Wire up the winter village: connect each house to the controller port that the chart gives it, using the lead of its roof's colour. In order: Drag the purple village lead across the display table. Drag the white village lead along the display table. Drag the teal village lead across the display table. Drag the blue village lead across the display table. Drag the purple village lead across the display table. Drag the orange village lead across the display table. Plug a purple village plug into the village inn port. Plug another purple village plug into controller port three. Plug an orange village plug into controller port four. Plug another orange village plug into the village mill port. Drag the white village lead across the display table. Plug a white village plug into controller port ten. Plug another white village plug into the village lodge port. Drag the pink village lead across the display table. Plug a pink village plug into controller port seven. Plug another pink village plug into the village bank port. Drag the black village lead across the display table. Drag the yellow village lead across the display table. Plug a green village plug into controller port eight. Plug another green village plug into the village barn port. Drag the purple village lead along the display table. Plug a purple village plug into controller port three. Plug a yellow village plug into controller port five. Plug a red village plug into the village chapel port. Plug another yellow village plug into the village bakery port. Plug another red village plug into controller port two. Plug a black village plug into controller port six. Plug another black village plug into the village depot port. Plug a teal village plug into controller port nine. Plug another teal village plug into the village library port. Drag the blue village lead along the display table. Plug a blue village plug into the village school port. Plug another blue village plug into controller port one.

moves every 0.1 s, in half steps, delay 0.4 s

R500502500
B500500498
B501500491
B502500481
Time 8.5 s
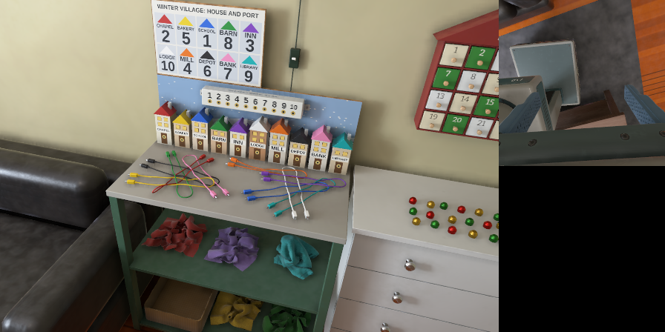C532 R364653342500600501589500455110e285559325

B503500470
B503500461
B504500452
R501502497 B505500445
B506500438
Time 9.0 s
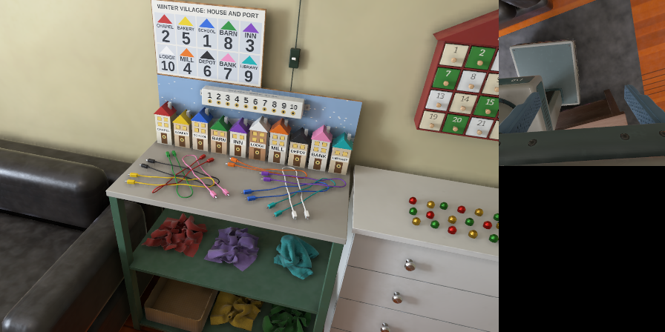C532 R364653340500600501588500453110e285559325

B507500432
B507500425
B507499420
B508499416
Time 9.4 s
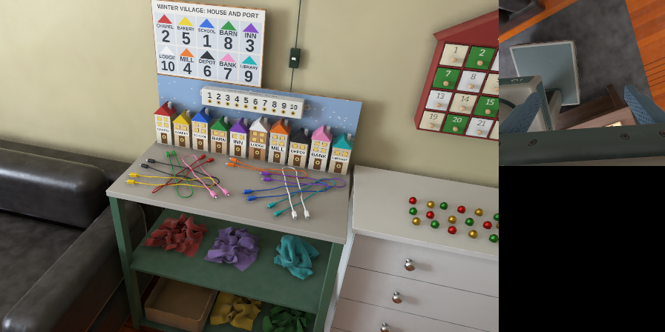C532 R367653331500600501581500442110e286559326

B508499414
B508499413
B508499413
B508499414
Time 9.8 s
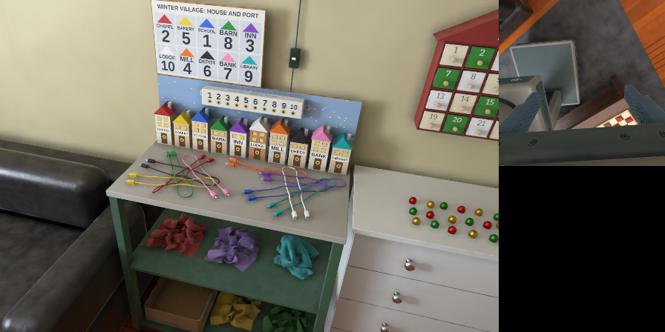C532 R368653315501600501568500426110e288559327

B508499415
B508499418
B507499422
B507499428
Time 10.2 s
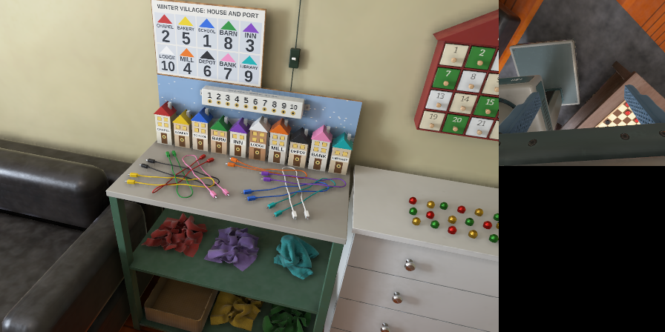C532 R365653297501600501548500412110e290559328

B506499434
B505499441
B504500449
B504500457
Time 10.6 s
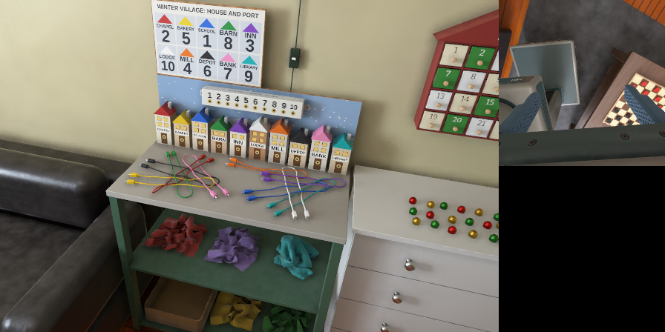C532 R358653280501600500526500403110e292559328

B504500466
B503500475
R501502502 B501500485
B501500494
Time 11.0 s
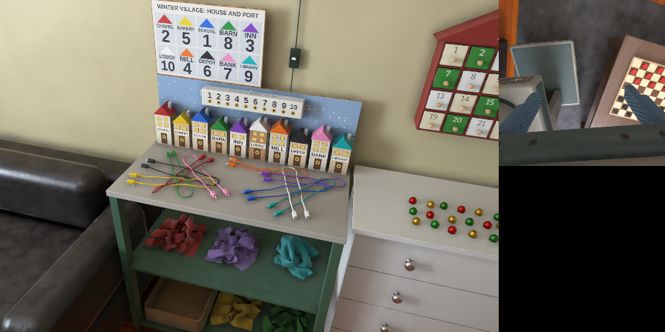C532 R350653269501600500509500400110e294559328

B506500502
B517500507
B530500512
R504504499 B541500516
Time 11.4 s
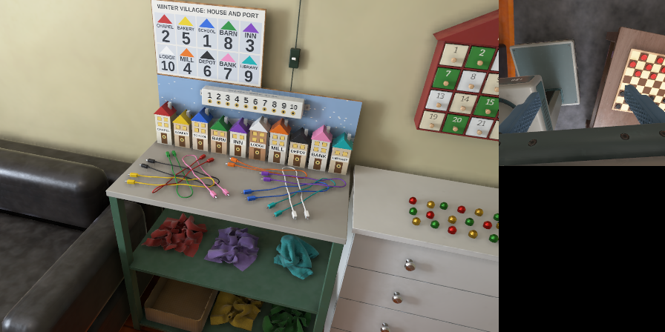C532 R346653265501600500501500400110e295559328

B551501520
B559501523
B565501524
B568501523
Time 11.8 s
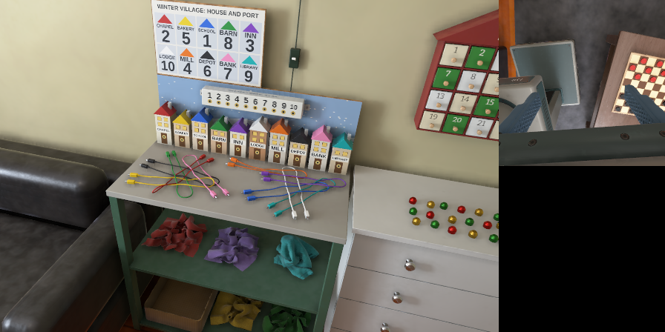C532 R353653266501600500502500400110e301559328

B569502525
B569502525
B566502523
B561501520
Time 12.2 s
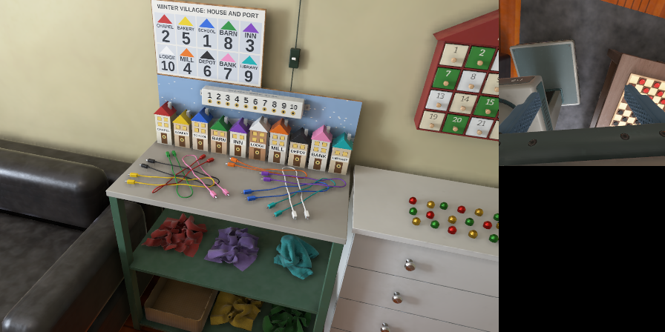C532 R380653270501600500508500400110e325559329

B553501518
B544501515
B533501512
B522501507
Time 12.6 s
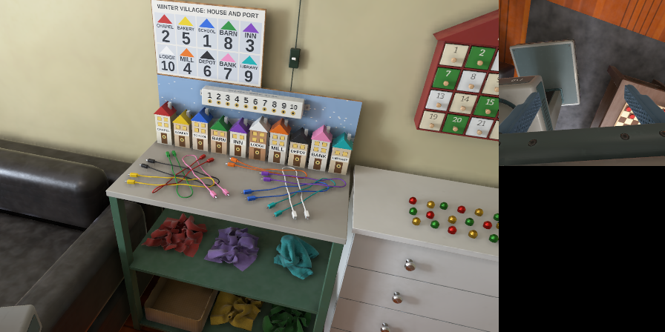C532 R413653278501600500514500401110e353559333

B511500502
B507500503
B511500511
B522501523
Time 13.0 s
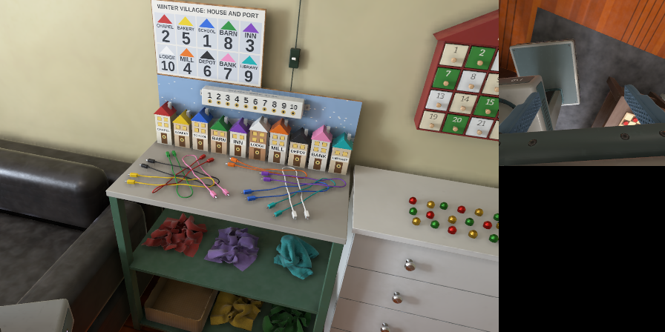C532 R434653284501600500519500402110e372559336

B534501534
B544502543
B551503550
R501502502 B558504559
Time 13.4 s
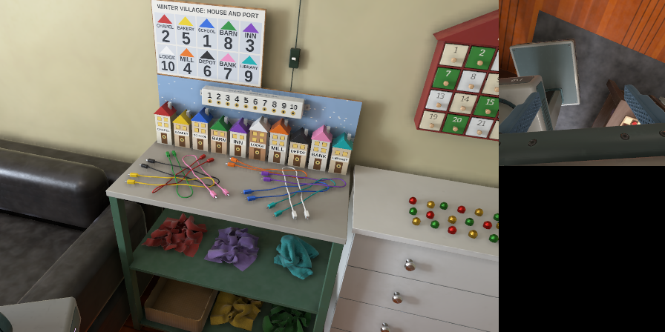C532 R439653286501600500521500402110e376559337

B564504562
B568504566
B571505569
R500502500 B572505572
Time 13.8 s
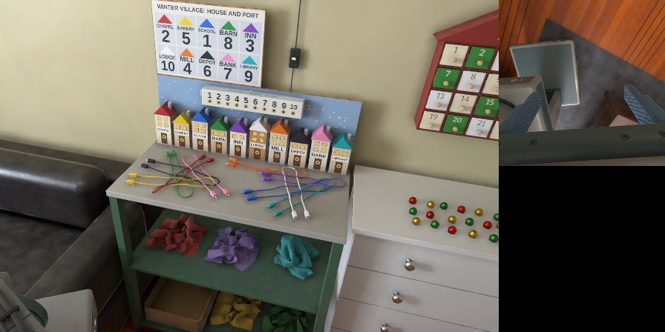C532 R461653299501600501532500405110e393559342

B572505571
B570505568
B567504566
B563504562
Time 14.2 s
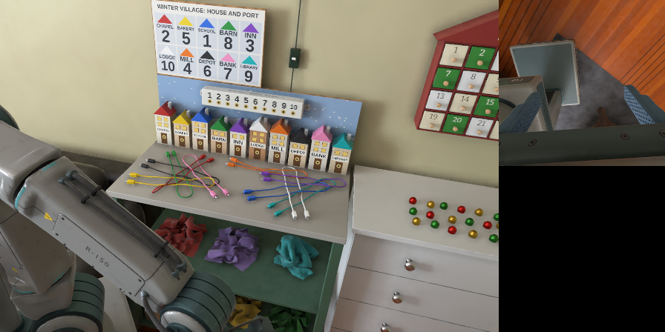C532 R493653325501600501550500413110e418559354

B556503555
B548503548
B540502538
B531502528
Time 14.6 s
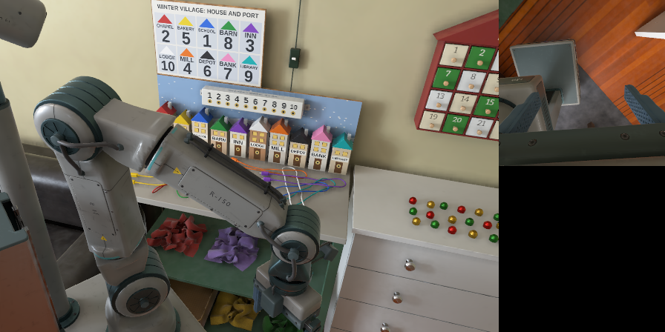C532 R525654361499600500566500425110e441560372

B520501517
R498502494 B510501507
hold
hold
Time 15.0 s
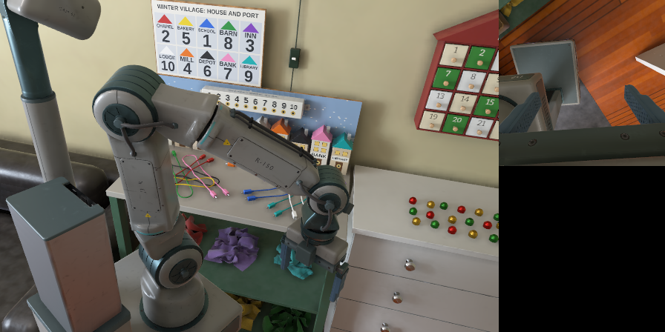C532 R538653387500600501576500435110e454560386

hold
hold
R510504529502500499495 B500500500
R521508563505500497485
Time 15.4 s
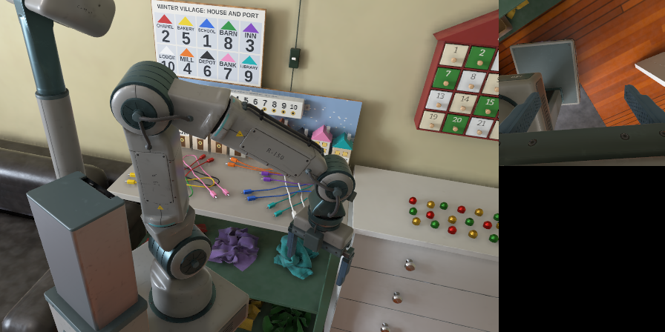C532 R541653393500600501578500438110e458560390

R535512597505500494500
R541512613507500493491
R544512625510500493500
R546512628510500493491
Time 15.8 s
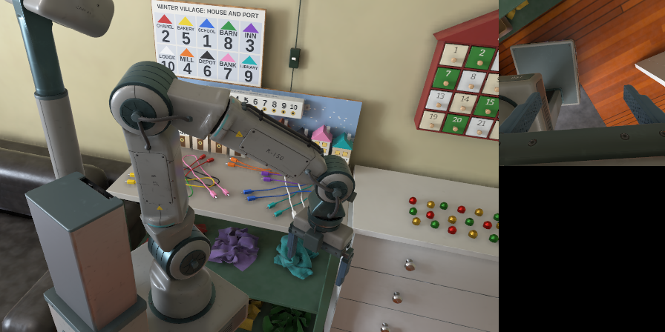C532 R542653395501600501578500438105e458560391

R545512627510500493500
R546514628509500492491
R546514628509500492500
R545512629510500493491
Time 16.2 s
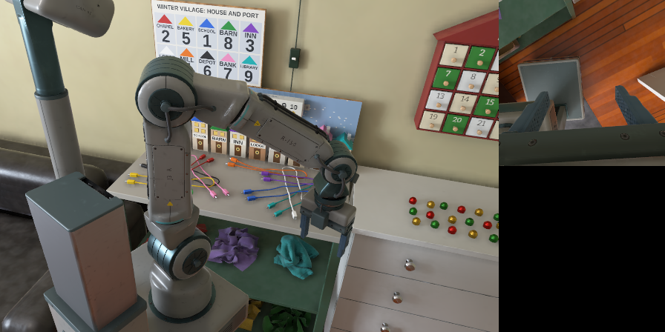C532 R550655417505600506578500438086e466559398

R545512627510500493500
R545512627510500490491
R545512627510500490500
R545512627509500492491
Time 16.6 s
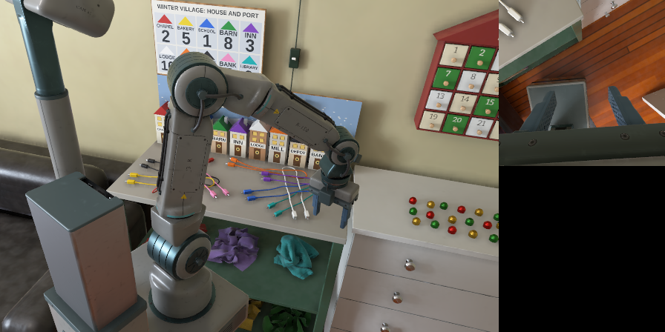C532 R560658444509599511578500437068e477560410

R548512627510500493500
R546512628510500493491
R546512624509500492500
R543512616509500492496e548560591
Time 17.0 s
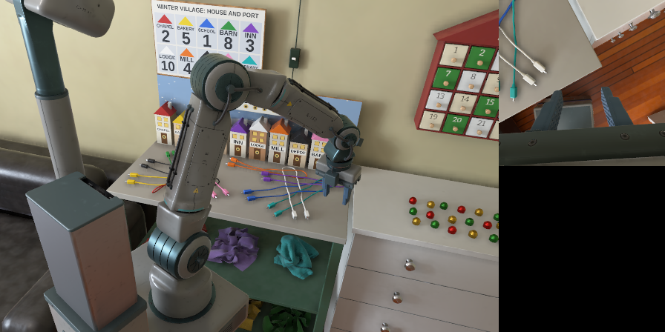C532 R569660470514597517578500437050e486563425

R534510596507500493500
R524506571505500494500
R515502536
R505502511503500498500
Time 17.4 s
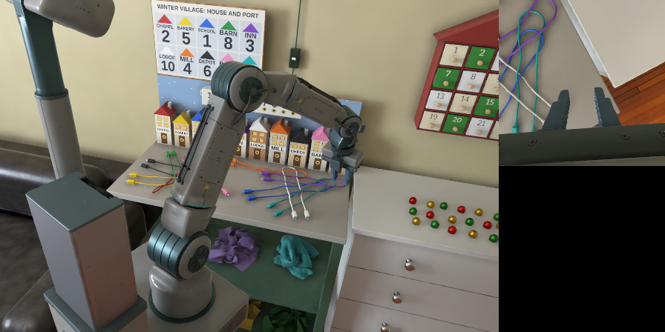C532 R579663496518596523578500437032e495571440

hold
hold
hold
hold
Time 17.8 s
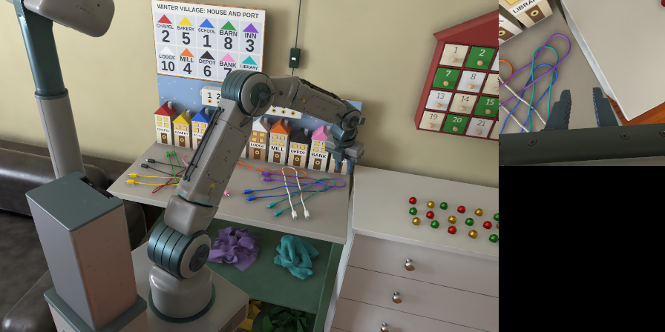C532 R584664512521594526578500437028e499577449

R499500496
R498500494
hold
hold
hold
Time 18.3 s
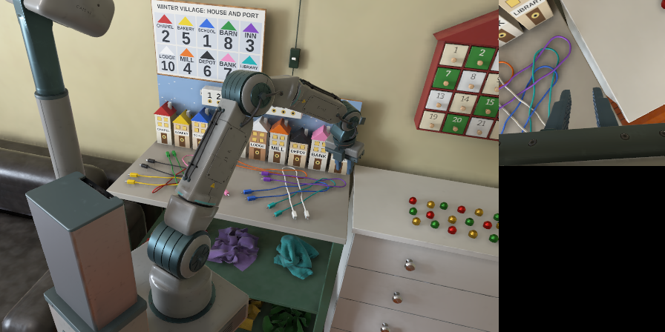C532 R584664512522594527578500437028e499577449

R507508517497506502500
R517516539493512505500
R527530564491516508500
R530536576490520510500
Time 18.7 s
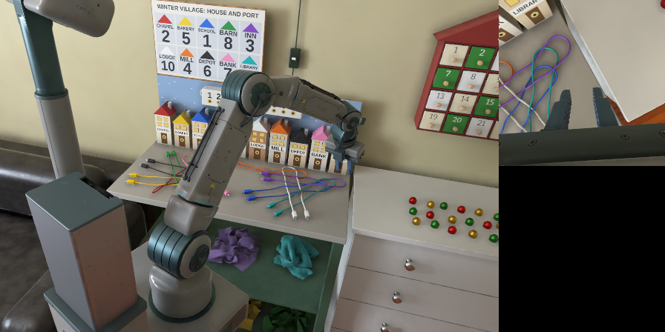C532 R584664511522594527578500437028e499577449

R529544570490518510500
R521550556491514508500
R513548530496510505500
R503542512
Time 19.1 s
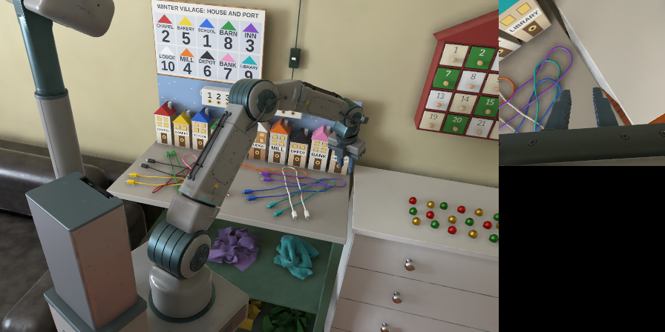C532 R589668521519596520572500431028e503584457

R498524501
R499508498
R498502497
hold
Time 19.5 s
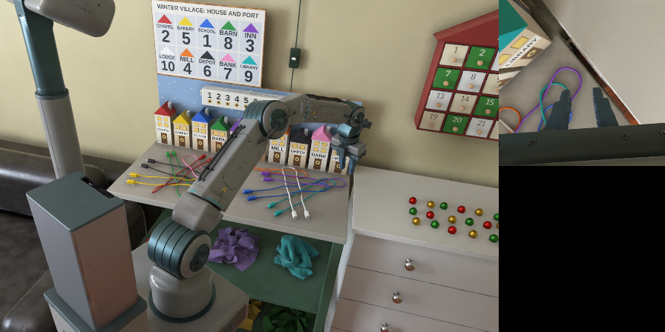C532 R593678531515598513565500424028e512602468

R498504497500500500494
R500524500
R502546503500500500494
R503556505
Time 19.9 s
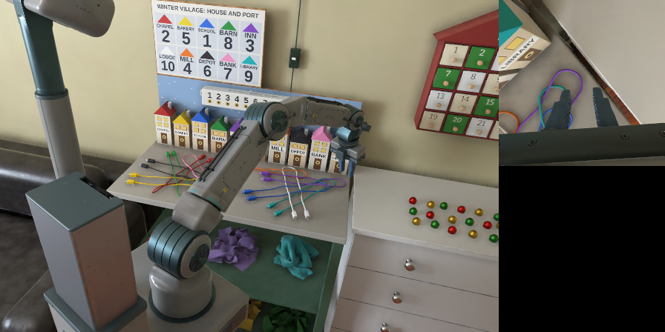C532 R593680531516598514565500424028e512603469

R502552503
R500548500
R499540498
R498524497
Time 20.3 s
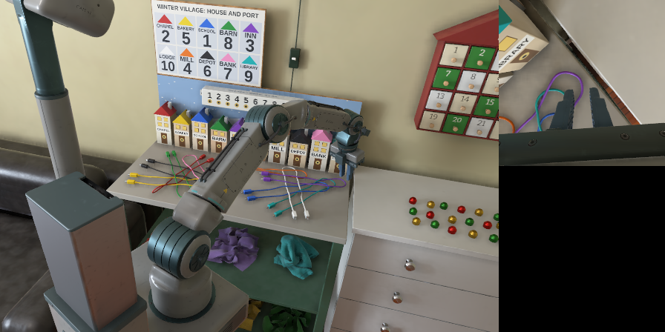C532 R594686532515598513565500424020e513606470

hold
hold
R498500497500500500480
hold
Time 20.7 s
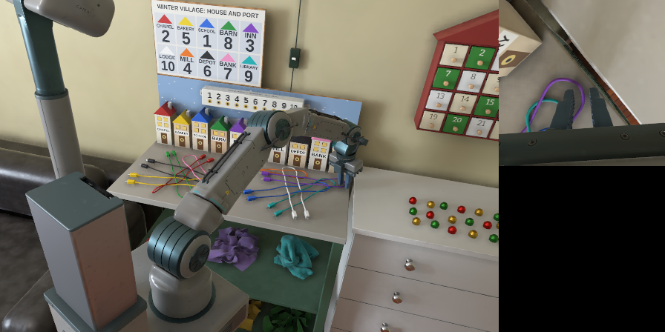C532 R594695533515598513565500424020e515610472

hold
hold
hold
hold
R493472497505500494500
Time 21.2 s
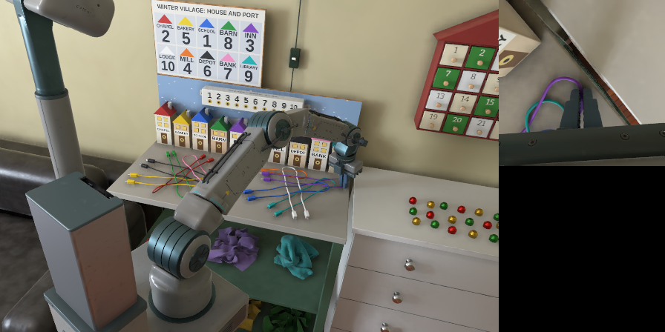C532 R594695533515598513565500424003e515611472

R489446498511500488500
R487424499515500483500
R486424500513500484500
R488422501513500484500e468468493
R487420499513500484500
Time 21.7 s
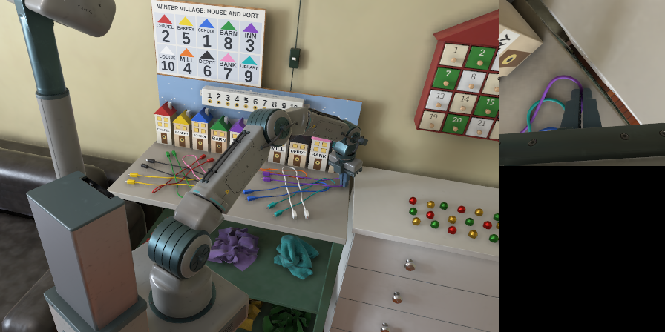C532 R594692533518597516565500424003e514609472

R486422497513500487500
R487420495511500488500
R488412489508500490500
R487404485507500493500
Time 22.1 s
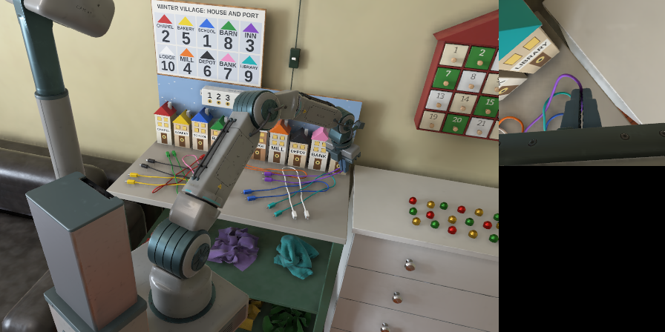C532 R592676533529592525565500424003e505595467

R487396477504500495500
R486394473
R485392471
R489392469
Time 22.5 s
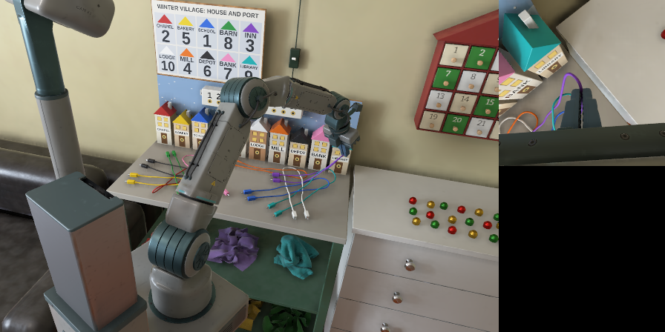C532 R589658532537588531565500424003e498585461

R496392469
R503392469
R511394470
R514398471
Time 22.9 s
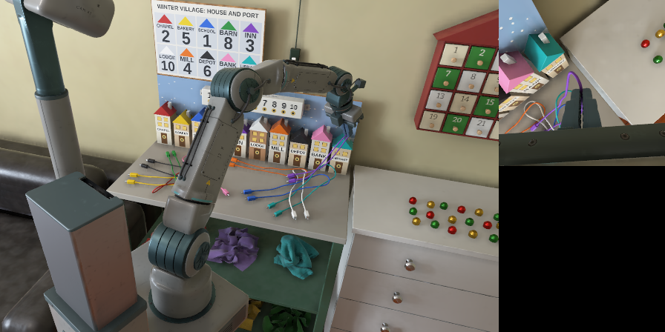C532 R587636528538587532565500424003e493577453

R515418475
R514440481
R507468488
hold
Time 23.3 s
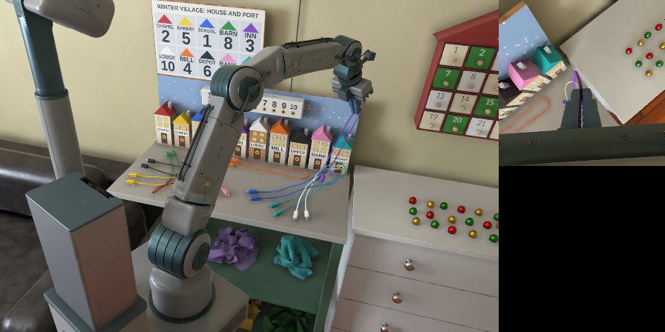C532 R588614522538587532566500424003e493574448

hold
R496502498502502499500
hold
hold
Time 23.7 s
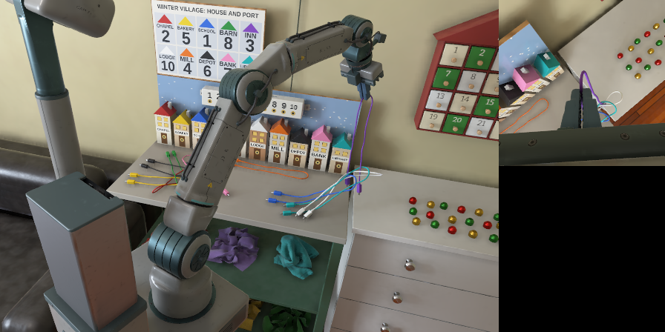C532 R591603519537587532566500425003e497576447

hold
hold
hold
hold
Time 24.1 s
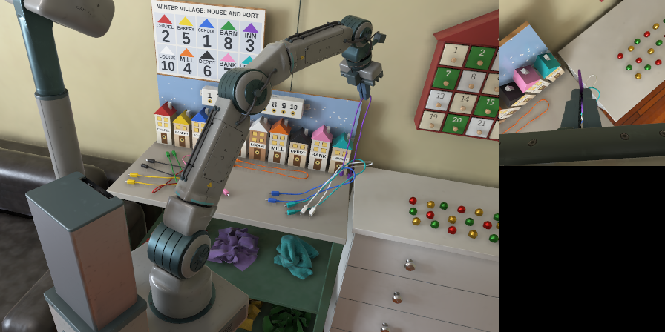C532 R591603519538587533565500424003e497575447

hold
hold
hold
hold
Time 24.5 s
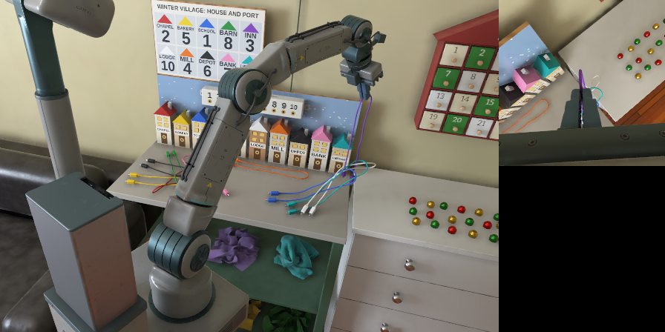C532 R591603519538587533565500424003e497575447

hold
hold
hold
hold
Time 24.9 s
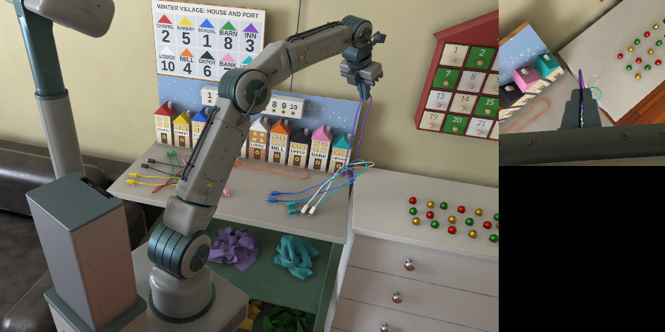C532 R591603519538587533565500424003e497575447

hold
hold
hold
hold
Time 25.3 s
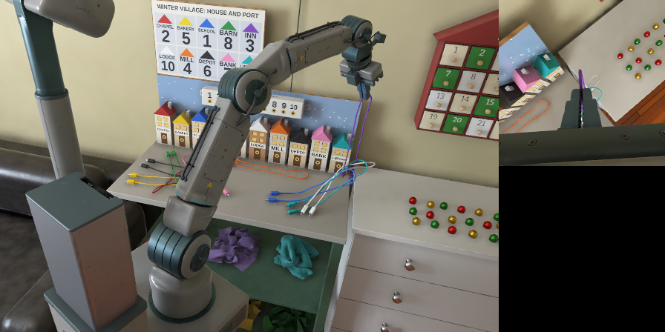C532 R591603519538587533565500424003e497575447

hold
hold
hold
hold
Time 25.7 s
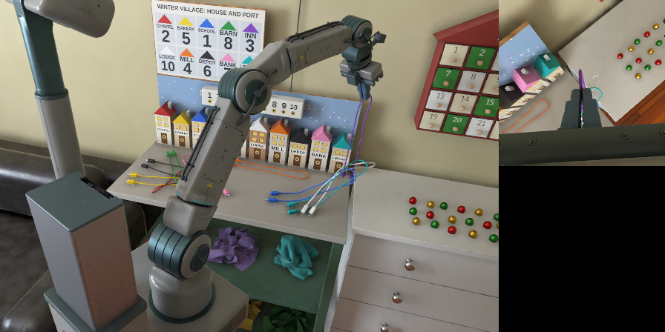C532 R591603519538587533565500424003e497575447

hold
R469510504500494500500
R439518510500488500500
R416522516500484500500e458486502
R412526517500484500500
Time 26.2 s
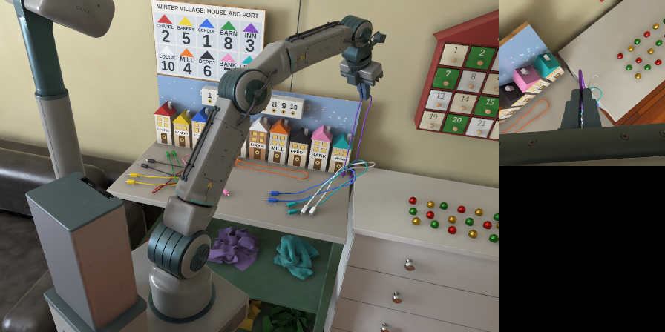C532 R591603519538587533565500424003e497575447

R410532518500482500500
R409534516500482500500
R412538517498484501500
R416548516497484502500
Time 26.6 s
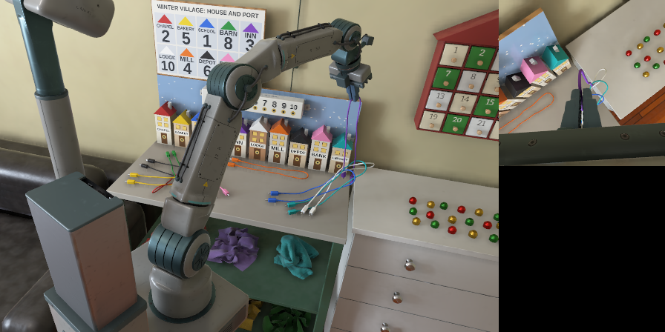C532 R581606521536587535570500429003e490571444

R421556515497484502500
R427560514497486502500
R430564514497488502500
R432568515496488505500
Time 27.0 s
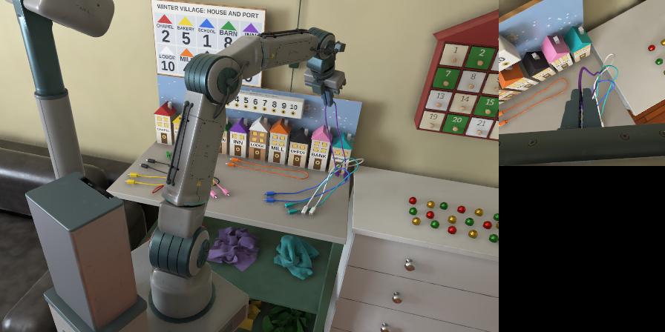C532 R563613525531587539578500438003e480566437

R434570514495488503500
R436570512495488503500
R434570514497486502500
R434570514497486502500
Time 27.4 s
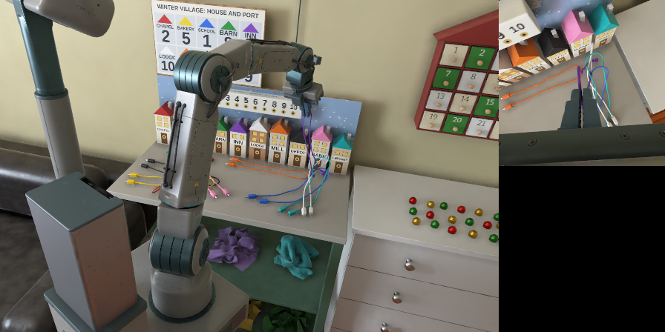C532 R548625529526588540584500446003e475564434

R436572512495488503500
R439574513492488503500
R440576512492488503500
R443578512492488503500
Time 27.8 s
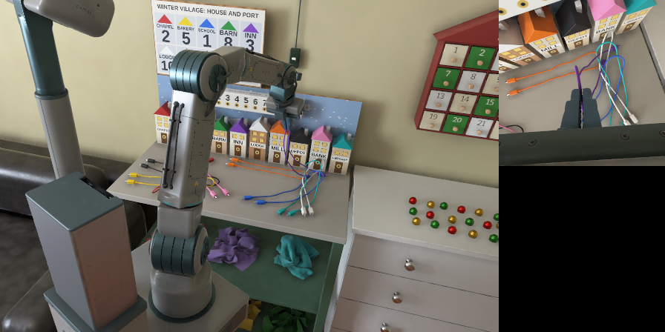C532 R535640532520590539589500454003e473564435

R446580513492490503500
R449582511492490503500
R451582509492490503500e502536567
R452582508492488503500e503538568
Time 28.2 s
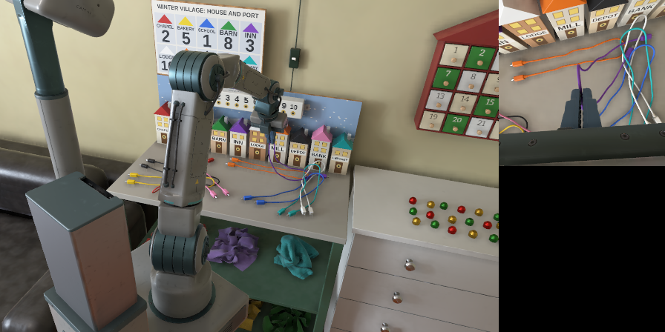C532 R523655535515592536592500462003e472566440

R452582511491488504500
R454580510491490504500
R458570509492492503500
R466556507496492501539
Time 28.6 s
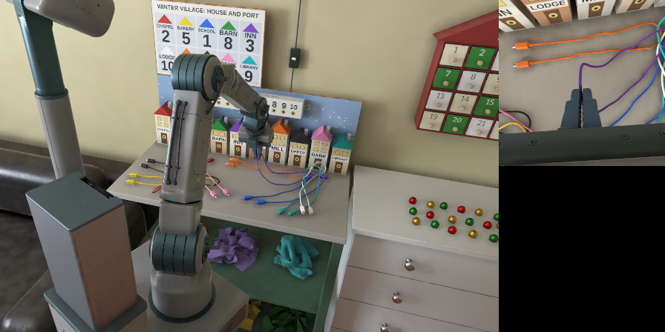C532 R512671538511594532595500469003e471570448

R481532504
hold
R499500498500500500500
R498496497
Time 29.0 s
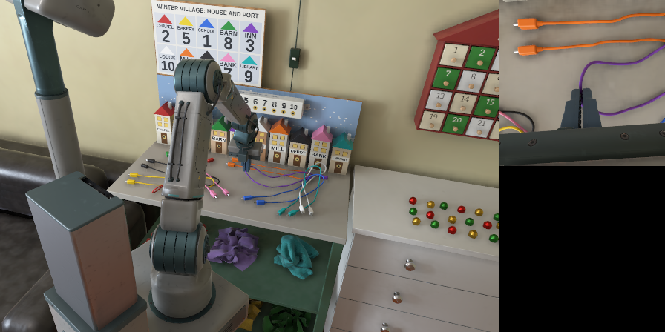C532 R503688540506596526597500476003e470576458

R499478498
R499454498
R501432497
R498424497
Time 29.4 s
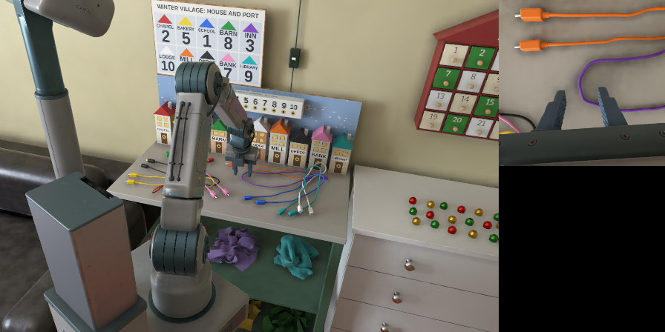C532 R501692541506596526598500478042e470577460

R498434497
R499452498
R500476500
R499492498
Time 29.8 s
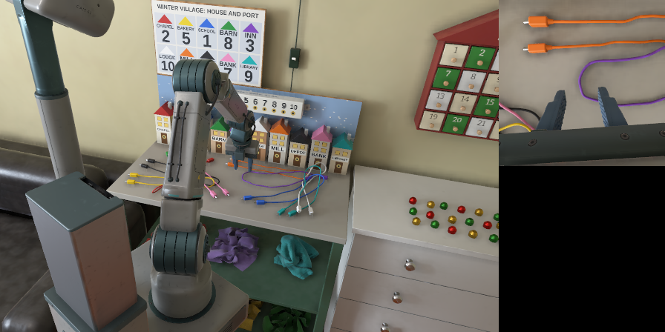C532 R501684541506596526598500478042e469574456

hold
hold
hold
hold
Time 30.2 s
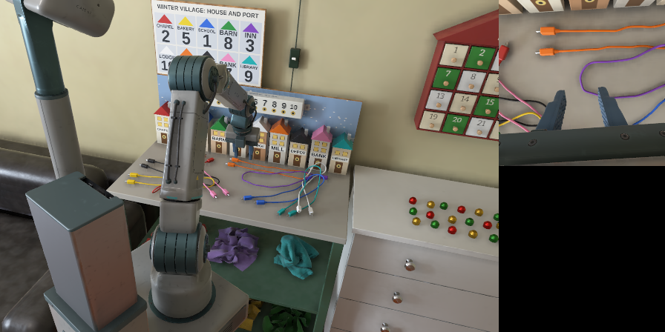C532 R501673541505596526598500478042e468571451

R497502499
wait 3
R523500477
R550500456497498499496
R579498434496496501500
R592498425496494501497
R601500417498494501500
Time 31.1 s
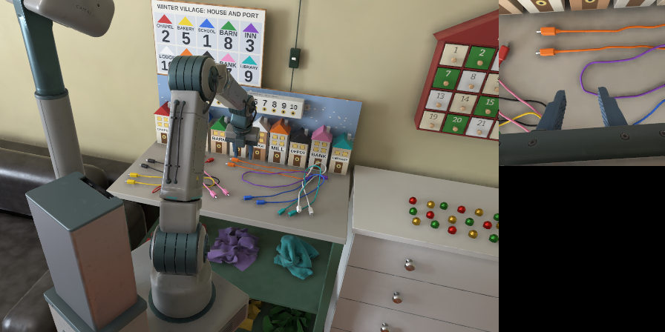C532 R501673541505597526598500478042e468571451

R602500416498494501496e549504493
R602500416496494501500e548508499
R601500417496494501500e550512502
R596506420497496499500
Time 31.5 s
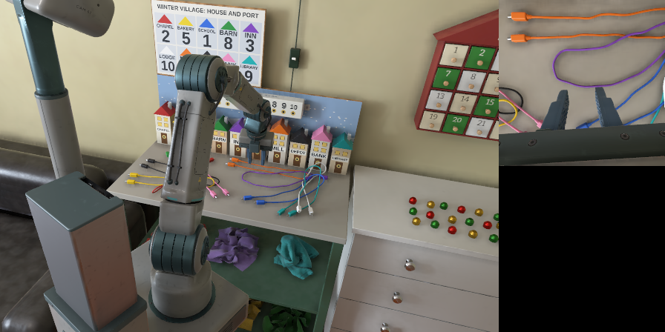C532 R515673530505597524598500481035e475569446

R585516430497496499500
R557534452
R531544474498498501497
R508532490500500500497
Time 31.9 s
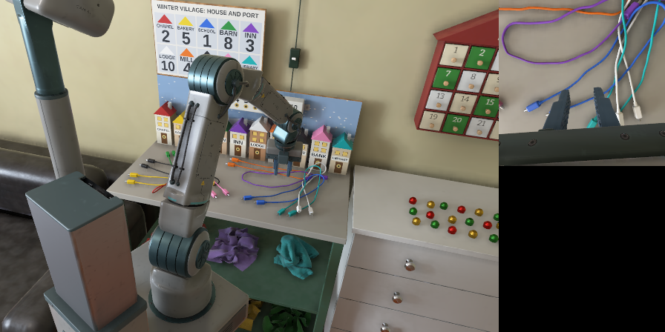C532 R536673513503598522599500485031e483568441

hold
hold
R499500498
hold
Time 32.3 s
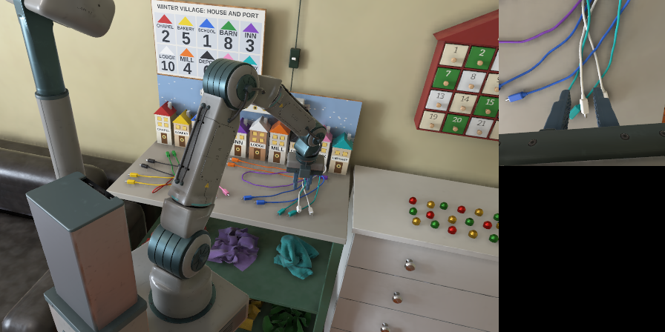C532 R550678503502598521599500487028e490570441

hold
hold
R496522505500502500494
R494542509500504500492
R494552509
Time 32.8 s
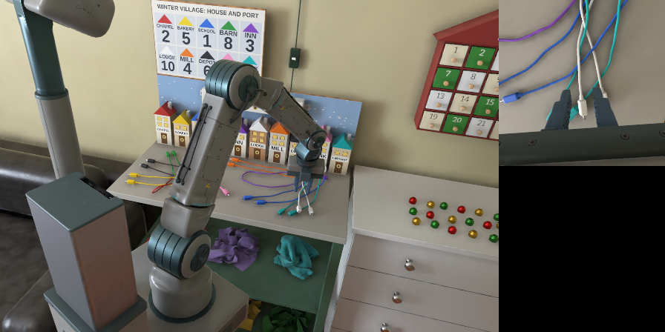C532 R550680502503598521599500487028e491570441

R495546503
R497540499
R497536499500502500500
R499522498
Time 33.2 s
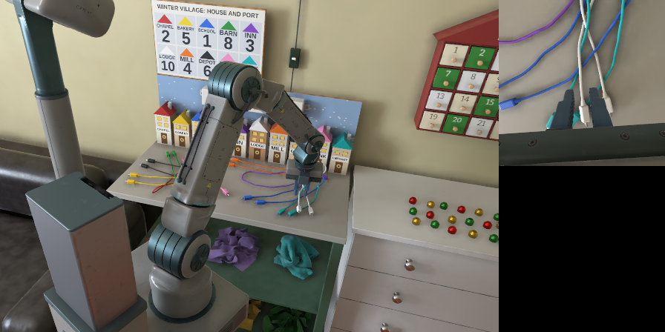C532 R549685504503598521599500485020e492572444

hold
hold
hold
hold
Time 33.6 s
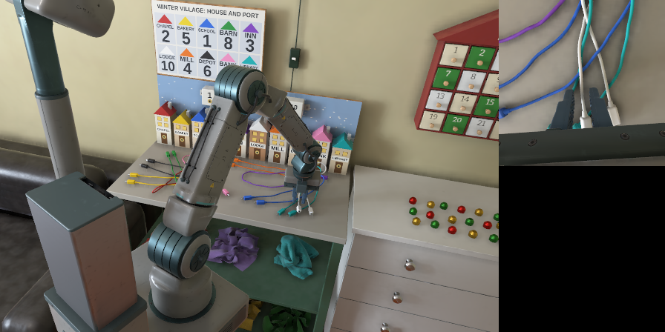C532 R549693504503598520599500484020e495575447

hold
R499500498500500500480
hold
hold
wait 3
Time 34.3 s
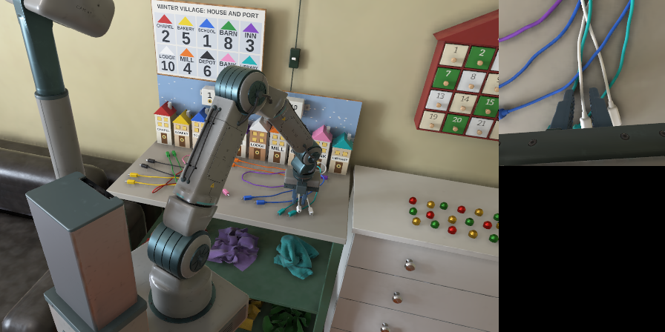C532 R549693504503598520599500484018e495575448

hold
R483488507502528499500
R467476515502556499500
R454478524499572498500
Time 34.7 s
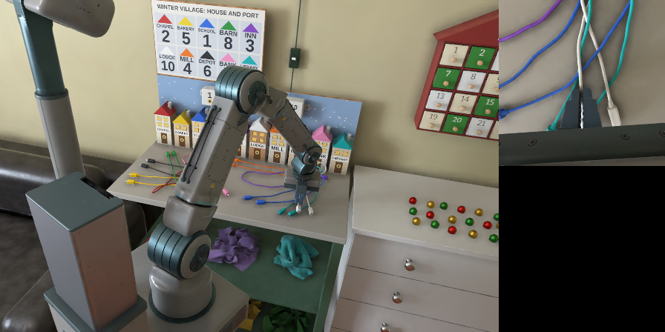C532 R549693504503598520599500484003e495575448

R455492526499576498500
R457502529500578500500e431526566
R457508529500578500500e432536571
R460522527499570498500
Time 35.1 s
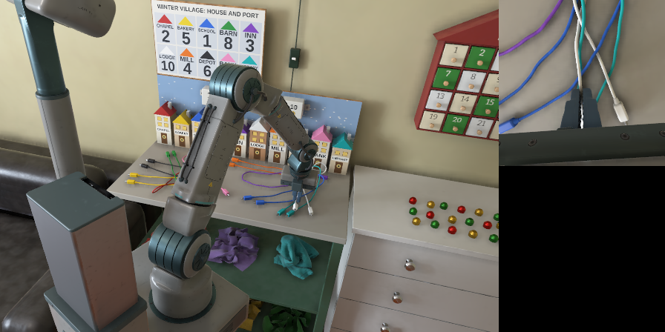C532 R546691506507598520594500466003e490574448

R469530521499558498500
R482522512502534499500
hold
hold
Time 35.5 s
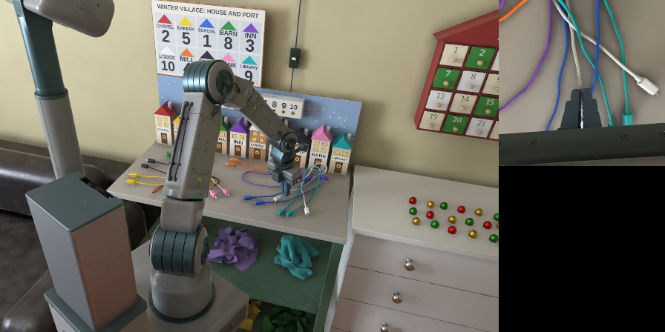C532 R537690512516598513563500422003e475575457

hold
hold
R499500498500500500531
hold
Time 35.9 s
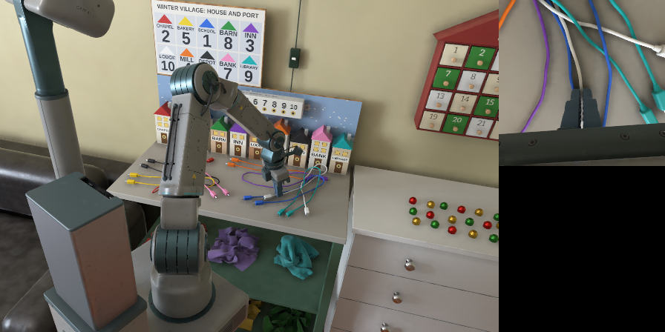C532 R533695515519598508540500408003e468580464

hold
hold
hold
R498482497
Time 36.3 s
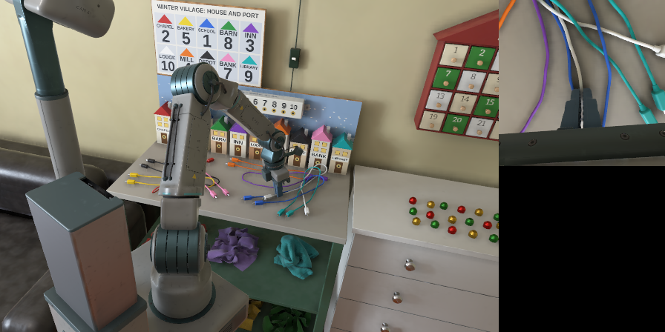C532 R533694515519598509540500408006e468580463

R498454497
R502428503500496500500
R510416510499490498497
R529422531501474497500
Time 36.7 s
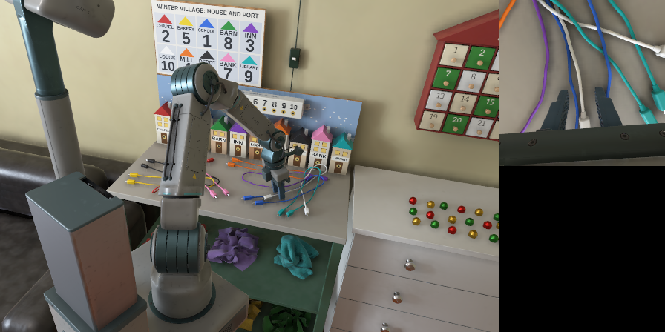C532 R533694515519598508540500408034e468580464

R548438559504450495500
R567458580505434494500
R574470590505428494497
R573482588508428494500
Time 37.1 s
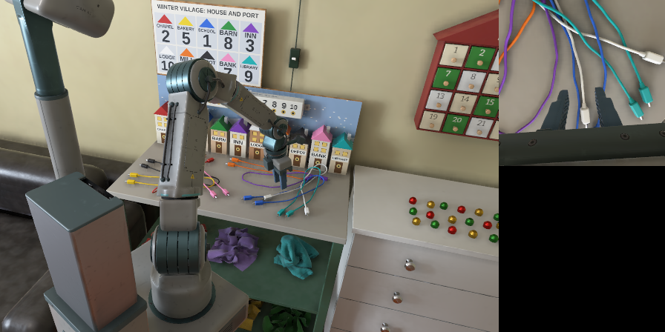C532 R534682516519598509543500410031e467575458

R569494584508430494500e597566550
R553512563508446497500e582566548
R529532538504468499500
R510534515504486499500
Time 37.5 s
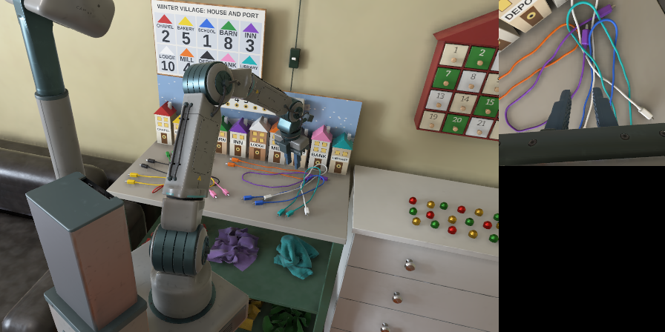C532 R546671531517597519576500435028e478578459

R499520503
hold
R498500497500500500500
R499500498
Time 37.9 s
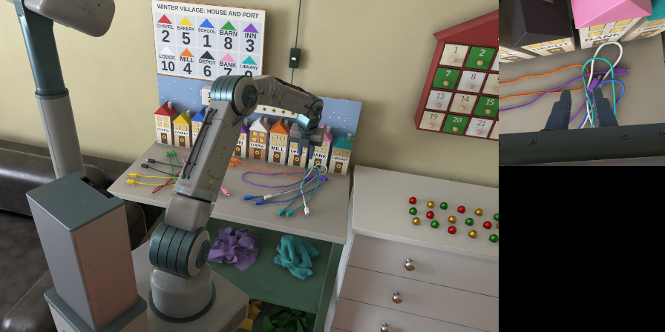C532 R558673545510595528595500468028e492586465

hold
R499502498500500500497
R507506500504486492500
R523514501509466482500
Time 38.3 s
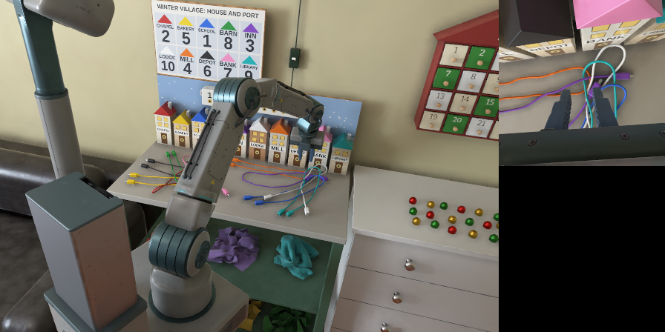C532 R558675546509595530595500470028e493587466

R534520503515450475500
R539524505520444472495
R541524506524440474500
R541524506527436476500
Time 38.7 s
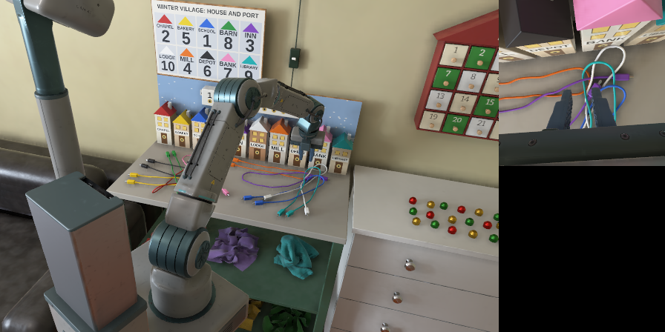C532 R559676546510595531596499473025e494587465

R539522505527440479500
R536520502526446485500
R521510503518462490500
R512506499509482496497
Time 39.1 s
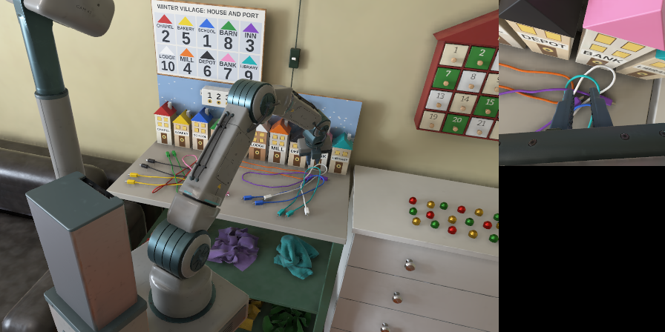C532 R566680547512588546598482509020e504587459

R498500501504496499497
hold
R498502497500500500500
hold
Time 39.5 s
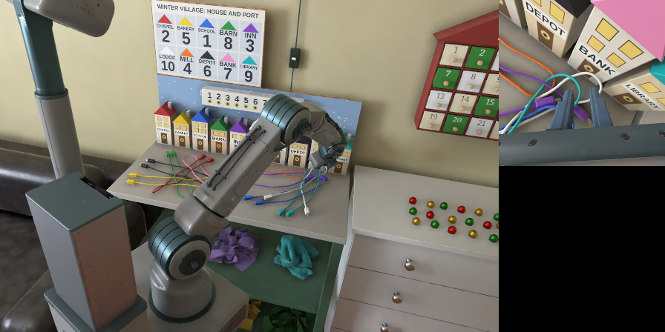C532 R574684548502578562586467539020e523593449

hold
R498502497
R497514502
R495526506
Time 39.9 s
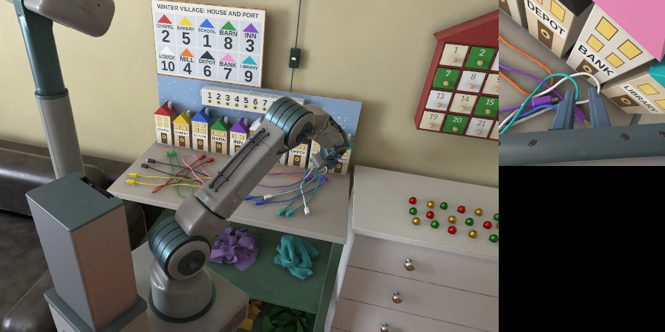C532 R574684549501577564585466540017e524594448

R492532510
R493528507
R495518503
hold
hold
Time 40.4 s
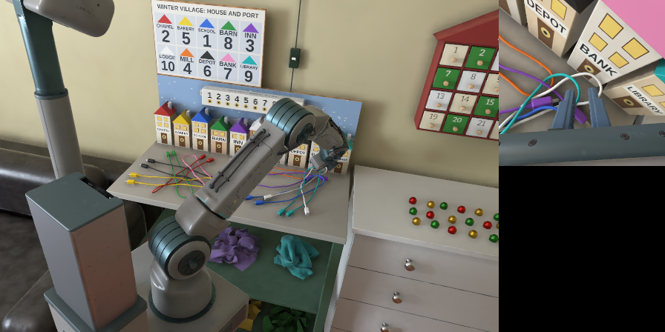C532 R574686550501577564585466540017e525595449

R498498497500502500483
hold
hold
hold
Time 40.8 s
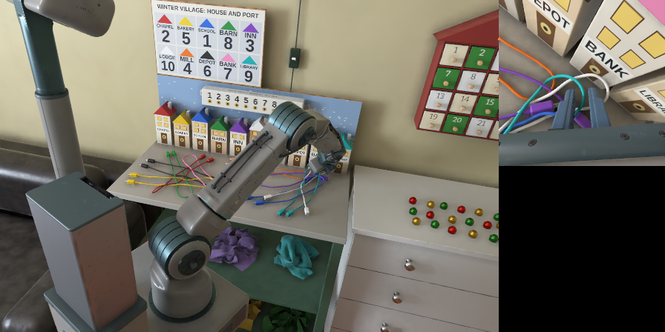C532 R573690551501577563585466540017e526597450

hold
hold
R487478495503498501500
R477454491
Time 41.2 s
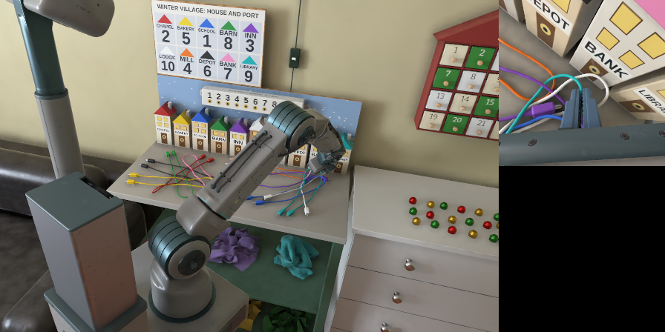C532 R573690551502577563585466540003e525597450

R470436489
R472434490501500502500
R476428493503500501500e471478503
R477420491504500502500
R479412495504500502500
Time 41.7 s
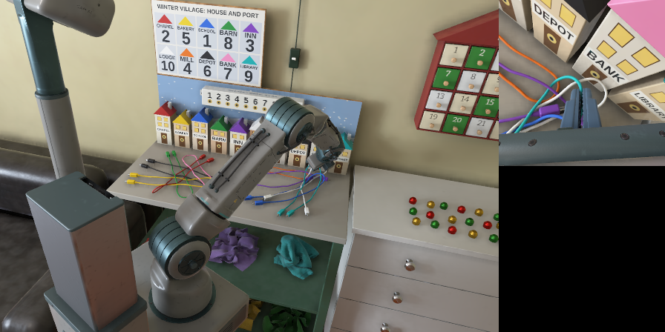C532 R570684550501577564585465540003e524594448

R487408495504500502500
R489406495504500502500
R489406495504502502500
R491406497506502501500
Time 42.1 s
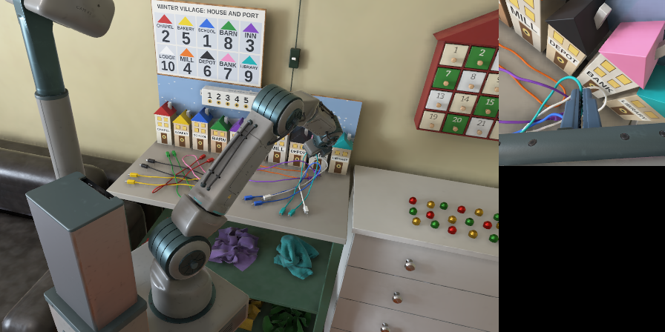C532 R565669549500575566585466539003e516585445

R492406498506502501500
R493406497507502503500
R496404498507502503500
R499404498508504502500
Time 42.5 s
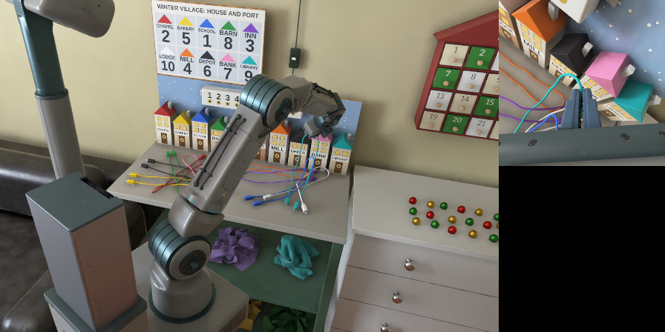C532 R563649548500574568586466538003e509578441

R499406498507506500500
R502406499509506499500
R502404499510506500500
R502406499510506500500
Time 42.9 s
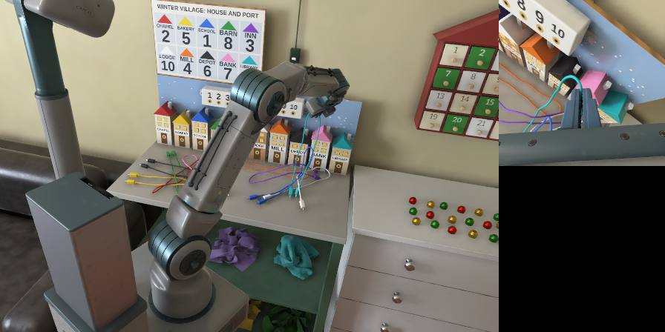C532 R563629549500571571587465535003e504574437

R500406500510506500500
R499420498507504500500
R501438497507504500500
R501464497
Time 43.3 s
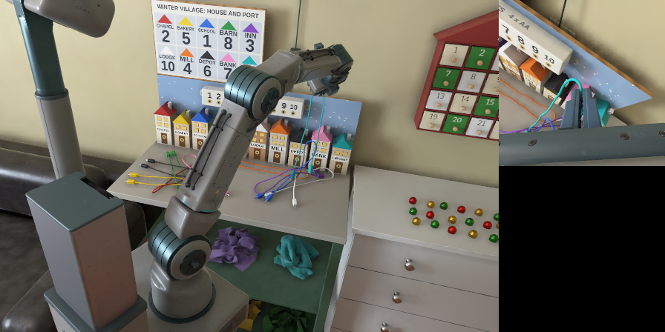C532 R563609549503566575589464529003e501572435

hold
hold
hold
hold
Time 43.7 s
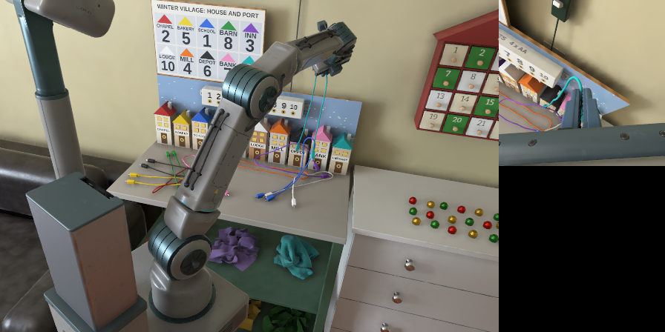C532 R564594549505562578589462524003e500571435

hold
hold
hold
hold
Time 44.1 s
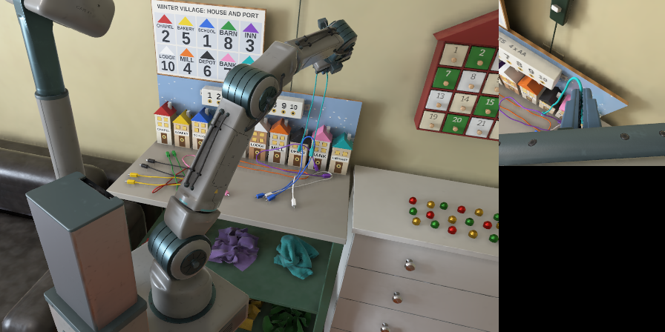C532 R564593549505562578589462524003e500571435

hold
hold
hold
hold
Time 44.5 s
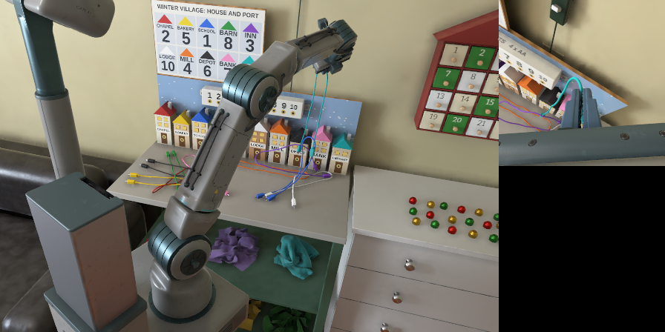C532 R564593549505562578589462524003e500571435

hold
hold
hold
hold
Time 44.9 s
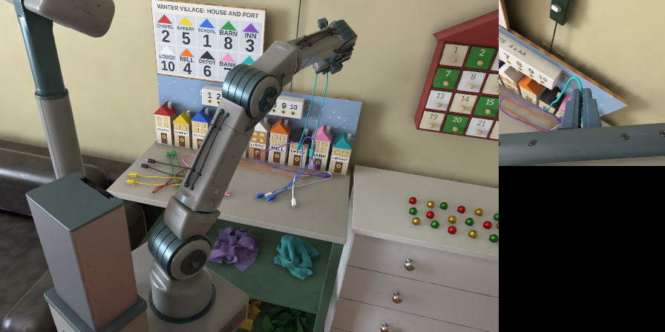C532 R564593549505562578589462524003e500571435

hold
hold
hold
hold
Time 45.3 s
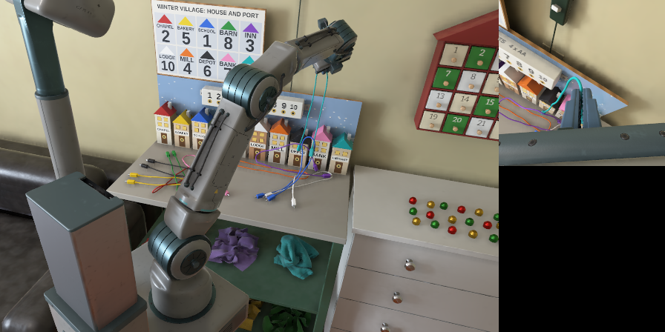C532 R564593549505562578589462524003e500571435

hold
hold
hold
hold
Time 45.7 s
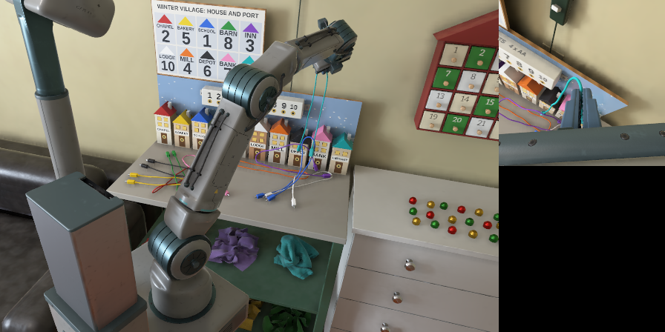C532 R564593549505562578589462524003e500571435

hold
hold
hold
hold
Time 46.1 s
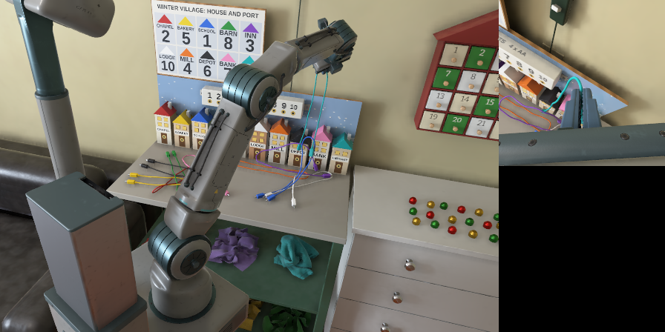C532 R564593549505562578589462524003e500571435

hold
hold
R498496497
R499472498506502501500
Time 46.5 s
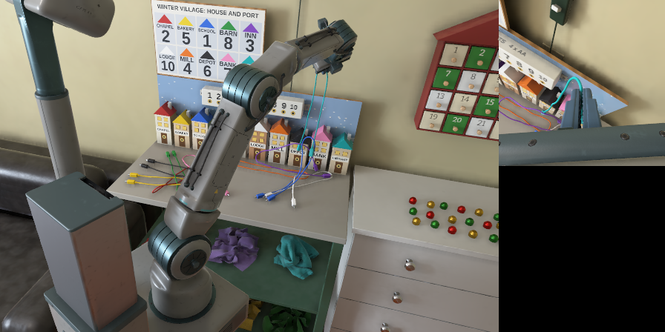C532 R564593549505562578589462524003e500571435

R501446502511502502500
R502424503517504503500
R505418504518504505500
R502424503517504503500
R500442500514502503500
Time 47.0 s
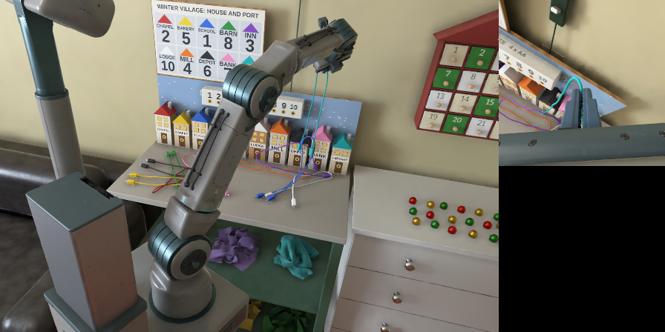C532 R564591550505561579590462523003e500571435

R497468499
hold
hold
hold
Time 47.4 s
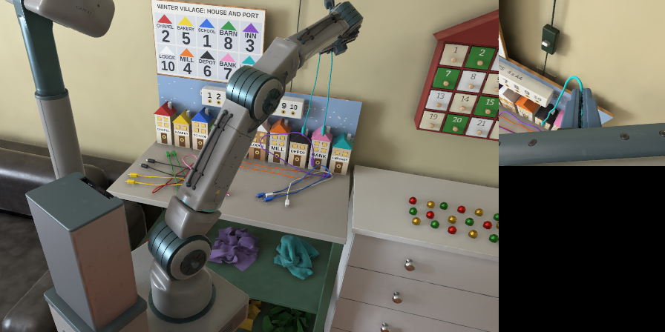C532 R565575551506552585591462517003e502573437

hold
hold
hold
hold
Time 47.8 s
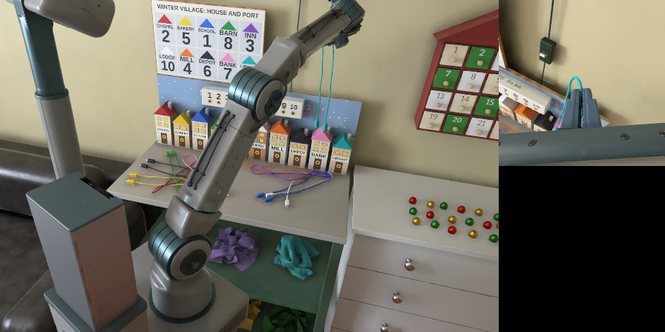C532 R565571552506550587592463515003e503573437

hold
hold
hold
hold
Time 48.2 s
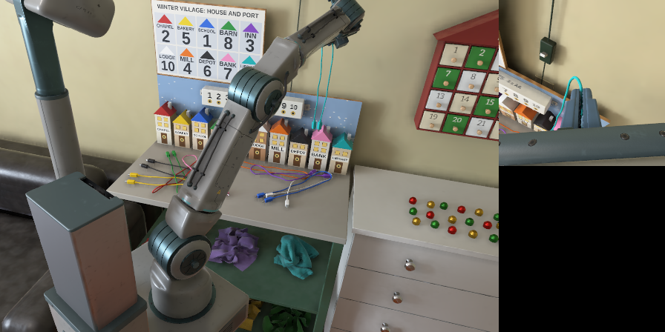C532 R565571551506550587591463515003e503573437

hold
hold
hold
hold
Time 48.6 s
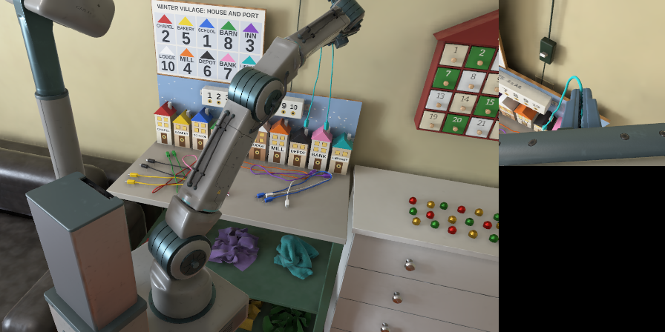C532 R565571551506550587591463515003e503573437

hold
hold
hold
hold
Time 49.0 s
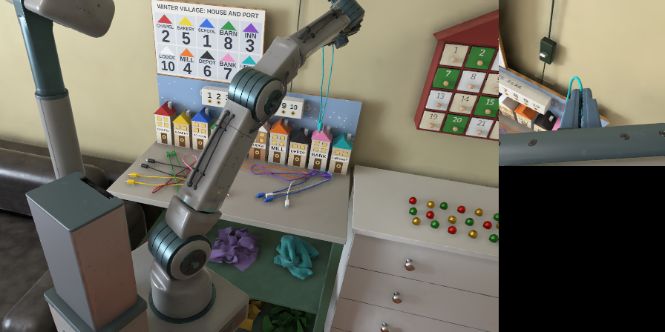C532 R565571551506550587591463515003e503573437

hold
hold
hold
hold
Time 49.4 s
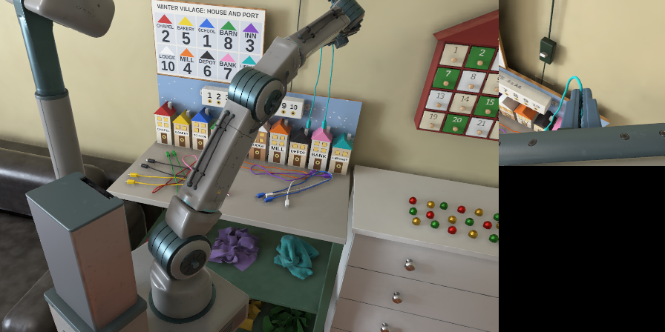C532 R565571551506550587591463515003e503573437

hold
hold
hold
hold
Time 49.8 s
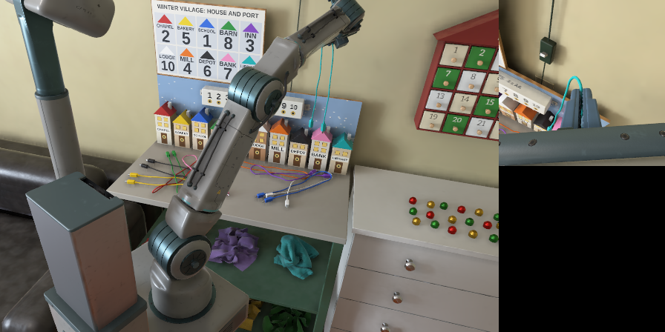C532 R565571551506550587591463515003e503573437

hold
hold
hold
hold
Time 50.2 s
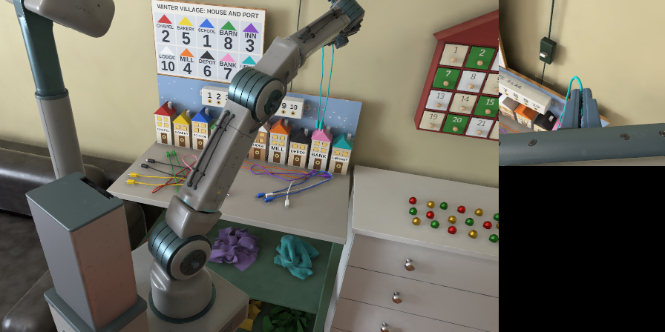C532 R565571551506550587591463515003e503573437

hold
hold
hold
hold
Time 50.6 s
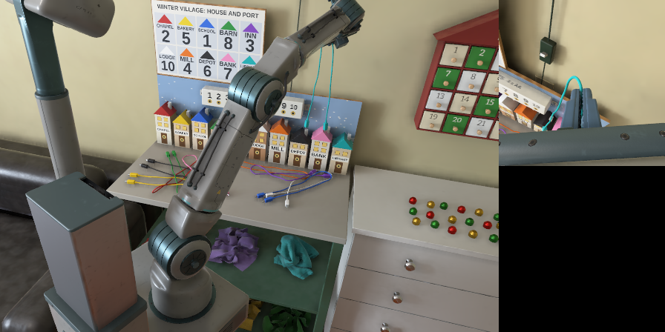C532 R565571551506550587591463515003e503573437

hold
hold
hold
hold
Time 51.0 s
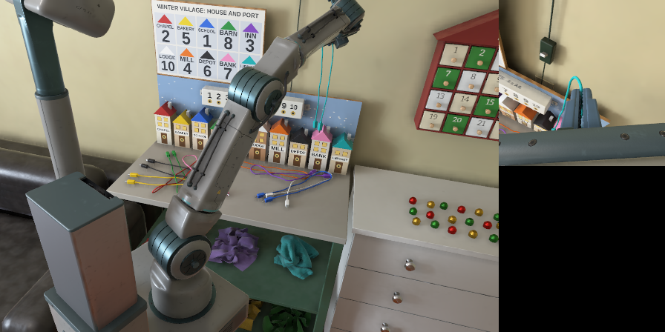C532 R565571551506550587591463515003e503573437

hold
hold
hold
hold
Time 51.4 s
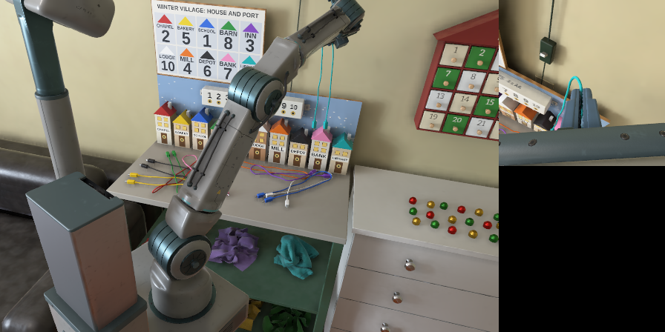C532 R565571551506550587591463515003e503573437

hold
hold
hold
hold
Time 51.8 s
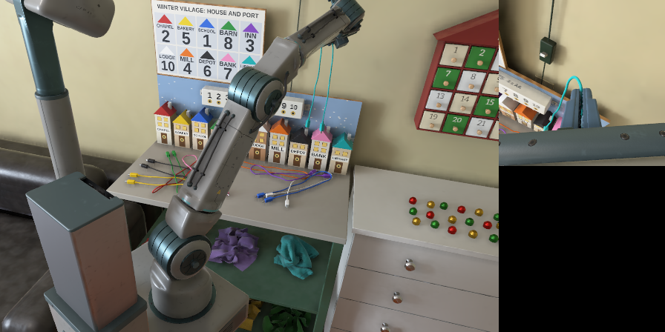C532 R565571551506550587591463515003e503573437

hold
hold
hold
hold
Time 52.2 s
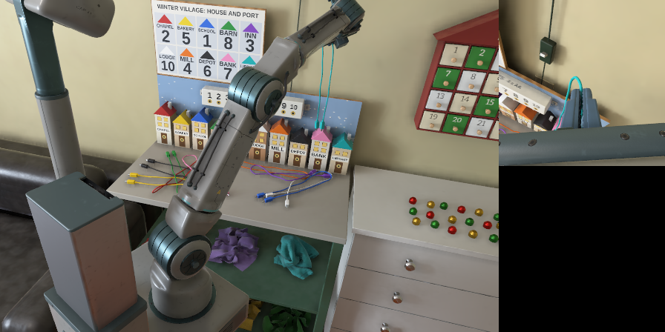C532 R565571551506550587591463515003e503573437

hold
hold
hold
hold
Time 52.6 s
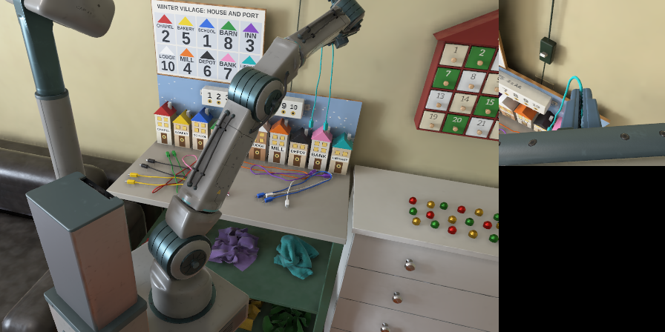C532 R565571551506550587591463515003e503573437

hold
hold
hold
hold
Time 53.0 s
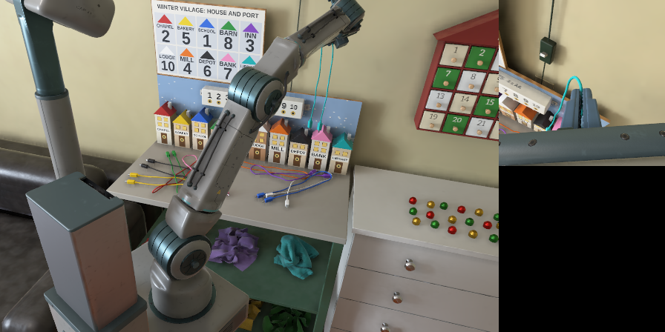C532 R565571551506550587591463515003e503573437

hold
hold
hold
hold
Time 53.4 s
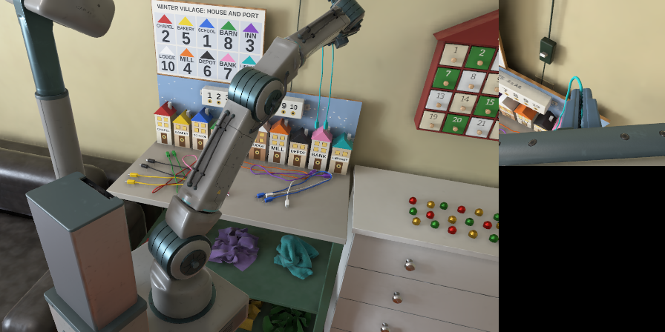C532 R565571551506550587591463515003e503573437

hold
hold
hold
hold
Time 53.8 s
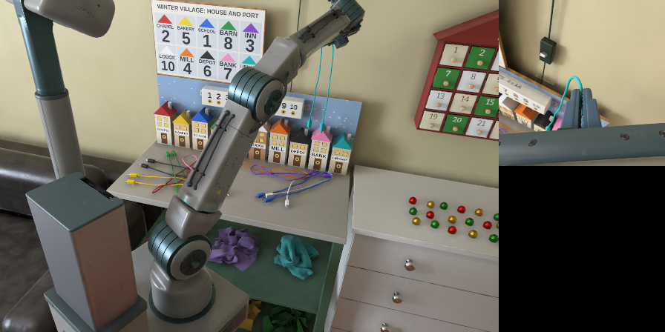C532 R565571551506550587591463515003e503573437

hold
hold
hold
hold
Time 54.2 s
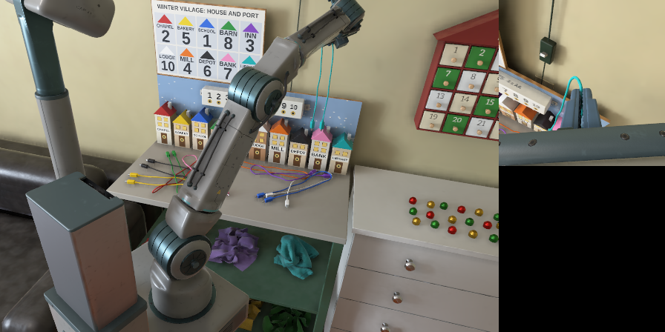C532 R565571551506550587591463515003e503573437

hold
hold
hold
hold
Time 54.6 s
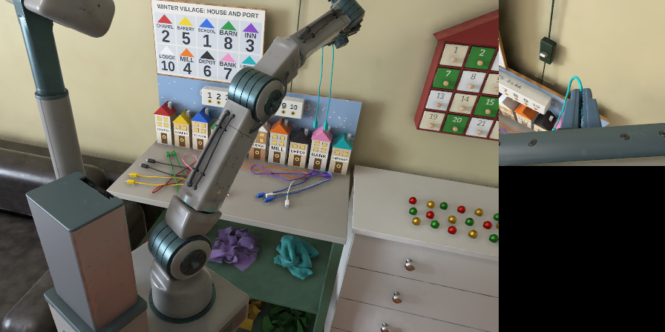C532 R565571551506550587591463515003e503573437

hold
hold
hold
hold
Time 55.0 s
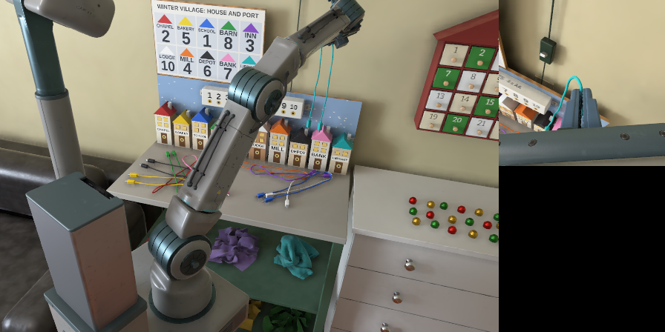C532 R565571551506550587591463515003e503573437

hold
hold
hold
hold
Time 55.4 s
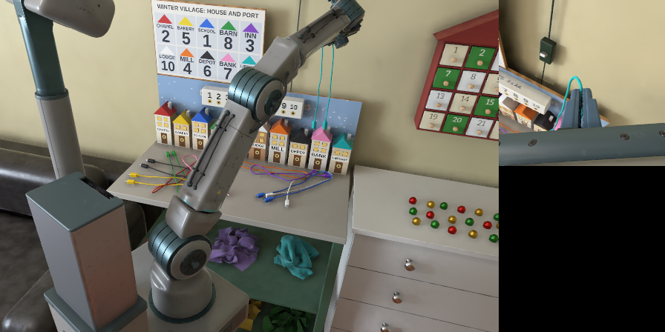C532 R565571551506550587591463515003e503573437

hold
hold
hold
hold
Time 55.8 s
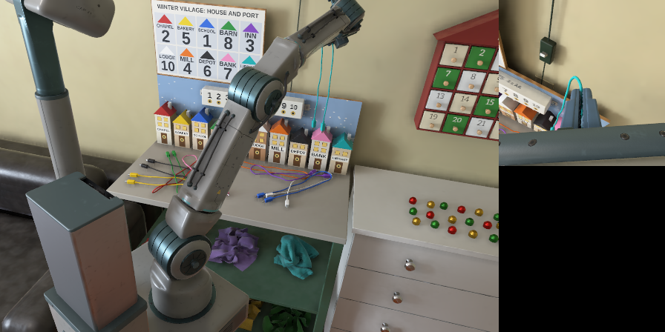C532 R565571551506550587591463515003e503573437

hold
hold
hold
hold
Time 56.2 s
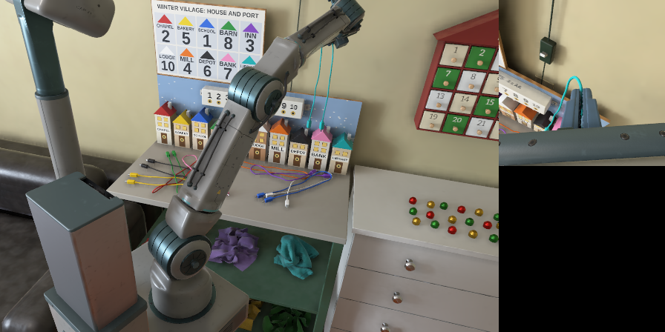C532 R565571551506550587591463515003e503573437

hold
hold
hold
hold
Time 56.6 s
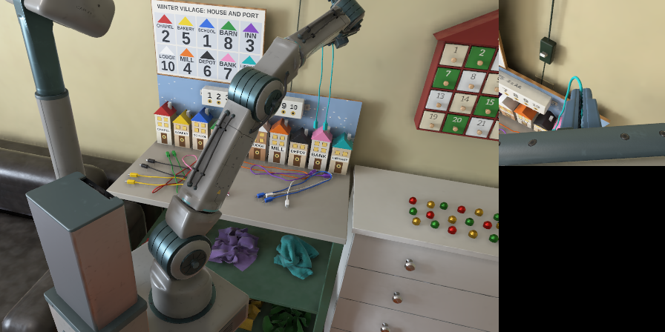C532 R565571551506550587591463515003e503573437

hold
hold
hold
hold
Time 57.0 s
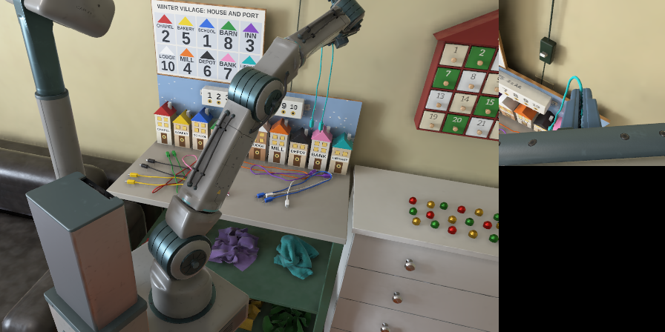C532 R565571551506550587591463515003e503573437

hold
hold
hold
hold
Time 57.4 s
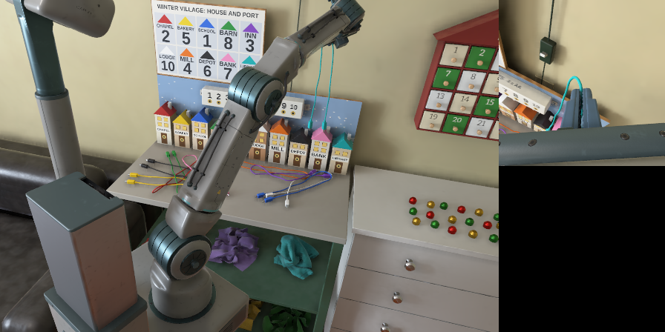C532 R565571551506550587591463515003e503573437

hold
hold
hold
hold
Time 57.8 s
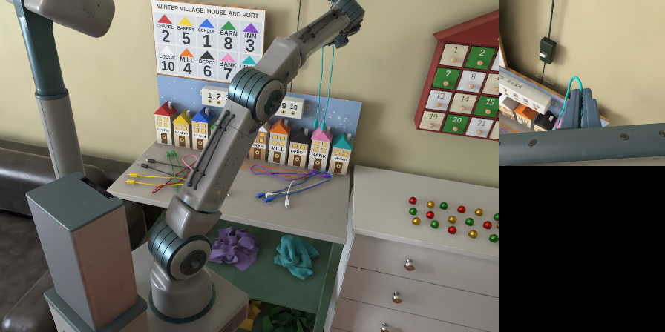C532 R565571551506550587591463515003e503573437

hold
hold
hold
hold
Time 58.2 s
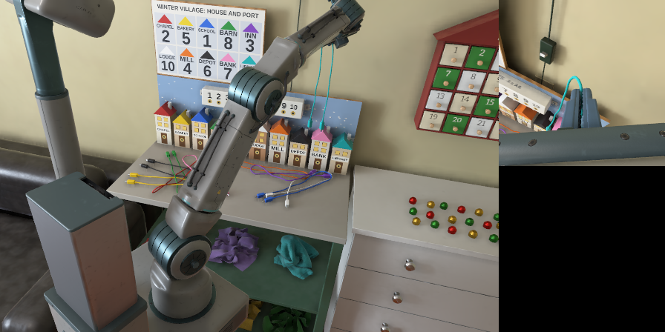C532 R565571551506550587591463515003e503573437

hold
hold
hold
hold
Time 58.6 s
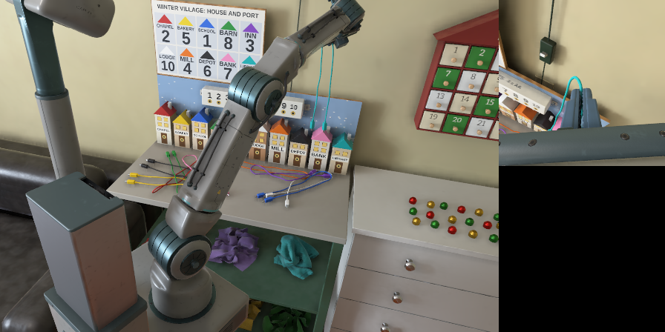C532 R565571551506550587591463515003e503573437

hold
hold
hold
hold
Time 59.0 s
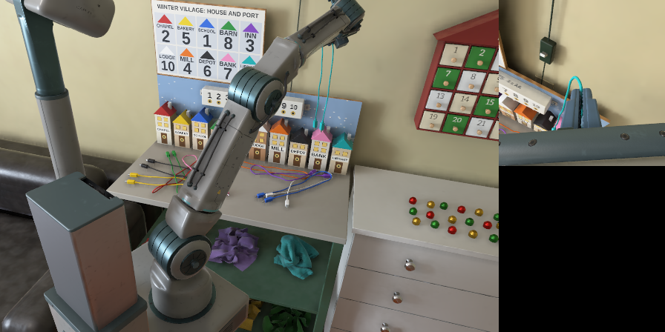C532 R565571551506550587591463515003e503573437

hold
hold
hold
hold
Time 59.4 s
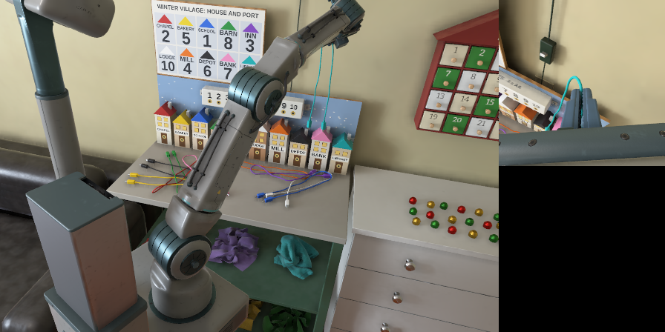C532 R565571551506550587591463515003e503573437

hold
hold
hold
hold
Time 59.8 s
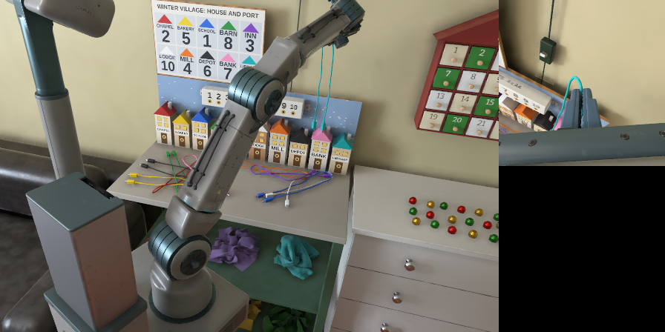C532 R565571551506550587591463515003e503573437

hold
hold
hold
hold
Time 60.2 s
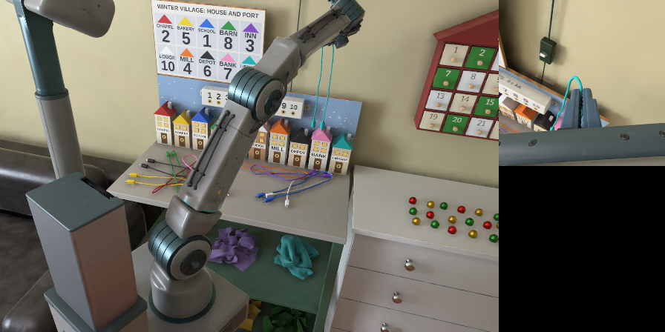C532 R565571551506550587591463515003e503573437

hold
hold
hold
hold
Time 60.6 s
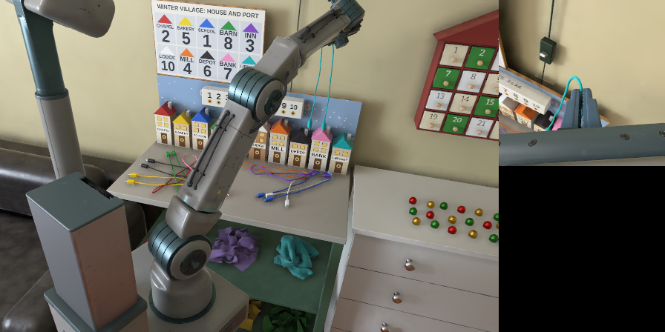C532 R565571551506550587591463515003e503573437

hold
hold
hold
hold
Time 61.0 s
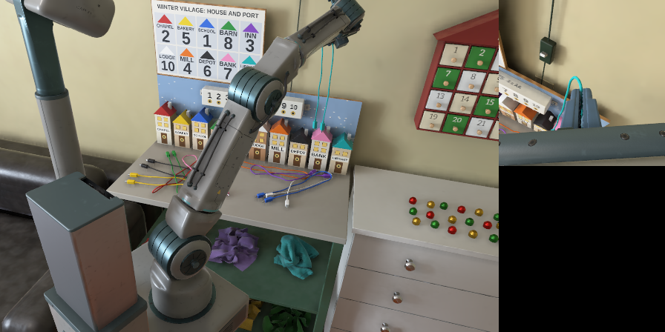C532 R565571551506550587591463515003e503573437

hold
hold
hold
hold
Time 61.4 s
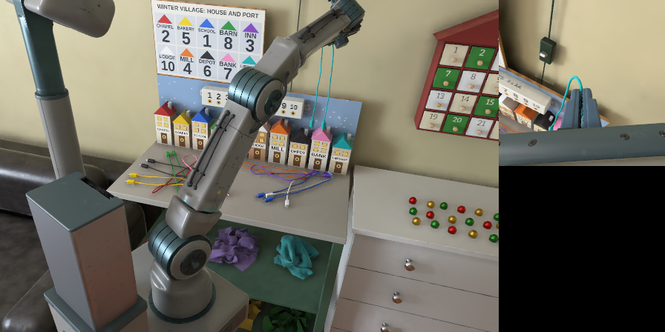C532 R565571551506550587591463515003e503573437

hold
hold
hold
hold
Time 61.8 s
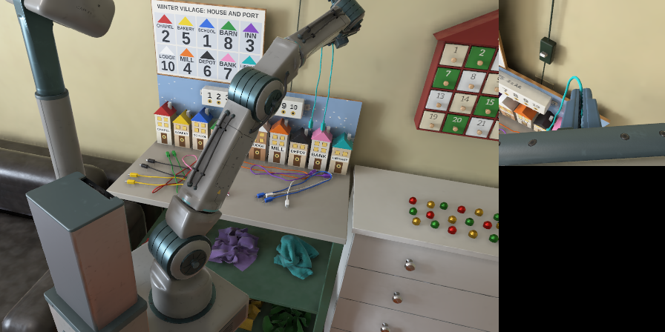C532 R565571551506550587591463515003e503573437

hold
hold
hold
hold
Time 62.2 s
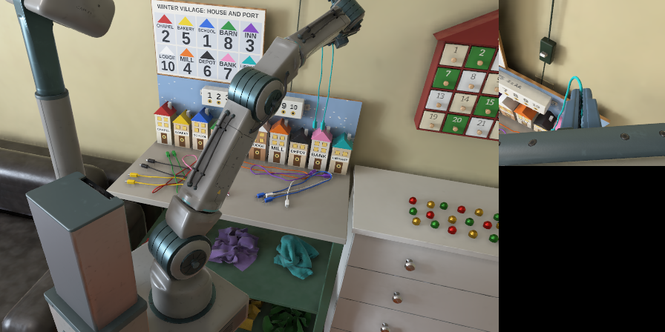C532 R565571551506550587591463515003e503573437

hold
hold
hold
hold
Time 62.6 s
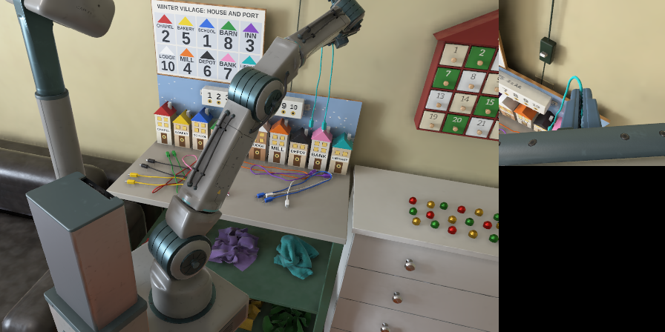C532 R565571551506550587591463515003e503573437

R508526480493504505500
R517550462485508510500
R527570448477510513500
R528578442474510515500
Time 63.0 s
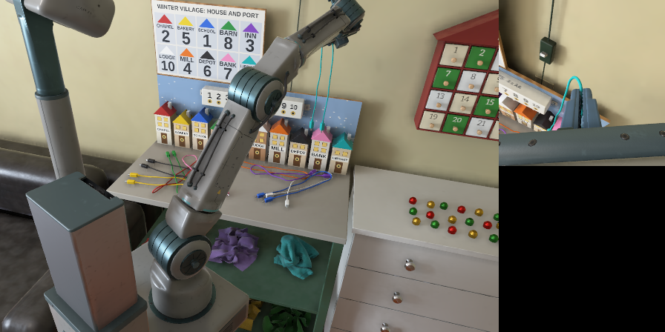C532 R565571551506550587591463515003e503573437

R530584441472510516500
R531582440471508518500
R531582440471508518500e544538536
R531584440471506518500
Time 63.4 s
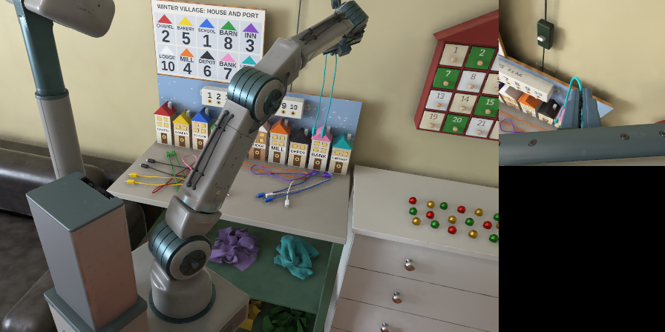C532 R569579546507557582594469514003e503573435

R525582441472504516500
R525582441472504516500
R511582442475500513500
R494582446480496509500
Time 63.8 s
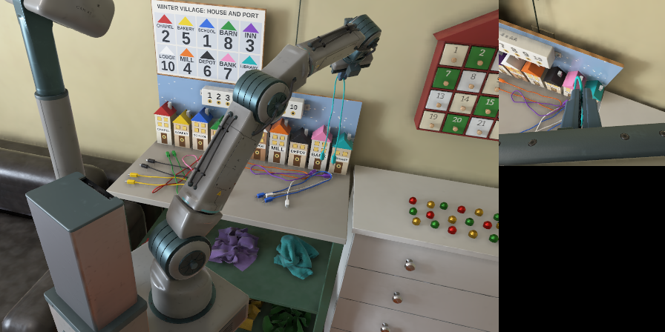C532 R576596534503573568598484513003e506574436

R474576448486492505500
R460574452491488501500
R452572455494486499500
R452570458494486499500
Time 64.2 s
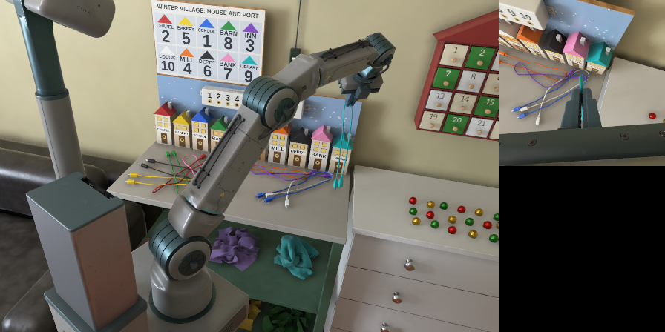C532 R581613523496585553599497513003e511578437

R452570458493486500500
R451570456492486498500
R448574453493484497500
R445578451493482497500
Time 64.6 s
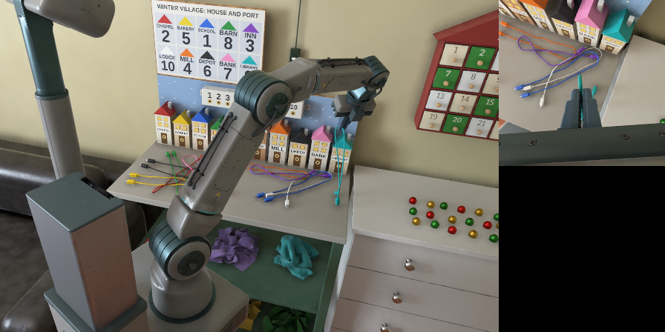C532 R574628514491588546598500520003e506573432

R438584445492480498500
R433590441491478497500
R429594439491478497500
R429594439491476497500
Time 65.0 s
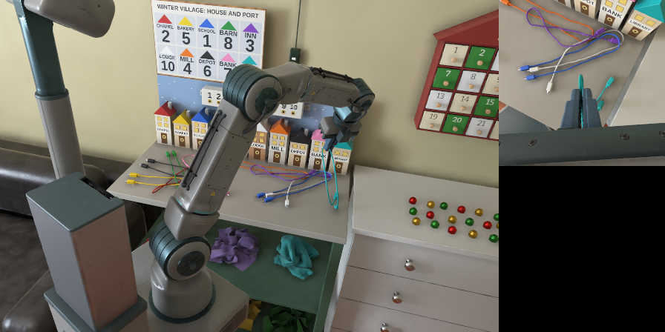C532 R565643505488591541595499530003e500569427

R429594439491476497500
R431594438492476496500
R431592438491478494500
R435588440493478493500
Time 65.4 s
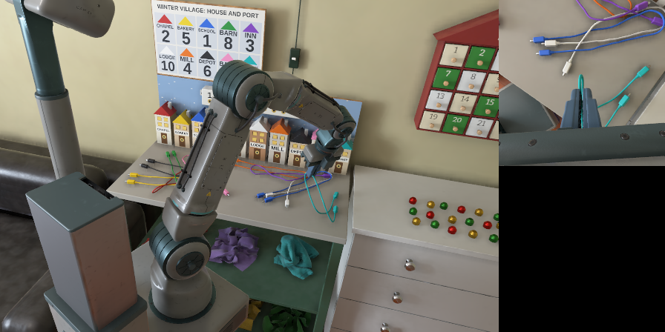C532 R552661494484593533590499544003e496566424

R447572454494482495500
R462552465496488498539
R478526481497494499500
R492510491
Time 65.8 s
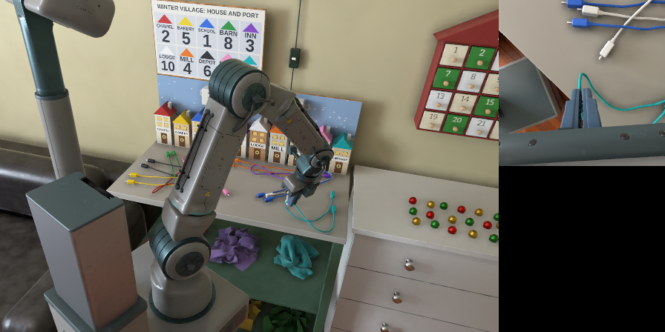C532 R538681481483595524581500558003e494565422

hold
R500498500
R499478498
R499456498
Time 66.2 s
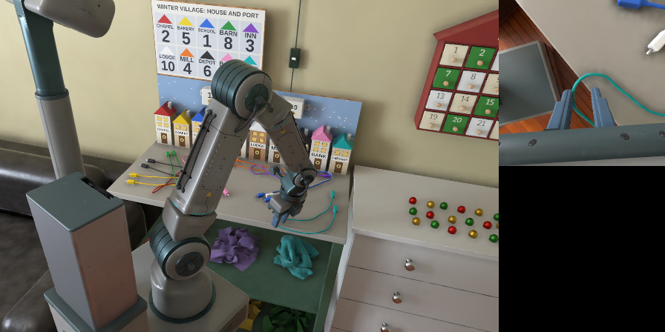C532 R529692474483597520576500565039e495566423

R498434497
R498426497
R499434498
R499452498
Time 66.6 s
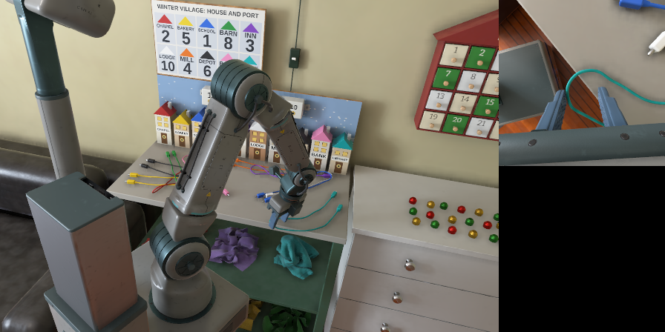C532 R529691474483597519576500566042e494565423

R499476498
hold
hold
hold
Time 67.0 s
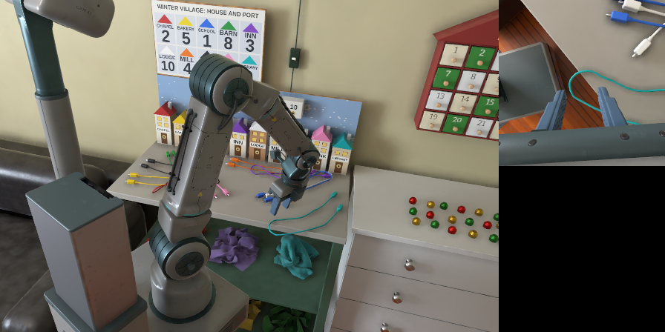C532 R529677474483597520576500566042e485562417

R515500521500514500500
R536500548503532501497
R556500575504548502500
R568498589506558501500
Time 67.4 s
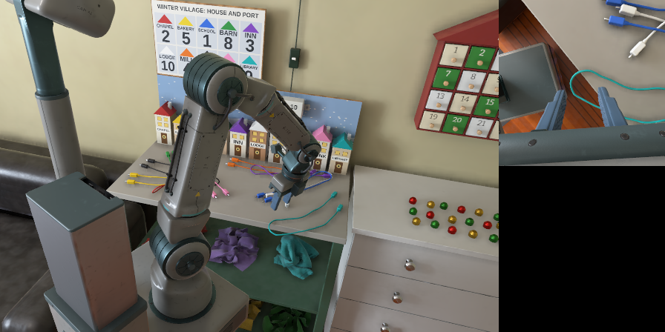C532 R529673474483597520575500566042e483561416

R575498596506562501500e557534573
R575498599506564498496
R575498599506564498500
R575498599506566498500
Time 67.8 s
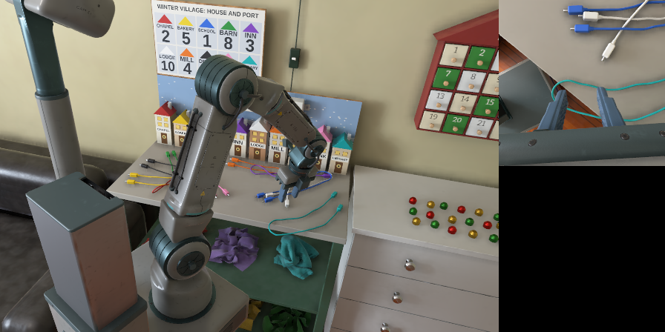C532 R538673485487596524589500545039e488563420

R578498599506566498500
R576498601508564497495
R575498599507564495500
R574498597507564495500
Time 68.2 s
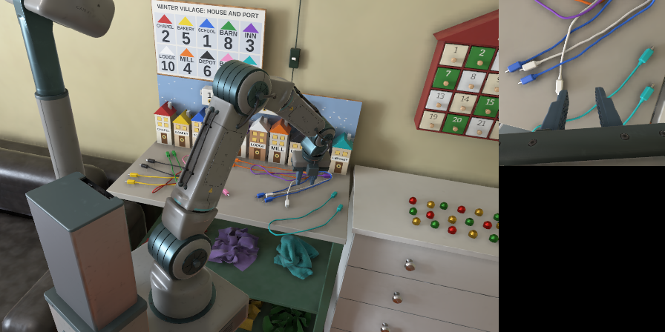C532 R553672506499595531600500502035e496568432

R569506593505560494500
R561516582504554495500
R542532554502536496500
R521540527502520496500
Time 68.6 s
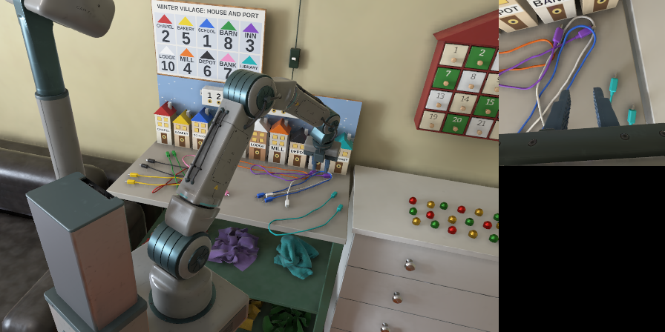C532 R569672527514594531590500457030e500577448

R508528504
hold
hold
R499500498
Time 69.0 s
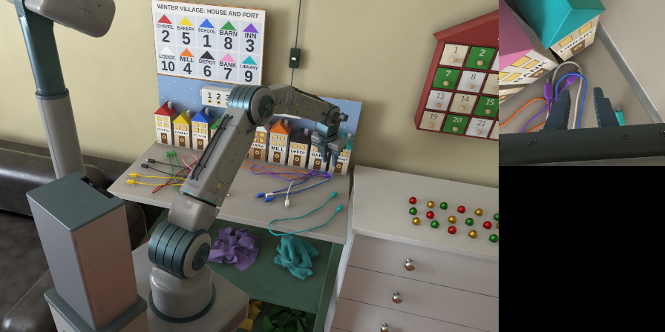C532 R580677541525593526572500431030e502591465

hold
R498504497500502500491
R501522494499512503500
R504544492496520505495
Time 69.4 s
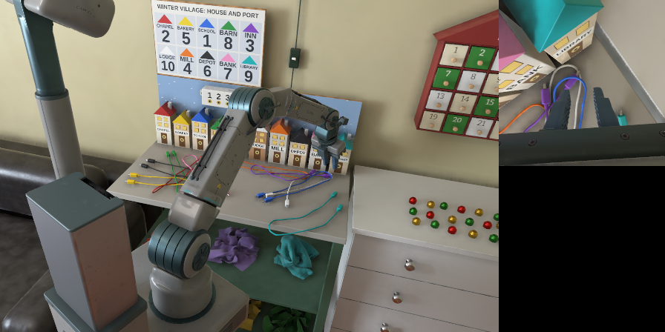C532 R581679542527593526571500429030e502593467

R506556491495522506500
R504552492495518503500
R501544494498512501500
R499536496500506500500
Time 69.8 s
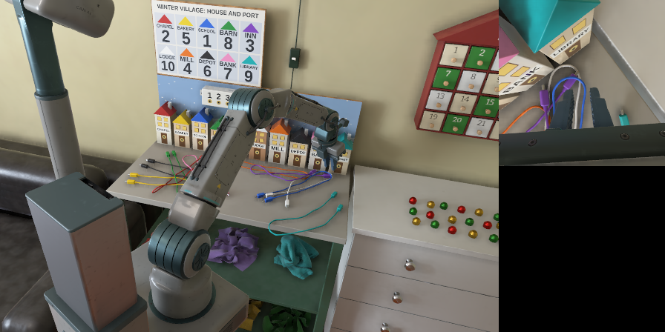C532 R581682542527593524567500426017e502594468

R499520496
R499508496
R503506491
R507510485
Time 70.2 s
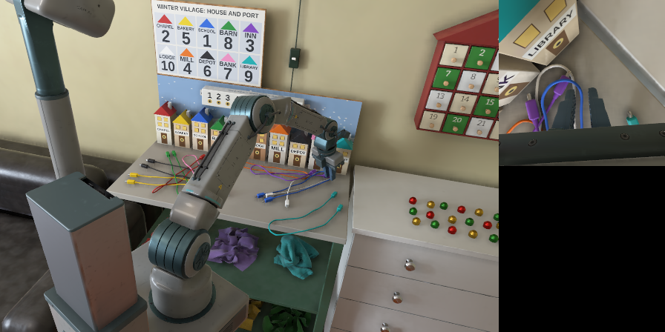C532 R582692541527595519558500419017e503601473

R505508487
hold
hold
hold
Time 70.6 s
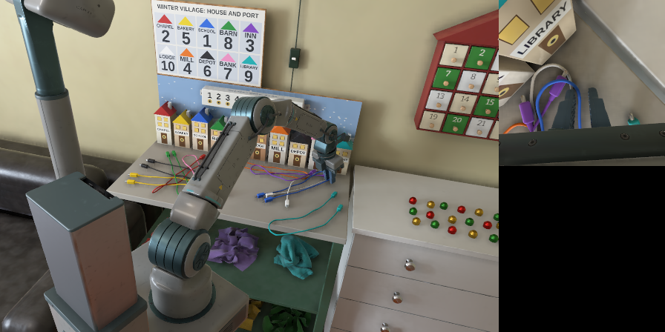C532 R583694540527594519558500418017e504602473

R499504496498500501483
hold
hold
hold
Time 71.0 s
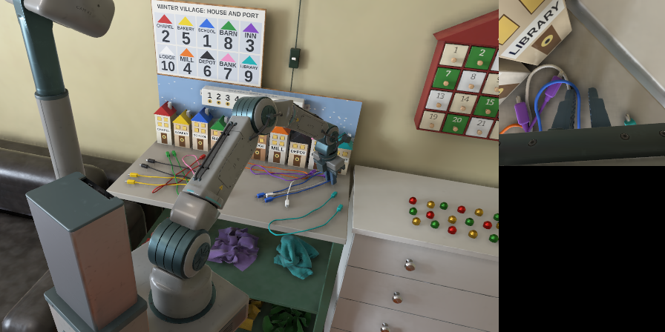C532 R583695539527594519558500418017e505601473

hold
hold
R488480493502500496500
R476454493504498492500
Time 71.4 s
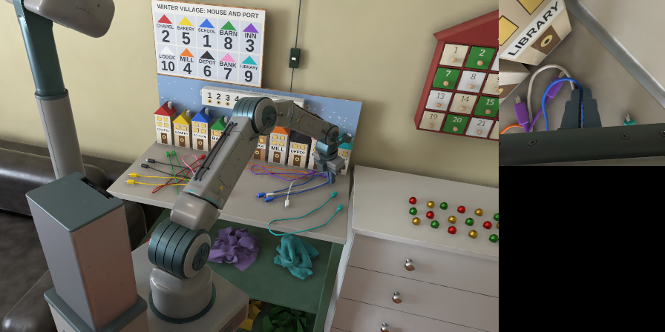C532 R583695539526595519558500418003e505602473

R466432492506496491500e465468495
R466430492506498491500
R466428492506498491500
R466426492506498491500
R470426491506496491500
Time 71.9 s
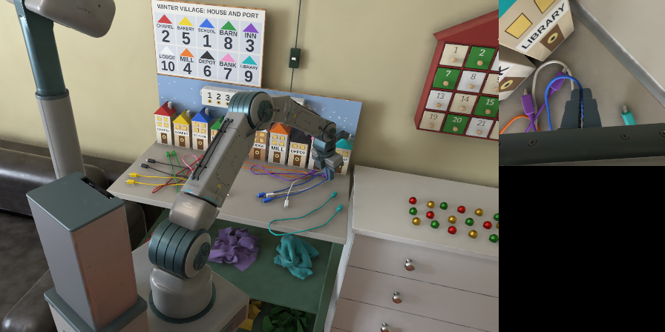C532 R581689538529593521558500419003e502597471

R472426490506496491500
R473414489506496491500
R473402489507496493500
R477396487505494494500
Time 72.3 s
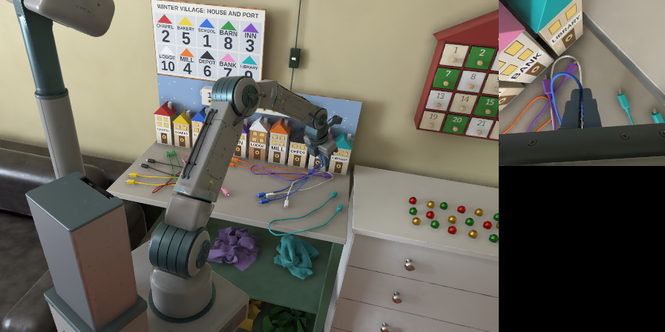C532 R574674537535590526560500420003e492586465

R481392486505494494500
R482390488504494492500
R480390489504494492500
R482392488507494493500
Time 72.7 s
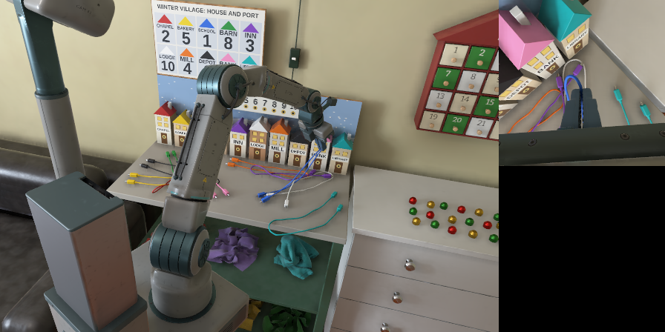C532 R569655535539587531562500422003e484577457

R488390489507494493500
R493390490509494492500
R499390496509494489500
R509390499511494488500
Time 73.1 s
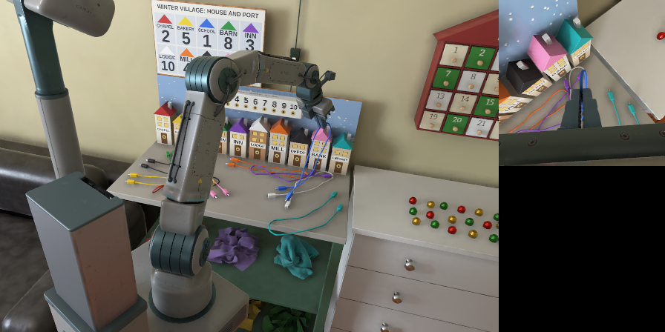C532 R565633533541584536566499425003e479570447

R517390500513494487500
R521392503513494487500
R518396502514494488500
R516414501512494489500
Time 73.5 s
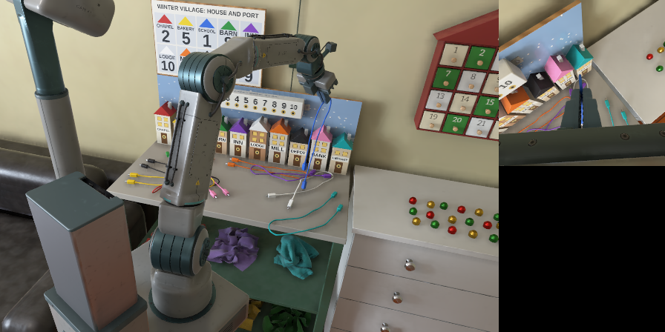C532 R565610532545578543569500428003e477566438

R513438501509496492500
R504466499
hold
hold
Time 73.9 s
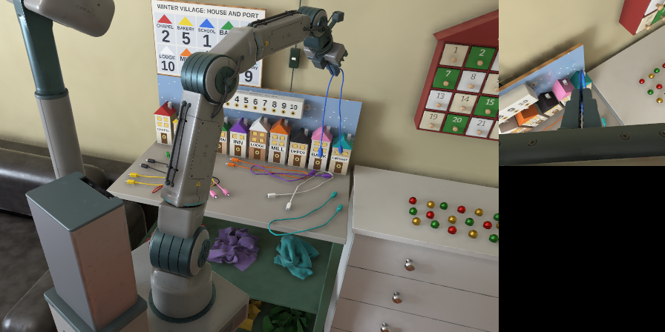C532 R569587533549570552573500431003e479565436

R498502497502500499500
hold
hold
hold
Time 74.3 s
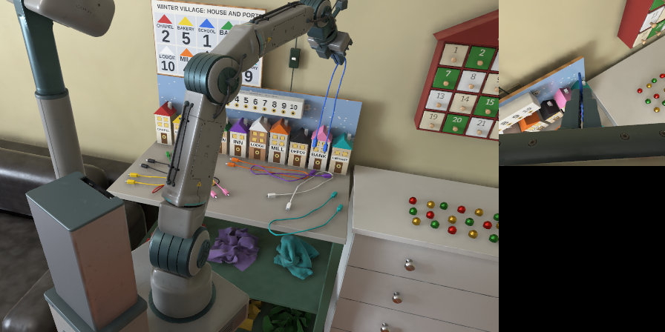C532 R571581534550567554573500432003e480566437

hold
hold
hold
hold
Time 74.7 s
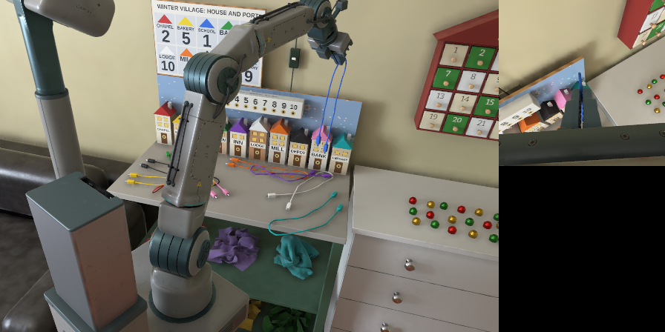C532 R571581534551567555573500432003e480565436

hold
hold
hold
R470510501497504502500
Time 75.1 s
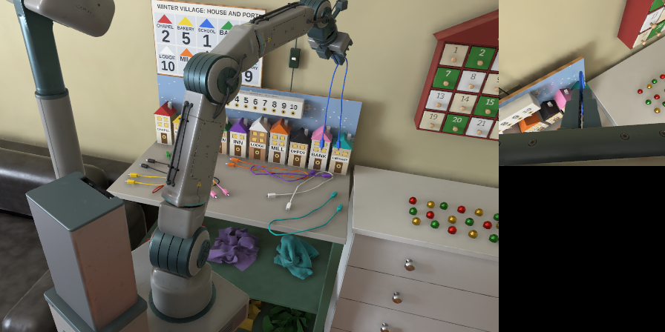C532 R571581534551567555573500432003e480565436

R440522507495508503500
R416528512493512505500e469508529
R409532512493514507500
R404536515491516508500
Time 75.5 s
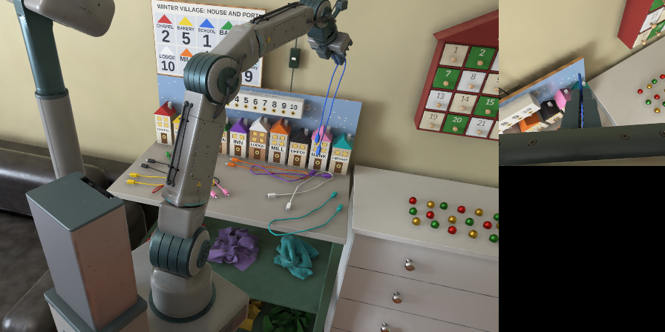C532 R571581533551567554573500432003e480565436

R404534515493516507500
R403534513494516509500
R404534512494516509500
R404536512492514510500
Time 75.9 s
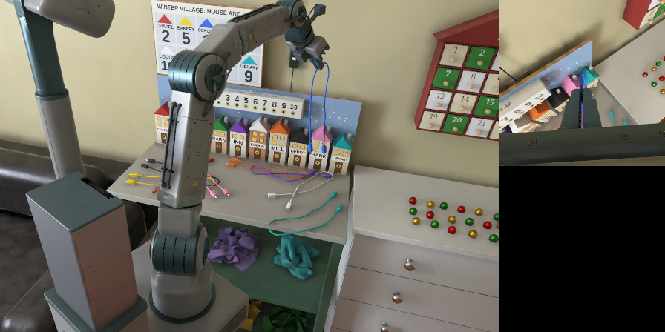C532 R554588537551572547567500426003e473564435

R404536515492514510500
R404536515494514509500
R404536515494514509500
R403536513495516511500
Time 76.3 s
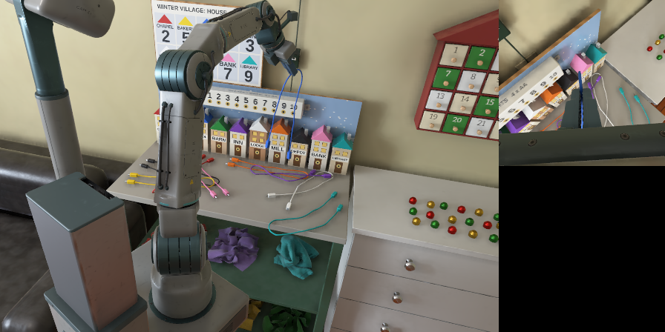C532 R535595540552577538559500419003e466564436

R406538511495516511500
R415548503495514511500
R430558490495512511500
R464566469496508508500
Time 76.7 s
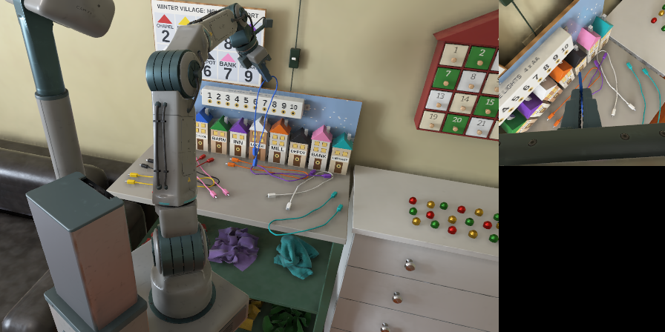C532 R515602544549582529551500414003e460566439

R496570452496504508500
R517570443497500507500
R523570441497500507500
R520570440497500507500
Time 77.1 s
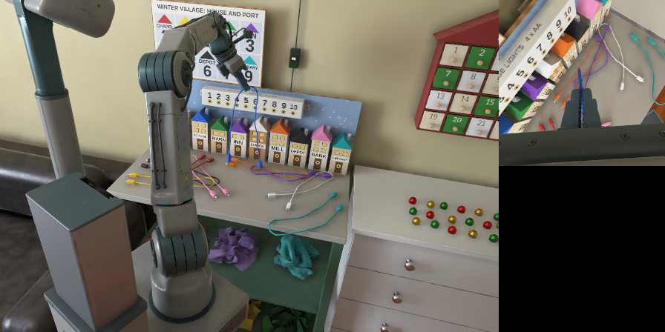C532 R500612544546587521542500409003e455567442

R523568441
R524568440498500504500
R524572435497500507500
R529580429496500508500
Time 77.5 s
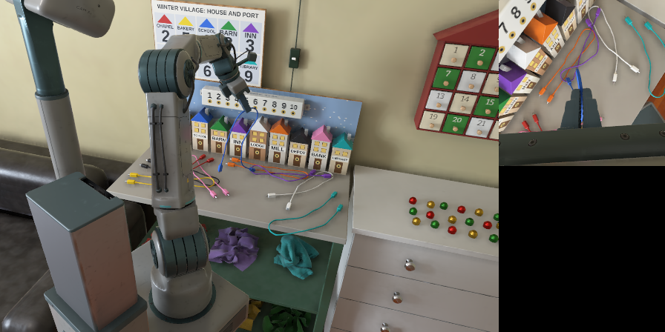C532 R503627533542589519541500409003e457564434

R532588420496500508500
R533592417496500508500
R532592415497500509500
R533592414497500509500
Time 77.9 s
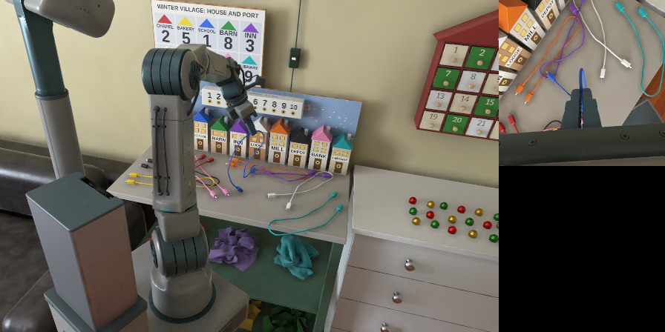C532 R508641521538591517541500409003e461562427

R533592414496500508500
R532592415496500508500
R532592415496500508500
R533590417497500507500
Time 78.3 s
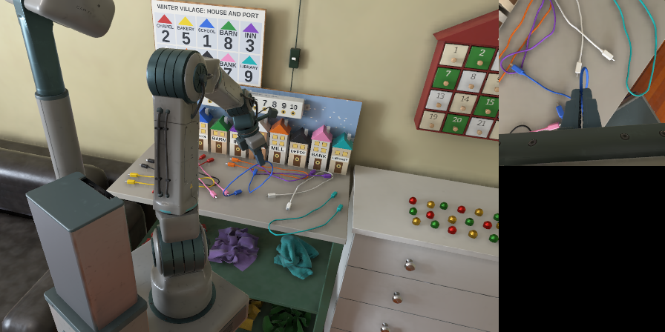C532 R516660504533593515541500409003e465561423

R531584421497500507500
R525568437497500507500
R517548454498500504540
R507526476
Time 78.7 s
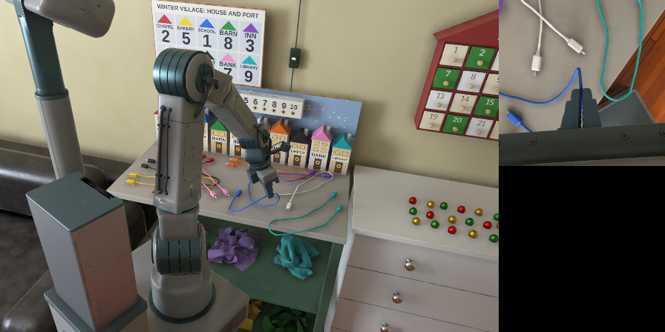C532 R524679487527595512541500409003e467561425

hold
R496500498500500500500
R497494499
R499476498
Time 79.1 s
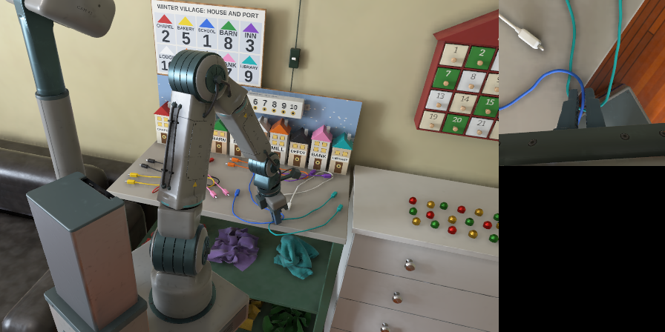C532 R529692476524596511541500409024e473563432

R498454497
R498432497
R496422498
R496432498
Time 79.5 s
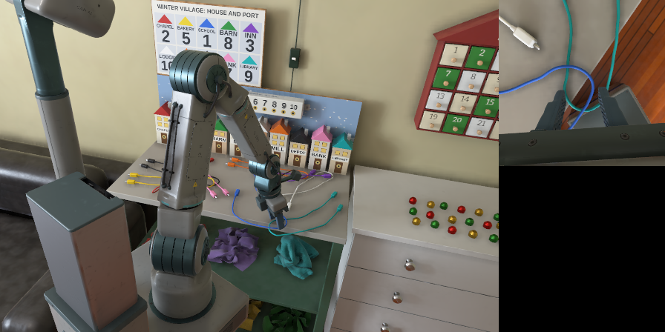C532 R529692475524597511541500409043e474564433

R498452497
R499476498
R498492497
hold
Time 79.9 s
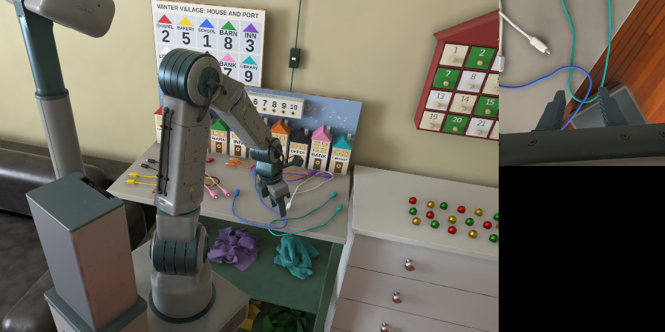C532 R529678476524597511541500409043e471560420

hold
R496500498
hold
R494498499
hold
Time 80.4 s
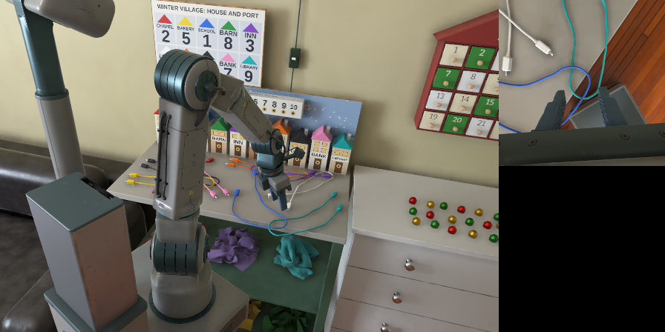C532 R529674475524597511541500409043e471559414

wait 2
R490500524500494500500
R482500556500484500496
R474498590499476498500
R470498608499470498496e493520599
R468498616502468499500e492524602
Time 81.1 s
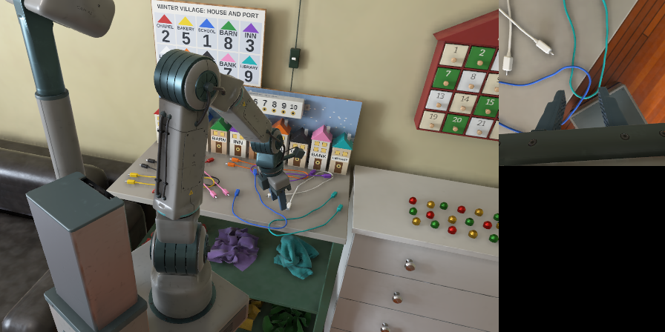C532 R529674476524597511541500409043e471559414

R466498617502468499500
R468498616502468499500
R466498617502468499496
R468498619503468501500
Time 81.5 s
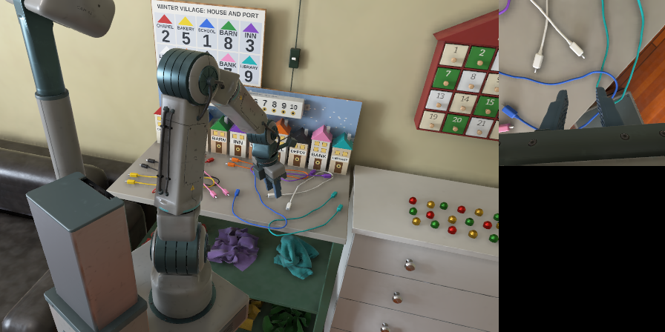C532 R525673492522597514555499416037e469561425

R469496618501468502500
R469498618500468500500
R470500615502468499496
R471508610502470499500
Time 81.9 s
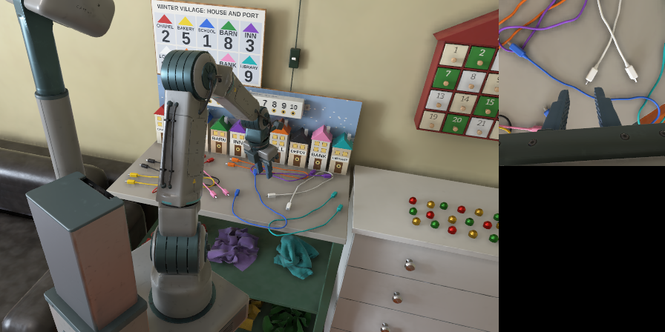C532 R518673517519596519572499431033e468566440

R475518595502474499500
R482534563503482501500
R491540530
R498528508502498499500
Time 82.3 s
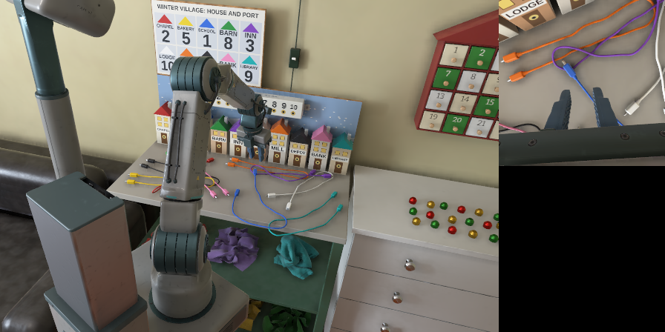C532 R512672542514596522586499449029e470573454

R498510501
hold
hold
hold
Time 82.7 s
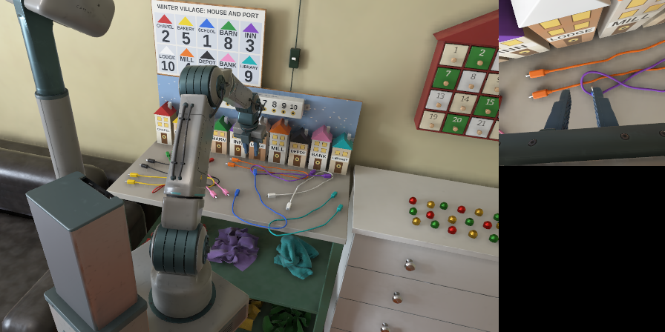C532 R508678556510596525592500461029e472581465

hold
R499500496
hold
hold
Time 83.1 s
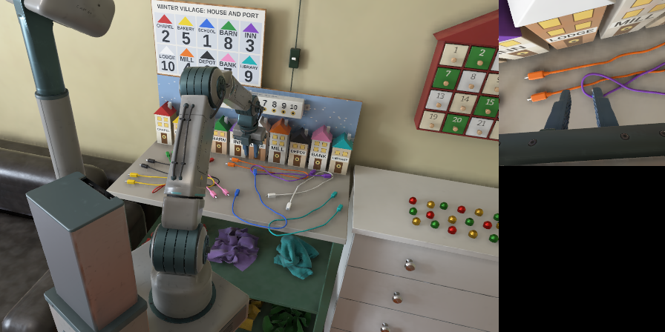C532 R508680556511596525592500461029e472581465

hold
R501524502487506506491
R502548506475512513487
R502562506472512512500
R499556503480510509500
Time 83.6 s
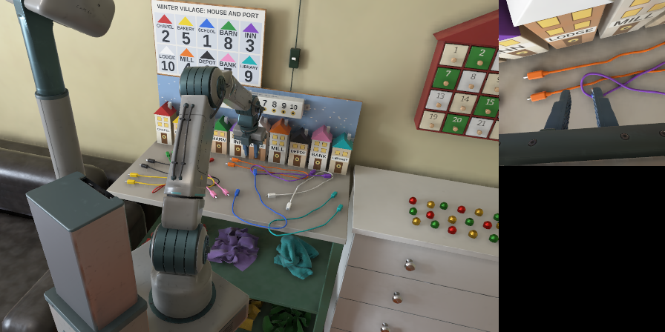C532 R509680556511596525592500461029e472581465

R499546498489506505500
R500540500
R499524498
hold
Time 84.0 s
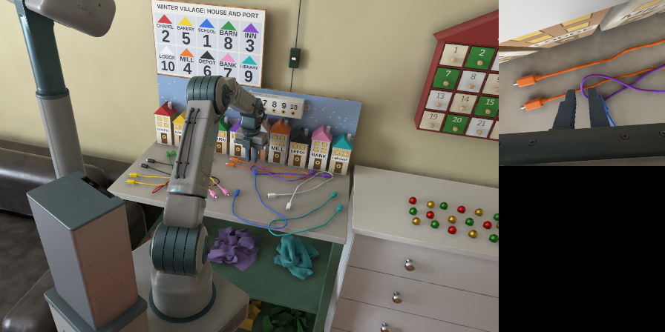C532 R509689557505599509589500455016e474590474

hold
hold
R498502497500500500500
R498502497500500500485
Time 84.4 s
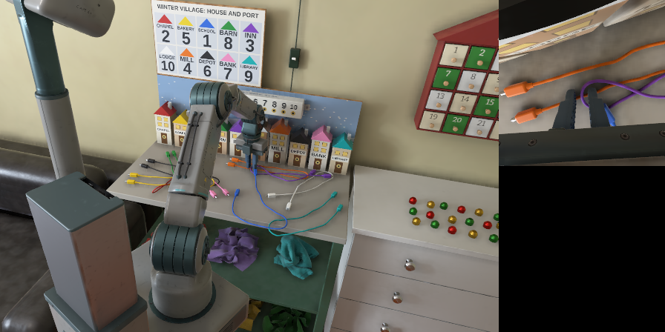C532 R509695558504600506589500454016e476595478

hold
hold
hold
hold
hold
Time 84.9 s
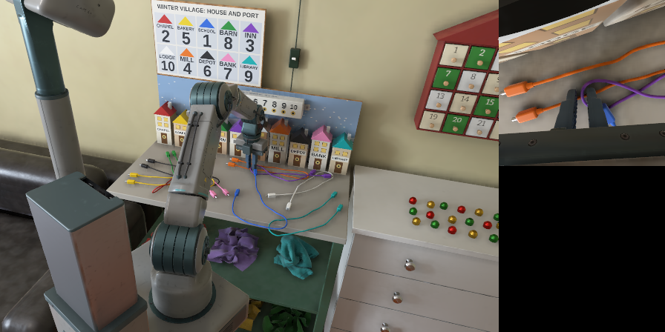C532 R509695558503600506589500454003e476595478

hold
R499482506518500490500
R499462516534500482500
R497442517540500480500
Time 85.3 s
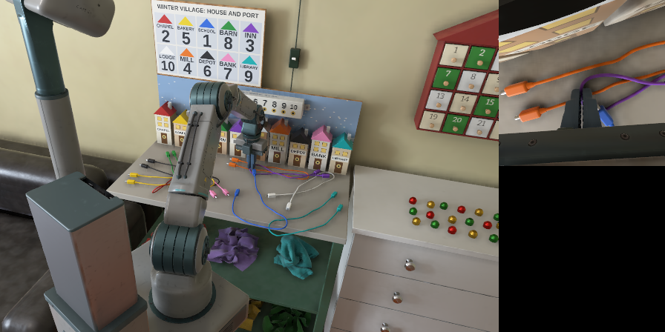C532 R509695558503600506589500454003e476595478

R500438514534502482500
R502426511529502485500
R503414505524504486500
R509408499519506489500
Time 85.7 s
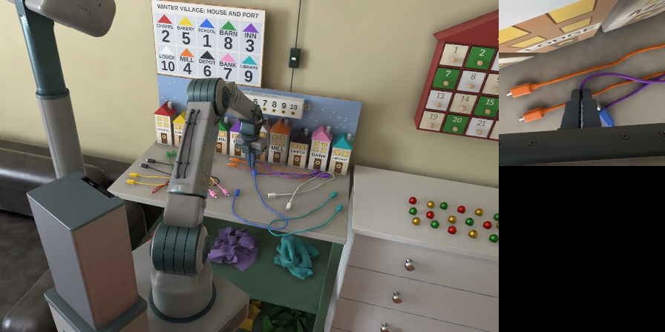C532 R509692559509598517588500453003e473590474

R513410491513506491500
R522410483508508494500
R529408475507510495500e500486478
R533408470505512497500
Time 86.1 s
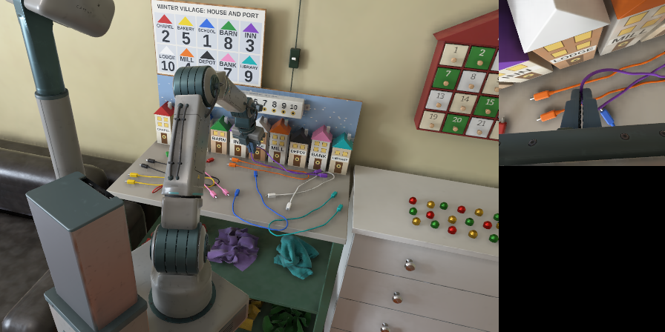C532 R510676562521591537588500452003e467580465

R533412467503512498500
R535412466502512499500
R533412467501512497500
R522410468501514497500
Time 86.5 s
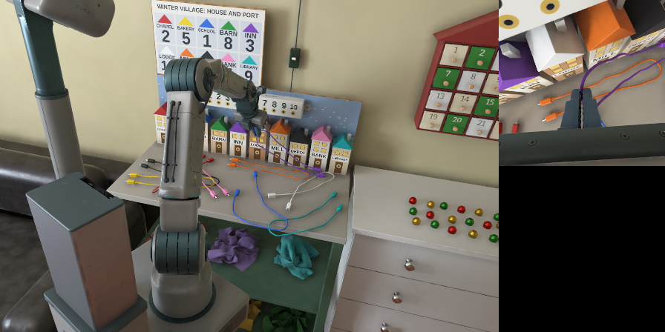C532 R514658559527586543585500447003e465574455

R507410471502516499500
R490414475502516499500
R475422481501516497500
R463428484499518498500
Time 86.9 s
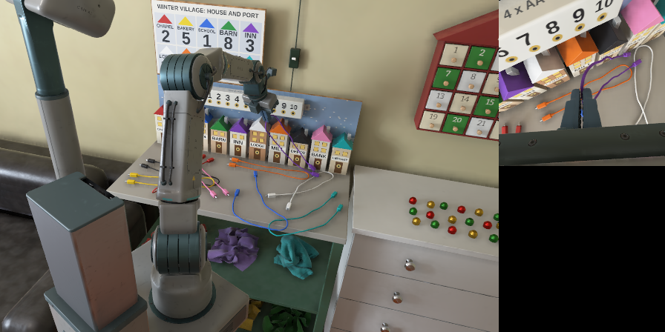C532 R522639553531585542580500440003e465569447

R458432488500518500500
R459440489500514500500
R466452489502512499500
R478472493
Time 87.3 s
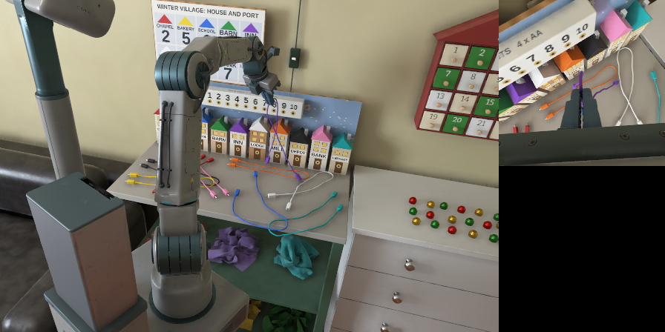C532 R521621548536585539573500432003e463566441

hold
hold
hold
hold
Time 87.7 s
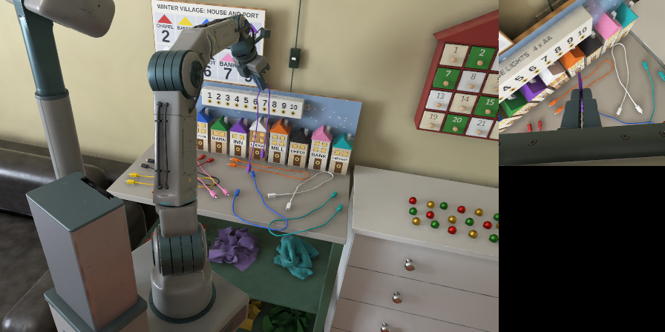C532 R513609547540585535566500425003e461566439

hold
hold
R497502495
hold
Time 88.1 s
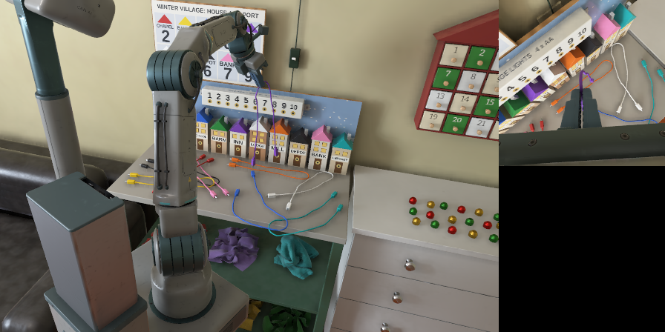C532 R512607547540585534565500424003e460565439

hold
hold
hold
hold
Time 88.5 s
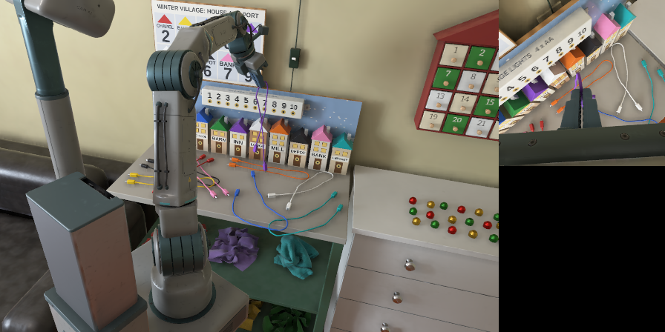C532 R512608547540585534565500424003e460565439

hold
hold
hold
hold
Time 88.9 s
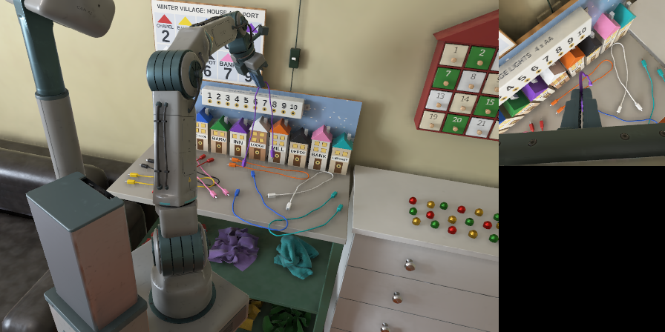C532 R512608546540585534565500424003e460565439

R492502498500502500500
R470512501498506501500
R442522503498510501500
R420532506498514501500
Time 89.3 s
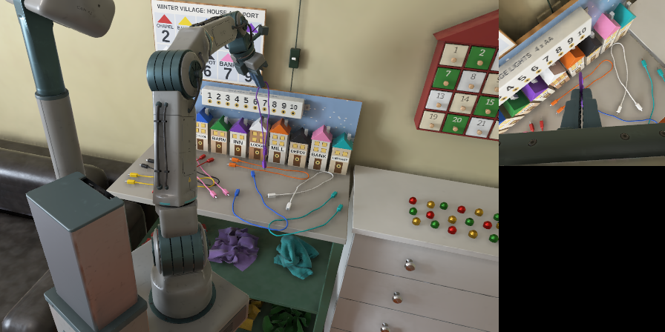C532 R512608546540585534565500424003e460565439

R411536505498516501500
R419550495498516504500e464518532
R435562484498512504500
R472568466496508505500
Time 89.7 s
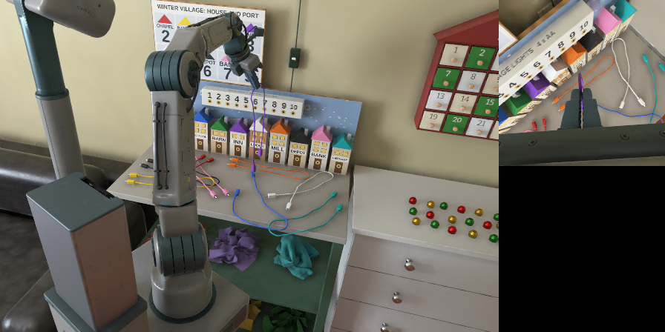C532 R507610547541585532562500422003e458566440

R506570452496504505500
R526570446497502507500
R528570445497500507500
R528570445496500505500
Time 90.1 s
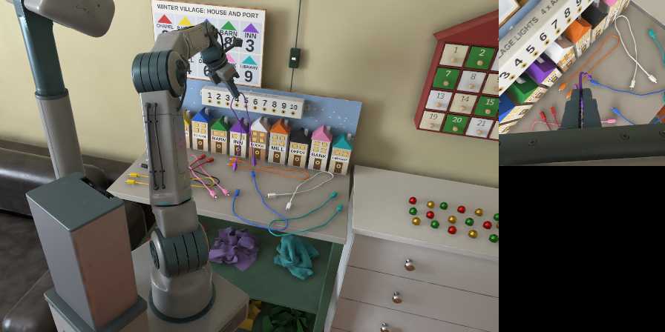C532 R491620547542587526554500416003e451567441

R529570444496500505500
R531570442496500505500
R533572439497500507500
R536580432496500508500
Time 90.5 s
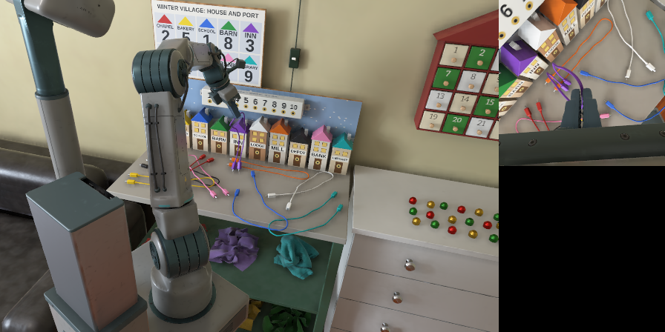C532 R495634537539589524552500415003e454564435

R540588424496500508500
R542592420494500509500
R542592420494500509500
R542592420494500509500
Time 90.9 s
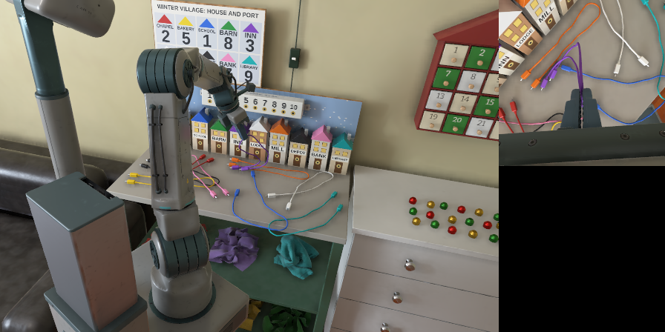C532 R502649526536591521552500415003e458563431

R541592421496500508500
R542590423496500508500
R541584426496500508500
R531570440496500508500
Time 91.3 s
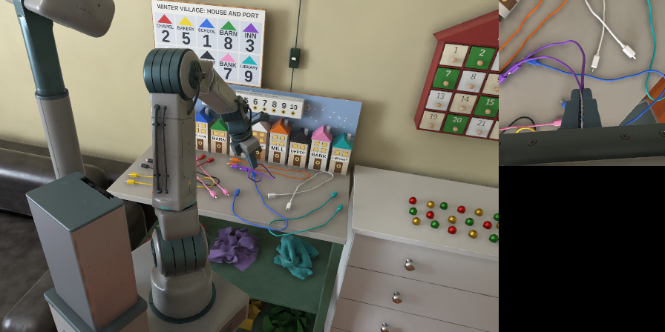C532 R511667511530594518552500415003e462562430

R521548456496500505539
R510524476
R502508492
hold
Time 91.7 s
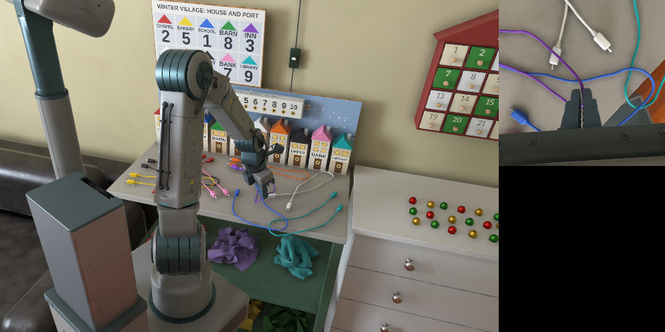C532 R520686495524596515552500415003e467564436

R496496498
R499478498
R499454498
R499432498
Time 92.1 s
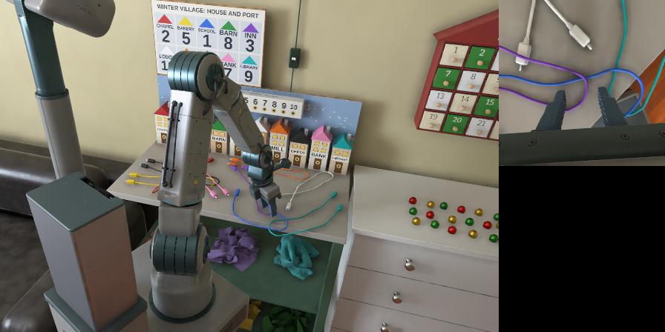C532 R524692490522597513552500415042e471566439

R498424497
R498432497
R498450497
R499474498
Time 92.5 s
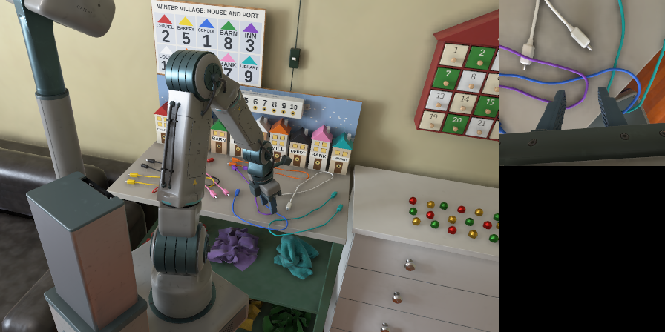C532 R523688490522597513552500415042e470564435

hold
hold
hold
R507500514500480500500
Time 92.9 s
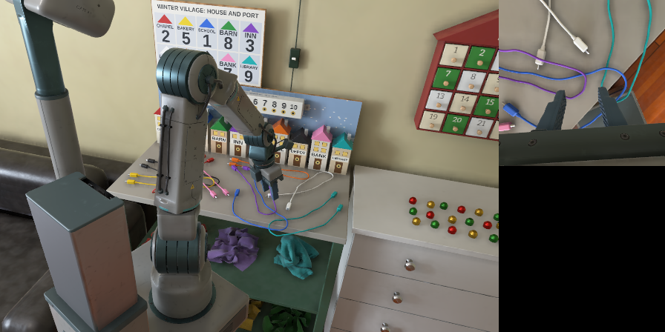C532 R523675490522597514552500415042e469561424

R517500532498458501497
R528500548498438501500
R534500557498426501500
R537498562499418503500
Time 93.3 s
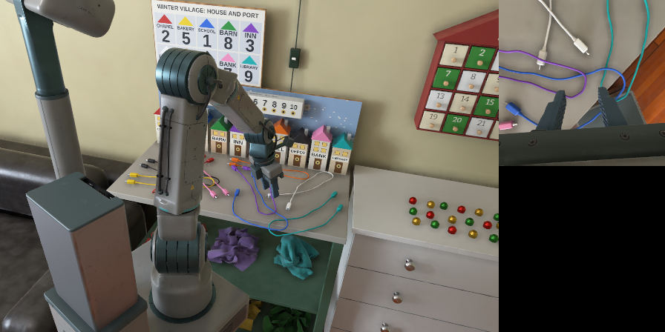C532 R523674490522597513552500415042e469561423

R538500563499416503497
R537500562498416501500
R536500563500416500500
R537500564500416500500e571552572
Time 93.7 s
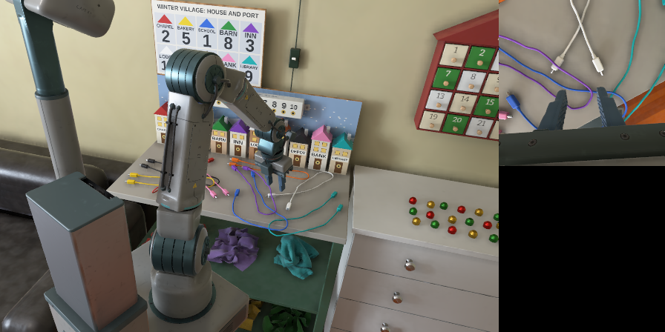C532 R529673499515597520581499441039e474563430

R538500563499416498496
R538500563497416499500
R537500562497416499500
R540500562499416498500
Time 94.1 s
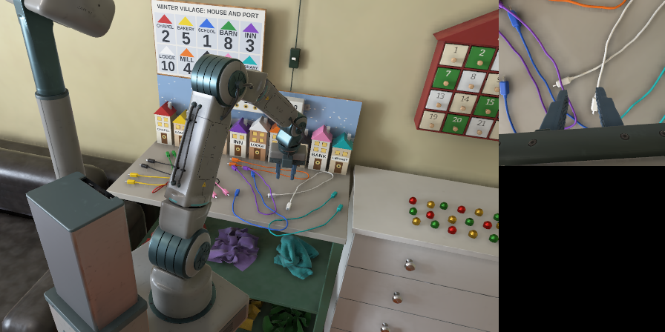C532 R537673513501597523600500496036e485568440

R538502563499418498497
R536508560500420500500
R533518555500426500500
R524532539501446497500
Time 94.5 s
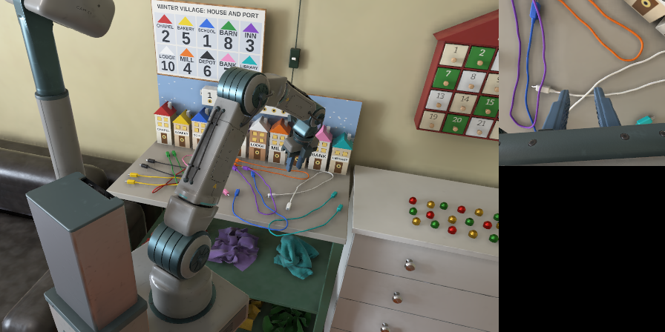C532 R545673526488598518584501554032e498578451

R513544523501468497500
R503532508500486500500
R500514500
R496502498502500499500
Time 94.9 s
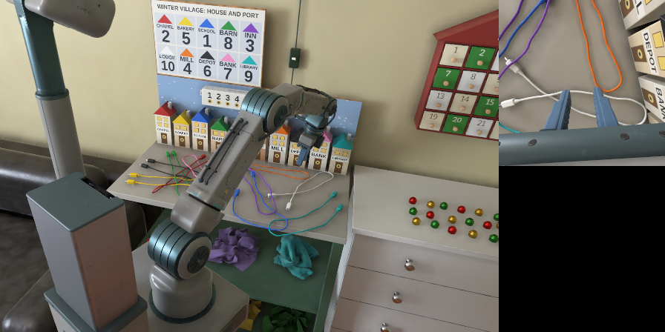C532 R553674539480598508542501591029e511595462

hold
hold
R491524501500502500493
R486546505500504500491
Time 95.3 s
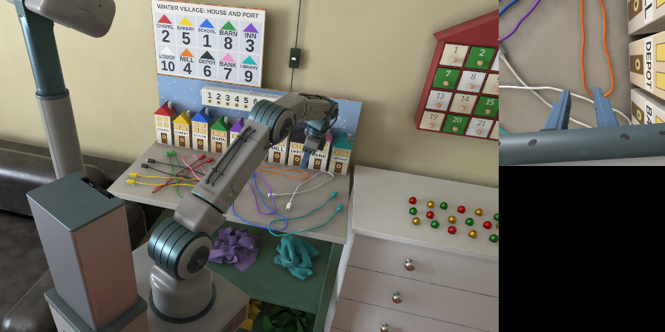C532 R555680543480598505528501596029e515603467

R485558506
R489552502500502500500
R493544500
R496540498
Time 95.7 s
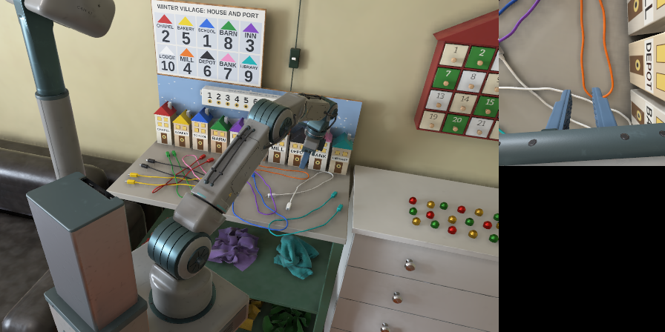C532 R555681543480598506528500596022e514602467

R498524497
hold
R498500497
R496500498502500499480
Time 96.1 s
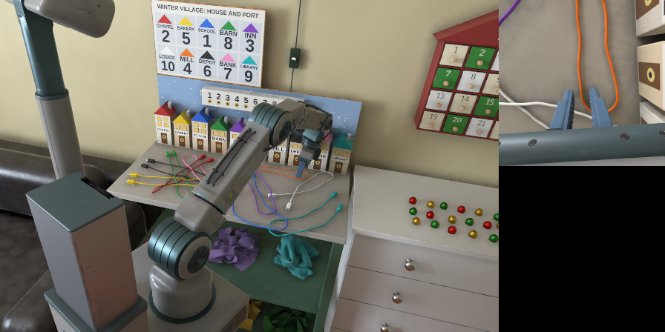C532 R553692544480598506530501595020e515606469

hold
hold
hold
hold
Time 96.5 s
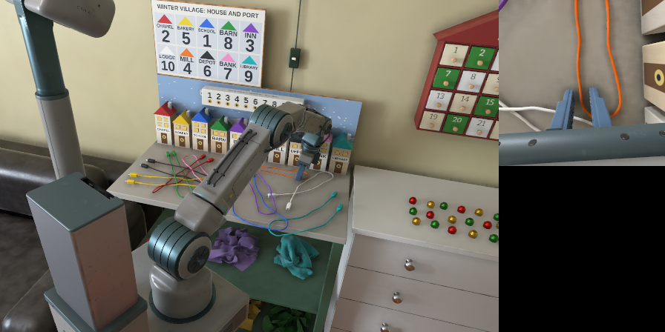C532 R553695544480598506530501595020e515607470

hold
R515478487499506503500
R535456476501510504500
R549440469502512503500
R548440467502512503500
R547440463502514506500
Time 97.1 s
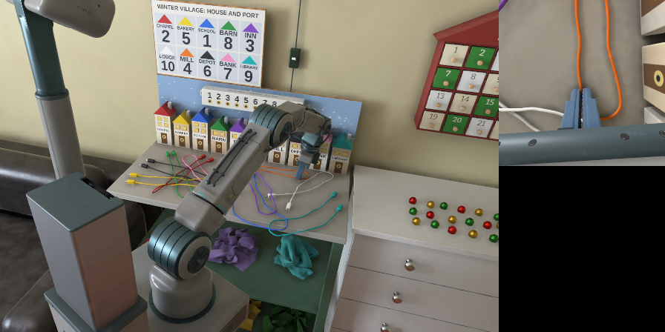C532 R552695544481598506530500595003e515606469

R549442454502518506500
R550444442503524505500e525504480
R545446428503528505500
R536458415503532505500
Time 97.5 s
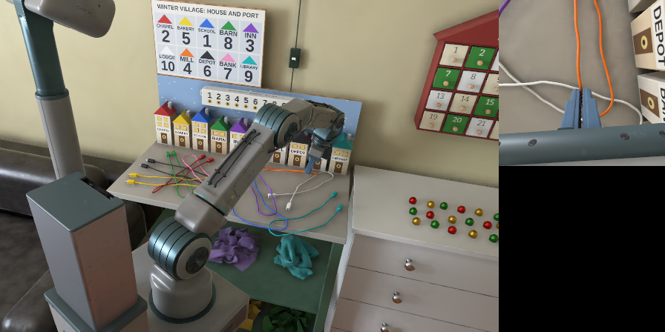C532 R561685540479597509537500593003e518604465

R527474404502534503500
R506498402501532502500
R484518406500530500500
R467538416500528500500
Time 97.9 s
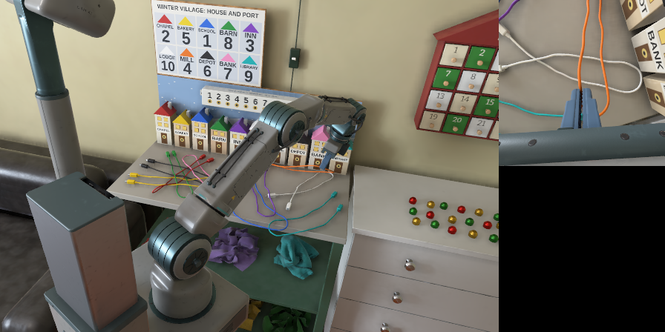C532 R572673529476596514551500586003e521599457

R460548423499524498500
R458552427496522498500
R458552427496522498500
R455552427497522499500
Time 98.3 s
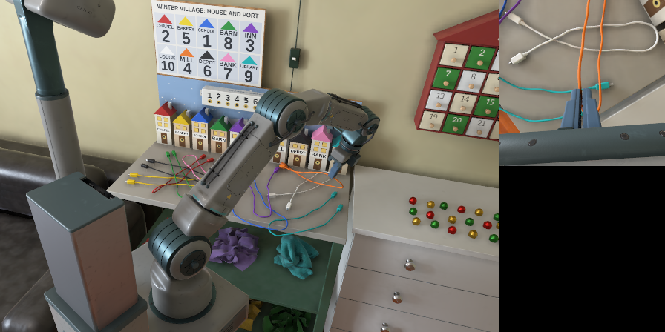C532 R574671510479596521570500571003e518586444

R454552430499522498500
R461546439499518498500
R469536451499514498540
R482522471497508499500
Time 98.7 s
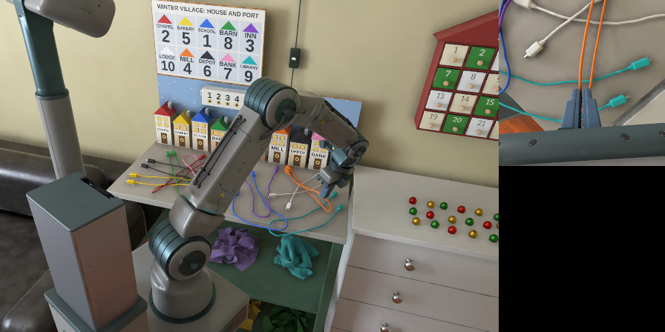C532 R566681495484596522581500558003e511577436

R492508488
hold
R499498498
R499478498
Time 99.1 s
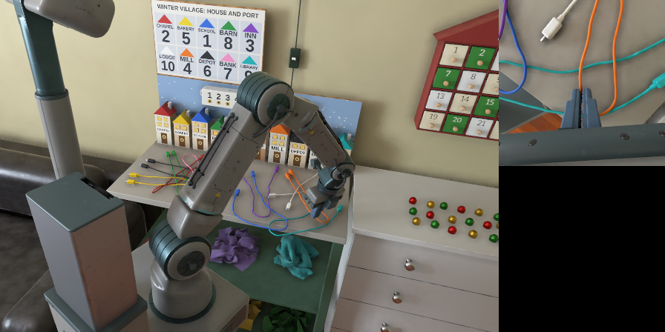C532 R558691482488597523588500547009e508574432

R499456498
R498434497
R498426497
R499434498
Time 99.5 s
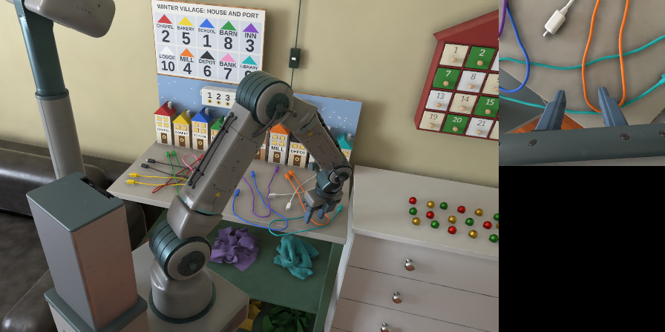C532 R558692481489597523589500545043e507573431

R499452498
R499476498
hold
hold
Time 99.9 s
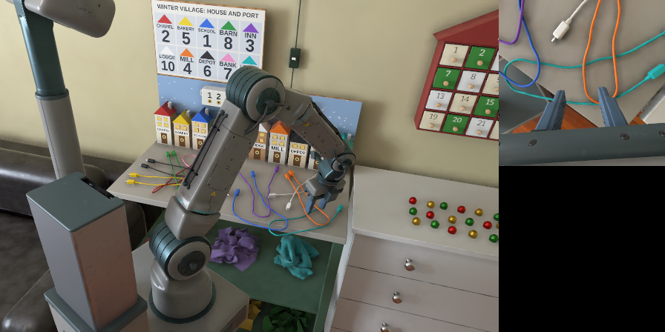C532 R558680481489597523589500546043e501569428

hold
R479502519503500501500
R458502545504500502497e501508530
R436502570507500503500e496508537
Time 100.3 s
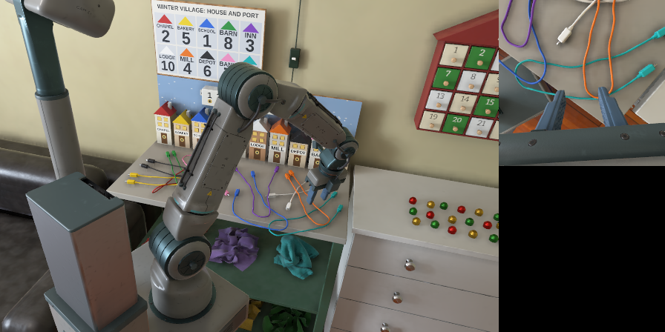C532 R558673481488597523589500546043e498568426

R425502585508498504500
R417502591511498505500
R416502594511498505496
R416502594509498503500
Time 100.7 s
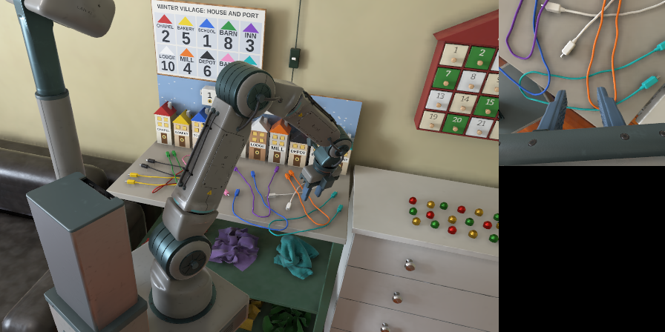C532 R552673487488596524589500546040e497567427

R416502594508498504500
R416502594511498505500
R416502594511498505496
R416504594511498505500
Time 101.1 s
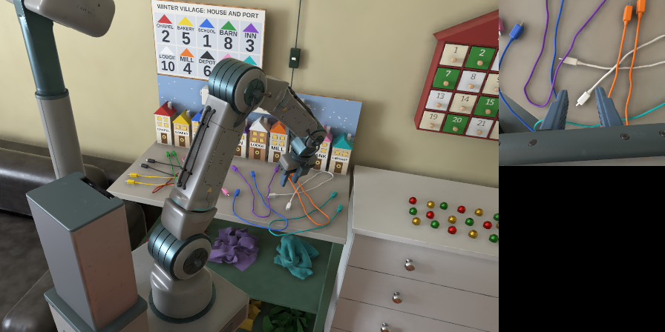C532 R536673506484594530588500547036e493567432

R416504594508498504500
R418502592509498506500
R418502592511498505497e495534567
R423510586509500503500
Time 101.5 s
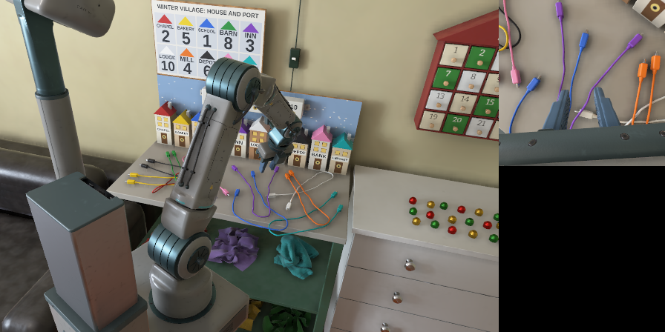C532 R519674526481591536588500548032e491569438

R430522575509500503500
R455534550
R477542523
R492530506
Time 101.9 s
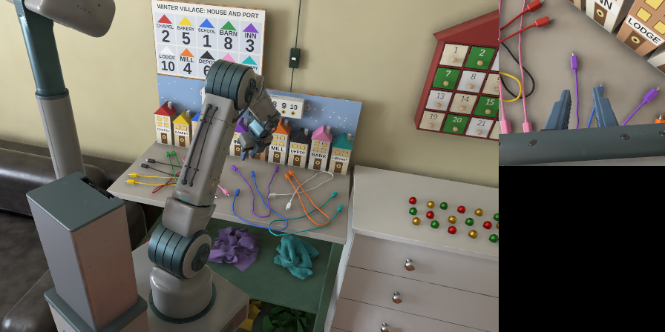C532 R502674545477588541587500549029e489573448

hold
hold
hold
hold
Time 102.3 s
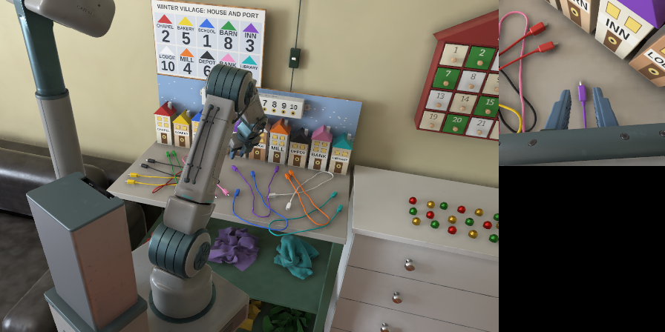C532 R494681555476587543587500549029e488578456

hold
hold
R502500499
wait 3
R494520499500496500500
R493540500
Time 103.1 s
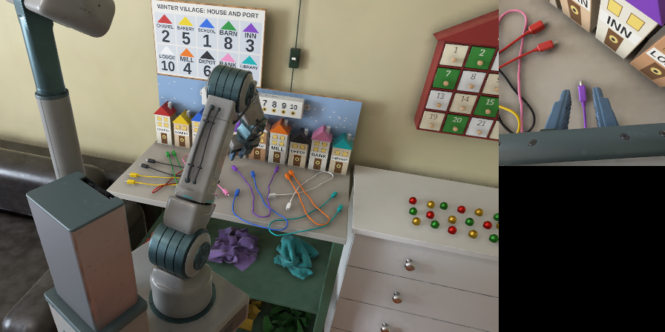C532 R494682555476587543587500549029e489578457

R496548501501496502500
R497542499
R499536498
R499532498
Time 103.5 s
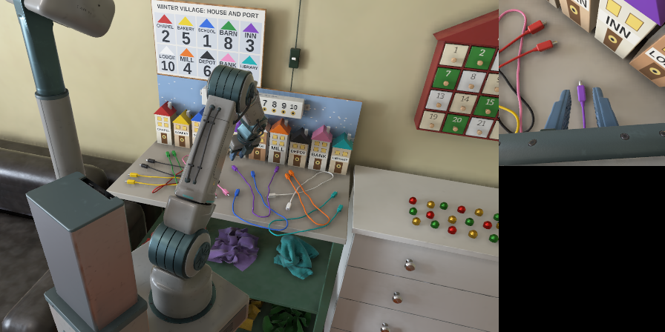C532 R494683555475587543587500550029e489579457

R499520498
hold
hold
hold
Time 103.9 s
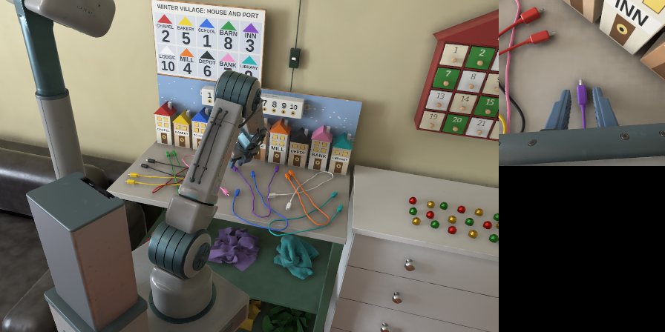C532 R493692555474586543586500551029e493583461

R499500498500500500472
hold
hold
hold
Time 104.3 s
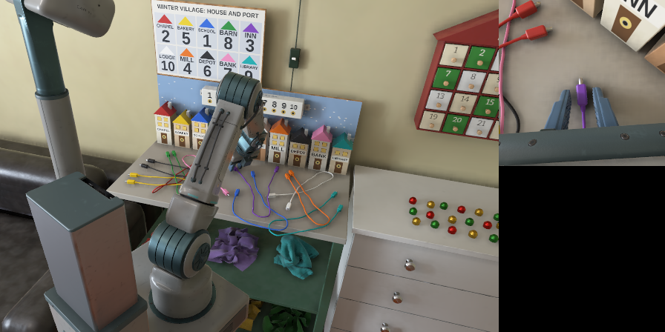C532 R493694555474586543586500551029e494584462

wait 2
R499472496
R499444496
R497420492500506500500
R492418488500518500500
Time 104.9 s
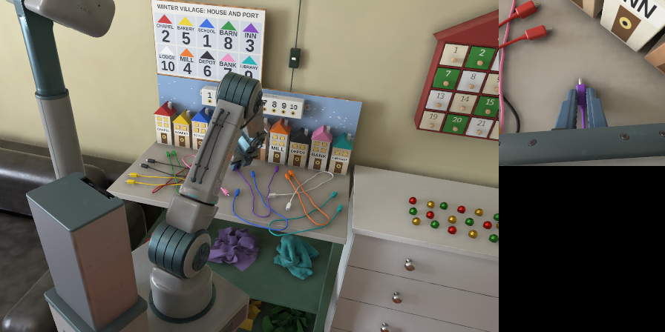C532 R493694555474587543586500551012e494584462

R485420479500538500500
R479432473500558500500
R482466491499572498500
R490504517499574498500
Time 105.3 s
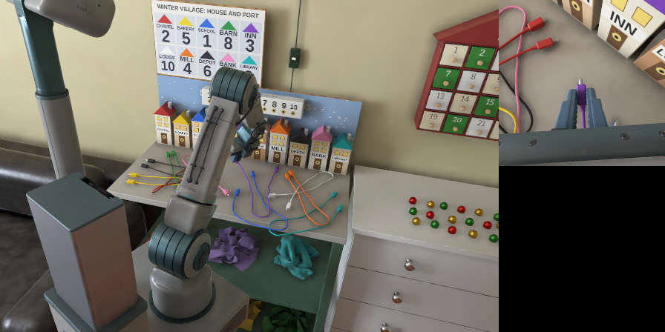C532 R493682555475586544587500549012e491580458

R498538547500566500500e421540576
R506554562502554499500
R508556562501536497500
R510550554501520497500
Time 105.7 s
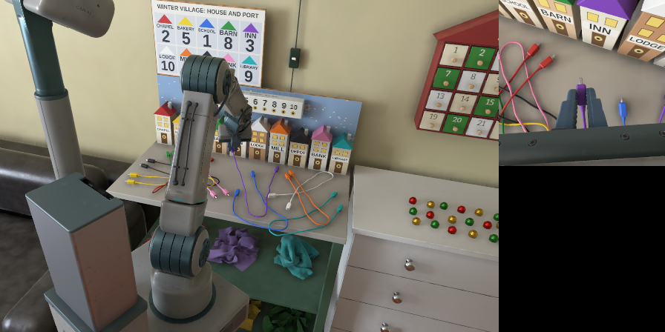C532 R490671552495587550600501509012e476570448

R512542543
R509536535
R506522520
R502508506500502500500
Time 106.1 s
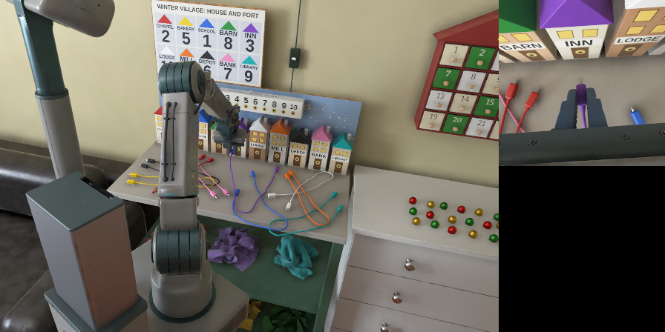C532 R491681564512587548597500476012e460578462

hold
hold
R498502497
R499500498
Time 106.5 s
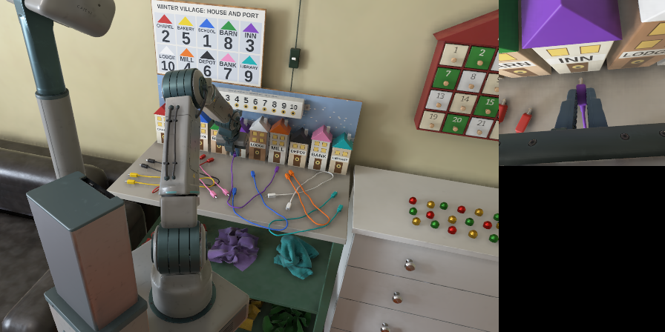C532 R494687570513587548597500474012e460585470

R499500506
R499500513
R500500514
R500498514
R503500515
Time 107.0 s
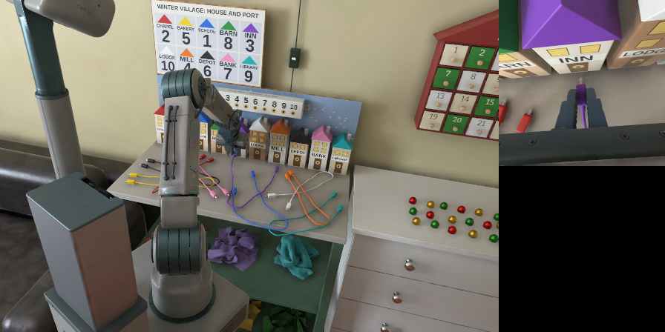C532 R493687570513587548596500473012e460585470

R505502518
R503502522
R505502525
hold
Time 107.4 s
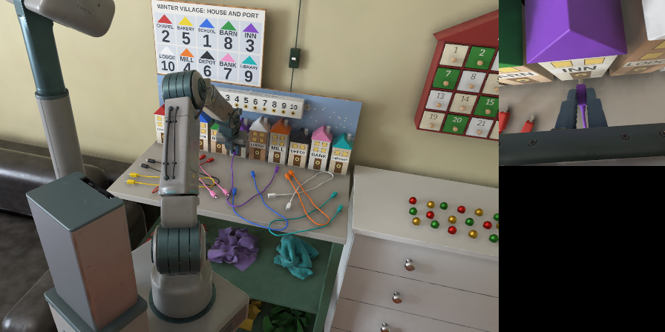C532 R493687573513587548596500473012e460587472

hold
R500502507
R497502499
R497502499504500499500
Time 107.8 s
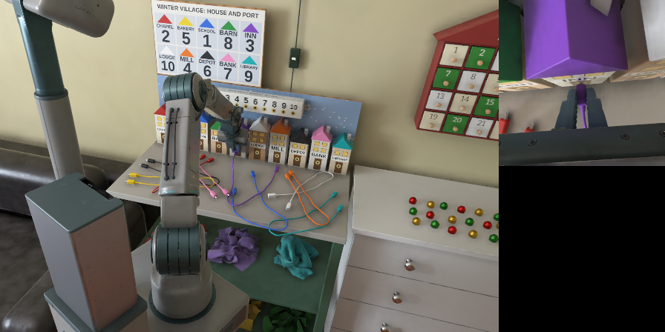C532 R494687576513587547596500473012e460590474

hold
hold
R499502498 B500500500
hold
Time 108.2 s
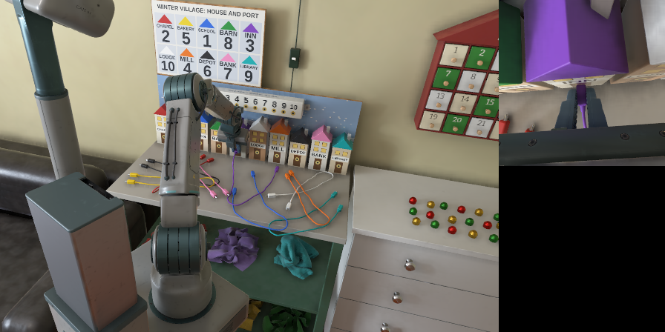C532 R494687576513587547596500474012e460589474

hold
hold
R499502498
hold
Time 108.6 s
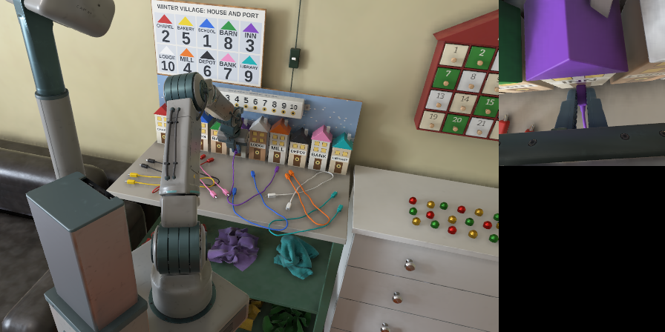C532 R494687576513587548596500474012e460589474

hold
hold
R501500497500500500514
hold
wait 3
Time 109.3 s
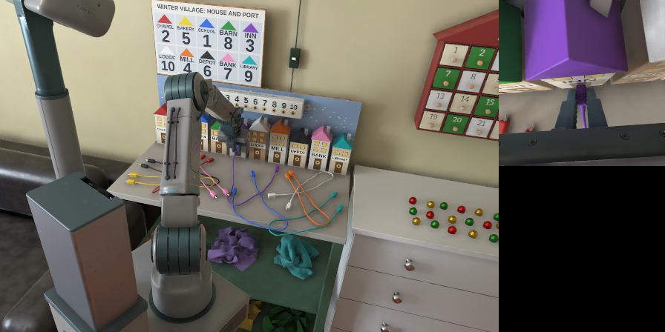C532 R494687576513587548596500474012e461589473

R494490487
R490470471
R492450452
R501440434
R537452434500502500500
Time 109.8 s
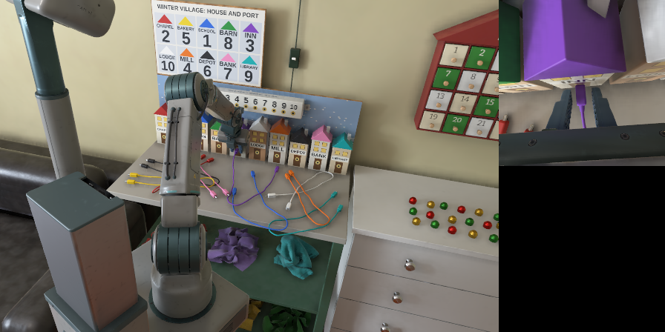C532 R495687576513587548596500474026e461589473

R582472446500504500500
R615494460
R624500466500504500503
R619504469500504500500
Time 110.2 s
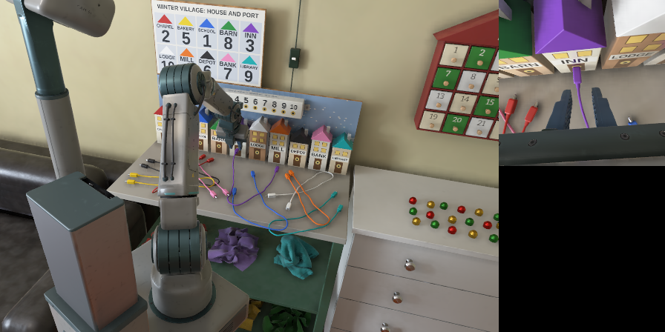C532 R494677565513586549597501474026e460580465

R613514471500504500500
R586528477
R549540486500502500500
R515538494
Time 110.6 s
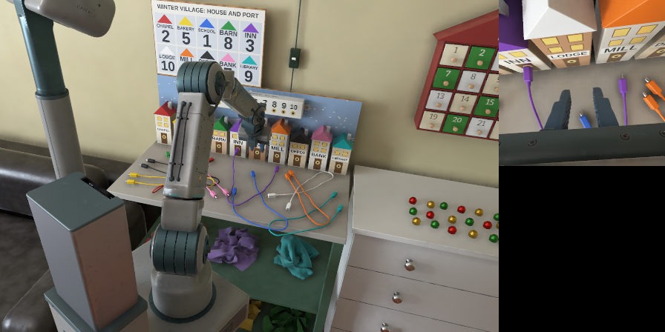C532 R517675558514586548596500471029e472576459

R503522498
hold
hold
hold
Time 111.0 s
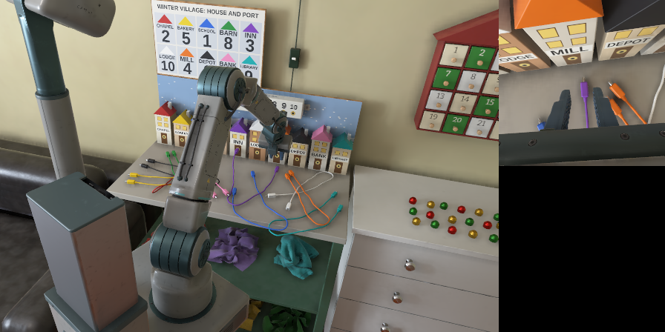C532 R533681554515587548595501469029e484579460

hold
R501520504
R502538511500498500500
R503548512
R502540506502498499500
R499534503
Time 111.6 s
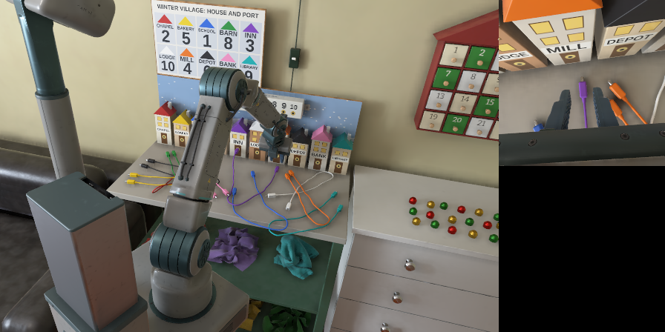C532 R533682554515586548595500469029e485580461

R498532501
R499520498
R498508497
hold
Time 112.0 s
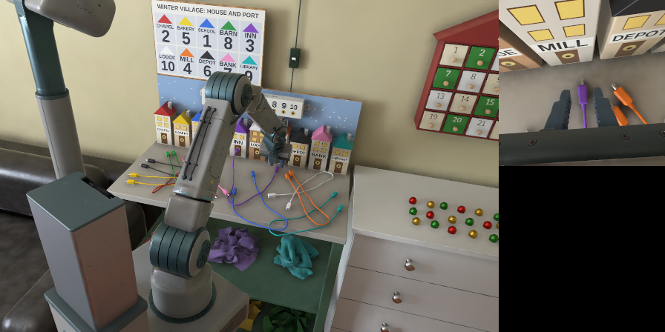C532 R534690556515586548595500470029e488584465

hold
hold
hold
R499500498500500500471
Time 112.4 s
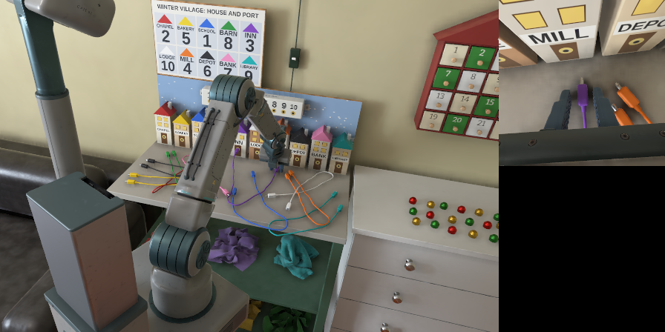C532 R534694556515586548596500470029e490586466

hold
hold
hold
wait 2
R498472494e491504508
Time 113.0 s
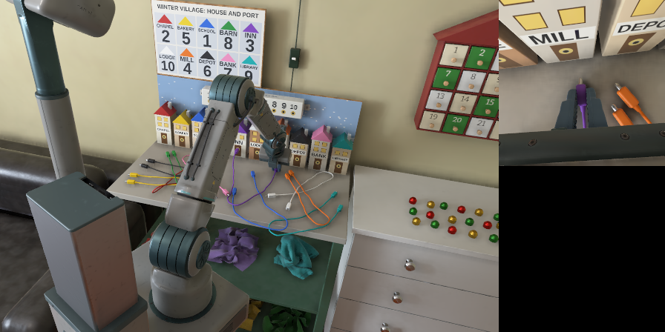C532 R534694556515586548596500470012e490586466

R495440489
R484416487
R474416486
R446416491
R418418493
R398422497499498498500
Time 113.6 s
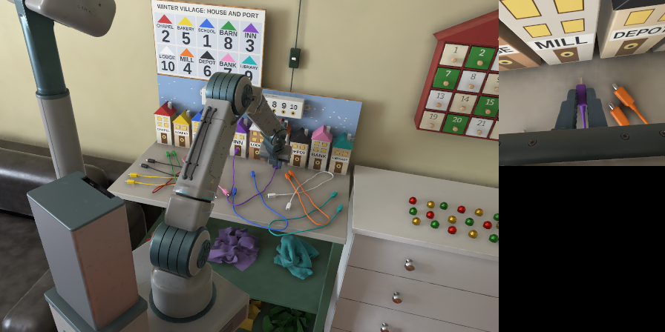C532 R533689556515586548596500470012e487583464

R392426498
R390428498
R388428499500498500500
R388428499
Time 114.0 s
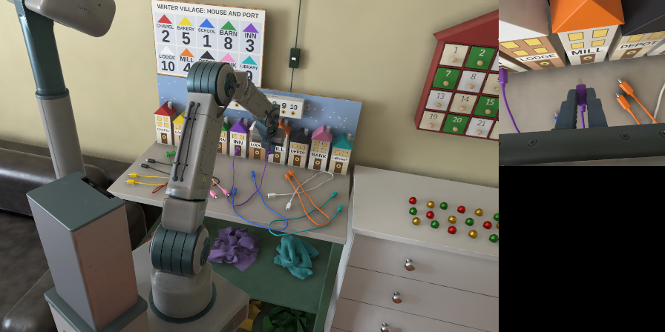C532 R523671554515586549596500471012e476575456

R392428501
R399434508
R414444520500498500500
R447466539
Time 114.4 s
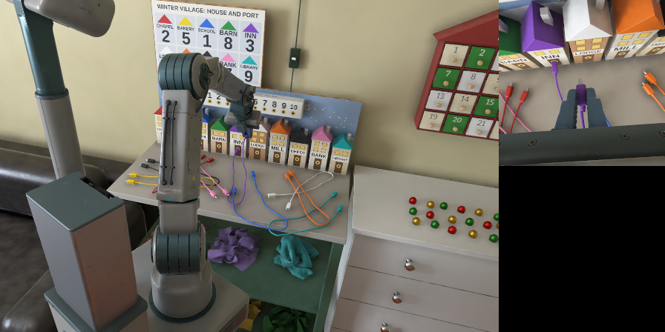C532 R501656554514586549596500472012e463569447

R480486555
R504502565
R511508565e502552588
R515508558e505552581
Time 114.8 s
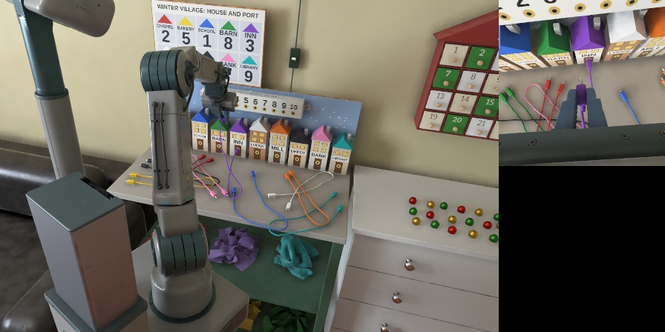C532 R481642556514586549596500473012e455567441

R512508550e511548573
R508504529
hold
hold
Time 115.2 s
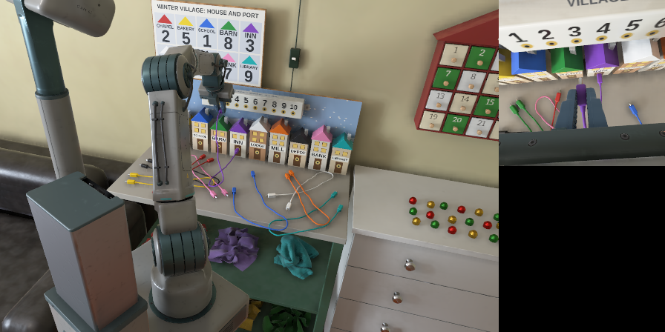C532 R479641569513587548596500474012e454573452

hold
hold
hold
hold
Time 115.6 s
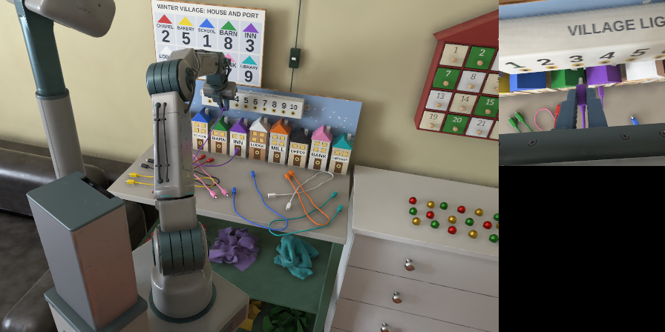C532 R482642576513586549596500474012e454577459

hold
hold
hold
hold
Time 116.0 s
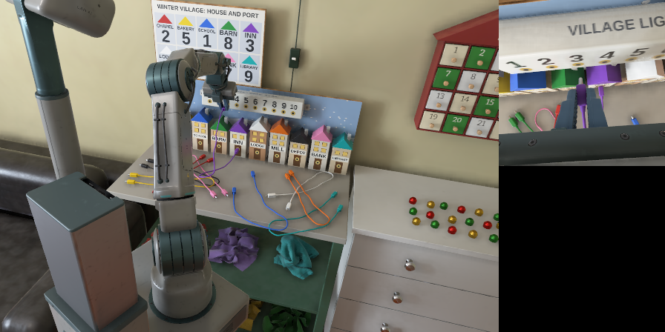C532 R481642576513586549596500474012e454577459

R499500506
R500498514
R502500518
R503500515
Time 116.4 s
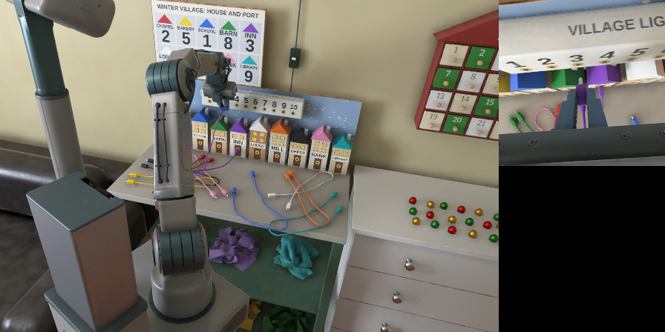C532 R481642576513586549596500474012e454577459

R503500515
R502502518
R504502519
R505500521
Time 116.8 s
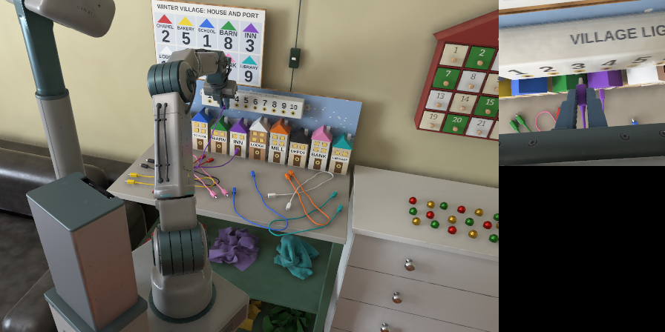C532 R482642579513586549596500474012e454579461

R504500519
hold
R499500503
R498500497
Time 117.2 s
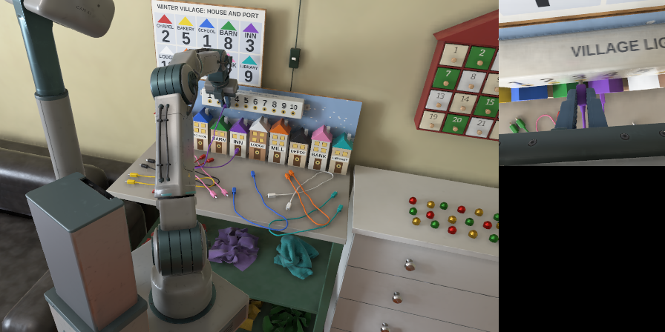C532 R483642582513587548596500474012e455581465

R498500494
hold
hold
hold
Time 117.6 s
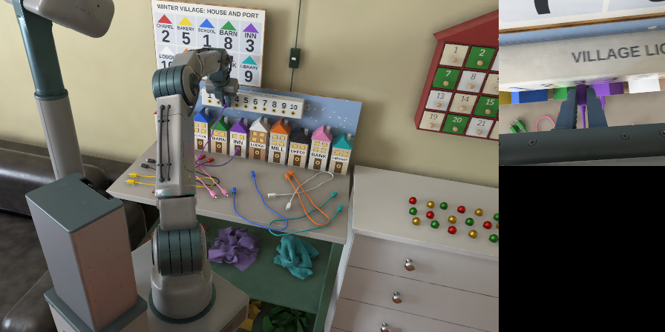C532 R483642583513587547597500474012e456582466

hold
hold
hold
hold
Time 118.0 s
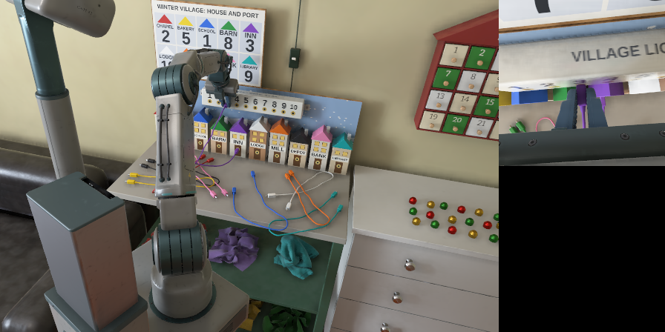C532 R483642583513586549597500474012e455581465

R498500494499500498514
hold
R498500494500502500500
hold
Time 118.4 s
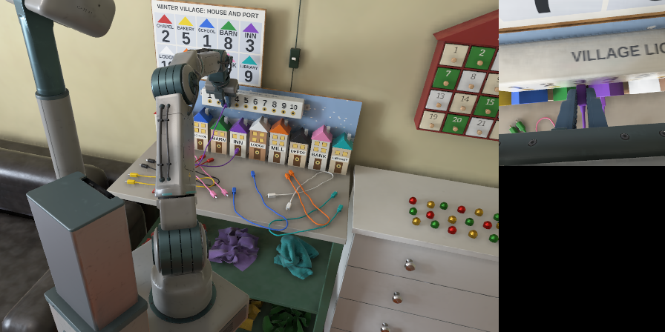C532 R483642583513586549597501474012e455581465

R498500497
R493488483
R488472465
R483466439
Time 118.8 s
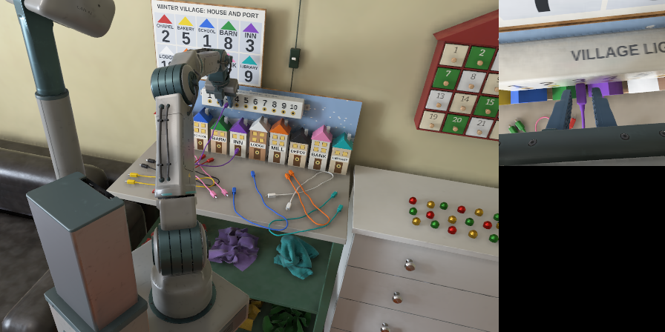C532 R483642582513586548596500474026e455581465

R480472421
R491490405500498500500
R508510395500494500500
R544534412500490500500
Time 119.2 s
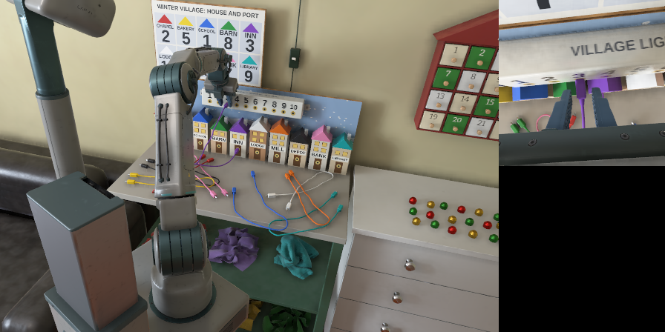C532 R482639580513586548596500473026e455579462

R574552442497486499500
R596564463497486499500
R599564468498484501500
R601562467500484500500
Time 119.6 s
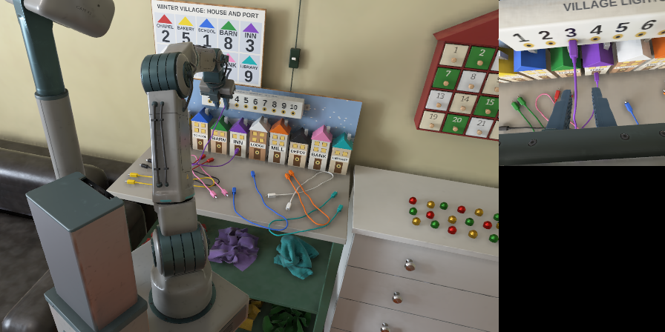C532 R481636562512586549597501475026e455568444

R602562469500484500500
R599564468500484500500
R599564468500484500503e572532548
R601562470500484500500
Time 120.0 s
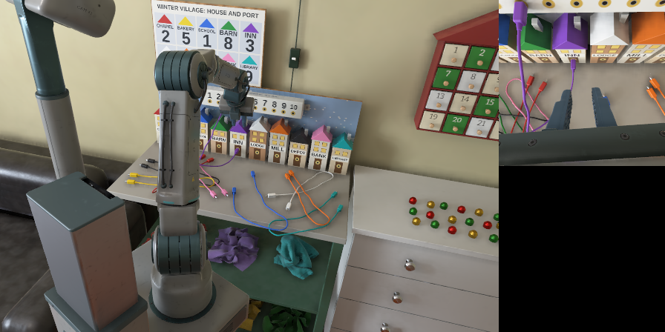C532 R499648552507587549599500485026e465566442

R601562470500484500500
R592564471500486500500
R575568475500488500500
R548564484
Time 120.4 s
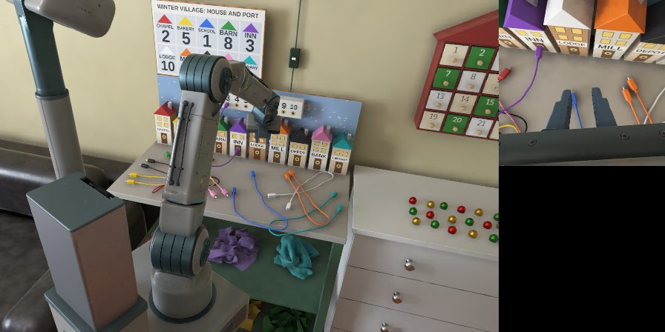C532 R520661546502587550600500496029e477569445

R525556490502496499500
R507536495
hold
hold
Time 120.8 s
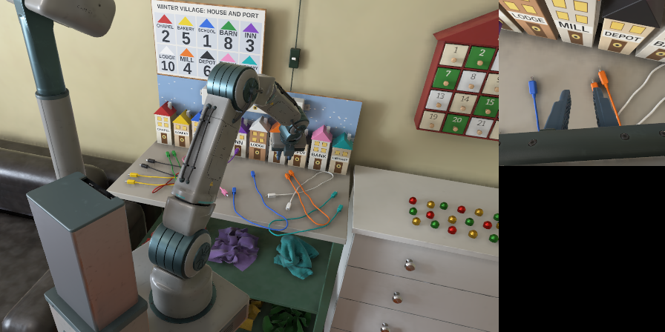C532 R539674541497587550600500506029e492575450

hold
hold
hold
hold
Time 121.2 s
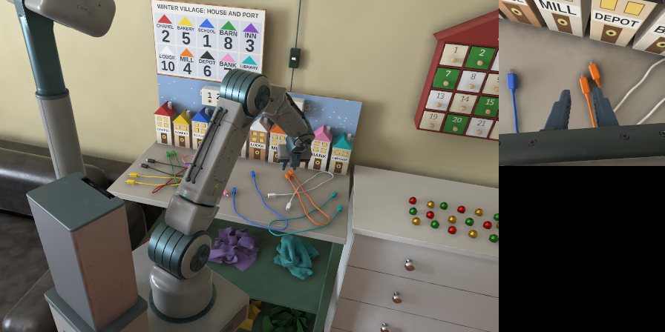C532 R543682540496586550600500507029e498578452

R497500499
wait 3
R499522503496502501500
R501540509492502498500
R500546510492502498500
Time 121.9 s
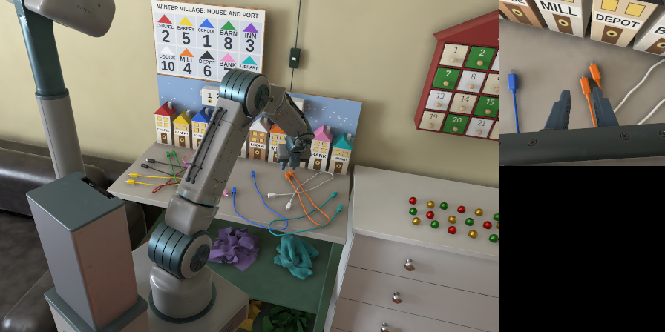C532 R542682540496586550600500507029e497578452

R501538504
R500534500
R499532498
R498520497
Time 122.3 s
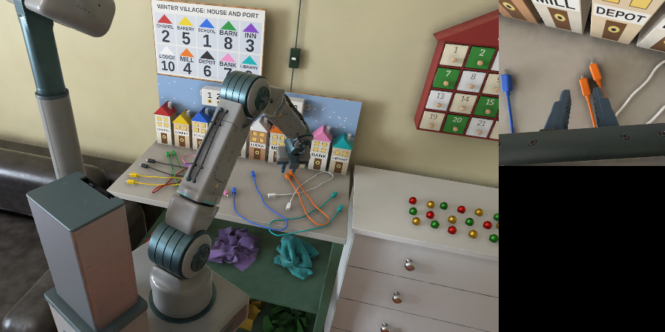C532 R542687542497588547600500507029e498581455

hold
hold
R499500498
R499500498500500500496
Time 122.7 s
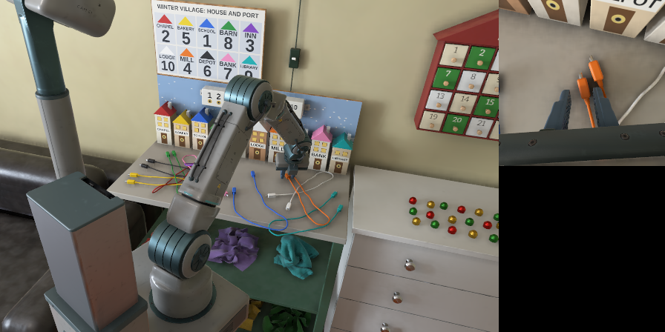C532 R542694542497589546600500506029e500584459

hold
R499502498500500500496
R499502498500500500496
R499500498500500500496
R498500497500500500496
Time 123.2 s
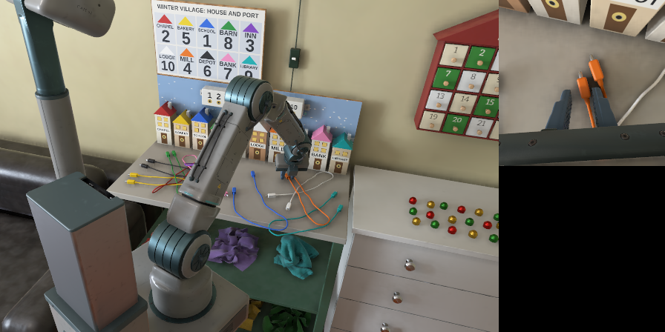C532 R543694542498589546600500506025e500584459

R498500497500500500496
R499502498500500500496
R499500498500500500496
R499500498500502500496
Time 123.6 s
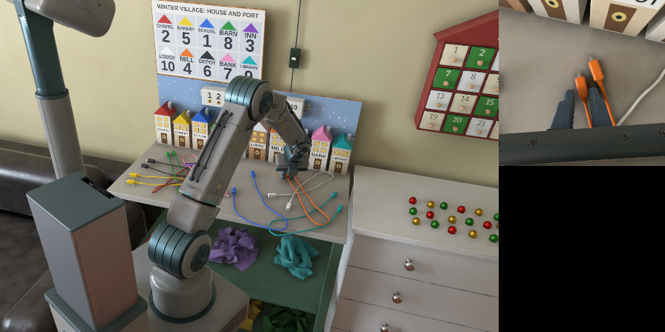C532 R543694542497589546600500506017e500584459

hold
hold
hold
hold
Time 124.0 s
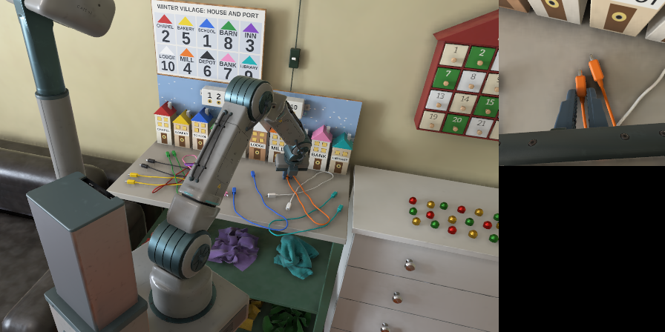C532 R543694542497589545600500506013e500584459

R498502497502498499510
R498502497502498499506
R499500498500500500500
R499500498
R498500504
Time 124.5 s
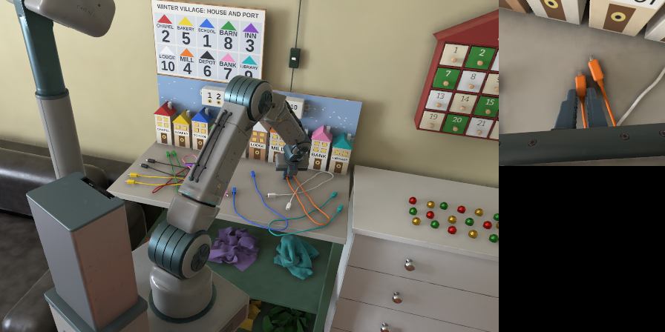C532 R543694542498589545600500505012e500584459

R497500514
R497500517
R497500509
hold
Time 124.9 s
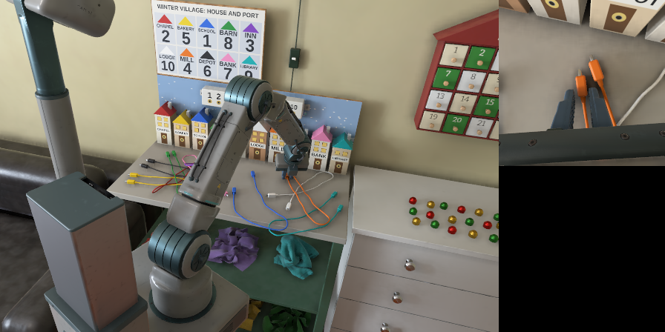C532 R543694542498589546600500506018e500584459

hold
hold
hold
hold
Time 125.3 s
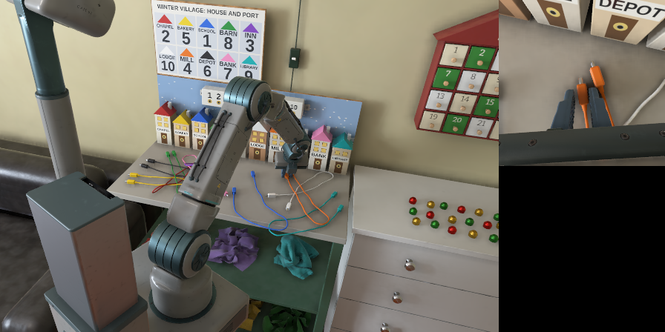C532 R542694545498589546600500506018e499585461

R501502497
hold
hold
hold
R499500498500500500496
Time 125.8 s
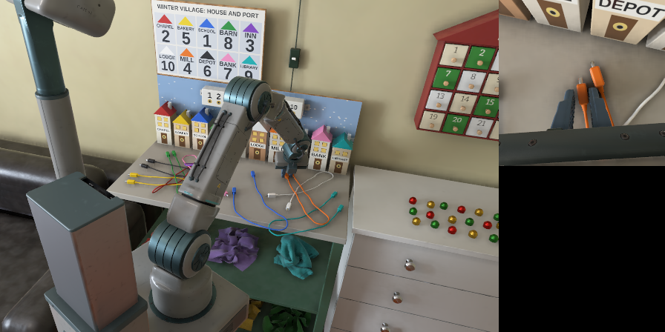C532 R542694545498589546600500506018e499585461

hold
R499500498500500500496
R498502497500500500496
hold
R499500498501500502497
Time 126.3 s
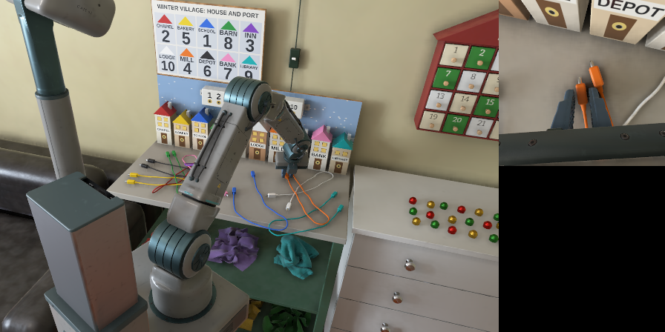C532 R543694545498589545600500506014e500586461

R499500498
R501502497500500500497
R498502497502500499497
R498500497502500499497
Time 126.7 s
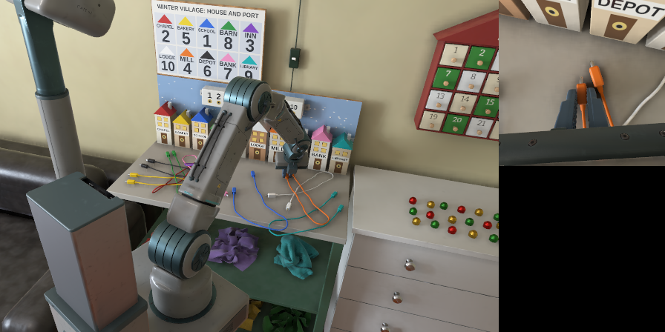C532 R542694545498589545600500506013e499586461

R499500498500500500497
R497500499500500500497
R497502499500500500497
R498500497500500500497
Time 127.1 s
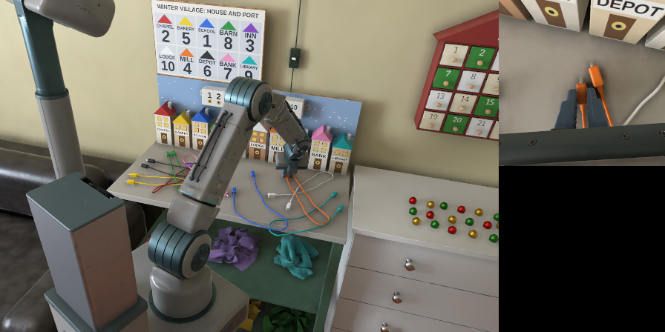C532 R543694545498589546600500506013e500586460

R499500498500500500497
R499500498500500500497
R499486498500500500494
R498456497500500500494
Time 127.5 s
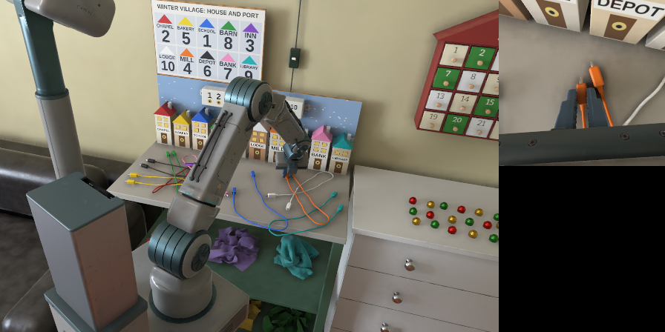C532 R543694545497589546600500506013e500586460

R492428498502502499494e476488500
R482414498e467480494
R456414503506506501500e458474488
R427418506510510500500
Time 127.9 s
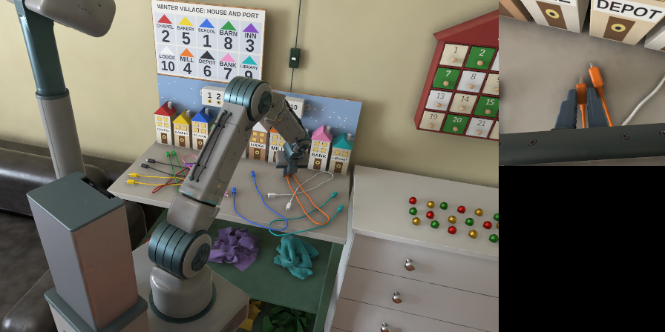C532 R543692545497589546600500506012e499585460

R402422509514514500500
R390426510514516500500
R387428509514516500500
R389430511513516498500
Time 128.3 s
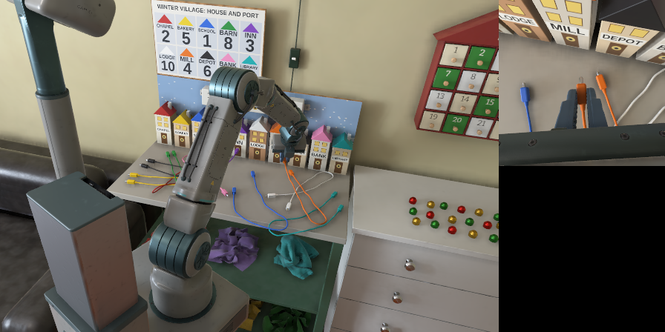C532 R537675546499588548600500503012e491578455

R389430511513516498500
R389430511513516498500
R394432515513516498500
R401438522512514497500
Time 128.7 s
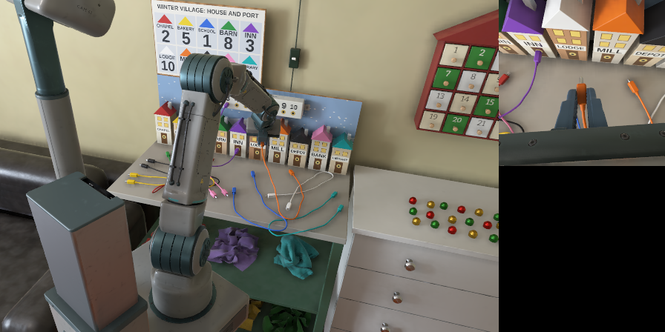C532 R515659548505582557600500491012e477568444

R424454538511512498500
R457476554506508498500
R490496563
R506506566
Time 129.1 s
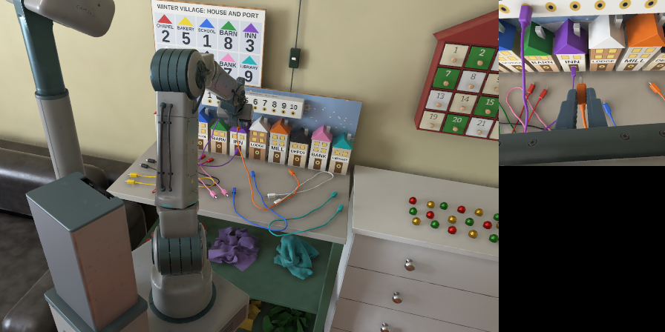C532 R494645551513576563598500480012e463563434

R513508561503500501500e503538583
R514508556
R510506539502500499500
R504502517
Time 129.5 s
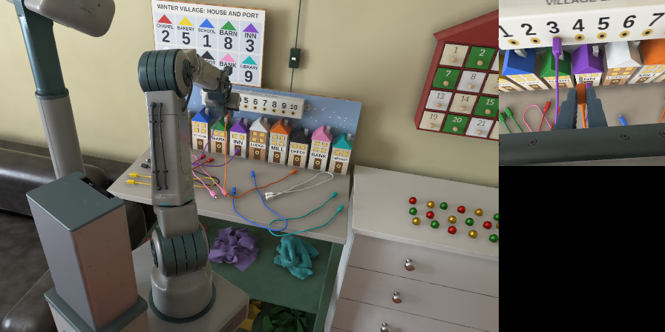C532 R487641562516574565597500476012e456566439

hold
R495500496
hold
hold
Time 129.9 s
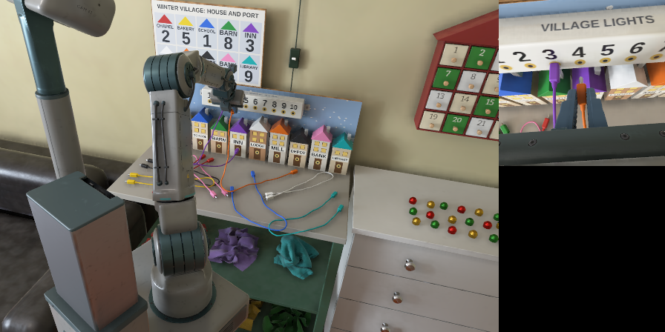C532 R490642573516574566597500476012e455571450

hold
R493498497
hold
hold
hold
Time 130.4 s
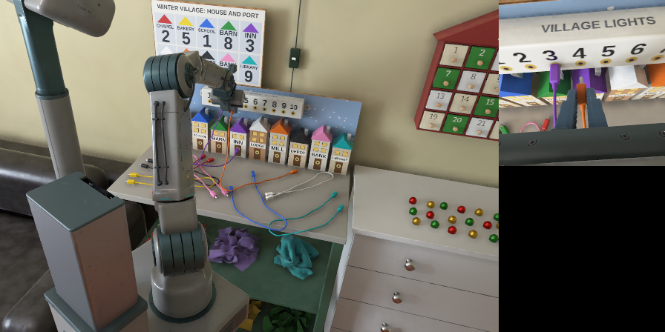C532 R490642573516573566597500476012e455571450

R501498502
R503494505
R503496508
R500498507
R500500510
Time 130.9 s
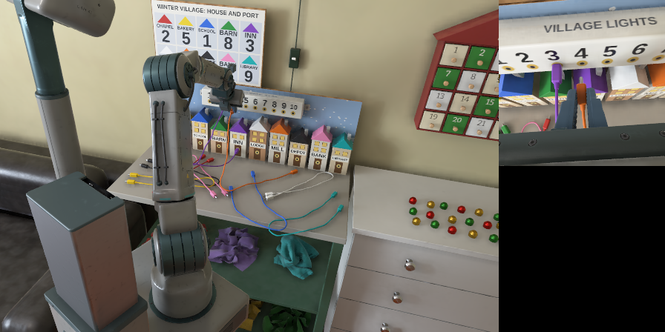C532 R489642573516573566597500476012e455571450

R502500513
R504502517
R505500518
R504500519
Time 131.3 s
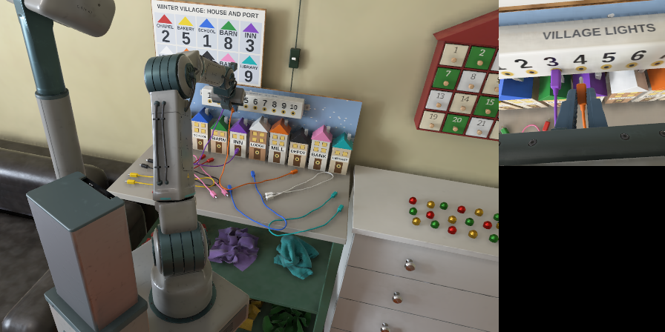C532 R490641575516573566597500476012e455572452

R503500522
R504500524
R503500522
R501500516
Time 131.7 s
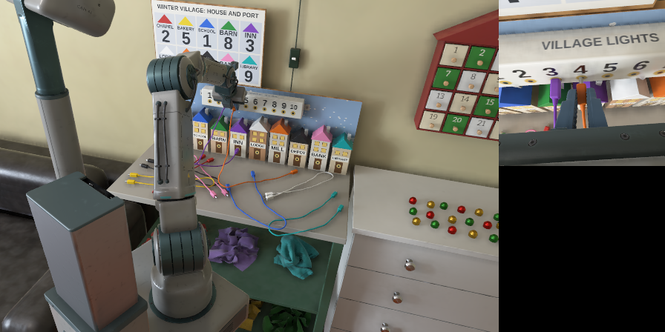C532 R491641578516574565597500476012e456574455

R501500512
R500500510
hold
hold
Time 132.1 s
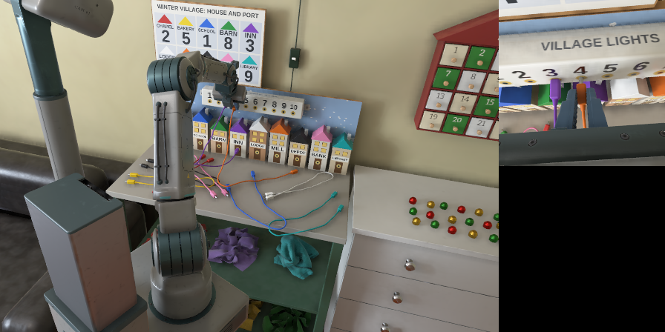C532 R491641578516576564597500476012e456575456

R496500498
R493500486
R490500475
R489498469
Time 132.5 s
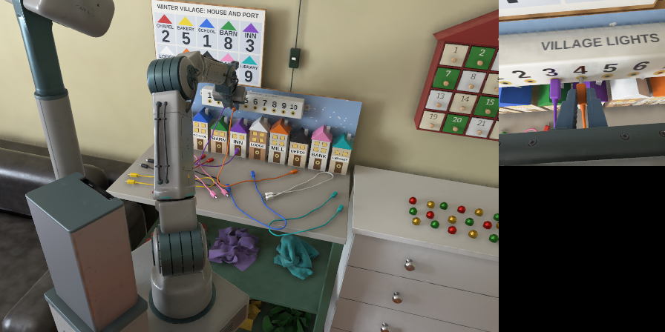C532 R491641578516575565597500476012e456574455

R493500478
hold
hold
hold
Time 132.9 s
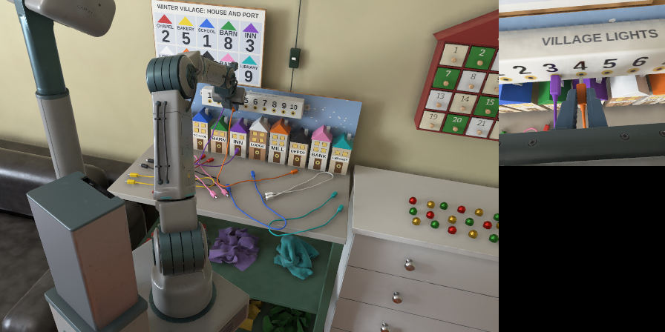C532 R490641576516573566597500476012e456572453

R498498501471502508500
R498496501446502513500
R498498501454502510500
R498502494
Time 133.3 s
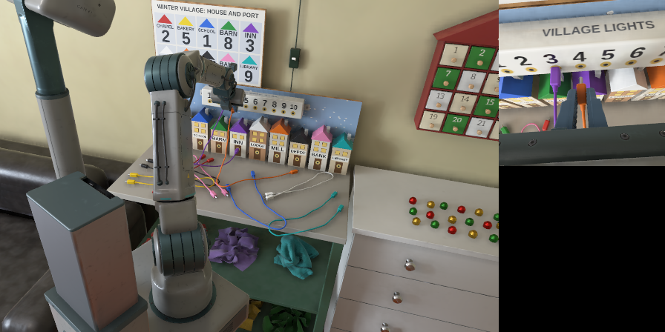C532 R490641574516574566597500476012e456571451

hold
R499500496500500500500
hold
hold
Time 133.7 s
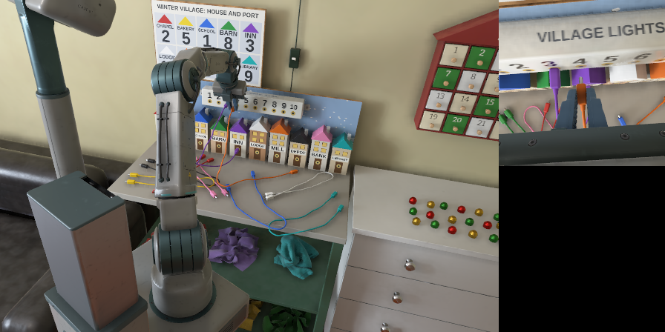C532 R490641575512589544597500475012e457577460

hold
hold
hold
R501500497
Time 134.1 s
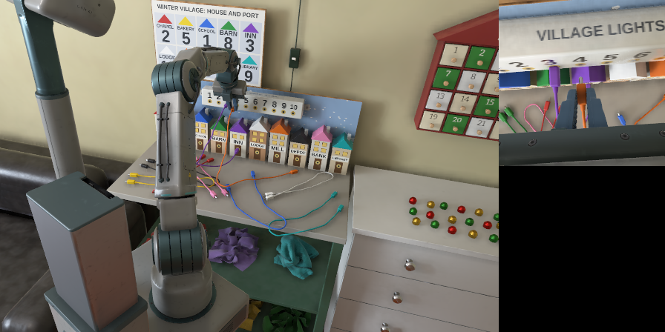C532 R490641574511589544597500476012e457578461

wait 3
R501502504
R503502512
R504502517
R503502515
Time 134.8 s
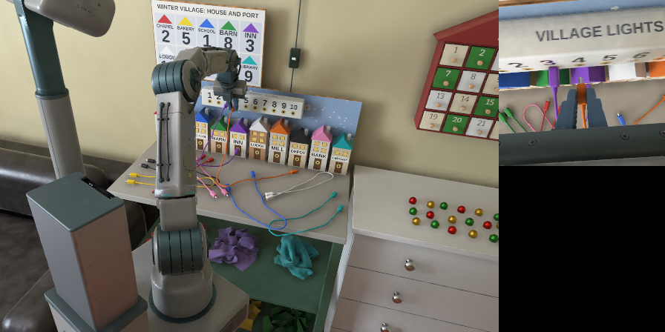C532 R490641574511589544597500476012e457578461

R503500515
R504500517
R506502520
R506502523
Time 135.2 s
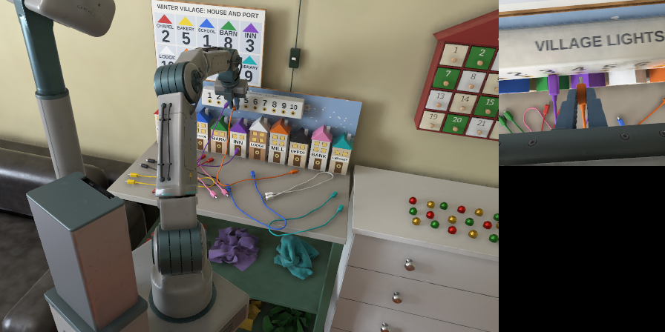C532 R491641577511589544597500476012e458580463

R505502521
R502502511
R501502504
R501502497
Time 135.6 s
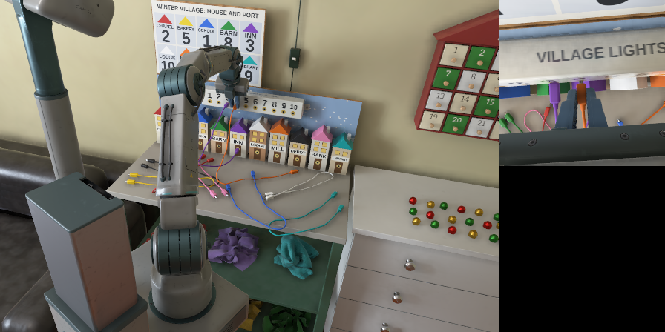C532 R491641580511590542597500476012e459582467

R499502496
hold
hold
hold
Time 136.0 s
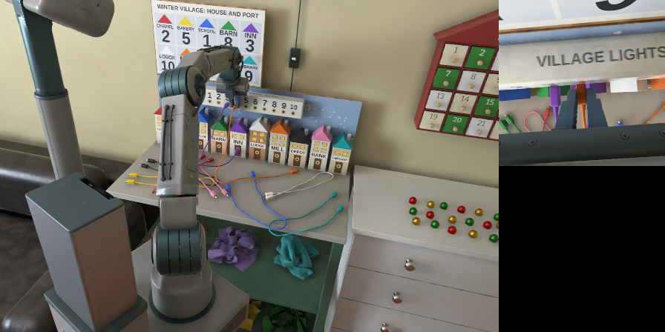C532 R492641580511590543597500476012e459583468

R501502497500502500514
hold
R498500497500500500500
hold
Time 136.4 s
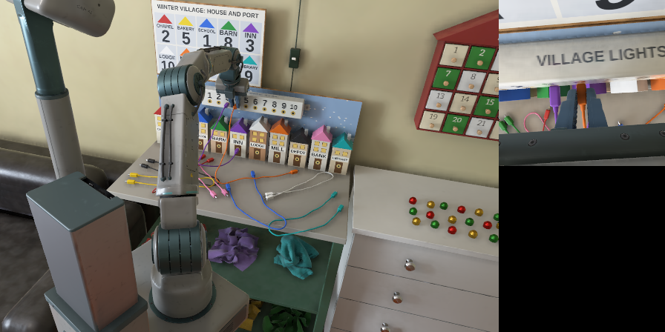C532 R492641580511589544597500476012e459582467

R495498493
R493484478
R487468456
R478462425
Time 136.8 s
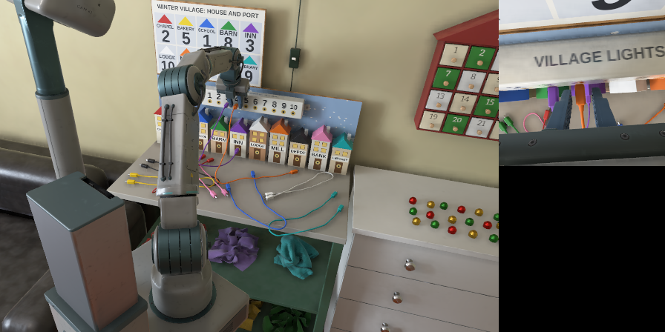C532 R492641580511589544597500475026e459582467

R480474407500502500500
R508492402500512500500
R550510410502524499503e503478462
R592528440502534499500e508502502
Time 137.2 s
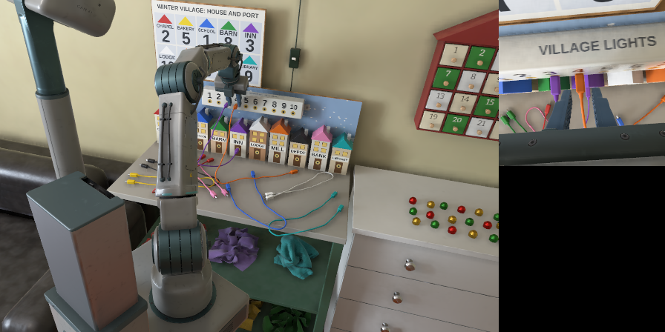C532 R490637575511589544597500475026e458579463

R614538468502538499500
R621554485501538497500
R615564487501538497500
R606576488503536498500
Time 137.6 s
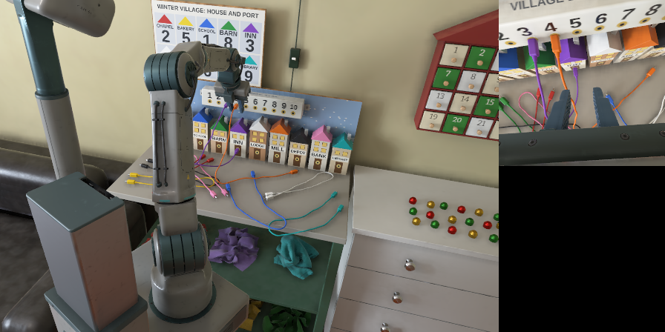C532 R496636557516589544594500465029e457569446

R601586489503532498503
R596592488503530498500
R589594488502530496500
R576596491501526497500
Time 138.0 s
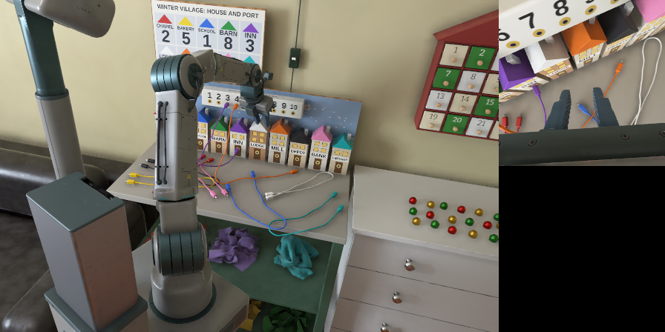C532 R520647554528588538581500441029e459572452

R563592493501520497500
R542578493502512499500
R518562495502506499500
R502534496
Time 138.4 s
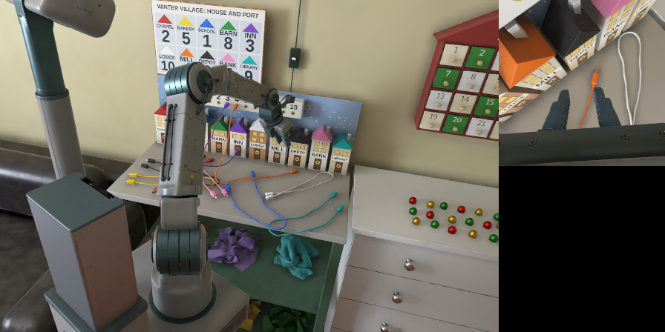C532 R540666552537587532566500425032e464580464

R499514498
R499500498
hold
hold
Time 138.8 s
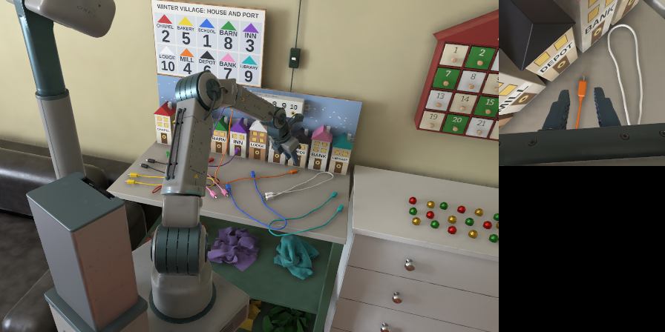C532 R548682551540587529559500420032e469588473

hold
hold
R497498499
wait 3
R503520501500502500500e512534528
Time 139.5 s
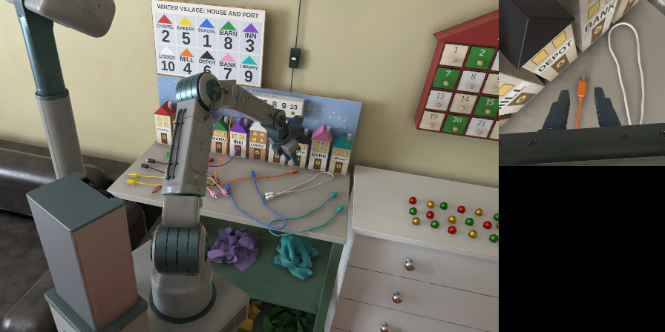C532 R548682551540587529560500420032e469589473

R505540504e516544538
R505548504
R503540501500502500500
R502534499
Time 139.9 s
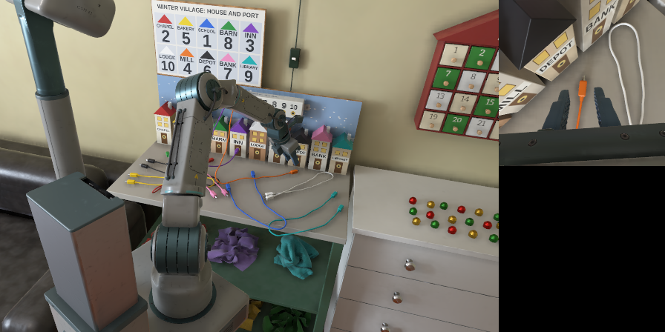C532 R547682551540587530560500420032e469589473

R500532500
R499518498
R498506497
hold
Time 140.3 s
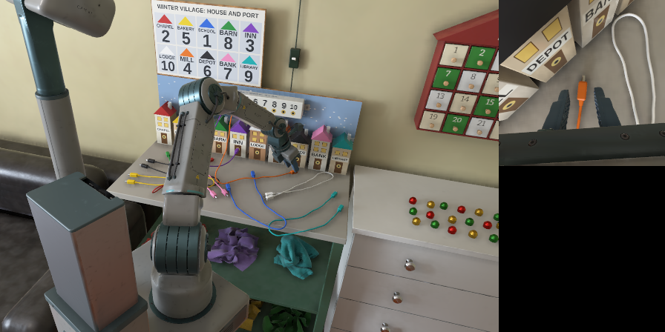C532 R549691552541587529558500419032e470594478

hold
R499500498500500500468
hold
hold
hold
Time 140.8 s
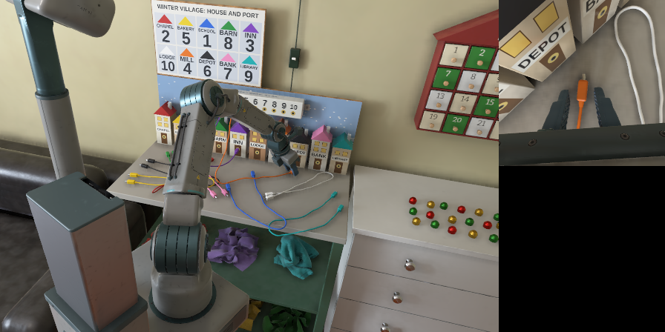C532 R549694552541587529558500419032e470596479

hold
hold
R498474494
R495446489
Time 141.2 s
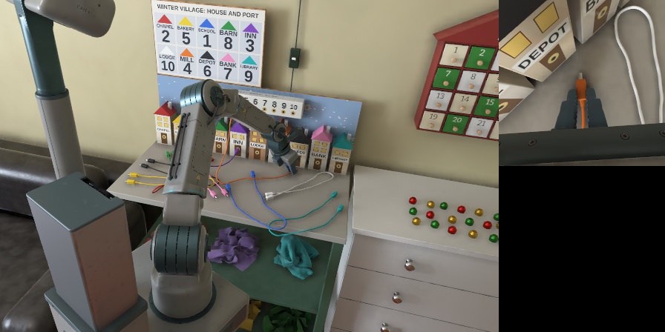C532 R549694552541587528558500419012e470596479

R491422484500496500500
R488418479500492500500
R476410473500484500500
R464406464500474500500
R447412461500458500500
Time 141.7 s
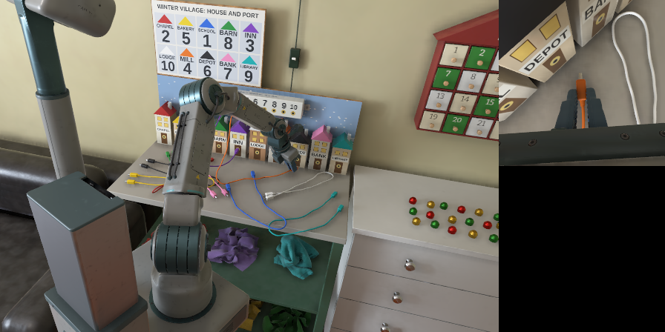C532 R549689552540587529558500419012e469593477

R437434465498446501500
R439492489498440501500
R445552516500442500500
R463586538500454500500
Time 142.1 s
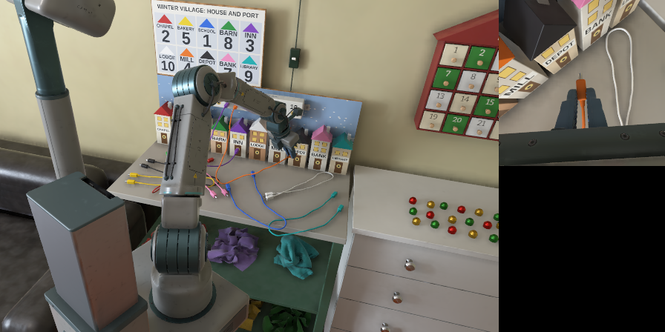C532 R544671547537587533567500426012e468580464

R478584542501466502500
R491570543501480502500
R501558540501488502500e538556563
R504544538e526554560
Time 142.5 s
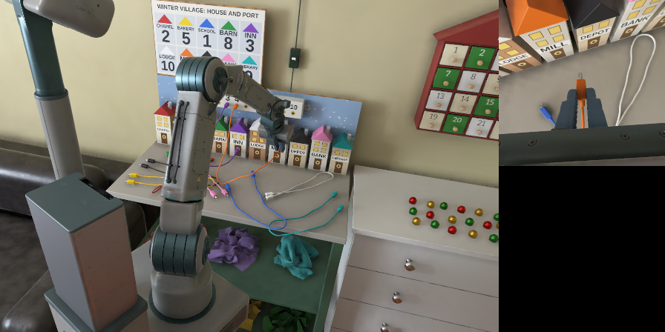C532 R532667544522587544591499458012e475572451

R505536533
R504522519
hold
R499500498
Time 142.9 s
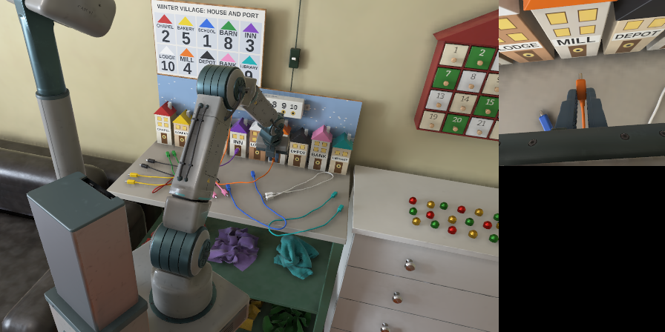C532 R530682553513587547597500474012e484579460

hold
R500500500
R502498506
R505496511
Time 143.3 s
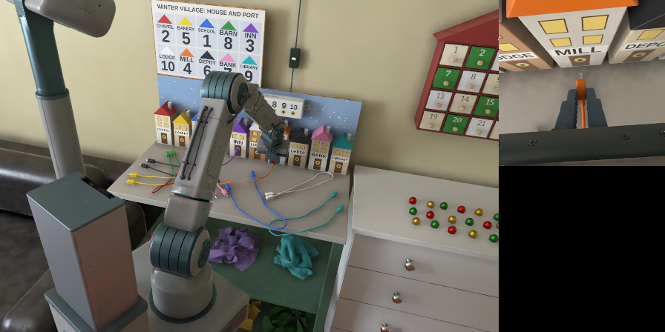C532 R531687558513587548597500475012e485584465

R506498515
R504500517
R504500517
R504500517
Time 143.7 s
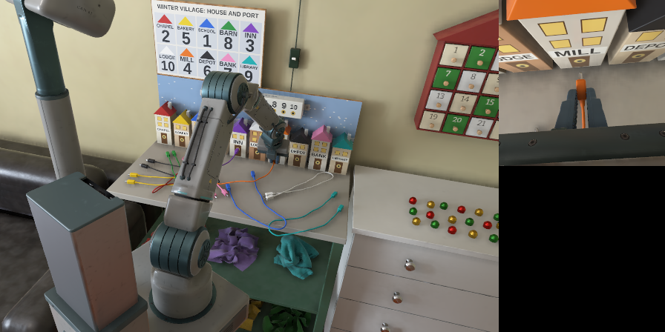C532 R531687559513587548597500474012e485584465

R506500520
R507500524
hold
hold
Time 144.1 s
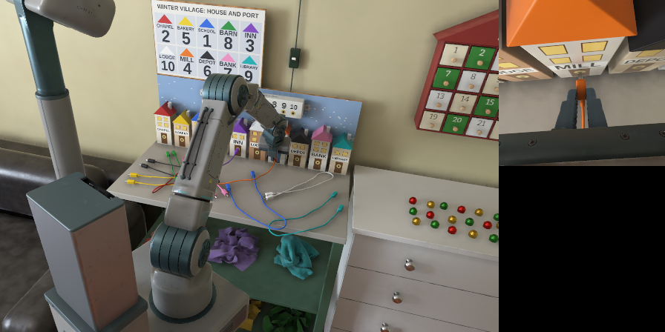C532 R532686562512587547597500475012e486586467

R502498503
R501498497
R499498496
hold
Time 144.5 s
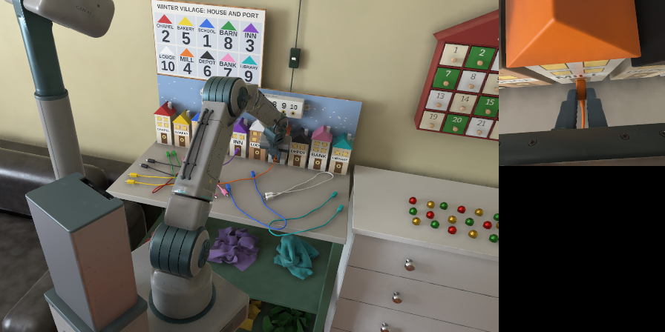C532 R533686565512588546597500475012e486588470

R499498496502500499500
hold
R499498496502500499514
hold
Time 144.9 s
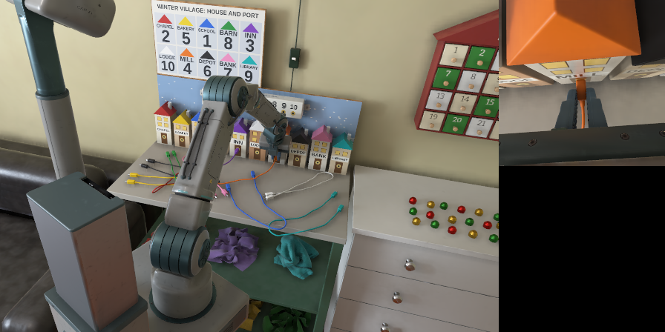C532 R533687564512587547597500475012e486588469

hold
hold
R497498495
R492480481
R490460464
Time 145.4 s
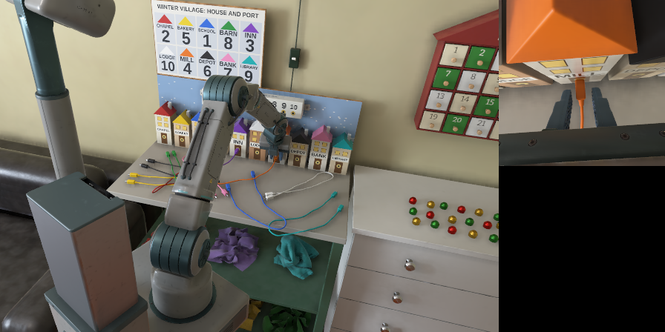C532 R533686564513587548597500475026e486587469

R496438445500504500500
R511430434500510500500
R551428443500522500500
R588434459502532499500
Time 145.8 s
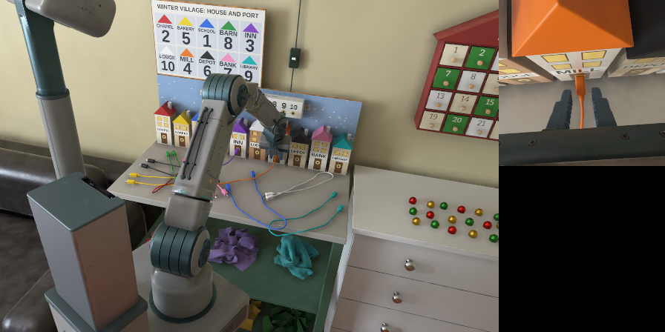C532 R532684562513587548597500475026e485586467

R616450471502540499500
R623468474503544498503
R626496475503544498500
R623522474502542496500
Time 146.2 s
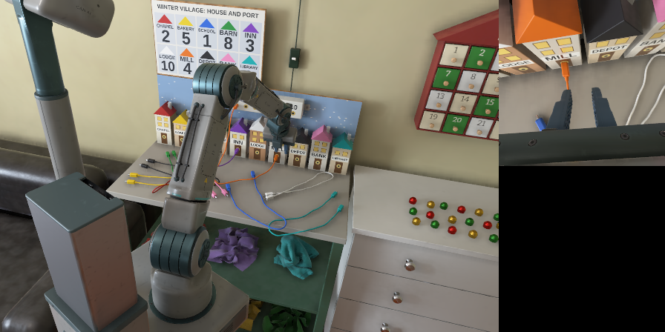C532 R539669551518587547593500464026e482576457

R614544475501538497500e545572569
R593556480501534497500
R560560488502522499500
R530556491503512498500
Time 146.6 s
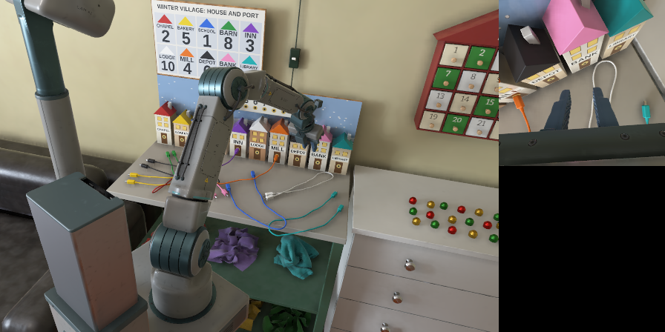C532 R564665546532586541579500438029e485579459

R510534493
hold
R497500499
hold
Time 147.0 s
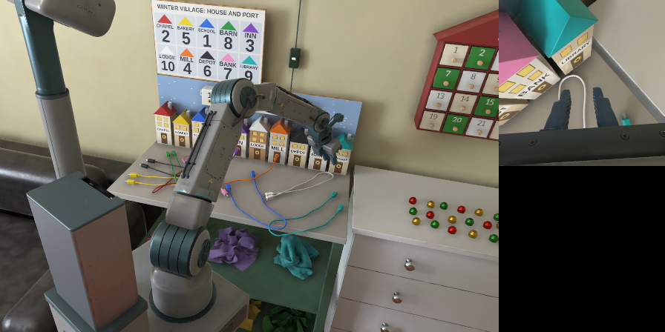C532 R581676543540585534565500424029e491589469

R499504498500500500494
R505524504
R510546510500500500497
R510558510
R506556505
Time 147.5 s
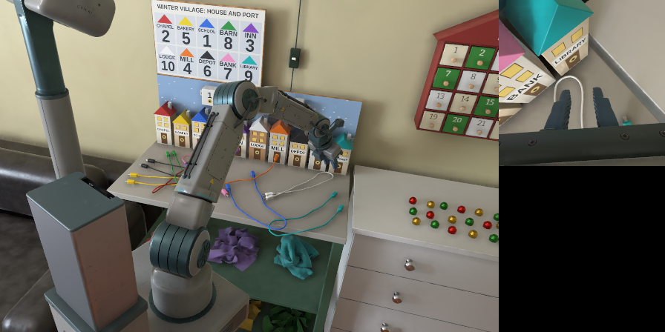C532 R582679543541585534564500423029e493591470

R504546502
R500540500
R499524498
hold
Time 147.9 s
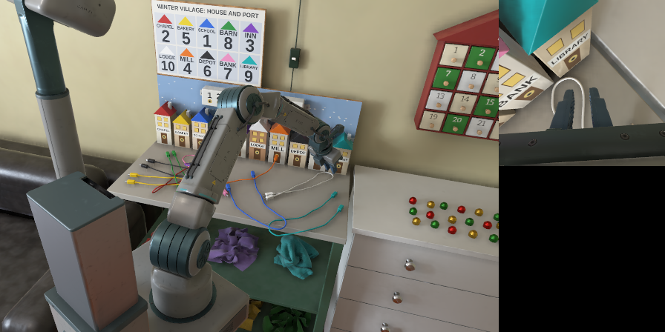C532 R584687544541585534564500423020e496596473

hold
R499500498500500500481
hold
hold
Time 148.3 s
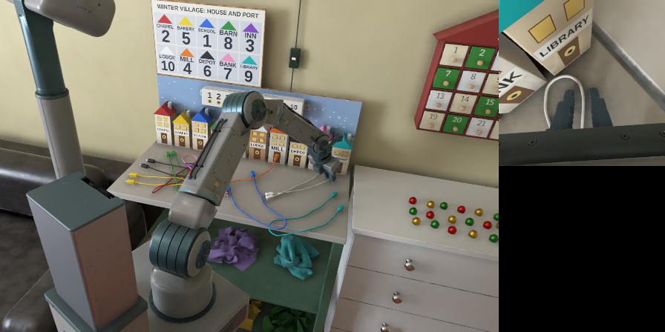C532 R584695545541585534564500423020e498600475

hold
hold
hold
R486476490500502500500
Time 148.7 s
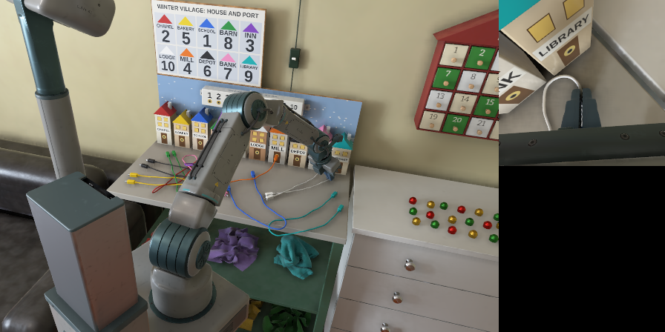C532 R584695545541585534564500423002e498600475

R475450481500504500500
R465428473500506500500
R463428474500506500500
R463426474500506500500
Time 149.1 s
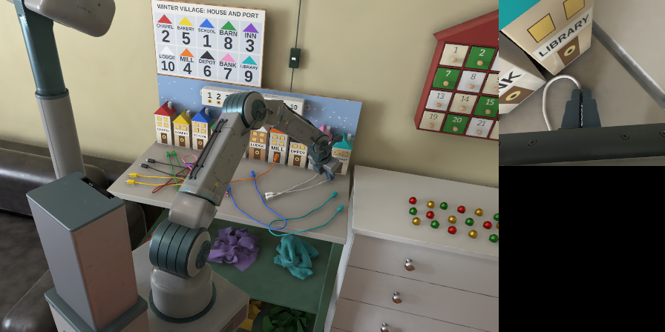C532 R584695545541585533564500423002e498600475

R463426474500506500500
R463426474500506500500
R460426477497506499500e459486494
R459420479497508499500e456488496
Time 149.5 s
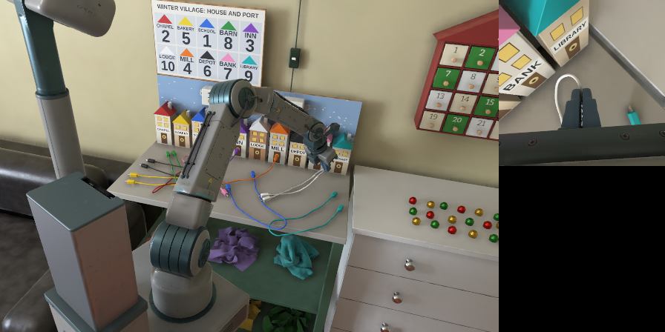C532 R577681540542585532561500421002e490591471

R456416482500510500500e457488493
R454410483500512500500e460486491
R453408484498514501500
R451406485498514501500
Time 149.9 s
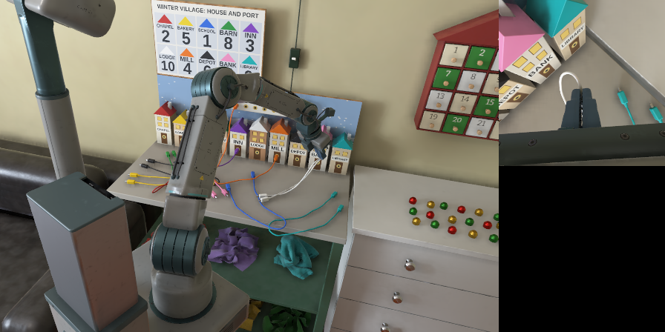C532 R570665536543585530558500418002e480582464

R451406485498514501500
R451406485498516501500
R452406487498516501500
R452408489500516500500
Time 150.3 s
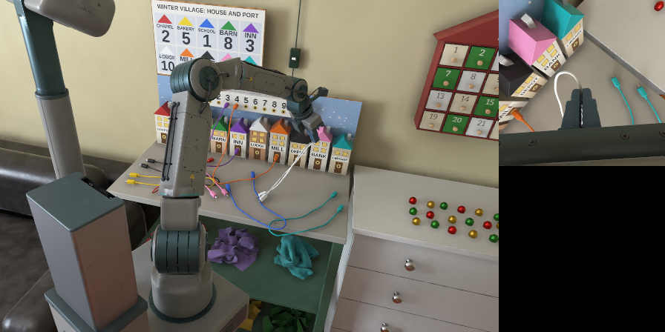C532 R561647533545585526550500414002e469576458

R452408494500516500500
R456420510498514501500
R464440522498514501500
R481488515498512501500e506536559
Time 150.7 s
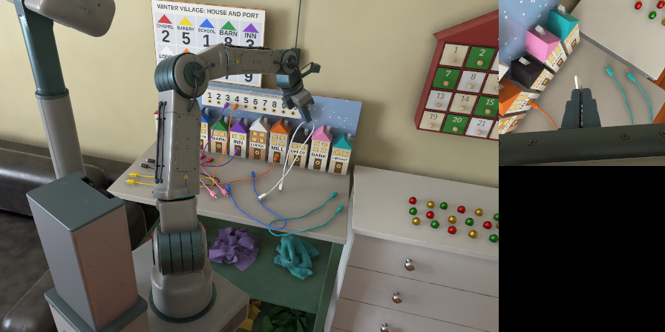C532 R551627530546586521541500409002e462571452

R498528497499510503500
R509558470499506506500
R514568449499502506500
R515572437499500506500
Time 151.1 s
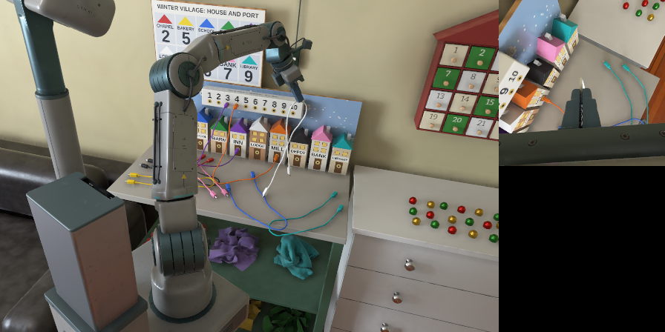C532 R543612533547587516532500405002e459571452

R514572435499500506500
R515570437497500507500
R514570435497500507500
R516578428497500507500
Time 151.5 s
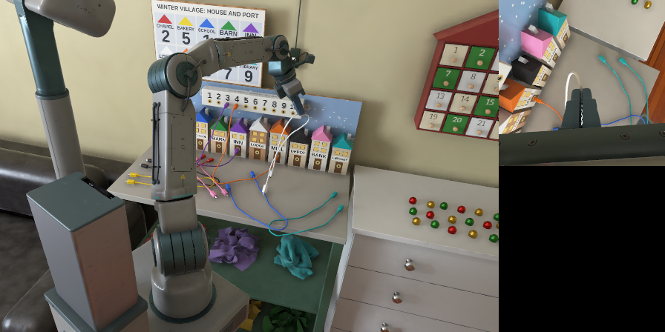C532 R546624527545588513528500404002e458572452

R518586420497500507500
R521590413498500508500
R523592409498500508500
R523594407498500508500e542512522
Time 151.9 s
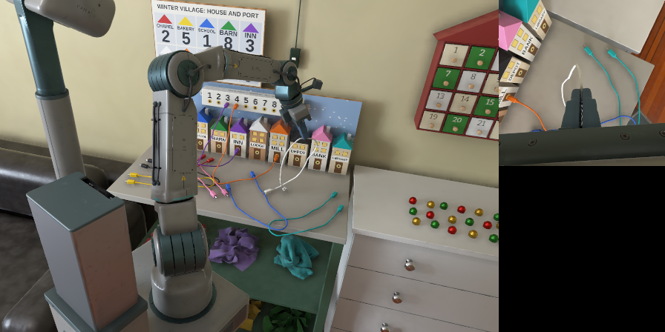C532 R550639514540591512528500404002e459569446

R522596408497500509500
R521596410497500509500
R523594409498500508500
R523592409498500508500
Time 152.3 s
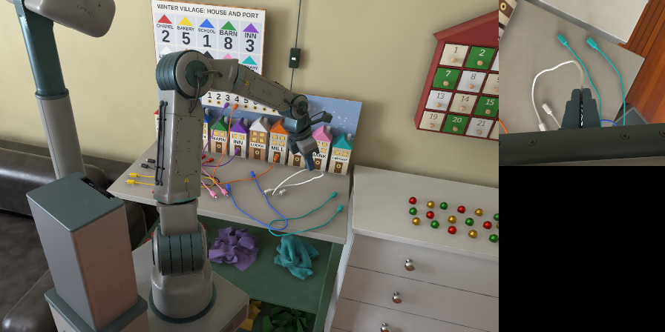C532 R555658497535593510528500404002e465567442

R521588413498500508500
R517572430497500507500
R513550448499500506540
R505526472
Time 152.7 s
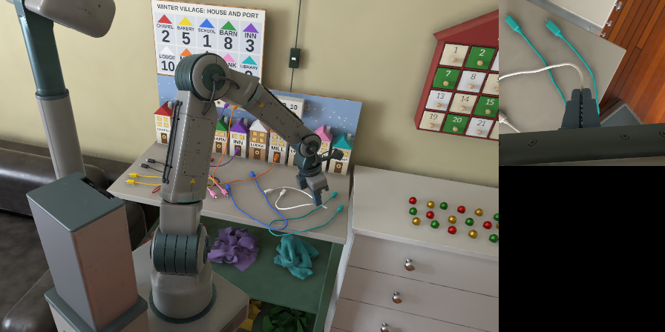C532 R560678478529595509528500404002e474568443

hold
hold
R499496498
R501478497
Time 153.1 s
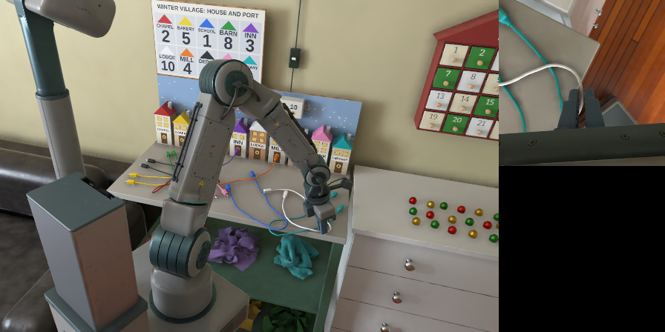C532 R564691465525597507528500404023e487570443

R499456498
R499432498
R498424497
R498434497
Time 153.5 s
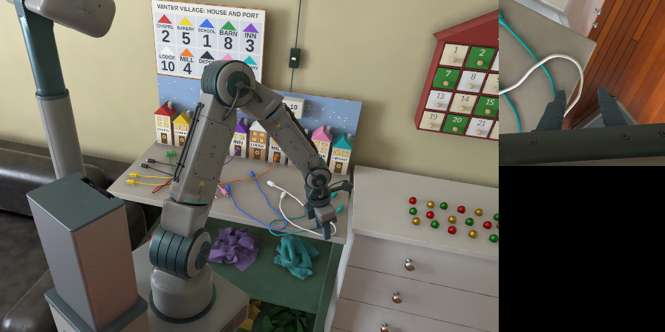C532 R564691465525597507528500404042e488570443

R499452498
R499476498e497506521
Re504510531
hold
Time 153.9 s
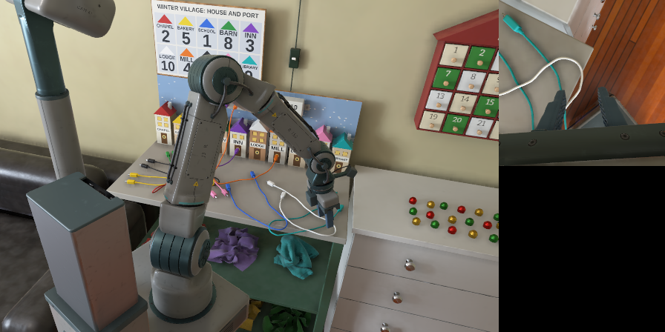C532 R564678465525597508528501404042e482566437

R499500498
R496498501499498498500
R488500518501482497500
R477500537502464496497
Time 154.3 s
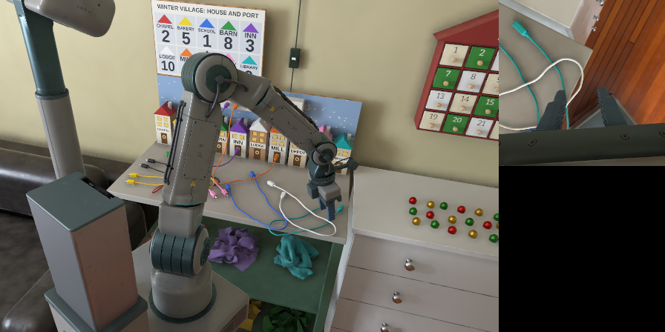C532 R564673465525597508528500404042e479565435

R467500559503446493500
R456502574504432492500
R453502580507424493500
R453502580508424494497
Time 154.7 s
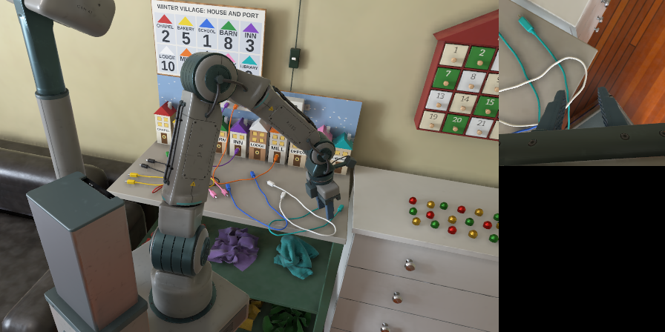C532 R562673468525596510536500407042e478565435

R454500582508424494500
R453502583509424496500
R453502583511422498500
R454502582512422499496
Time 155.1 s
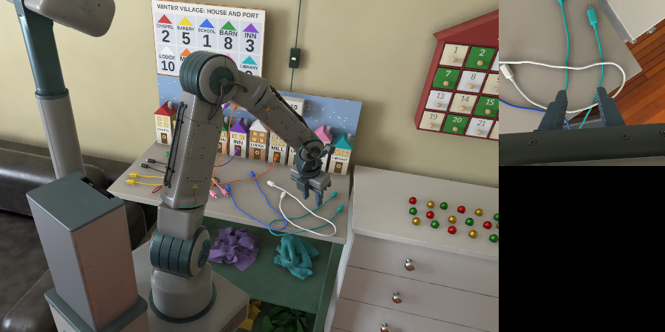C532 R554673483522595524575500434036e479563430

R453502583510422500500
R454502582510424500500
R454502582509424503500e550542565
R455504579511424505497
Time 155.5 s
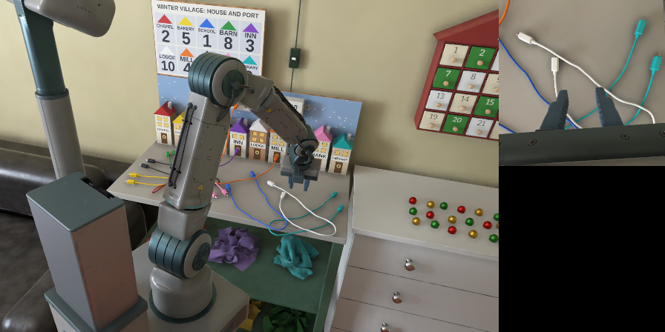C532 R545674500507592538598500483032e483564431

R455514577508428504500
R461522568508436504500
R474534547505454504500
R485542525504476502500
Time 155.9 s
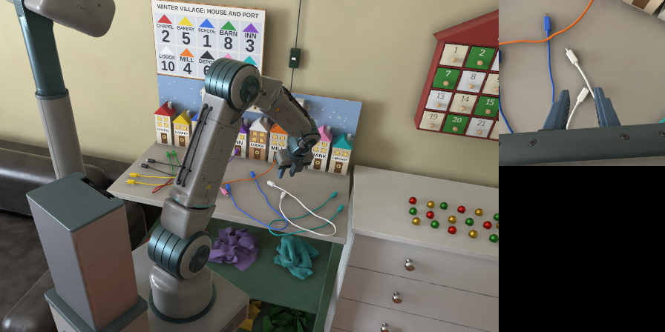C532 R536674517484589542593500536029e491569438

R493530507503492501500
hold
R498502497500500500500
hold
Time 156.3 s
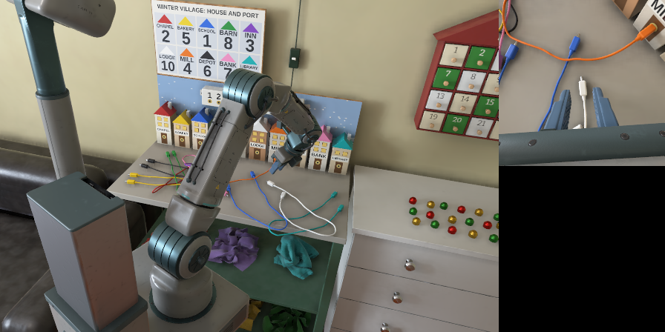C532 R529679530465587535571500570029e499577449

R499504498
R496520501
R492538503
R492546503500502500500
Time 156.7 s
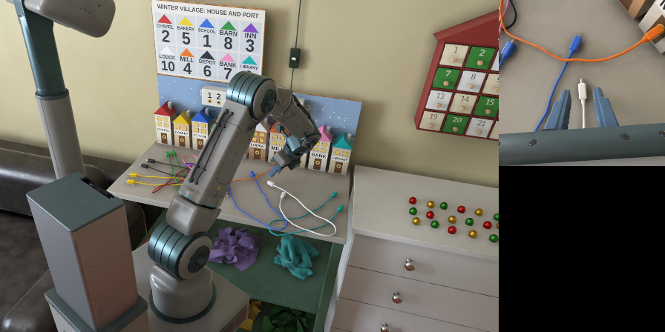C532 R528682531465587535570500571029e501580451

R496540501
R497534499
R499530498
R499520498
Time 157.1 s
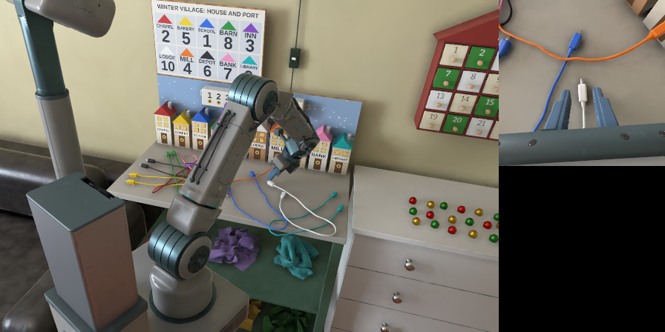C532 R528687531464587535570500571029e502581452

hold
hold
hold
R498500497500500500472
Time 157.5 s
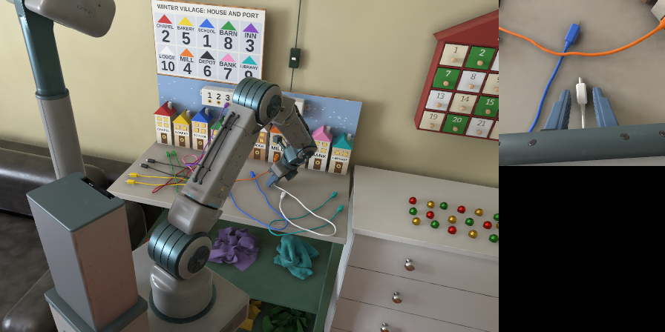C532 R528694531465587535571500571029e505584455

hold
hold
hold
hold
hold
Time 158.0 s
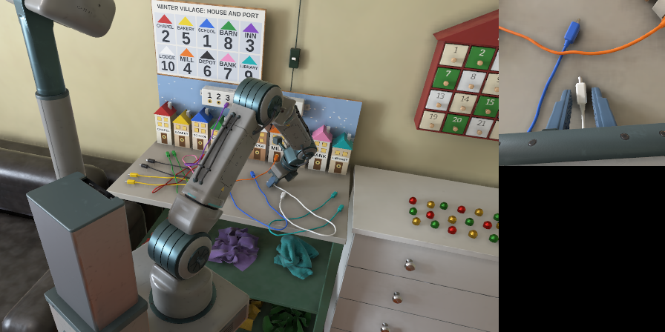C532 R528694531465587535571500571012e505584455

R499472498
R497442499
R498420501502506499500e477482494
R502416503500516500500
R509406506500536500500
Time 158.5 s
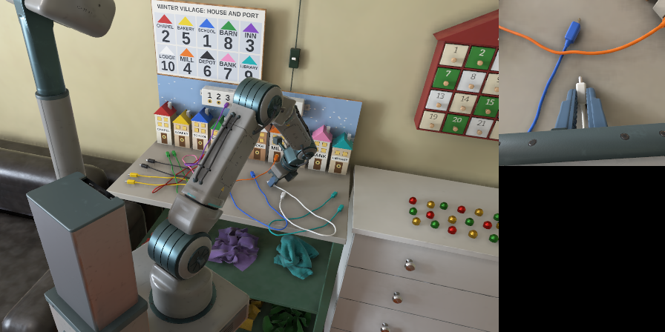C532 R527694531465587535571500571012e505584455

R516398509500554500500
R518396512502566499500
R520402515499572498500
R521404517499576498500
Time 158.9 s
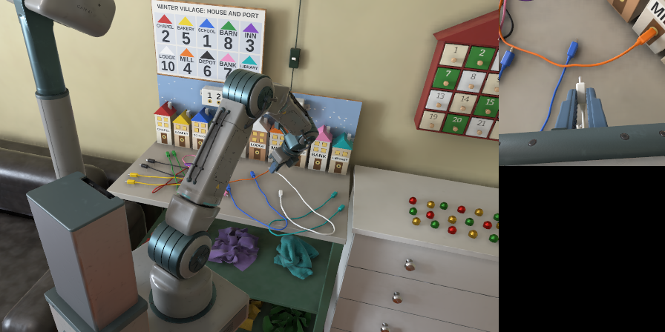C532 R528678532468587538576500565012e499578451

R522406519500576500500
R524418527502566499500
R522436539502554499500
R521464551499536498500
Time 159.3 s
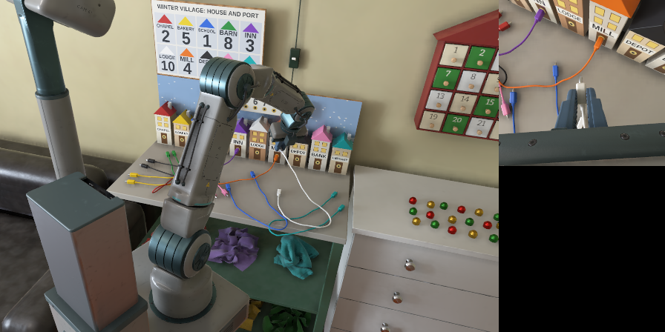C532 R532657535489587548597500523012e488569442

R518486558499520498500
R518504562500508500500
R517508561e525554582
R513508554
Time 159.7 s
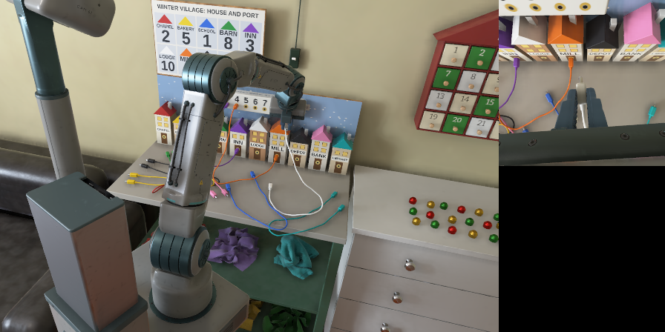C532 R537641542510587549598500480012e479567440

R510508546
R505506525
hold
R496498498
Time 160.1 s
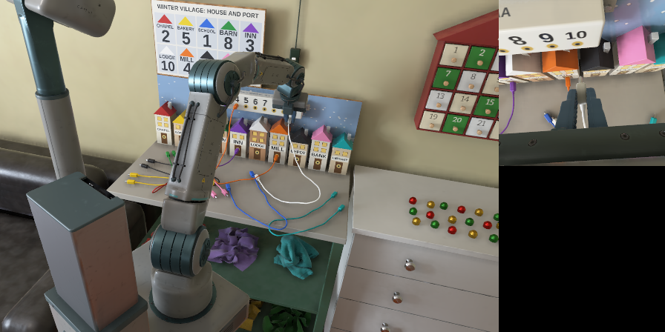C532 R541641555513587547597500474012e480573452

hold
hold
hold
hold
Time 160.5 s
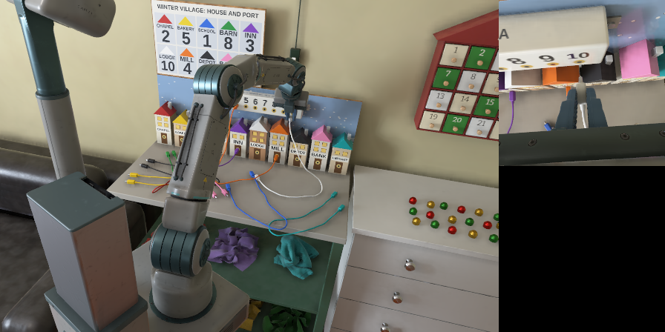C532 R542642560512587547597500475012e482577458

hold
hold
hold
R502500506
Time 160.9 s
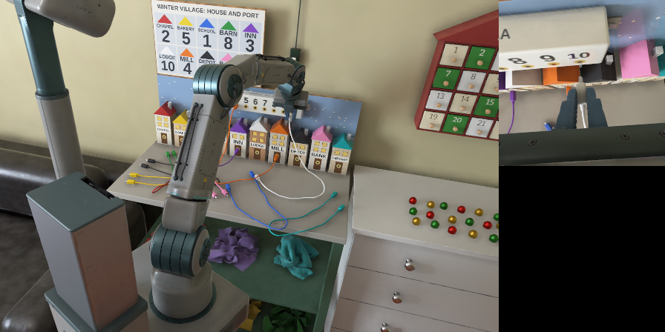C532 R542642560512587547597500475012e482577458

R504498517
R505500521
R505500521
R505500518
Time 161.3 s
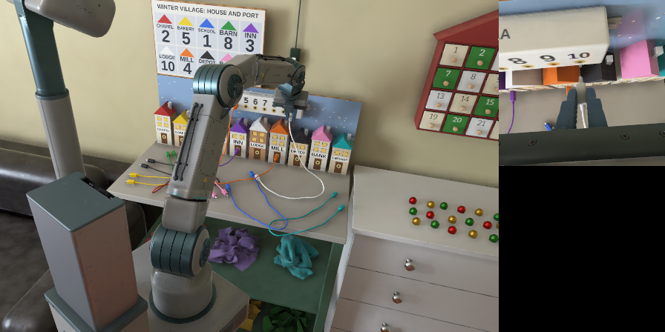C532 R542642560512587548597500475012e482577458

R504502519
R504502519
R504502524
R503502522
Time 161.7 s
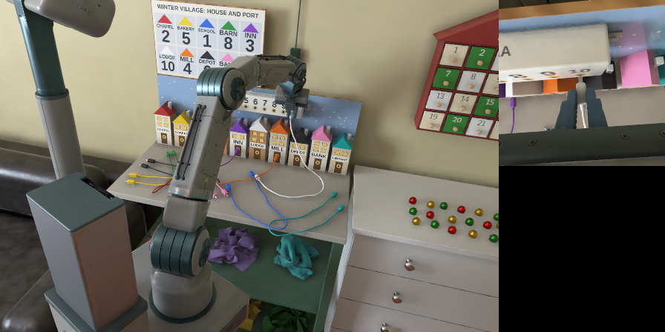C532 R544641565512587547597500475012e483580461

R502502513
R500502507
R498502501
R497502499
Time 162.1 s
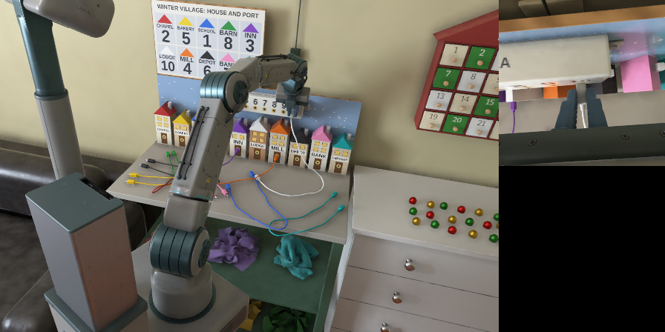C532 R544641567512588546597500475012e485583465

hold
R497502499502500499500
hold
hold
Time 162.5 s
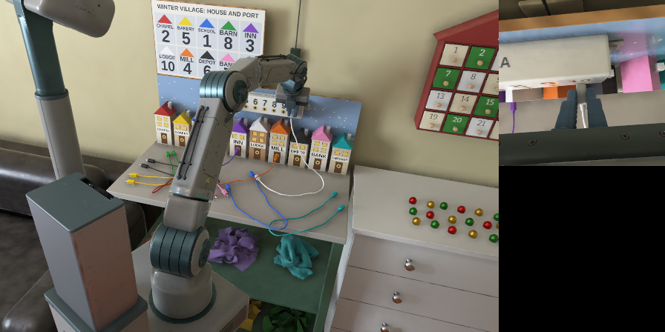C532 R544641567512587547597500475012e485583464

R497502499500500500514
hold
hold
hold
R498496494
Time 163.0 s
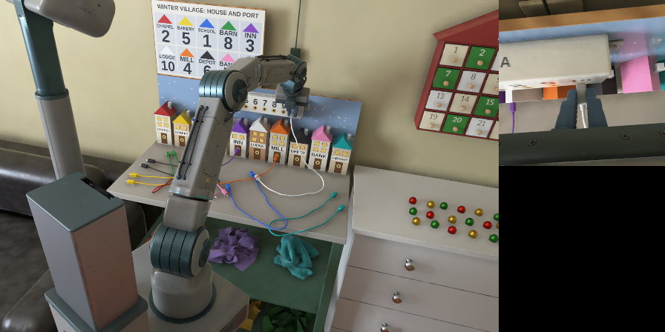C532 R544641567513587547597500475012e485582464

R493482478
R487468456
R478464428
R474478409500498500500
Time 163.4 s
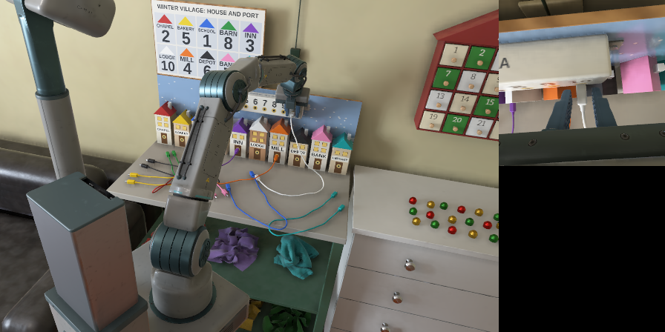C532 R544642567512587547597500474026e485583464

R461508401496492501500
R447540405489484502500
R437578432485474503500
R435600457479466502500
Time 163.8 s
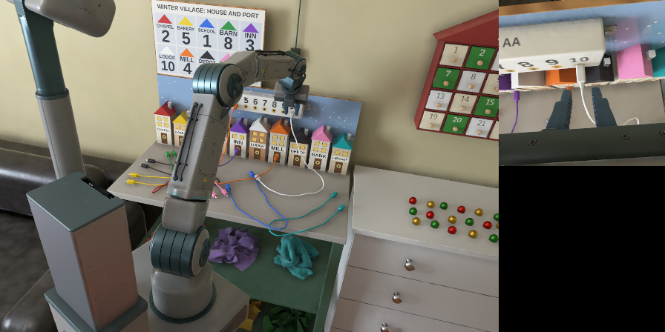C532 R541636557513587548597500475026e482576456

R433612473477462501500
R433612476477462501500e508530558
R441608477481466501500
R452600482484472499503
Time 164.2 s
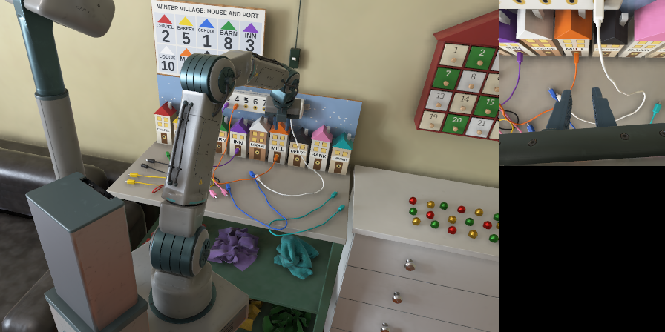C532 R531646541506590543599500488026e478568442

R470582489490484500500
R485562493494492499500
R494536495
hold
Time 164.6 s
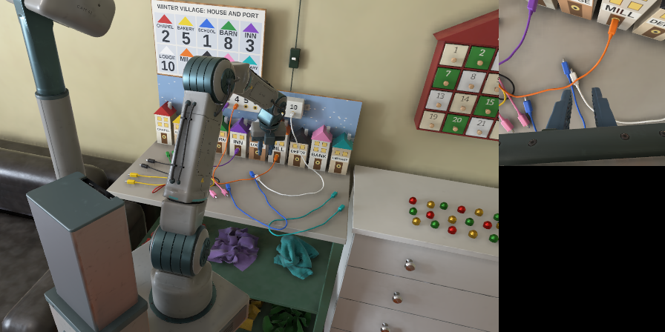C532 R518668537496596529599500514027e478570448

R499500498
hold
hold
hold
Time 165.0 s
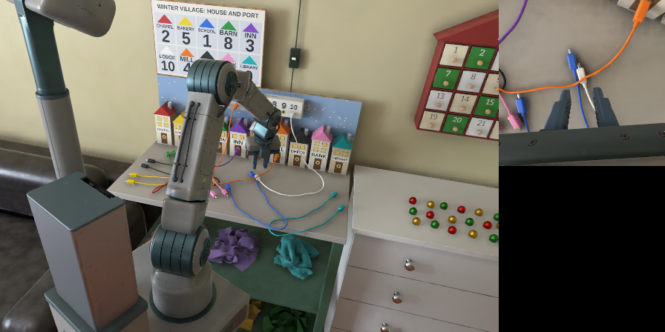C532 R515680535495597525598500519029e479574454

hold
R501502497
hold
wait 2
R502520489519484506500
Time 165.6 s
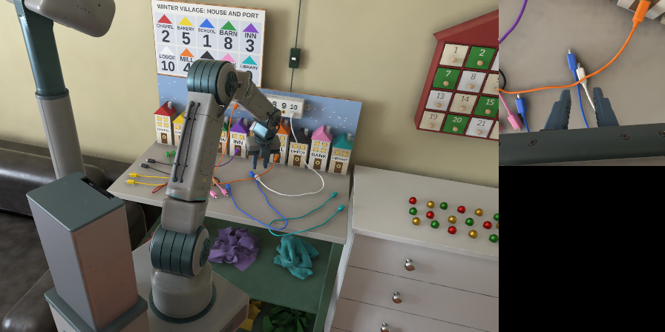C532 R516679535495597525598500519029e479574454

R508540480537470511500
R517546476537472511500
R510542483527480508500
R503540493516488506500
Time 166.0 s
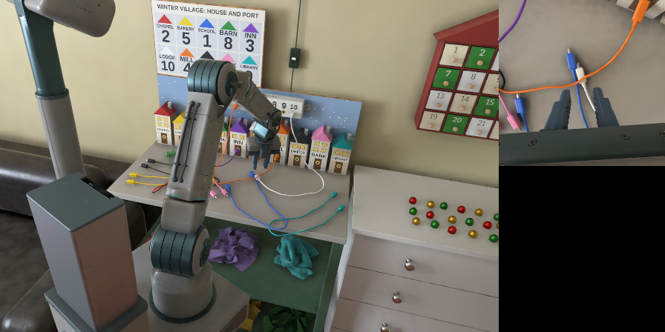C532 R516680535495597525598500519029e479574454

R499538498
R494526509503498501500
R488514518
R488504525
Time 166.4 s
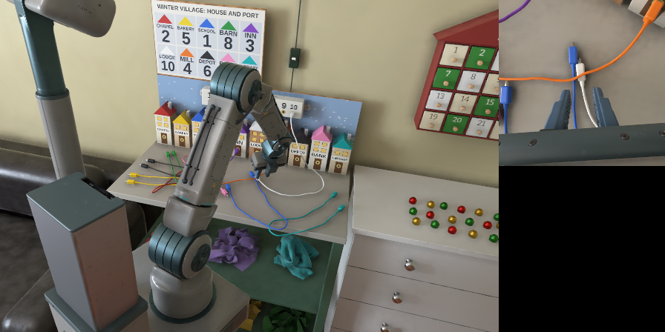C532 R518688532483589543593500536029e494574448

R486502526
R486502526
R489500522
R493500515
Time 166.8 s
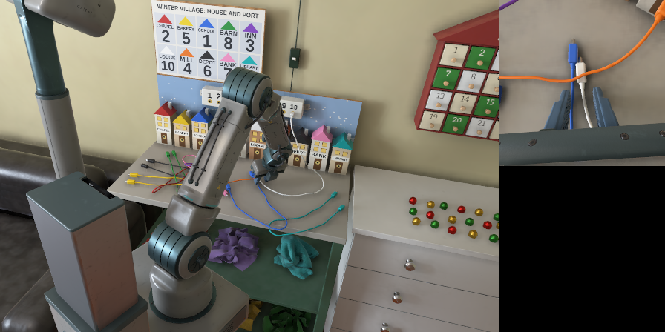C532 R517693534481587546592500538029e499577450

R495500503500500500497
hold
R499500498
hold
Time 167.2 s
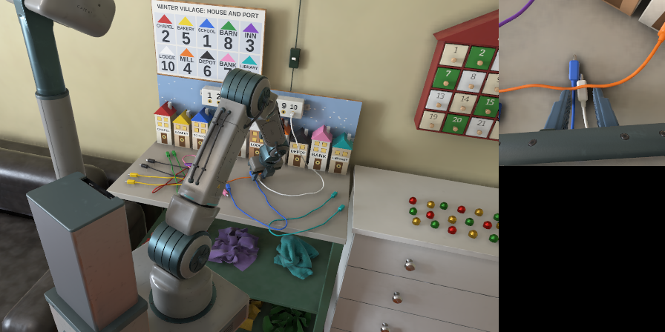C532 R515693540481587546592500538029e498579453

hold
hold
R499502498502500499496
hold
R499500498500500500496
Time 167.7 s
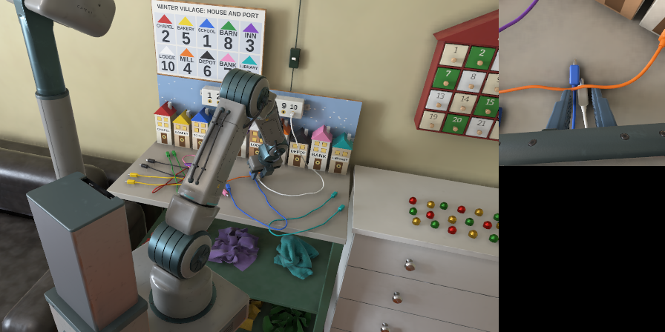C532 R515693540481587546592500538026e497579454

hold
R499500498500500500496
hold
R499502498500500500496
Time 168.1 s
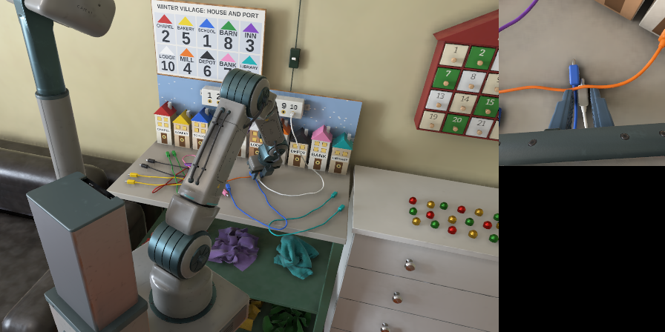C532 R515693540482587546592499538022e497579453

hold
R498502497500500500497
hold
R499502498500500500497
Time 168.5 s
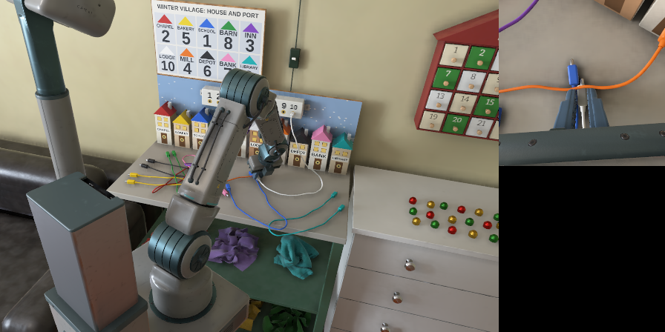C532 R515693540481587546592500538014e497579454

R499502498500500500497
R499502498500500500497
R499502498500500500497
R499502498500500500497
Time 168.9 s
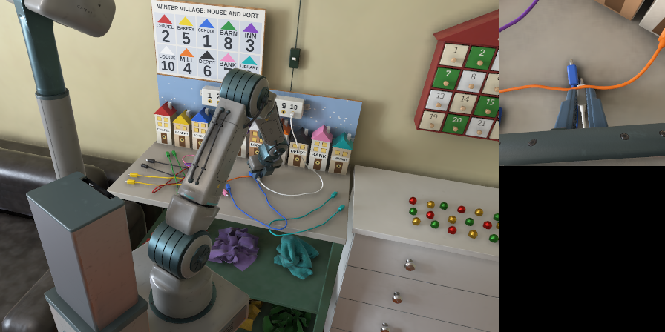C532 R515693540481587546592500538012e497579454

R502496489500500500494
R510486472502500499494
R515464461502500499494
R511438466e481480479
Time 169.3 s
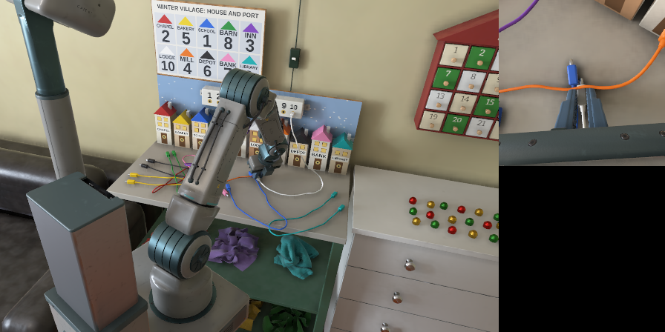C532 R515693540481587546592500539012e497579454

R500426476498508501500
R483430478498524501500
R469448483500542500500
R453472498500556500500
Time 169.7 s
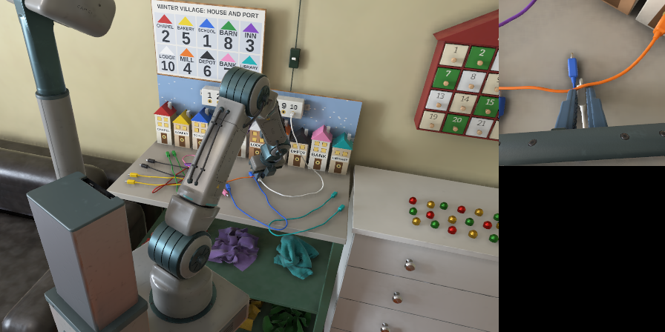C532 R517690536482587546592499538012e497576449

R450494522499562498500
R465508563499556498500
R487514594500546500500
R508522604500530500500
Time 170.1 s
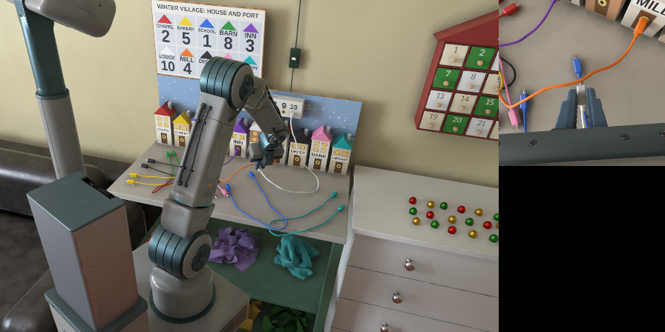C532 R514676532489587548597500523012e486568441

R516526594500516500500
R518530575
R515534560
R511534548502502499500
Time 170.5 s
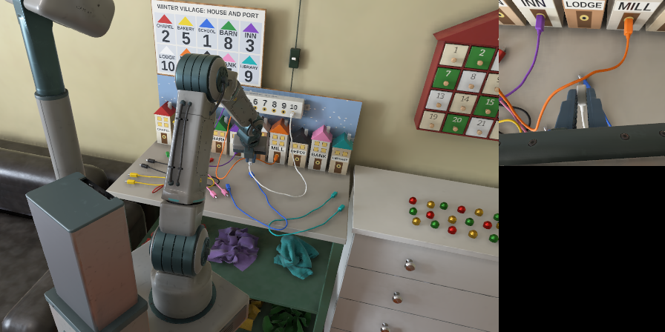C532 R508676543507587548599500485012e473570448

R510532536e511550555
R504520519e510538539
Re510524525
hold
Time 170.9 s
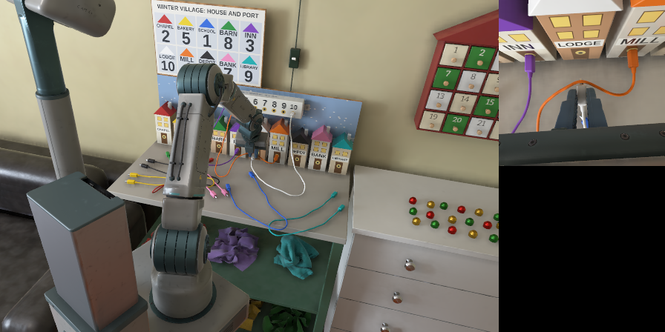C532 R511682560511588547598500478012e471580463

hold
R499502498
hold
hold
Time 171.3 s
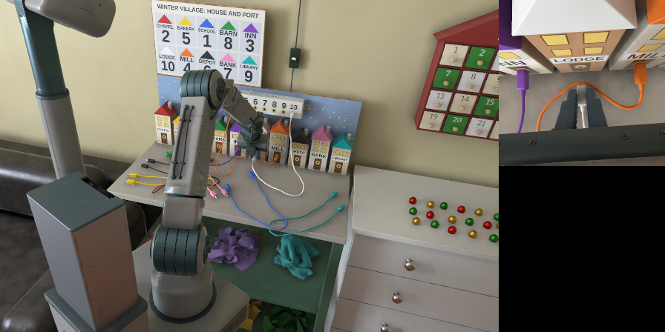C532 R512686565511587547597500477012e472584469

R501500504
R503498512
R504498517
R504500517
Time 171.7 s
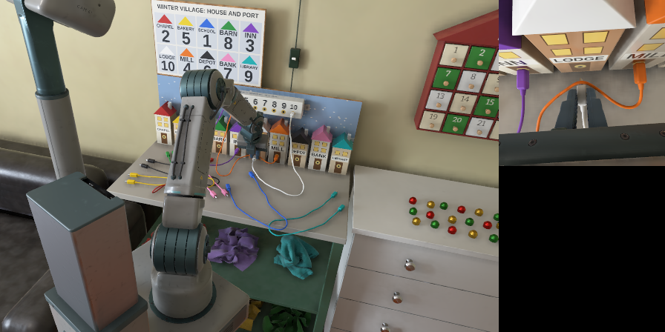C532 R512686565511587547597500477012e472584469

R504500517
R505500518
R504500519
R507502524
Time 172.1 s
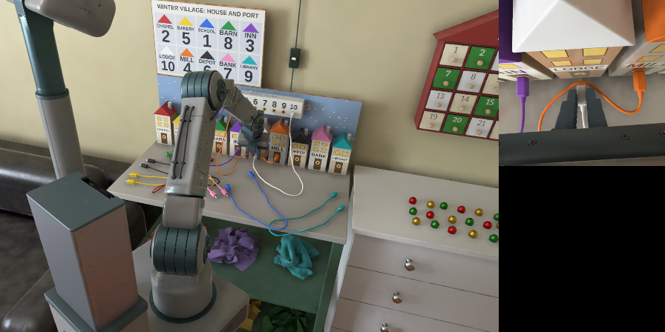C532 R513686568511587547597500477012e472586470

R507502524
hold
R503500512
R501502504
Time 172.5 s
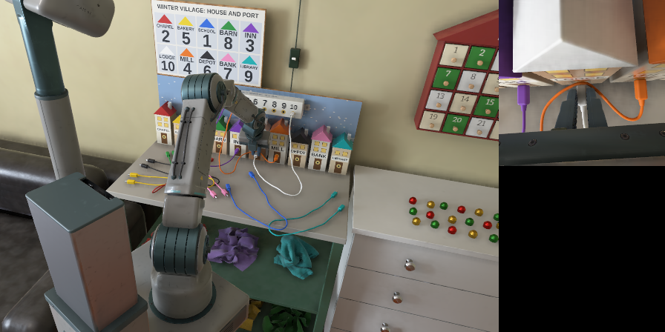C532 R514686570511588546597500477012e472588472

R499500503
R499500503
hold
R501500504
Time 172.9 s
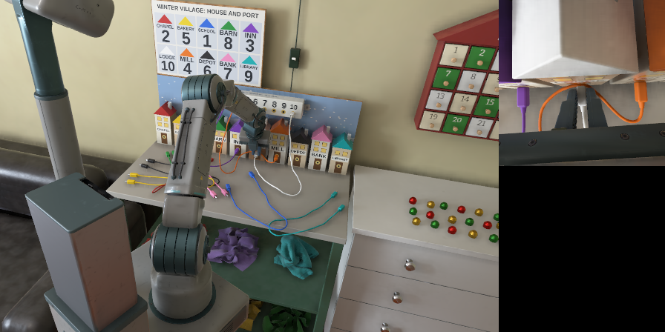C532 R514686571510588546597500478012e472589473

hold
R499500496
R496500483
R494500473
R491500465
R491500477
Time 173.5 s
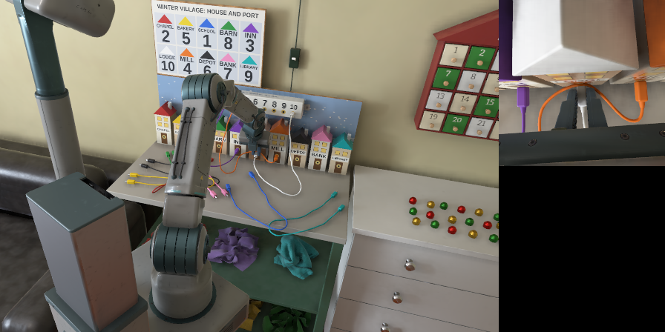C532 R514686571511588547597500477012e472588473

hold
hold
hold
R492502471497500502500
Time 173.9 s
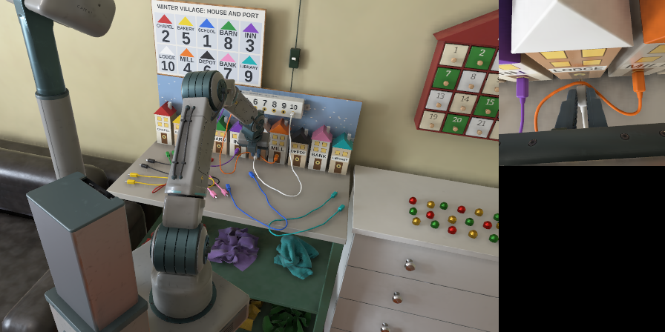C532 R513686567512587548597500477012e472585469

R486504447494500502500
R481504430491502501500
R479506427489502502500e488490489
R477508424488502503500
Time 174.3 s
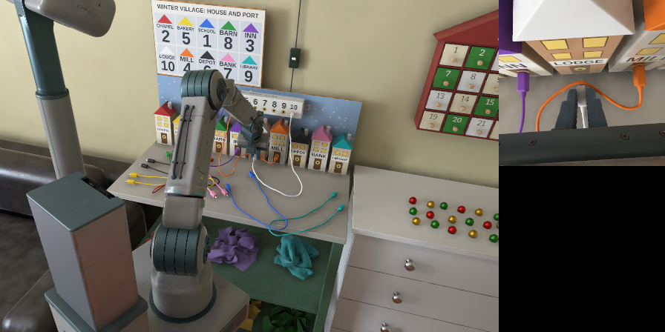C532 R513686565511587547597500477012e472584469

R477502424489502502500
R481482433500500500500
R484462445511500498500
R489450459515500497500
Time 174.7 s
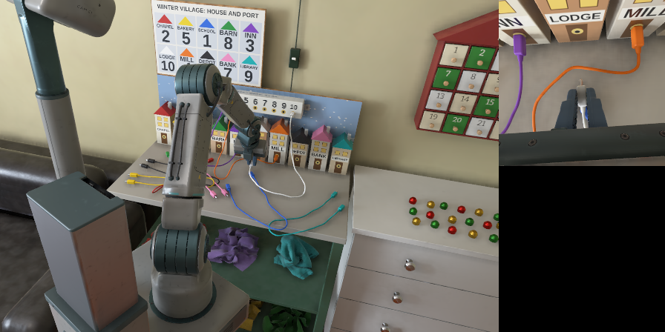C532 R509687551510590542597500476012e470579463

R491456472515500497500
R495474486
R498490494
hold
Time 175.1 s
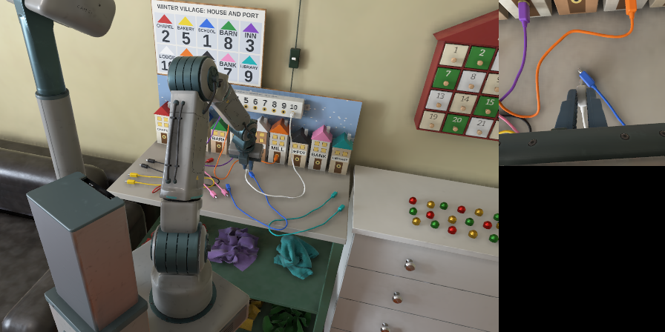C532 R506682539511589544597500476012e468572452

R497500499502500499500
hold
hold
R506500523
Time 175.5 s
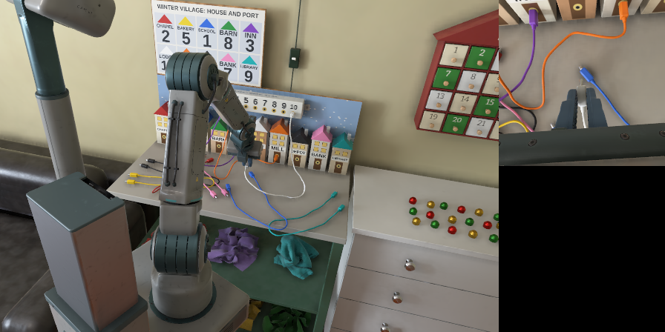C532 R505677536512587548597500476012e469568444

R512500545
R517502564
R516500566
R519500570
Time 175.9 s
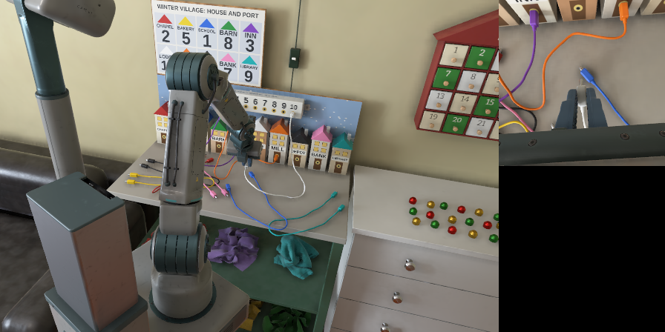C532 R505677537512587549597500476012e469568444

R519502570
R516504566
R515506560
R509518542
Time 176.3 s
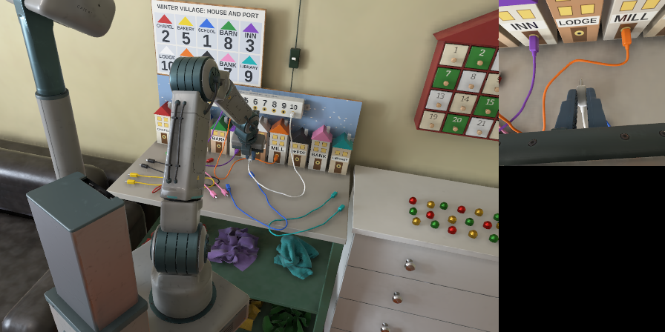C532 R508677550512587548597500476012e469572453

R506530523
R502536511
R501534504
R498522501
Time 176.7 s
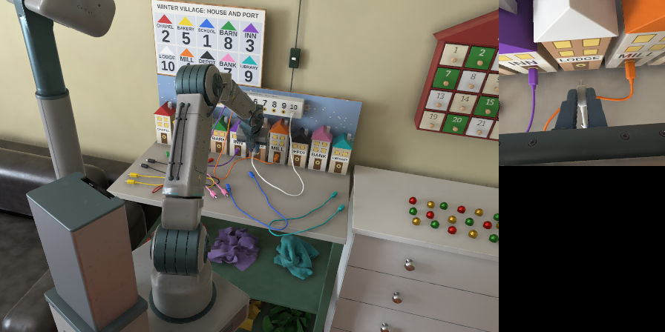C532 R512678564512587548597500476012e470580463

R499508498
hold
hold
R499502503494502502500
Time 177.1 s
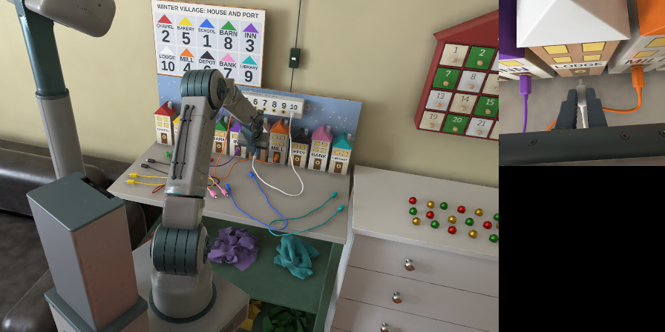C532 R513686566512587549597500476012e472584468

R501502509489504502500e487540541
R502502513491502501500e491540540
R499500513e501534530
R503498512e511530527
R504500517e512532528
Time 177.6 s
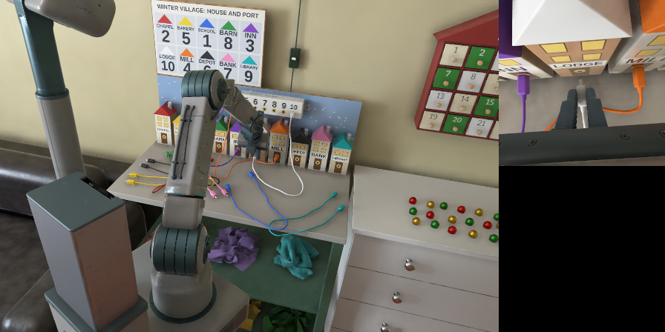C532 R513686566511587548597501475012e472585469

R506500523e514536531
R507502524e514536531
R506502523e514532527
Re514524520
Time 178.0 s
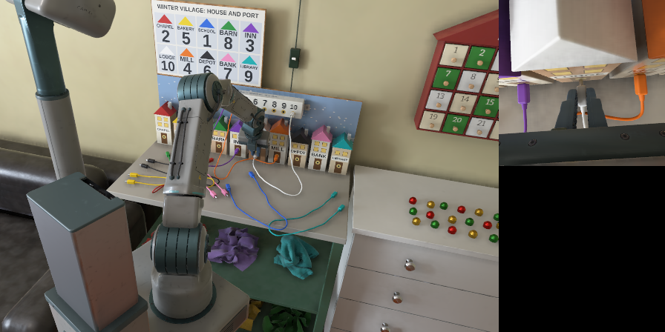C532 R513686569511589544597500475012e469589473

R502500506
R500500500
R499500498
hold
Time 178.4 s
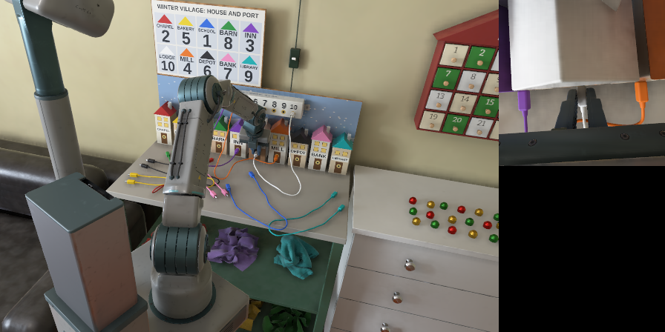C532 R514686571510590542597501475012e470591475

hold
R500500500502500499514
hold
hold
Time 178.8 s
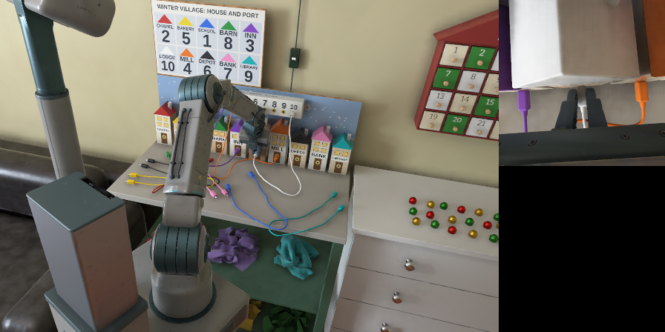C532 R514686571511589543597500475012e470590474

R498502497500500500500
R498498494
R495482482
R490462468
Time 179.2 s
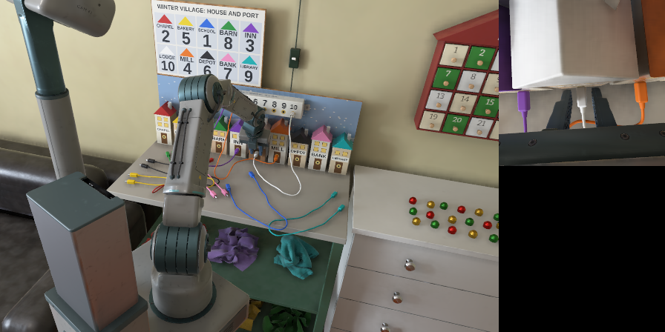C532 R514686572511589544597500475026e470590474

R484446448
R480444431
R471458408498500501500
R461474396496500501500
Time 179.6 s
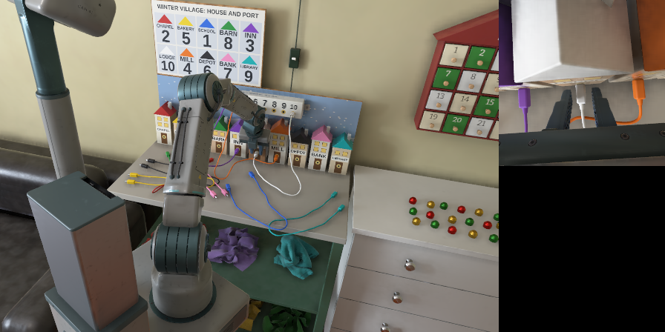C532 R514684570511589544597500475026e470589473

R438486402491500501500
R413490422488500503500
R392494441485500503500
R385494453487500502503
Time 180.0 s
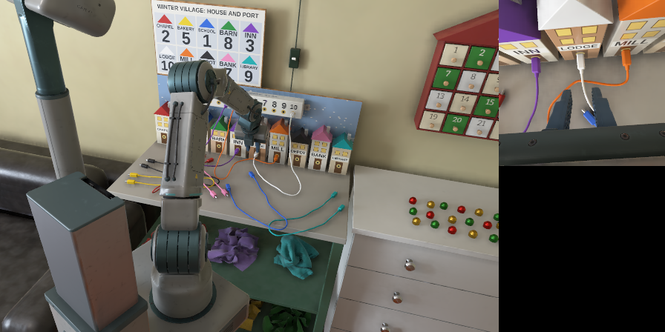C532 R509674554511589544597500475026e466577460

R381492460487500502500e448500487
R381490465487502502500
R384490468485502503500
R392490470488500503500
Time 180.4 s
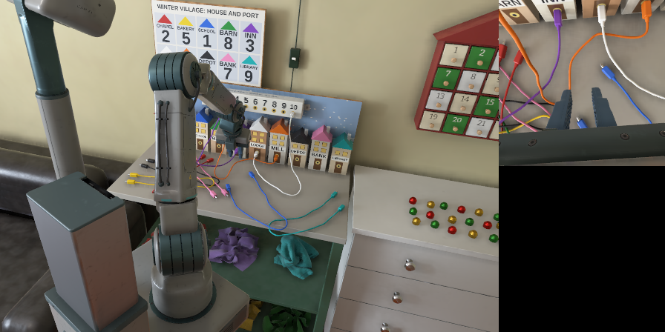C532 R491672539509593536597500475026e459569447

R413492475489500502500
R438496480
R466500489496500501500
hold
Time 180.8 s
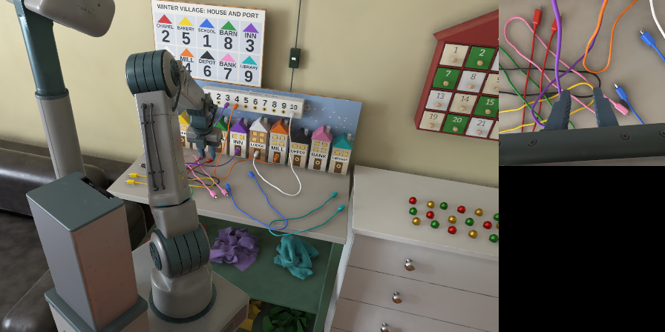C532 R467670533508596528597500474029e449567440

hold
hold
hold
hold
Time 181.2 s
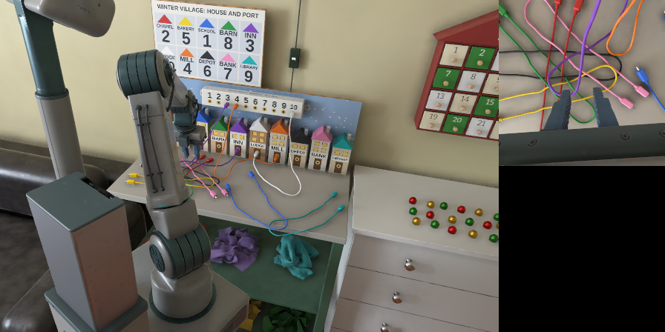C532 R456669530507597524597500474029e445567437

R498500497
hold
hold
hold
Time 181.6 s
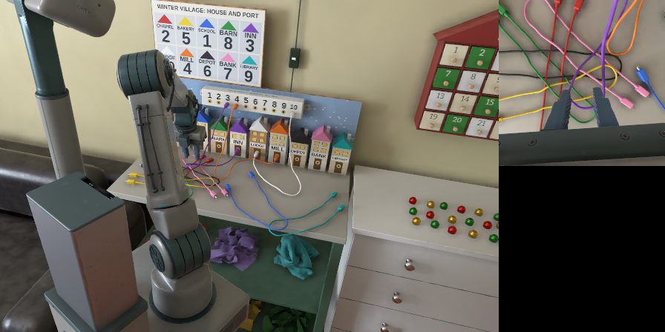C532 R457669530506597523597500474029e445567437

hold
hold
hold
hold
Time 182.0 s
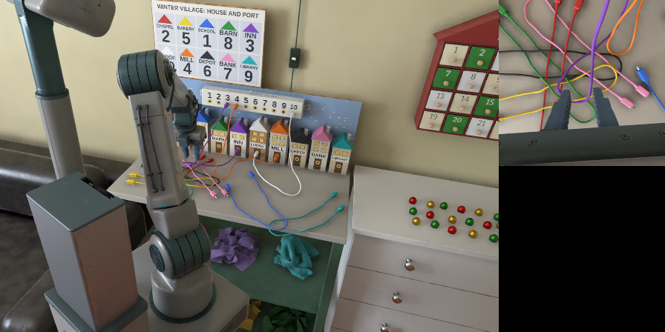C532 R457669530506597523597500474029e445567437

hold
R471494510
R445490526
R427490545500504500500
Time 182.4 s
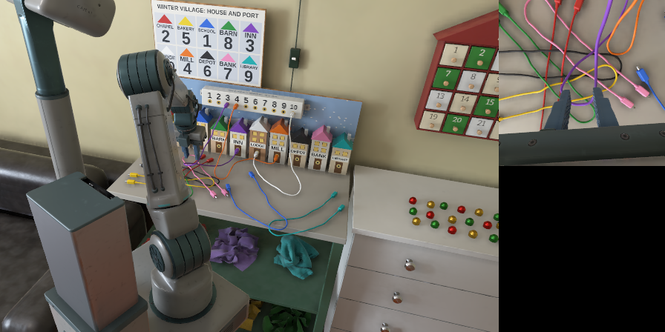C532 R457669530506597523597500474029e445567437

R432496561500508500500
R445504579498512501500e453558583
R460514590498516501500e457572597
R473522596498516501500e470582605
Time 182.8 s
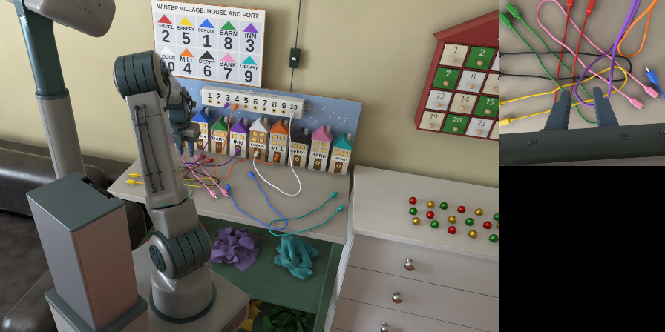C532 R450667533506597523597500474029e443568438

R482528595498516501500
R495536588498512501500
R507542578498508501500
R516542559501504502500
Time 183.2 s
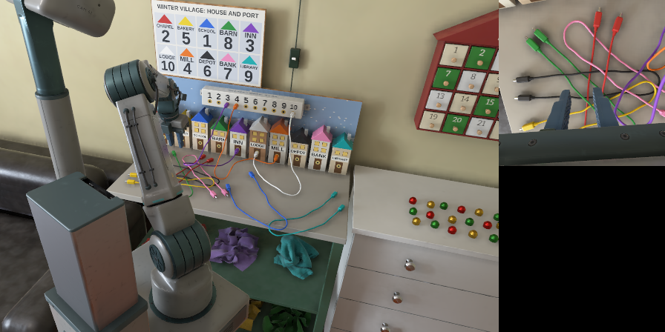C532 R439669550508597521594500465029e433577451

R519538542
R512522521
R505510507
hold
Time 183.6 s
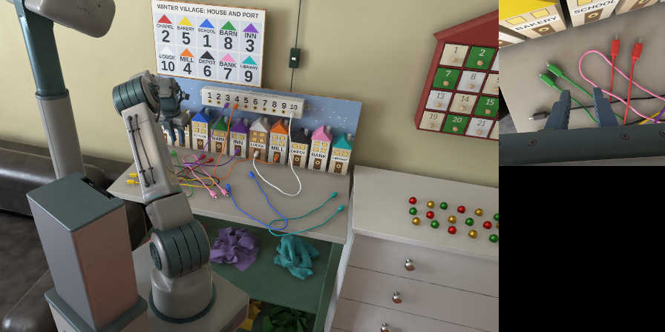C532 R439676568509598518591500458029e430593468

hold
R498526501500498500494
R497548502500496500491
R499562503
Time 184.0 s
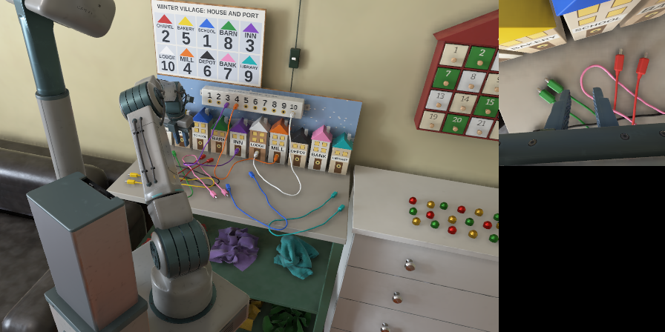C532 R441680573508598519591500458029e432598474

R499554503502498499500
R500548500
R499540498500498500500
R499524496
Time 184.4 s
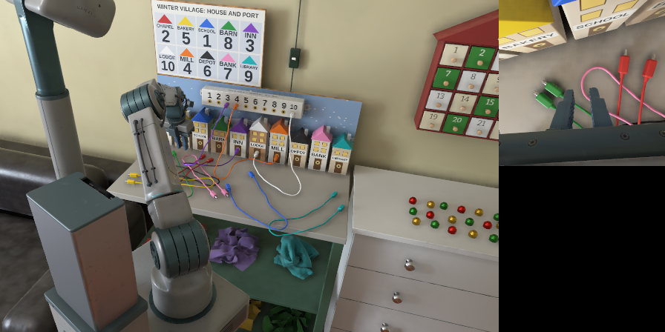C532 R441686573508598519591500459020e432600475

hold
R499502498
hold
hold
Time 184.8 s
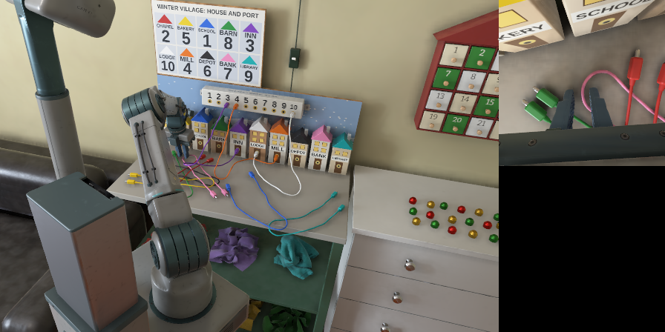C532 R441696574508598519592500460020e432604478

R499502498500500500481
hold
hold
R501502497
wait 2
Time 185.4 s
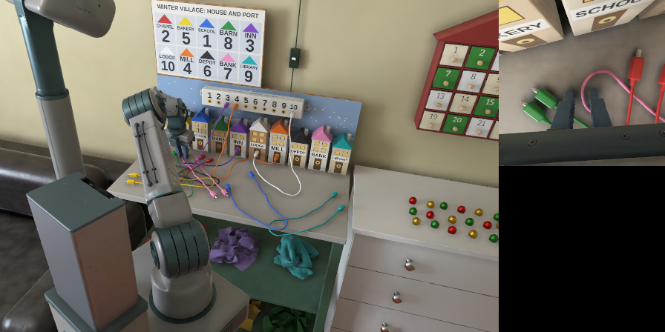C532 R441696574508598519592500461005e432604478

hold
R501474494508500497500
R503446491514500493500
R502422489520498491500e489460466
R502420489520498491500e488462465
R502420489519500492500
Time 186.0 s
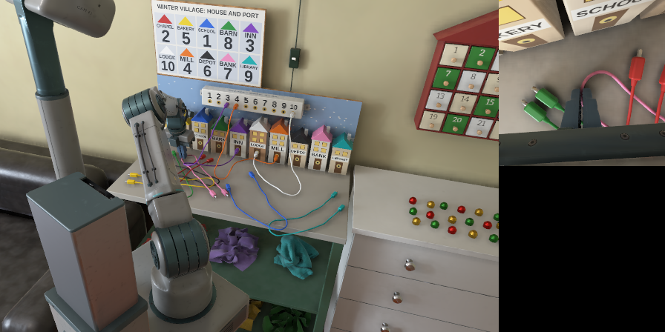C532 R441696574508598519592500460003e432604478

R503418486519500492500
R504416488516498491500
R503412486514498493500
R503406486513498494500
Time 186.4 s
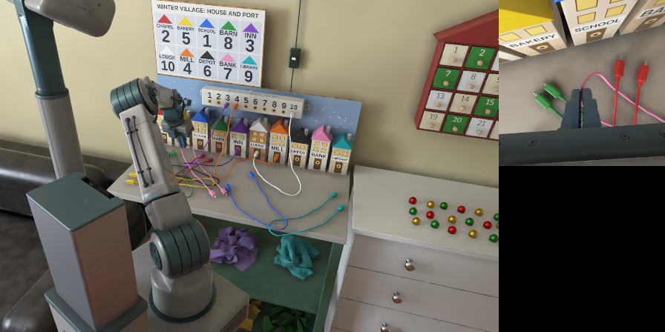C532 R442680572513594533592501461003e428595469

R501400484511498495500
R503396483509496496500
R503396483508496497500
R500396483508496497500
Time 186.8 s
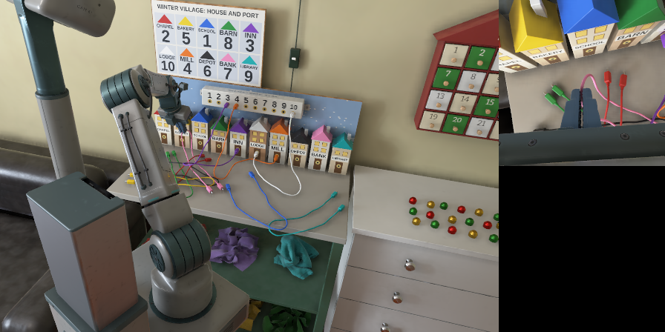C532 R443662570517589543593500462003e427585459

R500396486509498496500e515486487
R495394489509496496500e513490491
R490396492511494495500e514494495
R488396496511494495500e516494501
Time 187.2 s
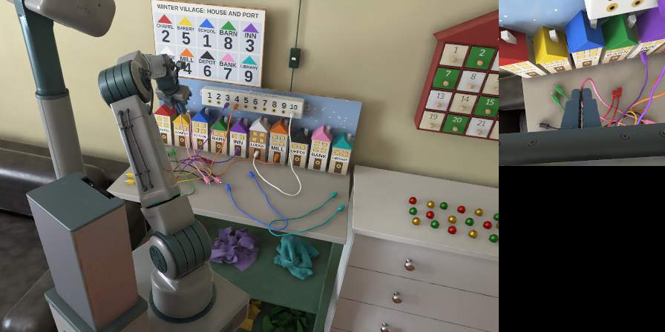C532 R444641567518585549594501465003e431577449

R483396500514494495500e512498507
R481396504515492494500e510502510
R479402505515492494500e509506516
R481416504514494495500e507506522
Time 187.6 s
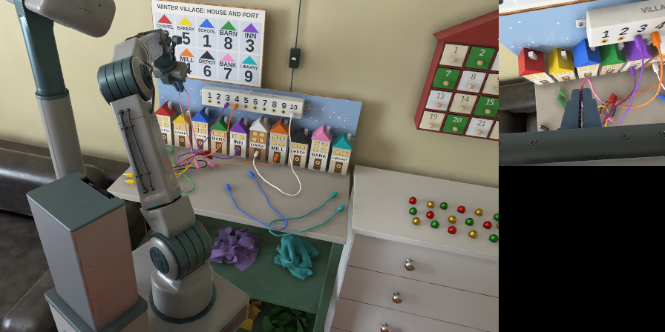C532 R443619566518581556595500468003e433573442

R485434503511496498500e507508524
R492464498e504510524
R496488498
hold
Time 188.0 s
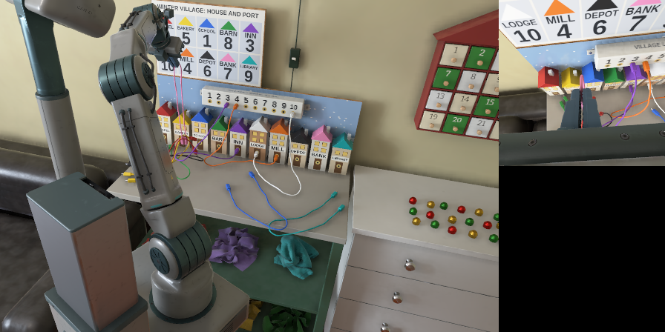C532 R439598567518574564596500473003e435571440

hold
hold
hold
R498502494
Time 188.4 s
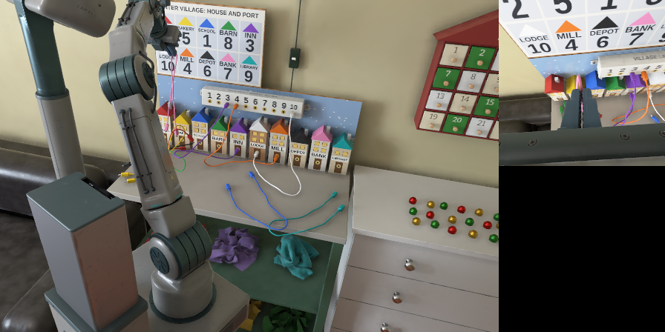C532 R438591568517572567597500475003e435571440

R497504492
hold
hold
hold
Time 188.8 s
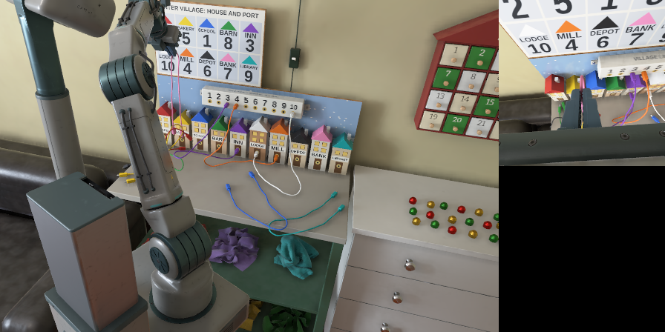C532 R438591568517572567597500475003e435571440

hold
hold
hold
hold
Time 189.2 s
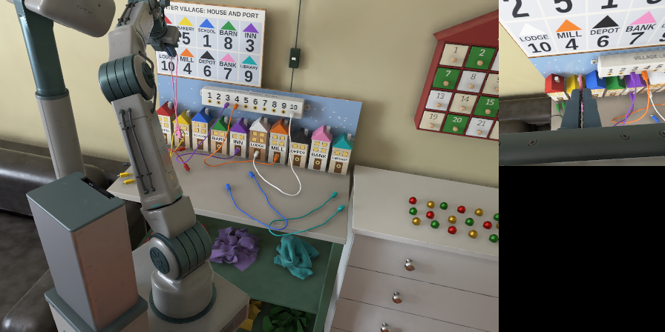C532 R438592568517572567597500475003e435571440

hold
hold
hold
hold
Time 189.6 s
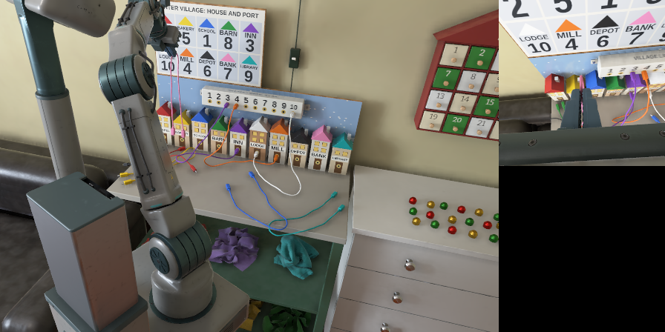C532 R438592568517572567597500475003e435571440

hold
hold
hold
hold
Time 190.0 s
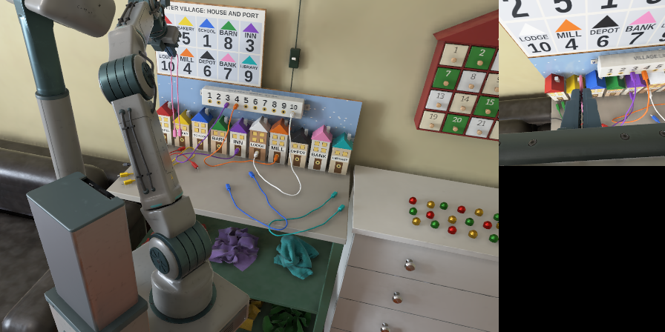C532 R438592568517572567597500475003e435571440

hold
hold
hold
hold
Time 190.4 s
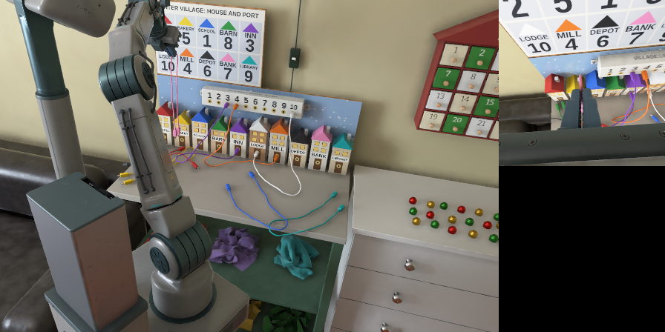C532 R438592568517572567597500475003e435571440

hold
hold
hold
hold
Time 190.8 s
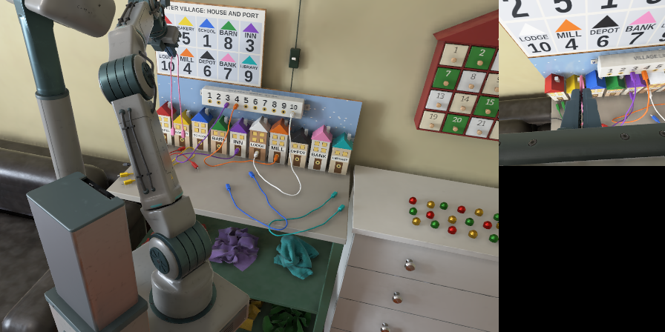C532 R438592568517572567597500475003e435571440

hold
hold
hold
hold
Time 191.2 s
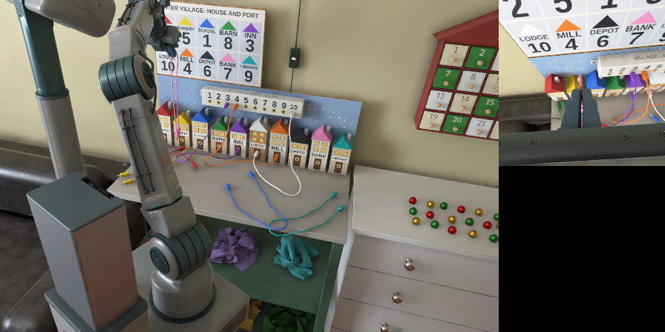C532 R438592568517572567597500475003e435571440

hold
hold
hold
hold
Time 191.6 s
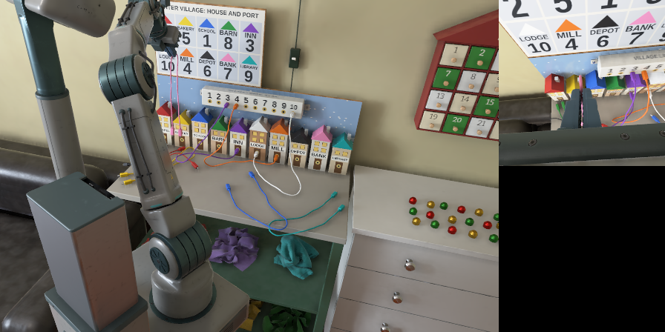C532 R438592568517572567597500475003e435571440

hold
hold
hold
hold
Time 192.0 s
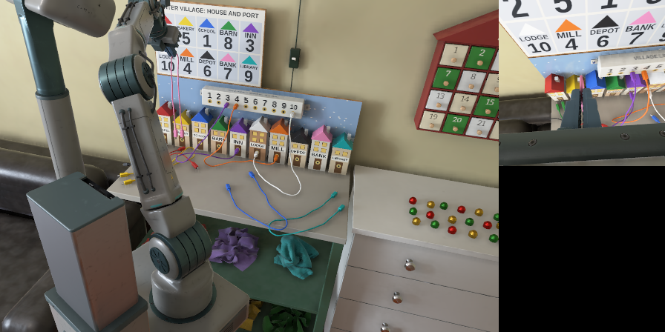C532 R438592568517572567597500475003e435571440

hold
hold
hold
hold
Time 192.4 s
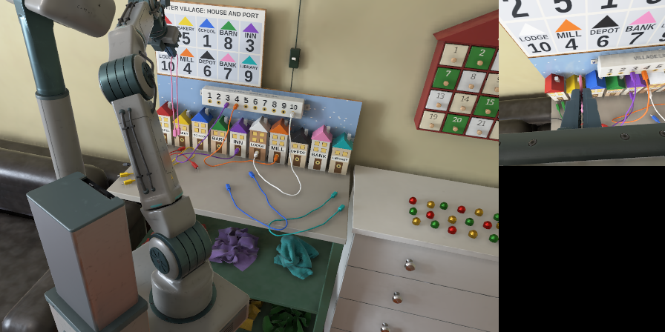C532 R438592568517572567597500475003e435571440

hold
hold
hold
hold
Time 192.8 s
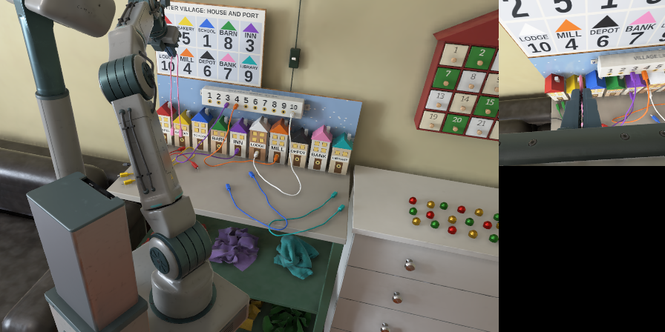C532 R438592568517572567597500475003e435571440

hold
hold
hold
hold
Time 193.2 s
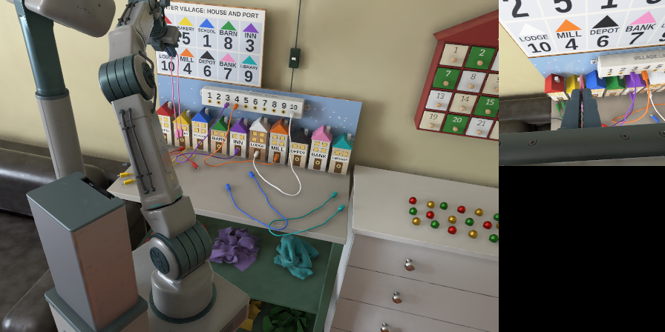C532 R438592568517572567597500475003e435571440

hold
hold
hold
hold
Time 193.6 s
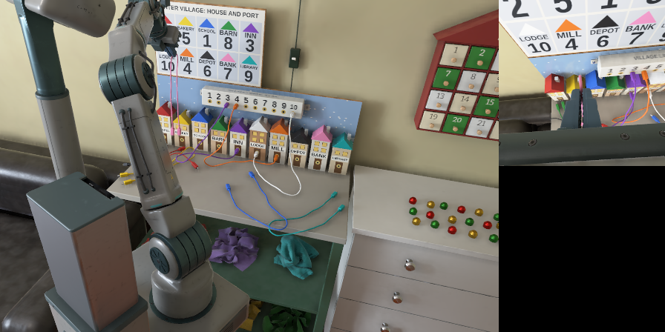C532 R438592568517572567597500475003e435571440

hold
hold
hold
hold
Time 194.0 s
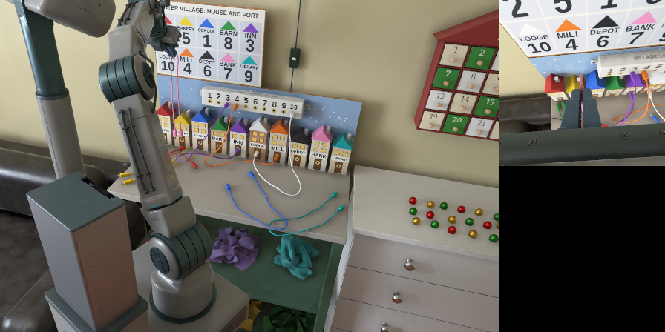C532 R438592568517572567597500475003e435571440

hold
hold
hold
hold
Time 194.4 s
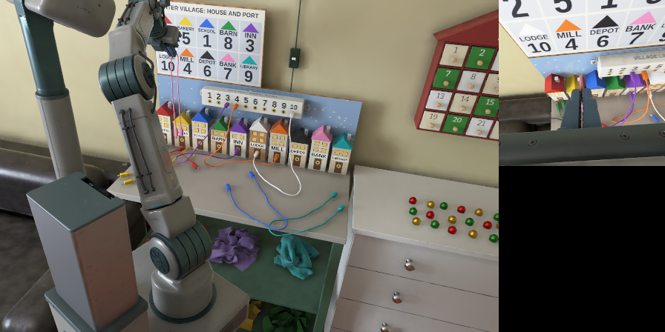C532 R438592568517572567597500475003e435571440

hold
hold
hold
hold
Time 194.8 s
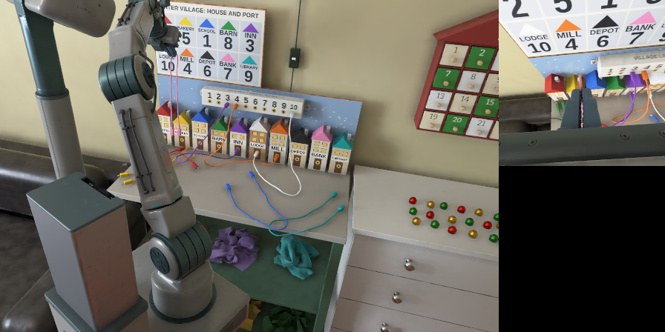C532 R438592568517572567597500475003e435571440

hold
hold
hold
hold
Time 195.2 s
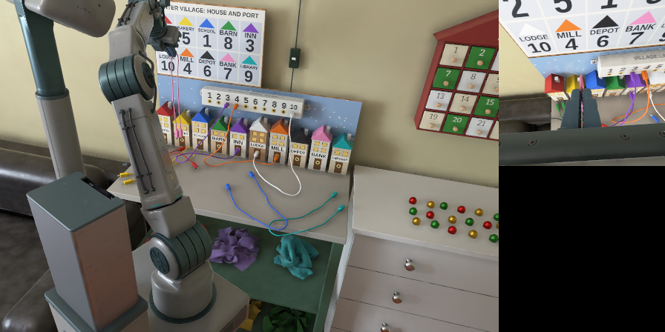C532 R438592568517572567597500475003e435571440

hold
hold
hold
hold
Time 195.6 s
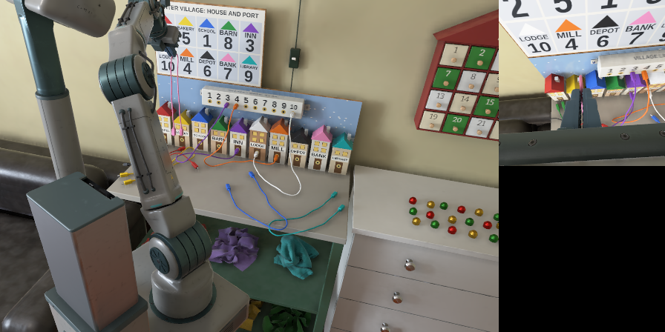C532 R438592568517572567597500475003e435571440

hold
hold
hold
hold
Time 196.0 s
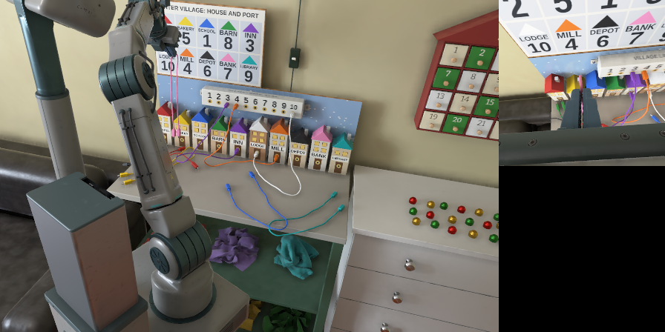C532 R438592568517572567597500475003e435571440

hold
hold
hold
hold
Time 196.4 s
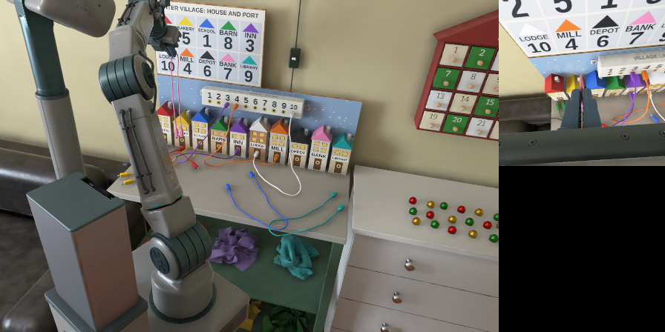C532 R438592568517572567597500475003e435571440

hold
hold
hold
hold
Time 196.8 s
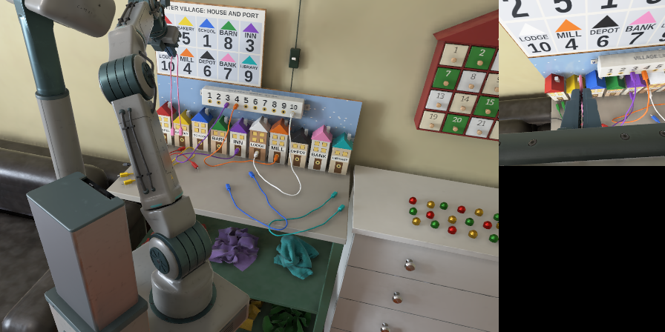C532 R438592568517572567597500475003e435571440

hold
hold
hold
hold
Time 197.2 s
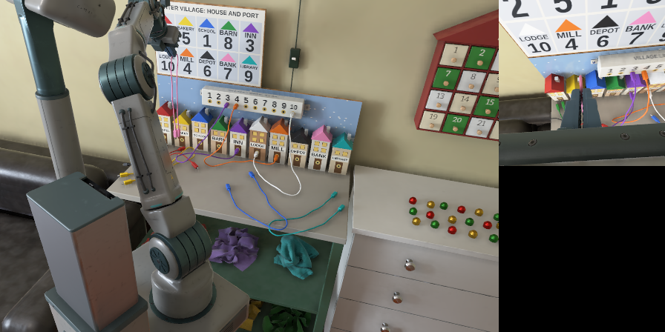C532 R438592568517572567597500475003e435571440

hold
hold
hold
hold
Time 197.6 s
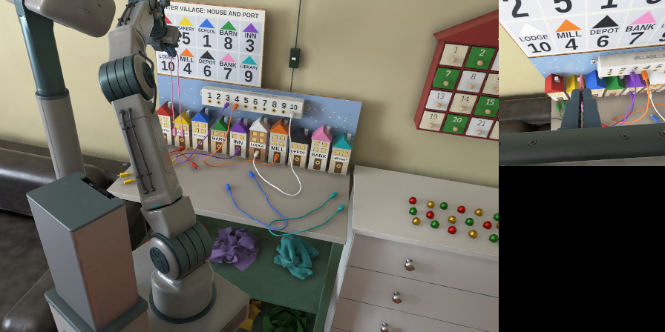C532 R438592568517572567597500475003e435571440

hold
hold
hold
hold
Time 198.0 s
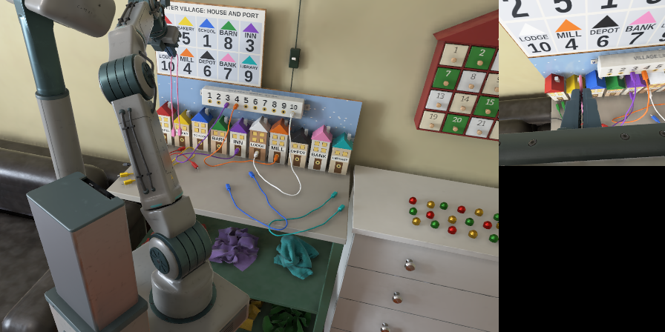C532 R438592568517572567597500475003e435571440

hold
hold
hold
hold
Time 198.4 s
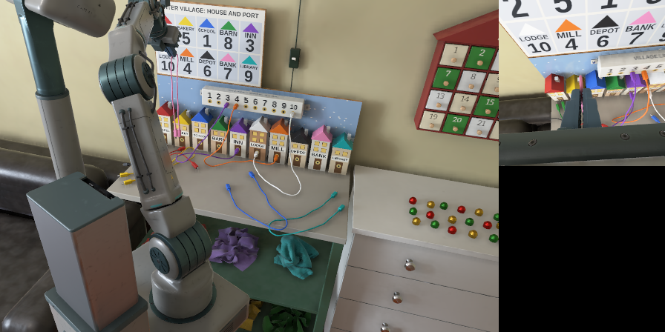C532 R438592568517572567597500475003e435571440

R501504494503472501500
R503508493504446499500
R508506490506430501500
R502508489506426501500
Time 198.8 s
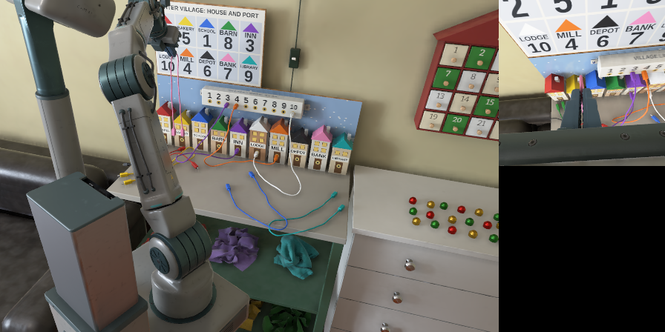C532 R438592568517572567597500475003e435571440

R499508491506426501500
R502506489506426501500
R502504492504432502500
R501506494502442503500
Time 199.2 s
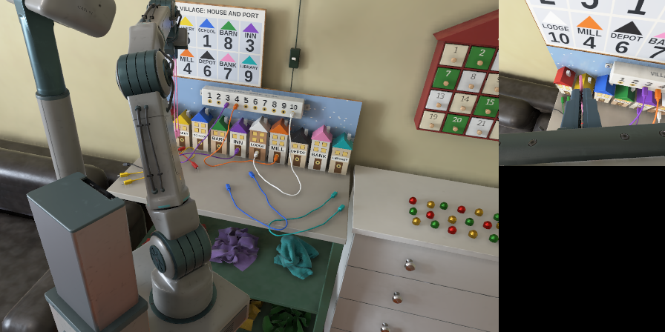C532 R439593567492570571599500511003e445566436

R498504494502464503500
hold
hold
R498500497
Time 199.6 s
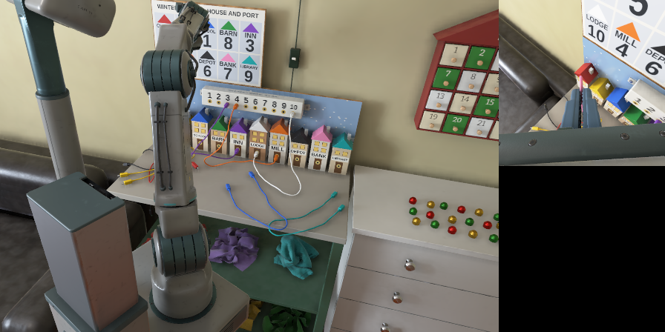C532 R440594566459568561583500556003e457565438

hold
hold
hold
hold
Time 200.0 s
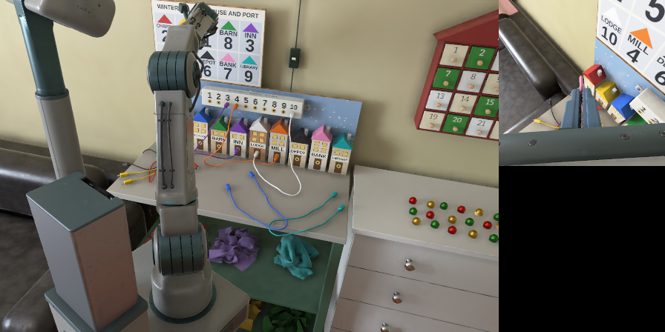C532 R440594566452567557576500565003e459567442

hold
hold
hold
hold
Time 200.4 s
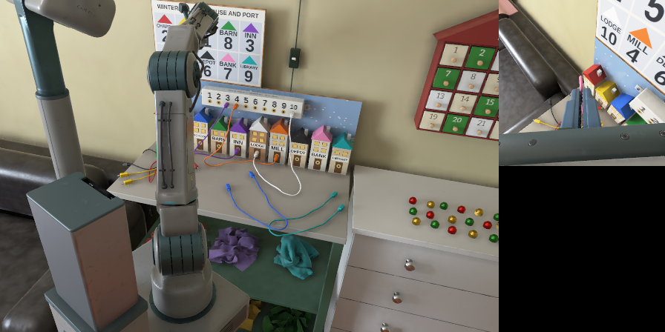C532 R440594566452567557576500565003e459567442

hold
hold
hold
hold
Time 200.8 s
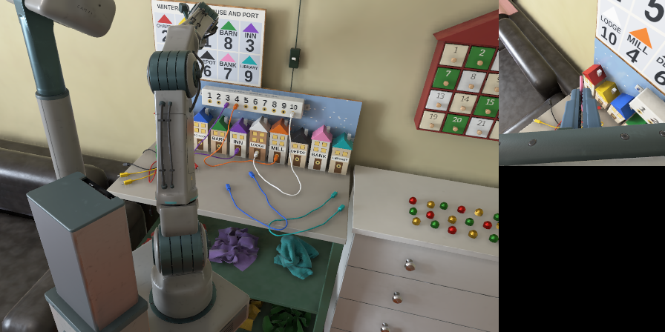C532 R440594566452567557576500565003e459567442

hold
hold
hold
hold
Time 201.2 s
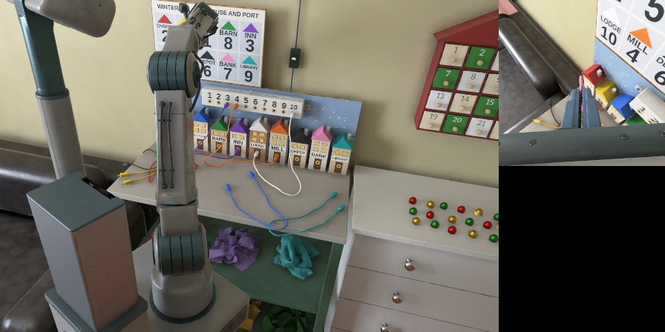C532 R440594566452567557576500565003e459567442

hold
hold
hold
hold
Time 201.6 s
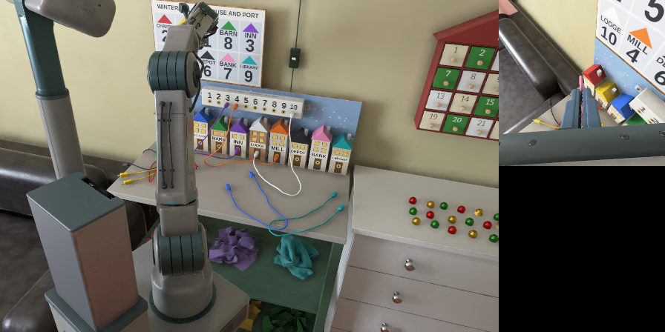C532 R440594566452567557576500565003e459567442

hold
hold
hold
hold
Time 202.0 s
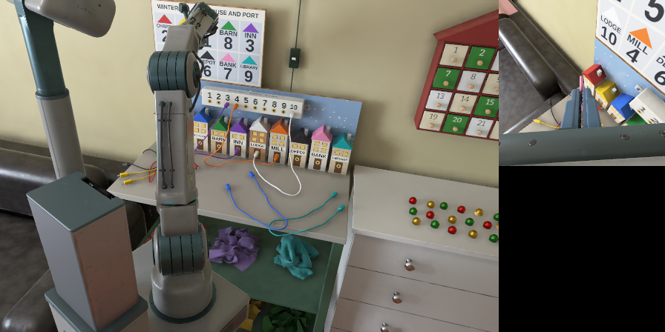C532 R440594566452567557576500565003e459567442

hold
hold
hold
hold
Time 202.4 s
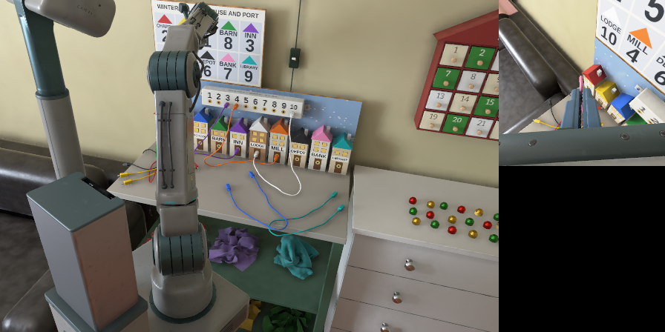C532 R440594566452567557576500565003e459567442

hold
hold
hold
hold
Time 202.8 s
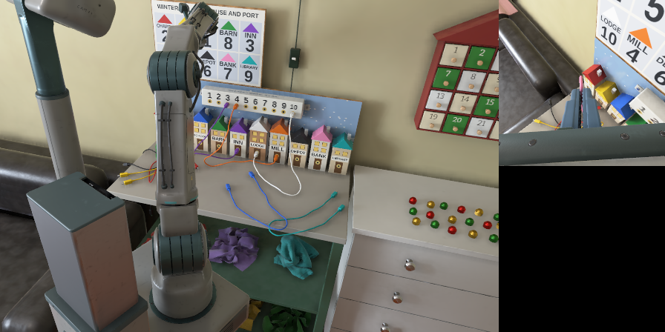C532 R440594566452567557576500565003e459567442

hold
hold
hold
hold
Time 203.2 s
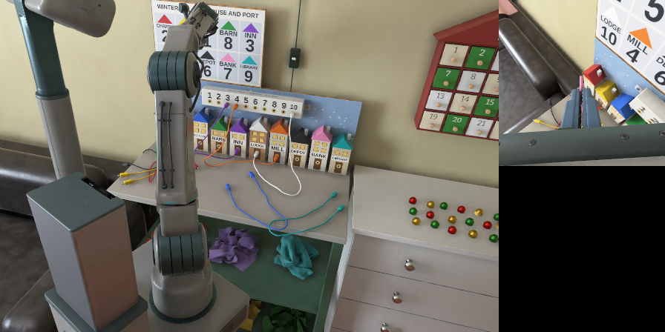C532 R440594566452567557576500565003e459567442

hold
hold
R499498491499500498500
R499494484498500497500
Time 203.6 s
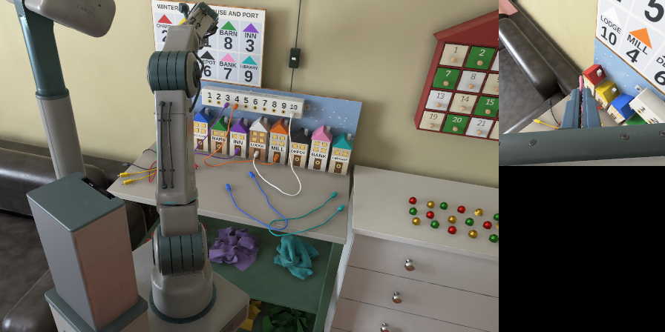C532 R440594566452567557576500565003e459567442

R496488473497502495500
R497482463494504495500
R499476452490504492500
R504472442489504491500
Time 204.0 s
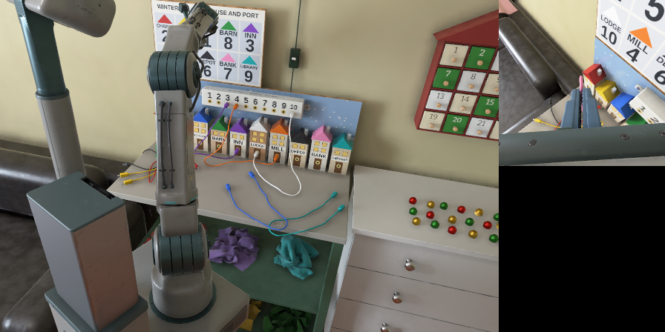C532 R440594565452567556576500565003e459567442

R510468433486506490500
R519466424485506489500
R532466420484506487500
R545468416483508485500
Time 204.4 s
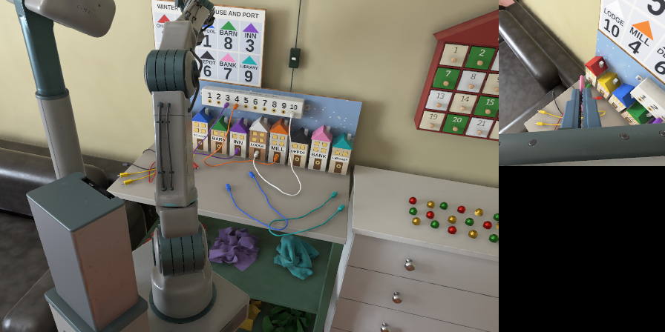C532 R440589558456572554578500563003e459565437

R556472416482510488500
R568476419482510488500
R583484426483508490500
R595492433487508492500
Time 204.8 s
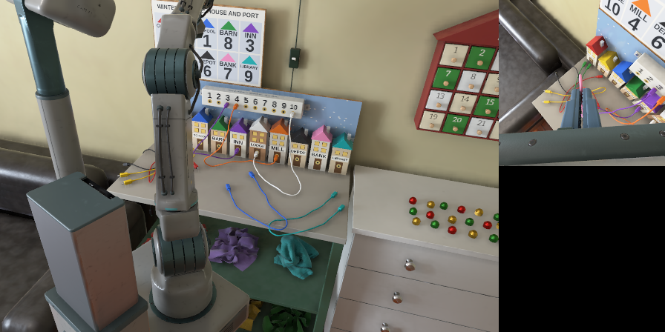C532 R445582543465581548580500560003e460562428

R605500441488508493500
R614506447489510495500
R619512455492510496500
R621518461494508495500
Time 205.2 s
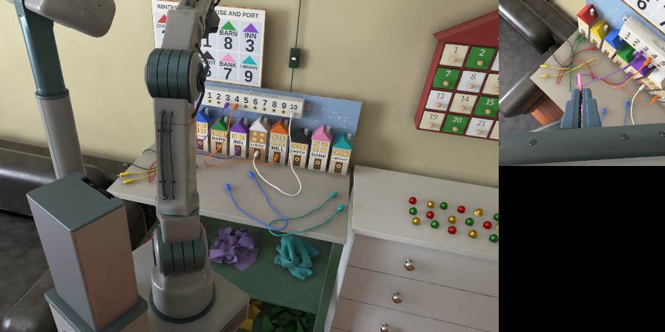C532 R461578528474588540584500555003e464560420

R621520468495508496500
R620526476496510498500e512512564
R619532482497510499500e517514571
R612534486499510498500e523518576
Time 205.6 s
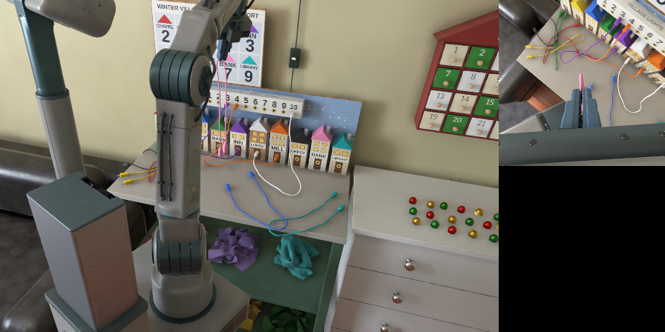C532 R485579518479591536587500549003e467559416

R612540494500512500500
R610546502503512501500
R609552510504512499500
R606556517506512501500
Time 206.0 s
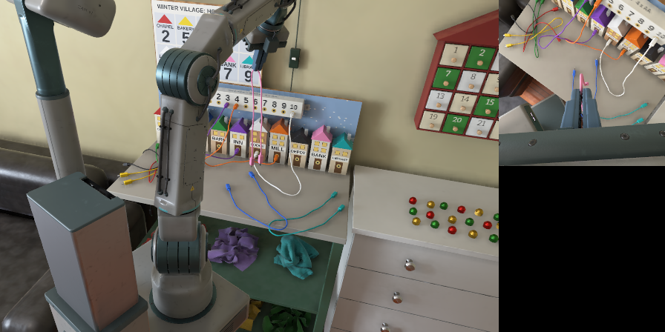C532 R510584514482592535590501544003e470560421

R600560522506512501500
R593566523508512502500
R578568519508510502500
R566568515507506500500
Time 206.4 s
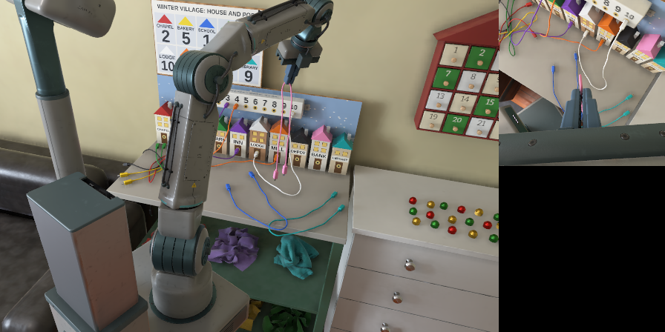C532 R534593515485591538593501536003e476563432

R551570507504504499500
R536572500504502499500e534532542
R520572491503500501500e524524535
R506572484500496500500e518518526
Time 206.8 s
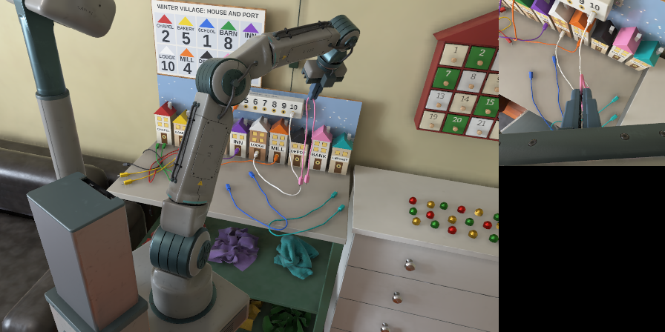C532 R553607520486589543596501529003e485569442

R492574471499492498500e511512517
R480574463496490498500
R465574456495488496500
R453576450493484497500
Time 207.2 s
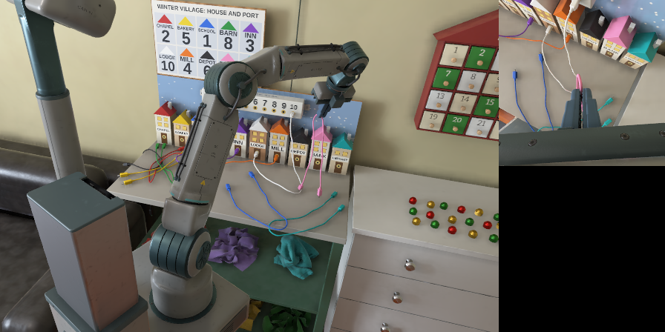C532 R560621520486588545596501529002e489572446

R447580444493482497500
R446584442493482497500
R444586439492480496500
R442588436492480496500
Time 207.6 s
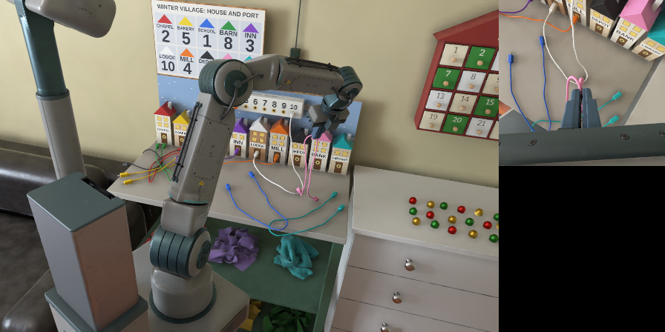C532 R555637512484589542593500536002e487570443

R439590435492478496500e495502511
R439590435491478494500
R439590435491478494500
R441586439492480496500
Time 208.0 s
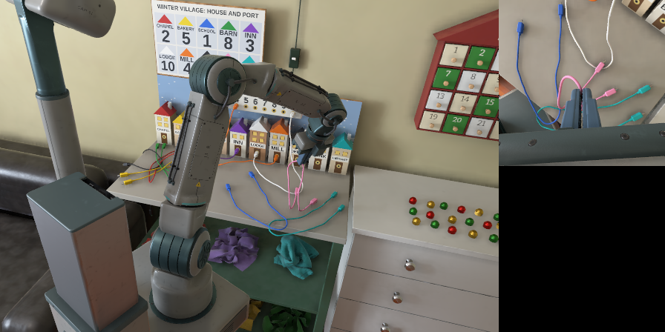C532 R544655501481592535588499548002e483566437

R446578442492482496500
R453570450494482495500
R460560455495484496500
R467550462496488498500
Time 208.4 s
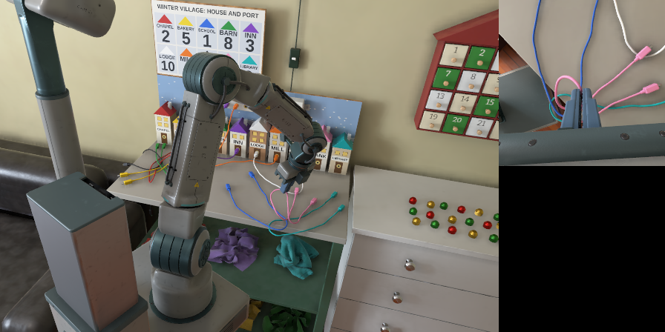C532 R532673488480594527579499561002e480565434

R472540470498490497500
R479530476498492497500
R486520483
R490514490499498498540
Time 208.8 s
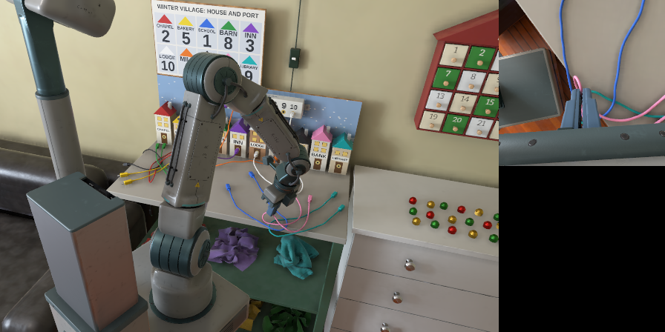C532 R523687478480596520571500570002e480565434

hold
hold
hold
R499496498e503510525
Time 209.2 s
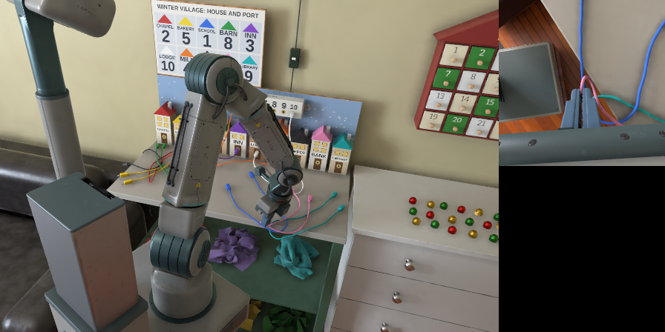C532 R519692474481596518568500573002e481565435

R499478498
R498456497
R498434497
R498426497
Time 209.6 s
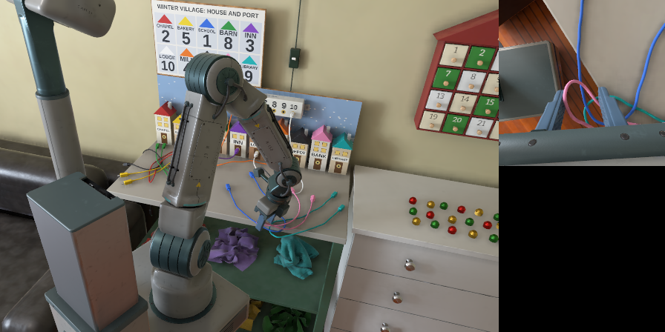C532 R519693473481597518568500573042e481565435

R499434498
R501452497
R499474498
hold
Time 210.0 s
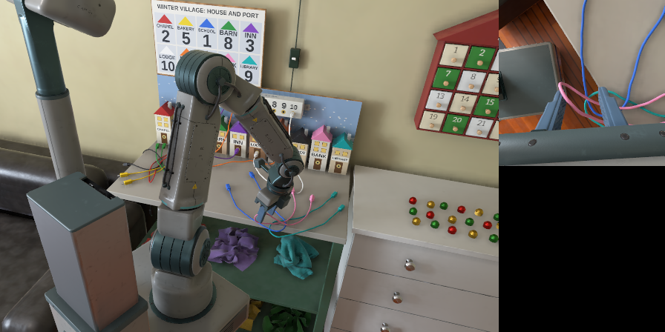C532 R519683473481596518568500573042e477563429

hold
R499502498
hold
hold
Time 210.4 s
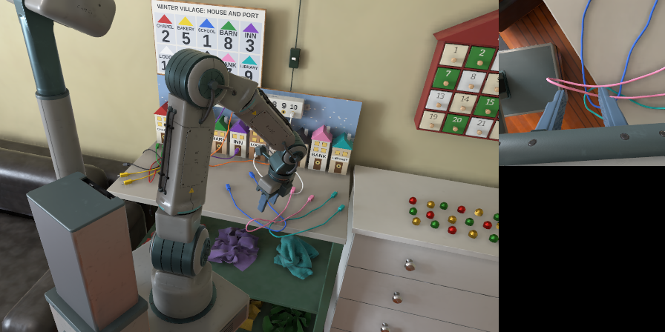C532 R519674473481596518568500574042e474560419

hold
hold
hold
hold
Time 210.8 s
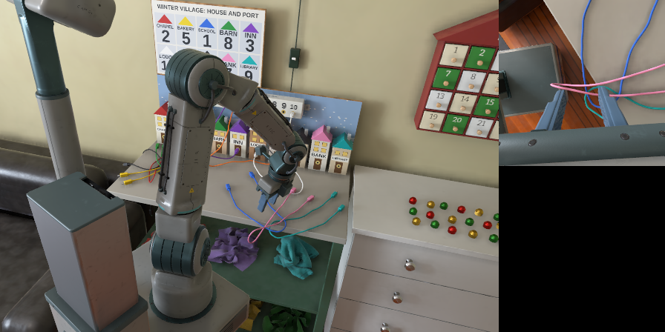C532 R519674473481596518568500574042e474560419

R499500503500502500497
R510500522502518503497
R523500545506538505500
R537502569509558506500
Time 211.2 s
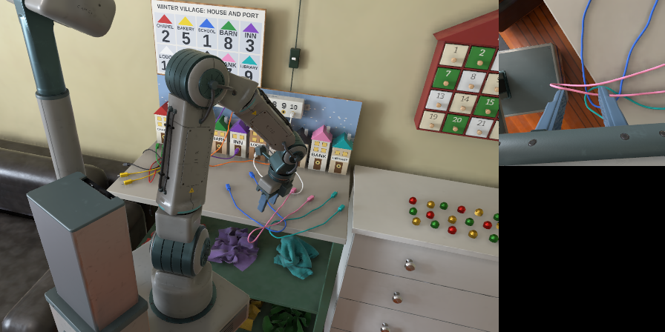C532 R519674473481596518568500574042e474560419

R546500585512572507495
R552500593515578504500e512526581
R553500595517580503497
R553500595517580500500
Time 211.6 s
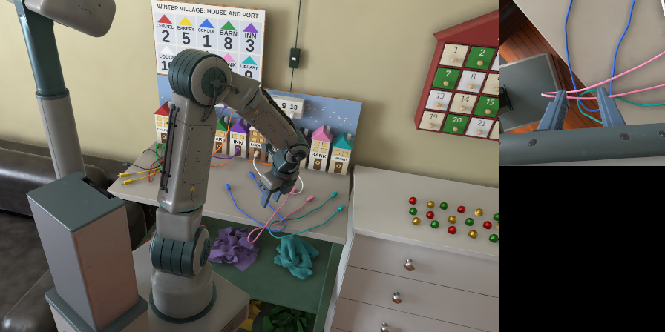C532 R523674480482595524580500560039e475561423

R553502595517580500497
R549508590517576496500
R544516582514570495500e487544591
R530530557511550495500e495544585
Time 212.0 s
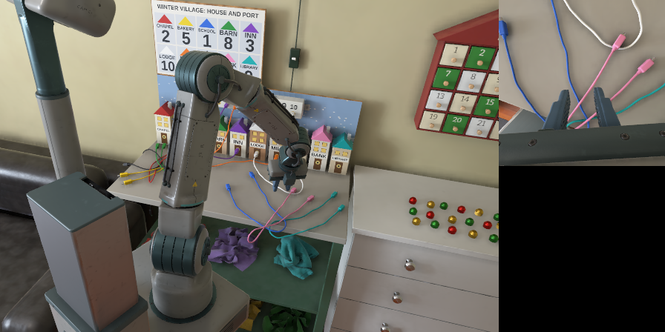C532 R533675499496592539600500510031e476564434

R515540533507526495500e509540569
R507530510503510498500
hold
R499502498
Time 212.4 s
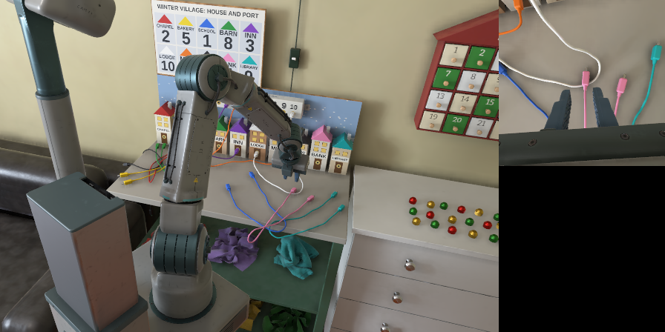C532 R543677516519588544591501459028e474569446

hold
R500504500498500501500
R502516503487502506500
R506532505476504511500
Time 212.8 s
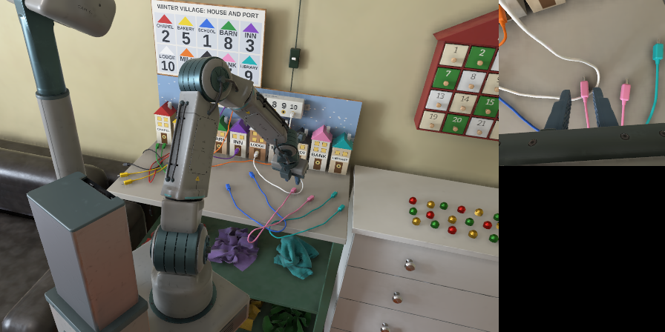C532 R545682519523587544588501453028e475572452

R508538504476504511500
R506536501484502509500
R503530498
R499528498
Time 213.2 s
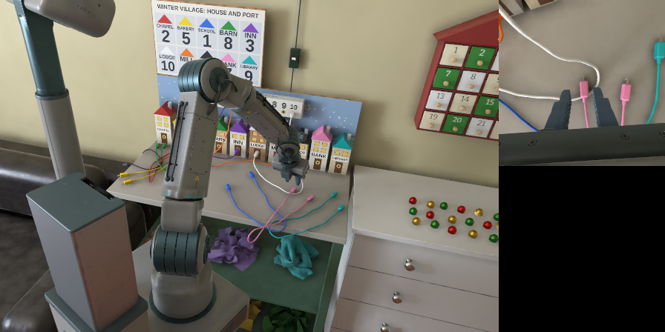C532 R545684520521590539588501452028e474574455

R499518498500500500500
hold
hold
hold
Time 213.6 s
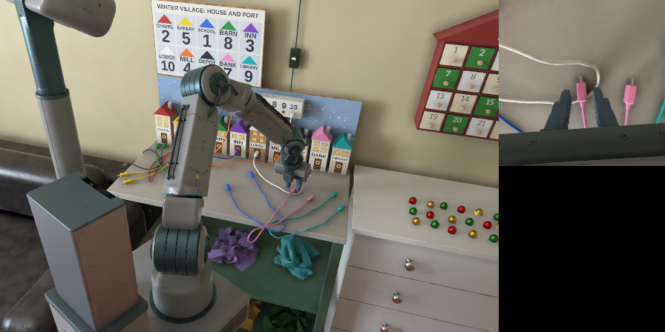C532 R547691521516594530587500451028e474581465

hold
hold
R497498499
R498498501
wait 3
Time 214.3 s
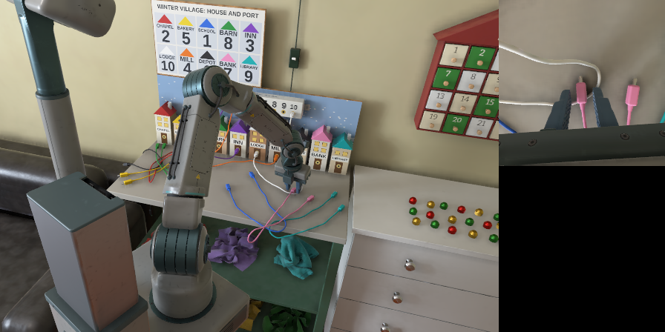C532 R547693521516594530587500451028e475582466

R499500498500500500472
hold
hold
hold
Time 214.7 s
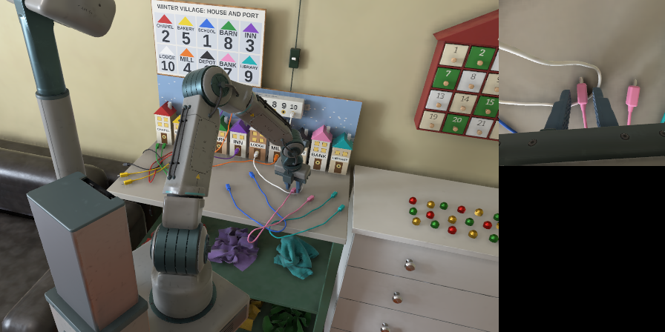C532 R547692521516594530587500451028e474582466

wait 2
R498472497
R496444498
R491422501
R486416507502498499500e474492491
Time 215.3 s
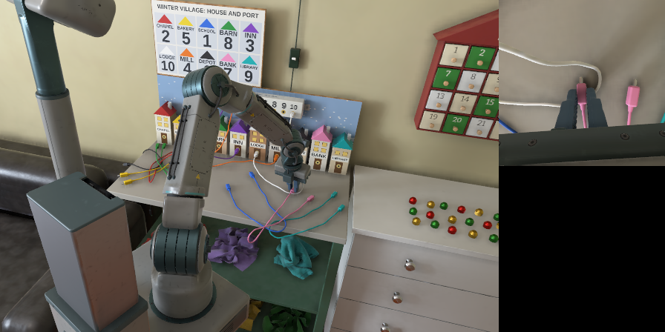C532 R547692521516594530587500451012e474582466

R471406518503494498500e468488485
R455398526505490497500e466484479
R446396534507488495500
R441398538507488495500
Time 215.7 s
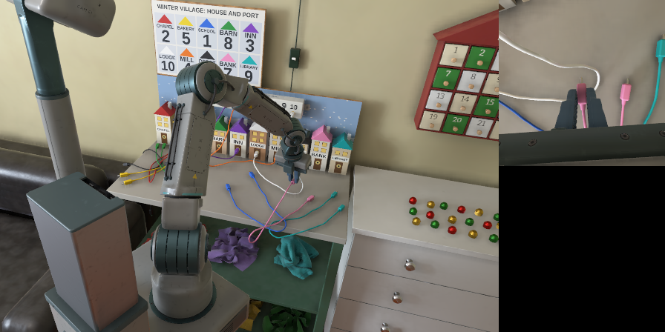C532 R546681522516594530587501451012e471579462

R434404542507486495500
R428412547509484496500
R418428554511482498500e480500499
R415442560512480497500e481508511
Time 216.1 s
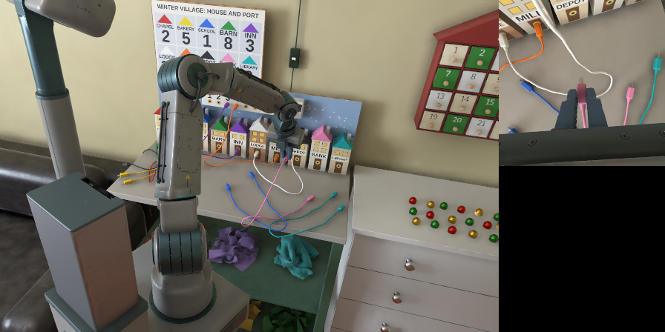C532 R537660528516592535591500458012e463572453

R429462566509482496500
R451478567508488497500
R477494566504494499500
R495502564503496501500
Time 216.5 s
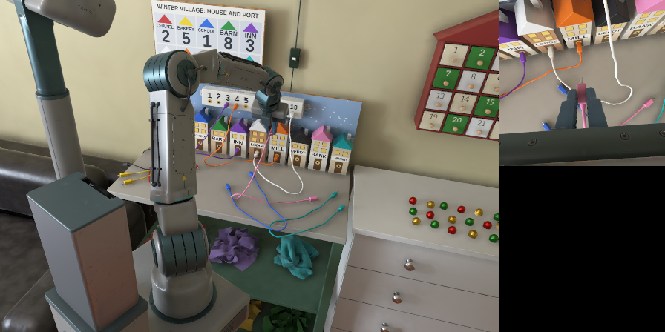C532 R522643539513589543595501469012e457568445

R506506562502498499500
R512508560
R511508555
R512508545
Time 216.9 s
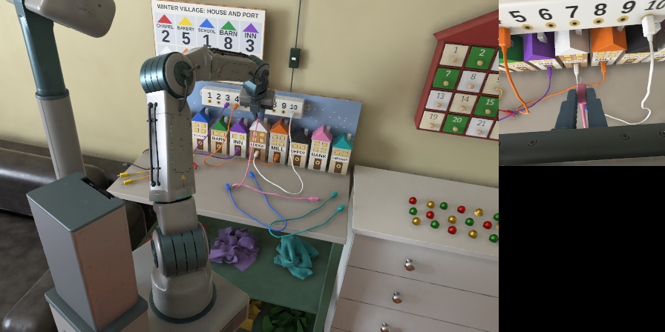C532 R513639553511587547597500476012e455571449

R505504525
R500500507
hold
hold
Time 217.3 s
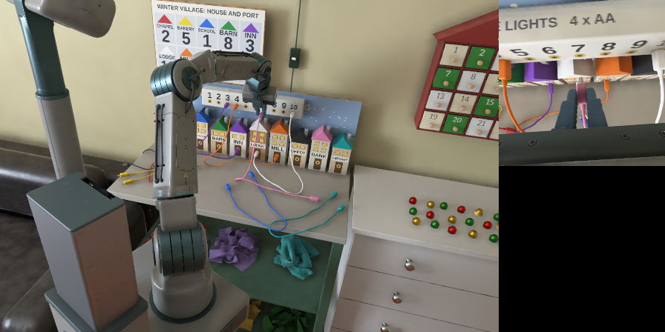C532 R516641565511587547597500477012e457578461

hold
hold
hold
R497498495
hold
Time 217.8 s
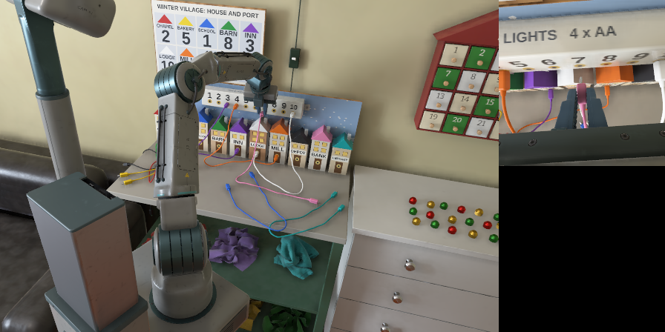C532 R517641568511587548597500477012e458580464

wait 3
R498502497e524512517
Re538504510
R501500497e548500503
R501498497e551502504
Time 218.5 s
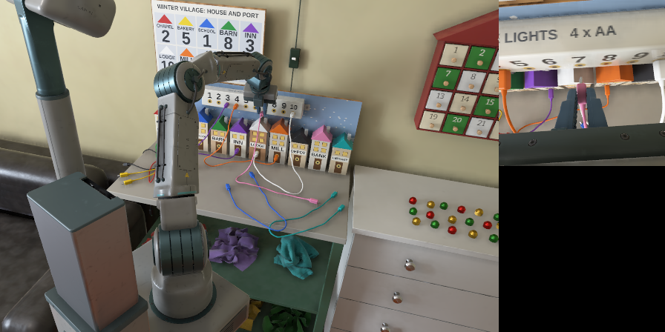C532 R516641567511587548597500477012e458580463

Re549504505
Re548506506
Re546508507
Re546510507
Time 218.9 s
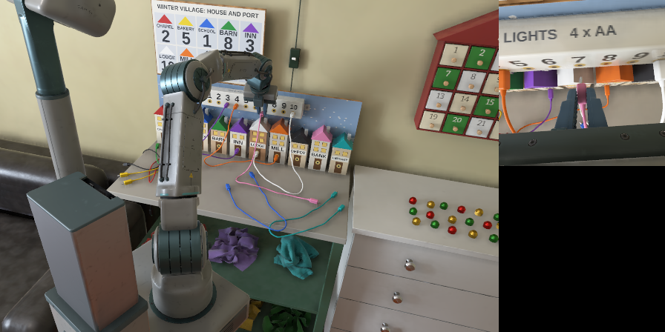C532 R516641568511587548597500477012e462578461

Re547512509
Re546512510
hold
hold
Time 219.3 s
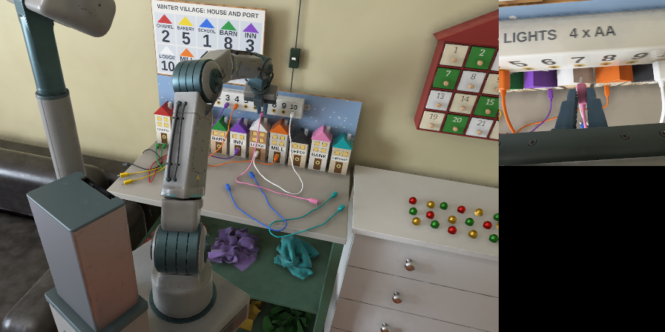C532 R516641568511587548597500477012e470575458

hold
hold
hold
R499500506
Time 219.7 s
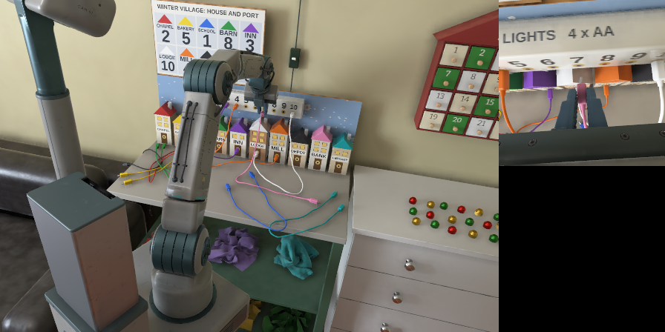C532 R517641567511587548597500477012e476574455

R500498514
R501500519
R501500516
R503500515
R504500517
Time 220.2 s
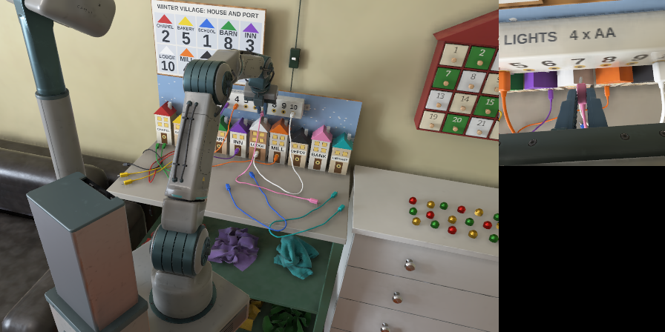C532 R517641568511587548597500477012e476574455

R503500522
R505500525
R503502522
hold
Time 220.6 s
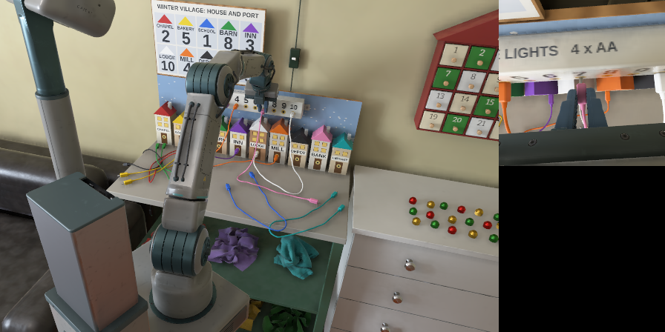C532 R517640572511588547597500477012e477577459

R500502507
R498502501
R497502499
hold
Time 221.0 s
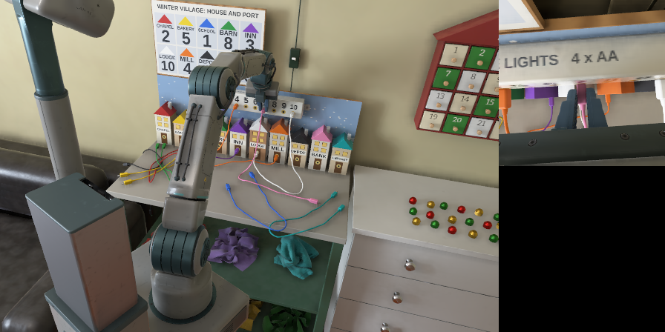C532 R518640574510588545597501477012e478580462

R497500499
hold
R497500499502500499514
hold
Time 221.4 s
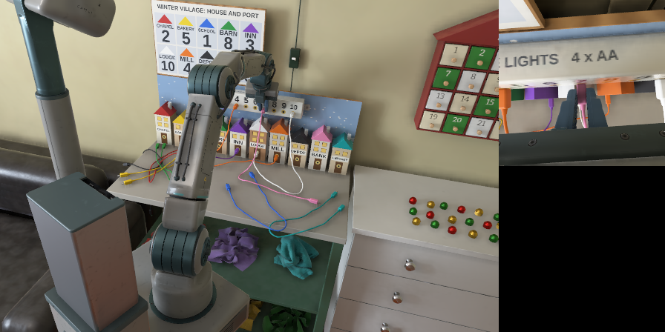C532 R518640574511587547597500477012e477579461

hold
hold
R498498494
R494484477
R488470457
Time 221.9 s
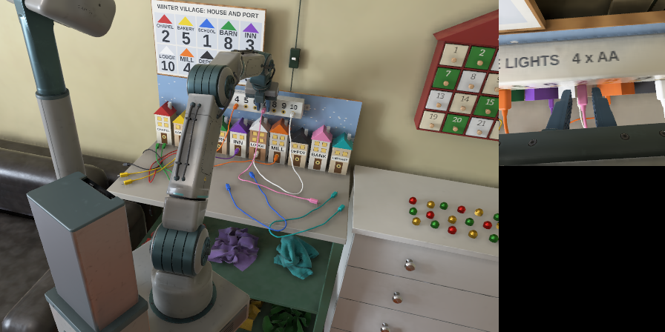C532 R518640574511587547597500477026e477579461

R480466431
R479476413500502500500
R485494394500510500500
R499512382500524500500
R524536387500546500500
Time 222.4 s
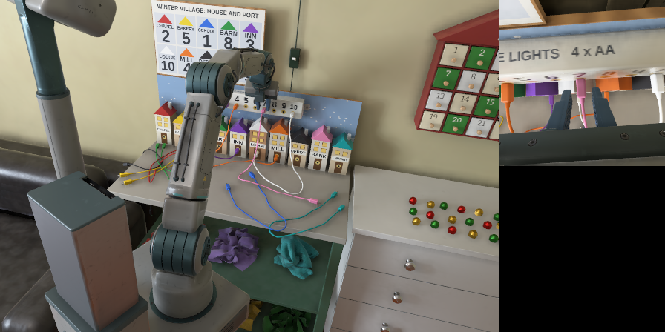C532 R517637570511587548597500477026e476575457

R547552398500562500500
R560562408500572500500
R566564412500576500500
R569564417499578498500
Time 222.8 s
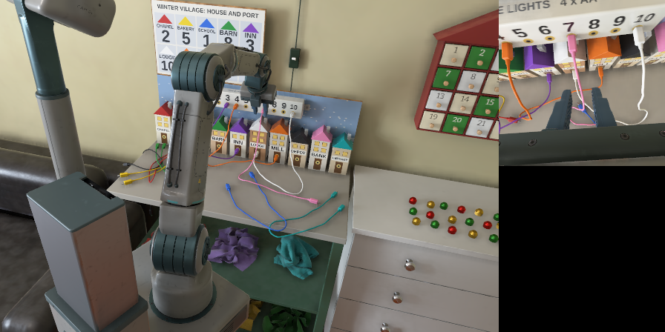C532 R515635550515587547595500469026e472565439

R573566426499578498500
R577566435499578498500
R579566441499580498500
R579566453499580498500
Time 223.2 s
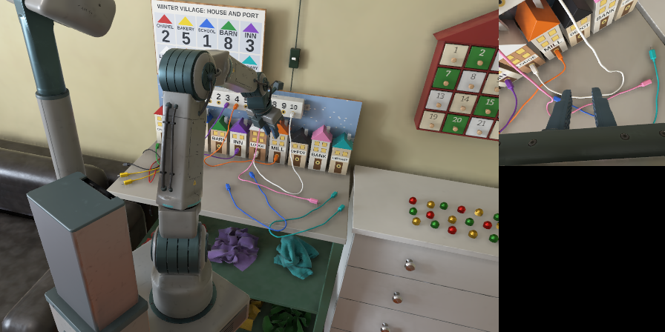C532 R526647530534587536570501429026e468563432

R579566460501578497503
R574568466501570497500
R562570470499558498500
R538566481500538500500
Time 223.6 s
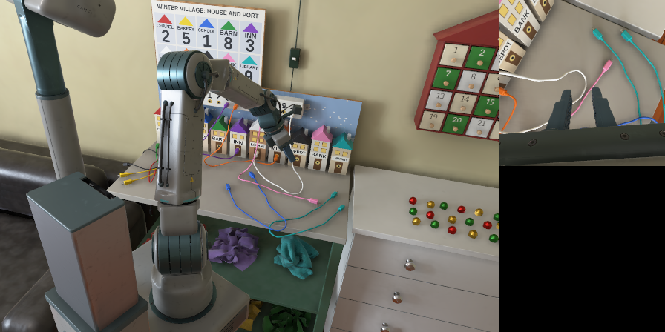C532 R542660517548587511522500402026e465568445

R519556489500520500500
R504532495
R499512498
hold
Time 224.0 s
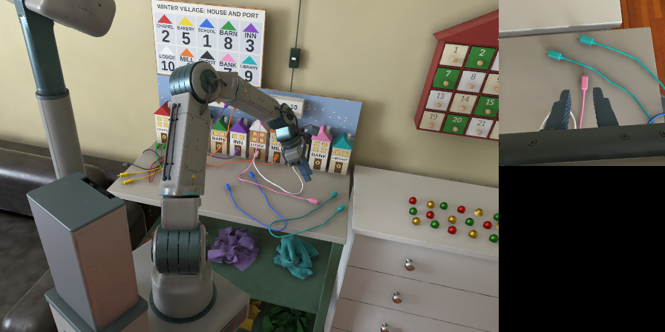C532 R557675510548587486472500404029e468581465

hold
hold
hold
R482514505501502502500
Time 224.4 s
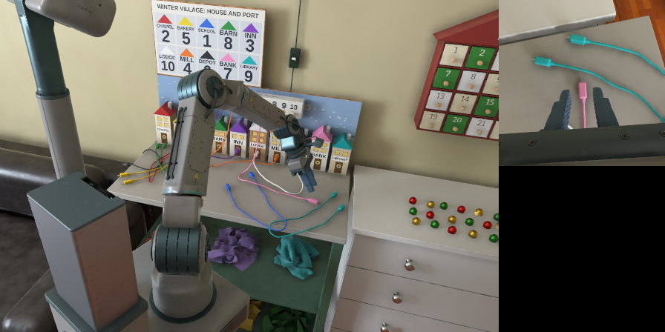C532 R560682509546587482464500407029e471586470

R465530512
R461540514501502502500
R472540509
R488538503
R497536499
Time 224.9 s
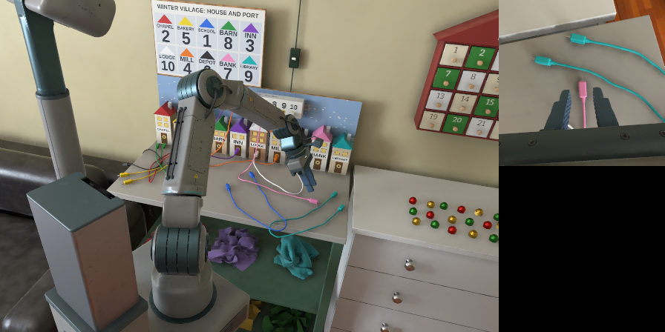C532 R559683509546587482463500407029e470586471

R510524493
R521514488
R527504486
R527500486
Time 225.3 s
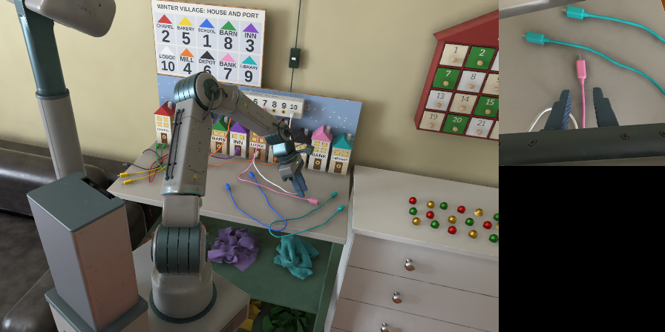C532 R554691512545587482462500407029e468590474

R525500487
R523500487
R513500491
hold
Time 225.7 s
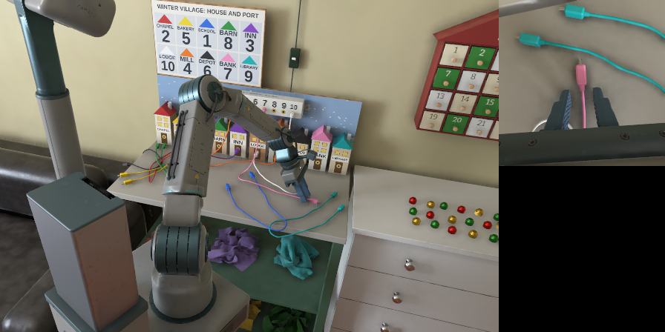C532 R557695510545587482462500407029e471592476

R499500498
hold
hold
hold
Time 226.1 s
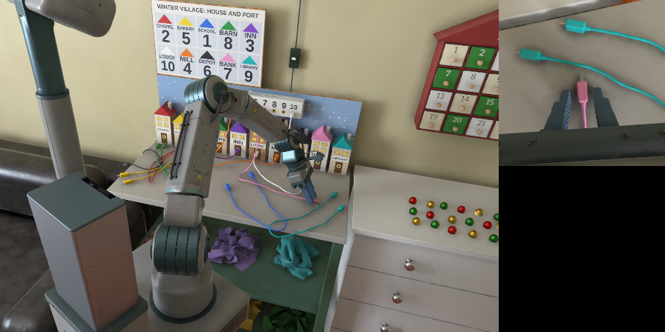C532 R562695508545588482462500407029e474592475

R499500498500500500496
hold
R499500498500500500496
hold
R498500497500500500496
hold
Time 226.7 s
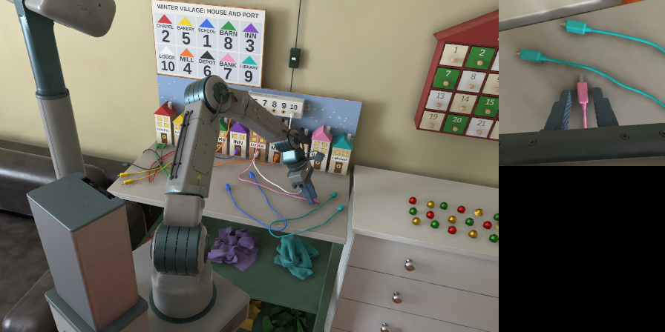C532 R562695509545588482462500407025e474592476

R499500498502500499496
hold
R499500498500500500496
hold
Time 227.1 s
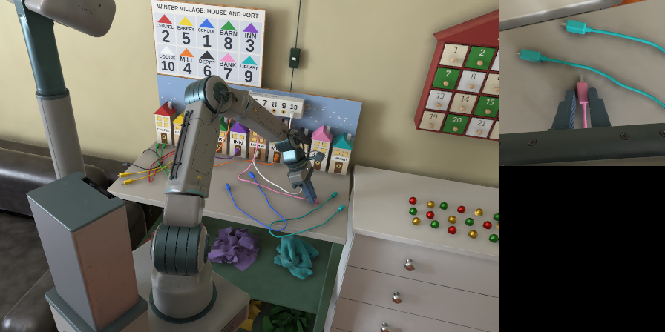C532 R562695508545588482462500407017e474592475

hold
hold
hold
hold
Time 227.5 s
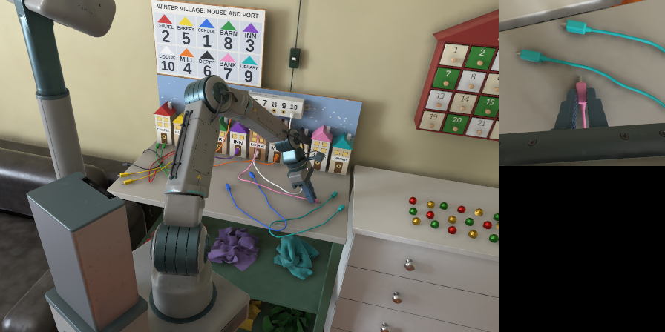C532 R562695509545588482462500407013e474592475

R499502498
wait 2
R478488507500500500490
R461470514
R463440513502498499500
R480424509500490500500
R499430513500468500500
R510448522500442500500
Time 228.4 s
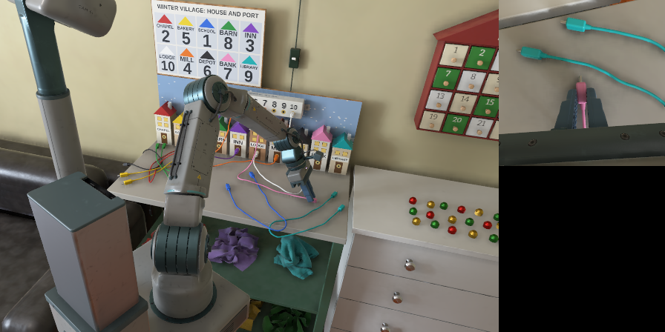C532 R560693510544588482463500407012e473591475

R516472528500426500500
R518486529500420500500
R516496530500418500500
R516496530502418499500
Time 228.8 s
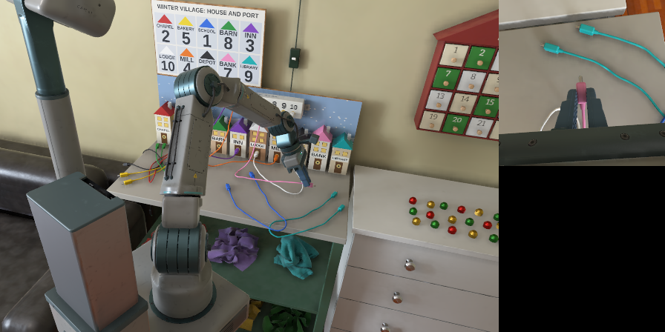C532 R557680513547588489477500403012e469583468

R515498533502418499500
R515500533501420502500
R517502539501420502500
R519502542501420502500
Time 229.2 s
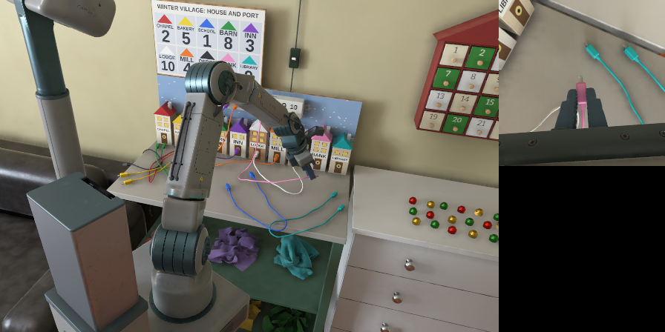C532 R560677520546588516533500406012e478576457

R521510556501426502500
R524524574501436502500
R520536576503456501500
R515544568503476501500
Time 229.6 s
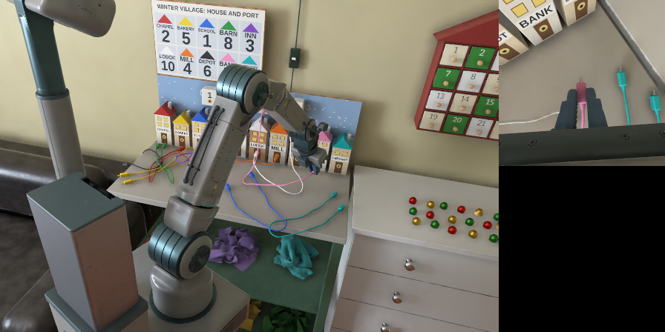C532 R564676528530587538579499439012e496574446

R509542552
R508540543500498500500
R504526527
R501512509
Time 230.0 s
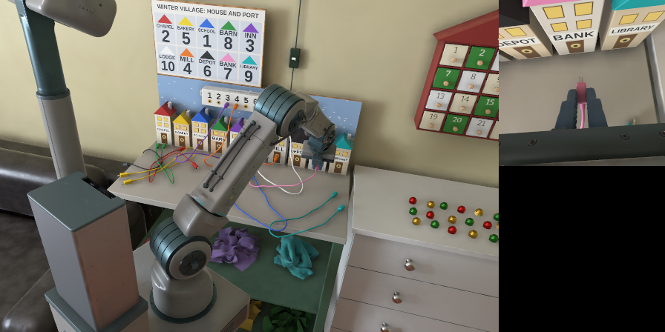C532 R569681542513587547596500474012e517585444

hold
hold
R498496504
R497492507
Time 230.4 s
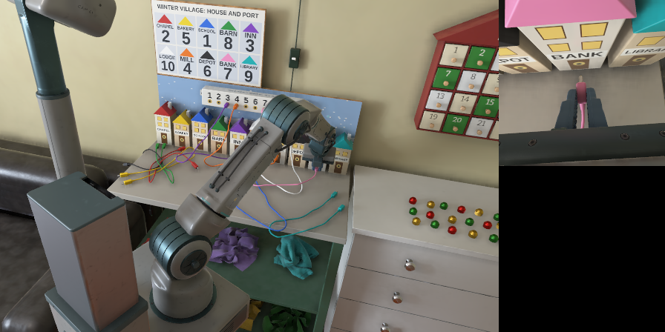C532 R570687550512587548597500476012e522594451

R500494507
R502500506
R502502511
R502500513
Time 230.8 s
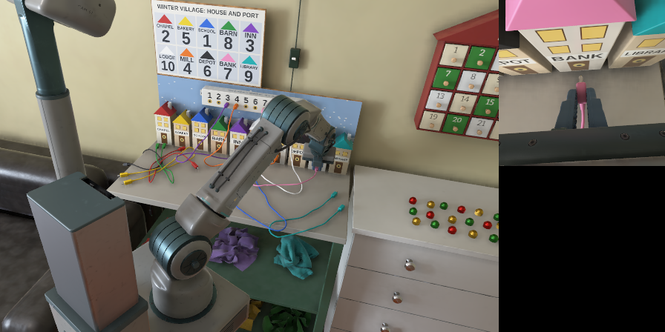C532 R570687550512587548597500476012e522594452

R503498515
R504500517
R506500523
R507500524
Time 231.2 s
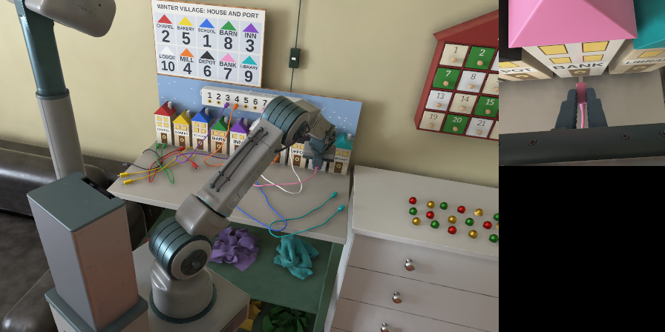C532 R571687553512587548597500476012e522595453

R506500523
R503500512
R502500506
R500500500
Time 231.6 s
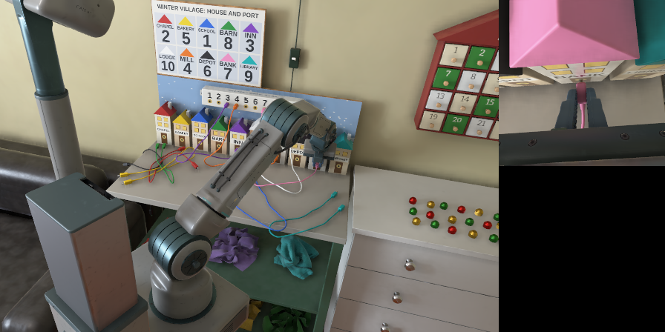C532 R572686555511588547597500476012e522598456

R499500498
hold
hold
R500500500502500499514
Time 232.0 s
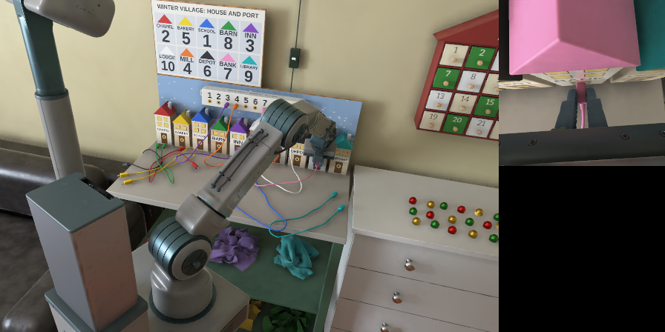C532 R572687556511588547597500476012e522598456

hold
hold
R498500497
R497496492
R494480480
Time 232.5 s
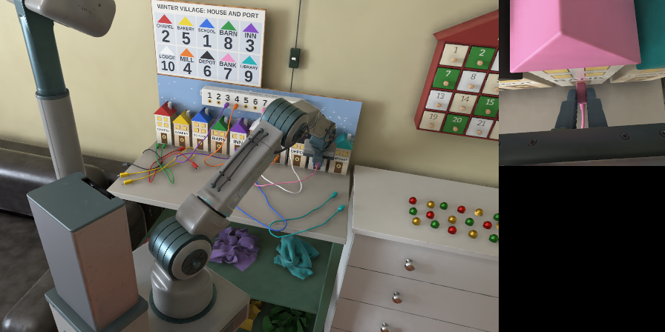C532 R572686556512587548597500476024e522598456

R488460462
R482444435500498500500
R475442413498494501500
R470458392497486499500
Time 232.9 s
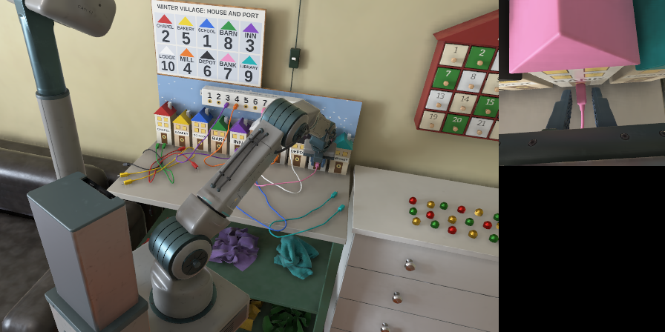C532 R572686556512587548597500476026e522597456

R459478383496478498500
R430492398496470498500
R398494429495466496500
R374496472495466496500
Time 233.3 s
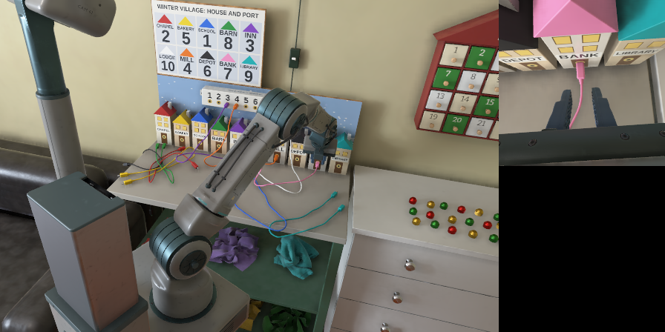C532 R569677544512587548597500477026e518586445

R365494505497468495500
R363496523498470497500
R365494529498470497500
R367494533497472495500
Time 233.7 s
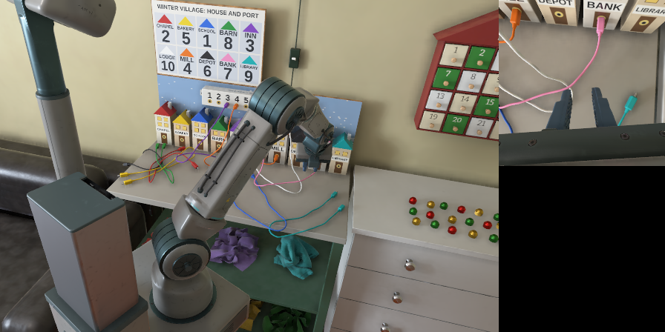C532 R556673524505588547600496496026e513575428

R367494533497472495500
R367494533499472496500
R370494533499474496500
R370494533499474496500
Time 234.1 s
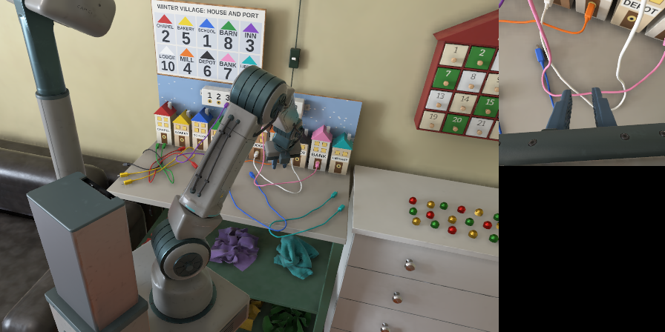C532 R528672528498589546598493517026e503570429

R367494533499472496500
R369496531501472494500
R368496534501474494500
R367494535501474494500
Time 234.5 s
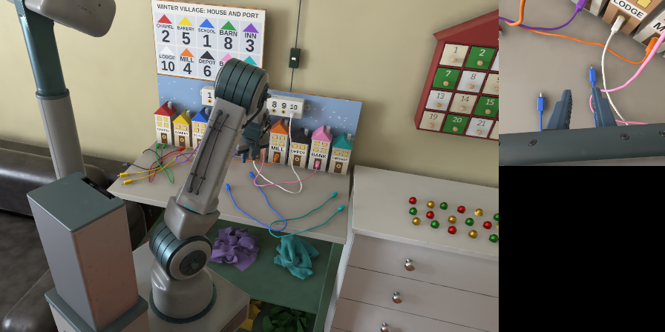C532 R502671535493590544593490536026e494568434

R367494533499474496500
R369496531501472494500
R368496534501472494500
R368494534501474494500
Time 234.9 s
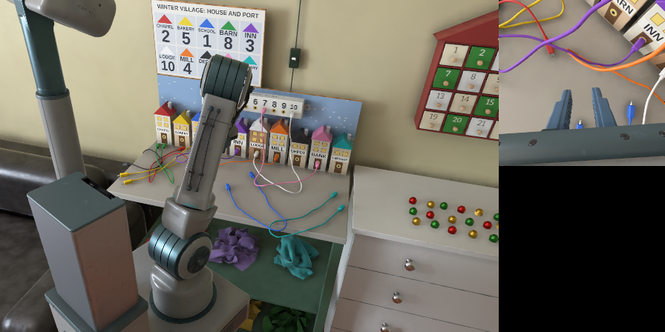C532 R474670542488590542584486553026e486568441

R368494534501474494500
R370496536503472493500
R376496541504468495500
R400500559505462494500
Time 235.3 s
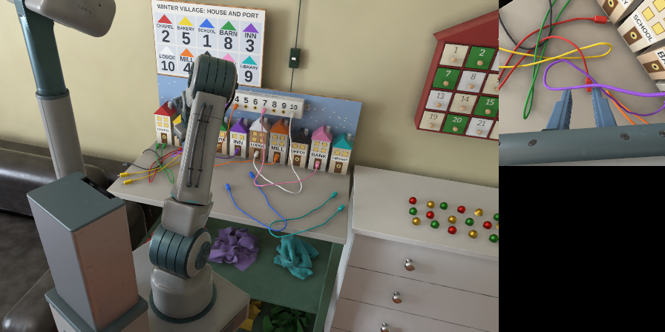C532 R447668549484591539571483568026e478571450

R432508573504458492500
R463530576504468495500
R480548567502484499500
R490552553
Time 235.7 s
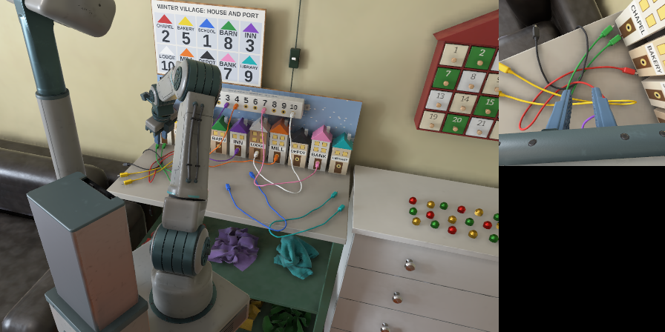C532 R421667557480591536555480581026e469578461

R493546539
R495528521
R499510506502500499500
R499500498
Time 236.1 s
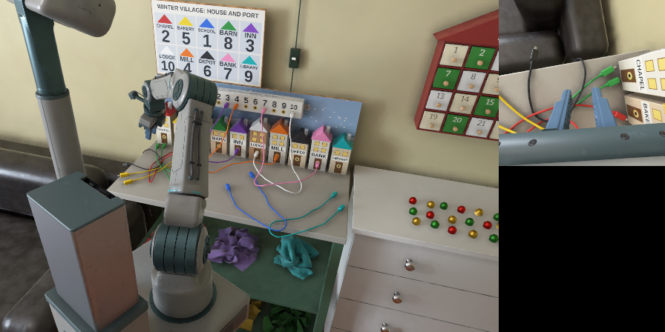C532 R411672572476591533535477591026e465592477

hold
hold
hold
hold
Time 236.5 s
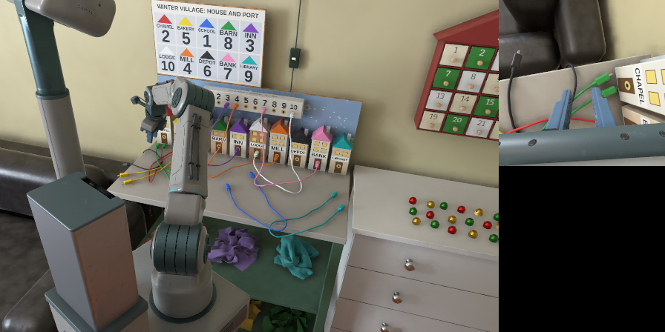C532 R410678578476591533535476591026e463599482

hold
hold
hold
hold
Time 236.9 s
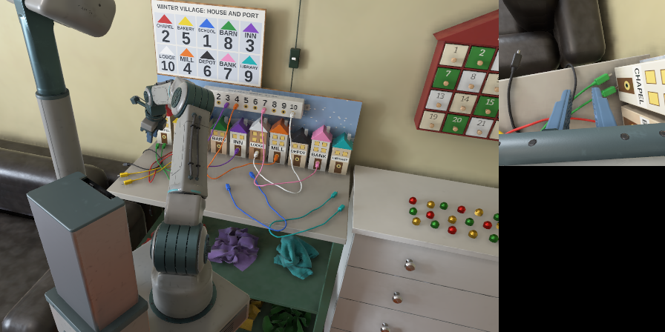C532 R410678578476591533534476591026e463599482

hold
R488524503488510501496
R476548511477518501494
R472564512474518501500
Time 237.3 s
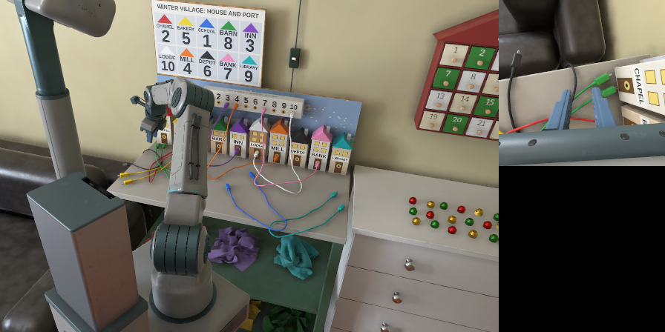C532 R410678578476591533535476591026e463599482

R481560508481514501500
R488550501488508501500
R494544499
R498528497498502501500
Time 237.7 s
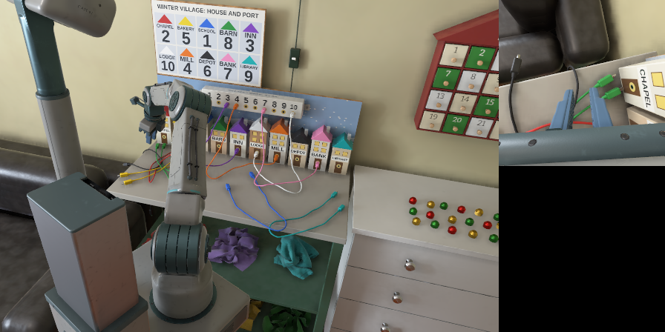C532 R408683579477593527540483590020e460605485

hold
hold
hold
R499500498502500499480
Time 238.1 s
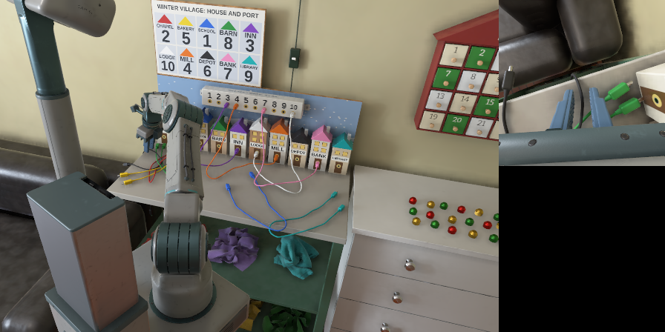C532 R405694580478596519546493589020e455616491

hold
hold
hold
hold
R499502496
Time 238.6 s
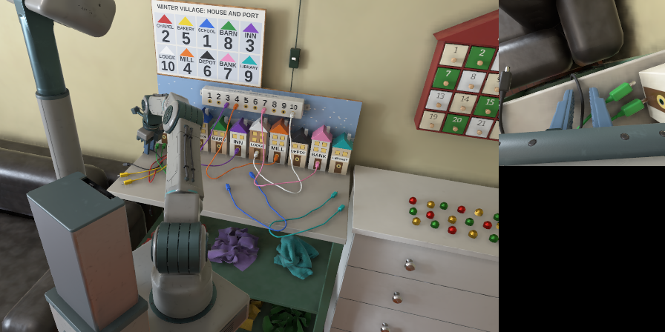C532 R405695581478596519547493588020e455616491

hold
hold
hold
hold
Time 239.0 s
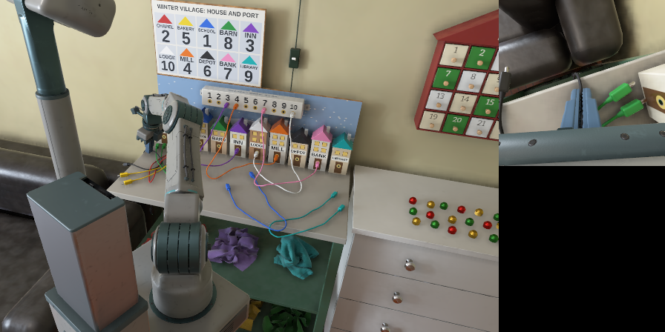C532 R405695581478596519547493588003e455616491

hold
hold
R503476491499502503500
R509450484498504508500
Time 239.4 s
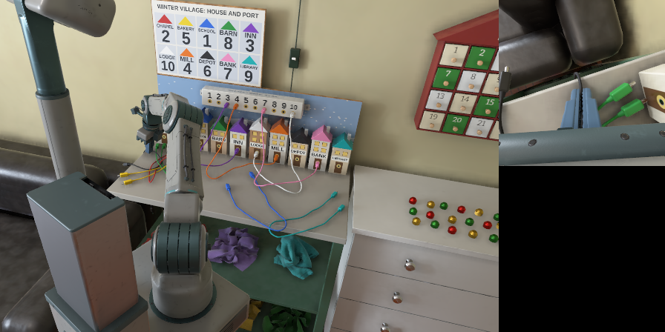C532 R405695581478596519547493588003e455616491

R514428481500506510500
R514428478500508510500e541472489
R511426478500508510500
R514426478500508510500
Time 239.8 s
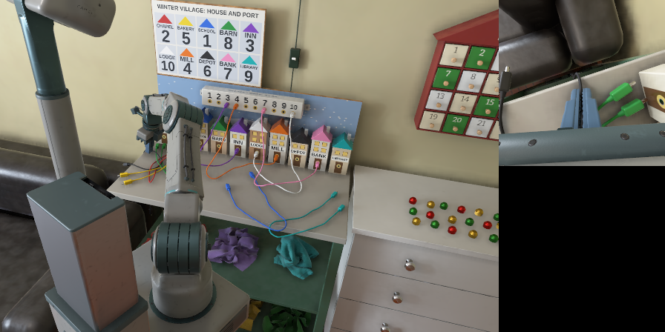C532 R405694580478596519547493588003e455615490

R513422479501506512500
R513422479502508511500
R514416478504508509500
R513414477504510509500
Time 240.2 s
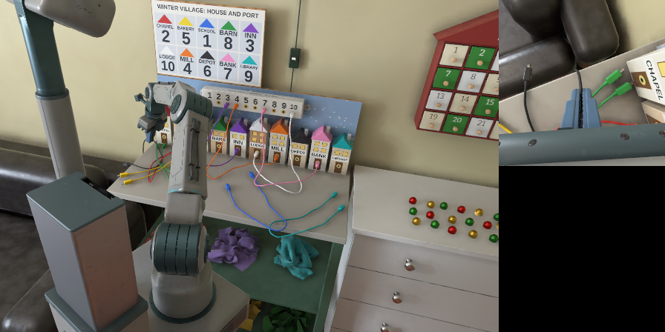C532 R408679577472594520552497585003e463605485

R513414477506510508500
R513414477506510508500
R514414478506510508500
R514414478505508507500
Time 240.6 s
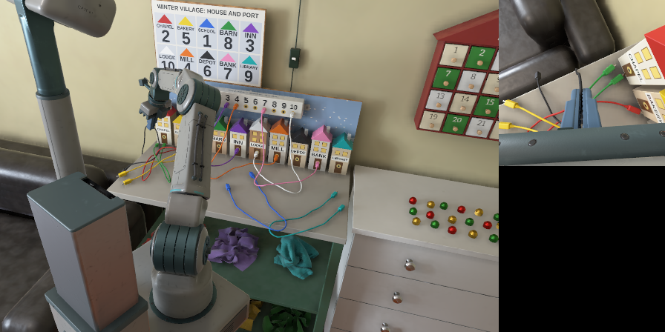C532 R411662573466591524557500582003e468595478

R514412478506508505500
R516412477507510507500
R515410475507510507500
R515406475507508507500
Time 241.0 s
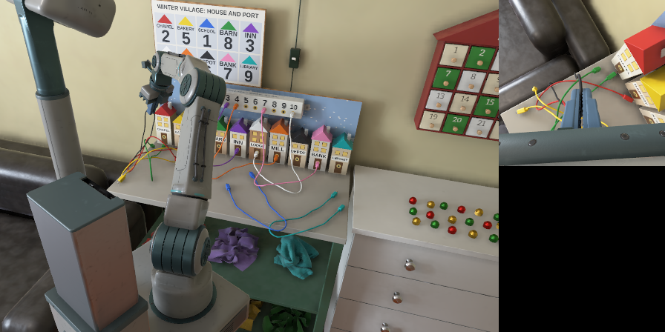C532 R414644569463588530563500578003e472585469

R514406474507508507500
R516408477505508507500
R515406475505508507500
R515404475507508507500
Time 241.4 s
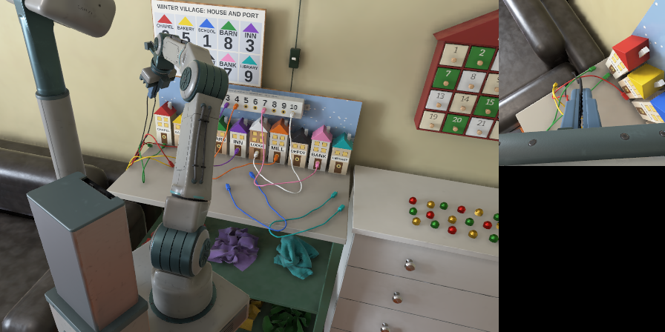C532 R417626565461585536568500574003e473577460

R514404474509508506500
R512408475506508505500
R511422480505506504500
R509440484505506504500
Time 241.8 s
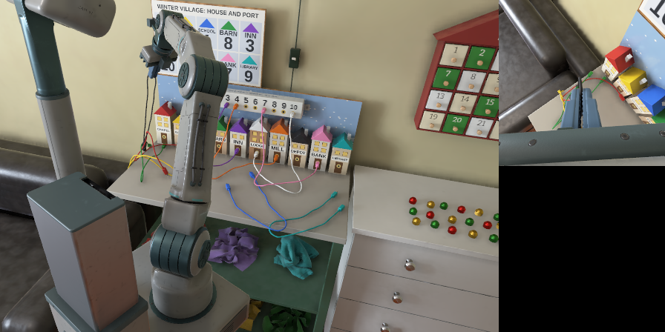C532 R420606560459581542572500570003e473572451

R505468489
hold
hold
hold
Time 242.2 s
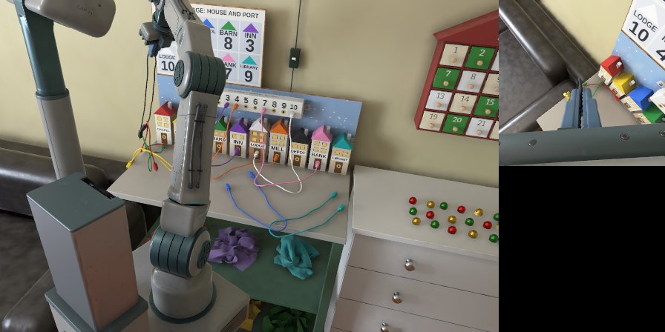C532 R423587556458577548575500566003e472568445

hold
hold
hold
hold
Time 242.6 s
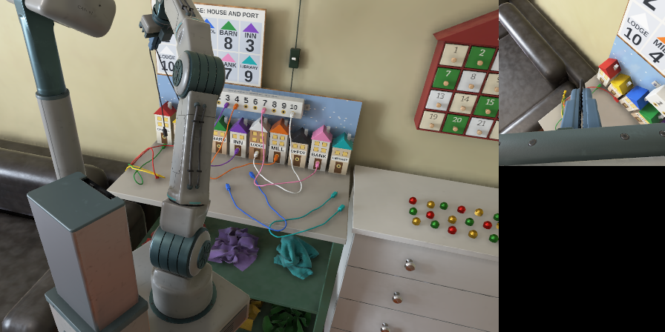C532 R424583555458576549577500564003e472568444

hold
R498502497
hold
hold
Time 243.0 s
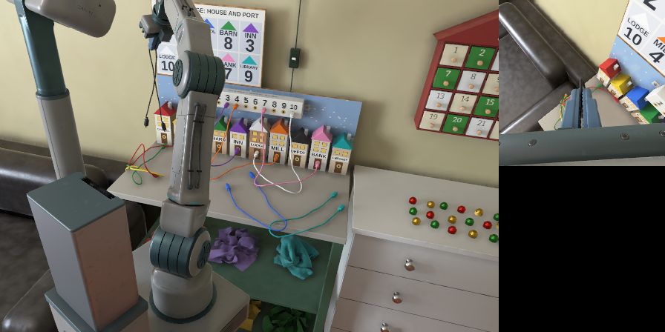C532 R424583555458576549576500564003e472568444

R499502496
hold
hold
hold
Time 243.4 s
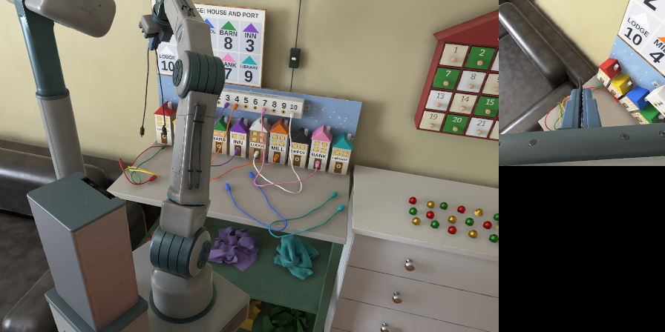C532 R424583555458576549576500564003e472568444

hold
hold
hold
hold
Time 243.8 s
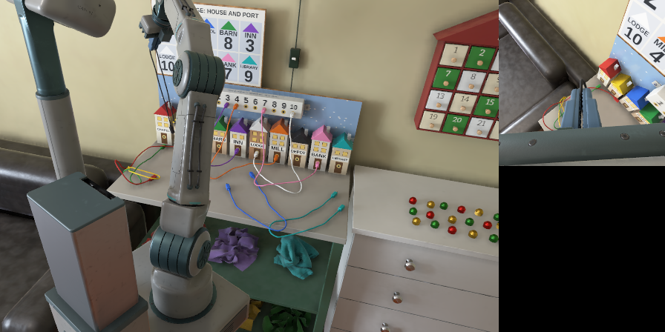C532 R424583555458576549576500564003e472568444

hold
hold
hold
hold
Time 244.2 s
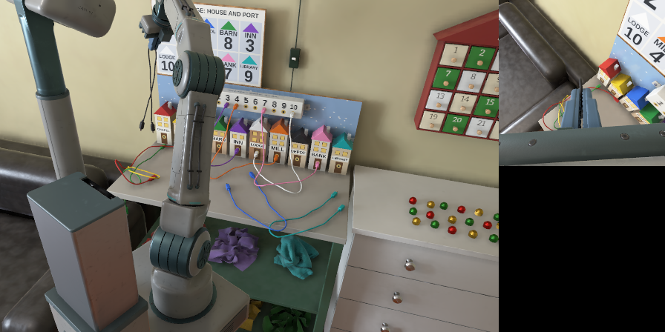C532 R424583555458576549576500564003e472568444

hold
hold
hold
hold
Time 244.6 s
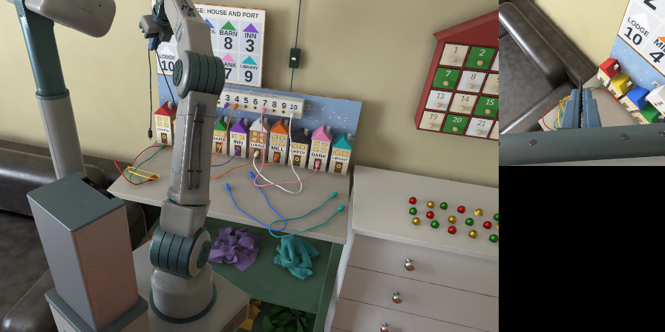C532 R424583555458576549576500564003e472568444

hold
hold
hold
hold
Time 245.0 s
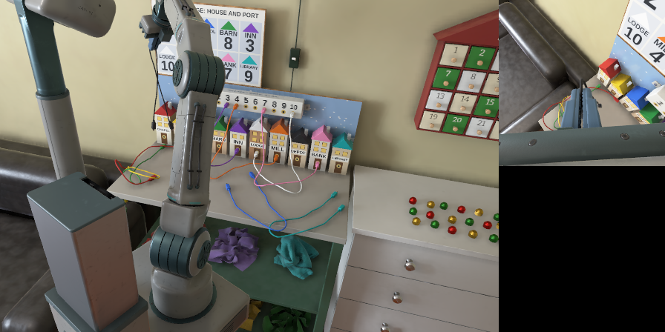C532 R424583555458576549576500564003e472568444

hold
hold
hold
hold
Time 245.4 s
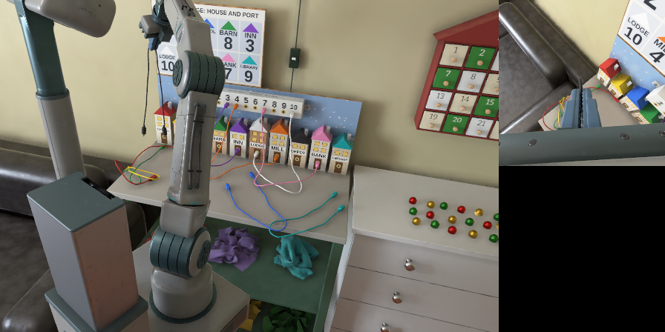C532 R424583555458576549576500564003e472568444

hold
hold
hold
hold
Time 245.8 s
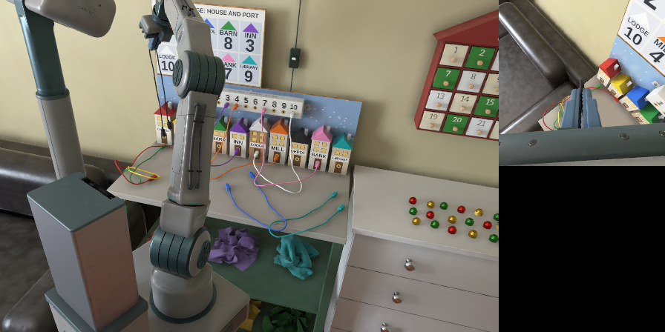C532 R424583555458576549576500564003e472568444

hold
hold
hold
hold
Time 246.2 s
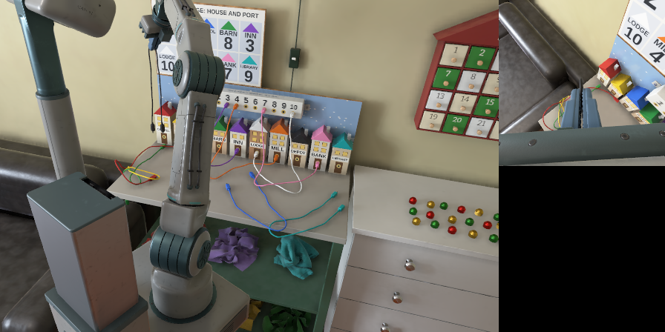C532 R424583555458576549576500564003e472568444

hold
hold
hold
hold
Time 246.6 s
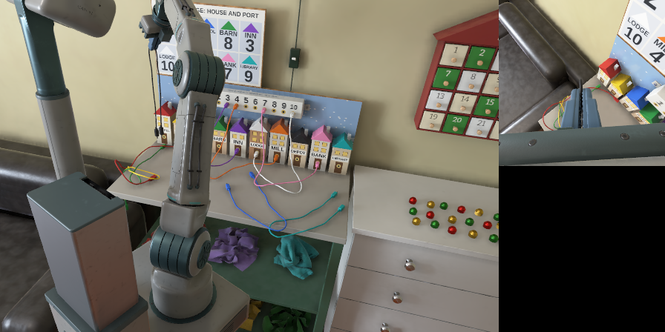C532 R424583555458576549576500564003e472568444

hold
hold
hold
hold
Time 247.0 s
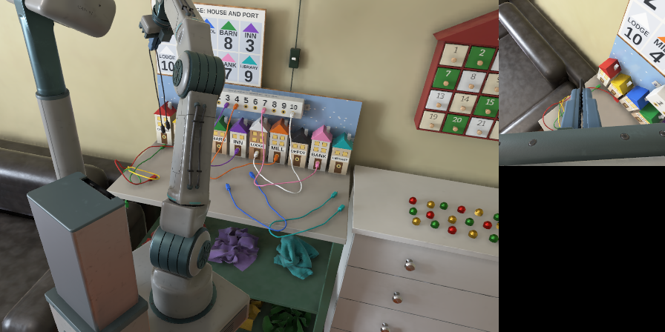C532 R424583555458576549576500564003e472568444

hold
hold
hold
hold
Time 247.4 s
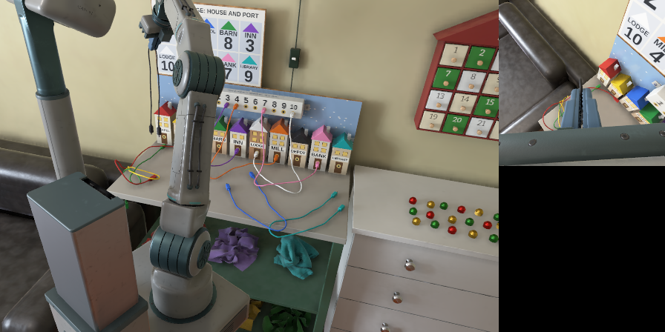C532 R424583555458576549576500564003e472568444

hold
hold
hold
hold
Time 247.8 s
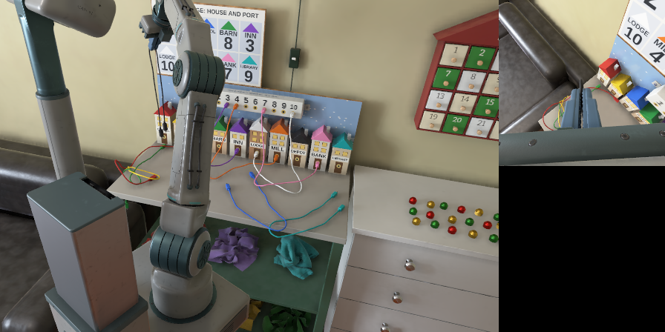C532 R424583555458576549576500564003e472568444

hold
hold
hold
hold
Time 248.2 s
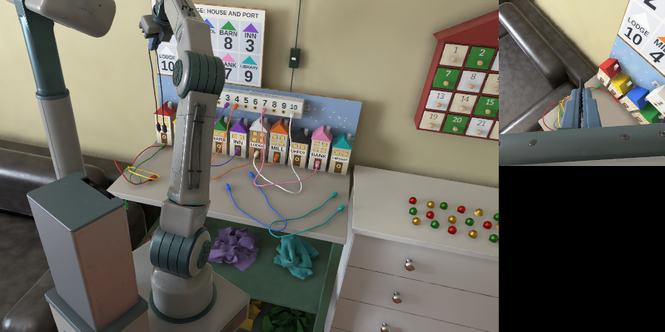C532 R424583555458576549576500564003e472568444

hold
hold
hold
hold
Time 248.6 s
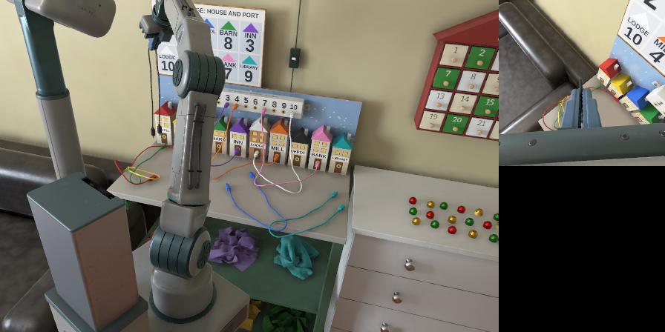C532 R424583555458576549576500564003e472568444

hold
hold
hold
hold
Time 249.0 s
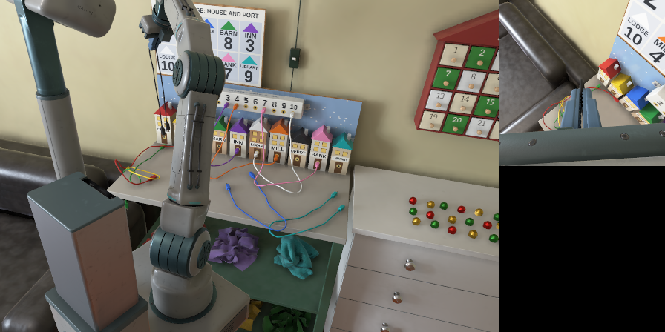C532 R424583555458576549576500564003e472568444

hold
hold
hold
hold
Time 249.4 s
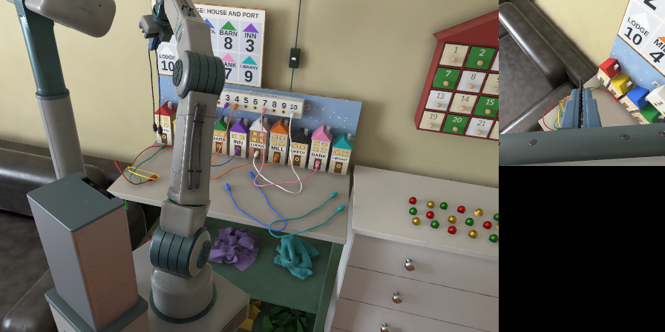C532 R424583555458576549576500564003e472568444

hold
hold
hold
hold
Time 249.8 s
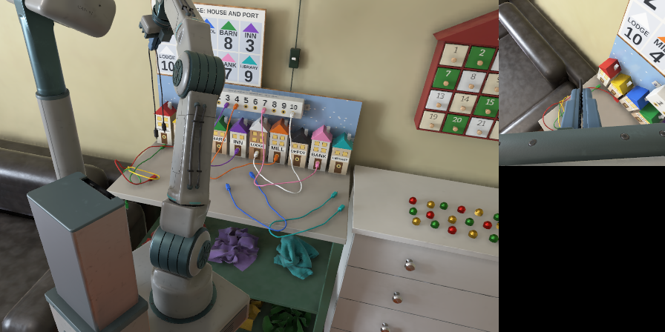C532 R424583555458576549576500564003e472568444

hold
hold
hold
hold
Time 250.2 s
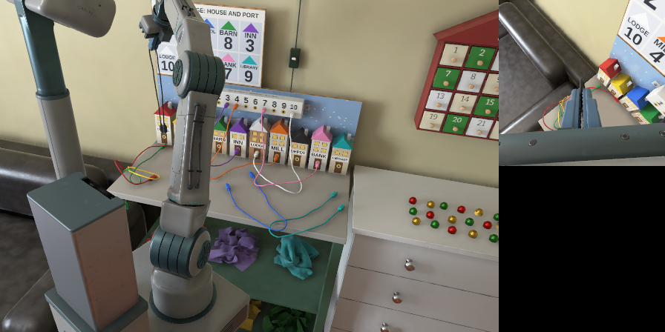C532 R424583555458576549576500564003e472568444

hold
hold
hold
hold
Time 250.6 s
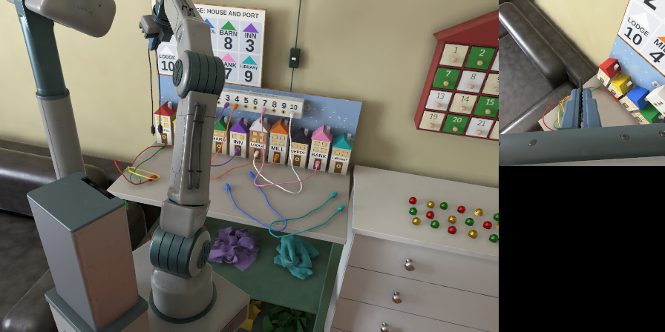C532 R424583555458576549576500564003e472568444

hold
hold
hold
hold
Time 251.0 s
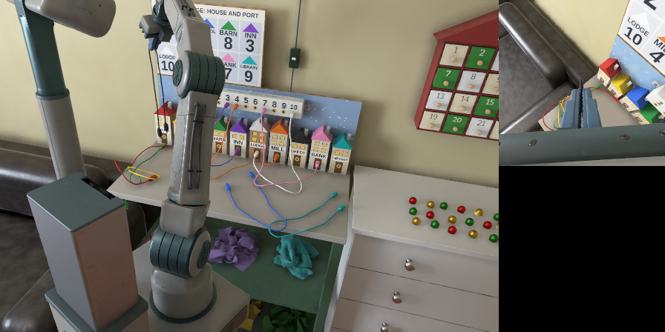C532 R424583555458576549576500564003e472568444

hold
hold
hold
hold
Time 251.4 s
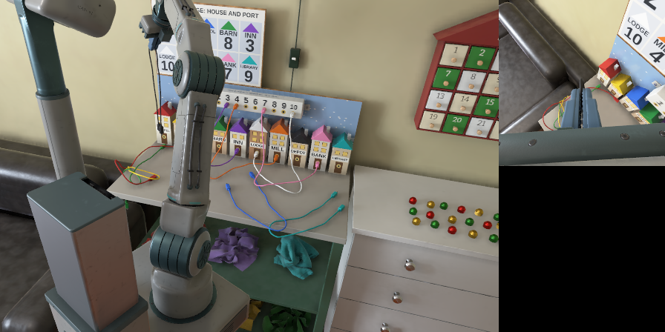C532 R424583555458576549576500564003e472568444

hold
hold
hold
hold
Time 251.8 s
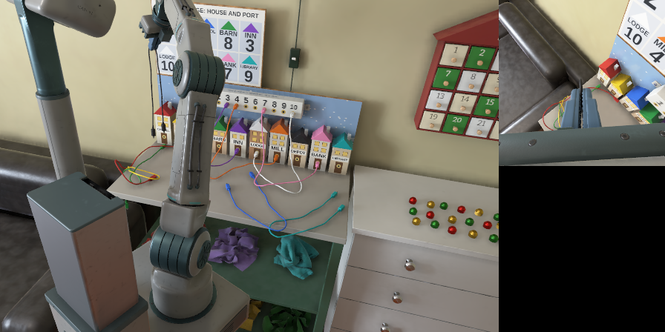C532 R424583555458576549576500564003e472568444

hold
hold
hold
hold
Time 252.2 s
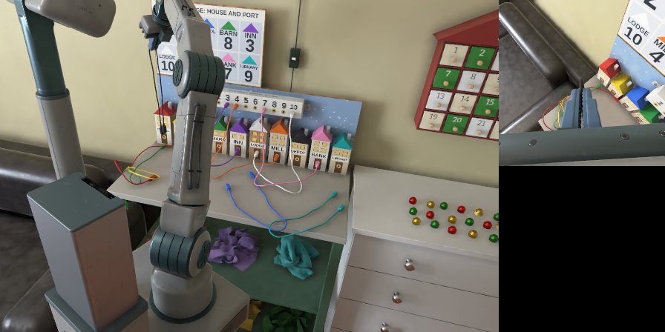C532 R424583555458576549576500564003e472568444

hold
hold
hold
hold
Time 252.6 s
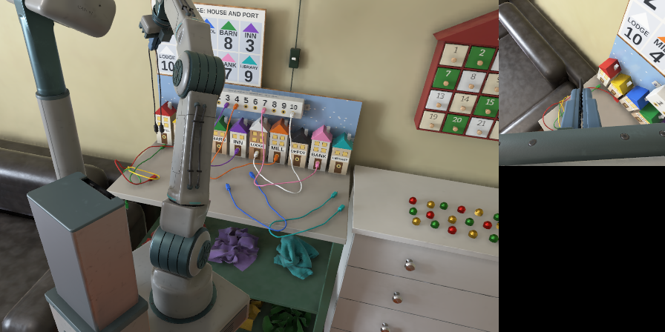C532 R424583555458576549576500564003e472568444

hold
hold
hold
hold
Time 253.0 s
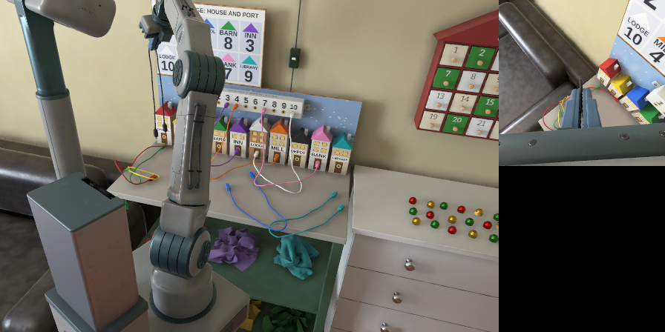C532 R424583555458576549576500564003e472568444

hold
hold
hold
hold
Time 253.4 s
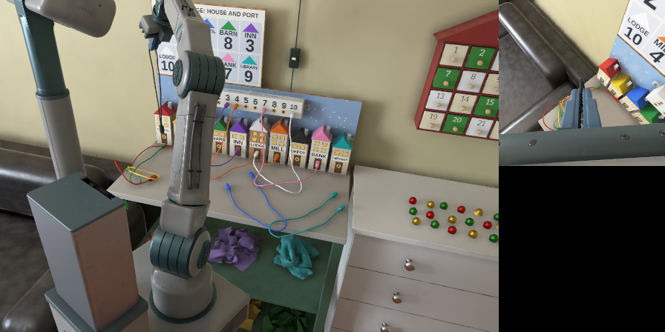C532 R424583555458576549576500564003e472568444

hold
hold
hold
hold
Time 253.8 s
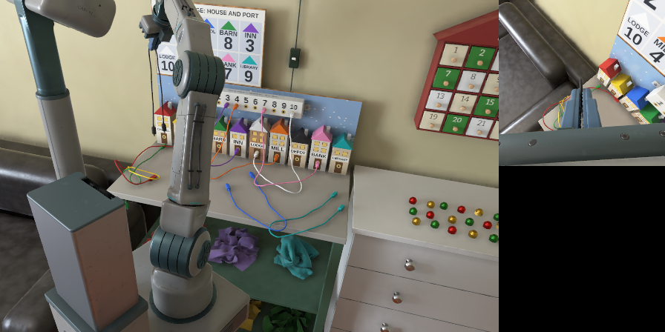C532 R424583555458576549576500564003e472568444

hold
hold
hold
hold
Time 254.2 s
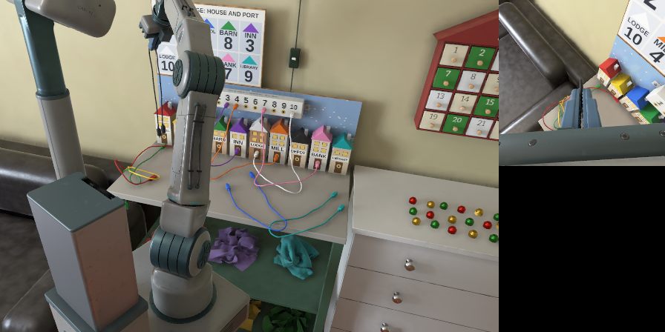C532 R424583555458576549576500564003e472568444

hold
hold
hold
hold
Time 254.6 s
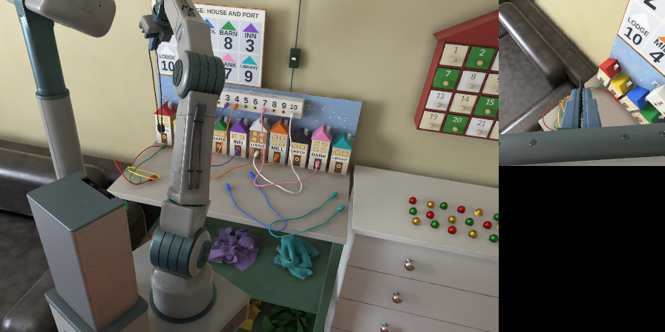C532 R424583555458576549576500564003e472568444

hold
hold
hold
hold
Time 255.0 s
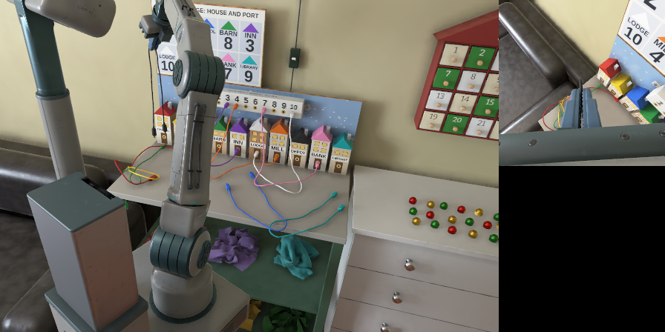C532 R424583555458576549576500564003e472568444

hold
hold
hold
hold
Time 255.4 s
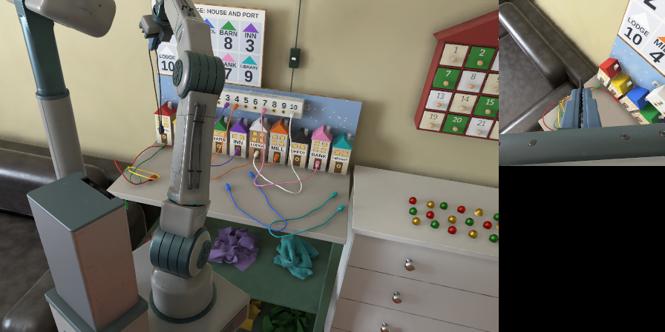C532 R424583555458576549576500564003e472568444

hold
hold
hold
hold
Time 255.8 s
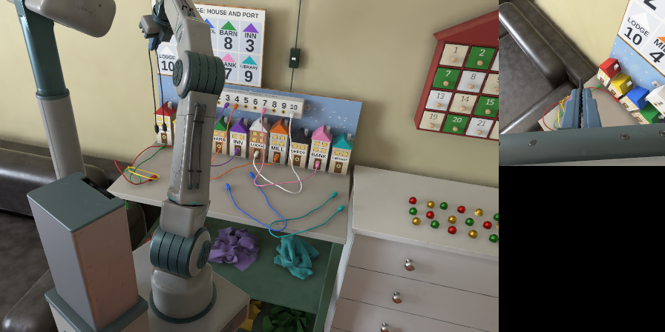C532 R424583555458576549576500564003e472568444

hold
hold
hold
hold
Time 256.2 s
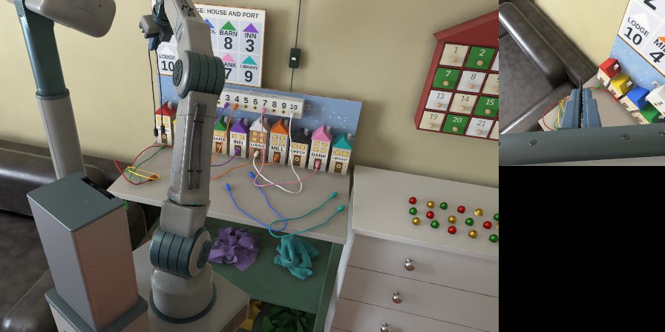C532 R424583555458576549576500564003e472568444

hold
hold
hold
hold
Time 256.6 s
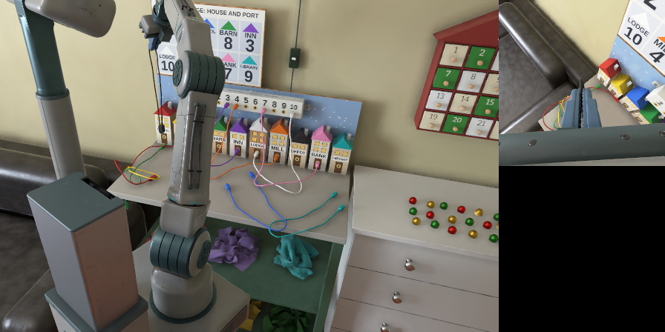C532 R424583555458576549576500564003e472568444

hold
hold
hold
hold
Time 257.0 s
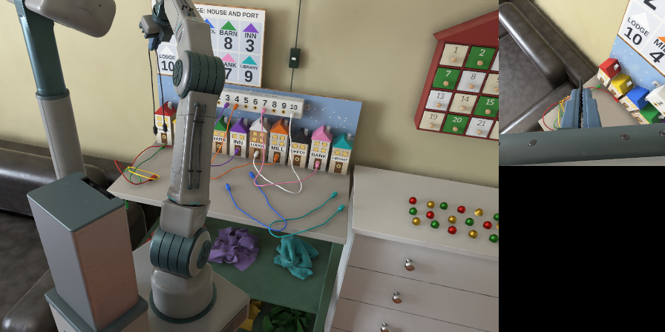C532 R424583555458576549576500564003e472568444

hold
hold
hold
hold
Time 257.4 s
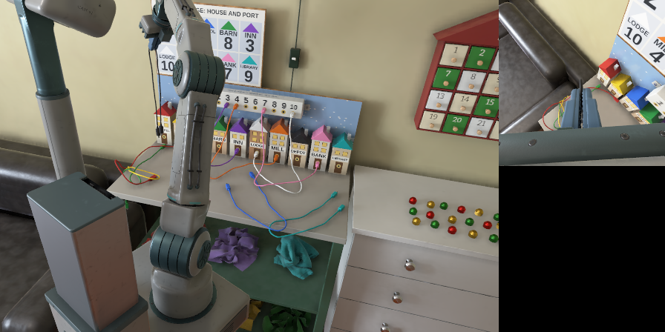C532 R424583555458576549576500564003e472568444

hold
hold
hold
hold
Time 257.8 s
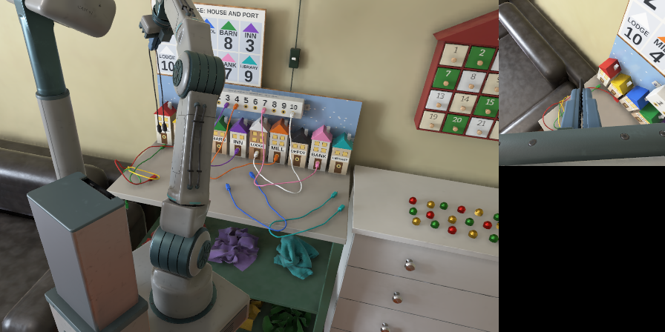C532 R424583555458576549576500564003e472568444

hold
hold
hold
hold
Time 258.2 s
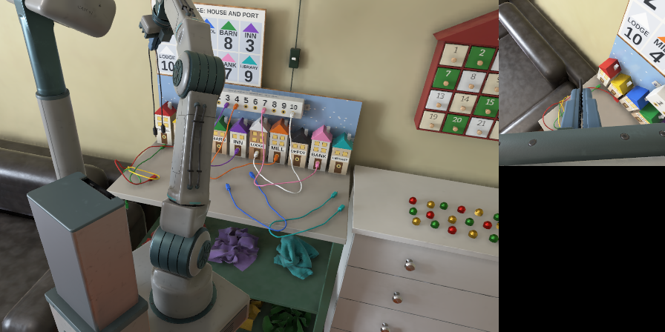C532 R424583555458576549576500564003e472568444

hold
hold
hold
hold
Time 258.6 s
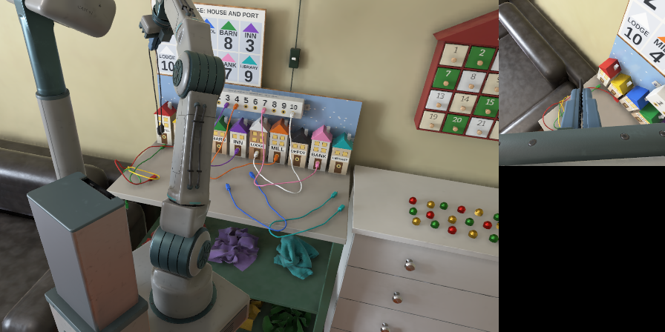C532 R424583555458576549576500564003e472568444

hold
hold
hold
hold
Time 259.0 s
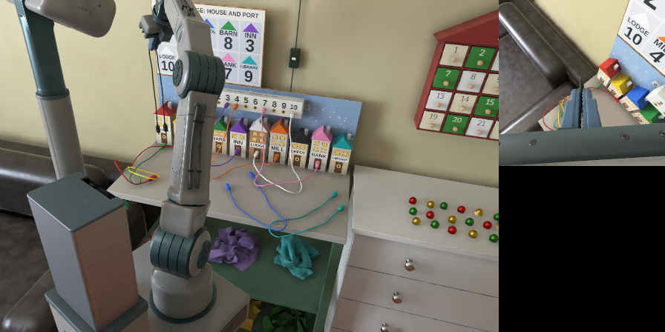C532 R424583555458576549576500564003e472568444

hold
hold
hold
hold
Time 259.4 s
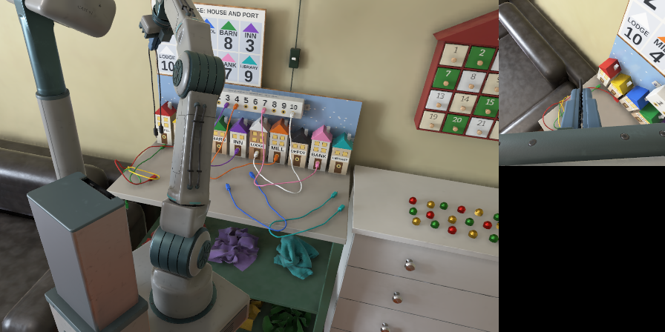C532 R424583555458576549576500564003e472568444

hold
hold
hold
hold
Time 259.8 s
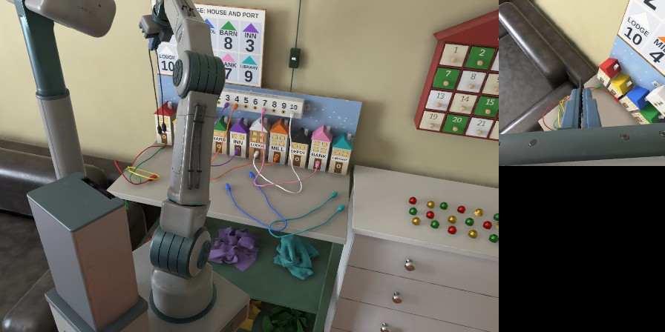C532 R424583555458576549576500564003e472568444

hold
hold
hold
hold
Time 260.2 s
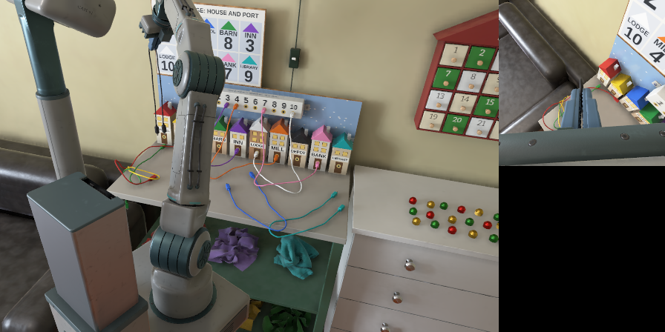C532 R424583555458576549576500564003e472568444

hold
hold
hold
hold
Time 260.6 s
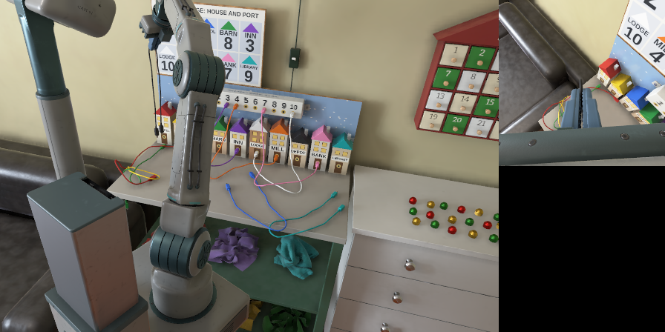C532 R424583555458576549576500564003e472568444

hold
hold
hold
hold
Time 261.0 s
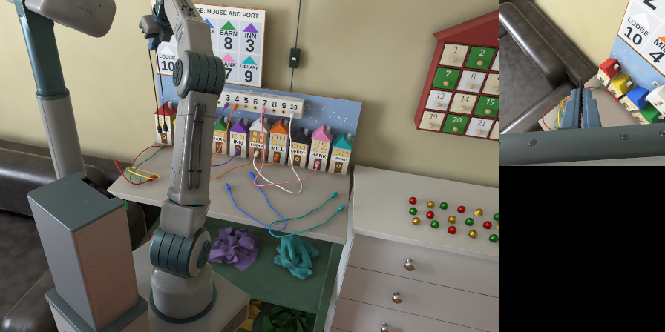C532 R424583555458576549576500564003e472568444

hold
hold
hold
hold
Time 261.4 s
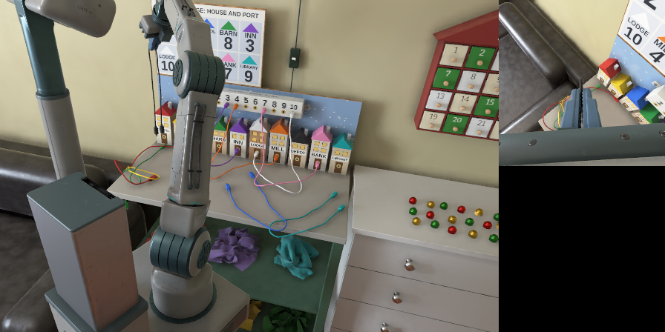C532 R424583555458576549576500564003e472568444

hold
hold
hold
hold
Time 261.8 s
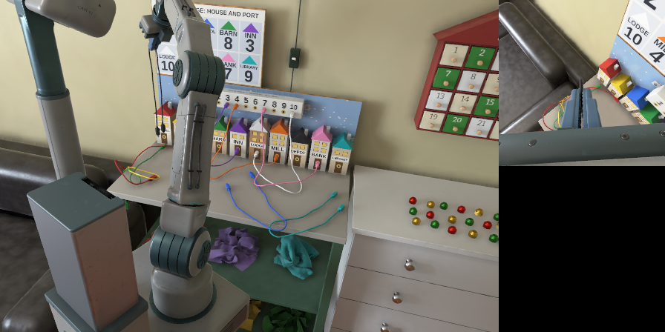C532 R424583555458576549576500564003e472568444

hold
hold
hold
hold
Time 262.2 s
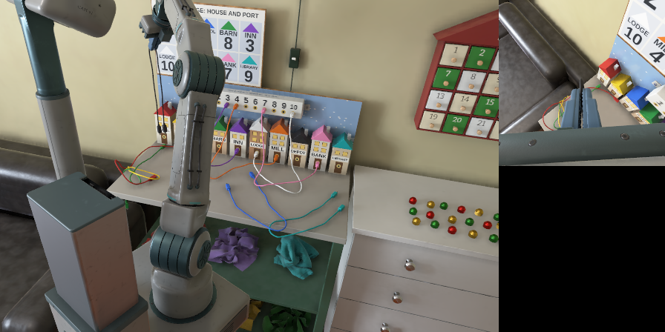C532 R424583555458576549576500564003e472568444

hold
hold
hold
hold
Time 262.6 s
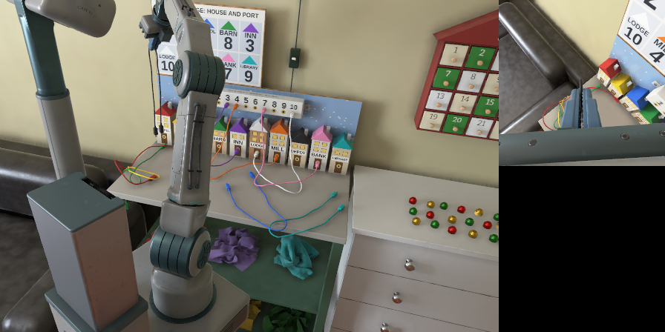C532 R424583555458576549576500564003e472568444

hold
hold
hold
hold
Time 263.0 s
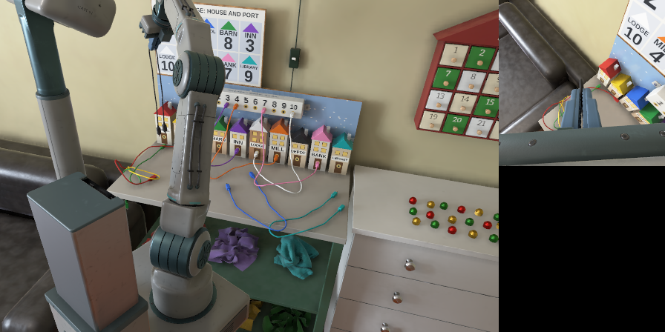C532 R424583555458576549576500564003e472568444

hold
hold
hold
hold
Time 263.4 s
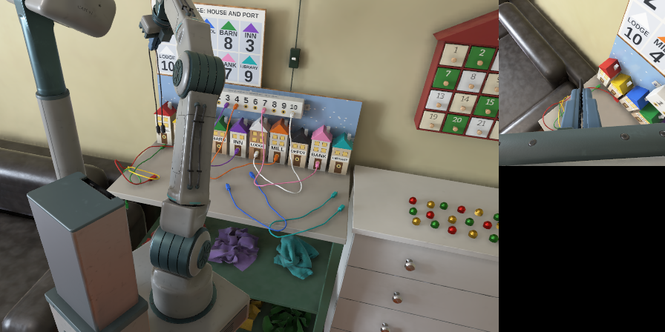C532 R424583555458576549576500564003e472568444

hold
R498502497
hold
hold
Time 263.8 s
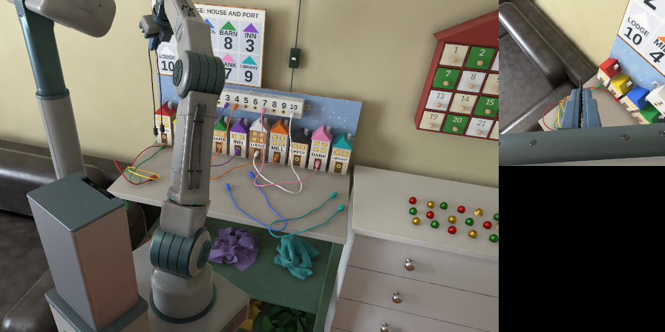C532 R424583555458576549576500564003e472568444

hold
hold
hold
hold
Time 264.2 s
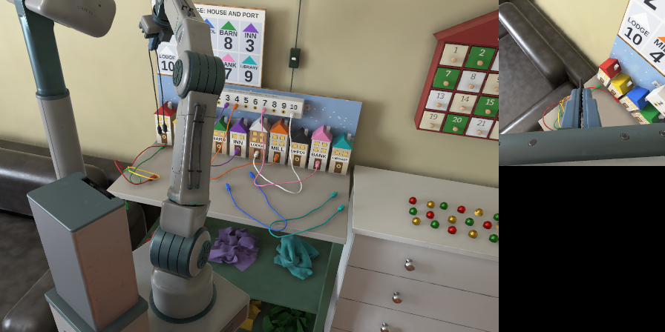C532 R424583555458576549576500564003e472568444

hold
hold
hold
hold
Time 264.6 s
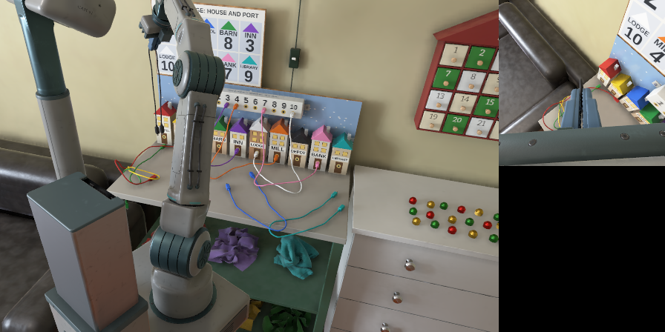C532 R424583555458576549576500564003e472568444

hold
hold
hold
hold
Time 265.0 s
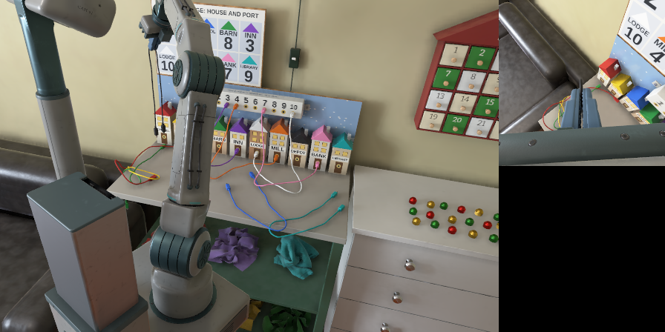C532 R424583555458576549576500564003e472568444

hold
hold
hold
hold
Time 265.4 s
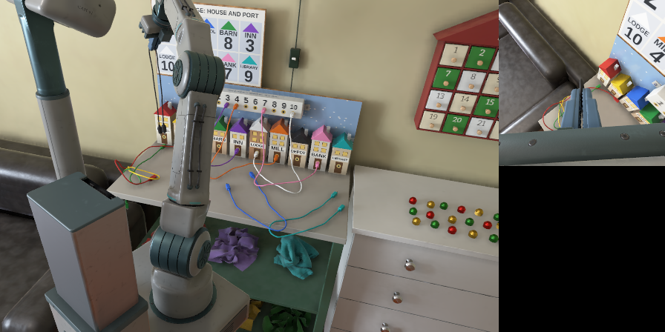C532 R424583555458576549576500564003e472568444

hold
hold
hold
hold
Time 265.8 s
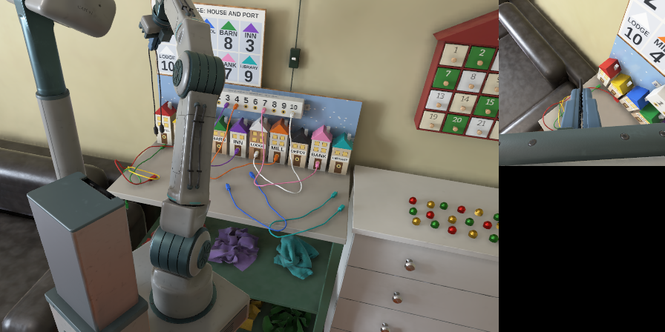C532 R424583555458576549576500564003e472568444

hold
hold
hold
hold
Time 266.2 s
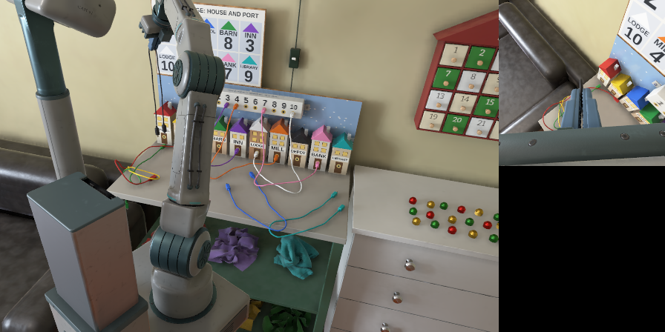C532 R424583555458576549576500564003e472568444

hold
hold
hold
hold
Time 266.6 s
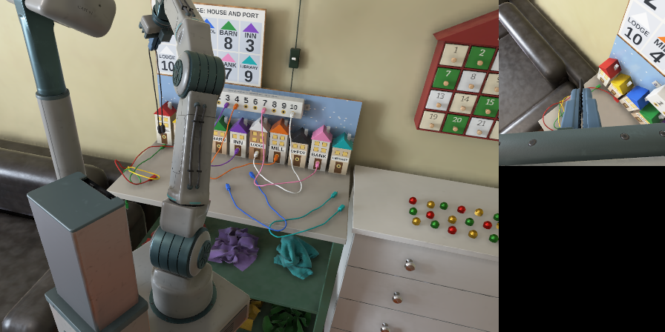C532 R424583555458576549576500564003e472568444

hold
hold
hold
hold
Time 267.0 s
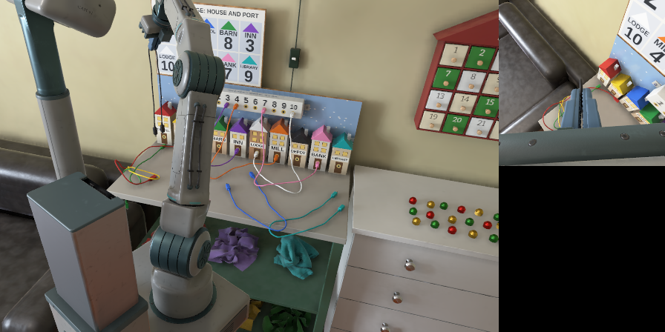C532 R424583555458576549576500564003e472568444

hold
hold
hold
hold
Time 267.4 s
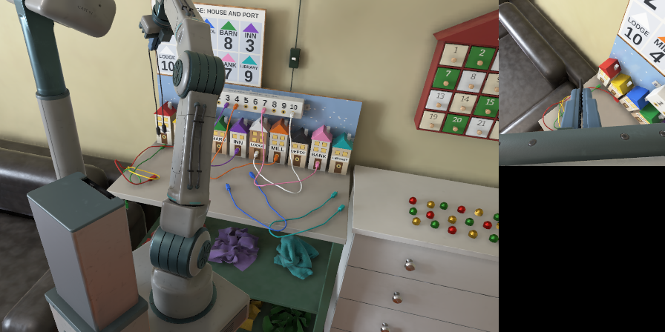C532 R424583555458576549576500564003e472568444

hold
hold
hold
hold
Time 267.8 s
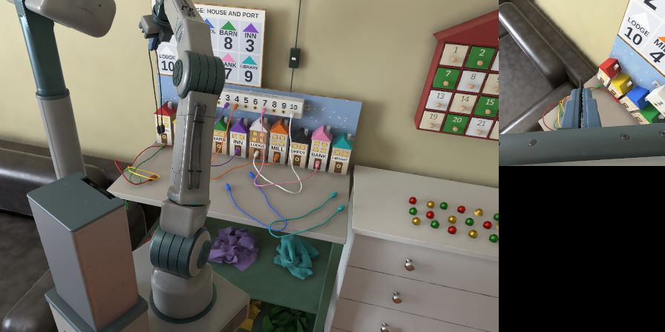C532 R424583555458576549576500564003e472568444

hold
hold
hold
hold
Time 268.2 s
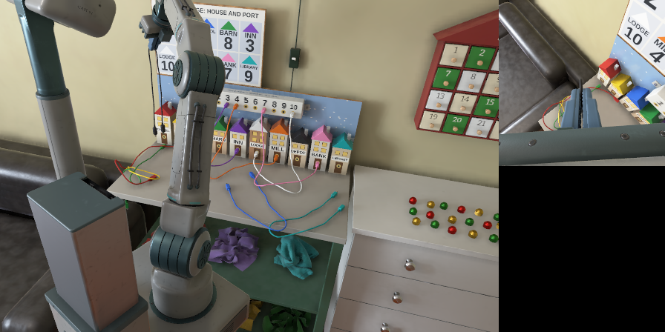C532 R424583555458576549576500564003e472568444

hold
hold
hold
hold
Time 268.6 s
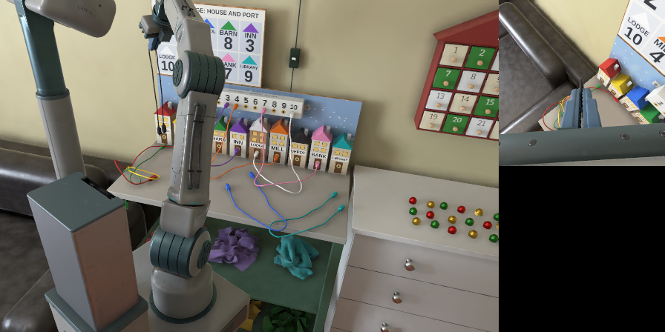C532 R424583555458576549576500564003e472568444

hold
hold
hold
hold
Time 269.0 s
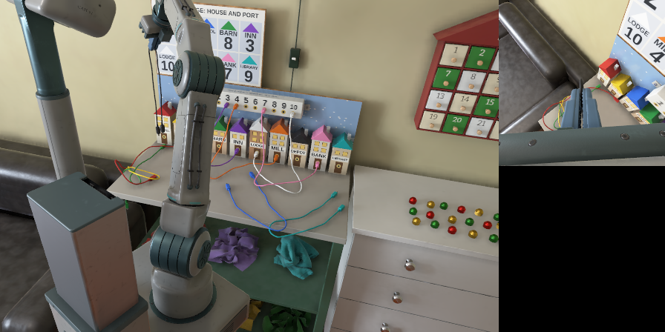C532 R424583555458576549576500564003e472568444

hold
hold
hold
hold
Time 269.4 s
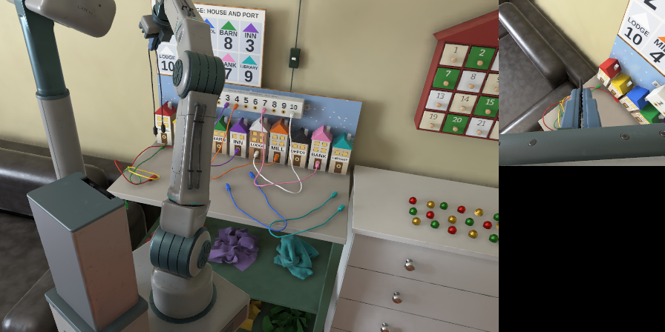C532 R424583555458576549576500564003e472568444

hold
hold
hold
hold
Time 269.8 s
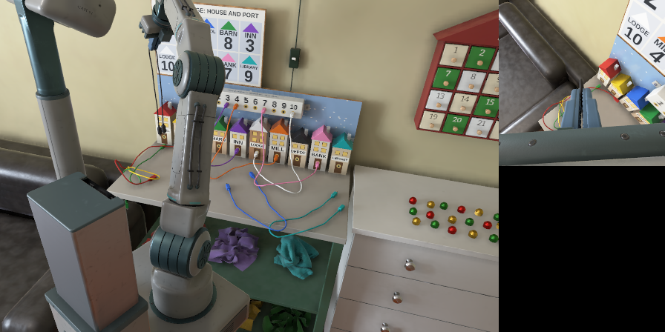C532 R424583555458576549576500564003e472568444

hold
hold
hold
hold
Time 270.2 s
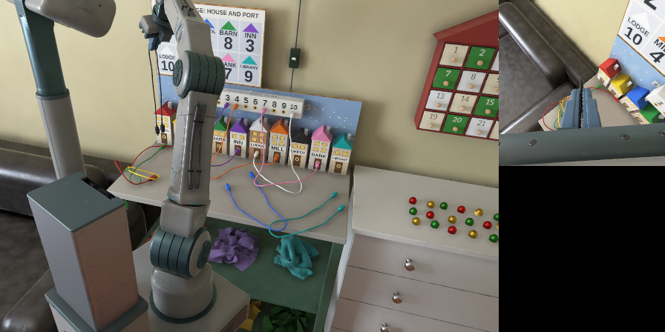C532 R424583555458576549576500564003e472568444

hold
hold
hold
hold
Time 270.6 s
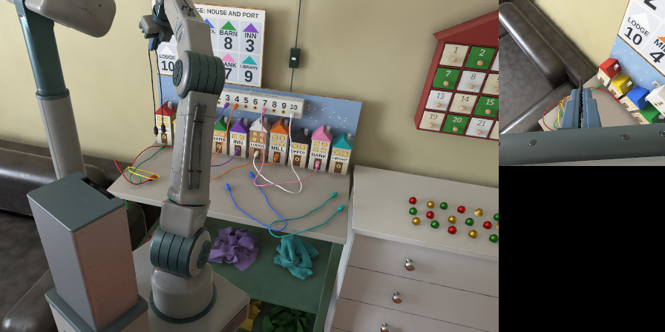C532 R424583555458576549576500564003e472568444

hold
hold
hold
hold
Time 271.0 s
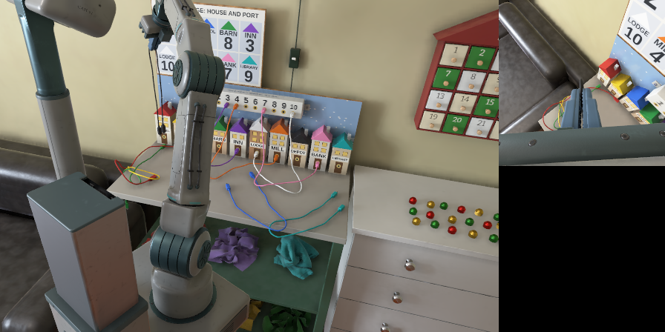C532 R424583555458576549576500564003e472568444

hold
hold
hold
hold
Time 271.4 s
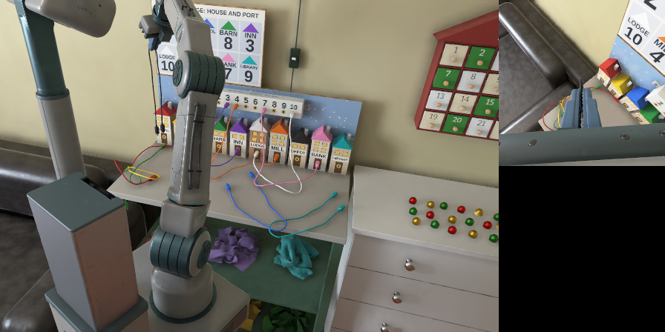C532 R424583555458576549576500564003e472568444

hold
hold
hold
hold
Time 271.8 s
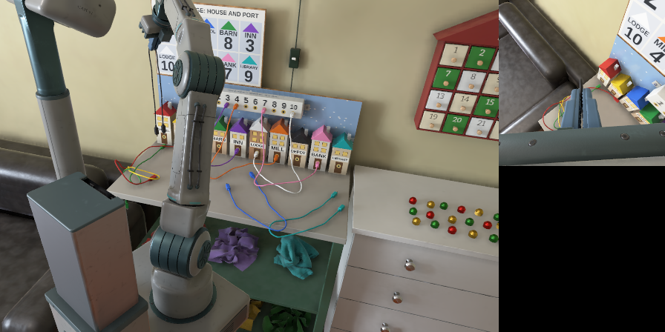C532 R424583555458576549576500564003e472568444

hold
hold
hold
hold
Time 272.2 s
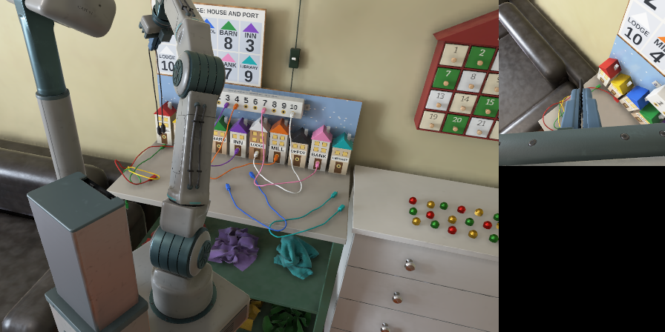C532 R424583555458576549576500564003e472568444

hold
hold
hold
hold
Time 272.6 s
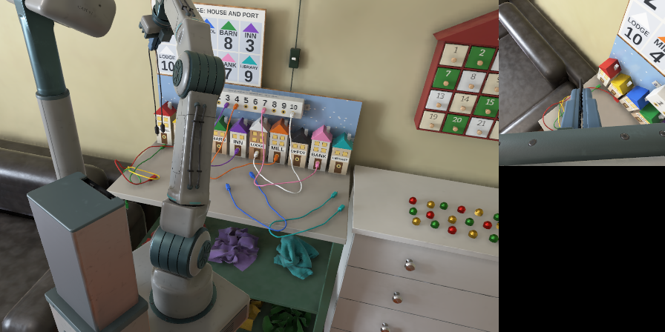C532 R424583555458576549576500564003e472568444

hold
hold
hold
hold
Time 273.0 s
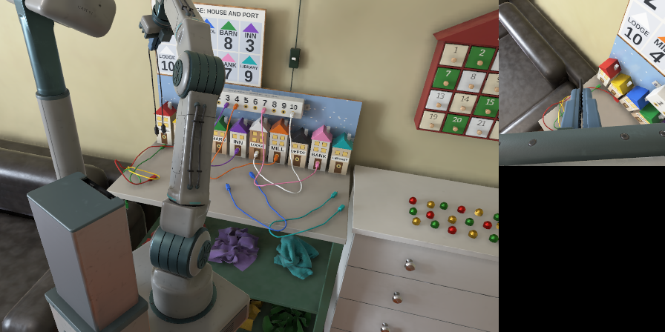C532 R424583555458576549576500564003e472568444

hold
hold
hold
hold
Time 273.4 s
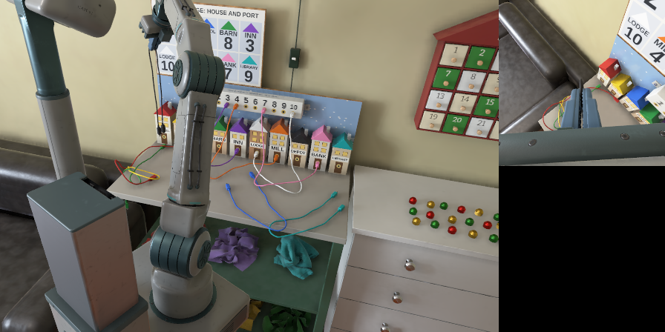C532 R424583555458576549576500564003e472568444

hold
hold
hold
hold
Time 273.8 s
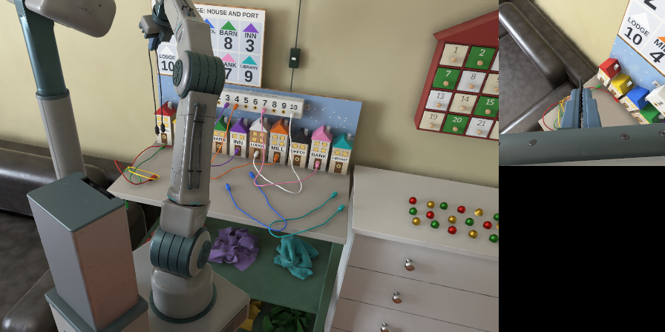C532 R424583555458576549576500564003e472568444

hold
hold
hold
hold
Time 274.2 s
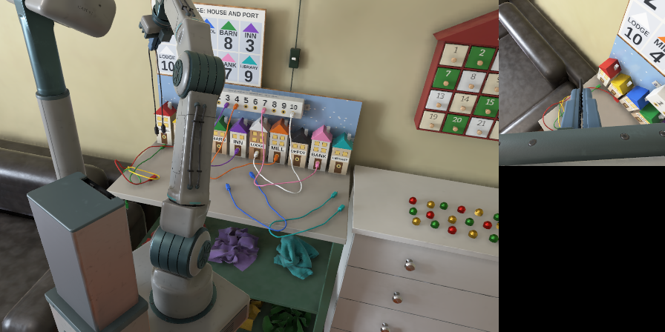C532 R424583555458576549576500564003e472568444

hold
hold
hold
hold
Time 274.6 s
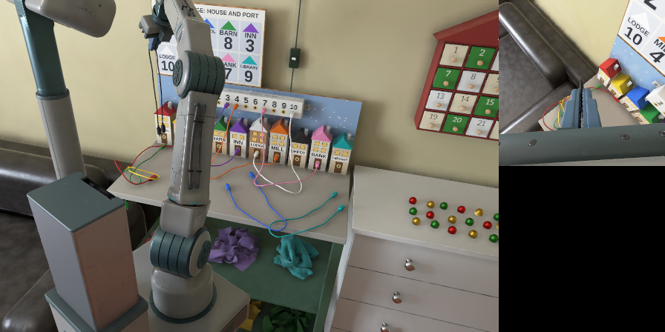C532 R424583555458576549576500564003e472568444

hold
hold
hold
hold
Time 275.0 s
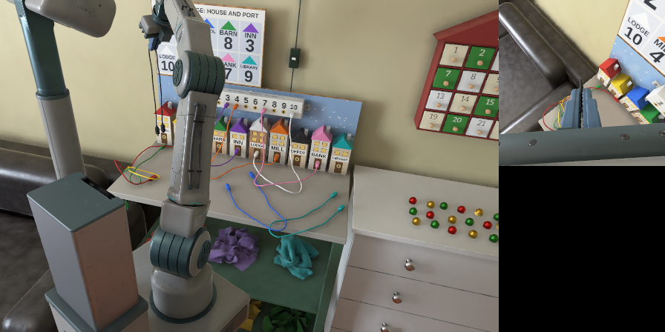C532 R424583555458576549576500564003e472568444

hold
hold
hold
hold
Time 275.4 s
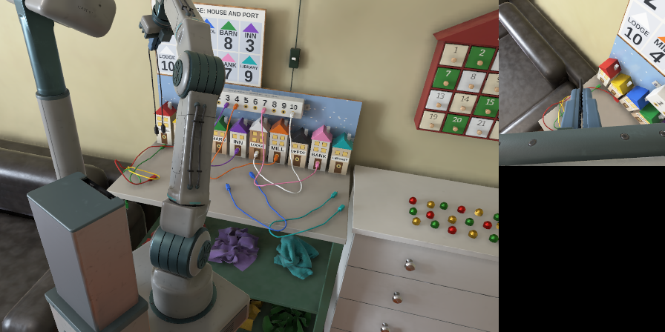C532 R424583555458576549576500564003e472568444

hold
hold
hold
hold
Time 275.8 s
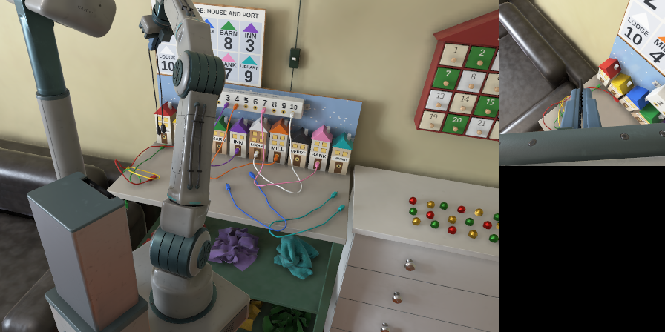C532 R424583555458576549576500564003e472568444

hold
hold
hold
hold
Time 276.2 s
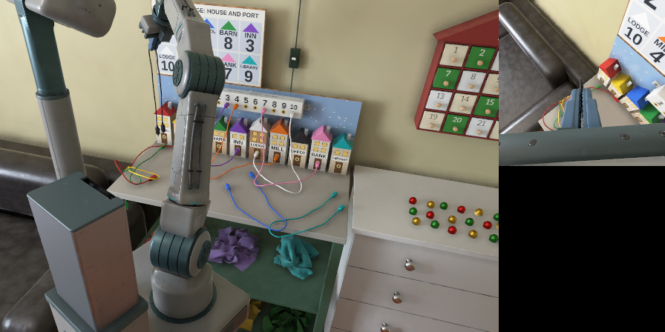C532 R424583555458576549576500564003e472568444

hold
hold
hold
hold
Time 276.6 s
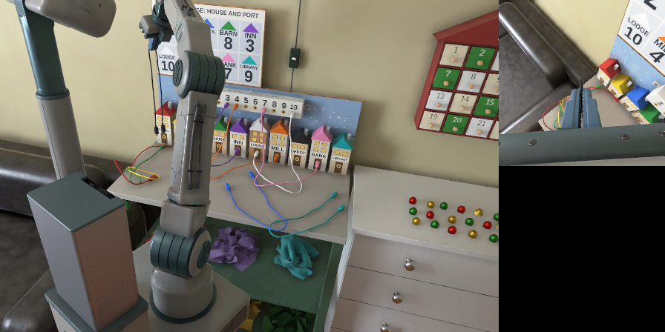C532 R424583555458576549576500564003e472568444

hold
hold
hold
hold
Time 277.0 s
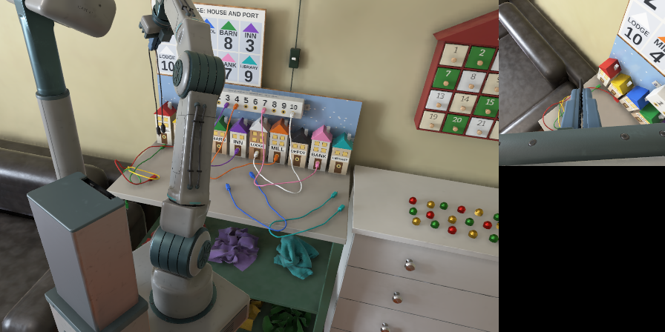C532 R424583555458576549576500564003e472568444

hold
hold
hold
hold
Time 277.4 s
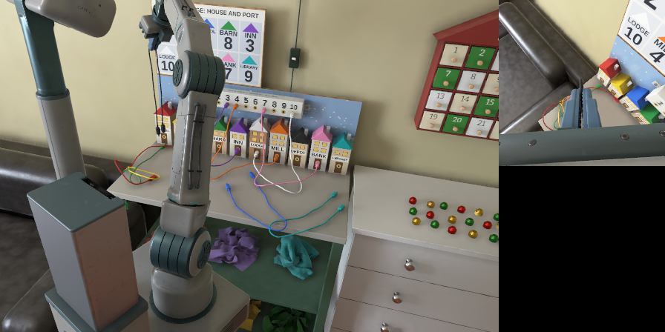C532 R424583555458576549576500564003e472568444

hold
hold
hold
hold
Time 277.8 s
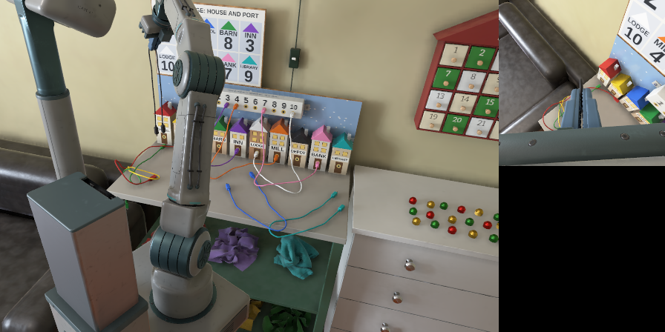C532 R424583555458576549576500564003e472568444

hold
hold
hold
hold
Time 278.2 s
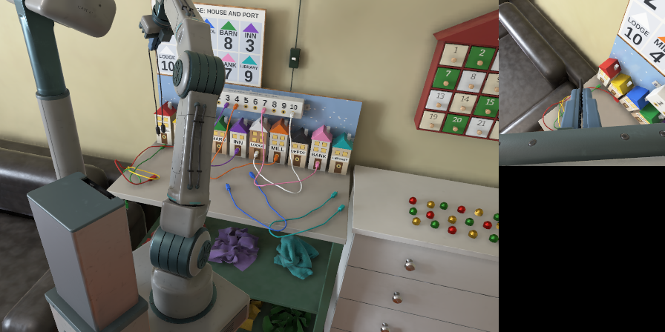C532 R424583555458576549576500564003e472568444

hold
hold
hold
hold
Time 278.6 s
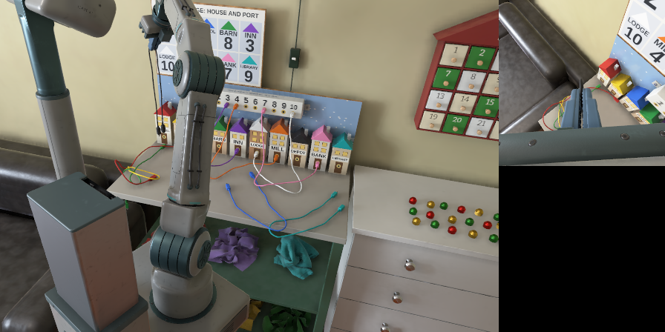C532 R424583555458576549576500564003e472568444

hold
hold
hold
hold
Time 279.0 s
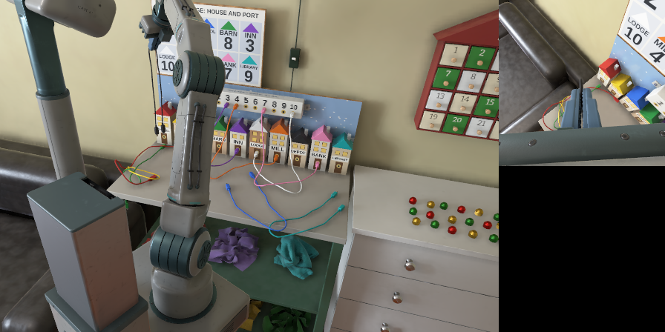C532 R424583555458576549576500564003e472568444

hold
hold
hold
hold
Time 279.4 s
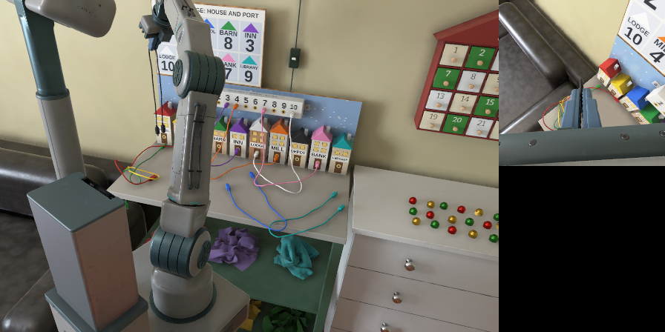C532 R424583555458576549576500564003e472568444

hold
hold
hold
hold
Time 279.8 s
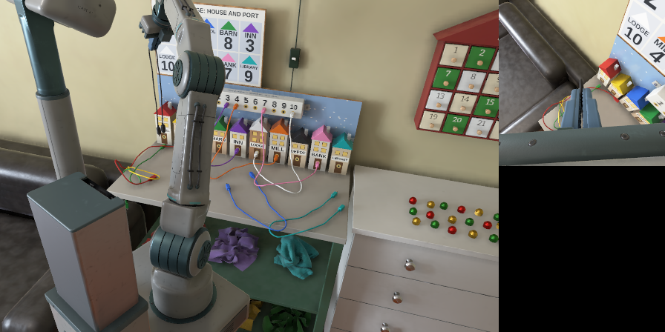C532 R424583555458576549576500564003e472568444

hold
hold
R504502492499500498500
R508502487496500498500
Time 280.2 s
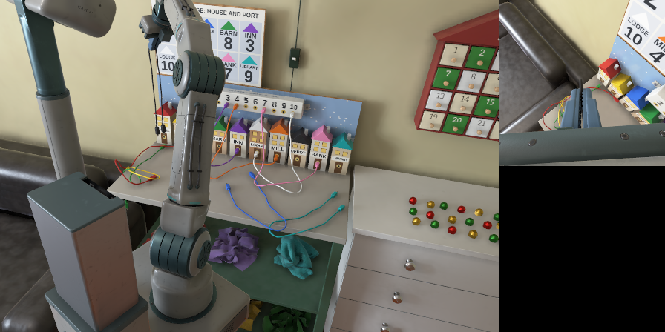C532 R424583555458576549576500564003e472568444

R517502479495502496500
R527502472493502493500
R538504460488504489500
R546504454485504489500
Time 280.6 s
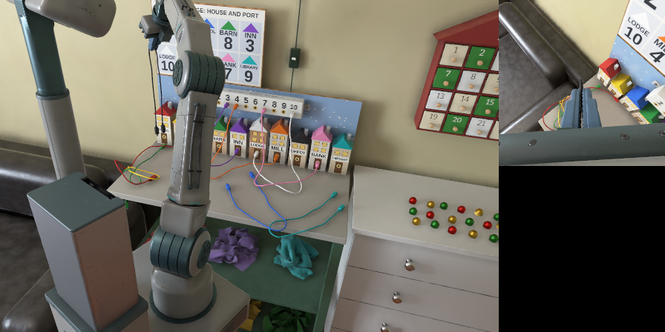C532 R424583555459577549576500564003e472568444

R556506444482506488500
R568508437480506485500
R580508429479508483500
R589510425480508485500
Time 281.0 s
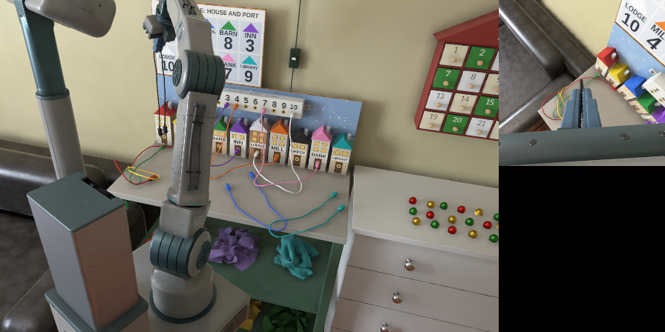C532 R430584550463581545577500563003e473566440

R598512423481508486500
R605512423482508488500
R608512428486508490500
R612514433491508494500
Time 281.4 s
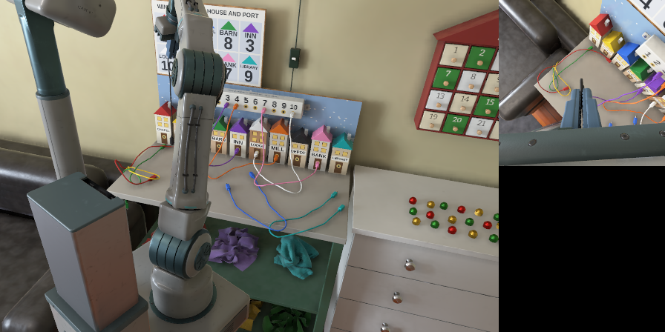C532 R443585538473590536580500560003e473564433

R615516438496506498500
R617516444500506500500
R619518450505508504500
R619520455509508506500
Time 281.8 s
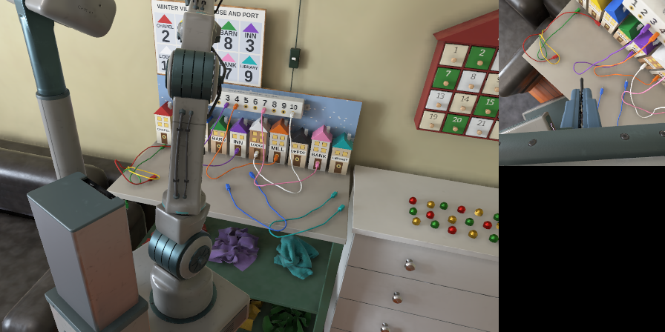C532 R465587524483595526583500555003e472560422

R621522461512506507500
R623522467512506507500
R621526475513506508500
R619530482515506507500
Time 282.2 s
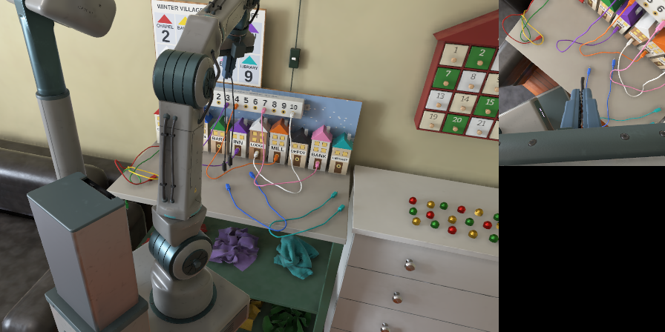C532 R489590513484595527586500551003e469559413

R614534490513506505500
R609536496509506503500e594520531
R604542507507506503500
R597546511507506503500
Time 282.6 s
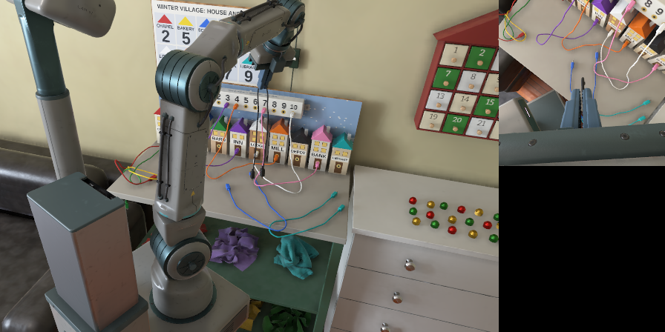C532 R514594507480591536588501547003e473559412

R581552515
R566556515502504499500
R546560514
R531562513499504498500
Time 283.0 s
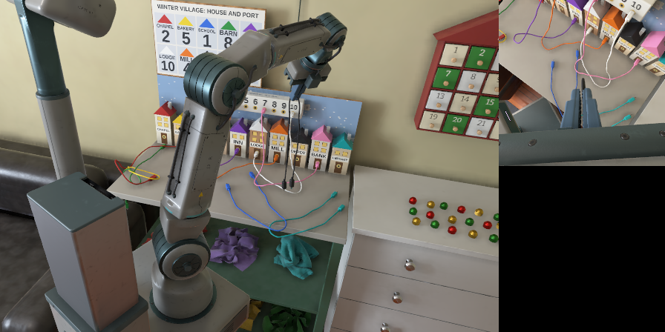C532 R538602507479587544590501543003e486562416

R513566508498502497500
R498568501496502498500
R484568494496500498500
R470570489495500496500
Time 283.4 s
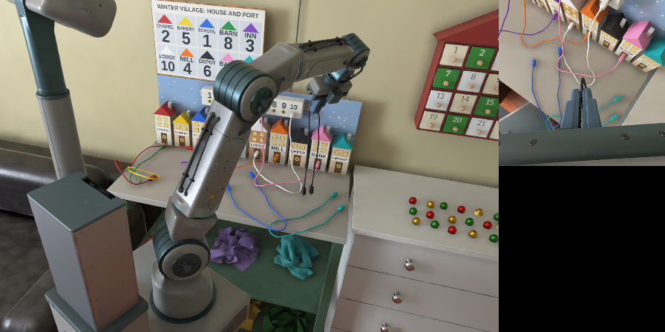C532 R553613510479587546591501541003e498566420

R456572482495500496500
R445570477493500497500
R443568473493500497500
R440568473493500497500
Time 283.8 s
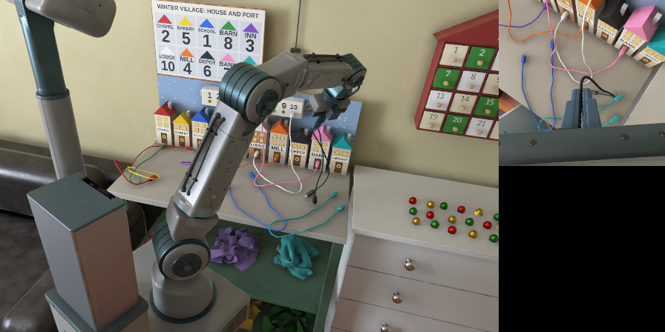C532 R553627511481588544592501540003e499567421

R438568472
R438568472494500499500
R440568473493500497500
R439568474493500497500
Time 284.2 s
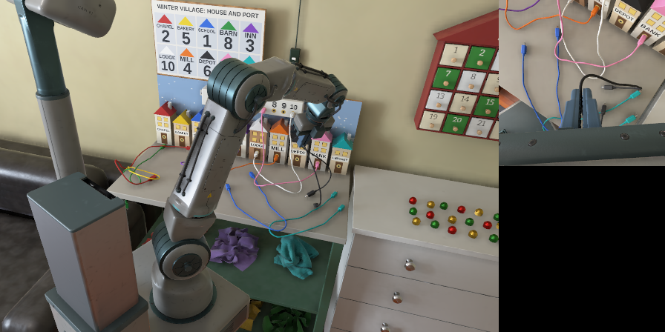C532 R544641508483590540592500539003e493564419

R438566472493500497500
R439566471493498497500
R439568471493498497500
R439568471493500497500
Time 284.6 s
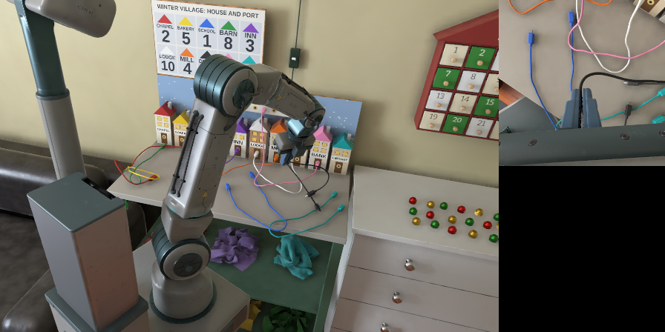C532 R532656502484592536592500539003e487562418

R439564474495500496500
R441562475495500496500
R448556477494500499500
R454550478494500499500
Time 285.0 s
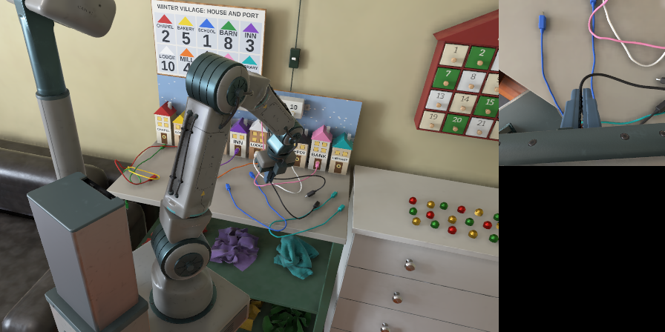C532 R519670497486594531592500540003e484561418

R460544481496500498500
R464538483
R472530488497500499500
R478524489
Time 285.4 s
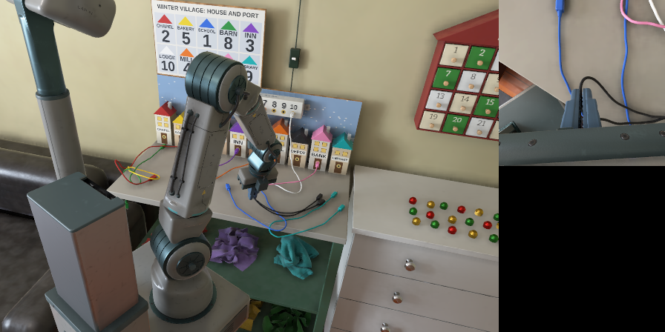C532 R508682492488595528592500539003e484562420

R482518491
R488512493500500500540
hold
hold
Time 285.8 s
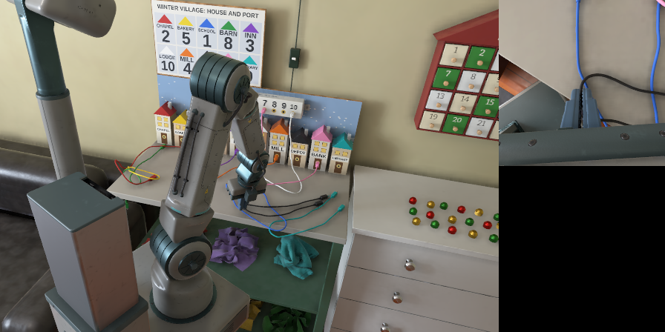C532 R501690489489596525592500539003e485563423

hold
R498496497
R498478497
R498456497
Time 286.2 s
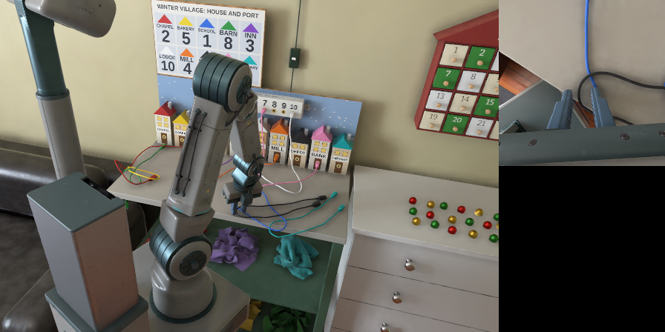C532 R498693488489596524592500539039e486563424

R501434497
R501424497
R501434497
R498452497
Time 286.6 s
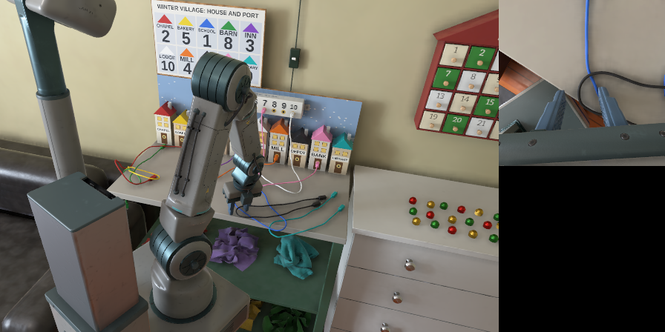C532 R498691488489596524592500539043e484562423

R499476498
hold
hold
R499502498499500498500
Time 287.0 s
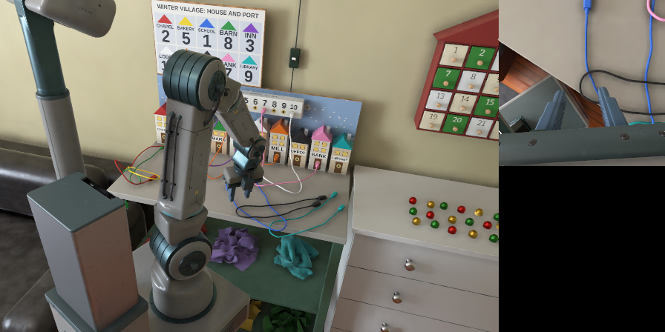C532 R498677488489596525592500539043e473559414

hold
R498500497500500500500
hold
hold
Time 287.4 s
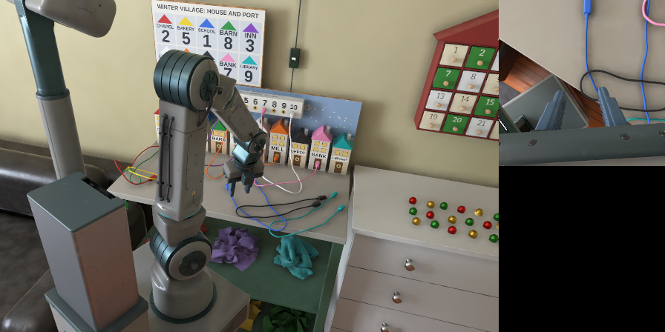C532 R498674488489596524592500539043e471559412

R473500511500510500497
R445500526499522498500
R415500541499534498500
R397500548499542498497
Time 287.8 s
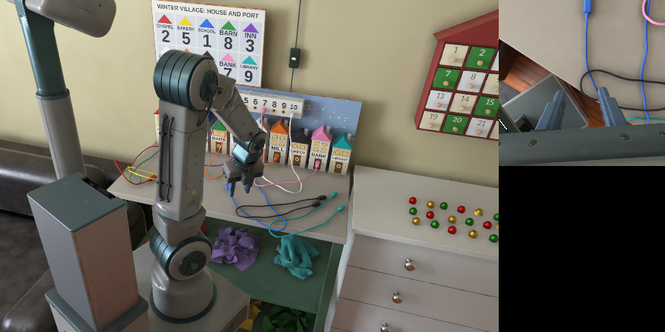C532 R498674488489596524592500539043e470559412

R391500553499546498500
R391498553499546498500
R392498555500548500500
R390498556498548501496
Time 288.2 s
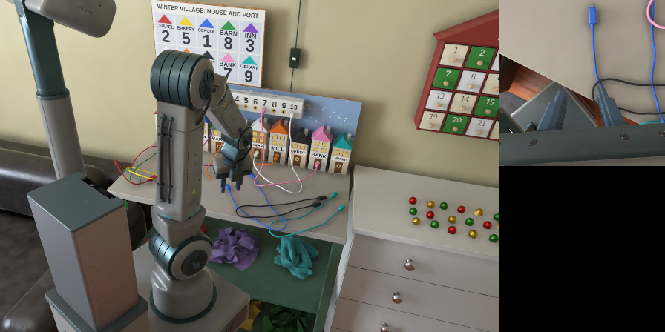C532 R489674493493597524597500526040e468559413

R387500555499548503500
R387500555501550502500
R387500555500550500500
R387502555498548501496
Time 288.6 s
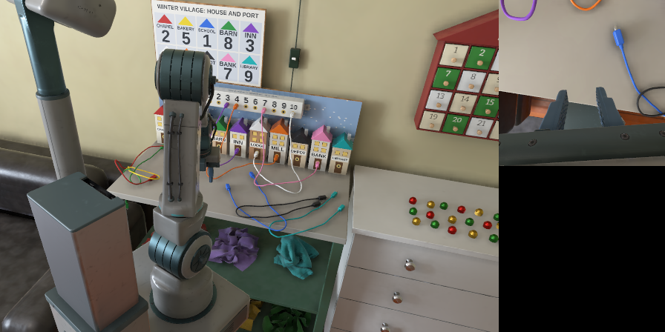C532 R466674504502597524600499495037e469560419

R392510552499544503500
R404518544501540502500
R435532530501528502500
R465542516501514502500
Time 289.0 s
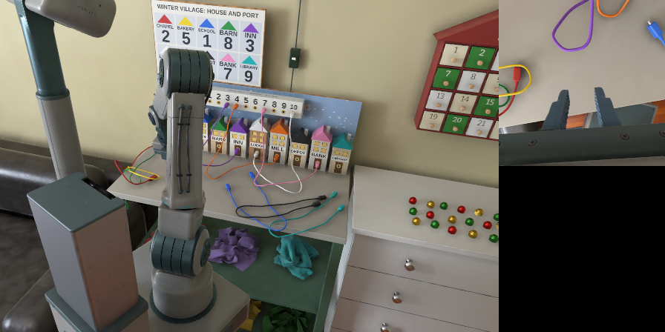C532 R443673515509598520592500462033e466564436

R488532503
hold
hold
hold
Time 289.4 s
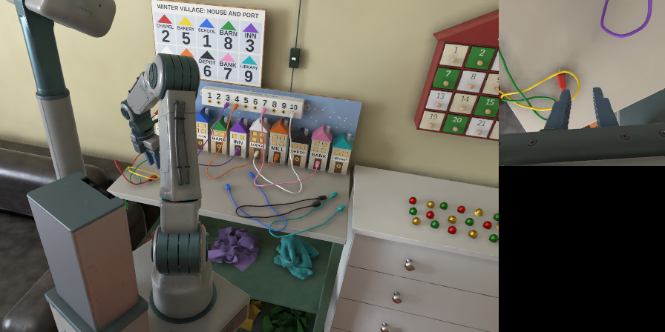C532 R424677525513598516579500438029e457572451

hold
hold
R504522499500506500495
R508544502500510500493
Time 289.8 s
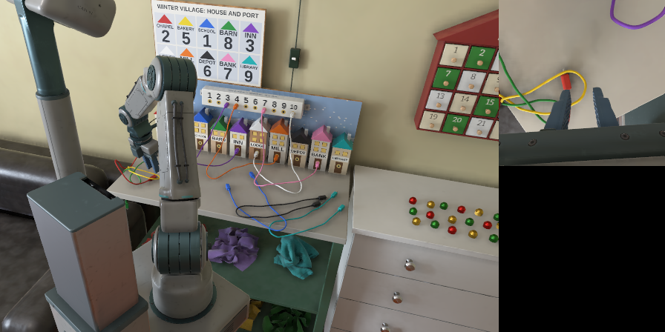C532 R423681526513598516577500437029e456573454

R508554502499508498500
R504548499500506500500
R501542497
R501536497
R499522498
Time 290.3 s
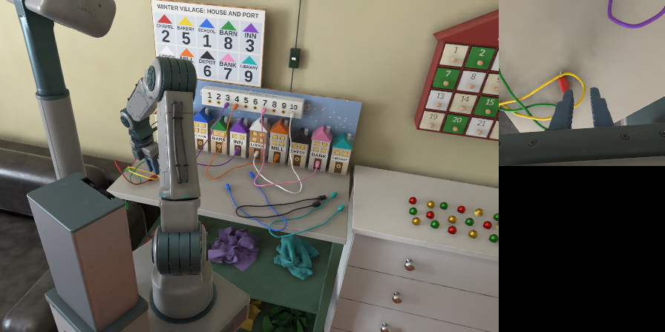C532 R424685526513598516575500434022e455575456

hold
hold
hold
hold
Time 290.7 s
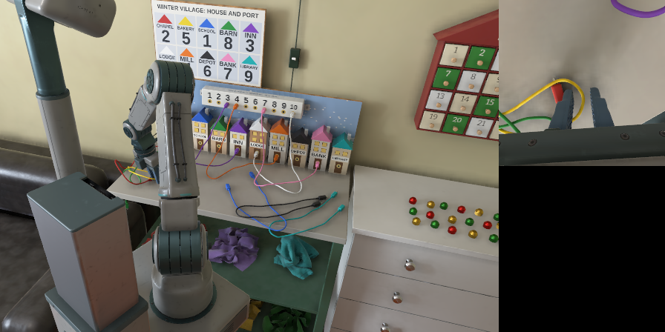C532 R425693526514598515573500432022e453578460

R499502498500500500478
hold
hold
hold
hold
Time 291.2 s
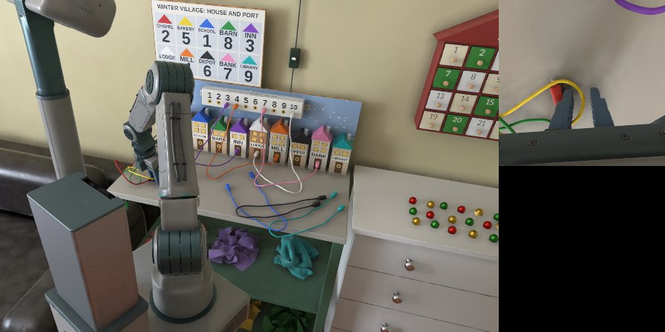C532 R425694526514598515573500432022e453578460

hold
hold
hold
R521492488501498497500
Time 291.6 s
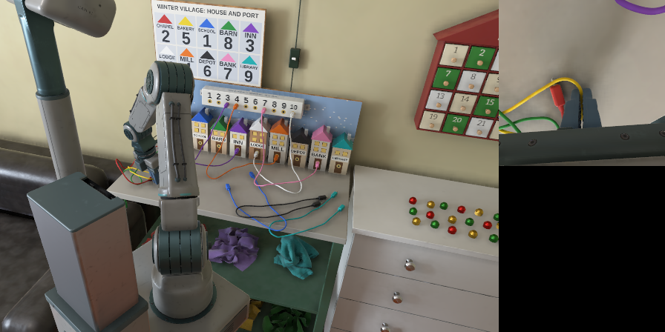C532 R425694526513598515573500432003e453578461

R542484481501496497500
R556478476502494499500
R556480476502494499500
R557480473502494499500
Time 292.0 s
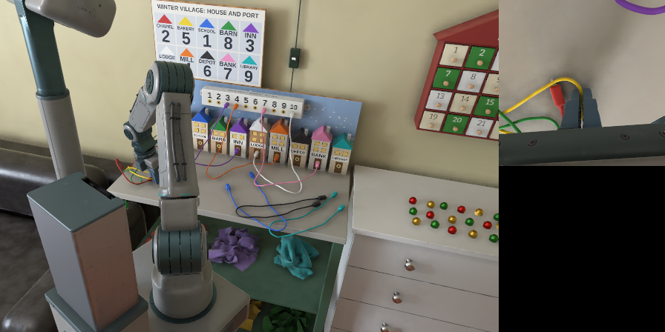C532 R425694526514598515573500432003e453578461

R557478473502494499500
R558478475501494497500
R557480478499494498500
R559480477497494499500
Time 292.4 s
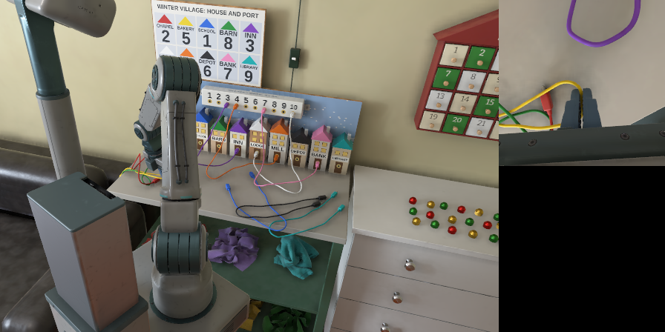C532 R436690522514598517576500435003e458573454

R562480474497494502500
R564478473495494503500
R568478473493494505500
R576478472492496503500
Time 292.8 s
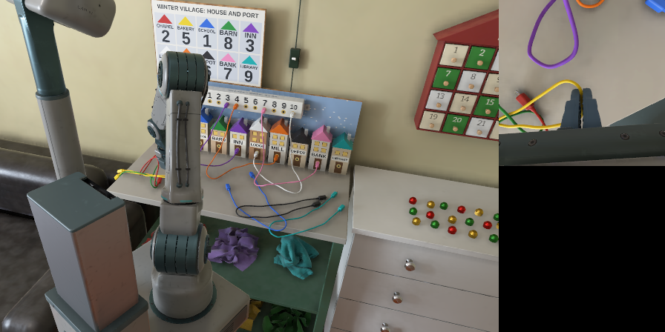C532 R448685517514597518579500439003e463568445

R574476474491496504500
R570476474489494505500
R571478473490494507500e539500490
R571476473490494507500
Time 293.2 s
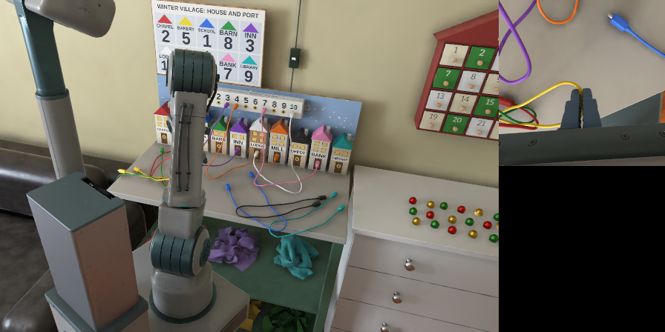C532 R462680512510598515582500442003e469565437

R572476475489494505500
R571478476489494505500
R570478474491496504500
R562480477492496506500
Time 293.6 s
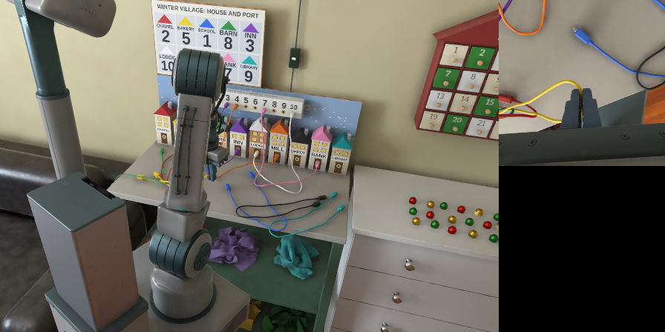C532 R477675507506599509584500446003e474563430

R551484479493496505500
R530492487
hold
R499500498
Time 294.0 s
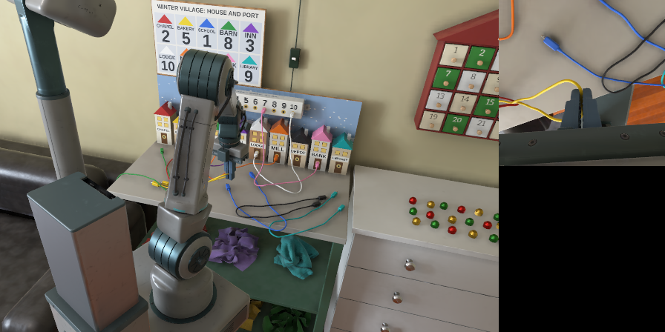C532 R492670503502600503586500449003e477562426

hold
hold
hold
hold
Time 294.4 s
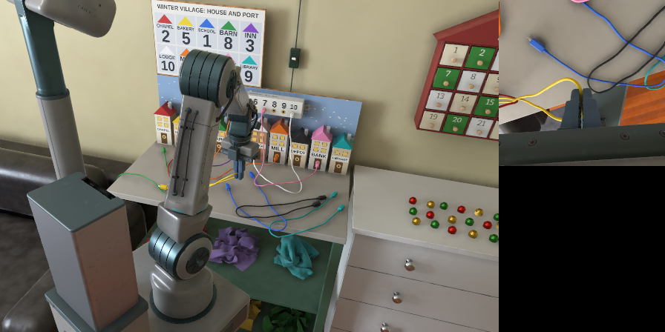C532 R497669501500600500587500450003e479562425

R497500499
hold
hold
hold
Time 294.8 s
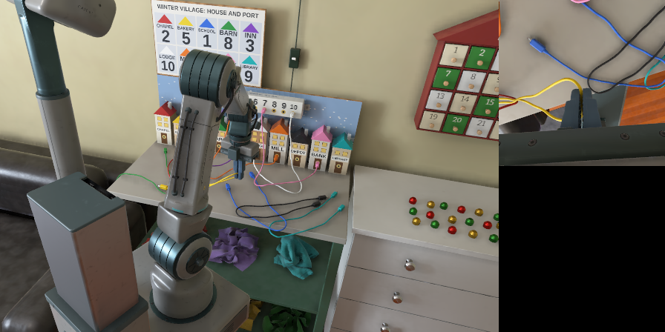C532 R497669501500600500587500450003e479562425

hold
hold
hold
hold
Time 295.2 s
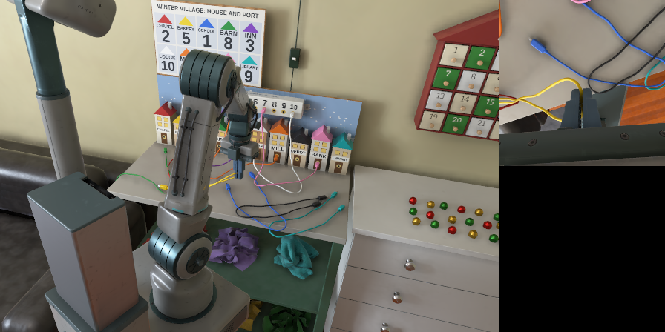C532 R497669501500600500587500450003e479562425

hold
hold
hold
hold
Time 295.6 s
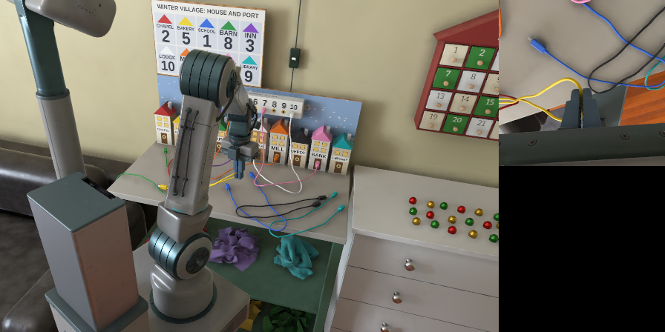C532 R497669501500600500587500450003e479562425

hold
hold
hold
hold
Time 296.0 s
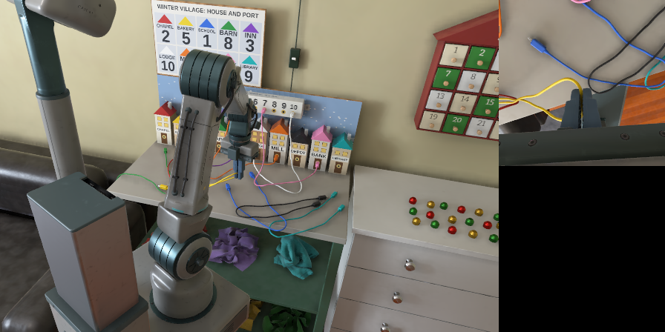C532 R497669501500600500587500450003e479562425

hold
hold
R526500492502500499500
R554500487505500497500
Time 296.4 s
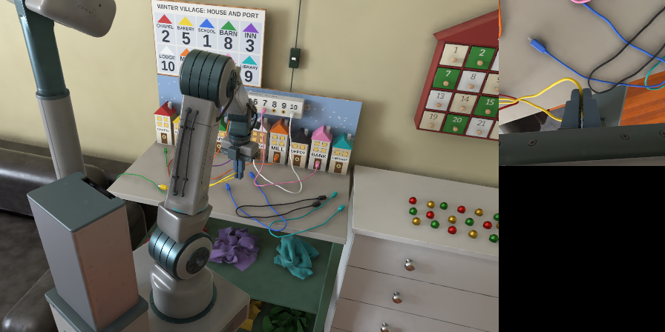C532 R497669501500600500587500450003e479562425

R575500482508500497500
R577502481508500494500
R579502480508500494500
R579504480508500494500
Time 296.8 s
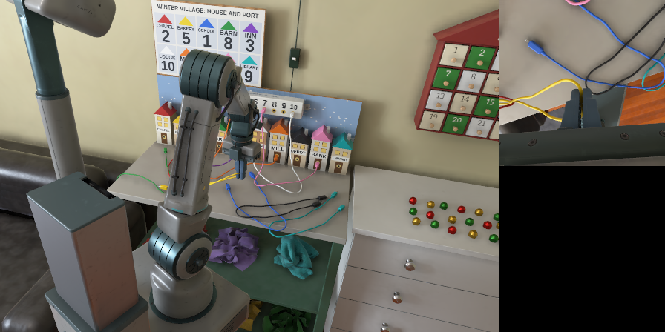C532 R501668501501600501587500450003e479562425

R579508480508500494500
R577514481507500495500
R573522479507500495500
R572532478507500495500
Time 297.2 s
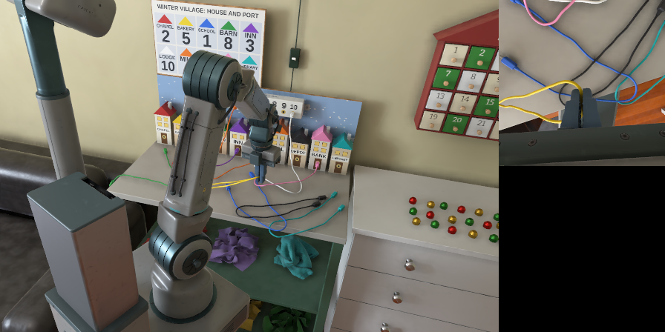C532 R517669497504600507587500450003e481562423

R565542475507500495500
R561546475507500495500
R558550475505500497500
R555552477505500497500
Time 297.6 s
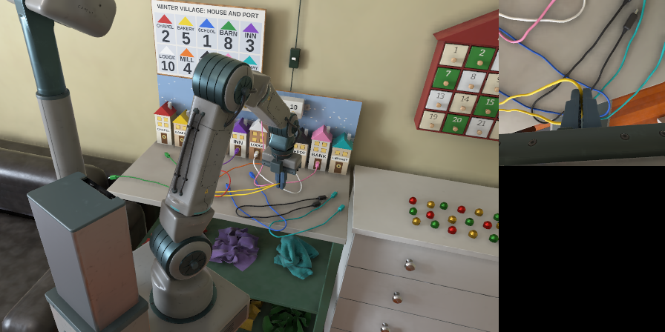C532 R533672494507599512587500450003e486563423

R550550481505500497500
R541540482
R523522487503500498500
R507508493
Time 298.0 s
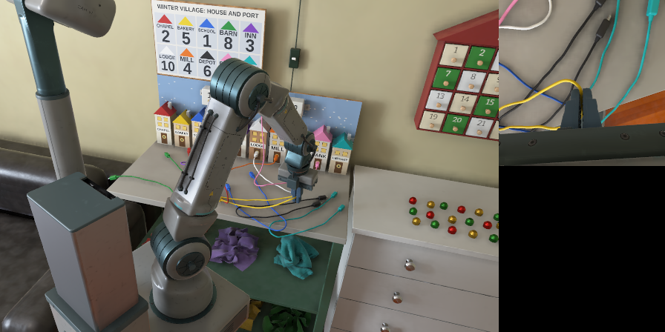C532 R546682489509598515587500450003e495566424

hold
hold
hold
hold
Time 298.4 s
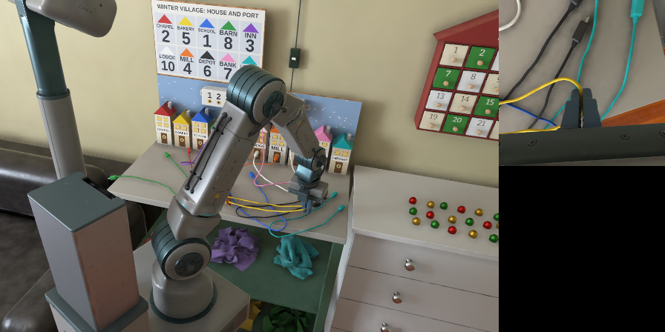C532 R553689486511598518587500450003e503569425

R500500500
hold
R499500498
hold
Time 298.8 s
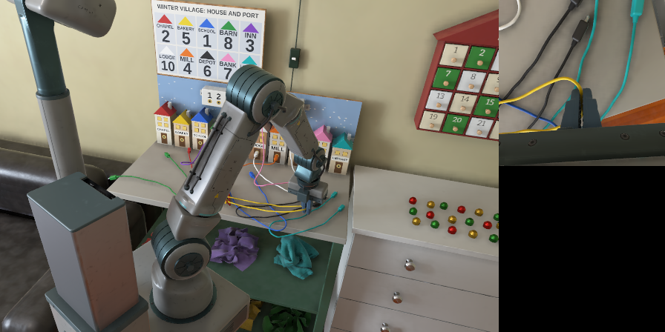C532 R553689486511598518587500450003e503569425

hold
hold
hold
hold
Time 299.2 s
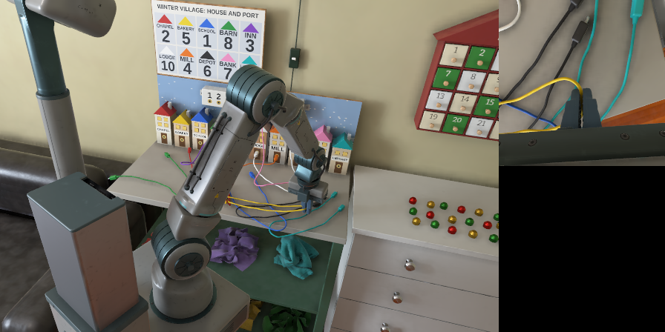C532 R553688486511598518587500450003e503569425

hold
hold
hold
R503500498
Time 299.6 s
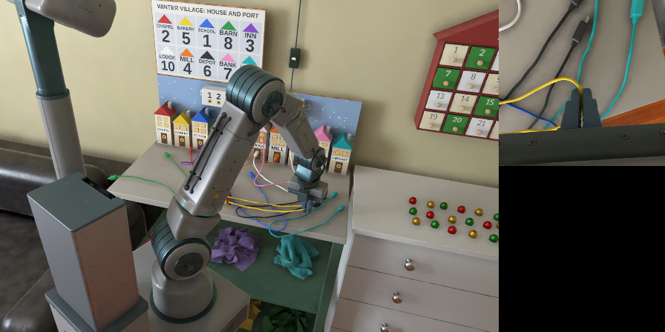C532 R553688486511598518587500450003e503569425

R527504501
R556508500503500501500
R575510500
R579510499503500498500
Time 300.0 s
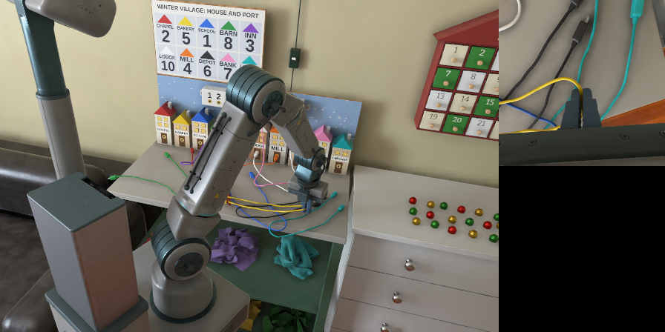C532 R553688486511598518587500450003e503569425

R570508500
R560508500503498498500
R535504498
R512502499502500499500
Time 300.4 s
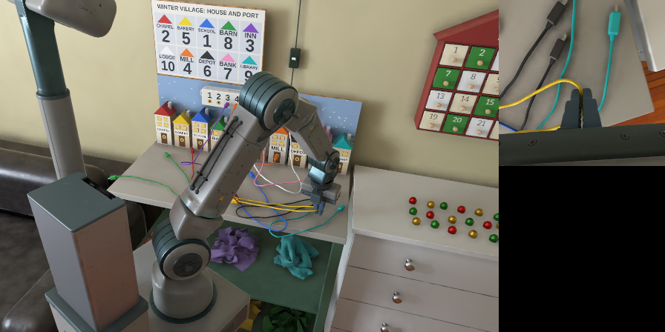C532 R565690487511598519587501450003e509572425

hold
hold
hold
hold
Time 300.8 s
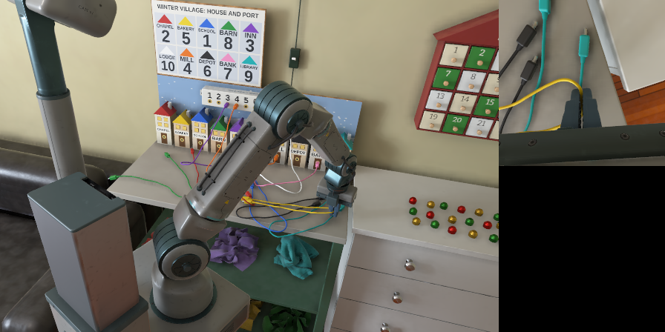C532 R575691487511597521587500451003e517577425

hold
R499502498500500500539
hold
hold
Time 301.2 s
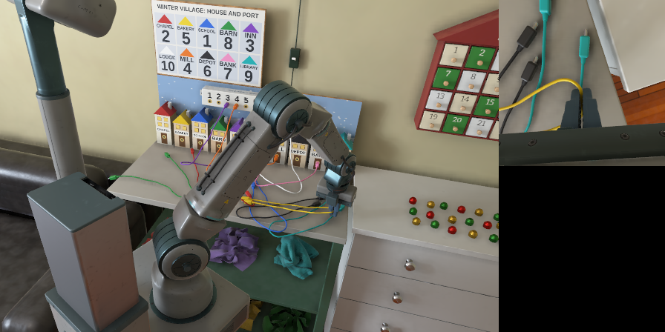C532 R575691487512597521587500450003e517577426

hold
R498492497
R499464498
R496434498
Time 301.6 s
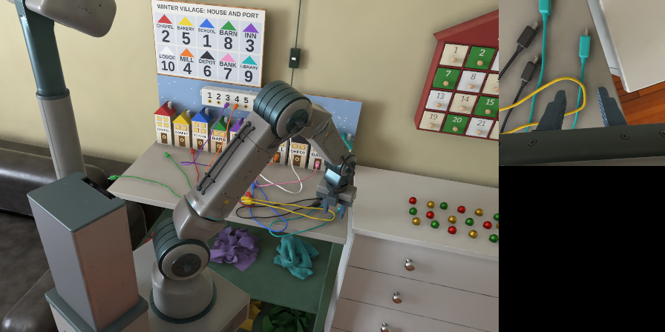C532 R575691487512597521587500450042e517577426

R489408498500498500500e478484489
R472402502498496501500e470480489
R432424507493490505500
R393456513489484505500
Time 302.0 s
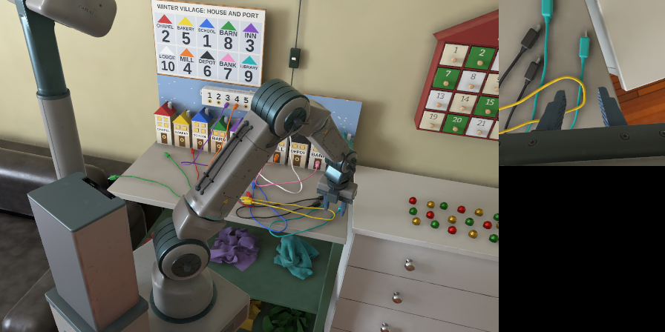C532 R575686487512597521587500450042e515576425

R372478518487478506500
R369486517487478506497
R369490517486478507500
R366490517486478505496
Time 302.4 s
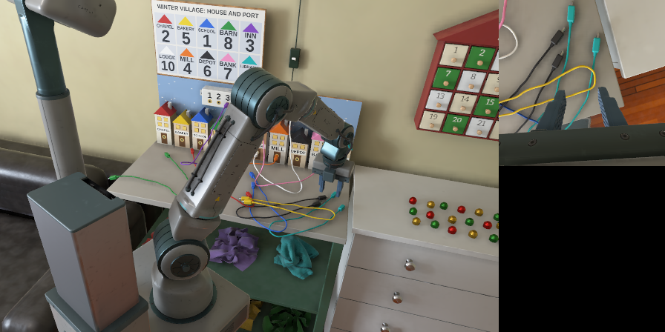C532 R566669489509598518589500455042e505569421

R367488518486478505500
R369488517488478503500
R370490523492478503500
R370492526498478501500
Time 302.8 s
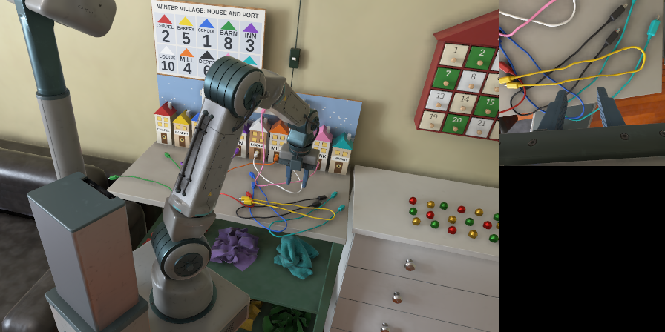C532 R539666493503599510595500469038e492564421

R370492533506478501500
R372494539510478500497
R373496541516478501500
R375496544520478501500
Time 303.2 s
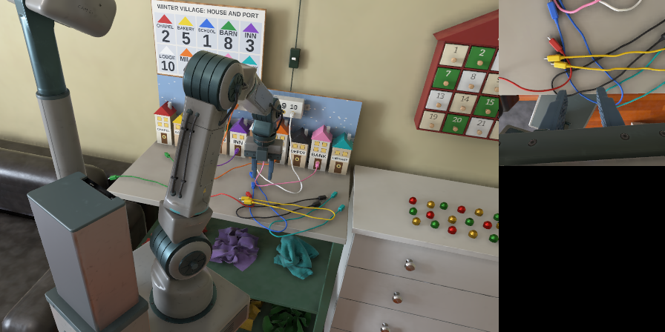C532 R512664497501600503599500485038e482561421

R375496544520480501500
R375496547521478503500
R375496547519478504500
R376496549519478504497
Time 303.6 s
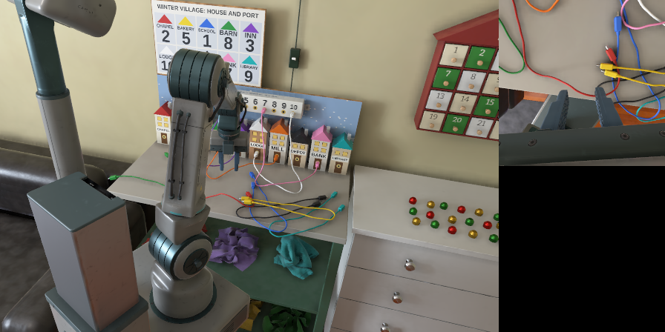C532 R486663505500599511600500500035e474560420

R380500555521478505500
R387506565521476505500
R405514584518476505500e534534603
R422522602516476506500
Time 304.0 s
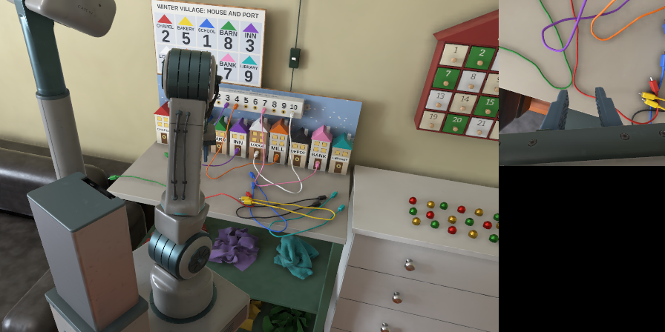C532 R460661515496597524599500515034e471560421

R444530616513478505500
R459534620512478504497
R467536625511478505500
R473540623511478505500
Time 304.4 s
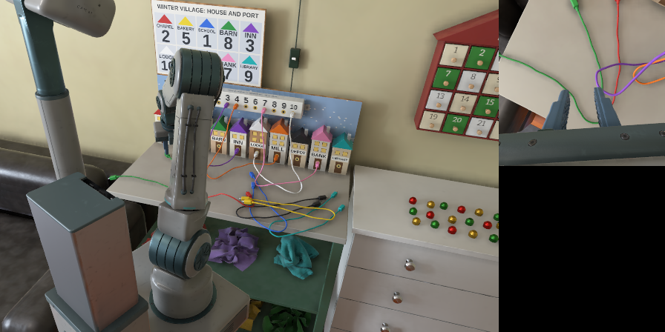C532 R439663530488593535595500531032e472563433

R474544615511480505500
R479550597509484503500
R488554564507490503500
R497552531
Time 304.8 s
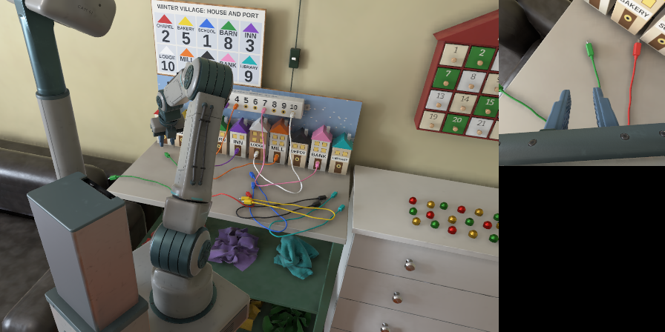C532 R429669554479589539589501546029e476575456

R501532509
hold
hold
hold
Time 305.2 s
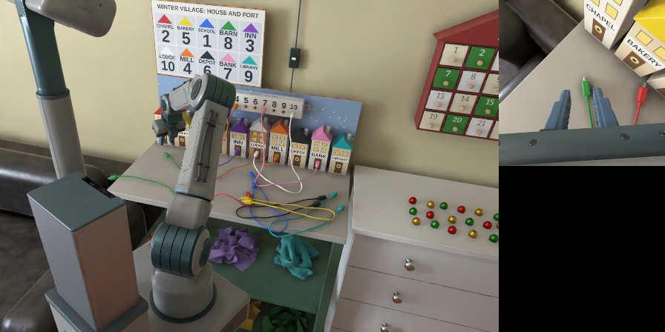C532 R425679572472587541584501555029e478590473

R501502497
hold
R498514501500496500500
R496534508501492502500
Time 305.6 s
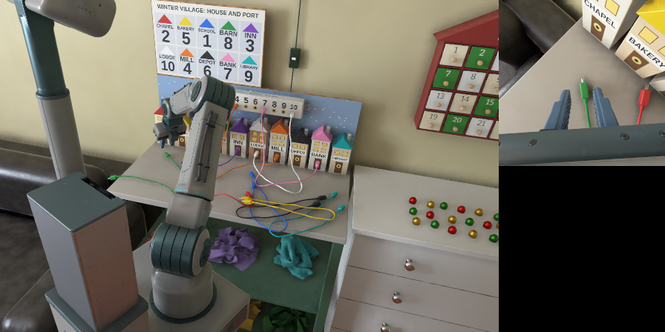C532 R425682572473587542584500555029e477592475

R495546511501492502500
R496544508
R496538501502498499500
R497536499
R498526497500498500500
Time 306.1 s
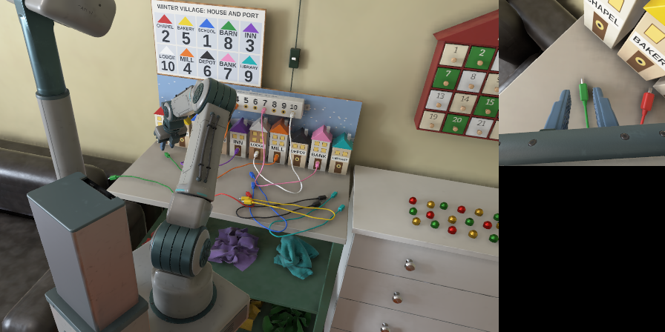C532 R425686573471586541582501558029e478594477

R499512498
hold
hold
hold
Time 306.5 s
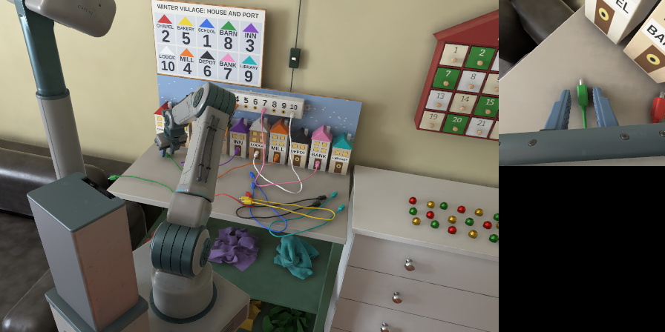C532 R424694574470586541581500559029e478599480

hold
R499502496
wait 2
R498502497500500500471
hold
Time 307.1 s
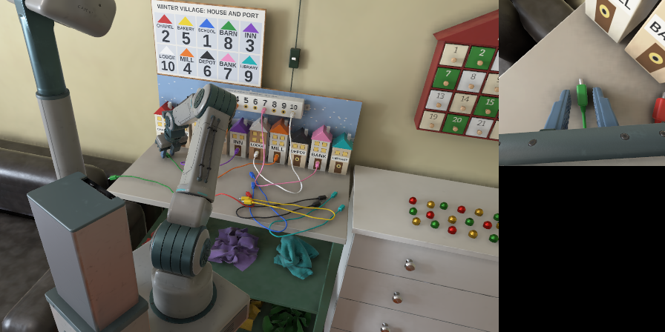C532 R424694574470586541581500559029e478600481

hold
hold
R499500498
hold
hold
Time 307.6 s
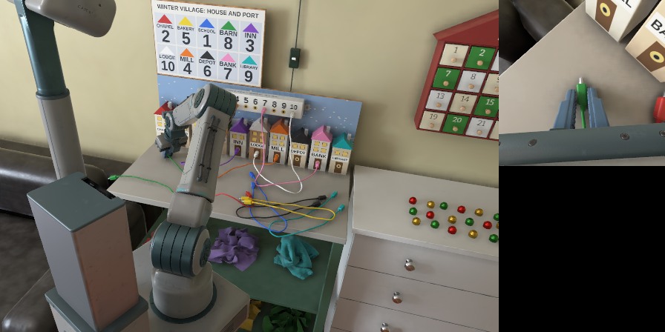C532 R424694574470586540581501559012e478600481

R498496497
R498472497
R498442494500502500500
R496416483500506500500
R491402470500510500500
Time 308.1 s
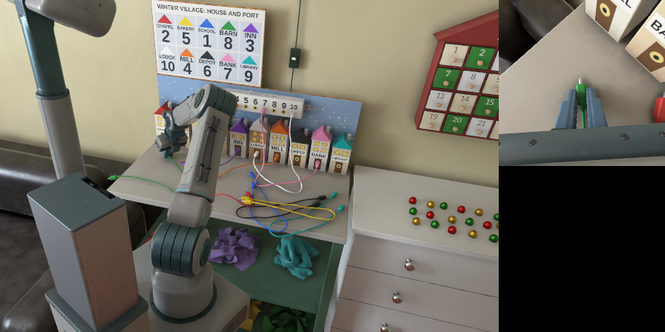C532 R424694574470586540581501559012e478600481

R488390455499516498500e494444448
R492386442498520497500e490438439
R507392429491522494500
R527402416485522493500
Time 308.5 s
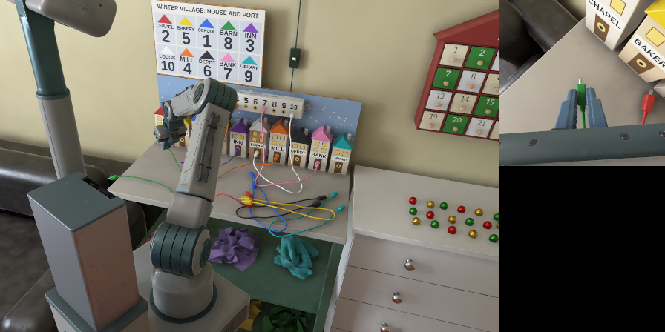C532 R424681572471586541582501557012e478594477

R551424407479522490500
R568440400473522489500
R576452399470522489500
R581456399469522490500
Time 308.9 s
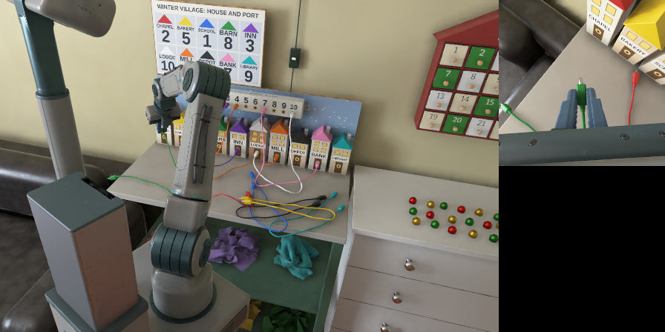C532 R424659560479588542589500545012e475579462

R587460404470522491500
R597464412474522494500
R611472429481522496500
R621480446486522497500
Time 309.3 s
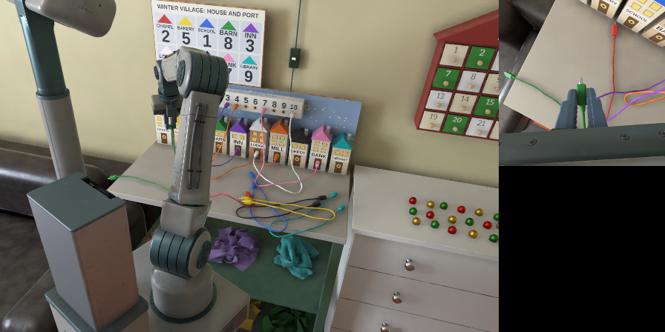C532 R438646541491596528595500531012e474568444

R630490467494522499500
R635496481500522500500
R636496487503520501500
R634498493504520499500
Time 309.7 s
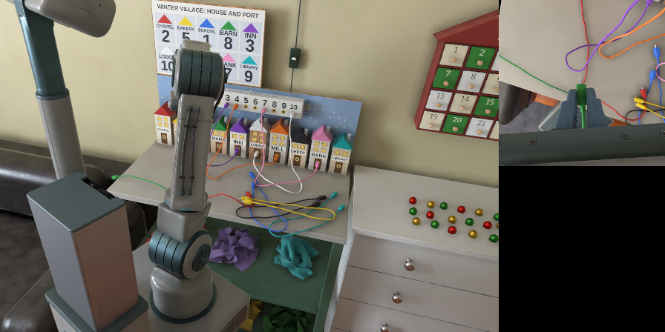C532 R459639525497599514599501516012e473563430

R630500510513522498500
R624502529521522498500
R609506561531522496500
R590508586539520493500e562526545
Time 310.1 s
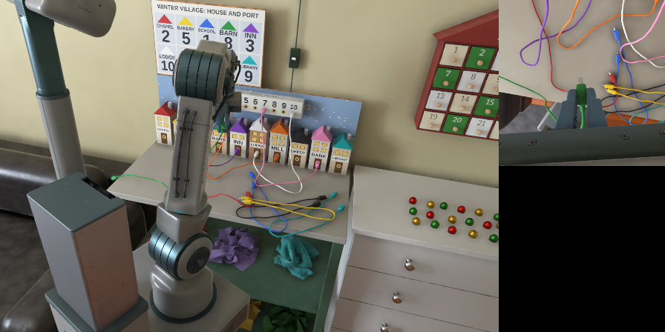C532 R487638522499599514600501501012e476561424

R564510594538516491500
R545508590532512493500
R529508582521508495500
R522508575512504497500
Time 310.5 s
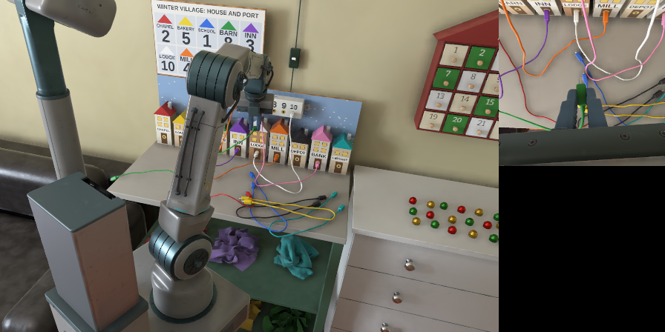C532 R511638531504595530599501485012e482563426

R517508568
R514510566
R511510563
R512510553
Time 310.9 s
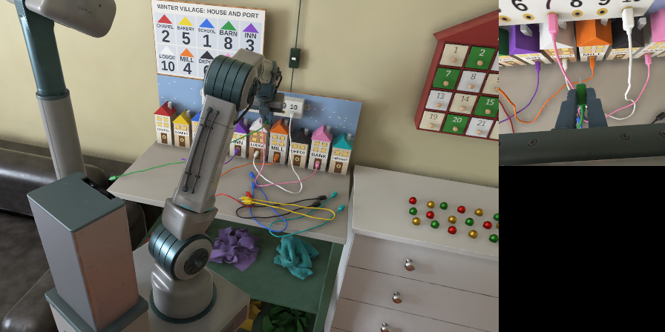C532 R521640549511588546597500477012e490567434

R506504530
hold
hold
hold
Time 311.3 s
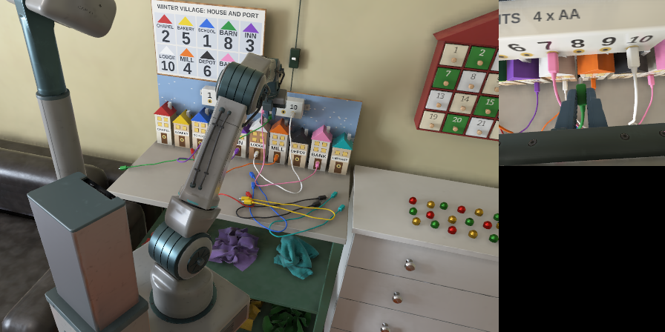C532 R524642562511588546597500477012e495574446

hold
hold
hold
hold
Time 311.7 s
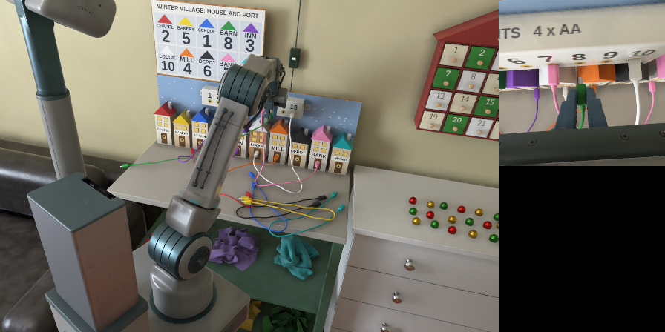C532 R525642565511588547597500477012e496576449

hold
R501500504
R503498512
R504498517
R502498518
R504500517
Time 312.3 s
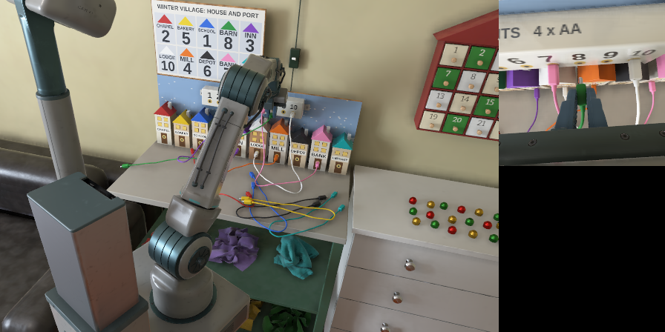C532 R525642565511588547597500477012e496576449

R505502518
R505502518
R505500521
R504500519
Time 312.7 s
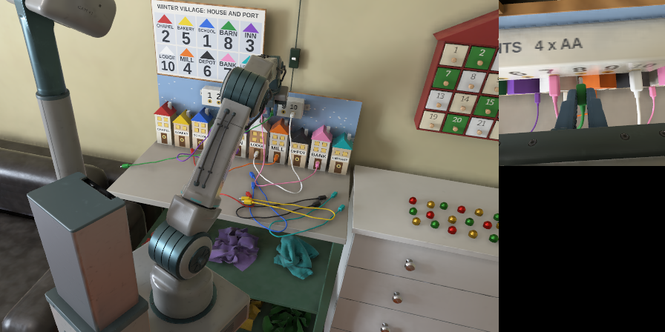C532 R525642569511588547597500477012e497578452

hold
R499500503
R497500495
R498500494
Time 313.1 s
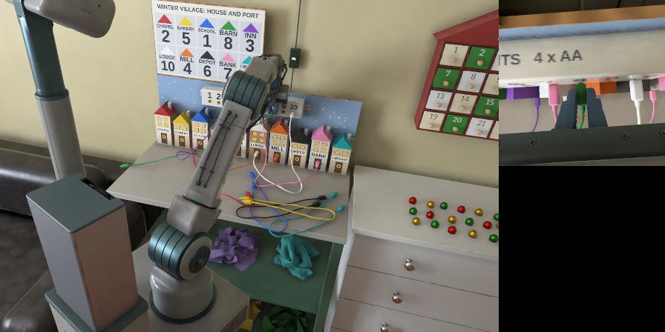C532 R526642572511589545597500477012e498581456

hold
hold
R498500494500500500514
hold
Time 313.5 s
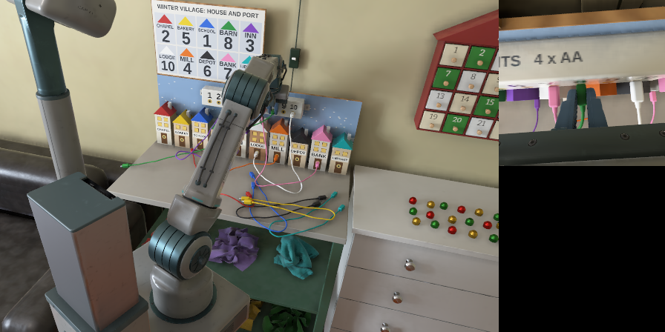C532 R526642572511588547597500477012e498581456

hold
hold
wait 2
R494490487
R489472469
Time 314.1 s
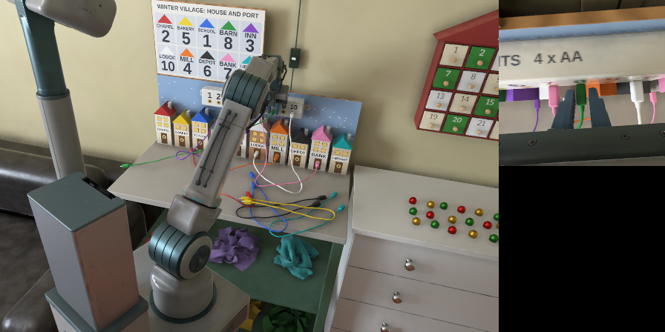C532 R526642571511588547597500477026e498581455

R482464442
R477470414
R463482397498496501500
R441492393494488502500
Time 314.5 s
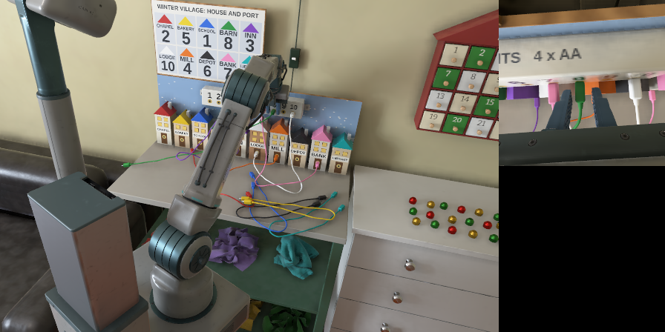C532 R526640570511588547597500477026e498580454

R414502406488476503500
R393512428481464504500
R380516444477456501500
R374518450476454500500
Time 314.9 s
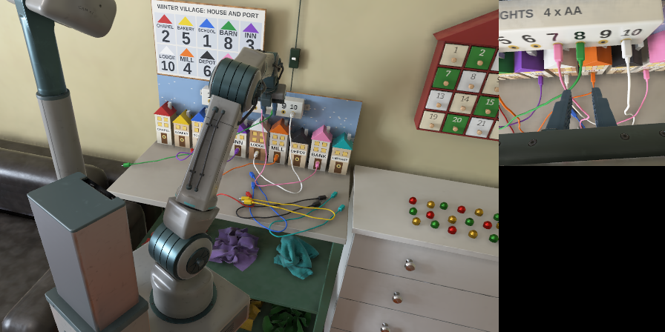C532 R520635553510588547598500479026e492570440

R371518453478452500500
R370520458482452498500e505506521
R372526469486452497500
R371530482491450497500
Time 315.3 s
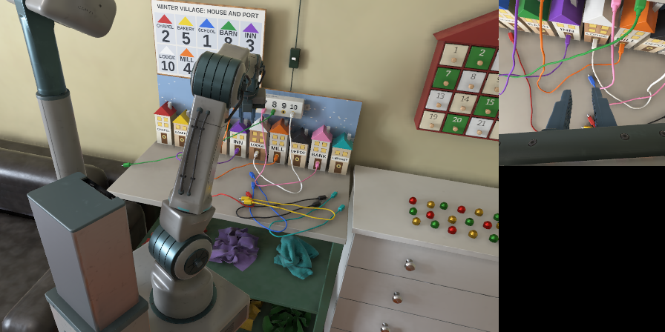C532 R499637539499593536600499504026e484564429

R370536494494450499500
R371542506498450501500
R376546517503452505500
R378548527507452507500
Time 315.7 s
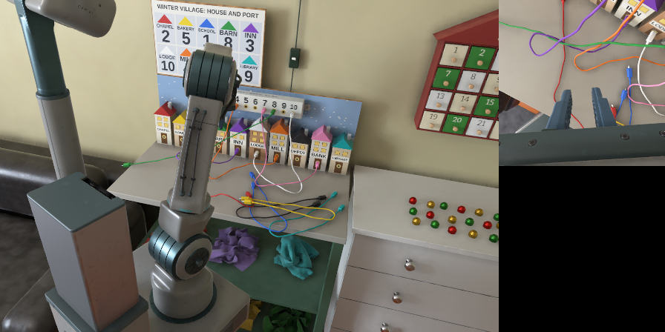C532 R473642531491597524593500537026e480563428

R382550537510454510500
R381552542511454512500
R384554543509454513503
R385554545510454515500
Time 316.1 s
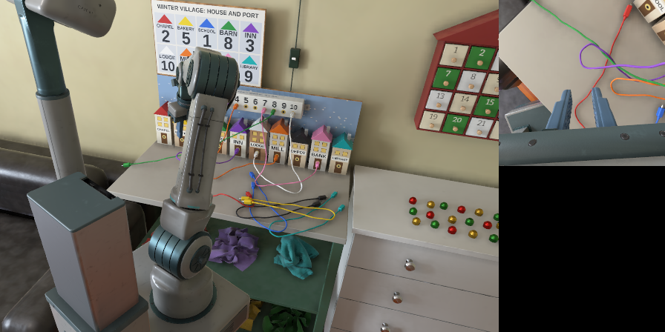C532 R447650533482597519574500567026e480566437

R385552545509456516500
R385552545507456517500
R388556542506458515500
R399560540505460514500
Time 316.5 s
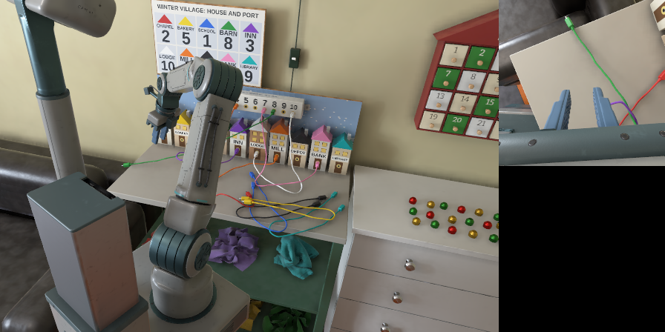C532 R423660541469593517548501588029e482575455

R424562530502470511500
R458562517502484506500
R485546506502494503500
R497522499
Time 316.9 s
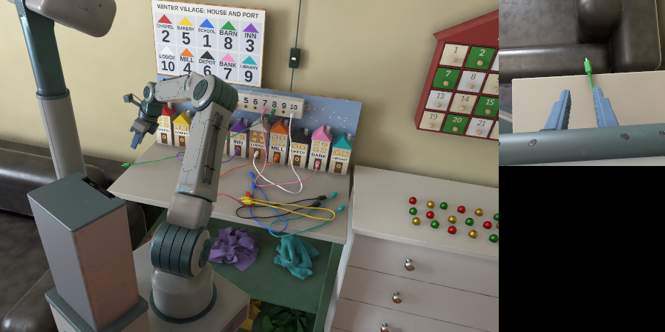C532 R399671550455589508519500598029e478592475

hold
hold
hold
hold
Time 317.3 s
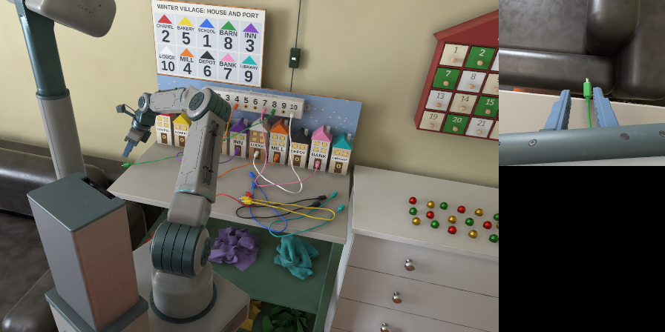C532 R391682554450587504508500600029e474605485

R493524505498504479500
R490544510496510462500
R484550509497510461500
R493544505498506472500
R498540501500502486500
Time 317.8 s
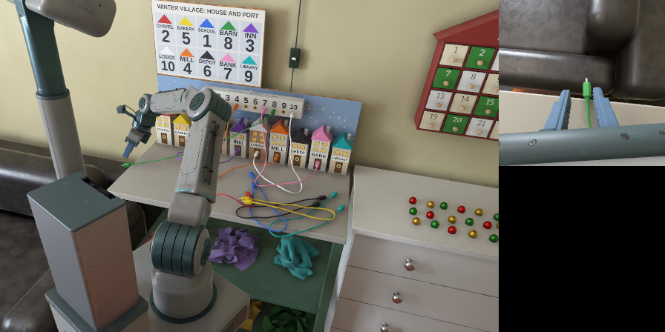C532 R391682554450587504508500600029e474605485

R497538499498502494500
R502524499
hold
hold
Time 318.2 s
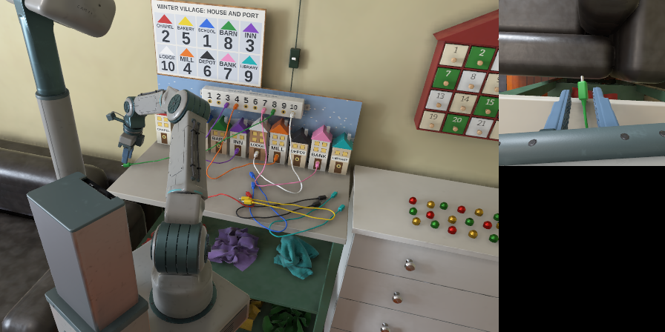C532 R390691556471596504513500599029e459607487

hold
R498502497502500499471
hold
hold
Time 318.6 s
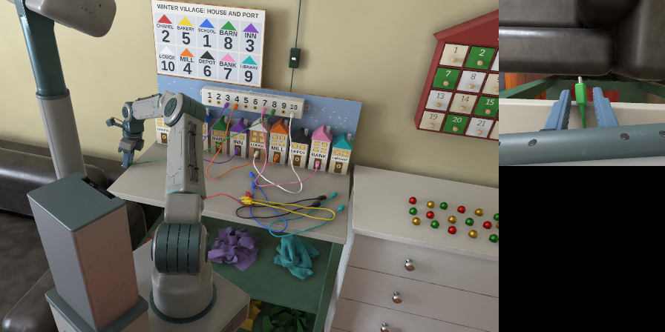C532 R390696556474596503514501599029e457610488

hold
hold
hold
hold
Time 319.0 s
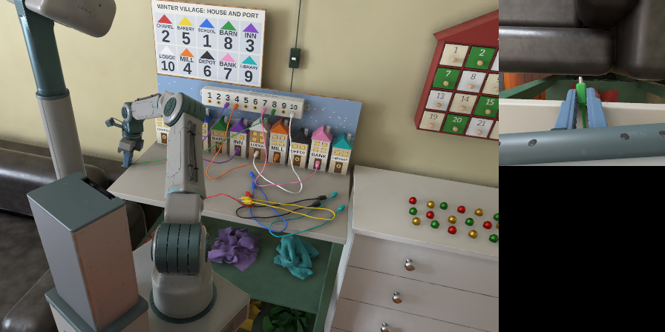C532 R389696556474597504514500599012e456610488

R502474499
R508448502501506502500
R533436509501522504500
R560446517502538506500e551472487
R587454528503554508500
R604460531505564511500
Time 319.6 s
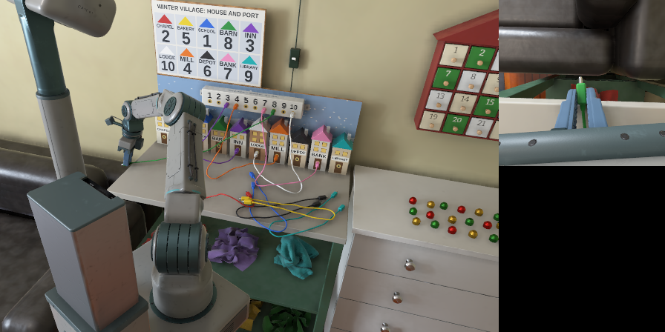C532 R390693556474597504514500599012e457609487

R612468533508570512500
R614472531508572509500
R609478525508574509500
R606484520510574508500
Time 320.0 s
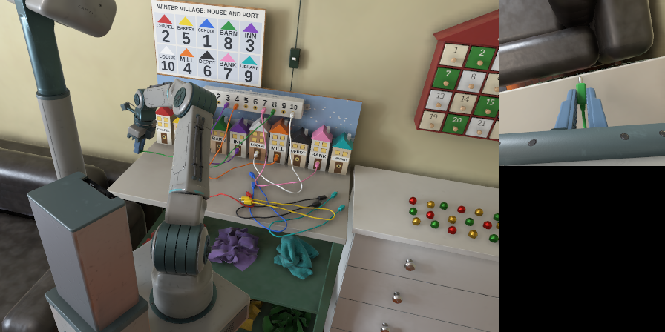C532 R404682561472595513543500590012e464600482

R604492514513574505500
R601498509512574504500
R603506502513574501500
R608512499512572499500
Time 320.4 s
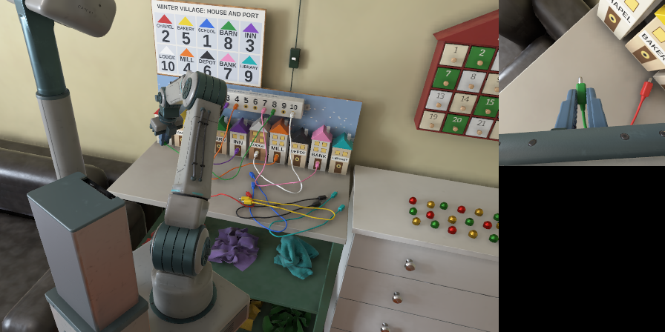C532 R427676567477592532582501557012e472589473

R609520493512562499500
R607526490509548499500
R588536501506530498500
R562540513503516498500
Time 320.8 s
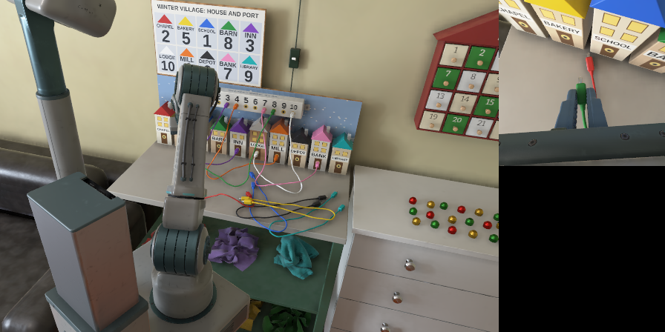C532 R449676569496588547600500507012e468581465

R540542523501508497500
R525534526
R511522517
hold
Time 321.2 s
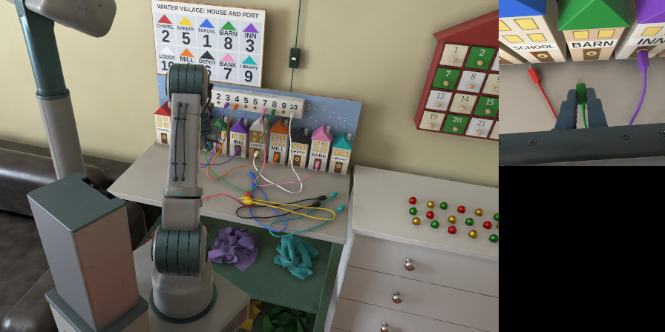C532 R469682569511586551597501477012e463580464

hold
hold
hold
hold
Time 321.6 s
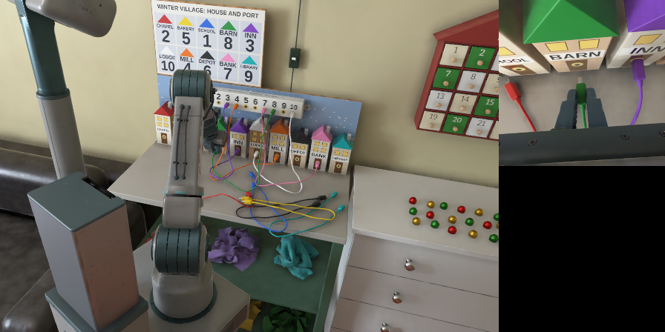C532 R474688574513586550597500475012e464585470

hold
hold
hold
hold
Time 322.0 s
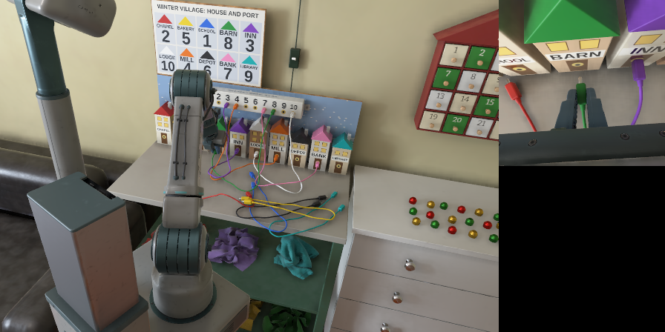C532 R474688574513585550597500475012e464585470

hold
R499498506
R500496514
R501498516
R503502515
R503500515
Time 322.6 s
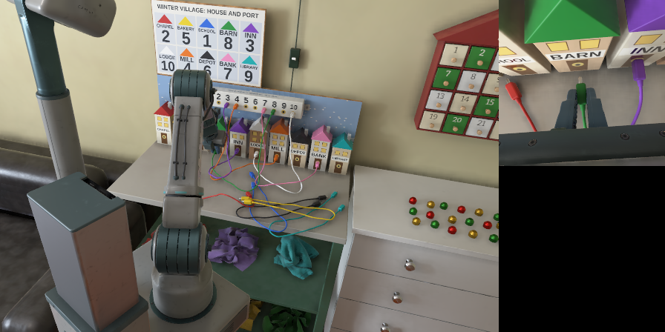C532 R473688574513585550597500475012e464585470

R502500518
R506500520
R507502524503500501500
hold
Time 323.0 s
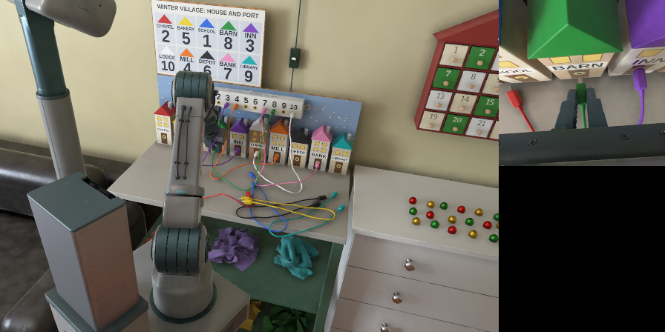C532 R474687577513585550597500475012e465587472

hold
R501500504
R501500497
R499500496
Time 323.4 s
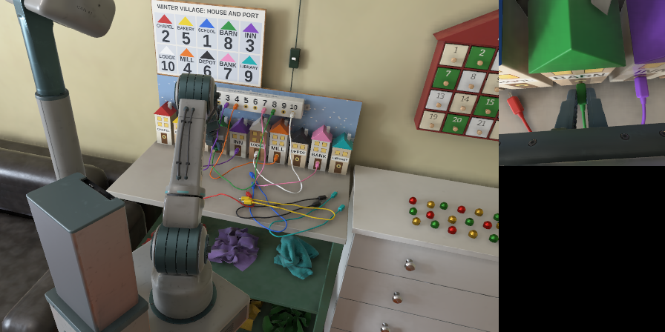C532 R475687580512586549597500475012e467589474

hold
hold
hold
hold
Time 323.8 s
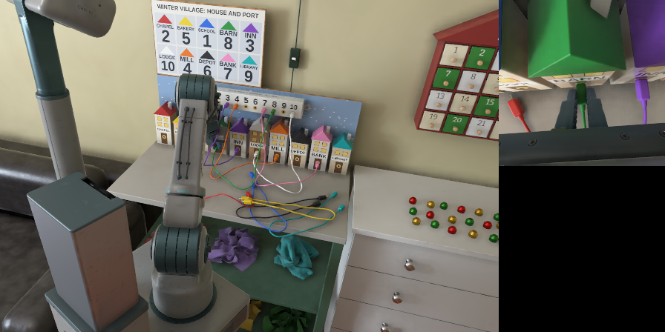C532 R475687580512586550597500475012e467589473

hold
hold
hold
R501500497502502499514
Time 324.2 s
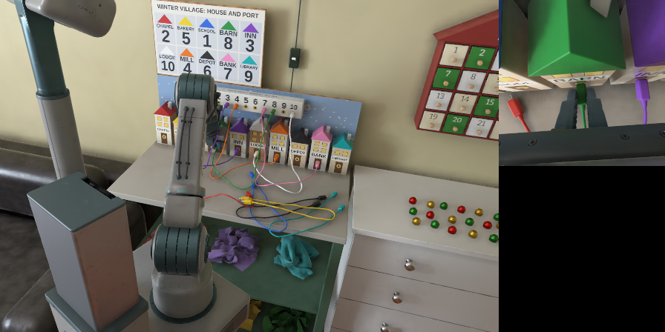C532 R475687580512585551597501475012e467589473

hold
hold
hold
R494496492
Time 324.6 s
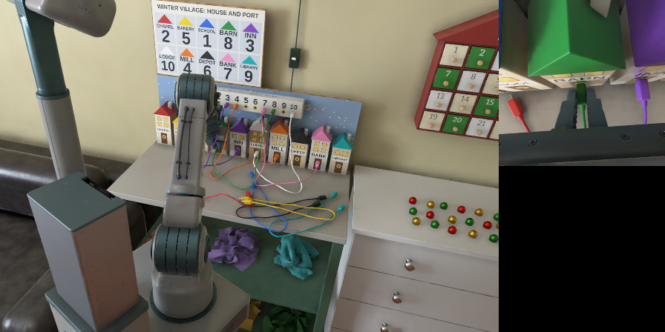C532 R475687580512585551597501475012e467589473

R490478475
R485456457500498500500
R479440437
R472436420497498499500
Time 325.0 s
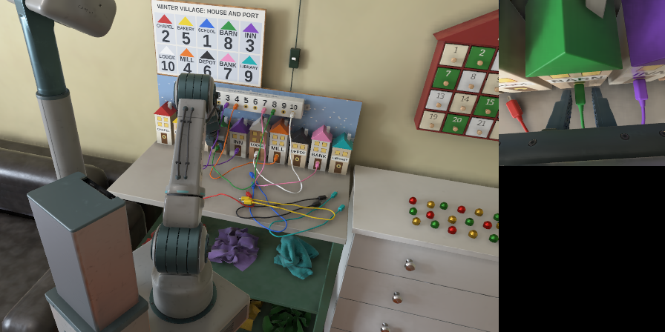C532 R475687580513585551597500475026e466589473

R462436405497494499500
R461440393496484501503
R473450383494468502500
R489462381494454502500
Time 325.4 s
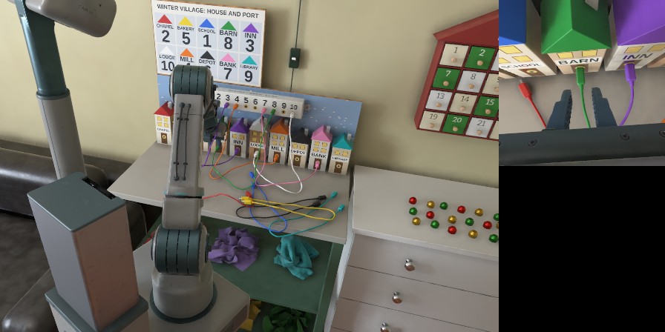C532 R472678571512585551597500476026e465581465

R505476395496448501500
R514488411496446501500e551484443
R522494419496446501500e544492458
R526496421496444501500
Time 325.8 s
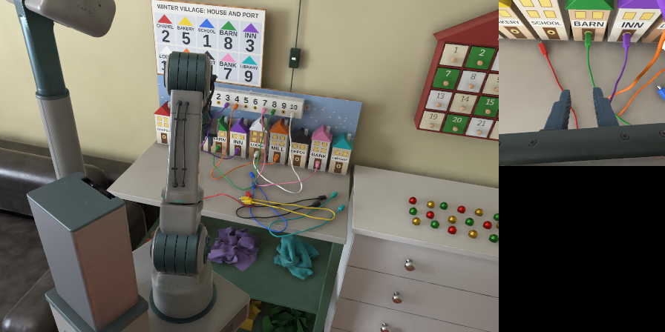C532 R466666549504587550600500491029e467568445

R532498423497444499500
R538500418500440500500
R552504413504432502500
R570518425504424502500
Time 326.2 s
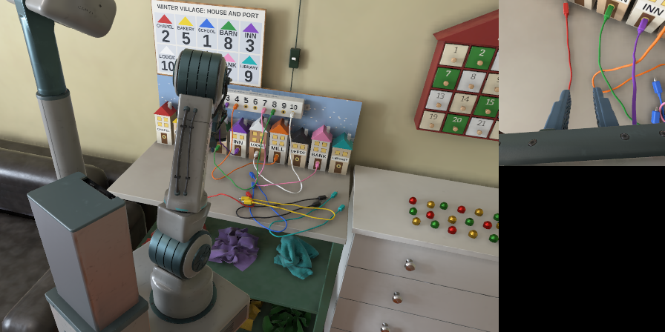C532 R469663531486588546596500529029e475562429

R589534442502420503500
R597548453502422503500
R597562468499428503500
R580568479499444503500
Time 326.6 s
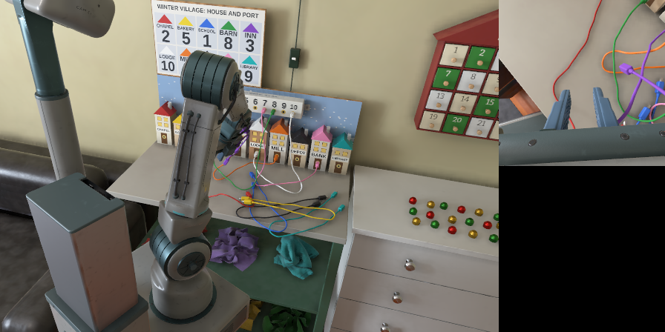C532 R479664515467588534573501568029e481561421

R547564487501466502500
R519552492500486500500
R503528498
hold
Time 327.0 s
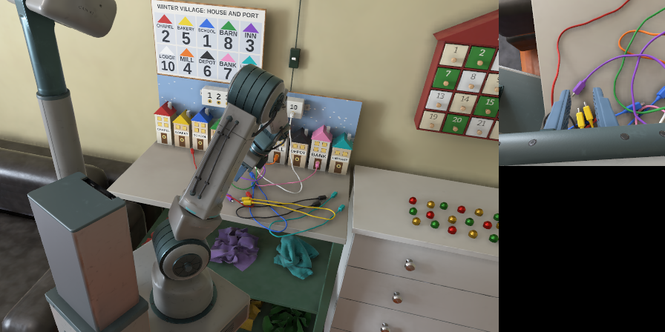C532 R498674507452587514529501596029e503569426

R497500499502500499500
hold
hold
hold
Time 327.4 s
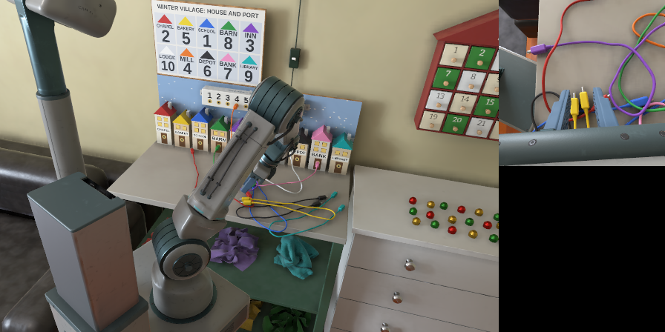C532 R502682507450586509519501598029e514576431

hold
hold
hold
hold
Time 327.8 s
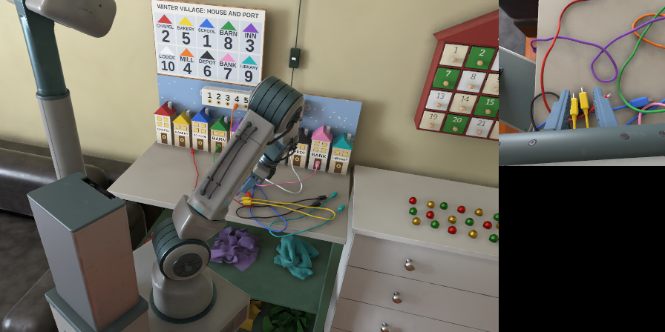C532 R502682507451587509519500598029e514576431

hold
hold
hold
hold
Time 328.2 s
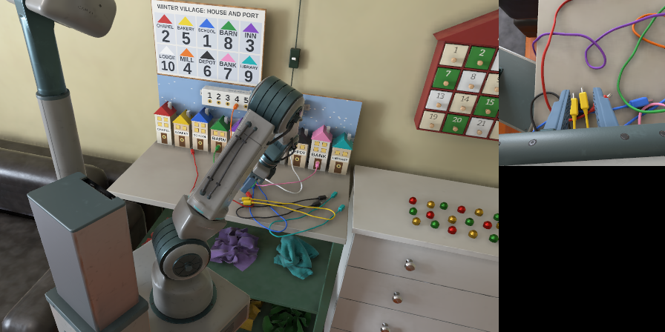C532 R502682507451587509519500598029e513576431

hold
hold
hold
hold
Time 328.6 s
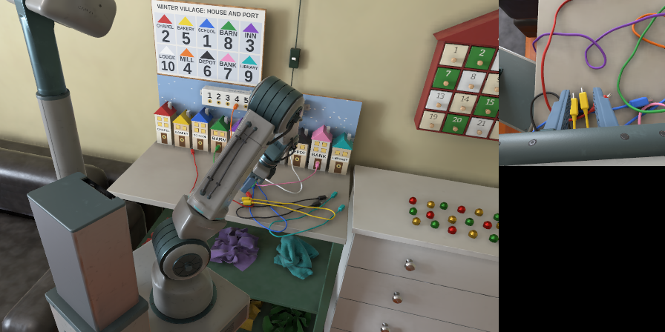C532 R502682507451587509519500598029e513576431

hold
hold
hold
hold
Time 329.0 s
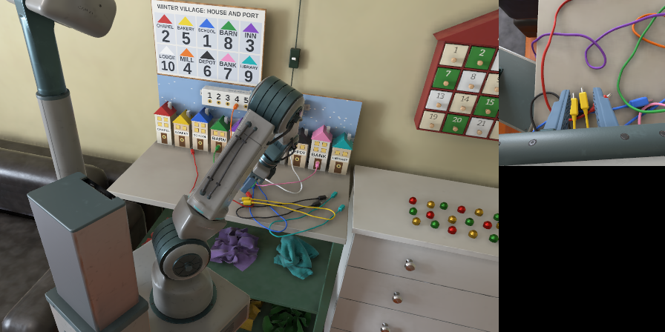C532 R502682507451587509519500598029e513576431

hold
hold
hold
hold
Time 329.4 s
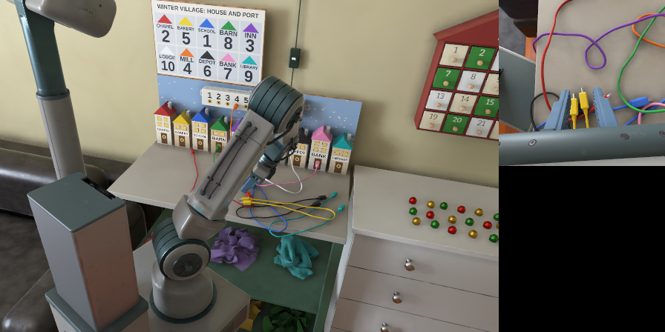C532 R502682507451587509519500598029e513576431

hold
hold
hold
hold
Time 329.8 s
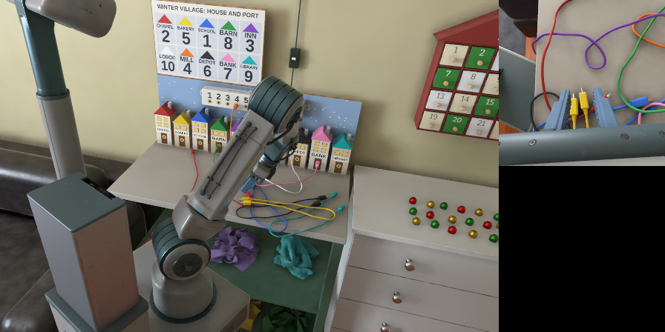C532 R502682507451587509519500598029e513576431

hold
hold
hold
hold
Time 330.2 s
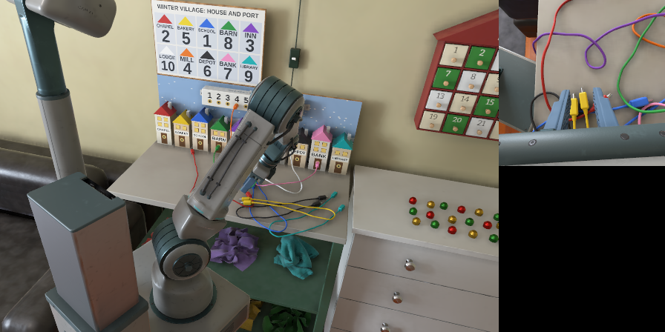C532 R502682507451587509519500598029e513576431

hold
hold
hold
hold
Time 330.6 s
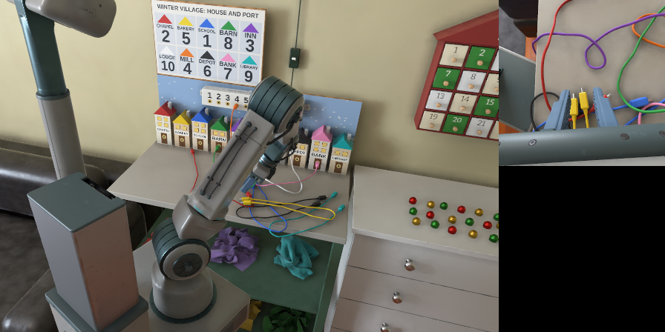C532 R502682507451587509519500598029e513576431

hold
hold
hold
hold
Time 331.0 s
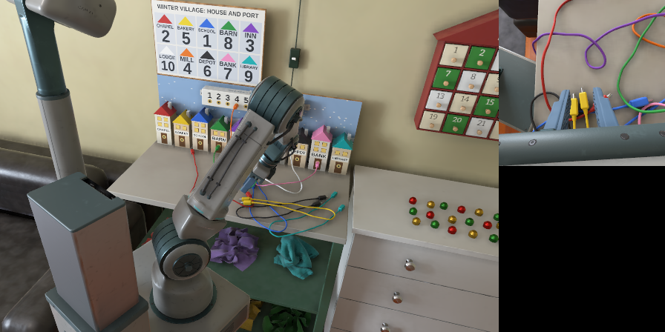C532 R502682507451587509519500598029e513576431

hold
hold
R486492497499526496500
R473484499499552491500
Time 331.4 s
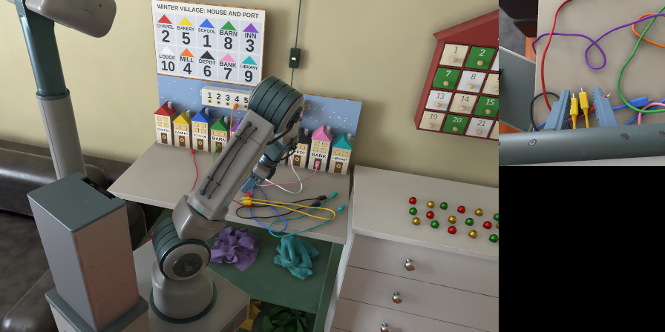C532 R502682507451587509519500598029e513576431

R462476497497570488500
R461478500494576487500
R460482501492580488500
R458486499492580491500
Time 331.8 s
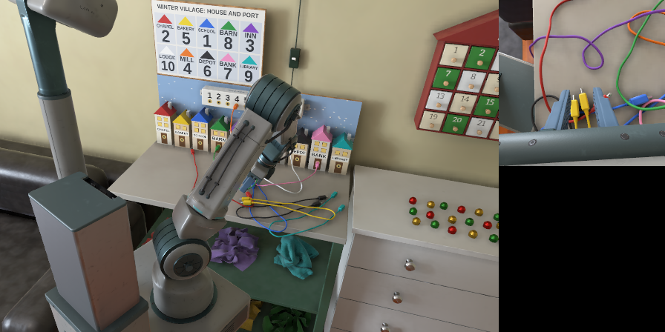C532 R501681507454587514530500595029e512575430

R461492500490578492500
R464496498488576493500
R466500499489572495500
R467502498491570497500
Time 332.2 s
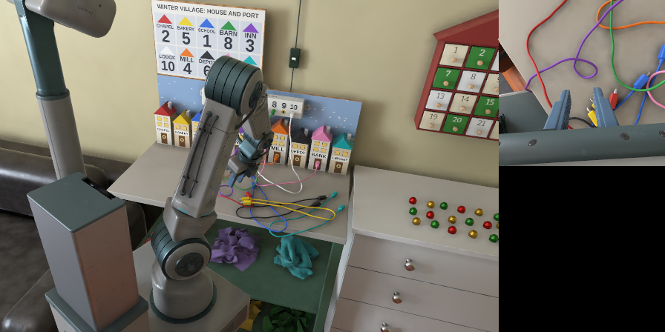C532 R493677507474592530575500566029e492565424

R467506498489570498500
R466506499487572499500
R465506502488572501500
R470506501491566501500
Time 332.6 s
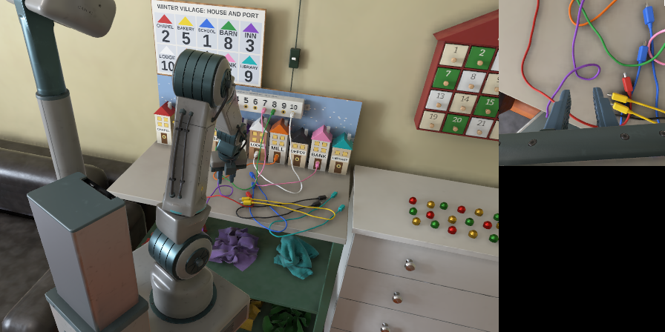C532 R486677507494595531598500519029e476561422

R476504500494552502500
R484504499497530502500
hold
hold
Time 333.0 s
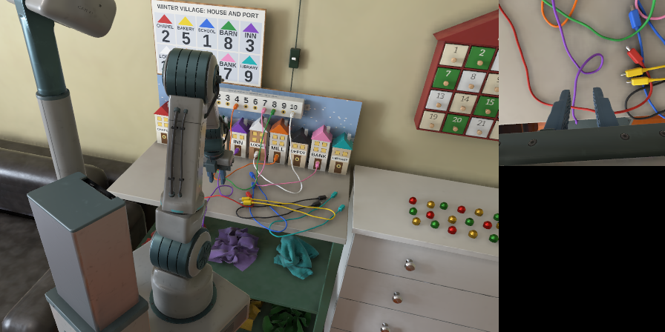C532 R479678507507597522596500470029e471561425

R499524503500496500493
R503544508500494500490
R503556508
R502550506500498500500
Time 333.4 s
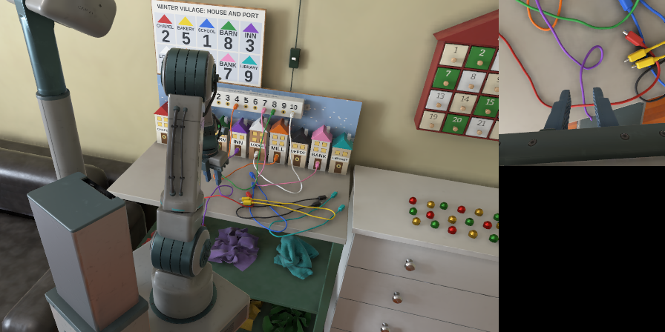C532 R477678507510598518588500453029e469562428

R499544503
R498536501
R498522497
hold
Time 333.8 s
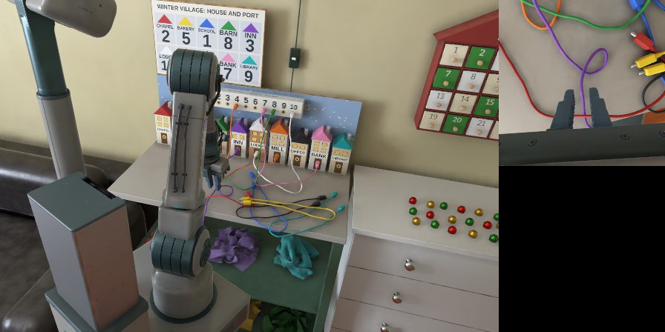C532 R477686509509598518590500456019e471564434

hold
hold
R497502499500500500481
hold
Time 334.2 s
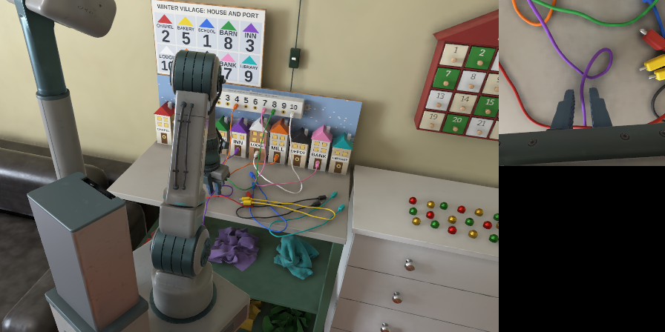C532 R478692509509598518590500456019e471566440

R499502498
hold
hold
hold
hold
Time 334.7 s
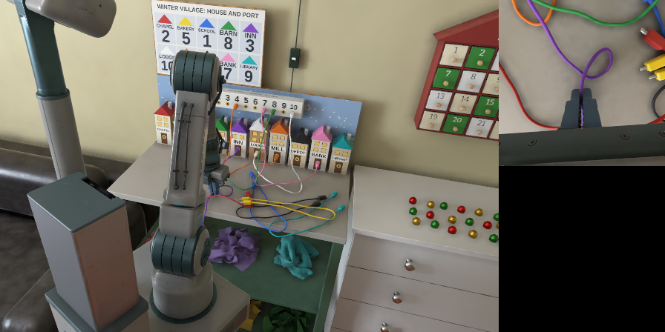C532 R477692509509598518590500456003e471566440

hold
R503484515502498499500
R507466532505494497500
R510456544505494497500
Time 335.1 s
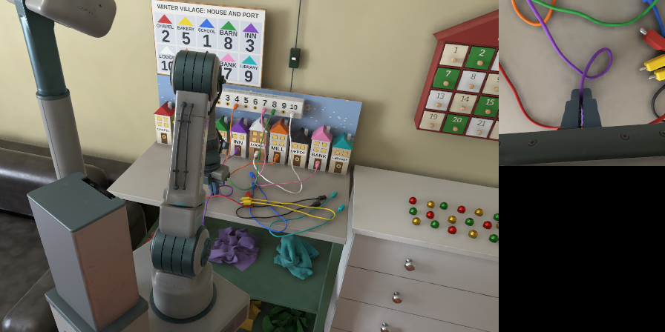C532 R478692509509598518590500456003e471566440

R510456544505494497500
R512454545506494498500
R513452544508494497500
R510452544508494497500
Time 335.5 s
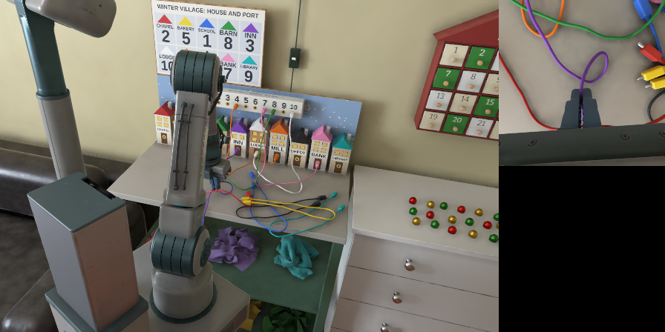C532 R479688514509597520591500458003e472566439

R508452543505492497500
R507450542505492497500
R504446538508490497500
R498438536508488497500
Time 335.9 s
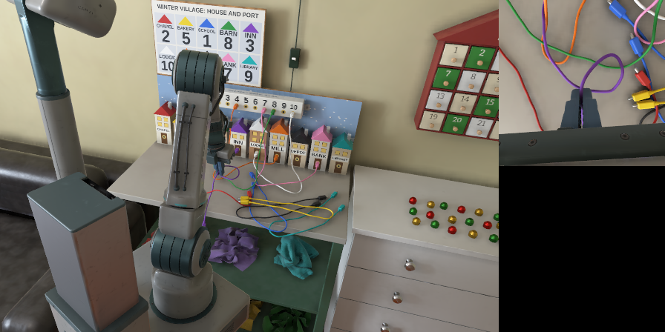C532 R482678523510596525592500462003e473565438

R492432534511484498500
R488430532511482498500
R485428527511482498500
R481426525509482499500
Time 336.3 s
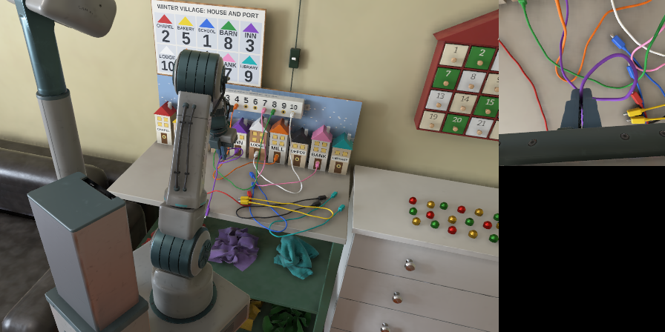C532 R483667532510595530595500468003e473565437

R476428526509480499500
R466434525511478498500
R456442525509478499500
R443450527509478499500
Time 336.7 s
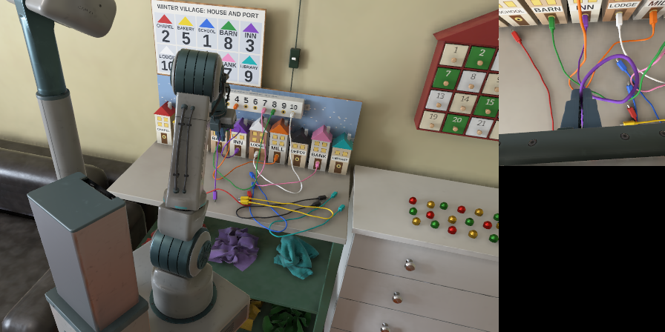C532 R480652539507592537598500480003e473563433

R436460527507476500500
R428468522507476500500
R427474521508478502500
R435478518506480501500
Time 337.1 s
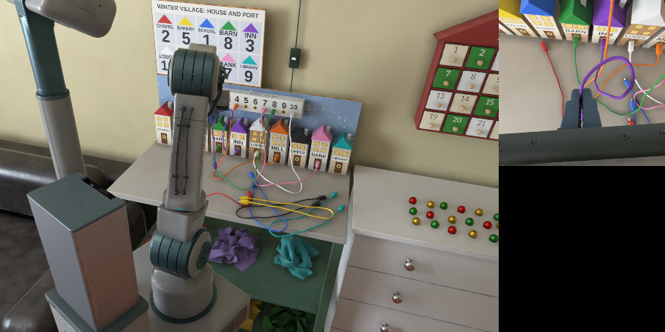C532 R473638544502590544600500495003e472563430

R447482514506484501500
R468490507503490501500
hold
hold
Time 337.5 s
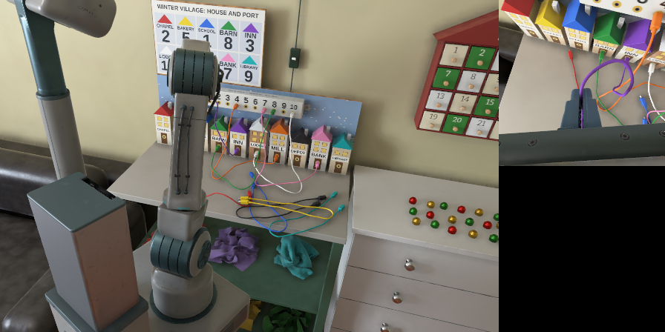C532 R459632549494587548599500511003e471563432

R499502498
hold
hold
hold
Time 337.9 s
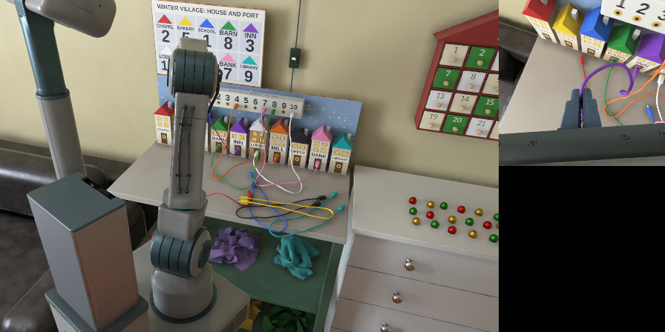C532 R454630551491587549598500518003e470563433

hold
hold
hold
hold
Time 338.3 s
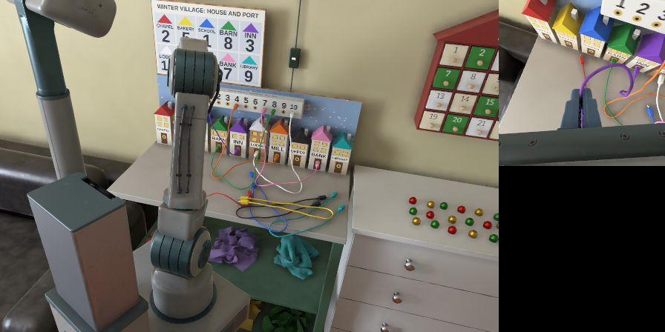C532 R454630551491587549598500517003e470563433

hold
hold
hold
hold
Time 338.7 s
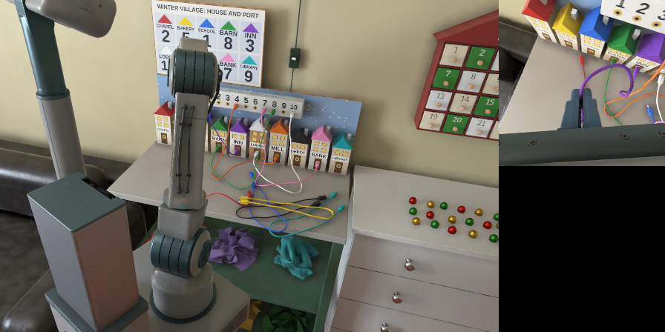C532 R454630551491587549598500517003e470563433

hold
hold
hold
R487514513500526500500
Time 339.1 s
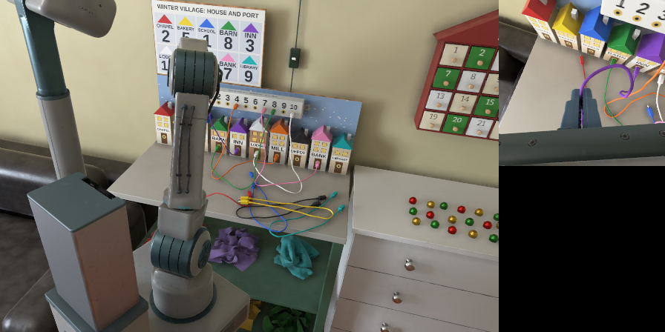C532 R454630551491587549598500517003e470563433

R478528527500552500500
R473544528500568500500
R483552514499572498500
R498558487497568499500
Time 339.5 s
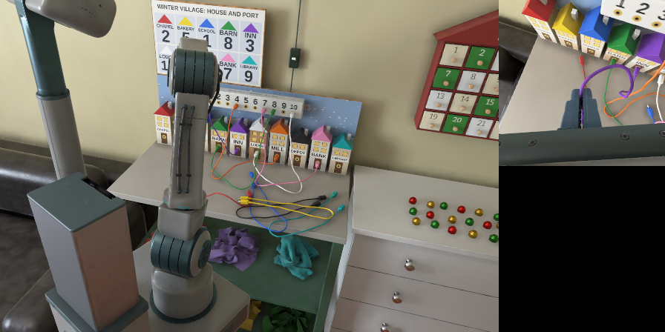C532 R454630551492587549599500516003e470563433

R511564466497560502500
R521564449495554503500
R523562448493550505500
R521564449492546506500
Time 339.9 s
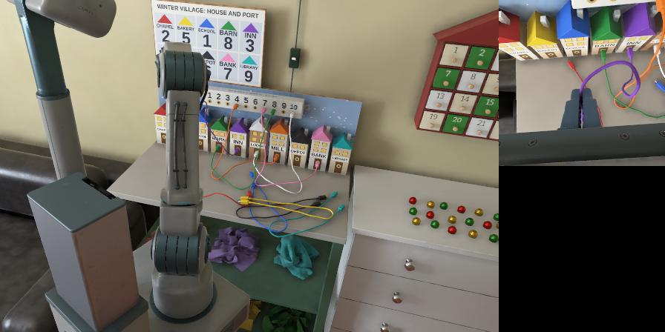C532 R450639556515588546595500470003e463567442

R520564448493542507500
R522566444495540506500
R521568442495536506500
R520570440494532509500
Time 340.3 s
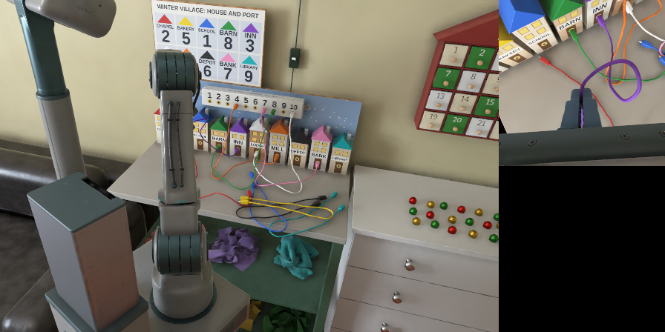C532 R454652547528590534577500437003e459568444

R523568441494530509500
R523568441495530511500
R520570440495528511500
R521570439495528511500
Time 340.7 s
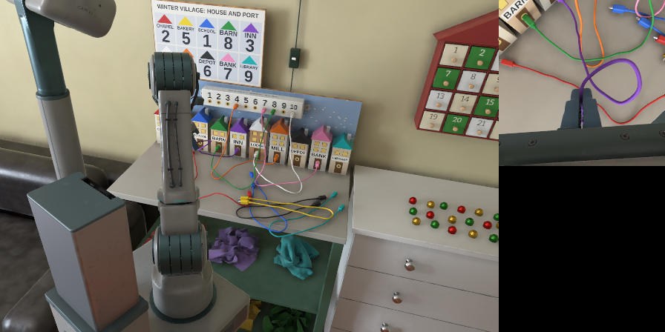C532 R459666535531593521557500418003e458568445

R521568442497526509500
R517558450497524507500
R513546459497520507539
R506526477
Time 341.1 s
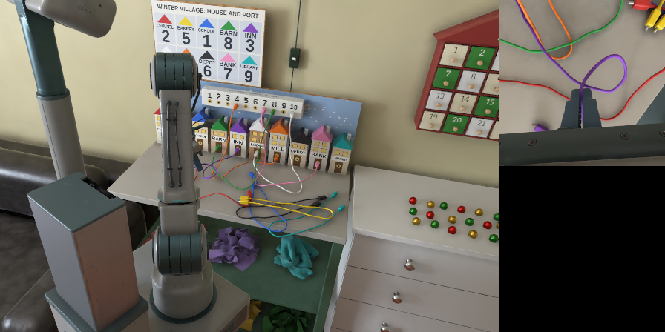C532 R464680523527595512539500408003e459569446

R502512489
hold
R499498498
R499478498
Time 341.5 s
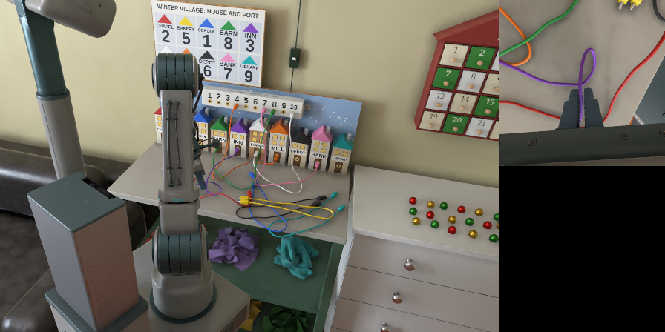C532 R467691514524597505523500403021e459570448

R499454498
R498434497
R499426498
R499434498
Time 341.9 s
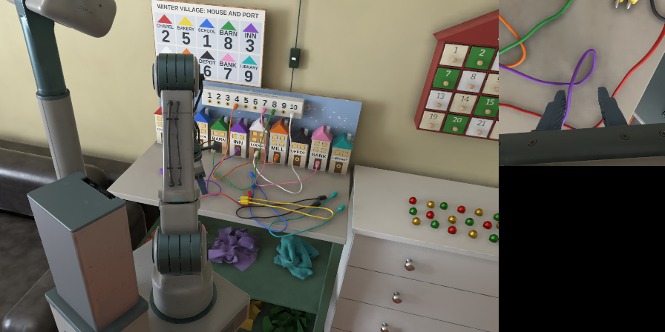C532 R467691514523597505523500403042e460570448

R499452498
R498476497500502500500
hold
hold
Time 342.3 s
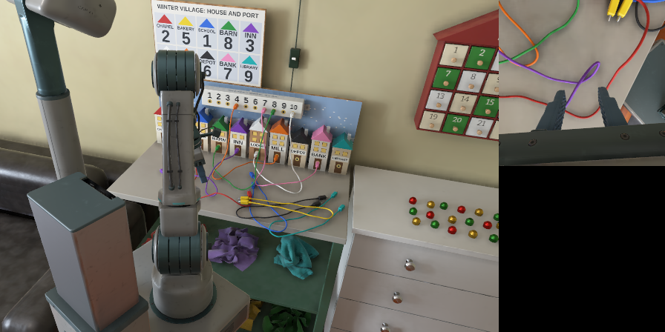C532 R467677514523597506524500403042e461566440

hold
hold
R497502502501480497500
R490502507501458494497
R479504515503438493500
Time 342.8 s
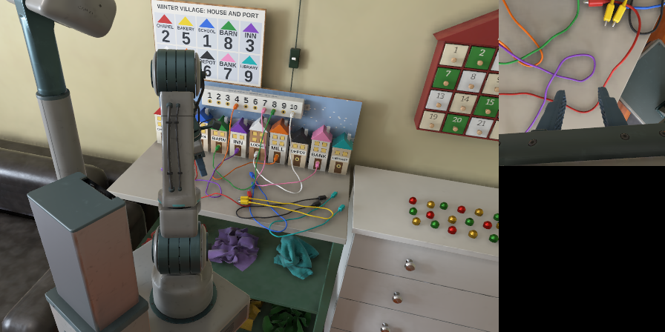C532 R467672514523597505523500403042e462564436

R465504524504426492497
R457504532506420491500
R453504537507420493500
R449506539508420494500
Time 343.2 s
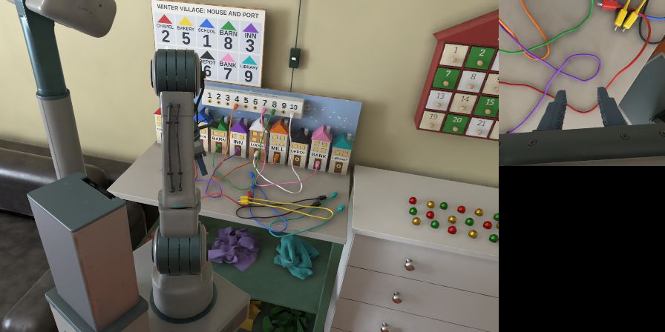C532 R466673515524597511541500409039e462564435

R448506541509418496497
R446506542508418497500
R444504543509420499500
R444504546510420500500e553520549
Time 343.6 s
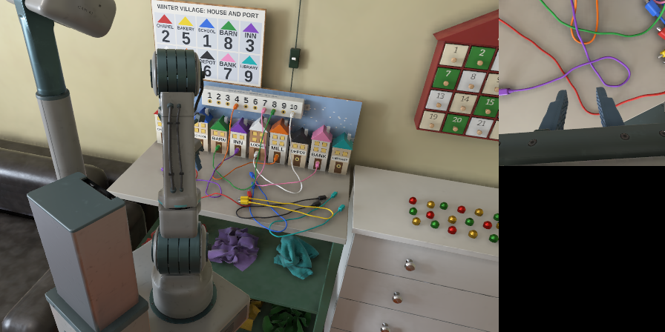C532 R458673522518594527584500445037e462564435

R443506544510418500496
R446506544509418503500
R444508543508418504500
R446512542507420507500
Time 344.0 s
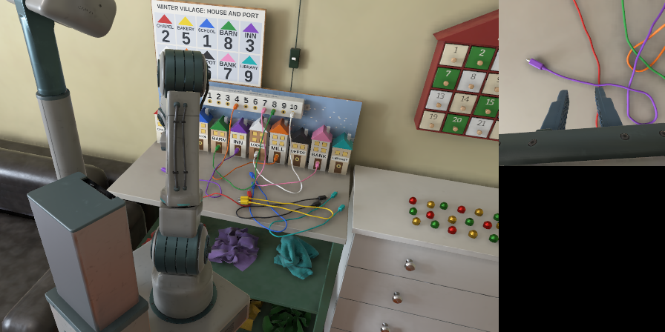C532 R447674531500592539600500500034e464565438

R449522539507426507500
R464536529505446507500
R477546516503468505500
R489534505501486502500
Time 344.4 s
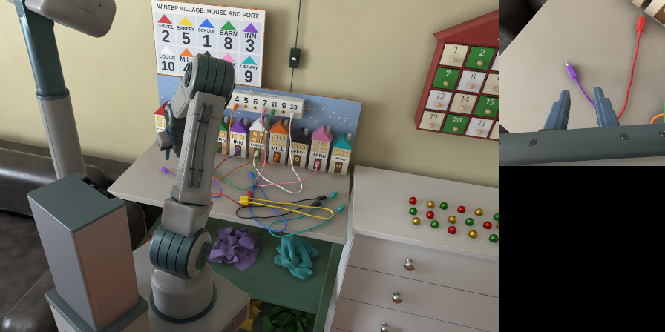C532 R435675541475589538584500555030e478571448

R494514499
hold
hold
R494520499501498502500
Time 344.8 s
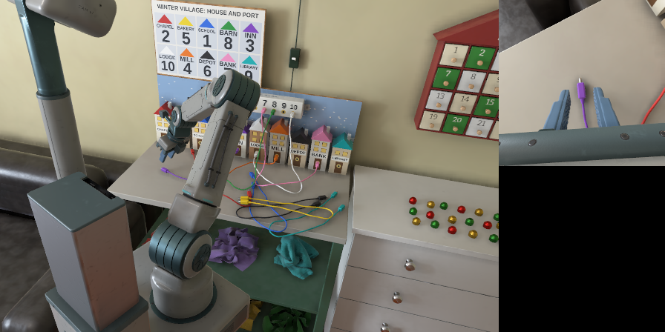C532 R429682546460587530561501579030e492584462

R490538500
R491544501
R494536499502498499500
R498532497
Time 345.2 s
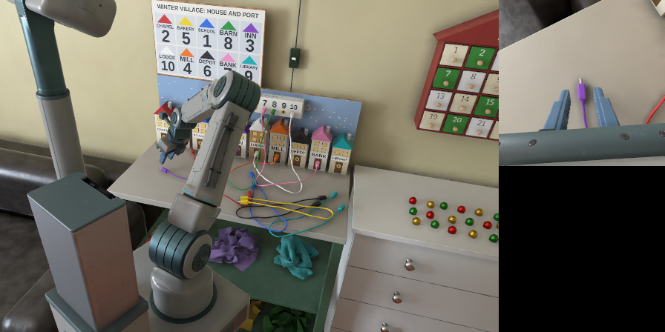C532 R429682546460587530560500580030e492585464

R498530497
R498520497
hold
hold
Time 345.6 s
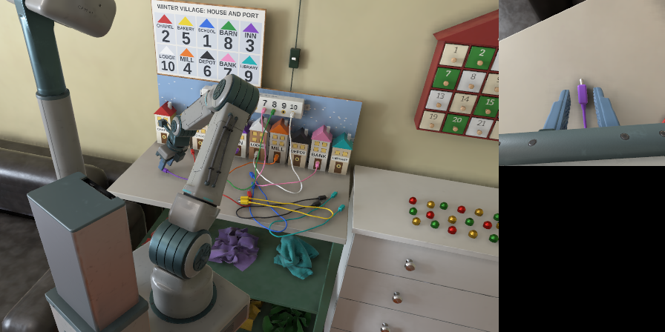C532 R428690546459586530559500581030e492588467

hold
R499502498500500500470
hold
hold
hold
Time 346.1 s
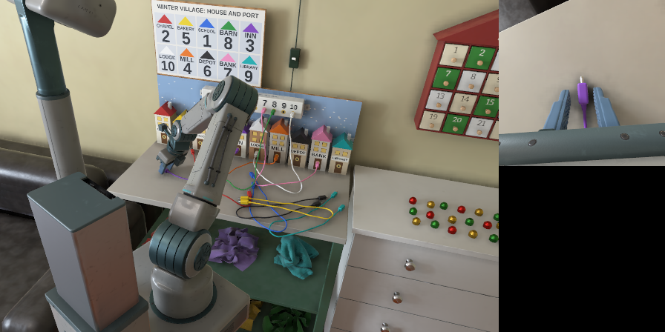C532 R428694546459586530559500581030e491590469

hold
hold
R499472498500502500500
R503444498500506500500
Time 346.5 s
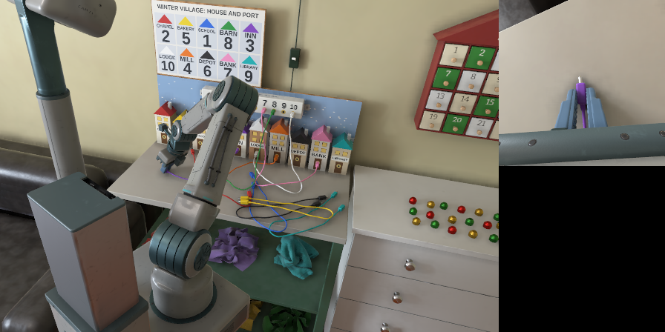C532 R428694546459586530559500581012e492590469

R518420495500516500500
R535412491500530500500
R553402486500544500500
R566398484500556500500
R576398487500562500500
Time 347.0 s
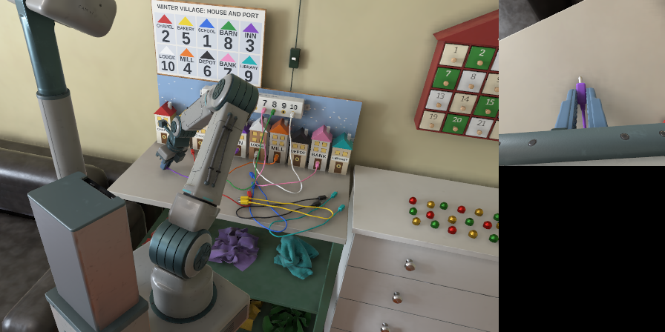C532 R428688546460586530560500580012e491587466

R579400492500564500500
R586406502499566498500
R594414513499566498500
R599430532501566497500
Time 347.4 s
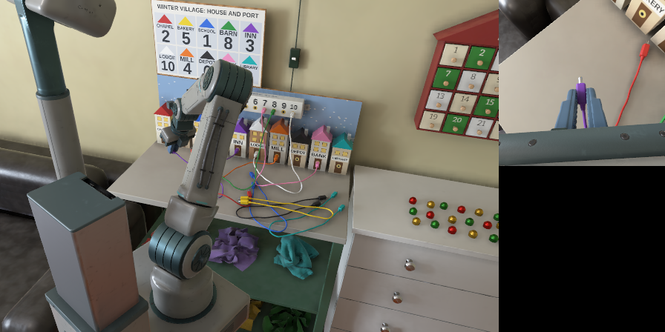C532 R438669544470586541581500559012e486573449

R601446545502562499500
R588464554502552499500e521524559
R571478561500538500500
R550492563500524500500
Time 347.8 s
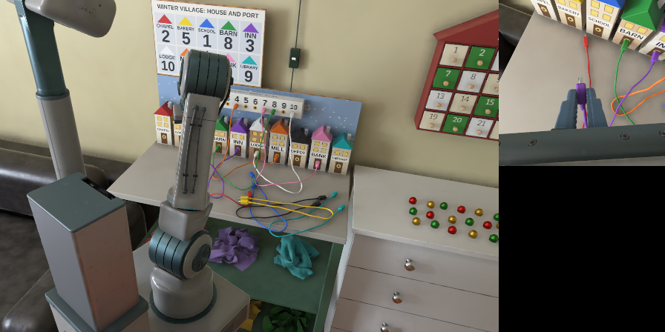C532 R456649545491587549599501517012e476564433

R533502562502512499500
R520506561
R516508562
R513510559
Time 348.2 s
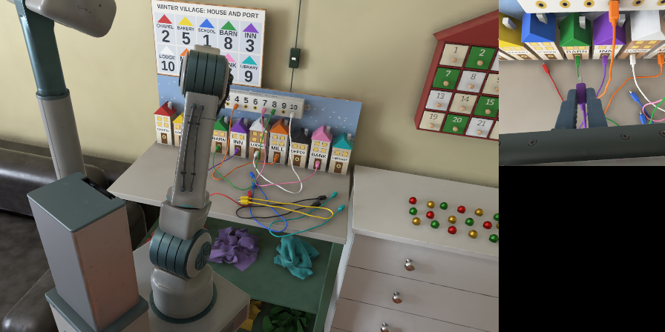C532 R474640556509587549598501480012e476566439

R512510550
R505506528
hold
hold
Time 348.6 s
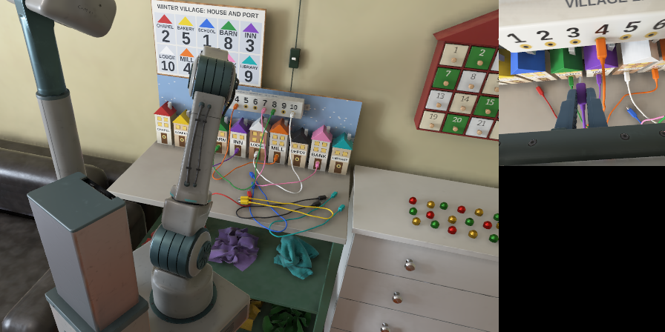C532 R480641569512587548597501475012e479572451

hold
R499500498
hold
hold
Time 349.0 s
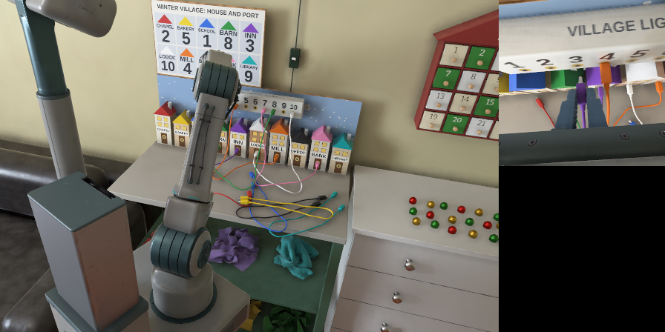C532 R481642576512587548597501475012e480577458

hold
hold
hold
R498498501
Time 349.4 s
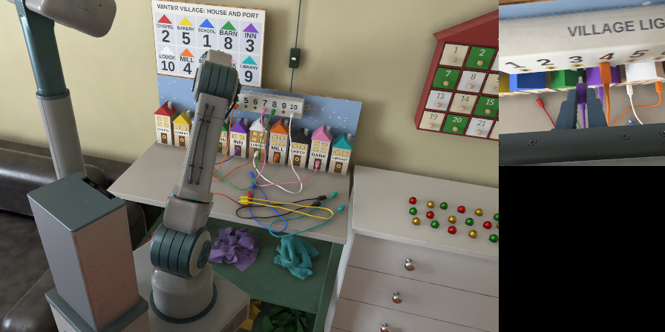C532 R482642576512587549597501475012e480577458

R497496507
R498498508
R500500507
R501500509
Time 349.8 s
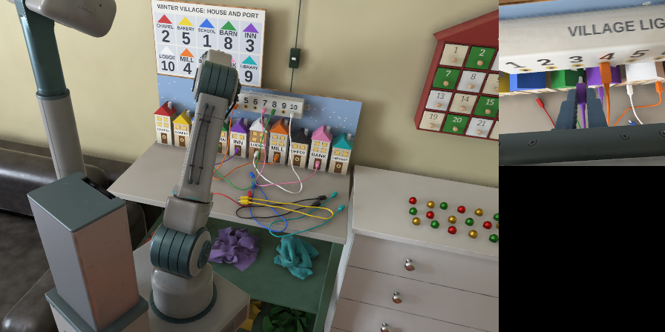C532 R481642576512587549597501475012e480577458

R502500511
R503502515
R504502517
R505500521
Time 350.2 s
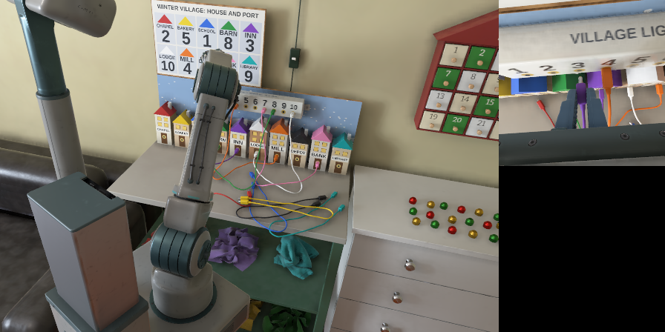C532 R482641578512587548597501475012e480578459

R506500523502500499500
R505502521
hold
R502502506
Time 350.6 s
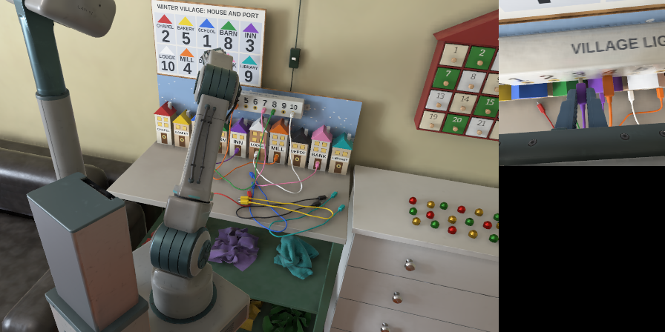C532 R482641581512587548597501475012e481580462

R500502500
R499502498
R499500498
hold
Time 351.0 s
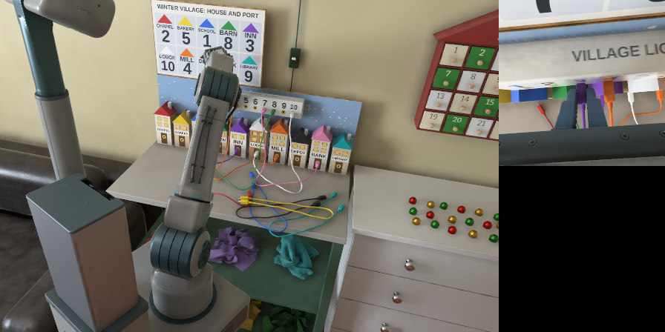C532 R482641582512588547597500475012e480582465

hold
R499500498500500500514
hold
hold
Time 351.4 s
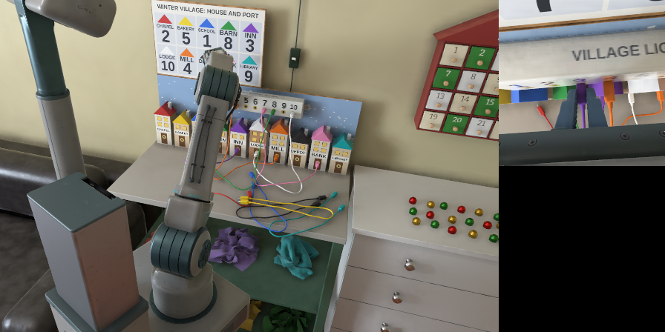C532 R482641582512587548597500475012e480581463

hold
R495492486
R490476468
R484464441
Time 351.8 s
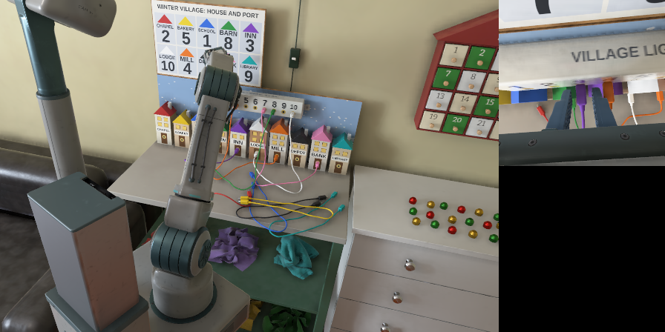C532 R483641583512587548597500475026e480581464

R477468417
R474484394498494501500
R475500379491484501500
R481516373482466502500
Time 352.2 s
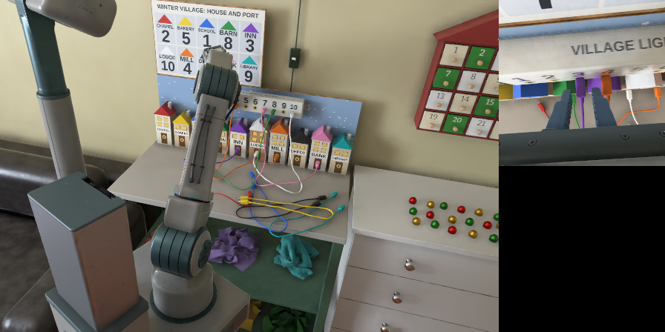C532 R482638579512587548597500475026e480579461

R491534373472446502500
R499548375467432501500
R504552378466426497500
R511556386475422495500
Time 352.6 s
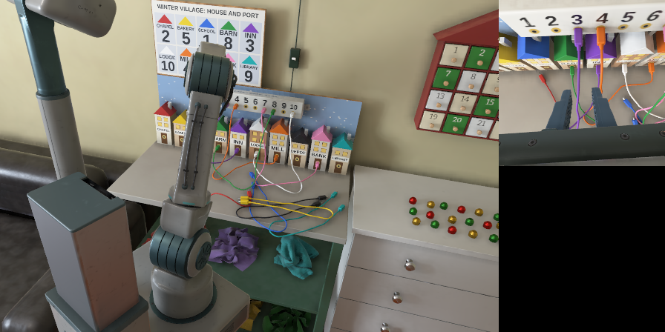C532 R477636557508588546598500482026e478568443

R522560398485420496500e541504486
R538566414497420502503
R549572430504420509500
R555574443511420517500
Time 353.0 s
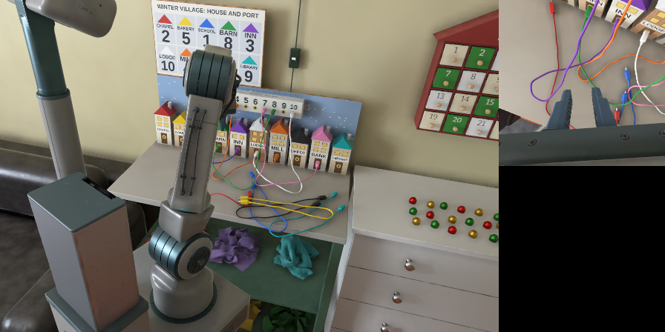C532 R477645532493596527596499529026e479563430

R560574454513422523500
R562576463513428525500
R558580468511434527500
R542576473506450520500
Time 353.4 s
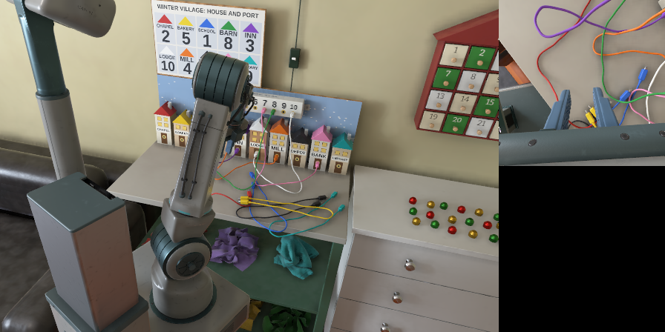C532 R485659516478596519565500576029e485563423

R525568483503472512500
R507548493501488504500
R499524496
hold
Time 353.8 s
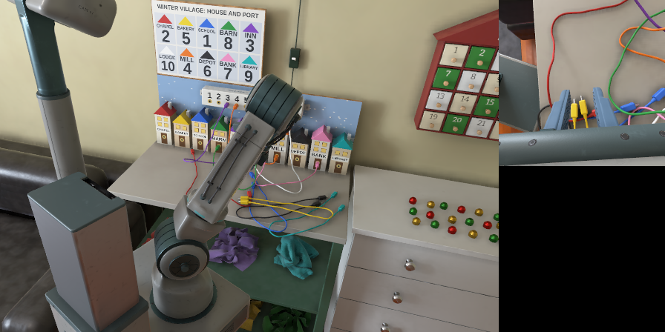C532 R498674509454588510522500598029e512573425

hold
hold
hold
R479516502499500488494
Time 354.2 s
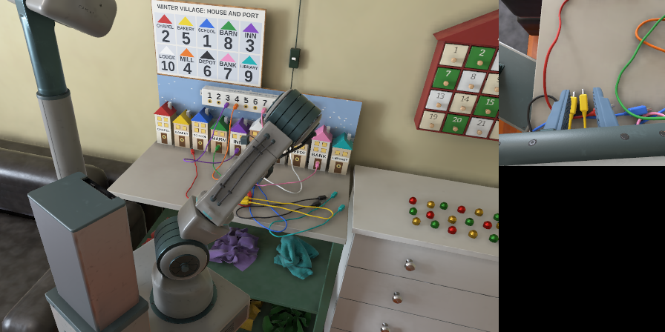C532 R500682508450586506513500599029e523582428

R463534506497502478493
R463542506497500478500
R481540501500500486500
R502534496
R512526497
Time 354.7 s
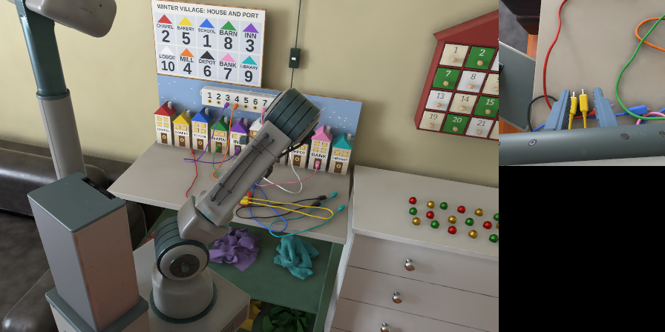C532 R499683508453588506514500599029e521581429

R525516495
R530506494
R532500493
R530500494
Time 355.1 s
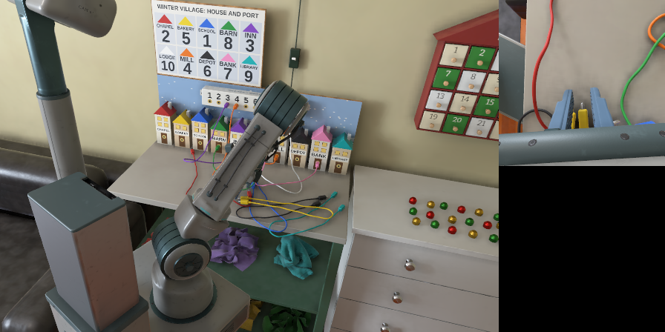C532 R494691509462593505514500599022e517580435

R518500495
hold
hold
hold
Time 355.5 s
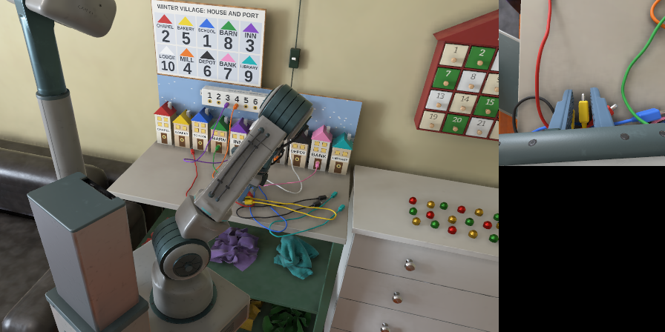C532 R500693508463593506514500599022e520582434

hold
R499500498500500500503
hold
R486502500
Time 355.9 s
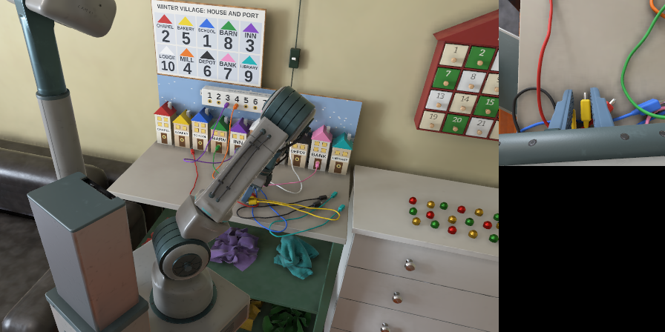C532 R503693508462593505514500599022e521582433

R459502504
R446486506
R457460505
R483444500500500500503
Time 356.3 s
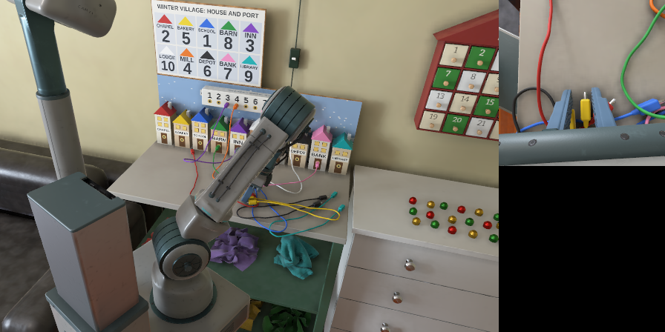C532 R503693508462593505514500599025e521582433

R505440497
R509456496
R505478497
hold
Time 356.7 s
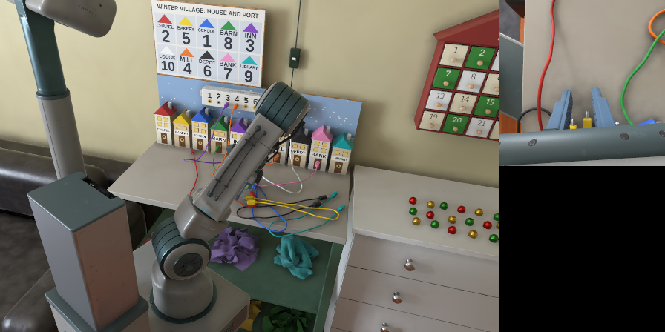C532 R494690509463593505514500599025e517579434

hold
hold
hold
hold
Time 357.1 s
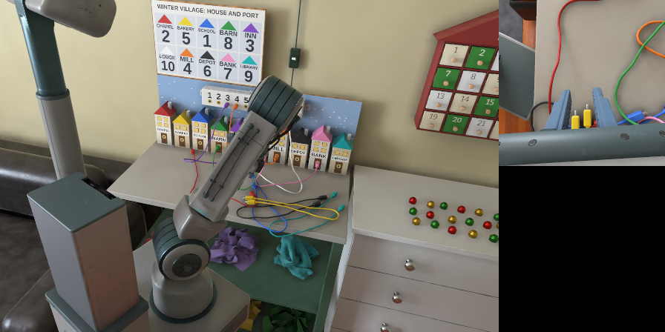C532 R496681508463593505514500599028e513576430

R514518500498506487494
R529534500497510475489
R533540502496510469500
R532536500495508472500
R519522499498506482500
hold
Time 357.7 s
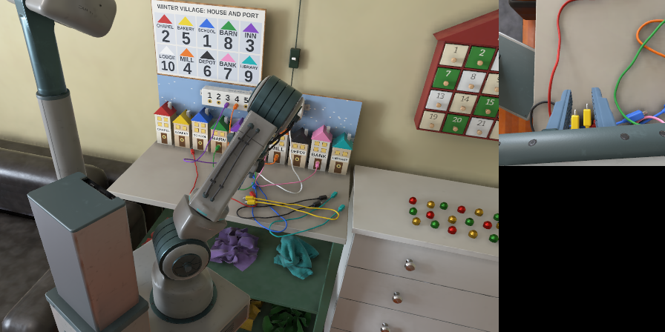C532 R497682509465594505515500599022e512576431

R501500497
hold
R500502500
R501510497
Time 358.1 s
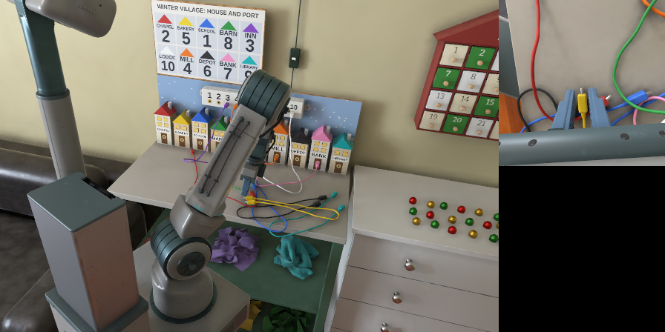C532 R503689509482598504521500598017e507575436

R502522496
R502526496
R503524498
R502514499
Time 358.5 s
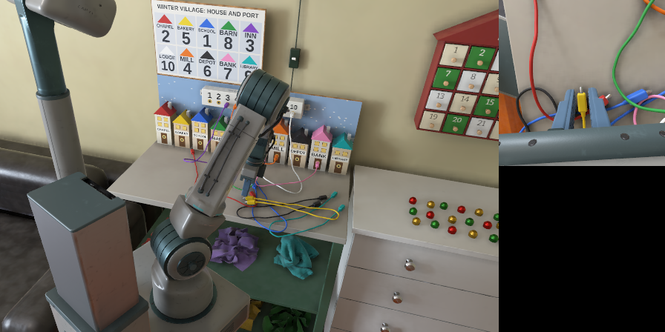C532 R503689509483598504521500598017e507575436

hold
R498502497
hold
hold
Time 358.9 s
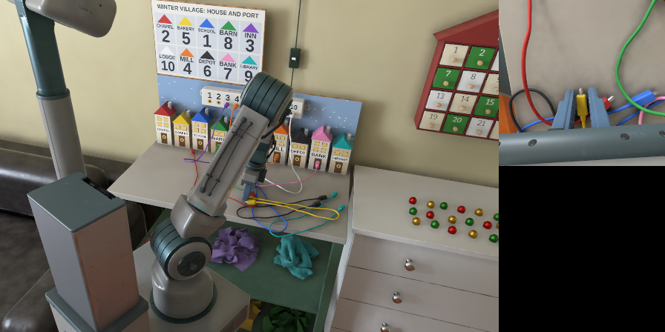C532 R504694509483598504521500598017e509576438

hold
R499500498500500500496
hold
R499500498500500500496
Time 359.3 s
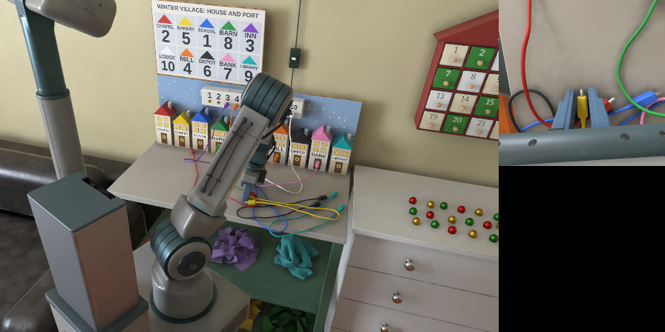C532 R504695509483598504521500598017e509577438

R499502498500500500496
hold
hold
hold
hold
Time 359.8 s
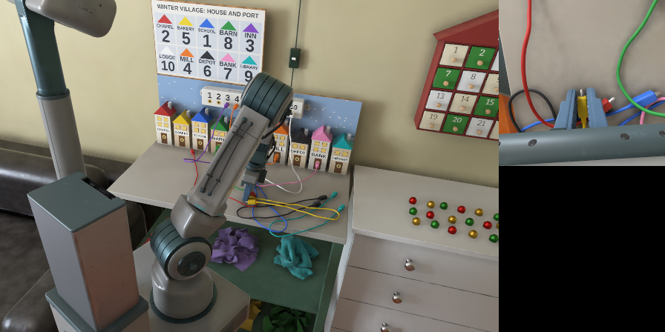C532 R504694509483598504521500598013e509577438

R485498503501500504490
R471494508502500511500
R462496512503500512500
R461498510505500514500
R462502509505500514500
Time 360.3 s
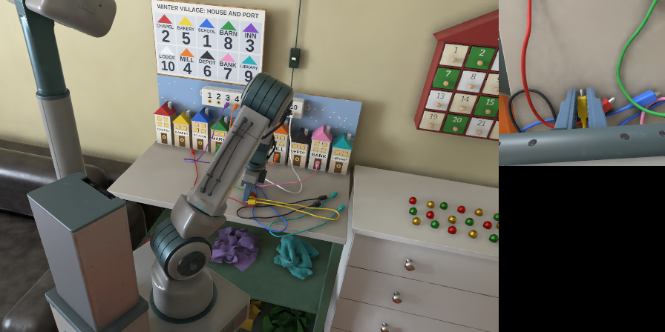C532 R504694509483598504522500598012e509577438

R468504507503500512500
R479504505
hold
hold
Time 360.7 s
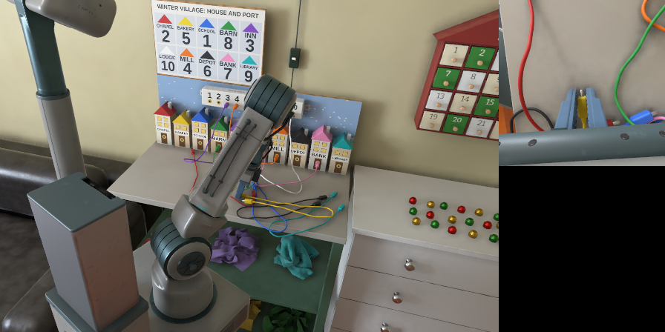C532 R496694511474596506521500598012e511578439

hold
R499500498500500500510
R499500498500500500506
R501502497
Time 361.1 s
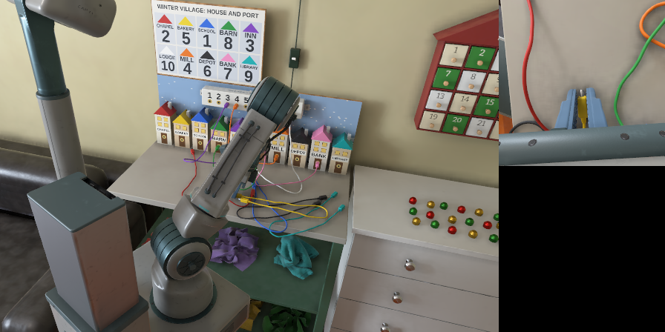C532 R493694512470595507521500598012e513579439

R507502495501500504500
R514502495501500509500
R518502495502500511500
R515502494502500511500
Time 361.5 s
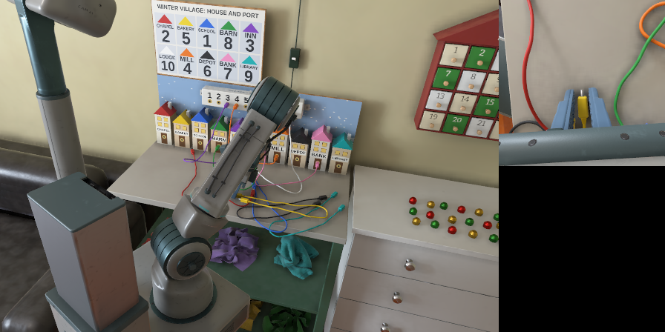C532 R493694512470595507521500598018e513579439

R508500494
hold
hold
hold
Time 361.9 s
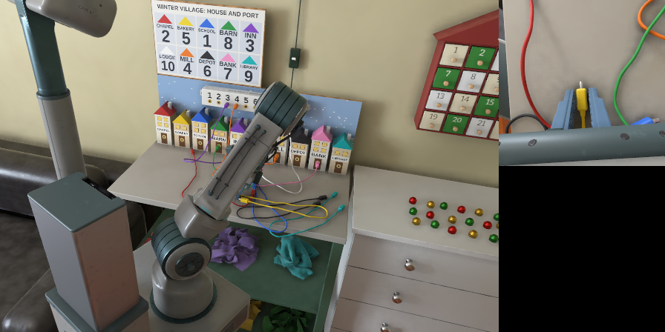C532 R496694512465593508521500598018e517581438

hold
hold
hold
R502500499
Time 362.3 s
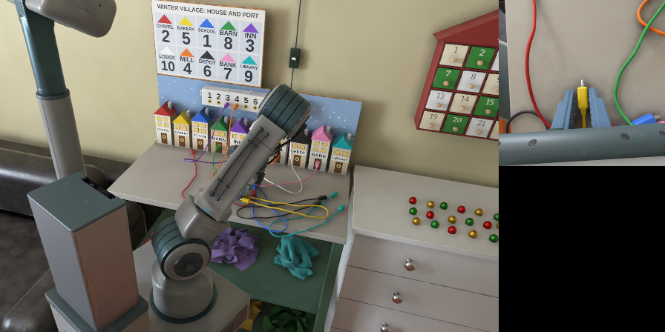C532 R497694511463593508521500598018e519582436

R506500501
hold
R502500499
hold
hold
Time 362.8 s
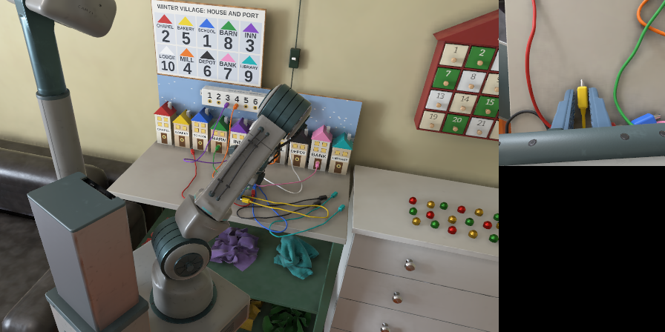C532 R497694512463593508521500598018e519582436

hold
R499500498500500500496
hold
R499500498500500500496
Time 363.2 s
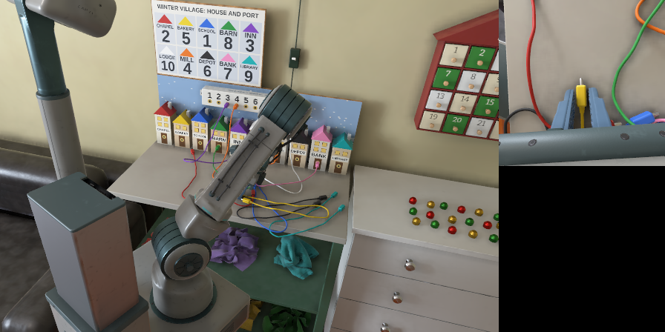C532 R498694512463593508521500598018e519583436

hold
R498500497502500499497
hold
R499500498500500500497
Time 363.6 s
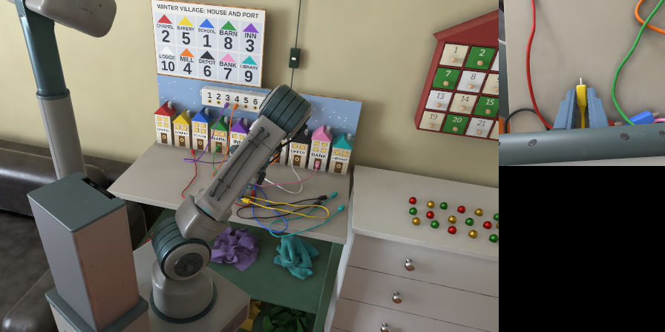C532 R498694512463593508522500598013e519583436

R499502498500500500497
R499502498500500500497
R499500498500500500497
R499500498500500500497
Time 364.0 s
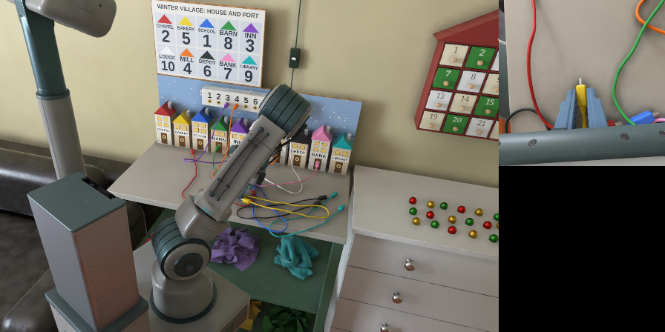C532 R498694512464593508522500598012e519582436

R499500498500500500497
R499500498500500500497
R499502498500500500497
R499502498500500500497
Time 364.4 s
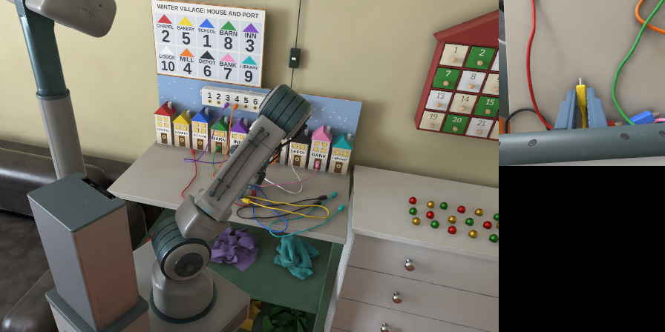C532 R498694512463593508522500598012e519582436

R498500497500500500497
R499500498500500500497
R499486498502500499494
R497462499502502499494
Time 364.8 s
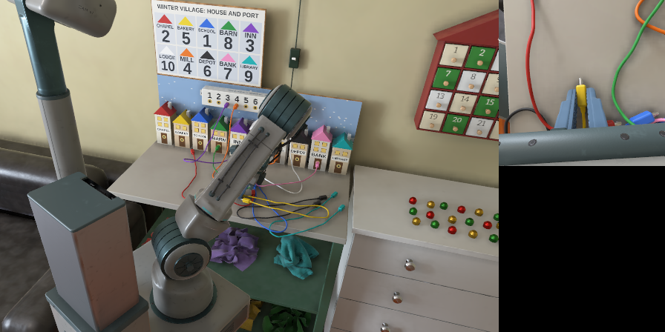C532 R498694512463593508522500598012e519583437

R493434500501512497494
R486416505499526496500
R480404509497544492500
R471396515495560489500
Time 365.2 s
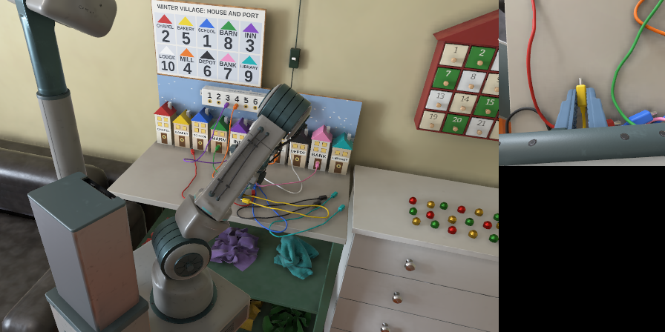C532 R498692512464593508522500598012e519582436

R467394523495570489500
R470396528494574492500
R478406539497576495500
R486418551499576498500
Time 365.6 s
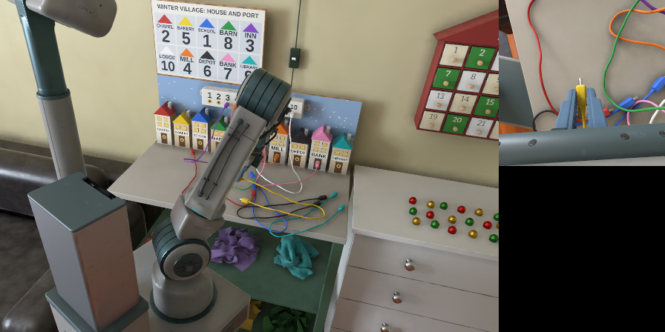C532 R495675513470594514543500590012e507572429

R494432565506576501500
R504444580512576504500
R512458591519574504500
R517468600523572501500
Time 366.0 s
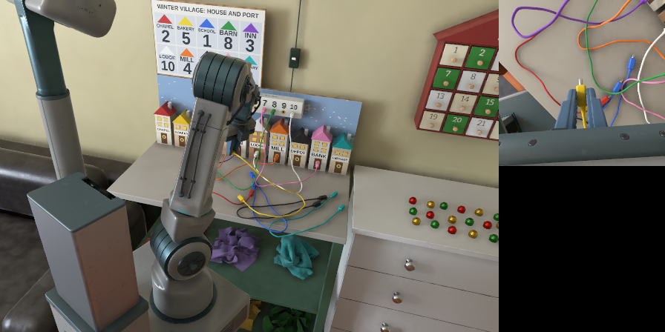C532 R490654521485596522583500556012e485563424

R519476599522562500500
R517484588518544498500
R516496576511528498500
R515502568506516498500
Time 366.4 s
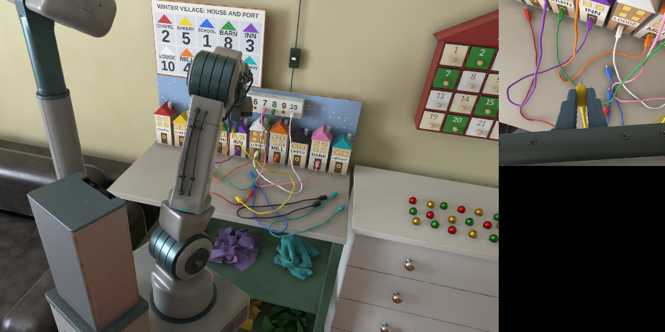C532 R491643538498594535600500506012e482563428

R517508564
R517510561502502499500
R515510558
R512508553
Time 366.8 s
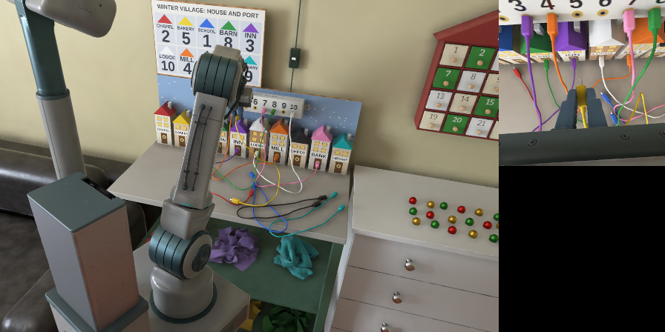C532 R495640556510590542597500477012e482567440

R508506536
R503504515
hold
R498500497
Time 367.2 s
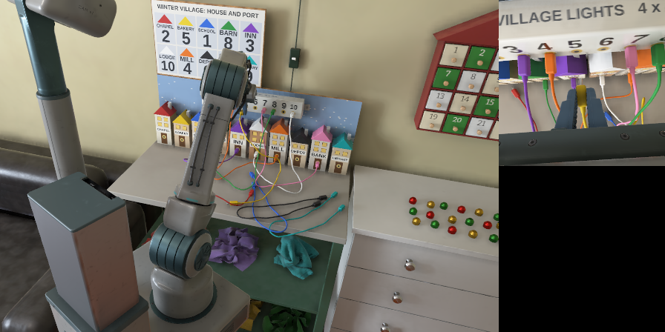C532 R498642569511590543597500476012e485574452

hold
R498500501
R498498508
R500498514
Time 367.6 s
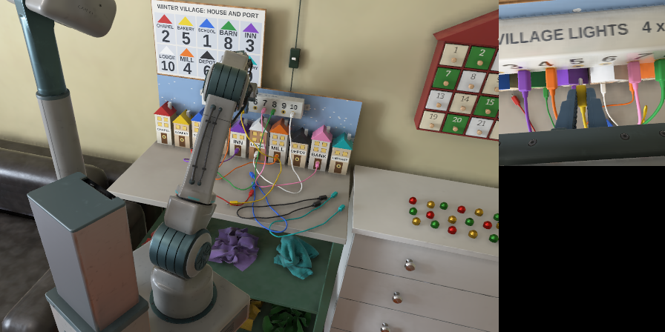C532 R499642572511590543597500476012e486577457

R501498516
R503498515
R503500515
R504502517
R503500522
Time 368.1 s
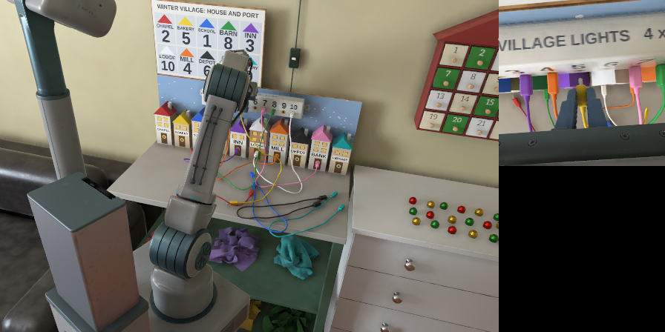C532 R499642574511590543597500476012e487579458

R503500522
R502500518
R501500509
R498500501
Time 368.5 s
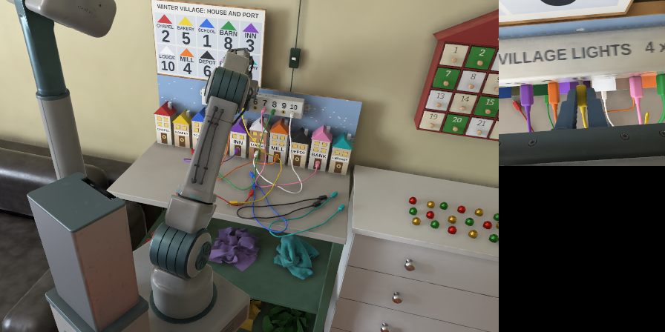C532 R500642577511590542597500476012e487582462

R498500497
R498500497504500499500
hold
hold
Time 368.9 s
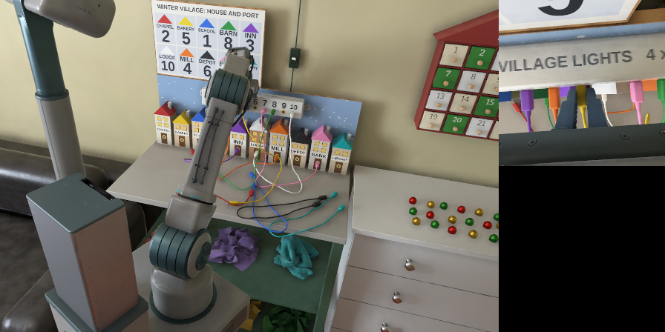C532 R500642579511590541597500475012e487583464

R498500497500500500514
hold
hold
hold
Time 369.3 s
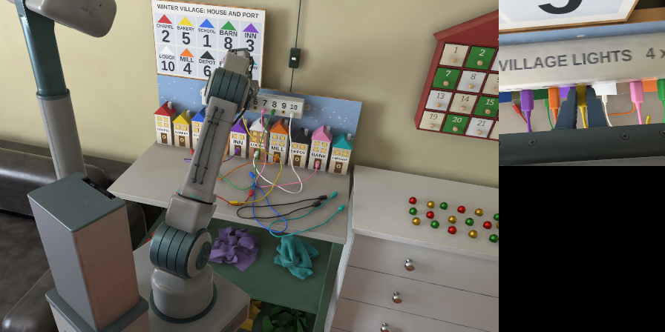C532 R500642579511590543597500475012e487582462

R498498494
R493482478
R487466456
R479464427
R472474405
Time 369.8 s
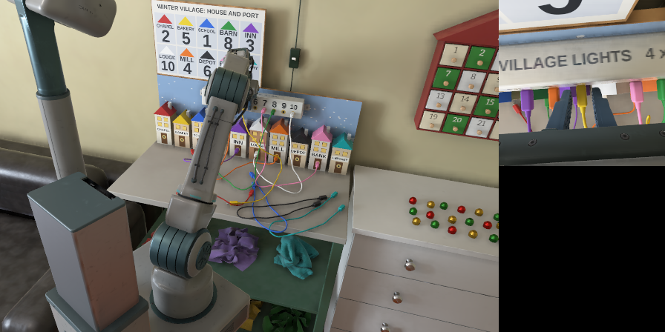C532 R500642579511590543597500475026e487582462

R454488393500496500500
R432498394500490500500
R406508412502482499500
R388516436503478501503
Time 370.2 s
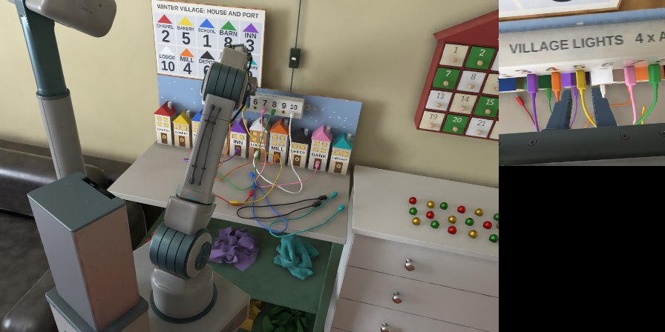C532 R498637571511589543597500475026e485576454

R379530471506472501500
R381542504509470499500e505510528
R391552538512470499500
R402558562513472501500
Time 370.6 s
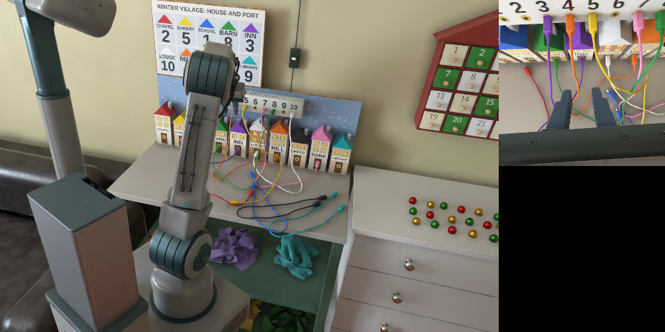C532 R485635551509589545598499482026e477564435

R418568578514472503500
R434578584513474501500
R462590586510478500500
R485598585507480503500
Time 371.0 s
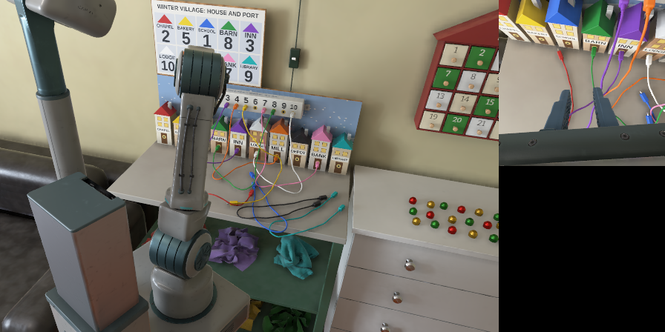C532 R462643550500586551600499502029e474564434

R505600574504484502500
R513596561503490501500
R509582538503494501500
R507566517
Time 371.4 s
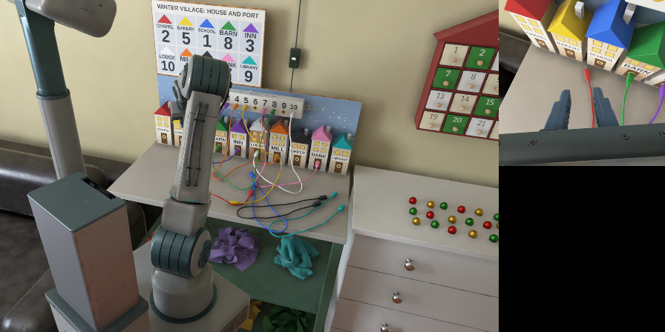C532 R448658567489582557598499520029e476573453

R505536504
R500514500502500499500
hold
hold
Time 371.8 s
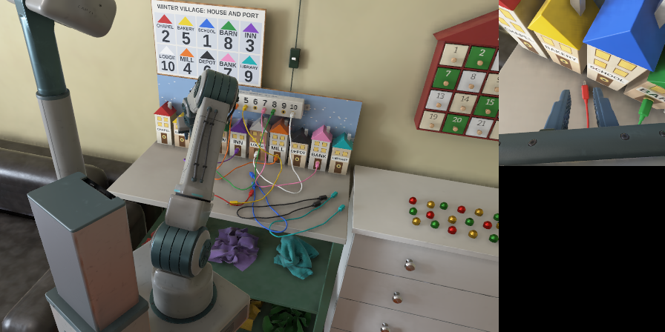C532 R449677580483580557596500528029e480586469

R497522499
R498540504500498500500
R496548505
R499542503
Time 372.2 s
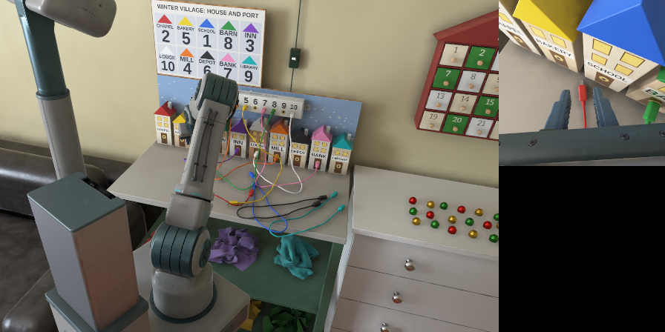C532 R450682580483580558596500528029e480588471

R496536498
R498532497
R498520497
hold
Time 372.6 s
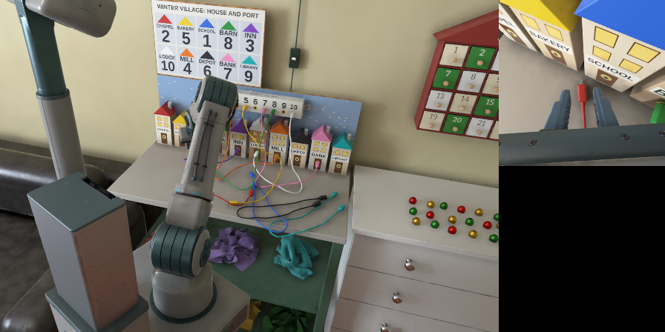C532 R450688581483580557596500529029e479591474

hold
hold
hold
hold
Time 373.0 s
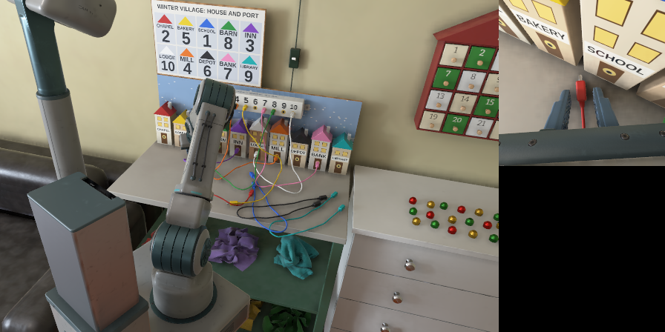C532 R449694582483580557596500529029e478594477

R497502502
R496504505500500500471
R495504503
hold
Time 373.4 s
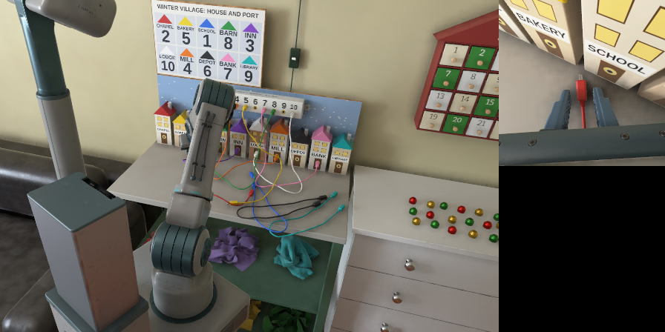C532 R449694582483580557596500529029e478594477

hold
hold
hold
R494474492
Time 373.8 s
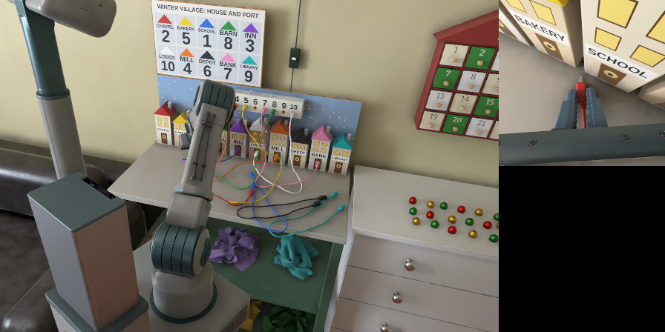C532 R449694583483580557596500529012e478595478

R483450485502506499500
R453446484502520499500
R419464488500534500500
R397478495500546500500e357502496
R390486498502554499500e355524500
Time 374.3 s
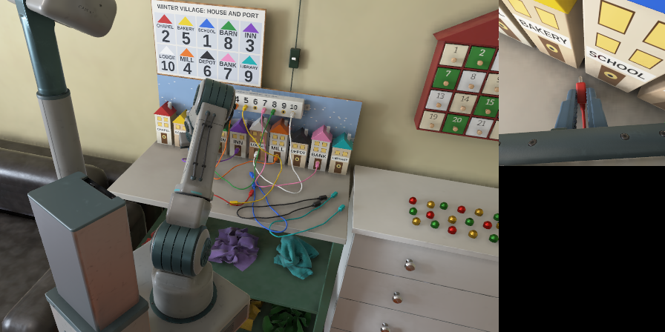C532 R449691582483580558596500528012e478594477

R392498506503552498500e371546510
R403510518503546498500
R433518529502532499500
R463524538500518500500
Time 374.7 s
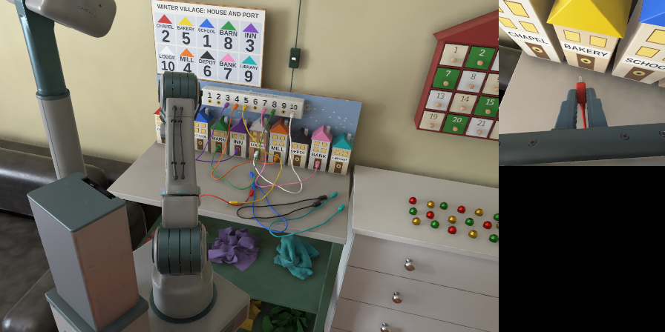C532 R433684580497580560600501503012e456588471

R487518531
R495510513
R497502499
hold
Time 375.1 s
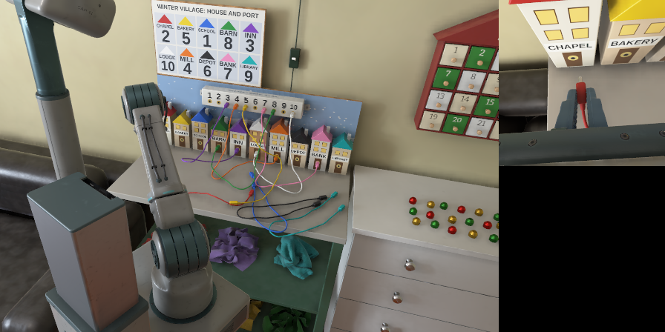C532 R416686585515580558597500476012e433597473

hold
hold
R501500504
R502502513
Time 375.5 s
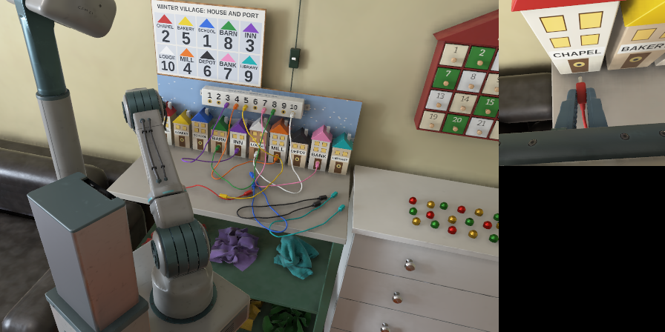C532 R415687588515580558597500474012e432602476

R504502517
R504502517
R503500515502500499500
R505502518
R505500518
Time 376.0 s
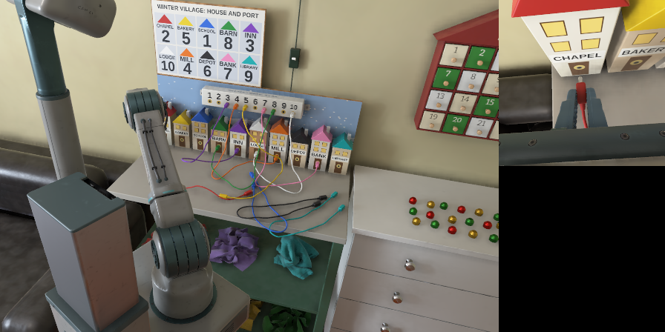C532 R415687590515580558597500474012e432604477

R506500523
R506500520
hold
R502500503
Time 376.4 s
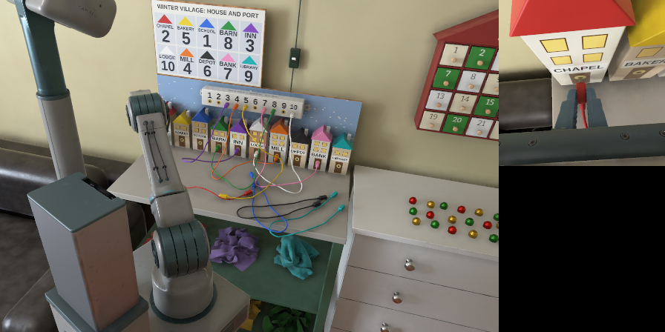C532 R416688593516580558597500474012e433607480

R501500497
R499500496
hold
hold
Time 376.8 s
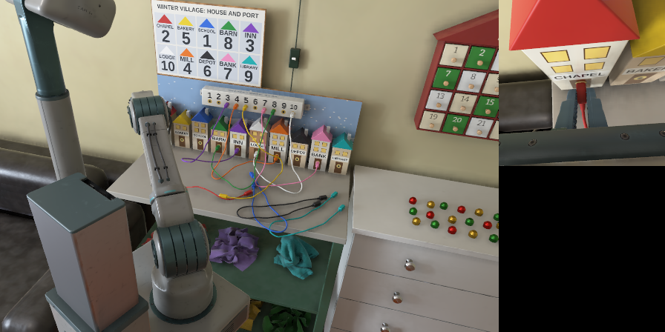C532 R416688595516581557597499474012e434609481

R501500497500500500514
hold
hold
R497502495
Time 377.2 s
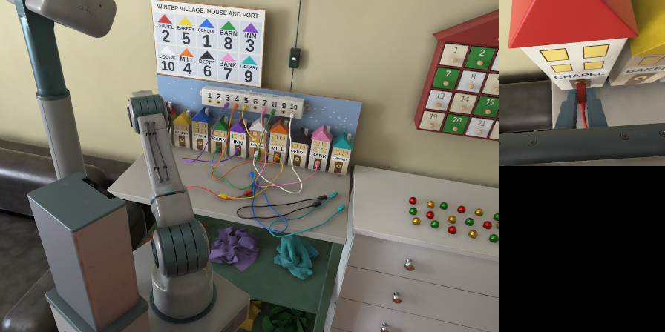C532 R416688595515580558597500474012e433608481

R494498492
R491484480
R487466460
R485450440
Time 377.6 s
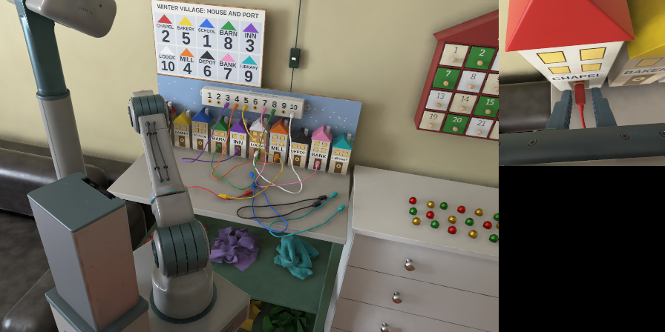C532 R417687595515580558597500474026e434608481

R489442423500496500500
R498448405496482501500
R512456390491470501500
R525464381488462501500
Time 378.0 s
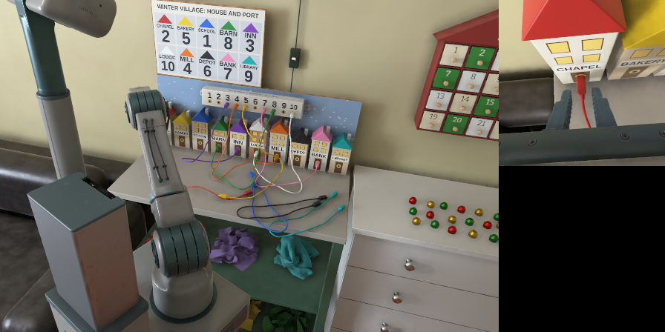C532 R415683590515580558597500474026e433603478

R531470379487458499500
R540476381487454499500
R547480385489450498503
R554486395492448498500
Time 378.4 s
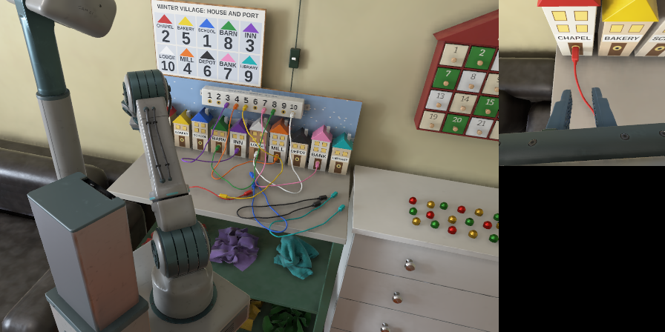C532 R416672570506582557599500489026e438585464

R558492404494450499500e594472453
R562498417494450499500e581482459
R563502423496450501500e574490466
R568504429497450499500e570496471
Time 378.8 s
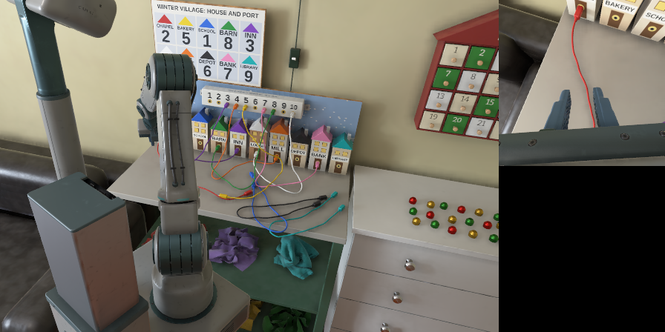C532 R425667547489585551598500522029e456570448

R573506433498450501500e564500476
R579506434498450501500e562504482
R588510437499450503500
R602514440499448503500
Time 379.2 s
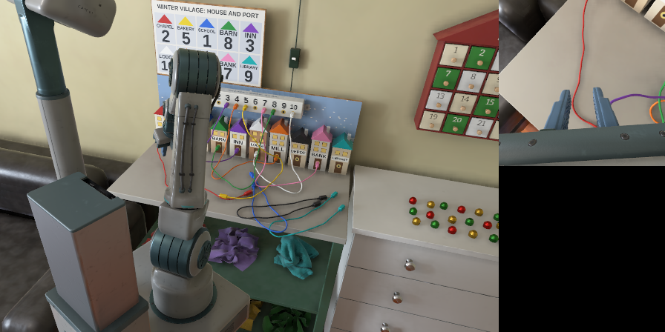C532 R438666530474587542584500553029e471564435

R612520448498450501500
R620524459498454501500
R614532468500460500500
R605540477500466500500
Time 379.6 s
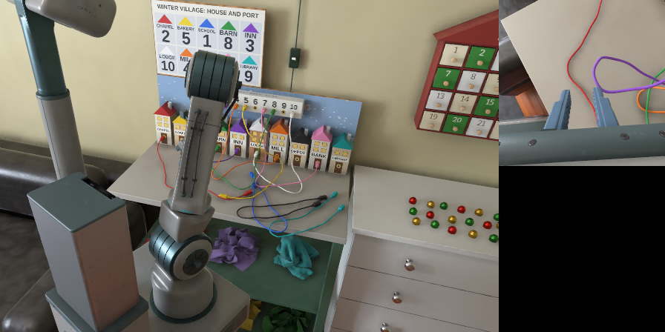C532 R455668517461587531561499579029e481563427

R575546482499476498500
R540550492499488498500
R511540495500496500500
R501520497
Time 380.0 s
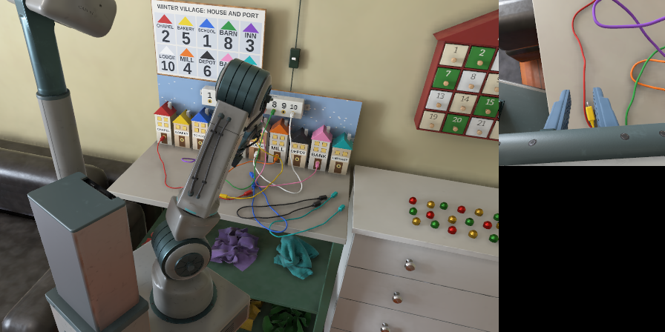C532 R478673510453586517533499594029e496567427

hold
hold
hold
hold
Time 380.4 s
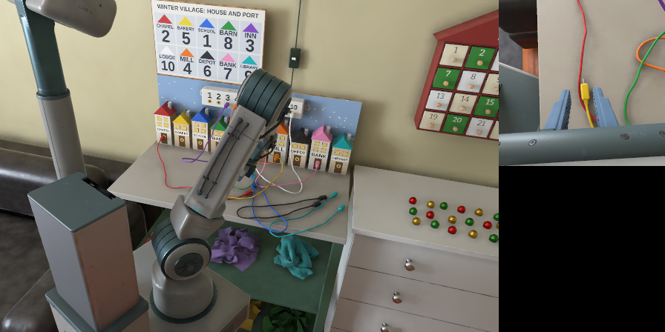C532 R486682508451586513525500597029e507573431

R495518503500496500493
R491534508500494500491
R491542508
R493536505500498500500
R497532499
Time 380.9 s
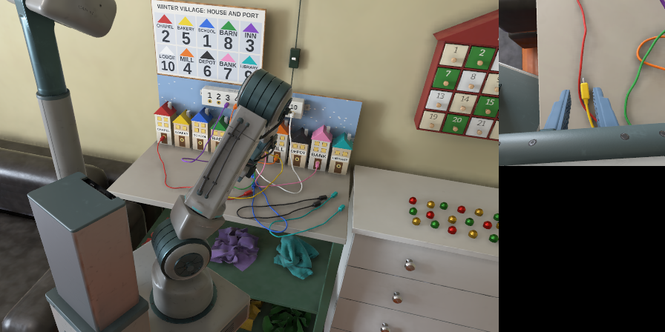C532 R486682508452587513525500597029e508573431

R499528498
R498518497
hold
hold
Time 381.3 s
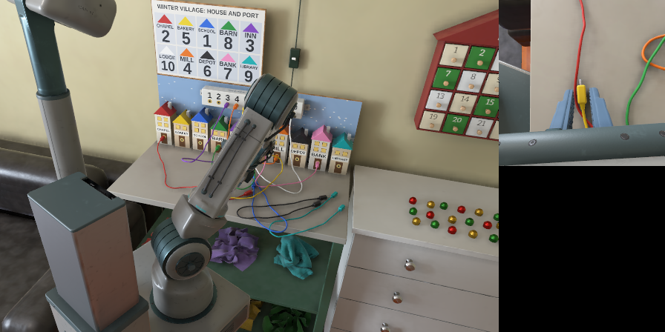C532 R485689510451587511522500597020e512577436

hold
hold
R499500498500500500480
hold
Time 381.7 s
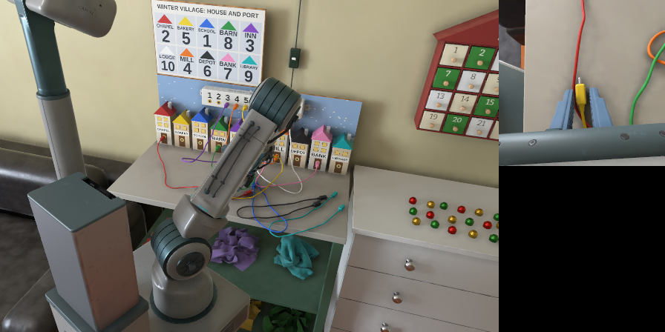C532 R485693510451586511522500597020e514579438

hold
hold
hold
hold
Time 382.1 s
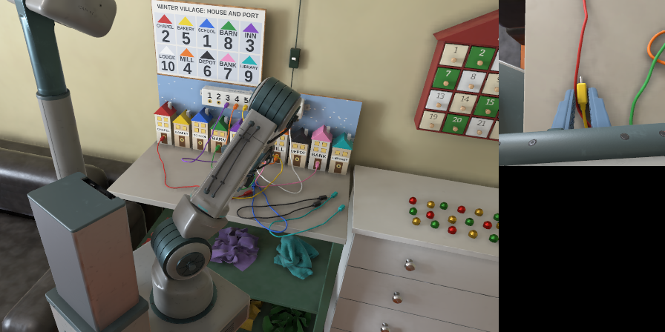C532 R485693510451587511522500597012e514579438

R494472499502502499500
R484448501502506499500
R449446511500522500500
R415466524500540500500
R388482538500554500500
R379492546502562499500
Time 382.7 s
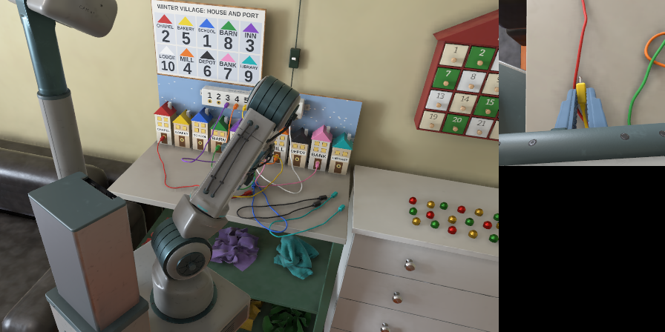C532 R485689510452587512523500597012e513578437

R387498555502562499500
R398498563502560499500
R414498561502552499500e427506552
R429498559502546499500e432510549
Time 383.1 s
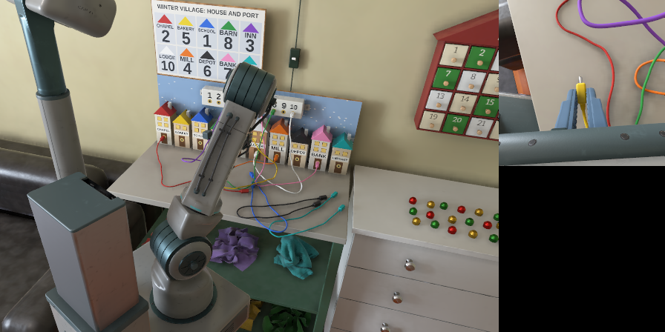C532 R467683516457587525551500586012e500571435

R442498557500542500500e428512547
R443496558500542500500e417514545
R448496565502542499500e412520545
R451494570502544499500e410526545
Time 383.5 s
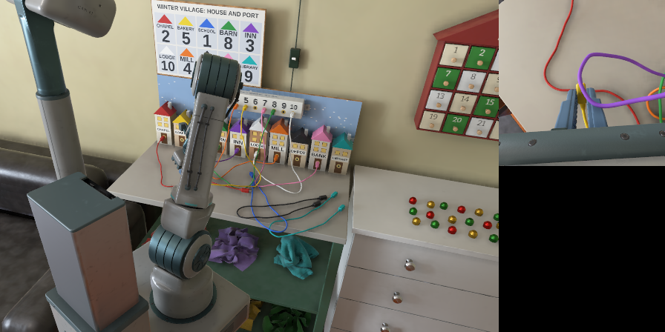C532 R448682528471587539580500560012e482568442

R458494580500550500500e409538550
R470490601499558498500e401554561
R483490616501562497500e403570571
R492494619502558499500
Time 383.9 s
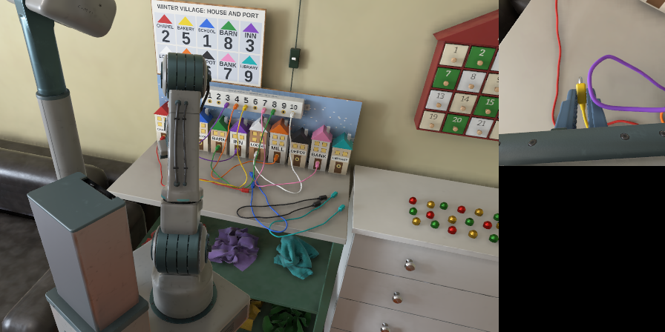C532 R437681541483587546594500533012e464569448

R502506605502546499500
R510520585502530499500
R511530565500516500500
R512536550501508502500
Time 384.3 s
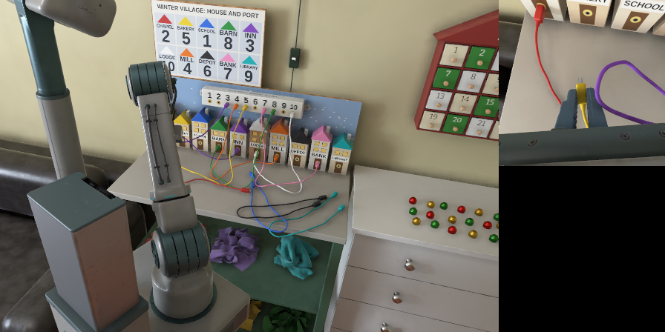C532 R432679563503588548600500494012e442578457

R509532535
R504520517
hold
hold
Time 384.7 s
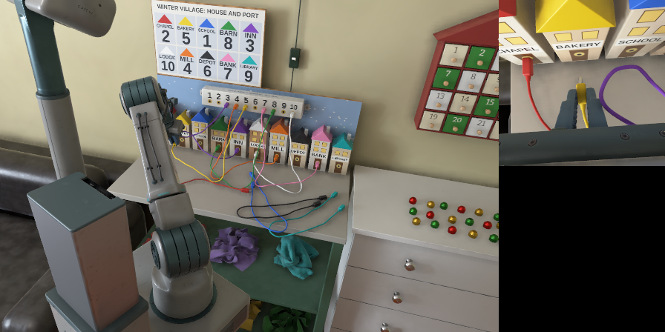C532 R433683580512588546597500475012e434592470

hold
hold
hold
hold
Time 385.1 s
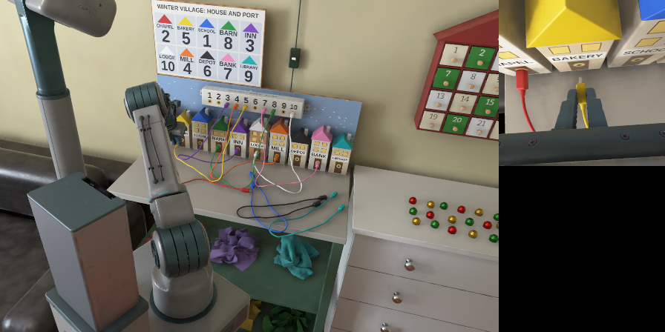C532 R434687584512588547597500474012e435597474

hold
hold
R501498504
R503496512
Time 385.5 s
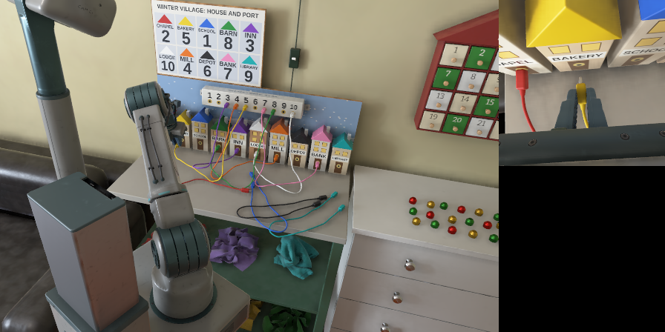C532 R434687584512588547597500474012e435597474

R504498517
R504500517
R504500517
R505500518
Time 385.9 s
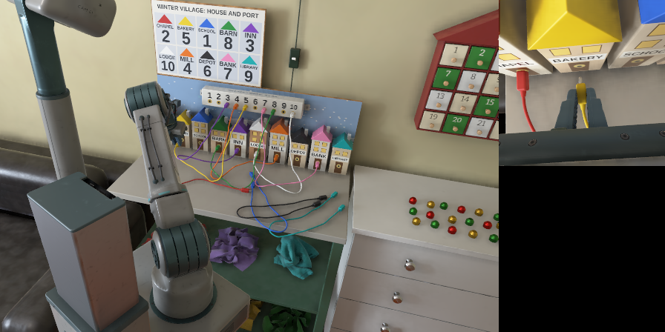C532 R434686585512588547597500475012e435598474

R506500520
R507500524
hold
hold
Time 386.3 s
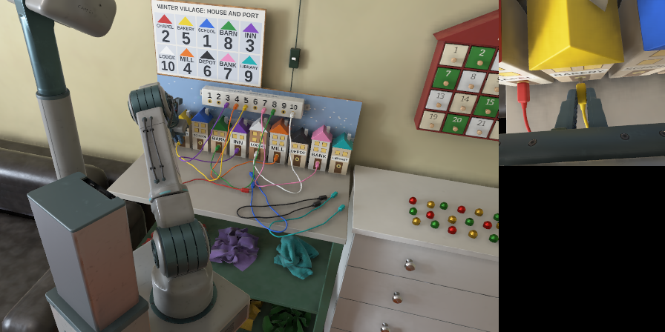C532 R435686588512588546597500475012e436600477

R501500504
R501500497
hold
hold
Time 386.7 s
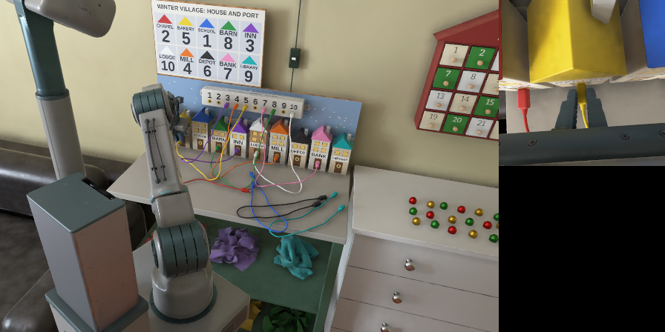C532 R436686590512589545597500475012e437603479

hold
R501500497502500499514
hold
hold
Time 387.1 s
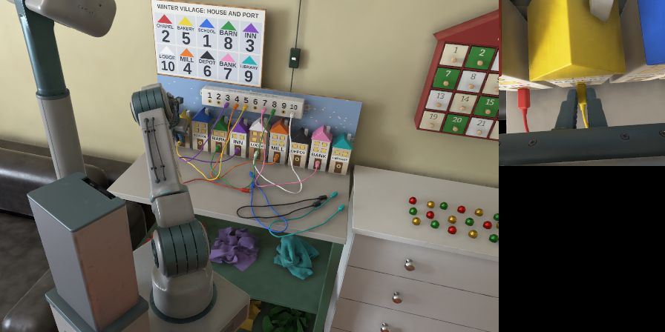C532 R436686590512588546597501475012e437602478

hold
R494490487
R491472472
R486452454
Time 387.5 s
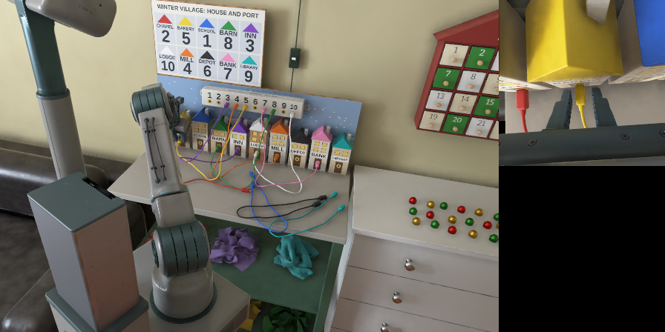C532 R436686590512588547597500475026e437602478

R483442436500502500500
R481442416500510500500
R482448396501520497500
R486454384501530497500
R490460379502536499500
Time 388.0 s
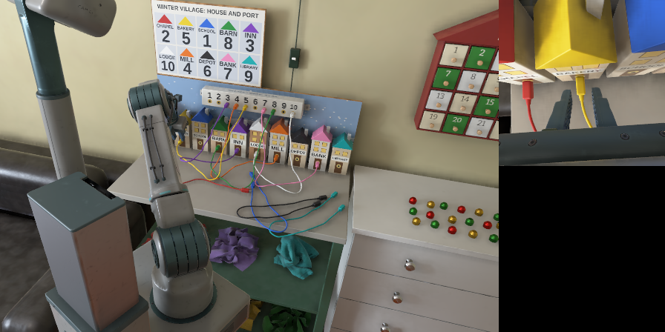C532 R435681586512587547597500475026e436596474

R504466378500542500500
R521472379500548500500
R545478385499556498503
R565486393499562498500e496484459
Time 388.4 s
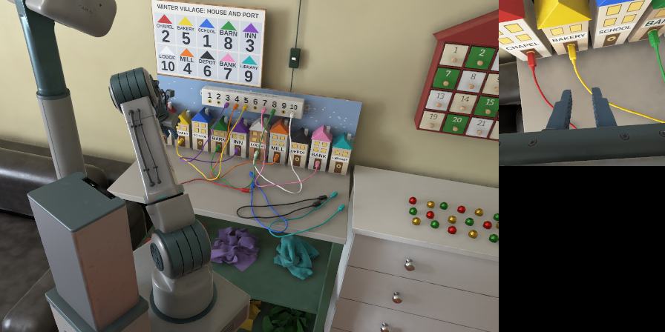C532 R432670566518587546593500463026e431582457

R582494403497564499500e500490476
R593500412498566501500
R603504424498564501500
R609510435498562501500
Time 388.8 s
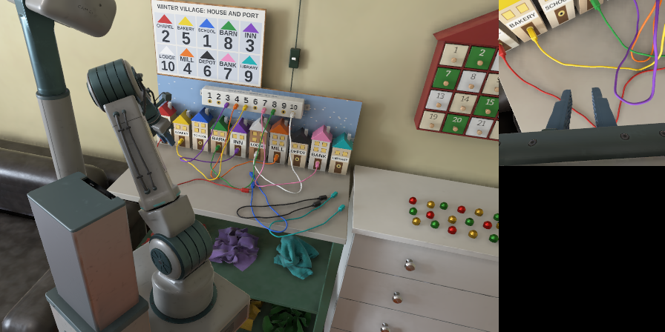C532 R436663542531587538576501436029e428573439

R614516451499558498500
R617522466499554498500
R620528484501546497500
R621534497501542497500
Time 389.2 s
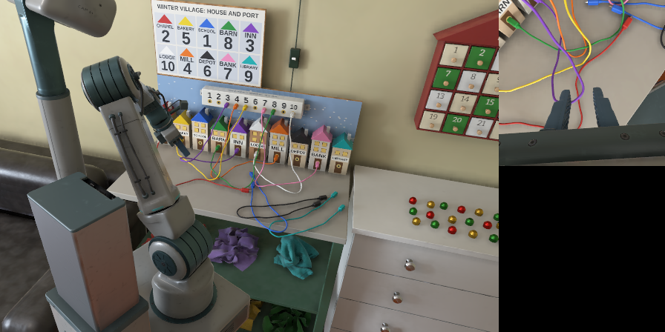C532 R454663525543588520541501409029e429570432

R612538504499536496500
R599544507499530496500
R574550505501522497500
R542552501502512499500
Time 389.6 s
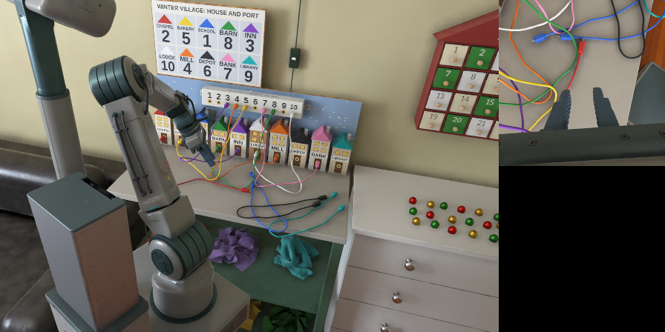C532 R478667518548588502504500400029e431572439

R513540498
R501520497
R499504498500500500500
hold
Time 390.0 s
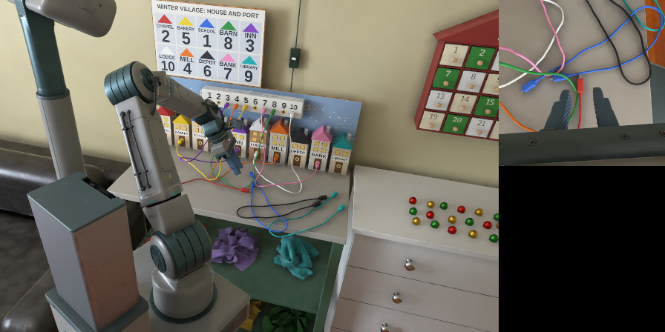C532 R499676520549587491482500402029e433580455

hold
R503522498500500500492
R508542497502502499490
R509548499
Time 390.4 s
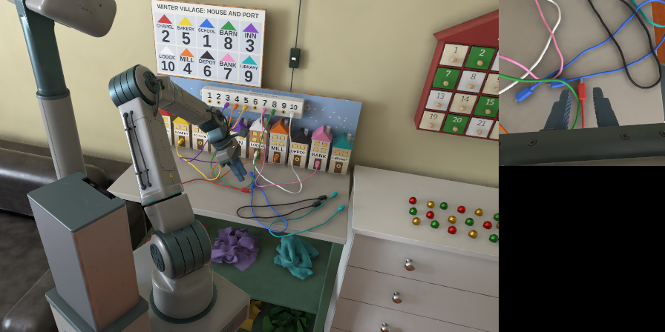C532 R501681520549587490480500402029e433583458

R506540498
R502536496500500500500
R499532498
R499520498
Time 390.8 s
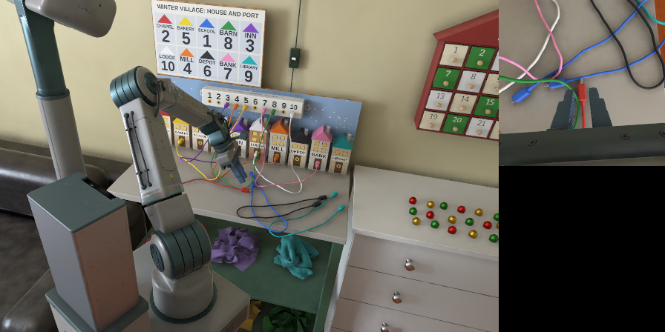C532 R502685520549587489479500402019e433585461

hold
hold
hold
hold
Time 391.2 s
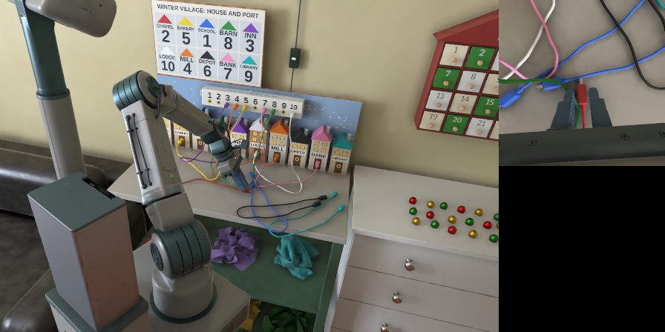C532 R503693520549586489479500402019e432589465

R498500497500500500481
hold
hold
hold
hold
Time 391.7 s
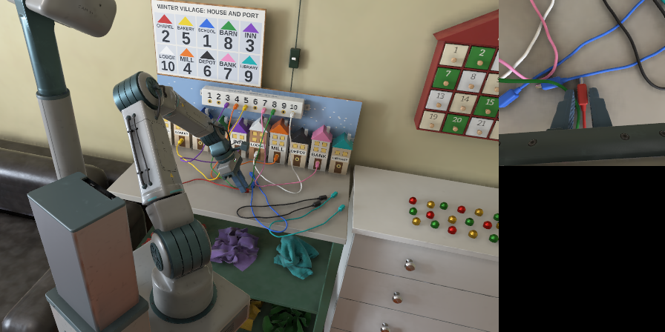C532 R503694520549586489479500402019e432589465

hold
R498472497
R492442491500496500500
R474424476501482502500
R453422460499468503500
R434418453498454508500
R419414456499444516500
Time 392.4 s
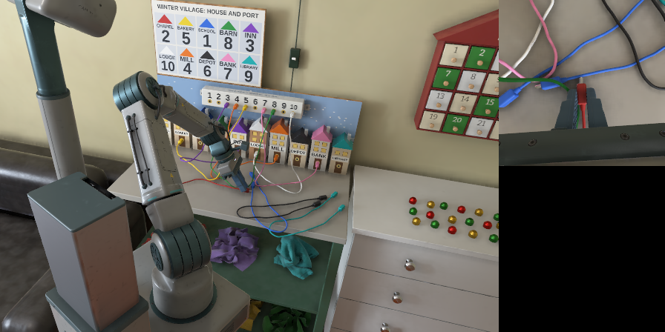C532 R503692520549586489479500402012e433588464

R410412474495438525500
R405408495491436530500
R405406514487434533500
R408408524483432531500
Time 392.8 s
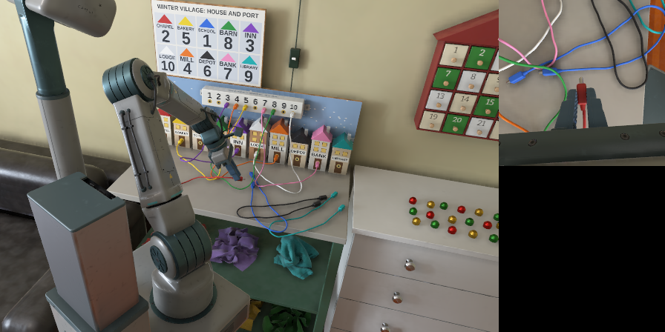C532 R495676513547588500499500400012e435573445

R416412548484428523500
R429422573491428511500
R457442597505432497500e458526573
R484464615521440488500e460528576
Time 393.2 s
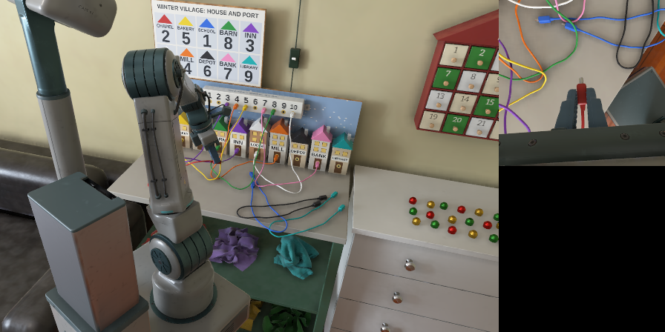C532 R476657512526596512544499410012e454561423

R506482626532448483500
R519492627539454483500
R523498615537466487500
R522500599528476491500
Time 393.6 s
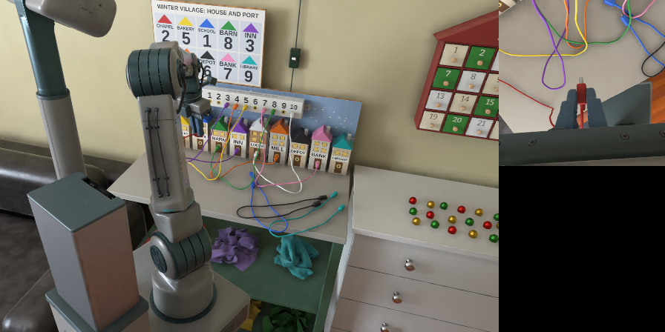C532 R463641526511598515581500442012e452563428

R519506584518486495500
R518510575511492498500
R517510568
R516510566
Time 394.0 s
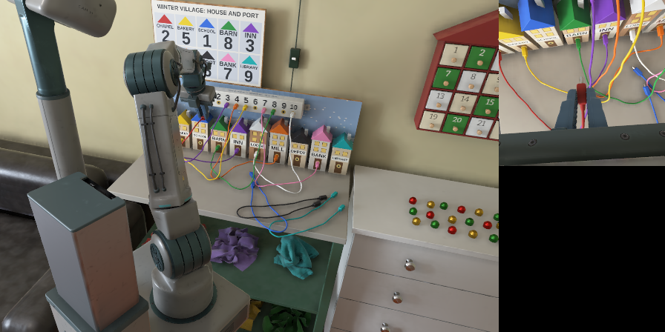C532 R466638551512590541596500471012e449566437

R515510560
R511508551
R506506527
R501502509
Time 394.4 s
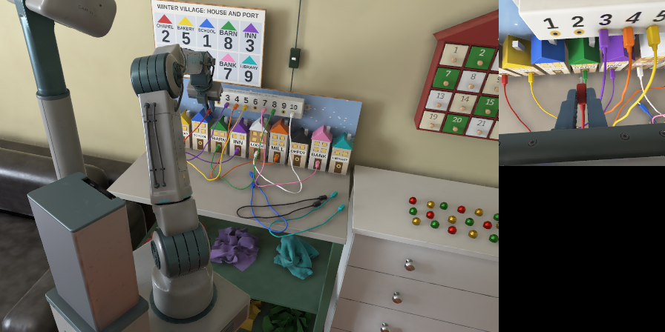C532 R469639567511586549597500478012e449572449

hold
R498500497
hold
hold
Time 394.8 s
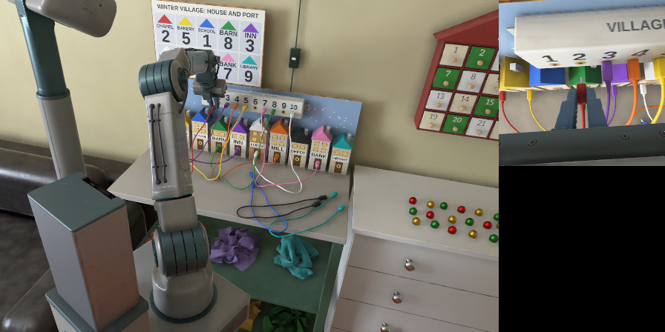C532 R472641578511586549597500478012e450578459

hold
hold
hold
R499500498
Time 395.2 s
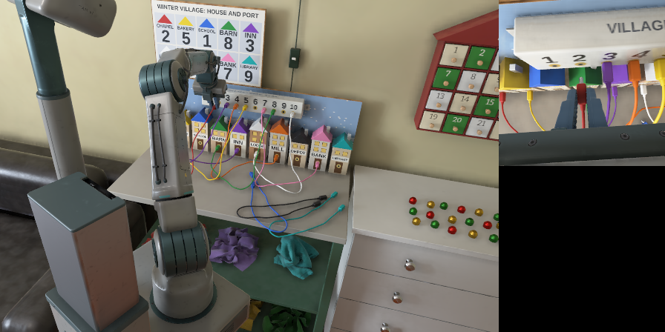C532 R472641578511586550597500478012e450578459

R502500506
R502500513
R504500517
R504500517
R504500517
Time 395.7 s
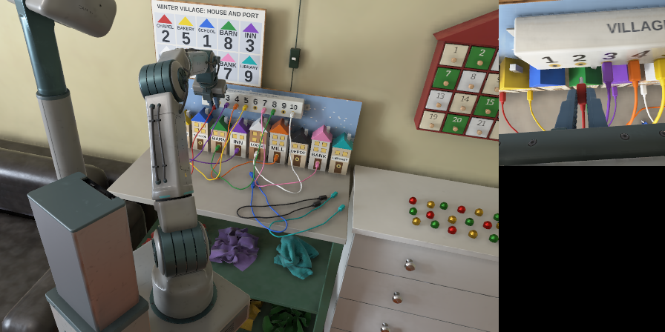C532 R472641578511586550597500478012e450578459

R504502517
R505502521
R504502524
R505502521
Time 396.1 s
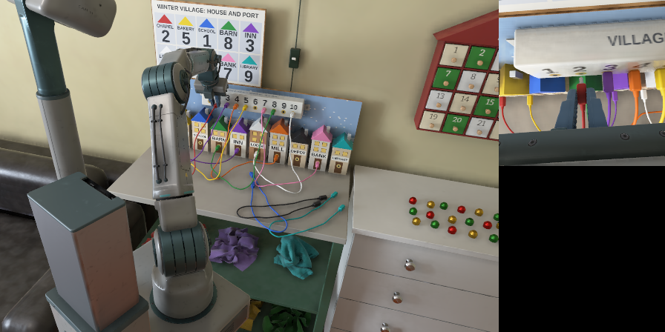C532 R473641582511586550597500478012e451581463

hold
R499502506
R499502498
hold
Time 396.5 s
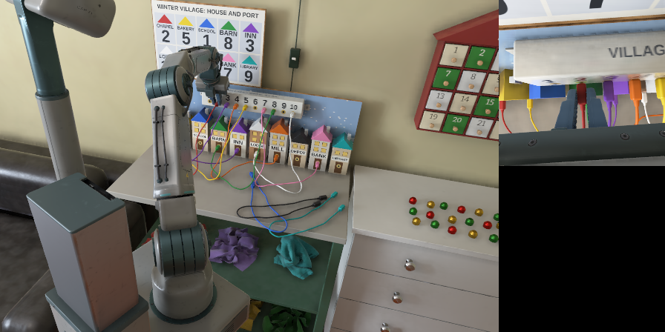C532 R474641585511587548597500478012e452584467

hold
hold
R499502498502500499514
hold
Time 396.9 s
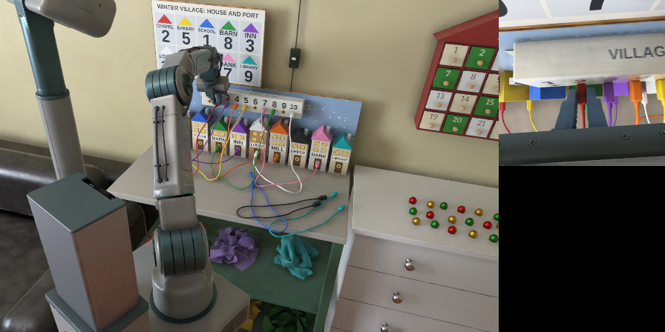C532 R474641585511587549597500477012e451583466

hold
hold
R494490485
R489474466
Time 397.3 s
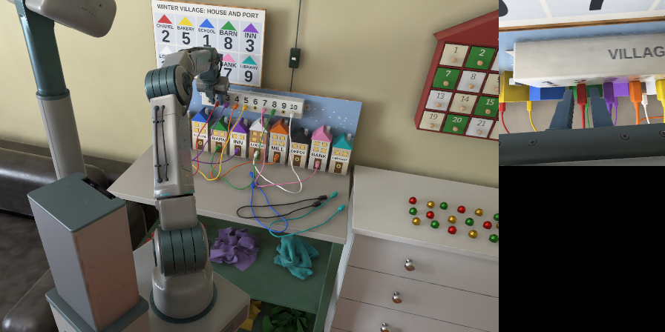C532 R474641585511586550597500477026e451583466

R482462438e493472466
R475468410e490458439
R478482389496502501500
R494494374491508501500
R520504370483516504500
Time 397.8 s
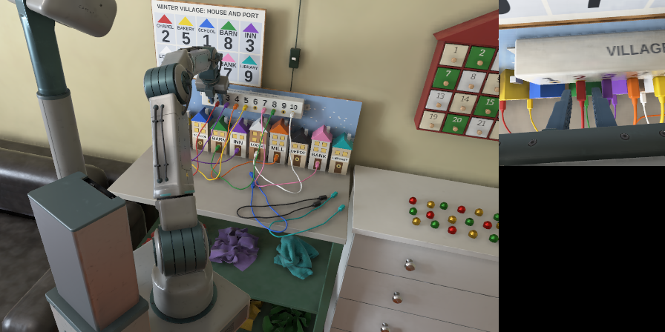C532 R474639582511586550597500478026e451580463

R545510370476526507500
R566516380474530508503
R579518388477532509500
R593520398485534506500
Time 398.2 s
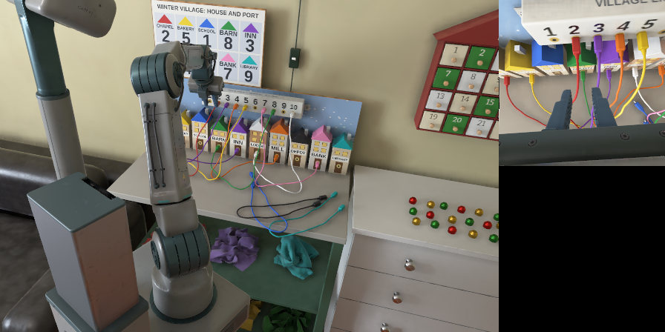C532 R471634562512587548597500476026e450569444

R603524410492536503500
R613528425500536500500
R618530439505534497500e510504518
R622530448507534493500
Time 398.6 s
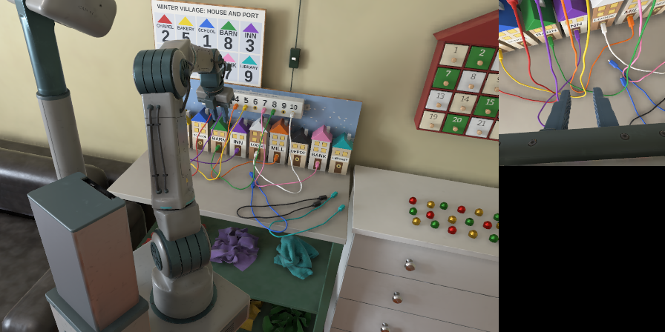C532 R482637538514594531591500458029e456563431

R621532454509532489500
R623532457510532486500
R623534460510534486500
R622538465508534487500
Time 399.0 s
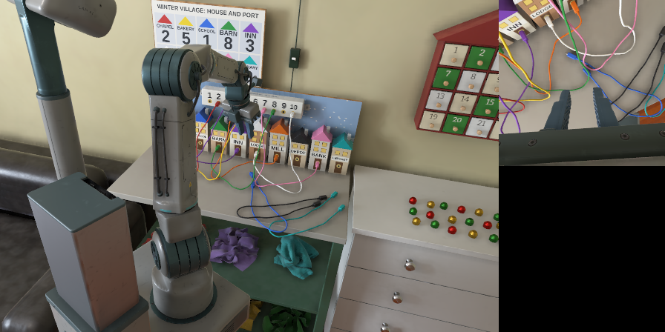C532 R506642522520594526578501437029e462561425

R621546471507532488500
R617560480505530489500
R608576494504526492500
R592588507504522495500
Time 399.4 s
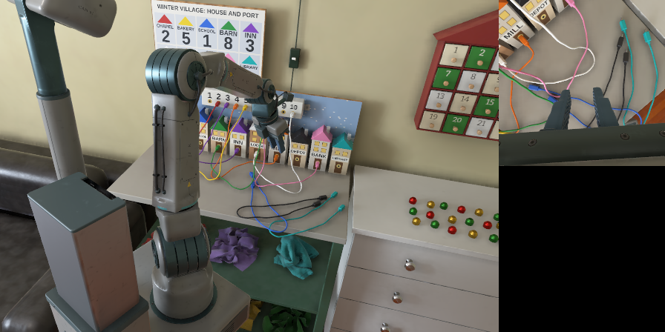C532 R531649514533591526561500421029e463562429

R577596513502518496500
R551592514502514499500
R526578509
R508552504
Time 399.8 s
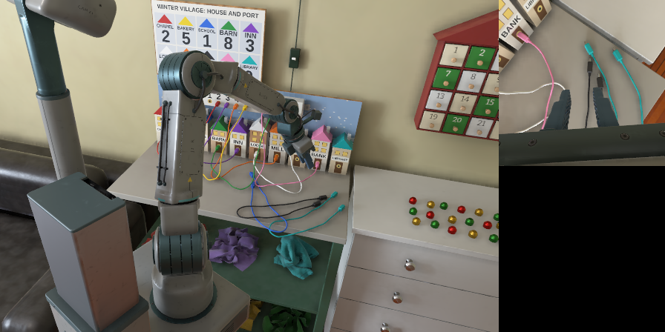C532 R556661511544587521543500410029e467568446

R500526500500500500500
hold
hold
hold
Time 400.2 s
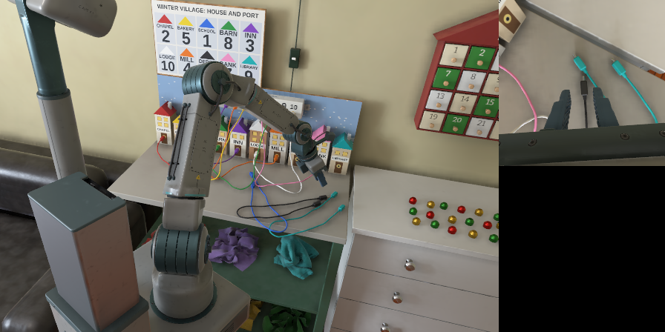C532 R568679513547587517533500406029e476578461

R508520502501500497496
R516538506
R516548506501502497500
R509540503
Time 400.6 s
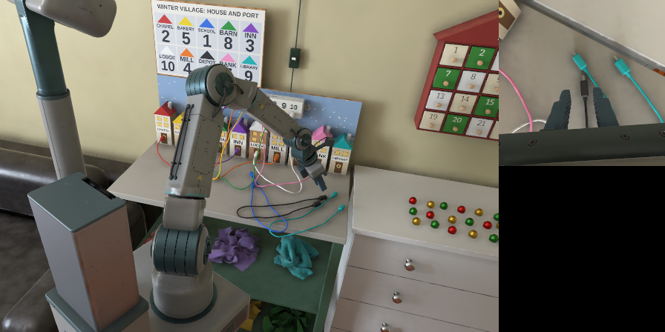C532 R568682513547587517533500406029e477580463

R503536501
R502532499
R499520498
hold
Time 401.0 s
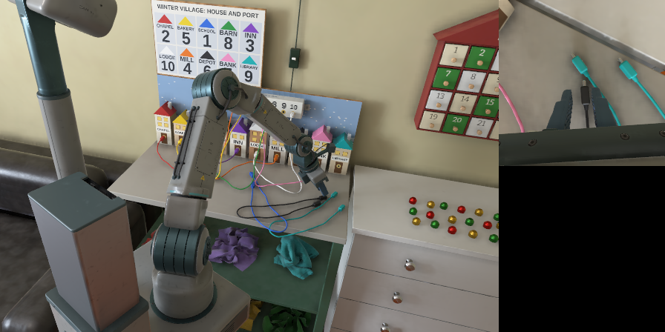C532 R571690514549586516532500405025e480583466

R496502498
hold
R499500498500500500475
hold
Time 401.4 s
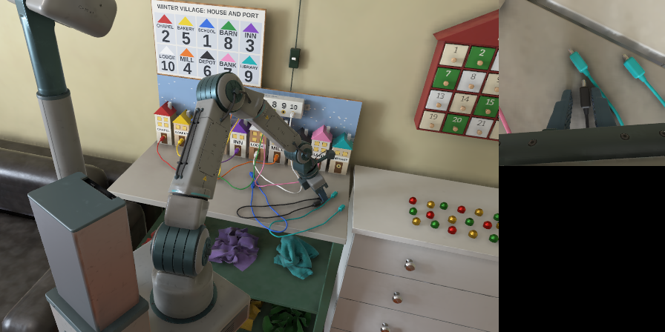C532 R572695514549586516532500405025e482586469

hold
R499502498
hold
hold
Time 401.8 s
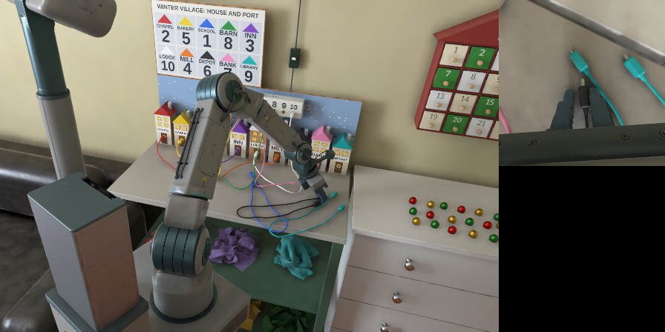C532 R572695514549586516532500405012e482586469

R496474498
R489446495500498500500e487490495
R472420490500490500500e476470473
R453416484500482500500e473458453
R429414478498476501500
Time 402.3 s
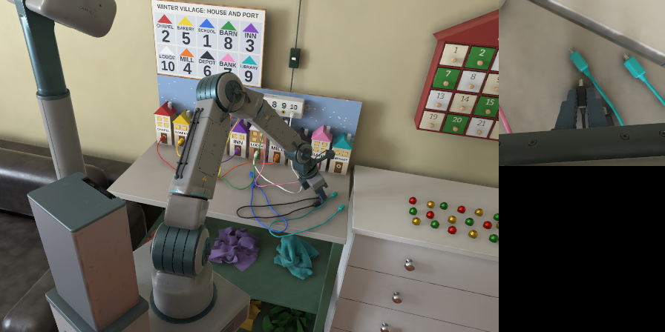C532 R572695514549586516532500405012e482586469

R412414478498472504500
R398418485496468508500
R393424493492466510500
R389430504489466515500
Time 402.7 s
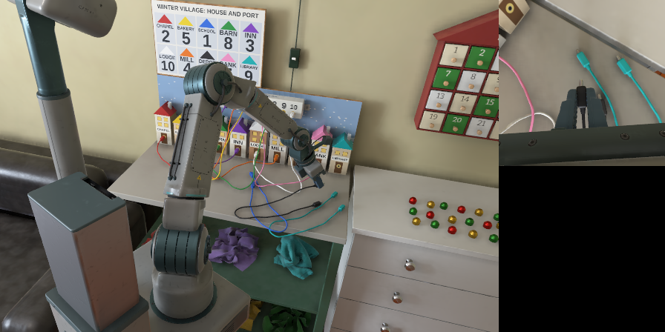C532 R565679512547586521540500408012e476578460

R386434510484468518500
R383438517482468520500
R382440522479466519500
R382444530478466517500
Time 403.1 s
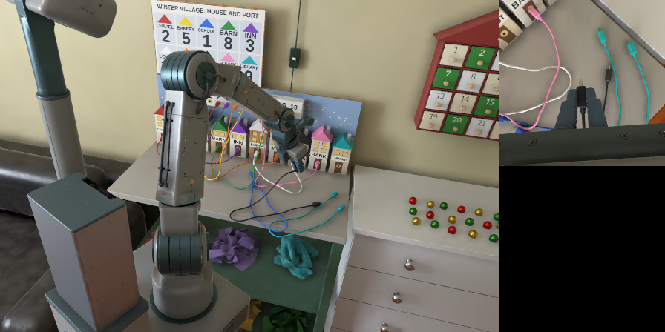C532 R544663510536589527560500420012e468566439

R387446541480466514500
R399452562490462507500
R417458584504460499500
R449474605523462491500
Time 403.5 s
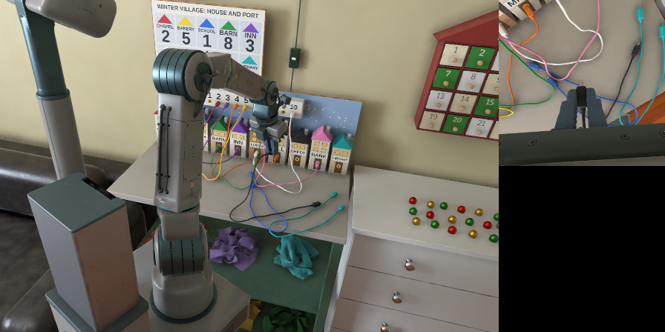C532 R521650514518596522577500437012e467562428

R478488617537466487500
R500498609535474488500
R509502595528482491500
R512504581518490495500e504534580
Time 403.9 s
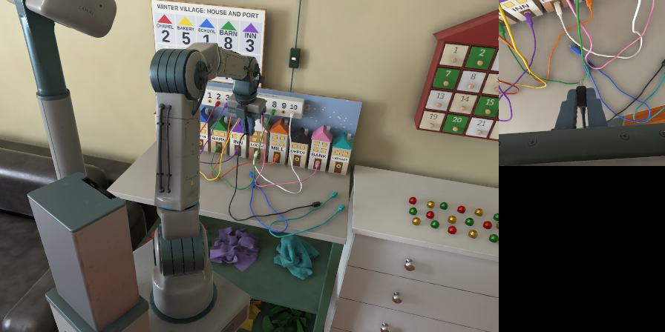C532 R503640529510597522591500460012e464563431

R514506570511494498500
R514508566
R517510564
R513510559
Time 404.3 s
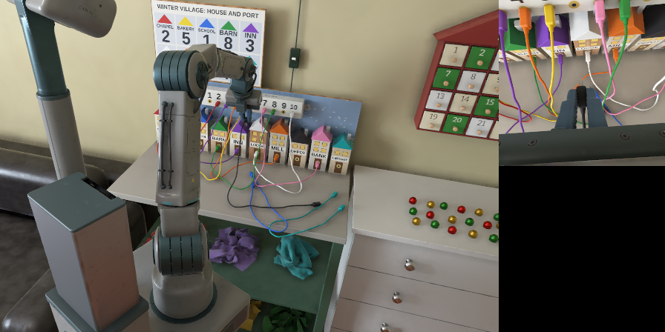C532 R503640550511589544597500476012e464566440

R512508550
R506504527
hold
R498500497502500499500
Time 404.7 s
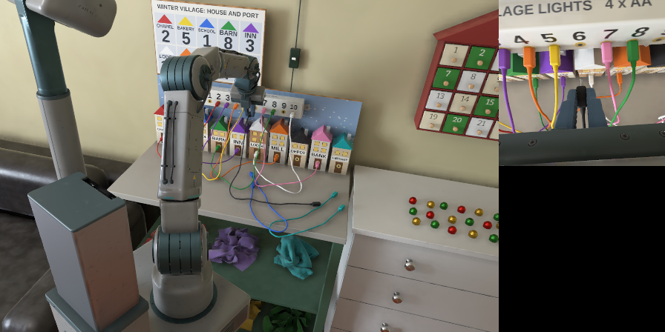C532 R506641564511588546597500477012e464572452

hold
hold
hold
R501498504
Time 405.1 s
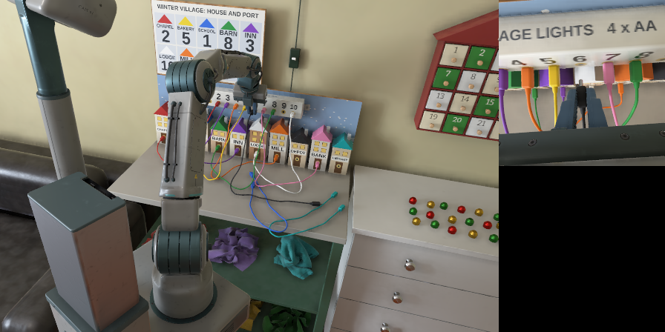C532 R507642570511588546597500477012e466576459

R505496514
R505498518
R504500517
R504500517
R502500518
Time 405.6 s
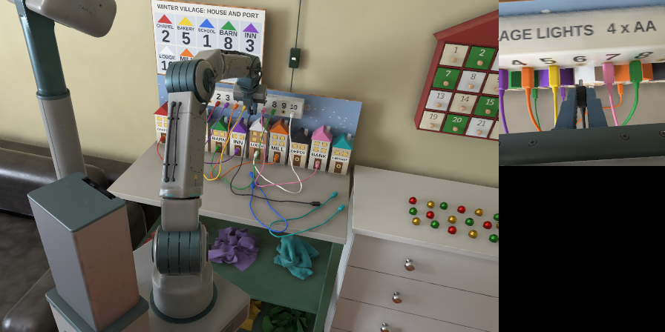C532 R507642570511588547597500477012e466576459

R502502518
R503498522
R504498519
R502498513
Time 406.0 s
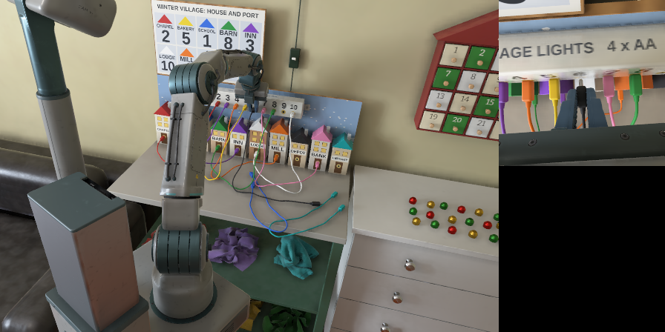C532 R509641575511588546597500477012e467579463

R499498503
R497498495
hold
R497498495
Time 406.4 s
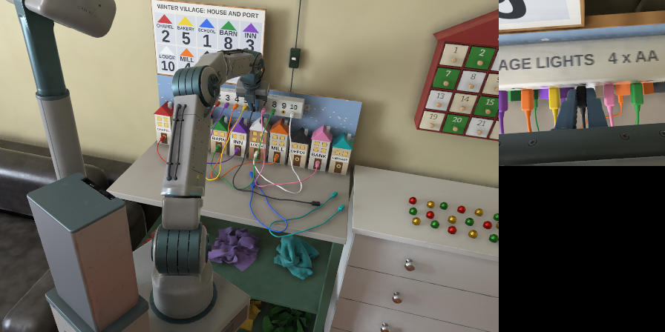C532 R509642577510589545597500477012e468582466

hold
R497498495
R497498495500500500514
hold
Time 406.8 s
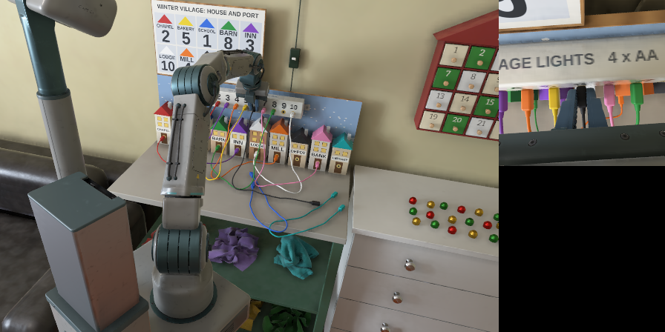C532 R509642577511588546597500477012e467581465

hold
hold
R498498494
R494484477
R488468457
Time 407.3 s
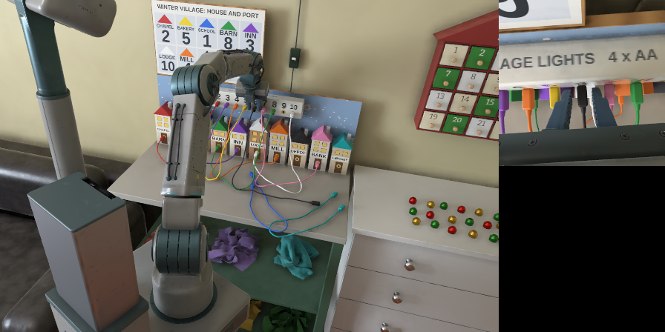C532 R509641577511588546597500477026e468581465

R480464429
R474474406500502500500
R480488385496508501500
R491498373489514502500
R511510371480528506500
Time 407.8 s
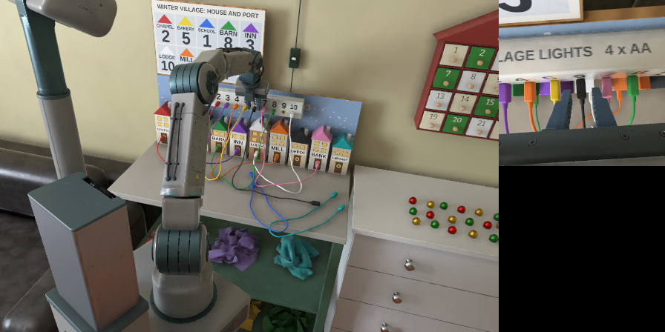C532 R508638573511588546597500477026e467577461

R531518372473540511503e496492481
R546524379475550513500
R556528384478554510500
R571534395489560505500
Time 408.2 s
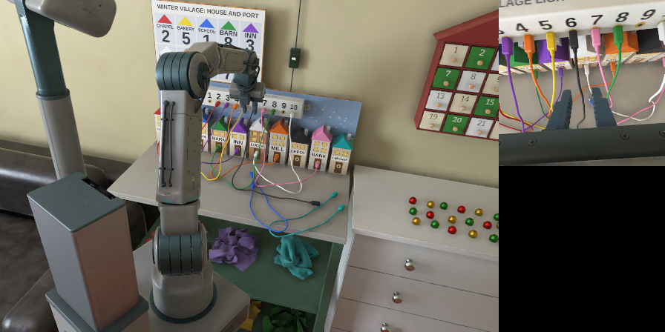C532 R505635551513589544596500472026e464566441

R585542408497564499500
R595548426506568491500
R601552438510570483500
R604556451510570476500e483530582
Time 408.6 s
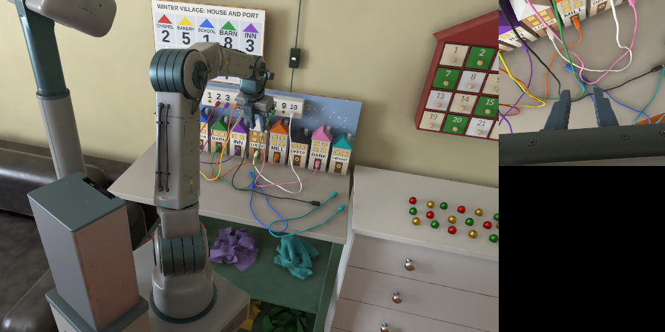C532 R514639527516596524583501444029e464563432

R604562458508568473500e476546613
R599572468505566475500e481566642
R590582480503562479500
R573592494501550487500
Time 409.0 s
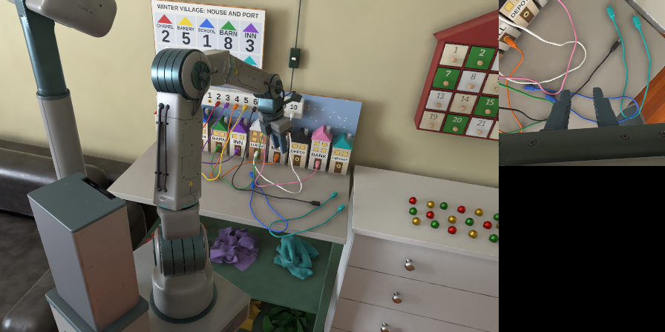C532 R533649511529594516548500412029e465563432

R549596505501536494500
R528586505501522497500
R511566502
R502536499
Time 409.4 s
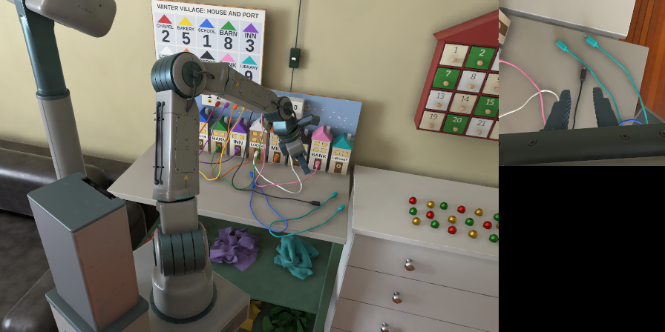C532 R554663505548588501503500400029e460572453

R499512498
hold
hold
hold
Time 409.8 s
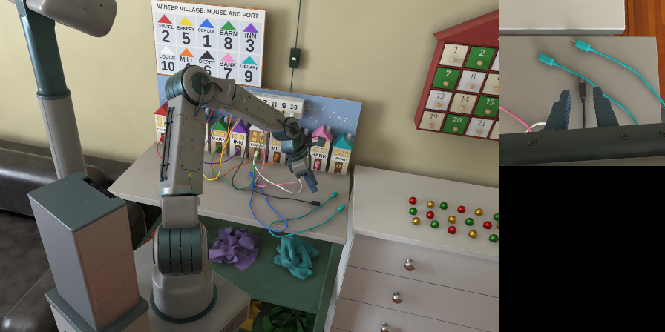C532 R561680505550586492484500401029e464585469

R505522497500502500500
R512542497500504500500
R514550495
R508542497
R503536498
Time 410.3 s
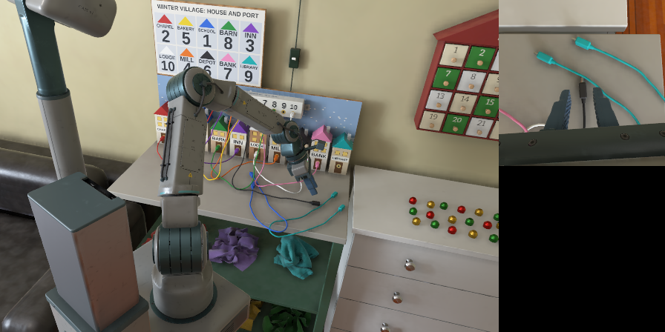C532 R561682505550586492485500401029e464585470

R500534500
R499520498
hold
hold
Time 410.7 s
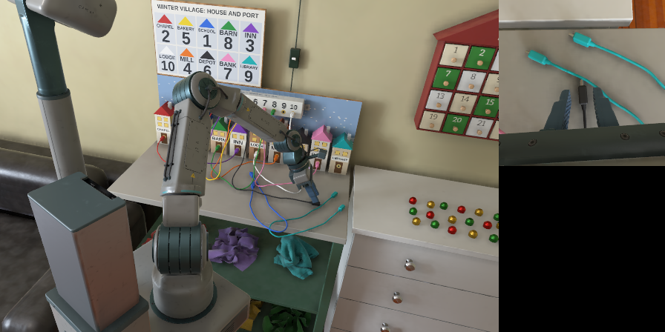C532 R564691505550586491483500402029e467590474

R499502498500502500471
hold
hold
hold
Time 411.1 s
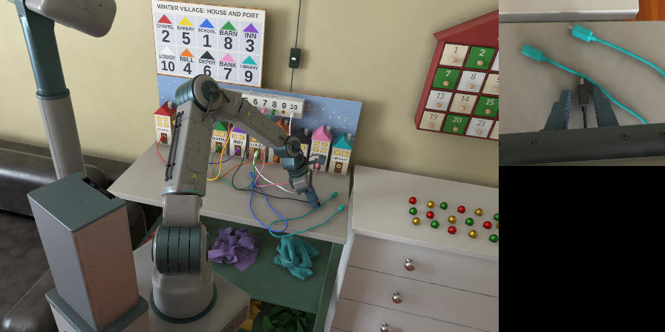C532 R564695505550586491483500401029e468592476

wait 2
R496474498500496500500
R491446497500486500500
R472434498502464499500
R454446500500442500500
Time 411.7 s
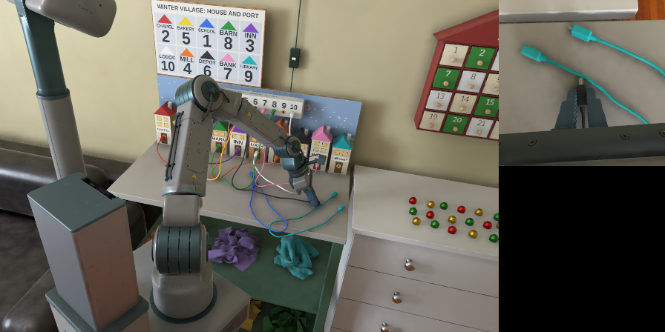C532 R564695505550586491482500402012e468592476

R442462503500426500500
R440474505498420501500
R439482513499420503500
R439488527498420504500
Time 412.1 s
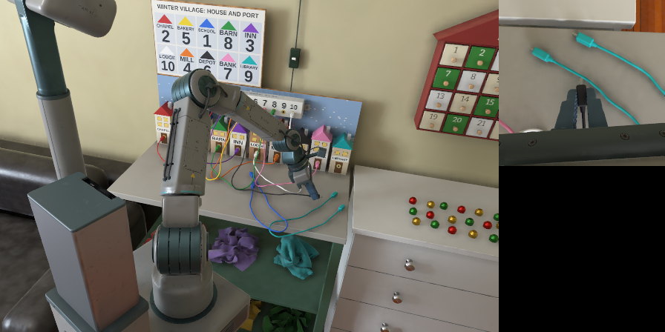C532 R562687505550586497494500400012e466585469

R441494545496420505500
R443500558495422506500e585504476
R447504575495426506500
R451510584495430506500
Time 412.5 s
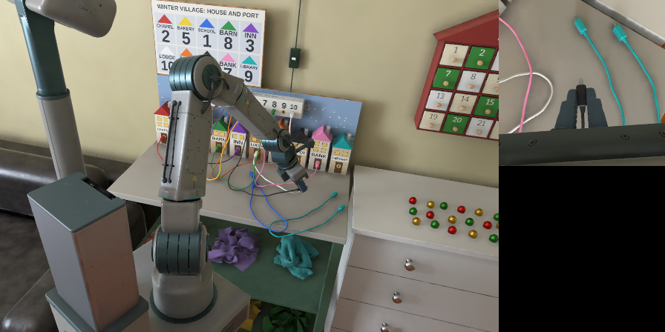C532 R550680507544587523546500411012e471570448

R471512592496446505500
R492512598498464504500
R508510601497482502500
R523510598
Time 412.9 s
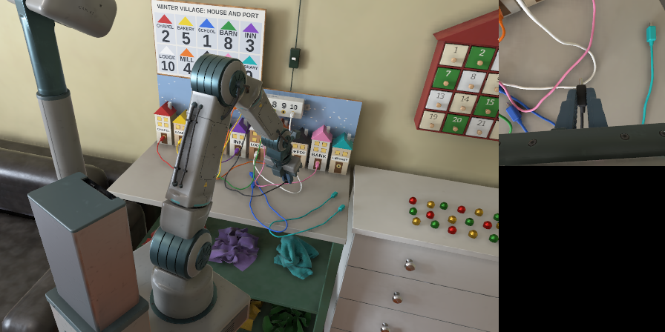C532 R538680518525589539586498449012e485567439

R546514578
R566520554502500499500
R567524534503498501500
R551522525
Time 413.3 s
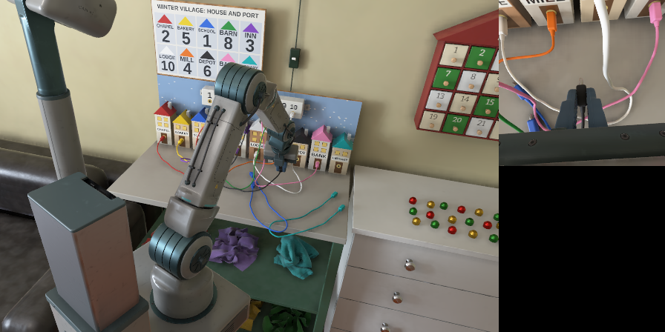C532 R536681538511590541597500476012e495575448

R526514514
hold
R499500498
hold
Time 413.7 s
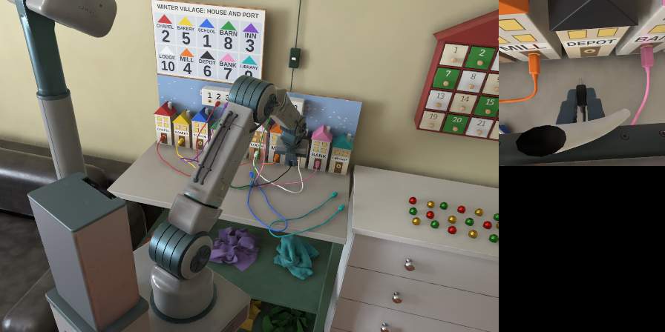C532 R547685552510591541597500477012e503585458

hold
R499502506
R501502516
R502502521
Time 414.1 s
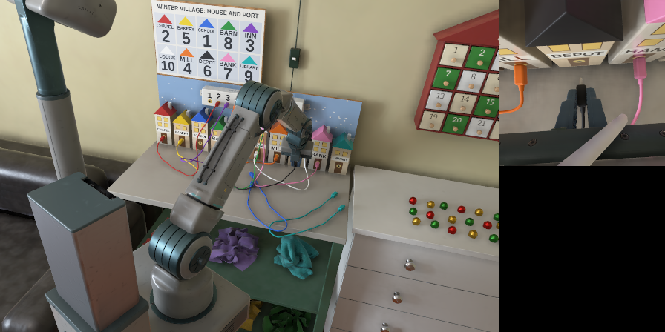C532 R551687554510590542597500477012e506588459

R504500519
R504500517
R505500518
R504500519
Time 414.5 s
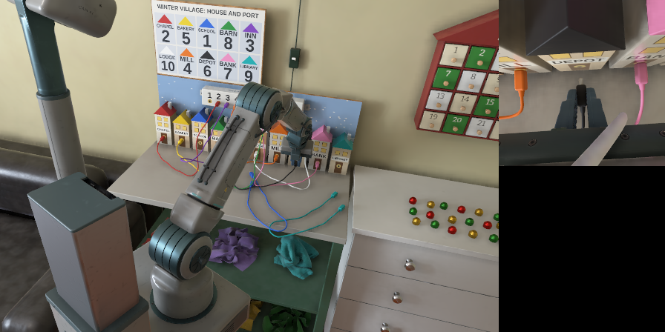C532 R551687556510590542597500477012e506589461

R506498523
R504498519
hold
R501498504
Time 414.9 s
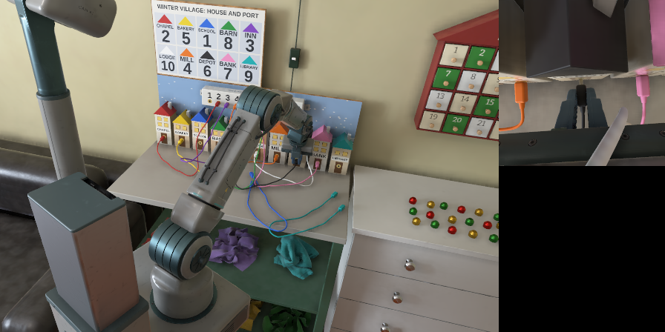C532 R552687560509591541597500477012e507592464

R497496495
R497496492503500498500
hold
hold
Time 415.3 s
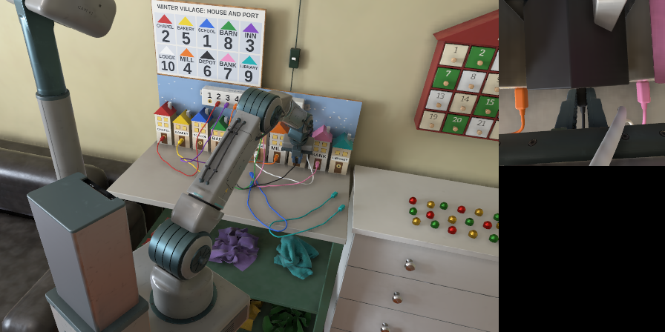C532 R552687561509591540597500477012e507594465

R498500497 B500500500
hold
R498500497
hold
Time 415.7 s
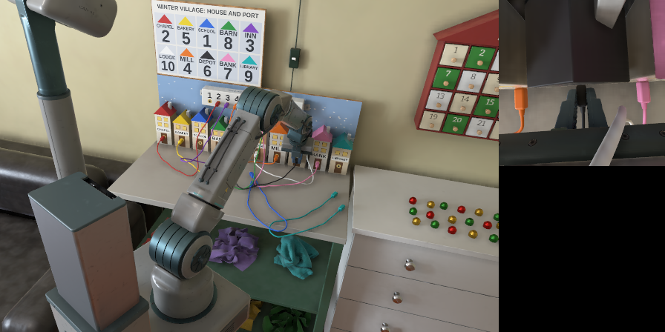C532 R552687561510590542597500477012e507593465

R498500497500500500512
hold
hold
hold
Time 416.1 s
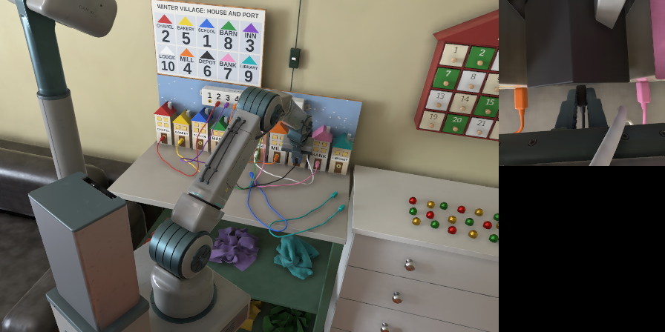C532 R552687561510590542597500477012e507593465

hold
R494488485
R489474466
R482466445
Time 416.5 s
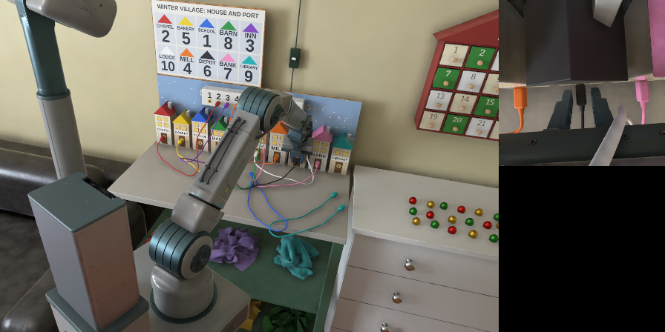C532 R553687561510590542597500477024e507593465

R476474429
R472482417
R468488411
R467492406
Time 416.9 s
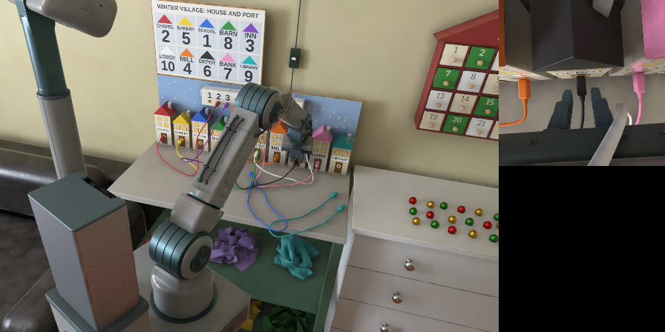C532 R551684557510590542597500477024e506590462

R467492406
R489488406501508502500
R519484407504518499503
R556480416506530498500
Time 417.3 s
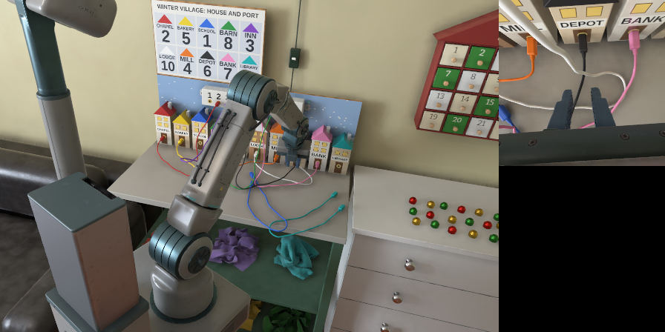C532 R545680540511590542597499477024e502579450

R583478426508538497500
R603480449508540497500
R615486470506538498500
R611500496503532498500
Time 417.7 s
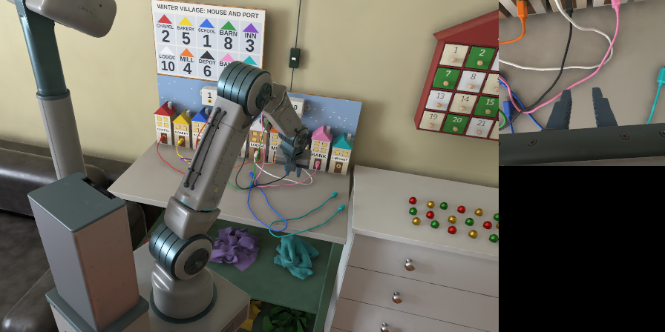C532 R546677521515589543595499469027e497570437

R602516518501526497500
R569532523499516498500
R536544514500508500500
R511536502
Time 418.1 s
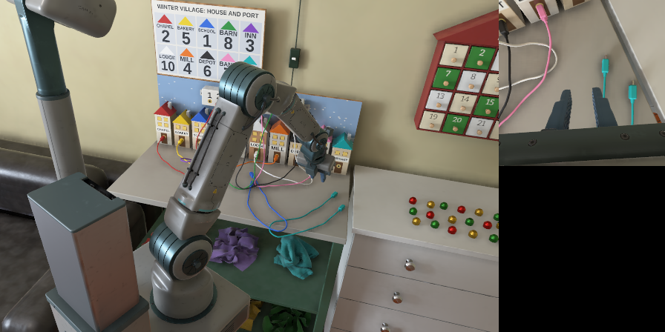C532 R568674513527587541583500444027e499569433

hold
hold
hold
R502522506
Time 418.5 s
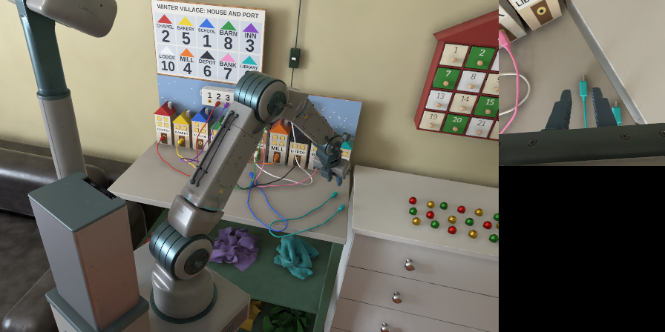C532 R580680516532587538577500436027e506576442

R507542510
R507550510500502500500
R503540505
R499534503
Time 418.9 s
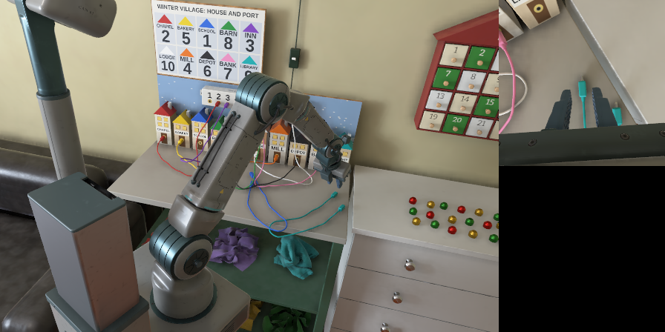C532 R581681516532587538577500436027e507577442

R500534500
R501522497
R498508497
hold
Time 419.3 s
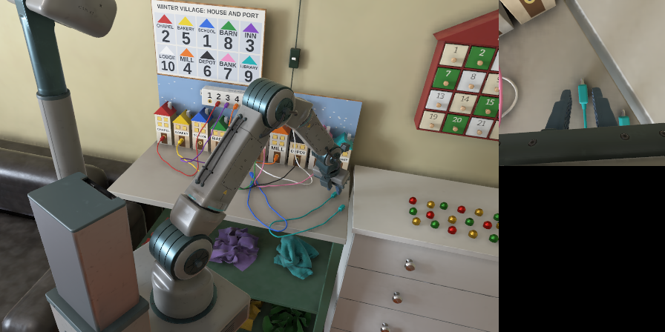C532 R582690518532587538576500435027e511582446

hold
R499500498500500500473
hold
hold
hold
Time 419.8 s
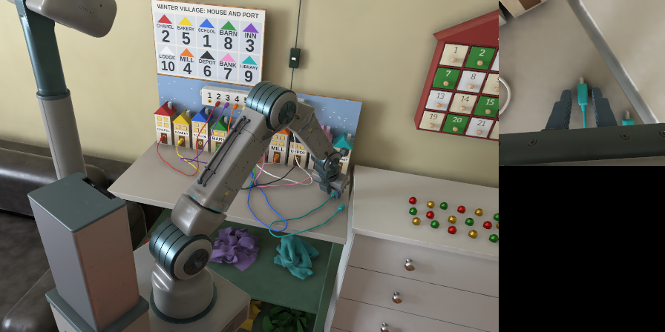C532 R582694518532587538576500435027e513584447

hold
hold
R499472498
R496440498500498500500
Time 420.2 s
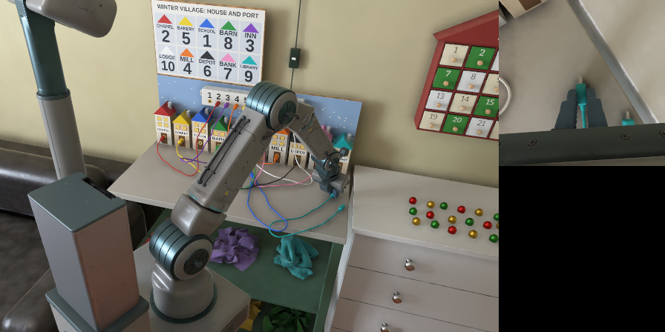C532 R582694518532587538576500435012e513584447

R491410501500494500500
R488398503500490500500
R480384509500486500500
R468376510498484501500
R443384512498482501500
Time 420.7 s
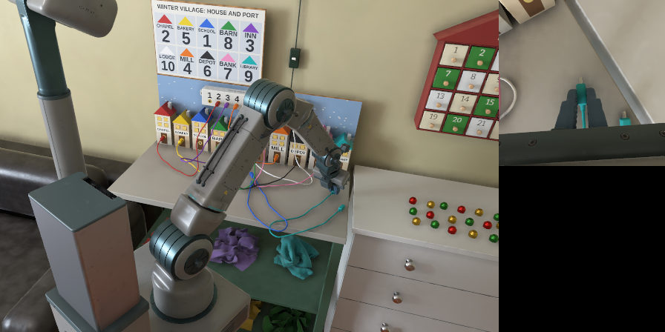C532 R582688519532587538577500436012e511581446

R420398514498480501500
R398418514498480501500
R385434513498480501500
R378448516500480500500
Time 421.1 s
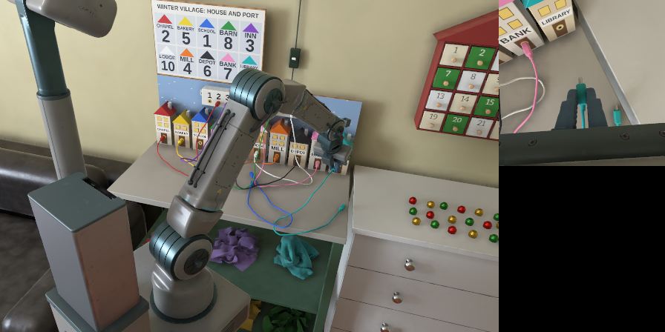C532 R578665520528587540582500443012e503573438

R375456520500480500500
R378464535498480501500
R392472555498480501500
R425488578498482501500
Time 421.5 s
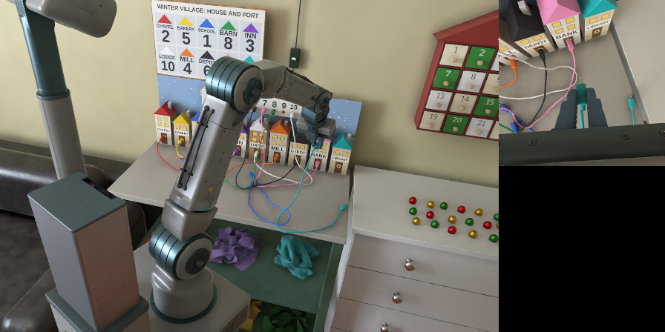C532 R559647524522588543589500455012e490566431

R462502589498488501500
R491512586500492500500
R504512577
R511510570
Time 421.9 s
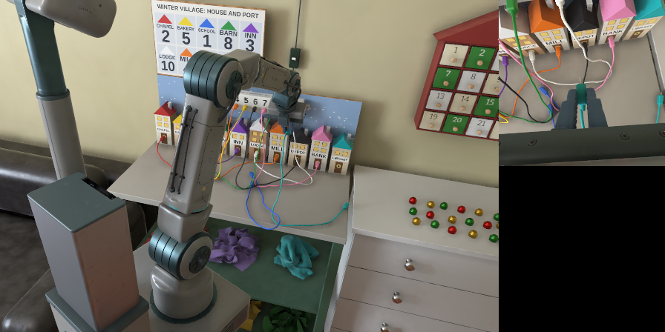C532 R534639531516588545595499468012e481563427

R515510568
R515508560
R512508550
R508506529
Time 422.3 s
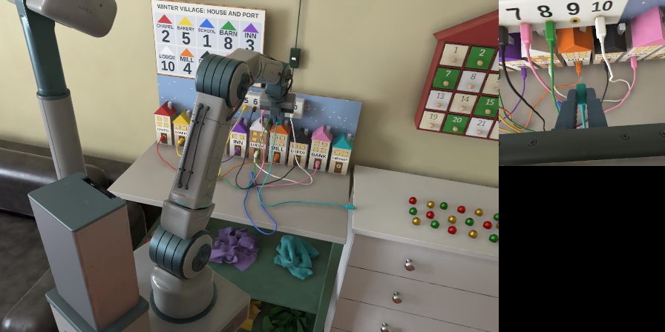C532 R530640549512588545597499475012e486568440

hold
hold
hold
hold
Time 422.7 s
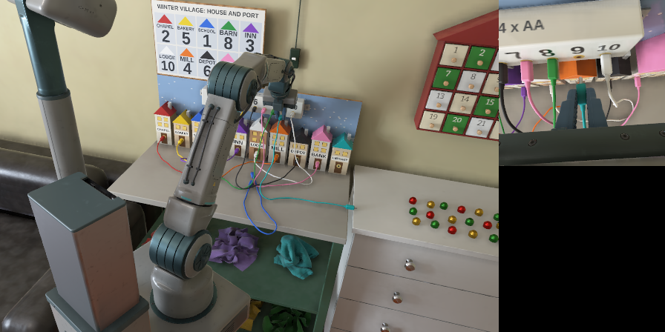C532 R533642562512588546597500475012e490575451

R499498506
R502494513
R502496518
R503500515
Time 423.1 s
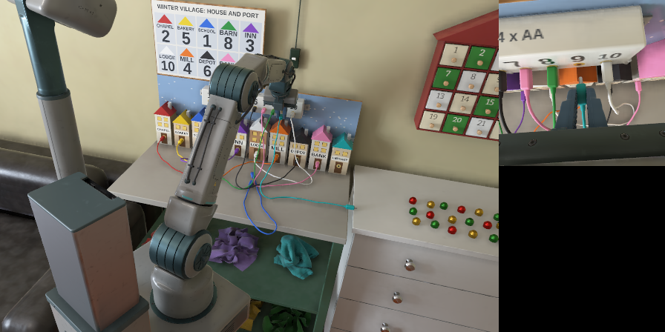C532 R534642563513588546597499475012e491576452

R503500515
R504502517
R504500519
R504500524
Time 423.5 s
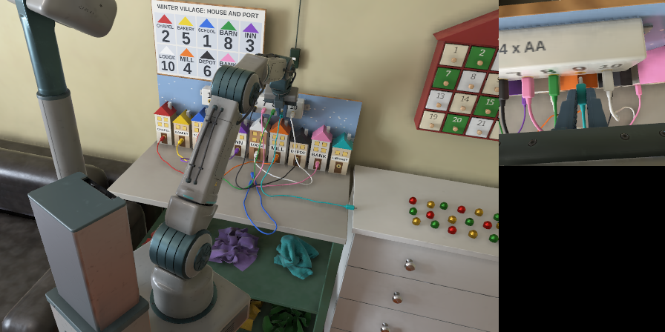C532 R534641566512588546597500475012e492578454

R505502521
R502500511
R501500504
R499500498
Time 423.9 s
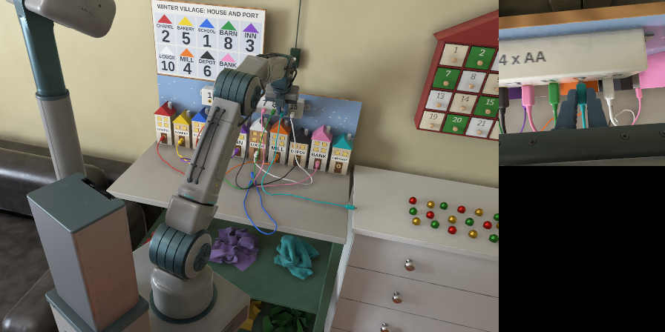C532 R535641569512589544597500475012e493580458

R498500497
hold
hold
R498500497500500500514
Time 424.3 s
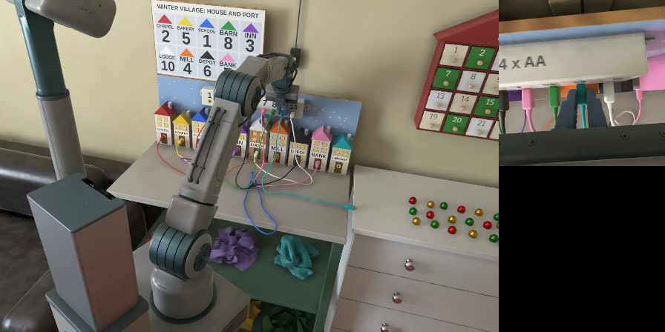C532 R535641569512589545597500475012e493581459

hold
hold
hold
R497498495
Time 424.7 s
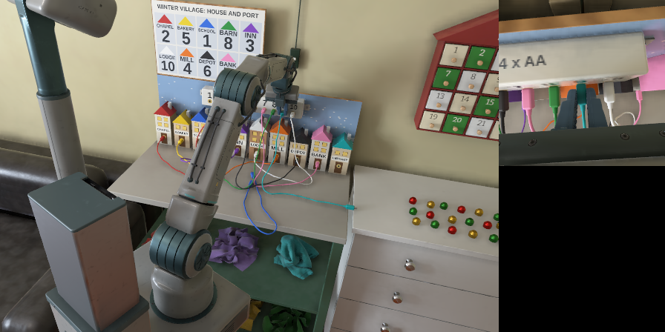C532 R535641569512588546597500475015e493580458

R493482478
R487468456
R480464424
R477474399500502500500
R490490379501514502500
R508504373503528501500
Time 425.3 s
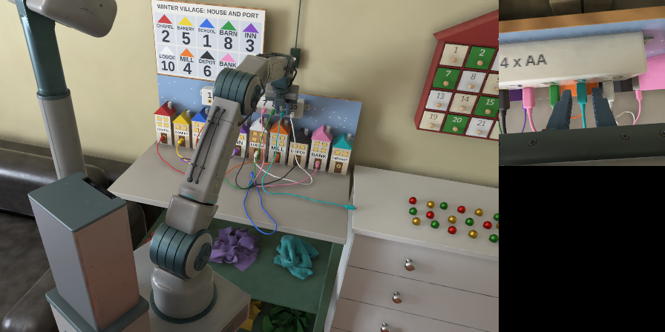C532 R535640568512588545597500475026e492579457

R539520376502548499500
R560528386502562499503
R576538395502570499500
R583544402501572497500
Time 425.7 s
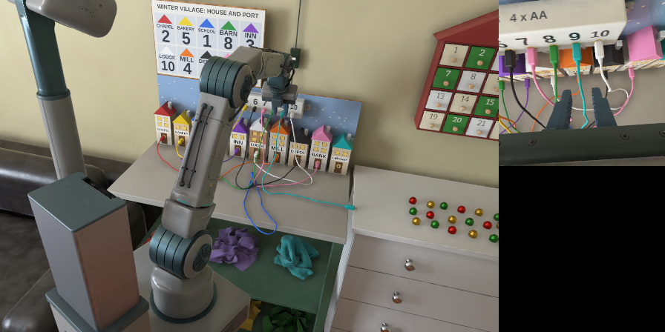C532 R532634550514588546596500471026e486568440

R591554416501572497500
R595564430499570498500
R600574444499568498500
R601578453499568498500
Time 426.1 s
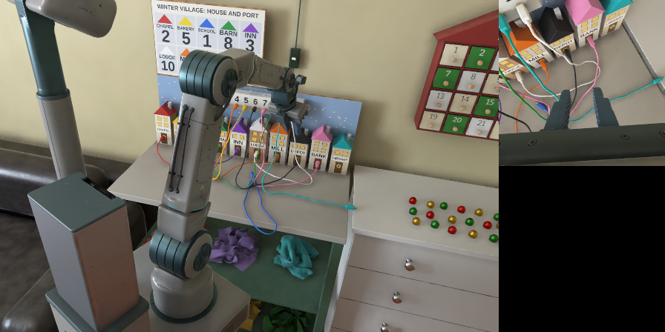C532 R543640526531587538577500436029e479563428

R599580461501566497500
R600584466501564497500e557578619
R591584470502558499500e560586612
R578584476502548499500e562588598
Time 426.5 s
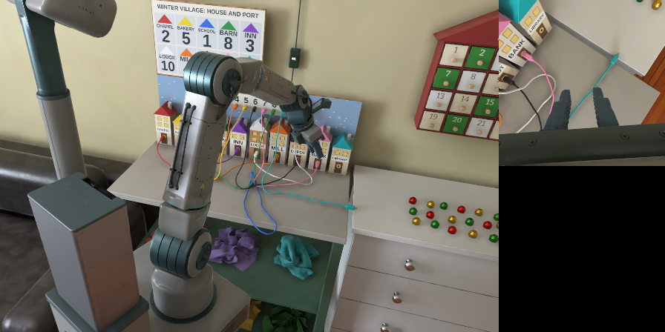C532 R563652511546587518537500407029e482565435

R549574483501532497500e552576573
R523562491499516498500e538558552
R504536495e524538532
hold
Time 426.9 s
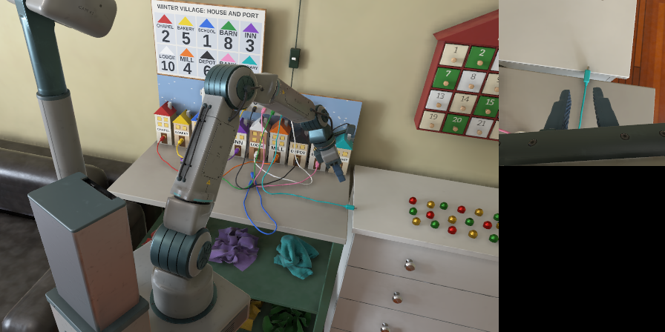C532 R583669504550587496492500400029e490577454

hold
hold
hold
R499500498
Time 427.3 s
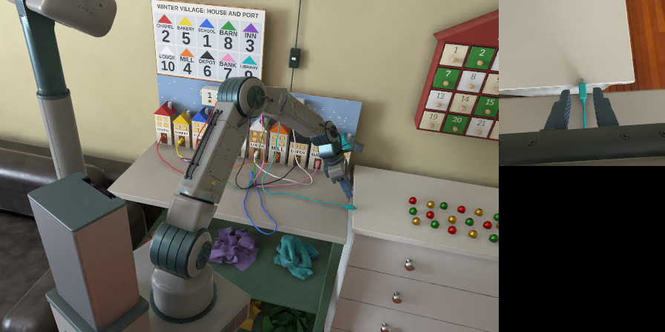C532 R590682502549586488477499403029e496586463

hold
R500500500
hold
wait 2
R502522496501502502500
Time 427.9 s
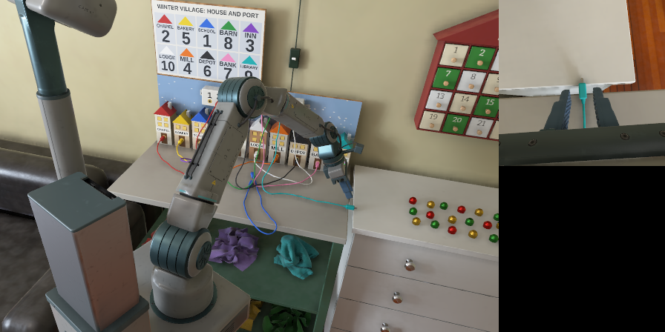C532 R590682502549586488477500403029e496586463

R508542494
R509550496501502502500
R505542497
R501536497
R501532497
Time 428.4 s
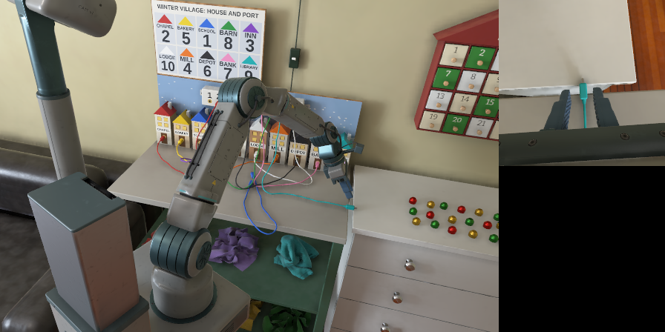C532 R590683502549587488477500403029e497586463

R499520498
hold
hold
hold
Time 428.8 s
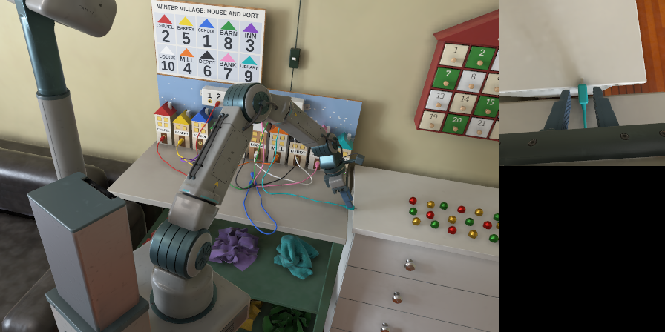C532 R592692502548587488476500403029e500591467

R499500498501500502471
hold
hold
hold
hold
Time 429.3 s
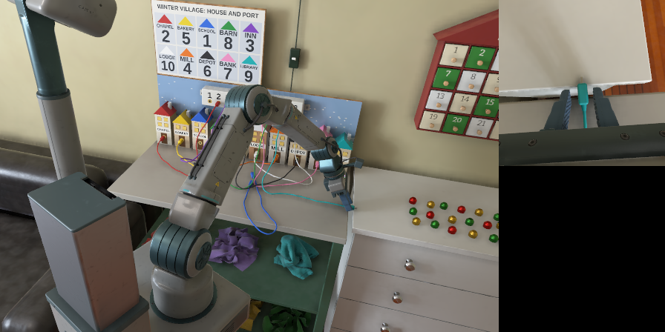C532 R592695502548587488476500403029e500592468

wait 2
R496472501499496498500
R495446503499486498500
R492438513502464499500
R490454524500442500500
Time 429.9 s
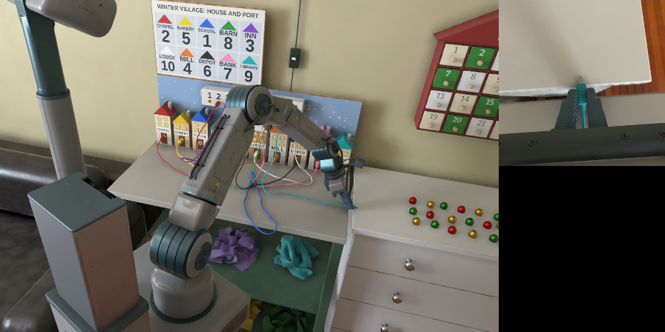C532 R592694502547588488476500403012e501592467

R487472533500426500500
R483482536500418500500
R484486537500416500500
R484488540500416500500
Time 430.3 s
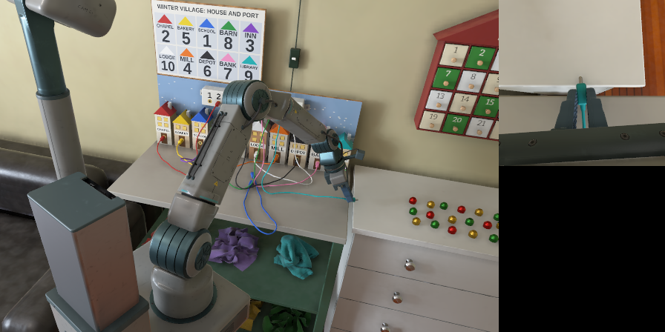C532 R591686503549587494488500401012e499586462

R486492546499416503500
R490496556499416503500
R497504577498418504500
R504512594496424505500
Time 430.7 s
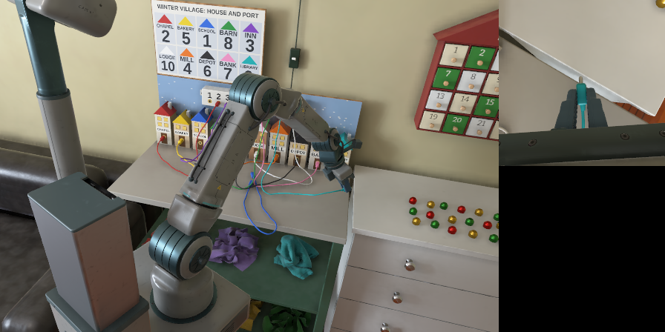C532 R588681511545587520542499409012e505579448

R510522593495444506500
R511528580497466502500
R508530565498482501500
R506528552500492500500
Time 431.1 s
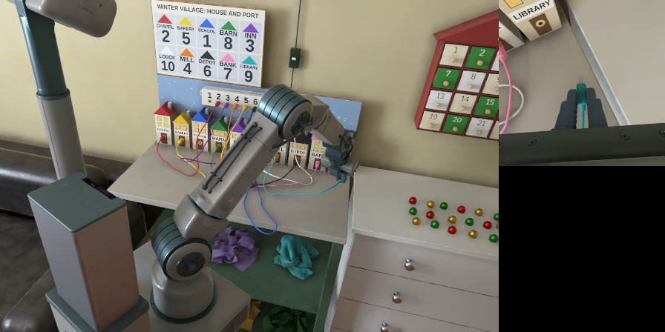C532 R586680523526588541585499448012e522584436

R505516528
hold
hold
R498500497
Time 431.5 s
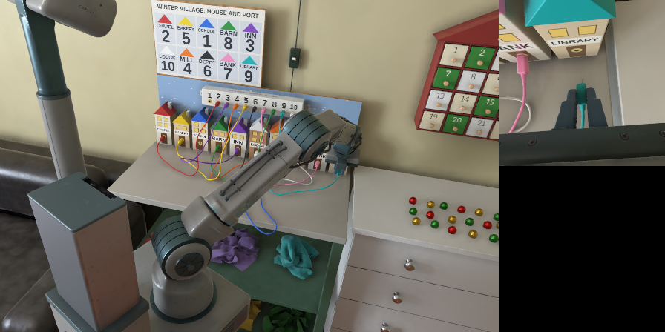C532 R589685541511589543597500475012e534601443

hold
R499500506
R500498514
R501498519
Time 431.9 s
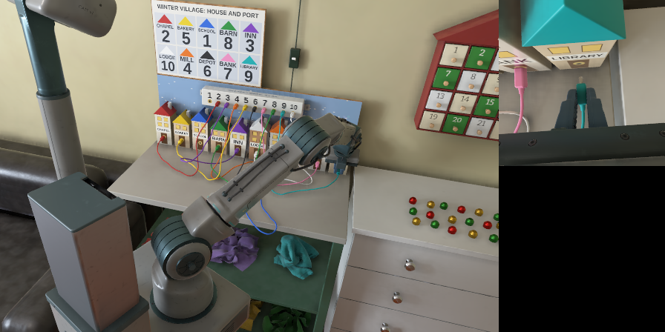C532 R590687545511589544597500476012e535605447

R501500516
R503500515
R502500518
R504500519
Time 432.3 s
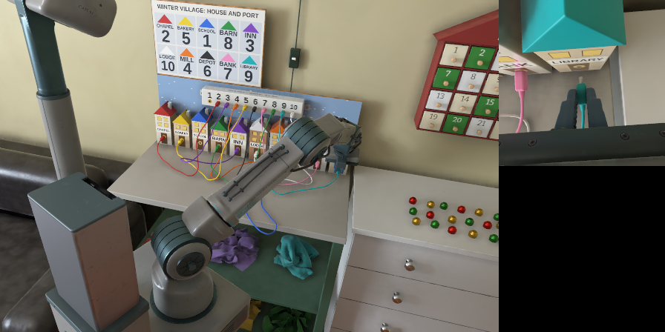C532 R590686546511589544597500476012e535606448

R503498522
R504500519
hold
R499498503
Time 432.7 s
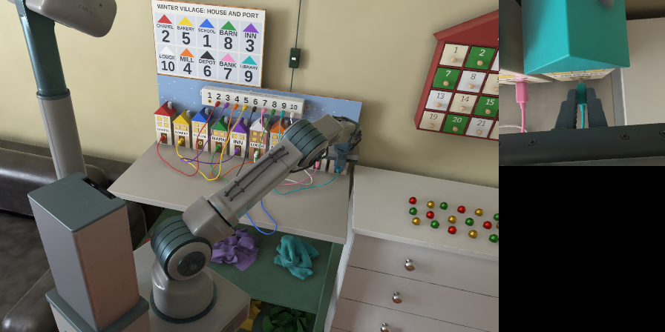C532 R591687550510590543597500476012e535609452

R499498496
R498498494503500498500
hold
hold
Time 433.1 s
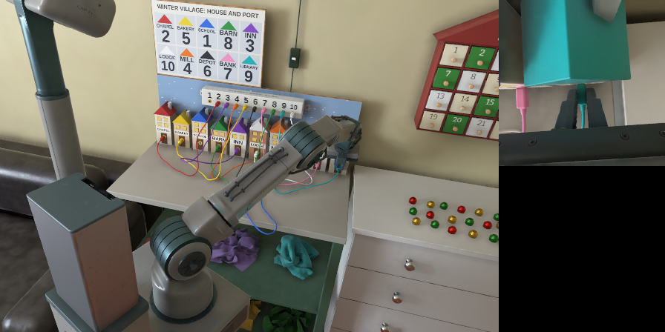C532 R591687551510590542597501476012e535612454

R498498497500500500514
hold
hold
hold
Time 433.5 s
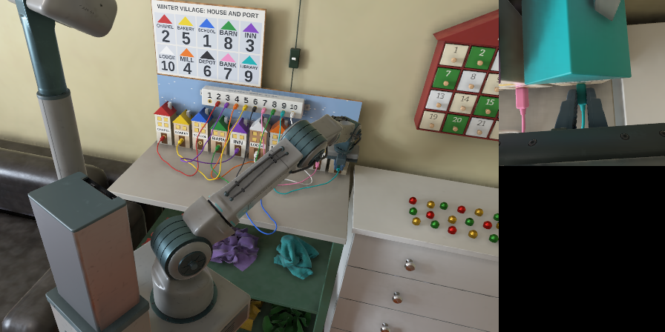C532 R591687551511589543597500476012e535610453

R495498493
R493482483
R489462466e505490482
R484444445
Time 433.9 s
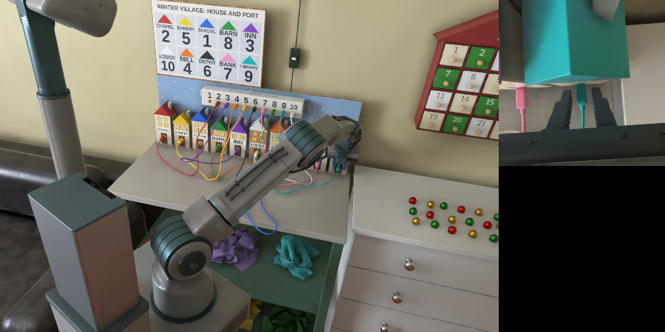C532 R591686551511590543597500476026e535610453

R479442427500496500500
R467450409498490501500
R455466395498482501500
R448476388497478502500
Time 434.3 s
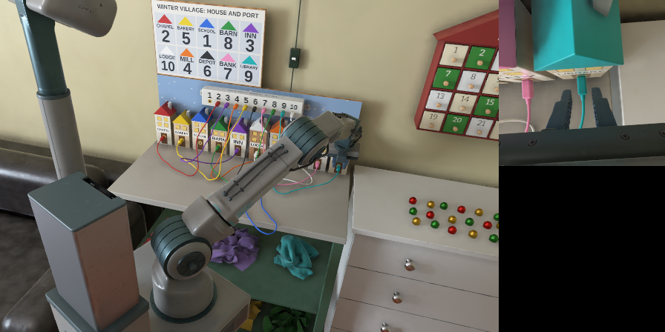C532 R590681547511589543597500476026e534606449

R442482387494476502500
R434486393492472503500
R423492398491470501503
R412496407491466501500
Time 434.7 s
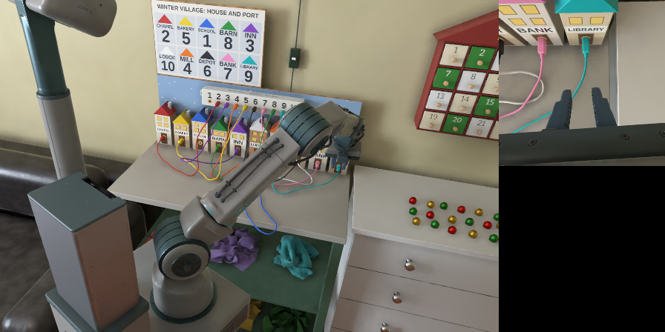C532 R583672528508590543599499484026e531591433

R402500417488464501500
R395504429486462500500e472480473
R389506438484462499500
R385508445486460497500
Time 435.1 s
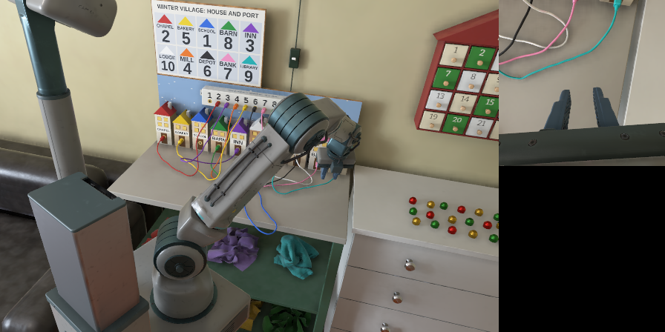C532 R569670507500592539600499503029e524579416

R385510448486460497500
R391516451486462497500
R406524458488468496500
R438536470493478497500
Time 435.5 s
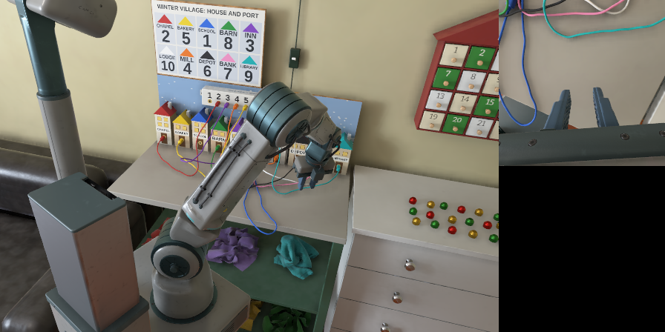C532 R548670493492595529596499529029e513571407

R468542485497488499500
R490530492
R495512496
hold
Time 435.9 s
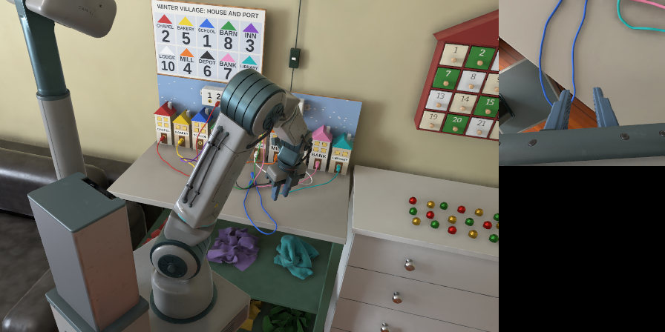C532 R527675484490598518586499551029e501566406

hold
hold
hold
hold
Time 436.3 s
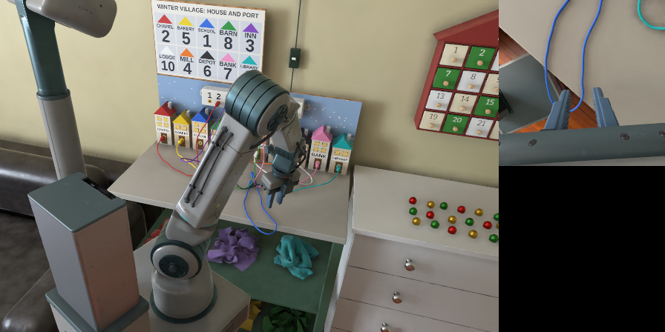C532 R525680483489598517584500554029e503566407

R499498496
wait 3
R496522501500504500493
R494546502500508500491
R493558505502508499500
R494552502502506499500
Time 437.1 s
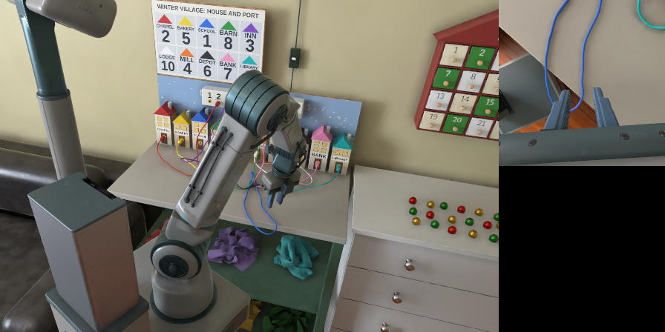C532 R526680483489598517584500554029e503566407

R497544499
R499538498
R498522497
hold
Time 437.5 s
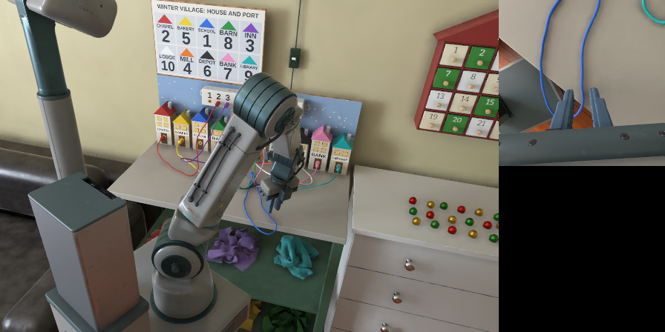C532 R525687484490598518586500550020e507569410

hold
R499500498500500500480
hold
hold
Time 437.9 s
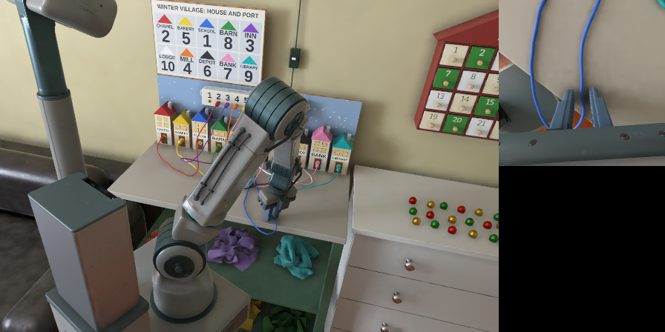C532 R525695484490598518587500549020e512571414

hold
hold
hold
R508486480503502501500
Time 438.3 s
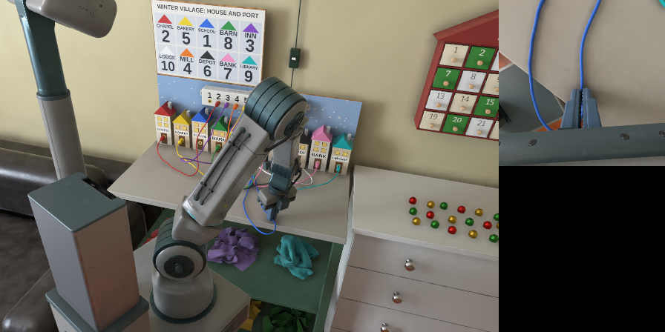C532 R524695484490598518587500549003e512571414

R516472463504504502500
R519462450504504502500
R519462453504504502500
R519460453504504502500e496496455
R521458452505504504500e494498456
R520454455505504504500e487496463
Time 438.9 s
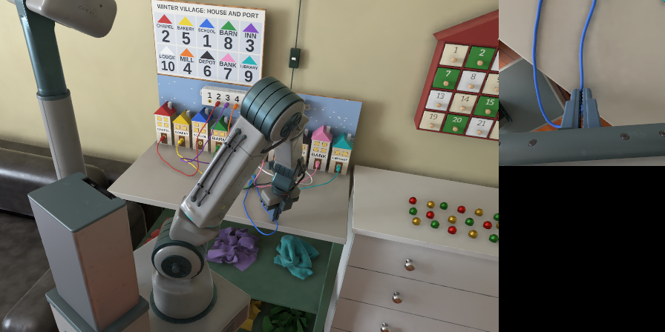C532 R527691480490598520588500548003e510570410

R517448462505504504500e480494470
R516442467504506502500e476492475
R516436470505508504500
R513430477507510503500
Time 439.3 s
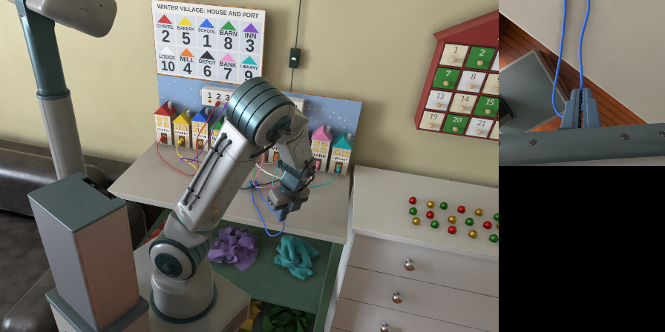C532 R531683471489597523589500545003e504567399

R509426482507510503500
R507424488507508503500e478494496
R505424494505508504500e489498491
R505426494504510502500e492500491
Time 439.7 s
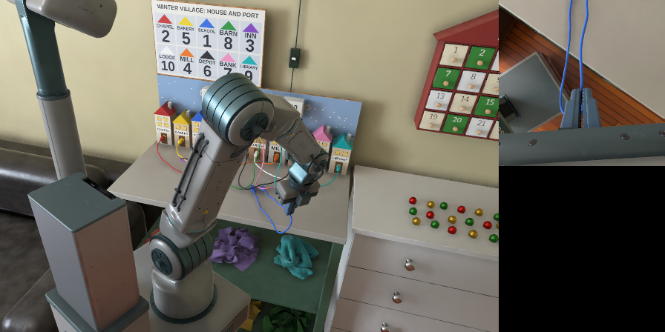C532 R535671465488596527591500541003e494564393

R501428497504512502500e487498502
R498428501500510500500e482494517
R495426506496510501500e483492531
R490424514489510498500e482492548
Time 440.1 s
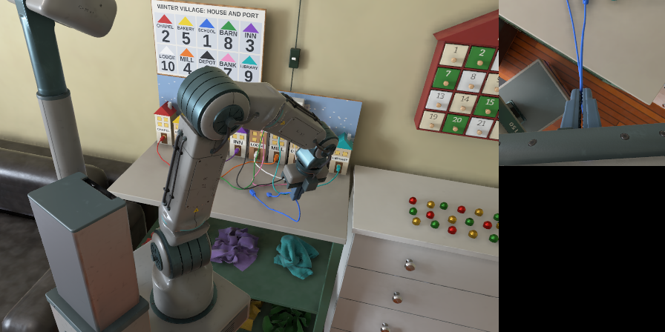C532 R538656464488594531594500535003e484561392

R485422520483510497500e479490568
R480422528475510495500
R478422535469512494500
R474422537467512494500
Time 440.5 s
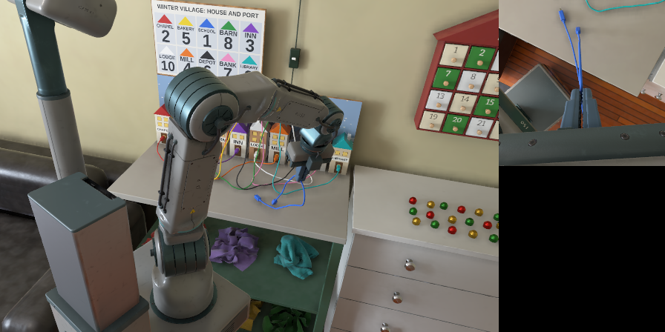C532 R540641466491595530596500528003e480561389

R474422537466510492500
R474422540464510493500
R475424541465510495500
R479436536471510496500
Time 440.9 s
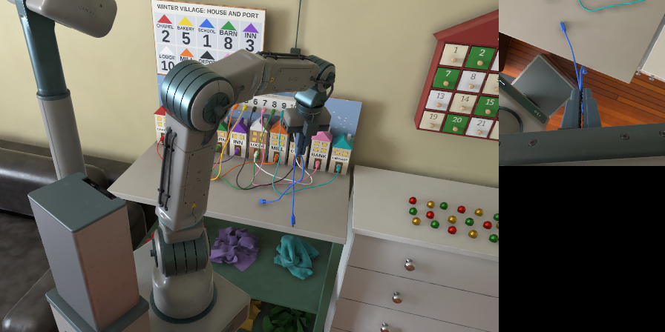C532 R538624473497599514598500520003e477560396

R485452525476508497500
R491476511486506500500
R494494502
hold
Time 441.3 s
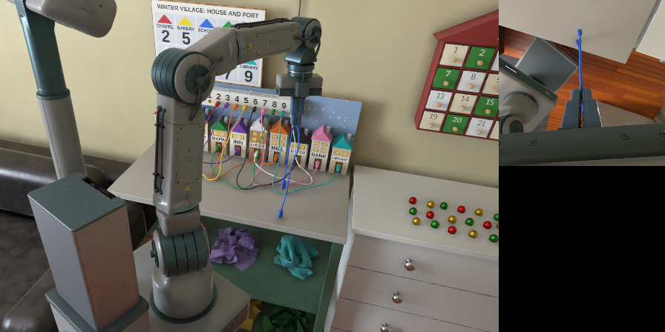C532 R534608482502599490599500513003e468560422

hold
hold
hold
R495502496
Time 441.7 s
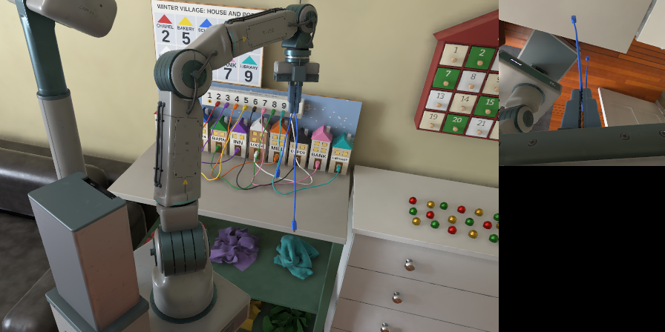C532 R533603485501598481599501510003e465564436

R493504497
hold
hold
hold
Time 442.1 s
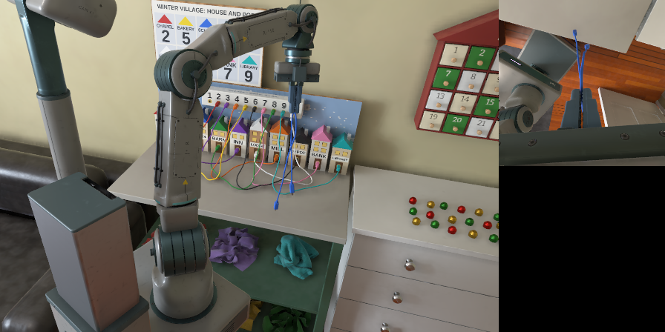C532 R533603485501598481599501510003e465564436

hold
hold
hold
hold
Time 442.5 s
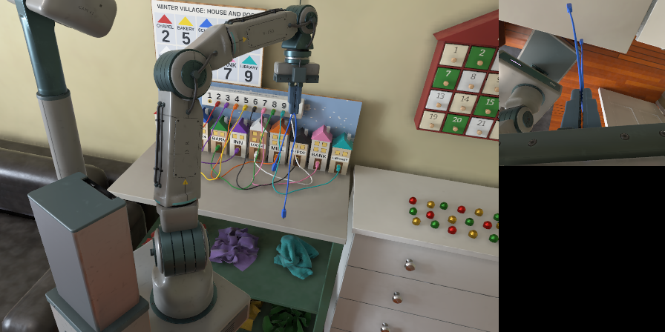C532 R533603485501598481599501510003e465564436

hold
hold
hold
hold
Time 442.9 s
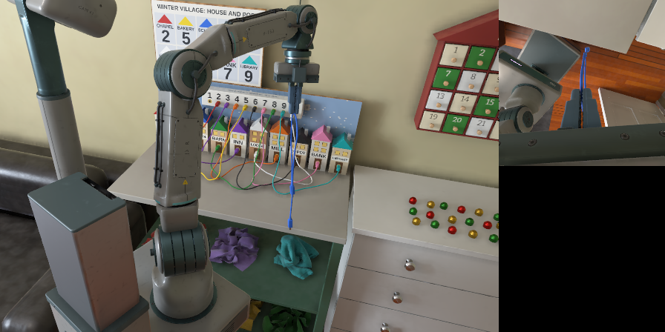C532 R533603485501598481599501510003e465564436

hold
hold
hold
hold
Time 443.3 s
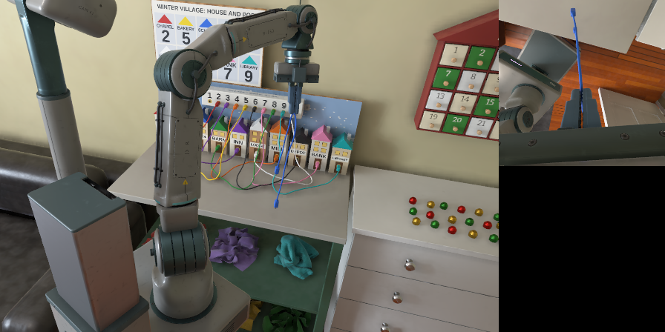C532 R533603485501598481599501510003e465564436

hold
hold
hold
hold
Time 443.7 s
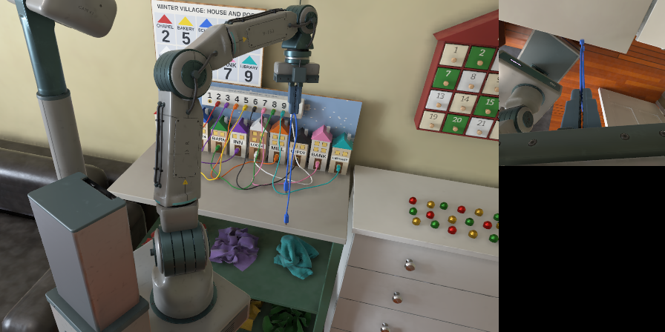C532 R533603485501598481599501510003e465564436

hold
hold
hold
hold
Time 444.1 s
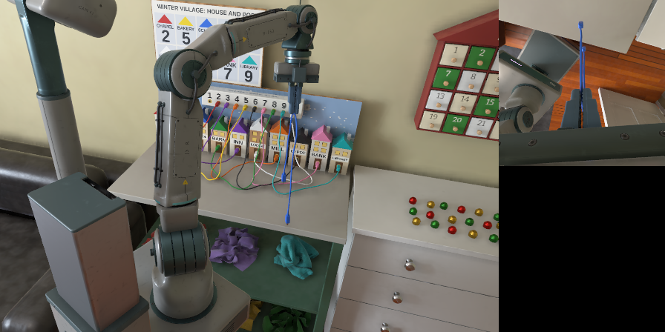C532 R533603485501598481599501510003e465564436

hold
hold
hold
hold
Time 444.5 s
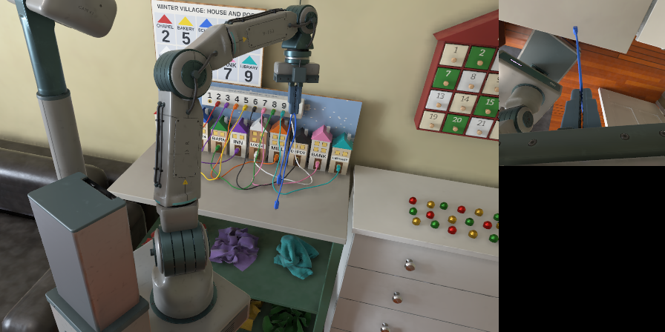C532 R533603485501598481599501510003e465564436

hold
hold
hold
hold
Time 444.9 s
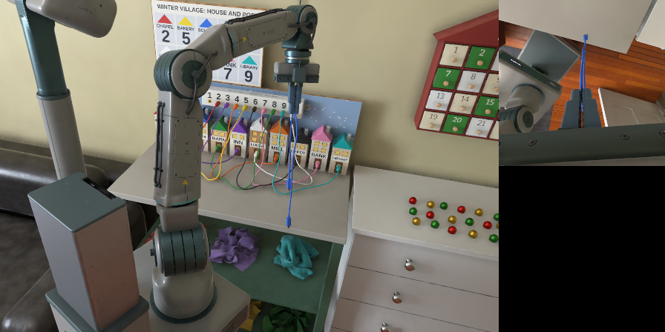C532 R533603485501598481599501510003e465564436

hold
hold
hold
hold
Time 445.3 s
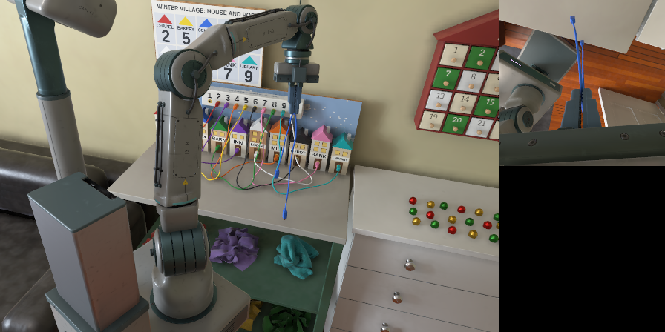C532 R533603485501598481599501510003e465564436

hold
hold
hold
hold
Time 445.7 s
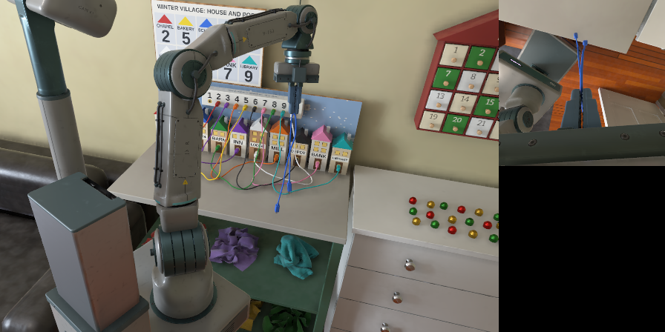C532 R533603485501598481599501510003e465564436

hold
hold
hold
hold
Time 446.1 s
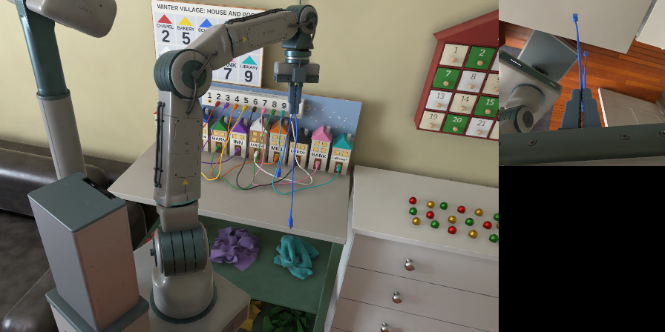C532 R533603485501598481599501510003e465564436

hold
hold
hold
hold
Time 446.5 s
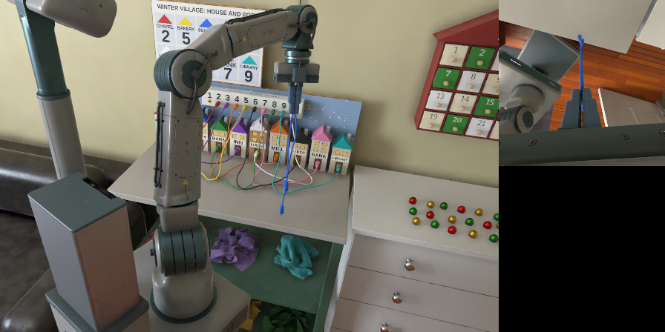C532 R533603485501598481599501510003e465564436

hold
hold
hold
hold
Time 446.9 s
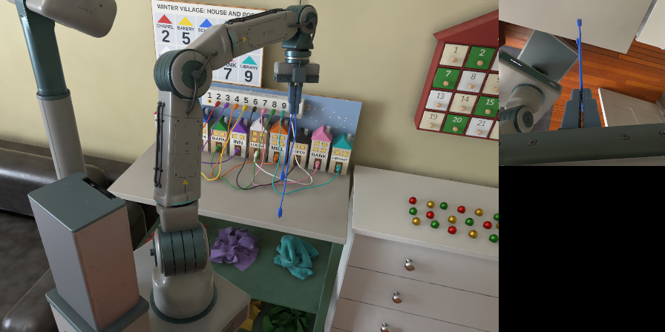C532 R533603485501598481599501510003e465564436

hold
hold
hold
hold
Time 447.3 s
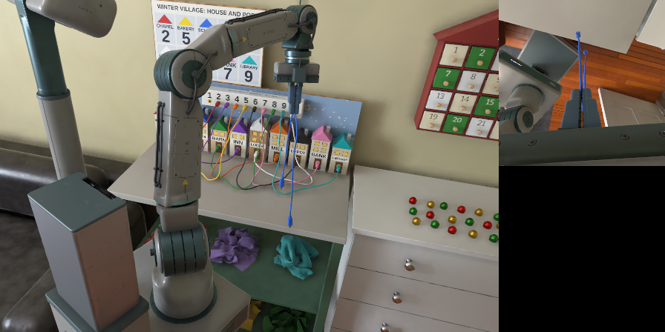C532 R533603485501598481599501510003e465564436

hold
hold
hold
hold
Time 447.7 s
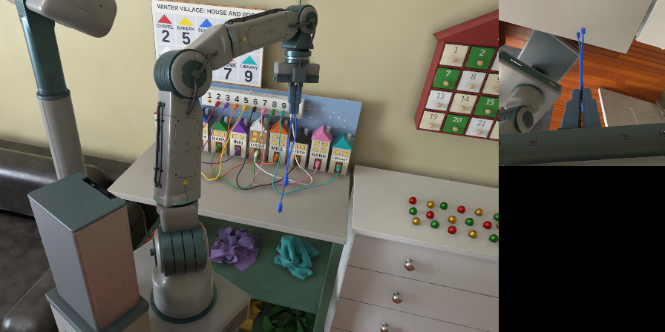C532 R533603485501598481599501510003e465564436

hold
hold
hold
hold
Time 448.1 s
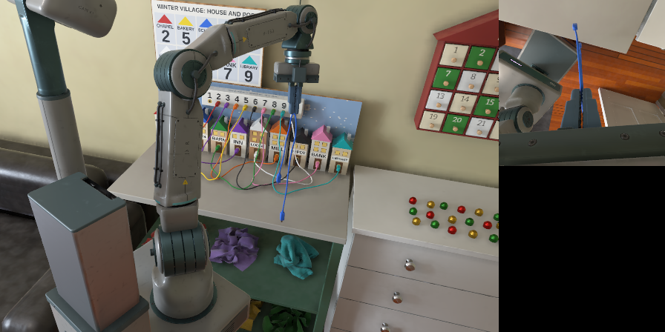C532 R533603485501598481599501510003e465564436

hold
hold
hold
hold
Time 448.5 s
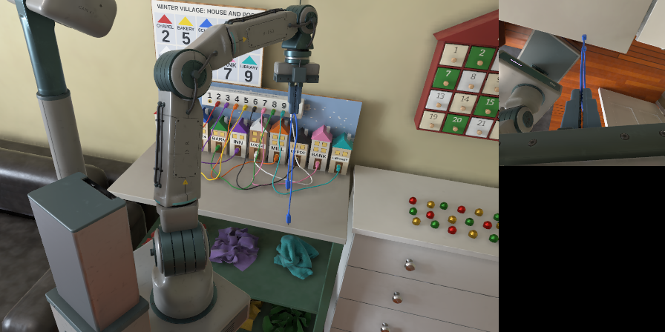C532 R533603485501598481599501510003e465564436

hold
hold
hold
hold
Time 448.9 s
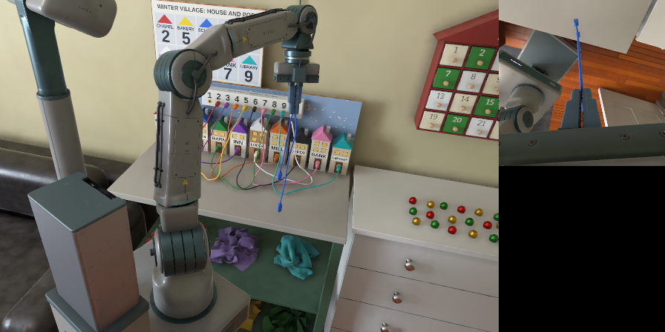C532 R533603485501598481599501510003e465564436

hold
hold
hold
hold
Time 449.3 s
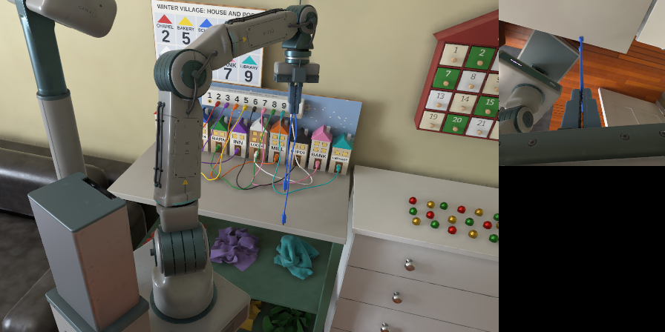C532 R533603485501598481599501510003e465564436

hold
hold
hold
hold
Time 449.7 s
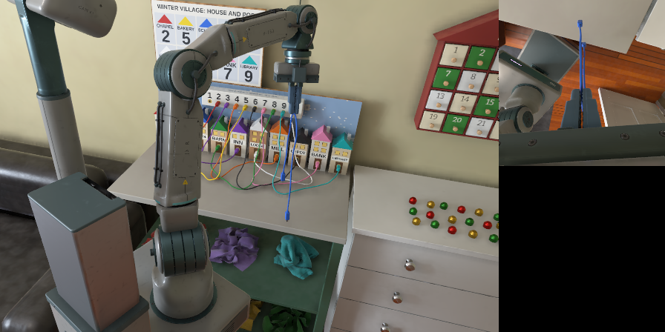C532 R533603485501598481599501510003e465564436

hold
hold
hold
hold
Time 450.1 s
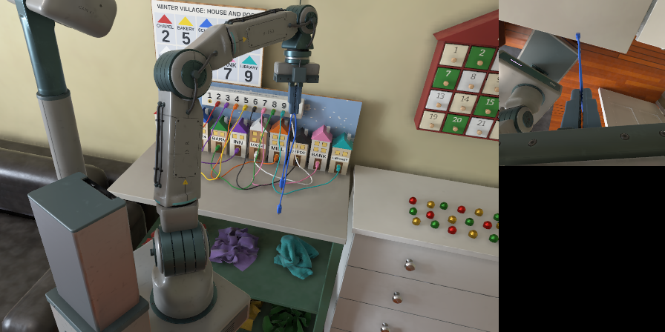C532 R533603485501598481599501510003e465564436

hold
hold
hold
hold
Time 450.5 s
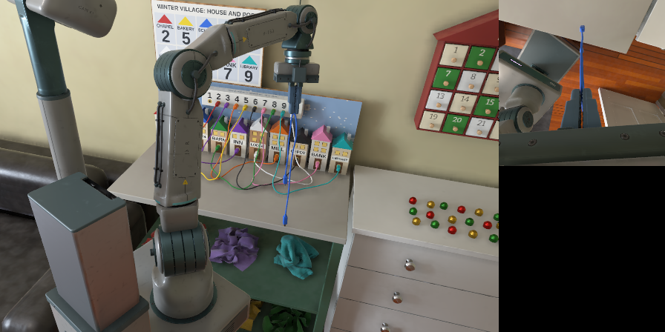C532 R533603485501598481599501510003e465564436

hold
hold
R489500498e508510526
R481498501502502499500
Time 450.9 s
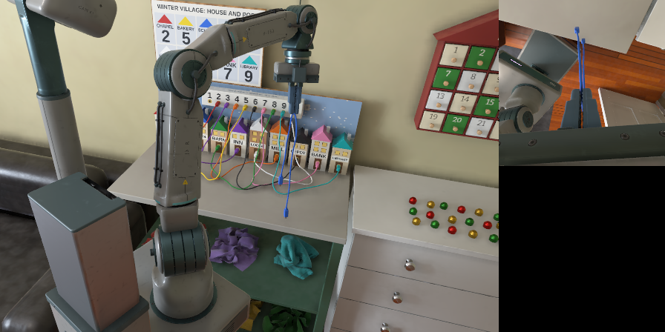C532 R533603485501598481599501510003e465564436

R472496505504502499500
R461496510507504500500
R447494514509506499500
R435492518512506499500
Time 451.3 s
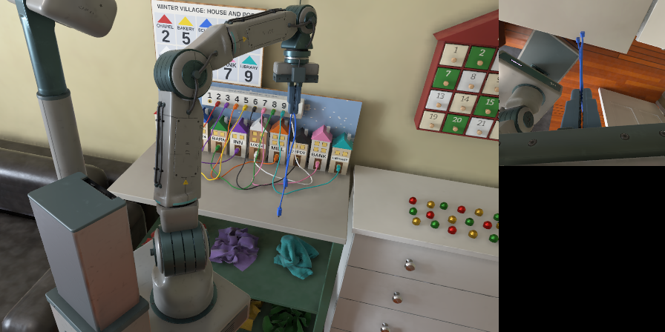C532 R532603485501598481599500510003e465564435

R422490524513508501500e490498490
R410490528516510501500
R398488531517512500500
R387488536519512499500
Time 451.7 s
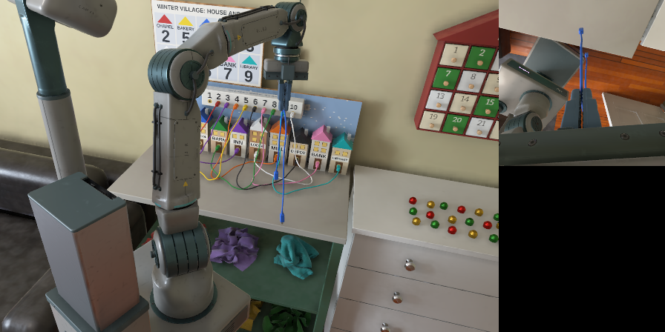C532 R525602488501599486600500507003e464562430

R382490540521514498500
R380494544522516500500
R378496545522518500500
R377498547522520497500
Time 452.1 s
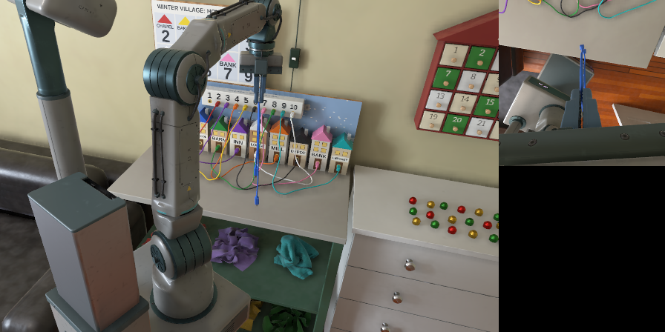C532 R506600496500600497600500500003e464560419

R377502547521522495500
R380504548522522497500
R384508550523522494500e430506536
R389510550523522494500e421510540
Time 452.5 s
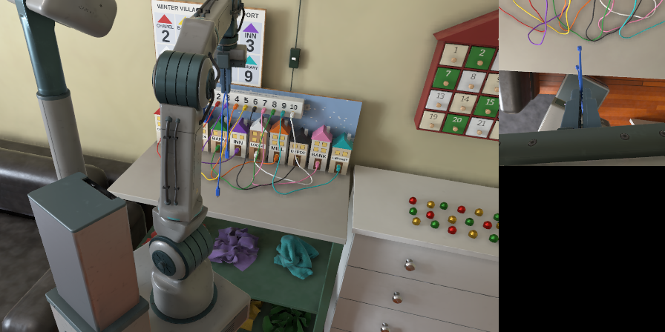C532 R483598507501599511599500488003e469559411

R394514551520524494500e409514548
R396516554518524495500e400520552
R401520553517524493500e397526556
R409526550515522494500
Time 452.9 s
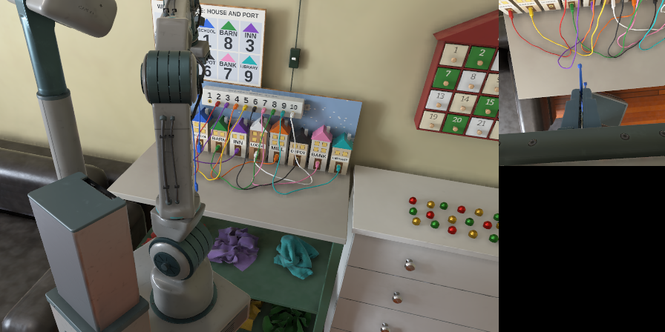C532 R459598518508596525596499472003e463559414

R421532544513520494500
R436536537511518495500
R453542527509516496500
R468546517508514497500
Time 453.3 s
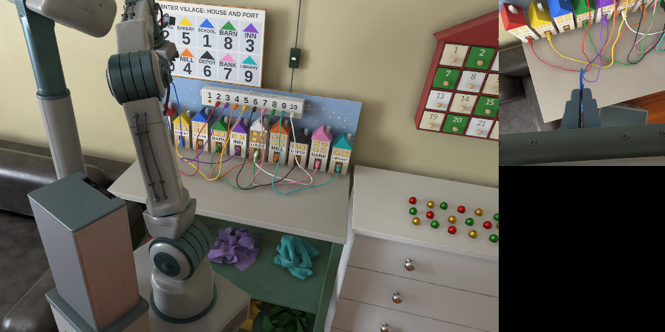C532 R438602530517592534590499456003e446562421

R485552506505512497500
R494556499502510499500e486512519
R509562489500508500500e501504512
R521564481
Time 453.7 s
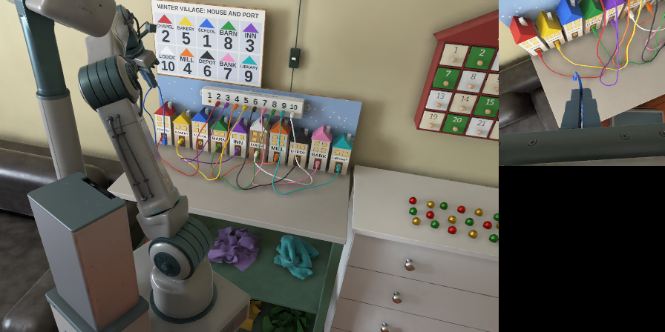C532 R426609538525589538583500445003e430569427

R530568470497502502500
R537570462495502503500
R547570458495502503500
R550568456495500503500
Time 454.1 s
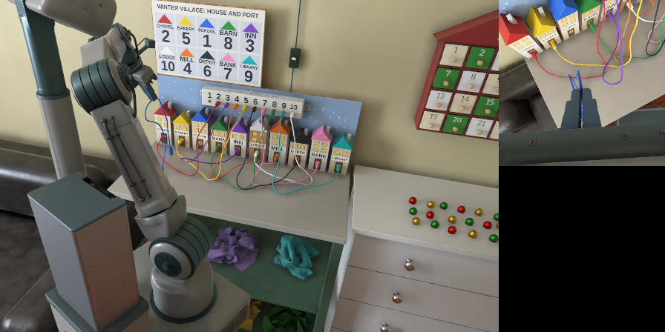C532 R427621538528589537579500439003e426570427

R547568456495500503500e534488501
R548568457495500503500
R547568456495500503500
R549566454495500503500
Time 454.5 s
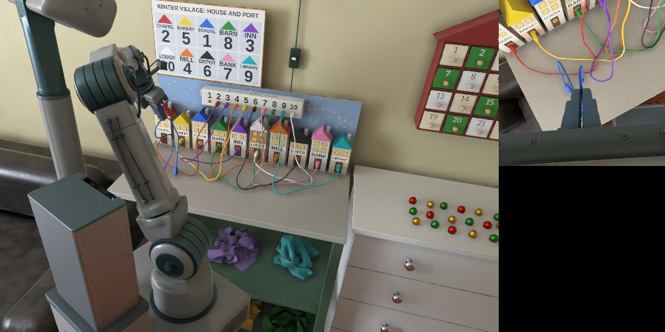C532 R435636531527590534579500438003e429568423

R549568454495500503500
R550566456495500506500
R549566454495500506500
R548564453495500503500e517500525
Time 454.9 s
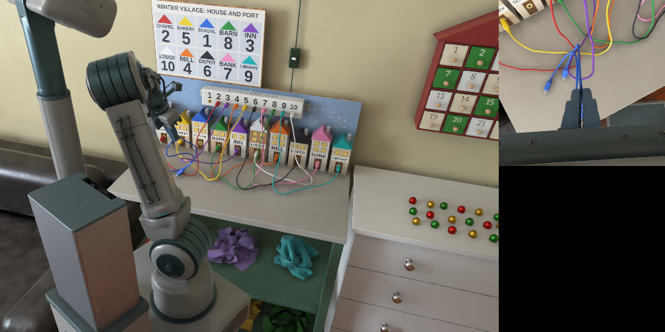C532 R445650523525592531579500438003e436565420

R548566453495500503500
R549566454495500503500
R547564456495500503500
R546558457495500503500
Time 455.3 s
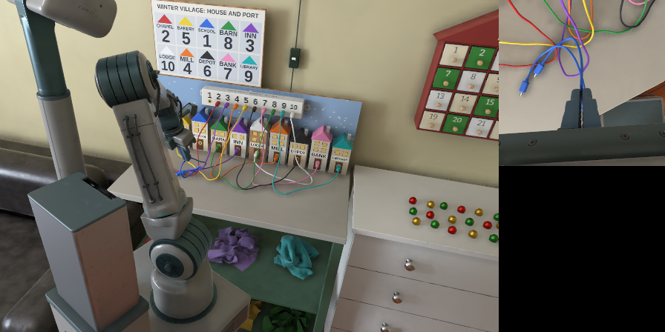C532 R456664515521594528579500438003e441563420

R541554460495500503500
R537548465495500503500
R530542470
R525534473497500502500
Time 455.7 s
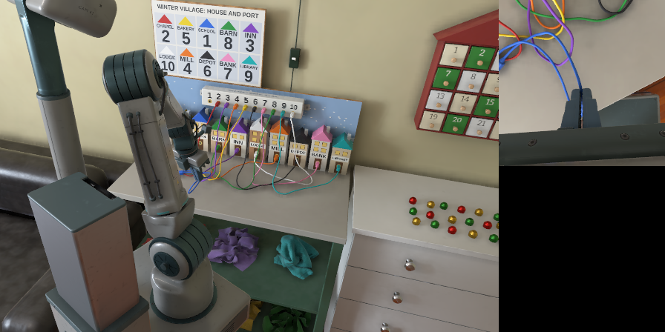C532 R466677506519595524579500438003e443563423

R519528478
R515522483498500501500
R510514486
R506508491500500500540
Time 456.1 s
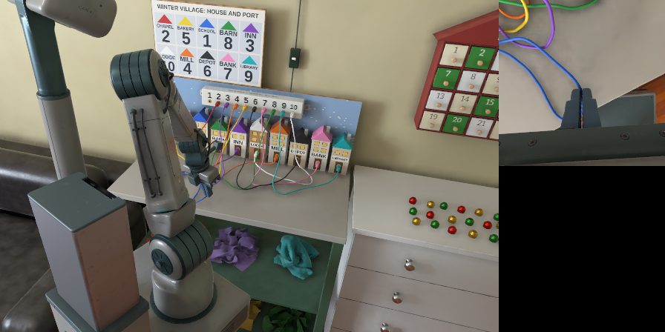C532 R474687500517596522579500438003e445564429

hold
R498500497
hold
R498494497
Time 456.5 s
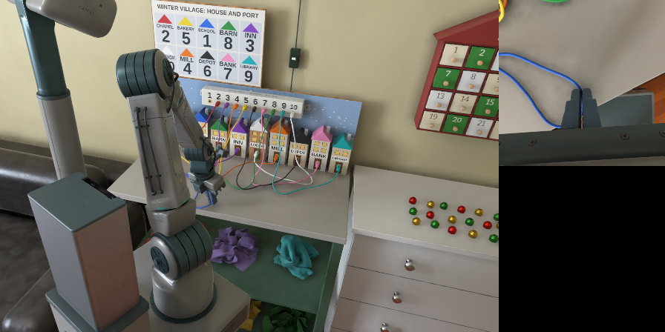C532 R477691498516597521579500438003e446565432

R498476497
R497452495500500500500
R495428493
R497418492
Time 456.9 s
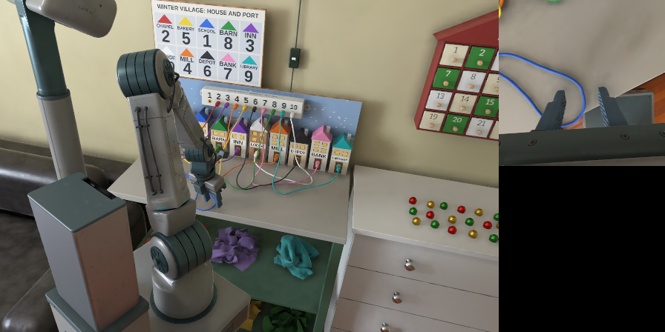C532 R478692497516597521579500438043e447565433

R498428494
R499448491
R497470492
hold
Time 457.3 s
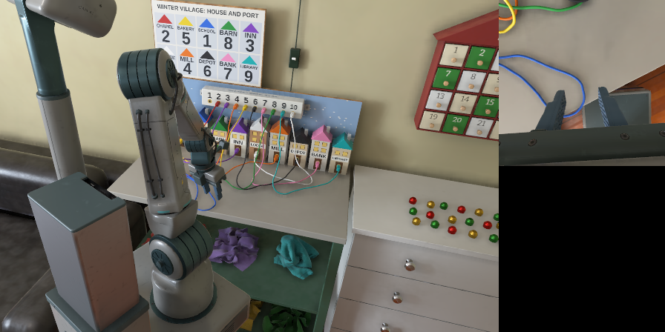C532 R477682497516597520579500439043e450562425

hold
hold
hold
hold
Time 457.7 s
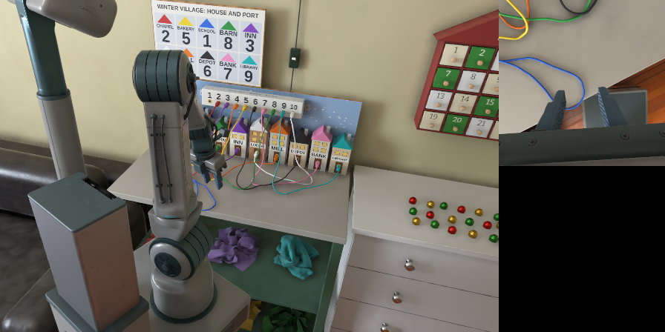C532 R478673497515597520579500439043e459560416

R498494489
R498492489
hold
hold
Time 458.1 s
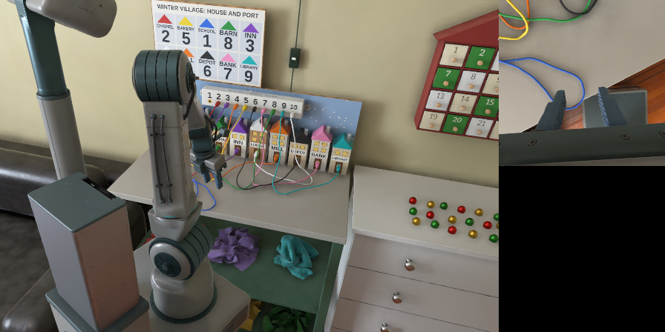C532 R478673497515597520579500439043e459560416

R496494491
hold
R483490497499490498497
R461484507497472499500
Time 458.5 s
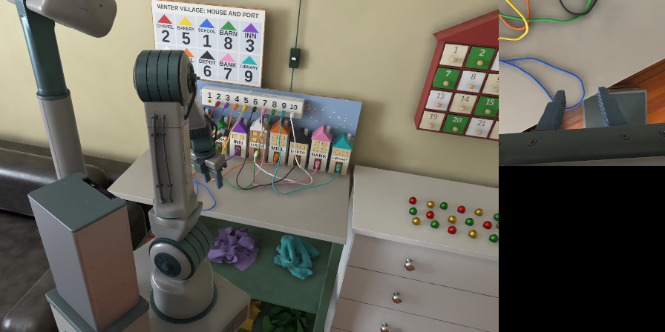C532 R478673497515597520579500439043e460559415

R436478520498452501497
R417474530497434502500
R405470538497424502497
R400470542496422501500
R401472543496420501496
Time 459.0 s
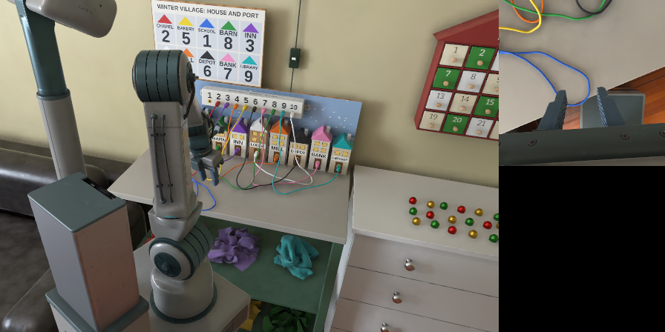C532 R473671500513597521586499449036e459560416

R403474547498420501500e430520550
R413480557501420502500e420528560
R423486567505420504500e419538570
R437498582510420508500e433546590
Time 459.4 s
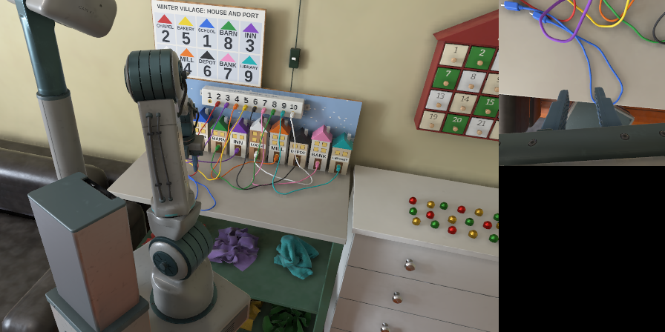C532 R454666509501597522600499500029e455560418

R449506593515422514500e442554607
R460514600515422519500e449568624
R466520603514424520500e458590640
R479540590510434518500e465602640
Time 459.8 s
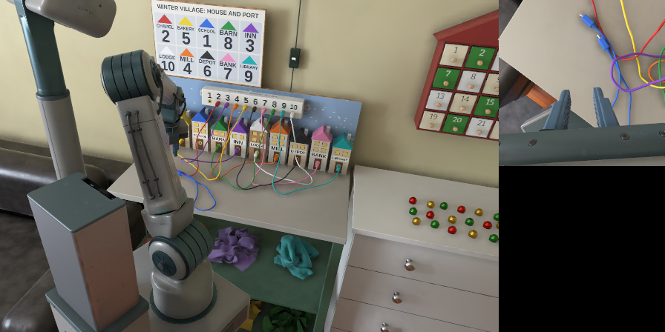C532 R437662522487597521584500554029e441565426

R500566563507450514500e479600626
R511580534504470509500e486588597
R513574513502488503500e489568566
R506550501
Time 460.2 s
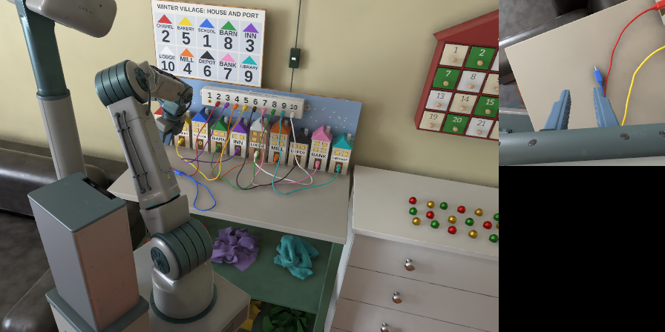C532 R429665543465592517545501589029e430577447

R502522496
hold
hold
hold
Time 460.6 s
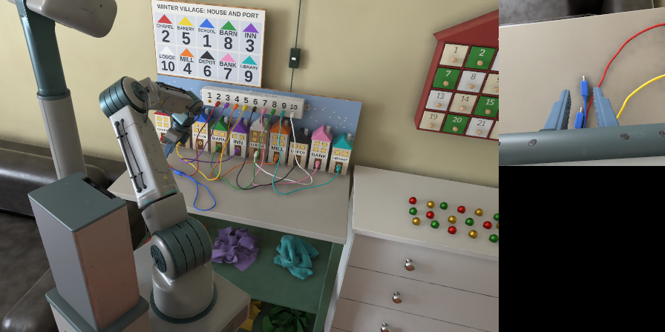C532 R430679550458590511527500596029e424592464

R493522500500502500493
R488542503500504500491
R488548503500504500500
R494540502501504502500e493538529
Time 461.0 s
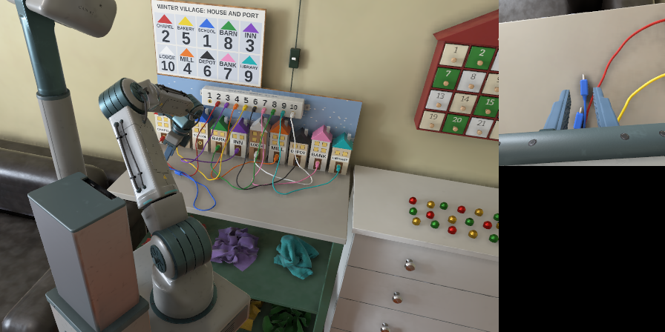C532 R431681550458590512527500596029e424593464

R496534498e488544528
R496534498e491540526
hold
R501508497
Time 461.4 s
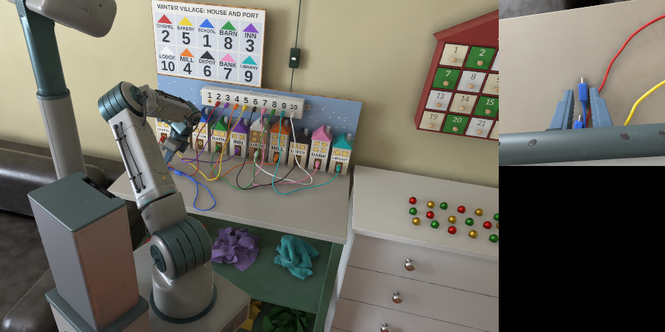C532 R429688551458590513530500596020e422596466

hold
hold
R499500498500500500480
hold
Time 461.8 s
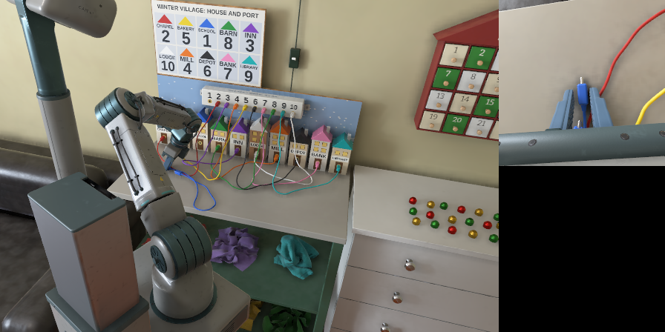C532 R429693551458590513530500595020e419601468

hold
hold
hold
hold
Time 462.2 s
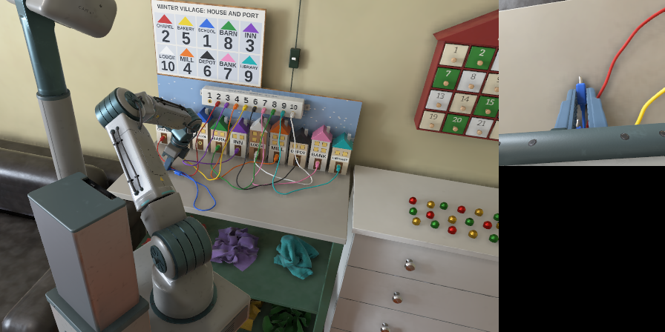C532 R429693551458590513530500595012e419601468

R499474498
R499444498502502499500
R496420498502504499500
R494414499499510498500
R497416507499526498500
R505426514500546500500
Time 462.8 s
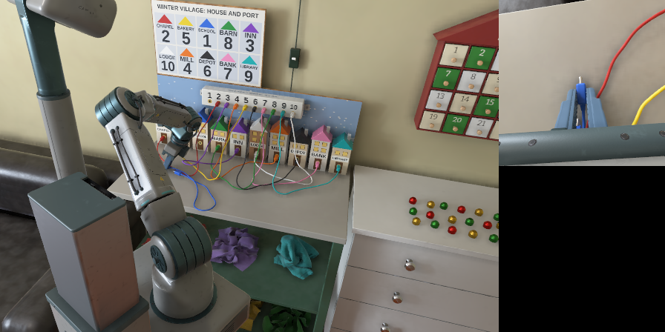C532 R429690551458590513531500595012e419601468

R511454519503564501500
R517484525503574501500
R519500528502576499500
R522506529502578499500
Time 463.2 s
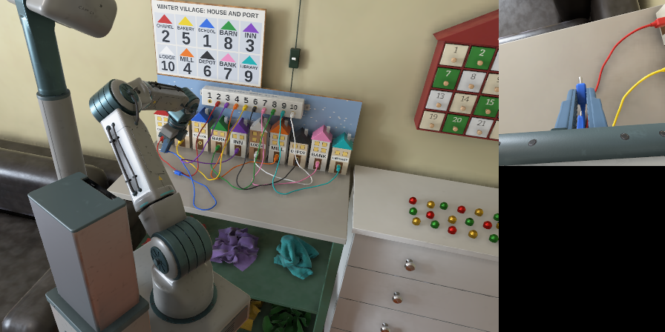C532 R429672552461590518543500590012e419593461

R521506527502578499500
R521508527502578499500
R529514531503578498500
R539524536503576498500
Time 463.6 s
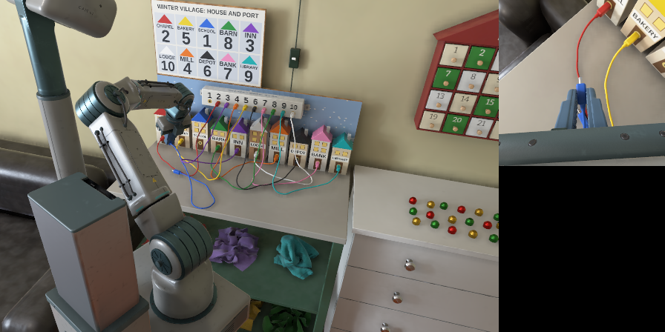C532 R433669558474590536582500557012e414593455

R552542540502562499500
R562556545503544501500
R557560544501526502500
R544552540500514500500
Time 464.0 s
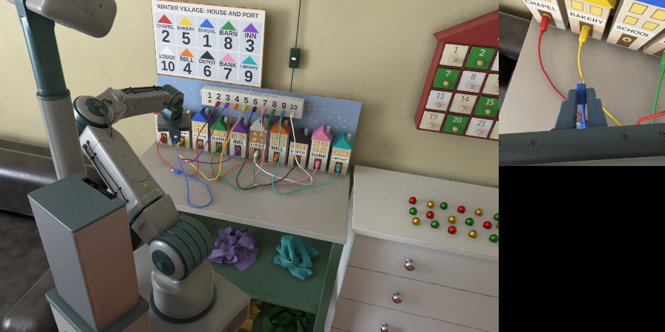C532 R438671564498589545600500505012e404602454

R531542535502506499500
R523534530
R512520518
R503508505500500500500
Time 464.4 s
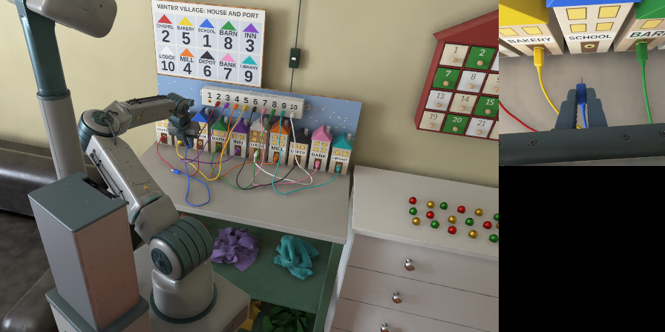C532 R450681573510589544597500477012e403615465

R498500497
hold
hold
R501494502
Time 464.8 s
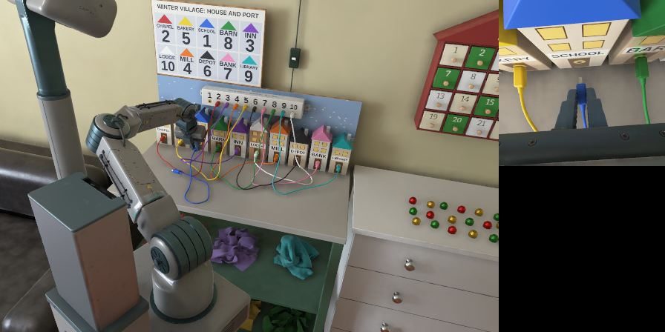C532 R454687579511589544597500475012e407621472

R502490506
R504492509
R501498509
R503500512
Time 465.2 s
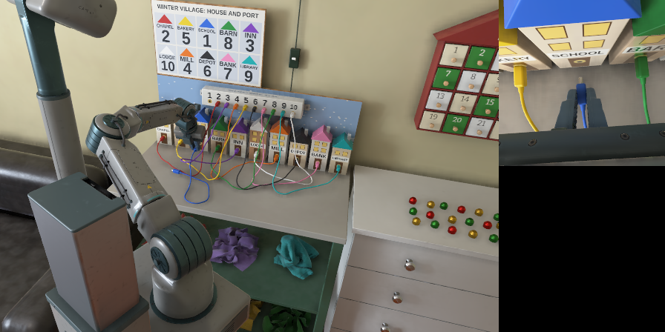C532 R454687579511589544597500475012e407621472

R503500515
R504502517
R505502518
R506500520
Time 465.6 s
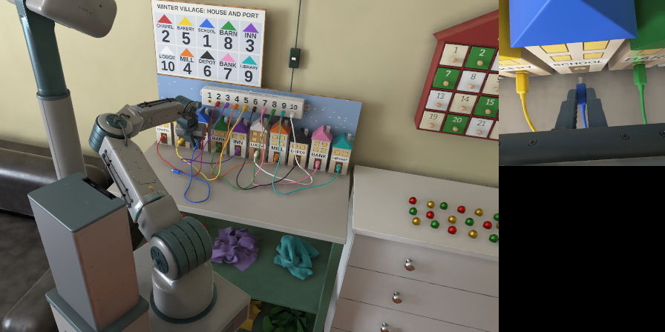C532 R454686581511589544597500475012e409621473

R506500523
R504500519
R502500511
R499500503
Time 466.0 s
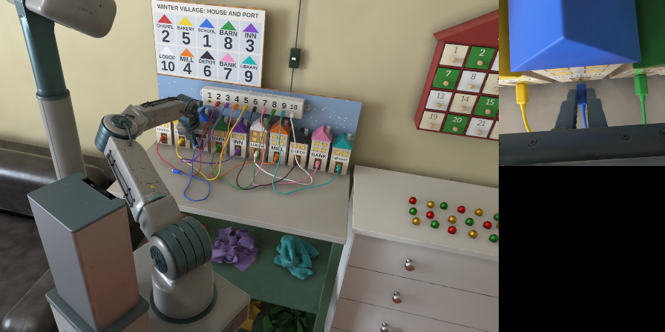C532 R455686584511590543597500475012e412623476

R498500497
R497500495
hold
hold
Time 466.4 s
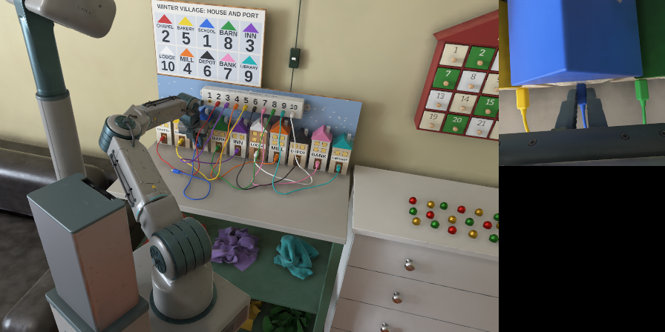C532 R456686586511590542597500475012e414624478

R498498494500500500512
hold
R499498496
hold
R499500496
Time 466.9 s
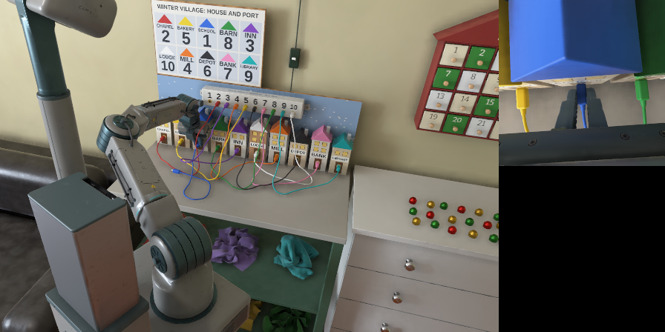C532 R456686586511589544597500475012e412623477

R493484483
R486468466
R474458452
R466458443
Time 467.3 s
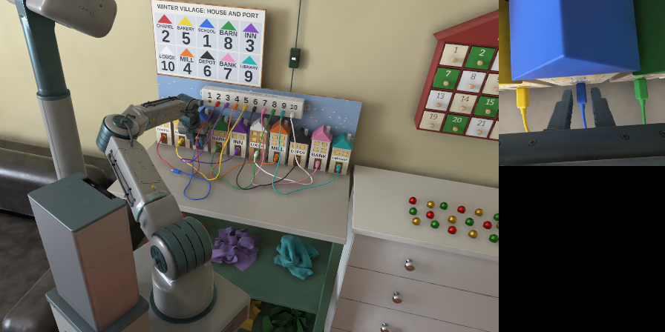C532 R456686586511589544597500475024e412623477

R456458436500494500500
R450458430497484499500
R448460431493462500500e498450462
R452462436491442501503
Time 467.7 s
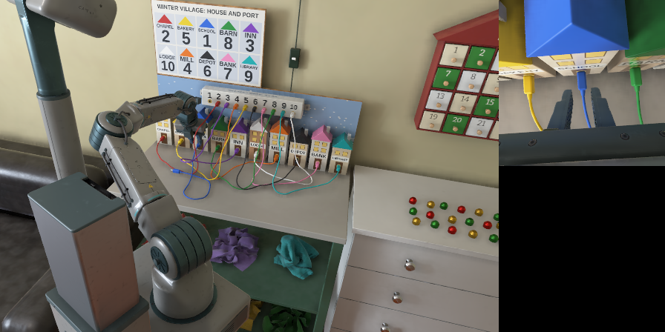C532 R453680580511589544597500475024e409618471

R456464443488430501500
R459466448487426499500
R466472453489424498500
R474478455491424497500
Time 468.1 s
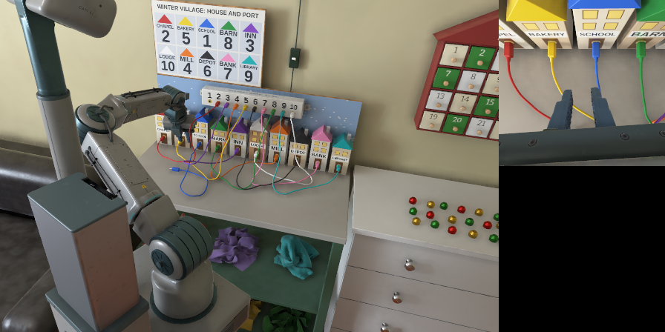C532 R444672567506590544599499488024e402608459

R489486459489426495500
R500494464490426492500
R513506469492426491500
R521520474493428493500
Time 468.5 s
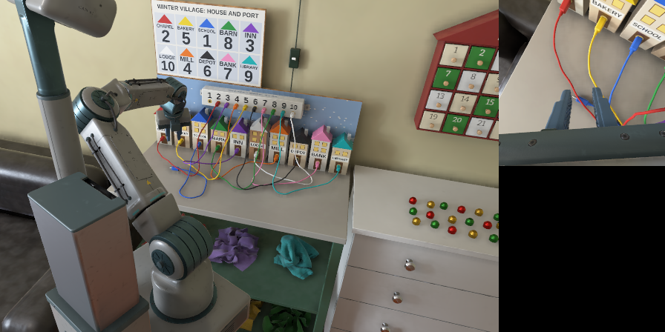C532 R435665556486593535592500539027e409594452

R523550480494444495500
R519576485497462495500
R509578489499482498500
R504560495500494500500
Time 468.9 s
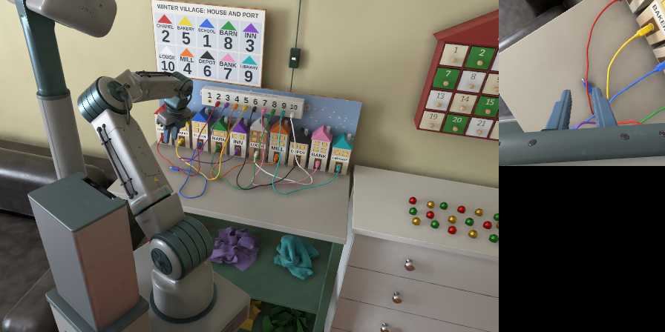C532 R435663549476595518559499580027e417589454

R501534497
hold
hold
hold
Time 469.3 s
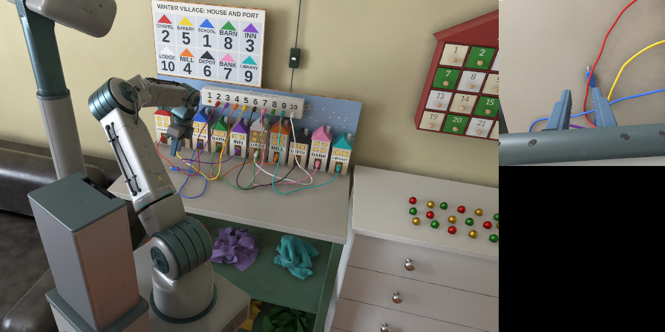C532 R439676546475597509533500594027e420592460

hold
R513504505499492496497
R527508515498484494495
R532518519498482494500
R528524517498482494500
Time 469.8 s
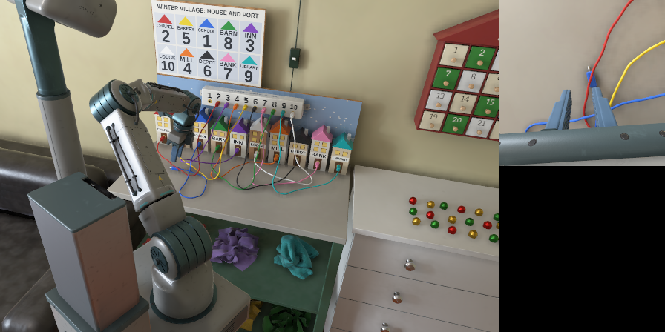C532 R439680546475597508533500594027e419594461

R517528508499488496500
R509530503
R502520499
hold
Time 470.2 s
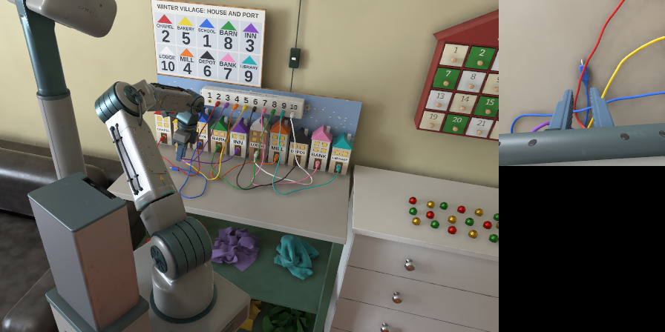C532 R444681549478597506525500597022e421597466

hold
hold
R481486501
R462474504
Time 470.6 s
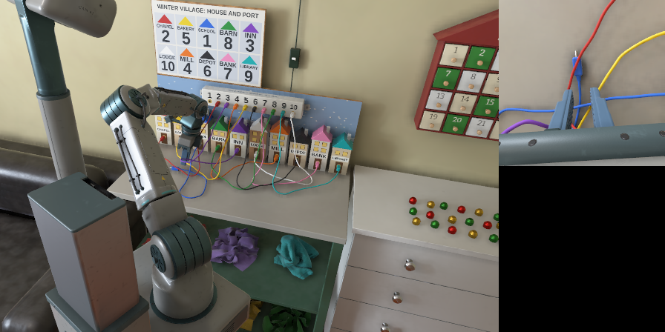C532 R446687550479598504519500598022e422600469

R441474506
R432488507501498502500
R428500508501498504500
R431510506501500504500
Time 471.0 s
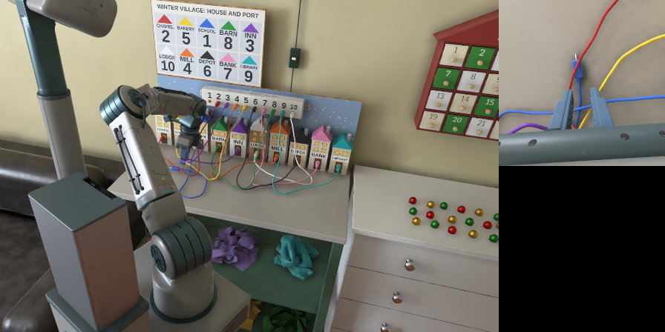C532 R444685551479598504520500598022e422600469

R446524506
R465534502501500502500
R484542501
R496544498
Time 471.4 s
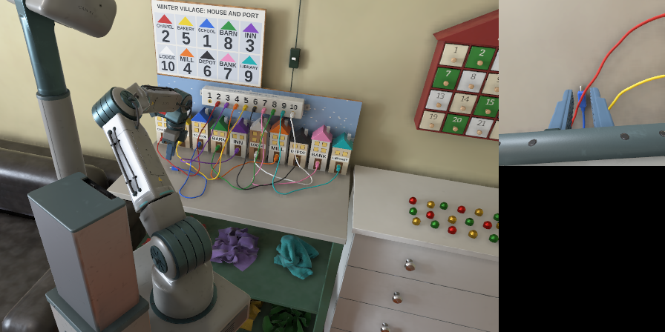C532 R431683553478597504519500598022e418600466

R505538497
R515526494
R522512493
R524504493
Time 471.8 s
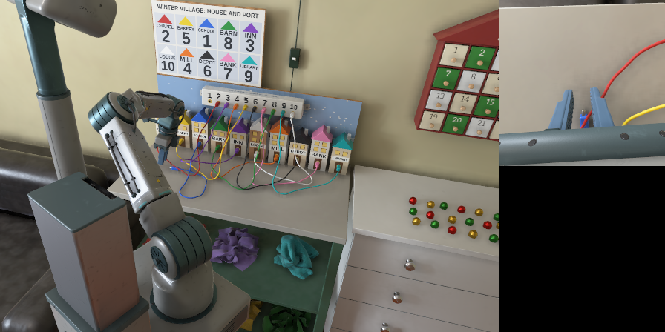C532 R424690554477597504519500598022e415604467

R526500492
R526500492
R526500492
R526502492
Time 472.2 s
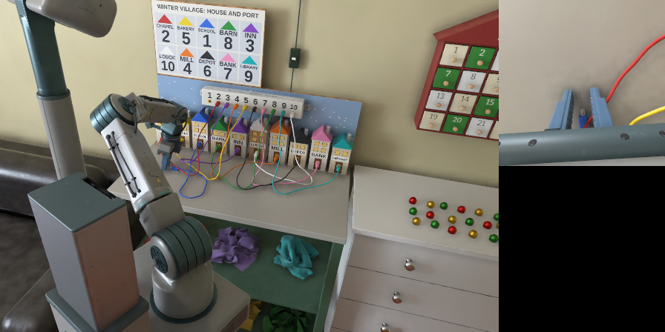C532 R427694553477597504519500598022e415606469

R527502494
R524500493
R515500494
hold
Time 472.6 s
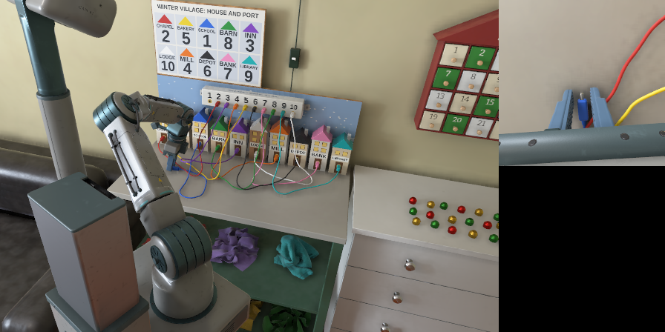C532 R433694552477597505519500598022e417605469

hold
hold
hold
hold
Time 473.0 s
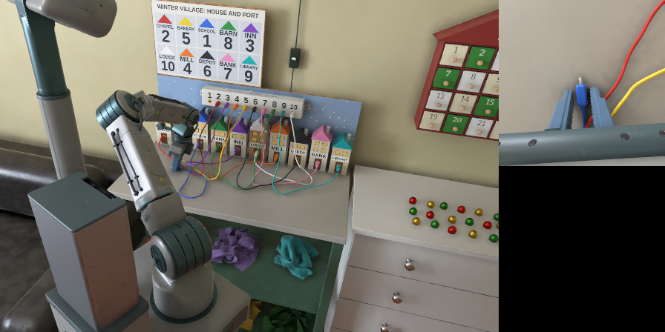C532 R437694551477597505519500598022e419604470

hold
R499500498500500500478
hold
hold
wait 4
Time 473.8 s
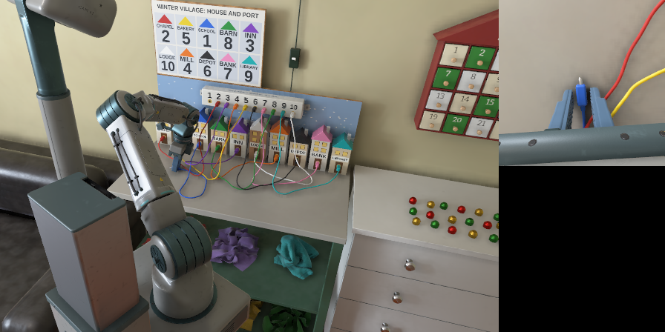C532 R437694551477597504519500598022e419604470

hold
R479496495
R462490490500502500500
R450484483500506500500
R453482477500512500500
R454478464500524500500
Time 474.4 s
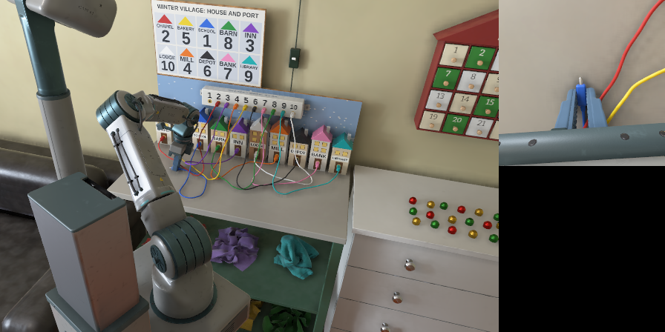C532 R437694551477597504519500598012e419604470

R455474448502538499500
R459470436502550499500
R464470433502554499500
R470474443500548500500
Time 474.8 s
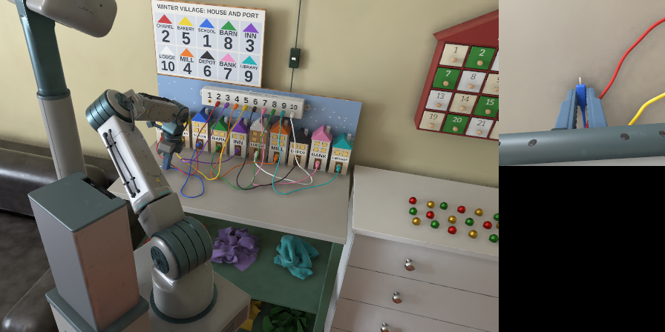C532 R428691548477597506525500597012e414602465

R477480455500538500500
R486490473500522500500
hold
hold
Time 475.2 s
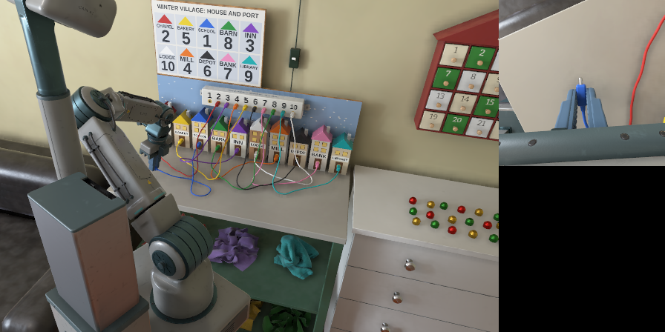C532 R420685535480597514557500582012e406594449

hold
hold
hold
R499502498
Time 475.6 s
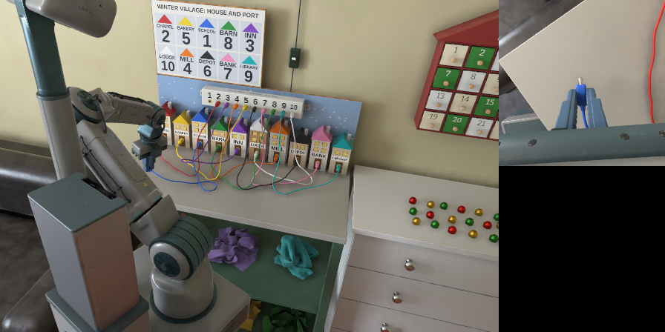C532 R418683531482597517567500574012e403592440

hold
R499502498
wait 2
R499498498
R499488498e502498521
R499476498e502484521
R498462497e505470521
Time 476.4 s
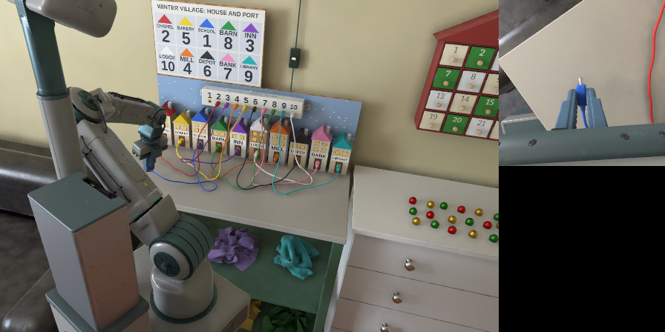C532 R418683531482597516567500574012e403592441

R498452497e508462519
R499446498e508460519
R499452498e507462522
R499456498e507462522
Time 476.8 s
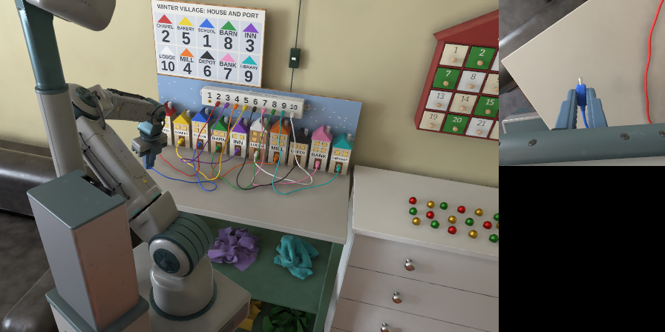C532 R418679531482597517567500574012e403590440

R499460496e506464523
R499456496e506462523
R499458498e507462524
R499458498e507462524
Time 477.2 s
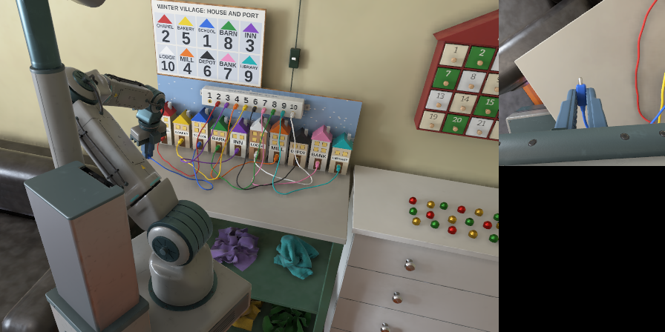C532 R418669531482597516567500574012e403580440

R499458498e507464524
R498456497e506464523
R498456497e507464524
R499456498e507462524
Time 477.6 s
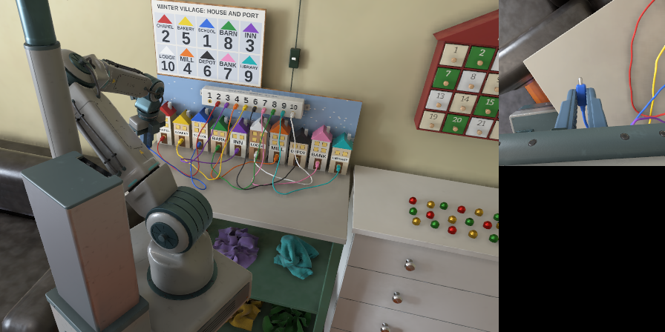C532 R418660531482597516567500574012e403571440

R499462498e506464527
R499472498e505470528
R499486496e506486527
hold
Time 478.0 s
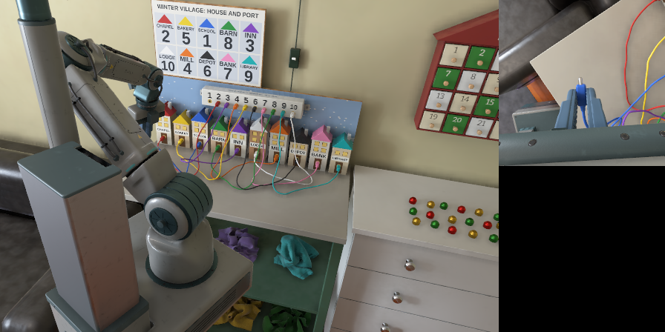C532 R418650531482597516567500574012e403562440

R498500497
hold
hold
R515494519499522498500
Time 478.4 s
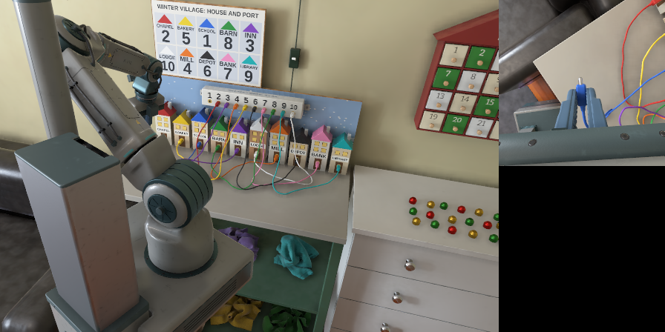C532 R418646531482597516567500574012e403555440

R532488543499544498500
R547482565499562498500
R555480574501572497500
R560480578501576497500
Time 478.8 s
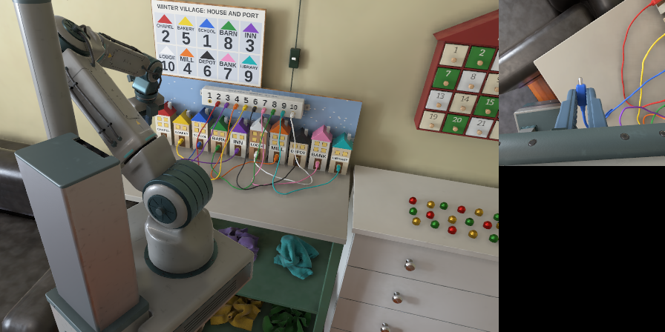C532 R418645531482597517568500574012e403555440

R565482577501574497500
R571488572502566499500
R577494563502556499500
R582500556500544500500
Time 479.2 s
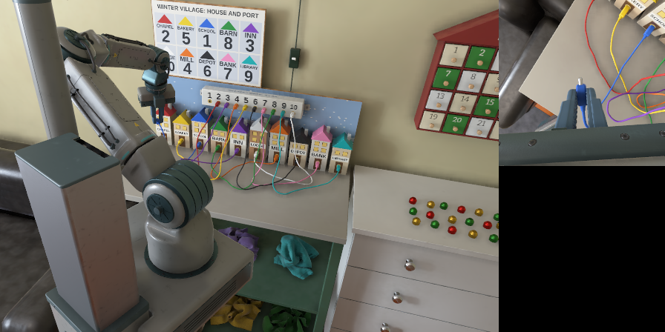C532 R428641545492597521593500536012e401562448

R583504550500532500500
R576508547503522501500
R564510548503514501500
R548510549502508499500
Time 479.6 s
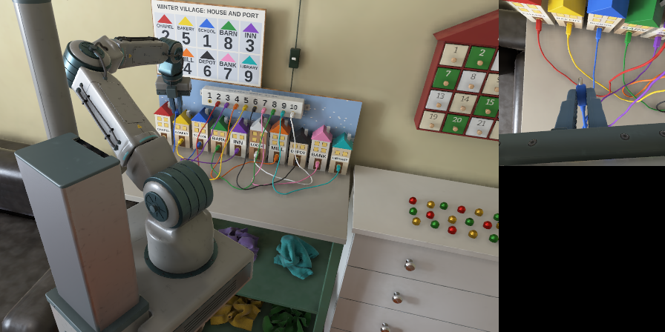C532 R443639560503597522600499492012e404571461

R537510550500506500500
R527508547
R520508540
R511506524
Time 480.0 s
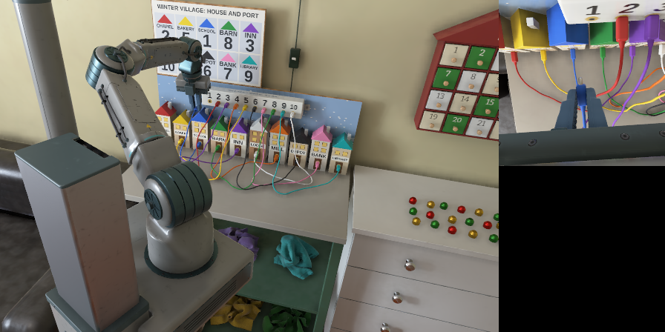C532 R458641571505597522597500478012e414577474

hold
hold
hold
hold
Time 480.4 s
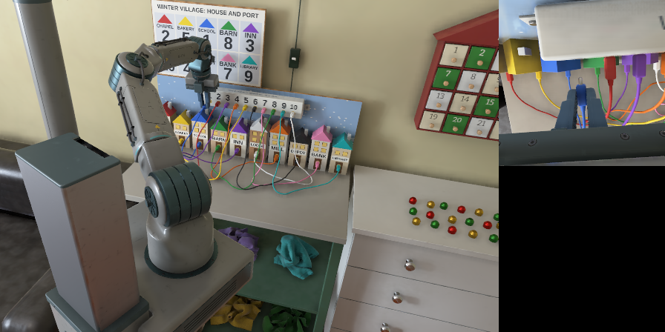C532 R464643580506598521597500476012e424582482

hold
R498498497
hold
hold
hold
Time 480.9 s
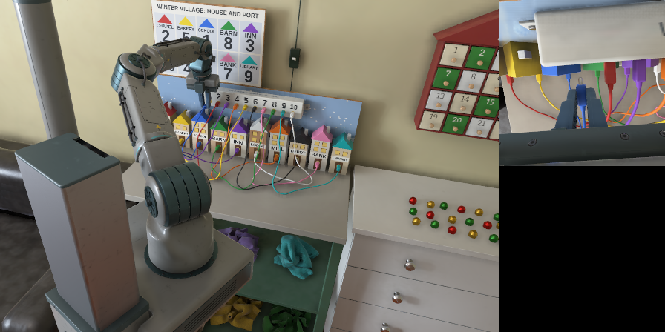C532 R464643581505598522597500476012e425583483

R502496499
R503494505
R505494507
R503500508
R502502511502500499500
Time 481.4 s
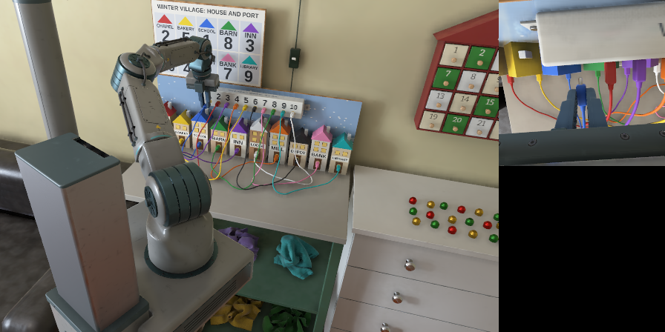C532 R464642581505597522597500476012e425583483

R503502515
R504500517
R504500517
R505500518
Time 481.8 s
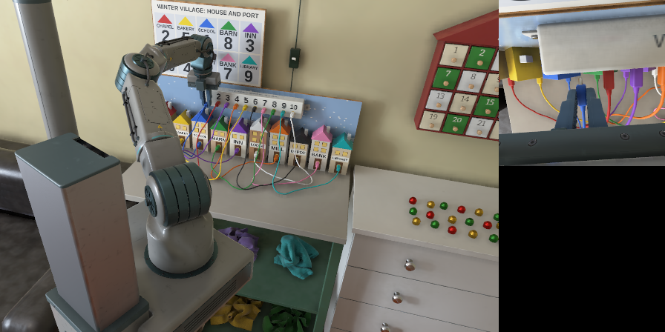C532 R465641583505598522597500476012e428583485

R506502523
R506502520
R503502512
R502502506
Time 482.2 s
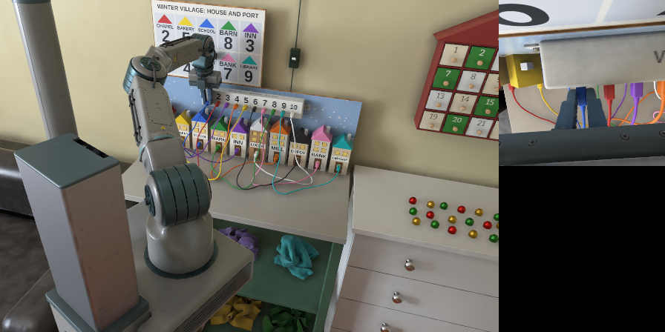C532 R465641586506598521597500476012e432586487

R499502498
hold
R498500497
R499500498
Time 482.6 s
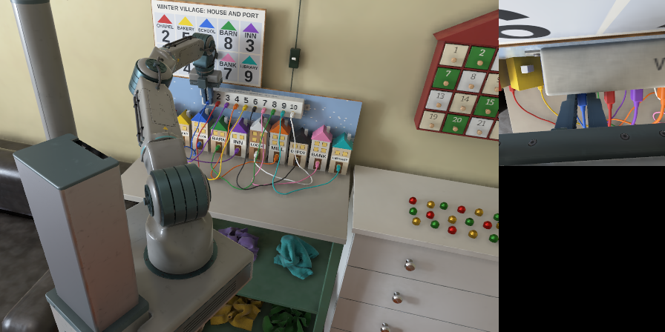C532 R466641587505598520597500476012e435587489

hold
hold
hold
hold
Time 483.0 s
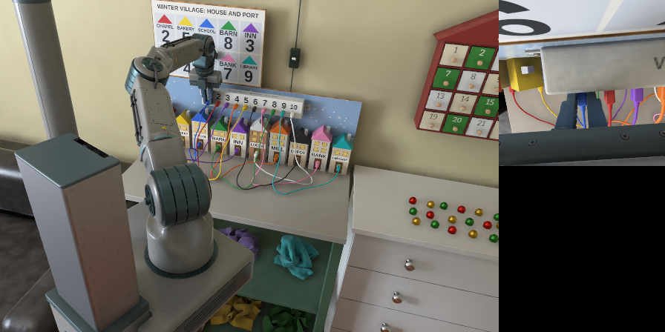C532 R466641587506597522597500476012e433586488

R499502496500500500500
hold
hold
hold
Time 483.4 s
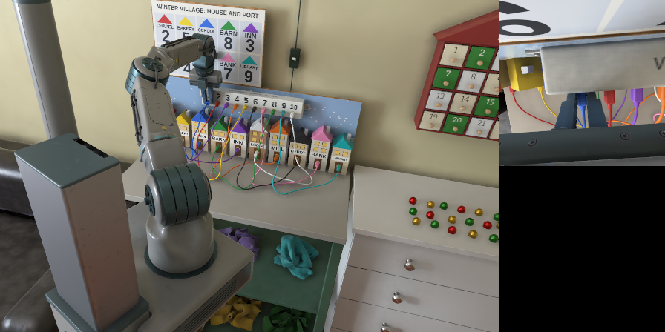C532 R466641587506598521597500476012e433586488

R499502496500500500514
hold
hold
hold
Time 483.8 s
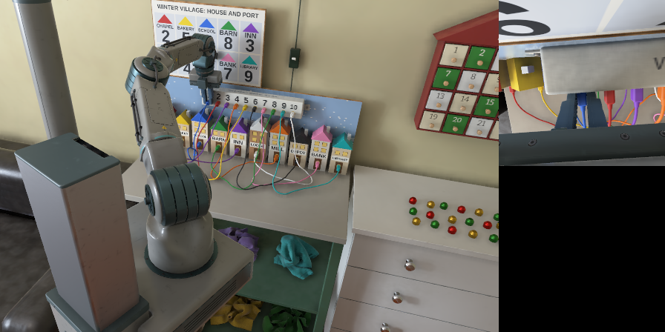C532 R466641587505598521597500476012e433586488

R497496492
R495480482502500499500
R489464466
R482460445
R480468424500500500504
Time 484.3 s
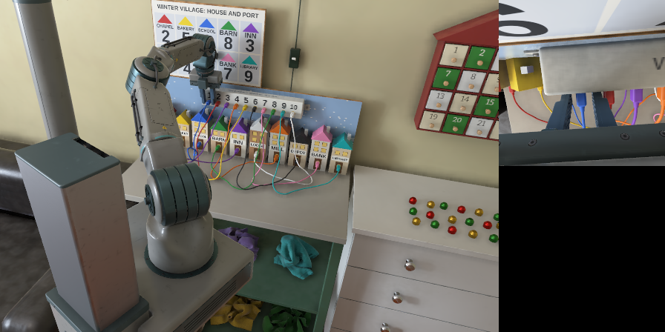C532 R466641587505598521597500476026e433586488

R476476405
R473476393499500498512
R470466389
R474454394499500498512
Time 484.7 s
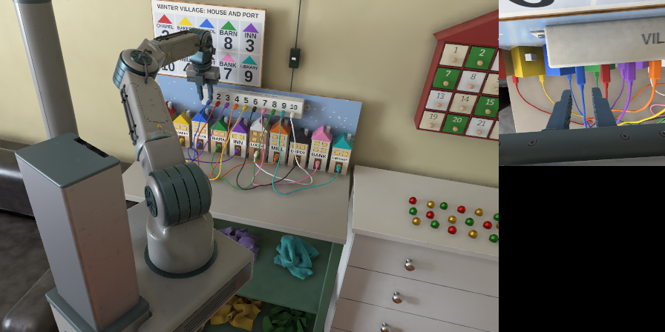C532 R464635580506597522597500476029e427580483

R476448400
R478450411500500500506
R480460429
R486472451
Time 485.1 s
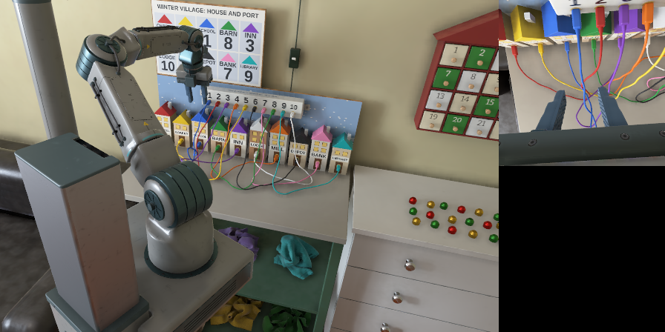C532 R459629559506597522597500476054e413569467

R492486474
hold
hold
hold
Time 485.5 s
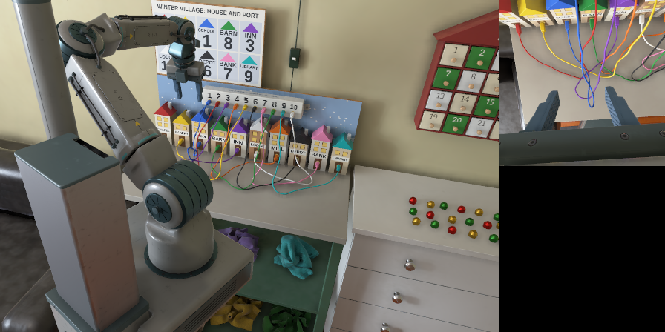C532 R455620543505597523597500476060e406558450

hold
hold
hold
hold
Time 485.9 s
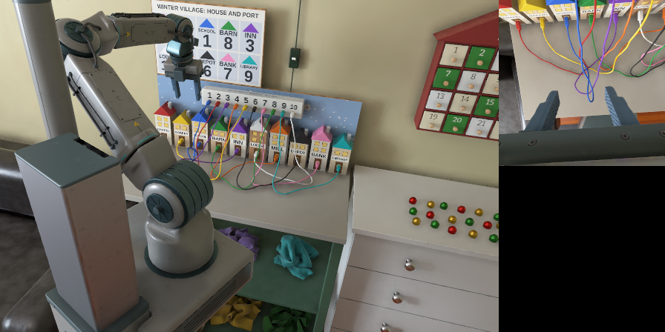C532 R454618541506597522597500476060e405557447

hold
hold
hold
hold
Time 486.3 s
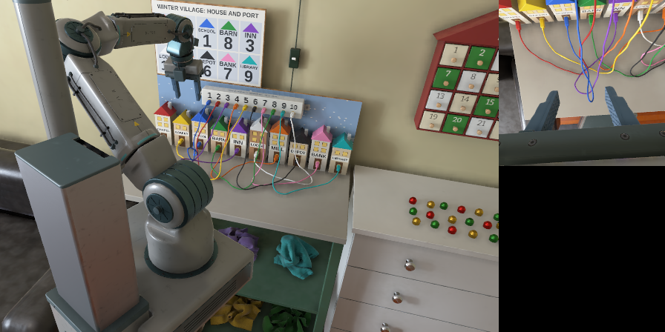C532 R454618541506597522597500476060e405557448

hold
hold
hold
hold
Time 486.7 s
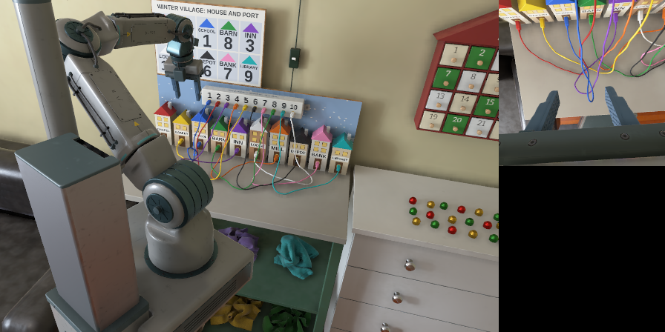C532 R454618541506597522597500476060e405557448

done
